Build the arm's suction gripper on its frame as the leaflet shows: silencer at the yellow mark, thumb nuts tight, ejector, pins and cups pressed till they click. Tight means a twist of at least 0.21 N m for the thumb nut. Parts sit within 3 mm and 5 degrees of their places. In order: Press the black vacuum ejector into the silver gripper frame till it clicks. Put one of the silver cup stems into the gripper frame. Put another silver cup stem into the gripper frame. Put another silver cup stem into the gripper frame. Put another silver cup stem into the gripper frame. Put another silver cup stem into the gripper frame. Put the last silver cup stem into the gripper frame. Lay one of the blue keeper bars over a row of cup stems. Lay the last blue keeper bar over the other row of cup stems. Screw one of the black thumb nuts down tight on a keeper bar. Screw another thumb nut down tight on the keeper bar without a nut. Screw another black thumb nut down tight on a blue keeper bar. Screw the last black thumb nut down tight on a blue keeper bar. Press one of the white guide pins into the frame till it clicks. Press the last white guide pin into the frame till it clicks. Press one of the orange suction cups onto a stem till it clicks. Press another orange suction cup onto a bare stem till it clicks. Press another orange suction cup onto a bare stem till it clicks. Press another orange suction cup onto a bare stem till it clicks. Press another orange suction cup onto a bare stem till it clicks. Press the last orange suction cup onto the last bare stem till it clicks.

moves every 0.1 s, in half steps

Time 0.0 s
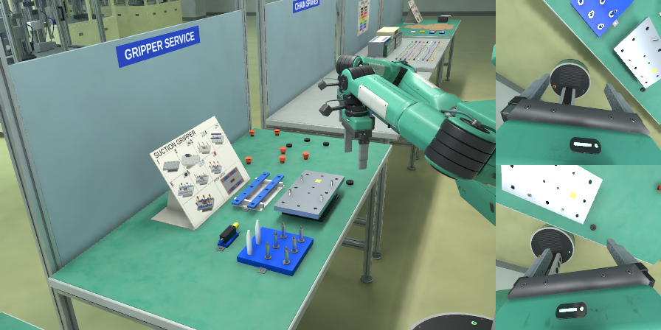C524 R580643632500600500490500599110e644614694 L566632531500600500490500599110e595589443

R502498498 L502498498
R502494498 L502494498
R504482498e498482500 L504482498e498486502
R504466498e498466500 L504466498e498468502
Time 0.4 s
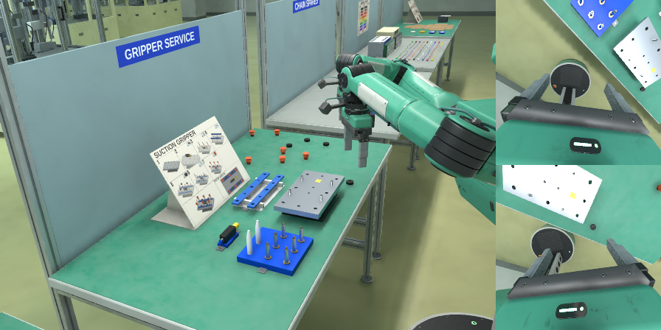C524 R580641632500600500489500599110e644613694 L566629531500600500490500599110e595588443

R504450498e498452500 L504452498e498456502
R504442498e498448498 L504444498e500452504
R502444498e498448498 L502446498e500454504
R502454498e498454498 L502452498e498458502
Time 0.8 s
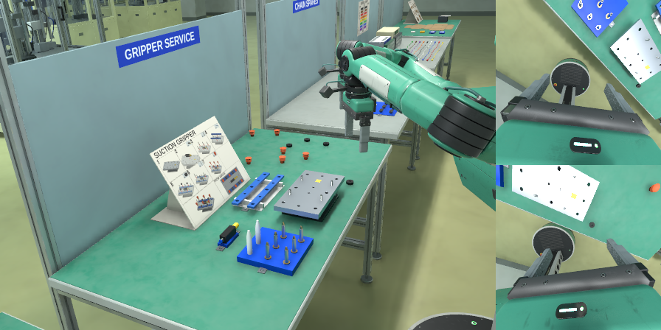C524 R581630632500600500489500599110e644603693 L566618531500600500490500599110e596578443

R502454498e498454498 L502454498e498458502
R502456498e498456500 L502456498e498460502
R502456498e498456500 L502458498e498460502
R502456498e498456500 L504458498e498460502
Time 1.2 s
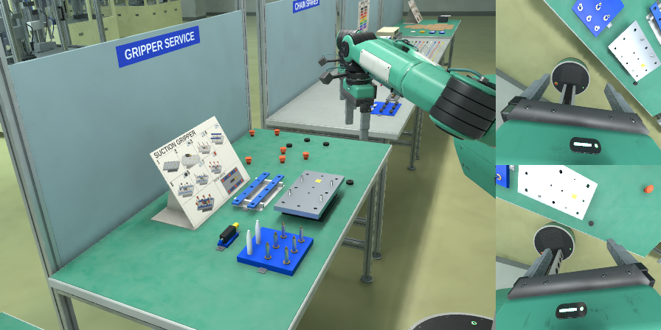C524 R580621632500600500489500599110e644594693 L566610531500600500490500599110e596569443

R502460498e500458500 L504462498e498462502
R504476498e500468500 L502474498e496472500
L502490498
hold
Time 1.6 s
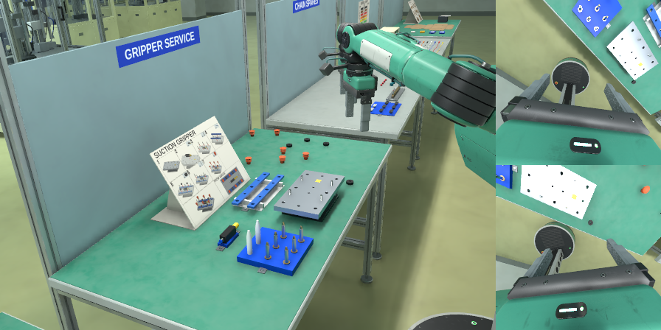C524 R580618632500600500490500599110e644588694 L566606531500600500489500599110e595563443

hold
hold
hold
B501500504
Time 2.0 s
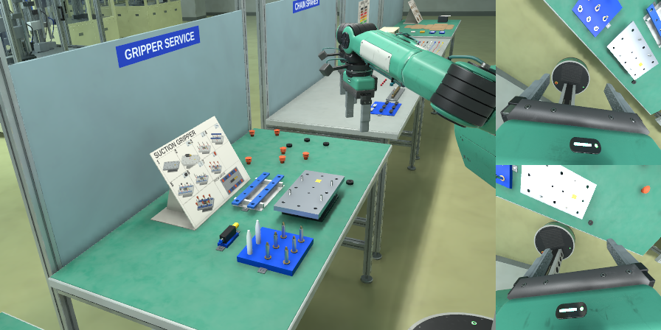C524 R580617632500600500489500599110e644588694 L566606531500600500489500599110e595563443

B505499517
B512497535
R498498496 B517496550
B520496560
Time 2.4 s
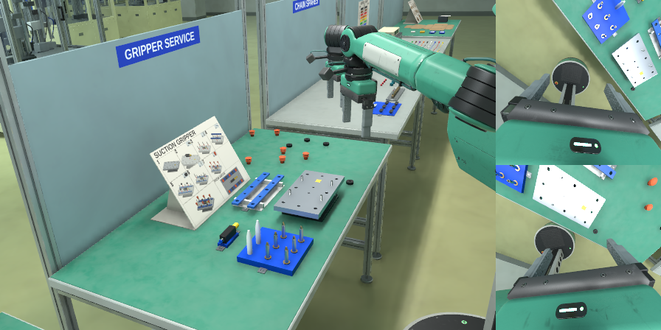C524 R565618620500600500479500598110e626588689 L562606518500600500479500598110e600563436

B521496562
B519496556
B514497543
B507499524
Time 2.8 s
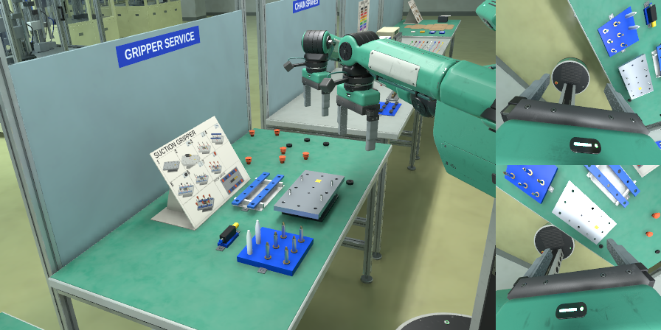C524 R547618601500600500465500594110e596588678 L559606499500600500465500594110e609563423

hold
hold
hold
hold
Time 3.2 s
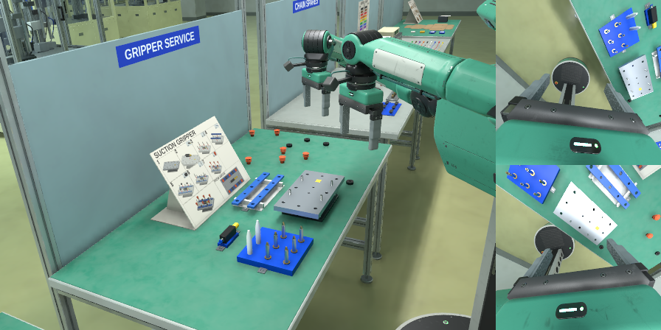C524 R548617601500600500464500593110e593589677 L560605500500600500464500593110e611563422

hold
hold
hold
hold
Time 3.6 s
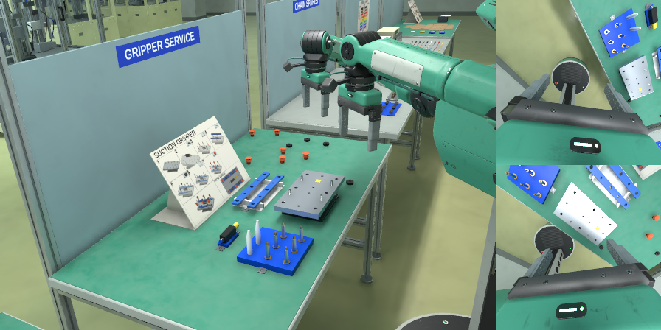C524 R547617600500600500464500593110e593588676 L559605499500600500464500593110e610563422

hold
hold
R502498498500546500460e492512498 L502502472500496500460
R504498498500592500460 L503506442500492500460
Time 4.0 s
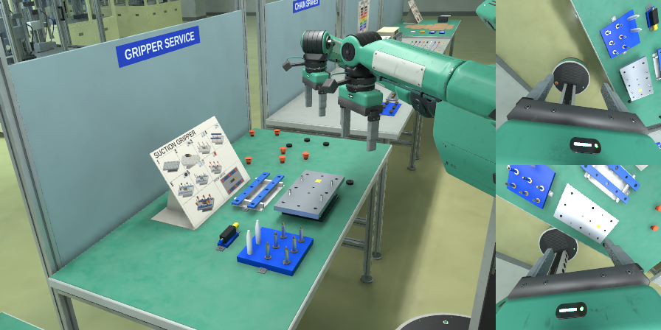C524 R547618601500600500485500599091e593589676 L559606496500600500463500593085e611563421

R504498498500614500460 L503508414500488500460
R500498494500610500464 L505510400500486500460
R485514487500580500500 L504512392500486500468
R465532480500548500500 L502512392500486500500e549518439
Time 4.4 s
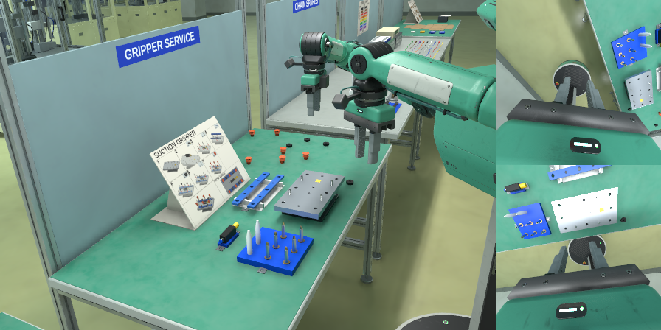C524 R545620599500600500549500587045e591590676 L560608475500600500454500589032e619568408

R446548471500534500500e465480476 L500510394500486500500e549516445
R438558465500534500500 L500510394500486500500e547518449
R434562462500536502500 L502512392500486500500e548520453
R434560462500536502500 L504512392500484500500
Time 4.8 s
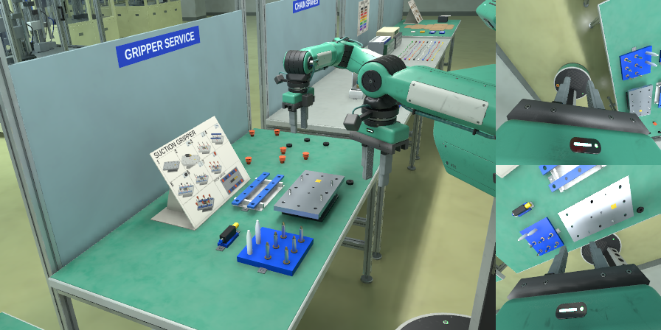C524 R532632592501600500570499572045e584585670 L560611453500600500445500584032e630571397

R434560460500536502500e443490455 L504510392498484500500
R432560462500538502500 L502510394498486500500
R432562462498538502500 L502512394500486500500
R432560462498538502500 L502512394500484500500
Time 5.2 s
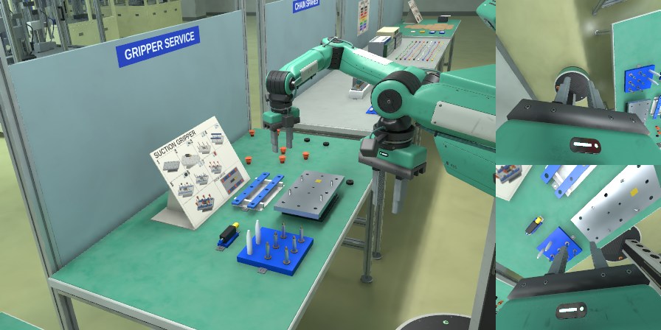C524 R517645584501600500586499550045e573583660 L560614431500600501436500577032e640576389

R432560462500536502500 L502510394498484500500
R432560462500536502500 L502510394498486500500
R432562462500538502500e444500431 L503512402500488500500e527512485
R432560462498538502500e446504429 L503510412500488502500
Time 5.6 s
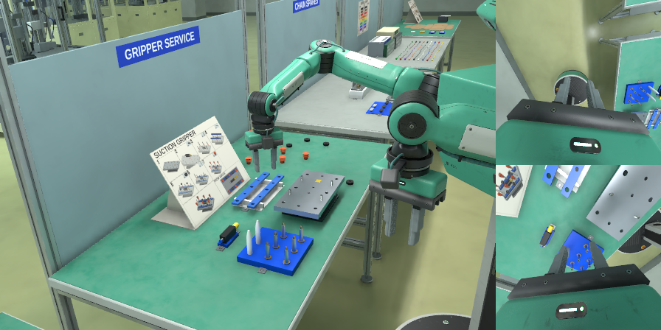C524 R503658575501600500597499525045e561583648 L560616410500600501429500570032e647580384

R432558462498536502500 L504506426498490502500
R432560464500536502500 L503504440498492500500
R430562462500538502500 L502504458498494500500
R430562462500538502500 L500502472500494500500
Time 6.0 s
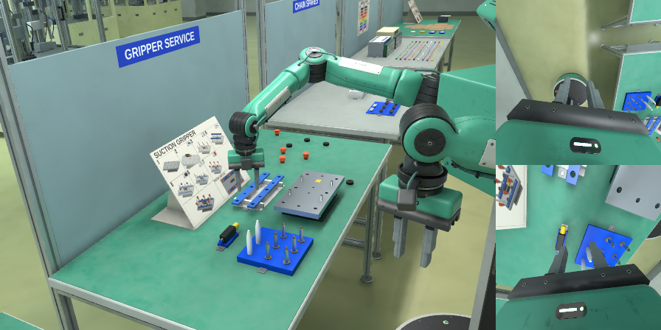C524 R488672567501600500600499498045e551587633 L560618398500600500425500566032e651581382

R432562464498536502500 L503500486
R436562465498536502500
R444566469500536502500e468544418
R457568474500532504500
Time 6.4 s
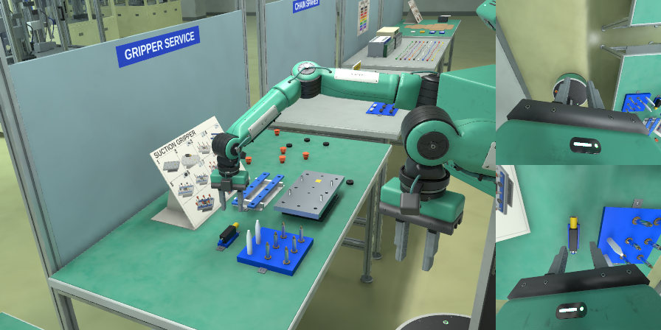C524 R476686561501600500596499472045e544595617 L560618397500600500424500565032e651581382

R471564484500528504500
R483556491498524502500
R492542496498516502500
R498528498500510502500
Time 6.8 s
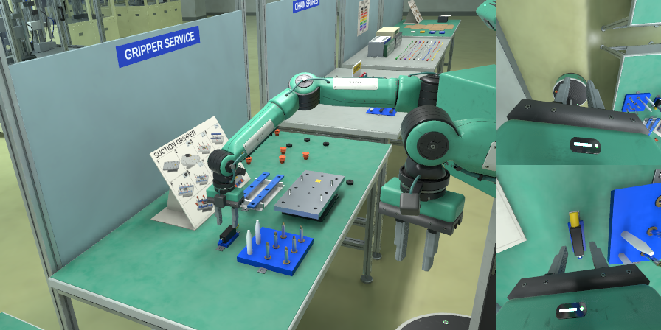C524 R472697559500600500591500458045e542603609 L560618397500600500424500565032e651581382

R500512500500506500500
R502504500500502500500 L502498500
R502498502
hold
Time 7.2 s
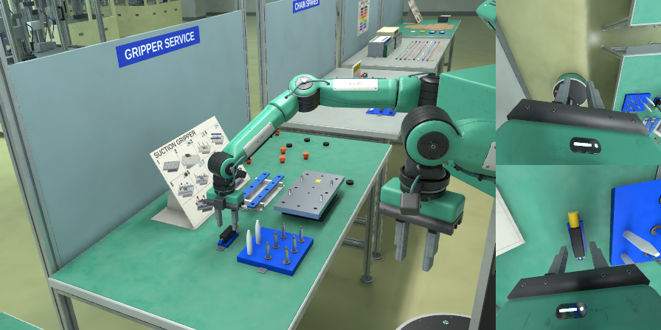C524 R472698559500600500590500457045e541604609 L560618397500600500424500565032e651581382

hold
hold
L502498502
R504496502 L504496504
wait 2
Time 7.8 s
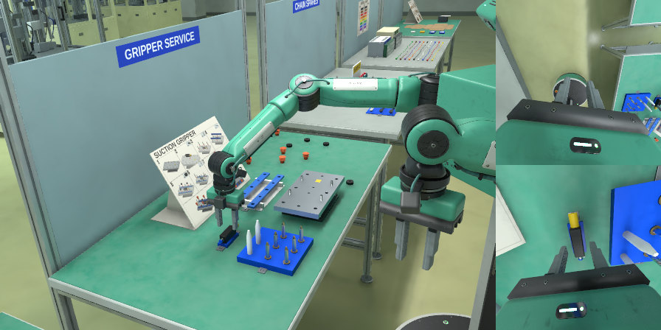C524 R473698559500600500590500457045e541604609 L560617397500600500424500565032e651581382

hold
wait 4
R502514502500502500500
R500530504
R500536504500502500500
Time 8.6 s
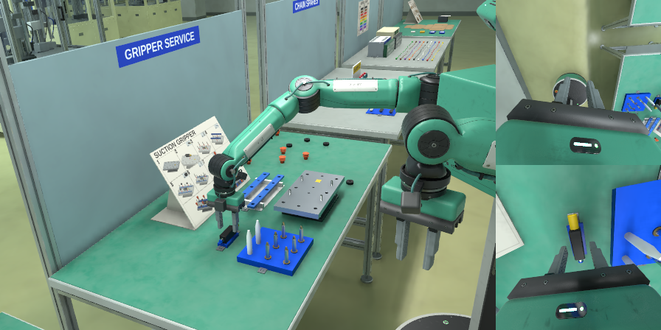C524 R473701559500600500590500456045e541606608 L560617397500600500424500565032e651581382

R500530502
R504522500500502500500
R502512500
hold
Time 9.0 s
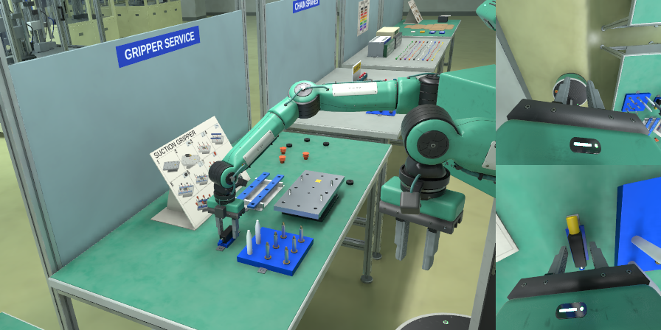C524 R472706559501600500589500455045e541609607 L560618397500600500424500565032e651581382

R502500502
hold
R502498502500500502460
R502498500500500502460
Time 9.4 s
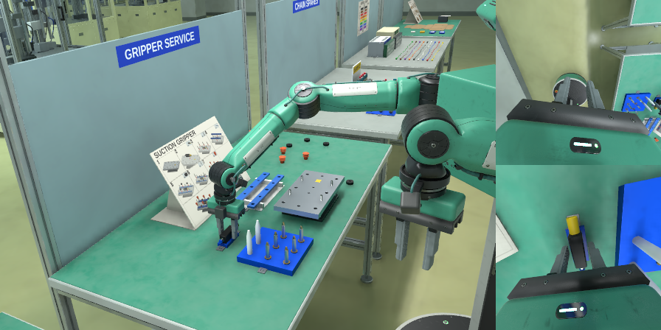C524 R472707559500600500589500455028e541609607 L560618397500600500424500565032e651581382

R502498500500502500461
hold
hold
hold
R502470502
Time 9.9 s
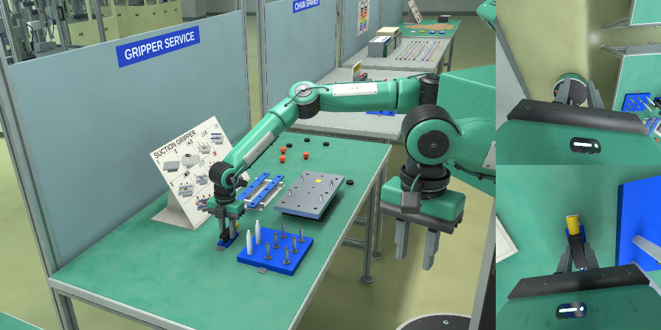C524 R472707559500600500589500454023e541609607 L560618397500600500424500565032e651581382

R504440504
R508412506e505450520
R519402511e510442530
R542410528e519452561
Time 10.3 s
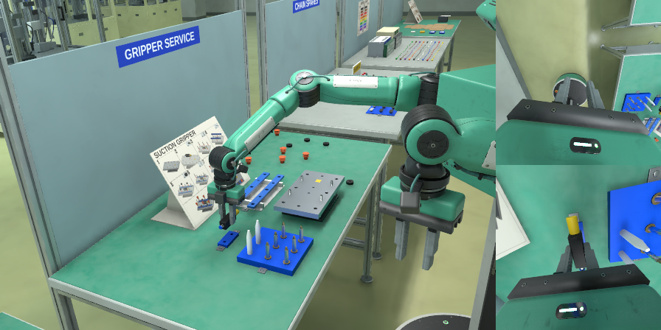C524 R474691560500600500589500454023e542599612 L560618397500600500424500565032e651581382

R564432545e529468585
R579462558
R587484561
R594498563500498498500
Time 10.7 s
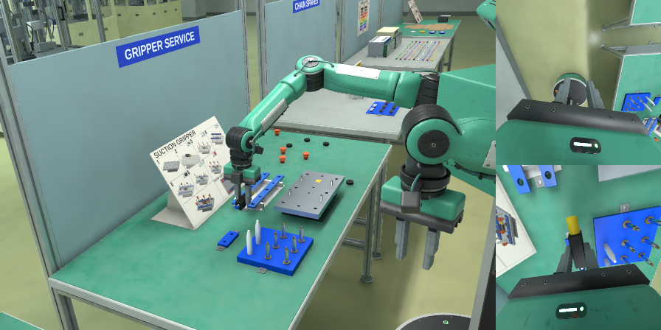C524 R488682571499600500589501454023e550593632 L560617397500600500424500565032e651581382

R593500561e551514591
R594500563
R594500565500500498500
R594500563
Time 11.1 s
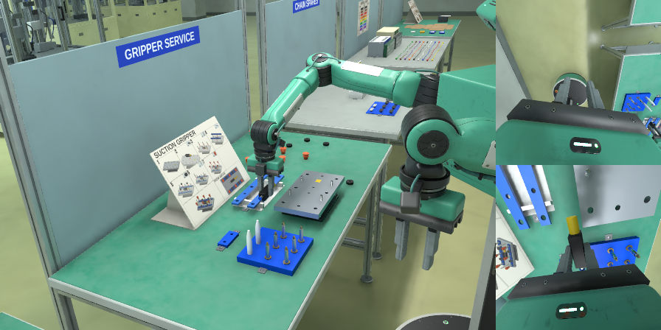C524 R507682584499600500589501455023e562595652 L560617397500600500424500565032e651581382

R593500561500500498500
R593500561e576532576
R591498561
R589500561500500498500
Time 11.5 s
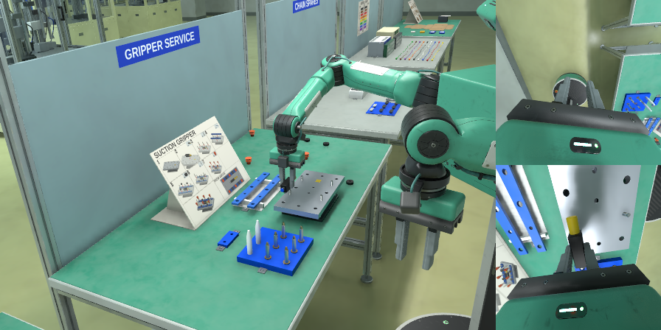C524 R526682597499600500589501455023e579601669 L560618397500600500424500565032e651581382

R583500558
R575506550
R562510541
R548518531
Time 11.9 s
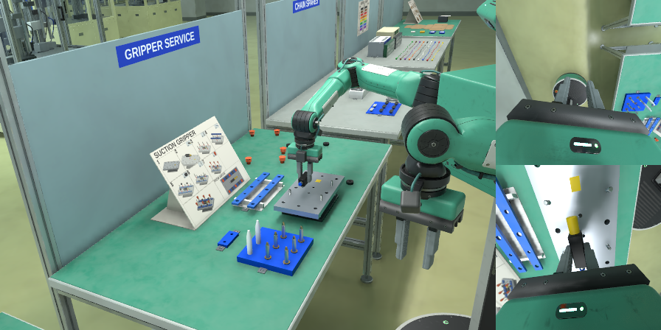C524 R541683608500600500589500455023e596607680 L560617397500600500424500565032e651581382

R535524522
R523528513
R514524505
R506514504
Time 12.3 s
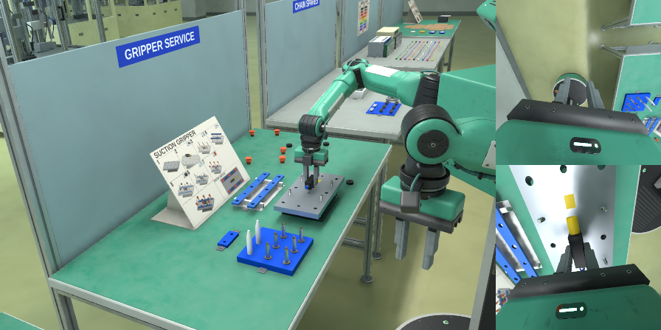C524 R546689611500600500589500455023e600608682 L560617397500600500424500565032e651581382

hold
hold
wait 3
R502498498
hold
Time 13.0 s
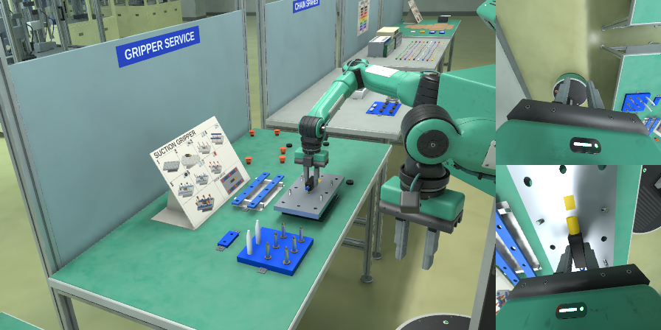C524 R546690611500600500589500455023e600608682 L560617397500600500424500565032e651581382

R502498498
hold
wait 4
R502500502
R500504504
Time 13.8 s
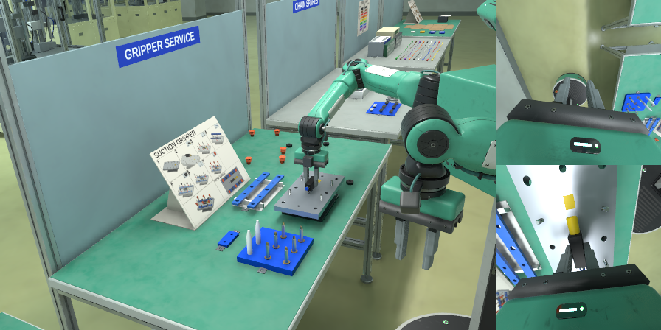C524 R546690611500600500589500455023e600608682 L560617397500600500424500565032e651581382

R500506504
R502506502
R502506500
R502506500
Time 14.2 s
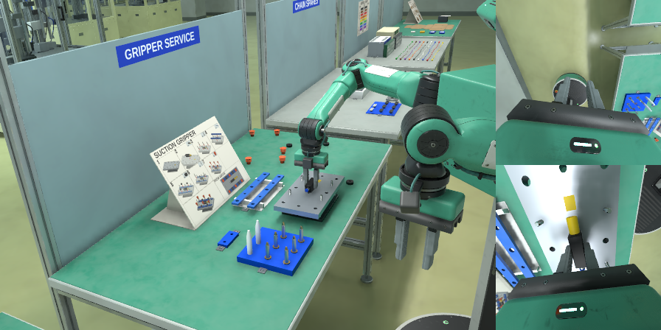C524 R546692612500600500589500455023e600608681 L560617397500600500424500565032e651581382

R502510500
R502514500
R502518500
R502522500
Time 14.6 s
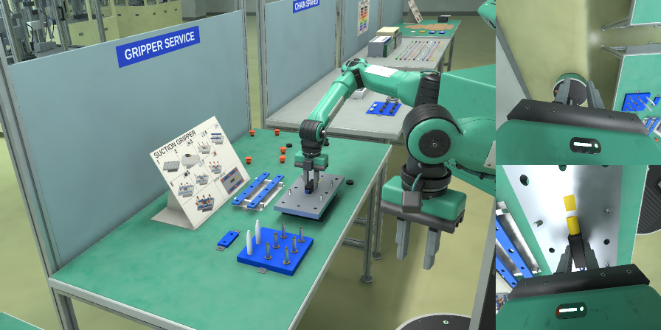C524 R546693612499600501589501455023e599608681 L561617397500600500424500565032e651581382

R502524500
hold
R502514500
R502506500
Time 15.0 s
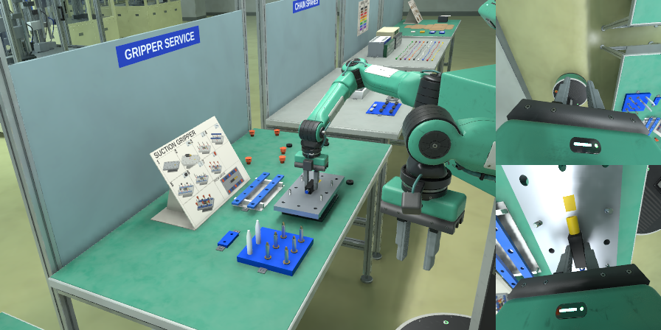C524 R546693612500600501589501455023e599608681 L560618397500600500424500565032e650582382

R502498500
R502490500
hold
hold
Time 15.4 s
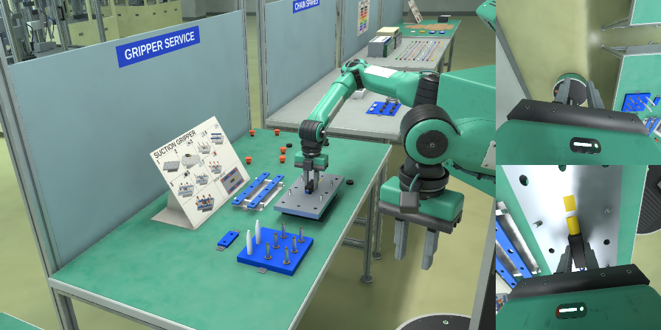C524 R546693612500600501589501455023e599608681 L560617397500600500424500565032e651582382

hold
hold
R502490500498500500512
hold
hold
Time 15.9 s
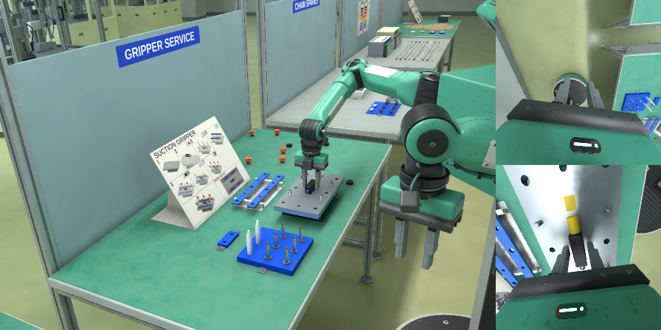C524 R546692612499600500589501455035e600608682 L560617397500600500424500565032e651581382

hold
R502494498
R500472498
R498450492500500500493
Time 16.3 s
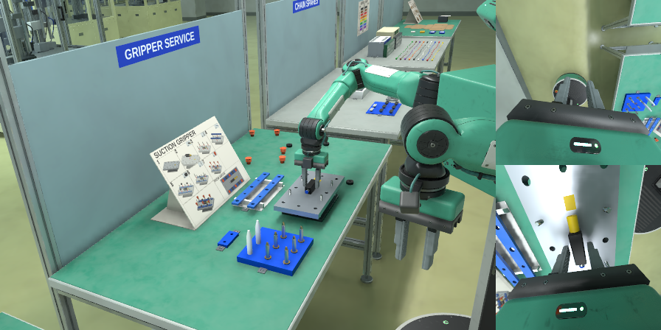C524 R546690612500600500589500455035e600608682 L560618397500600500424500565032e651581382

R488448471
R475458443
R462478420
R455494410
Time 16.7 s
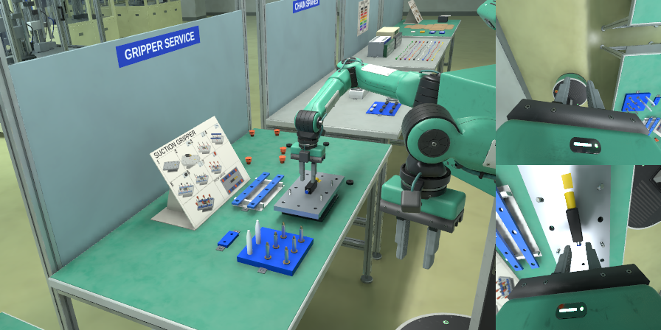C524 R541682601500600500589500455028e590605677 L560617397500600500424500565032e651581382

R455500406
R455500406500500500500e400476423
R457502408e405478417
R455502408
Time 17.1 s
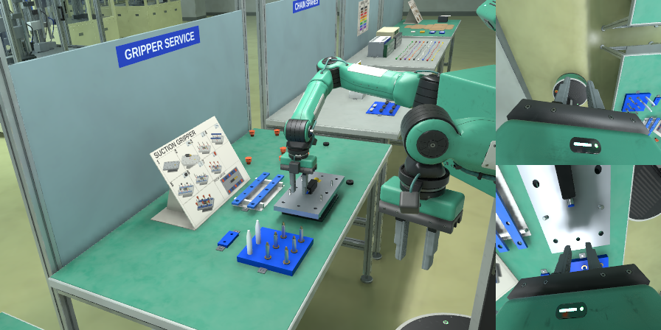C524 R531682581500600500589500455028e570601661 L560617397500600500424500565032e651581382

R457504410
R457504412
R462506422
R468508434500500502500
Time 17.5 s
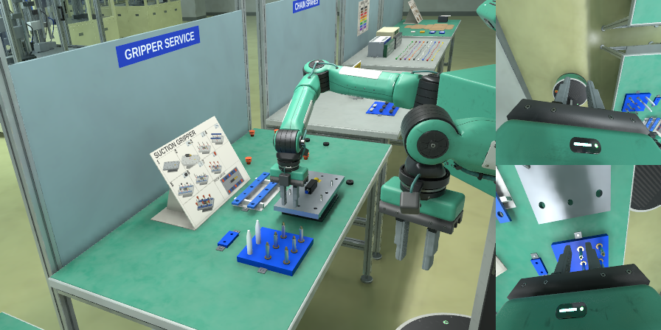C524 R522684563501600500589499455028e556600645 L560618397500600500424500565032e651581382

R475510449
R482516461e471502449
R489518477
R495518486
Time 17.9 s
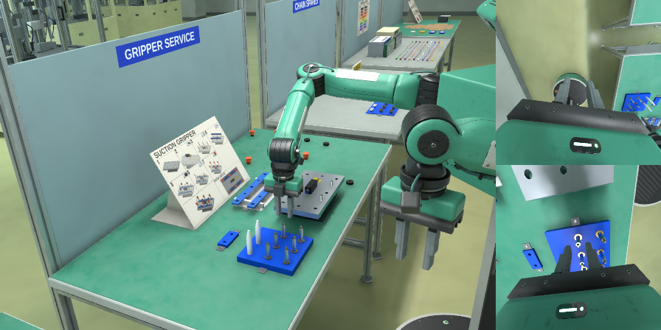C524 R517687554500600500589500455028e551600635 L560618397500600500424500565032e651581382

R500512496
hold
hold
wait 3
R502498502
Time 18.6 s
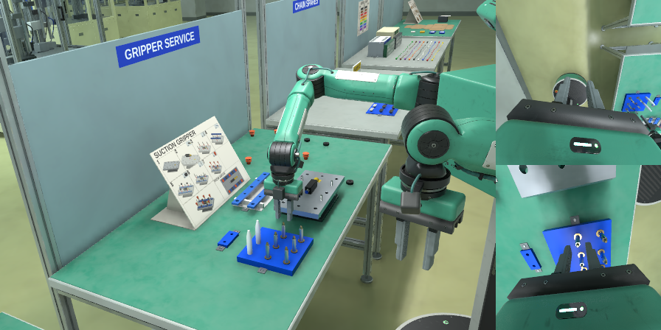C524 R517689553500600500589500455028e550601634 L560618397500600500424500565032e651581382

hold
hold
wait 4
R498518500
R496536498
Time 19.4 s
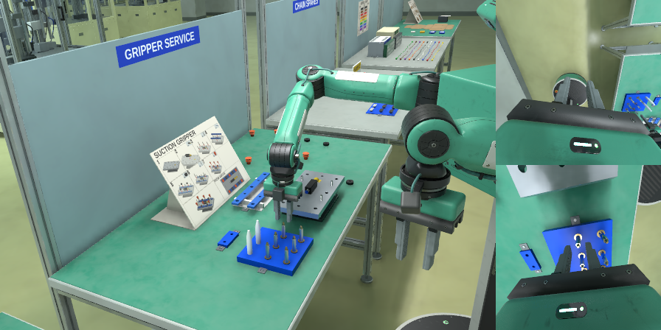C524 R517692553500600500589500455028e550602634 L560617397500600500424500565032e651581382

R498544500
R500536500
R502526502
R504516502
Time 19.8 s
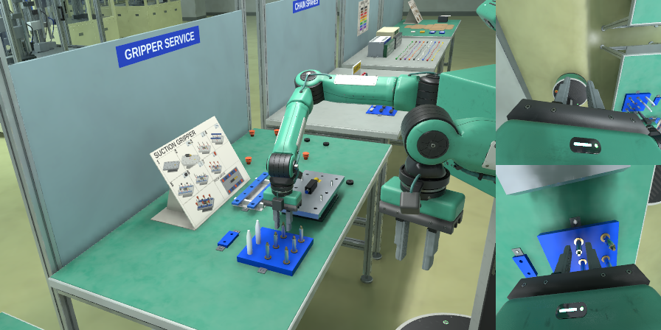C524 R516699553500600500589500455028e549606632 L560618397500600500424500565032e651581382

R504508502
hold
hold
R502498500500500500472
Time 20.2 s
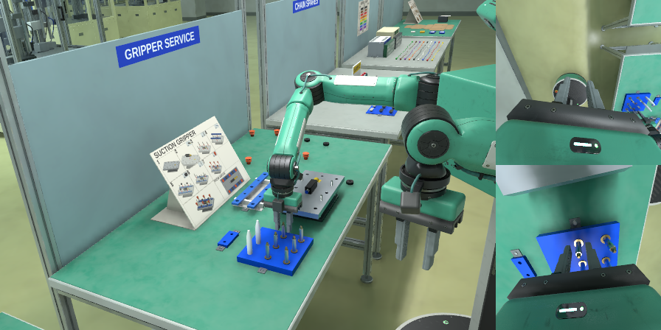C524 R516700553500600500589500455027e549606632 L560618397500600500424500565032e651581382

hold
hold
hold
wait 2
R500470502
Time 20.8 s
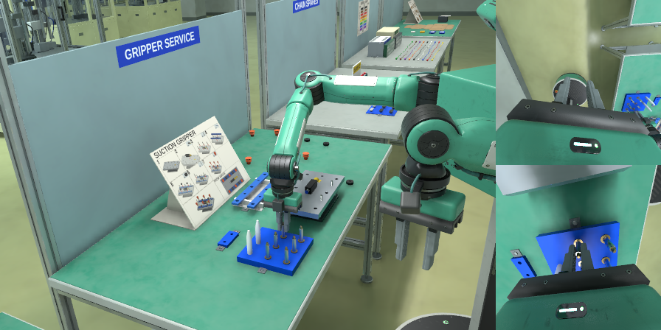C524 R516699553500600500589500455011e549606632 L560618397500600500424500565032e651581382

R500440502
R502412506e509460516
R507402514
R514408535
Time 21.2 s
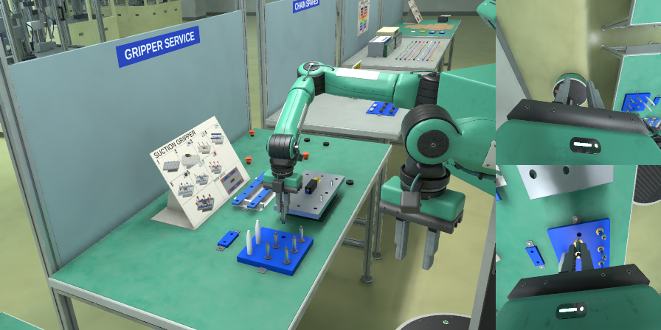C524 R517681555499600500589500455011e551599636 L560617397500600500424500565032e651581382

R523428561
R529454585
R533478598
R536494602
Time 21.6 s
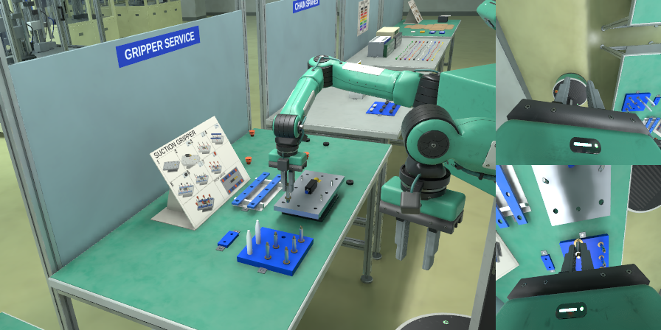C524 R523673573500600500589500455011e562597652 L560617397500600500424500565032e651581382

R535498600
R535498600
R538498602
R536498602
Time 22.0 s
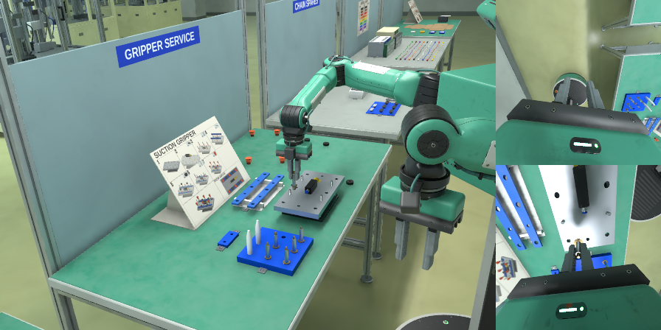C524 R530673594500600500589500455011e578601669 L560618397500600500424500565032e651581382

R536498602
R535500600
R535500600500500500500
R535498600e594530539
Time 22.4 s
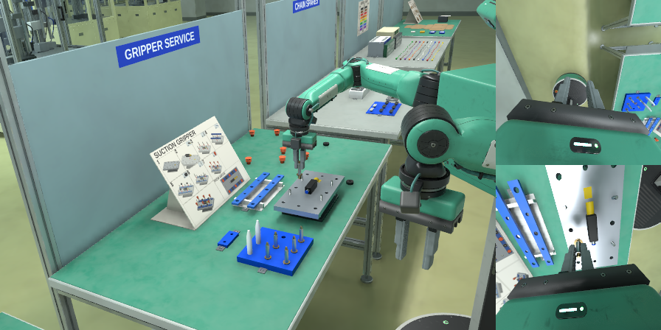C524 R537673616500600500589500455011e598606681 L560617397500600500424500565032e651581382

R535498600e596534533
R533500594e587536525
R529502587e575524518
R526510575e561520511
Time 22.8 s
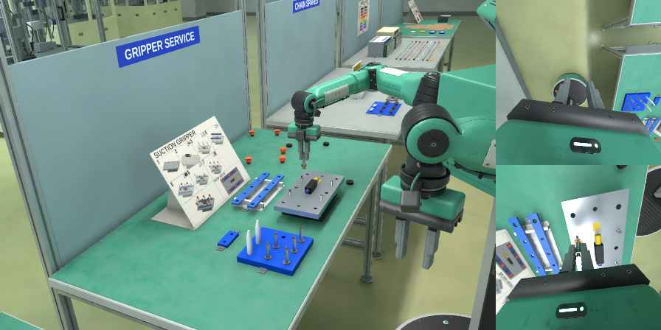C524 R543674636500600500589500455011e618613687 L560617397500600500424500565032e651581382

R523518561
R516528543
R512536531
R507534518
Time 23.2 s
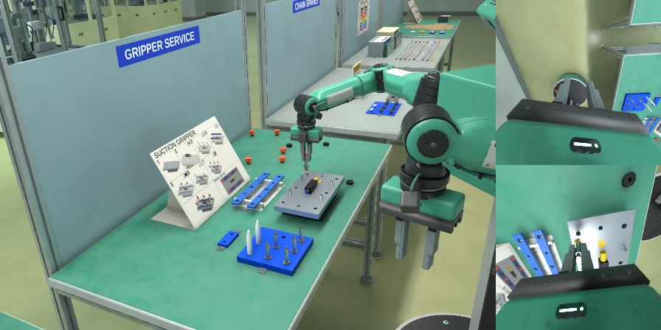C524 R546681644500600500589500455011e626615688 L560617397500600500424500565032e651581382

R504526508
R504514502
hold
hold
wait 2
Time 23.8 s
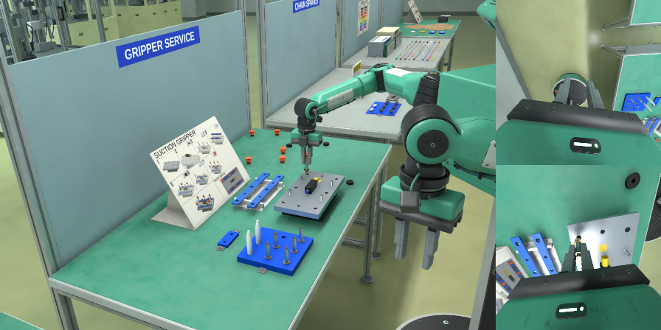C524 R546684645500600500589500455011e627615688 L560617397500600500424500565032e651581382

hold
R502496498
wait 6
R506500502
R508504506
R508504504
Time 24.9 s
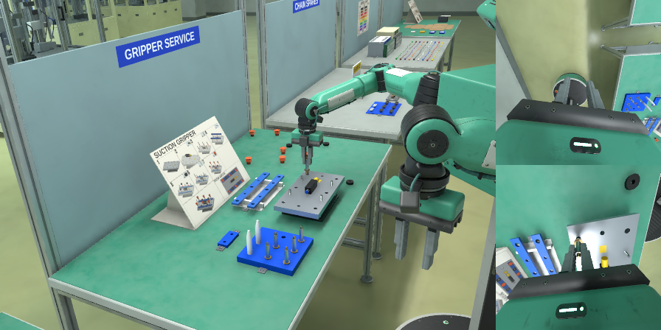C524 R547684645500600500589500455011e627615689 L560617397500600500424500565032e651581382

R504504502
R502506500
R502508500
R502510500
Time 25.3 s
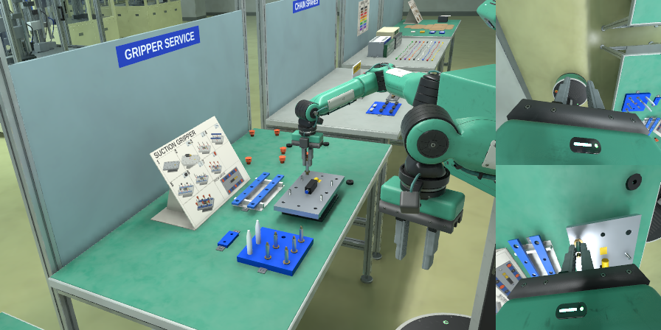C524 R547686646500600500589500455011e627615689 L560617397500600500424500565032e651581382

R502512500
R502512500
R502510500
R502506500
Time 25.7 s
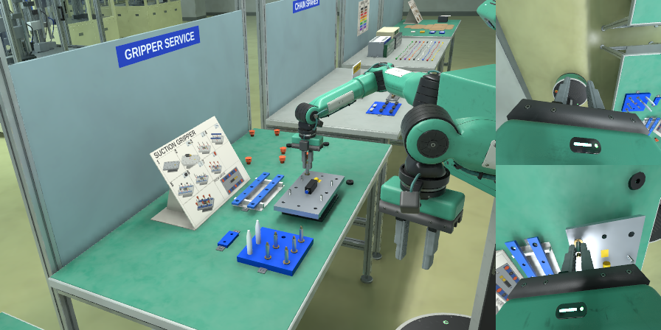C524 R547689646500600500589500455011e627614689 L560617397500600500424500565032e651581382

hold
hold
hold
R502500500498500500512
hold
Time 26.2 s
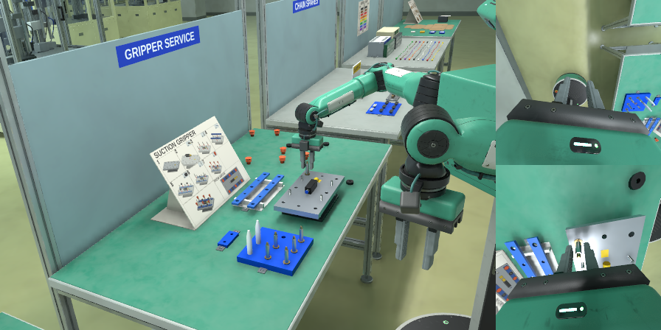C524 R547689646500600500589500455023e627614689 L560618397500600500424500565032e651581382

hold
hold
R504482498e502506500
R502454498e506510500
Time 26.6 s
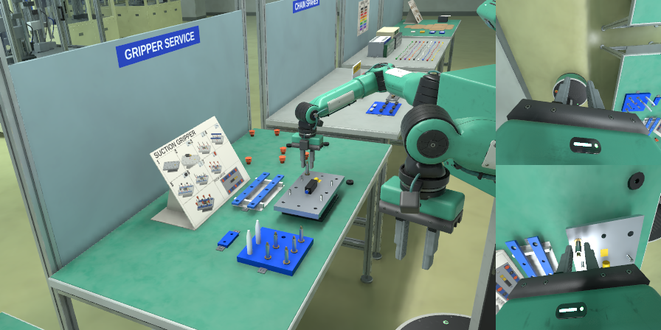C524 R547687645500600499589500455023e627615689 L560618397500600500424500565032e651581382

R499438480500500500505
R493440450
R490458420502500500500
R485478401
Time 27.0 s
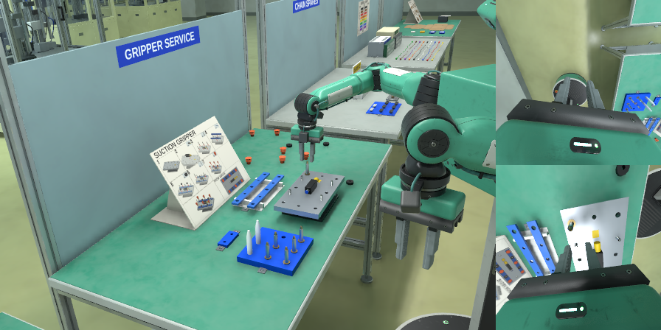C524 R545676634500600500589500455028e622614688 L560617397500600500424500565032e651581382

R484494391
R484498389
R484498389
R486498391
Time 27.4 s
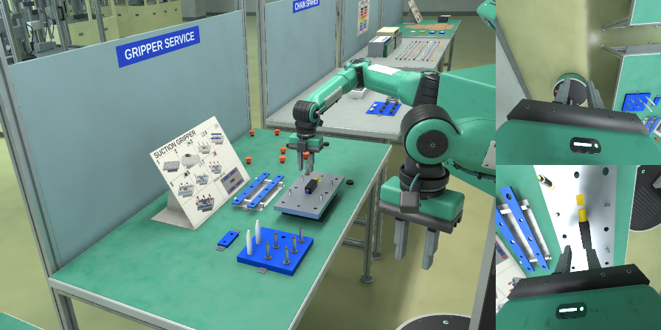C524 R541676610500600500589500455028e602608682 L560617397500600500424500565032e651581382

R484500389
R484500391e392466436
R484500391500500500500
R482496391500500500500
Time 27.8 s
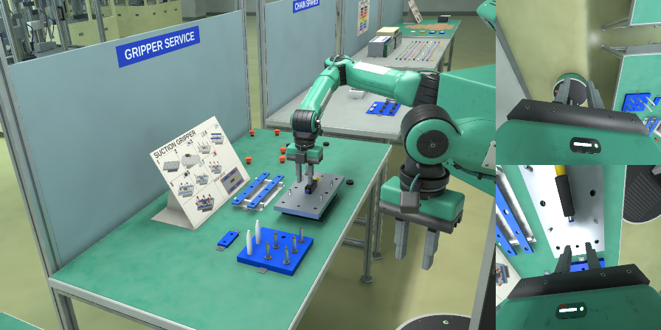C524 R537677587500600500589500455028e580601670 L560618397500600500424500565032e651581382

R484498389
R482498391
R482500393
R485502399e429484410
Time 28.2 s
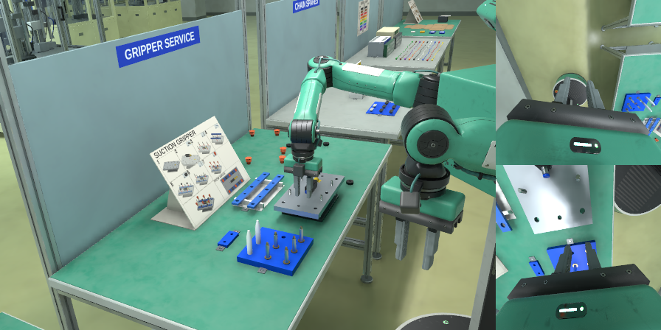C524 R533677564500600500589500455028e562598652 L560618397500600500424500565032e651581382

R487508411
R488516425
R491530444
R494542460 L502498502
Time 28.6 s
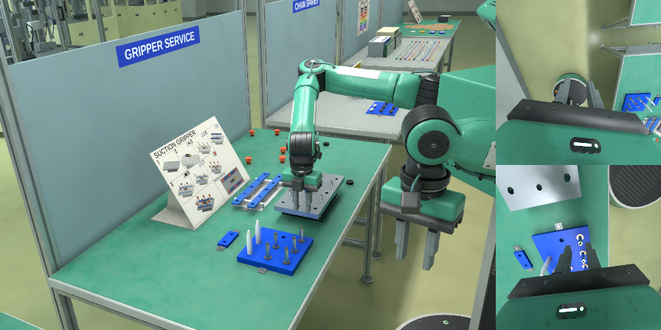C524 R531682549500600500589500455028e552597636 L560618397500600500424500565032e651581382

R497544476
R499536490
R502522498
hold
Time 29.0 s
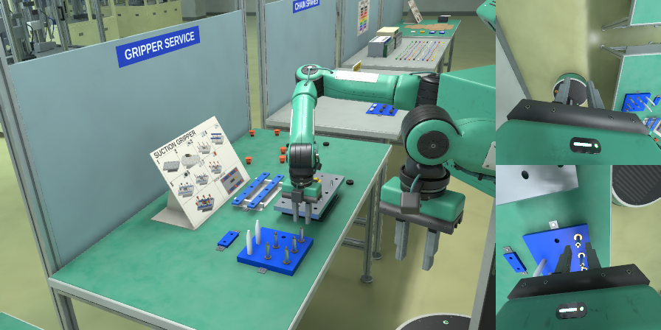C524 R530689547500600500589500455028e549601632 L560618397500600500424500565032e651582382

hold
hold
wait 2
R500500502
hold
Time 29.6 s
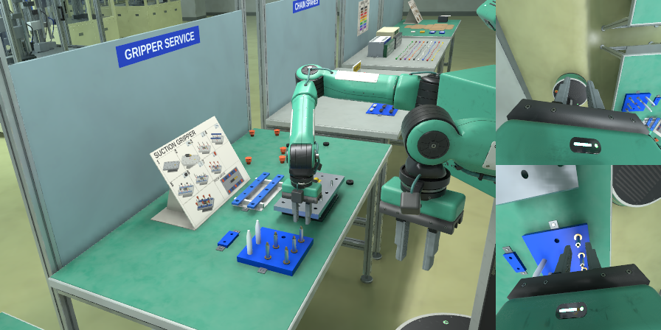C524 R530689547500600500589500455028e549601632 L560618397500600500424500565032e651582382

hold
R502498502
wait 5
R500516498
R498534496e491514482
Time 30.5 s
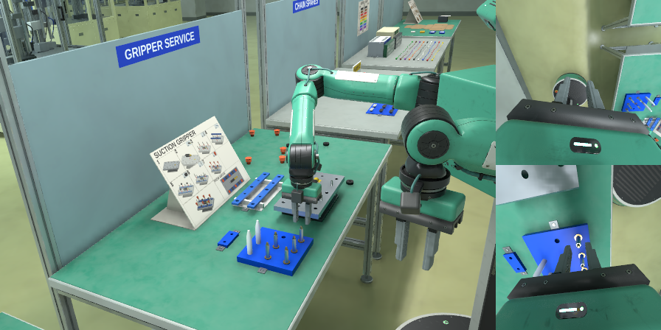C524 R530690547500600500589500455028e549602632 L560618397500600500424500565032e651582382

R500542496e489514477
R500538500e493516486
R502528502
R502518502
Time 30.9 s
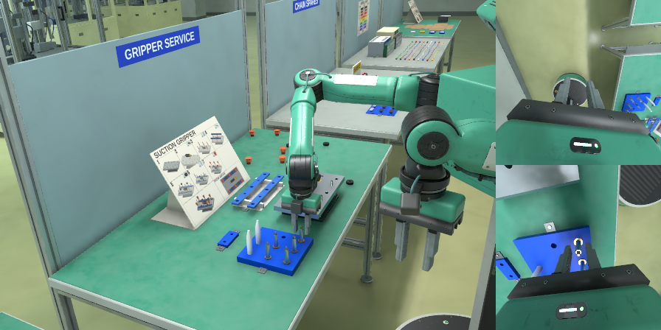C524 R530699546500600500589500455028e548605629 L560618397500600500424500565032e651582382

R500504500
R502502500
hold
R502498502500500500472
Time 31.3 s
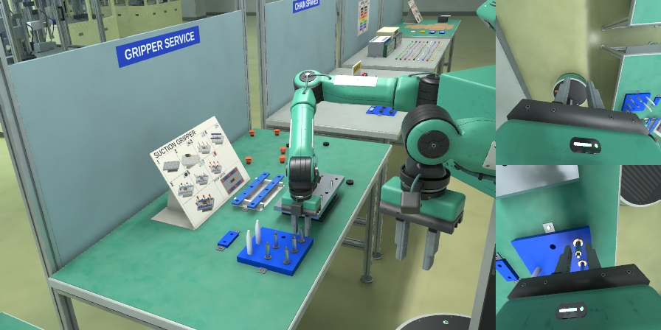C524 R530699546500600500589500455028e547605629 L560618397500600500424500565032e651582382

R502498502
hold
hold
hold
hold
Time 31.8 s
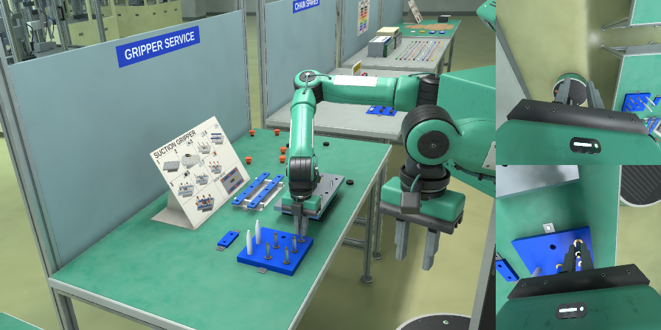C524 R530699546500600500589500455011e548605629 L560618397500600500424500565032e651582382

R502470500
R502438502
R505408510
R513400523e520452533
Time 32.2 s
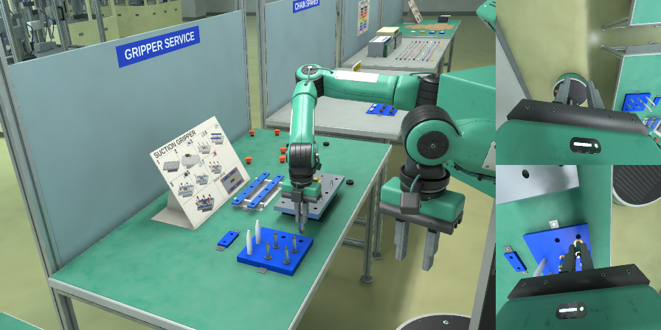C524 R530686547500600499589500455011e549601632 L560618397500600500424500565032e651582382

R527414549e533460556
R538438574
R547468594
R551488599
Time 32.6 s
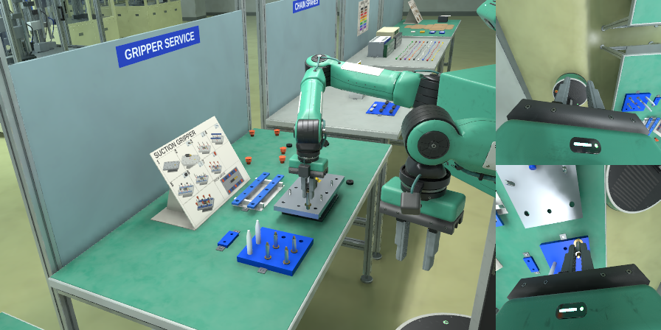C524 R538675563500600499589500455011e559596648 L560618397500600500424500565032e651581382

R554498601
R554500601
R554500601
R556500601
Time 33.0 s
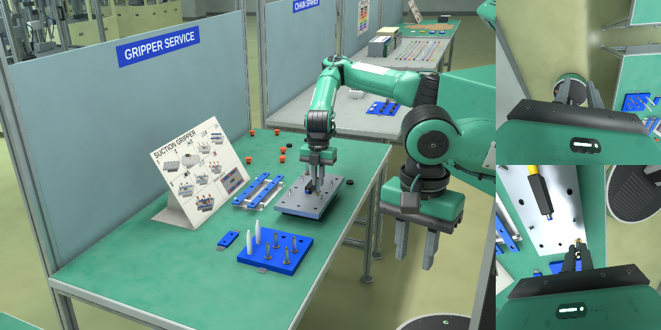C524 R549675584500600500589500455011e577601668 L560618397500600500424500565032e651581382

R553498599
R553498599
R551498599500500500500
R551500599e639542549
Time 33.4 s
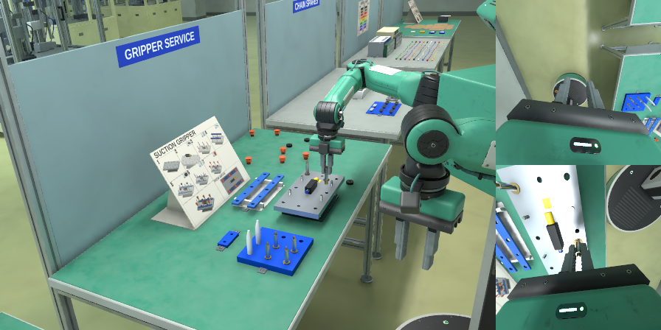C524 R559675606500600499589500455011e604609683 L560618397500600500424500565032e651581382

R551500597e638544535
R547500592e629542521
R542506580e615534512
R536512568
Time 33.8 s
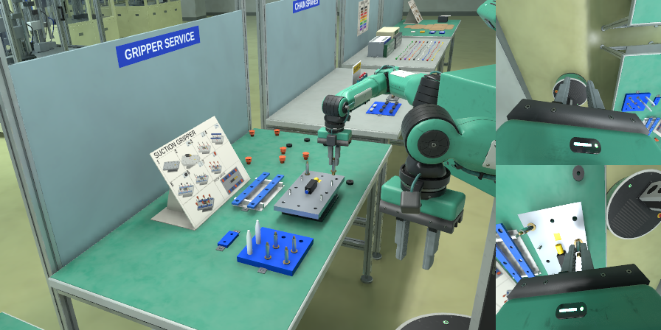C524 R569676624500600499589500455011e632617689 L560617397500600500424500565032e651582382

R527522553
R520528539
R513530523
R507526512
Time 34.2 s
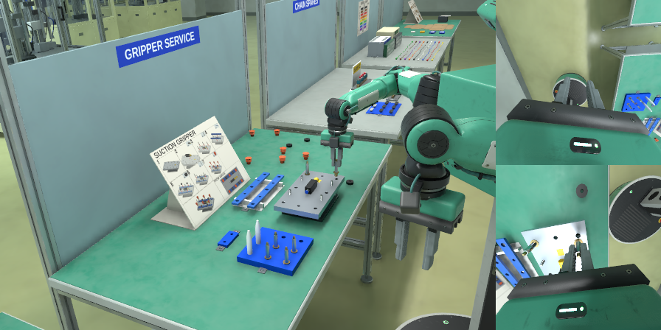C524 R572682632501600500589500455011e644619689 L560618397500600500424500565032e651582382

R504516504
R502504500
hold
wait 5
R502500504
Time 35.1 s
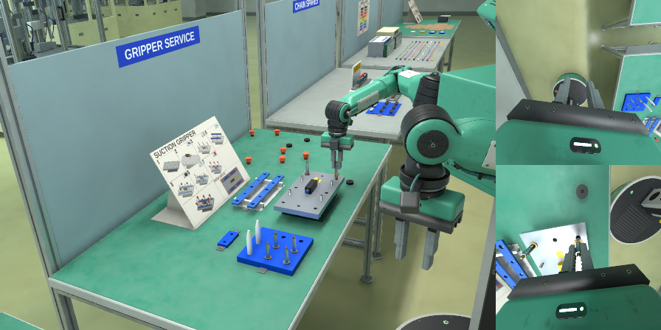C524 R572683632500600500589500455011e644618689 L560618397500600500424500565032e651581382

R504502506
R504504504
R504506502e506508502
R502508500e500510500
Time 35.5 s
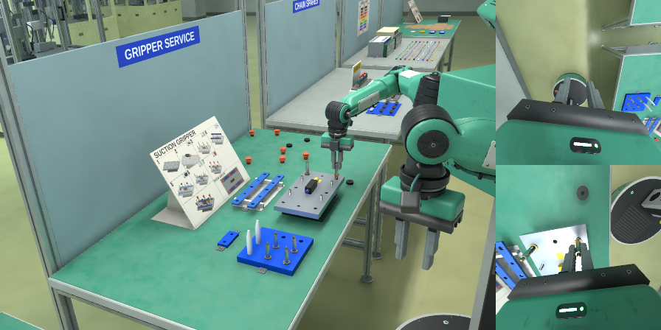C524 R573685633500600500589500455011e645619689 L560618397500600500424500565032e651581382

R502508500e498500502
R502510500e496498502
R502512500e496498502
R502512500
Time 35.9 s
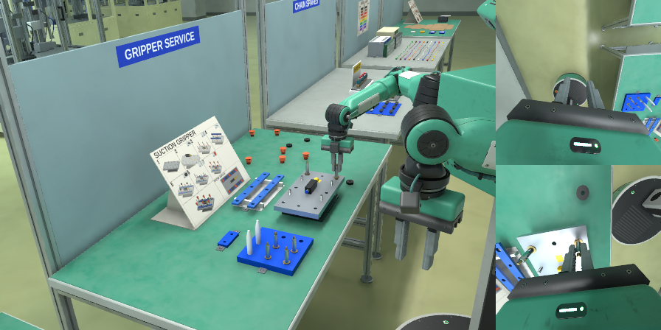C524 R573687633500600500589500455011e645619689 L560618397500600500424500565032e651581382

R502512500
hold
R502502500498500502500
hold
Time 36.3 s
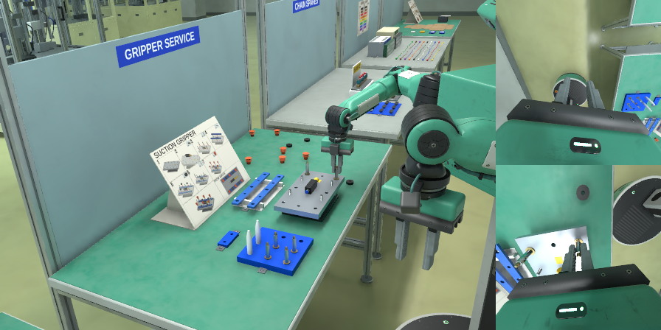C524 R573689633500600500589500454011e645619689 L560618397500600500424500565032e651581382

hold
R502502500500500500512
hold
hold
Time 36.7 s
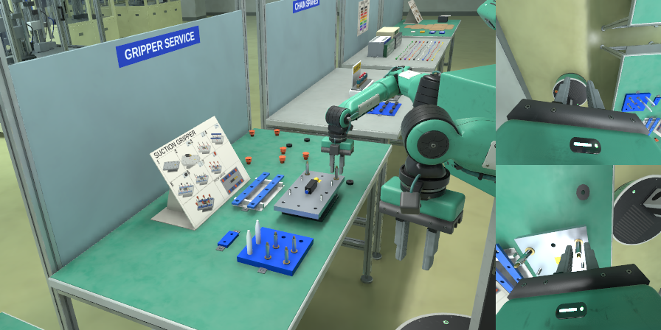C524 R573689633500600500589500455023e645619689 L560618397500600500424500565032e651582382

hold
R502492500
R502468500
R498444494500500500505
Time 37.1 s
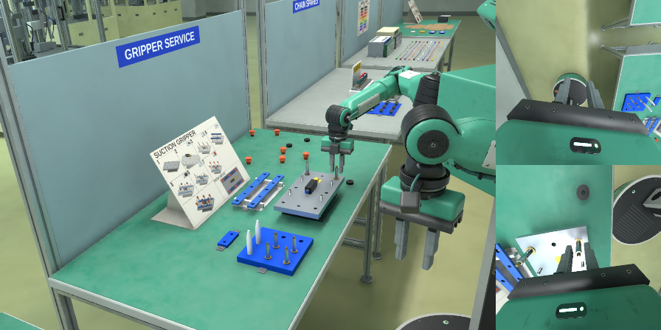C524 R573687633500600500589500455023e645619689 L560618397500600500424500565032e651581382

R482438471e460500502
R465448446e416496503
R450468425e374478497
R441488415e353462488
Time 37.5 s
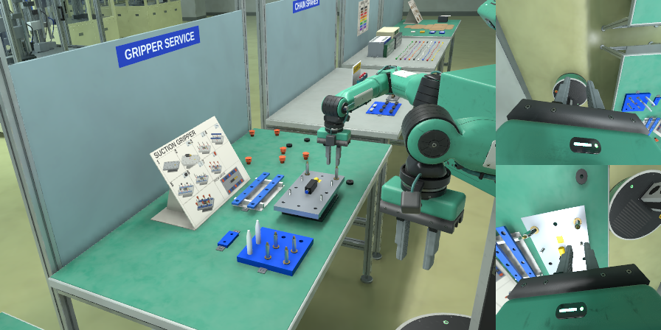C524 R566676623500600500589500454023e631617689 L560618397500600500424500565032e651582382

R439498409e346456474
R441500409500500500500e350456464
R441496409500500500500
R441498409
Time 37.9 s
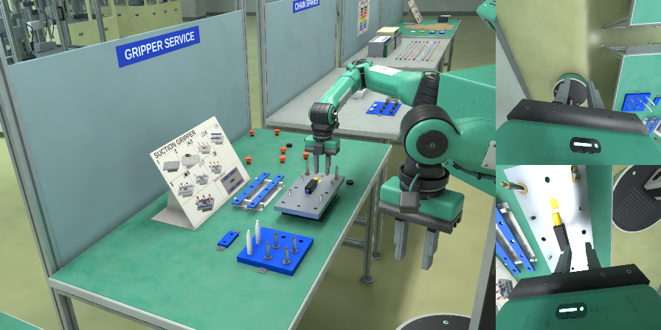C524 R553676603500600500589500455028e600608682 L560618397500600500424500565032e651582382

R439498407
R437500409e380458422
R437500409
R439498409500500502500
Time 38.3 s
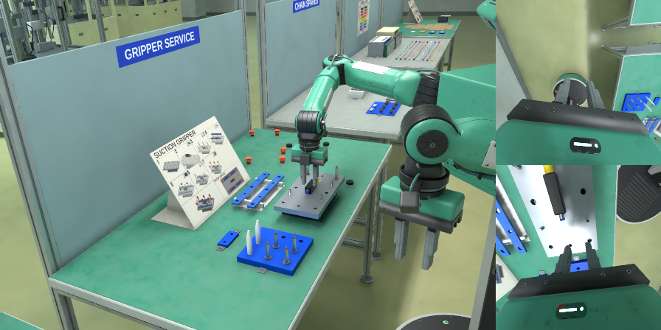C524 R539677584500600500589500455028e576599666 L560617397500600500424500565032e651581382

R439498407
R437498409e417482406
R437500409e425482402
R439500409
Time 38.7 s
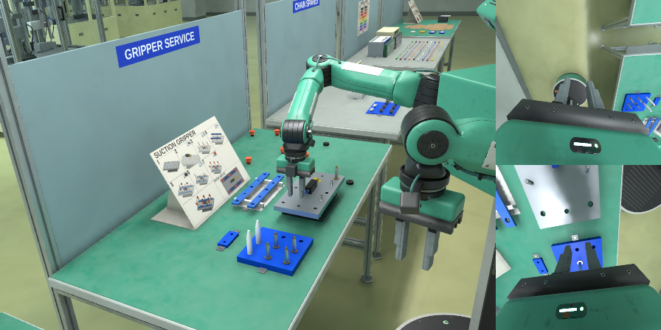C524 R526677564500600500589500455028e558595647 L560618397500600500424500565032e651581382

R441500413
R446502419
R452512432
R463524446
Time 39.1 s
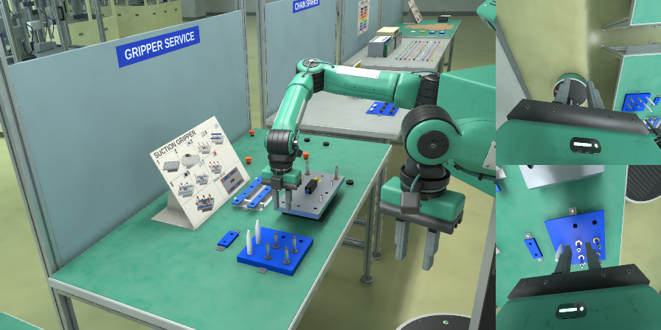C524 R515678547501600500589499455028e548596629 L560618397500600500424500565032e651581382

R474536463
R483544477e484518461
R489540489
R498530494
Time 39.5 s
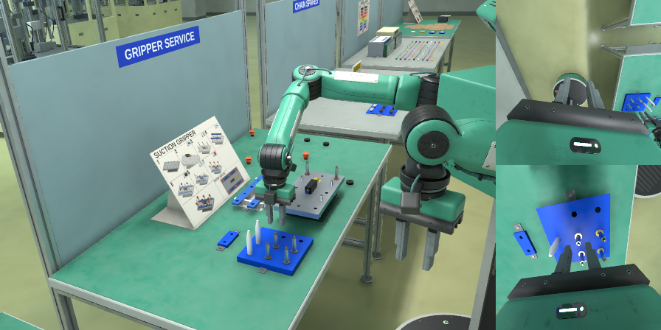C524 R510687541500600500589500455028e545599621 L560618397500600500424500565032e651582382

R502514500
R502504502
hold
hold
hold
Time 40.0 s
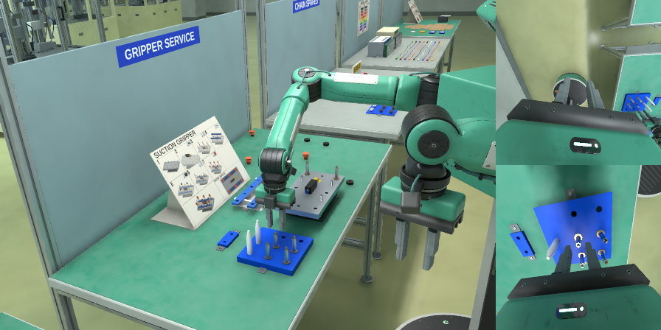C524 R510689540500600500589500455028e545600620 L560618397500600500424500565032e651582382

hold
hold
R500516498
R498534496
R498544498
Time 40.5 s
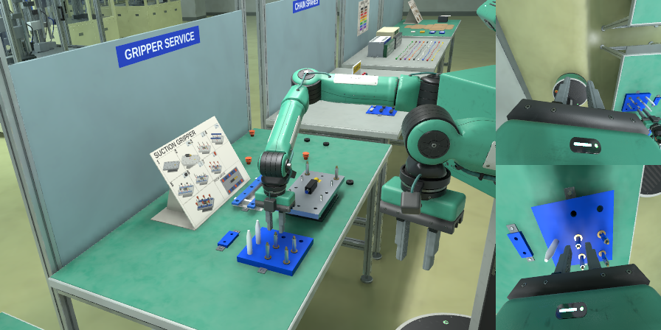C524 R510692540500600500589500455028e544602619 L560618397500600500424500565032e651582382

R500538500
R502528502
R502516502
R502506500
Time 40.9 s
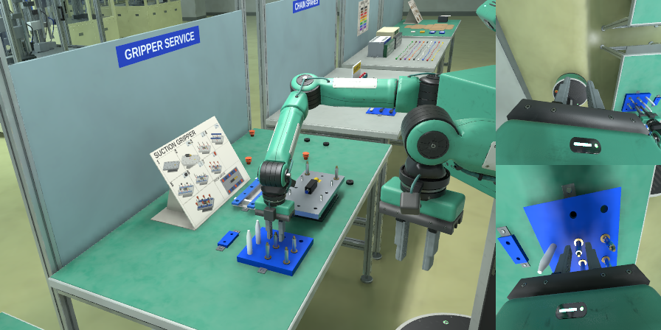C524 R510699540500600500589500455028e544605618 L560618397500600500424500565032e651582382

R502502500
hold
R502498502500500500472
hold
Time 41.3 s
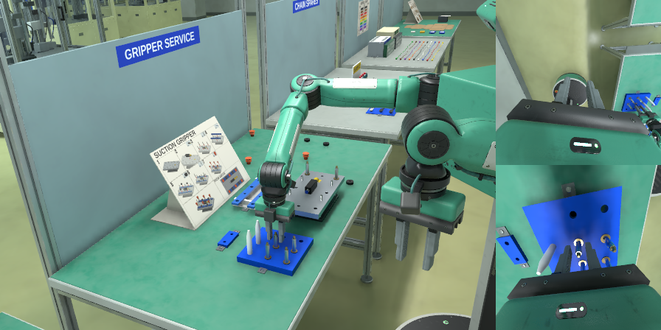C524 R510699540500600500589500455028e543606618 L560618397500600500424500565032e651582382

hold
hold
hold
hold
R502468502
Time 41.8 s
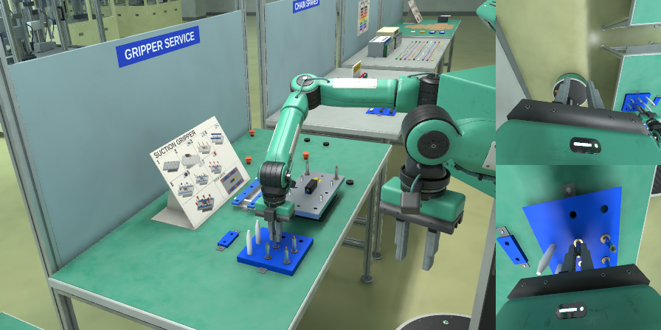C524 R510699540500600500589500455011e543606618 L560618397500600500424500565032e651582382

R502436502
R502406508e507454516
R507396518
R514406545
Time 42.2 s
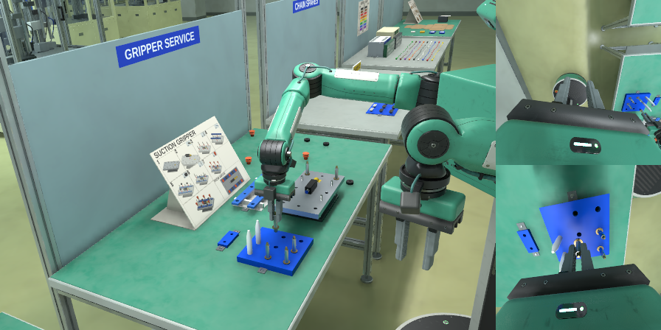C524 R510680542500600500589500455011e545597622 L560618397500600500424500565032e651581382

R524430575
R531462596
R534484606
R536498610
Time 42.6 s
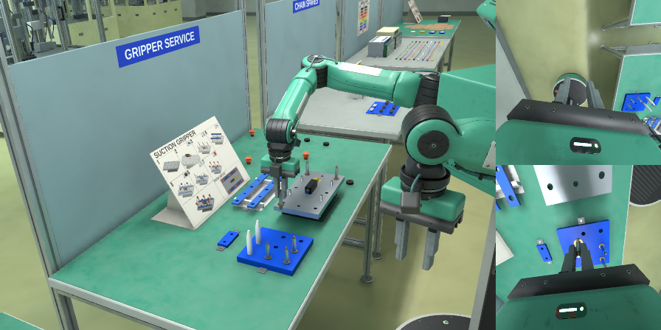C524 R516673562500600499589500455011e554594641 L560618397500600500424500565032e651581382

R536498610e563506589
R536498610
R534498610
R534498610
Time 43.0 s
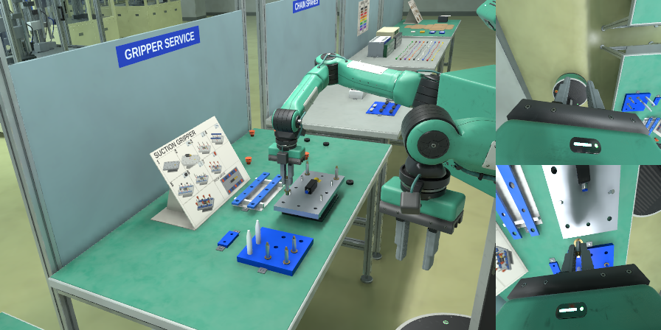C524 R523673585500600500589500455011e569597660 L560618397500600500424500565032e651582382

R536500608
R534500604
R531500598500500500500
R527506585
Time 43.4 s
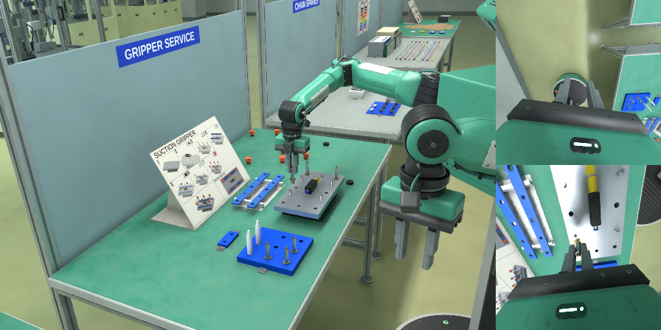C524 R529674607500600499589500455011e588603675 L560617397500600500424500565032e651582382

R524516571
R519528553
R514536537
R509536520
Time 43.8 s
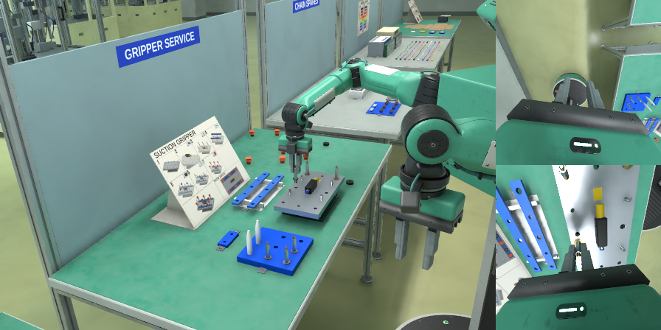C524 R533680617500600500589500455011e598607681 L560618397500600500424500565032e651582382

R505528510
R502516502
hold
hold
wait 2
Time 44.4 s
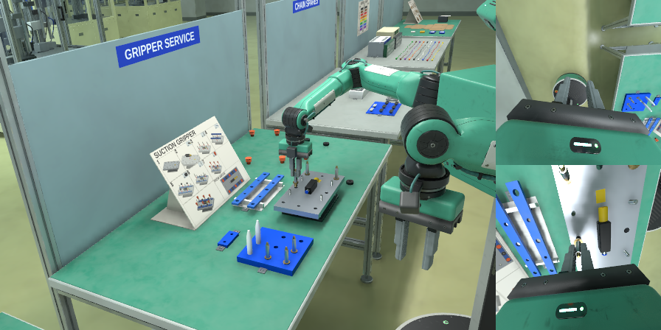C524 R533683618500600500589500455011e598607681 L560618397500600500424500565032e651582382

hold
hold
R504496498
hold
hold
R502498500
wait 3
R502498500
hold
hold
R504502502
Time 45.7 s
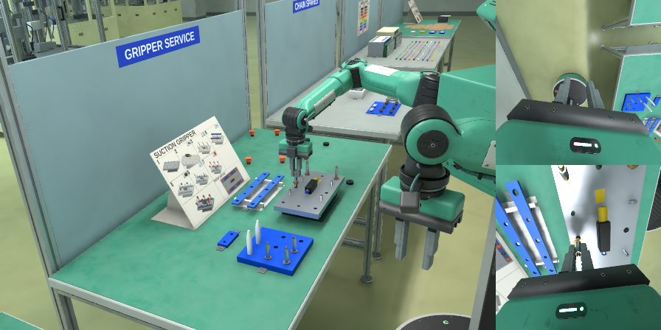C524 R533683618500600500589500455011e598607681 L560618397500600500424500565032e651582382

R504506504
R504506504
R502504500
R502506500
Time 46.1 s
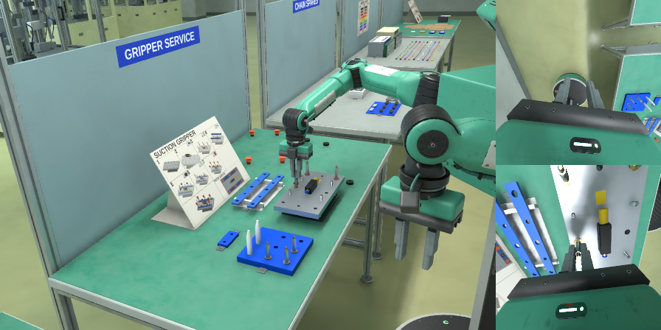C524 R533685618500600500589500455011e598607681 L560618397500600500424500565032e651582382

R502508500
R502510500
R502512500
R502512500
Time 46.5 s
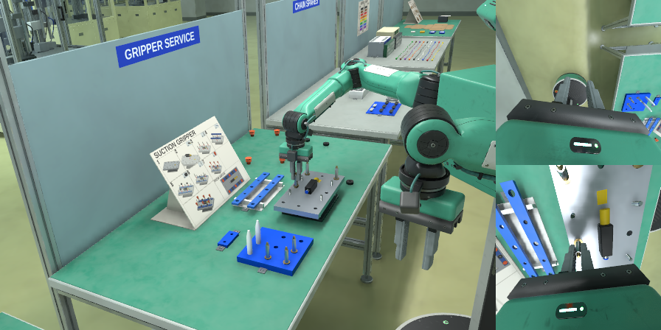C524 R533687618500600500589500455011e598607680 L560618397500600500424500565032e651582382

R502510500
hold
hold
R502502500
hold
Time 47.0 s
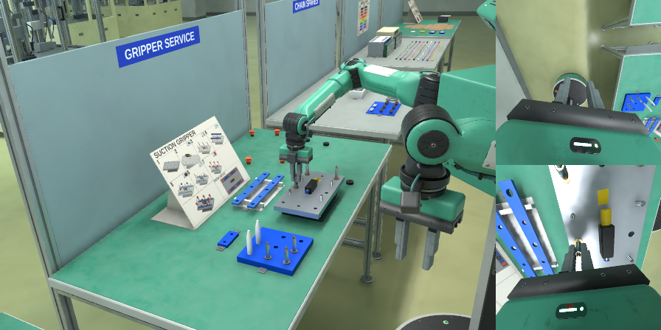C524 R533689618500600500589500455011e597607680 L560618397500600500424500565032e651582382

R502502500500500500512
hold
hold
hold
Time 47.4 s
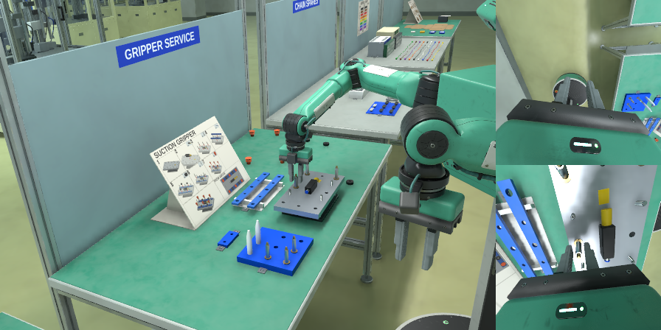C524 R533689618500600500589500455023e597607680 L560618397500600500424500565032e651582382

R504494500
R504470500
R502444494500500500505
R498436468
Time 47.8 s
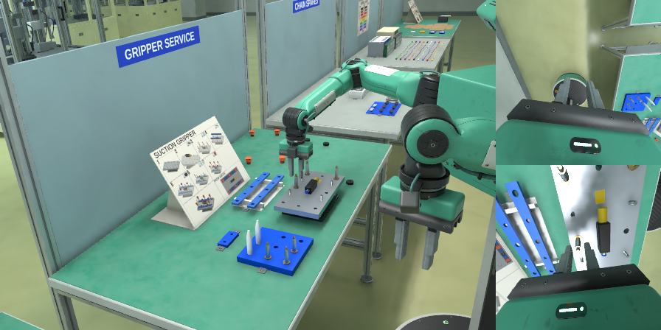C524 R533682618500600500589500455028e598607681 L560617397500600500424500565032e651582382

R495446436
R491468410e428472460
R488486396e411462447
R488496390e404464437
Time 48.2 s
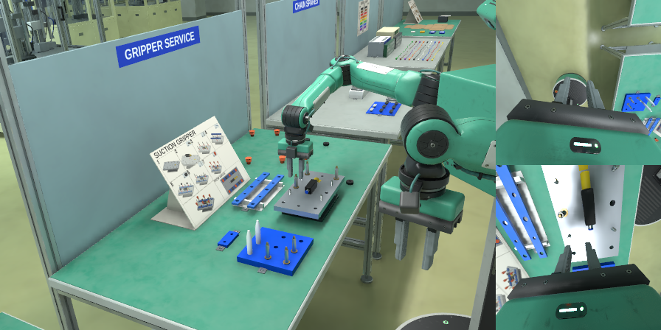C524 R531677598500600500589500455028e586602674 L560618397500600500424500565032e651581382

R490498392e408472431
R492500392
R490500392
R488500390
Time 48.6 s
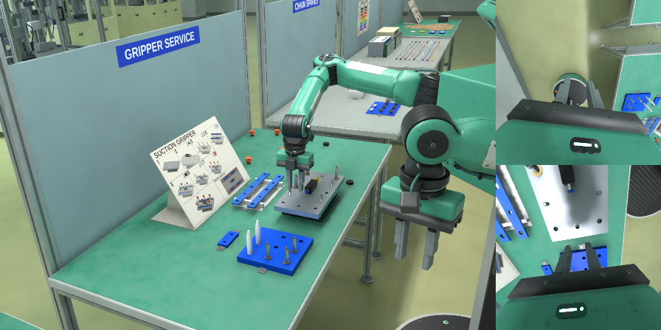C524 R528677576500600500589500455028e568597659 L560618397500600500424500565032e651581382

R488500390e425484410
R488498390e431480404
R490498392
R491500398
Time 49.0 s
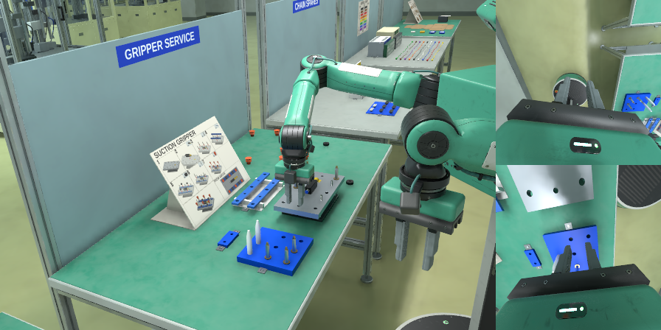C524 R526677552500600500589500455028e554594639 L560618397500600500424500565032e651582382

R491506406
R492516422
R493524436
R496536456
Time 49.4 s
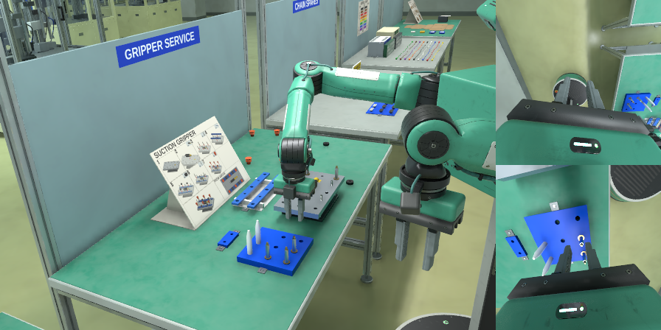C524 R524681537500600500589500455028e546596623 L560618397500600500424500565032e651581382

R498542470
R499540486
R500528494e493510480
R502516500
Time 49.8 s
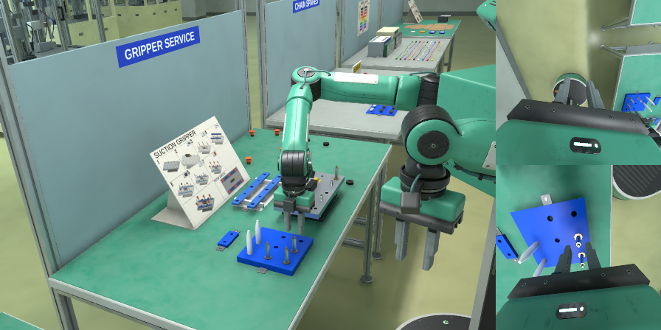C524 R523689533500600500589500455028e544599618 L560618397500600500424500565032e651581382

hold
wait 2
R500498502
hold
R500498504
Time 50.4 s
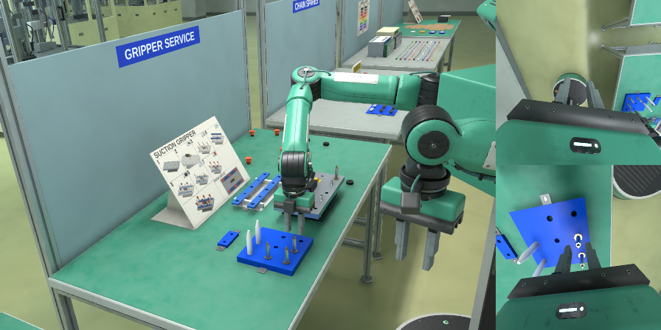C524 R523689533500600500589500455028e544599618 L560618397500600500424500565032e651581382

R500498504
hold
hold
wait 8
R502516498
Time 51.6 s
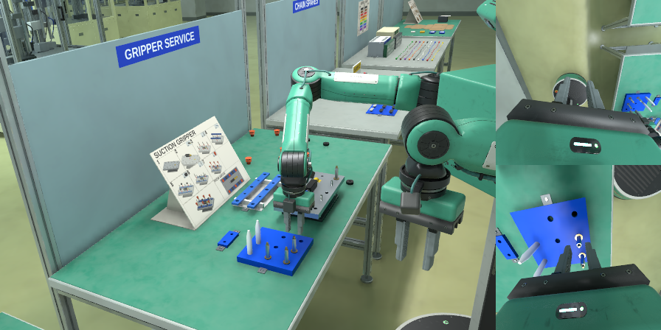C524 R523689534500600500589500455028e544599618 L560618397500600500424500565032e651581382

R502534494
R502542496
R502538500
R502528502
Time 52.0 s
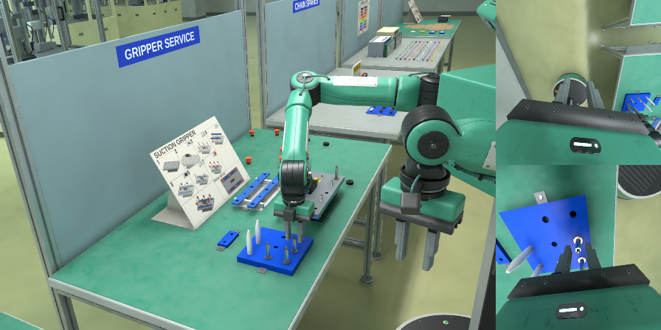C524 R523697533500600500589500455028e543603615 L560618397500600500424500565032e651581382

R502518502
hold
hold
R502498500500500500472
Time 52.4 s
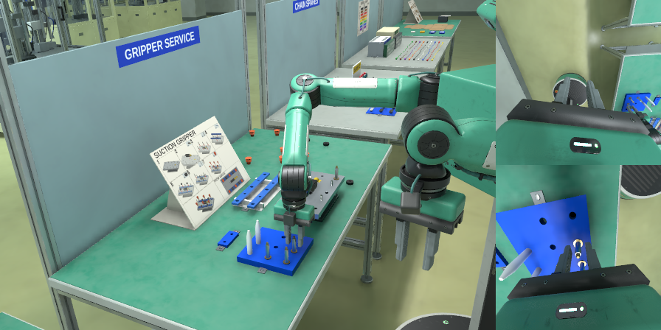C524 R523699533500600500589500455028e543605615 L560618397500600500424500565032e651581382

hold
hold
hold
hold
hold
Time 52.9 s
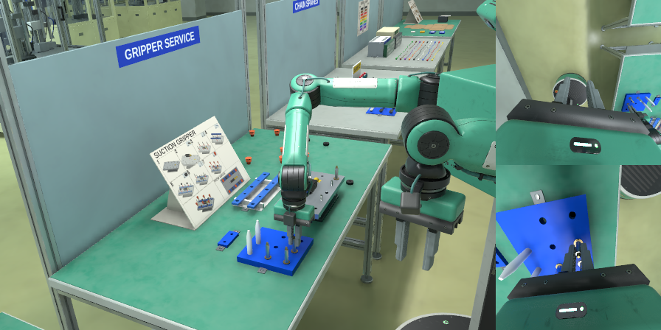C524 R523699533500600500589500455011e543605615 L560618397500600500424500565032e651581382

R502470502
R502440504
R504410508
R511404521e514448531
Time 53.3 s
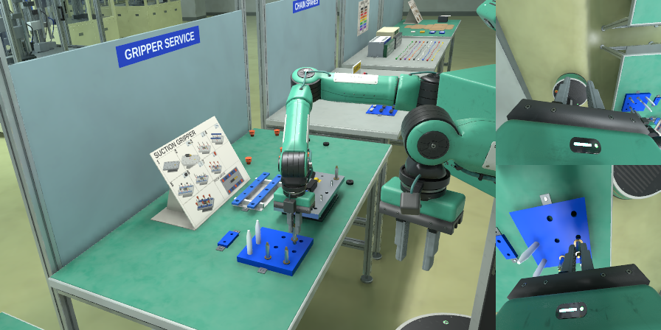C524 R524686534500600499589500455011e544600618 L560618397500600500424500565032e651581382

R524414545e523452553
R538436572
R547464590
R549486597
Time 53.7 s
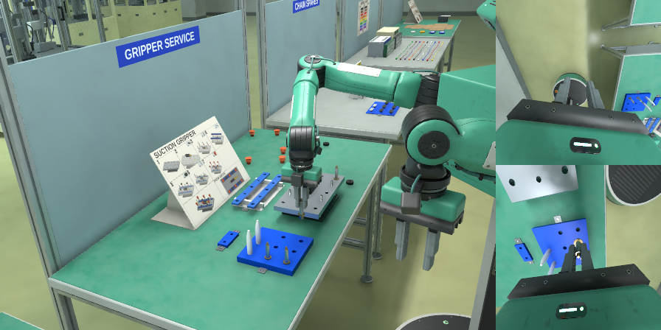C524 R531675549499600499589500455011e550593633 L560618397500600500424500565032e651581382

R552500601
R552500601
R551500599
R553498597
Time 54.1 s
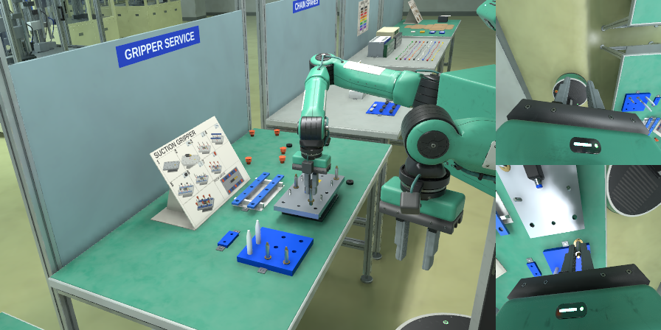C524 R541675570499600499589500455011e564596654 L560618397500600500424500565032e651581382

R553500597
R551500597
R549500595
R547500590
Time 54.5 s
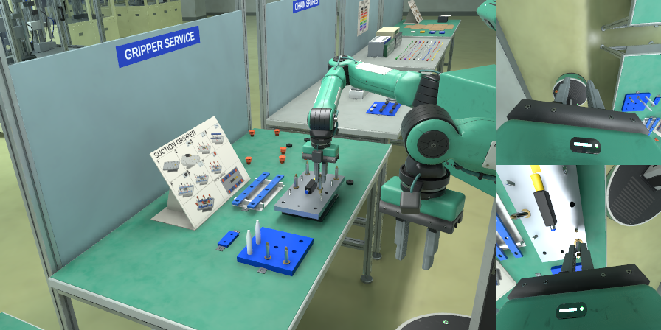C524 R551675590499600500589500455011e584602672 L560618397500600500424500565032e651581382

R542504578
R534512564
R527522549
R520530537500500500500
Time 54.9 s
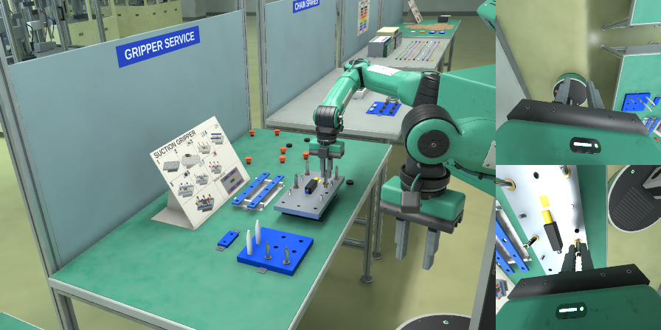C524 R558679603500600500589500455011e601608682 L560617397500600500424500565032e651581382

R513530521
R507524510
R504514502
hold
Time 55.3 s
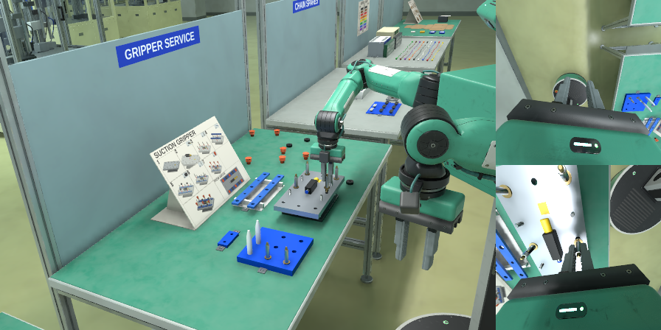C524 R559684605500600500589500455011e604609683 L560618397500600500424500565032e651581382

R502498500
hold
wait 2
R502498498
hold
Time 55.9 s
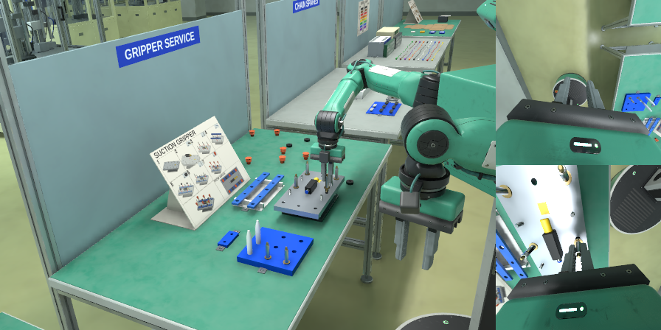C524 R559684605500600500589500455011e604609683 L560618397500600500424500565032e651581382

hold
hold
R502498500
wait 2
R502500502
R500504504
R500506504
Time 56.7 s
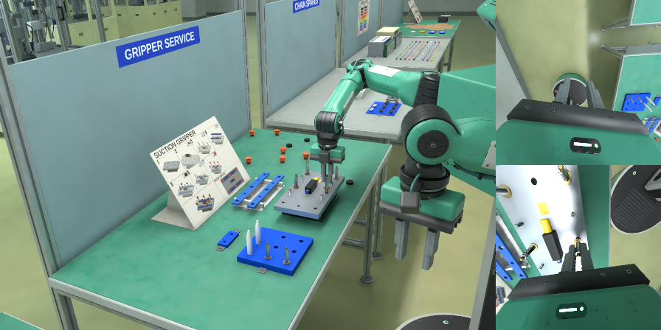C524 R559684605500600500589500455011e604609683 L560618397500600500424500565032e651581382

R502506502
R502504500
R502506500
R502510500
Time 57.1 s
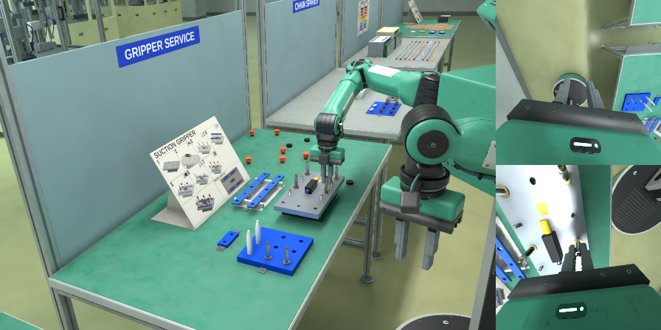C524 R559686605500600500589500455011e604609683 L560618397500600500424500565032e651581382

R502514500
R502514500
R502510500
R502504500
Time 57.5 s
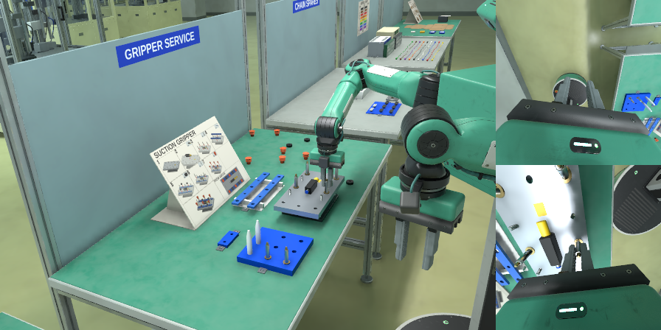C524 R559689605500600500589500455011e603609683 L560618397500600500424500565032e651581382

R502502500
hold
hold
R502502500498500500512
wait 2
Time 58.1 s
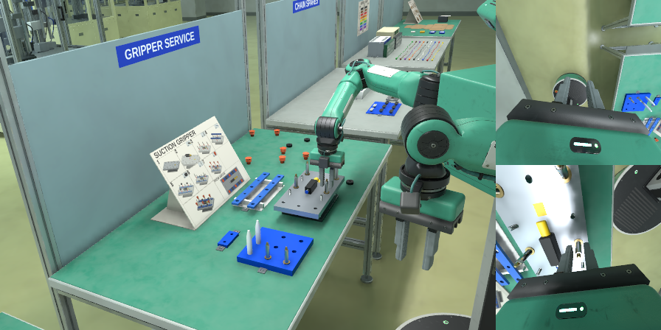C524 R559689605500600500589500455023e603609683 L560618397500600500424500565032e651582382

R502498500500500500500
R504482500
R502456500
R493440486500500500505
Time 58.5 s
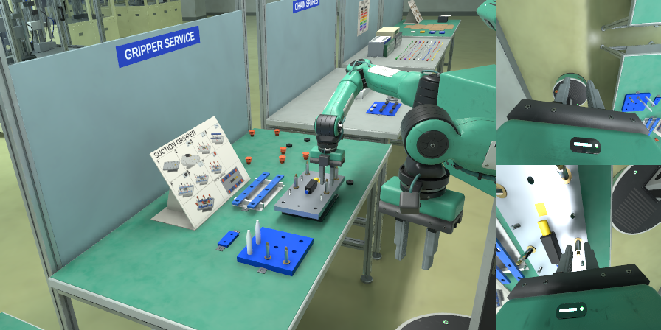C524 R559685605500600500589500455023e605609683 L560618397500600500424500565032e651581382

R474442463
R457458438
R444478421
R439492413e382464428
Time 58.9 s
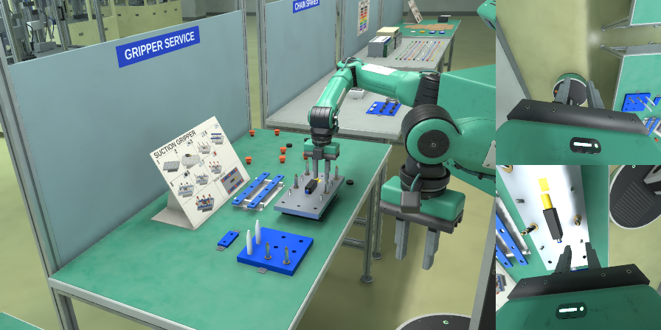C524 R550677594500600500589500455028e590605676 L560618397500600500424500565032e651581382

R437498411
R437496411
R439500411500500500500
R439500411
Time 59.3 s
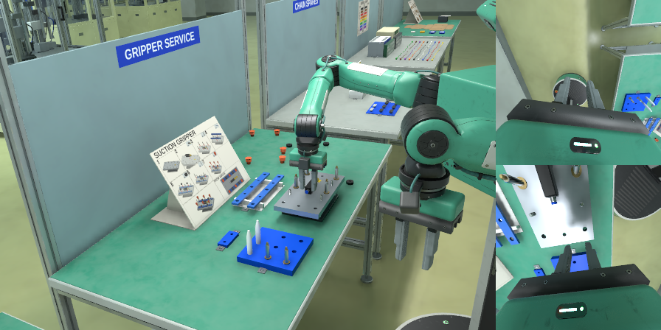C524 R537677575500600500589499455028e568599659 L560617397500600500424500565032e651582382

R437500413
R437500413500500502500e429488404
R437498413e437490405
R439498411e443492401
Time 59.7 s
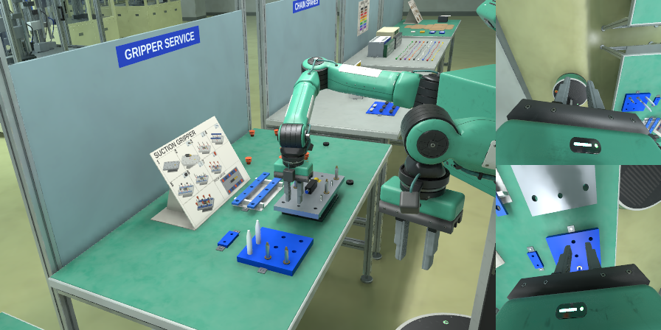C524 R524677556501600500589500455028e554596640 L560617397500600500424500565032e651581382

R439500411
R439500415
R442502421
R450510433
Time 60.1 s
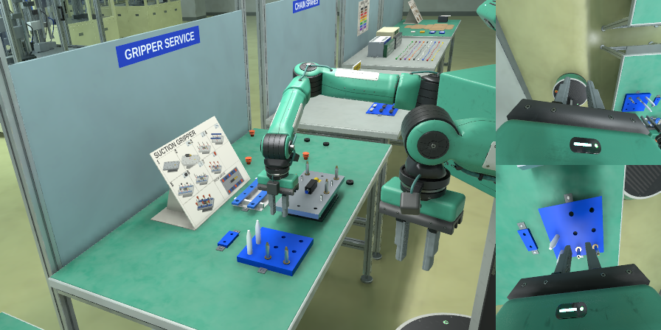C524 R511678538501600500589499455028e545597621 L560618397500600500424500565032e651581382

R459518442
R470530458
R478540471
R487542485
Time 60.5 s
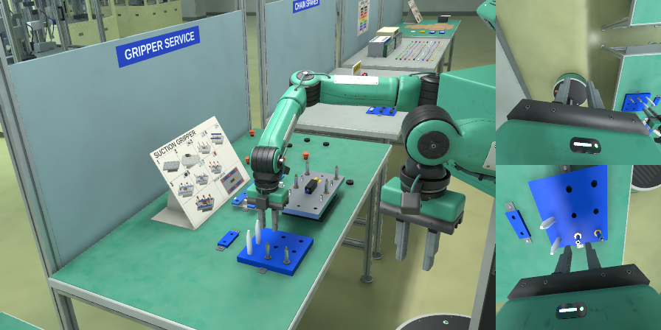C524 R504684528501600500589499455028e541601609 L560618397500600500424500565032e651581382

R494536494
R500522500
R502508502500500502500
hold
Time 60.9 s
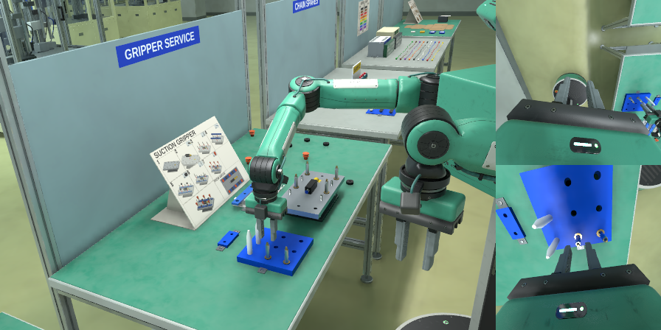C524 R503689527500600500589500455028e541604607 L560618397500600500424500565032e651581382

hold
hold
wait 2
R502498504
hold
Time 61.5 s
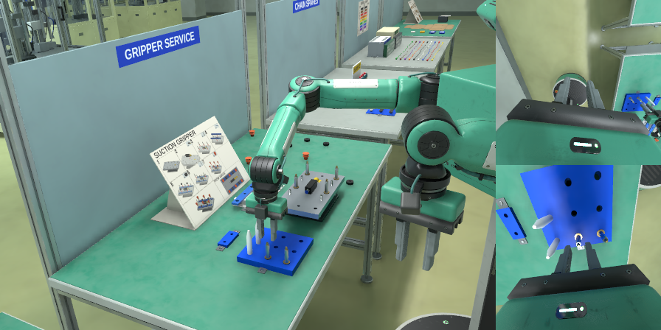C524 R503689527500600500589500455028e541604607 L560618397500600500424500565032e651581382

hold
hold
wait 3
R500518500
R500536498
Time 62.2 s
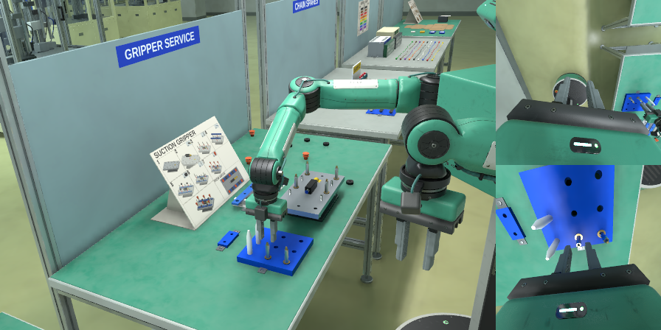C524 R503692527500600500589500455028e541605607 L560618397500600500424500565032e651581382

R500544498
R500536500e497514482
R502528502e499512490
R502516502
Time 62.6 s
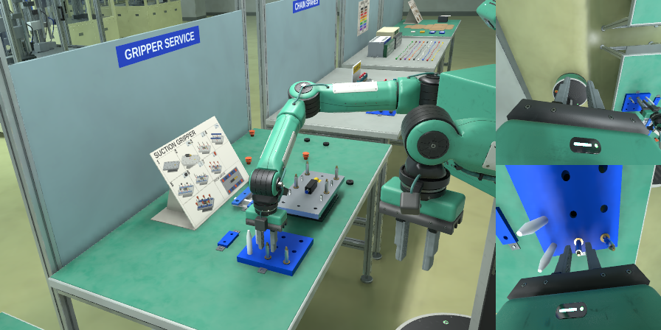C524 R503699526500600500589500455028e541608604 L560618397500600500424500565032e651581382

hold
hold
R502498500500500500472
hold
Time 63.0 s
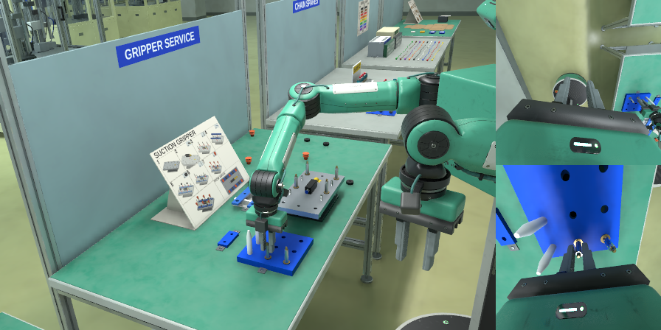C524 R503700526500600500589500455011e541609604 L560618397500600500424500565032e651581382

hold
hold
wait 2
R500470502
R502440506
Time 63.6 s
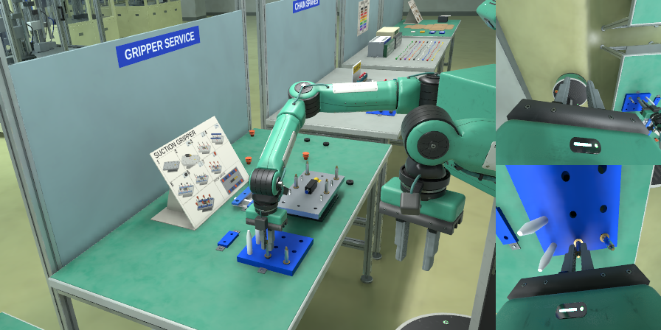C524 R503696526500600500589500455011e541608604 L560618397500600500424500565032e651581382

R507416524
R514414545
R520434573
R525462595
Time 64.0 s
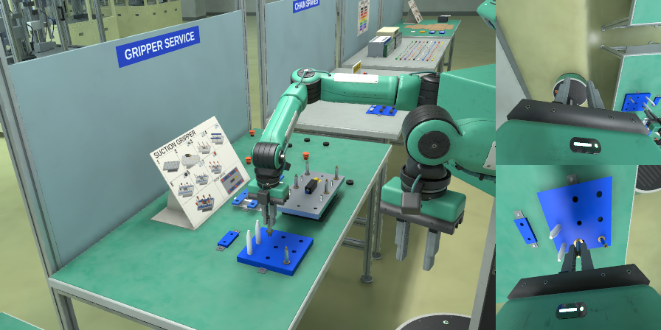C524 R506681537500600500589500455011e543600616 L560618397500600500424500565032e651581382

R528484607e533486590
R530494609
R532498608
R530498609
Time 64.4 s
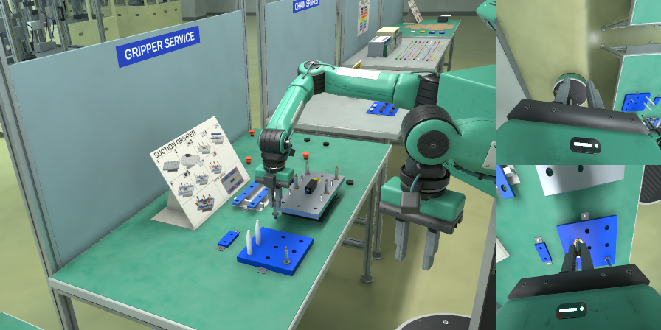C524 R511680560500600500589500455011e551598636 L560618397500600500424500565032e651581382

R530496607
R530498603
R527500595
R522502583
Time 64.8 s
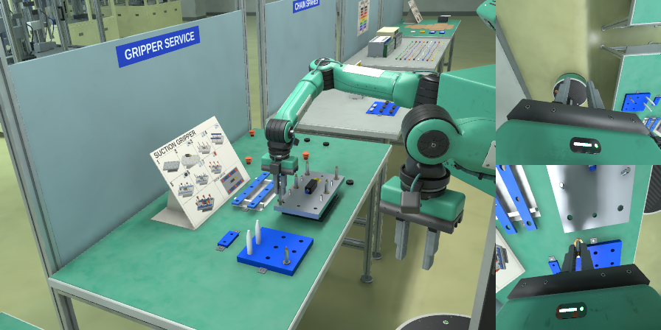C524 R517680581500600500589500455011e564600655 L560617397500600500424500565032e651581382

R520504567
R515508553e532502532
R510514536500500500500
R507514520
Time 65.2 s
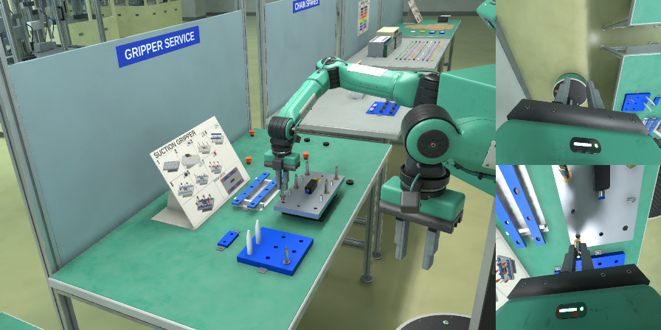C524 R519682591500600500589500455011e571601663 L560617397500600500424500565032e651581382

R507510510
hold
R502498500
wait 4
R502498498
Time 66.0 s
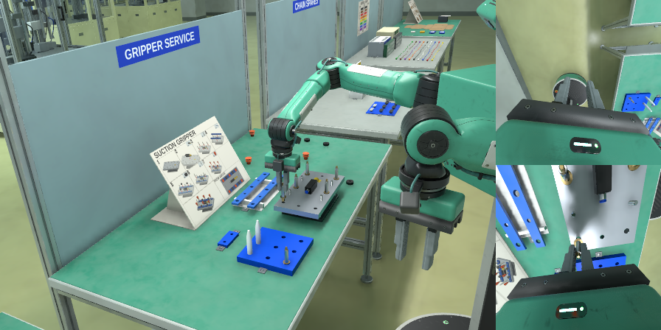C524 R519683591500600500589500455011e572602663 L560618397500600500424500565032e651581382

hold
hold
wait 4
R504500502
R504504504
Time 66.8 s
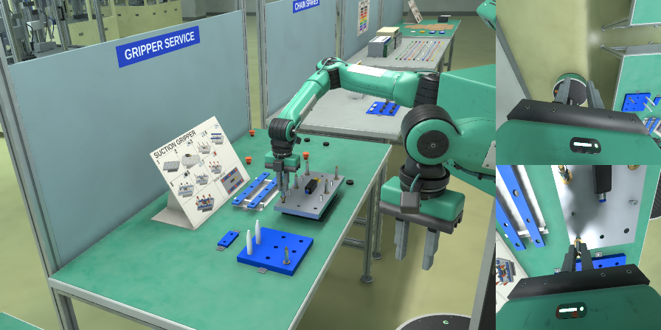C524 R519684591500600500589500455011e572602663 L560618397500600500424500565032e651581382

R504506504
R504506502
R502506500
R502506500
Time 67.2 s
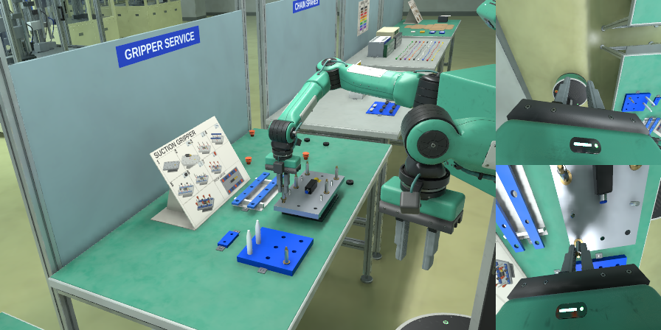C524 R519685591500600500589500455011e572602663 L560618397500600500424500565032e651581382

R502510500
R502514500
R502514500
R502510500
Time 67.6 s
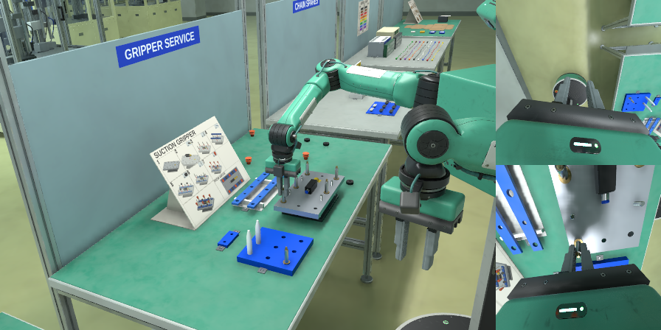C524 R519689591500600500589500455011e571603663 L560618397500600500424500565032e651581382

hold
hold
R502502502500500500512
hold
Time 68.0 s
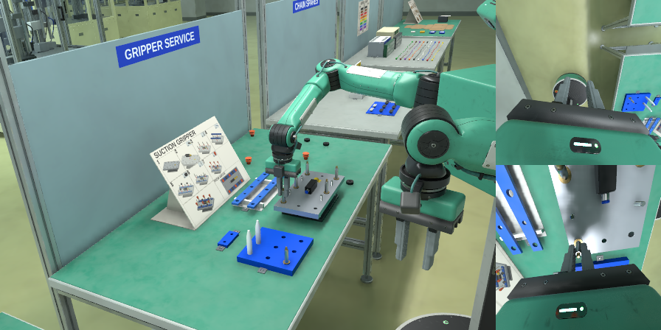C524 R519689592500600500589500455022e571603663 L560618397500600500424500565032e651581382

hold
hold
R504482498
R504456498
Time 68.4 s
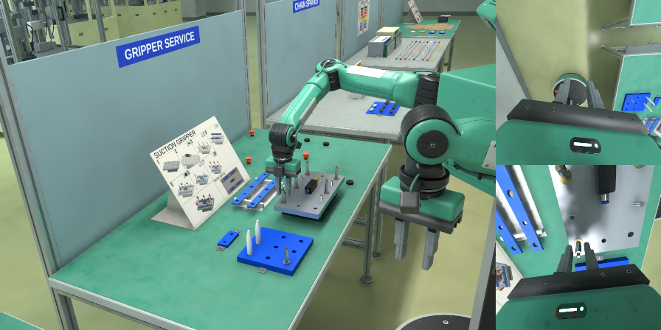C524 R520687591500600500589500455023e571603663 L560618397500600500424500565032e651581382

R501440484500500500505
R500440456
R498456426e453478452
R497478404e438476433
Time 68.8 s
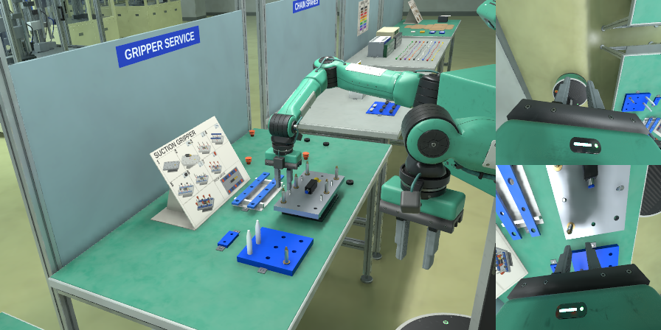C524 R519677581500600500589500455028e568600659 L560618397500600500424500565032e651581382

R496492394e434480421
R498498392
R498498394
R496500394
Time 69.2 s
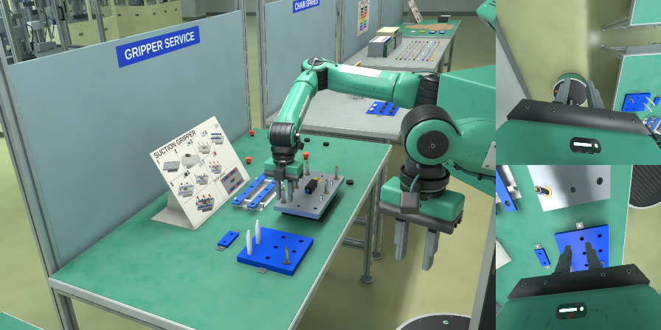C524 R518677558500600500589500455028e555597642 L560618397500600500424500565032e651582382

R496500394
R496500392
R496502396e459498400
R497504404
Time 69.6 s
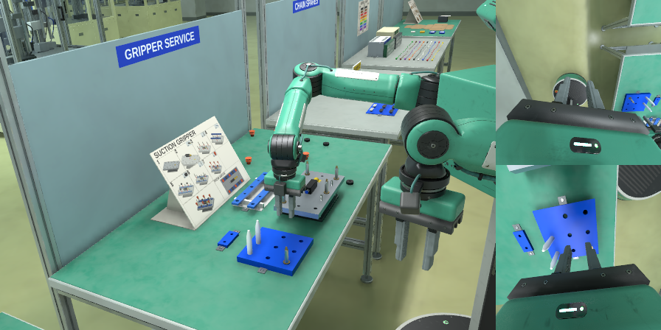C524 R517677536500600500589500455028e546597623 L560618397500600500424500565032e651581382

R498508418
R498520432
R499532450
R500542466
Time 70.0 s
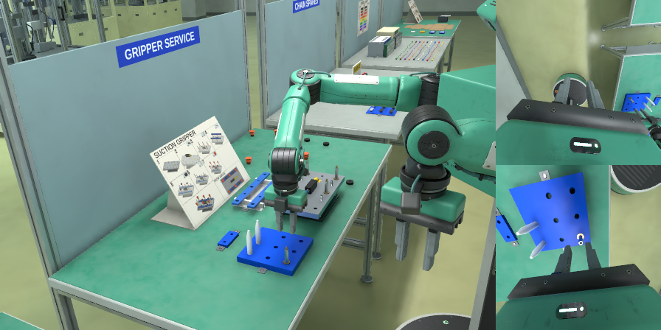C524 R517683522500600500589500455028e542599608 L560618397500600500424500565032e651581382

R499540480
R501534490
R502520498
R502510502
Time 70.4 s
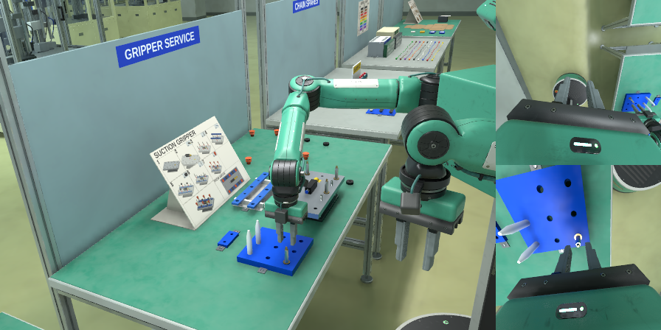C524 R517689520500600500589500455028e541603605 L560618397500600500424500565032e651581382

hold
hold
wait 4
R500496504
hold
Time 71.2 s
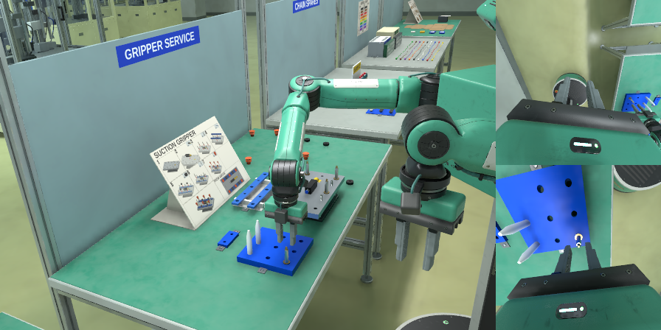C524 R516689520500600500589500455028e541603605 L560618397500600500424500565032e651581382

R502498502
hold
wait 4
R500516500
R500534496
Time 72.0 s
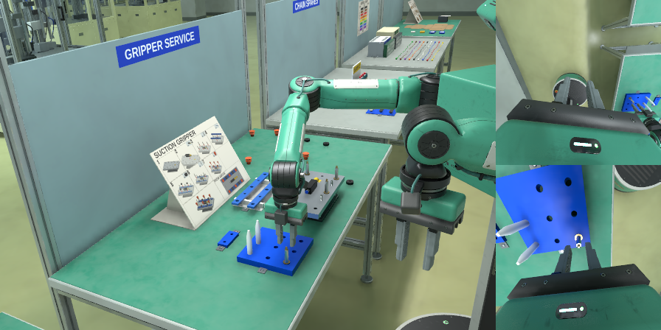C524 R516691520500600500589500455028e541604605 L560618397500600500424500565032e651581382

R500542498
R500538500e497518482
R500528502
R502516502
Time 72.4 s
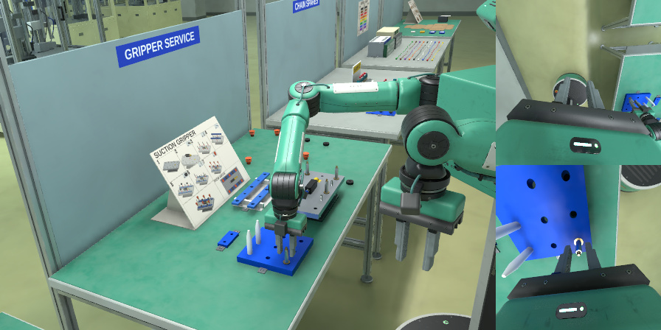C524 R516699519500600500589500455028e540607602 L560618397500600500424500565032e651582382

R502506502
hold
hold
R502498502500500500472
hold
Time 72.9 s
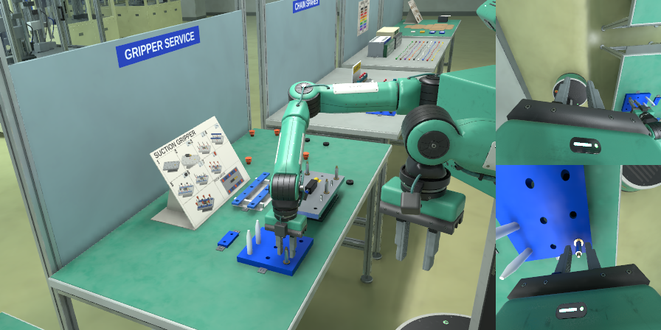C524 R516699520500600500589500455018e540608602 L560618397500600500424500565032e651582382

hold
hold
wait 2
R502470502
R504442506
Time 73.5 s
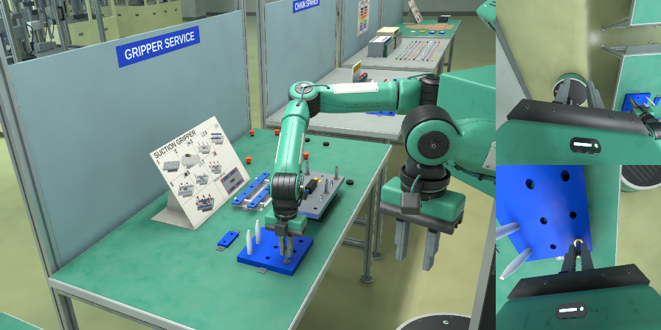C524 R516698520500600500589500455011e540607602 L560618397500600500424500565032e651582382

R511418519
R520416541
R534434566
R545460586
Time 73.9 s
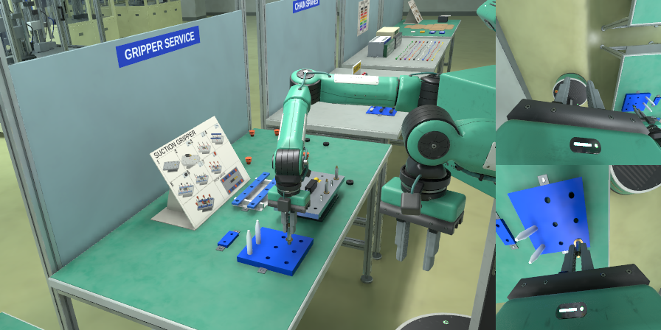C524 R520682527499600500589500455011e543599613 L560618397500600500424500565032e651582382

R549484597e531484592
R549494597
R551498599
R551498599
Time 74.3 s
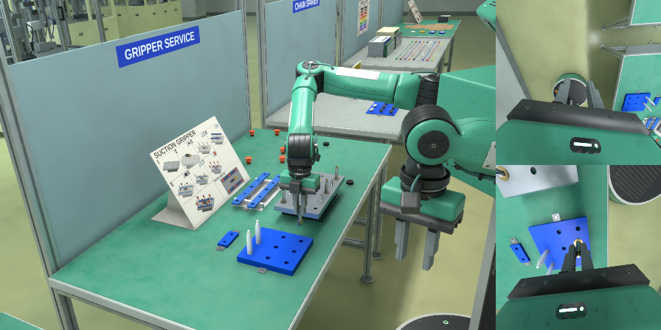C524 R530680547499600500589500455011e550597634 L560618397500600500424500565032e651582382

R551498597
R551498595
R547500586
R540502574500500498500
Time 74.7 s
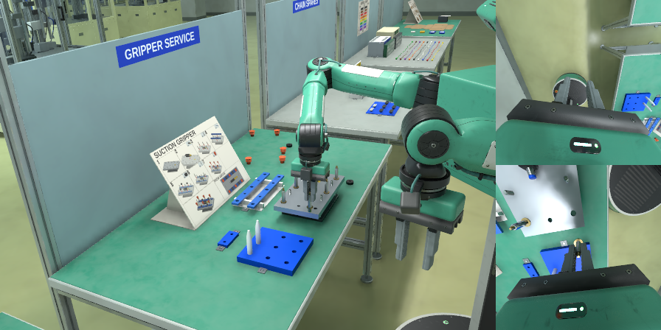C524 R540680566499600500589501455011e562599653 L560617397500600500424500565032e651582382

R531506560e545506550
R525510547
R518512531
R513514519
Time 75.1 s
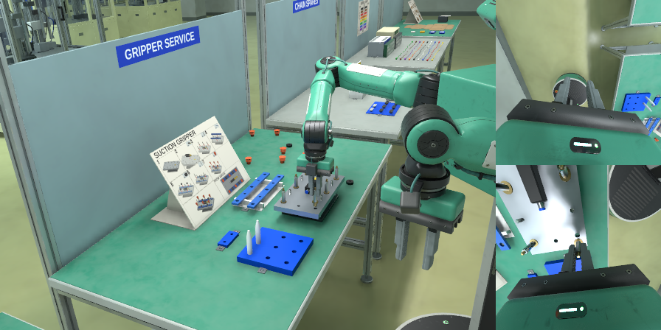C524 R545682577500600500589500455011e571601662 L560618397500600500424500565032e651581382

R507510510
hold
R502498500
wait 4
R502498498
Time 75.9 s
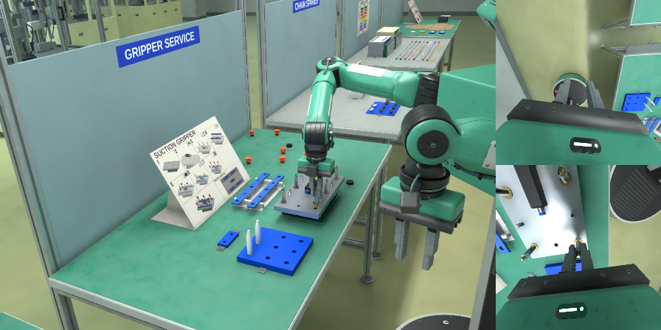C524 R545683578500600500589500455011e572601663 L560618397500600500424500565032e651581382

hold
hold
hold
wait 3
R500502502
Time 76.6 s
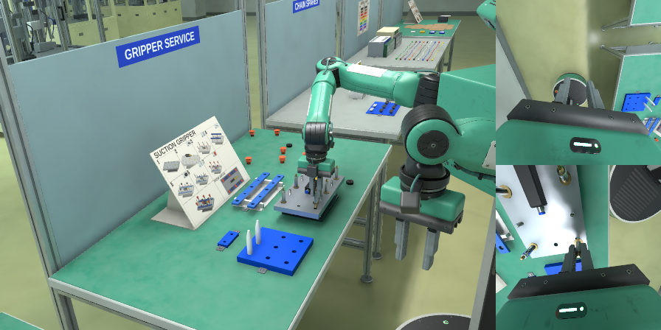C524 R545683578500600500589500455011e571601663 L560618397500600500424500565032e651581382

R500504504
R500506504
R502506502
R502506500
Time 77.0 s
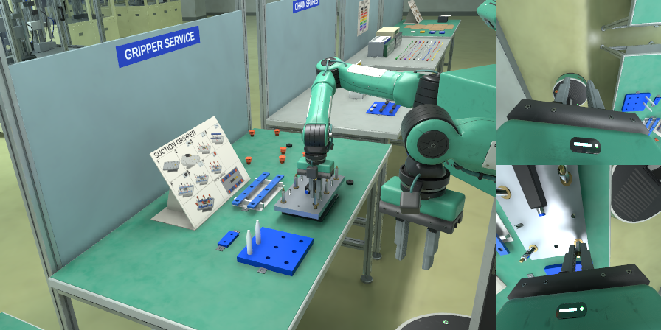C524 R545685578500600500589500455011e571602663 L560618397500600500424500565032e651581382

R502508500
R502512500
R502514500
R502512500
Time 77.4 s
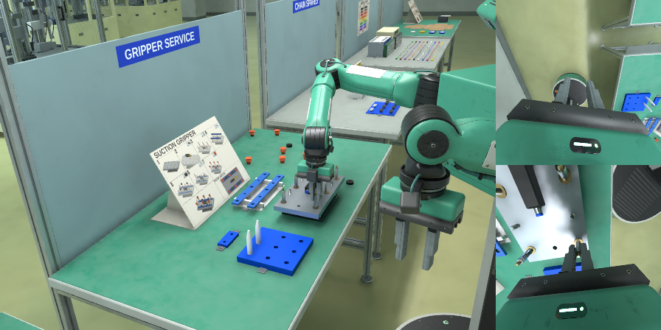C524 R545688578500600500589500455011e571603662 L560618397500600500424500565032e651581382

R502510502
R502506502
hold
hold
hold
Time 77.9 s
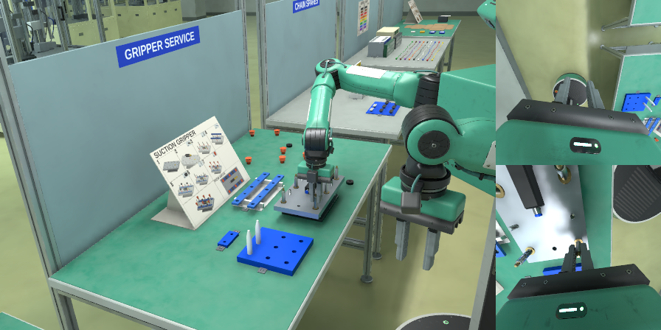C524 R545689578500600500589500455011e571603662 L560618397500600500424500565032e651581382

R502504502500500500512
hold
hold
hold
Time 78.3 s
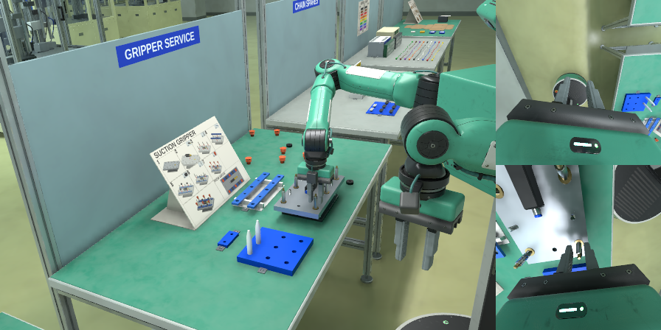C524 R545689578500600500589500455023e571603662 L560618397500600500424500565032e651581382

R502480500
R502452500
R489436515500500500521
R470442544
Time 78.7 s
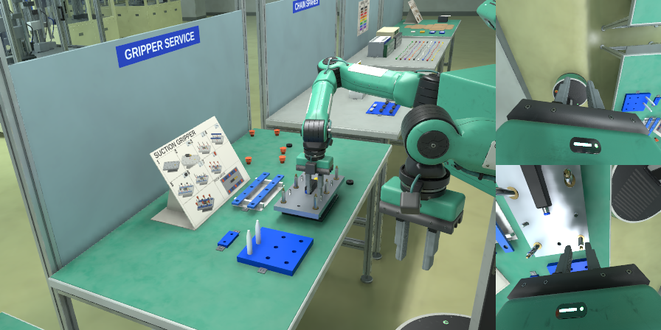C524 R543680580500600500589500455037e573602664 L560618397500600500424500565032e651581382

R452460569
R441482585e542500532
R435496592
R433500594500500502500
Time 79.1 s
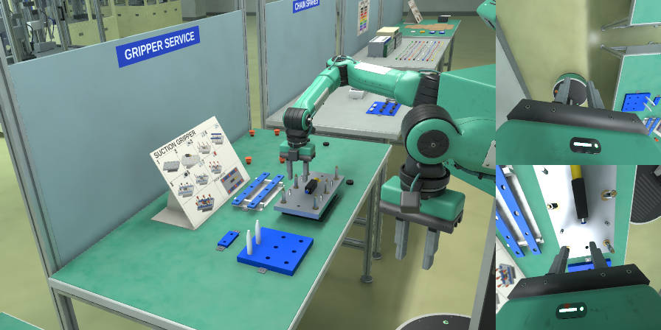C524 R530677598501600500589499455044e582602671 L560617397500600500424500565032e651581382

R433502594
R433500594
R435502590
R439504585
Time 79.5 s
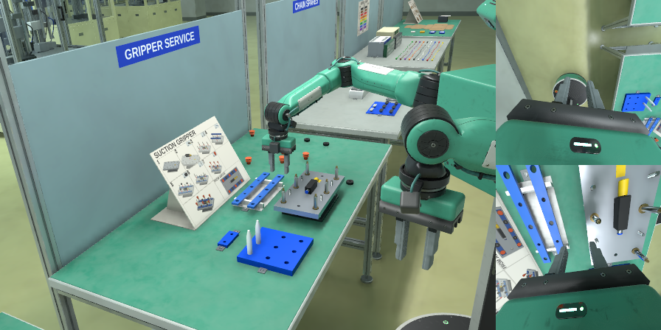C524 R516677617500600499589499455044e587604675 L560618397500600500424500565032e651581382

R446512575
R455524562
R467542548e483498487
R478560535e477498483
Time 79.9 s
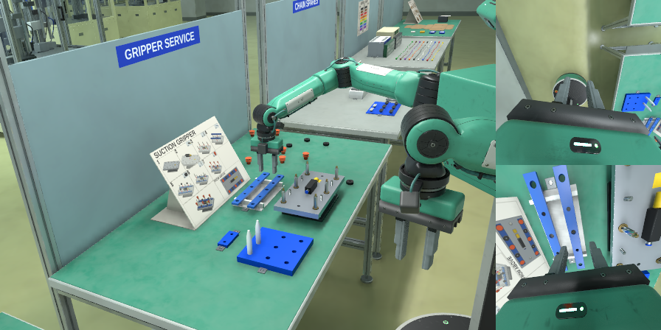C524 R508685630501600499589499455044e586604674 L560617397500600500424500565032e651581382

R487568519
R496568508
R500556502
R502540500
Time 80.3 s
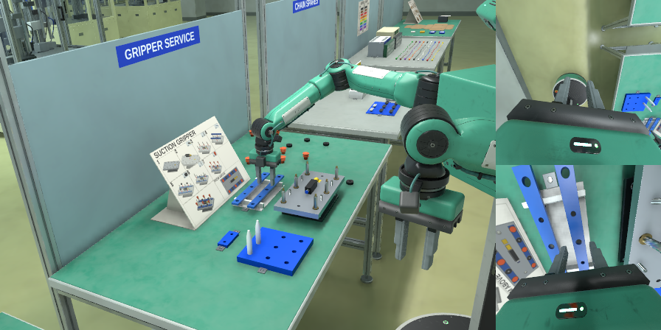C524 R506698631500600500589499455044e582605671 L560617397500600500424500565032e651581382

R504524498
hold
hold
R502496500
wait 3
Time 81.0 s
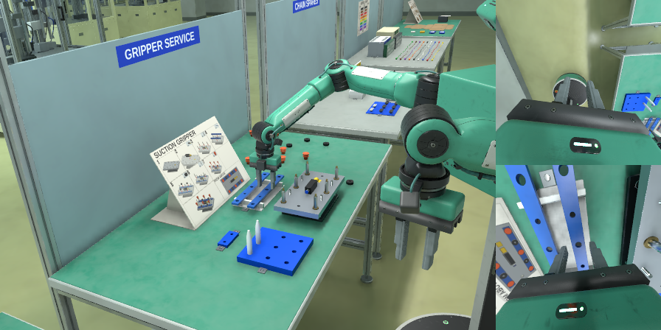C524 R506700631500600500589500455044e581606671 L560618397500600500424500565032e651581382

hold
hold
R504512502
R504526504
R504526502
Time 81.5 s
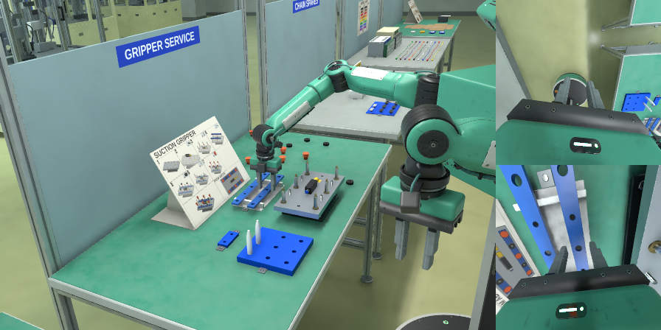C524 R506704632500600500589500455044e580607670 L560618397500600500424500565032e651581382

R502516500
hold
R504500500
hold
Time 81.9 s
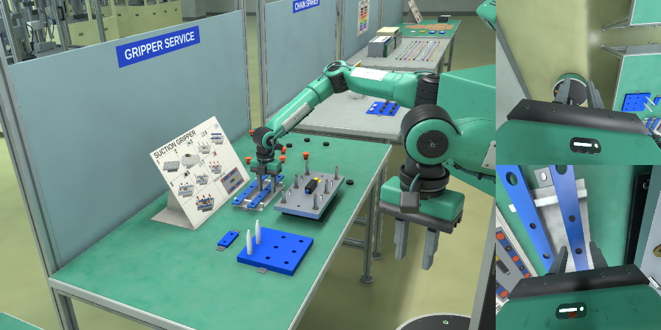C524 R507705632500600500589500455044e580607670 L560618397500600500424500565032e651581382

R502498500500502500460
R502498498500502500460
R502498498500500500469
hold
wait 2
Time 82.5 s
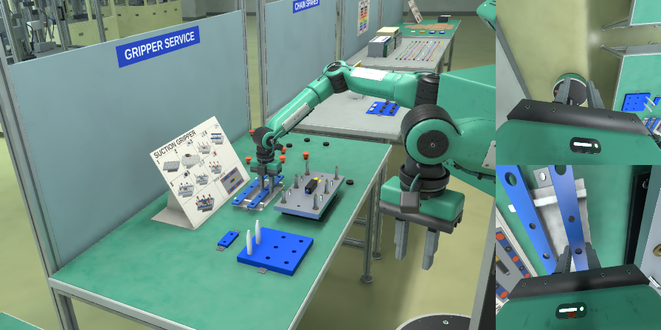C524 R507706632500600500589500454028e580607670 L560618397500600500424500565032e651581382

R502468500
R502438500
R506408498
R512396495
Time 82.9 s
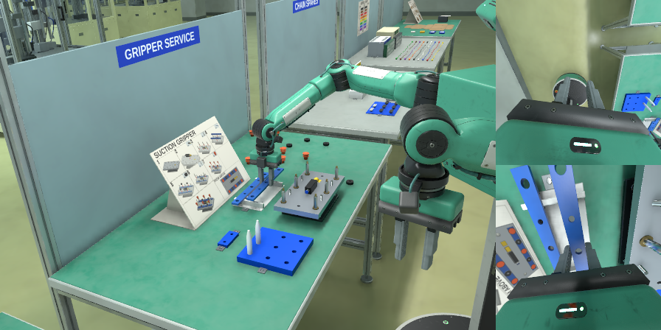C524 R507695632500600500589500454028e583606673 L560618397500600500424500565032e651581382

R533400482
R557416471
R580446460
R593472451
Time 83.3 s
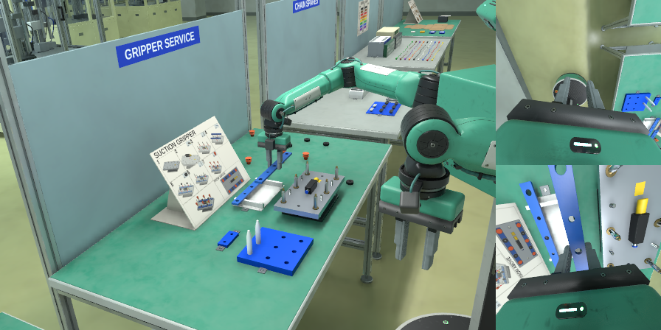C524 R517678627500600500589500454028e593606678 L560618397500600500424500565032e651581382

R601490446
R601494446
R603496446
R601498448
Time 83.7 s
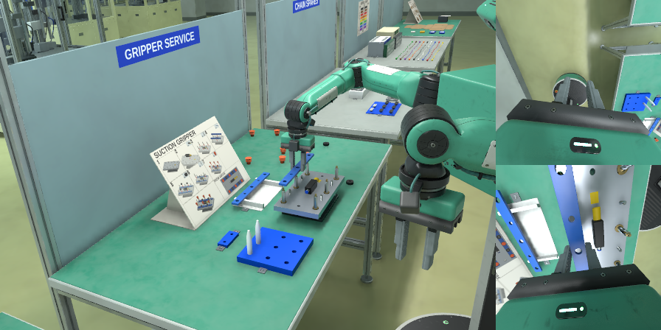C524 R537677616499600500589501454028e601608682 L560618397500600500424500565032e651581382

R594500453
R582500460
R566504466
R551508473
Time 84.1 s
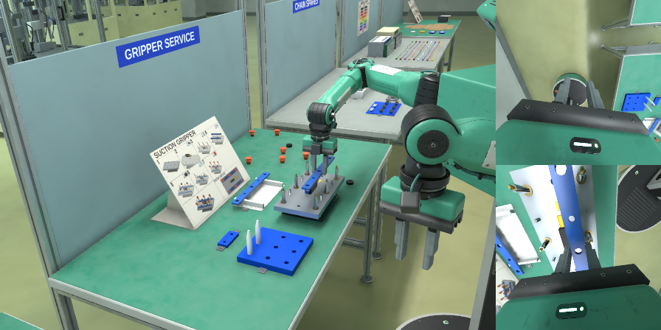C524 R554677608499600500589501454028e605608684 L560618397500600500424500565032e651581382

R535514482
R523514489
R512508495
hold
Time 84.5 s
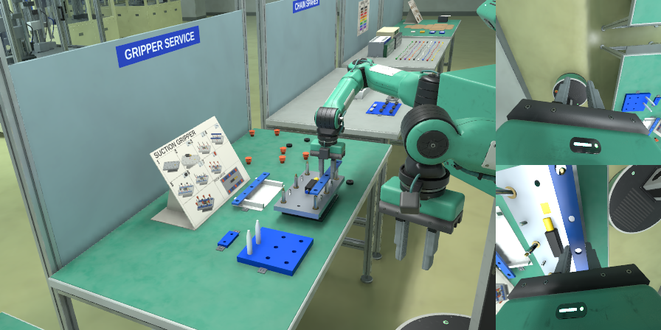C524 R559680605500600500589500454028e605608684 L560618397500600500424500565032e651581382

R502498500500498500500
hold
hold
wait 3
R502500500
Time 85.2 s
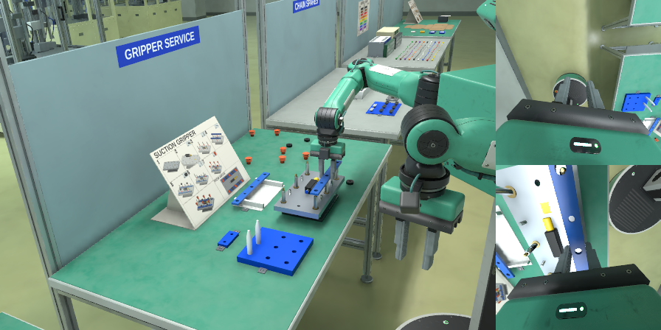C524 R559681605500600500589500455028e605608684 L560618397500600500424500565032e651581382

R502502502500502500500
R502506502
R504508502
R504510500
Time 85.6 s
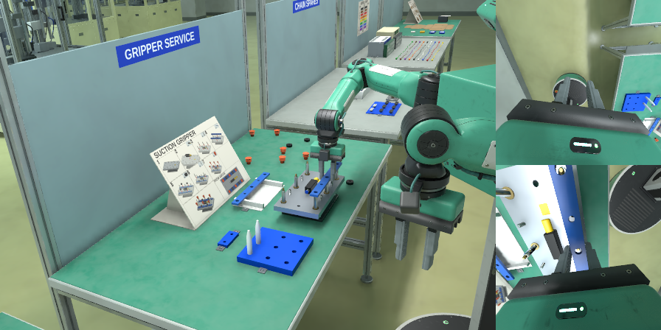C524 R559682605500600500589500454028e605608684 L560618397500600500424500565032e651581382

R502510500
R500510500
R502510500
R502512500
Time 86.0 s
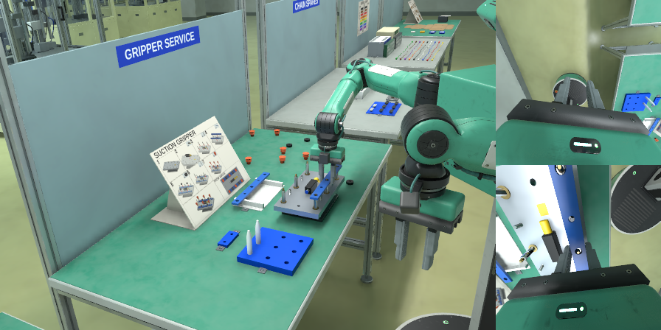C524 R559685605500600500589500454028e604608683 L560618397500600500424500565032e651581382

R502518500
R502520500
R504520500
R504516500
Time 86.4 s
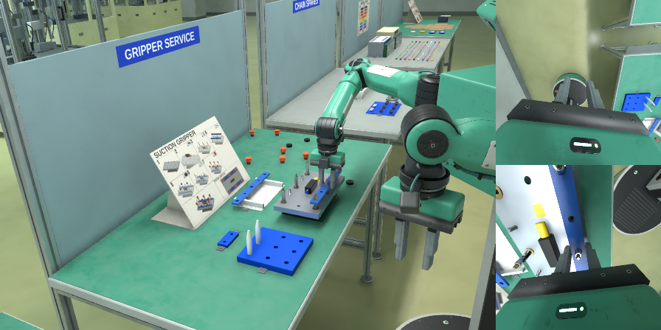C524 R559690605500600500589500454028e603608683 L560618397500600500424500565032e651581382

R502514500
R502514500
R502516500
R502516500
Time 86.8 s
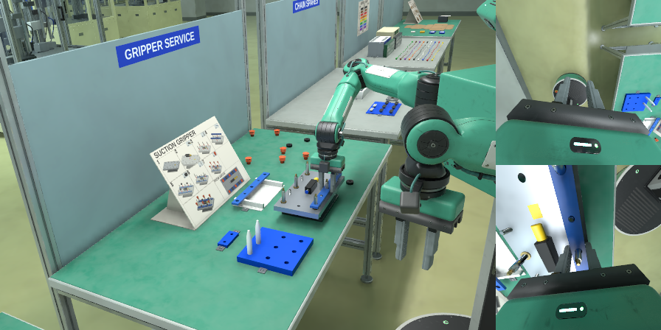C524 R559694605500600500589500454028e601608682 L560618397500600500424500565032e651581382

R502512500
R502506500
hold
hold
R502500500500500500511
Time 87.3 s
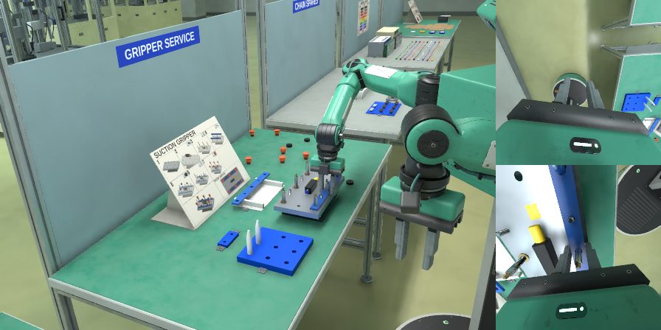C524 R559695605500600500589500454028e601608682 L560618397500600500424500565032e651581382

hold
hold
hold
R502484500
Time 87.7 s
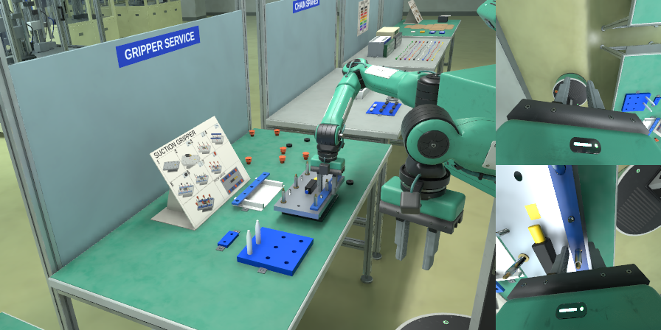C524 R559695605500600500589500454039e601608682 L560618397500600500424500565032e651581382

R502458500
R496432502
R490414507
R471422516500500500505
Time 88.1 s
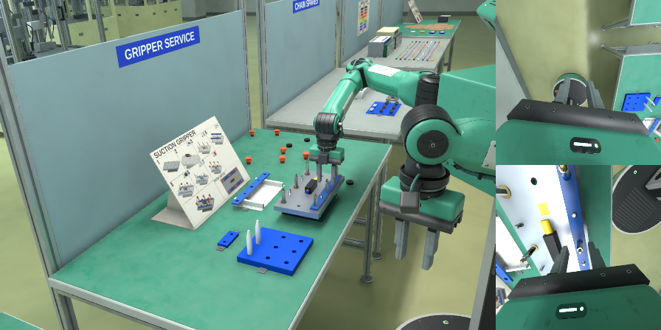C524 R558683606500600500589500454039e605608683 L560618397500600500424500565032e651581382

R440450531
R416476543
R406492547
R405498549
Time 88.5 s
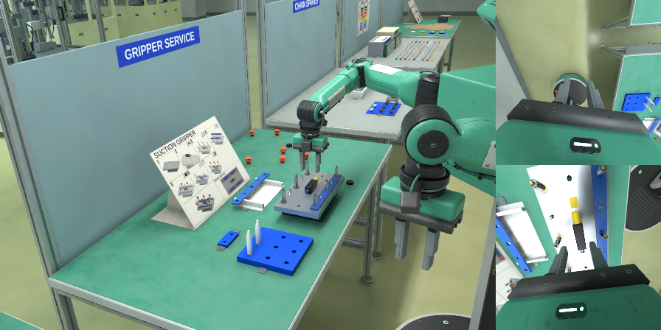C524 R542676614500600500589500454044e603607683 L560618397500600500424500565032e651582382

R405500549
R405500549
R405500549
R405500549
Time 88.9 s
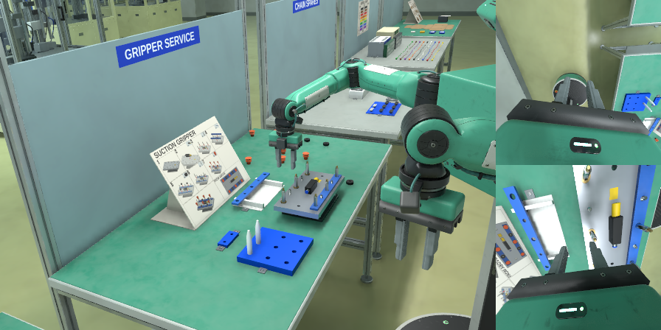C524 R522676624501600500589499454044e595607679 L560618397500600500424500565032e651581382

R405500549502498502500e448488473 Le496498502
R408504547
R416504545
R430518538
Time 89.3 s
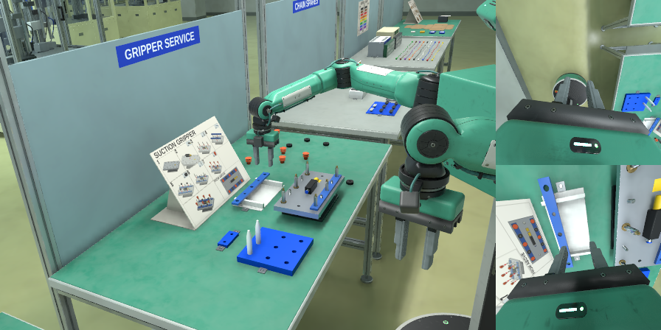C524 R503678634501600500589499455044e585605673 L560617397500600500424500565032e651581382

R441530529
R457546522
R473562515
R486568509
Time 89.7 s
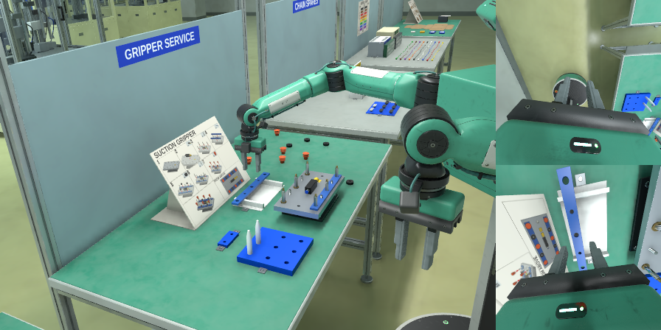C524 R493687639501600500589499455044e577606668 L560618397500600500424500565032e651581382

R496564502
R500550500e485508487
R502536500500500502500e487504489
R502520500
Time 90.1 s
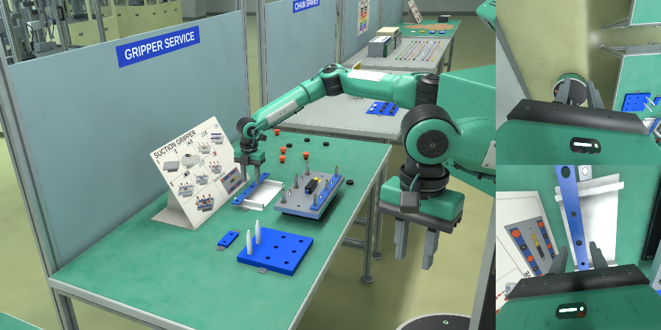C524 R492698639500600500589500455044e574609665 L560618397500600500424500565032e651581382

R504508500
hold
hold
hold
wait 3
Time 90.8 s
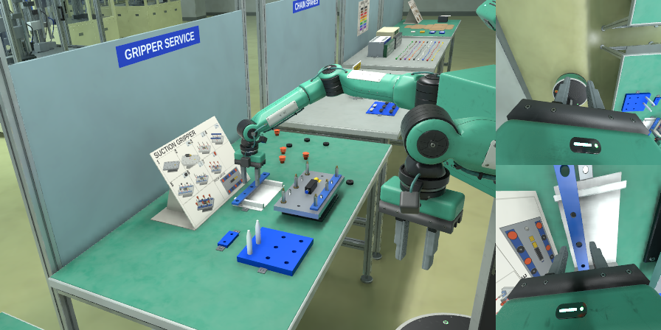C524 R492700639500600500589500455044e574609665 L560618397500600500424500565032e651581382

R504514500
R506528502
R506528502
R504516500
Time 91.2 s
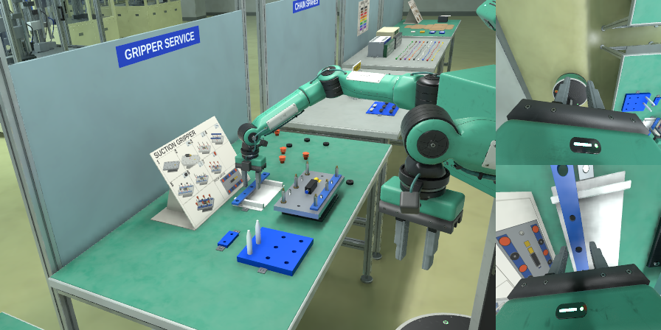C524 R492704639500600500589500455044e573610664 L560618397500600500424500565032e651581382

R504506498
hold
hold
R502498500500502500460
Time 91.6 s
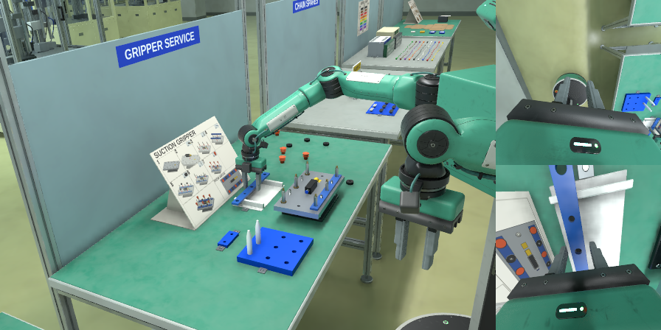C524 R493705639500600500589500455044e573611664 L560618397500600500424500565032e651581382

R502498500500502500460
R502498500500500500462
hold
hold
hold
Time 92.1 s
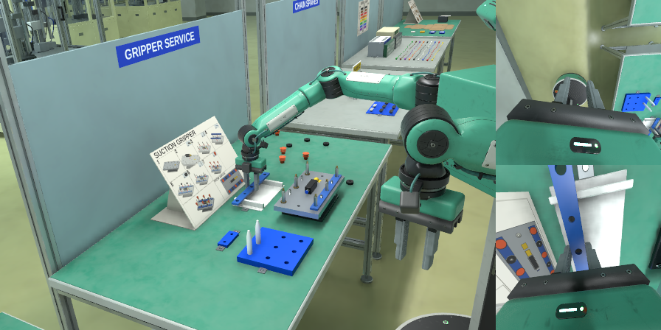C524 R493706639500600500589500455028e573611664 L560618397500600500424500565032e651581382

R502468498
R502438498
R502408500
R506394500
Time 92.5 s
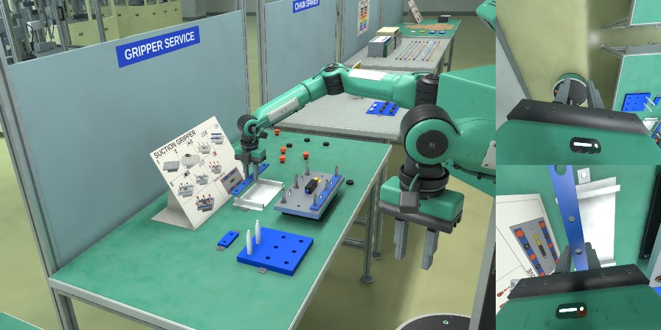C524 R493692639500600500589500455028e576608667 L560618397500600500424500565032e651581382

R512388493
R525396487
R551418473
R576442460
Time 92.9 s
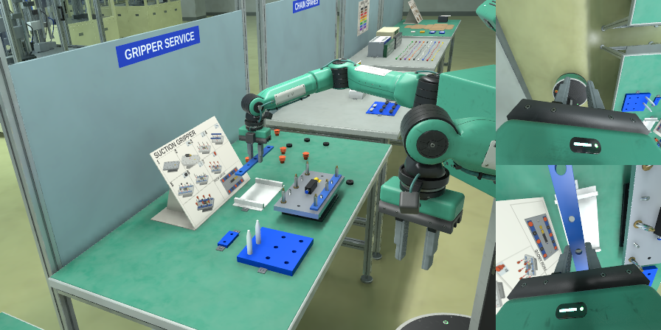C524 R500674636500600500589500454028e583605672 L560618397500600500424500565032e651581382

R594468453
R597486449
R597498449
R592502453
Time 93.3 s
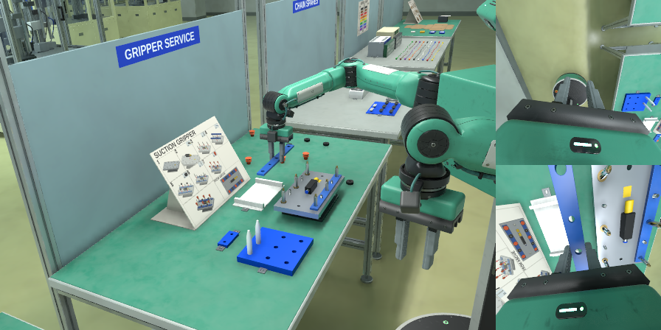C524 R519671626499600501589501454028e593606678 L560617397500600500424500565032e651581382

R580508460
R566516464
R553526473498500498500
R537532480
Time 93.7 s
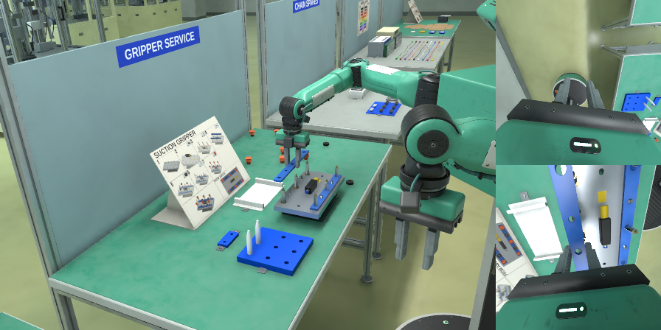C524 R531675620500600500589500454028e599607681 L560618397500600500424500565032e651581382

R523532489
R512526493
R506512498
R504502500
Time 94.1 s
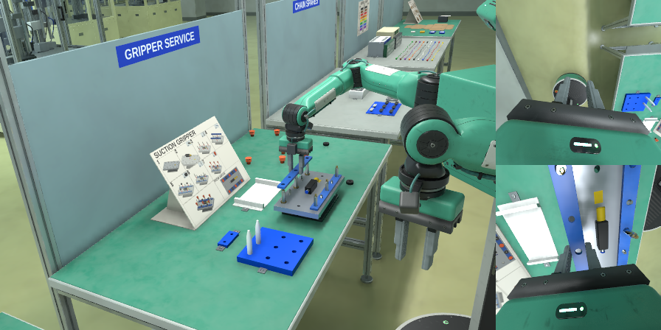C524 R533680618500600500589500454028e599607681 L560618397500600500424500565032e651581382

hold
hold
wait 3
R502502500
R500506502
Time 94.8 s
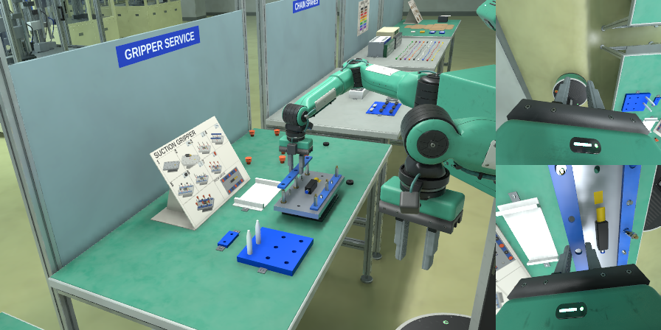C524 R533681618500600500589500454028e599607681 L560618397500600500424500565032e651581382

R502510502
R502510500
R502510498
R502508498
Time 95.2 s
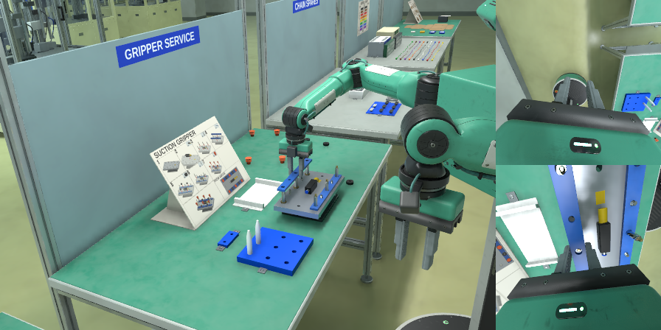C524 R533683619500600500589500455028e599608681 L560618397500600500424500565032e651581382

R504508500
R504510500
R502514500
R502518500
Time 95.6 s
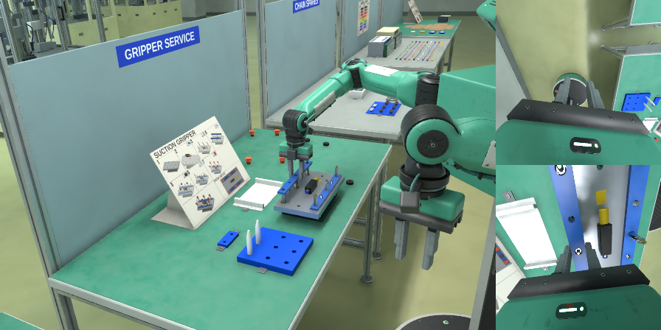C524 R533686619500600500589500455028e598608681 L560617397500600500424500565032e651581382

R502520500
R502520500
R502516500
R502514500
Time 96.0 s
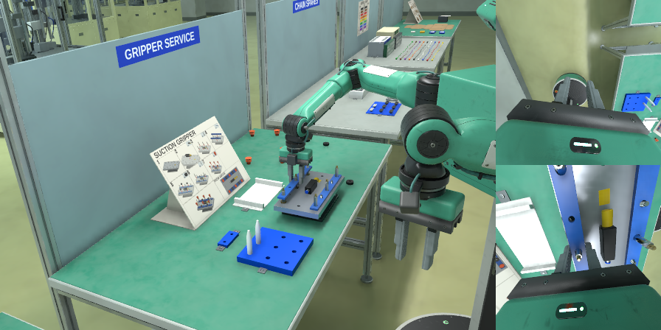C524 R533691619500600500589500455028e597608680 L560618397500600500424500565032e651581382

R502514500
R502516500
R504514500
R502512498
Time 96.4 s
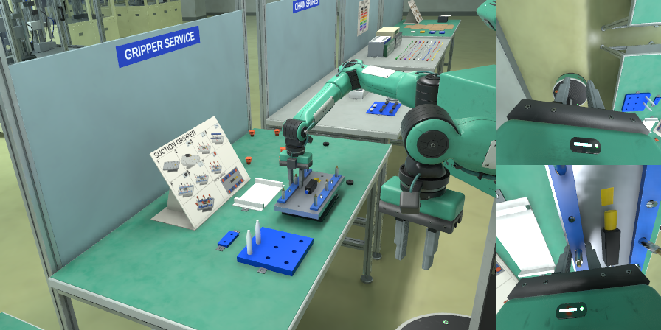C524 R533695619500600500589500455028e596608680 L560618397500600500424500565032e651581382

R502506498
hold
hold
hold
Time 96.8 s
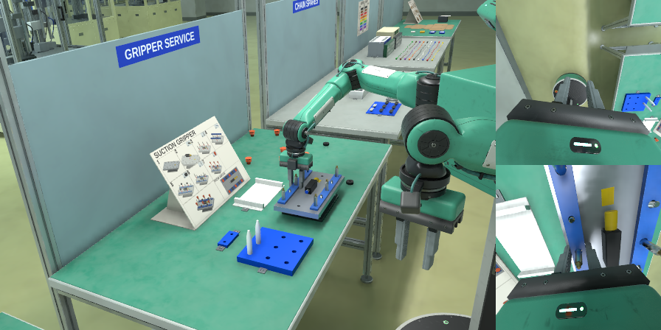C524 R533695619500600501589501454028e595608679 L560618397500600500424500565032e651581382

R502502500498500500511
hold
hold
hold
R502488500
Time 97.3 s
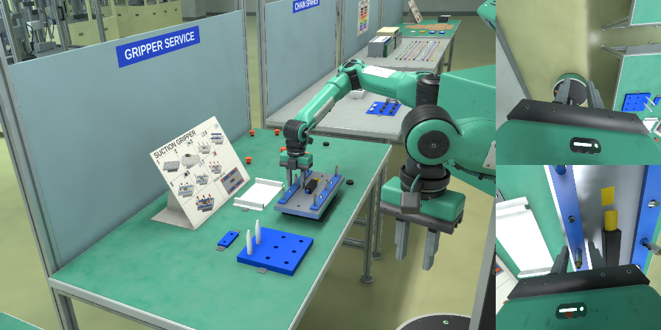C524 R533695619499600500589501454039e596608680 L560618397500600500424500565032e651581382

R502460500
R504430506500500500507
R509410516
R518420539
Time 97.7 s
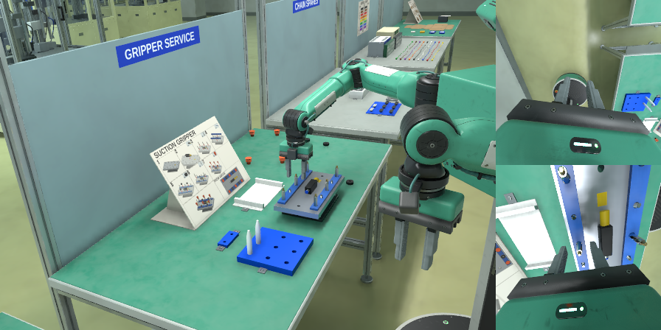C524 R534683620500600500589500454046e600608682 L560618397500600500424500565032e651581382

R528450569
R535478592
R538494604e587506521
R540498606e585508517
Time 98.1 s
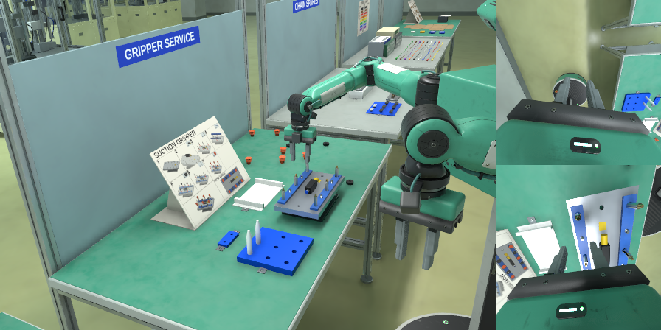C524 R540676638500600500589500454046e617608687 L560617397500600500424500565032e651581382

R540500604e583506514
R540500604e581506510
R540500604
R540500604
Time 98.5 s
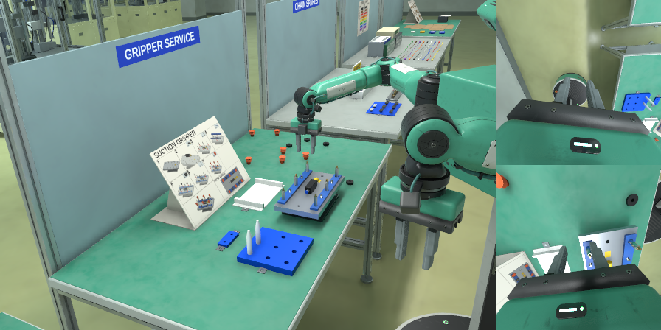C524 R548677660500600500589500454046e635609690 L560618397500600500424500565032e651581382

R540500604
R540500604e558500499
R540500606e554504497
R540500606e542508496
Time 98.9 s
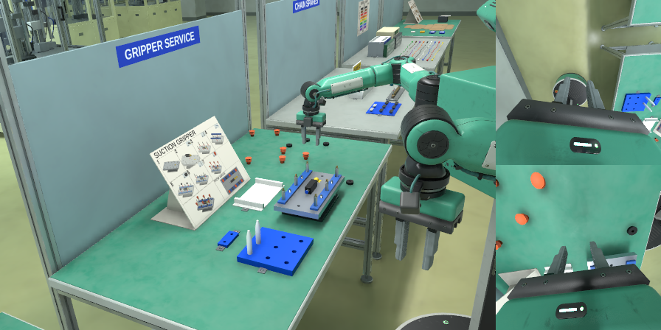C524 R556677682500600500589500454046e647609689 L560618397500600500424500565032e651582382

R540498604
R540500606
R540500606502500502500
R540500606e518506497
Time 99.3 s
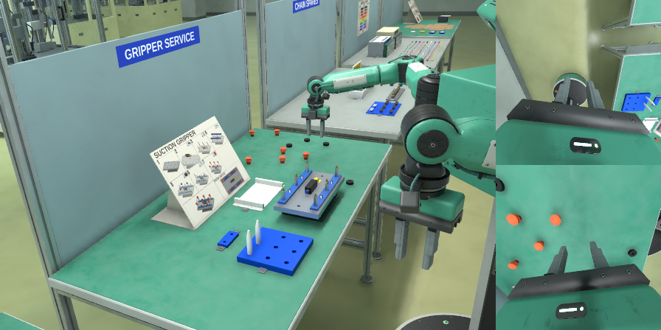C524 R564677704500600500589500454046e654609689 L560618397500600500424500565032e651581382

R540498604e514508497
R540498604e502502500
R540500606e496504500
R540500606e486504503
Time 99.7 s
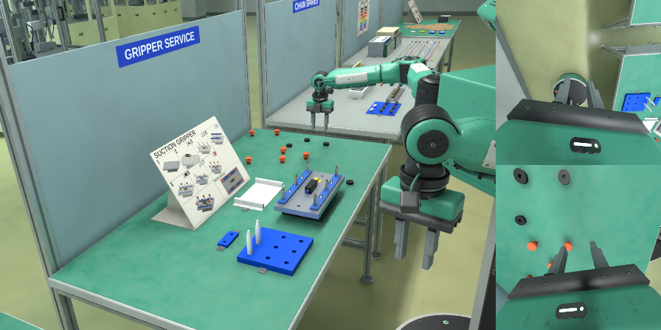C524 R572677726500600499589500454046e656610688 L560617397500600500424500565032e651581382

R540498604e480504503
R537502596e474502503
R531510584e472506502
R526526569e466510504
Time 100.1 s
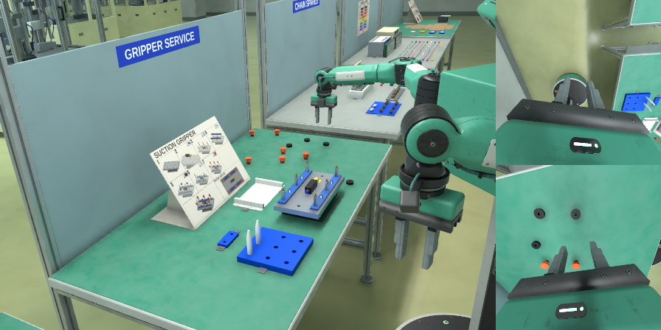C524 R579679746500600499589500454046e651611689 L560618397500600500424500565032e651581382

R521540555e468520502
R516556539
R509574522502500500500
R505576510
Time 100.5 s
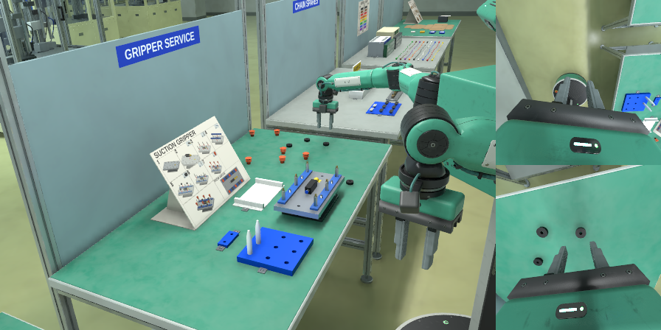C524 R582691755500600499589500454046e644616689 L560617397500600500424500565032e651581382

R502568502
R502552500e486528495
R502538500
R502522498
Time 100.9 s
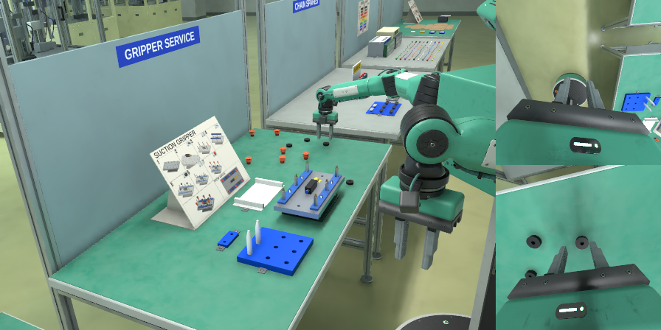C524 R583703755500600499589500454046e641621689 L560617397500600500424500565032e651581382

R502508498
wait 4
R502498500
hold
hold
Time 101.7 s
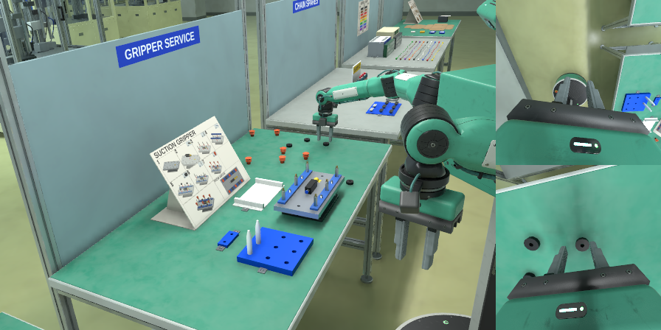C524 R582705755500600500589500454046e640622688 L560617397500600500424500565032e651581382

hold
hold
R502496498
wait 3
R510510493502496500500
R516524491502492500500
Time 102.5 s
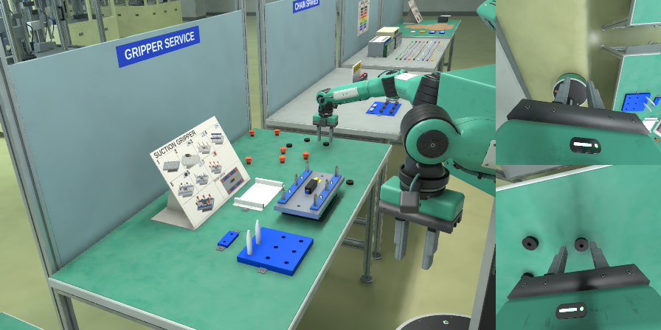C524 R583706755500600500590500456046e641622688 L560618397500600500424500565032e651581382

R514526493500492500500
R506516496
R502506498500498500500
hold
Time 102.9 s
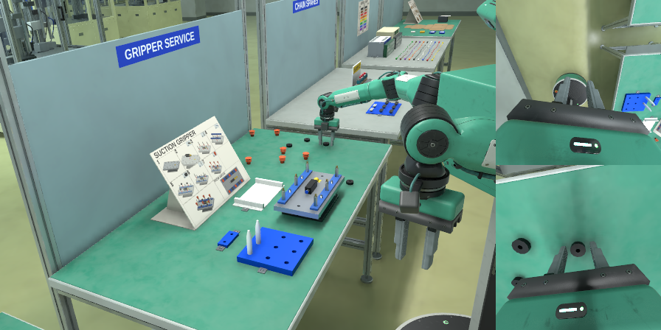C524 R584710754500600500591500459046e642623688 L560617397500600500424500565032e651581382

hold
R502498500500498502460
R502498500500500502460
R502498500500500500462
hold
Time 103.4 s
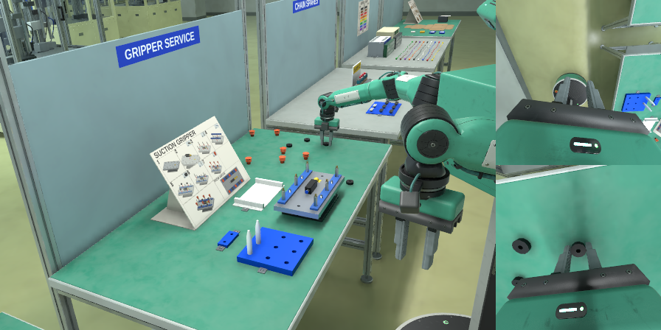C524 R584710754500600500591500459029e642624688 L560617397500600500424500565032e651581382

R502496498
hold
hold
hold
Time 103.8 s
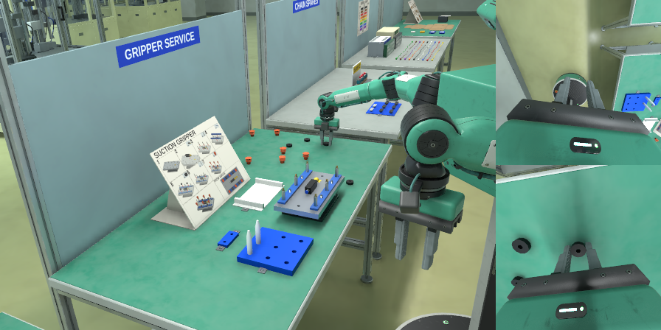C524 R584710754500600500591500459029e642623688 L560617397500600500424500565032e651581382

R502470498500492500500
R502440498500484500500
R504412498500476500500e526466503
R504398496500470500500e528466502
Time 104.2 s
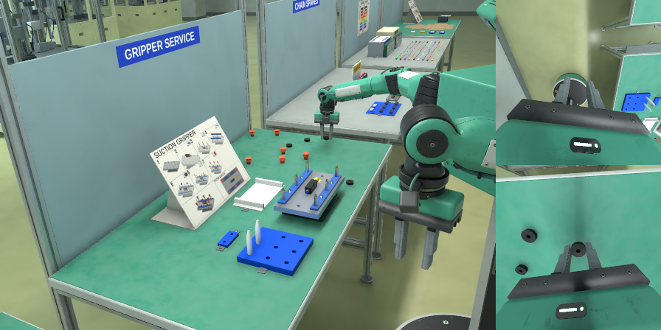C524 R584699754500600500595500469029e645619689 L560617397500600500424500565032e651581382

R501394484500464500500
R498400466498464500500
R495422438498464500500
R491450412498464500500e554480491
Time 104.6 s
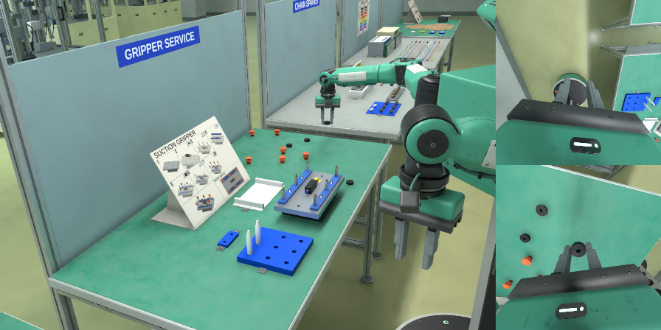C524 R583679748500600500600500494029e654610689 L560617397500600500424500565032e651581382

R488476394500464500500e550494491
R488490386498464500500e548494489
R488498386498464500500e536494492
R488498386498464500500e530498492
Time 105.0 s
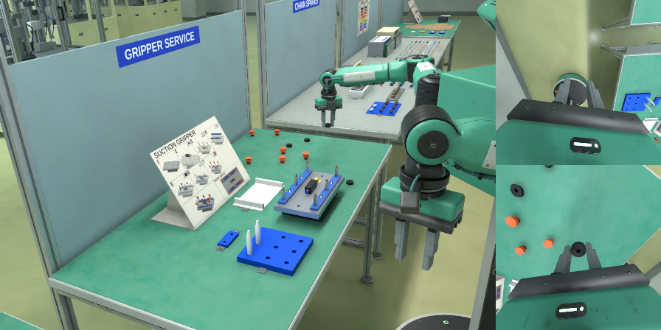C524 R581676726500600501598499520029e664608687 L560618397500600500424500565032e651581382

R486498385498464500500e520496495
R488500386496464500500e518498495
R488500386496464500500e510498497
R488500386498464500500e502496500
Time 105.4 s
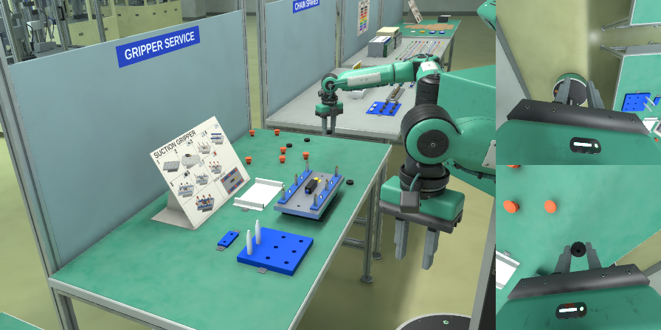C524 R578676703500600501590500544029e667608686 L560617397500600500424500565032e651581382

R488500384498464500500e496496502
R488498386498464500500e490500503
R488498386498464500500e480504505
R488498386498464500500e472502507
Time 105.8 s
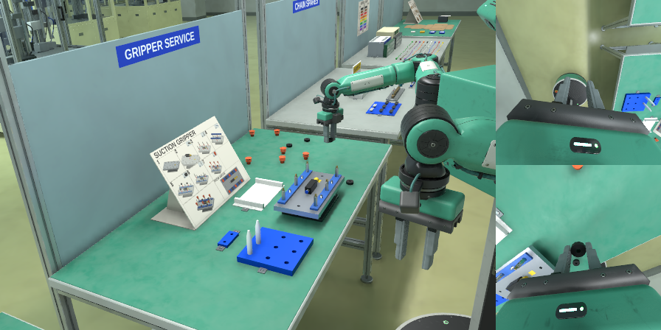C524 R574676680500600501575499566029e666607686 L560617397500600500424500565032e651581382

R490498388498466500500e466496510
R488498390498466500500e458498510
R488498390500464500500e447500511
R488496390500464500500e437500511
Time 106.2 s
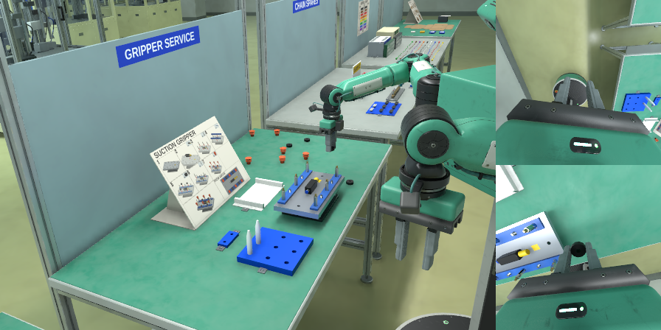C524 R571676657500600501556499583029e657607688 L560617397500600500424500565032e651581382

R488498390498464500500e426500510
R488498390498464500500e420500510
R490500396498466500500e414502505
R491502406500470500500e414504503
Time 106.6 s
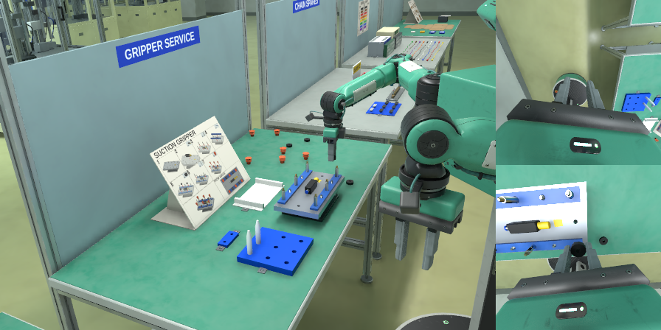C524 R568676634500600500533500594029e641607690 L560618397500600500424500565032e651581382

R494512420500474500500
R495522436498476502500
R498536454498480500500
R498542468498482500500
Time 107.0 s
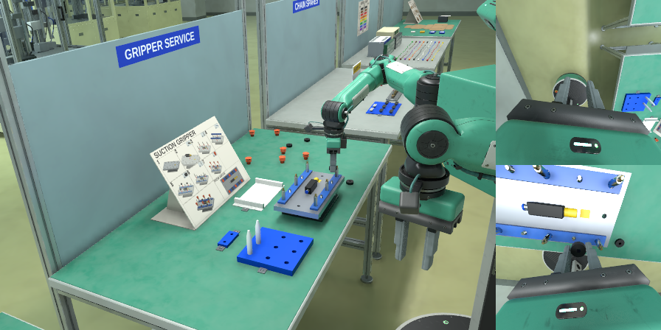C524 R567681620500600500516500599029e626607689 L560618397500600500424500565032e651581382

R501538482500486500500
R502528494500490502500
R502514500500494502500
R502504500
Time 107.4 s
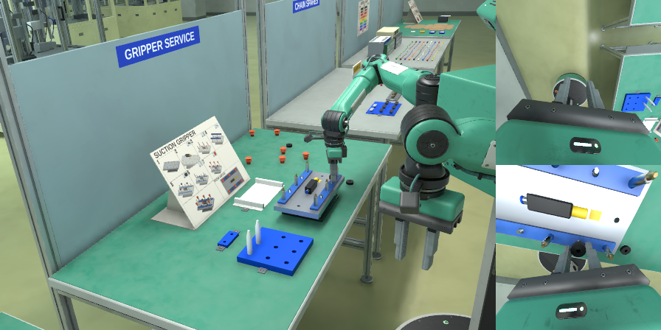C524 R566688618500600500508500600029e621606688 L560618397500600500424500565032e651581382

hold
hold
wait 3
R500498502
hold
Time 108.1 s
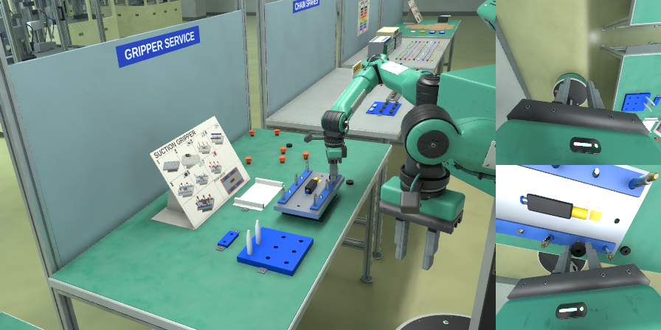C524 R566688618500600500508500600029e621606688 L560618397500600500424500565032e651581382

hold
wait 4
R500502502
R496504502
R496506502
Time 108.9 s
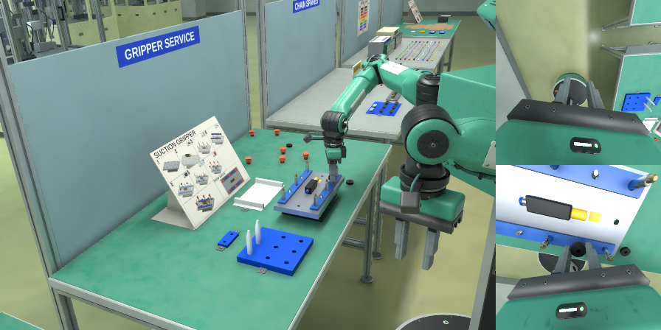C524 R566689619500600500508500600029e621606688 L560618397500600500424500565032e651581382

R500506500
R502506500
R502504500
R502504500
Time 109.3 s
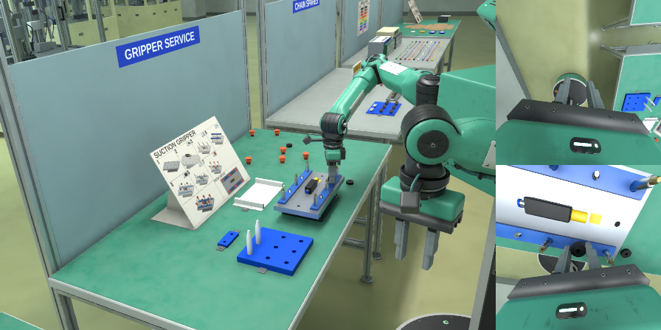C524 R565690619500600500508500600029e620606688 L560618397500600500424500565032e651581382

R502506500
hold
hold
hold
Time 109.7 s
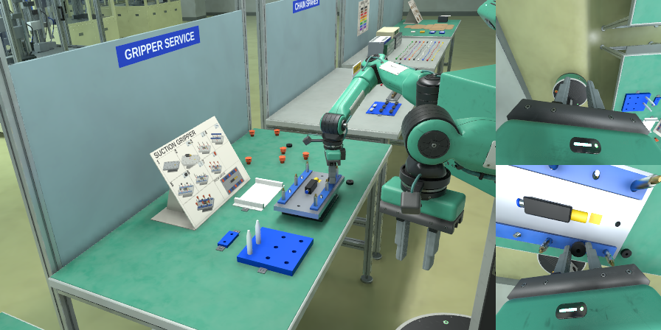C524 R565690619500600500508500600029e620606688 L560618397500600500424500565032e651581382

R502504500500546498500
R502504500500592498500e496506500
R502504500500614498500
R502504500500616498500
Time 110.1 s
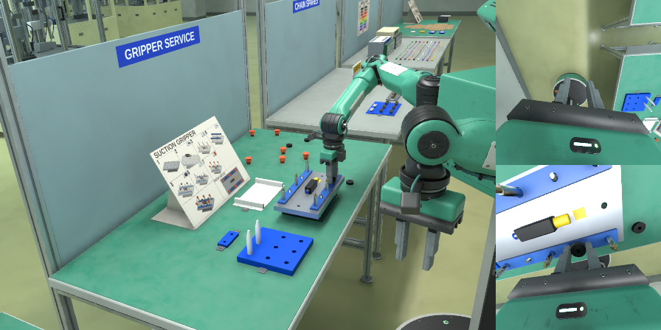C524 R565690619500600500564500577029e620607688 L560618397500600500424500565032e651582382

R502504500500616498500e496506500 Le496498500
R502504500500616498500
R502504500500618498500
R502504500500618498500e498506498
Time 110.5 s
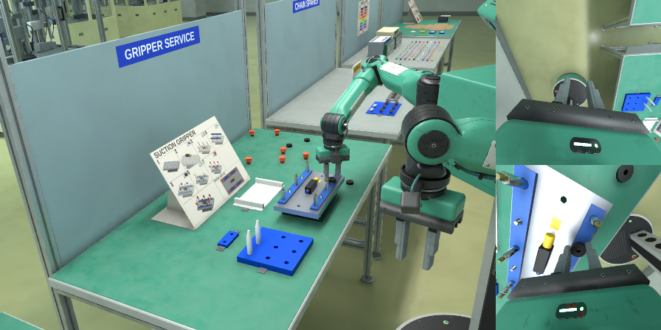C524 R565690619499600500600501504029e620607688 L560618397500600500424500565032e651581382

R502504500500616496500
R502504500500616496500
R502504500500616498500e498504500
R502504500500618498500
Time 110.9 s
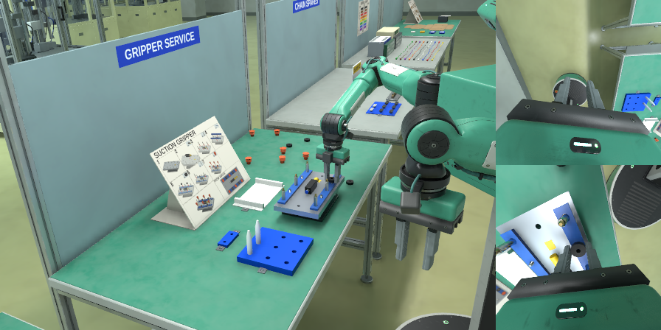C524 R565690619499600500571501429029e621608688 L560618397500600500424500565032e651581382

R502504500500618498500
R502504500500616498500e498506500
R502504500498616498500
R502504500498616498500
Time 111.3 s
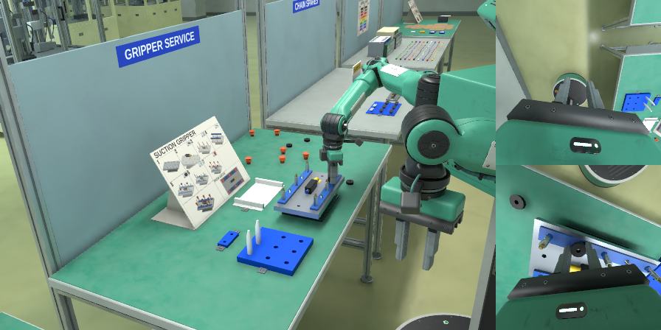C524 R565691619499600501495500400029e621610688 L560618397500600500424500565032e651581382

R502504500498618498500
R502504500498618498500e498506498
R502502500498618498500
R502502500498616498500
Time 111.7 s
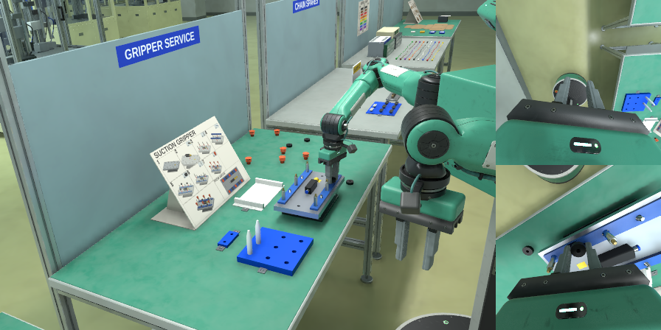C524 R565691619499600500423500436029e622610688 L560618397500600500424500565032e651581382

R502502502500616498500e496504498
R502502502500616498500
R502502502500618498500e498510498
R502502502500610496500
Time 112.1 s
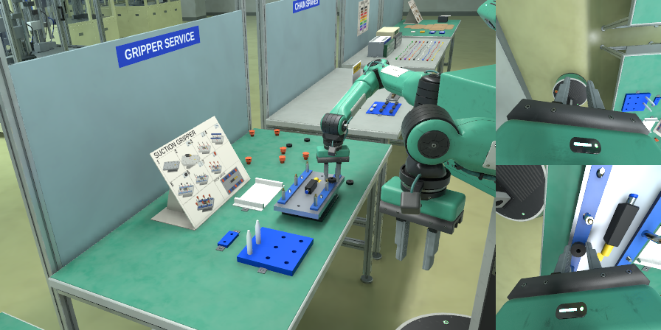C524 R565691619499600501401499513029e622611688 L560618397500600500424500565032e651581382

R502502502498570498500
R502502502500528498500
R502502502500506498500
hold
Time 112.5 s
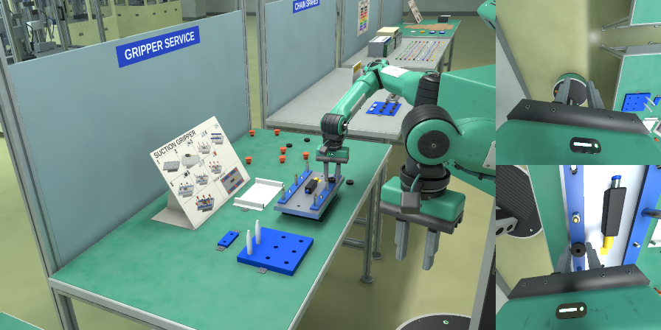C524 R565691619499600500406499534029e622612688 L560618397500600500424500565032e651581382

R502502500500502498510
hold
hold
hold
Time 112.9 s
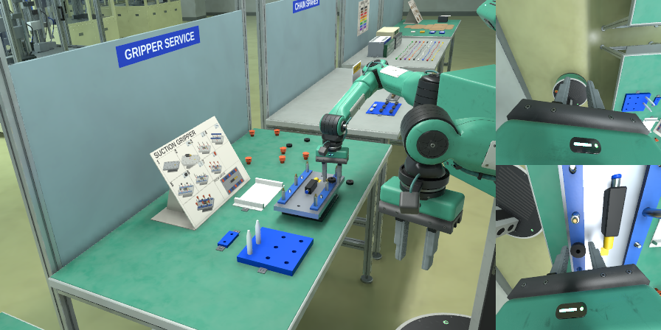C524 R565691619500600500406500534039e622611688 L560618397500600500424500565032e651581382

hold
R502494502
R502492502500492502500
R502494500500454502500
R502496498500412502500e494500498
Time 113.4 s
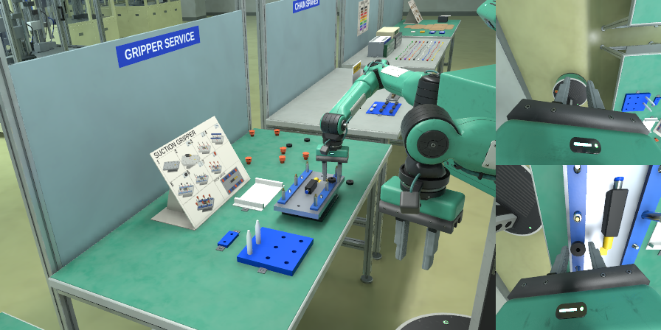C524 R565690619500600500402500522039e622611688 L560617397500600500424500565032e651581382

R502498500500388500500
R502498500500384502500
R502500500498384502500
R502498500498384502500e496496498
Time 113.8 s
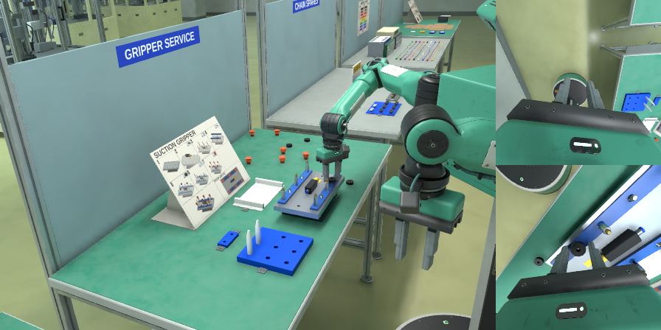C524 R565690619500600500417500444039e622610688 L560618397500600500424500565032e651581382

R502498500500384502500
R502498500500386502500e494500498
R502500500500384502500
R502498500500384502500
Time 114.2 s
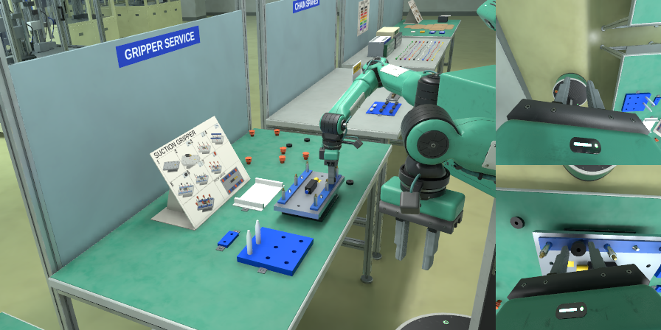C524 R565690619500600500486500401039e621610688 L560618397500600500424500565032e651582382

R504498500500384502500e496498498
R502498500500386502500
R502498500498384502500
R502500500500384502500e494498498
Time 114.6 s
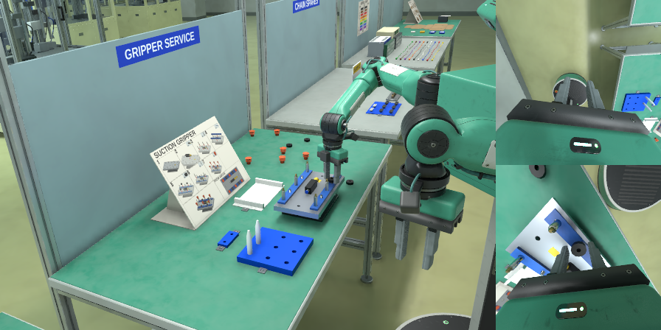C524 R565690619500600500564500423039e621608688 L560617397500600500424500565032e651581382

R502498500500384502500
R502498500500384502500
R502498500500384500500
R502498500500384502500e496500496
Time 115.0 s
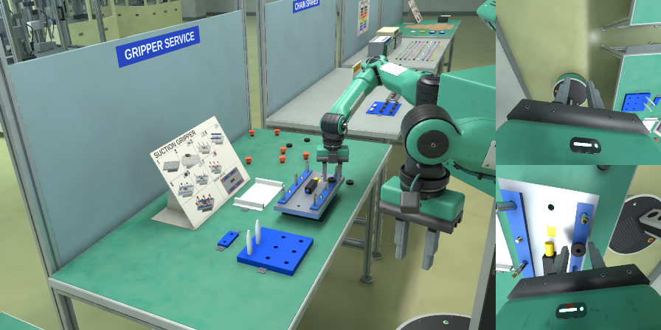C524 R565690619500600500600500495039e620607688 L560617397500600500424500565032e651582382

R502498500498386502500
R502498500498386502500
R502500500500384502500e492496496
R502500500500384502500
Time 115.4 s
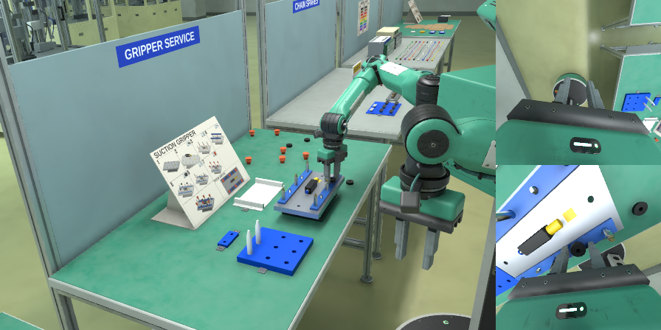C524 R565690619500600500571500571039e621607688 L560617397500600500424500565032e651582382

R502498500500384502500
R502498500500384502500e492498498
R502498500500384502500
R502498500500392502500e492502498
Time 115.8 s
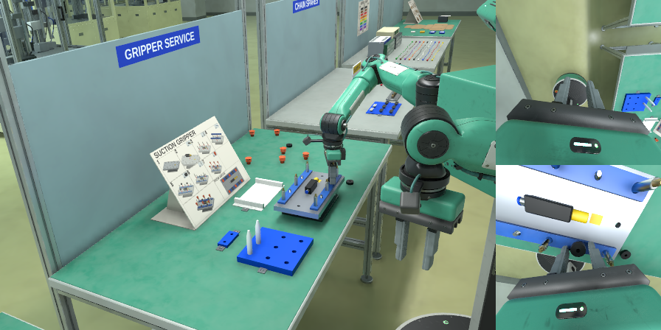C524 R565690619500600500495500600039e620606688 L560618397500600500424500565032e651582382

R502498500500430500500
hold
hold
R502498500500500502461
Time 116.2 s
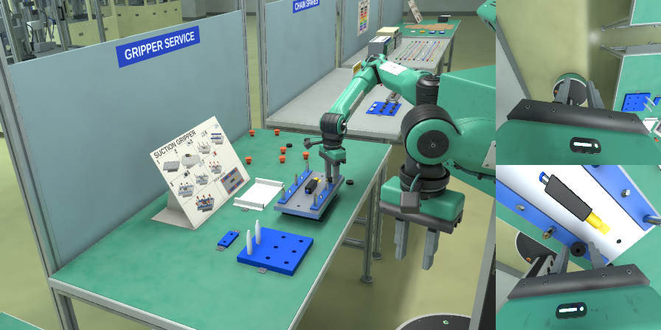C524 R565690619500600500465500594039e620606688 L560618397500600500424500565032e651582382

hold
hold
hold
R502500500500508500500
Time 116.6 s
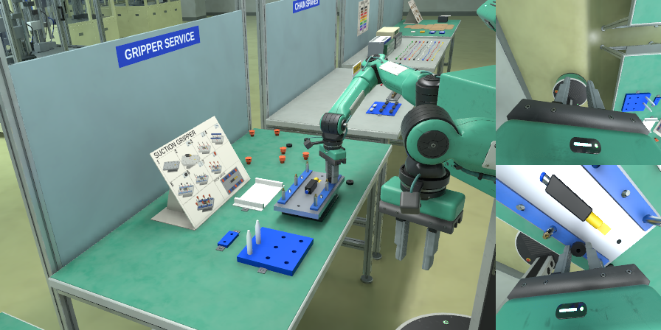C524 R565690619500600500464500593029e620606688 L560618397500600500424500565032e651582382

R502500500500544498500
R502500500500584498500
R502500500500604498500e498508500 Le496500500
R502500500500606498500
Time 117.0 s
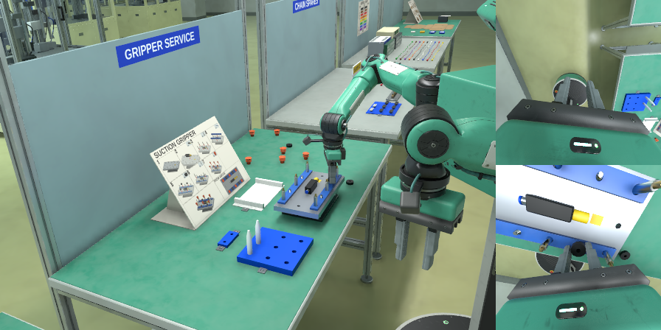C524 R565690619499600500513500599029e620606688 L560618397500600500424500565032e651582382

R502500500500606498500
R502500500500608498500
R502500500500608498500e500508498
R502498500500608498500
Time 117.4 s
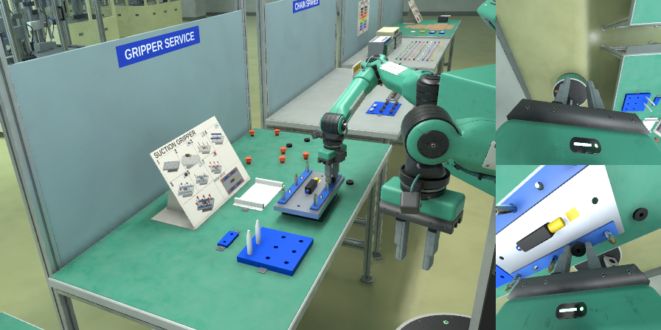C524 R565690619499600500579501562029e621607688 L560618397500600500424500565032e651582382

R502498500500608498500
R502498500500608498500
R502498500500608496500e496506498
R502498500500608496500
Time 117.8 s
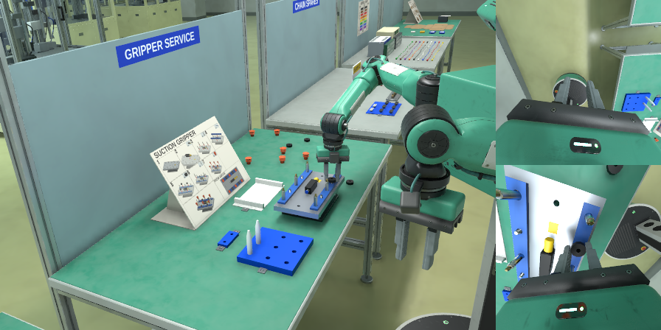C524 R565690619499600500599501489029e621608688 L560618397500600500424500565032e651582382

R502498500500608496500
R502498500500608498500e496504498 Le494500500
R502498500500608498500 Le496490502
R502498500500608498500
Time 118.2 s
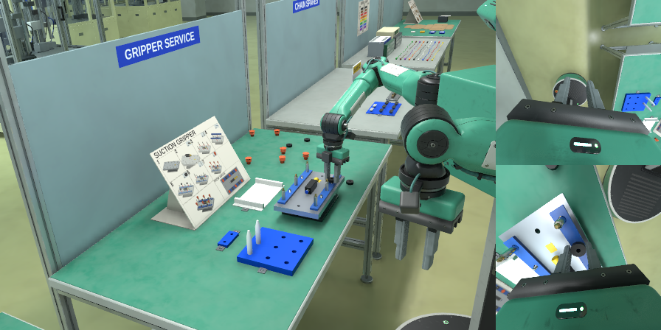C524 R566690619499600500563501422029e621609688 L560618397500600500424500565032e651581382

R502498500500608496500
R500498500500608496500e496504500
R500498500500608498500
R500498500500608500500
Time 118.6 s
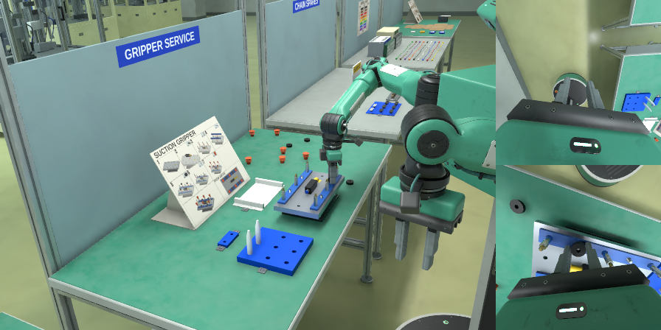C524 R566690619500600500491500400029e621609688 L560618397500600500424500565032e651581382

R500498500500608500500e500506500
R500498502500608498500
R500498502500608498500
R500498502500608498500e498506498
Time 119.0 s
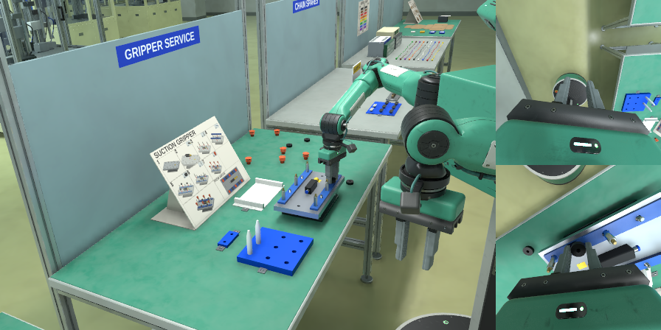C524 R566690619500600500423500436029e621610688 L560618397500600500424500565032e651581382

R500498502500608500500
R500498502502608498500
R500498502502608498500e496504500
R502498502500602498500
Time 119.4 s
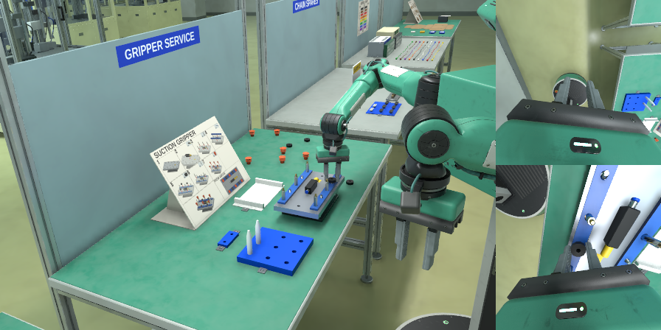C524 R565691618500600500400500508029e622611688 L560617397500600500424500565032e651581382

R502498502500566498500
hold
hold
hold
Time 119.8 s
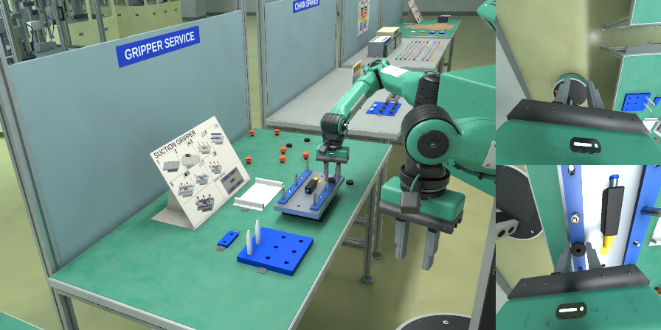C524 R565691618499600500407499536029e622612688 L560618397500600500424500565032e651581382

R502498502500500498510
hold
hold
hold
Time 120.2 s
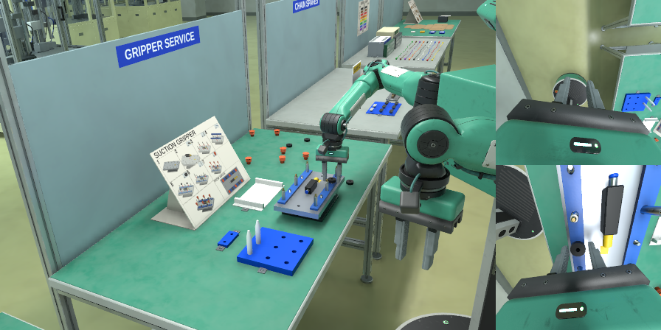C524 R565690619500600500407500536039e622611688 L560618397500600500424500565032e651581382

R502498500500474500500
R502498500500430502500e496502498
R502500500500398502500
R502500500500386502500
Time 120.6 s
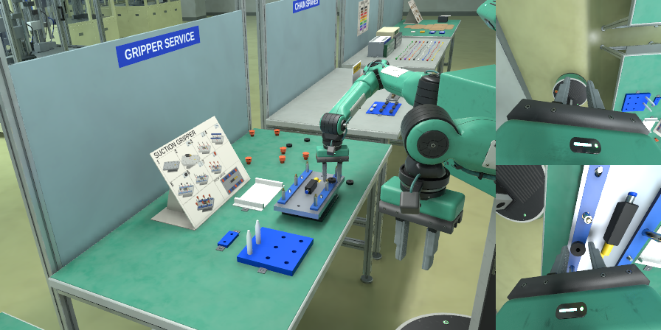C524 R565691619500600500400500495039e622611688 L560618397500600500424500565032e651581382

R502498500500386502500
R502498500500386502500e494498498
R502498500500384502500
R502498500498384502500
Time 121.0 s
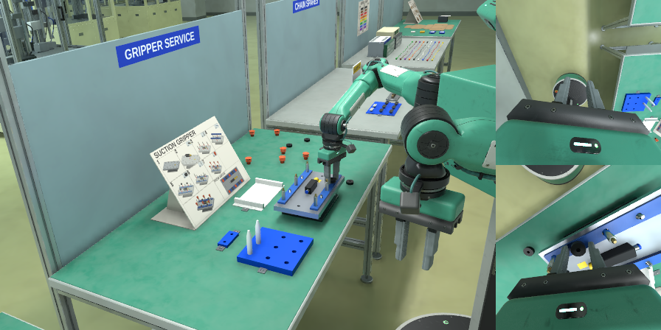C524 R565691619500600500436500423039e621610688 L560618397500600500424500565032e651581382

R504498500498384502500e498498498
R502498500500384502500
R502498500500386502500
R502498500500386502500e494498498
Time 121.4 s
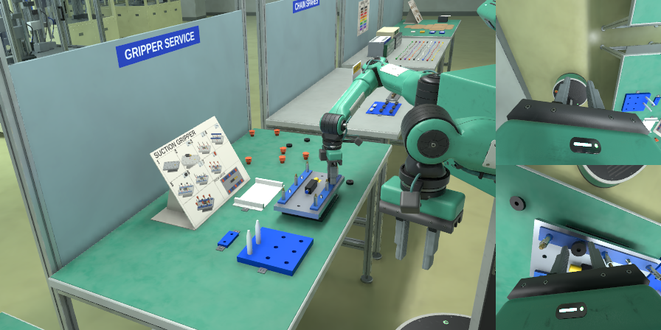C524 R565691619500600500514500401039e621609688 L560617397500600500424500565032e651581382

R502498500500384502500
R502498500498384502500
R502498500498384502500
R502498500500386502500e496500498
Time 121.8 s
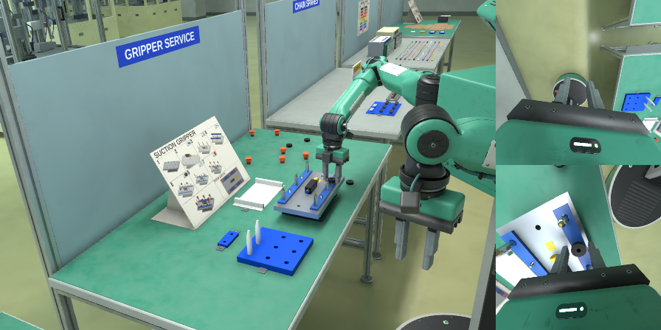C524 R565690619500600500583500444039e621608688 L560618397500600500424500565032e651581382

R502498498500386502500
R502500500500384502500
R502500500500384502500
R502498500500384502500e498500498
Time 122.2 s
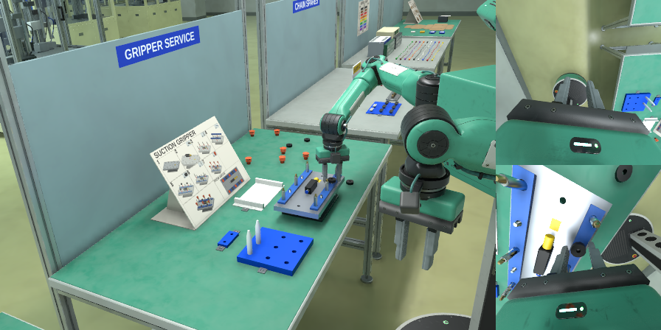C524 R565691619500600500597500523039e620607688 L560618397500600500424500565032e651581382

R502498500500384502500
R502498500500386500500
R504498500500386500500
R502498500498384502500e494498500
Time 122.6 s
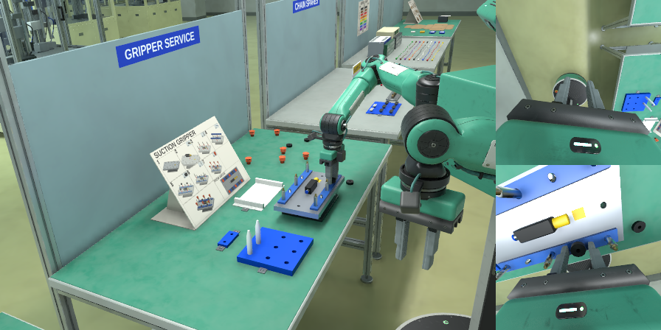C524 R565690619500600500549500587039e620606688 L560617397500600500424500565032e651581382

R502498500498384502500
R502498500500384502500e494502500
R502498500500384502500
R502498500500384502500
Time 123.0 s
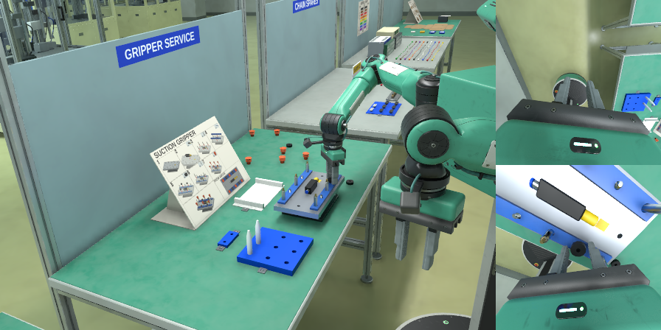C524 R565690619500600500468500595039e620606688 L560618397500600500424500565032e651581382

R502498500500410502500
R502498500500454502500
hold
hold
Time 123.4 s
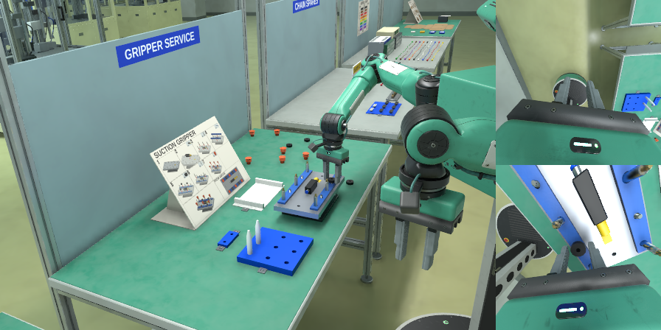C524 R565690619500600500432500574039e620605688 L560618397500600500424500565032e651581382

R502500500500500500461
hold
hold
hold
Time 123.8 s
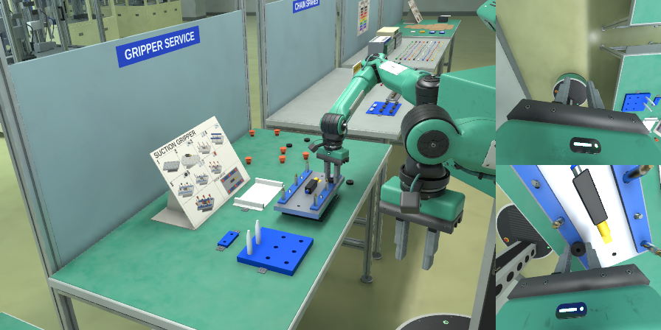C524 R565691619500600500432500574028e620605688 L560618397500600500424500565032e651581382

R502498500500526500500e496506500
R502498500500570498500
R502498500500602498500
R502498500500614498500e496506500
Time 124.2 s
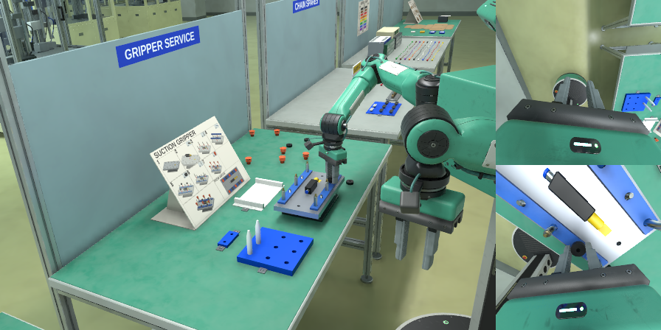C524 R565691619500600500468500595028e620606688 L560618397500600500424500565032e651581382

R502498500500616498500
R500498500500616498500
R500498500500614498500e498506500 Le496500500
R500498500502614498500
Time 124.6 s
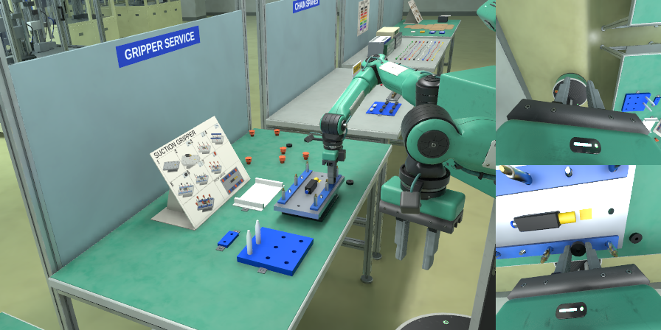C524 R565691619500600500549500587028e620607688 L560617397500600500424500565032e651581382

R500498502502616498500
R502498502500616498500e498504498
R502498502500616498500
R502498502502616498500e498508500 Le496502500
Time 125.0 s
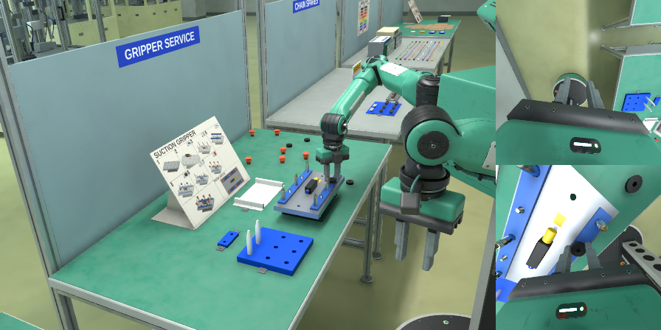C524 R565691619500600500597500523028e621607688 L560618397500600500424500565032e651582382

R502498502502616498500
R502498502500616498500
R502498502500616498500e498504498
R502498502500614498500
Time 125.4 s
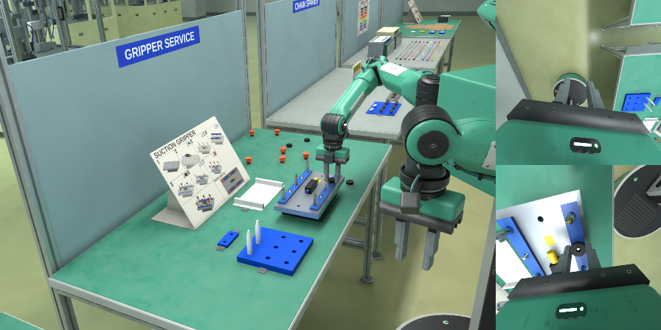C524 R565691619499600500582501443028e621608688 L560618397500600500424500565032e651582382

R502498502500616498500
R502498500500616498500e498504500
R502498500500616498500
R502498500498614498500e502508500
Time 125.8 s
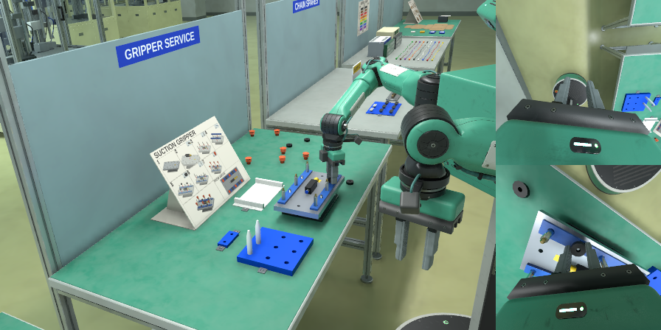C524 R565691619499600501513501401028e621609688 L560618397500600500424500565032e651582382

R502498502498614498500
R502498502500616498500
R502498500500616498500e500508500
R502498500500616498500
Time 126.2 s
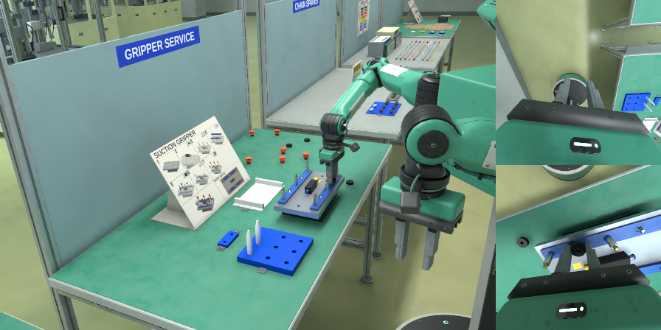C524 R565691619500600500436500423028e622610688 L560618397500600500424500565032e651582382

R502498500500616498500
R502498500502614498500
R502498500502614496500e494504500
R502498500500616496500
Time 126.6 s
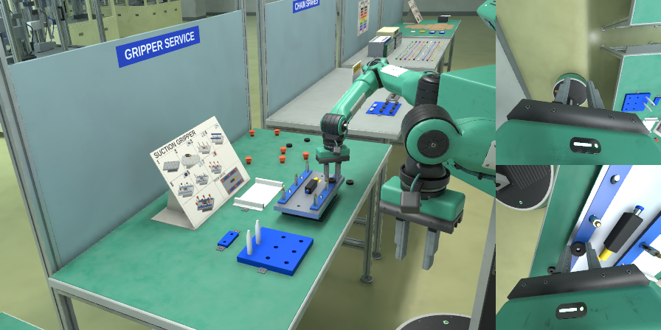C524 R565691619499600500400499495028e622611688 L560618397500600500424500565032e651582382

R502498500500592498500
R502498500500546498500
hold
hold
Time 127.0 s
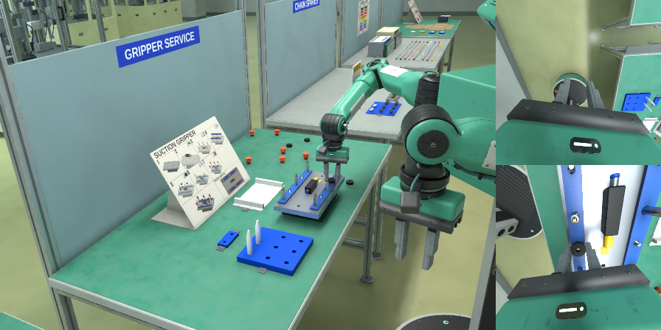C524 R565691619500600500407500536028e622611688 L560618397500600500424500565032e651582382

R502498500498500500511
hold
hold
hold
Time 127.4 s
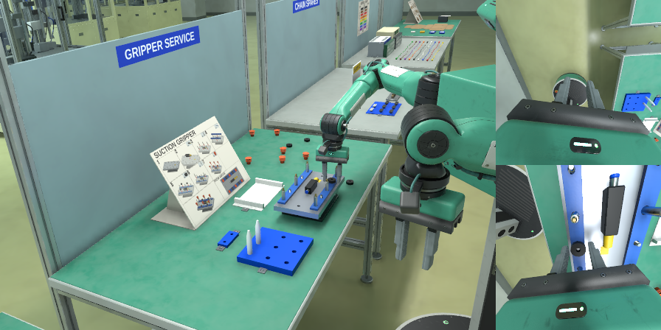C524 R565691619500600500407500536039e622611688 L560618397500600500424500565032e651582382

R502498500500492500500
R502498500500454500500e494502498
R502498500500412502500
R502498500500390502500
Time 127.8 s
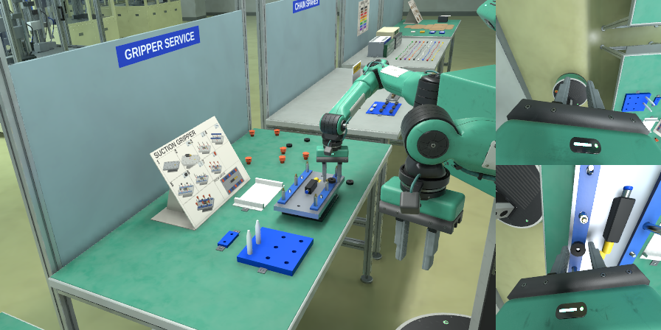C524 R565691619500600500400500505039e622611688 L560618397500600500424500565032e651582382

R502500500500386502500e494500498
R502500500500384502500
R502498500500384502500
R502498500500384502500
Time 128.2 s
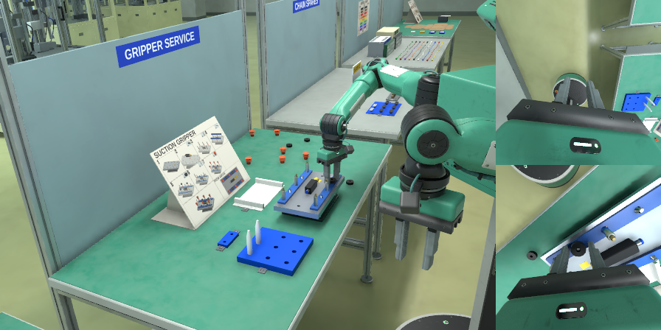C524 R565691619500600500429500430039e621610688 L560618397500600500424500565032e651582382

R502498500500384502500e498500500
R502498500500384502500
R502498500498384502500
R502498500498386502500
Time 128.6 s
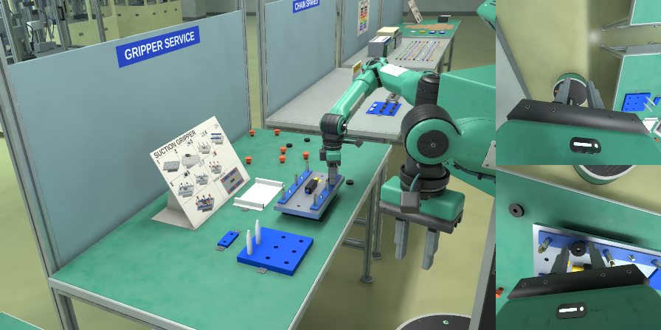C524 R565691619500600500504500400039e621609688 L560617397500600500424500565032e651582382

R502498500500386502500e496496500
R502498500500384502500
R502498500500384502500
R502498500500386502500e494496498
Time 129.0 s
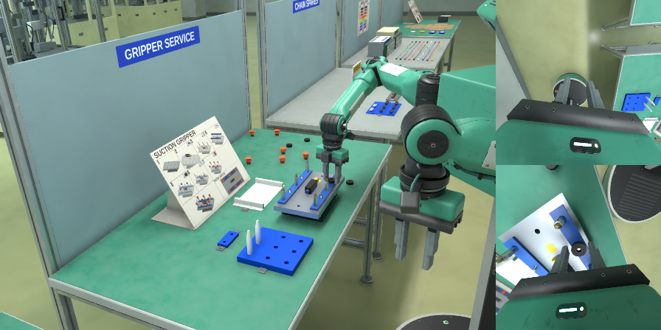C524 R565691619500600500577500436039e621608688 L560618397500600500424500565032e651582382

R502498500500384502500
R502498500500384502500
R502498500500384502500e496498498
R502498498498386500500
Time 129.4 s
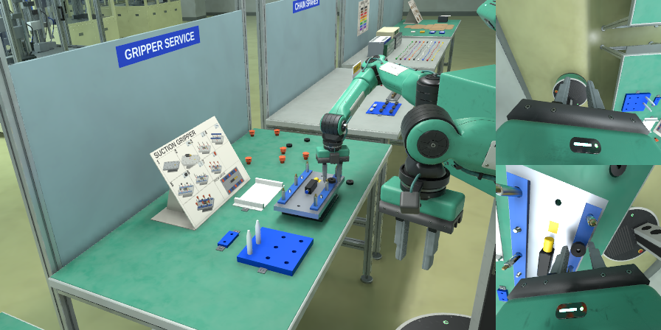C524 R565691619500600500599500514039e620607688 L560618397500600500424500565032e651582382

R502498500500386500500
R502500500500384502500e498500496
R502500500500384502500
R502498500498384502500
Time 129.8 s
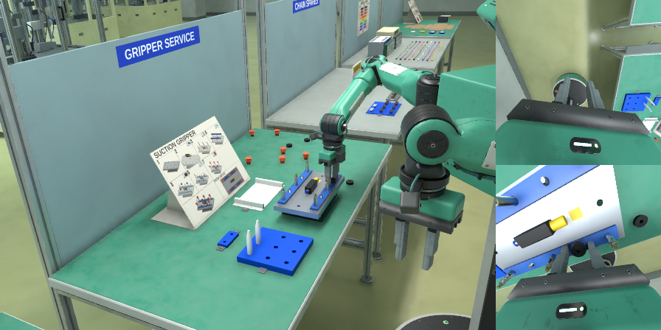C524 R565691619500600500557500582039e620607688 L560618397500600500424500565032e651582382

R502498500500384502500
R502498500500384502500e494498498
R502498500500386502500
R502498500500386502500
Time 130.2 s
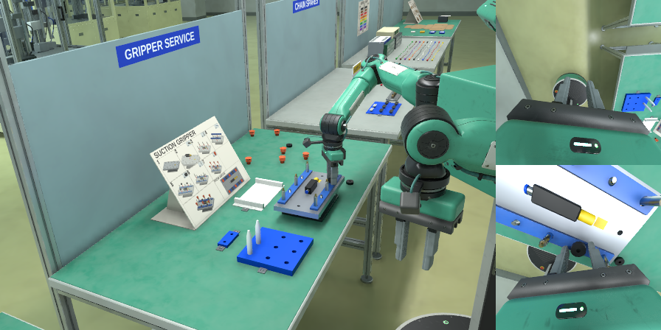C524 R565691619500600500478500597039e620606688 L560618397500600500424500565032e651582382

R504498500500392502500e494500500
R502498500500430500500
R502498500500472500500
hold
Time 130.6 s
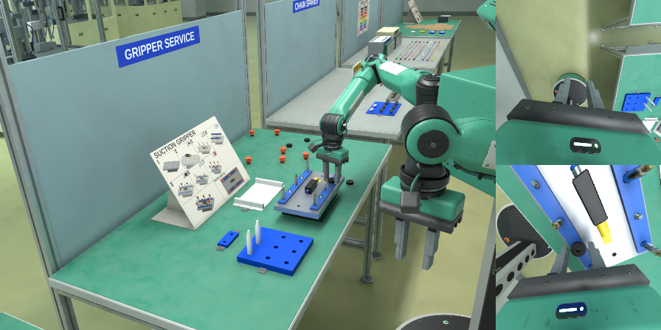C524 R565691619500600500432500573039e620606688 L560617397500600500424500565032e651582382

R502500500500500500461
hold
R502498500
hold
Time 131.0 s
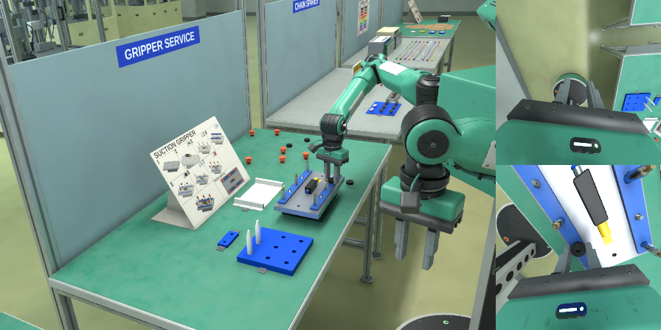C524 R565691619500600500432500573029e619606688 L560618397500600500424500565032e651582382

R502498500500508500500
R502498500500548500500
R502498500500588500500
R502498500500610498500e498506500
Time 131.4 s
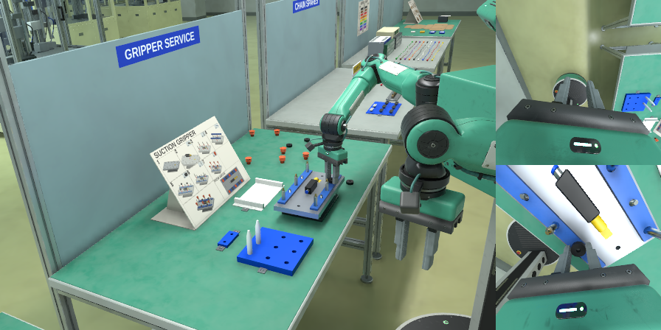C524 R565691619500600500458500591029e620606688 L560618397500600500424500565032e651582382

R502498500500614498500
R502498500500616498500
R502498500500616498500e498506500 Le496500500
R502498500500616498500
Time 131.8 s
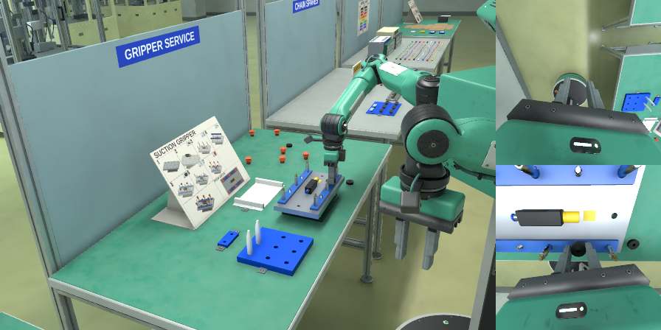C524 R565691619500600500539500592029e620607688 L560617397500600500424500565032e651582382

R502498500500616498500
R502498500500616498500e498504498
R502498500500616498500 Le498492502
R502498500500616498500e500508498
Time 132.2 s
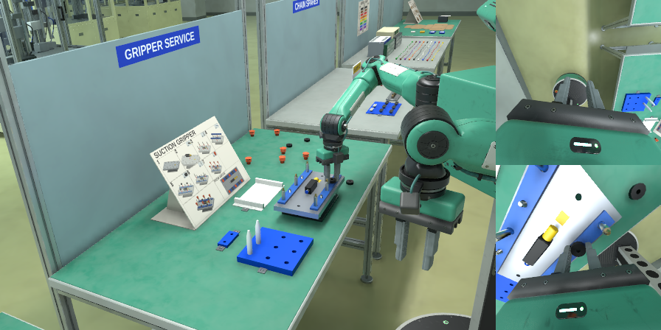C524 R565691619499600500594501533029e621607688 L560618397500600500424500565032e651582382

R502498500500614498500
R502498500500614496500
R502498500500616496500
R502498502500616496500e496506498 Le496502500
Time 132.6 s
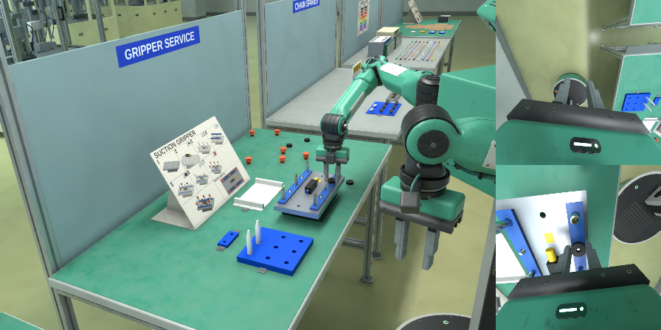C524 R565691619499600500588501453029e621608688 L560617397500600500424500565032e651581382

R502498502500616496500
R502498500500616496500
R502498500500616498500e496508496
R502498500500616498500
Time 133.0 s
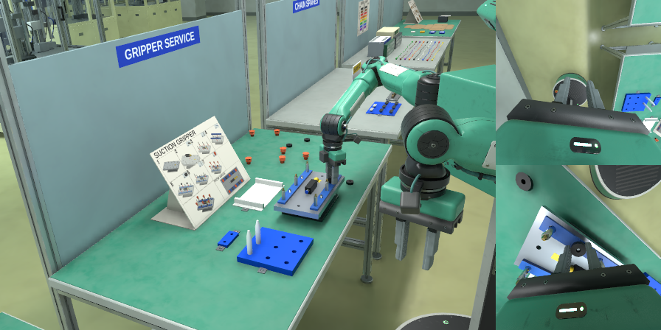C524 R565691619500600500524500403029e621609688 L560618397500600500424500565032e651581382

R502498500500616498500
R502498500500614498500e498504500
R502498500500614498500
R502498500500616498500
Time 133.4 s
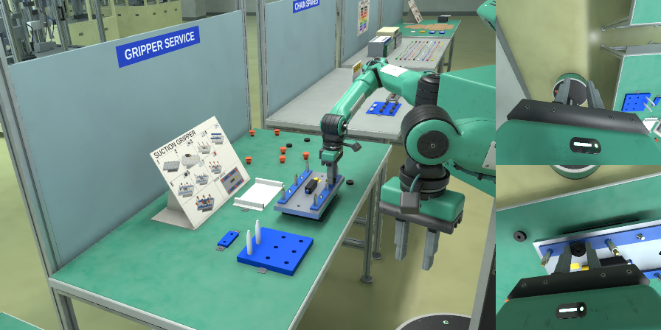C524 R565691619500600500445500416029e621610688 L560618397500600500424500565032e651582382

R502498500500616498500e500508500
R502498500500616498500
R502498500500616498500
R502498500500616498500
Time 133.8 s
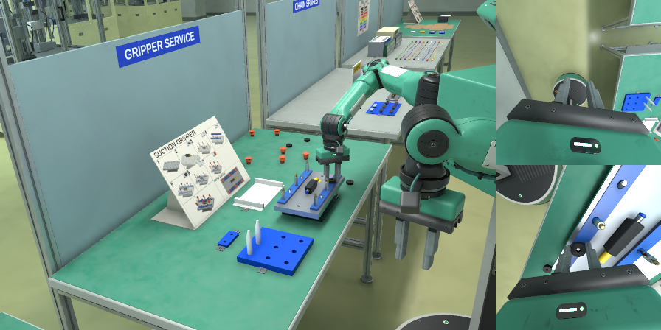C524 R565691619499600500401499485029e622611688 L560617397500600500424500565032e651582382

R502498500500608498500e496504498
R502498500500568498500
R502498500500526498500
hold
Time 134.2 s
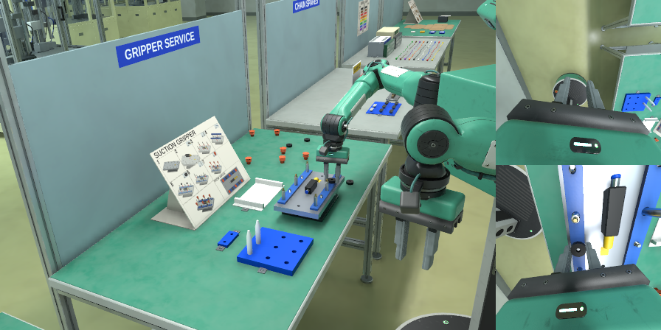C524 R565691619499600500406499535029e622611688 L560618397500600500424500565032e651581382

hold
R502498500500500498511
hold
hold
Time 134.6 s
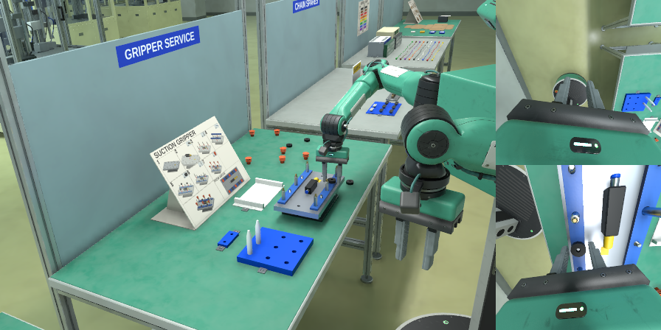C524 R565691619500600500406500535040e622611688 L560618397500600500424500565032e651581382

hold
R502498502500492500500
R502498502500454500500
R502498500500412502500e496496500
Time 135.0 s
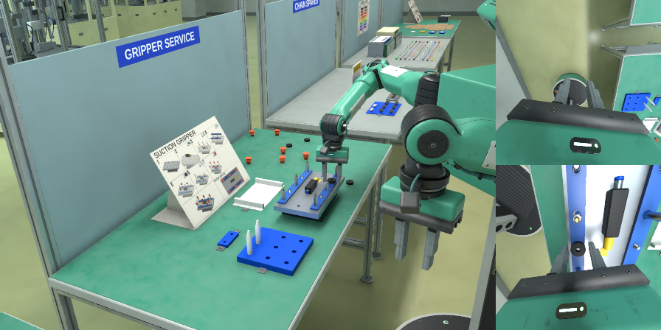C524 R565691619500600500403500523040e622611688 L560618397500600500424500565032e651581382

R502498500500390502500
R502498500500386502500e494498498
R502498500500384502500
R502498500500384502500
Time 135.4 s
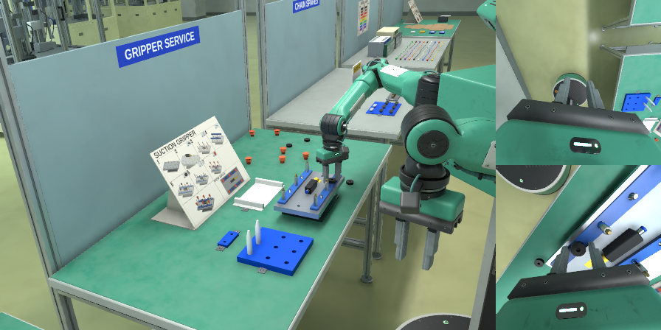C524 R565691619500600500416500446040e621610688 L560618397500600500424500565032e651582382

R502498500500384502500e494496498
R502498500500386502500
R502498500500386502500
R504500500500384500500e494500498
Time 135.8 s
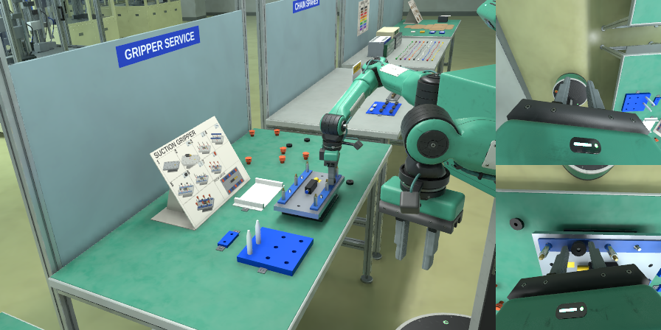C524 R565691619500600500483500401040e621609688 L560617397500600500424500565032e651581382

R502500500500384500500
R500498500498384502500
R502498500498384502500
R504498500500386502500e498498500
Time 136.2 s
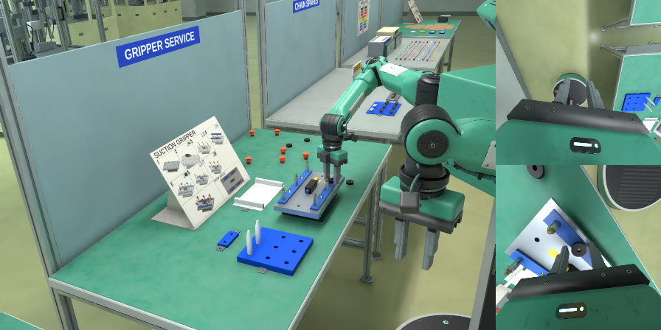C524 R565691619500600500562500422040e621608688 L560618397500600500424500565032e651581382

R502498498500386502500
R500498500498384502500
R502498500500384502500e496498498
R504498500500384502500
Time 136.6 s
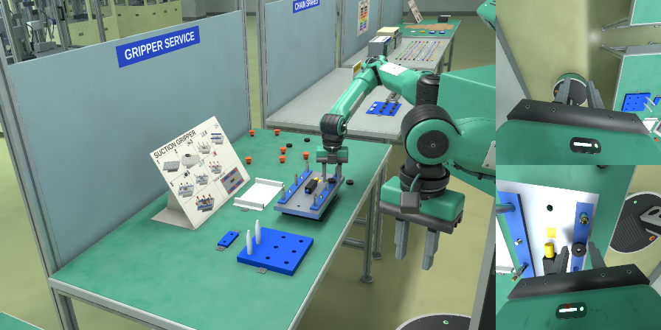C524 R565691619500600500600500493040e620608688 L560618397500600500424500565032e651582382

R502498500500384502500
R502500500500386500500
R502498500500386502500e496500496
R502498500500384502500
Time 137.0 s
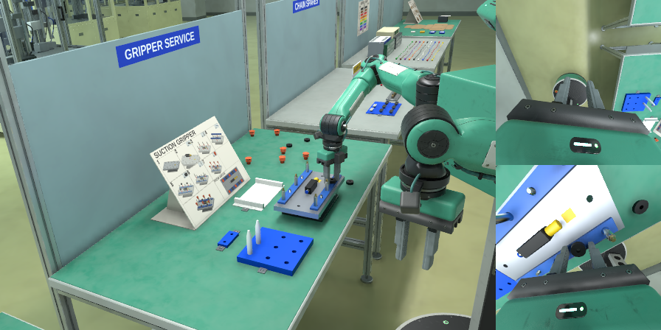C524 R565691619500600500573500569040e620607688 L560618397500600500424500565032e651582382

R502498500500384502500
R502498500500384500500e492498498
R502498500500386500500
R502498500498386502500
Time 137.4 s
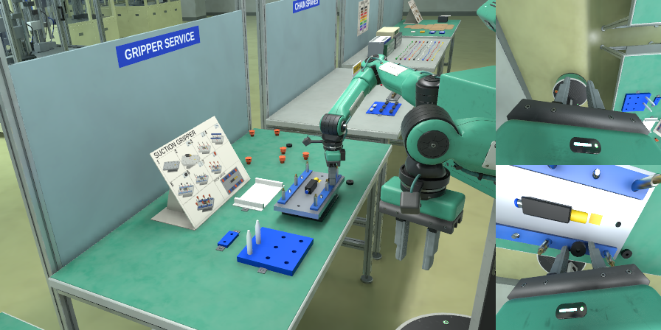C524 R565691619500600500498500600040e619606688 L560618397500600500424500565032e651582382

R502498500498384502500e496498500
R502498500500392502500
R502498500500430502500
hold
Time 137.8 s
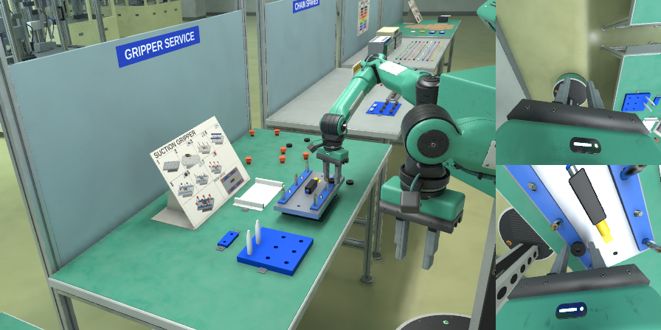C524 R565691619500600500434500575040e619606688 L560617397500600500424500565032e651582382

hold
R502498500500500500461
hold
hold
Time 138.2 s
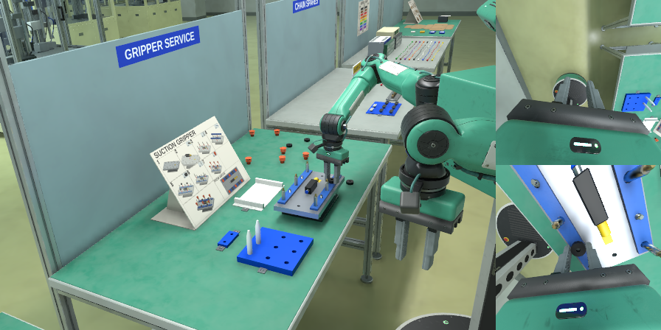C524 R565691619500600500432500573029e620606688 L560618397500600500424500565032e651582382

hold
R502500500500508500500
R502500500500544500500
R502500500502582500500e498508500 Le496500500
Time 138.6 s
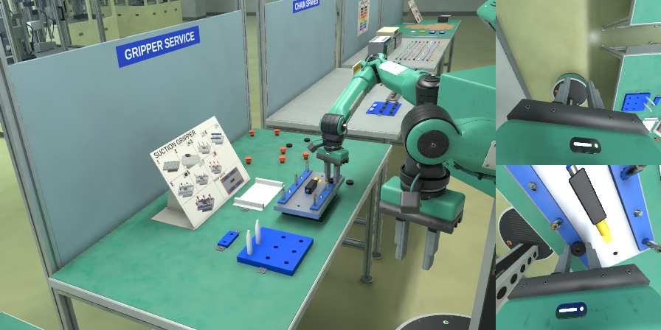C524 R565691619500600500441500581029e620605688 L560618397500600500424500565032e651582382

R502500500502604498500
R502500500500608498500
R502500500500608498500
R500498500500608498500e496504500
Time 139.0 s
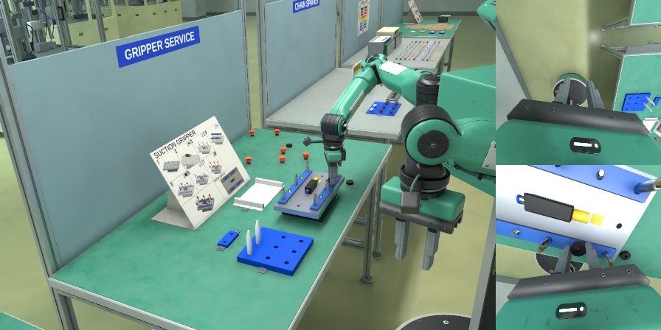C524 R565691619500600500513500599029e620606688 L560618397500600500424500565032e651582382

R500498500500608498500
R500498500500606498500
R502498502502606498500e498506500 Le496500500
R502498502502608498500 Le498492502
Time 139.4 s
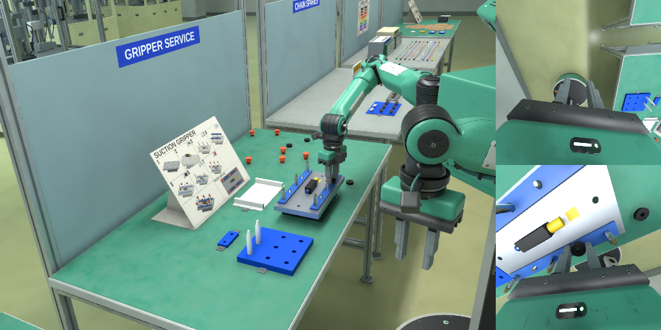C524 R565691619500600500578500562029e620607688 L560617397500600500424500565032e650582382

R502498502502608498500
R502500502500608498500
R502500502500608498500
R502498502500608496500e496506496
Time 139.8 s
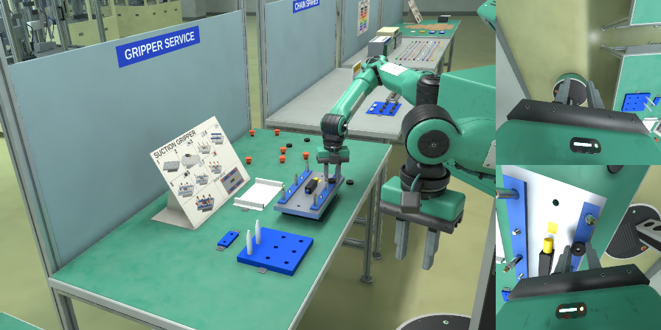C524 R565691619499600500599501489029e621608688 L560617397500600500424500565032e651581382

R502498502500608496500
R502498502500608496500
R502500502500608498500e496504498
R502500502500608496500
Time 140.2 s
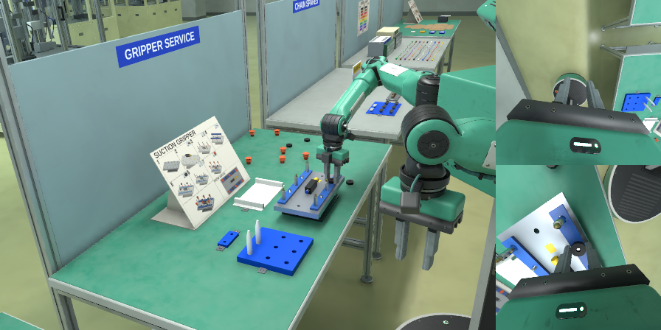C524 R565691619499600500563501423029e621608688 L560618397500600500424500565032e651581382

R502500502500608496500
R502500502500608498500e498504498
R502498500500610498500
R502498500500610498500
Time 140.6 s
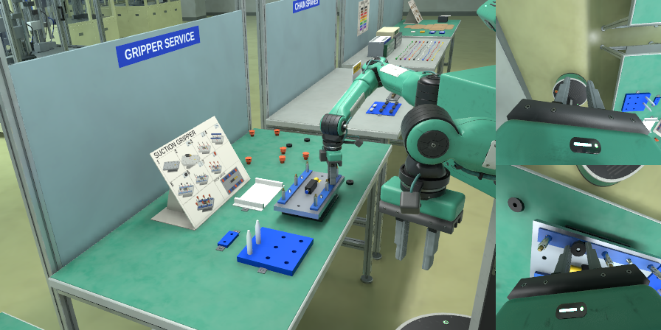C524 R565691619500600500492500400029e621609688 L560617397500600500424500565032e651581382

R502498500500610498500e498506498
R502498500500610498500
R502500502500610498500
R502500500500610498500e500508500
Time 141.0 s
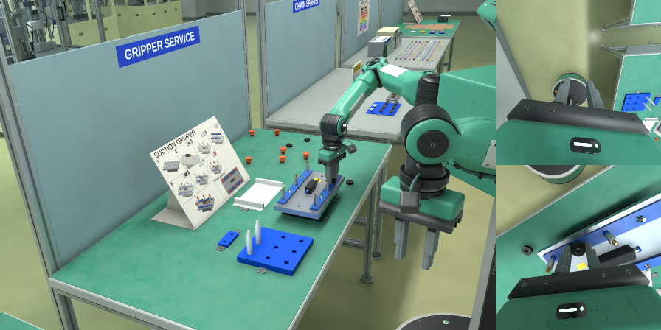C524 R565691619500600500424500435028e621610688 L560618397500600500424500565032e651581382

R502500500500610498500
R502500500500602500500
R502500500500568500500
hold
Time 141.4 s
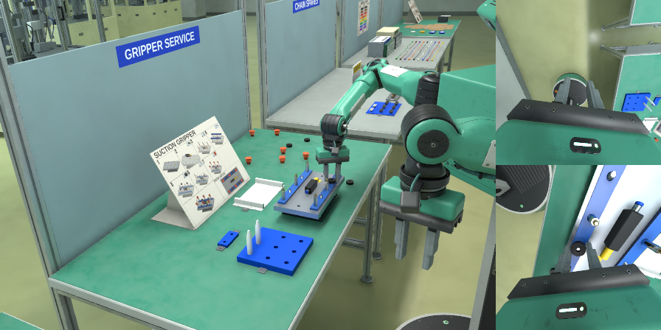C524 R565691619500600500400500493029e622611688 L560618397500600500424500565032e651581382

R502498500500508500500
hold
R502498500500504500511
hold
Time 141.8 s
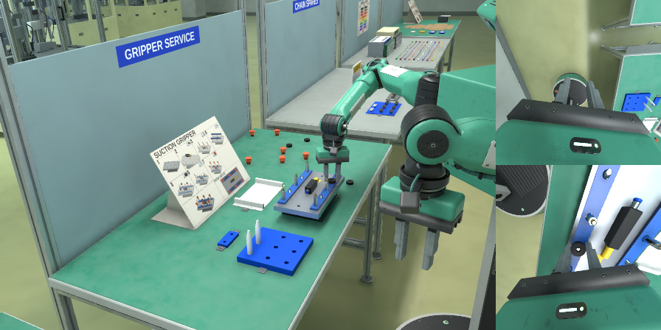C524 R565691619500600500400500496038e622611688 L560618397500600500424500565032e651581382

hold
hold
R502498500500492500500
R502498500500454500500
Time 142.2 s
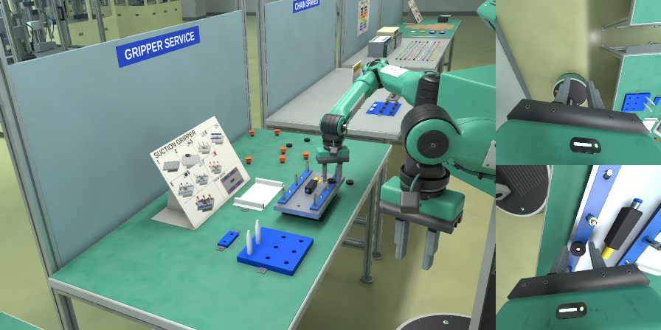C524 R565691619500600500400500492040e622611688 L560618397500600500424500565032e651581382

R502500500500412502500e494498498
R502500500500390502500
R502498500500384502500
R502498500500384502500e496496500
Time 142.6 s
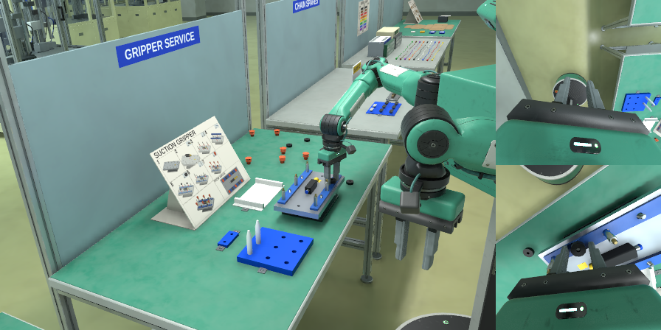C524 R565691619500600500435500424040e621610688 L560618397500600500424500565032e651581382

R502498500500384502500
R502498500500384502500
R502498500500384502500e496500498
R502498500498384502500
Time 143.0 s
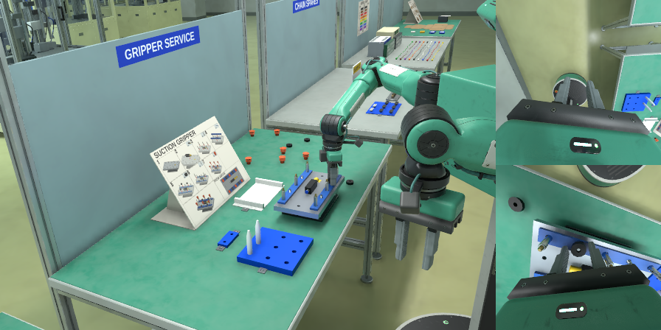C524 R565691619500600500513500401040e621609688 L560618397500600500424500565032e651581382

R502498500498386502500
R502500500500386502500
R502494500500392502500e494500496
R504472502500424500500
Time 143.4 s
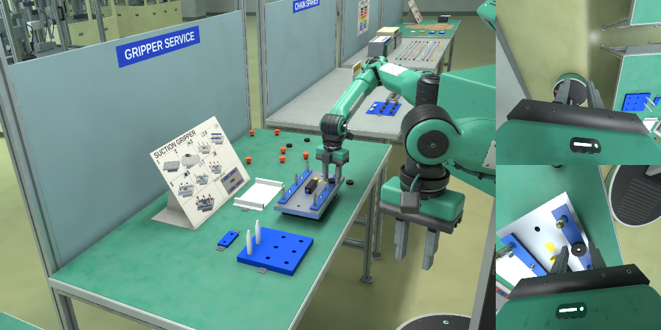C524 R565691619500600500579500439040e621608688 L560618397500600500424500565032e651581382

R508448508500462500506
R523436527500476500500
R539440546500474502500e595508509
R554458565500472502500e622508505
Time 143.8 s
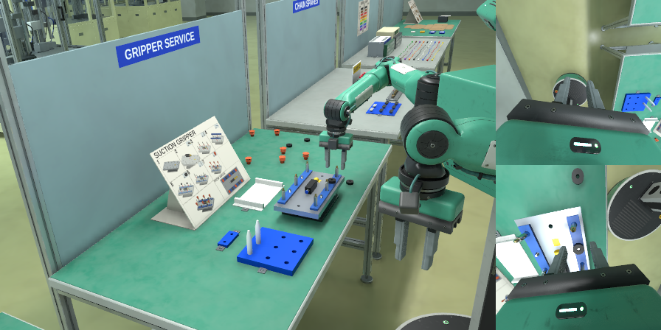C524 R571679626499600500590501456046e634609689 L560618397500600500424500565032e651581382

R562480575500472500500e628502497
R562496577500472500500e622494487
R556504573500472500500e607488482
R549514563500476500500e591488481
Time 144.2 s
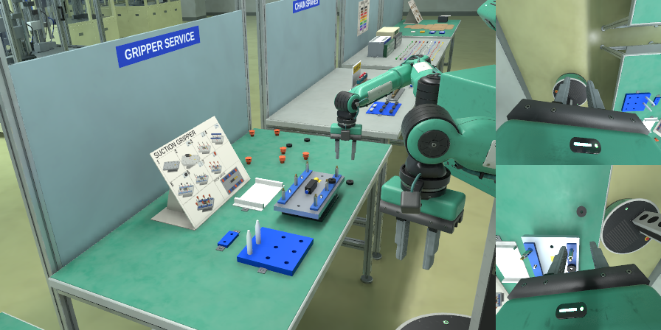C524 R583678641500600500597500475046e660608688 L560617397500600500424500565032e651581382

R543526552500478500500e569490482
R534542540500480500500e541492488
R526556531502480500500e520494493 Le498504500
R515568517502478500500e496500500 Le498500500
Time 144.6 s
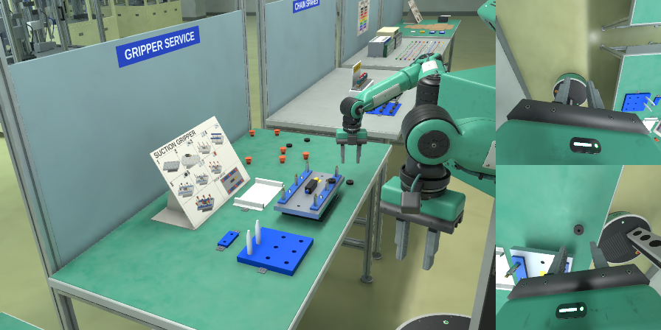C524 R589688649500600500600500490046e671607685 L560617397500600500424500565032e651582382

R508574508500478502500e478502507
R504568502500480502500e472506507 Le498502500
R502556502500484500500e472510507
R502540500500488500500
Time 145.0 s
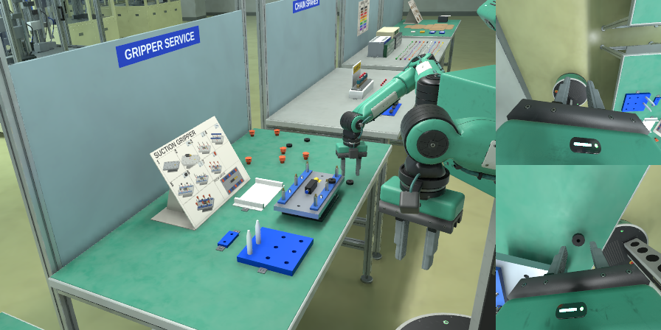C524 R590702650500600500600500504046e666608686 L560618397500600500424500565032e650582382

R502528500500492500500
R502512500
R502502500500498500500
hold
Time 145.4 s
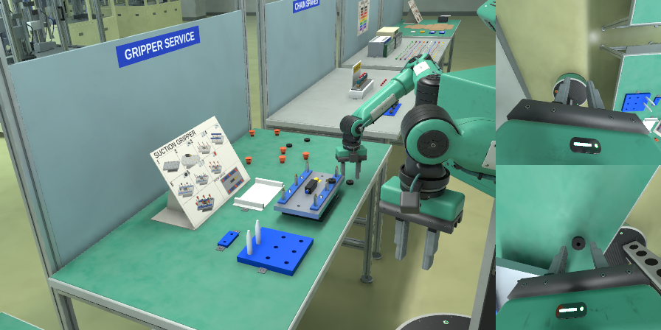C524 R590704650500600500600500507046e664608687 L560618397500600500424500565032e650582382

hold
R502500500
hold
hold
hold
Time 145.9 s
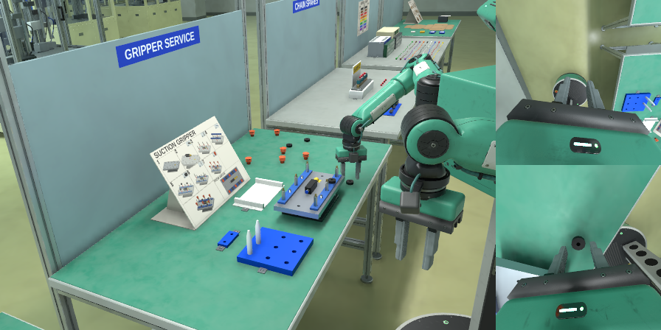C524 R590705650500600500600500507046e664608687 L560618397500600500424500565032e650582382

R502514504500488502500
R502526506500478502500
R502528506500478500500e484502505
R502518502500484500500
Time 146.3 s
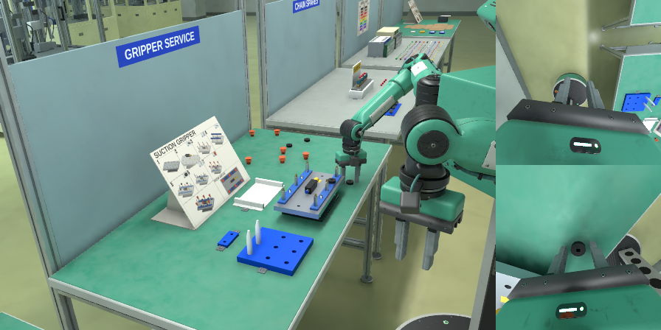C524 R590709651500600500598500520046e661608687 L560618397500600500424500565032e650582382

R502508500
hold
hold
R502498500500500500460
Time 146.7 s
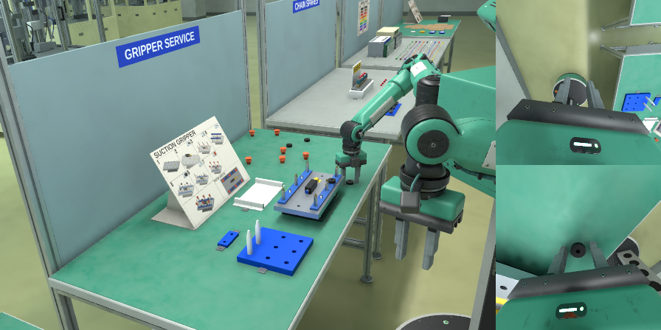C524 R590710651500600500598500522046e661608687 L560617397500600500424500565032e650582382

R502498500500500500460
R502498500500500500460
R502498500500500500490
R502498500500500500490
R502500500500500500490
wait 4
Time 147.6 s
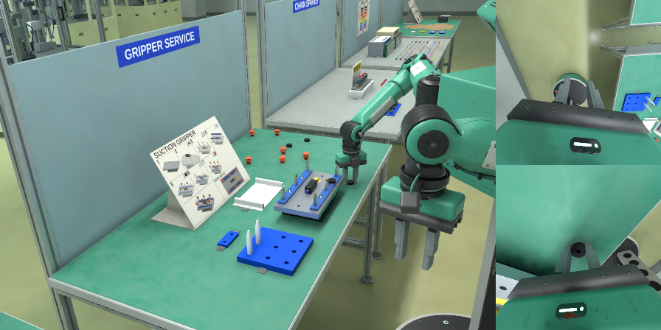C524 R590710651500600500598500522028e660608688 L560618397500600500424500565032e650582382

R500472500500494502500
R500442500500486502500e526482495
R502414500500478500500e536474490 Le500494500
R502400500500474500500e533472488
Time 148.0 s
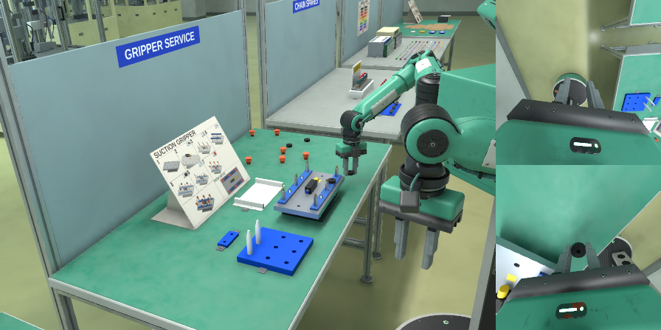C524 R590697651500600500595500533028e665605686 L560618397500600500424500565032e651581382

R494396496500470500500e522474491
R477398491500468500500e500484498
R451420481500468500500
R426444472500468500500
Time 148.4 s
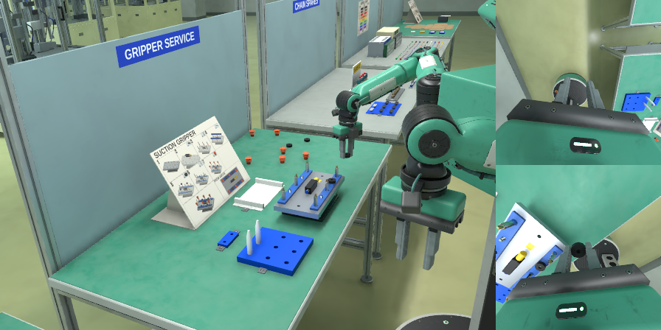C524 R583679648500600500585500553028e666601686 L560617397500600500424500565032e651581382

R408472467500468500500e385514524
R402488463500468500500e373516519
R400496463500468502500e372514511
R404498463500470502500e378512503
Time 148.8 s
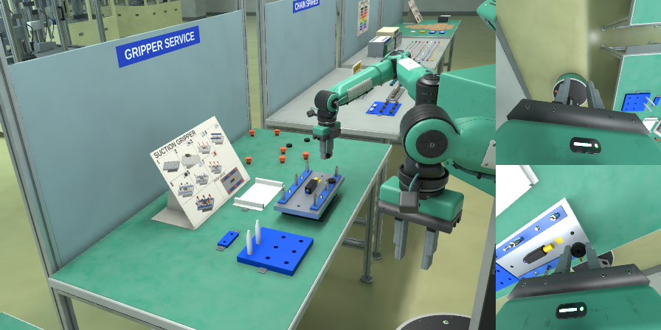C524 R562676641500600500571500571028e641603690 L560617397500600500424500565032e651581382

R412502465500472502500e386512494
R418504468500474502500e397512490
R430512474500478502500
R445524479500480502500
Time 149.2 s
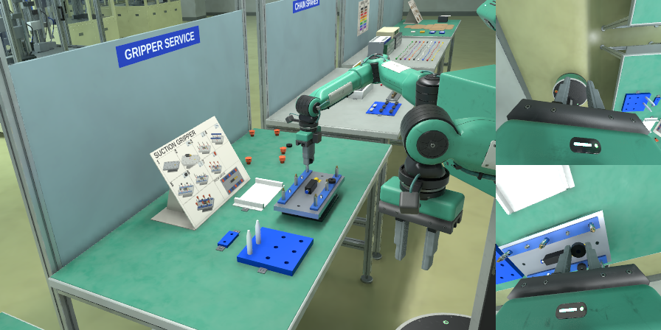C524 R545679634500600500557500582028e621605688 L560618397500600500424500565032e651581382

R463536484500482502500
R475540489500484502500
R488536495500488502500
R496526498500492500500
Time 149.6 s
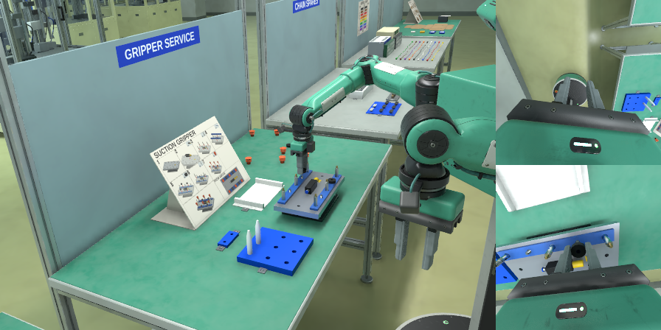C524 R540687632500600500548500588028e612606686 L560618397500600500424500565032e651581382

R502514500500496500500
hold
hold
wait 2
R500498500
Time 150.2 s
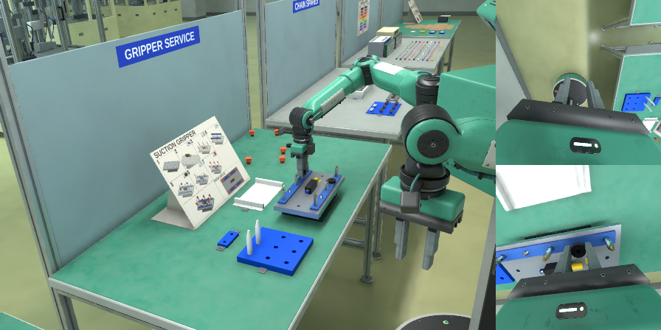C524 R540688632500600500547500588028e611606686 L560618397500600500424500565032e651581382

hold
hold
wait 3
R504498498
hold
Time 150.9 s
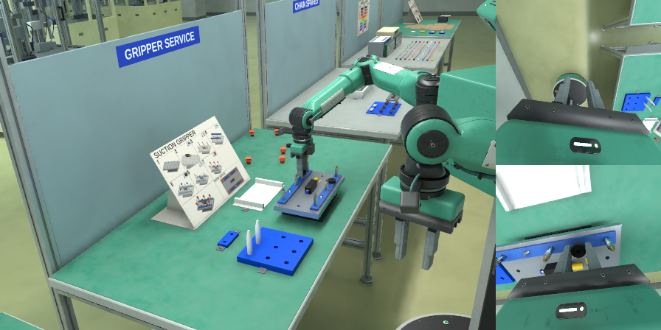C524 R540688632500600500547500588028e611606686 L560618397500600500424500565032e651581382

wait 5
R500500500
R498504500
R498506500
R500504500
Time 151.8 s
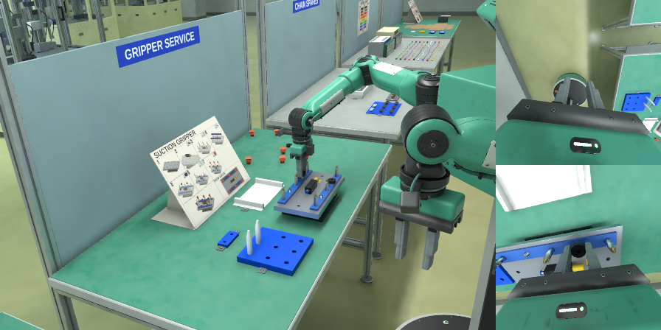C524 R540689632500600500547500588028e610606685 L560618397500600500424500565032e651581382

R502504500
R502506500
R502508500
R502506500
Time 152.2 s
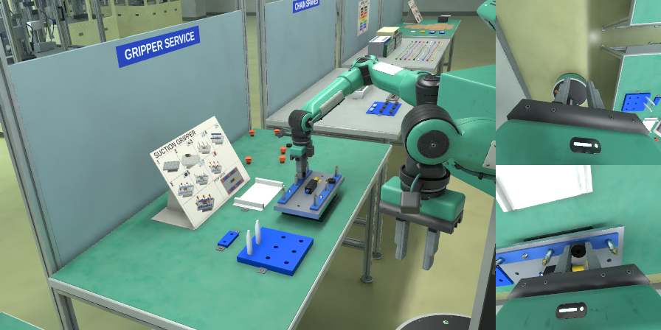C524 R540690632500600500547500588028e610606685 L560618397500600500424500565032e651581382

hold
hold
hold
R502504500500544500500
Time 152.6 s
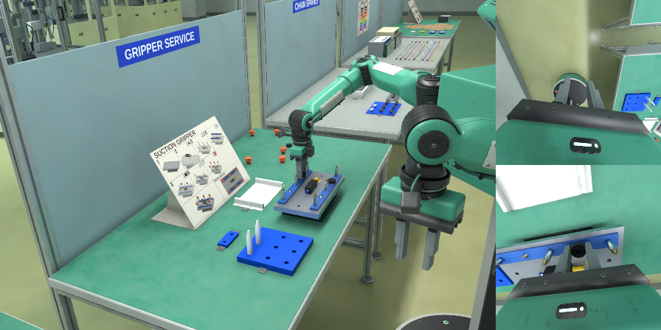C524 R540690632500600500549500587028e610606685 L560618397500600500424500565032e651581382

R502504500500588500500
R502504500500610498500
R502504500500612498500
R502504500500614498500
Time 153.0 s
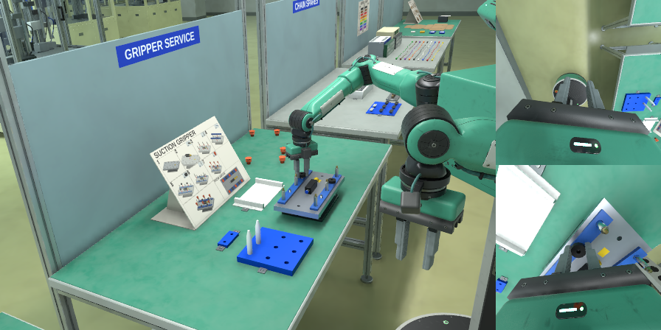C524 R540690632500600500596500528027e610606685 L560618397500600500424500565032e651581382

R502504500500614498500e496506498
R500504500500614498500
R500504500500614498500
R500504500500614498500
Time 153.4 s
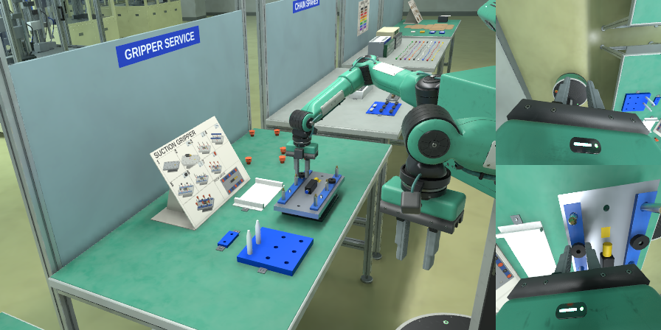C524 R540690632499600500587501450027e610606685 L560617397500600500424500565032e651582382

R500504500500612498500
R500504500500612498500
R498504500498614498500
R498504500498614498500e496508498 Le498498500
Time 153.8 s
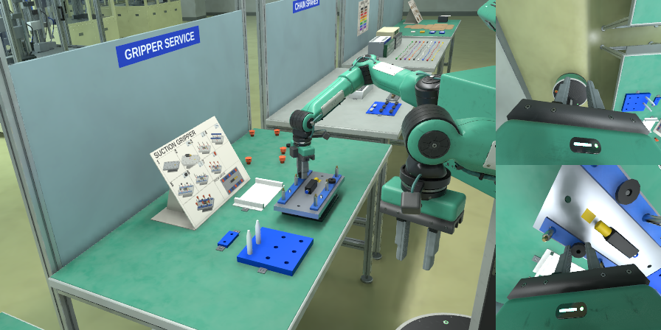C524 R540690632499600501524501403027e610606685 L560618397500600500424500565032e651582382

R498502500498614498500
R498502502498612498500
R498502502498612498500
R498502502498614498500
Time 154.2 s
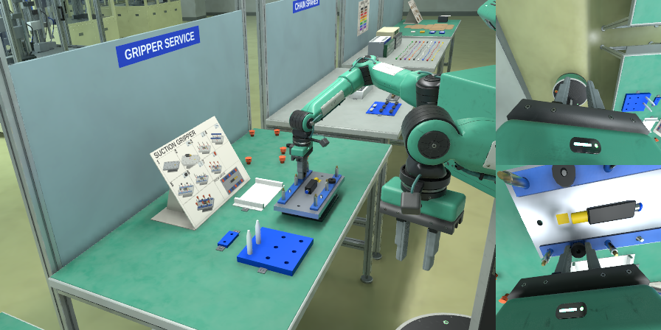C524 R540691632500600500447500415027e610606685 L560618397500600500424500565032e651581382

R498502502498614498500
R498502502500614498500
R498502504500614498500
R498502504500614498500e498506500 Le496502500
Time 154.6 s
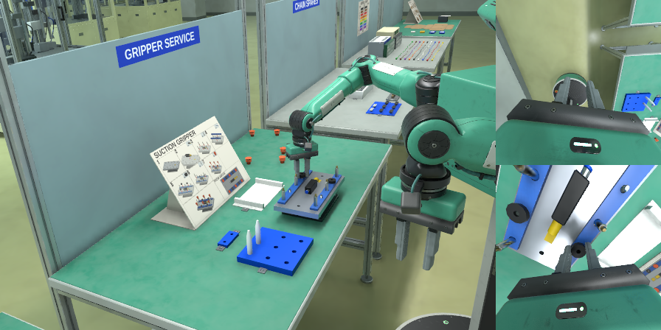C524 R540691631500600500402500479027e609606685 L560618397500600500424500565032e651581382

R500502504500614498500
R500502504500614498500
R500502504500606498500
R500502504500568498500
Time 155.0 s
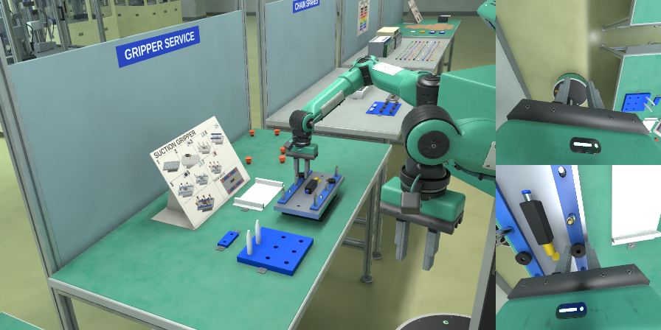C524 R540691632499600500415499552027e610607685 L560618397500600500424500565032e651582382

R502502504500528498500
hold
hold
R502502504500500498512
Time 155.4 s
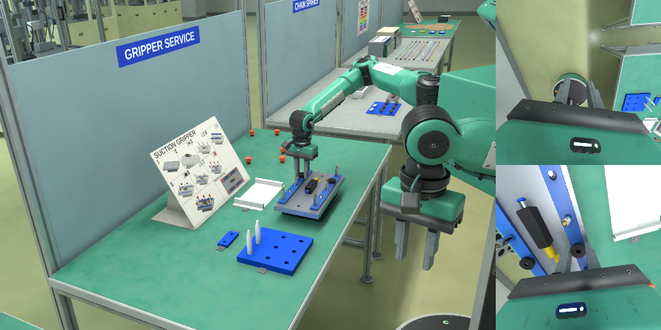C524 R540691632499600500418499557027e610606685 L560618397500600500424500565032e651581382

hold
hold
hold
hold
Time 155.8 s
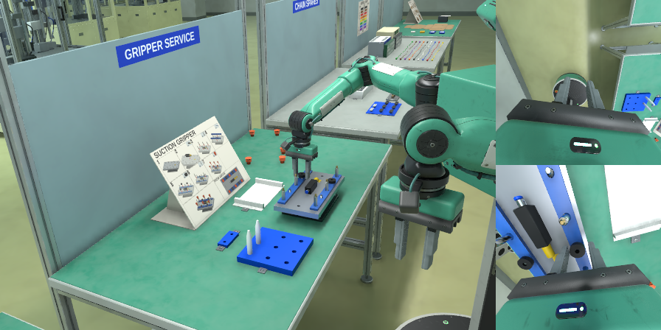C524 R540691632500600500418500557039e610606685 L560617397500600500424500565032e651581382

R502492498
R502488498500492500500
R502490500500454500500
R502496500500412502500
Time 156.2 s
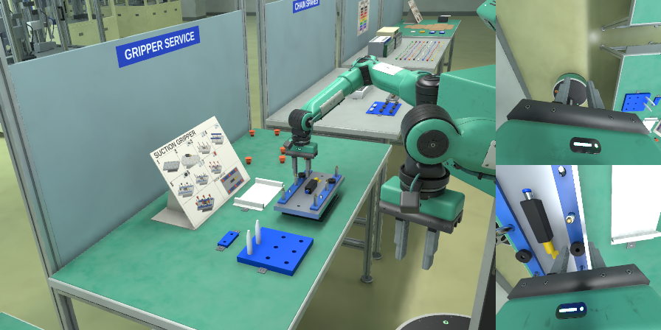C524 R540690632500600500407500537039e610606685 L560617397500600500424500565032e651581382

R502500500500390502500
R502498500500386502500e496504500
R502498500500384502500
R502498500500384502500
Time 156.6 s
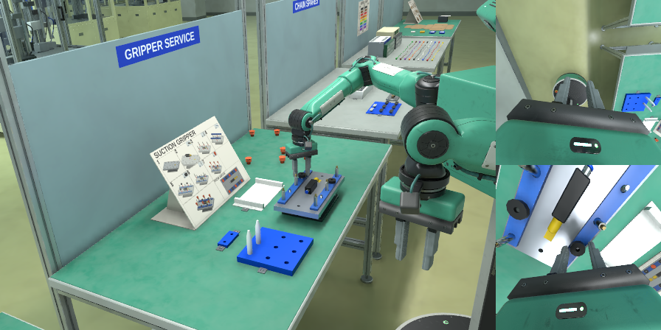C524 R539690632500600500410500457039e610607685 L560618397500600500424500565032e651582382

R502498500500384502500
R502498500500384502500
R502498500500384502500
R502498500500384502500e498506500 Le496500500
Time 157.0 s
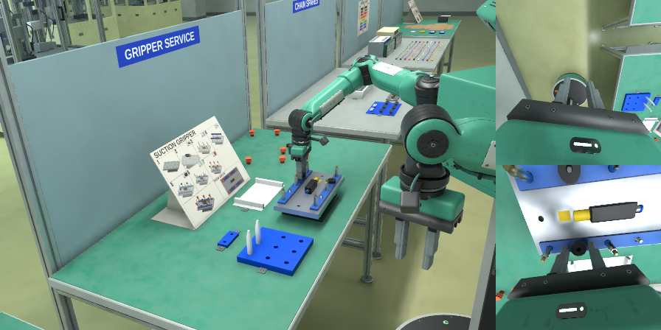C524 R539690632500600500471500404039e610606685 L560617397500600500424500565032e651582382

R502498500500384502500
R502496498500386502500
R504500500500386502500
R502498500500384502500
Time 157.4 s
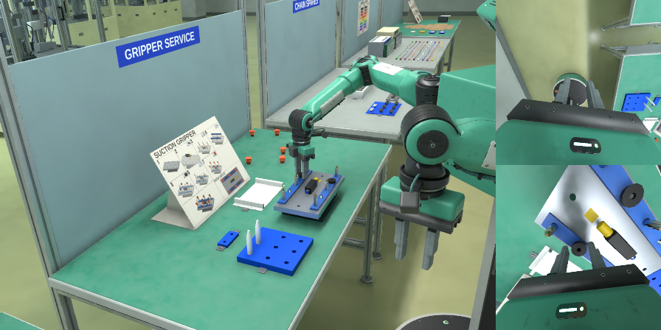C524 R539690632500600500551500414039e610606685 L560618397500600500424500565032e651582382

R502498500500384502500
R502498498500384502500
R502498500500384500500
R502498500500384500500e496504500
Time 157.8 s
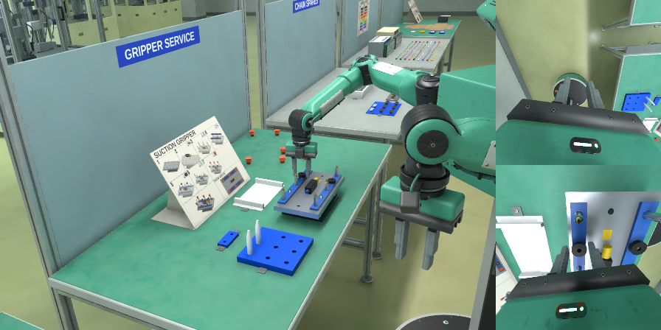C524 R539690632500600500598500481039e610606685 L560618397500600500424500565032e651582382

R502498500500384502500
R504498500500384502500
R504498500500386502500
R502498500500386502500
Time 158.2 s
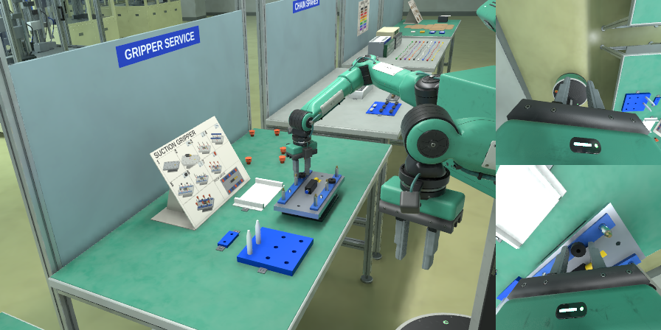C524 R540690632500600500581500559039e610606685 L560617397500600500424500565032e651582382

R502498500500384502500
R502498500500384500500e496506498 Le496500500
R502498498500384500500
R500496498500392502500
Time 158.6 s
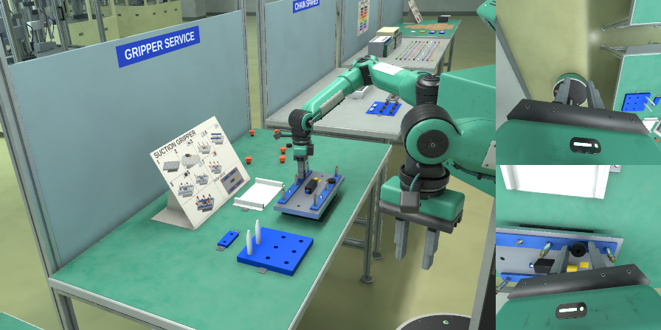C524 R539690632500600500511500599039e610606685 L560617397500600500424500565032e651582382

R504500500500430502500
R502498500500472500500
hold
R502498500500500500461
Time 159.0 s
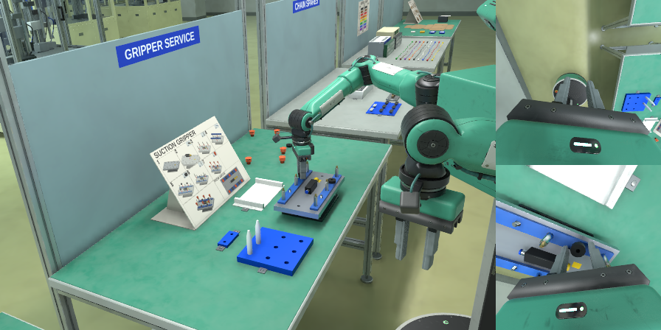C524 R539690632500600500489500599038e610606685 L560618397500600500424500565032e651582382

hold
hold
hold
R502498502500508500500
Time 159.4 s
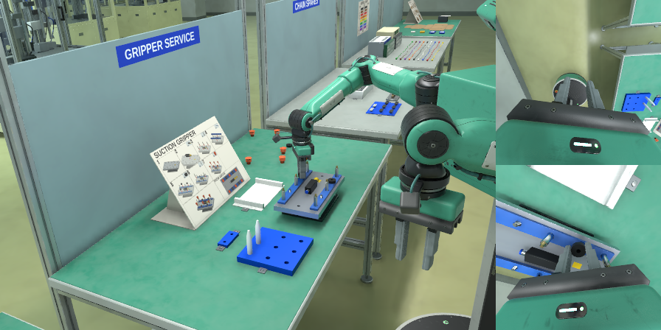C524 R539690632500600500489500599027e610606685 L560618397500600500424500565032e651582382

R502498502500548500500
R502498502500590500500
R502498502500612498500
R502498502500616498500
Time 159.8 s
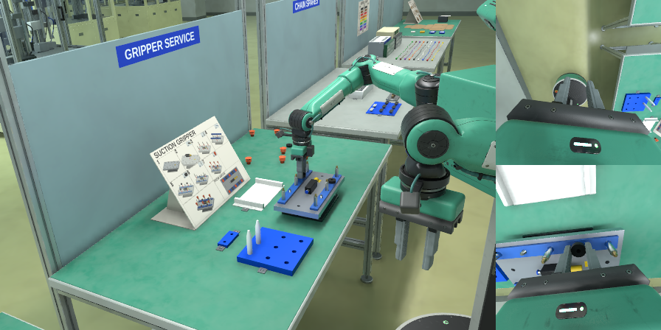C524 R539690632500600500549500587027e610606685 L560618397500600500424500565032e651582382

R502498500500616498500e496508498 Le496498502
R502498500500616498500
R502498500500616496500
R502498500500616496500
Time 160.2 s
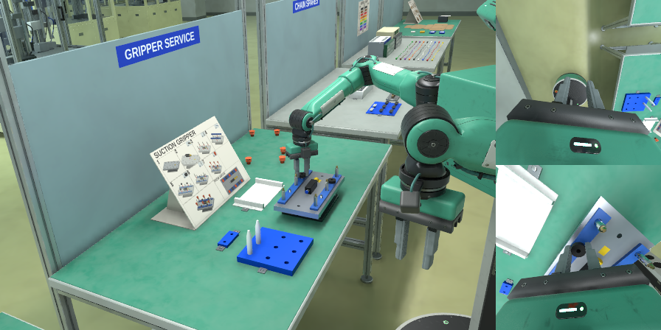C524 R540690632499600500598501522027e610606685 L560617397500600500424500565032e651582382

R502498500500616498500
R500498500500616498500
R500498500500616496500
R500498500500616498500
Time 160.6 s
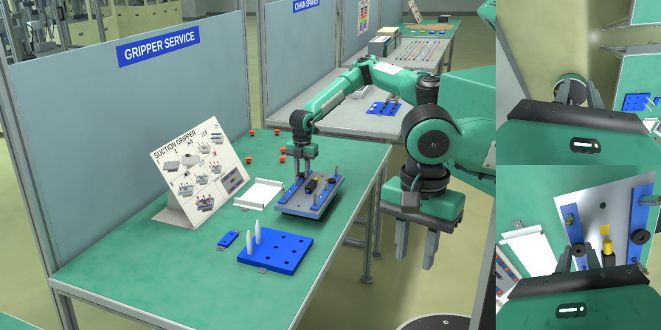C524 R540690632500600501582501442027e610606685 L560617397500600500424500565032e651582382

R500498500500616498500e496506498 Le496500500
R498498500498616498500
R498498500498616498500
R498498500500616500500
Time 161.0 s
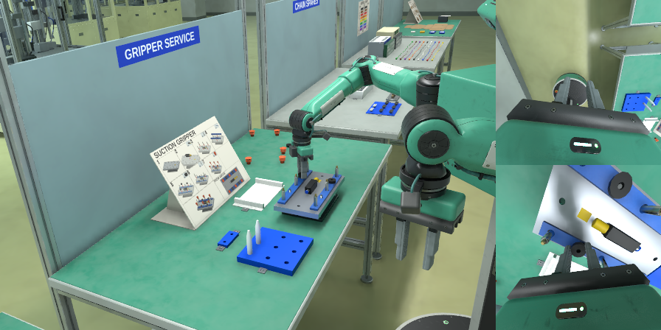C524 R540690632500600500512500401027e610606685 L560618397500600500424500565032e651582382

R498498500500616500500
R498498502500616500500
R498498502500616498500
R498498502500616498500e496506500
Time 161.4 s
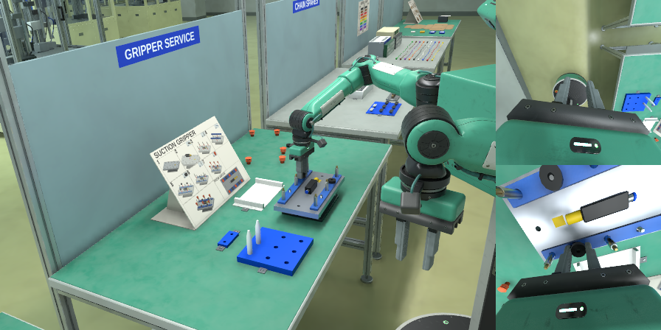C524 R540690632500600500435500424027e610606685 L560618397500600500424500565032e651582382

R498498502500616498500
R498498504500616498500
R498498504500616498500
R500498504502616498500
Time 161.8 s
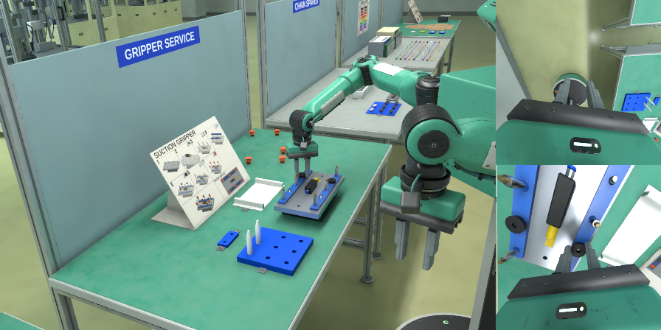C524 R540690631499600500400499497027e610606685 L560618397500600500424500565032e651582382

R500498504502616498500
R500498504500608496500
R500498504500570498500
R500498504500528498500
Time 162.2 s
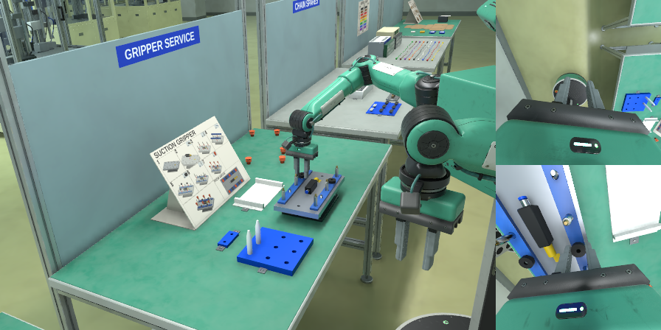C524 R540690632499600500417499556027e610606685 L560618397500600500424500565032e651582382

hold
hold
R502498504500500498512
hold
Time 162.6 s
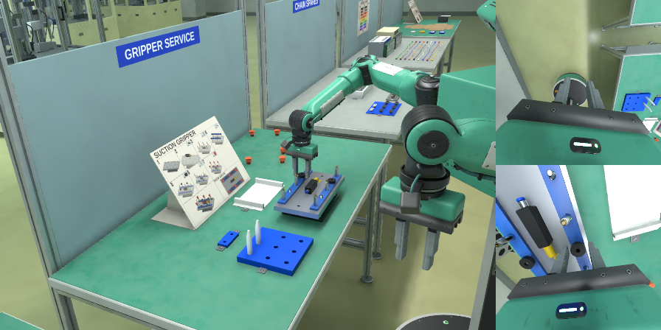C524 R540690632500600500418500557039e610606685 L560618397500600500424500565032e651582382

hold
R502496500500498500500
R502496498500490500500
R502498498500454502500
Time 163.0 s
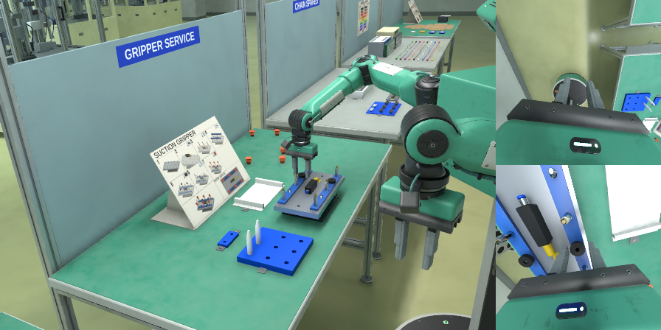C524 R540690632500600500414500552039e610606685 L560618397500600500424500565032e651582382

R502498500500412502500
R502498500500390502500
R502498500500384502500
R502498498500384502500
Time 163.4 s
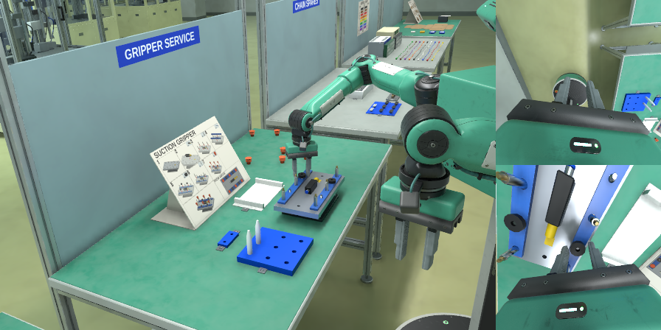C524 R539690632500600500403500476039e610605685 L560618397500600500424500565032e651582382

R502498500500384502500
R502498500500384502500
R502498500500384502500
R502498500500386502500e496506500
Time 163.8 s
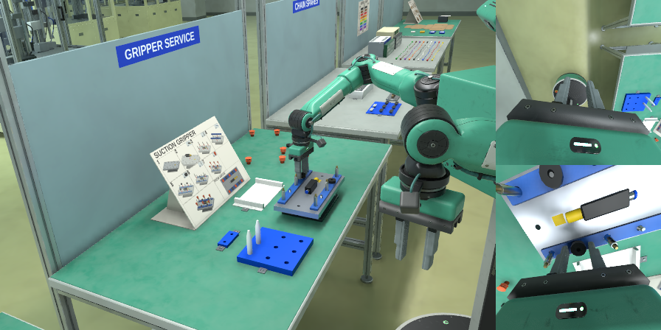C524 R540690632500600500452500412039e609605685 L560618397500600500424500565032e651582382

R502498500500386502500
R502498500500384502500
R504498500500384502500
R502498498500384502500
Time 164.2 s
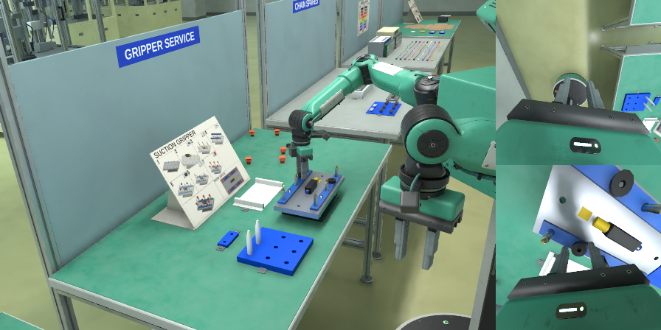C524 R539690632500600500532500405039e610605685 L560617397500600500424500565032e651582382

R502498500500384502500
R502498500500384502500
R502496500500386502500
R502498500500384500500e498508500 Le496500500
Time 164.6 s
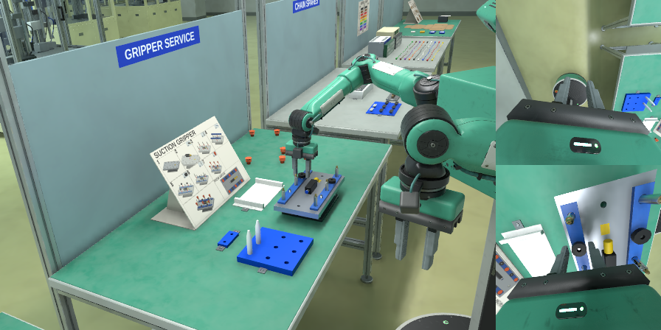C524 R540690632500600500592500460039e610605685 L560618397500600500424500565032e651582382

R502498500500384500500
R500496498498384502500
R504500500500386502500
R502498500500386502500
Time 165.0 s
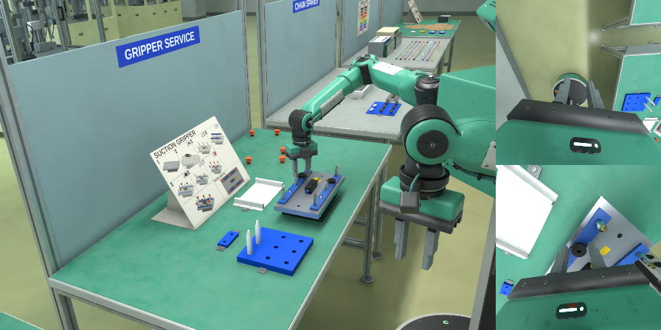C524 R539690632500600500591500541039e610605685 L560618397500600500424500565032e651582382

R502498500500384502500
R502498500500384502500
R502498500500384502500
R504498500500384502500
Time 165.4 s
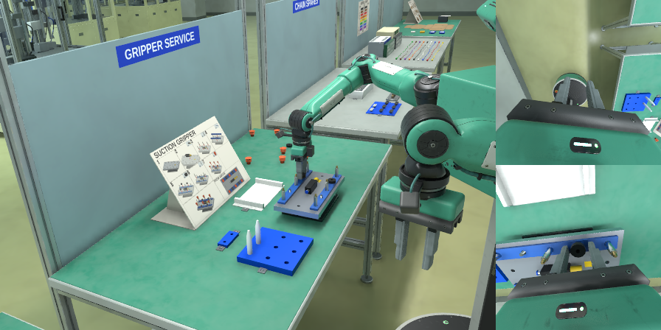C524 R539690632500600500531500595039e610605685 L560618397500600500424500565032e651582382

R502498498500384502500e494508500
R502498500500384502500
R502498500500392502500
R504498500502432500500
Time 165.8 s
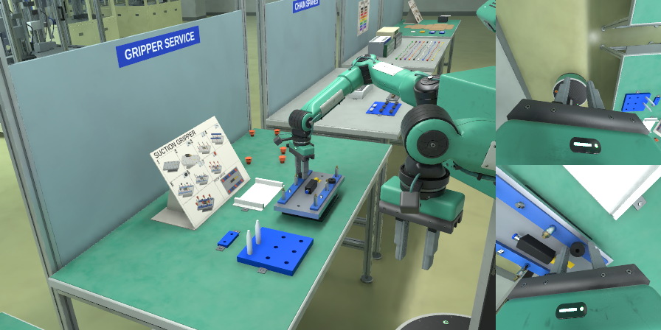C524 R540690632500600500455500589039e610605685 L560617397500600500424500565032e650583382

R502498498502474500500
R500498500500496500500
R502498500500500500461
hold
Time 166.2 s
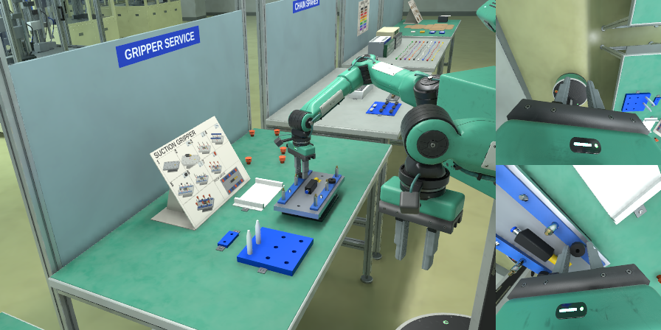C524 R540690632500600500450500587030e609605685 L560618397500600500424500565032e650583382

hold
hold
R500498502500508500500
R500498502500546500500
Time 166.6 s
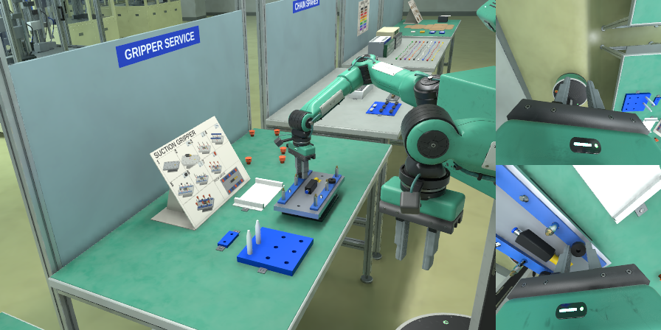C524 R540690632500600500455500589029e609605685 L560618397500600500424500565032e650583382

R500498502500588500500
R500498502500612500500
R500498502500618498500
R500498502500618498500
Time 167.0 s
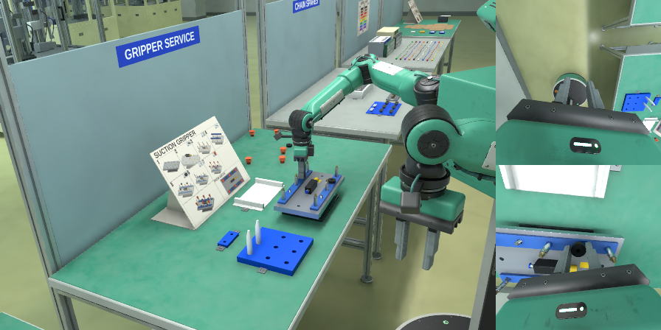C524 R540690632500600500531500595029e609605685 L560618397500600500424500565032e650583382

R500498502500616498500
R500498502500616500500e498508500 Le496500500
R500498502500618498500
R500498502500618498500
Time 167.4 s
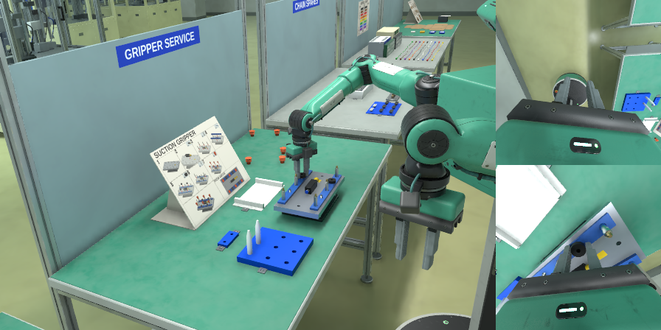C524 R540690632500600499591500541029e610605685 L560617397500600500424500565032e650583382

R500498502502616498500
R500498502502616498500
R500498500502618498500
R500498500502618498500
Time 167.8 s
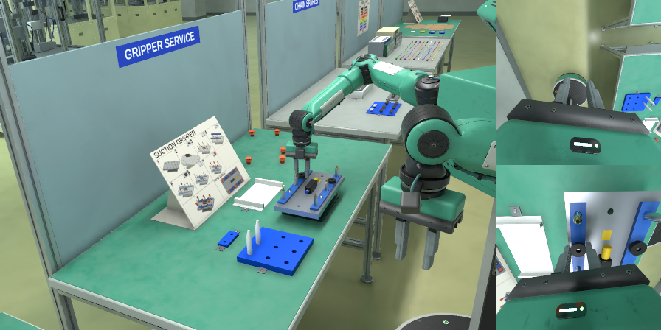C524 R540690632500600500592500460029e610605685 L560618397500600500424500565032e650583382

R500498500500616498500
R500498500500616498500
R500498502500618498500e496506500
R500498502500618498500
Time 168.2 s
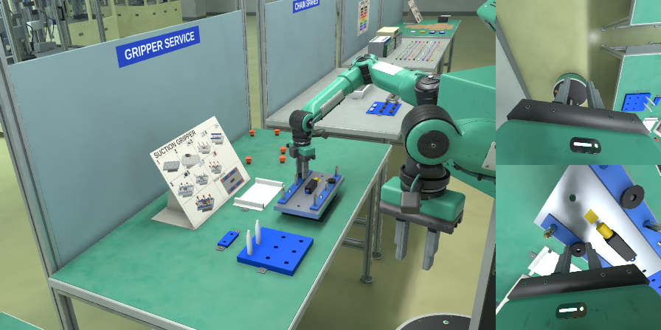C524 R540691632500600501533501406029e609605685 L560618397500600500424500565032e650583382

R500496502500618498500
R500496502498616498500
R498498502500616500500
R498498502500618500500
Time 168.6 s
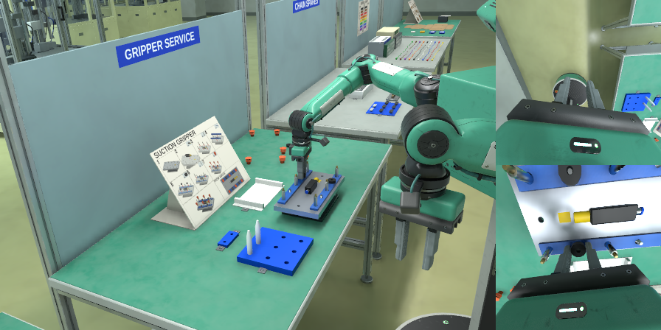C524 R540691632500600500453500412029e609605685 L560618397500600500424500565032e650583382

R498498502500618500500
R500498502500618498500e498508500 Le496500500
R500498502500618498500
R500498502502618498500
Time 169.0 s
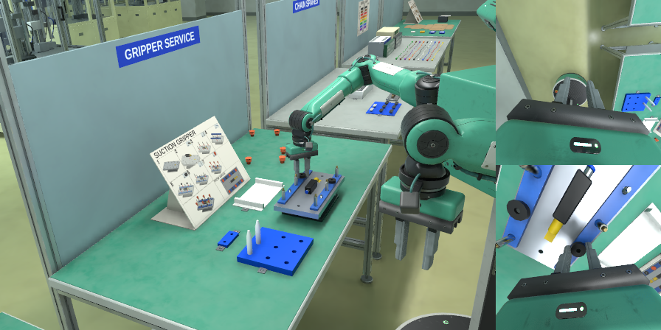C524 R540691632500600499403500476029e610606685 L560617397500600500424500565032e650583382

R500498502502616498500
R500498502502616498500
R500498502500610498500
R500496502500572498500
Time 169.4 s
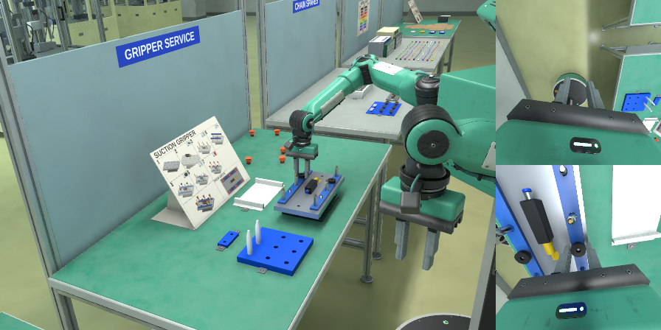C524 R540691632499600500414499551029e610605685 L560618397500600500424500565032e650583382

hold
hold
hold
R500496502500502498510
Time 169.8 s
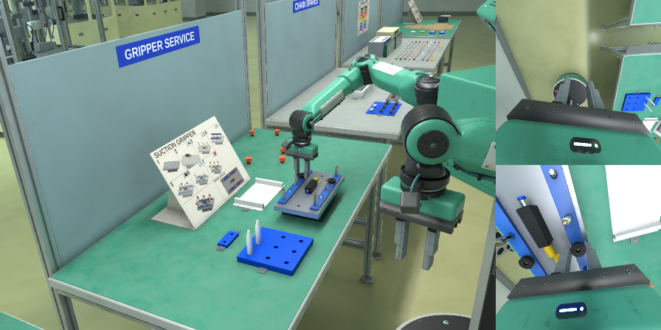C524 R540691632499600500417499555029e610605685 L560618397500600500424500565032e650583382

hold
hold
R502498500500500500500
R504498500500474502500
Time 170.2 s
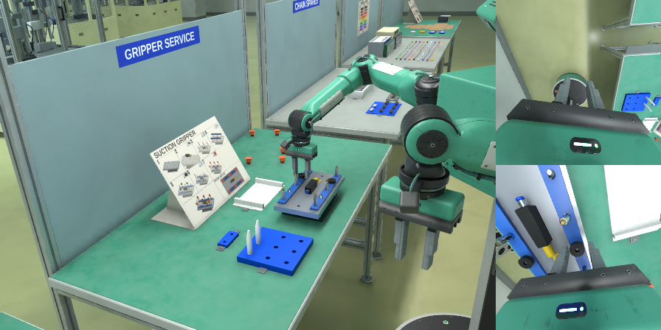C524 R539690632500600500416500555039e609605685 L560618397500600500424500565032e650583382

R504498500500430502500
R504498498500398502500
R502500498500388500500e494506498
R502498500500386502500 Le500496502
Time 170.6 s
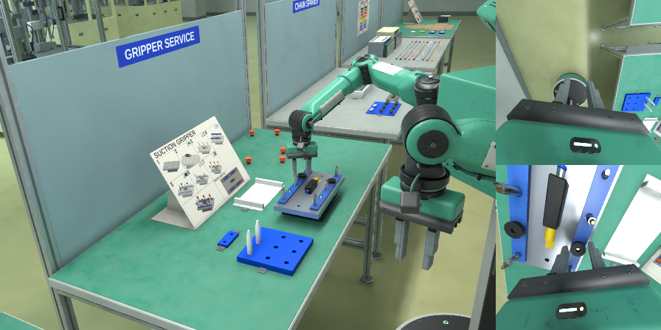C524 R540691632500600500401500487039e609605685 L560618397500600500424500565032e650583382

R500498500500384502500
R502496500500384502500
R504498500500386502500e496506500
R502498500500386502500
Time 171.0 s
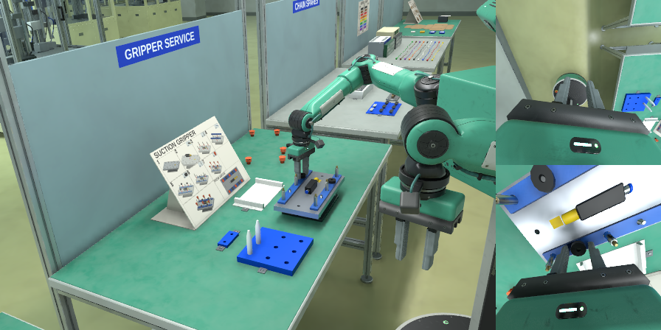C524 R540690632500600500443500418039e609605685 L560618397500600500424500565032e651582382

R502498500500384502500
R502498500500384502500
R502498500500384502500
R502498500500384502500
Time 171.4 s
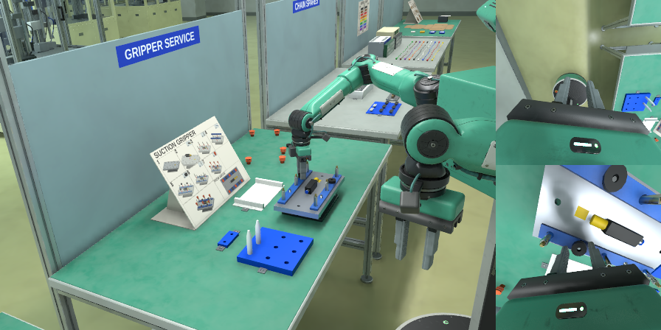C524 R539690632500600500523500403039e609605685 L560617397500600500424500565032e651582382

R502498500500386502500
R502498498500386502500e498506500 Le496500500
R502498498500384502500
R502496498498384502500
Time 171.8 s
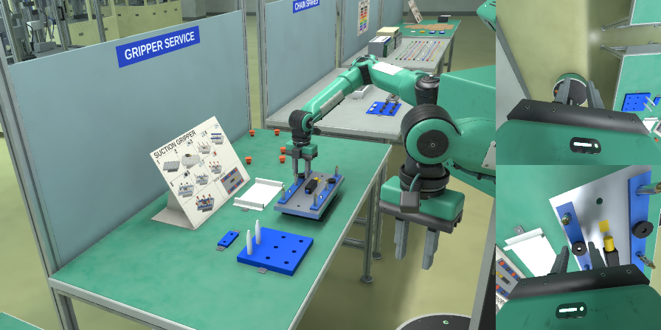C524 R539691632500600500587501451039e609606685 L560617397500600500424500565032e651582382

R504500502500386500500
R502498500500386502500
R502498500500384502500
R502496500500384502500
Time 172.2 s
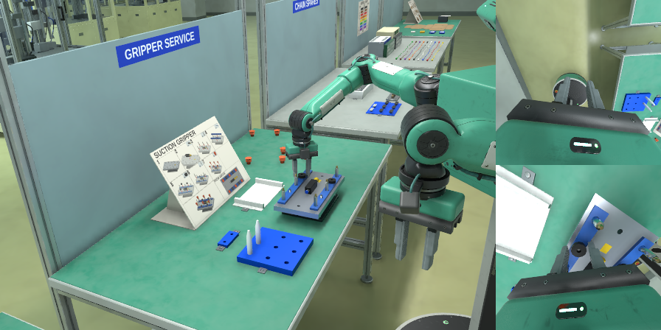C524 R539690632500600500595500531039e609605685 L560618397500600500424500565032e651582382

R502498500500386502500
R502498500500386502500e494508500
R502498500500384502500
R502498500500384502500
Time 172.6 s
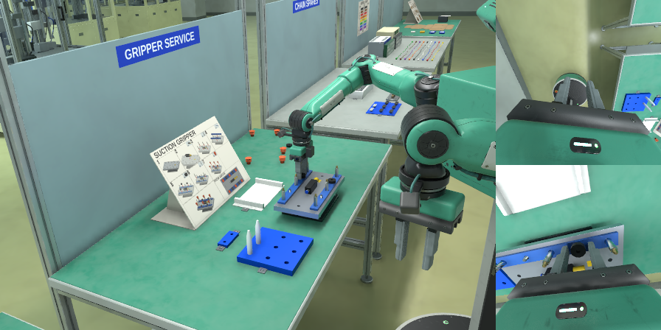C524 R539691632500600500541500591039e610605685 L560618397500600500424500565032e651583382

R502498500500384502500
R502498500502386502500
R502498498502386502500
R502498498500410500500
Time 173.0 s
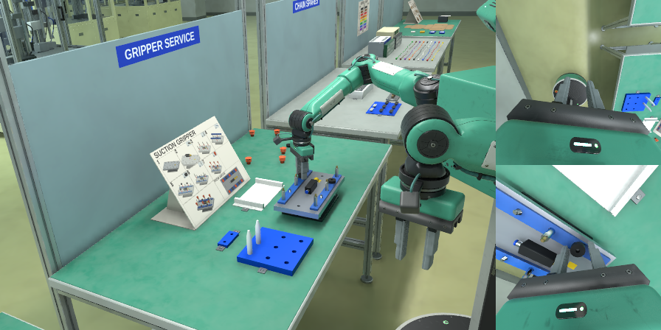C524 R539691632500600500462500592039e609605685 L560617397500600500424500565032e650583382

R502498500500454500500
R502498500500486500500
hold
R502498500500500500461
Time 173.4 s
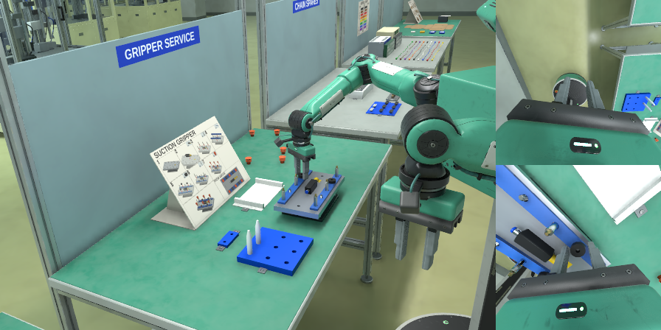C524 R539691632500600500451500587039e609605685 L560618397500600500424500565032e650583382

hold
hold
hold
R502496502500526500500
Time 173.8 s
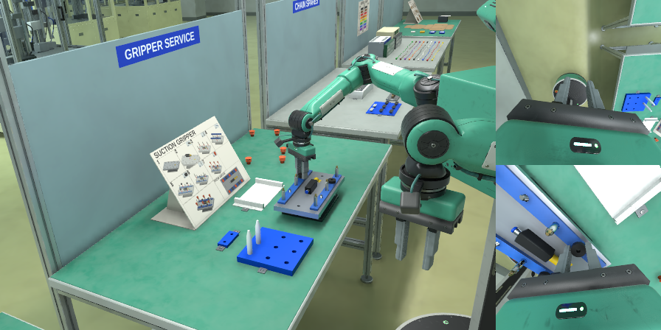C524 R540691632500600500452500588028e609605685 L560618397500600500424500565032e651583382

R502498502500570500500
R502498502500604500500
R502498502500616498500e496506500
R502498502500616498500
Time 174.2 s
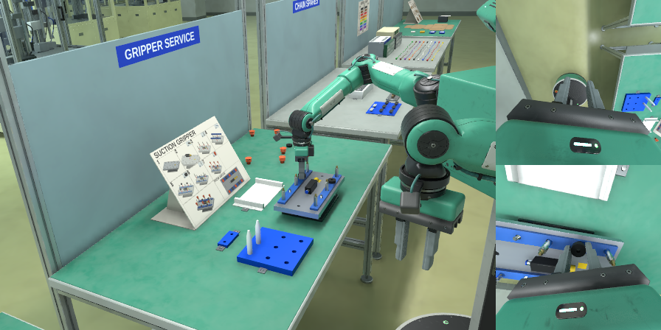C524 R540691632500600500522500598028e609605685 L560618397500600500424500565032e651583382

R502498502500616498500
R502498502502616498500
R502498502502616498500
R502498500500616498500
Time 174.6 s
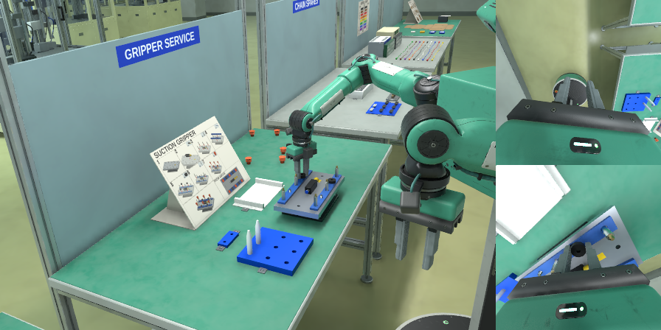C524 R540691632499600500587500549028e609605685 L560617397500600500424500565032e650583382

R500498500500616498500e496508500 Le496500500
R500498500500614498500
R500498500500614498500
R500498500500616498500
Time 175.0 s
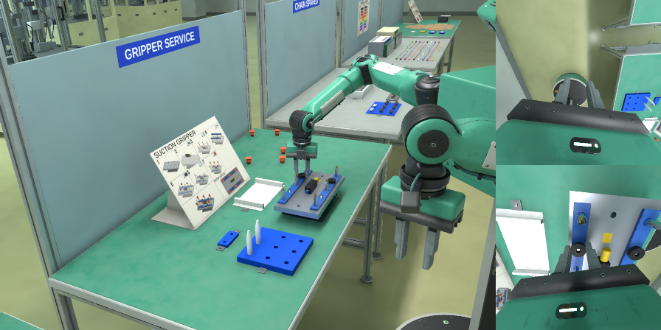C524 R540691632499600500595501469028e610605685 L560617397500600500424500565032e650583382

R500498500500616498500
R500498500500616498500
R500498500500616498500
R500498500498616498500
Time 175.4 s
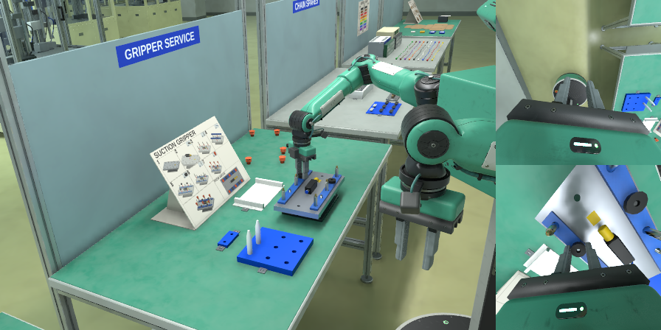C524 R540691632500600501541501409028e609605685 L560618397500600500424500565032e650583382

R500498500498616500500
R498498502500616500500e500506502
R498498502500616500500 Le498496502
R498496502500616500500
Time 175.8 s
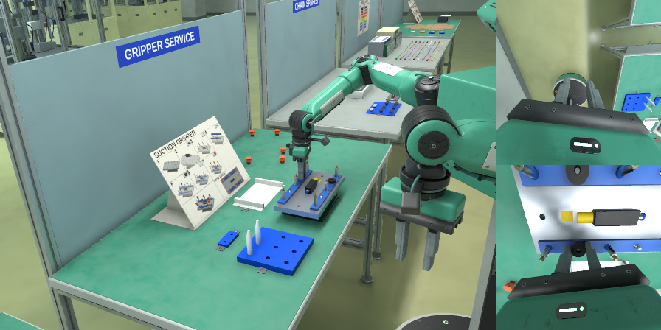C524 R540691632500600500460500408028e609606685 L560618397500600500424500565032e650583382

R498498502500616500500
R498498502500614500500e498508500
R500498502502614498500
R500498502502616498500
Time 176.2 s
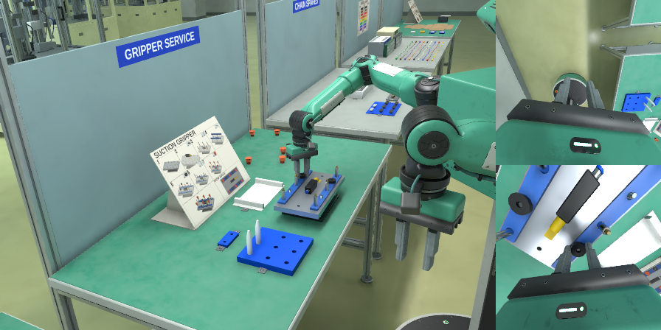C524 R540691632500600500406500467028e610606685 L560618397500600500424500565032e650583382

R500498502500616498500
R500498502500616498500
R500498502500616498500
R500498502500590498500
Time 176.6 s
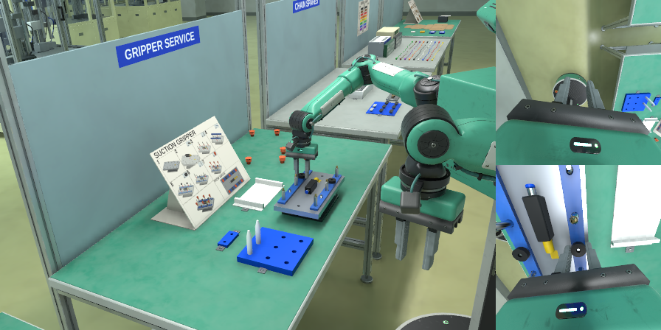C524 R540691632499600500411499547028e609605685 L560618397500600500424500565032e650583382

R500498502500546498500
R500498502500514498500
hold
hold
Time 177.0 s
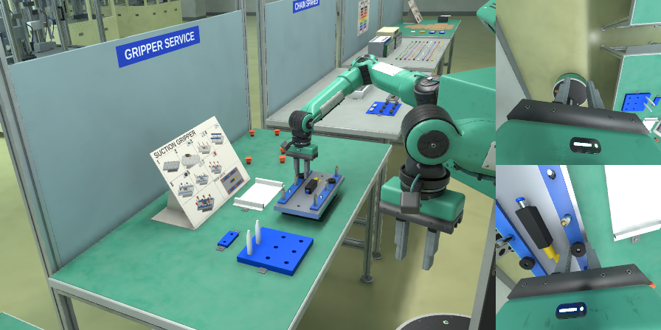C524 R540691632500600500418500557028e609605685 L560618397500600500424500565032e650583382

R500498502500500500511
hold
hold
hold
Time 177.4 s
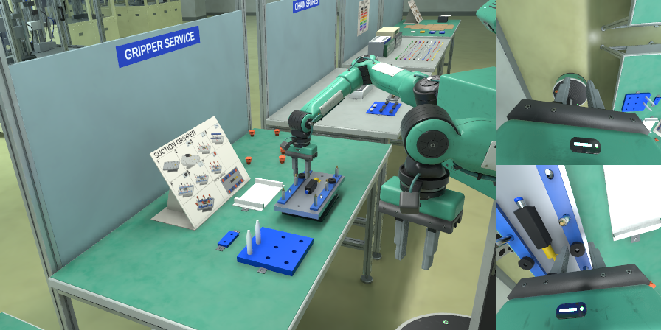C524 R539691632500600500418500557039e609605685 L560618397500600500424500565032e650583382

R504496500500474500500
R504496500500430502500
R502498500498396502500
R502500500500386502500
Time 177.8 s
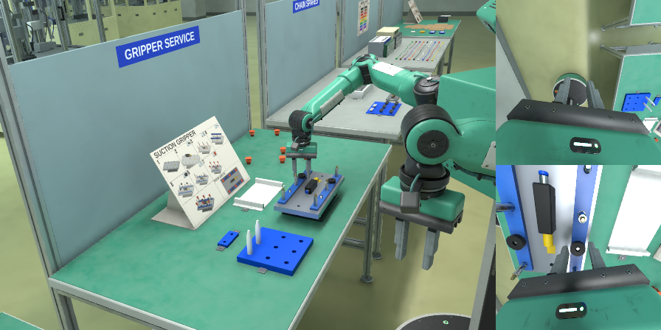C524 R539691632500600500400500508039e609605685 L560618397500600500424500565032e650583382

R502498498500384502500
R502498498500384502500
R502498500500384502500
R502498500500384502500
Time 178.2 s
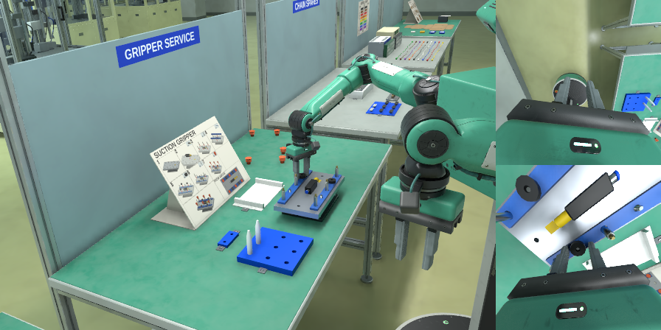C524 R539691632500600500427500431039e609605685 L560618397500600500424500565032e651583382

R504498500500384502500
R502498500500386502500e496508502
R502498500500386502500
R502496500500384502500
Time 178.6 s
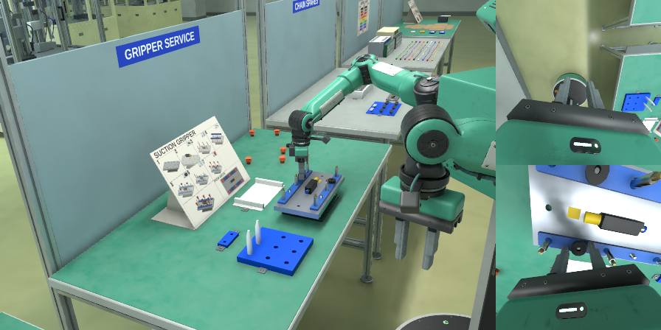C524 R539691632500600500501500400039e609605685 L560617397500600500424500565032e651583382

R504498500500384502500
R502498498500384502500
R502498500500384502500
R502498500500384502500
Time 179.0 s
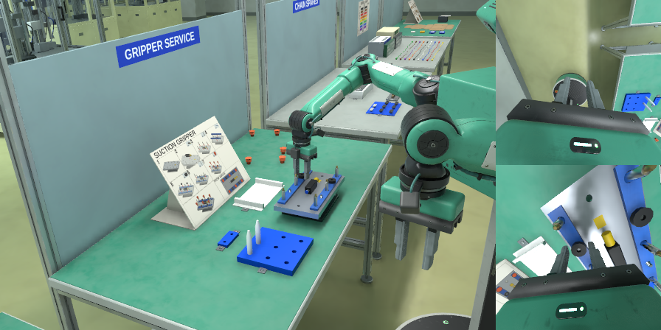C524 R539691632500600500575500434039e609605685 L560618397500600500424500565032e651583382

R502498500500386502500
R502498500500386502500
R502498500500384502500
R502498500500384500500e496508502
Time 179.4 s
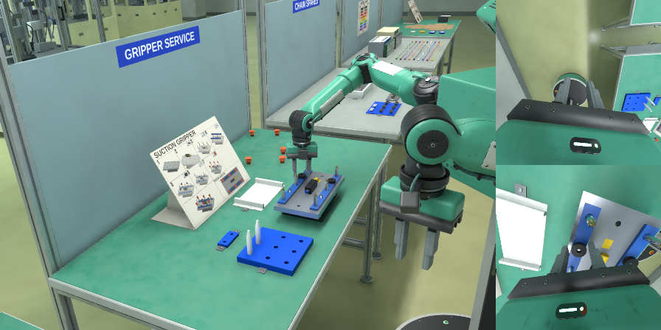C524 R540691632500600500599500511039e609604685 L560618397500600500424500565032e651583382

R502498498500384500500
R500496498500384502500
R504498500500384502500
R502498500500384502500
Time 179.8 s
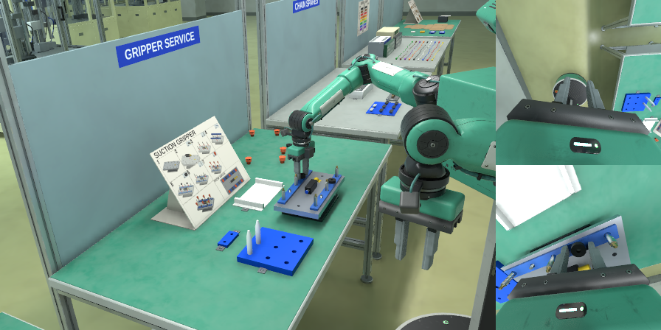C524 R539691632500600500558500581039e609605685 L560618397500600500424500565032e650583382

R502498500500386502500
R502498500500386502500
R502498500500384502500
R502498500500384502500
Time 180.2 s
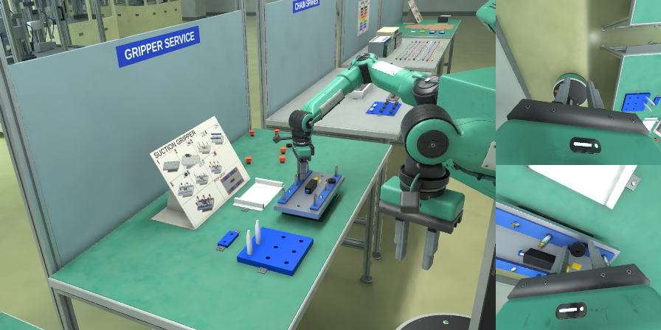C524 R539691632500600500479500598039e609604685 L560618397500600500424500565032e650583382

R502498500500410500500
R502498500500454500500
hold
hold
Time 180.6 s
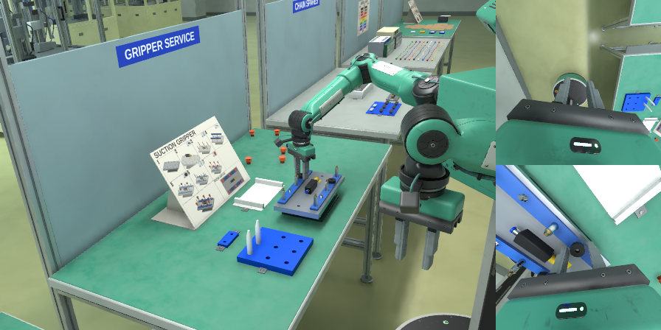C524 R539691632500600500451500587039e609604685 L560618397500600500424500565032e650583382

R504498500500500500461
hold
hold
R500498502
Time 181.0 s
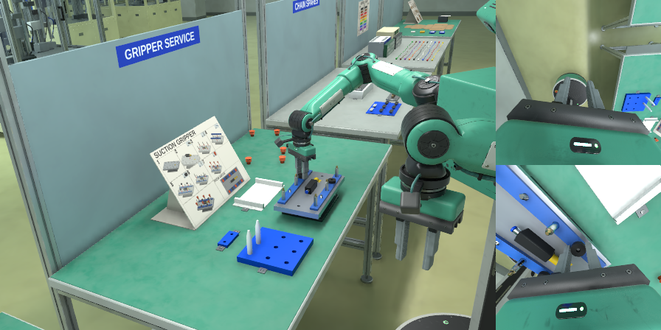C524 R540691632500600500450500587029e609604685 L560618397500600500424500565032e651583382

R500498502502524500500
R500498502502568500500e498510500 Le496498502
R500498502500600500500
R500498502500610500500
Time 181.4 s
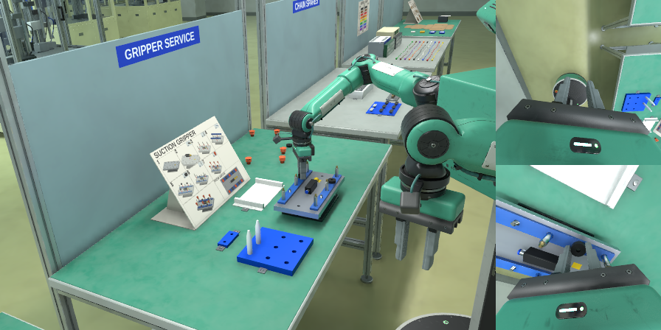C524 R540691632500600500498500600029e609605685 L560618397500600500424500565032e651582382

R500498502500612498500
R500498502500614498500
R500498502500614498500
R500498502502612500500
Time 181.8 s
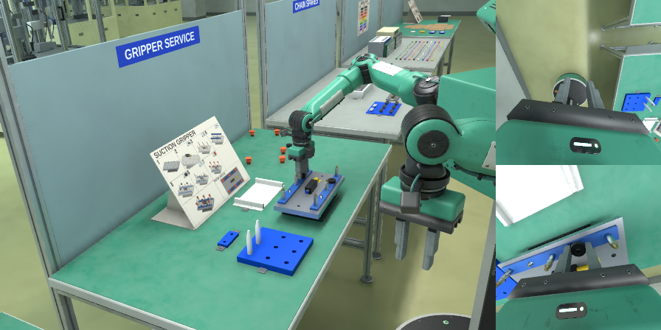C524 R540691632500600500570500571029e609605685 L560618397500600500424500565032e651582382

R500498502502612500500
R500498502500614498500
R500498502500614498500
R500498502502614498500e496508500
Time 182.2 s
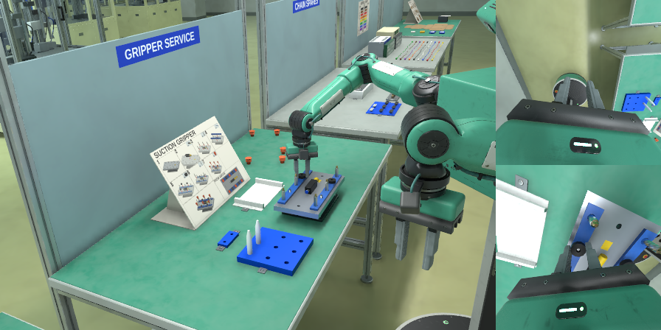C524 R540691632500600500600500499028e609604685 L560618397500600500424500565032e651582382

R500498502502612498500
R500498502502612498500
R500498502500612498500
R500498502500614498500
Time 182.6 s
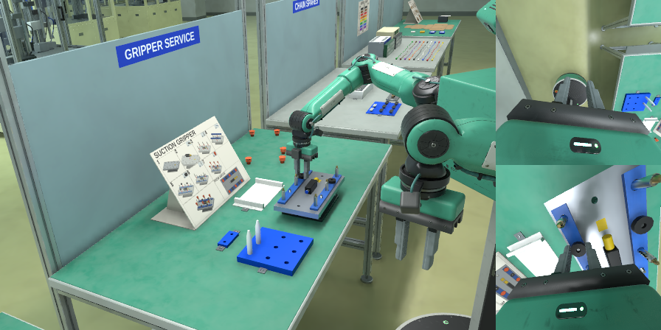C524 R540691632500600500569500428028e609605685 L560617397500600500424500565032e650583383

R500498502500614498500
R500498502500614498500
R500498502500614498500
R500498502500614498500
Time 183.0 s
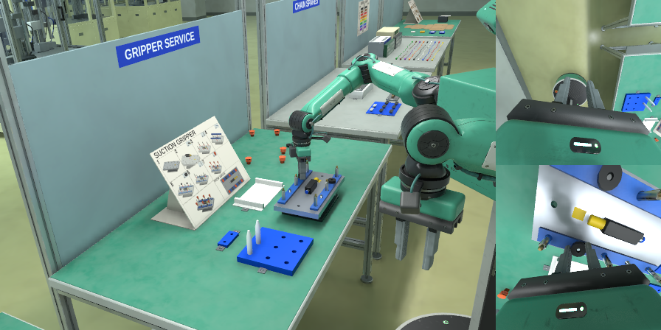C524 R540691632500600500496500400027e609604685 L560618397500600500424500565032e650583383

R500498502500614498500e498510500 Le496500500
R500498502500614498500
R500498502500614498500
R500498502500614498500
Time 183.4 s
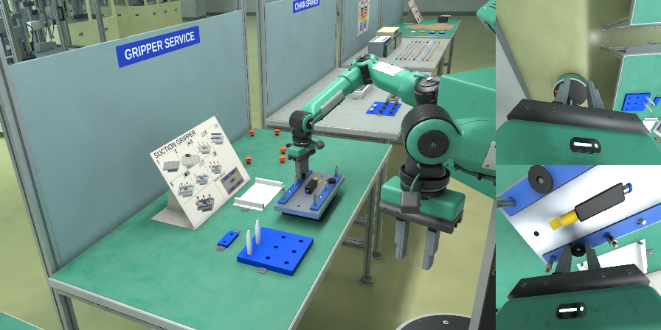C524 R540691632499600500426499432027e609605685 L560618397500600500424500565032e650583382

R500498502500616498500
R500498502500616498500
R500498502500616498500
R500498502500616498500
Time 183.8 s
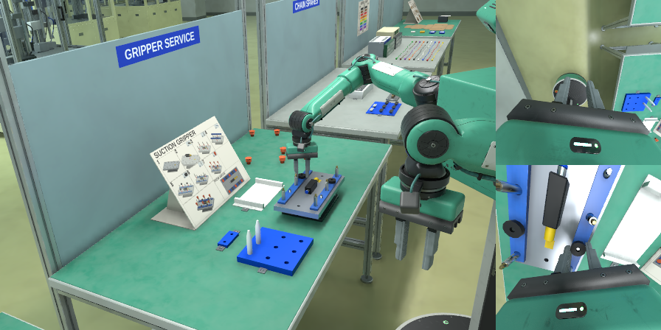C524 R540691632500600500400500506030e609605685 L560618397500600500424500565032e650583382

R500498498500592498500
R500498498500550500500
hold
hold
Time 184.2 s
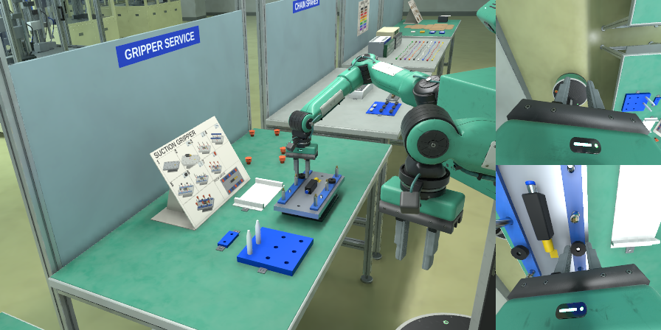C524 R540691632500600500407500537029e609605685 L560618397500600500424500565032e650583382

hold
R500498500500500500511
hold
hold
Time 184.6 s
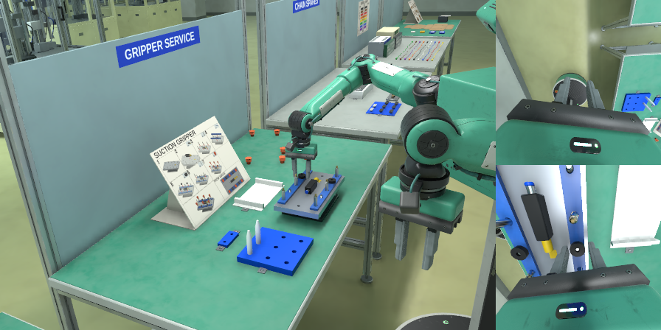C524 R539691632500600500407500537040e609605685 L560618397500600500424500565032e650583382

hold
R502496500500476502500
R502496500500434502500
R502498500500404502500
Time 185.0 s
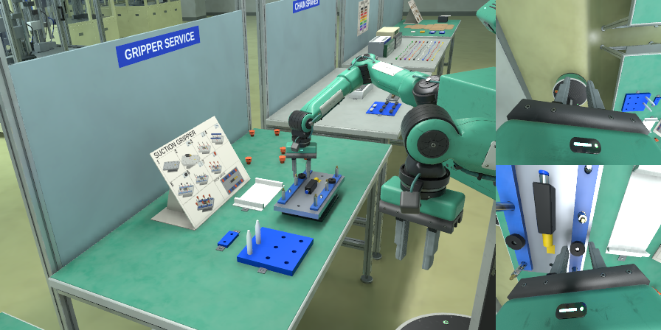C524 R539691632500600500400500508040e609605685 L560617397500600500424500565032e651583382

R502498498500392502500e496506500
R502498498500390502500
R502498500500390502500
R504498500500392502500
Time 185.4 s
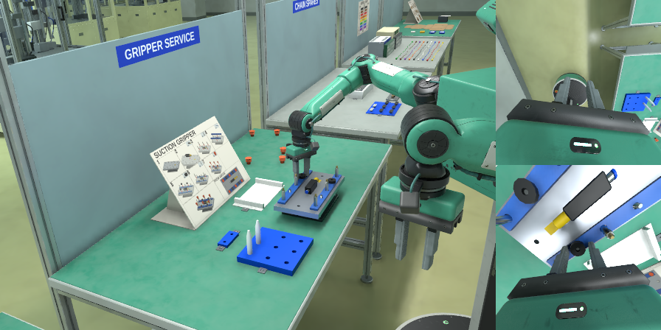C524 R539691632500600500424500435040e609605685 L560618397500600500424500565032e650583382

R502498500500392502500
R502498500500414502500
R502498500500456500500
hold
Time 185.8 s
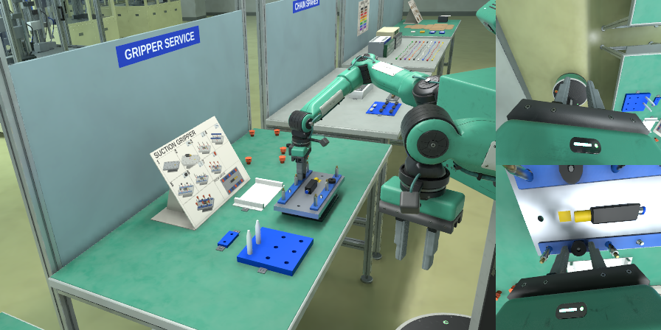C524 R539691632500600500464500407040e609605685 L560618397500600500424500565032e650583382

hold
R502498500500502500461
hold
hold
hold
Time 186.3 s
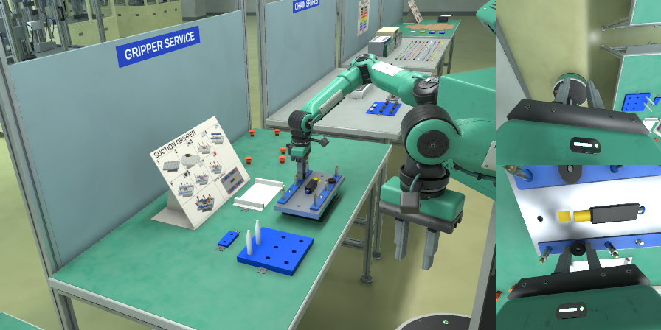C524 R539691632500600500463500407029e609605685 L560618397500600500424500565032e651583382

R502498500500514500500
R502498500500540500500
R502498500500552500500
R502498500500544500500
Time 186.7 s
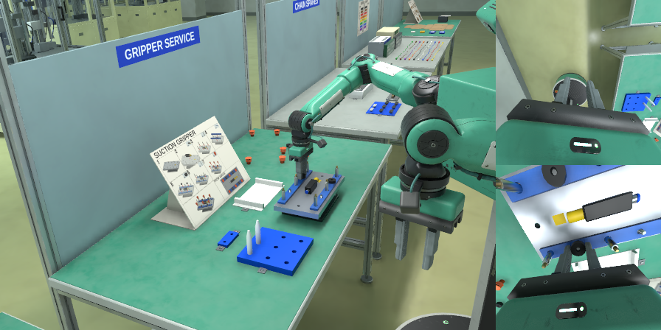C524 R539691632500600500444500417028e609604685 L560618397500600500424500565032e651583382

R502498500500530500500
hold
hold
hold
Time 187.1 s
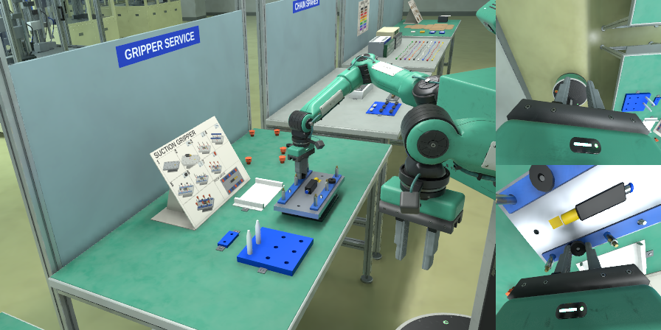C524 R539691632500600500435500424028e609604685 L560618397500600500424500565032e650583382

R502498500500504500512
hold
hold
hold
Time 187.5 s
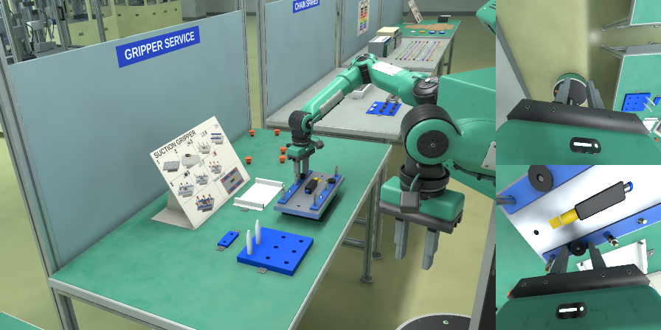C524 R539691632500600500434500425040e609604685 L560618397500600500424500565032e650583382

R502486500
R502462500e508504504
R502440500500500500506e516502507
R502428500
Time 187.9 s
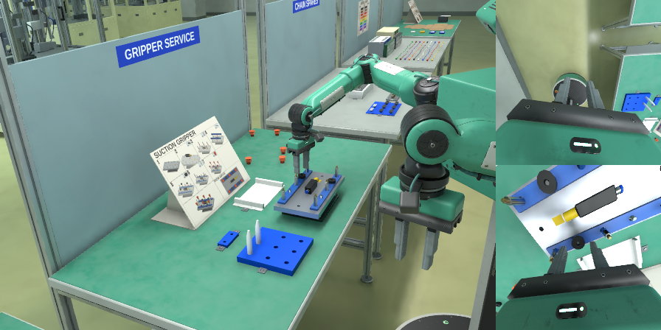C524 R539682632500600500434500425046e611605686 L560617397500600500424500565032e650583382

R502428500
R504438498
R502452498
R502466500
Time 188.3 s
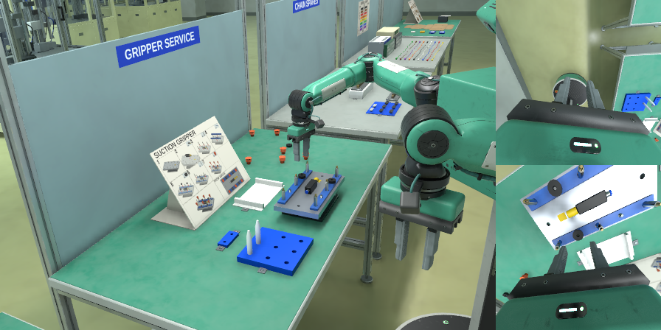C524 R540671632500600500433500425046e614604686 L560618397500600500424500565032e651583382

R502478502
hold
R502496500
hold
hold
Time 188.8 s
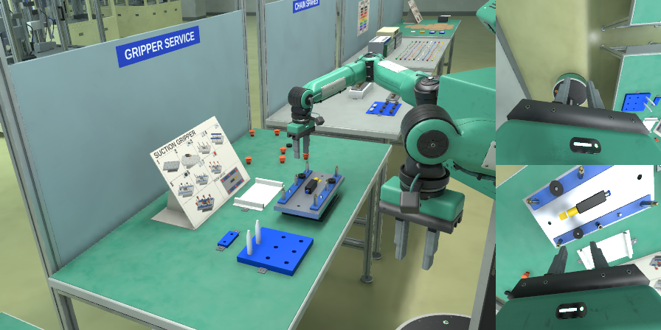C524 R540669632500600500433500425046e614603686 L560618397500600500424500565032e651583382

B500498499
B500491497
B499481494
B498471491
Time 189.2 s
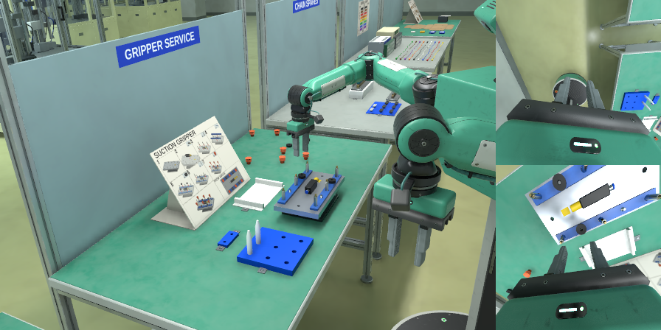C524 R539669638500600501433501426046e614603690 L557618402500600501425500566032e648583386

B497462488
B496453485
B496446483
B495440481
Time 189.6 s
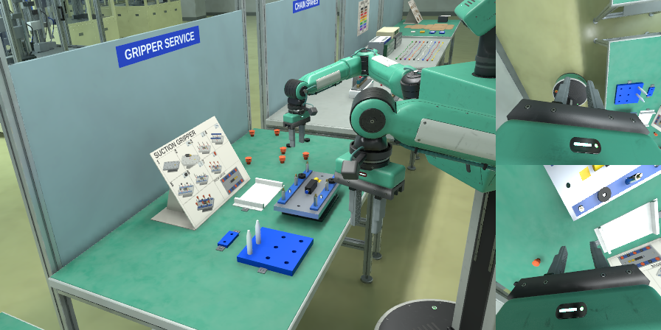C524 R538669664500600500429500429046e615603711 L546618428500600500428500569032e637583405

B495435479
B494431477
B495429477
B494428477
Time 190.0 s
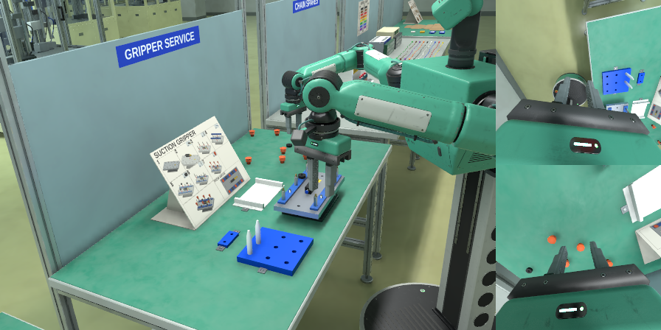C524 R539669701500600500425500434046e619603741 L531617465500600500433500574032e621583435

B494429477
B494432478
B495437479
B496442481
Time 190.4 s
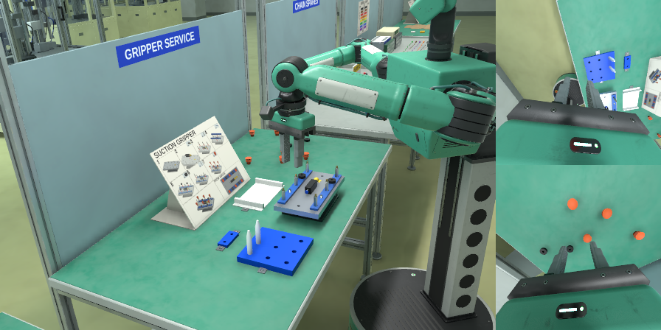C524 R542669736500600500421500439046e624603772 L519617502500600500438500578032e606583467

B496448483
B497456486
B497465488
B498475492
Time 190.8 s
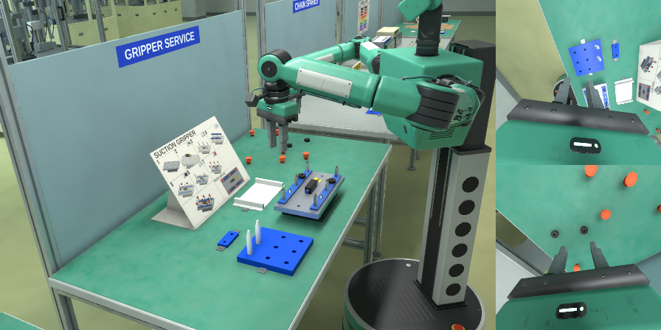C524 R544669758500600500419500442046e629604793 L512617525500600500441500581032e598583488

B499485495
hold
hold
hold
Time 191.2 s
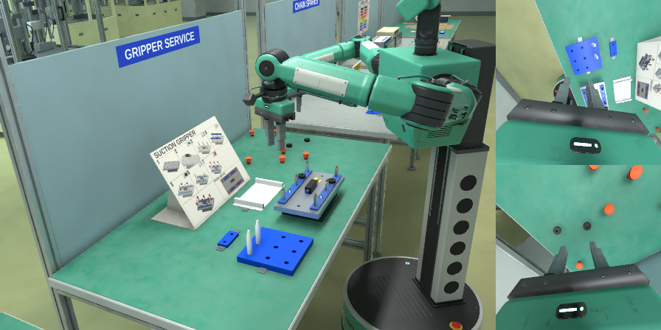C524 R545669760500600500418500442046e630604797 L512618527500600500441500581032e596583492

hold
hold
hold
hold
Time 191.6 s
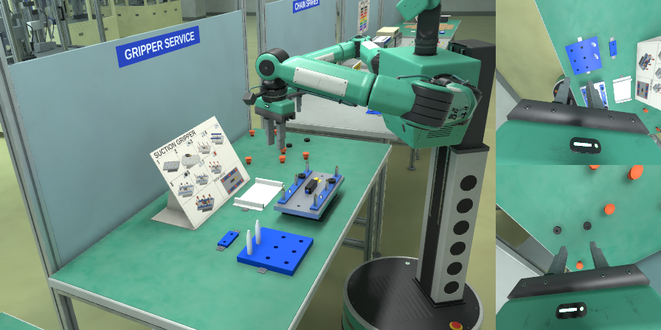C524 R545669761500600500418500442046e630603797 L512617528500600500441500581032e596583492

hold
R502498498500454500500
R502498498500408502500
R502498500500386502500
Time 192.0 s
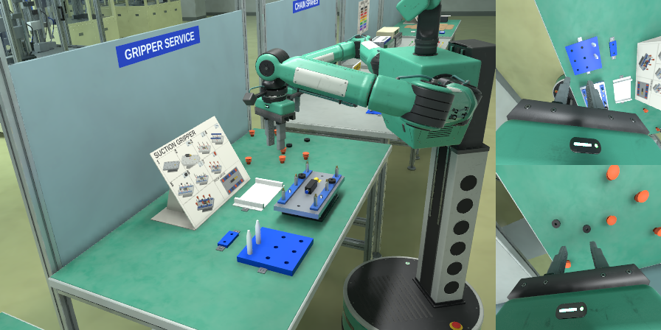C524 R545669761500600500449500414046e630603797 L512618527500600500441500581032e596583492

R502498500500384502500
R502498500500384502500
R504500500500390502500
R514516505500416502500e510504501
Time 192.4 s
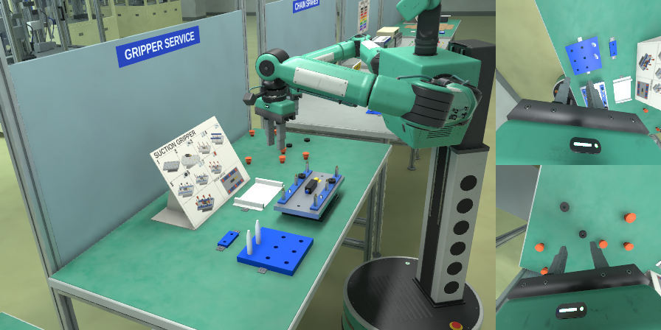C524 R545670761500600500526500403046e630603797 L512618527500600500441500581032e596583492

R523534511500446502500
R529546516500460500500
R531550516500462500500
R529550516500464500500
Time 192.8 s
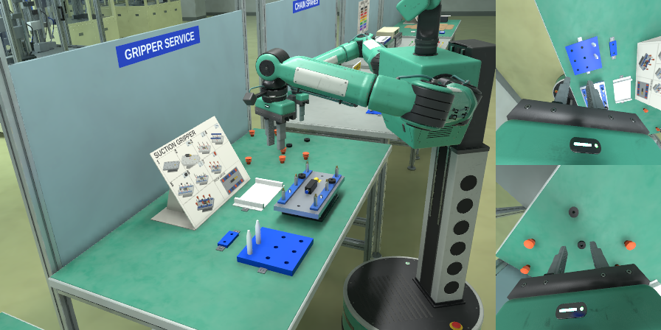C524 R551680764500600500554500416046e634602796 L512617527500600500441500581032e596583492

R531550516500464502500
R529548516500462502500
R531548516500462500500
R529550516500462500500
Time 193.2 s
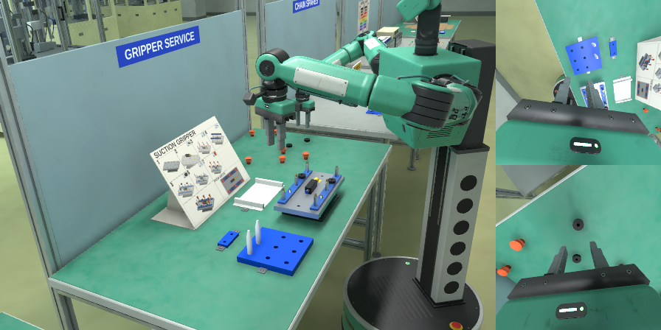C524 R556690768501600500575500433046e637600796 L512617527500600500441500581032e596583492

R529550516500462502500
R527550515500464502500
R523546513500466500500
R517538509500472500500
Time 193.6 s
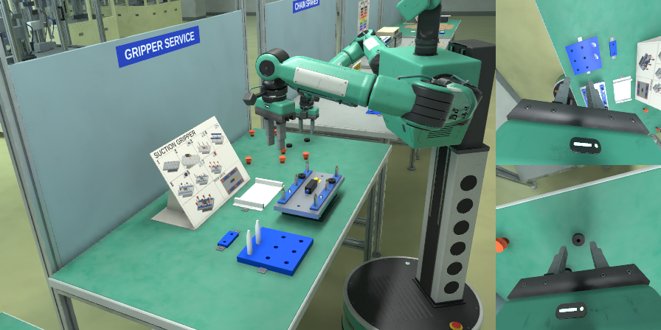C524 R561701771500600500589500455046e637599796 L512617527500600500441500581032e596583492

R510528503500480500500
R506516502500490500500
hold
hold
R502496498
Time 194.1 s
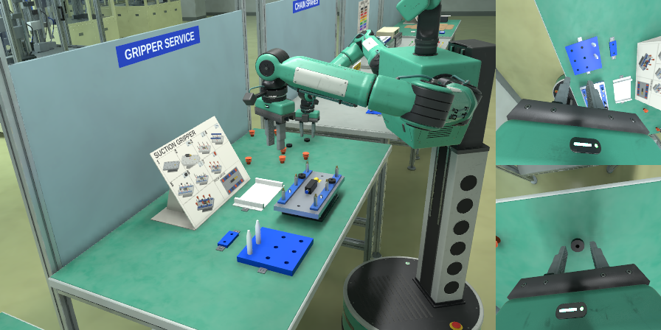C524 R562704772501600500592500461046e636599796 L512618527500600500441500581032e596583492

hold
hold
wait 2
R500512500500514500500
R498526500500530500500
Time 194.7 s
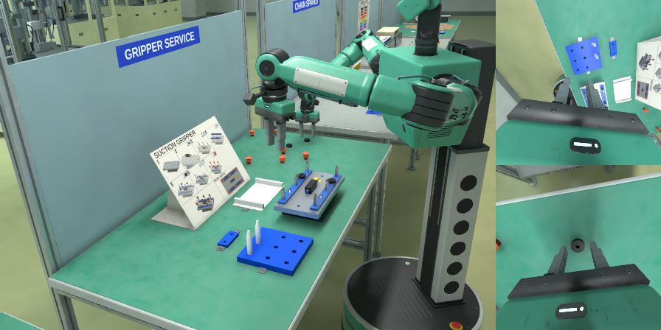C524 R562706772501600500589500455046e635599796 L512617527500600500441500581032e596583492

R498528500500532500500
R500520498500524500500e492514502
Re494512500
hold
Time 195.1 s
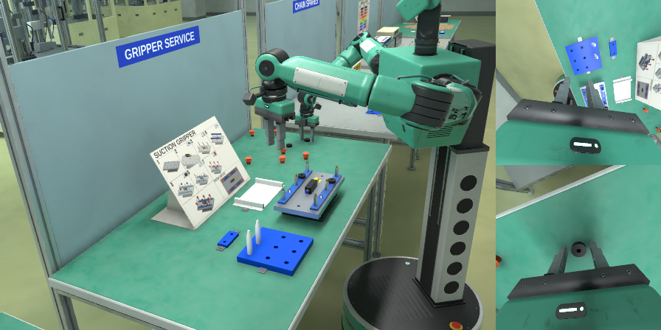C524 R561710772501600500582500443046e633601796 L512618527500600500441500581032e596583492

hold
R502498500500500502460
R502498500500500500460
R502498500500500500464
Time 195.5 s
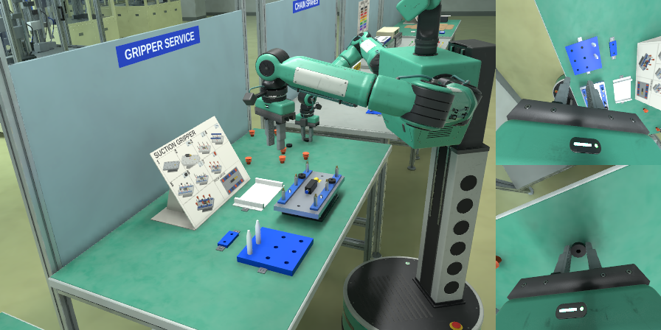C524 R561710772501600500582500443029e633601796 L512618527500600500441500581032e596583492

hold
hold
hold
R502468500500492500500
R502436500500482500500
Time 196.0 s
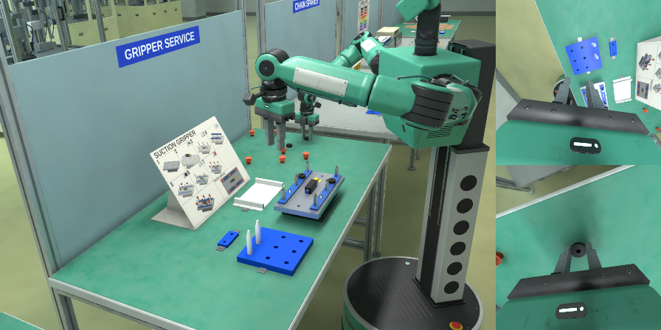C524 R561706772500600500584500446029e634601796 L511618527500600500441500581032e596583492

R502410498500472500500
R502398496500464502500
R499394486500462500500e538492496
R494400472500462500500
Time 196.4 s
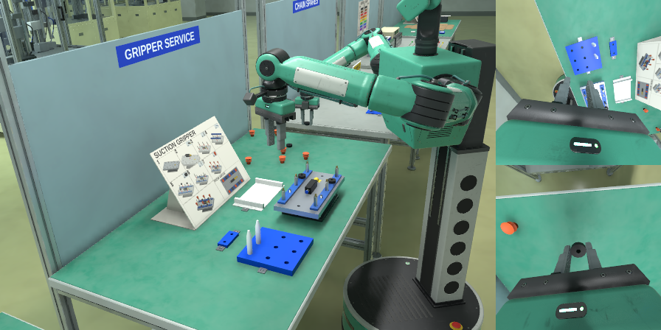C524 R561685770500600500595500468029e643597796 L512618527500600500441500581032e596583492

R487422443500460500500
R483448417500460500500
R481474399500460498500
R480490395500460500500
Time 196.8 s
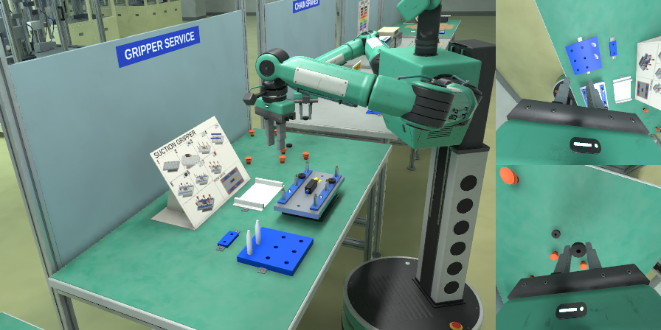C524 R557676753500600500600500496029e638599796 L512618527500600500441500581032e596583492

R480496393500460500500
R482498393498462500500
R480498393498462500500
R480498395500460500500
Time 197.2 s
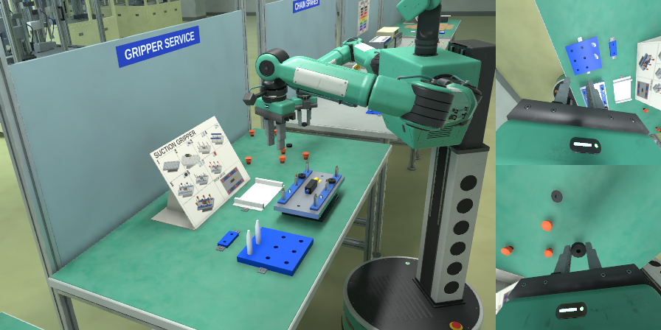C524 R553676731500600500597500524029e620606796 L512618527500600500441500581032e596583492

R478496393500460500500
R478498393500462500500e382540470
R480498395498462502500e386534460
R480498395498460502500e387538452
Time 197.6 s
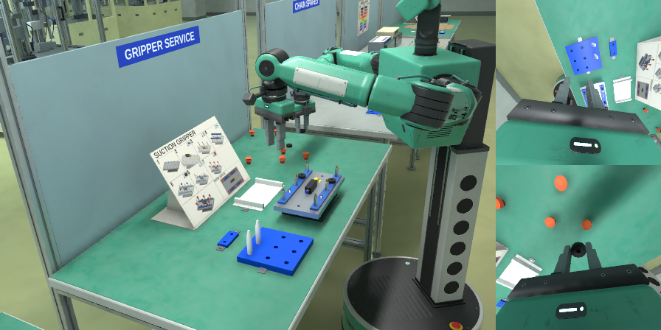C524 R548676709500600500586500550029e597615790 L512618527500600500441500581032e596583492

R482498395500460500500e385540442
R480498395500460500500e386538432
R478498395500462502500e392530426
R478498395498462502500e400526419
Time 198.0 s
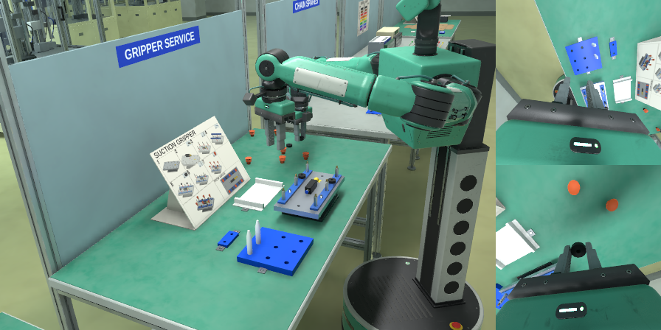C524 R543676686500600500569500573029e574622776 L512618527500600500441500581032e596583492

R480498395498460500500e405522415
R480498397500460500500e411520409
R478498395500462502500e417514404
R478498395500462502500
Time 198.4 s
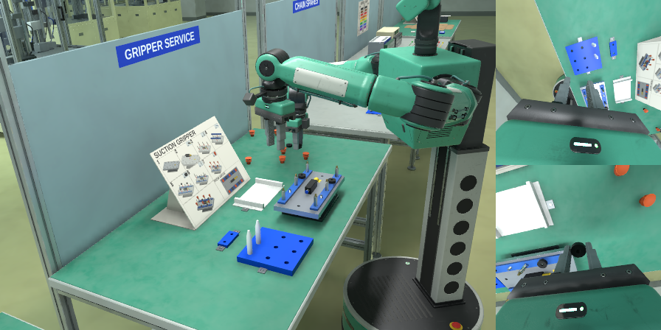C524 R538676664500600500546500589029e555626757 L512618527500600500441500581032e597583492

R478498395498462502500
R478498397498462500500
R480498397500460500500
R480498395500460502500
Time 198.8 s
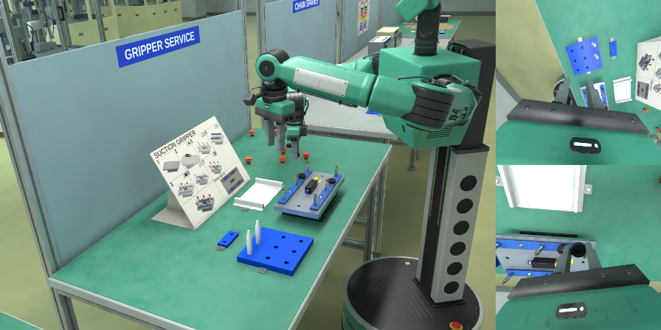C524 R534676642501600501518499598029e543627736 L512618527500600500441500581032e597583492

R478498395498462502500
R478498397498462502500
R479500401498462502500
R481502405498464502500
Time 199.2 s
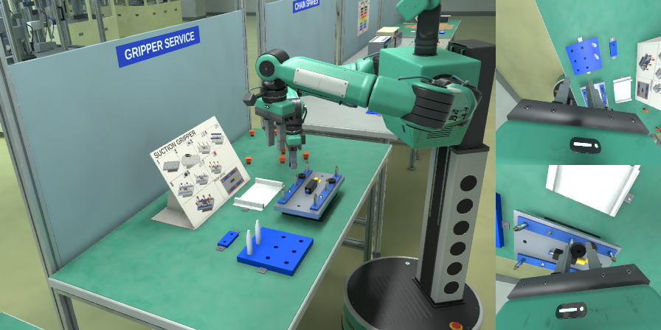C524 R529676620500600500491500600029e536627714 L512618527500600500441500581032e597583492

R482510419498468502500
R486518433498472502500
R489532452500476500500
R494540468500480500500
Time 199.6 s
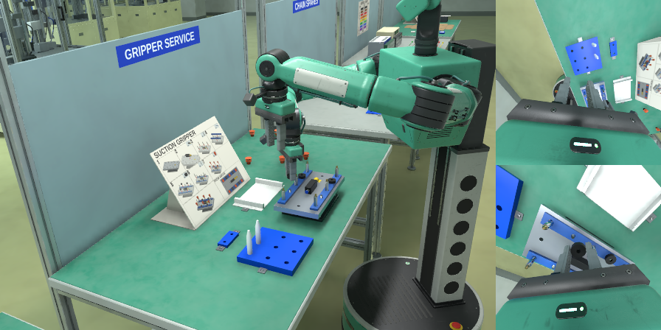C524 R526682607501600501471500596029e535628699 L512618527500600500441500581032e597583492

R497538484498484500500
R500530496498488502500
R502516500
hold
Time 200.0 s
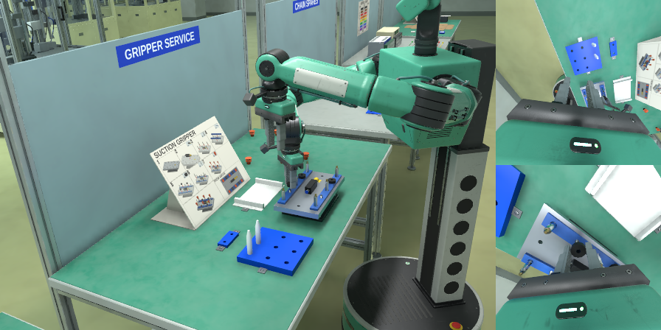C524 R526687605500600500465500594029e535630697 L512618527500600500441500581032e597583492

R502496502500500500500
hold
hold
R500498502
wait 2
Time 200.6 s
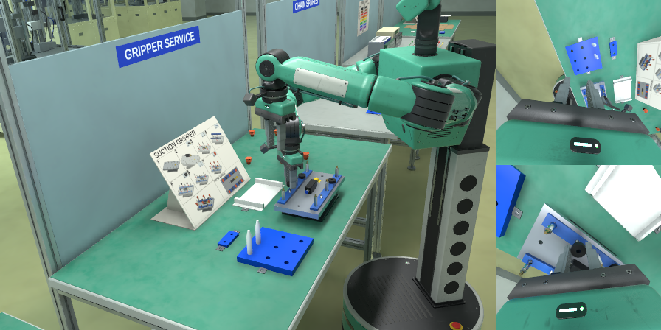C524 R526687605500600500465500594029e535630697 L512618527500600500441500581032e597583492

hold
hold
hold
R502498506
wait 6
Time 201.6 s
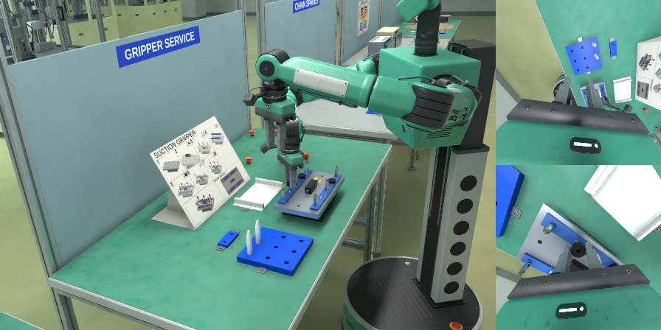C524 R526687605500600500465500594029e535630698 L512618527500600500441500581032e597583492

R500502500
R498506498
R498510496
R498508496
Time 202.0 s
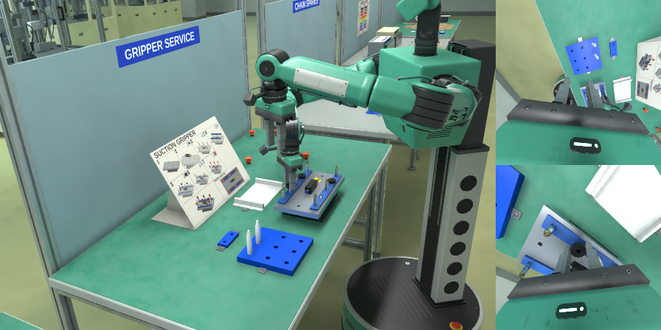C524 R525689605500600500465500594029e535631697 L512618527500600500441500581032e597583492

R498508498
R500506500
R502506502
R502506502
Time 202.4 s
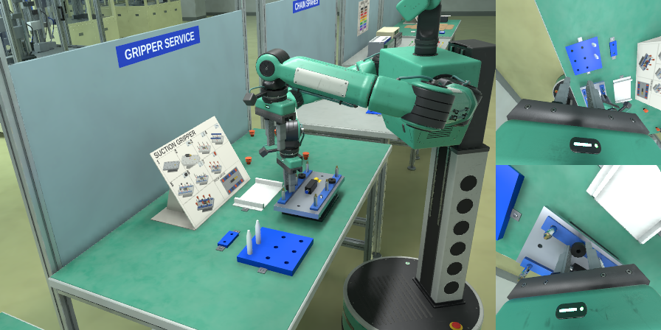C524 R525690604500600500465500594029e535632696 L512618527500600500441500581032e597583492

R502508502
R500506502
hold
hold
hold
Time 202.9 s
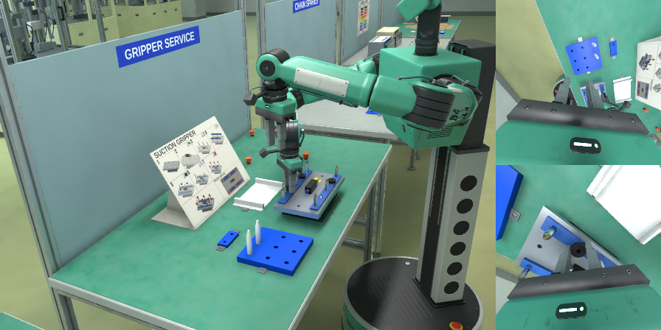C524 R525691604500600500465500594029e536632696 L512618527500600500441500581032e597583492

R500504502500544500500
R500504502500590500500
R500504502500612500500
R500504502500614500500
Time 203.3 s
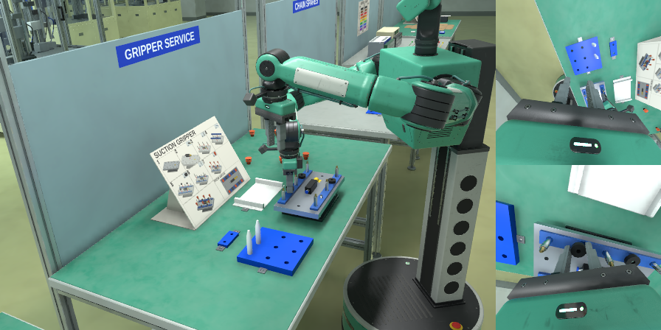C524 R525691604500600500514500599029e536634696 L512618527500600500441500581032e596583492

R500504500500614500500
R500504500500614500500e510532495
R500504500500614500500
R500502500498614500500
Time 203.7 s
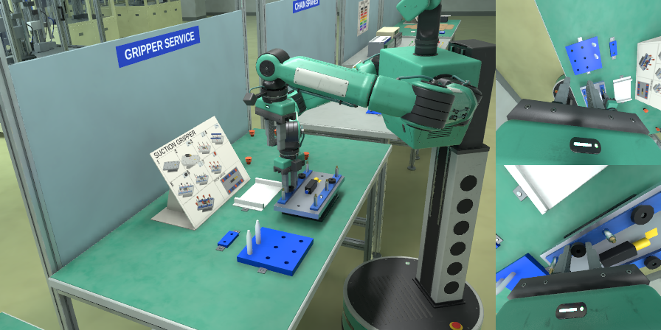C524 R525691605500600500581500558029e538640696 L512618527500600500441500581032e596583492

R500502498498614500500
R500502498498614500500
R500502498498614500500e514536491
R498502498498614500500
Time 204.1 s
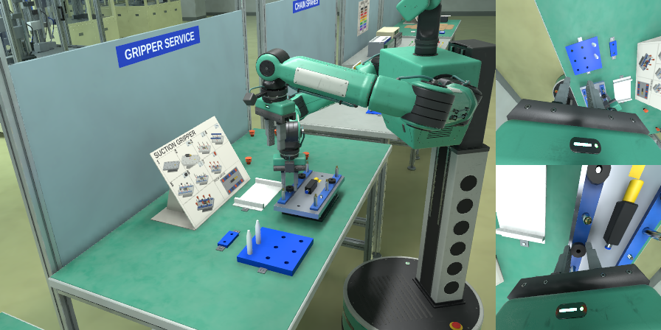C524 R525691605500600501598500481029e540645695 L512618527500600500441500581032e596583492

R498502498498614500500
R498502496498616500500
R498502496498614500500
R498502498498614500500e506512494
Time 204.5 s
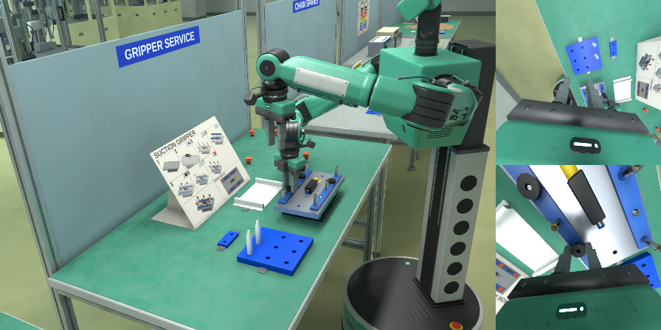C524 R526691605500600501554500416029e543651693 L512617527500600500441500581032e596583492

R498502498498614500500e502504498
R498502498498616500500e498496500
R496502498498614500500
R496502498498614500500e500498498
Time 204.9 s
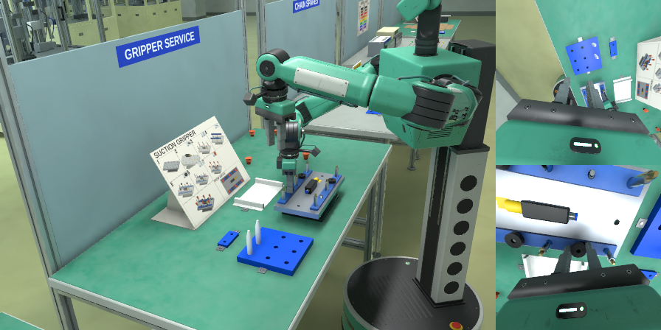C524 R526691605501600501476501403029e543652693 L512618527500600500441500581032e596583492

R496502498498614500500
R498502498498614500500
R498500498498614500500
R498500498498608500500
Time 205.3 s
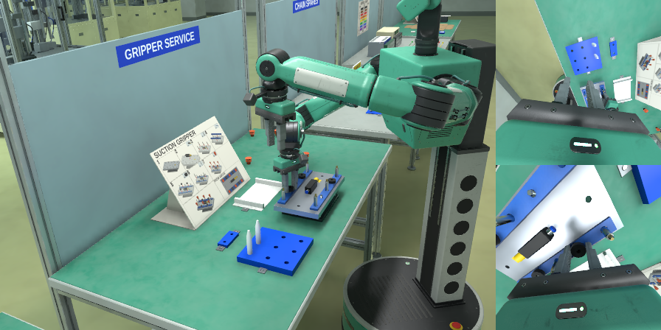C524 R526691605501600501413501450029e545655692 L512618527500600500441500581032e596583492

R498500498498570500500
R498500498498528500500
hold
hold
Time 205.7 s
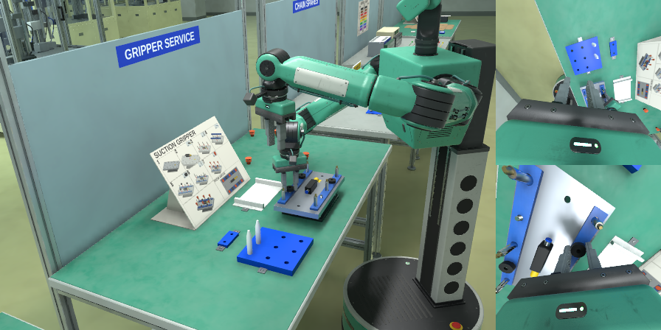C524 R525691605501600501402501479029e546658691 L512617527500600500441500581032e596582492

R498500500498500500510
hold
hold
hold
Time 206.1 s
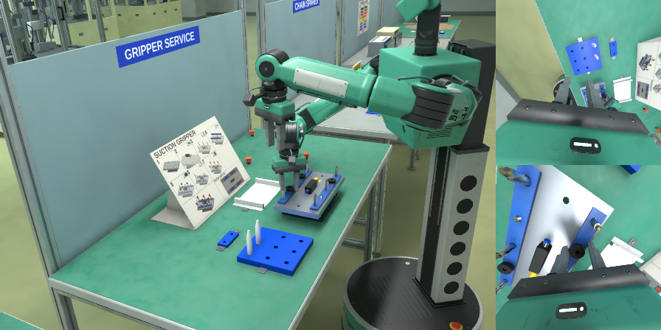C524 R525692604501600500402501479039e546658691 L511618526500600500441500581032e597583492

hold
R502494502
R502492502500494502500
R502492502500454502500
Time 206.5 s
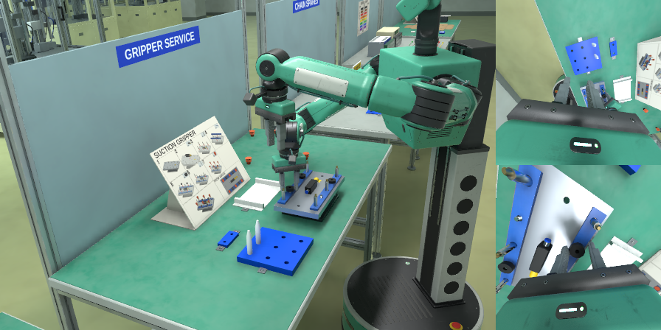C524 R525691604500600500403500477039e546658691 L512618527500600500441500581032e597582492

R502496502500412500500
R500498502500390500500
R502498504500384500500
R502498504500384502500
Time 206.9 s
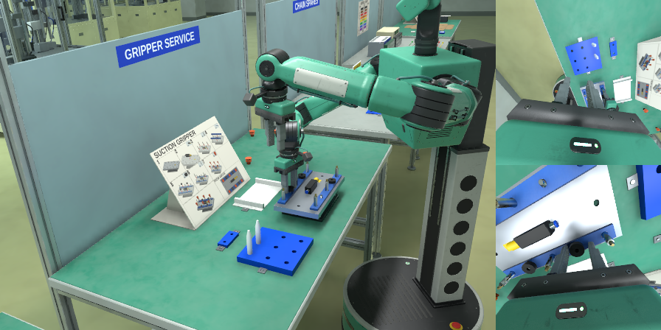C524 R525691604500600500441500419039e542651694 L512618527500600500441500581032e597582492

R502498504500384502500
R502498502500384500500
R502500502500386500500
R502500502500386500500
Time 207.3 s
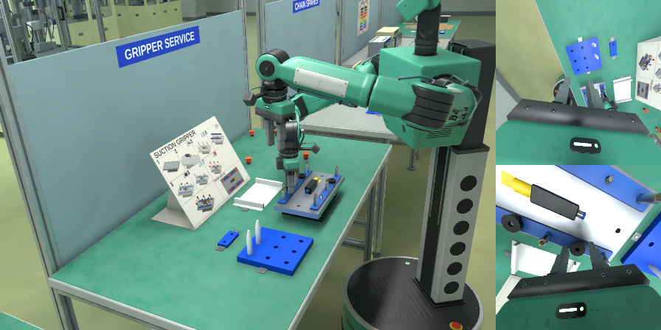C524 R525691604500600500520500402039e539644695 L512618527500600500441500581032e597582492

R502498504500384500500
R500498504500384500500
R502498504498384500500
R502498502498386500500
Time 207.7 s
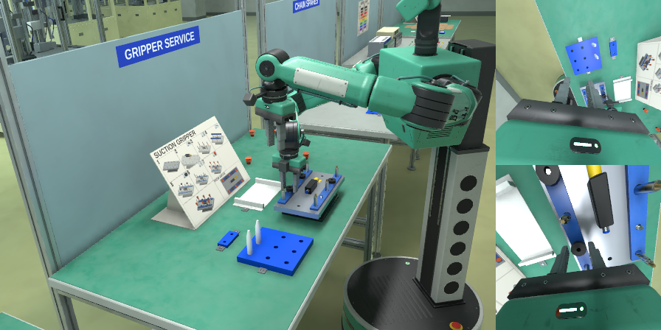C524 R525691604500600500586500449039e537638696 L512618527500600500441500581032e597582492

R502498502500386500500
R500498502500384500500
R502498502500384500500
R502498504500384500500
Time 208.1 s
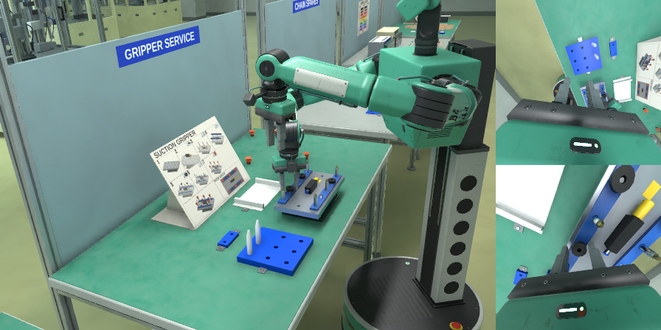C524 R525691604500600500596500530039e536633696 L512618527500600500441500581032e597582492

R502498504498384500500
R500498502498384500500
R500498502500384500500
R502498502500384500500
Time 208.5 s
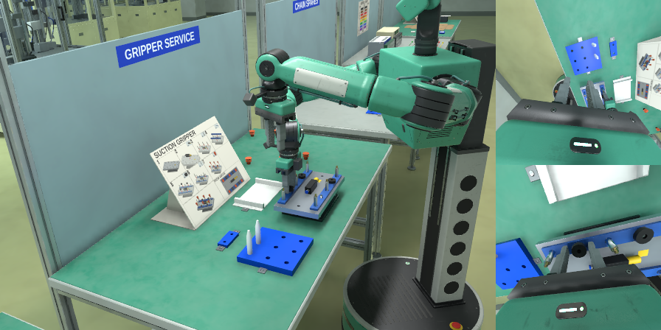C524 R525691604500600500542500591039e535628696 L512618527500600500441500581032e597582492

R502498502500386500500
R502498504500386500500
R502498502500384500500
R502498502500384500500
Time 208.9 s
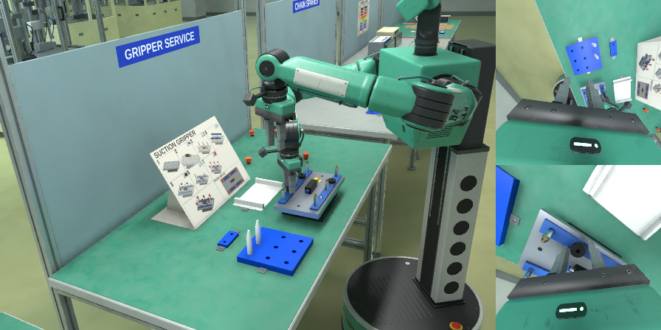C524 R525691604500600500461500592039e534625696 L512618527500600500441500581032e597582492

R502498502500392500500
R502498502498430500500
hold
R500498504500496500500
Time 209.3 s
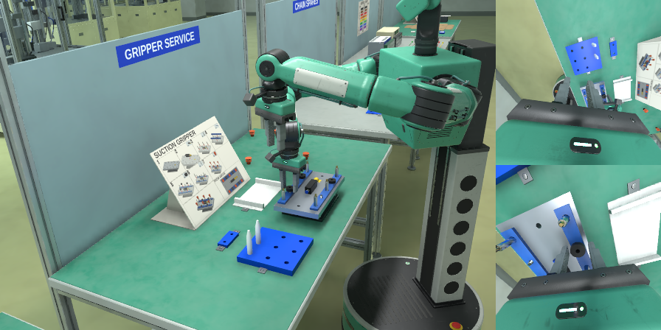C524 R525691604500600500421500561039e534623696 L512618527500600500441500581032e597582492

R502498504500500500461
R502498502
hold
hold
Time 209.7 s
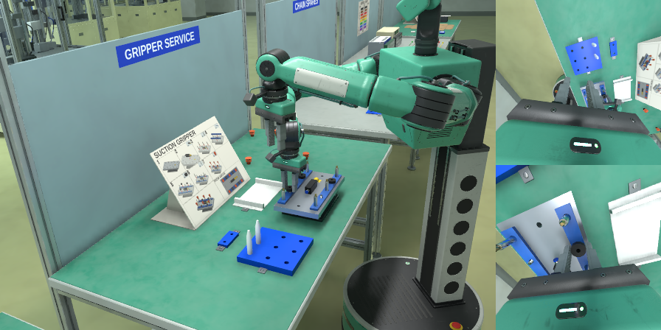C524 R525691604501600500420501560029e534623696 L512618527500600500441500581032e597582492

R498498504500508502500
R498498504502546502500
R498498504502586500500
R498498502500606500500e504522498
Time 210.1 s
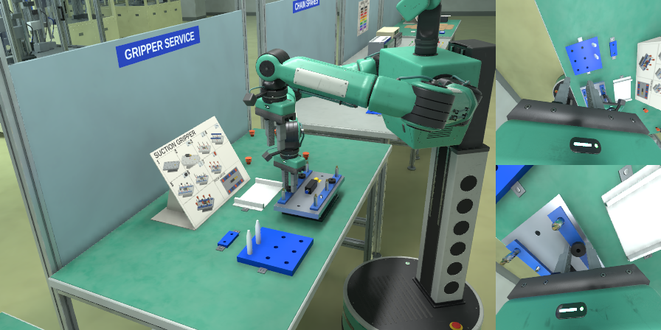C524 R525691604501600500442500581029e534624696 L512618527500600500441500581032e597582492

R498498502500610502500
R498498502500612502500
R498498502500612500500
R498498502500612500500
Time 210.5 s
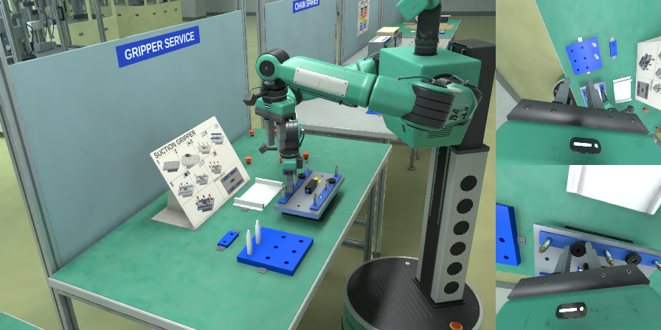C524 R525691604501600500516500599029e535628696 L512618527500600500441500581032e597582492

R498498502500612500500
R498498502502612500500
R498498502502612500500
R498498502500612500500
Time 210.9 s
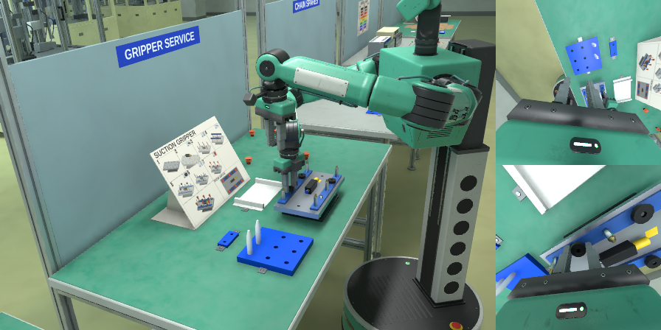C524 R525691604501600500582499558029e535631696 L512618527500600500441500581032e597582492

R498498502500614500500
R498498502500614500500
R498498500500612500500e508528494
R498498500500612500500
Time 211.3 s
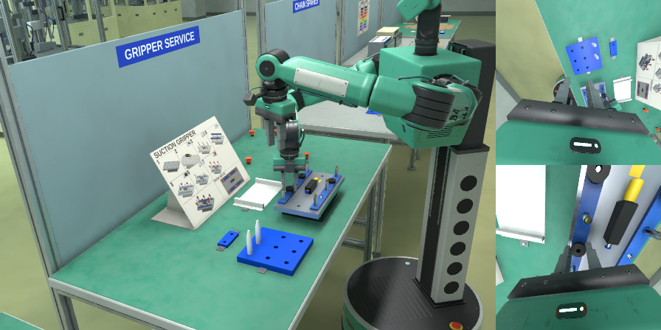C524 R525691604500600500598500482029e537636696 L512618527500600500441500581032e597582492

R498498500500612500500
R498498500500612500500
R498496500500612500500
R498496500500612500500
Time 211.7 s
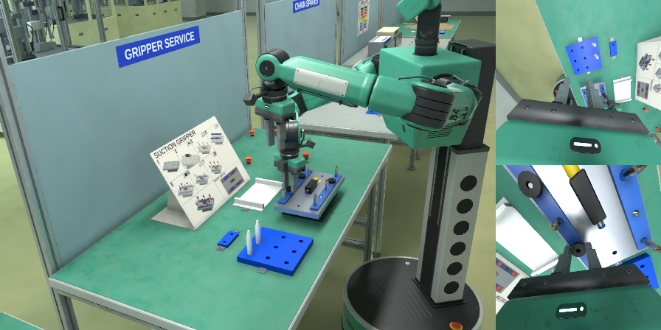C524 R525691604500600501556500417029e538641695 L512618527500600500441500581032e597582492

R498496500498612500500
R498496500498612500500
R498496500500612500500
R498496498500612502500e515536489
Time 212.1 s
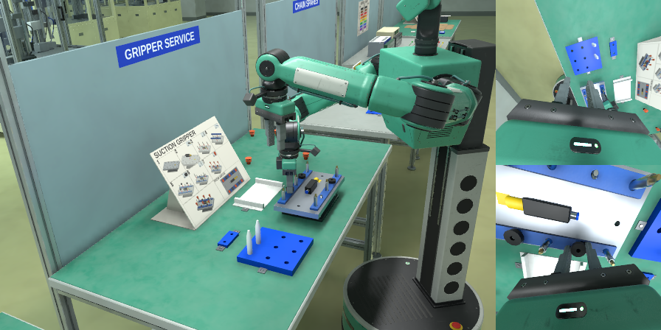C524 R525691604501600501480501402029e540646695 L512618527500600500441500581032e597582492

R498496498498612502500
R498496498498612502500
R498494498498612500500
R498494498498614500500
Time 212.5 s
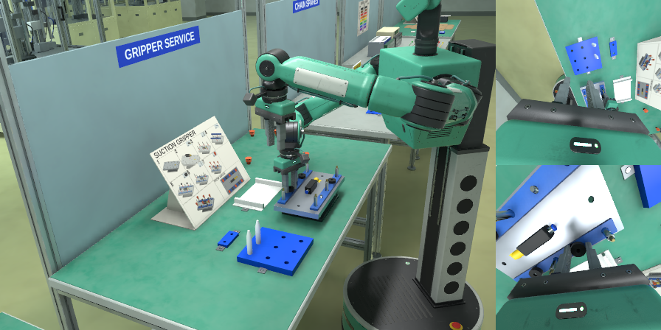C524 R525691605501600501416501445029e544654693 L512618527500600500441500581032e597582492

R498494498498606500500
R498494498498568500500
hold
hold
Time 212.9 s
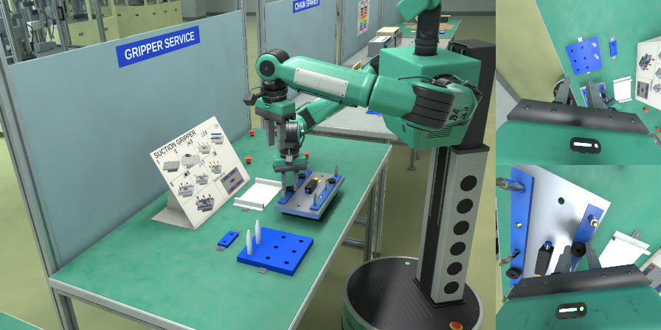C524 R525691605501600501400501492029e546658692 L512618527500600500441500581032e597582492

hold
R498494498498502502510
hold
hold
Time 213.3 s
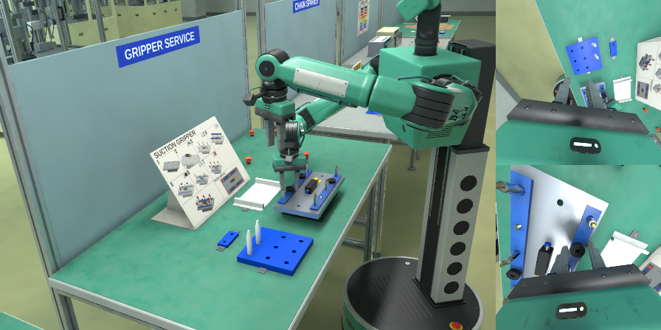C524 R525691604500600500400500492039e546658691 L512618527500600500441500581032e597582492

hold
R502498504500476500500
R502498504500432500500
R502498502500398500500
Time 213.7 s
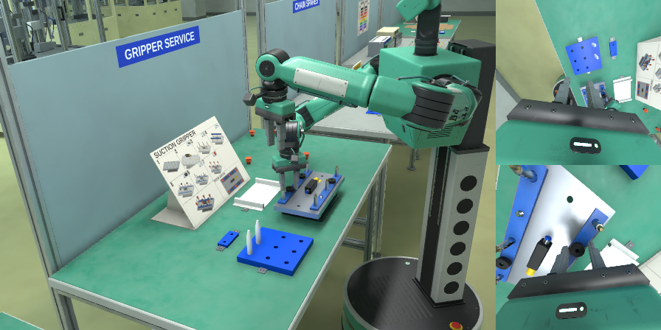C524 R525691604500600500407500462039e545656692 L512618527500600500441500581032e597582492

R502500502500386500500
R502500502500384500500
R502498504500384502500
R502498504500386502500
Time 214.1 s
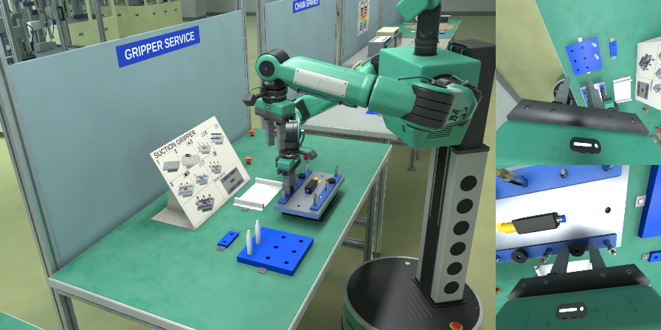C524 R525691604500600500466500406039e541648694 L512618527500600500441500581032e597582492

R502498504500386500500
R500498502500384500500
R502498502500384500500
R502498502500386500500
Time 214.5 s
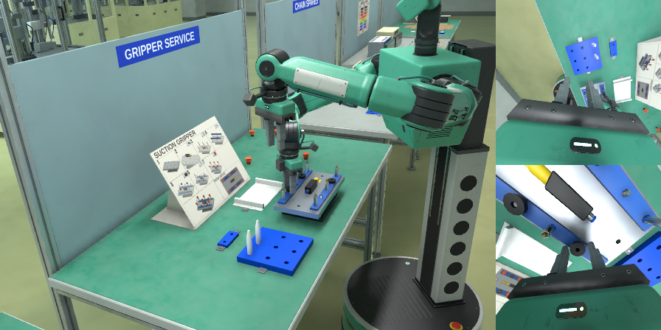C524 R525691604500600501546500411039e538642695 L512618527500600500441500581032e597582492

R502498504500386500500
R502498504498386500500
R500498504498384500500
R500498502500384500500
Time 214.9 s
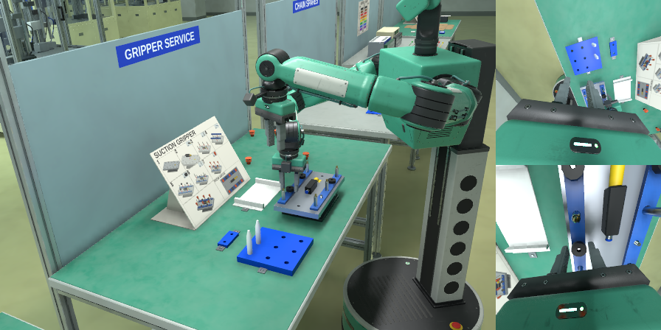C524 R525691604500600500597500475039e537636696 L512618527500600500441500581032e597582492

R502498502500384500500e496486496
R504498502500386500500
R502498504500386500500
R500496502500384500500
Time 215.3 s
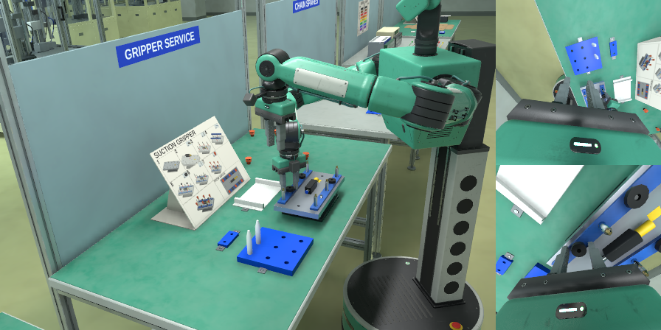C524 R525691604500600501584500554039e536632696 L512618527500600500441500581032e597583492

R502498502498384500500
R502498502498386500500
R502498504500386500500
R502498502500384500500
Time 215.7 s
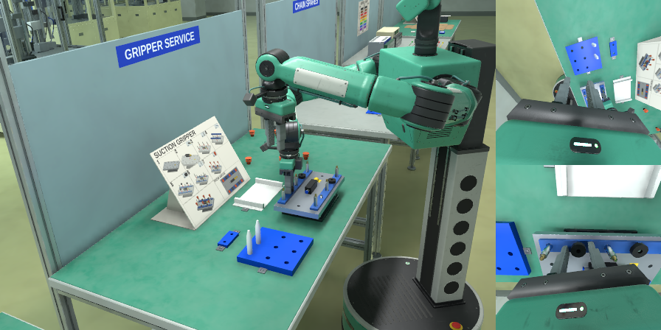C524 R525691604500600500517500599039e535628696 L512618527500600500441500581032e597583492

R500498502500384500500
R500498502500384500500
R502498502500386500500
R502498504500386500500
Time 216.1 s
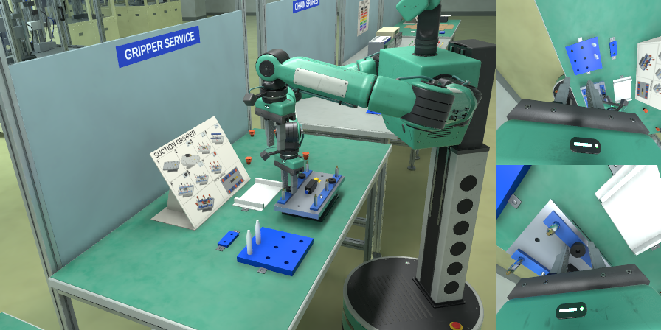C524 R525691604500600500439500579039e534625696 L512618527500600500441500581032e597583492

R502498504500384500500
R502498502498410500500
R502500502500454500500
hold
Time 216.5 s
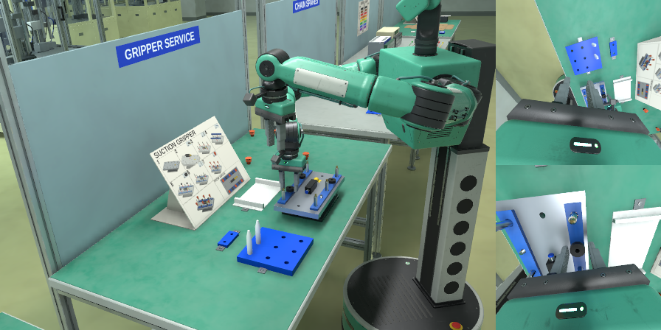C524 R525691604501600500407500538039e534623695 L512618527500600500441500581032e597583492

hold
R502496502498500500461
hold
R498498504
hold
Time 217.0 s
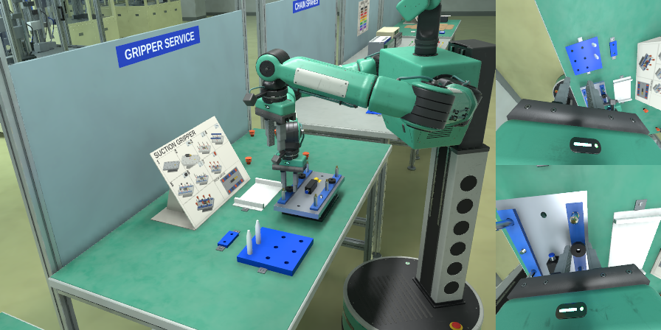C524 R525691604501600500407501538028e534623696 L512618527500600500441500581032e597583492

R498498504500526502500
R498498504500570502500
R498498502500604500500
R498498502500616500500
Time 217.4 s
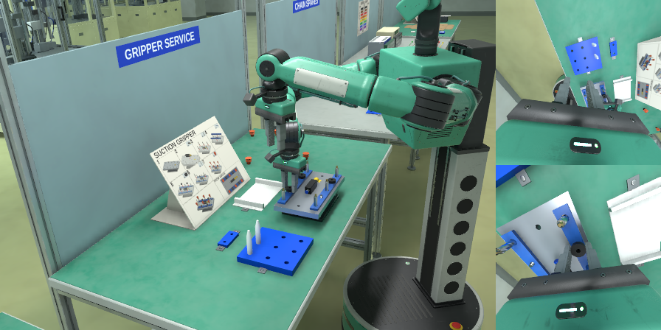C524 R525691604501600500430501572028e534624696 L512618527500600500441500581032e597583492

R498498502500616500500
R498498502500616500500
R498496502502618500500
R498496502502618500500
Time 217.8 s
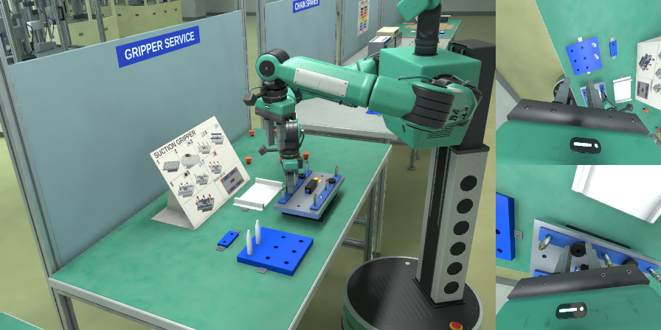C524 R525691604501600500506500600028e534627696 L512618527500600500441500581032e597583492

R498496502500618500500e504522498
R498496502500618502500
R498496502500618502500
R498496502500618500500
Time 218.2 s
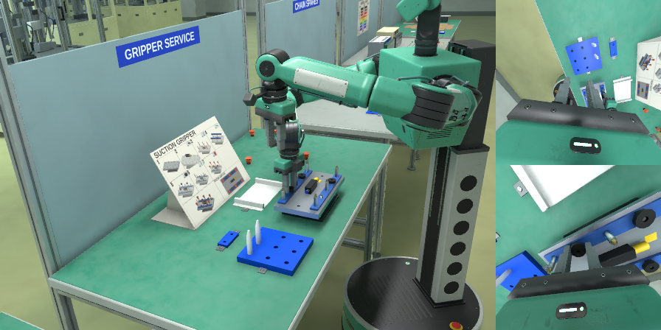C524 R525691604500600500578500563028e535631696 L512618527500600500441500581032e597583492

R498496502500618500500
R498496502500616500500
R498496500500616500500e508528496
R498496500500618500500
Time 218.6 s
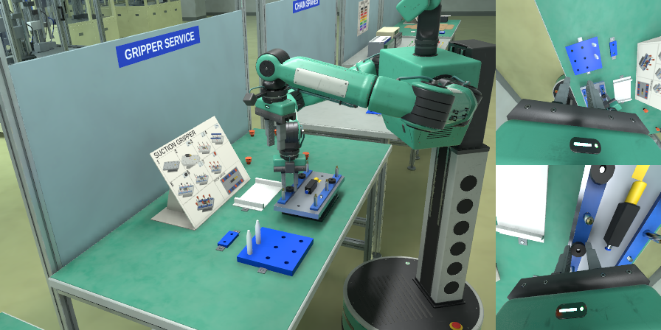C524 R525691604500600500599500485028e536635696 L512618527500600500441500581032e597583492

R498496500500618500500
R498496500500616500500
R498496500498618500500
R498496500498618502500
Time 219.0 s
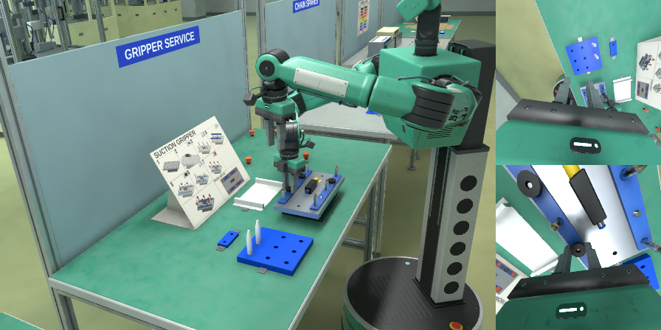C524 R525691604501600500555500417028e538641696 L512618527500600500441500581032e596583492

R498496500500618502500
R498494500500618502500
R498494500500618500500
R498494498498616500500e515536489
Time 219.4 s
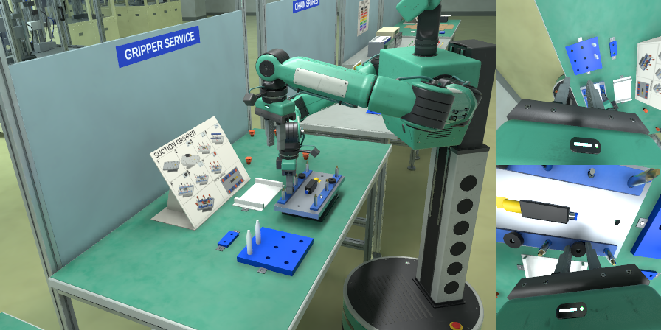C524 R525692604501600500476501403028e540646695 L512618527500600500441500581032e597583492

R498494498498616500500
R498494498500618502500
R498494498500618500500
R498494498498618500500
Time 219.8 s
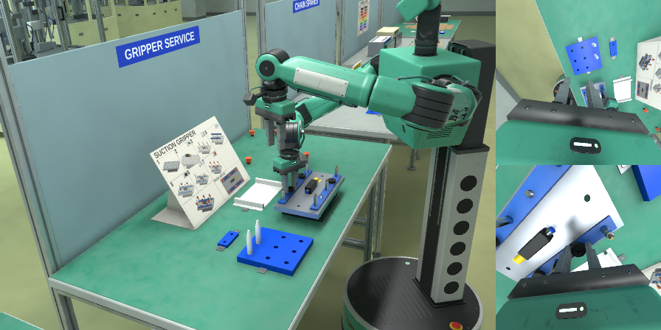C524 R525692605501600501412501453028e544654693 L512618527500600500441500581032e597583492

R498494498498592500500
R498494498498548500500
hold
hold
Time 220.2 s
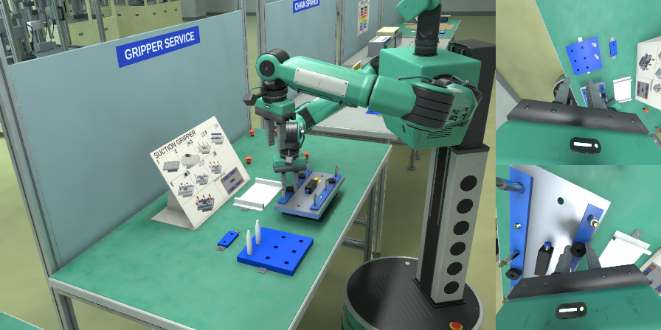C524 R525692605501600501400501492028e546657692 L512618527500600500441500581032e597583492

R498494498498502502511
hold
R498494498498500500500
hold
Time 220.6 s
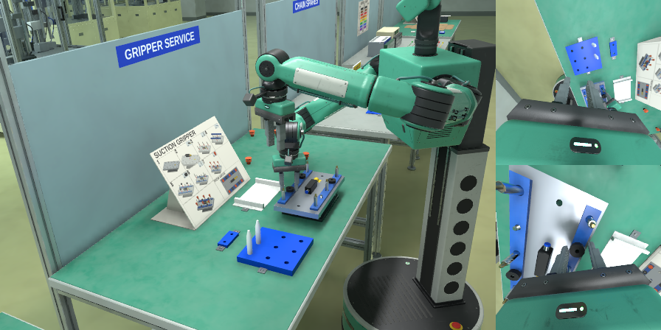C524 R525691604500600500400500493039e545657692 L512618527500600500441500581032e597583492

R504498502500492500500
R504498504500454500500
R502498504500412500500
R500498502500390502500
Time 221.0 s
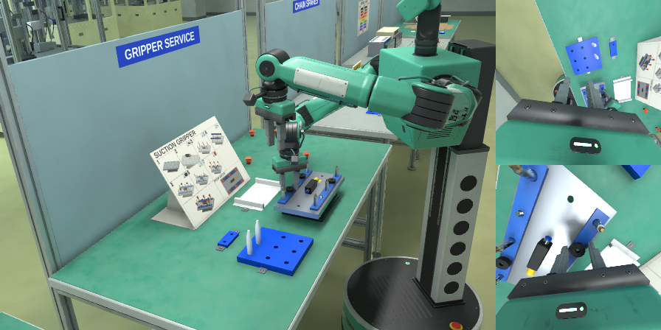C524 R525691604500600500408501462039e544654693 L512618527500600500441500581032e597583492

R502498502500386502500
R502498504500384500500
R502498504500384500500
R502498502500384500500
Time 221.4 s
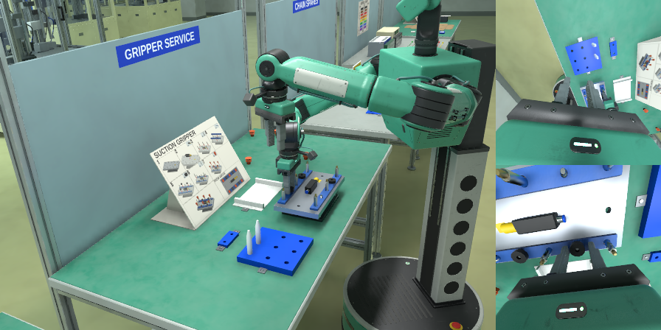C524 R525691604500600501466500406039e540647695 L512618527500600500441500581032e597583492

R502498502500384500500
R502498504500386500500
R502498504498386500500
R500498502498384500500
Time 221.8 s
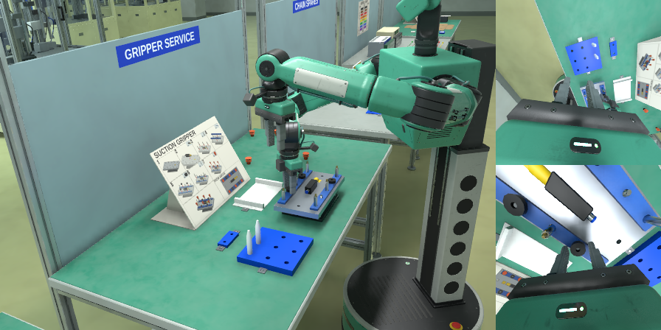C524 R525691604500600500546500411039e538640696 L512618527500600500441500581032e597583492

R500498502500384500500
R502498502500384500500
R502498502500384500500
R502498504500384500500
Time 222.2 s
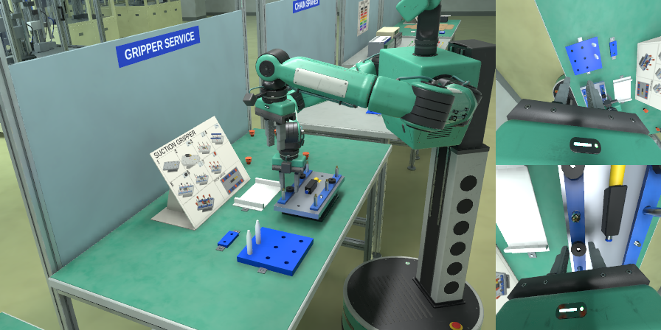C524 R525691604500600500597500475039e536635696 L512618527500600500441500581032e597583492

R502498504500386500500
R502498504498386500500
R502498502498384500500
R500498502500384500500
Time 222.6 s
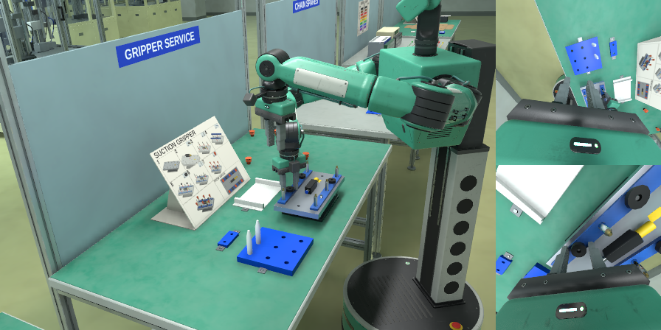C524 R525691604500600500584500555039e535631696 L512618527500600500441500581032e597583492

R500498502500384500500
R502498502500384500500
R502498504500386500500
R502498502500386500500
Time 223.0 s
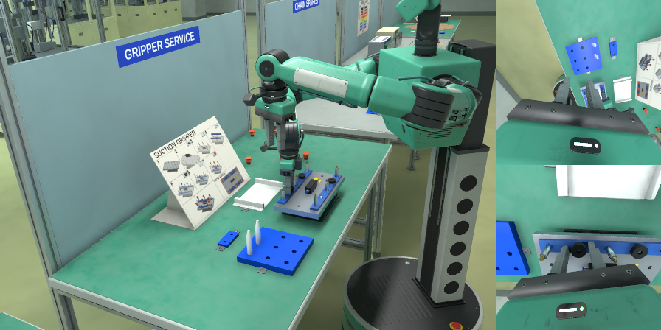C524 R525691604500600500516500599039e534627696 L512618527500600500441500581032e597583492

R502498502498384500500
R502498502500384500500
R500498504500386500500
R502498502500384500500
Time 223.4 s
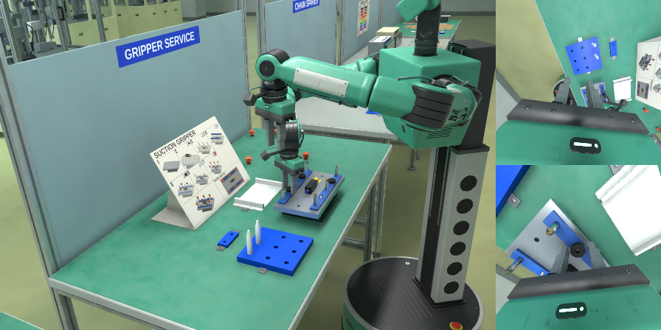C524 R525691604500600500438500578039e534624695 L512618527500600500441500581032e597583492

R502498502500392500500
R502498502500430500500
hold
hold
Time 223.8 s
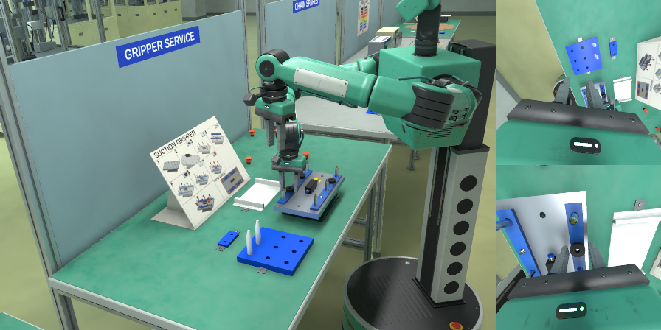C524 R525691604501600500407500537039e534622695 L512618527500600500441500581032e597583492

R502498502498500500461
hold
R498498504500500502500
hold
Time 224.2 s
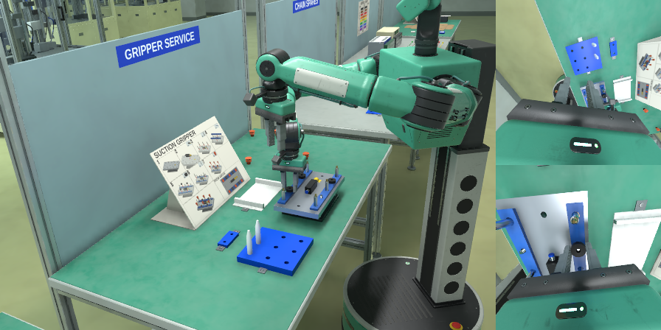C524 R525691604501600500407501537028e534622695 L512618527500600500441500581032e597583492

R498498504500508502500
R498498504500548502500
R498498504500590502500
R498498504500612500500
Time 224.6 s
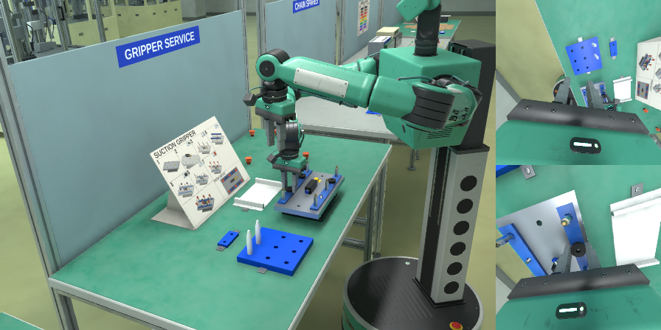C524 R525691604501600500423501564028e534623696 L512618527500600500441500581032e597583492

R498498502502616500500
R498498502502616500500e504520498
R498498502500618502500
R498498502500618502500
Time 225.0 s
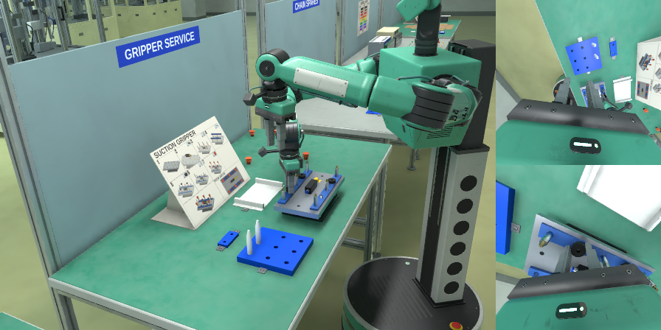C524 R525691604501600500495500600028e534627696 L512618527500600500441500581032e596583492

R498498502500618502500
R498498502500618500500
R498498502500618500500
R498498502500618500500
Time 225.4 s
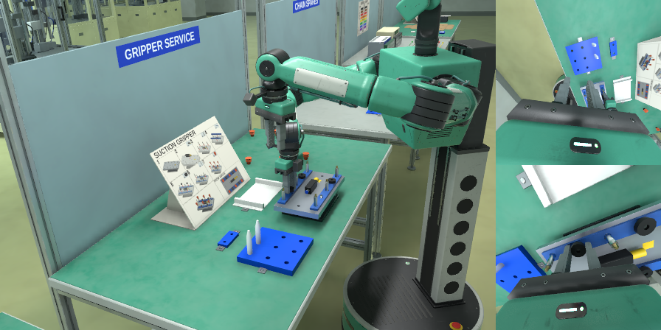C524 R525691604501600500570500571028e535630696 L512618527500600500441500581032e597583492

R498496502500616502500
R498496502500616500500e506526496
R498496502500618500500
R498496500500618500500
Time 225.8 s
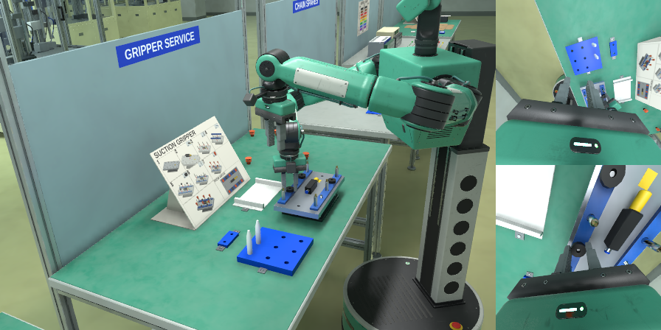C524 R525692604500600500600500496028e536635696 L512618527500600500441500581032e597583492

R498496500500618500500
R498496500500618500500
R498496500500618500500
R498496500500618500500
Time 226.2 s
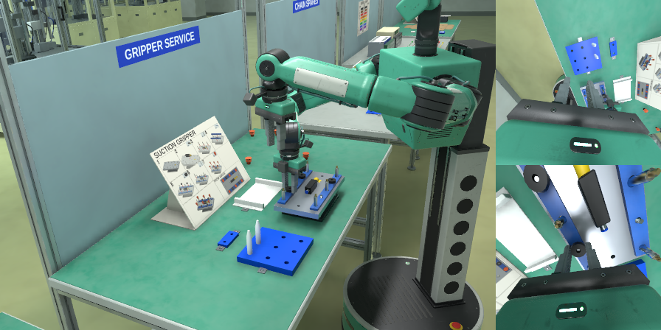C524 R525692604501600500564500423028e538639696 L512618527500600500441500581032e596583492

R498496500500616500500
R498496500500616500500e514534493
R500496500500618502500
R500496500500618502500
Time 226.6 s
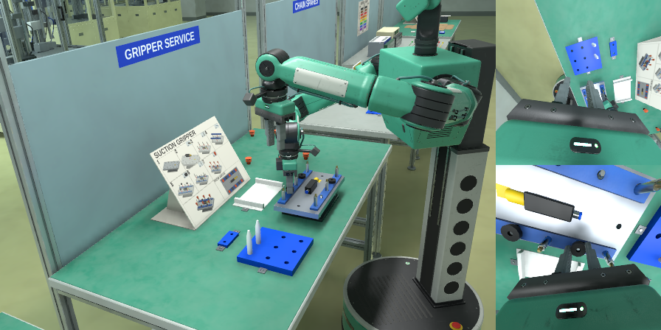C524 R525692605501600500487500401027e540646695 L512618527500600500441500581032e597582492

R500494498500616500500
R500494498500616500500
R500494498500618500500
R500494496500618500500
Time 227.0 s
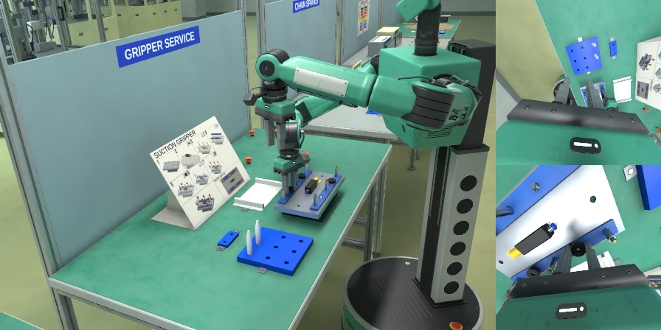C524 R525692605501600500418501443027e543652694 L512618527500600500441500581032e597583492

R500494496500610500500
R500494496498570500500
R498494496498528500500
hold
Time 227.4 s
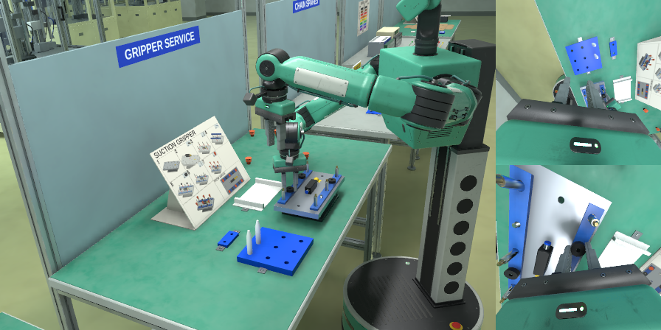C524 R525692605500600501400500491027e545656693 L512618527500600500441500581032e597583492

hold
R498494496498502500512
hold
hold
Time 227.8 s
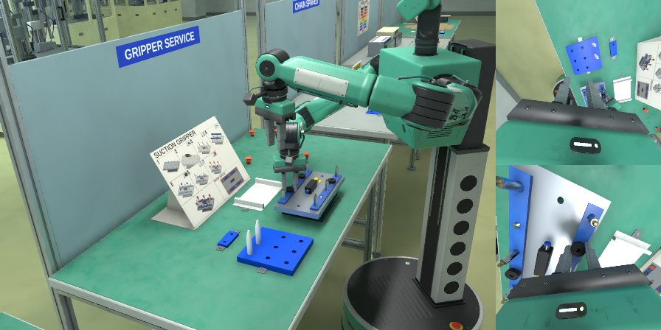C524 R525692605500600501400501492027e545656692 L512618527500600500441500581032e597583492

hold
hold
hold
R504498504500492500500
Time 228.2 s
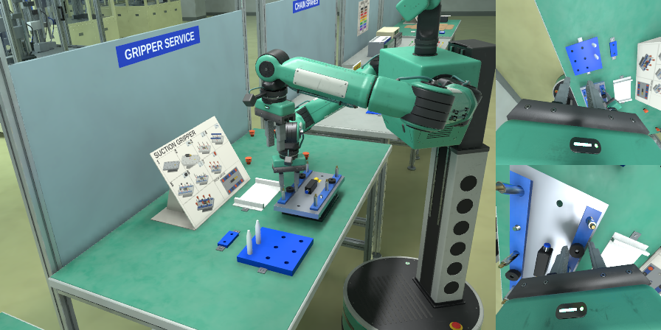C524 R525692604500600500400500492039e545656692 L512618526500600500441500581032e597583492

R504498504500454502500
R502498502500412502500
R500498502500388500500
R502498504500384500500
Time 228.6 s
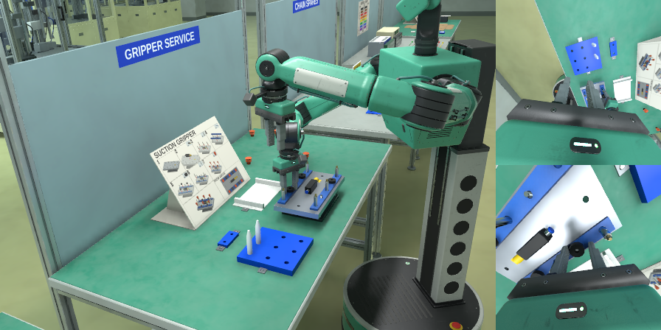C524 R525692604500600500424500435039e543651693 L512618527500600500441500581032e597582492

R502498504500384500500
R502498504500386502500
R502498502500386500500
R502498502500384500500
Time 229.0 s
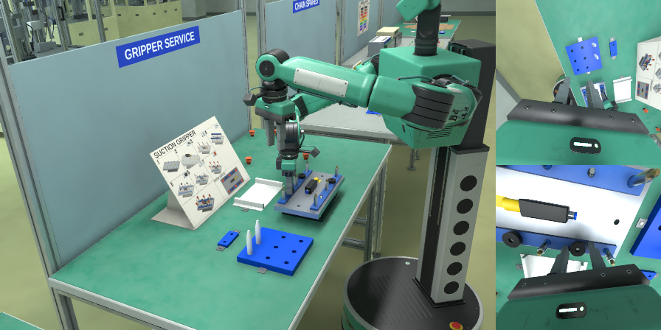C524 R525691604500600500497500400039e540644695 L512618527500600500441500581032e597582492

R500498502500384500500
R502498504500384500500
R502498504498386500500
R502498504498386500500
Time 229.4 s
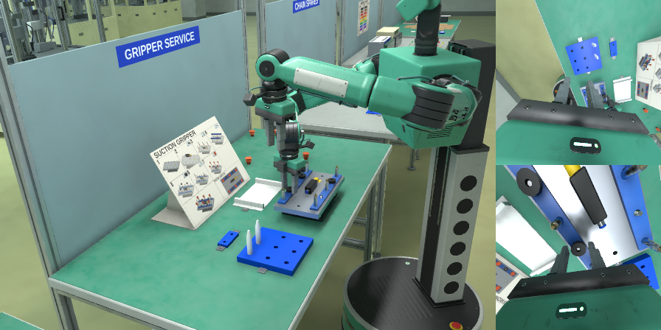C524 R525692604500600500572500430039e537638696 L512618527500600500441500581032e597582492

R502498502500384500500
R502498502500384502500
R502498502498386500500e496486498
R500498504500386500500
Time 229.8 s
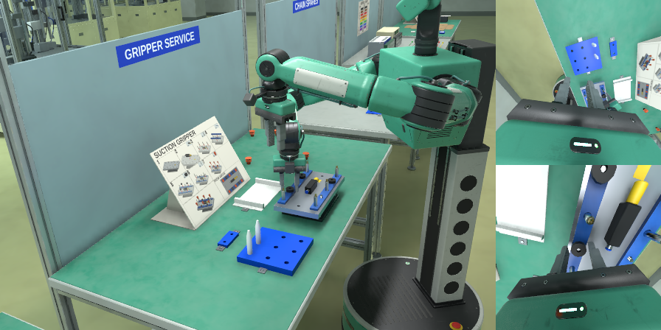C524 R525692604500600500600500506039e536634696 L512618527500600500441500581032e597582492

R500498502500384500500
R502498502500384500500
R502500502500384500500
R502498502500384500500
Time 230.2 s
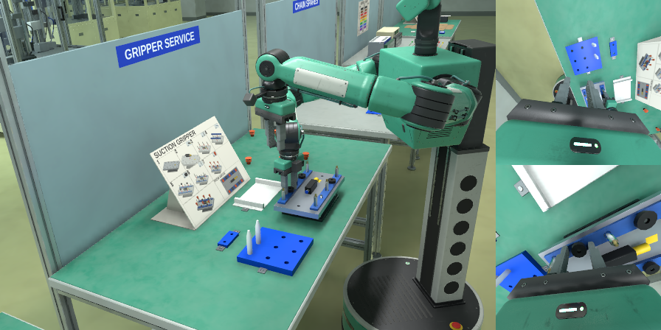C524 R525692604500600500562500578039e535630696 L512618527500600500441500581032e597582492

R502498502500386500500
R502498504500386500500
R500498504500384500500
R502498502500384500500
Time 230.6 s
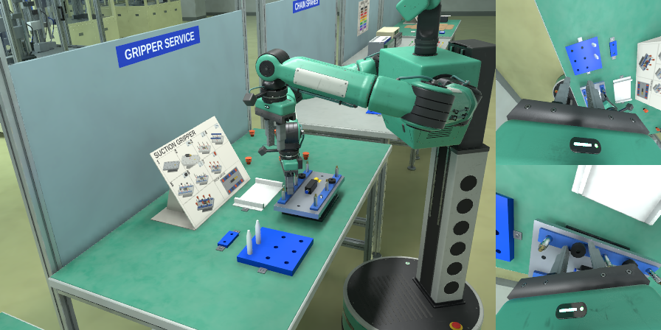C524 R525692604500600500484500599039e534626696 L512618527500600500441500581032e597582492

R502498502500386500500
R502498502500386500500
R500498502500384500500
R502498504500392500500
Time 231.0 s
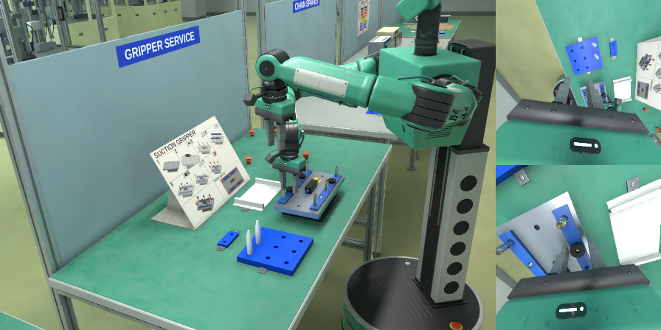C524 R525692604500600500417500555039e534623695 L512618527500600500441500581032e597582492

R502498504500430500500
hold
hold
R502498500500500500461
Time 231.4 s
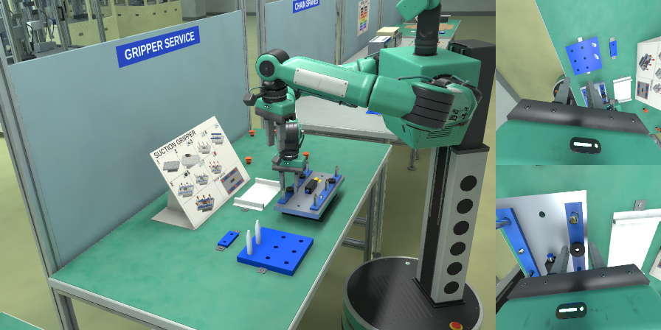C524 R525692604500600500407500537039e534622695 L512618527500600500441500581032e597582492

hold
hold
hold
R498498502498508500500
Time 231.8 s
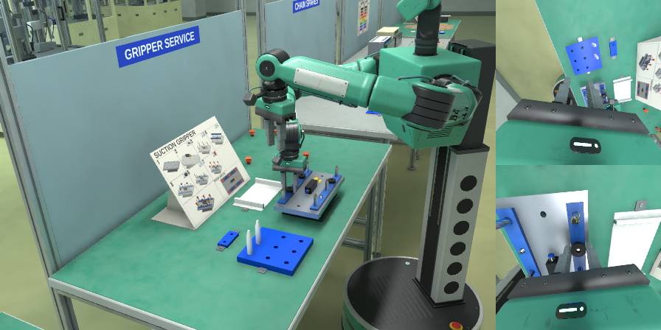C524 R525692604500600500407500537029e534622695 L512618527500600500441500581032e597582492

R498498502500544500500
R498498502500584500500
R498498502500604500500
R498498502500608500500
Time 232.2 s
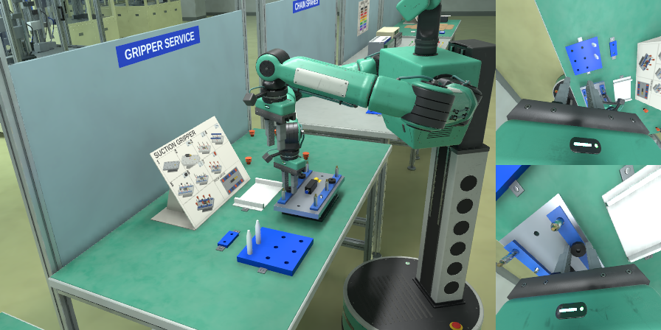C524 R525692604501600500442500581029e534624695 L512618527500600500441500581032e597582492

R498496502500610502500
R498496502500610502500
R498496502500610502500e504522500
R498496502500610500500
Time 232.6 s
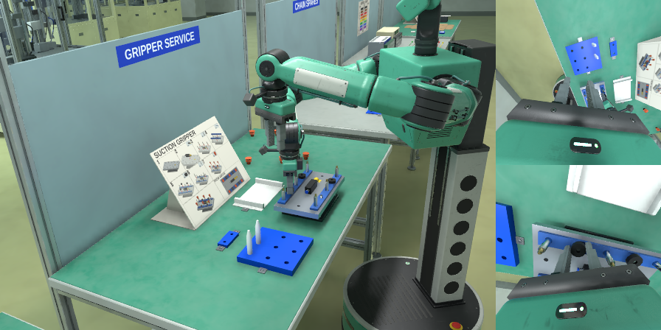C524 R525692604501600500515500599029e534627696 L512618527500600500441500581032e597583492

R498496502500610500500
R498496502500610500500
R498496502500610502500
R498496502502610500500
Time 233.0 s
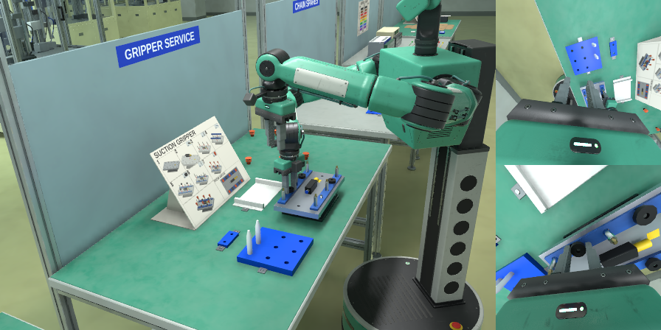C524 R525692604500600500580500560029e535630696 L512618527500600500441500581032e597582492

R498496502500608500500
R498496502500608500500
R498496502500610500500
R498496502500610500500
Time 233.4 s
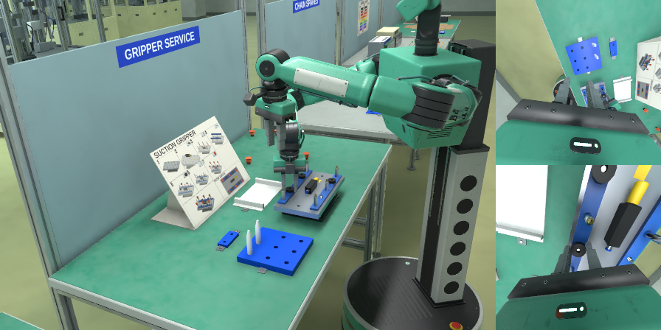C524 R525692604500600500599500486029e536634696 L512618527500600500441500581032e597582492

R498496502500610500500
R498496502500610500500
R500496502500610500500
R500496500500610500500e510530493
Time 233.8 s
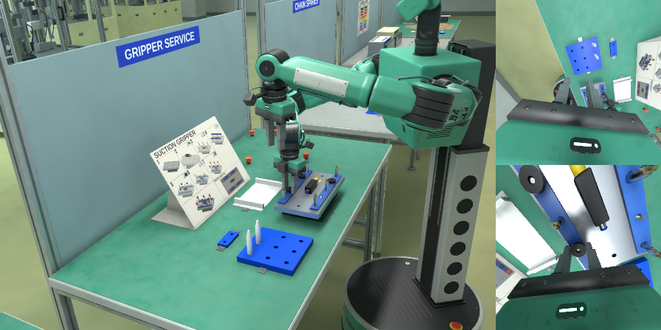C524 R525692604500600500561500421029e537638696 L512618527500600500441500581032e597582492

R500496500500610500500
R500494500500610500500
R500494500500610500500
R500494500498610500500
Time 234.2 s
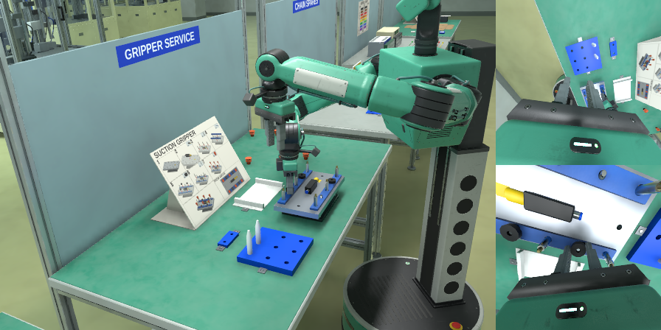C524 R525692604500600501489501401029e539644695 L512618527500600500441500581032e597583492

R500494500498610500500
R502494498498610500500
R504496498498610500500
R502496496498604500500
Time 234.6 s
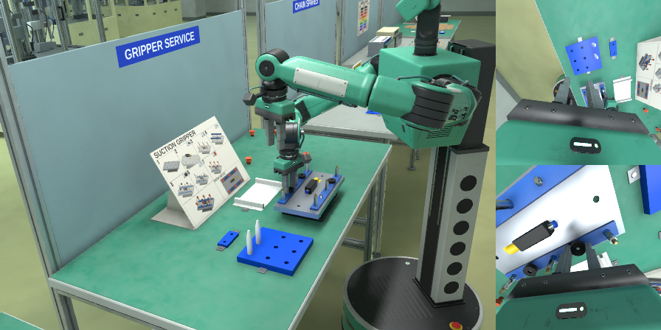C524 R525692605500600501423500436027e542649695 L512618527500600500441500581032e597583492

R502496496498568498500
R502496494498530500500
R500496494498510500500
hold
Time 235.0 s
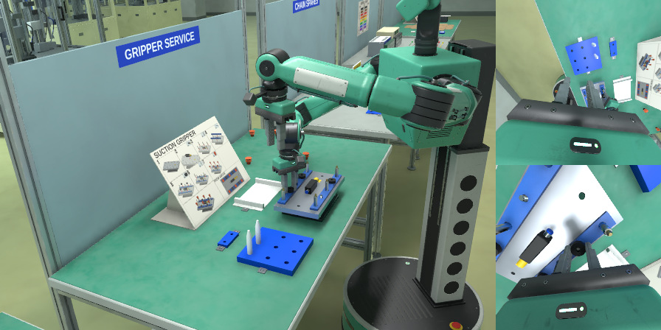C524 R525692605500600501412501452028e543652694 L512618527500600500441500581032e597583492

R500496496498504500513
hold
hold
hold
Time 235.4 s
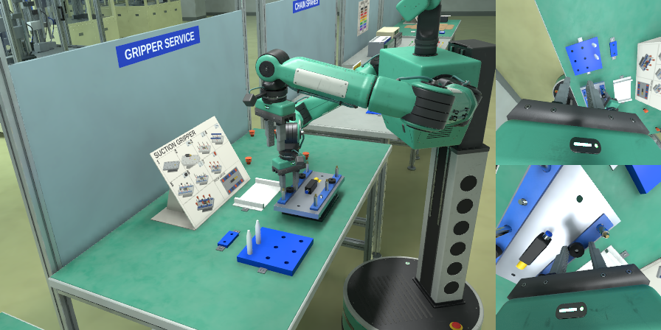C524 R525692604500600501412501453041e543652693 L512618526500600500441500581032e597583492

R502498504498494500500
R502498504498454500500
R502494504500418500506
R502470506500430502500
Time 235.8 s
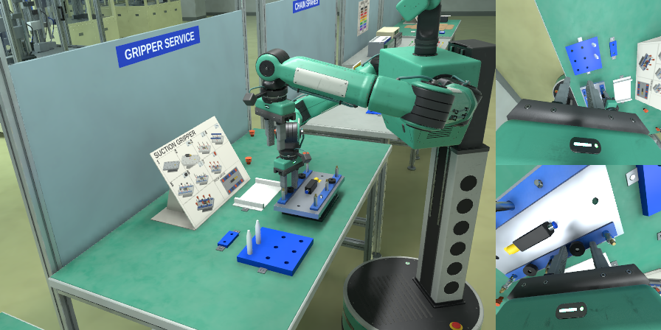C524 R525691604500600500435500424047e542649694 L512618527500600500441500581032e597583492

R503444514500460502500
R506432544500472500500e480448539
R510440576500470498500e484446571
R509460600500466500500
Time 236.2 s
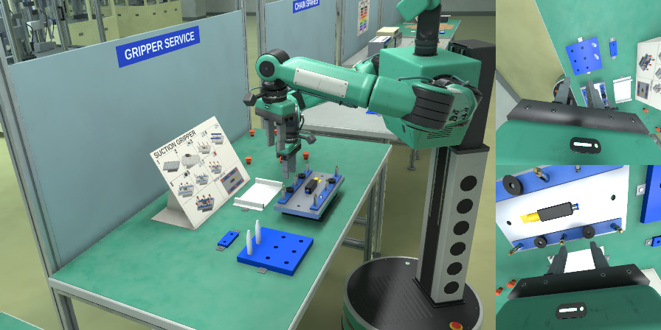C524 R526679614500600500454500411047e538640703 L512618527500600500441500581032e597583492

R512484612500464500500
R512496616500464498500
R512500614500464498500
R512500614502464500500
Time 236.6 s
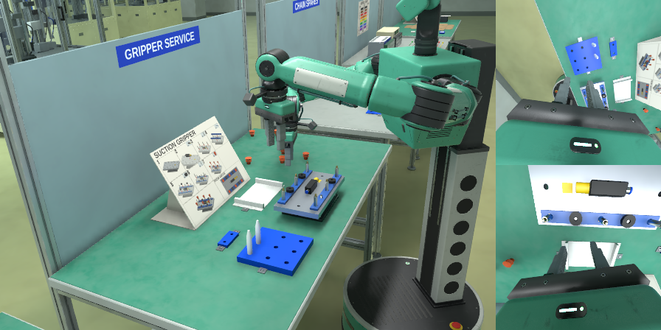C524 R528678638500600499479499402047e541637725 L512618527500600500441500581032e597583492

R512500614502464500500
R512500614500464498500
R512500614500464498500
R512498614500464500500
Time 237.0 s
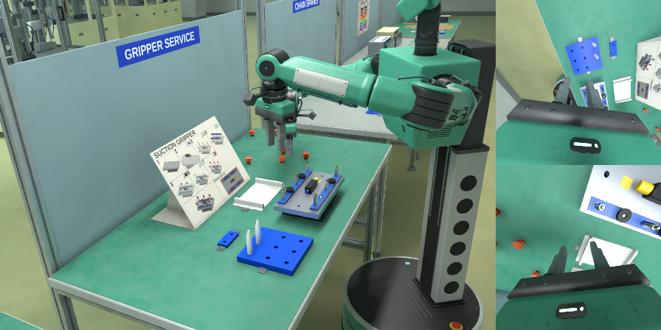C524 R530678661500600500505500400047e551634748 L512618527500600500441500581032e597583492

R512498614500464500500
R512498612500464500500
R512500612500464500500
R512500612500464500500
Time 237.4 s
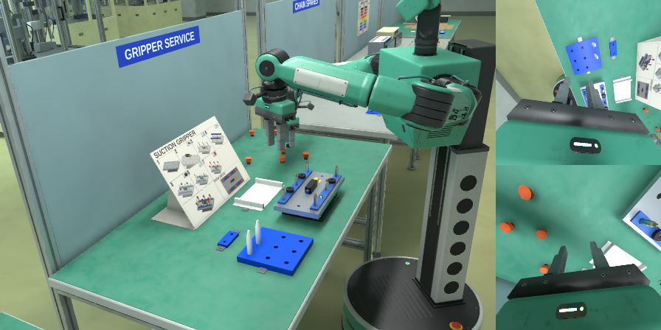C524 R532678685500600500531500405047e566629768 L512618527500600500441500581032e597583492

R510498612500464500500
R510498612500464500500
R512500612500464500500
R512500612500464500500
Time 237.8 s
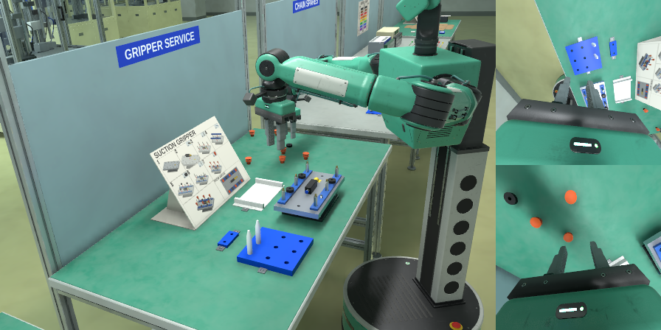C524 R534678708500600500554500416047e584623783 L512618527500600500441500581032e597583492

R512498612500464500500
R510498610500464502500
R510500610500464502500
R512500610500464500500
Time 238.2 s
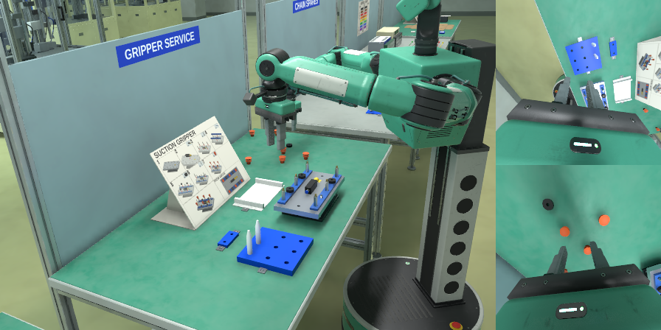C524 R536678731500600500574500433047e603614792 L512618527500600500441500581032e596583492

R512500606500466500500
R509506596500468502500
R508518582502472502500
R507534564502474500500
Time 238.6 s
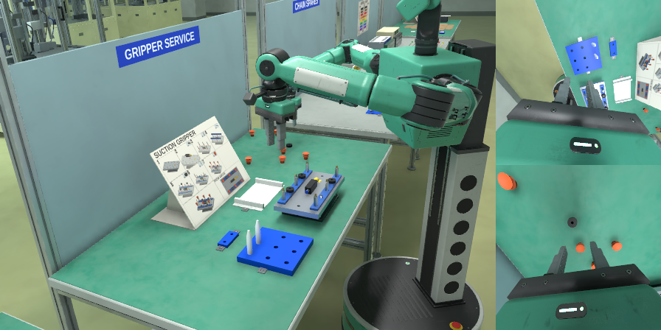C524 R537680751500600500587500451047e616608795 L512617527500600500441500581032e596583492

R507550548500476500500
R504568530500474502500
R505578516500472502500
R502574506500474500500
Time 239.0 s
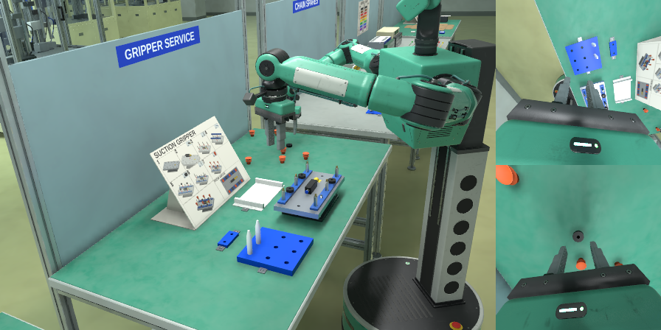C524 R538695756500600500595499469047e616608795 L512618527500600500441500581032e596583492

R502564500500480500500
R502548498500484502500
R504532498500488502500
hold
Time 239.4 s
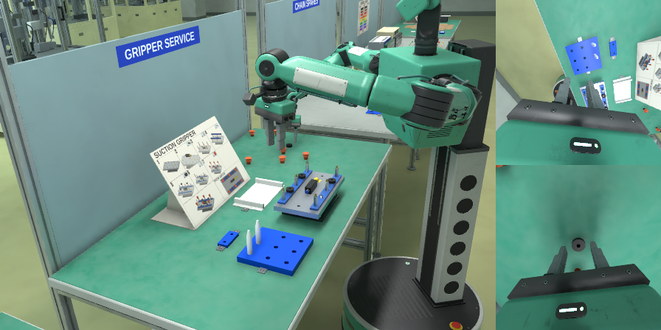C524 R538705756500600500598500479047e613611795 L512618527500600500441500581032e596583492

R502502500
hold
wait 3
R502496496
hold
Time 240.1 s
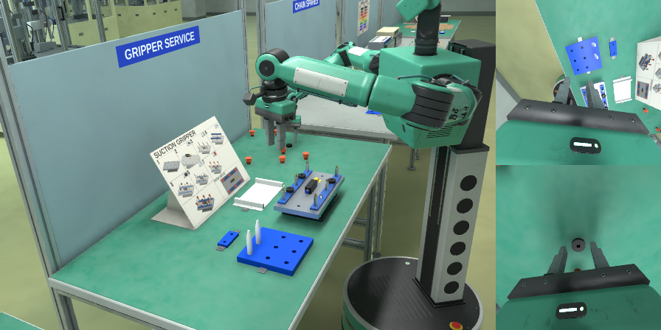C524 R538705756500600500598500479047e613611795 L512618527500600500441500581032e596583492

R502498496
hold
hold
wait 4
R502512502502512500500
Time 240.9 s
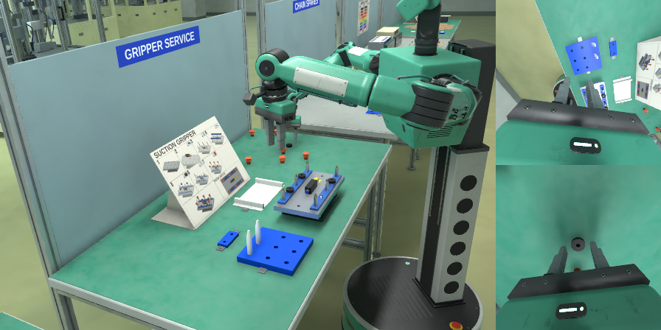C524 R538705756500600500598500479047e613611795 L512618527500600500441500581032e596583492

R502524502502522500500
R502524502500520500500
R502516500500514500500
hold
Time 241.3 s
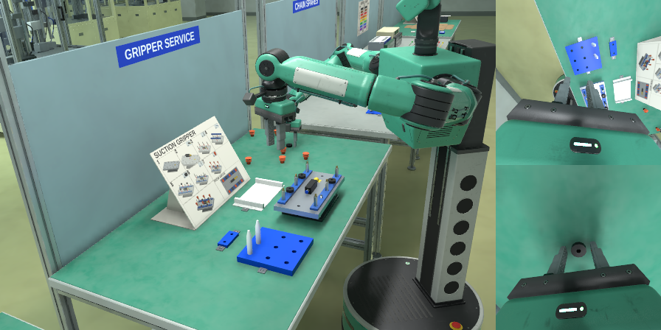C524 R538710757500600500594500466047e612613794 L512618527500600500441500581032e596583492

hold
R502498500
R502498500500500500460
R502498500500500500460
R502498500500500500460
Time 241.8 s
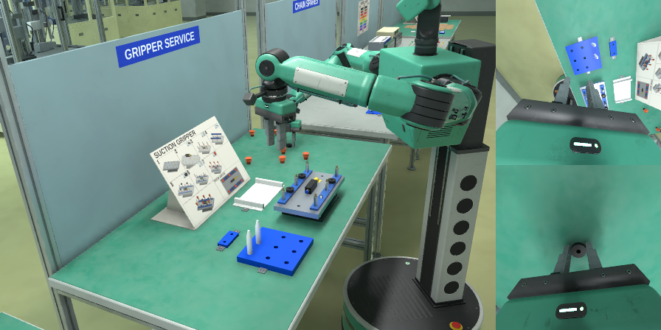C524 R538710757500600500594500466028e611613794 L512618527500600500441500581032e596583492

hold
hold
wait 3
R502468498500492500500
R502436498500482500500
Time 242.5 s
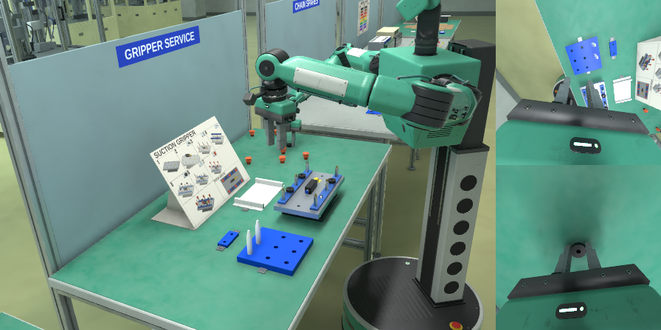C524 R538708757500600500595500468028e612612794 L512618527500600500441500581032e596583492

R502410500500472502500
R502400498500464500500
R501396488500462500500
R502404472500462500500
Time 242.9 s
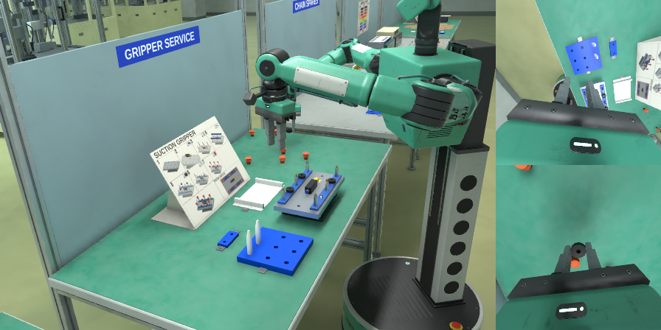C524 R538688756500600500600500490028e617607796 L512617527500600500441500581032e596583492

R505424444500460500500
R508448417500460500500
R511472401500460500500
R510488397500462500500
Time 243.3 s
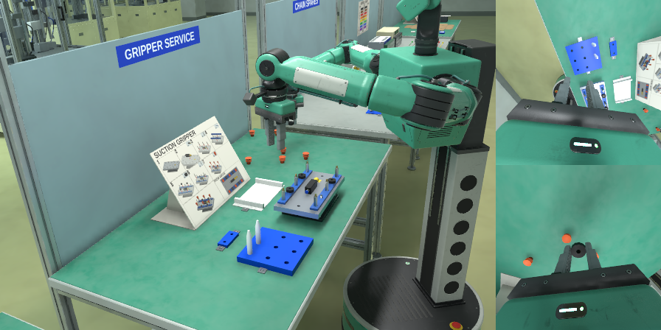C524 R539677741500600500598500519028e613609795 L512618527500600500441500581032e596583492

R510496395500462500500e431536484
R510498393498460500500e425532478
R510498393500460500500e420536474
R512498395500462500500
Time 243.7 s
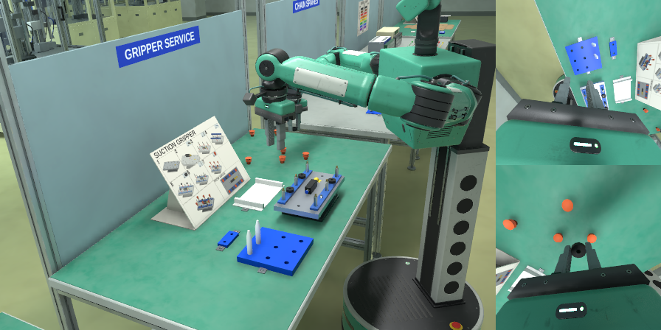C524 R541676719500600500589500546028e599616790 L512618527500600500441500581032e596583492

R512498395500462498500
R510498395500460500500
R510498395498460500500
R510498395498462500500
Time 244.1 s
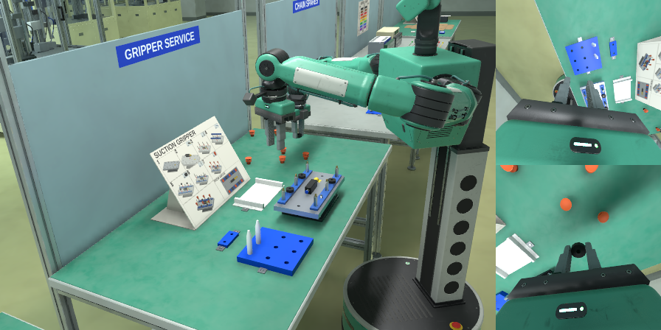C524 R543677697500600500573500569028e581625781 L512618527500600500441500581032e596583492

R510498395500462500500e408530429
R510498395500462500500
R510498397500460500500
R510498397500460500500
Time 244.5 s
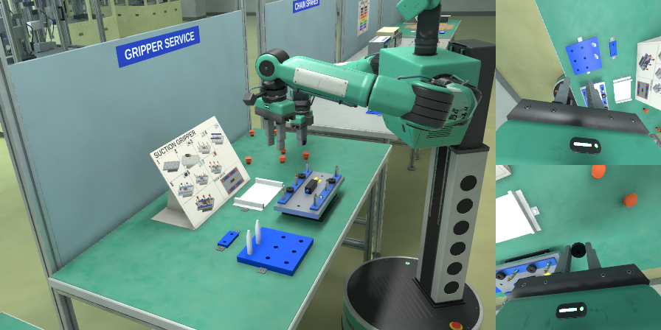C524 R544677675501600500551499586028e563631764 L512618527500600500441500581032e596582492

R510498397498462502500
R510498395498462502500
R510500395498460500500
R510498397500460500500
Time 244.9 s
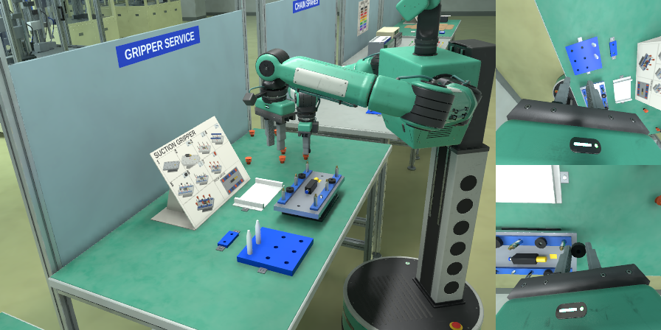C524 R546677652500600500524500597028e549635744 L512618527500600500441500581032e597582492

R508498397500462500500
R510498397500462502500
R510498397498462502500
R508498397498462500500
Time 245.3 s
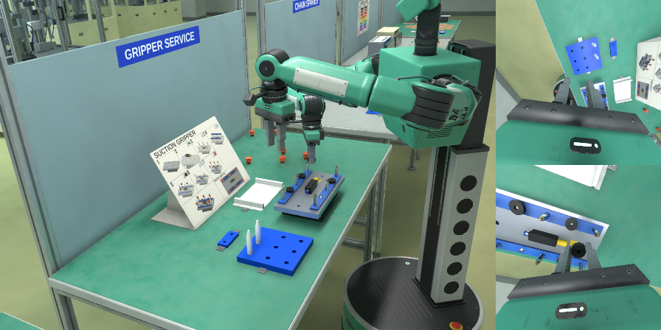C524 R548677631500600501497499600028e540636721 L512618527500600500441500581032e597582492

R508498397498460500500
R508498397498460500500
R509500401498462502500
R509504407498466502500
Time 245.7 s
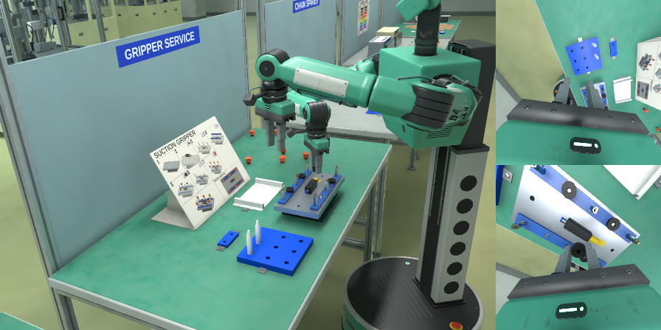C524 R550677609501600500469500595028e536634699 L512618527500600500441500581032e597582492

R510512419498468502500
R507522436498472500500
R504534454498476500500
R504542470500478500500
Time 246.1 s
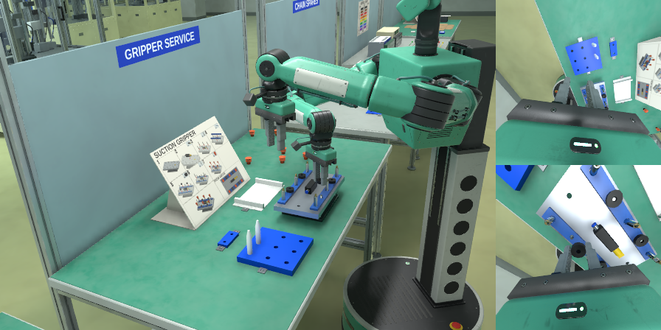C524 R551681594500600500450500586028e537634685 L512618527500600500441500581032e597582492

R503540484500482500500
R504530494498488500500
R502516500498494500500
hold
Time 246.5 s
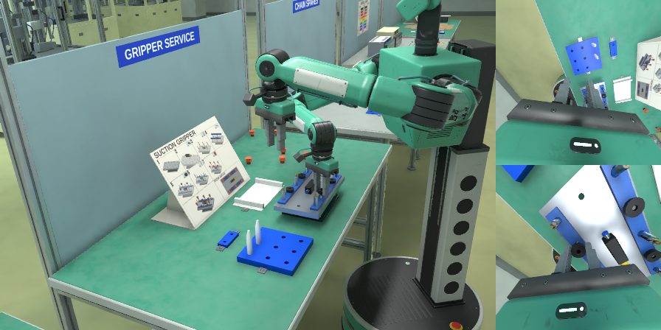C524 R551688591501600500441501581028e538637683 L512618527500600500441500581032e597582492

hold
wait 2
R500498504
R500498506
hold
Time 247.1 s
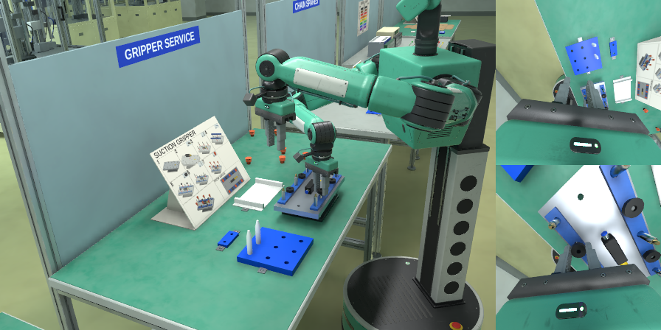C524 R551688592501600500441500581028e538637683 L512618527500600500441500581032e597582492

hold
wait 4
R500500498
R500502492
R500504494
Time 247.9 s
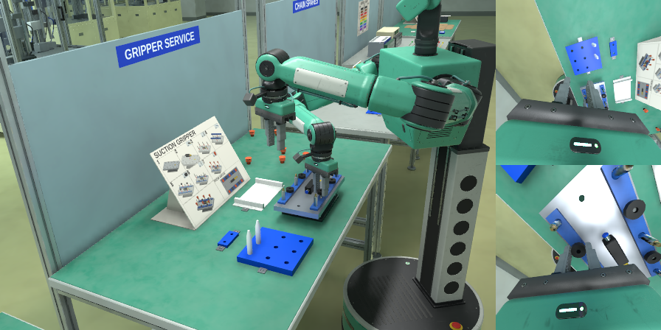C524 R551689591501600500442500581028e538637682 L512618527500600500441500581032e597582492

R502506498500500502500
R502506502
R502506502
R500506502
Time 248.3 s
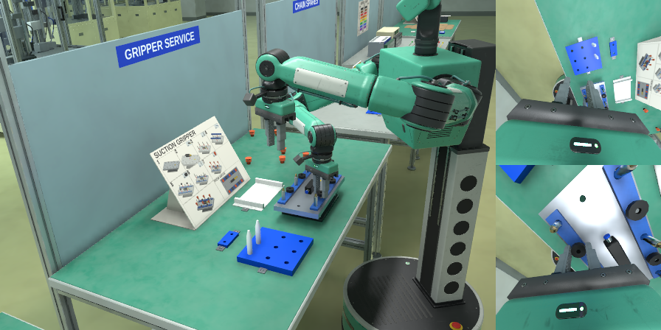C524 R551691591500600500442500581028e538637682 L512618527500600500441500581032e597582492

R502504502
R500502502
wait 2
R500502502500546500500
R500502502500590500500e510532499
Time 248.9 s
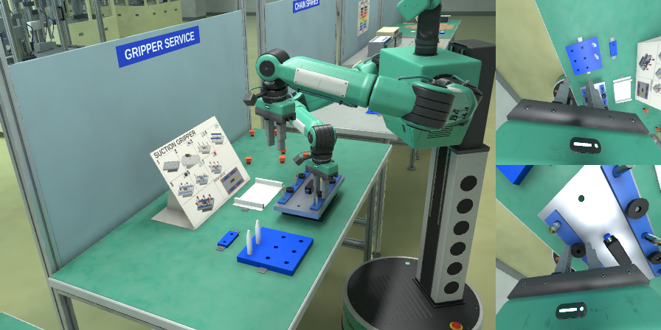C524 R551691591500600501451500587028e538638682 L512618527500600500441500581032e596582492

R502502500498612500500
R502502500498614500500
R502502500498614500500
R502502498498614500500e518540497
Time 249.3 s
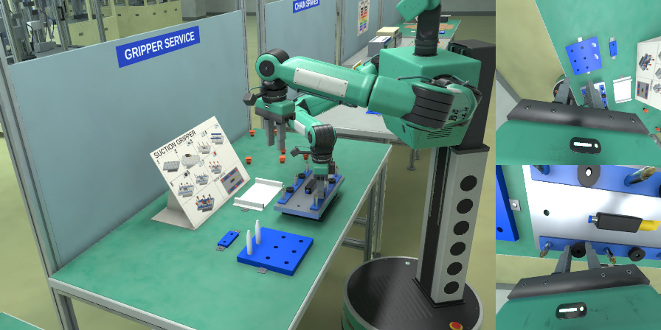C524 R551691591500600501529499596028e541645682 L512618527500600500441500581032e596583492

R502502498498614500500
R502502498498614500500e506512498
R502502496498614500500
R500502496498614500500e498496498
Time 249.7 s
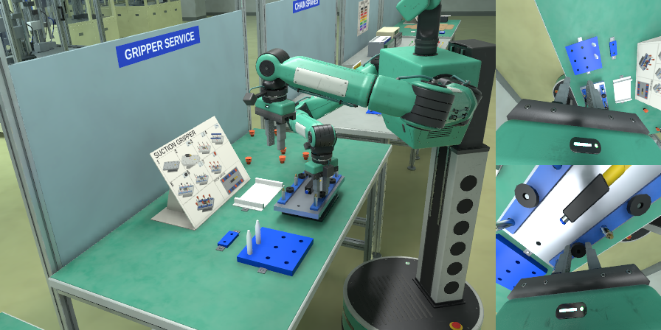C524 R551691591500600501589499545028e543649682 L512618527500600500441500581032e596583492

R500502496498614500500
R500502498498614500500e500500500
R498502498498614500500e500500500
R498502498500614500500e502504498
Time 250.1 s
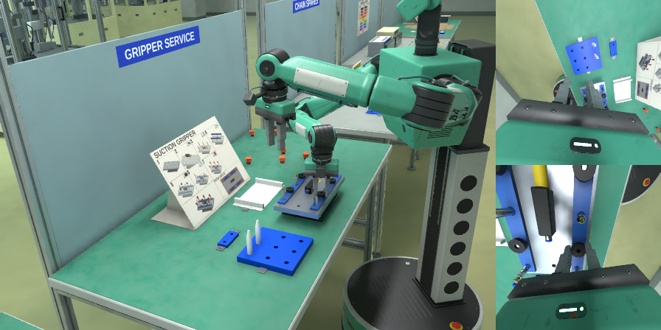C524 R551691591501600500594499467027e543649682 L512618527500600500441500581032e596583492

R498502498500616500500e500500498
R498500498500616502500
R498502498500614502500e500498498
R498500498500614500500
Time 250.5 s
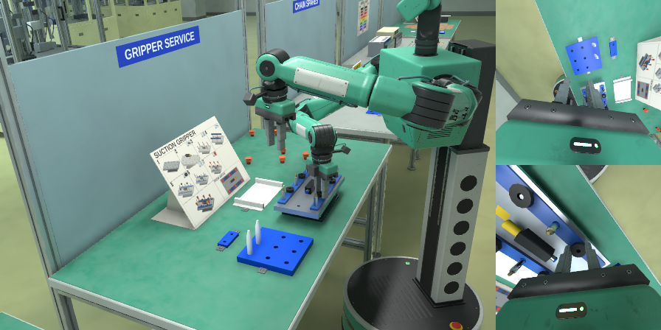C524 R551691591501600500541500409027e543650682 L512618527500600500441500581032e596583492

R498502498500614500500e500498498
R498500498500614500500e500498498
R498502498500614500500e496492498
R498502498500616500500e500498498
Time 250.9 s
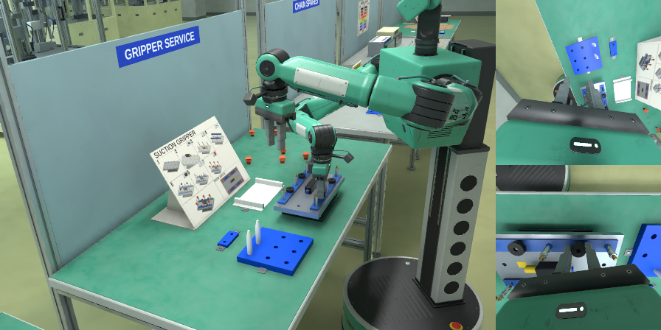C524 R551691591500600500462500408027e543650682 L512618527500600500441500581032e596583492

R498500498500616500500
R498500498500608500500
R498500498500568500500
R498500498500528500500
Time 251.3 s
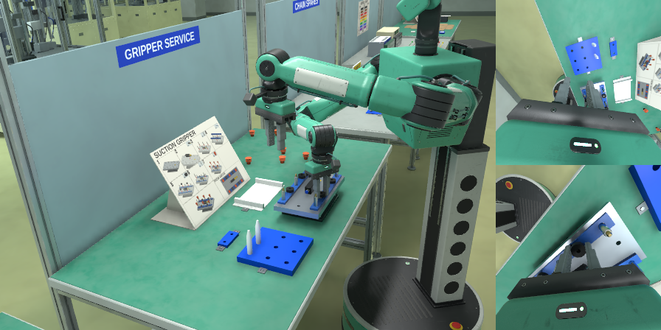C524 R551691591500600500412500453027e545653681 L512618527500600500441500581032e596582492

hold
hold
R498500498500500500512
hold
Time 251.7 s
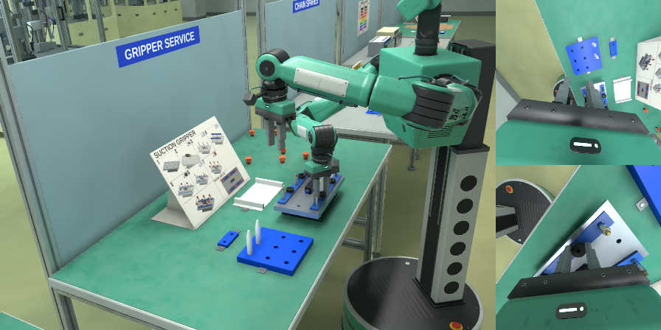C524 R551691591500600500410500456028e545653681 L512618527500600500441500581032e596582492

hold
hold
hold
R502494504
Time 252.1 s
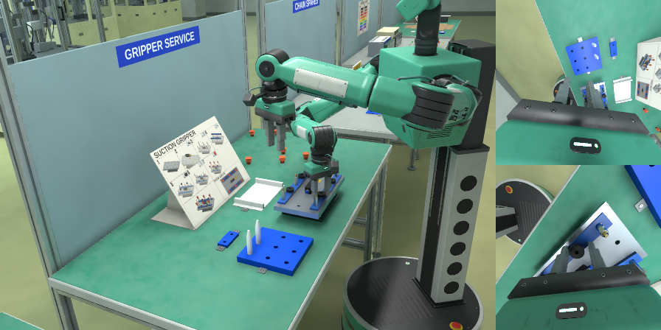C524 R551691590500600500410500456039e545653681 L512618527500600500441500581032e597582492

R502490504500492500500
R502492502500454500500
R502496502500412500500
R500500502500390500500
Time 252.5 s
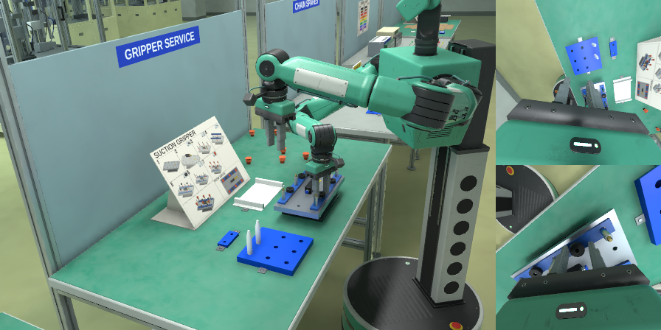C524 R551690590500600501429500430039e543650681 L512618527500600500441500581032e596582492

R500498504498386500500
R502498504498384500500
R502498504500384500500
R502498502500384500500
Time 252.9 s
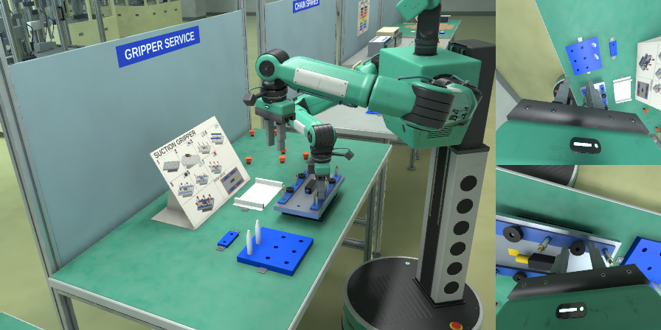C524 R551690591500600500504500400039e540642682 L512618527500600500441500581032e597582492

R502498502500384500500
R502500502500384500500
R502498502500384500500
R502498502498384500500
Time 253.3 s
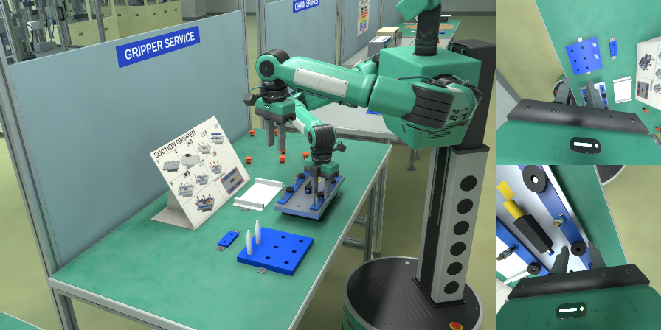C524 R551690590500600501577500436039e538635682 L512618527500600500441500581032e597582492

R502498504498384500500
R500500504500386500500
R500498502500386500500
R502498502500384500500
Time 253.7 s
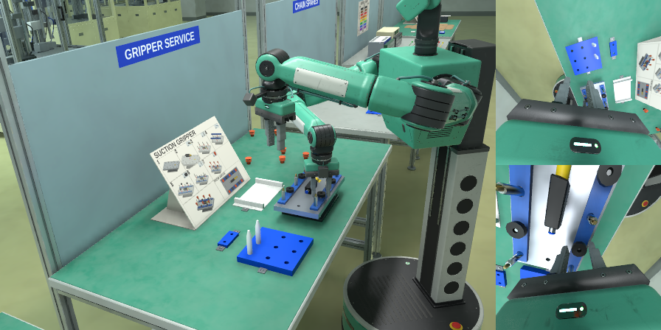C524 R551690591500600500599500513039e536630681 L512618527500600500441500581032e597582492

R502498502500384500500
R502498502500384500500
R500498502498384500500
R502498504500384498500
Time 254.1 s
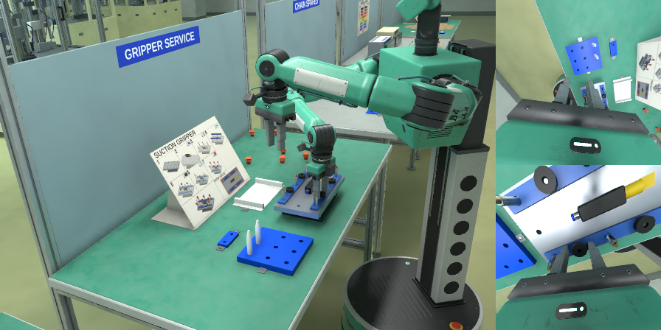C524 R551690590500600500557500582039e535625681 L512618527500600500441500581032e597582492

R502498504500386500500
R502498502500384500500
R502500502500384500500
R500498502500384500500
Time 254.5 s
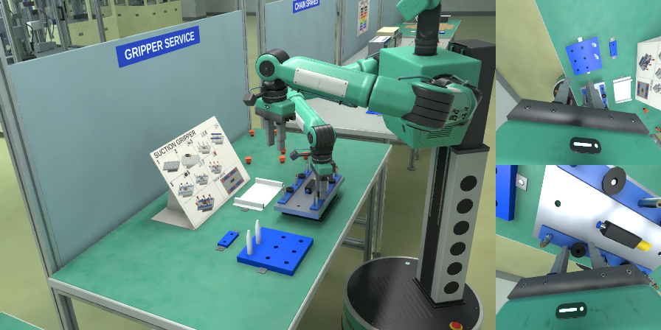C524 R551690590500600500477500597039e535622680 L512618527500600500441500581032e597582492

R500498502500386500500
R502498502500386500500
R502498504500392500500
R502498504500430500500
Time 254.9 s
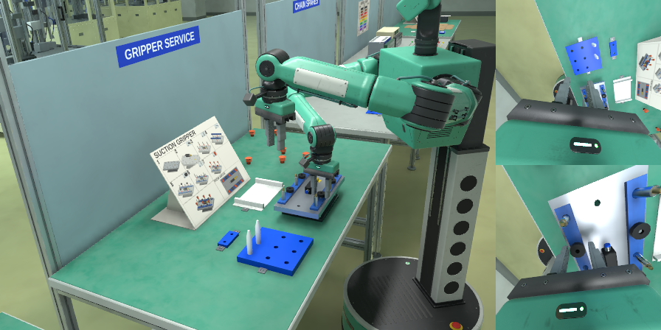C524 R551690590500600500414500550039e535618680 L512618527500600500441500581032e597582492

R502498502500472500500
hold
R502498502500500500461
hold
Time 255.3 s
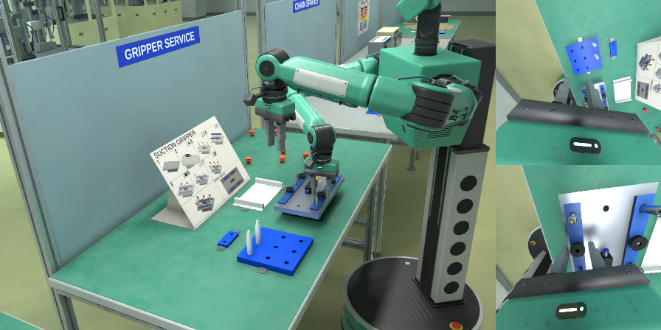C524 R551690590500600500408500539031e535618680 L512618527500600500441500581032e597582492

hold
R498498504
R498498504500508500500
R498498504500544500500
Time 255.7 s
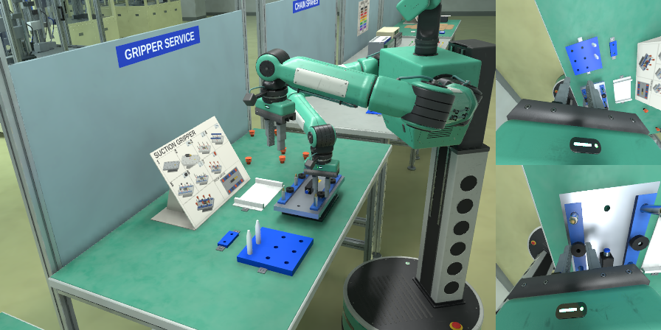C524 R551690590500600500409500540028e535618680 L512618527500600500441500581032e597582492

R498498504500584500500
R498498504500606500500
R498498504500610500500
R498498504500612502500e502522504
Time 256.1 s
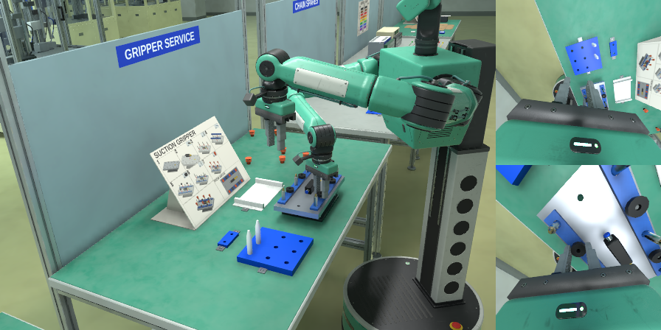C524 R551690590501600500453500588028e535620680 L512618527500600500441500581032e596582492

R498498502500612502500
R498498502500612500500
R498498502500610500500
R498498502500610500500
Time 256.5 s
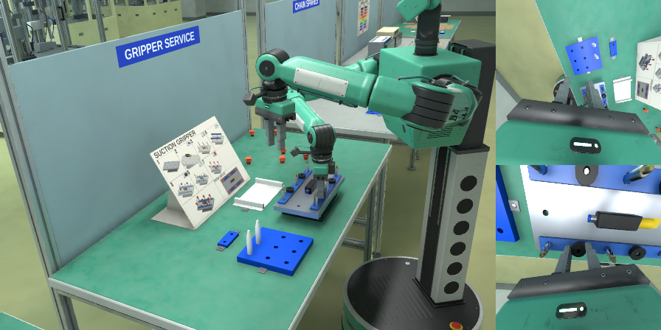C524 R551690591501600500530500595028e535625681 L512618527500600500441500581032e596582492

R498498502502610502500
R498498502502610500500
R498498502500610500500
R498498500500612500500
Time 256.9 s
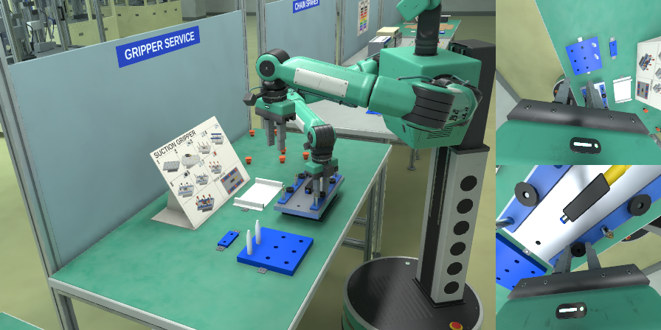C524 R551691591501600500588499547028e536628682 L512618527500600500441500581032e596582492

R498498500500612500500
R498498500500610502500
R498498500500610502500e506528504
R498496500500610502500
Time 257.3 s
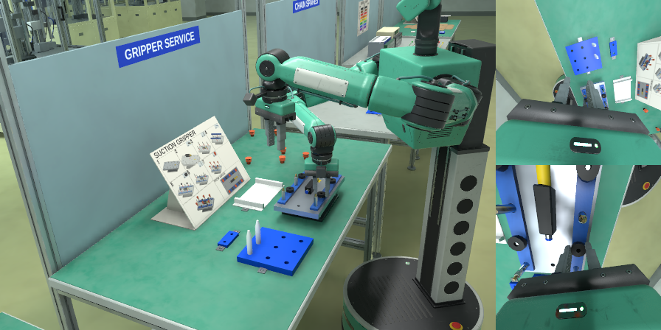C524 R551691591501600500596499471027e537633682 L512618527500600500441500581032e596583492

R498496500500612502500
R498496500500612502500
R498496500500610502500
R498496500500610502500
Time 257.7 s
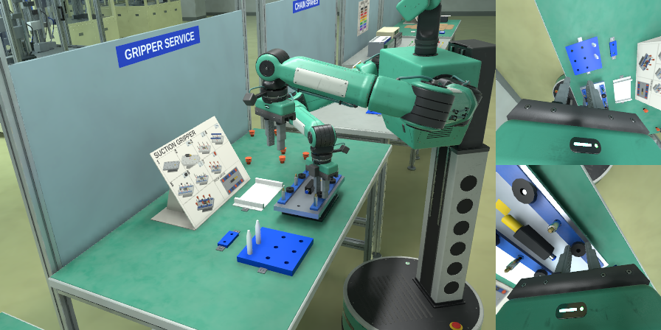C524 R551691591501600500547500412027e538638682 L512618527500600500441500581032e596583492

R498496500500612500500
R498496500500612500500
R498496498500610500500e516536493
R498496498500610500500
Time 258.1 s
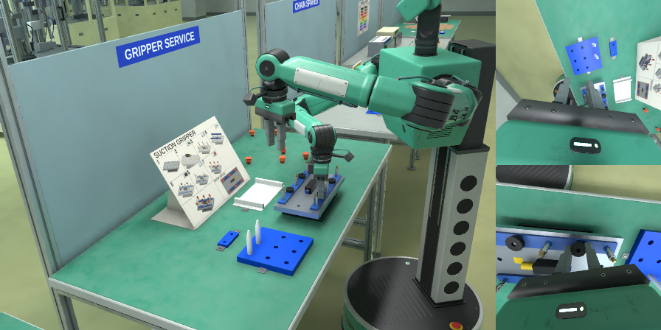C524 R551691591500600500471500404027e541645682 L512618527500600500441500581032e596582492

R498494498500610500500
R498494498500612500500
R498494498500604500500
R498494498500568500500
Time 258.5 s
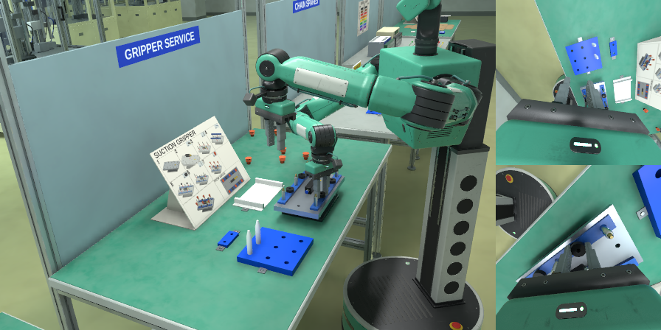C524 R551691591500600500412500452027e544652681 L512618527500600500441500581032e596582492

hold
hold
hold
R498494498498502500512
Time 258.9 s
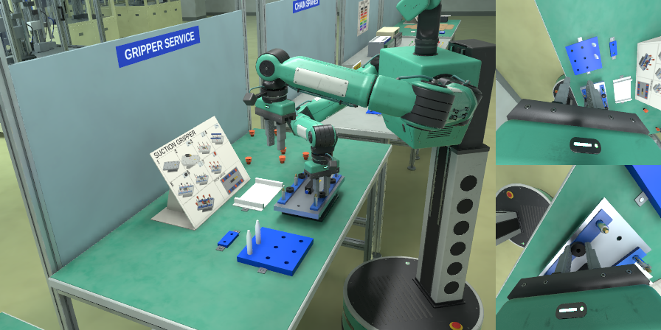C524 R551691591500600501408500462027e545653681 L512618527500600500441500581032e596582492

hold
hold
hold
R502498504500476500500
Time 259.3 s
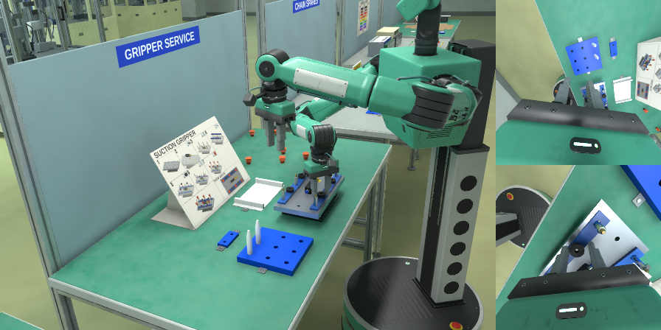C524 R551691590500600500407500463039e545653681 L512618527500600500441500581032e597582492

R502498504500432500500
R502498502500398500500
R502500502500386500500
R502500502500384500500
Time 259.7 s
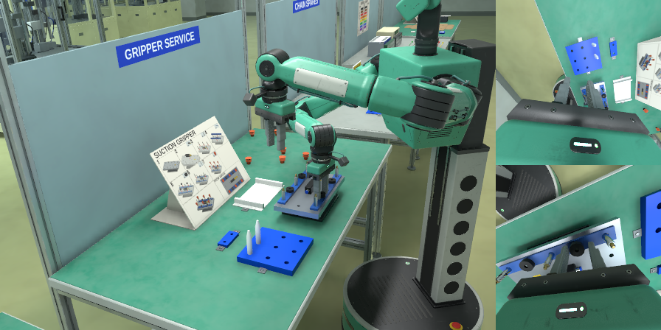C524 R551691590500600500447500415039e542647682 L512618527500600500441500581032e597582492

R502498504500384502500
R502496504500384502500
R502498502500386500500
R500498502500386498500
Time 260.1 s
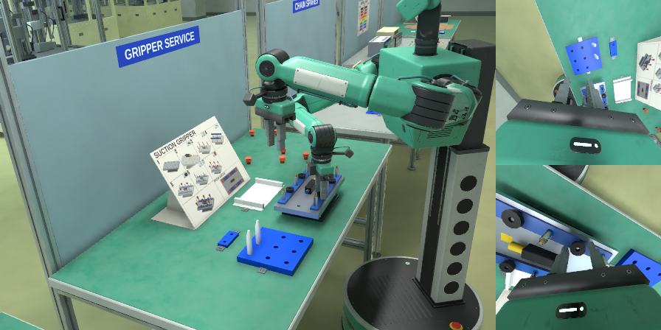C524 R551691591500600501527501404039e539639682 L512618527500600500441500581032e597582492

R500498502498386500500
R502498504498384500500
R502498504500384500500
R502500502500384500500
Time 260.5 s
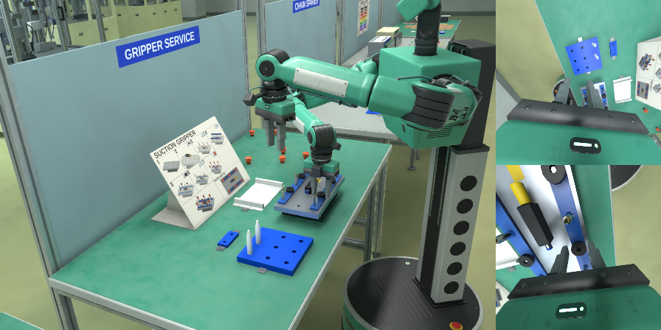C524 R551691591500600500589500455039e537633682 L512618527500600500441500581032e597582492

R500498502500386500500
R502498502500386500500
R500498502498384500500
R502498504498384500500
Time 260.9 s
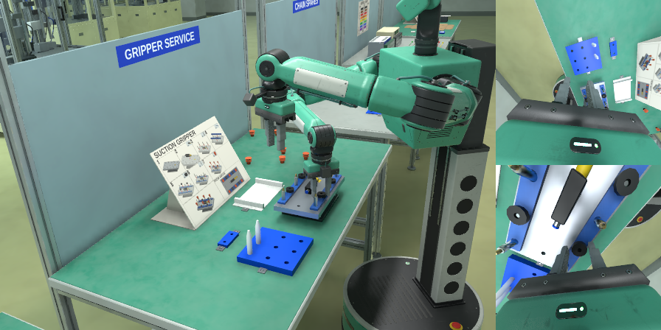C524 R551691590500600500594500535039e536628681 L512618527500600500441500581032e597582492

R502498504500386500500
R502498502500386500500
R502498502500384500500
R500498502500384500500
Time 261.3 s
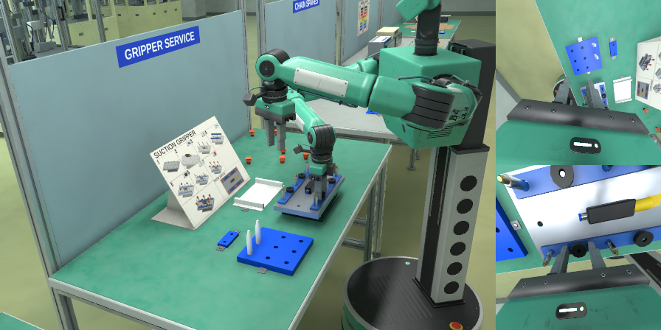C524 R551691591500600500537500593039e535624681 L512618527500600500441500581032e597582492

R502498502500384500500
R502498502500386500500
R502498502500386500500
R502498504500384500500
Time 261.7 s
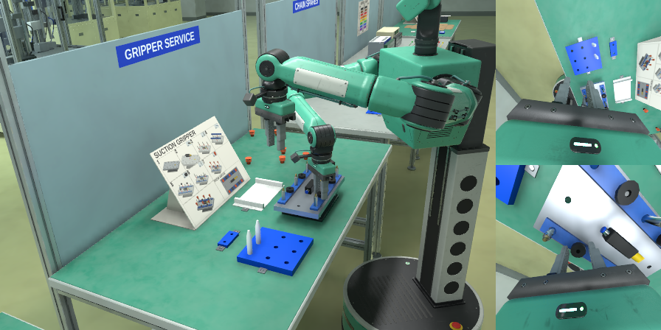C524 R551691590500600500456500590039e535620680 L512618527500600500441500581032e597582492

R500498504500384500500
R500498502500386500500
R502498502500386500500
R502498502500410500500
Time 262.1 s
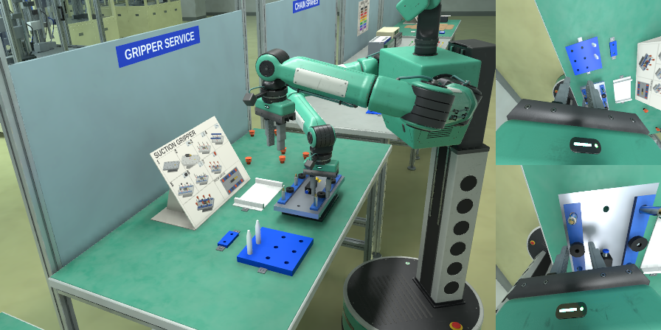C524 R551691590500600500404500529039e535617680 L512618527500600500441500581032e597582492

R502498502500452500500
hold
hold
R500498504500502500461
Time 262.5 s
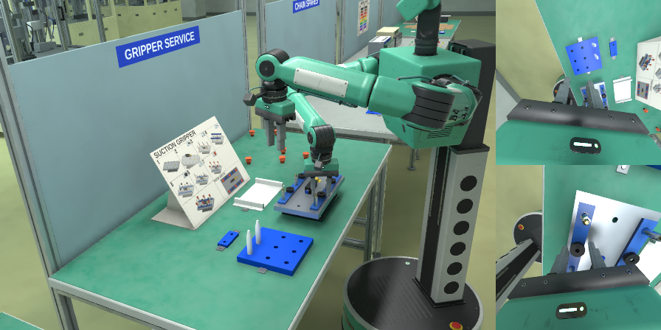C524 R551691590500600500400500508039e535617680 L512618527500600500441500581032e597582492

hold
hold
hold
R498498502500526502500
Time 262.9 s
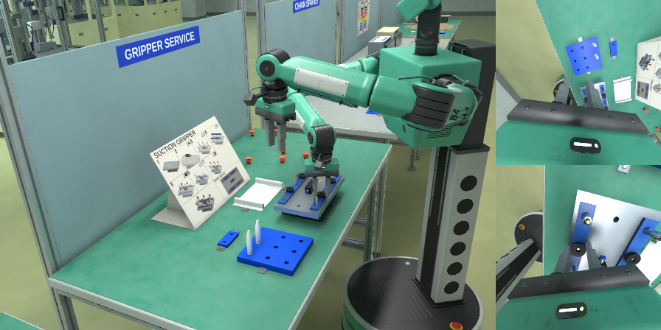C524 R551691590501600500400501508029e535617680 L512618527500600500441500581032e597582492

R498498502500570502500
R498498502500602500500
R498498502500614502500
R498498502500618502500
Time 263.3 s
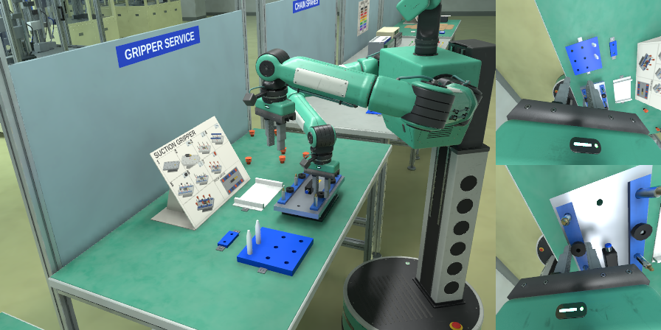C524 R551691590501600500423500564029e535619680 L512618527500600500441500581032e596582492

R498498502500618502500e502522504
R496498502500618502500
R496498502500618500500
R496498502500618500500
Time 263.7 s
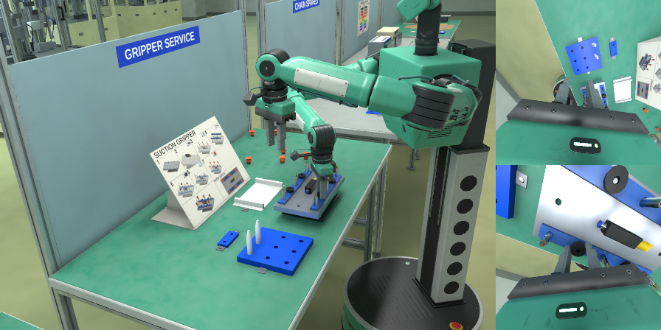C524 R551691590501600500496500600029e535623681 L512618527500600500441500581032e596582492

R498498502502618502500
R498498502502616502500
R498498502502616502500
R498498502500618500500
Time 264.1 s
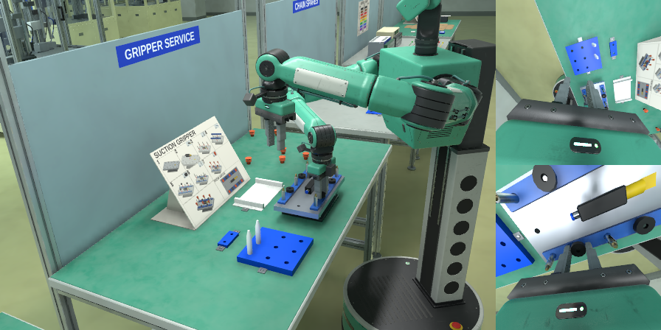C524 R551691590500600500571500571029e536626681 L512618527500600500441500581032e596582492

R498498502500618500500
R498498502500618500500
R498498502500618500500
R498498502502618500500
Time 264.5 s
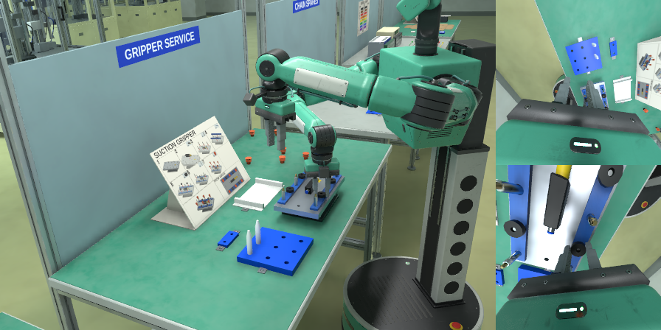C524 R551691591500600500600500495029e536631682 L512618527500600500441500581032e596582492

R498496502500616500500
R498496500500618500500
R498496500500618500500e510536499
R498496500500618500500
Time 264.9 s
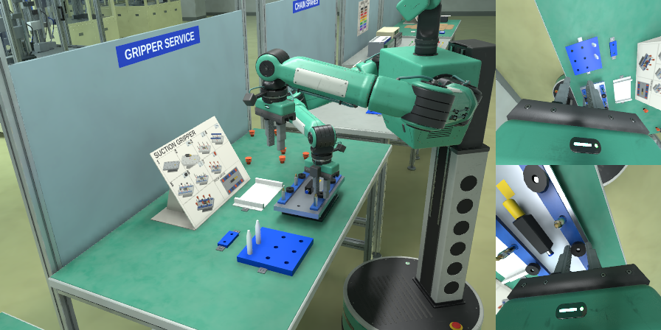C524 R551691591500600500563500423029e538636682 L512618527500600500441500581032e596582492

R498496500500618500500
R498496500500618500500
R498496500500616502500
R500496498500616502500
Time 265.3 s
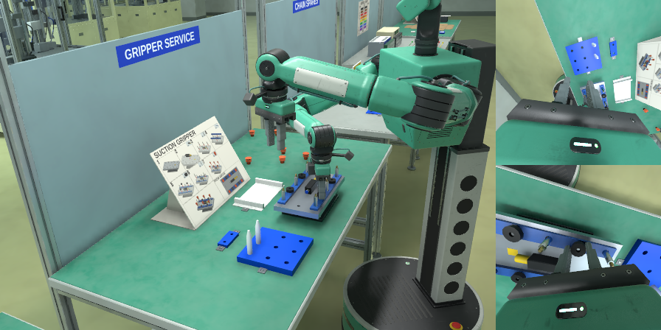C524 R551691591501600500486500401029e540643682 L512618527500600500441500581032e596582492

R500496498500618502500
R500496498500618500500
R500494498500618500500
R498494498498592500500
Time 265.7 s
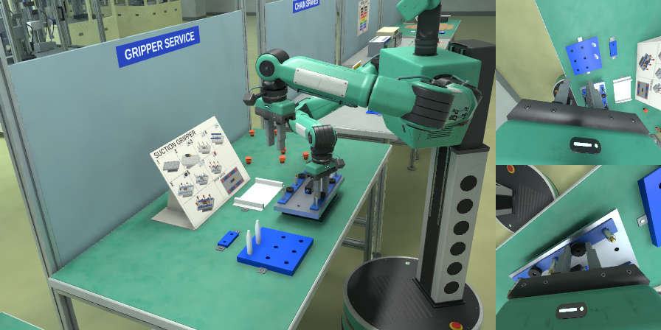C524 R551691591500600501417501444029e543650682 L512618527500600500441500581032e596583492

R498494498498548500500
hold
hold
R498494498500500500510
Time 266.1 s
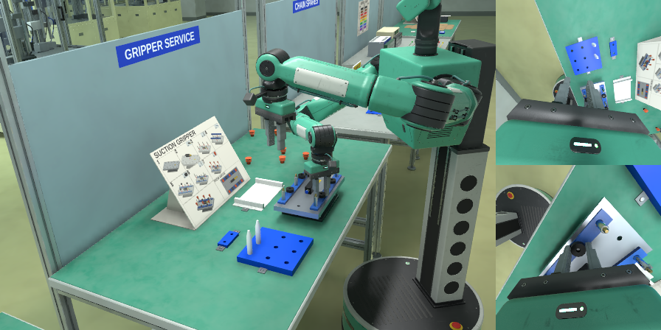C524 R551691591500600500407501462029e544652681 L512618527500600500441500581032e596583492

hold
hold
hold
R504498502498494500500
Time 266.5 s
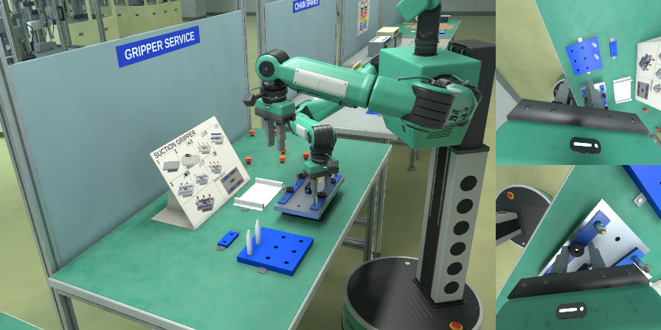C524 R550691590501600501407501462039e544652681 L512618527500600500441500581032e596583492

R504500502498456500500
R502500502500412502500
R500498504500390502500
R500498504500384500500
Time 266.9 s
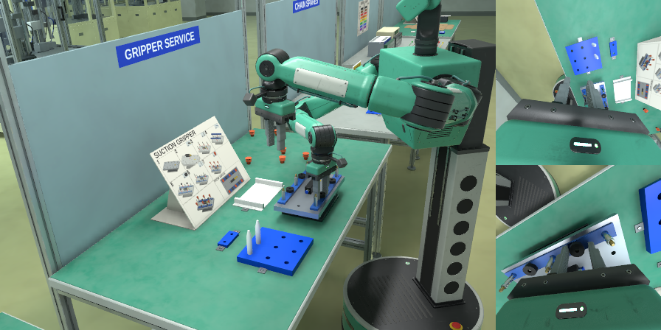C524 R551691590500600500438500422039e542647682 L512618527500600500441500581032e596582492

R502498504500384500500
R502498502500384500500
R502498502500386500500
R502498502500386500500
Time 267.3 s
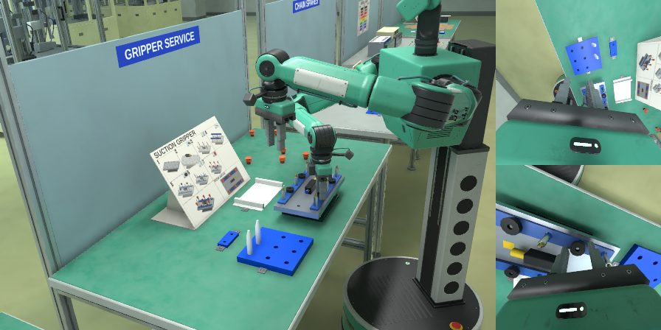C524 R551691591500600501516501401039e539640682 L512618527500600500441500581032e597582492

R502498502498384500500
R502498504498384500500
R500498504500384500500
R502498504500384500500
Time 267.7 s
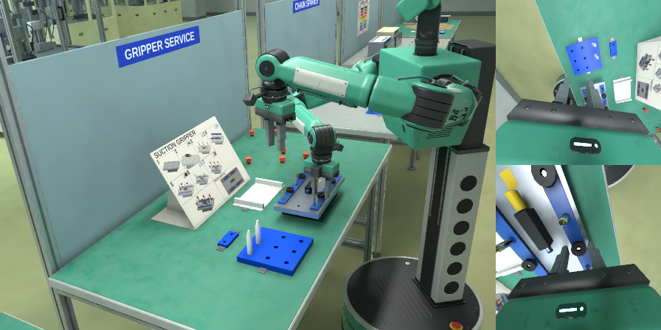C524 R551691591500600500584500446039e537634682 L512618527500600500441500581032e597582492

R500498502500386500500
R502498502500386500500
R500498502500384500500
R502498502500384500500
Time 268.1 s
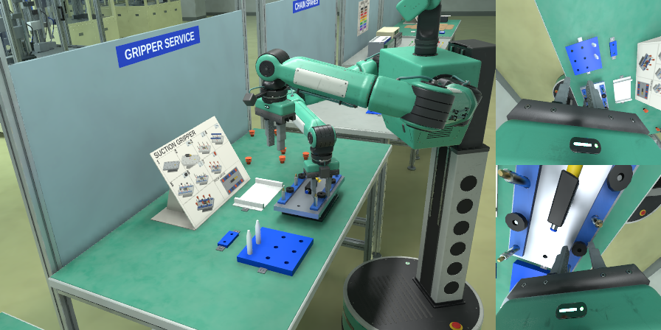C524 R551691591500600500597500526039e536628681 L512618527500600500441500581032e597582492

R502498502498384500500
R502498502498386498500
R502498504500386500500
R500498502500384500500
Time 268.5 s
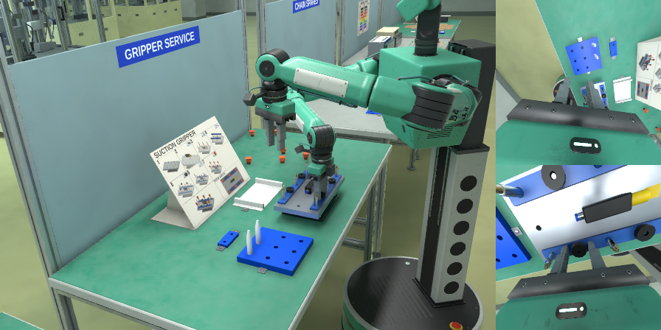C524 R551691591500600500546500589039e535624681 L512618527500600500441500581032e597582492

R502498502500384500500
R502498502500384500500
R502498504500384500500
R500498504500386500500
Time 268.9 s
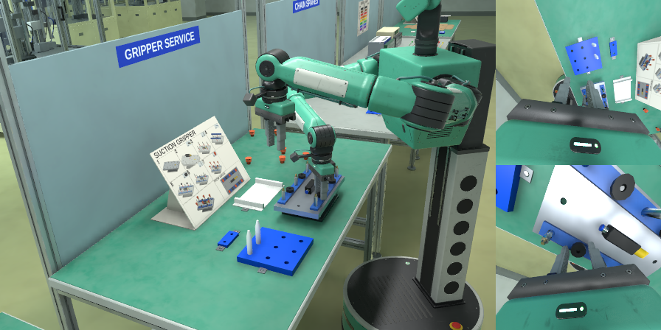C524 R551691590500600500465500594039e535621680 L512618527500600500441500581032e597582492

R500498502500386500500
R502498502500384500500
R502498502500384500500
R502498502500392500500
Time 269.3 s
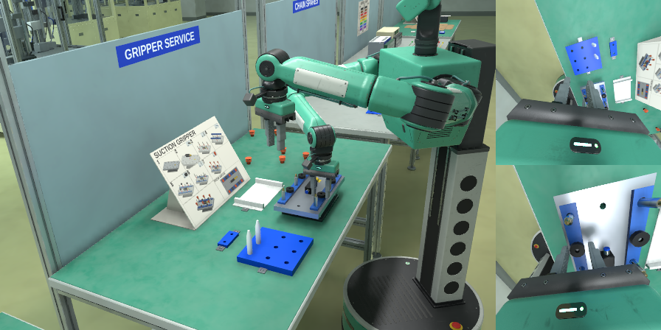C524 R551691590500600500407500537039e535618680 L512618527500600500441500581032e597582492

R502498502500432500500
R500498502500472500500
hold
R502498504500500500461
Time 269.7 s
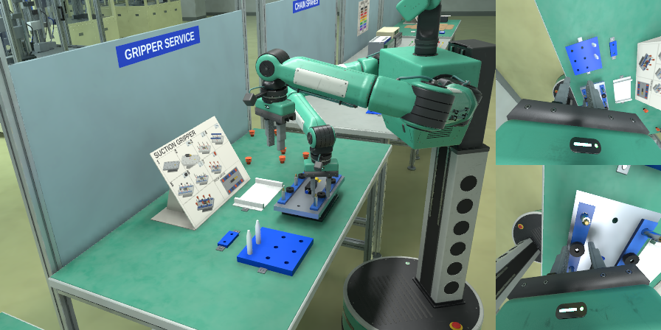C524 R551691590500600500400500507039e534617679 L512618527500600500441500581032e597582492

R502498504
hold
hold
R498498502500510502500
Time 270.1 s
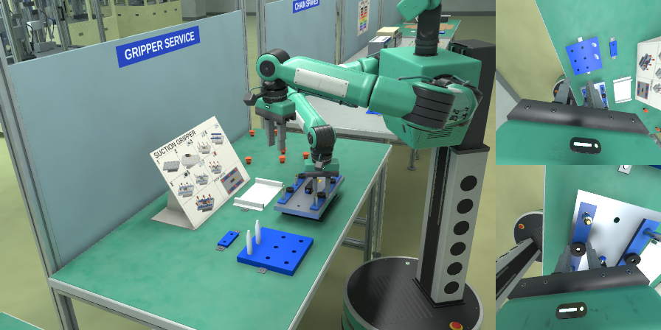C524 R551691590501600500400501507029e535617680 L512618527500600500441500581032e597582492

R498498502500548502500
R498498502500588502500
R498498502500612502500
R498498502500618502500
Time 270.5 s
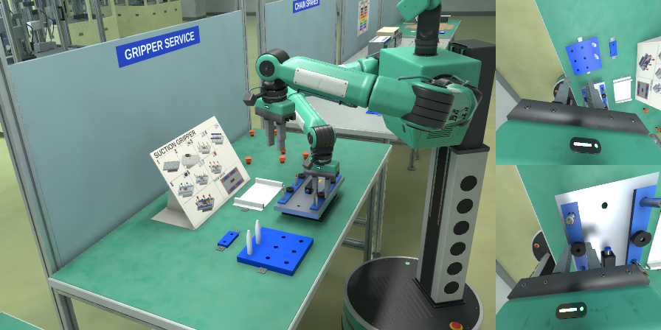C524 R551691590501600500417501555029e535619680 L512618527500600500441500581032e596582492

R496498502500618502500
R496498502500616502500
R496498502502616502500
R496498502502618500500
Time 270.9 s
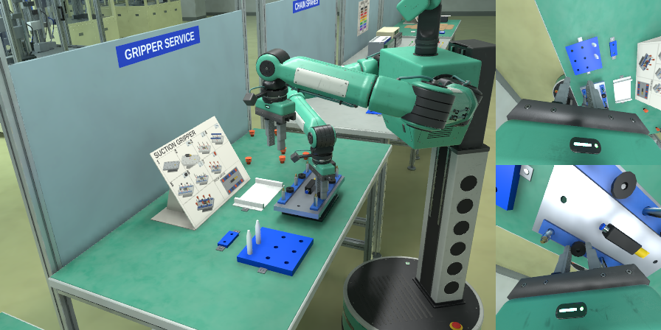C524 R551691590501600500484500599029e535621681 L512618527500600500441500581032e596582492

R498498502500618500500e504526500
R498498502500618502500
R498498502502618502500
R498498502502618502500
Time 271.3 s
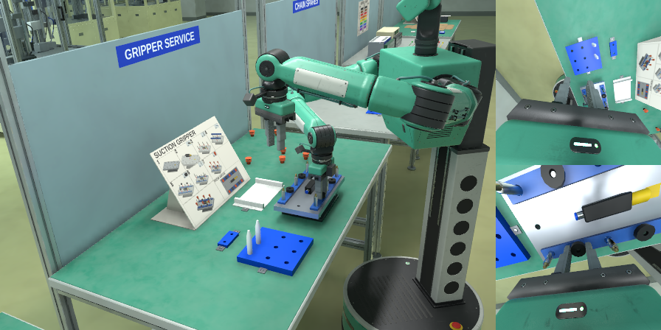C524 R551691590500600500563500578029e535626681 L512618527500600500441500581032e596583492

R498498502500618500500
R498498502500618500500
R498498502500616500500
R498498502500616500500
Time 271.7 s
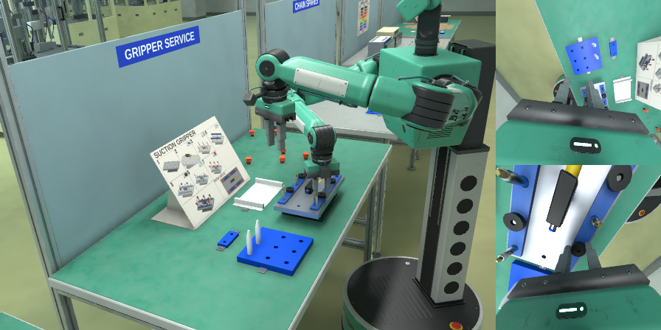C524 R551691591500600500600500506028e536630682 L512618527500600500441500581032e596583492

R498498502500618500500
R498496500500618500500
R498496500500618500500
R498496500500618500500e510534499
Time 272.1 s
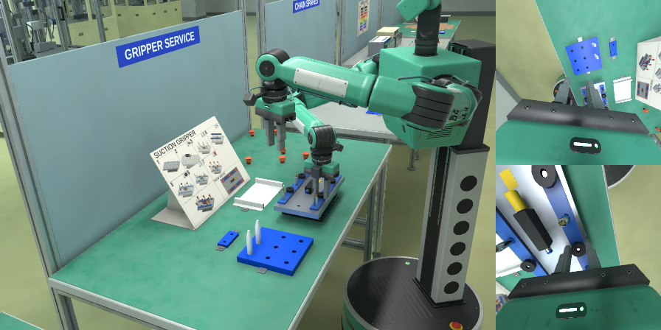C524 R551691591501600500572500430028e537635682 L512618527500600500441500581032e596583492

R498496500500618502500
R498496500500618502500
R498496500500616500500
R498496500500616500500
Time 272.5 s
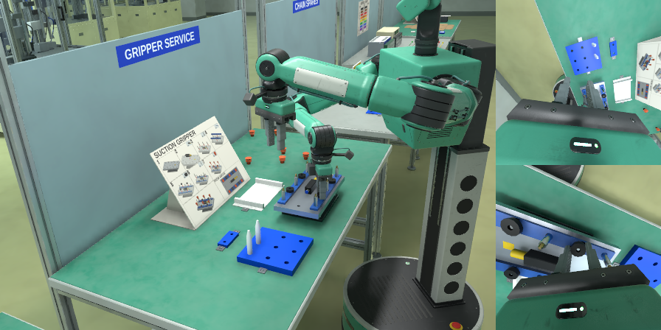C524 R551691591501600500497500400028e540642682 L512618527500600500441500581032e596583492

R500496498500618500500
R500496498500618500500
R500496498500618500500
R500494498500610500500
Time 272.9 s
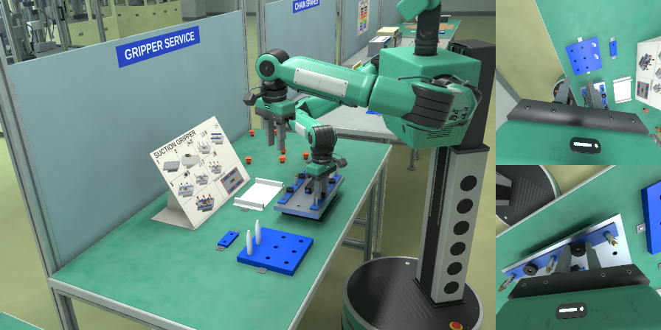C524 R551692591500600500424500435028e542649682 L512618527500600500441500581032e596583492

R498494498500570500500
R498494498500528500500
hold
hold
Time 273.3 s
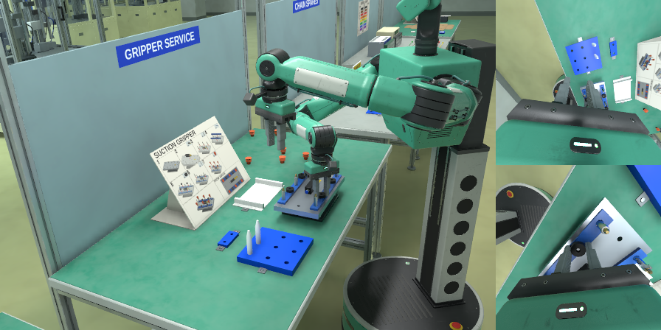C524 R551692591500600501408501462028e544651681 L512618527500600500441500581032e596583492

R498494498498502500511
hold
R500496498
hold
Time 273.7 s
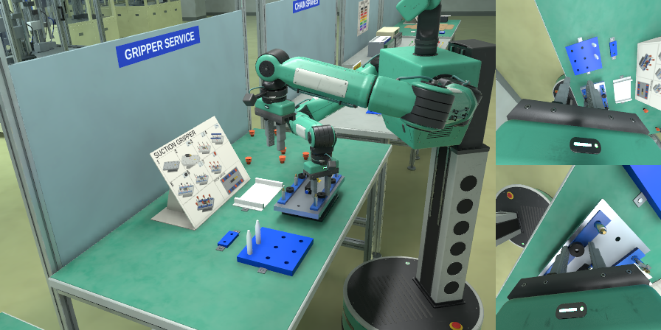C524 R551691590500600500407500462039e544651681 L512618527500600500441500581032e596583492

R502498502500492500500
R502498504500454500500
R502498504500412500500
R502498504500390500500
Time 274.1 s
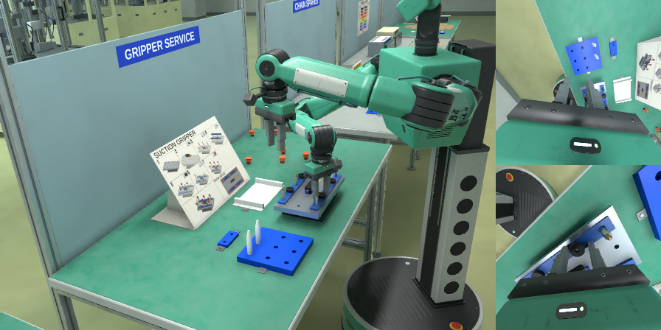C524 R551691591500600500424501435039e542648681 L512618527500600500441500581032e596582492

R502498502498386500500
R502500502498384500500
R502498504500384502500
R500498504500384502500
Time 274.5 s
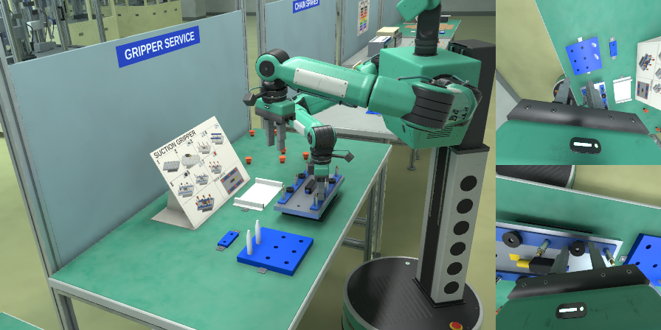C524 R551691591500600500497500400039e539641682 L512618527500600500441500581032e597583492

R502498502500386500500
R500498502500386500500
R502498502500384500500
R502498504500384500500
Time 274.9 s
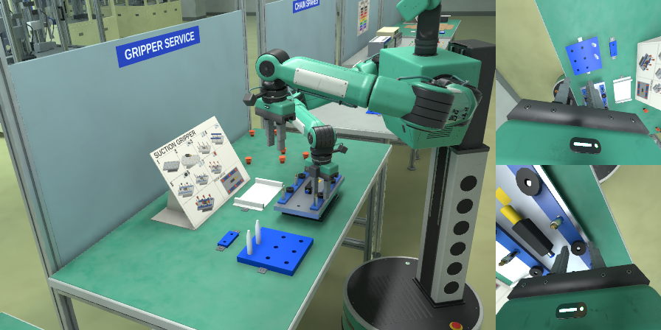C524 R551691591500600501571501430039e537634682 L512618527500600500441500581032e597582492

R502498502500386498500
R500498502500386500500
R502498502498384500500
R502498504498384500500
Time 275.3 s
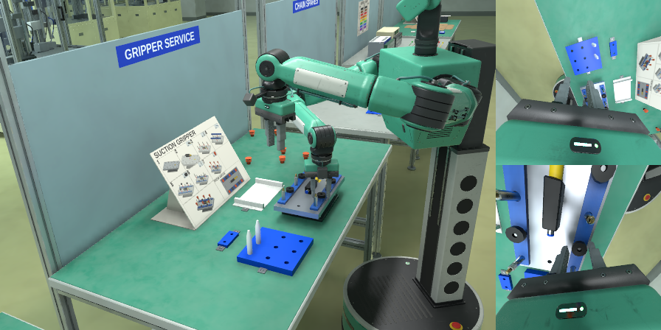C524 R551691590500600500600500506039e536629681 L512618527500600500441500581032e597582492

R502498504500384498500
R500498502500386500500
R502500502500386500500
R502498502500384500500
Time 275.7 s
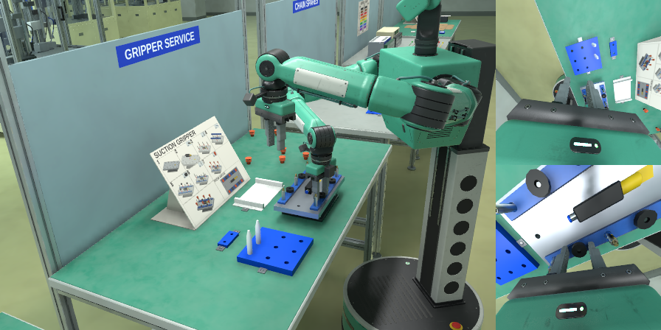C524 R551691591500600500563500577039e535625681 L512618527500600500441500581032e597582492

R502498502500384500500
R500498502500386500500
R500498504500384500500
R502498502500384500500
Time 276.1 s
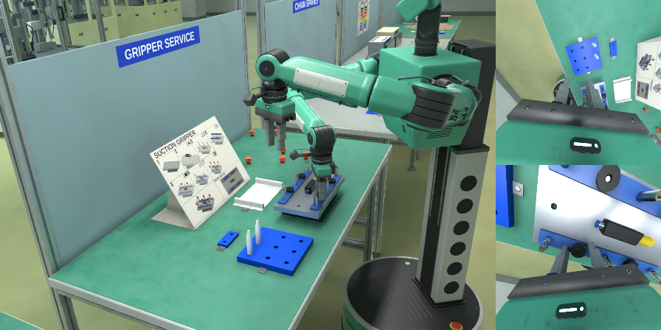C524 R551691591500600500485500599039e535621680 L512618527500600500441500581032e597582492

R502498502500384500500
R502498502500386500500
R500498504500386498500
R502498504500384498500
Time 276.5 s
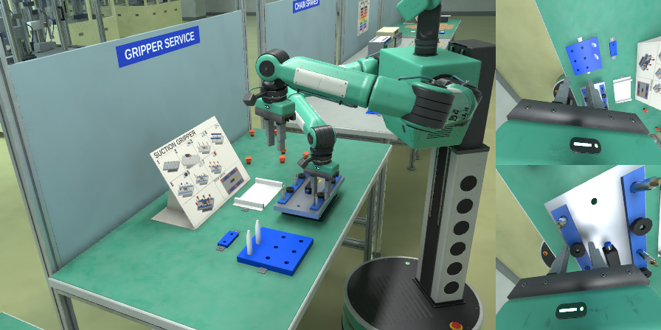C524 R551691590500600500417500556039e535618680 L512618527500600500441500581032e597582492

R500498502500392500500
R502498502500430500500
hold
hold
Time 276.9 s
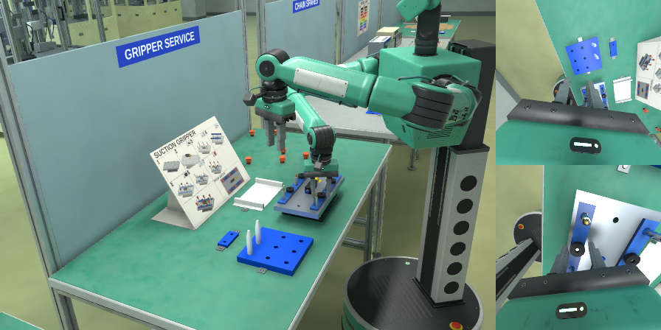C524 R551691591501600501400501507039e535617679 L512618527500600500441500581032e597582492

R500498502498500500461
hold
hold
hold
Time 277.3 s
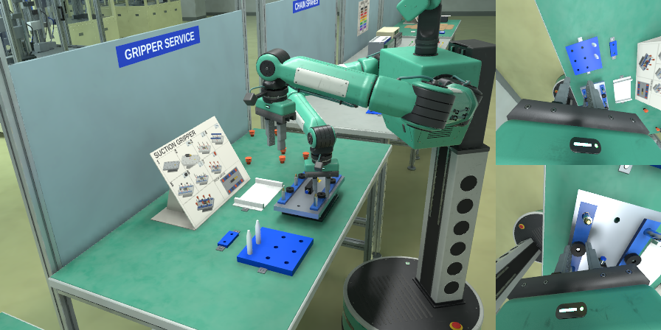C524 R551691590501600500400501507028e534617680 L512618527500600500441500581032e597582492

R498498502500508502500
R498498502500544502500
R498498502500584502500
R498498502500606502500
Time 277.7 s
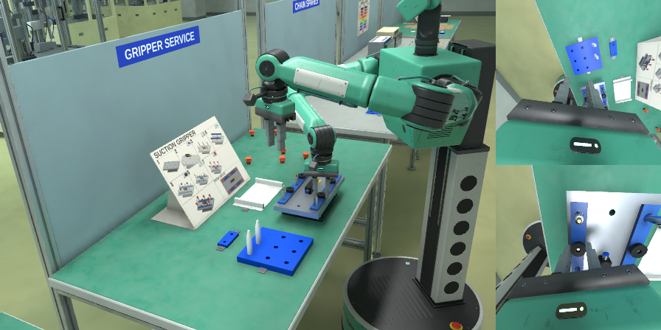C524 R551691590501600500406501535028e535618680 L512618527500600500441500581032e596583492

R496498502500610502500
R496498502500610502500
R496498502500610502500
R496498502500612502500
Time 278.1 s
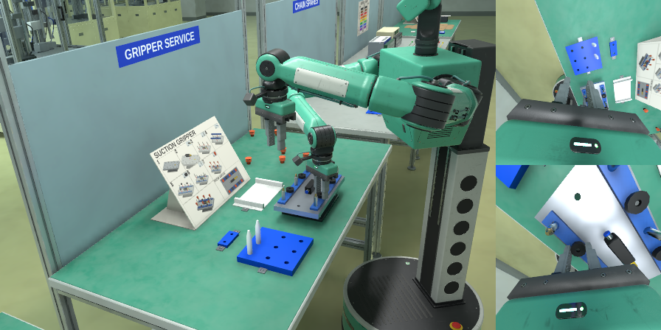C524 R551691590501600500458500591028e535620680 L512618527500600500441500581032e596582492

R496498502500612500500
R496498502500612500500
R498498502500610502500
R498498502502610502500
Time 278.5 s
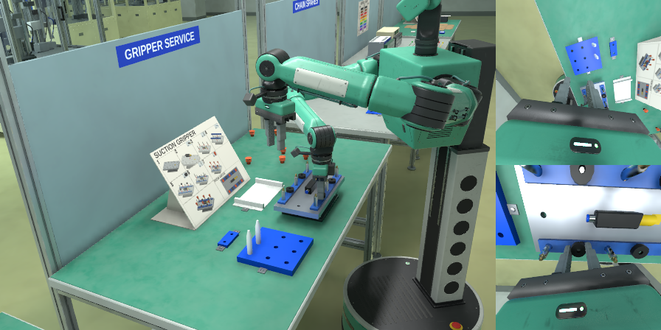C524 R551691591501600500535500594027e535623681 L512618527500600500441500581032e596582492

R498498502502610500500e504524500
R498498502502610500500
R498498502502610500500
R498498500502612500500
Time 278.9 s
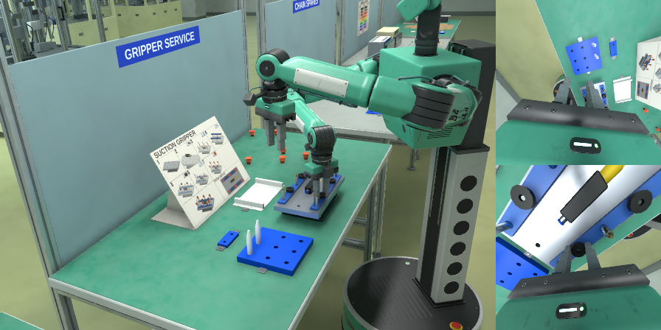C524 R551691591501600500591500542027e536628682 L512618527500600500441500581032e596583492

R498498500502612500500
R498496500502610500500
R498496500500610500500
R498496500500610500500
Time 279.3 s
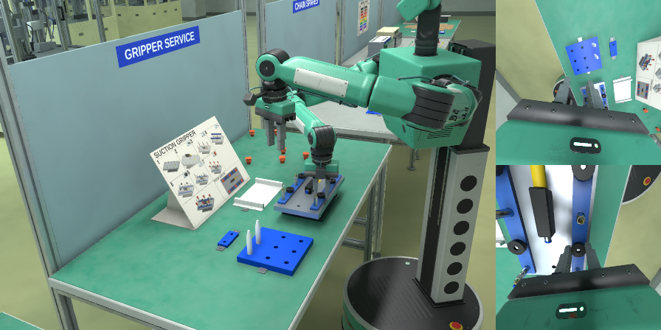C524 R551692591500600500594500466027e537632682 L512618527500600500441500581032e596583492

R498496500500610500500e508530500
R498496500500612500500
R498496500500612500500
R498496498500612500500
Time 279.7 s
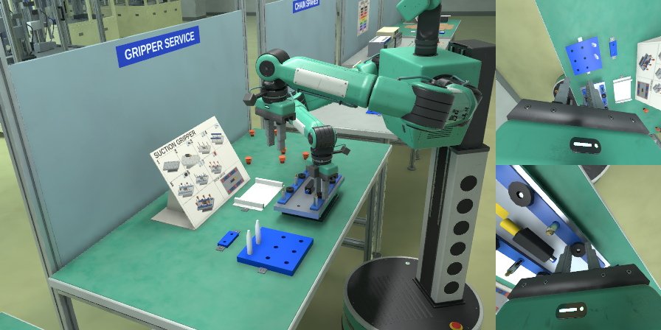C524 R551692591501600500543500410027e538637682 L512618527500600500441500581032e596583492

R498496498500612500500
R498496498500612502500
R498496500500614502500
R500496498500616500500
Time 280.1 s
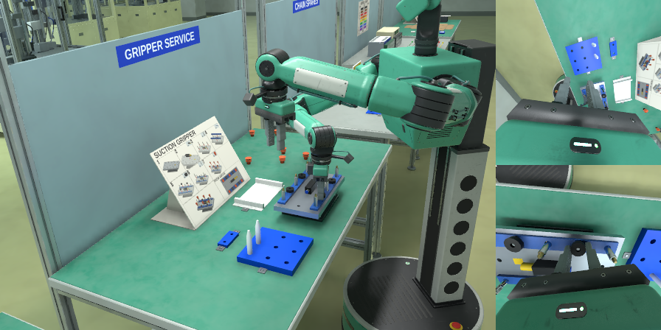C524 R551692591500600501468501405030e540643682 L512618527500600500441500581032e596583492

R502496498498608500500
R502496496498570500500
hold
hold
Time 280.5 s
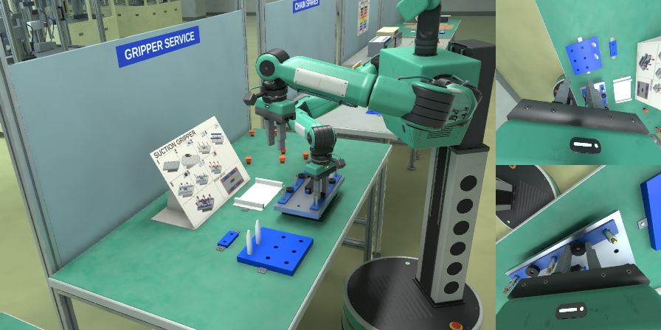C524 R551692591501600501426501432028e542647682 L512618527500600500441500581032e597583492

hold
R500496496498528502500
R500496496498552502500
R502496496498554500500
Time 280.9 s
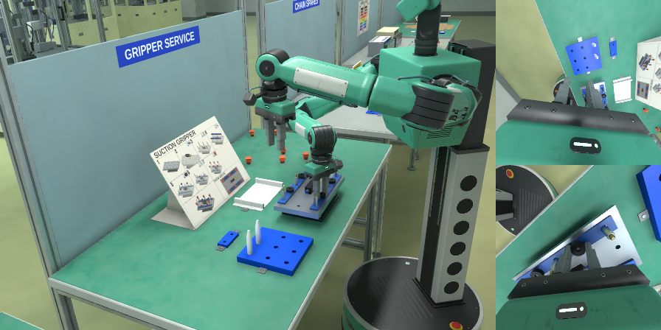C524 R551692591500600501417501445028e542649682 L512618527500600500441500581032e597583492

R500496496498542500500
R500496496498526502500
hold
hold
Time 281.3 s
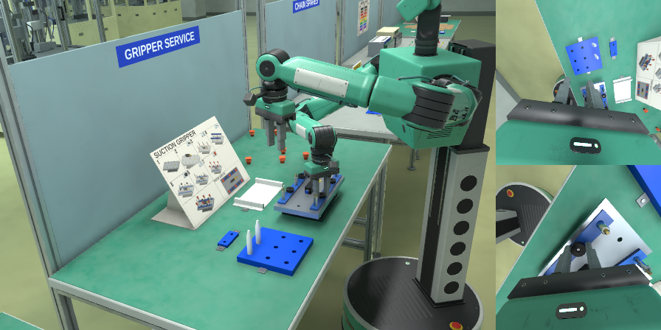C524 R551692591500600501408501461028e543650681 L512618527500600500441500581032e597583492

R498496498498504500512 L495522510500496500500
R498492498498504500519 L487550519500492500500
R498468502 L481576527500486500500
R499444512 L478588531500484500500
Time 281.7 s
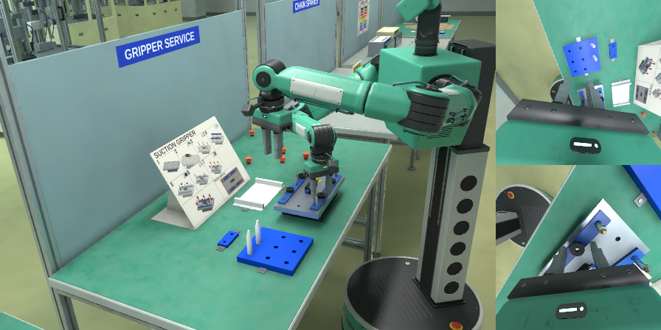C524 R551689591501600500408501462047e543649681 L509627530500600500437500577032e594586493

R494430542 L476594533498484500500
R490434573 L476596533498484500500e469530518
R483456597e481464591 L476596535500484502500
R482478609e486464605 L476594533500484502500
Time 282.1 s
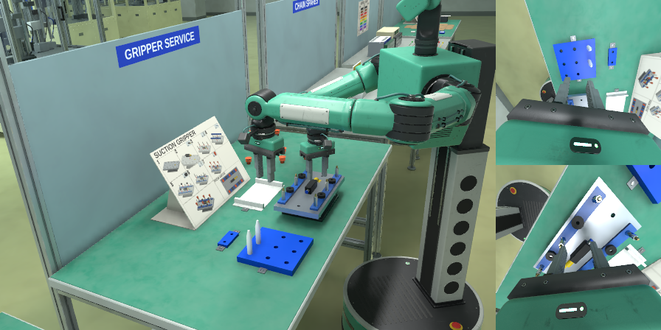C524 R548677603500600499407500462047e539643693 L503647536500600500428500569032e588592496

R480488613e498480612 L476596533500482502500
R480492613 L476594531500482500500
R480492613 L478588529500484500500
R482492613 L481580525500486502500
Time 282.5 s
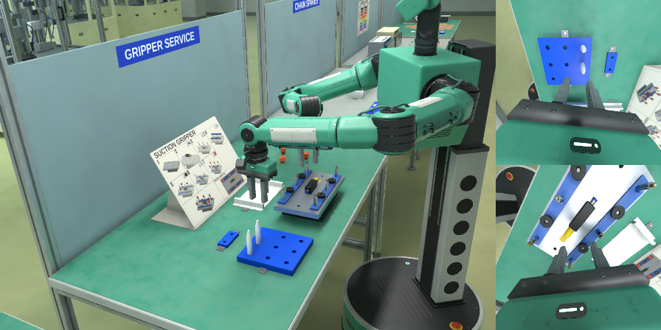C524 R543675626500600499407500462047e540640717 L498668542501600500420501560032e581601501

R480492611 L485566521500490502500
R480492611 L489554517500492502500
R480492611 L495540510500494502500
R480492611 L498528506500494500500
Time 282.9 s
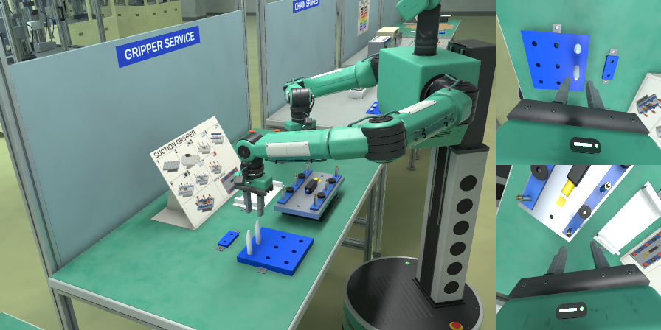C524 R539674650500600500407500462047e547637740 L495680546500600500416500555032e577607504

R482492611 L500512502
R480492609 L502502502
R480492609
R480490609
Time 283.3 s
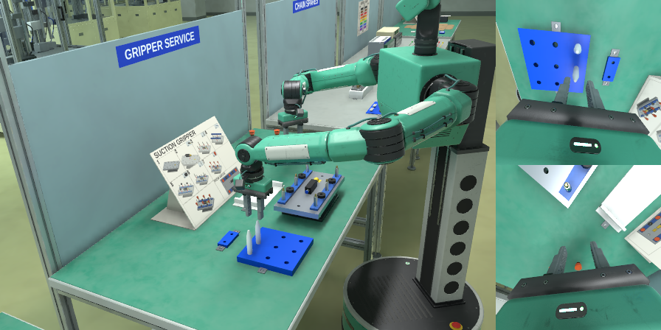C524 R534672673500600500407500462047e560633760 L495682546500600500415500553032e577608505

R480492609
R478492609
R480492611e570464564
R480490609
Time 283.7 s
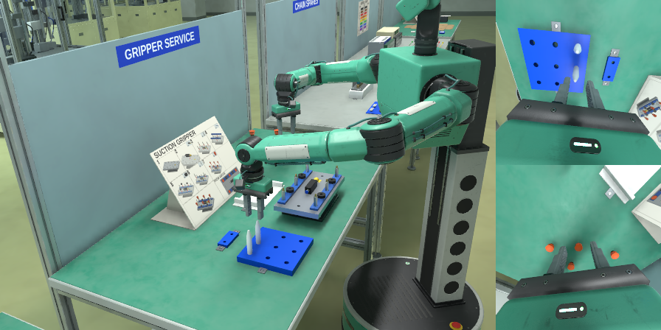C524 R529671696500600500408500462047e574627776 L495682546500600500415500553032e577608505

R480490609
R480492609
R480492609
R480492609
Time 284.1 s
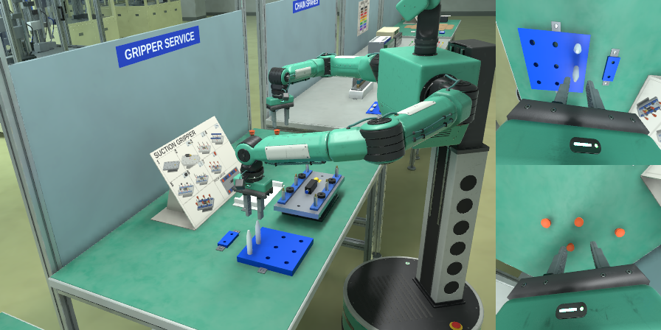C524 R525669719500600500408500462047e589620786 L495682546500600500416500553032e577608505

R478492609
R478492609
R480492609500502502500
R480490607
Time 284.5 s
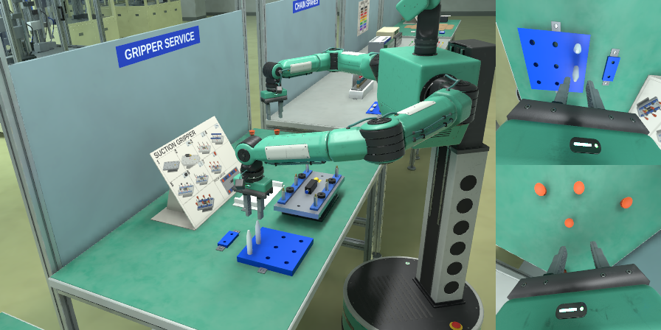C524 R520668742500600500407500462047e599616791 L495682546500600500416500553032e577608505

R481490601
R483492593
R486494581
R487494565
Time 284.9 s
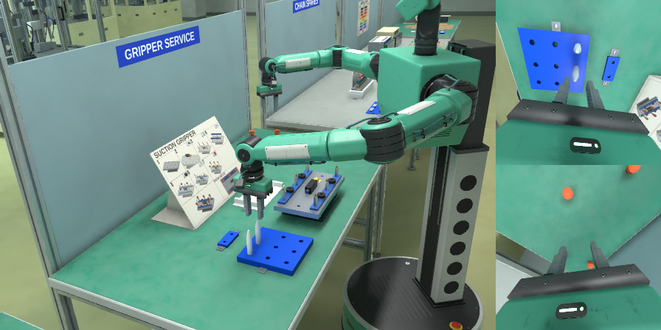C524 R516666762500600500407500463047e604613792 L495682546500600500416500553032e577608505

R492494546
R496494530
R499496516
hold
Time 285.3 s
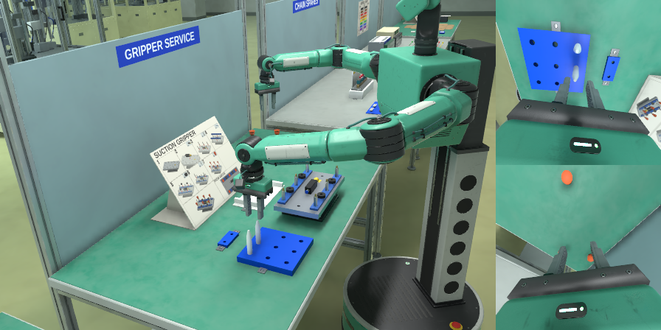C524 R515666770500600500407500462047e605613793 L495682546500600500416500553032e577608505

hold
hold
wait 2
R504496494 L502498498
hold
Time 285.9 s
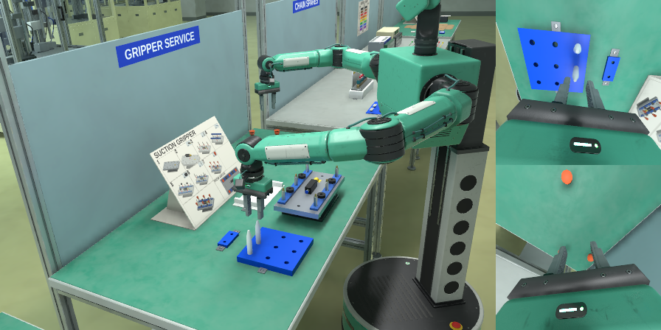C524 R515666769500600500407500463047e605613793 L495682546500600500416500553032e577608505

hold
L502500498
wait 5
L510512497
L516526497
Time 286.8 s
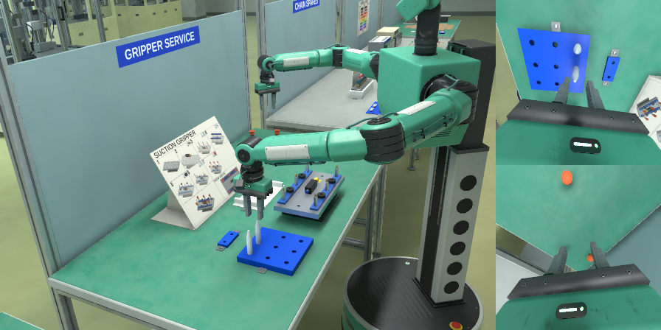C524 R515666769500600500407500463047e605613793 L495683546500600500416500553032e577608504

L514544497
L506552498
L502552498
L502542498
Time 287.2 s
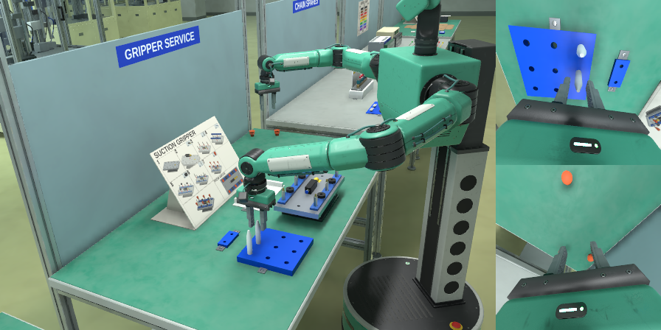C524 R515666769500600500407500463047e605613793 L497693546501600500415500553032e577613505

L502528498
L504518498
hold
hold
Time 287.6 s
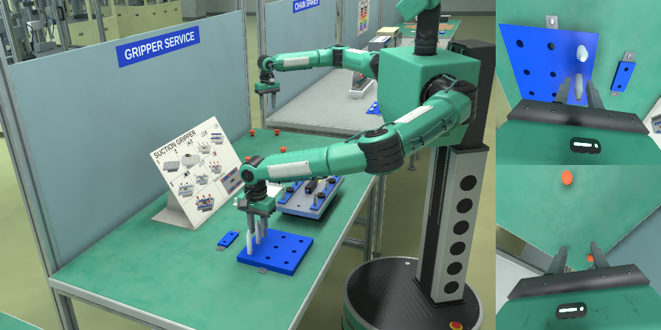C524 R515666769500600500407500463047e605613793 L497698546500600500416500553032e577615505

L502498498500500502468
hold
hold
hold
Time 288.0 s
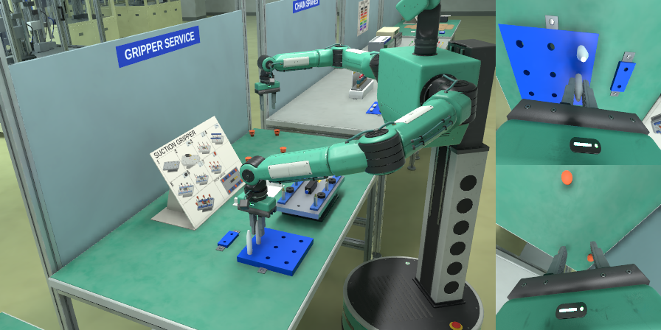C524 R515666769500600500407500463047e605613793 L497698546500600500416500554015e577615505

hold
hold
L502470500
L502440500e496468500
L502410500
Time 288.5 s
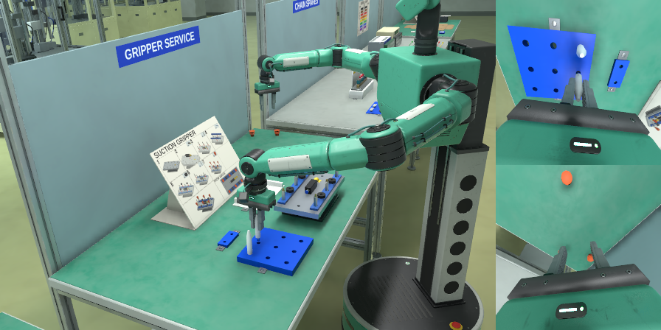C524 R515666769500600500407500463047e605613793 L497690546500600500415500553015e578612504

L504398502
L511394511
L521400525
L539426548
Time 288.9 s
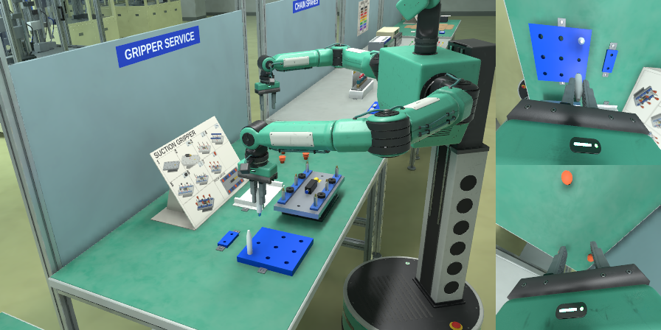C524 R515666769500600500407500463047e605612793 L499669550499600500415499553015e580603502

L554452571
L563478583
L565492587e491486513
L565498589
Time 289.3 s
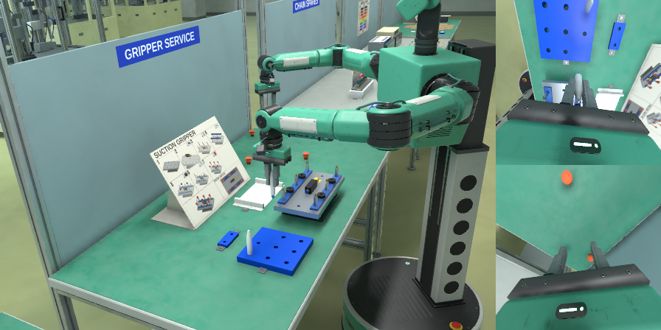C524 R515666769500600500407500463047e605613793 L512665567499600500416500554015e580598503

L565498589
L567498589
L567500589
L565498587
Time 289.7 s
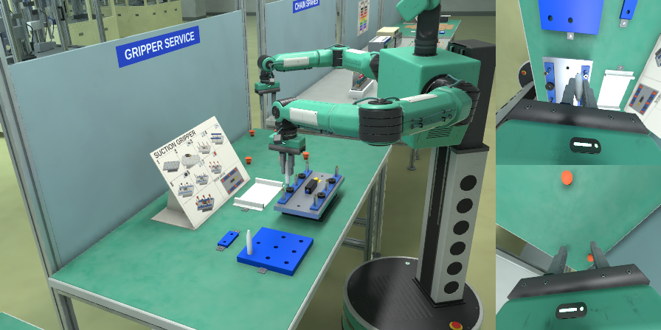C524 R515666769500600500407500463047e604613793 L525665586499600500416500553015e576597507

L565498589
L565498589e465494548
L567500589e463492554
L567498587e463492558
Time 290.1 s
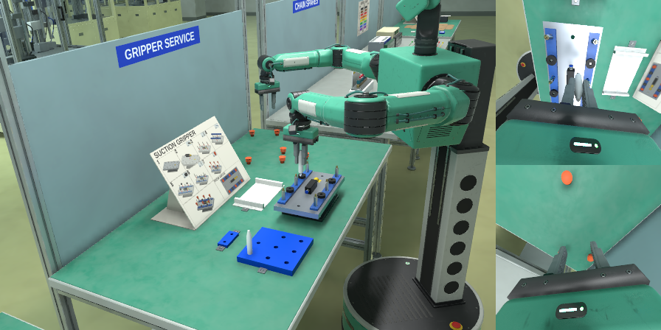C524 R515666769500600500407500463047e604613792 L538665605499600500415500553015e569596516

L567498587e463496560
L565498587e462498570
L565500587e462500576
L560502579e466502576
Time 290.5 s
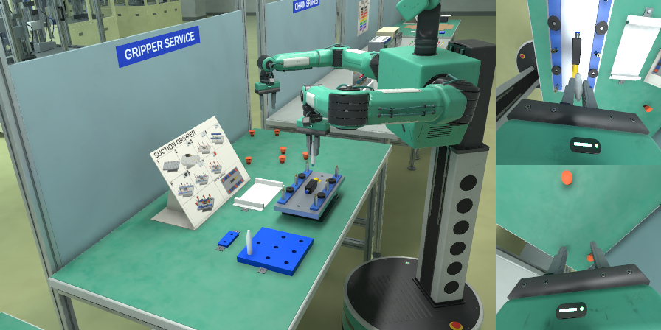C524 R515666769500600500407500463047e604613792 L551665624500600500416500554015e561594530

L554508571e472504568
L545520558e477510559
L537532546
L526542531
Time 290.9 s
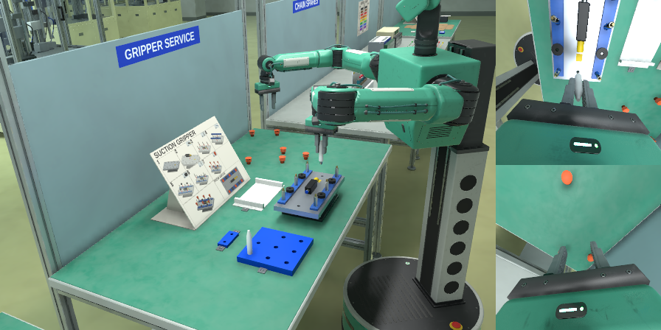C524 R515666769500600500407500463047e604613792 L559670635500600500416500554015e556596543

L517548519
L508542508
L504530502500500500500
L502516498
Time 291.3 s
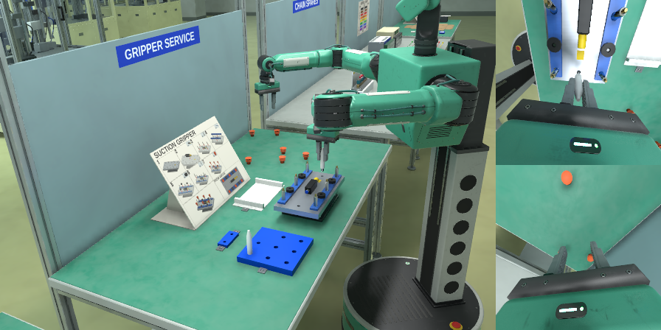C524 R515666769500600500407500463047e604613792 L560678637500600500415500553015e554601547

hold
L504498500
hold
hold
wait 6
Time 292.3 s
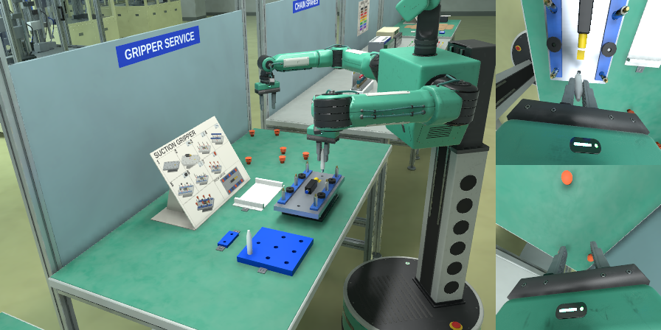C524 R515666769500600500407500463047e604613792 L561679637500600500416500553015e554602547

L502504500
L500510500
L500512500
L502512502
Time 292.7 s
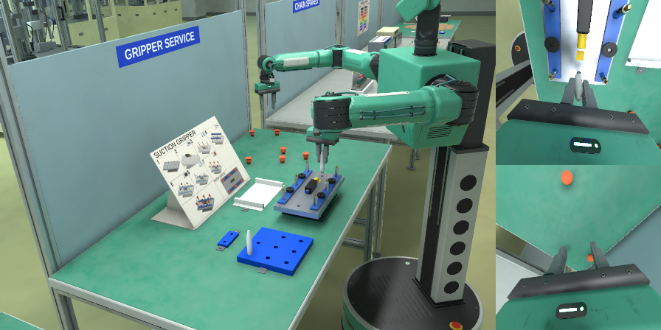C524 R515666769500600500407500463047e604613792 L560681638500600500415500553015e554603547

L502512502
L502512502
L502508500
L502506498
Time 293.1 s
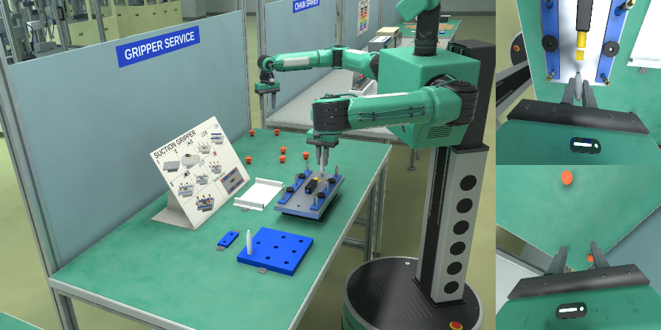C524 R515666769500600500407500463047e604613792 L560683638500600500416500554015e553605548

L502506498
L502508498
L502512498
L502518498
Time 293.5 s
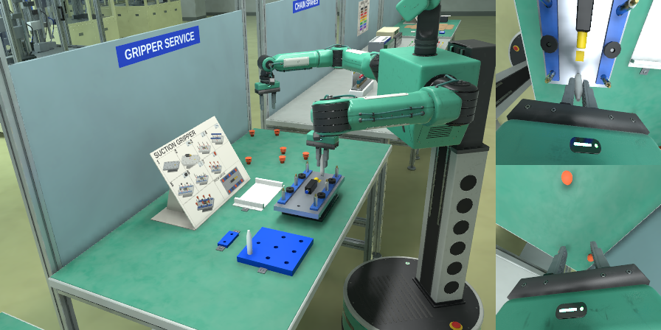C524 R515666769500600500407500463047e604613792 L560685638500600500416500553015e553606548

L502522498
L502524498
L502522498
L502516498
L502510498
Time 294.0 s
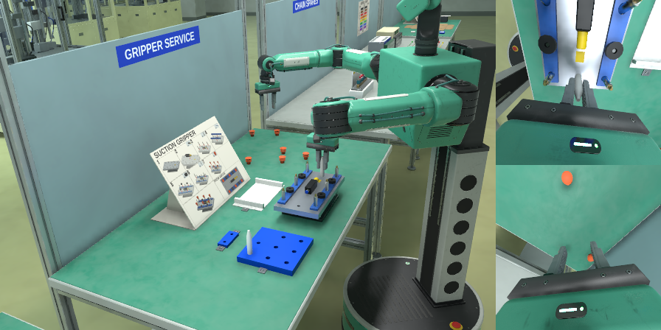C524 R515666769500600500407500463047e604613792 L560687638500600500416500554015e553607549

L502506498
L502504498
hold
hold
L502504498500500500512
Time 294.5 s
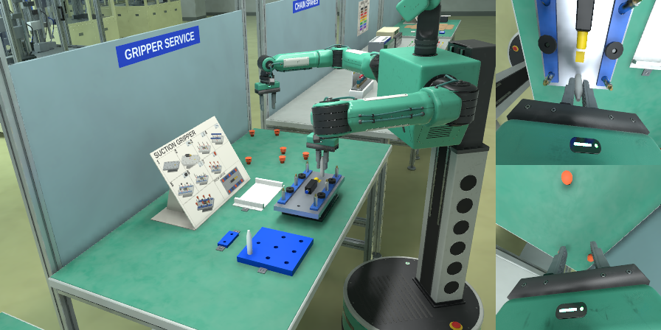C524 R515666769500600500407500463047e604613792 L560687638500600500416500554015e553607549

hold
hold
hold
L504482498
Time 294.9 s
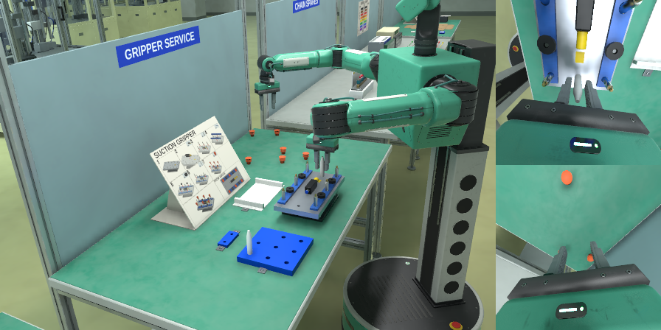C524 R515666769500600500407500463047e604613792 L560688638500600500416500554027e553608549

L502454498
L498430492500498500505
L491418482
L476428461500496500500e516454457
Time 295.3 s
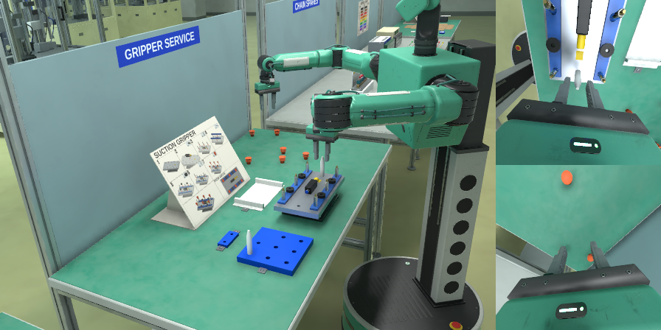C524 R515666769500600500407500463047e604613792 L559675637500600500415500553032e554601546

L458456434500494500500e524468431
L445480415500492500500
L439494407500492500500
L439500407500492500500
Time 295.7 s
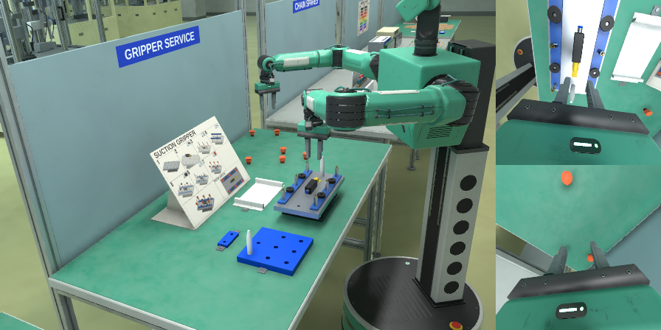C524 R515666769500600500407500463047e604613792 L549669621500600500413500549032e560596530

L439502407500492500500
L439500407500492500500
L439500405500492500500
L441500405500492502500e533500452
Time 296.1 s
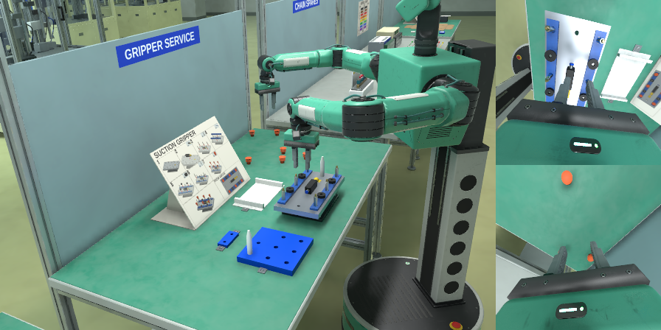C524 R515666769500600500407500463047e604613793 L536670602501600501410500543032e569598516

L441500407498494502500
L439498407498494502500
L439500407500492500500
L439500407500492500500
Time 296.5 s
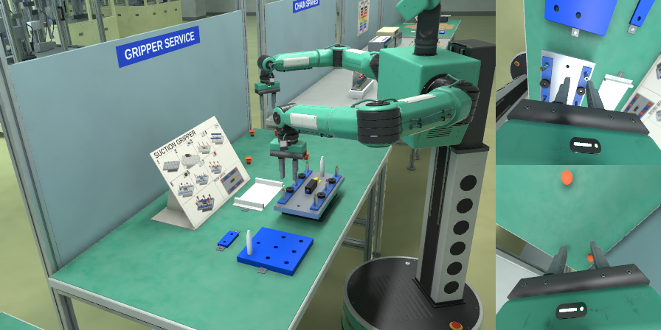C524 R515666769500600500407500463047e605613793 L523670582500600500408500539032e576599507

L439500407500492500500
L439500407500492502500
L441500407500492502500
L441500407498492500500e504502496
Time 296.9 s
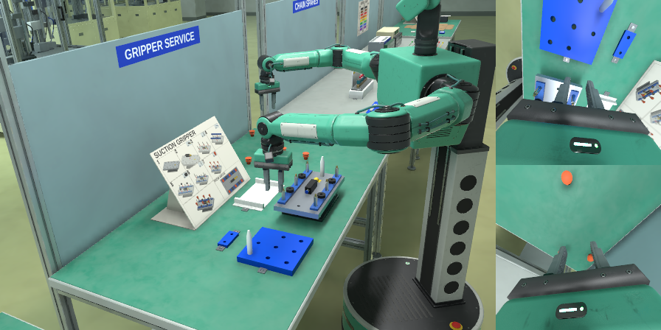C524 R515666769500600500407500463047e605613793 L510670563500600501406500533032e580601502

L439500407498492500500e500504500
L441500411500492502500e494506504
L445502415500494502500
L452508424498494502500
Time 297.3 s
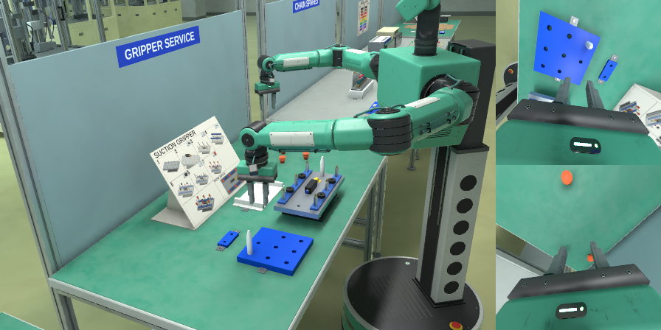C524 R515666769500600500407500463047e605613793 L497671544500600501404500528032e580601502

L461518438498494500500
L469532454
L480542467500496502500
L489544479500496502500
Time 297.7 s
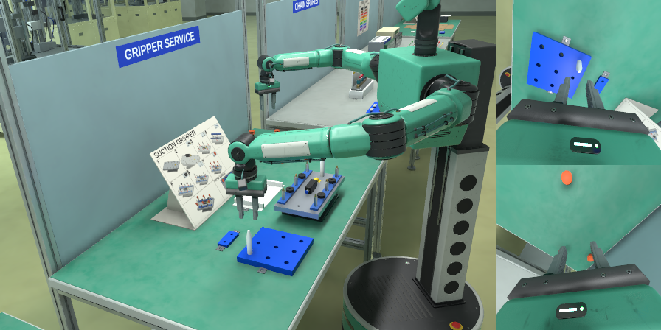C524 R515666769500600500407500463047e605613793 L490677534501600500403501525032e577606504

L495534488
L500522496
L502508500500498502500
hold
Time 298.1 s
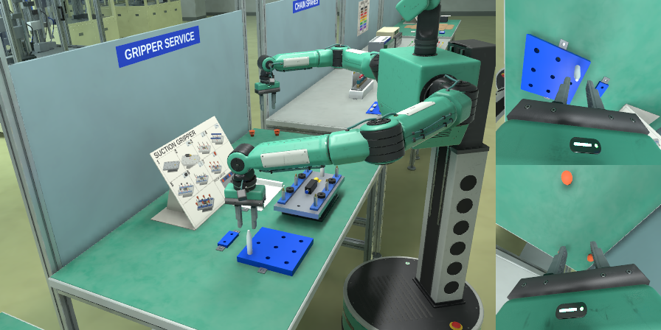C524 R515666769500600500407500463047e605613793 L489682533500600500403500524032e577608505

L504498498
hold
hold
hold
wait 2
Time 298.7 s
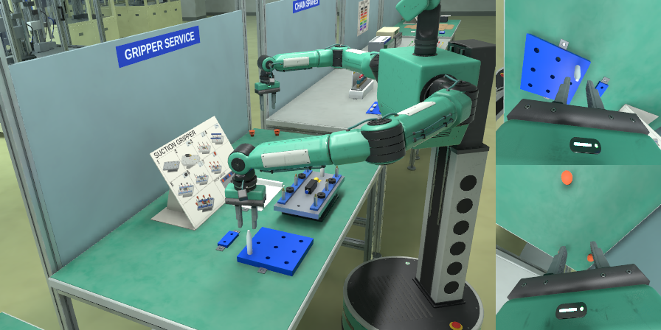C524 R515666769500600500407500463047e605613793 L489682533500600500403500523032e577608504

L504518498
L506536498
L506550498
L504548498
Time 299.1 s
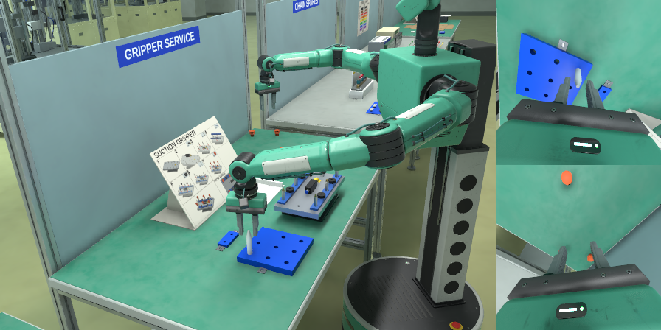C524 R515666769500600500407500463047e605613793 L490690533500600500403500523032e577611505

L504544498
L502534498
L502524498
L504514498
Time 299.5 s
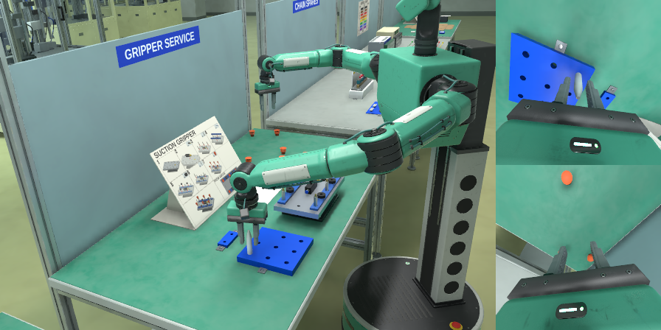C524 R515666769500600500407500463047e605613793 L490697533500600500403500523032e576615506

L502506498
L502502498500500500500
hold
L502498500500500500468
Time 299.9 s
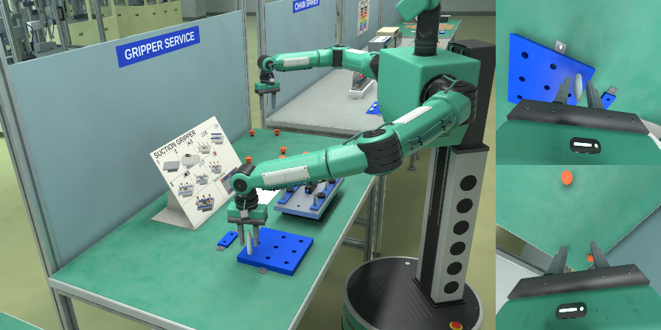C524 R515666769500600500407500463047e605613793 L490698532500600500403500523032e576616506

hold
hold
hold
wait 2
L504470498
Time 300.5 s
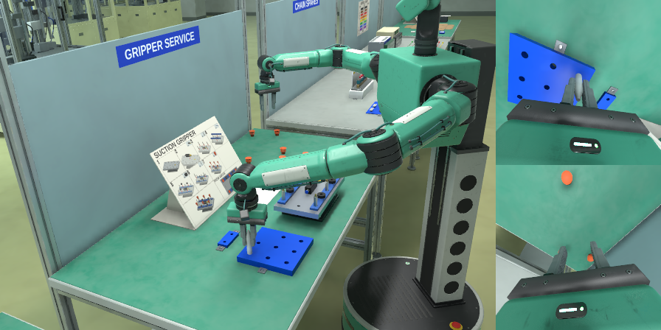C524 R515666769500600500407500463047e605613793 L490698533500600500403500523015e576616506

L506442502
L517418515e505454490
L532416532
L549432553
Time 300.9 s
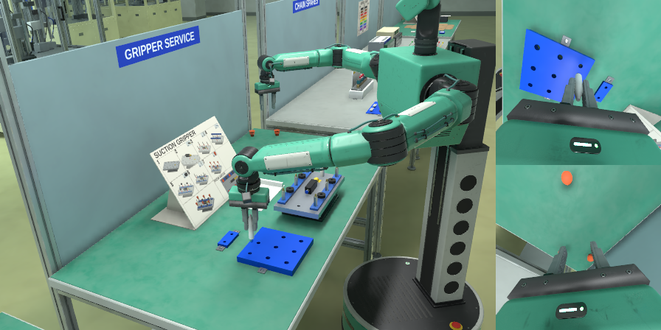C524 R515666769500600500407500463047e605612793 L493683536499600500403499523015e579607503

L564462569
L570482578
L572490580
L575494582
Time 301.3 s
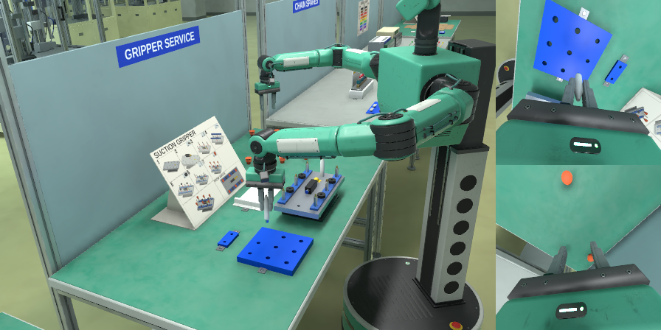C524 R515666769500600500407500463047e605613793 L506678552499600500403499523015e582604500

L575496582
L572496580
L570494578e489488513
L564496571e485488517
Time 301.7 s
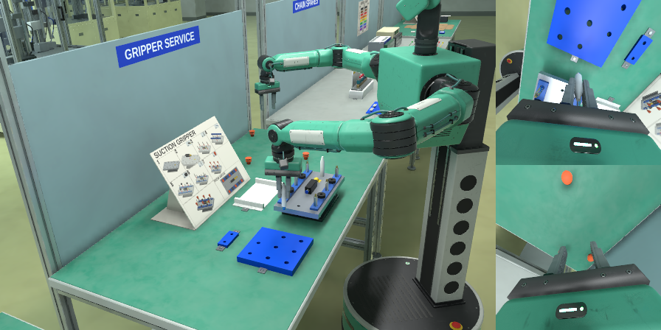C524 R515666769500600500407500463047e605613793 L521677569499600500403500523015e582602500

L557498563e485498515
L547502550e485504515
L536508538
L525514525
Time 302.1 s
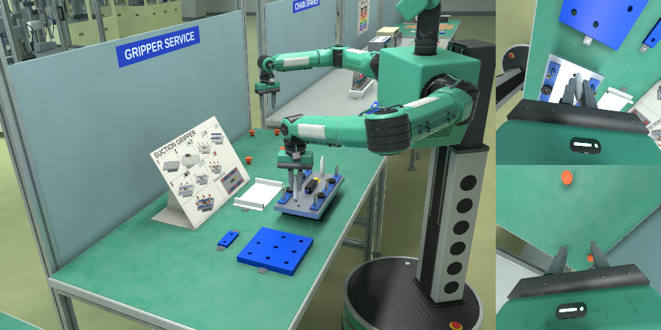C524 R515666769500600500407500463047e604613792 L530678580500600500403500523015e579602503

L517514515
hold
L504502500
hold
hold
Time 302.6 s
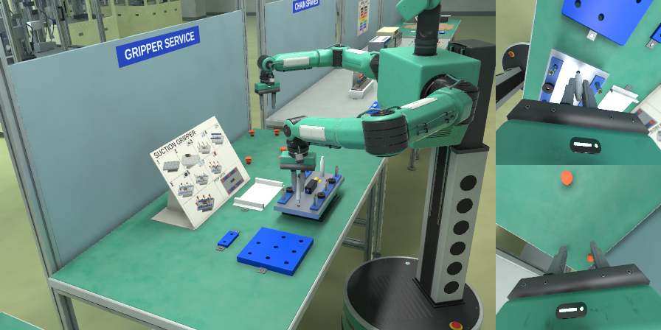C524 R515666769500600500407500463047e604613792 L532680582500600500403500523015e578603504

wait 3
L502504500
L502510502
L502514502
L504512500
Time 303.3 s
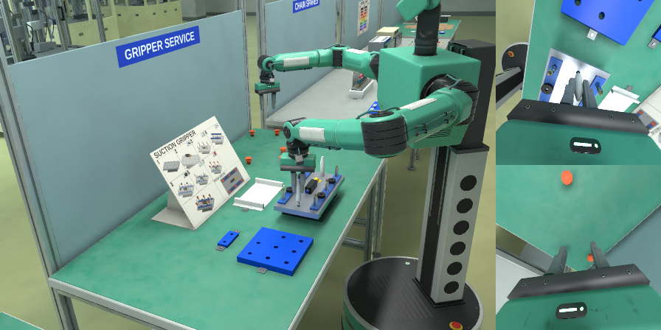C524 R515666769500600500407500463047e604613792 L532682583500600500403500523015e578604504

L504510500
L502508500
L502506498
L502508498
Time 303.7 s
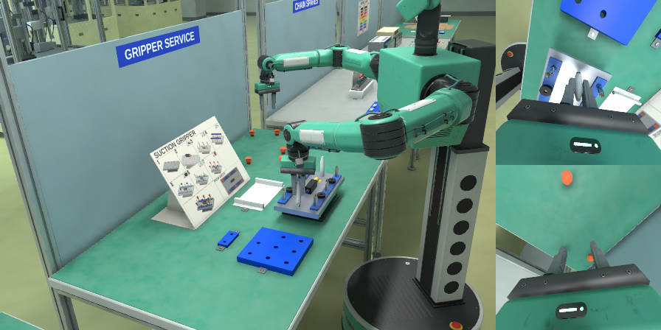C524 R515666769500600500407500463047e604613792 L532684583500600500403500523015e577605504

L502512498
L502516500
L502522500
L502524500
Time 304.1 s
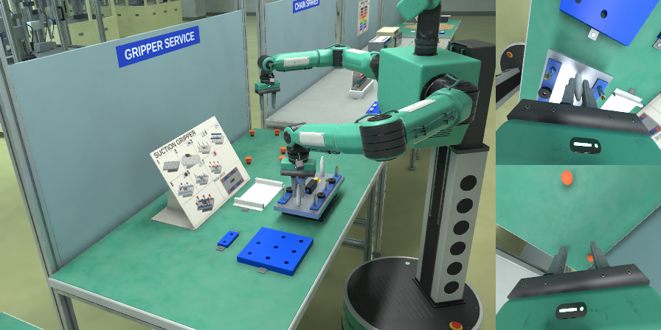C524 R515666769500600500407500463047e604613792 L532686583500600500403500523015e577606505

L502524500
hold
L502510500
L502504500
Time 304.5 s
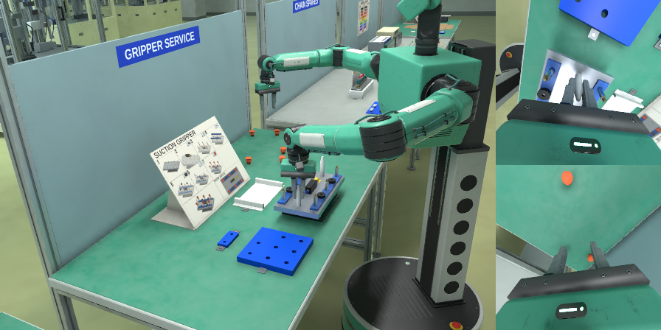C524 R515666769500600500407500463047e604613792 L532687583500600500403500523015e577607505

hold
hold
hold
R502496498500454500500 L502504500500500500512
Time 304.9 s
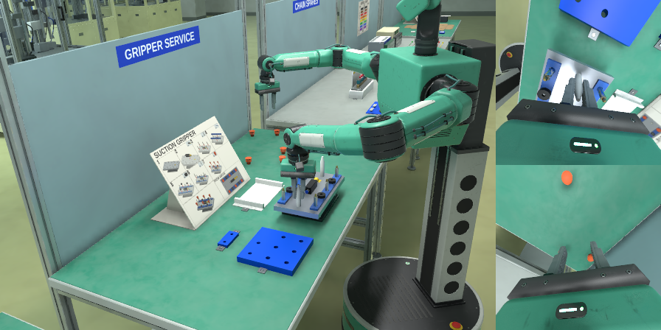C524 R515666769500600500408500460047e604613792 L532687583500600500403500523015e577607505

R502498498500406502500 L502498500
R502498498500384502500 L502474500
R504496500500384502500 L502442496502500502533
R504496498500386502500 L503422486e513458489
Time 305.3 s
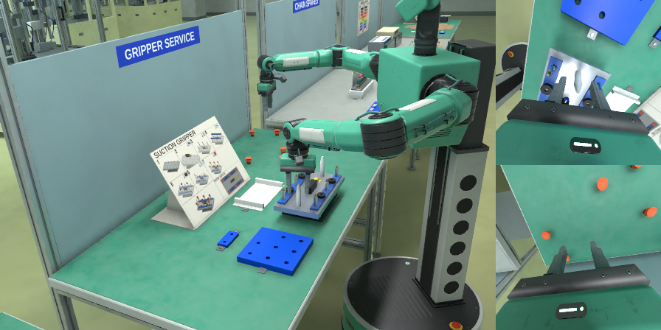C524 R515666769500600500466500406047e605613793 L532680582500600500403500523058e578605504

R504498498500386502500 L500416470
R502498498502384502500 L499436440
R502498498502384502500 L497464410
R502496496500384502500 L496484392500500498500
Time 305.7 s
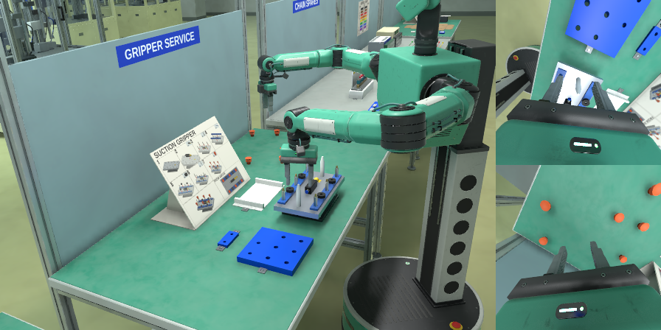C524 R515666769500600500547500412047e604613792 L531669569500600500403500523060e586598496

R502496498500384500500 L494490390
R502498500500384500500 L494494390
R500502502502390500500 L496494390e560500461
R493514514506420500500e488502497 L496494390e558498465
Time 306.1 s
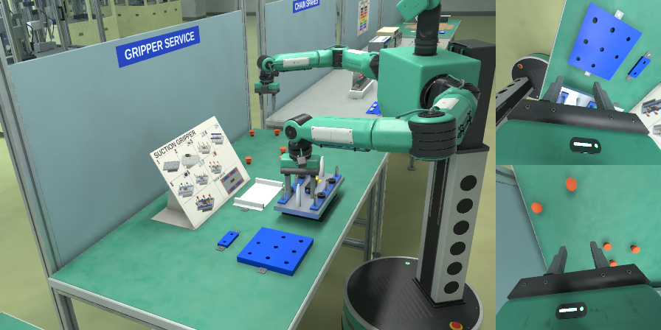C524 R514666770501600501596500472047e604614792 L530668546500600500403500523060e600599487

R484528529510452499500 L496494390e551504471
R476538539514468499500 L494494390e547504475
R472544544516468499500 L494494392
R472544546518468499500 L495494400
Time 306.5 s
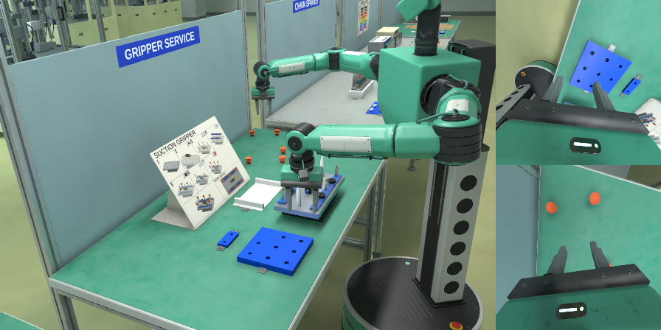C524 R509675778501599511600500497047e600616791 L529667523500600500403500523060e611600481

R472542546518468501500 L497494408
R472542544516468503500 L498496420
R470542544516468503500 L499496436
R468544546518468503500 L500496454
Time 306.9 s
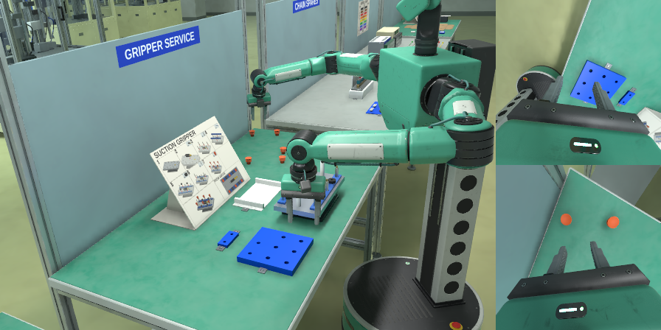C524 R503684787496597522598500520047e596619789 L528666508500600500403500523060e616601479

R468544546518468505500 L500498468
R470544544516468507500 L501498482
R472542542514468507500
R474542535514470507500
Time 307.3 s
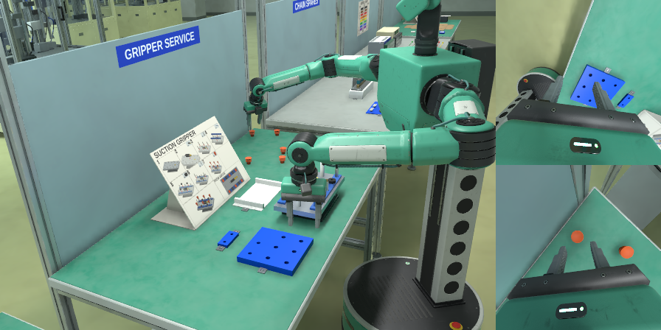C524 R496694797487594531591499542047e594622788 L528666505500600500403500523060e618601478

R480540529512474507500
R485532517508480508500
R493524510506486506500
hold
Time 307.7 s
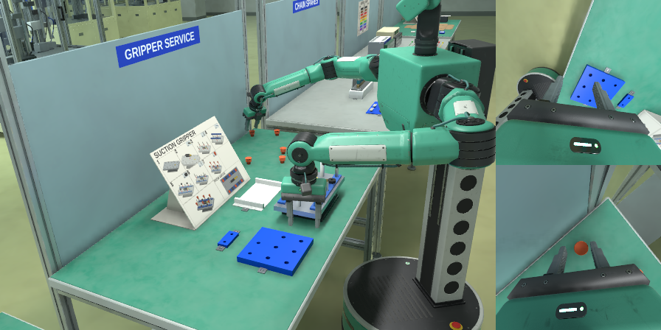C524 R493700800479592534584500554047e594624787 L528666505500600500403500523060e617601478

R502502500502498502500
hold
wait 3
R502498500
R502498502
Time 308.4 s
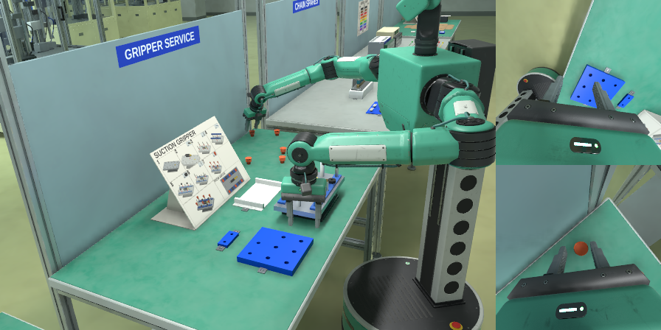C524 R493701800478591534584500554047e594624787 L528666505500600500403500523060e617601478

hold
hold
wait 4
R504510502
R506524504
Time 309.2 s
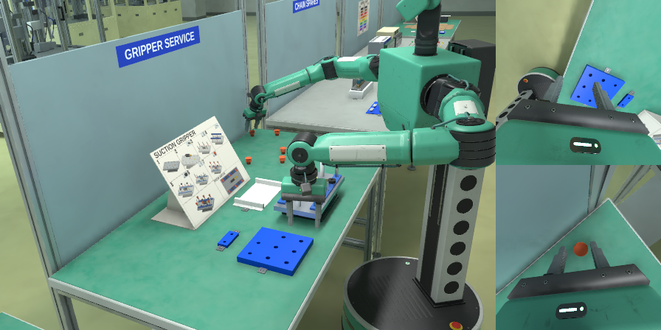C524 R493701801478591534584500554047e594625787 L528666505500600500403500523060e617601478

R506530504
R502524502
R502518500
R502510498
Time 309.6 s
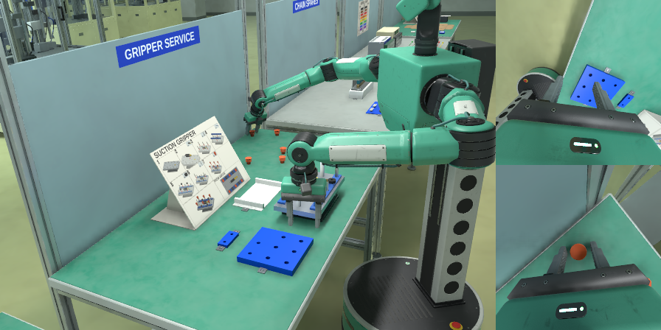C524 R493707801478591534584500554047e593626787 L528666505500600500403500523060e617601478

R502504498
hold
hold
R502498500500500500474
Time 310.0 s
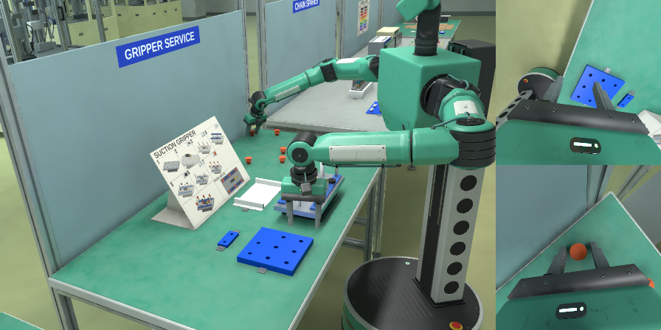C524 R493708801478591534584500554047e593627787 L528666505500600500403500523060e617601478

hold
hold
hold
hold
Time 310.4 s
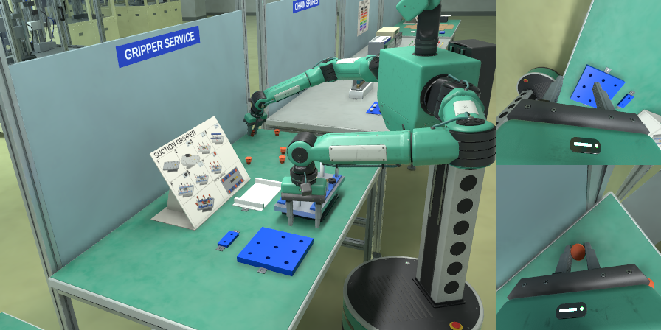C524 R493708801478591534584500554025e593627786 L528666505500600500403500523060e617601478

hold
hold
R502468500500500500497
R502436500
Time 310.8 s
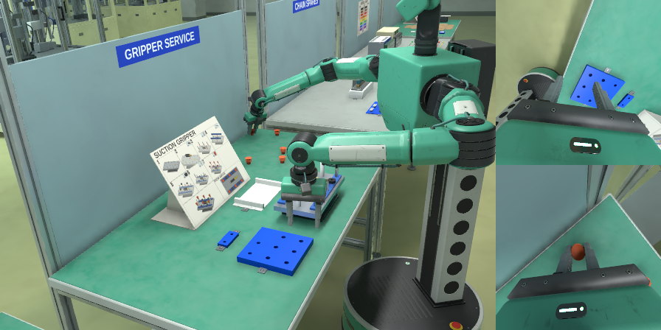C524 R493704801478591534584500554024e593626787 L528666505500600500403500523060e617601478

R502404500
R502390498
R505388484
R510398463
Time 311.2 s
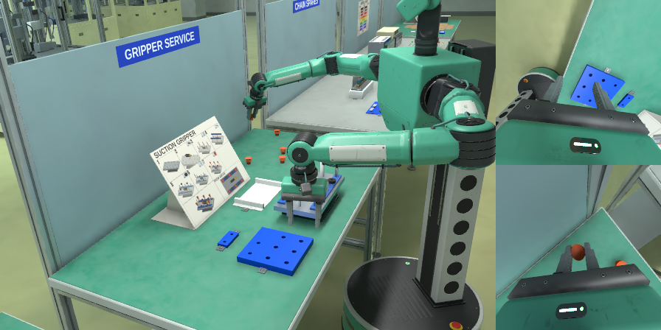C524 R494683799478591534584500554024e597620789 L528666505500600500403500523060e617601478

R514424433
R519452409
R524480393
R526492388e486500495
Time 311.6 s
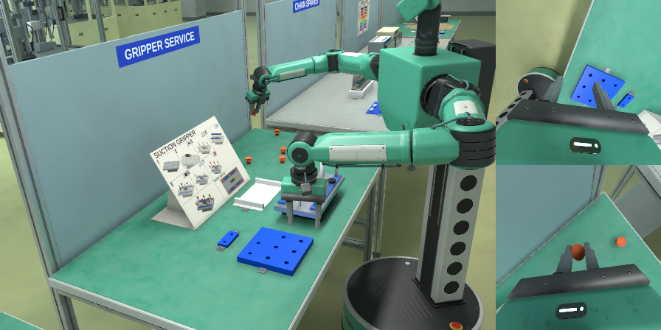C524 R498674780478591535584500554024e598618790 L528666505500600500403500523060e617601478

R526500386
R526498386
R526500388
R524498389
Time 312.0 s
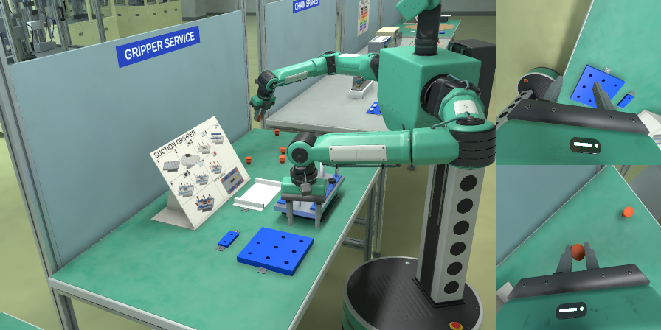C524 R503674757478591535584500554024e594619788 L528666505500600500403500523060e617601478

R524500389
R526498388
R526498388
R526498388
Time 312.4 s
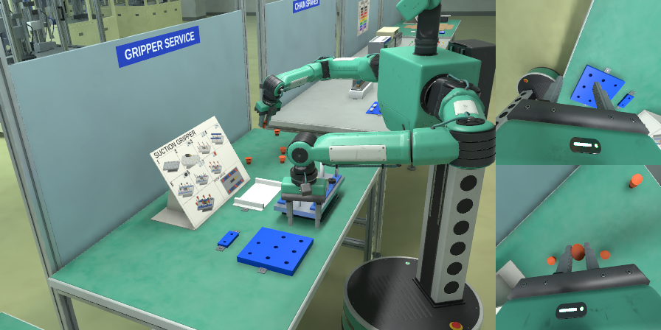C524 R508674734478591535584500554024e585624783 L528666505500600500403500523060e617601478

R526498388e436524455
R524498389
R524498391
R526498390500500498500
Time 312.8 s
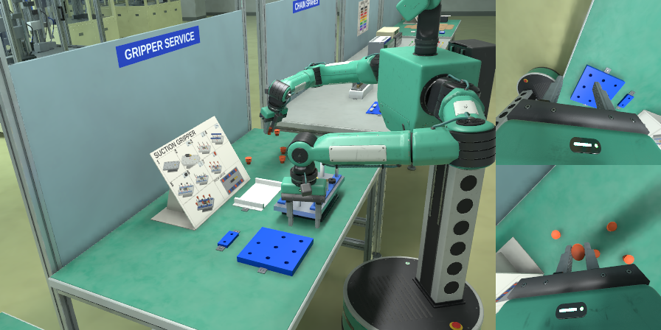C524 R513674710478591534584500554024e572630773 L528666505500600500403500523060e617601478

R526498390e426504434
R524498391e422476432
R524498393e422458428
R526498392e423452418
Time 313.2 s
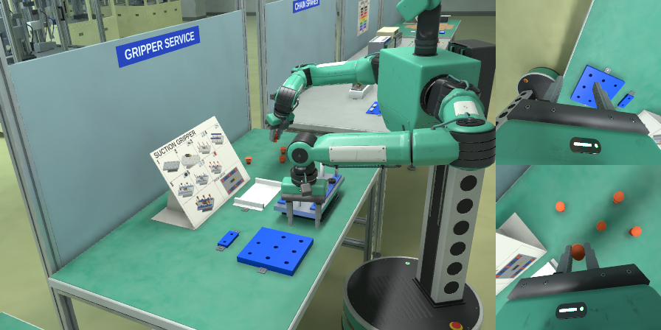C524 R517674687478591535584500554024e557627759 L528666505500600500403500523060e618602478

R526498392e427446412
R526498392e431442402
R526498392e436436393
R524498393500500500500e444430389 Le494502502
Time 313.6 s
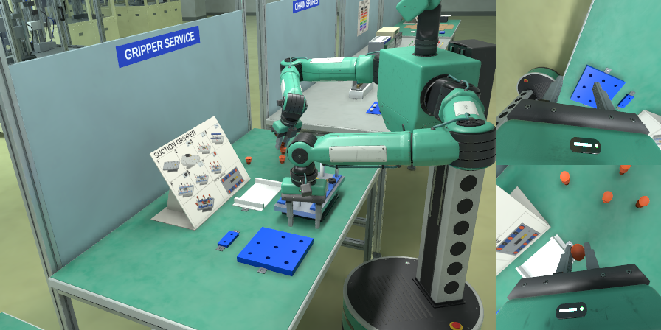C524 R522674664478591534584500554024e542614739 L528666505500600500403500523060e618602478

R524496393e452432382 Le494500502
R524498393e464458384
R524498393e472486387 Le496492502
R524500395e480480385
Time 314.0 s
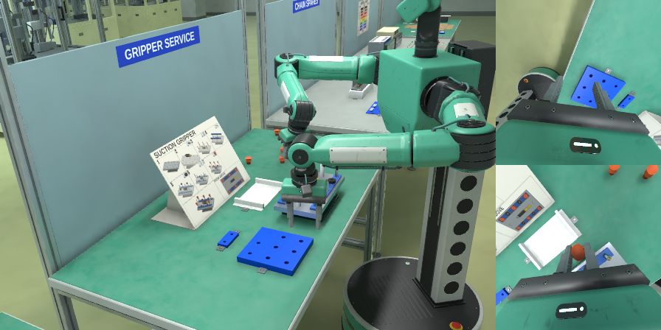C524 R527674640478591535584500554024e534605715 L528666504500600500403500523060e618602478

R521498403e486478395
R520504417500500500500e493496408 Le492506502
R516504431
R513510447
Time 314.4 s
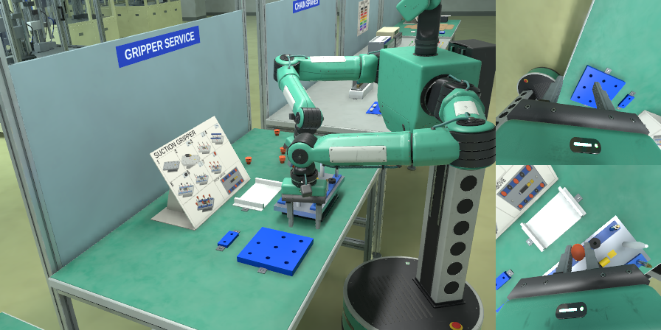C524 R531675623478591535584499554024e533603695 L528666504500600500403500523060e617601478

R510512463
R507516480
R504510492
hold
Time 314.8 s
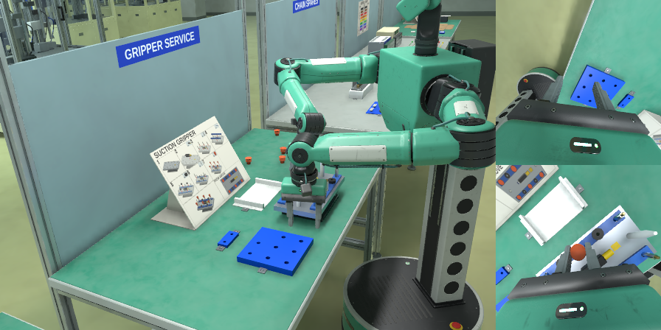C524 R532678619478591535584500554027e533605689 L528666505500600500403500523060e617601478

hold
R502498504500500500493
hold
hold
R500498504
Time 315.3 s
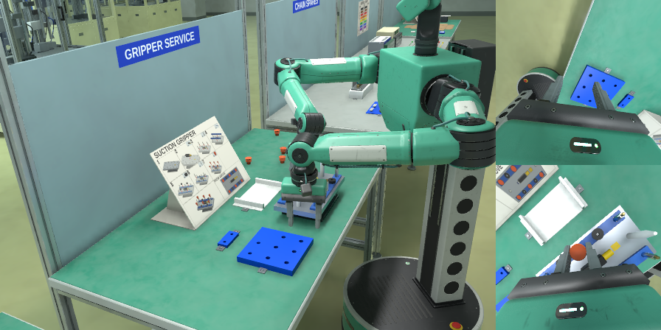C524 R532678619478591535584500554029e533605689 L528666504500600500403500523060e617601478

R500498506
hold
hold
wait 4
R500502498
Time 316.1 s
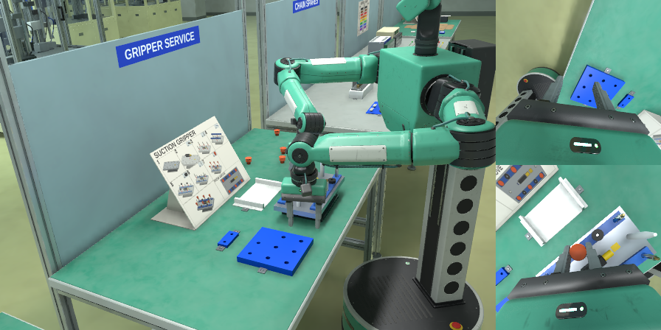C524 R532678619478591535584500554029e533605690 L528666504500600500403500523060e617601478

R500504494
R502504496
R502504500
R502506502
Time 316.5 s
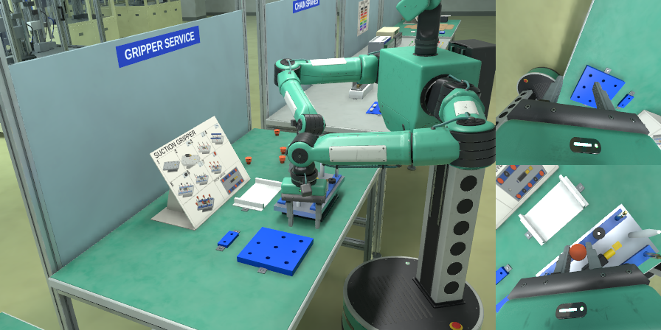C524 R532679618478591535584500554029e533606688 L528666504500600500403500523060e617601478

R502508502
R502510502
R500510502
R500506502
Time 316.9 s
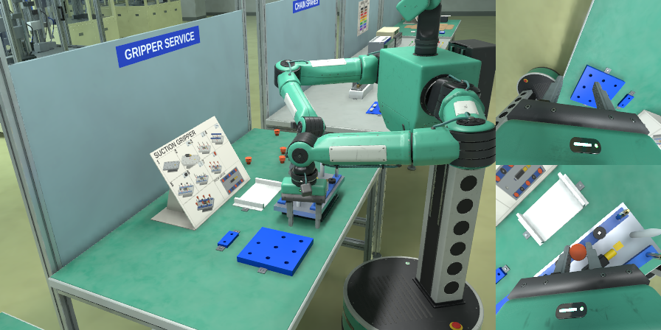C524 R532681618478591535584499554029e533607688 L528666504500600500403500523060e617601478

hold
R502504504
hold
R502504504500500500518
hold
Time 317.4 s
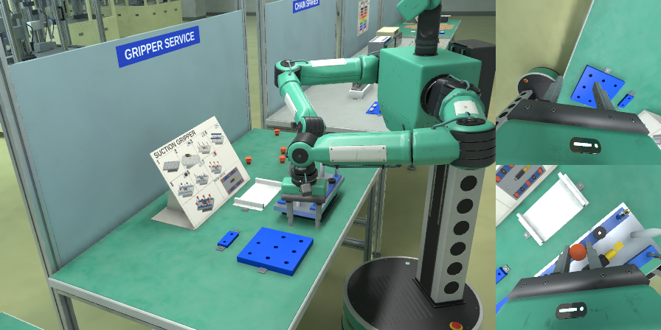C524 R532681618478591535584500554042e533607688 L528666504500600500403500523060e617601478

hold
hold
R502496502496500498500
R502496500486500493500
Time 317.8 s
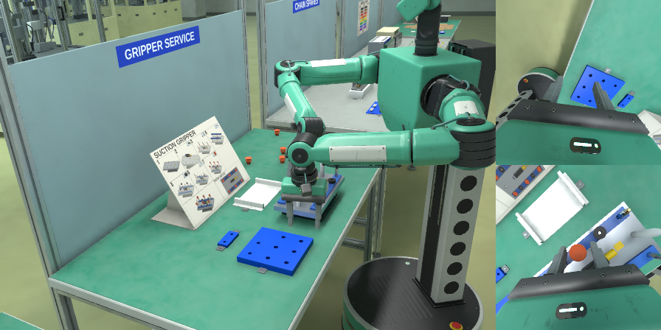C524 R532681618479592533584500554047e533607689 L528666504500600500403500523060e617601478

R502498500475500485500
R504498500469500480500
R506496498467500478500
R506496496467500478500
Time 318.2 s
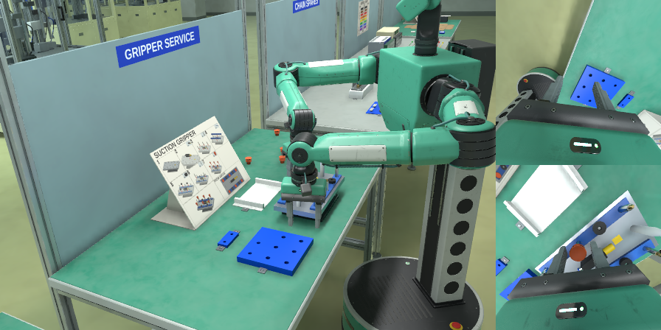C524 R532681618493599512584500554047e533611701 L528666505500600500403500523060e617601478

R504496498469500480500
R504496500479500487500
hold
hold
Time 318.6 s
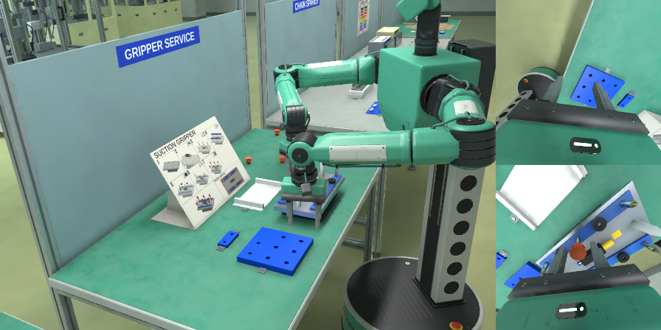C524 R532681617501600500584500554047e534615709 L528666505500600500403500523060e618601478

R502500500500500500460
R502500502500500500460
R502498504500500500465
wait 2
R502502504
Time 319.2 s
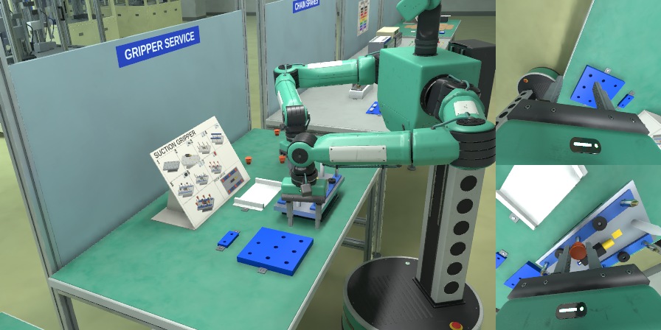C524 R532681617501600500584500554029e534615709 L528666504500600500403500523060e618601478

R502508504
R502514504
R502522504
R502524504500500500500
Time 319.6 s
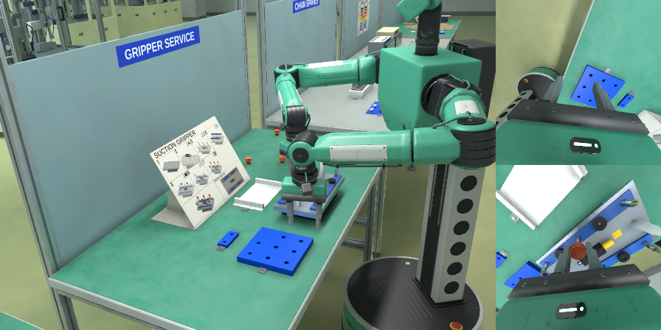C524 R532681617500600500584500554029e534615709 L528666505500600500403500523060e617601478

hold
R502516504
R502508504
R502500504
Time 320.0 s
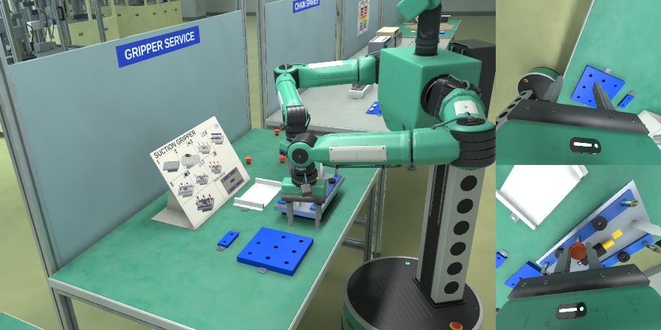C524 R532681617500600500584500554029e534616709 L528666504500600500403500523060e617601479

R502494504
hold
R502492504
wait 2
R502492504500500500512
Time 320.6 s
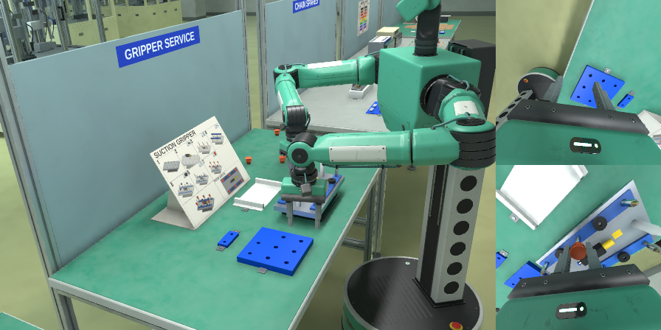C524 R532681617500600500584500554029e534615709 L528666504500600500403500523060e618601478

hold
hold
hold
R500486502
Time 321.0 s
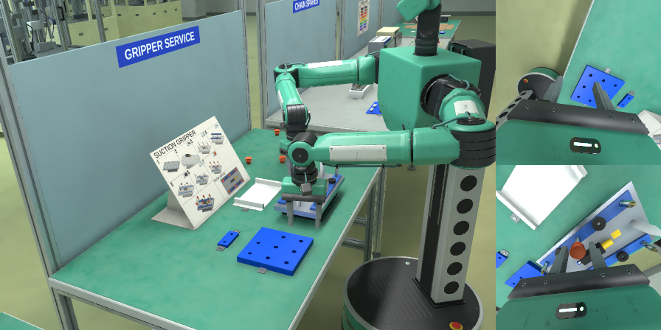C524 R532680617500600500584500554041e534615710 L528666505500600500403500523060e618601478

R500458506
R502444528500500500506
R501450564
R501470594
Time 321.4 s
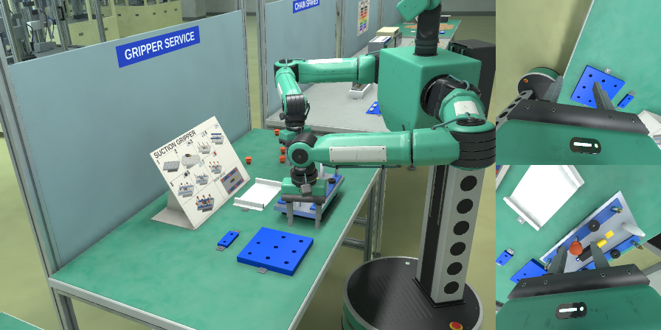C524 R532671623500600500584500554047e535610716 L528666504500600500403500523060e618601478

R500488610
R500498614
R500500614e542492602
R500500612
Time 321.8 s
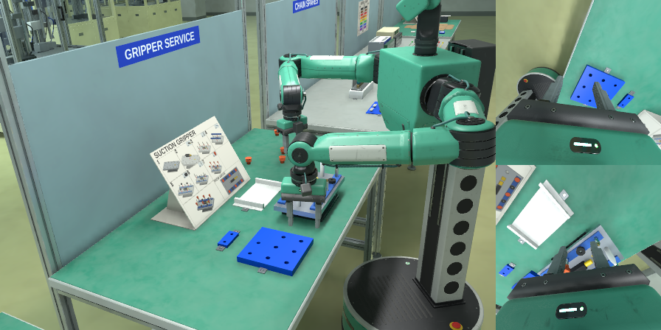C524 R531670646500600500584500554047e542609738 L528666505500600500403500523060e618601478

R498500614
R500502616
R500502616
R500502614
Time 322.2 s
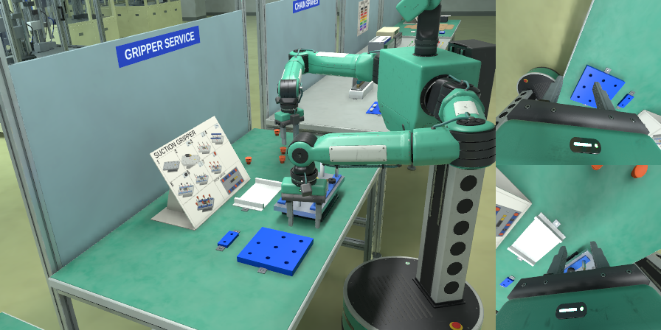C524 R531670670500600500584500554047e555609759 L528666505500600500403500523060e618601478

R498502612
R498502612e580494578
R498502614
R498502614500500500500
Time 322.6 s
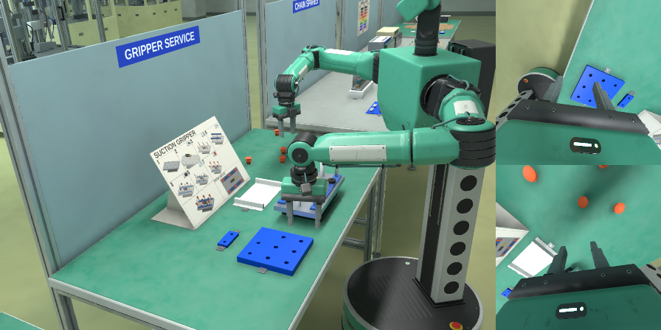C524 R530671694500600500584500554047e572608776 L528666505500600500403500523060e617601478

R498502614
R498502612
R498502608
R499506600
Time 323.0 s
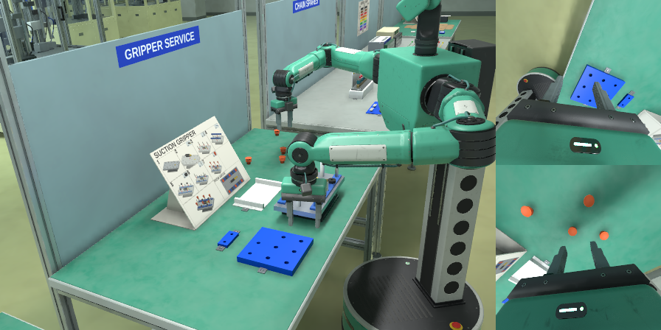C524 R529672717500600500584500554047e590609787 L528666505500600500403500523060e617601478

R499514590
R500530574
R499546556
R500564538
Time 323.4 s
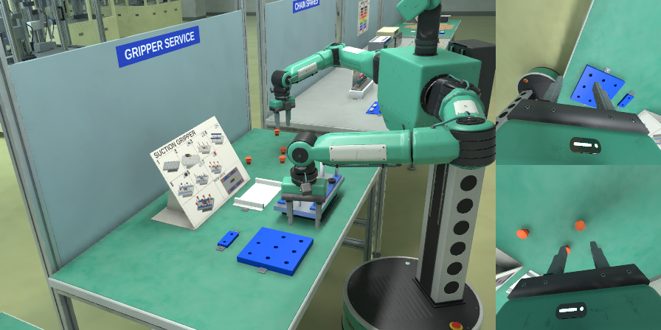C524 R529678733501600500584499554047e600610791 L528666505500600500403500523060e617601479

R501580522
R503582510500500502500
R504574502e484508495
R504556498e482506493
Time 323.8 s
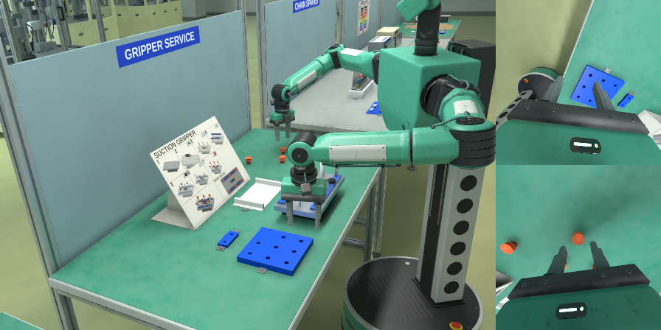C524 R529694737501600500584499554047e599612791 L528666505500600500403500523060e617601479

R502538498e486506495
R502524500e490504497
hold
hold
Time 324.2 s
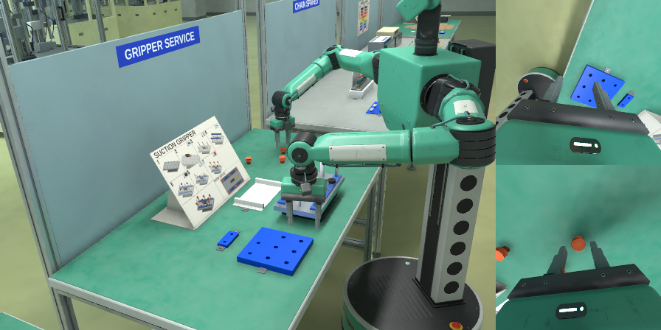C524 R529700736500600500584500554047e597613790 L528666505500600500403500523060e617601478

R502498500
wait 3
R502498498
R502498496
hold
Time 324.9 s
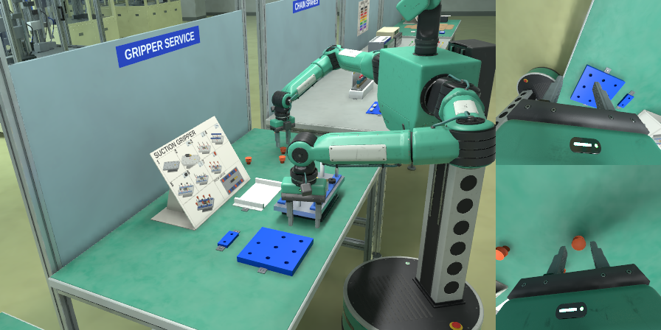C524 R529700736500600500584500554047e597613790 L528666505500600500403500523060e617601479

hold
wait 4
R502514504
R502530506
R502536504
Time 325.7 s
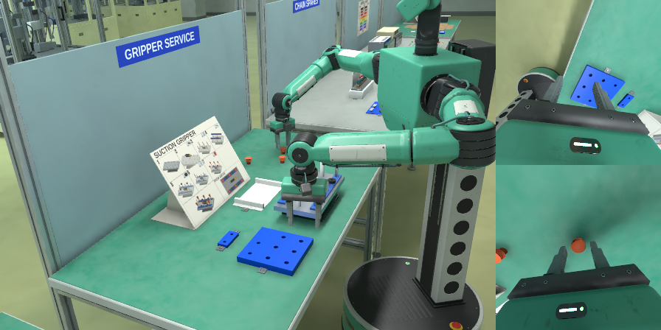C524 R529703736500600500584500554047e596614790 L528666505500600500403500523060e617601478

R502530502
R502522500
R502514500
hold
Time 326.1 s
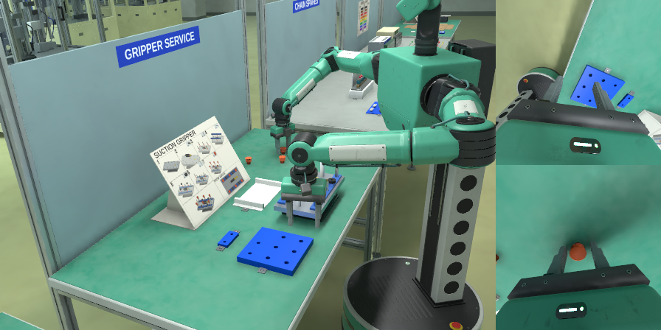C524 R529709737500600500584500554047e595615789 L528666505500600500403500523060e617601478

hold
R502498500500502500474
hold
hold
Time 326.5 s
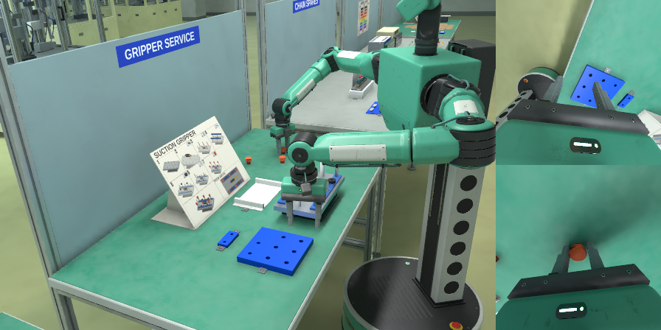C524 R529709737500600500584500554030e595615789 L528666505500600500403500523060e617601478

hold
hold
hold
hold
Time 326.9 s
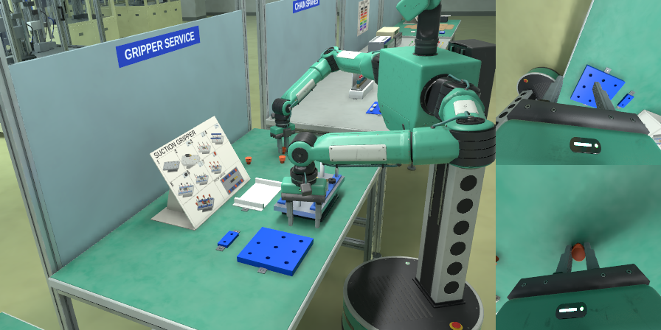C524 R529709737500600500584500554024e595615789 L528666505500600500403500523060e617601479

R500470500500500500497
R500438500
R502408502
R504394500
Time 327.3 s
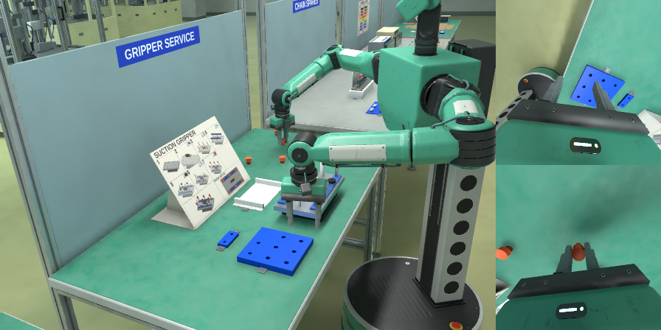C524 R529695737500600500584500554024e598613790 L528666505500600500403500523060e617601478

R502388498500498500500
R502388492
R506398472
R515414445
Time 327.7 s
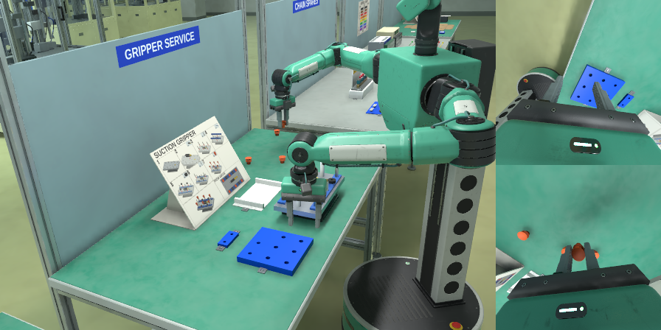C524 R530673733500600500584500554024e602610792 L528666505500600500403500523060e617601478

R522444417e455488484 Le496498502
R525472401
R526490392
R526498390
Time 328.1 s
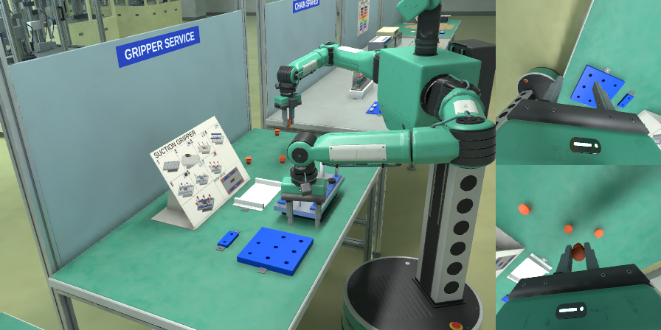C524 R534668712500600500584500554024e591608788 L528666505500600500403500523060e617601479

R526498390
R526498390e411498451
R526498390e411496441
R526498390e408498433
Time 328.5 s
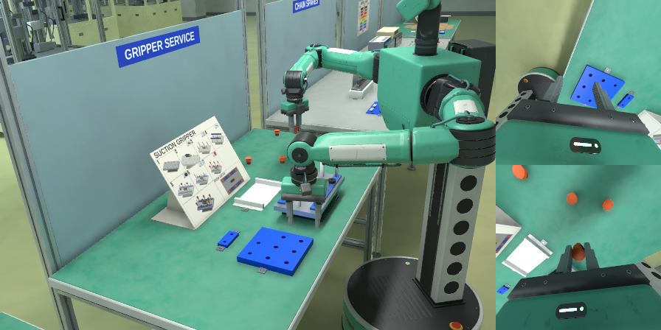C524 R539668689500600500584500554024e574608777 L528666505500600500403500523060e617600479

R528500392500500498500e410502425
R526500394e411500417
R526498392e415500410
R526498392e421500402
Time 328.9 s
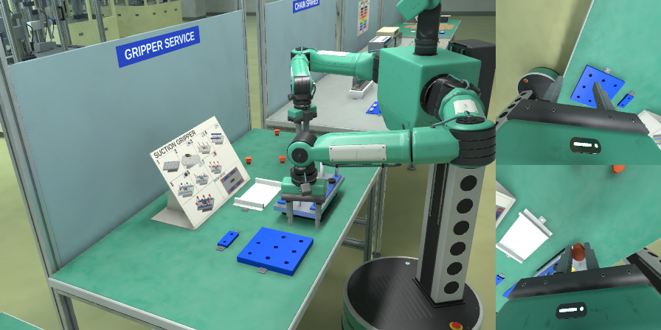C524 R545668666500600500584499554024e555608760 L528666505500600500403500523060e617600479

R526498392
R524500393
R526500392
R524498393500500502500
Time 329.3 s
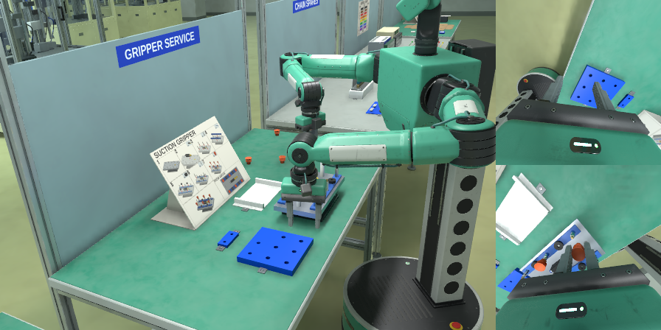C524 R550668643501600500584499554024e541608738 L528666505500600500403500523060e617600478

R524498393e456500382
R524498395e466500382
R525500399e474498389
R523500405e482502397
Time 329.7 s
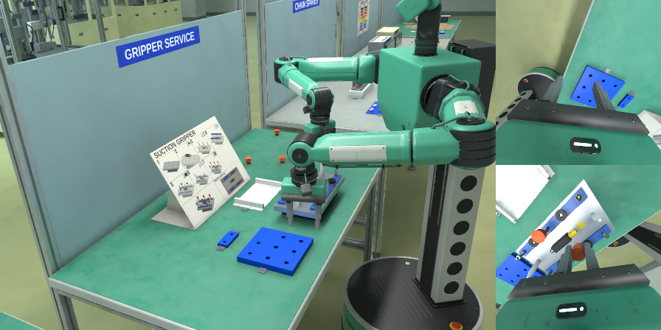C524 R554668620500600501584500554024e534608713 L528666504500600500403500523060e618601478

R520508417
R518516431
R513528449
R510534465
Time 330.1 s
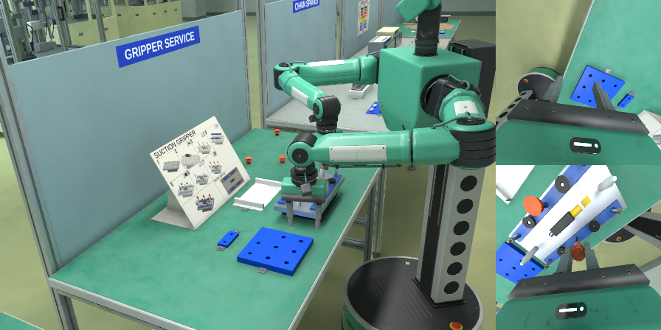C524 R558673607500600501584499554024e533611696 L528666504500600500403500523060e617601478

R505534482
R504528494
R502516500
hold
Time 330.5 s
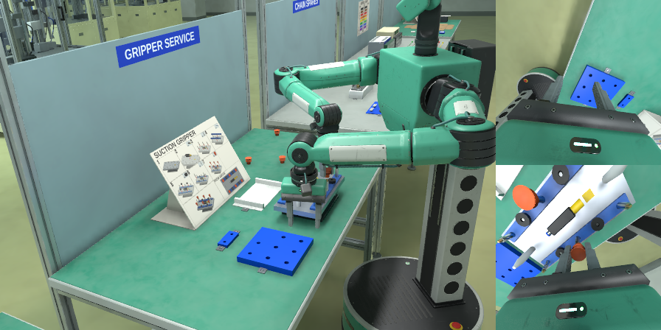C524 R558678605500600500584500554027e533614693 L528666505500600500403500523060e617601478

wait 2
R502498502500500500492
hold
R502498504
hold
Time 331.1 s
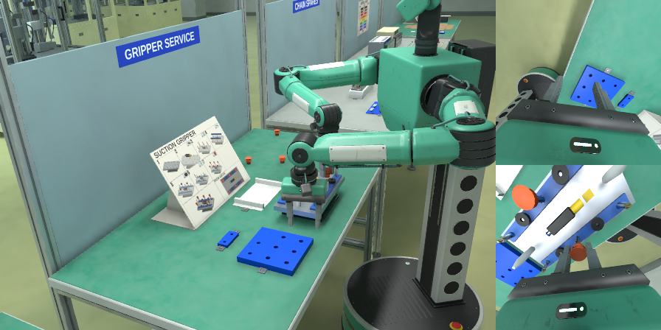C524 R558678605500600500584500554029e533614693 L528666504500600500403500523060e617601478

hold
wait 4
R500502500
R498506496
R500508496
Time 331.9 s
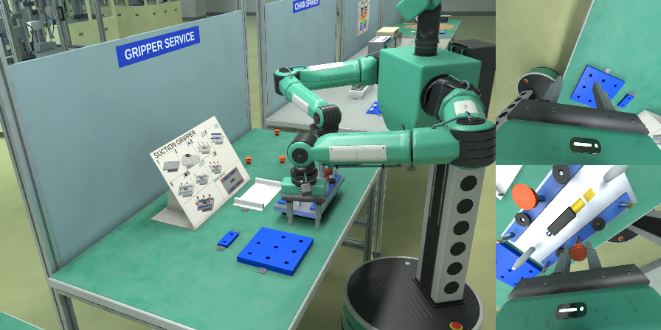C524 R558679604500600500584500554029e533615693 L528666505500600500403500523060e617601478

R502506500
R502506502
R502506502
R502512502
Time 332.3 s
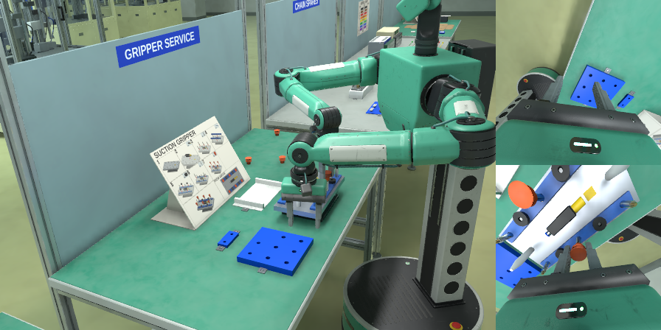C524 R558680604500600500584500554029e533616692 L528666504500600500403500523060e617601478

R502516504
R500518504
R500520504
R500520504
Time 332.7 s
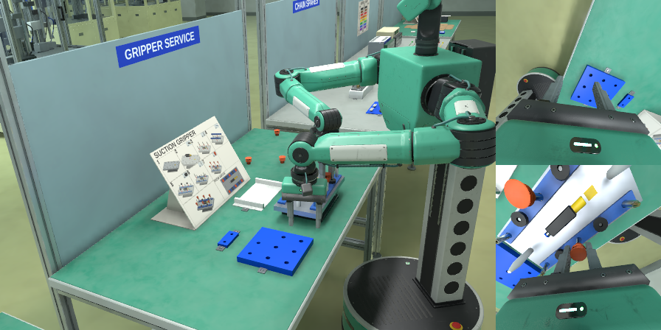C524 R558682604499600499584501554029e533617692 L528666505500600500403500523060e617600479

hold
R500512504
R500504504
R502496504
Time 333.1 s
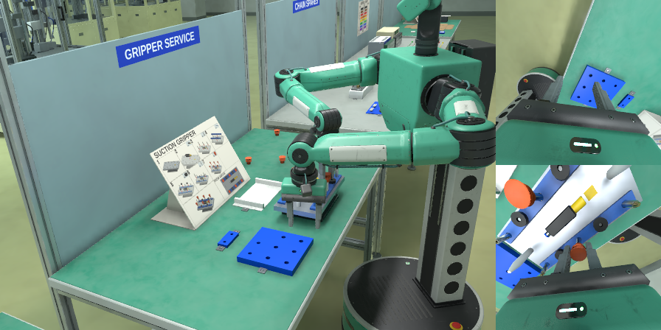C524 R558682604500600500584501554029e533617692 L528666504500600500403500523060e617601479

R502490504
hold
hold
R502488504500500498512
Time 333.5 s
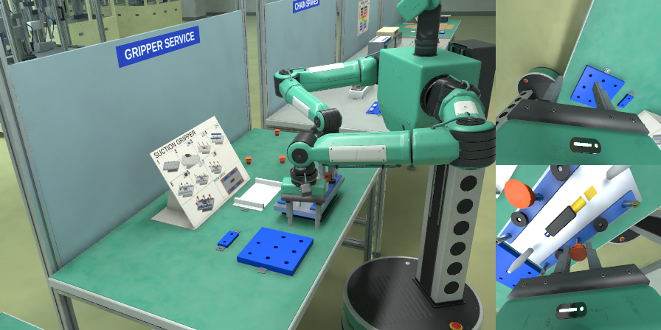C524 R558682604499600500584501554029e533617692 L528666504500600500403500523060e617601478

hold
hold
R502500502502500500500
R500496502
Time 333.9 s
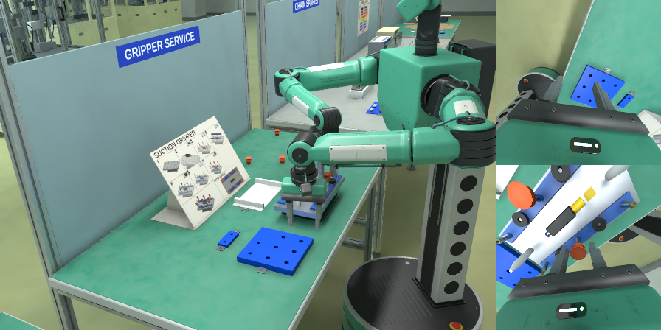C524 R558681604500600500584500554041e533616693 L528666505500600500403500523060e617601478

R500472504
R499448512500500500506
R492446540
R482458571
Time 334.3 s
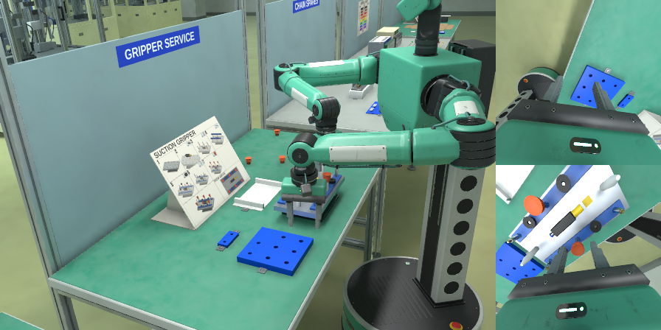C524 R556671609500600500584500554047e533611696 L528666504500600500403500523060e617601479

R475476595
R472490604
R472498606
R472500606
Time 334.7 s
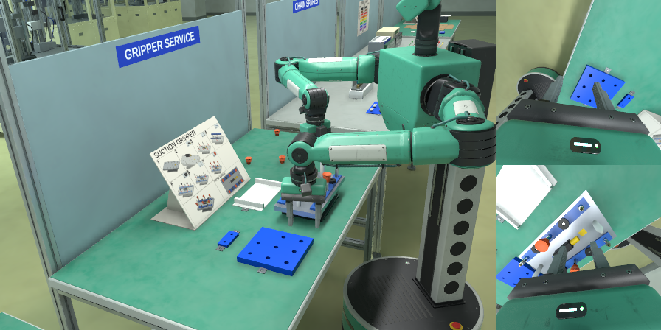C524 R550670630500600500584500554047e535610718 L528666505500600500403500523060e617601479

R472500606500500500500
R472500606e540492610
R472500606
R472500606
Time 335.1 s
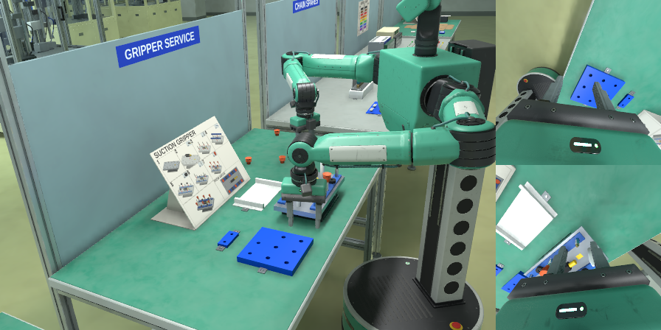C524 R543670652500600500584500554047e543608742 L528666505500600500403500523060e618601478

R472500606
R470500606
R470500606500500500500
R470500606e570496580
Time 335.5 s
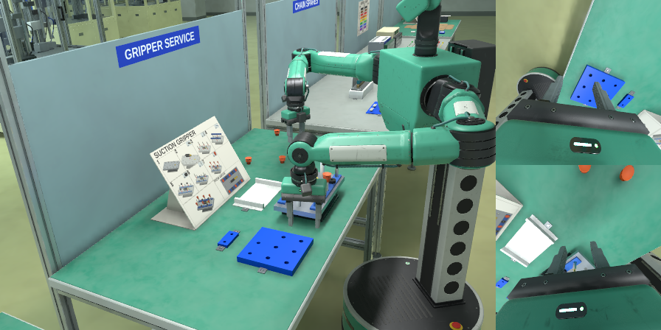C524 R537670674500600500584500554047e557609762 L528666505500600500403500523060e618601478

R472500606e572492574
R472500604
R471502600
R473504594
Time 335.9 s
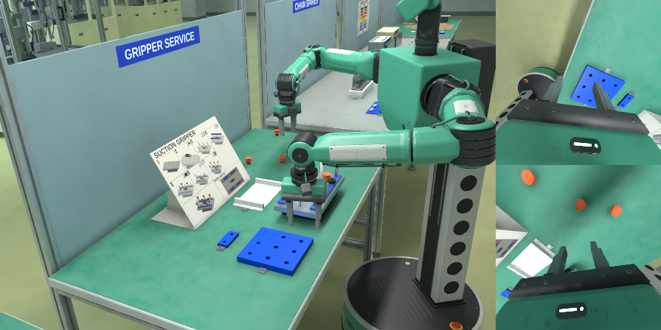C524 R530671696500600500584500554047e572608776 L528666505500600500403500523060e617601478

R476514581
R482528567
R487548551
R492564534
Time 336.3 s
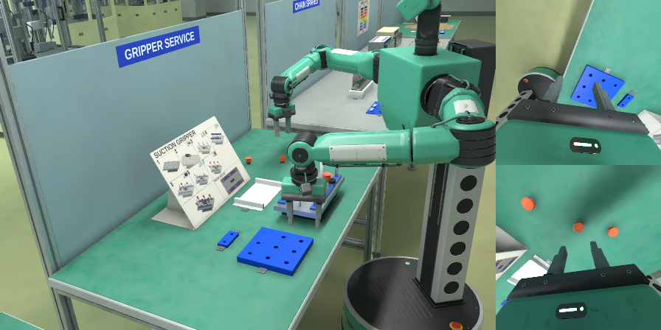C524 R527678709500600500584499554047e581610782 L528666505500600500403500523060e617601479

R497576520
R500582508e492520494
R502576502e488514493
R502562500
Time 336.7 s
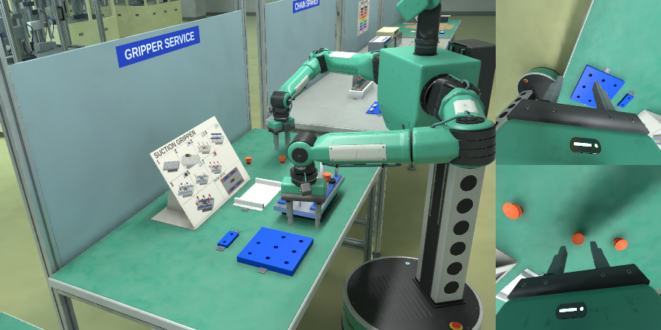C524 R526695711501600501584499554047e580614781 L528666505500600500403500523060e617600479

R502544500
R502530500498500500500
R502514500
R502504500
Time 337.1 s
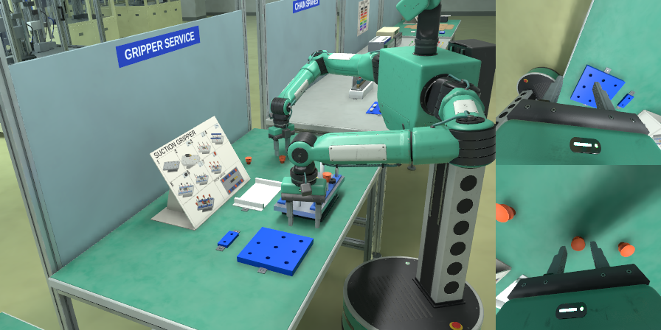C524 R526700710501600500584500554047e579616781 L528666505500600500403500523060e617600478

hold
hold
hold
hold
hold
R502498500
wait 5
R500514500
R500530502
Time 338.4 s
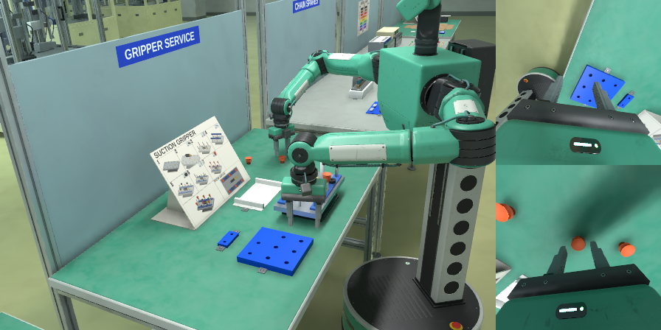C524 R526701710500600500584500554047e579617780 L528666505500600500403500523060e617600479

R500536502
R500530502
R502520502
R502512500
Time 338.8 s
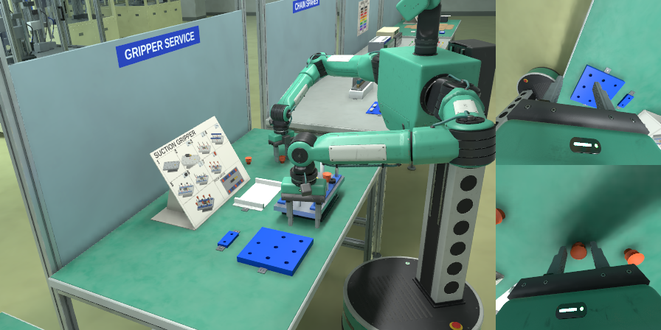C524 R526708711501600500584499554047e578619779 L528666505500600500403500523060e617600479

R502506500
R502502500
hold
R502498500500500500474
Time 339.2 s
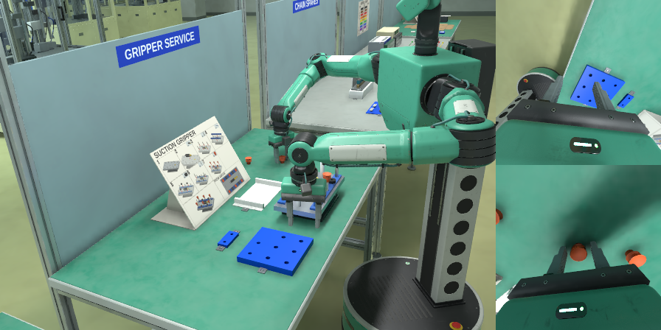C524 R526709711501600500584500554047e578620779 L528666505500600500403500523060e617600478

hold
hold
hold
hold
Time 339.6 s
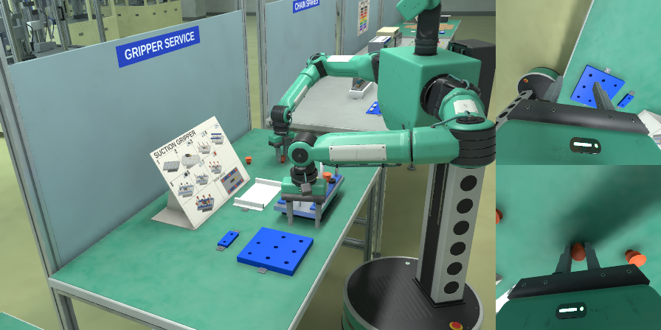C524 R526709711501600500584499554025e577620779 L528666505500600500403500523060e617600479

hold
hold
R502468500500500502497
R502436500
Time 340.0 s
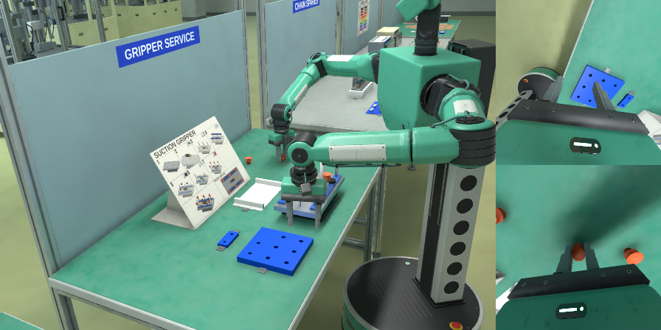C524 R526705710500600500584500554024e578619780 L528666505500600500403500523060e617600479

R500406502
R502392502
R502384498e508464508
R506388492e502462504
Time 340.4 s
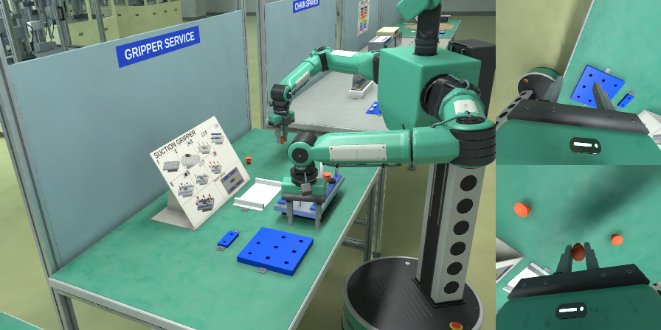C524 R526683710499600500584501554024e582613783 L528666505500600500403500523060e617601479

R518400471
R533416446
R548448423
R555476409502500498500
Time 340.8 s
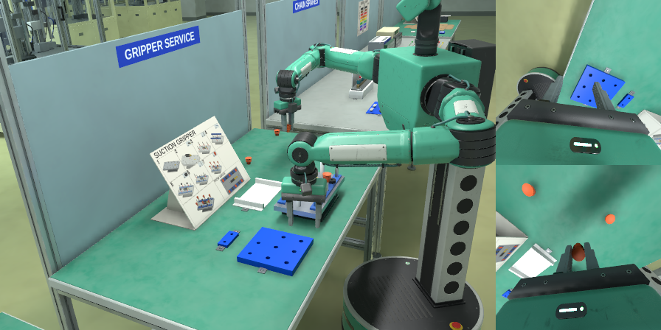C524 R533668698499600500584501554024e578608781 L528666505500600500403500523060e617601479

R559492403
R559496401
R559500401e425500438
R561500403e424498428
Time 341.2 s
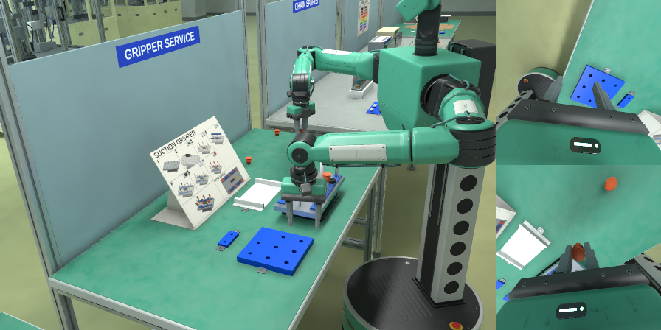C524 R545668677500600501584500554024e564608769 L528666505500600500403500523060e617601479

R561498403e424500420
R559498403e425500410
R559500403e427502400
R559500405e432502391
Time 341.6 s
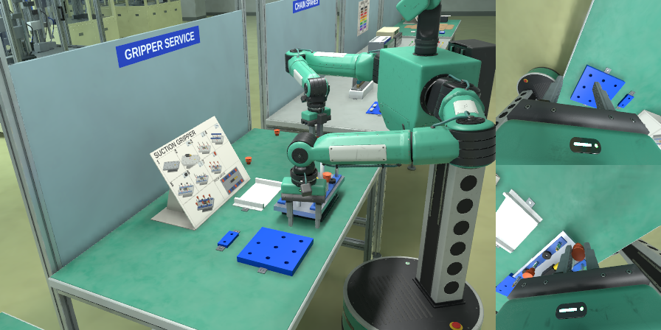C524 R557668656500600500584500554024e548607750 L528666505500600500403500523060e617600479

R557500407
R553500411
R548508423500500500500
R541516436
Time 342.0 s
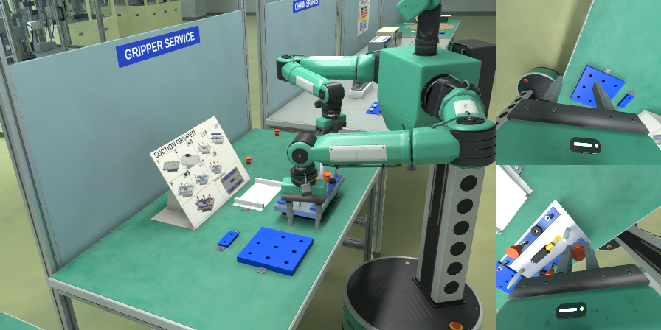C524 R568669638500600501584500554024e537609727 L528666504500600500403500523060e617600478

R529528452
R520536469
R513536483
R508528494
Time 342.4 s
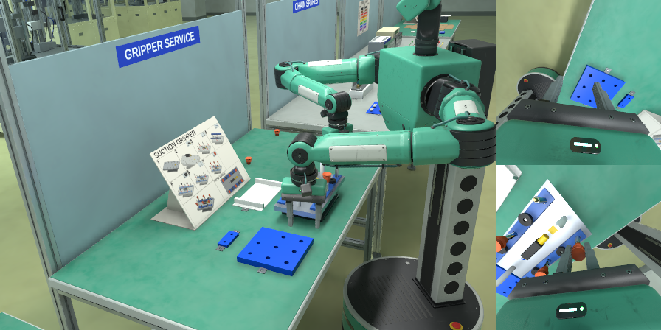C524 R571676631500600500584500554025e535614716 L528666505500600500403500523060e617600479

R504514500
R502504502
hold
hold
R502498502500500500492
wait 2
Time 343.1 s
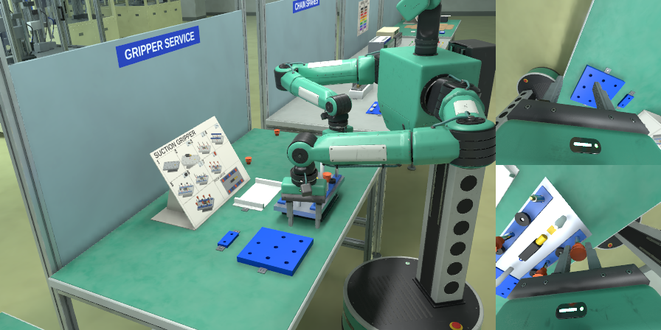C524 R572678631500600500584500554029e535615715 L528666504500600500403500523060e617600478

hold
R500500502
hold
hold
hold
hold
hold
R502498504
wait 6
R500502500
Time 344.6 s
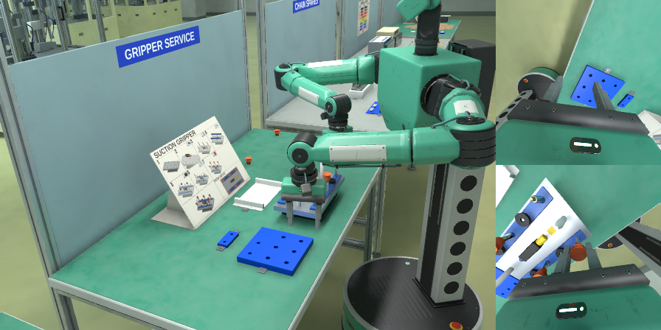C524 R571678631500600500584500554029e535615716 L528666504500600500403500523060e617600479

R500506496
R502508498
R502506500
R502506502
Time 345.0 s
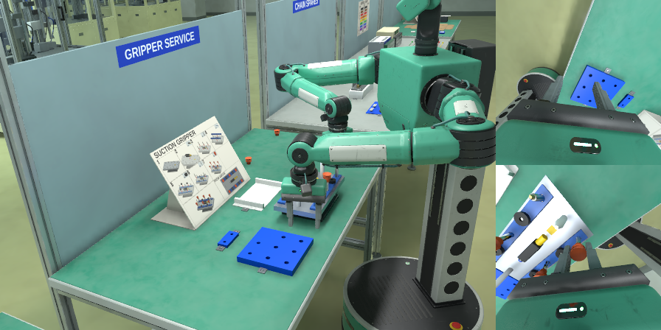C524 R571679631500600500584500554029e535616715 L528666504500600500403500523060e617600479

R502508502
R502512502e500504500
R502518504e500504502
R500518502
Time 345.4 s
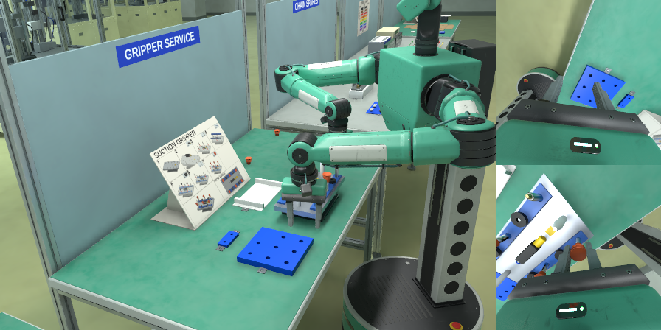C524 R571682631500600500584500554029e535617715 L528666504500600500403500523060e617600479

R500520504
R500520504
hold
R500514504
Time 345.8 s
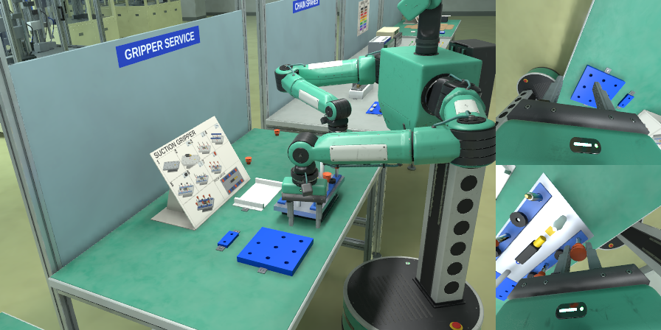C524 R571682631500600500584500554029e535617715 L528666505500600500403500523060e617600479

R500506504
R500498504
R500492504
R500490504
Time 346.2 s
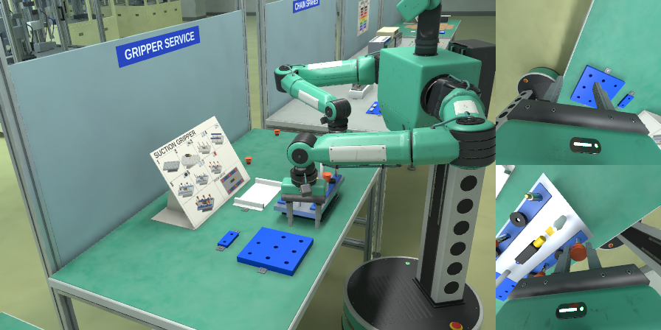C524 R571682631500600500584500554029e535617715 L528666504500600500403500523060e617601479

hold
hold
hold
R500490502500500500512
hold
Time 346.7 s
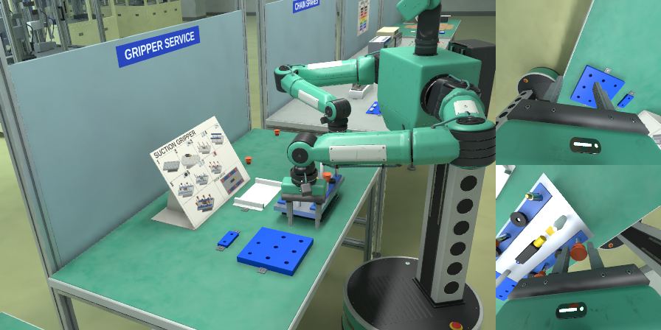C524 R571681630500600500584500554041e535617715 L528666504500600500403500523060e617600478

hold
hold
R502494502
R502472504
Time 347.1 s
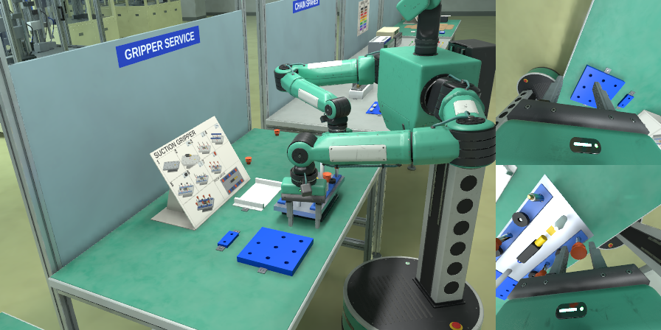C524 R571680631500600500584500554041e535616715 L528666504500600500403500523060e617600479

R501448512500500500506
R494446540
R488460573
R483478597
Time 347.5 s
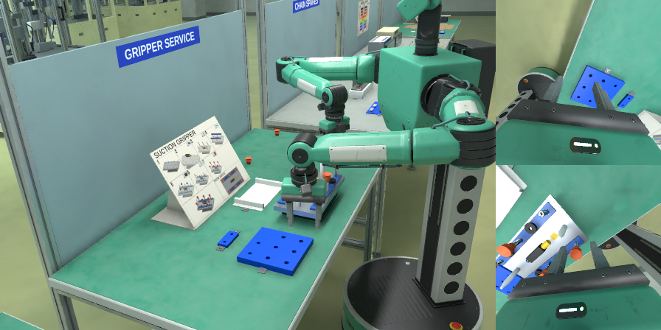C524 R569670641500600500584500554047e537610724 L528666504500600500403500523060e617600479

R480490607
R480498609
R480500607500500500500e573492626
R482500605e583494622
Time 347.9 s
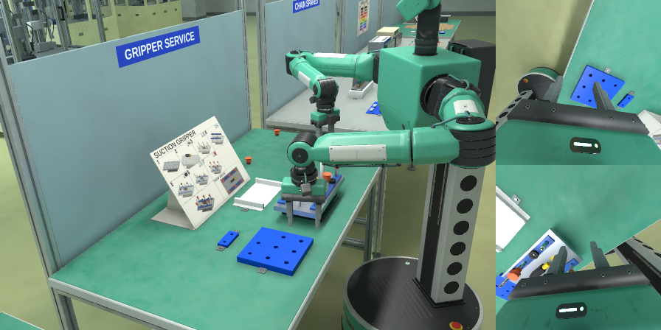C524 R564670663500600500584500554047e549609751 L528666505500600500403500523060e617600478

R480500605e592494617
R480500607
R480500607
R480500607500500500500
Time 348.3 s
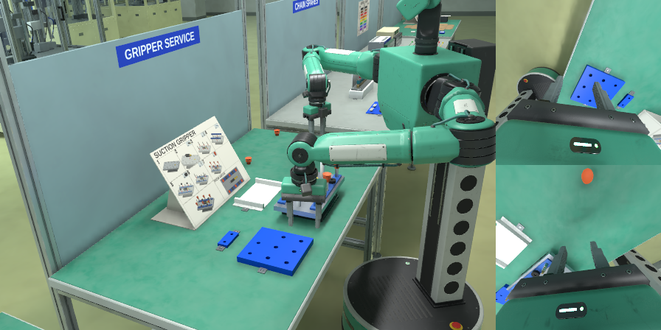C524 R560670686501600500584500554047e570608775 L528666505500600500403500523060e617600478

R478500605
R480502603
R481506595
R484516581500500502500
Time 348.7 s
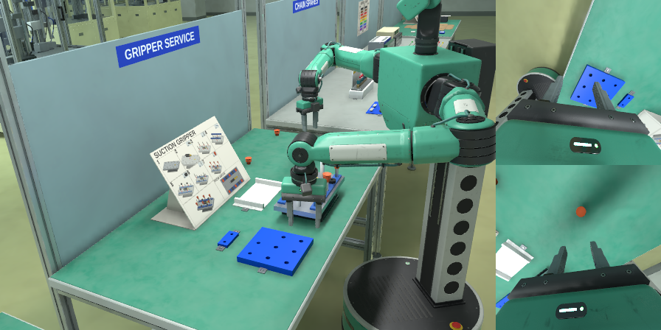C524 R555671707501600500584500554047e593609789 L528666505500600500403500523060e617600479

R486528567
R491546551
R494564536
R497578520
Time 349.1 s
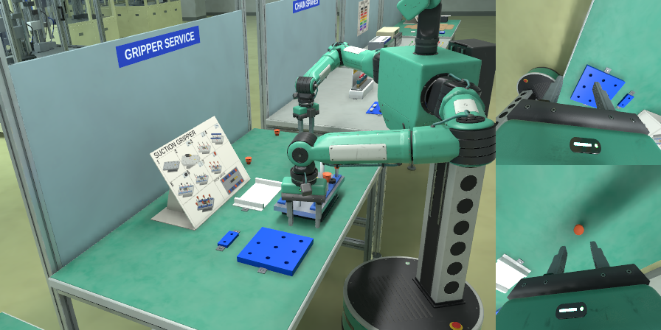C524 R553682717500600500584500554047e603610792 L528666505500600500403500523060e617600479

R501582510
R502576502
R502562500
R502544500
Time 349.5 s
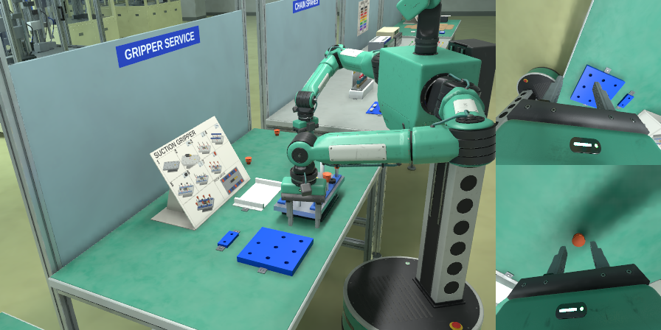C524 R553697717500600500584499554047e600613791 L528666505500600500403500523060e617600479

R504530500
R502514500
R502504500
hold
R502498500
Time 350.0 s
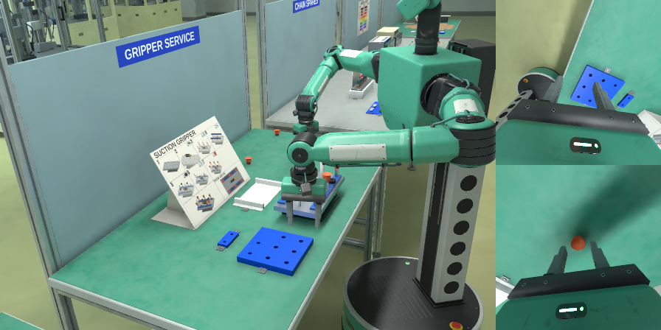C524 R553700717500600500584500554047e599614791 L528666505500600500403500523060e617600479

hold
hold
R500498498
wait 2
R502498500500502500500
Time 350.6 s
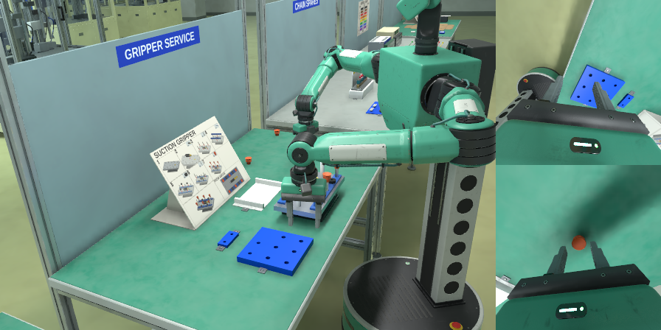C524 R553700717500600500584500554047e599614791 L528666505500600500403500523060e617600479

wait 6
R502500500
hold
hold
hold
R502514504
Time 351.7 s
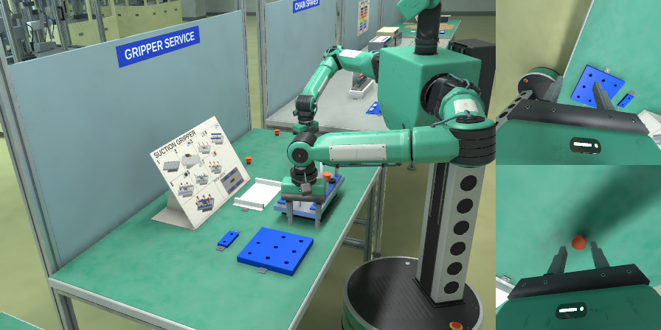C524 R553700717500600500584500554047e599614791 L528666505500600500403500523060e617600479

R502530508e490498499
R502536508e488500497
R500530502e486506495
R502522500
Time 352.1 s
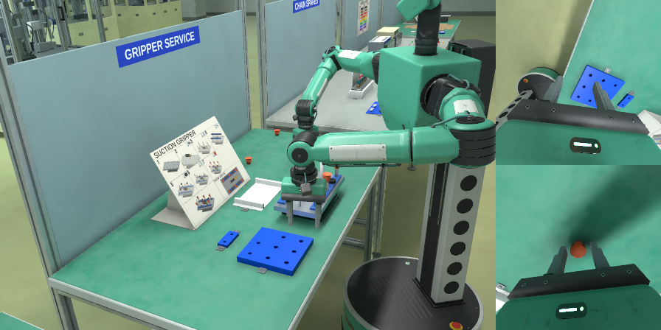C524 R553707718500600500584500554047e597615790 L528666505500600500403500523060e617600479

R502514500
hold
hold
hold
R502500500500500500474
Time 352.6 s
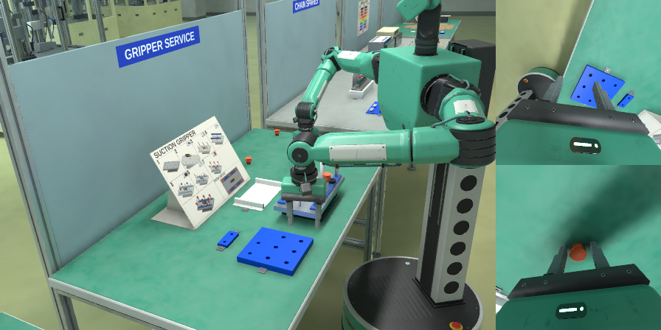C524 R553709718500600500584500554047e596615790 L528666505500600500403500523060e617601479

hold
hold
hold
hold
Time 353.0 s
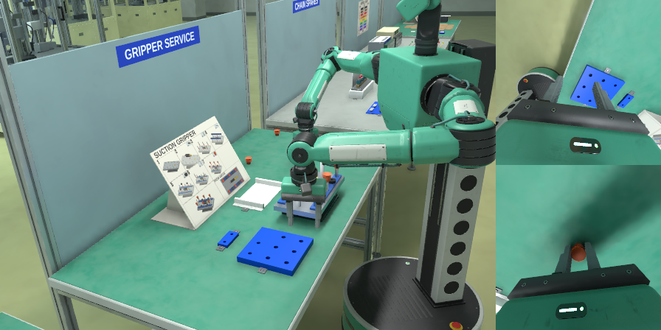C524 R553709718500600500584500554026e596615790 L528666505500600500403500523060e617601479

hold
hold
hold
R502470500
R500440500
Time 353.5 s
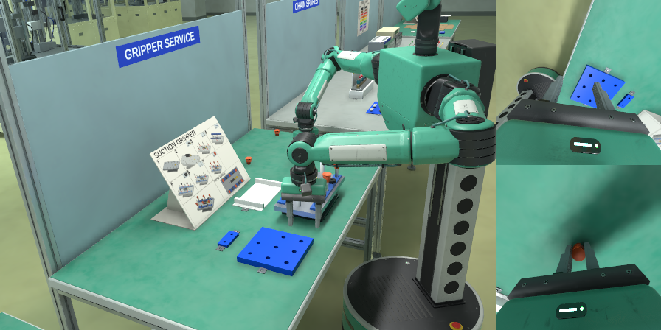C524 R553707718500600500584499554024e597615790 L528666505500600500403500523060e617601479

R500412502
R502400500
R499394490
R499398476
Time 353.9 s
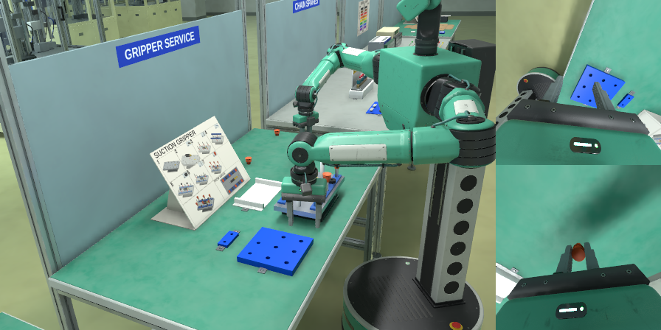C524 R553688717500600500584500554024e603611792 L528666505500600500403500523060e617601479

R495418446
R492442420
R491470400e385492452
R490488394
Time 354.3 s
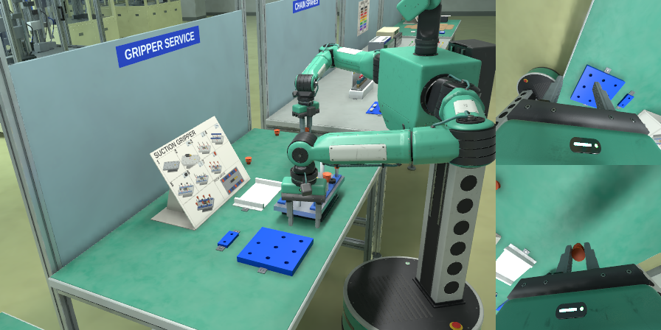C524 R551675702500600500584500554024e588610786 L528666505500600500403500523060e617601479

R490496392
R492496392500500500500
R492496394
R492498394
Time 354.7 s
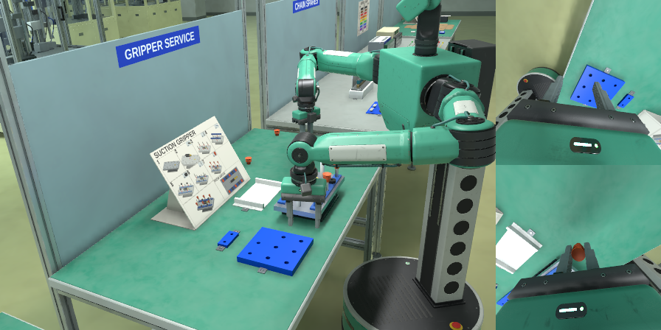C524 R549674679500600500584500554024e564610770 L528666505500600500403500523060e617601479

R490498394e408498399
R490498396
R491498406500498500500
R494502418
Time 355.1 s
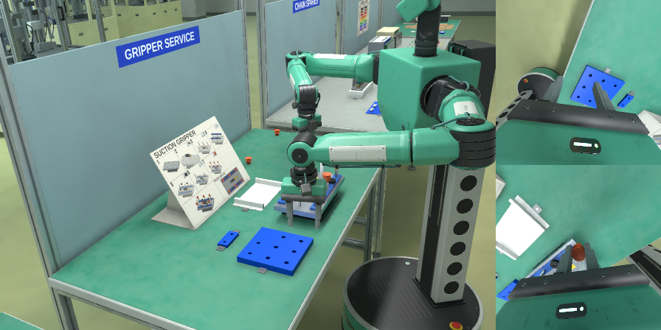C524 R547674657501600501584499554024e548610749 L528666504500600500403500523060e617601478

R494506434
R497510450
R498514468
R499516482
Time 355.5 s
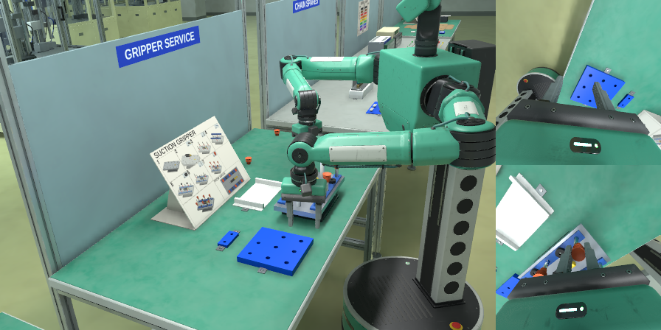C524 R546676646501600501584499554024e541612737 L528666504500600500403500523060e618601478

R500510492
hold
hold
hold
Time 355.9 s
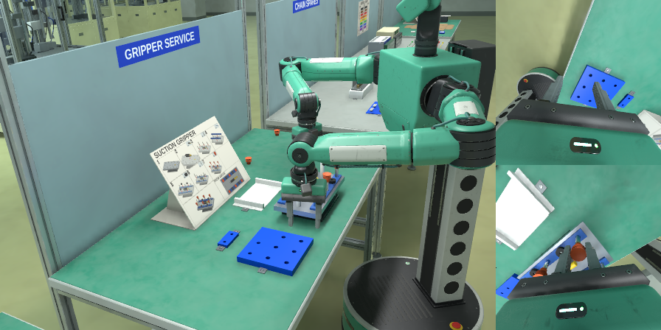C524 R546678644501600500584499554028e541613736 L528666505500600500403500523060e618601478

R502498502500500502492
hold
R502498502500500500500
hold
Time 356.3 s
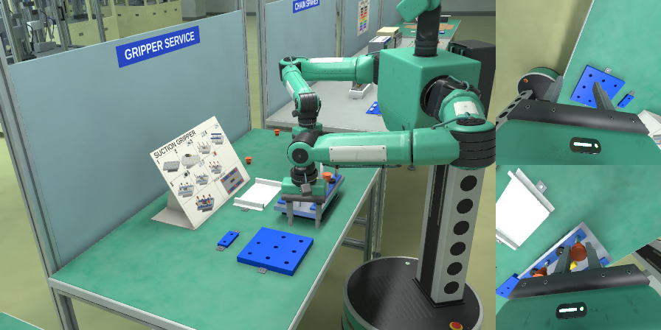C524 R546678644500600500584500554029e541613736 L528666504500600500403500523060e618601478

hold
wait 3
R502500506
hold
hold
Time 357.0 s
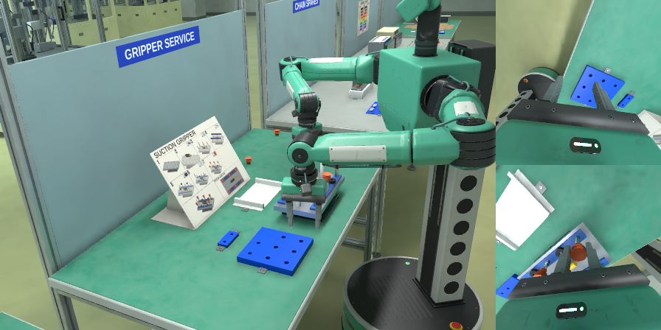C524 R546678645500600500584500554029e541613737 L528666504500600500403500523060e618601478

hold
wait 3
R500502500
R500506496
R500508498
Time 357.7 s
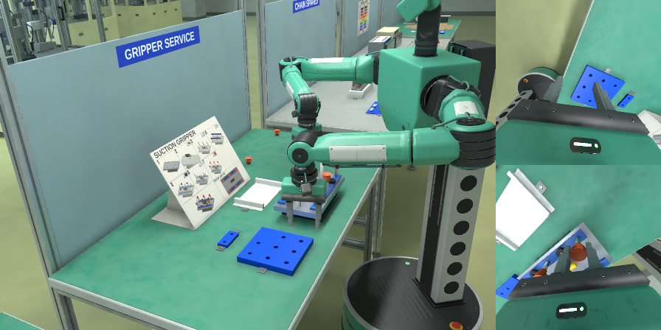C524 R545679644500600500584500554029e541614736 L528666505500600500403500523060e618601478

R500506500
R502506502
R502508502
R502512502
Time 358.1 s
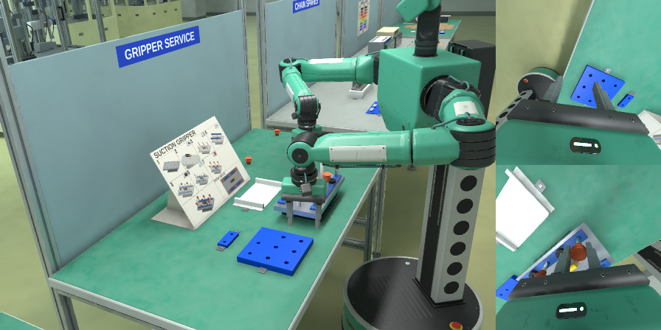C524 R545680644500600500584500554029e541615736 L528666505500600500403500523060e618601478

R502516502
R502518502
R502520502
R502522504
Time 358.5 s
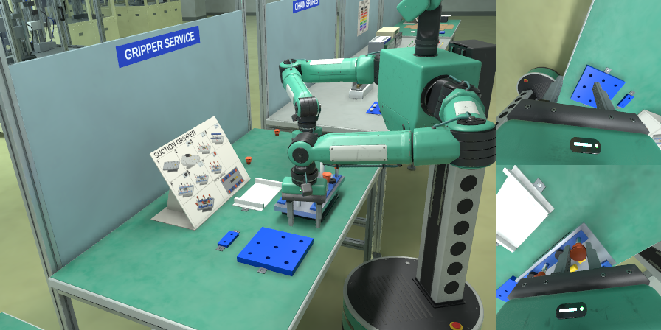C524 R545682644500600500584500554029e541616736 L528666505500600500403500523060e617601479

hold
R500514504
R500506504
R502498502
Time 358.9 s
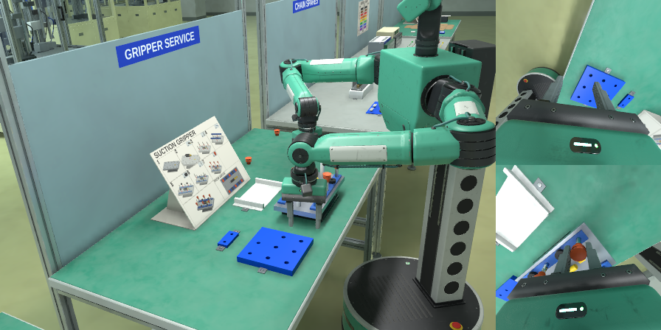C524 R545682644500600500584501554029e541616736 L528666504500600500403500523060e617601479

R502492502
R502490502
hold
hold
hold
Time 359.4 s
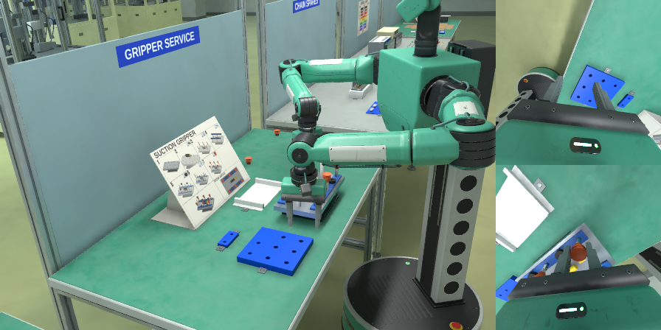C524 R545682644500600500584501554029e541616736 L528666504500600500403500523060e618601478

R502490502500500498512
hold
hold
R502498504
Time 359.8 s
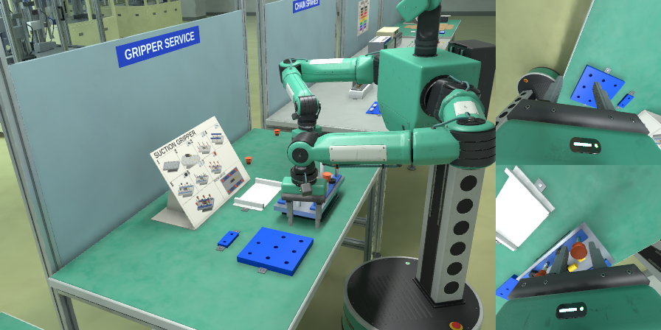C524 R545681644500600500584500554041e541615736 L528666504500600500403500523060e618601478

R500496504
R500472506
R501448514500502500506e505468512
R498446544500504500500e518462543
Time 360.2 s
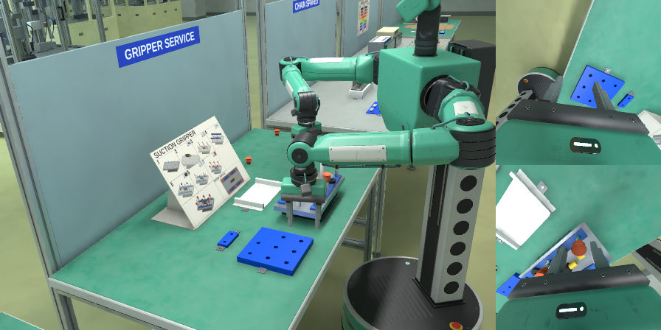C524 R545675645500600500584500554047e541612737 L528666504500600500403500523060e617600478

R492460579500506500500
R490480603500506500500
R488490611500506500500
R488500615500506500500
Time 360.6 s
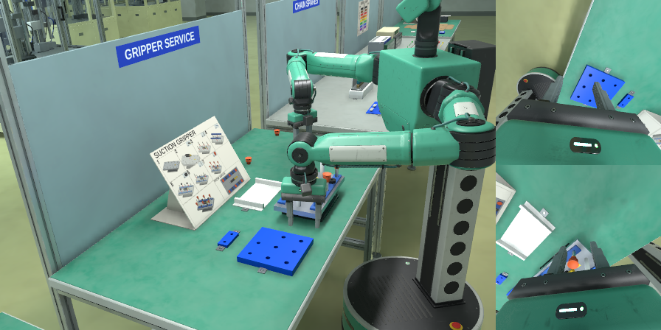C524 R543670664500600500586500550047e552608756 L528666505500600500403500523060e618601478

R488502613500508500500e581496594
R488500613500508500500
R488500613502506500500
R486502613502506500500
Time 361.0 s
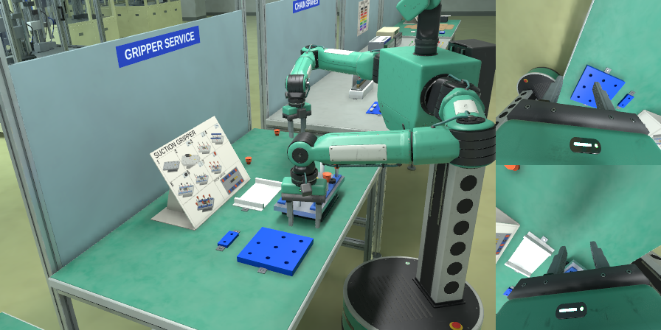C524 R540670688500600500589500546047e570608775 L528666505500600500403500523060e617601478

R486502613500506500500
R486502613500508500500
R488500613500508502500
R486500611500506502500
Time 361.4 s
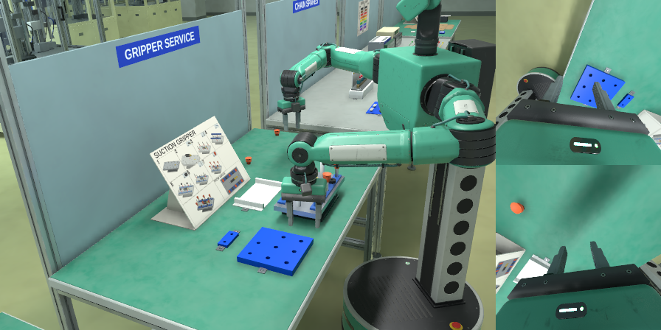C524 R537671711500600499591500541047e590609787 L528666505500600500403500523060e617601479

R486500611502506500500
R486502613502506500500
R486502613500508500500
R486500613500508502500
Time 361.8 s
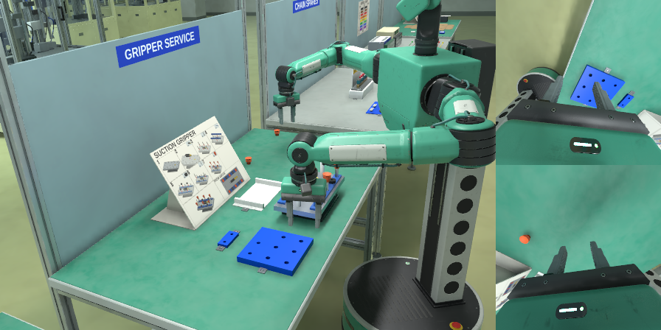C524 R533671735501600500593500537047e606609793 L528666505500600500403500523060e617601479

R486500613502506502500
R486500613502506500500
R486500611500506500500
R486500611500506500500
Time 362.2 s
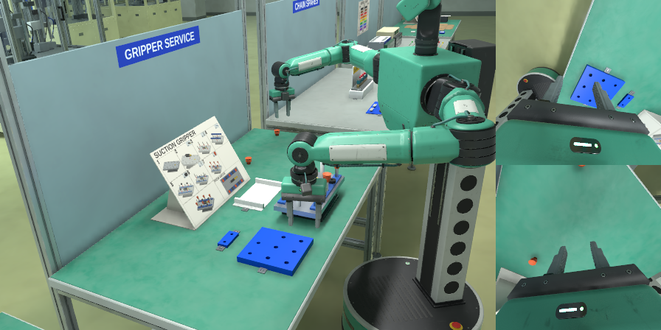C524 R530672759500600499594500533047e615608795 L528666505500600500403500523060e617601479

R488500613502508502500
R488502611502508502500
R488502607502506500500
R489508595502506500500
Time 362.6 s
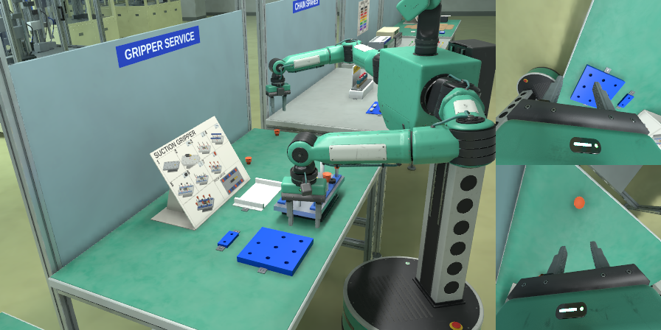C524 R527672782500600500596500528047e618608796 L528666505500600500403500523060e617601479

R490520581
R493538564502504502500
R495554548502506502500
R498572528500506500500
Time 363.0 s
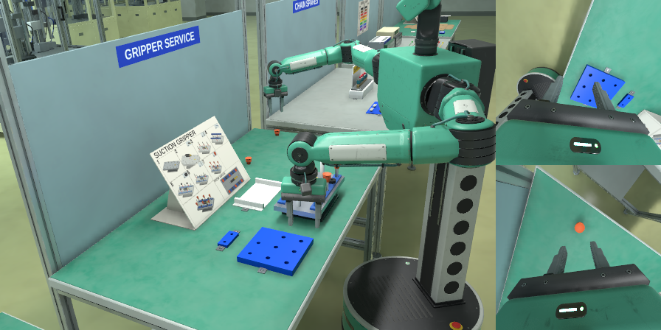C524 R526680796500600500597500525047e617608795 L528666505500600500403500523060e617601479

R501582512500506500500
R502578504
R502566500502504502500
R502546500
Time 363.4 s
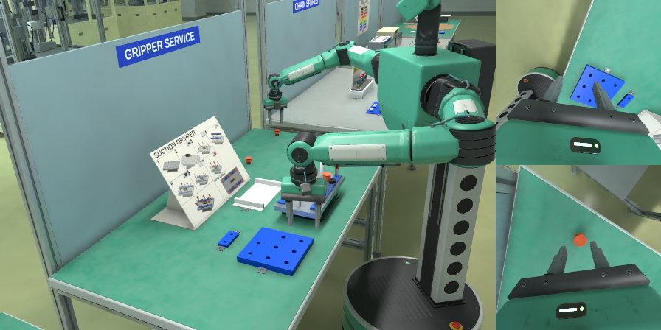C524 R525696798500600500598500522047e613610795 L528666505500600500403500523060e617601479

R504532500500502500500
R502514498
hold
hold
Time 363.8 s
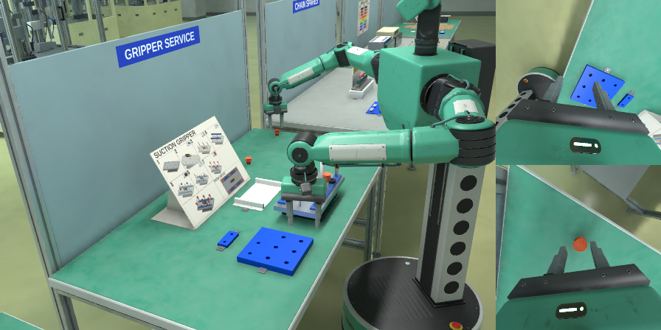C524 R525701798501600500598499521047e611611794 L528666505500600500403500523060e617601479

hold
R502498500
hold
R502498498
R502498496
hold
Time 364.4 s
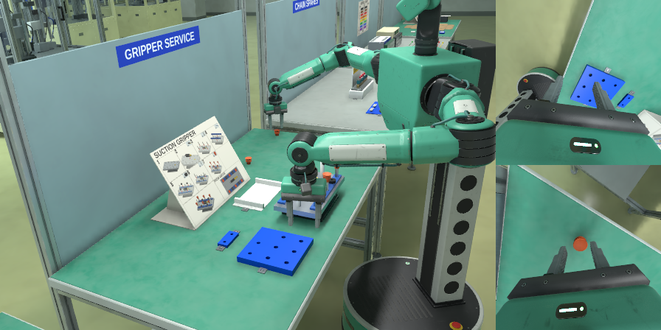C524 R525701798500600500598500521047e611611794 L528666505500600500403500523060e617601479

hold
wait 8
R506510502
R510524503
R508530504
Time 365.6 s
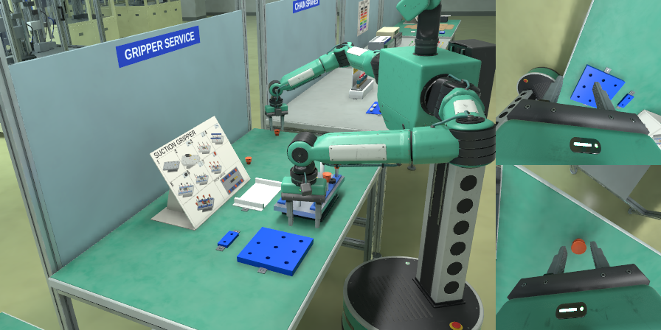C524 R526704798501600500598499521047e611611794 L528666505500600500403500523060e617601479

R504528500
R502520498
R504512500
R502504500
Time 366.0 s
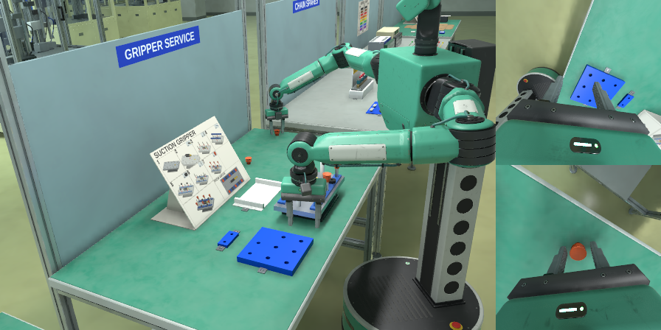C524 R526708798501600500598499521047e609612794 L528666505500600500403500523060e617601479

hold
hold
R502496500500500500474
hold
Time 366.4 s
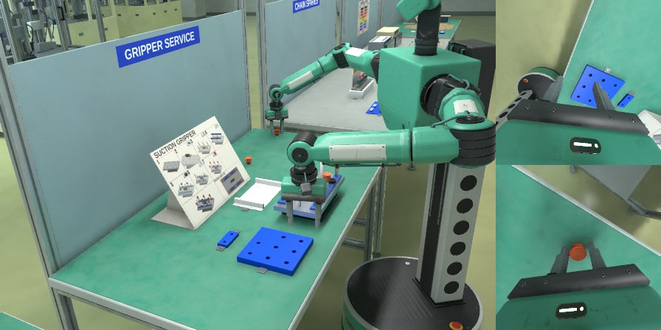C524 R526708798501600500598499521030e609612794 L528666505500600500403500523060e617601479

hold
hold
hold
hold
hold
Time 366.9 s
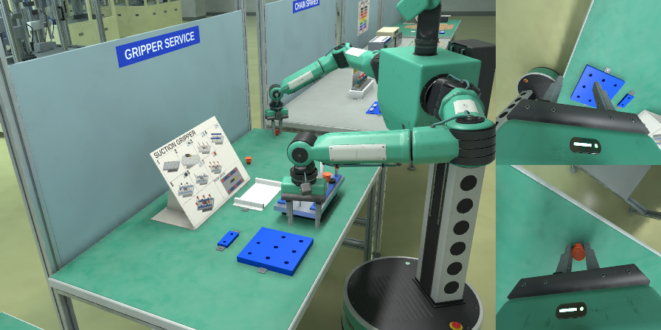C524 R526708798501600500598499521024e609612794 L528666505500600500403500523060e617601479

R502470498
R502438498
R502408500
R502394498
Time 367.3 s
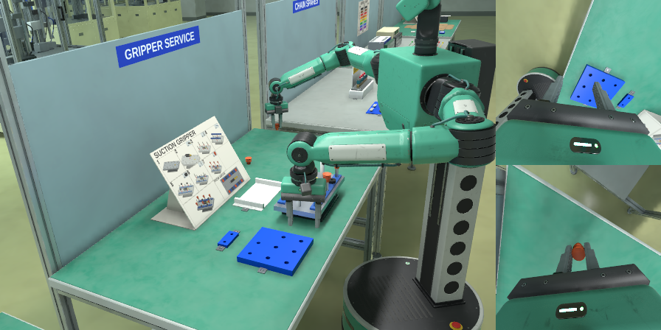C524 R526698798500600500598500521024e613610795 L528666505500600500403500523060e617601479

R500388496
R499392486
R500404462
R498422432
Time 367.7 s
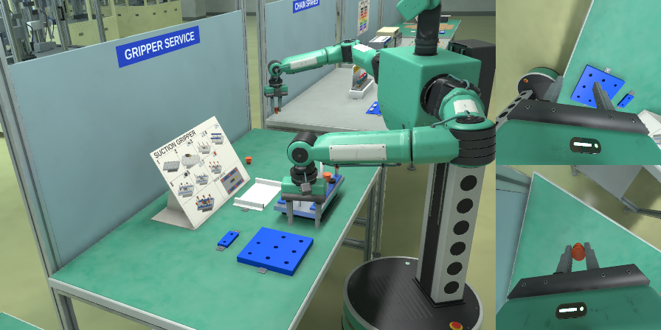C524 R526676795500600500598500521024e618608796 L528666505500600500403500523060e617601479

R499452408
R498478394
R498494388
R498498386
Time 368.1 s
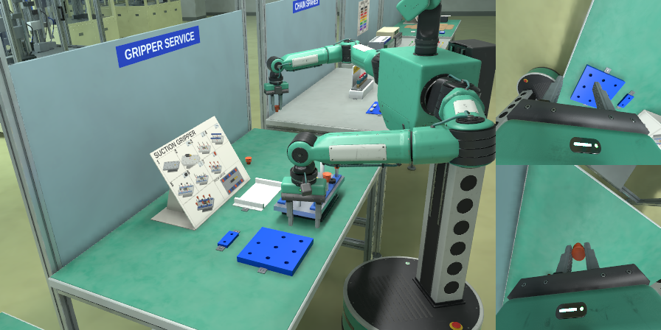C524 R525669774500600501598500520024e615608795 L528666505500600500403500523060e617601479

R498498386
R498498388
R498498388
R500498388e439506485
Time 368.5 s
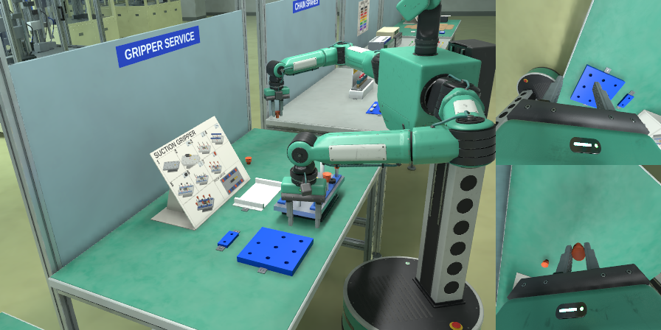C524 R524670751500600501598500520024e607610793 L528666505500600500403500523060e617601479

R498498388e435504481
R498496390
R498498388
R498498388
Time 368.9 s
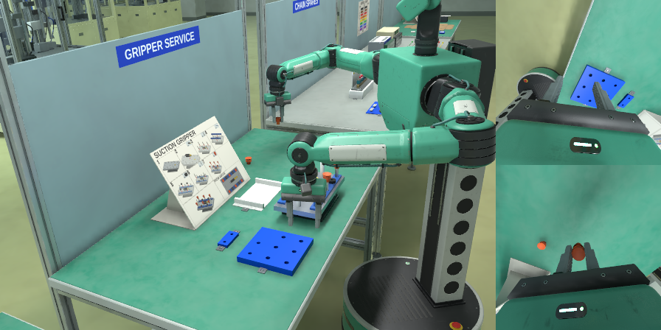C524 R524669727500600500598500520024e593611788 L528666505500600500403500523060e617601479

R498500390
R498498390
R498498390e415508446
R498498390e415504441
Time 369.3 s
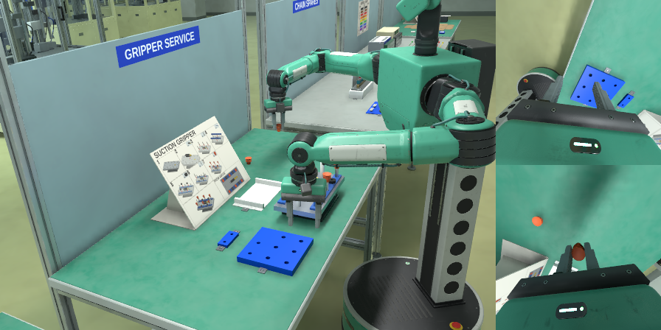C524 R523670704500600500598500520024e577614779 L528666505500600500403500523060e617600479

R498498390500500500500e416506436
R498498390e418508430
R498498390
R498498390
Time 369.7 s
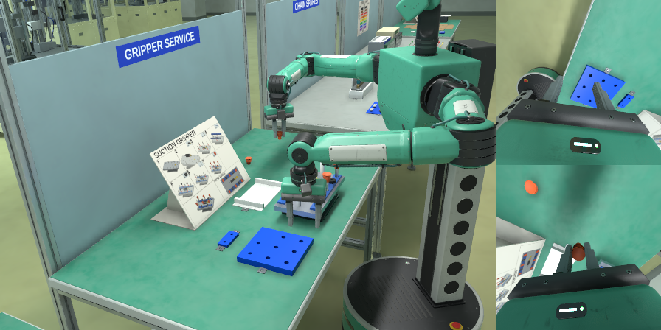C524 R522670681500600501598500520024e560615765 L528666505500600500403500523060e617601479

R498498390
R498498390
R496500392
R496500392
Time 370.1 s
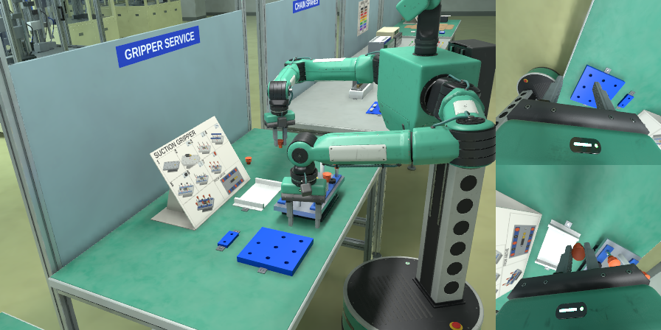C524 R521670657500600500598500520024e546617746 L528666505500600500403500523060e617601478

R496498392e451502401
R498498390e456500398
R498498390e462500396
R496498392
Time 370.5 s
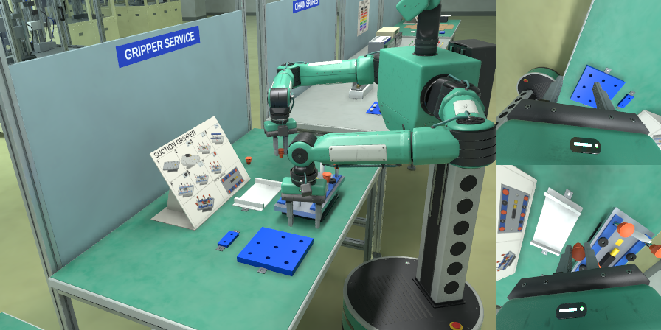C524 R520670634500600500598500520024e537617725 L528666504500600500403500523060e618600478

R496496392
R496498392
R496498394
R497500400500500502500
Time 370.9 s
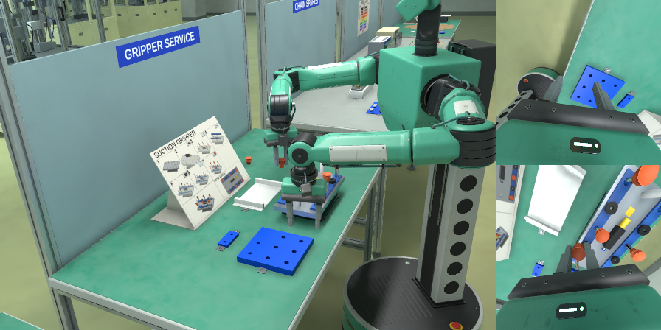C524 R519670611501600500598499520024e533617702 L528666504500600500403500523060e618601478

R497504412
R498512426
R499520446
R500528462
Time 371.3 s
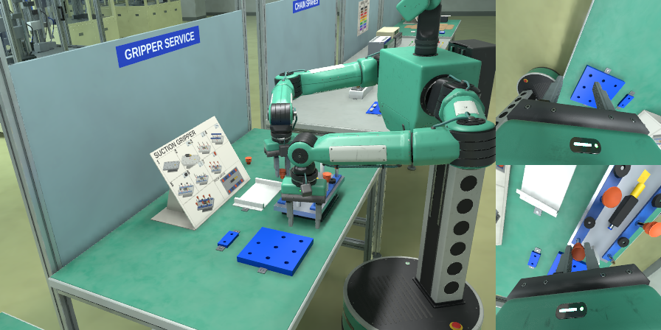C524 R519673594501600501598499520024e534618686 L528666504500600500403500523060e618601478

R501528478
R501524490
R502514500
hold
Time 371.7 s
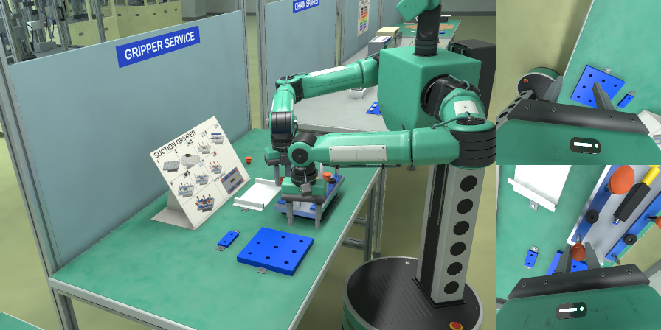C524 R518678591500600500598500520027e534621682 L528666504500600500403500523060e617600478

hold
R500498502500500500493
hold
R502498502
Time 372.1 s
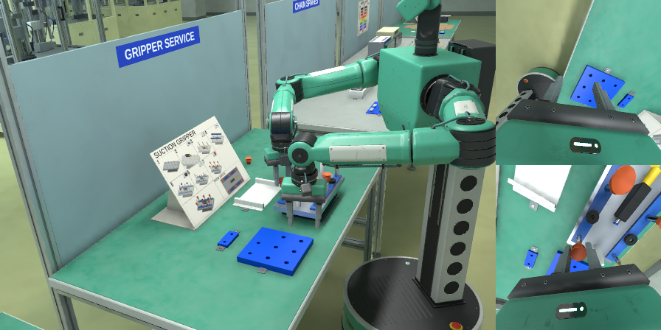C524 R518678591500600501598500520029e534621682 L528666504500600500403500523060e618601478

hold
hold
R502498504
R500498506
hold
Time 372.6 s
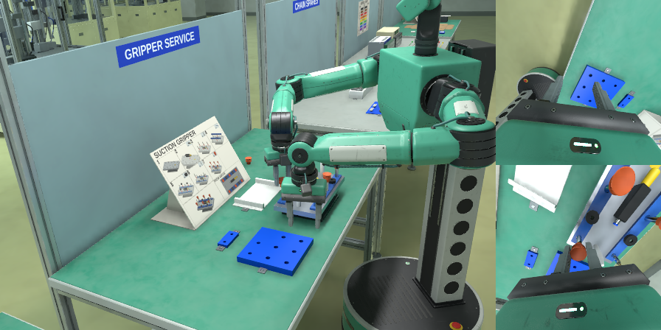C524 R518678591500600501598500520029e534621682 L528666504500600500403500523060e618601478

hold
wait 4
R504500502
R506504500
R506506500
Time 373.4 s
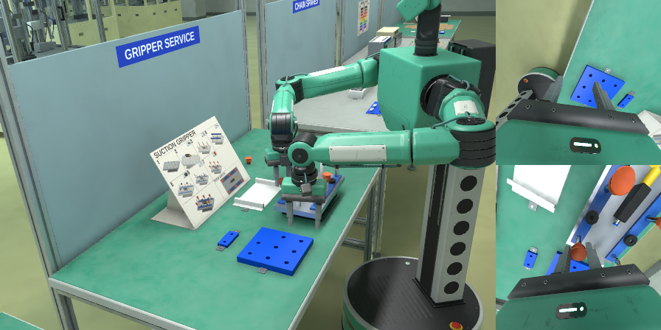C524 R519679591500600501598500520029e534621682 L528666504500600500403500523060e618601478

R504506502
R502506502
R500508502
R502510502
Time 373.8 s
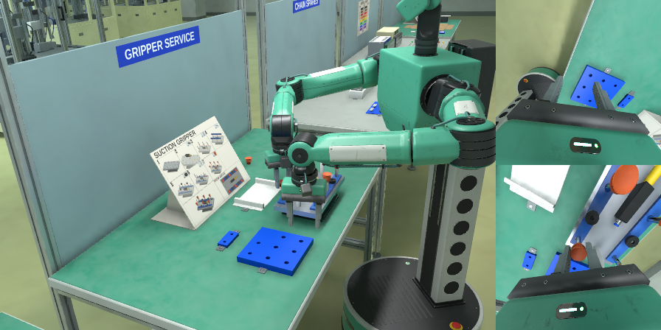C524 R519681591500600501598500520029e535622682 L528666504500600500403500523060e618601478

R502514502
R502516502
R502520504
R502522504
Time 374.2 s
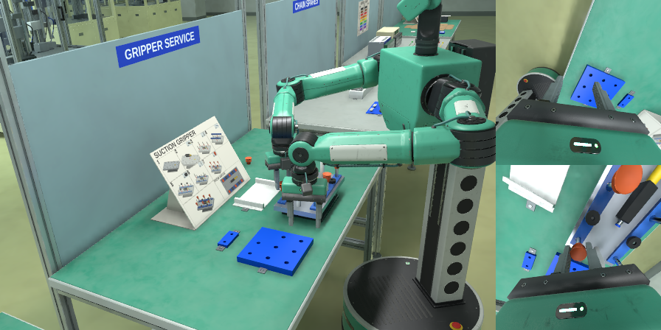C524 R519682591499600500598501520029e535623682 L528666505500600500403500523060e617600479

hold
R502514504
R502504504
R502498504
R502490502
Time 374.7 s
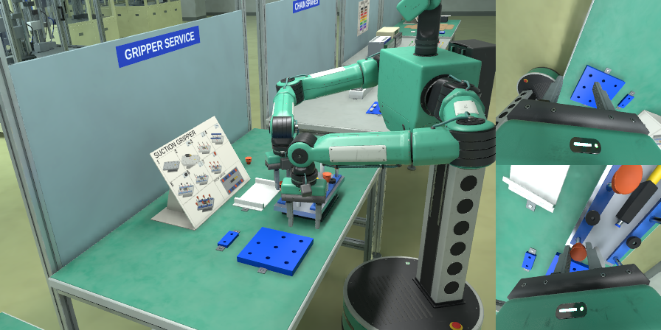C524 R519682591499600500598500520029e535623682 L528666504500600500403500523060e617601479

hold
hold
R502490502500500498512
hold
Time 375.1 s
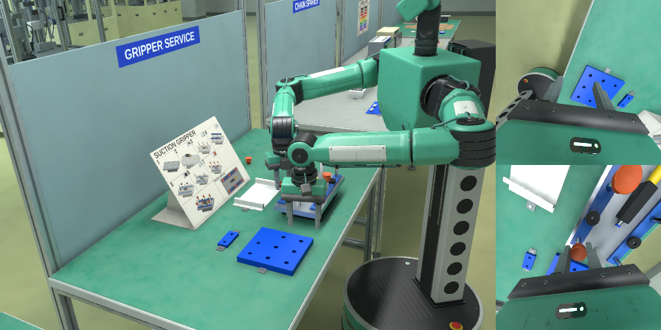C524 R519682591500600500598500520031e535623682 L528666504500600500403500523060e618601478

hold
hold
R502484504
R502458506
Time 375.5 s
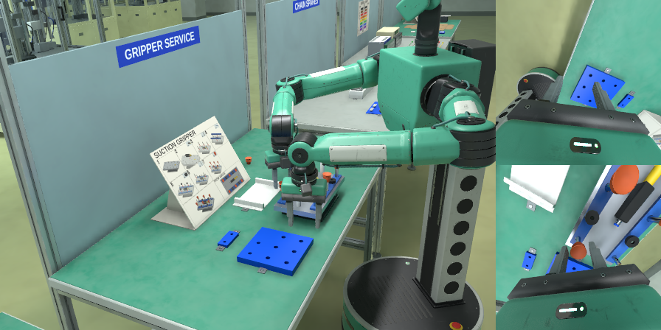C524 R519680591500600501598499520041e535622682 L528666504500600500403500523060e618601478

R495444526500500500506
R489452559
R481468587
R477484601
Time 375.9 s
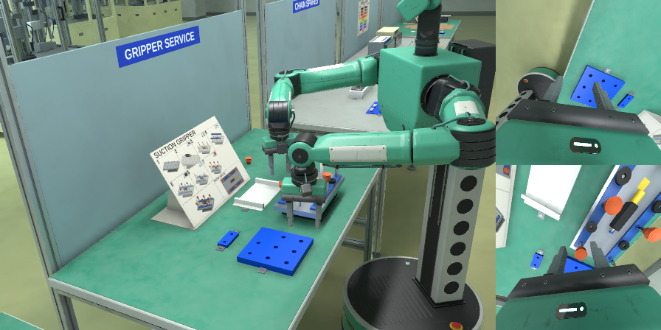C524 R516670601500600500598500520047e533617692 L528666504500600500403500523060e617601478

R476498607
R478502607
R478502607
R476502607
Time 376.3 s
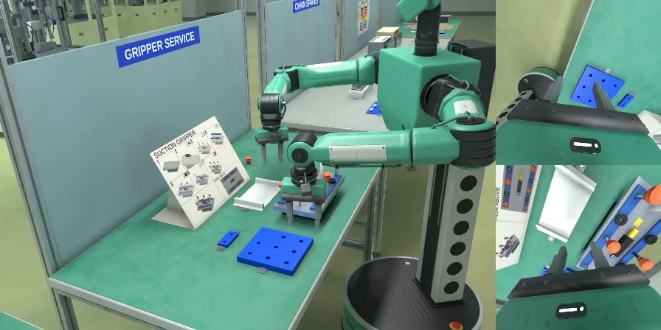C524 R511670623500600500598500520047e534617713 L528666505500600500403500523060e618601478

R476502609500500500500
R476500609
R476500609
R476500607
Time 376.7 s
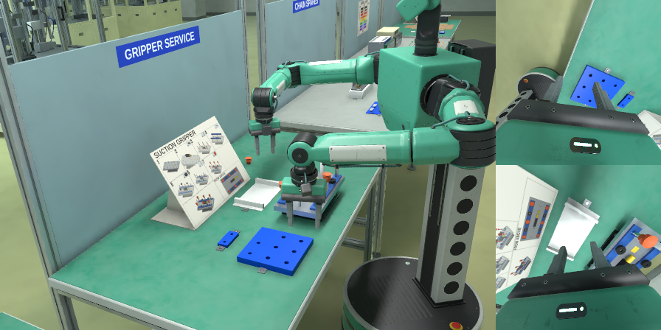C524 R505671646500600500598500520047e539617732 L528666505500600500403500523060e618601478

R476502607
R474502608
R474500608
R476500607
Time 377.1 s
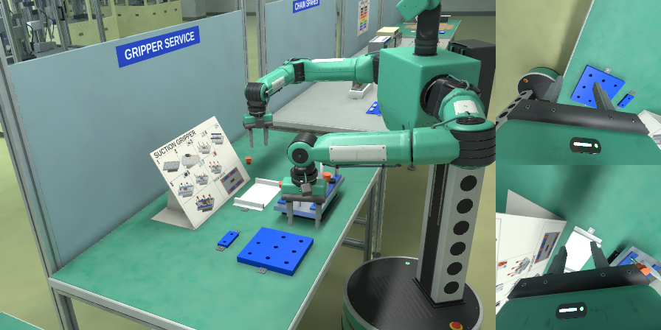C524 R499671668500600500598500520047e547616747 L528666505500600500403500523060e618601478

R476502607500500500500
R474502608
R474502606
R477502601
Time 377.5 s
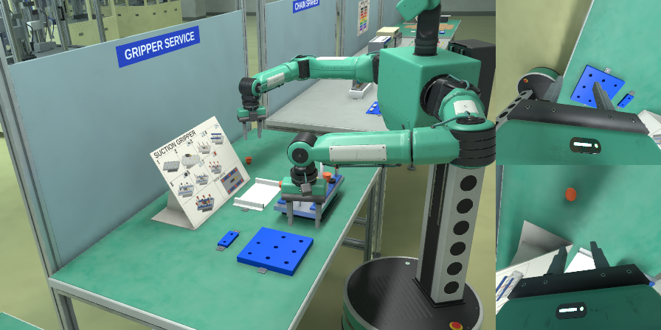C524 R494672690500600500598500521047e555616759 L528666505500600500403500523060e618601478

R479508593
R482516581e525500527
R485532565e517504517
R489550549e511510509
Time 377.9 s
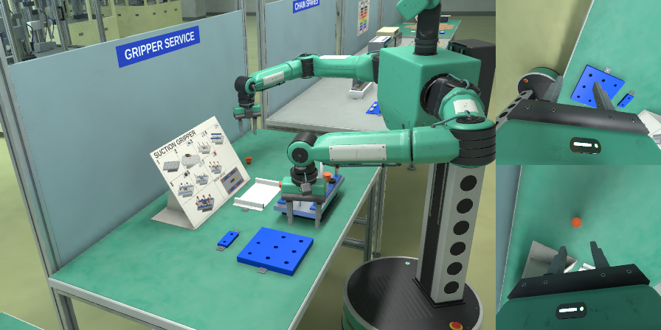C524 R490676707500600500598500521047e561616766 L528666505500600500403500523060e618600478

R494568534
R497578518
R500580506
R502570502
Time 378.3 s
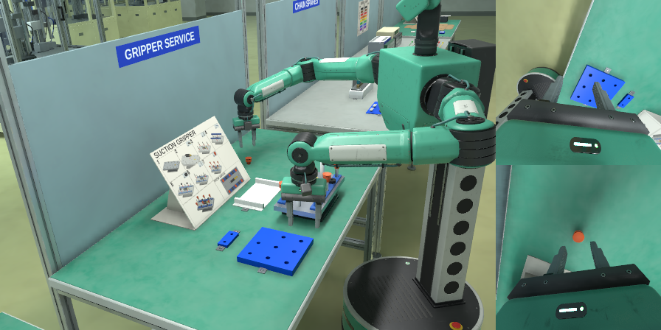C524 R488691712501600500598499521047e562621766 L528666505500600500403500523060e618601478

R502552500
R502536500
R502522500
hold
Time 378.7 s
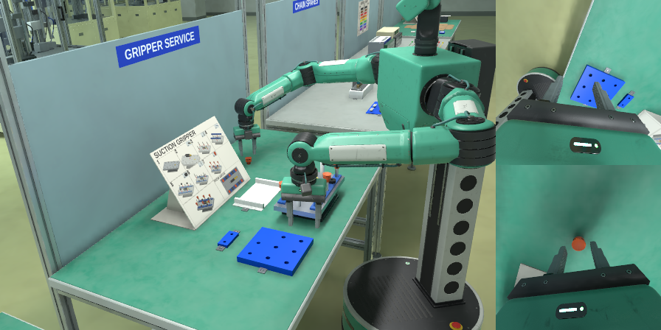C524 R488700712501600501598499520047e562625765 L528666505500600500403500523060e618601478

hold
hold
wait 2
R502498498
hold
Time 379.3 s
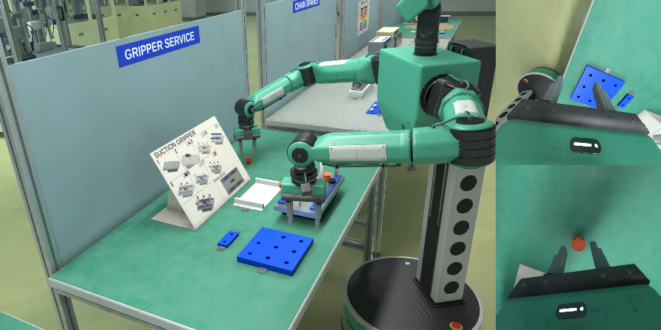C524 R488701712500600501598500521047e562625765 L528666505500600500403500523060e618601478

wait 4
R502500500
hold
hold
R502498502
hold
hold
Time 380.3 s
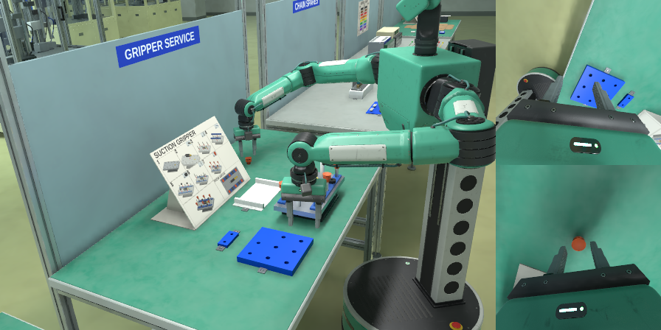C524 R488701712500600501598499521047e562625765 L528666505500600500403500523060e618601478

R502514502
R504528504
R504534504
R502528502
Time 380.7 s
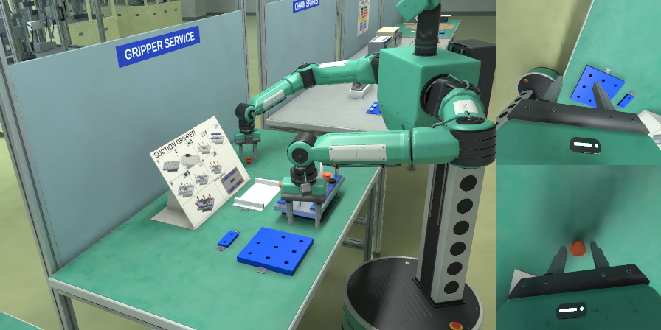C524 R489706712501600501598499521047e562627764 L528666505500600500403500523060e618601478

R502522502
R502514502
hold
hold
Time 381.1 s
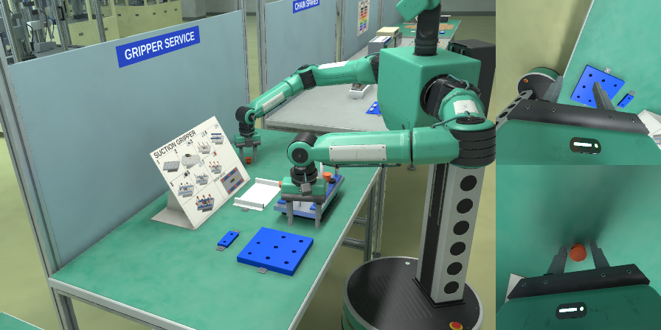C524 R489709712501600501598499521047e561629764 L528666505500600500403500523060e618601478

R502498500498500500474
hold
hold
hold
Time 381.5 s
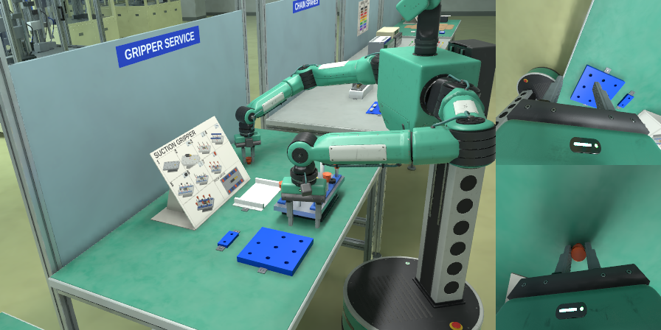C524 R489709712501600500598499521026e562629764 L528666505500600500403500523060e618601478

hold
hold
hold
R502470500500500502497
R502438500
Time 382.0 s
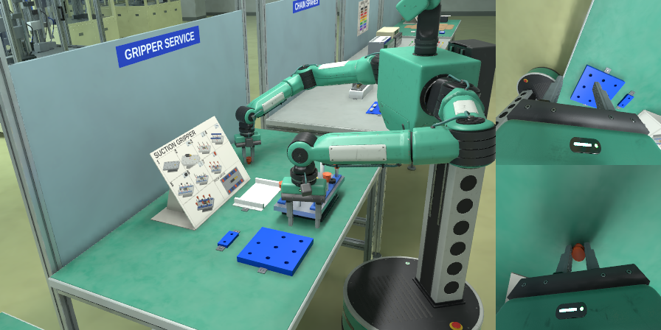C524 R489707712500600500598500521024e562628764 L528666505500600500403500523060e618601478

R500408502
R502396500
R502388500
R506390494502500498500e496458502
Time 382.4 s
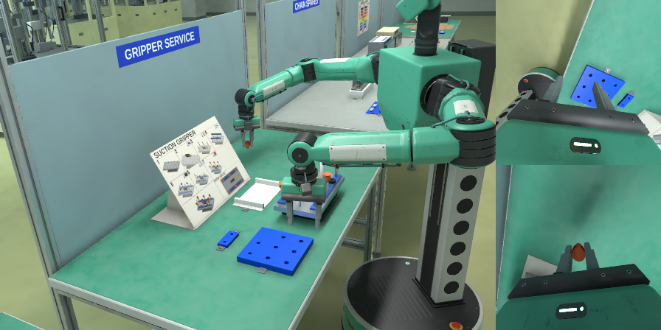C524 R489687712499600500598501520024e563621767 L528666505500600500403500523060e618601478

R513398473e490462495
R521412449e483470487
R534444424e477482479
R541470408
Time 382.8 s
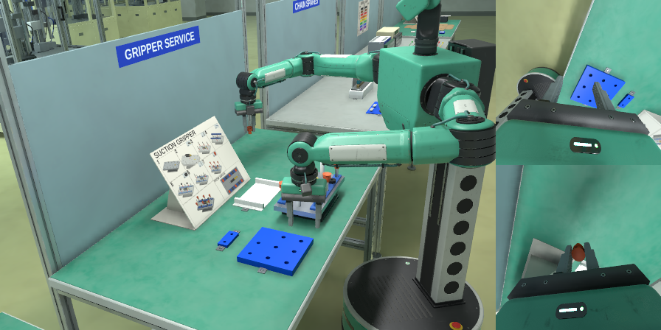C524 R493669702500600500598500520024e561614766 L528666505500600500403500523060e617601478

R545490399
R545496397
R545500397
R545500399
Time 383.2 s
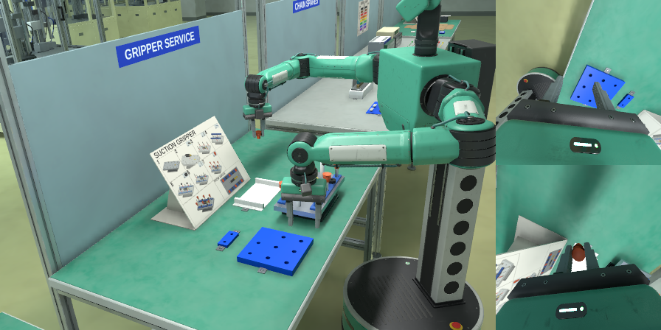C524 R501668681500600501598500520024e554615758 L528666505500600500403500523060e618601478

R545498399
R547498397
R545498397
R545500399
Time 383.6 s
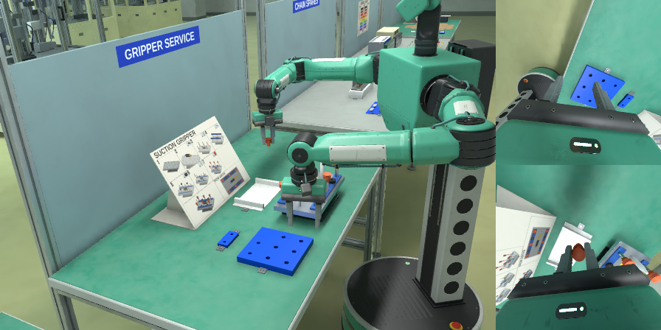C524 R511668659500600501598500520024e545616745 L528666505500600500403500523060e618601478

R545500399e462502422
R545498399e464498418
R545496399
R545498399
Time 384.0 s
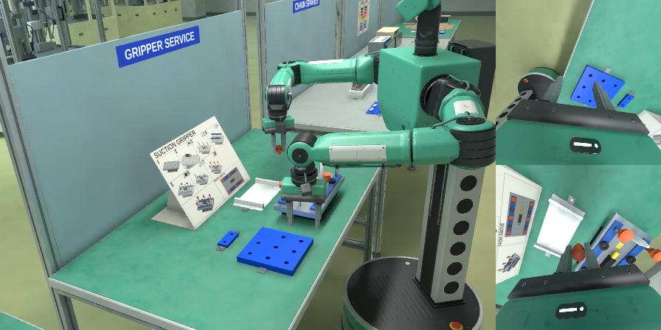C524 R519668638500600501598500520024e538616728 L528666504500600500403500523060e618601478

R545500399
R545500399
R545498399
R543498400
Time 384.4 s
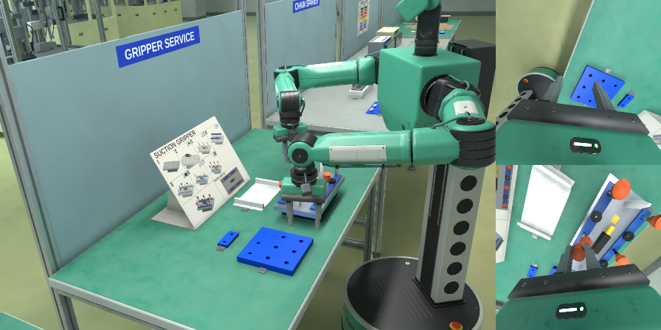C524 R529668616500600500598500520024e534617708 L528666504500600500403500523060e618601478

R543498402
R543498402
R543500404
R539502410
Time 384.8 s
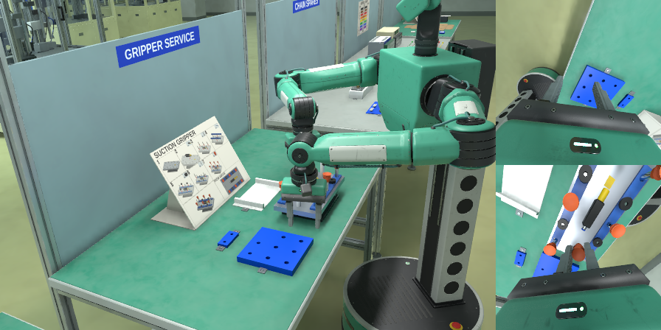C524 R537668595500600500598500520024e533617687 L528666504500600500403500523060e618601478

R536508424
R529516436
R521526453
R516534467
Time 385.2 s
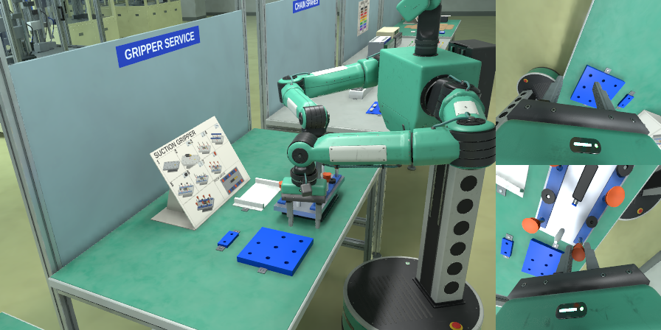C524 R543672581501600500598499520024e536619673 L528666504500600500403500523060e617601479

R509534483
R506528494
R502514500
hold
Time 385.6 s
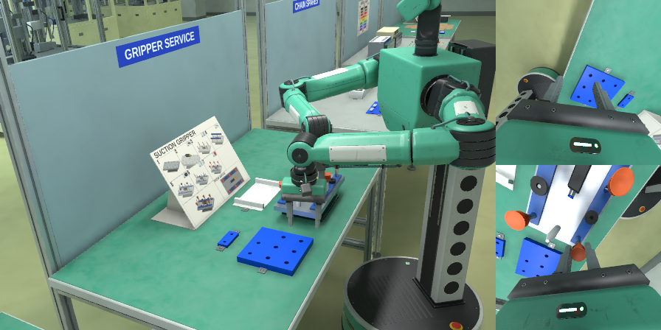C524 R544678578501600500598499520026e537622670 L528666505500600500403500523060e617601479

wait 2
R502498504500500500492
hold
R502498504
R502498504
hold
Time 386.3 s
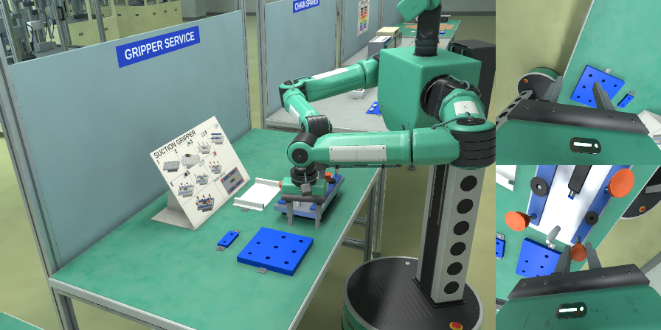C524 R544678578501600500598499520029e537622671 L528666504500600500403500523060e617601478

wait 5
R502500502
R502504500
R500506500
R500504502
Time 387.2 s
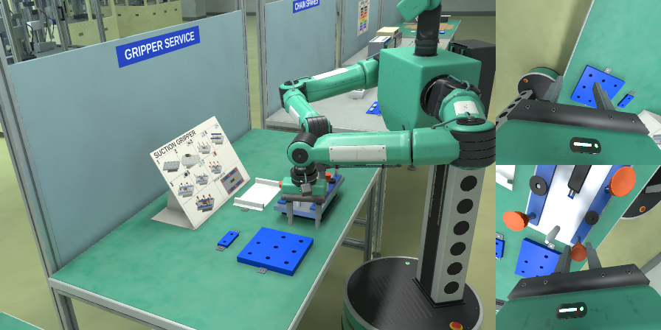C524 R544679578501600500598499520029e537623670 L528666504500600500403500523060e617601478

R502506502
R502508502
R502512502
R502516504
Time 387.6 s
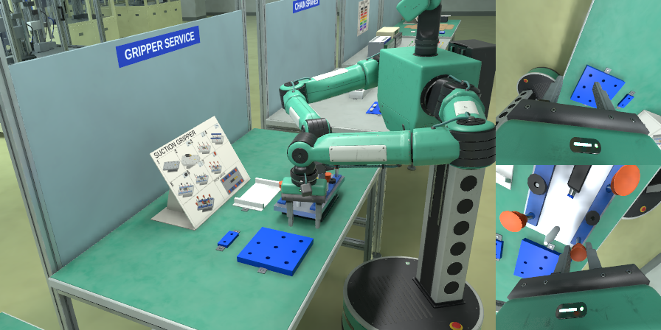C524 R544681578500600500598500520029e537624670 L528666504500600500403500523060e617601478

R502518504
R502520504
R502522504
hold
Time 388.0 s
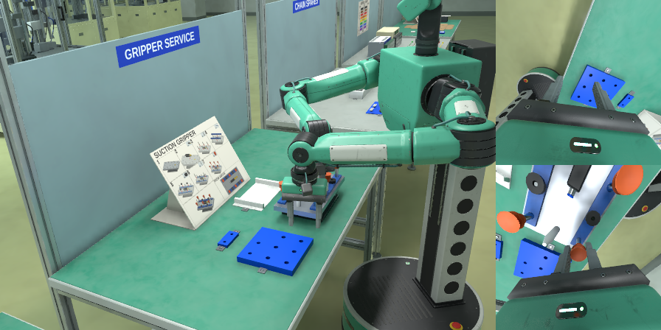C524 R544682578500600499598501520029e537624670 L528666505500600500403500523060e617601479

R502512504
R502504504
R502496504
R502490504
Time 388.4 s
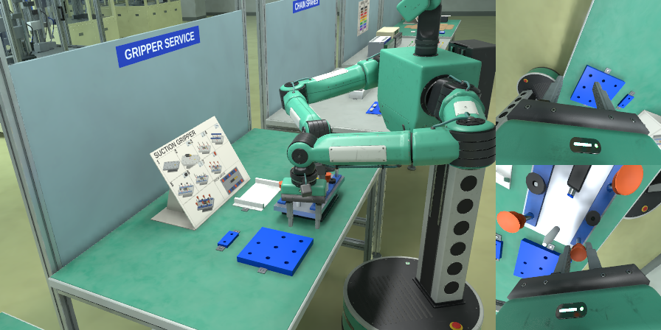C524 R544682578500600500598500520029e537624670 L528666504500600500403500523060e617601479

hold
hold
R502490504500500500512
hold
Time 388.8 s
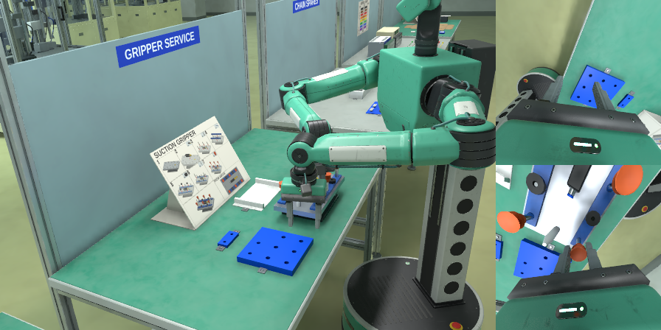C524 R544681578499600500598501520039e537624671 L528666504500600500403500523060e617601478

hold
R502498502502500498500
R502482502
R502454506
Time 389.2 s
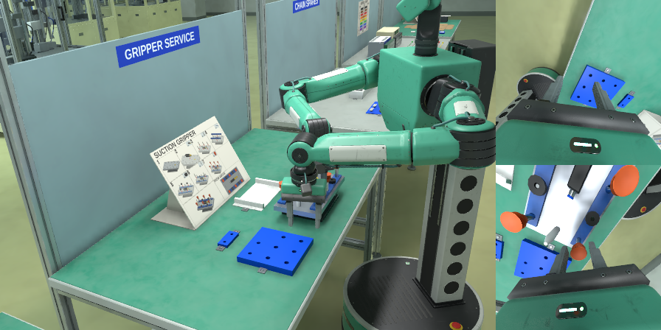C524 R544680578500600500598500520041e537623670 L528666504500600500403500523060e617601479

R504432528500500500529
R505426560
R507434588
R507444602
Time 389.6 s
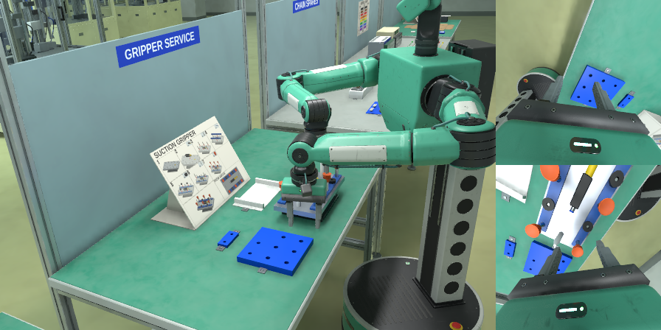C524 R545666588500600500598500520070e534616680 L528666504500600500403500523060e617601479

R510454606
R509458600
R509464590
R508470576
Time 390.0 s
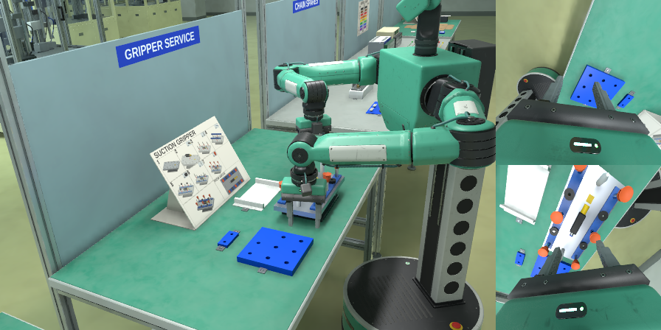C524 R546657608500600500598500521070e533612699 L528666505500600500403500523060e618601478

R505476560
R504482542
R503490526
R503494512
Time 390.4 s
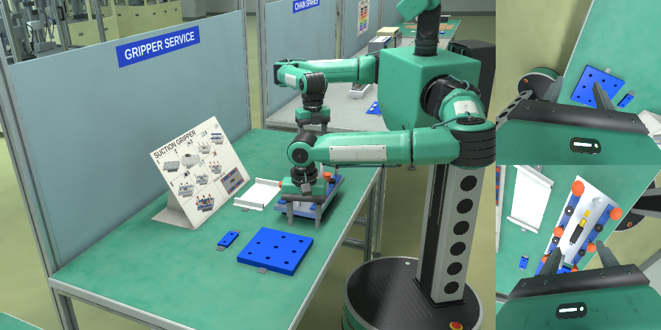C524 R547653617500600500598500520070e533610708 L528666505500600500403500523060e618601478

hold
R502498502
hold
hold
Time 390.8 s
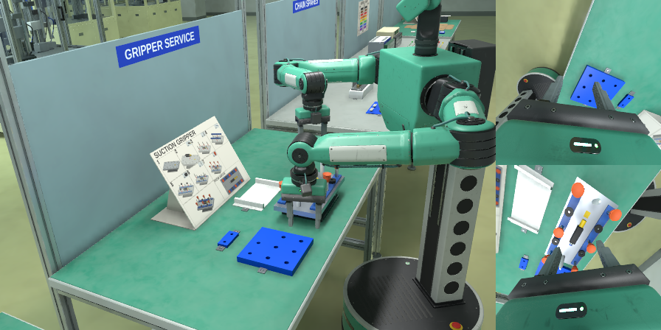C524 R547653618500600500598500520070e533610708 L528666504500600500403500523060e617601478

hold
hold
hold
hold
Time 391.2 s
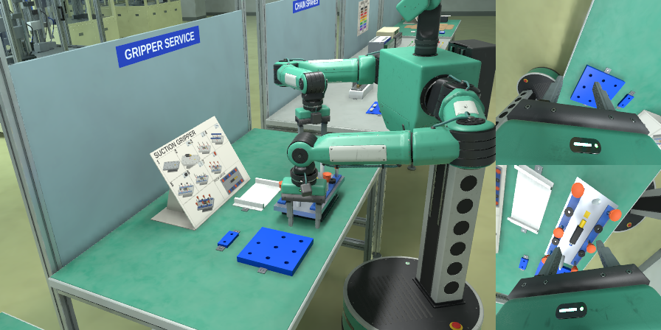C524 R547653618500600500598500520070e533610708 L528666504500600500403500523060e617601478

done
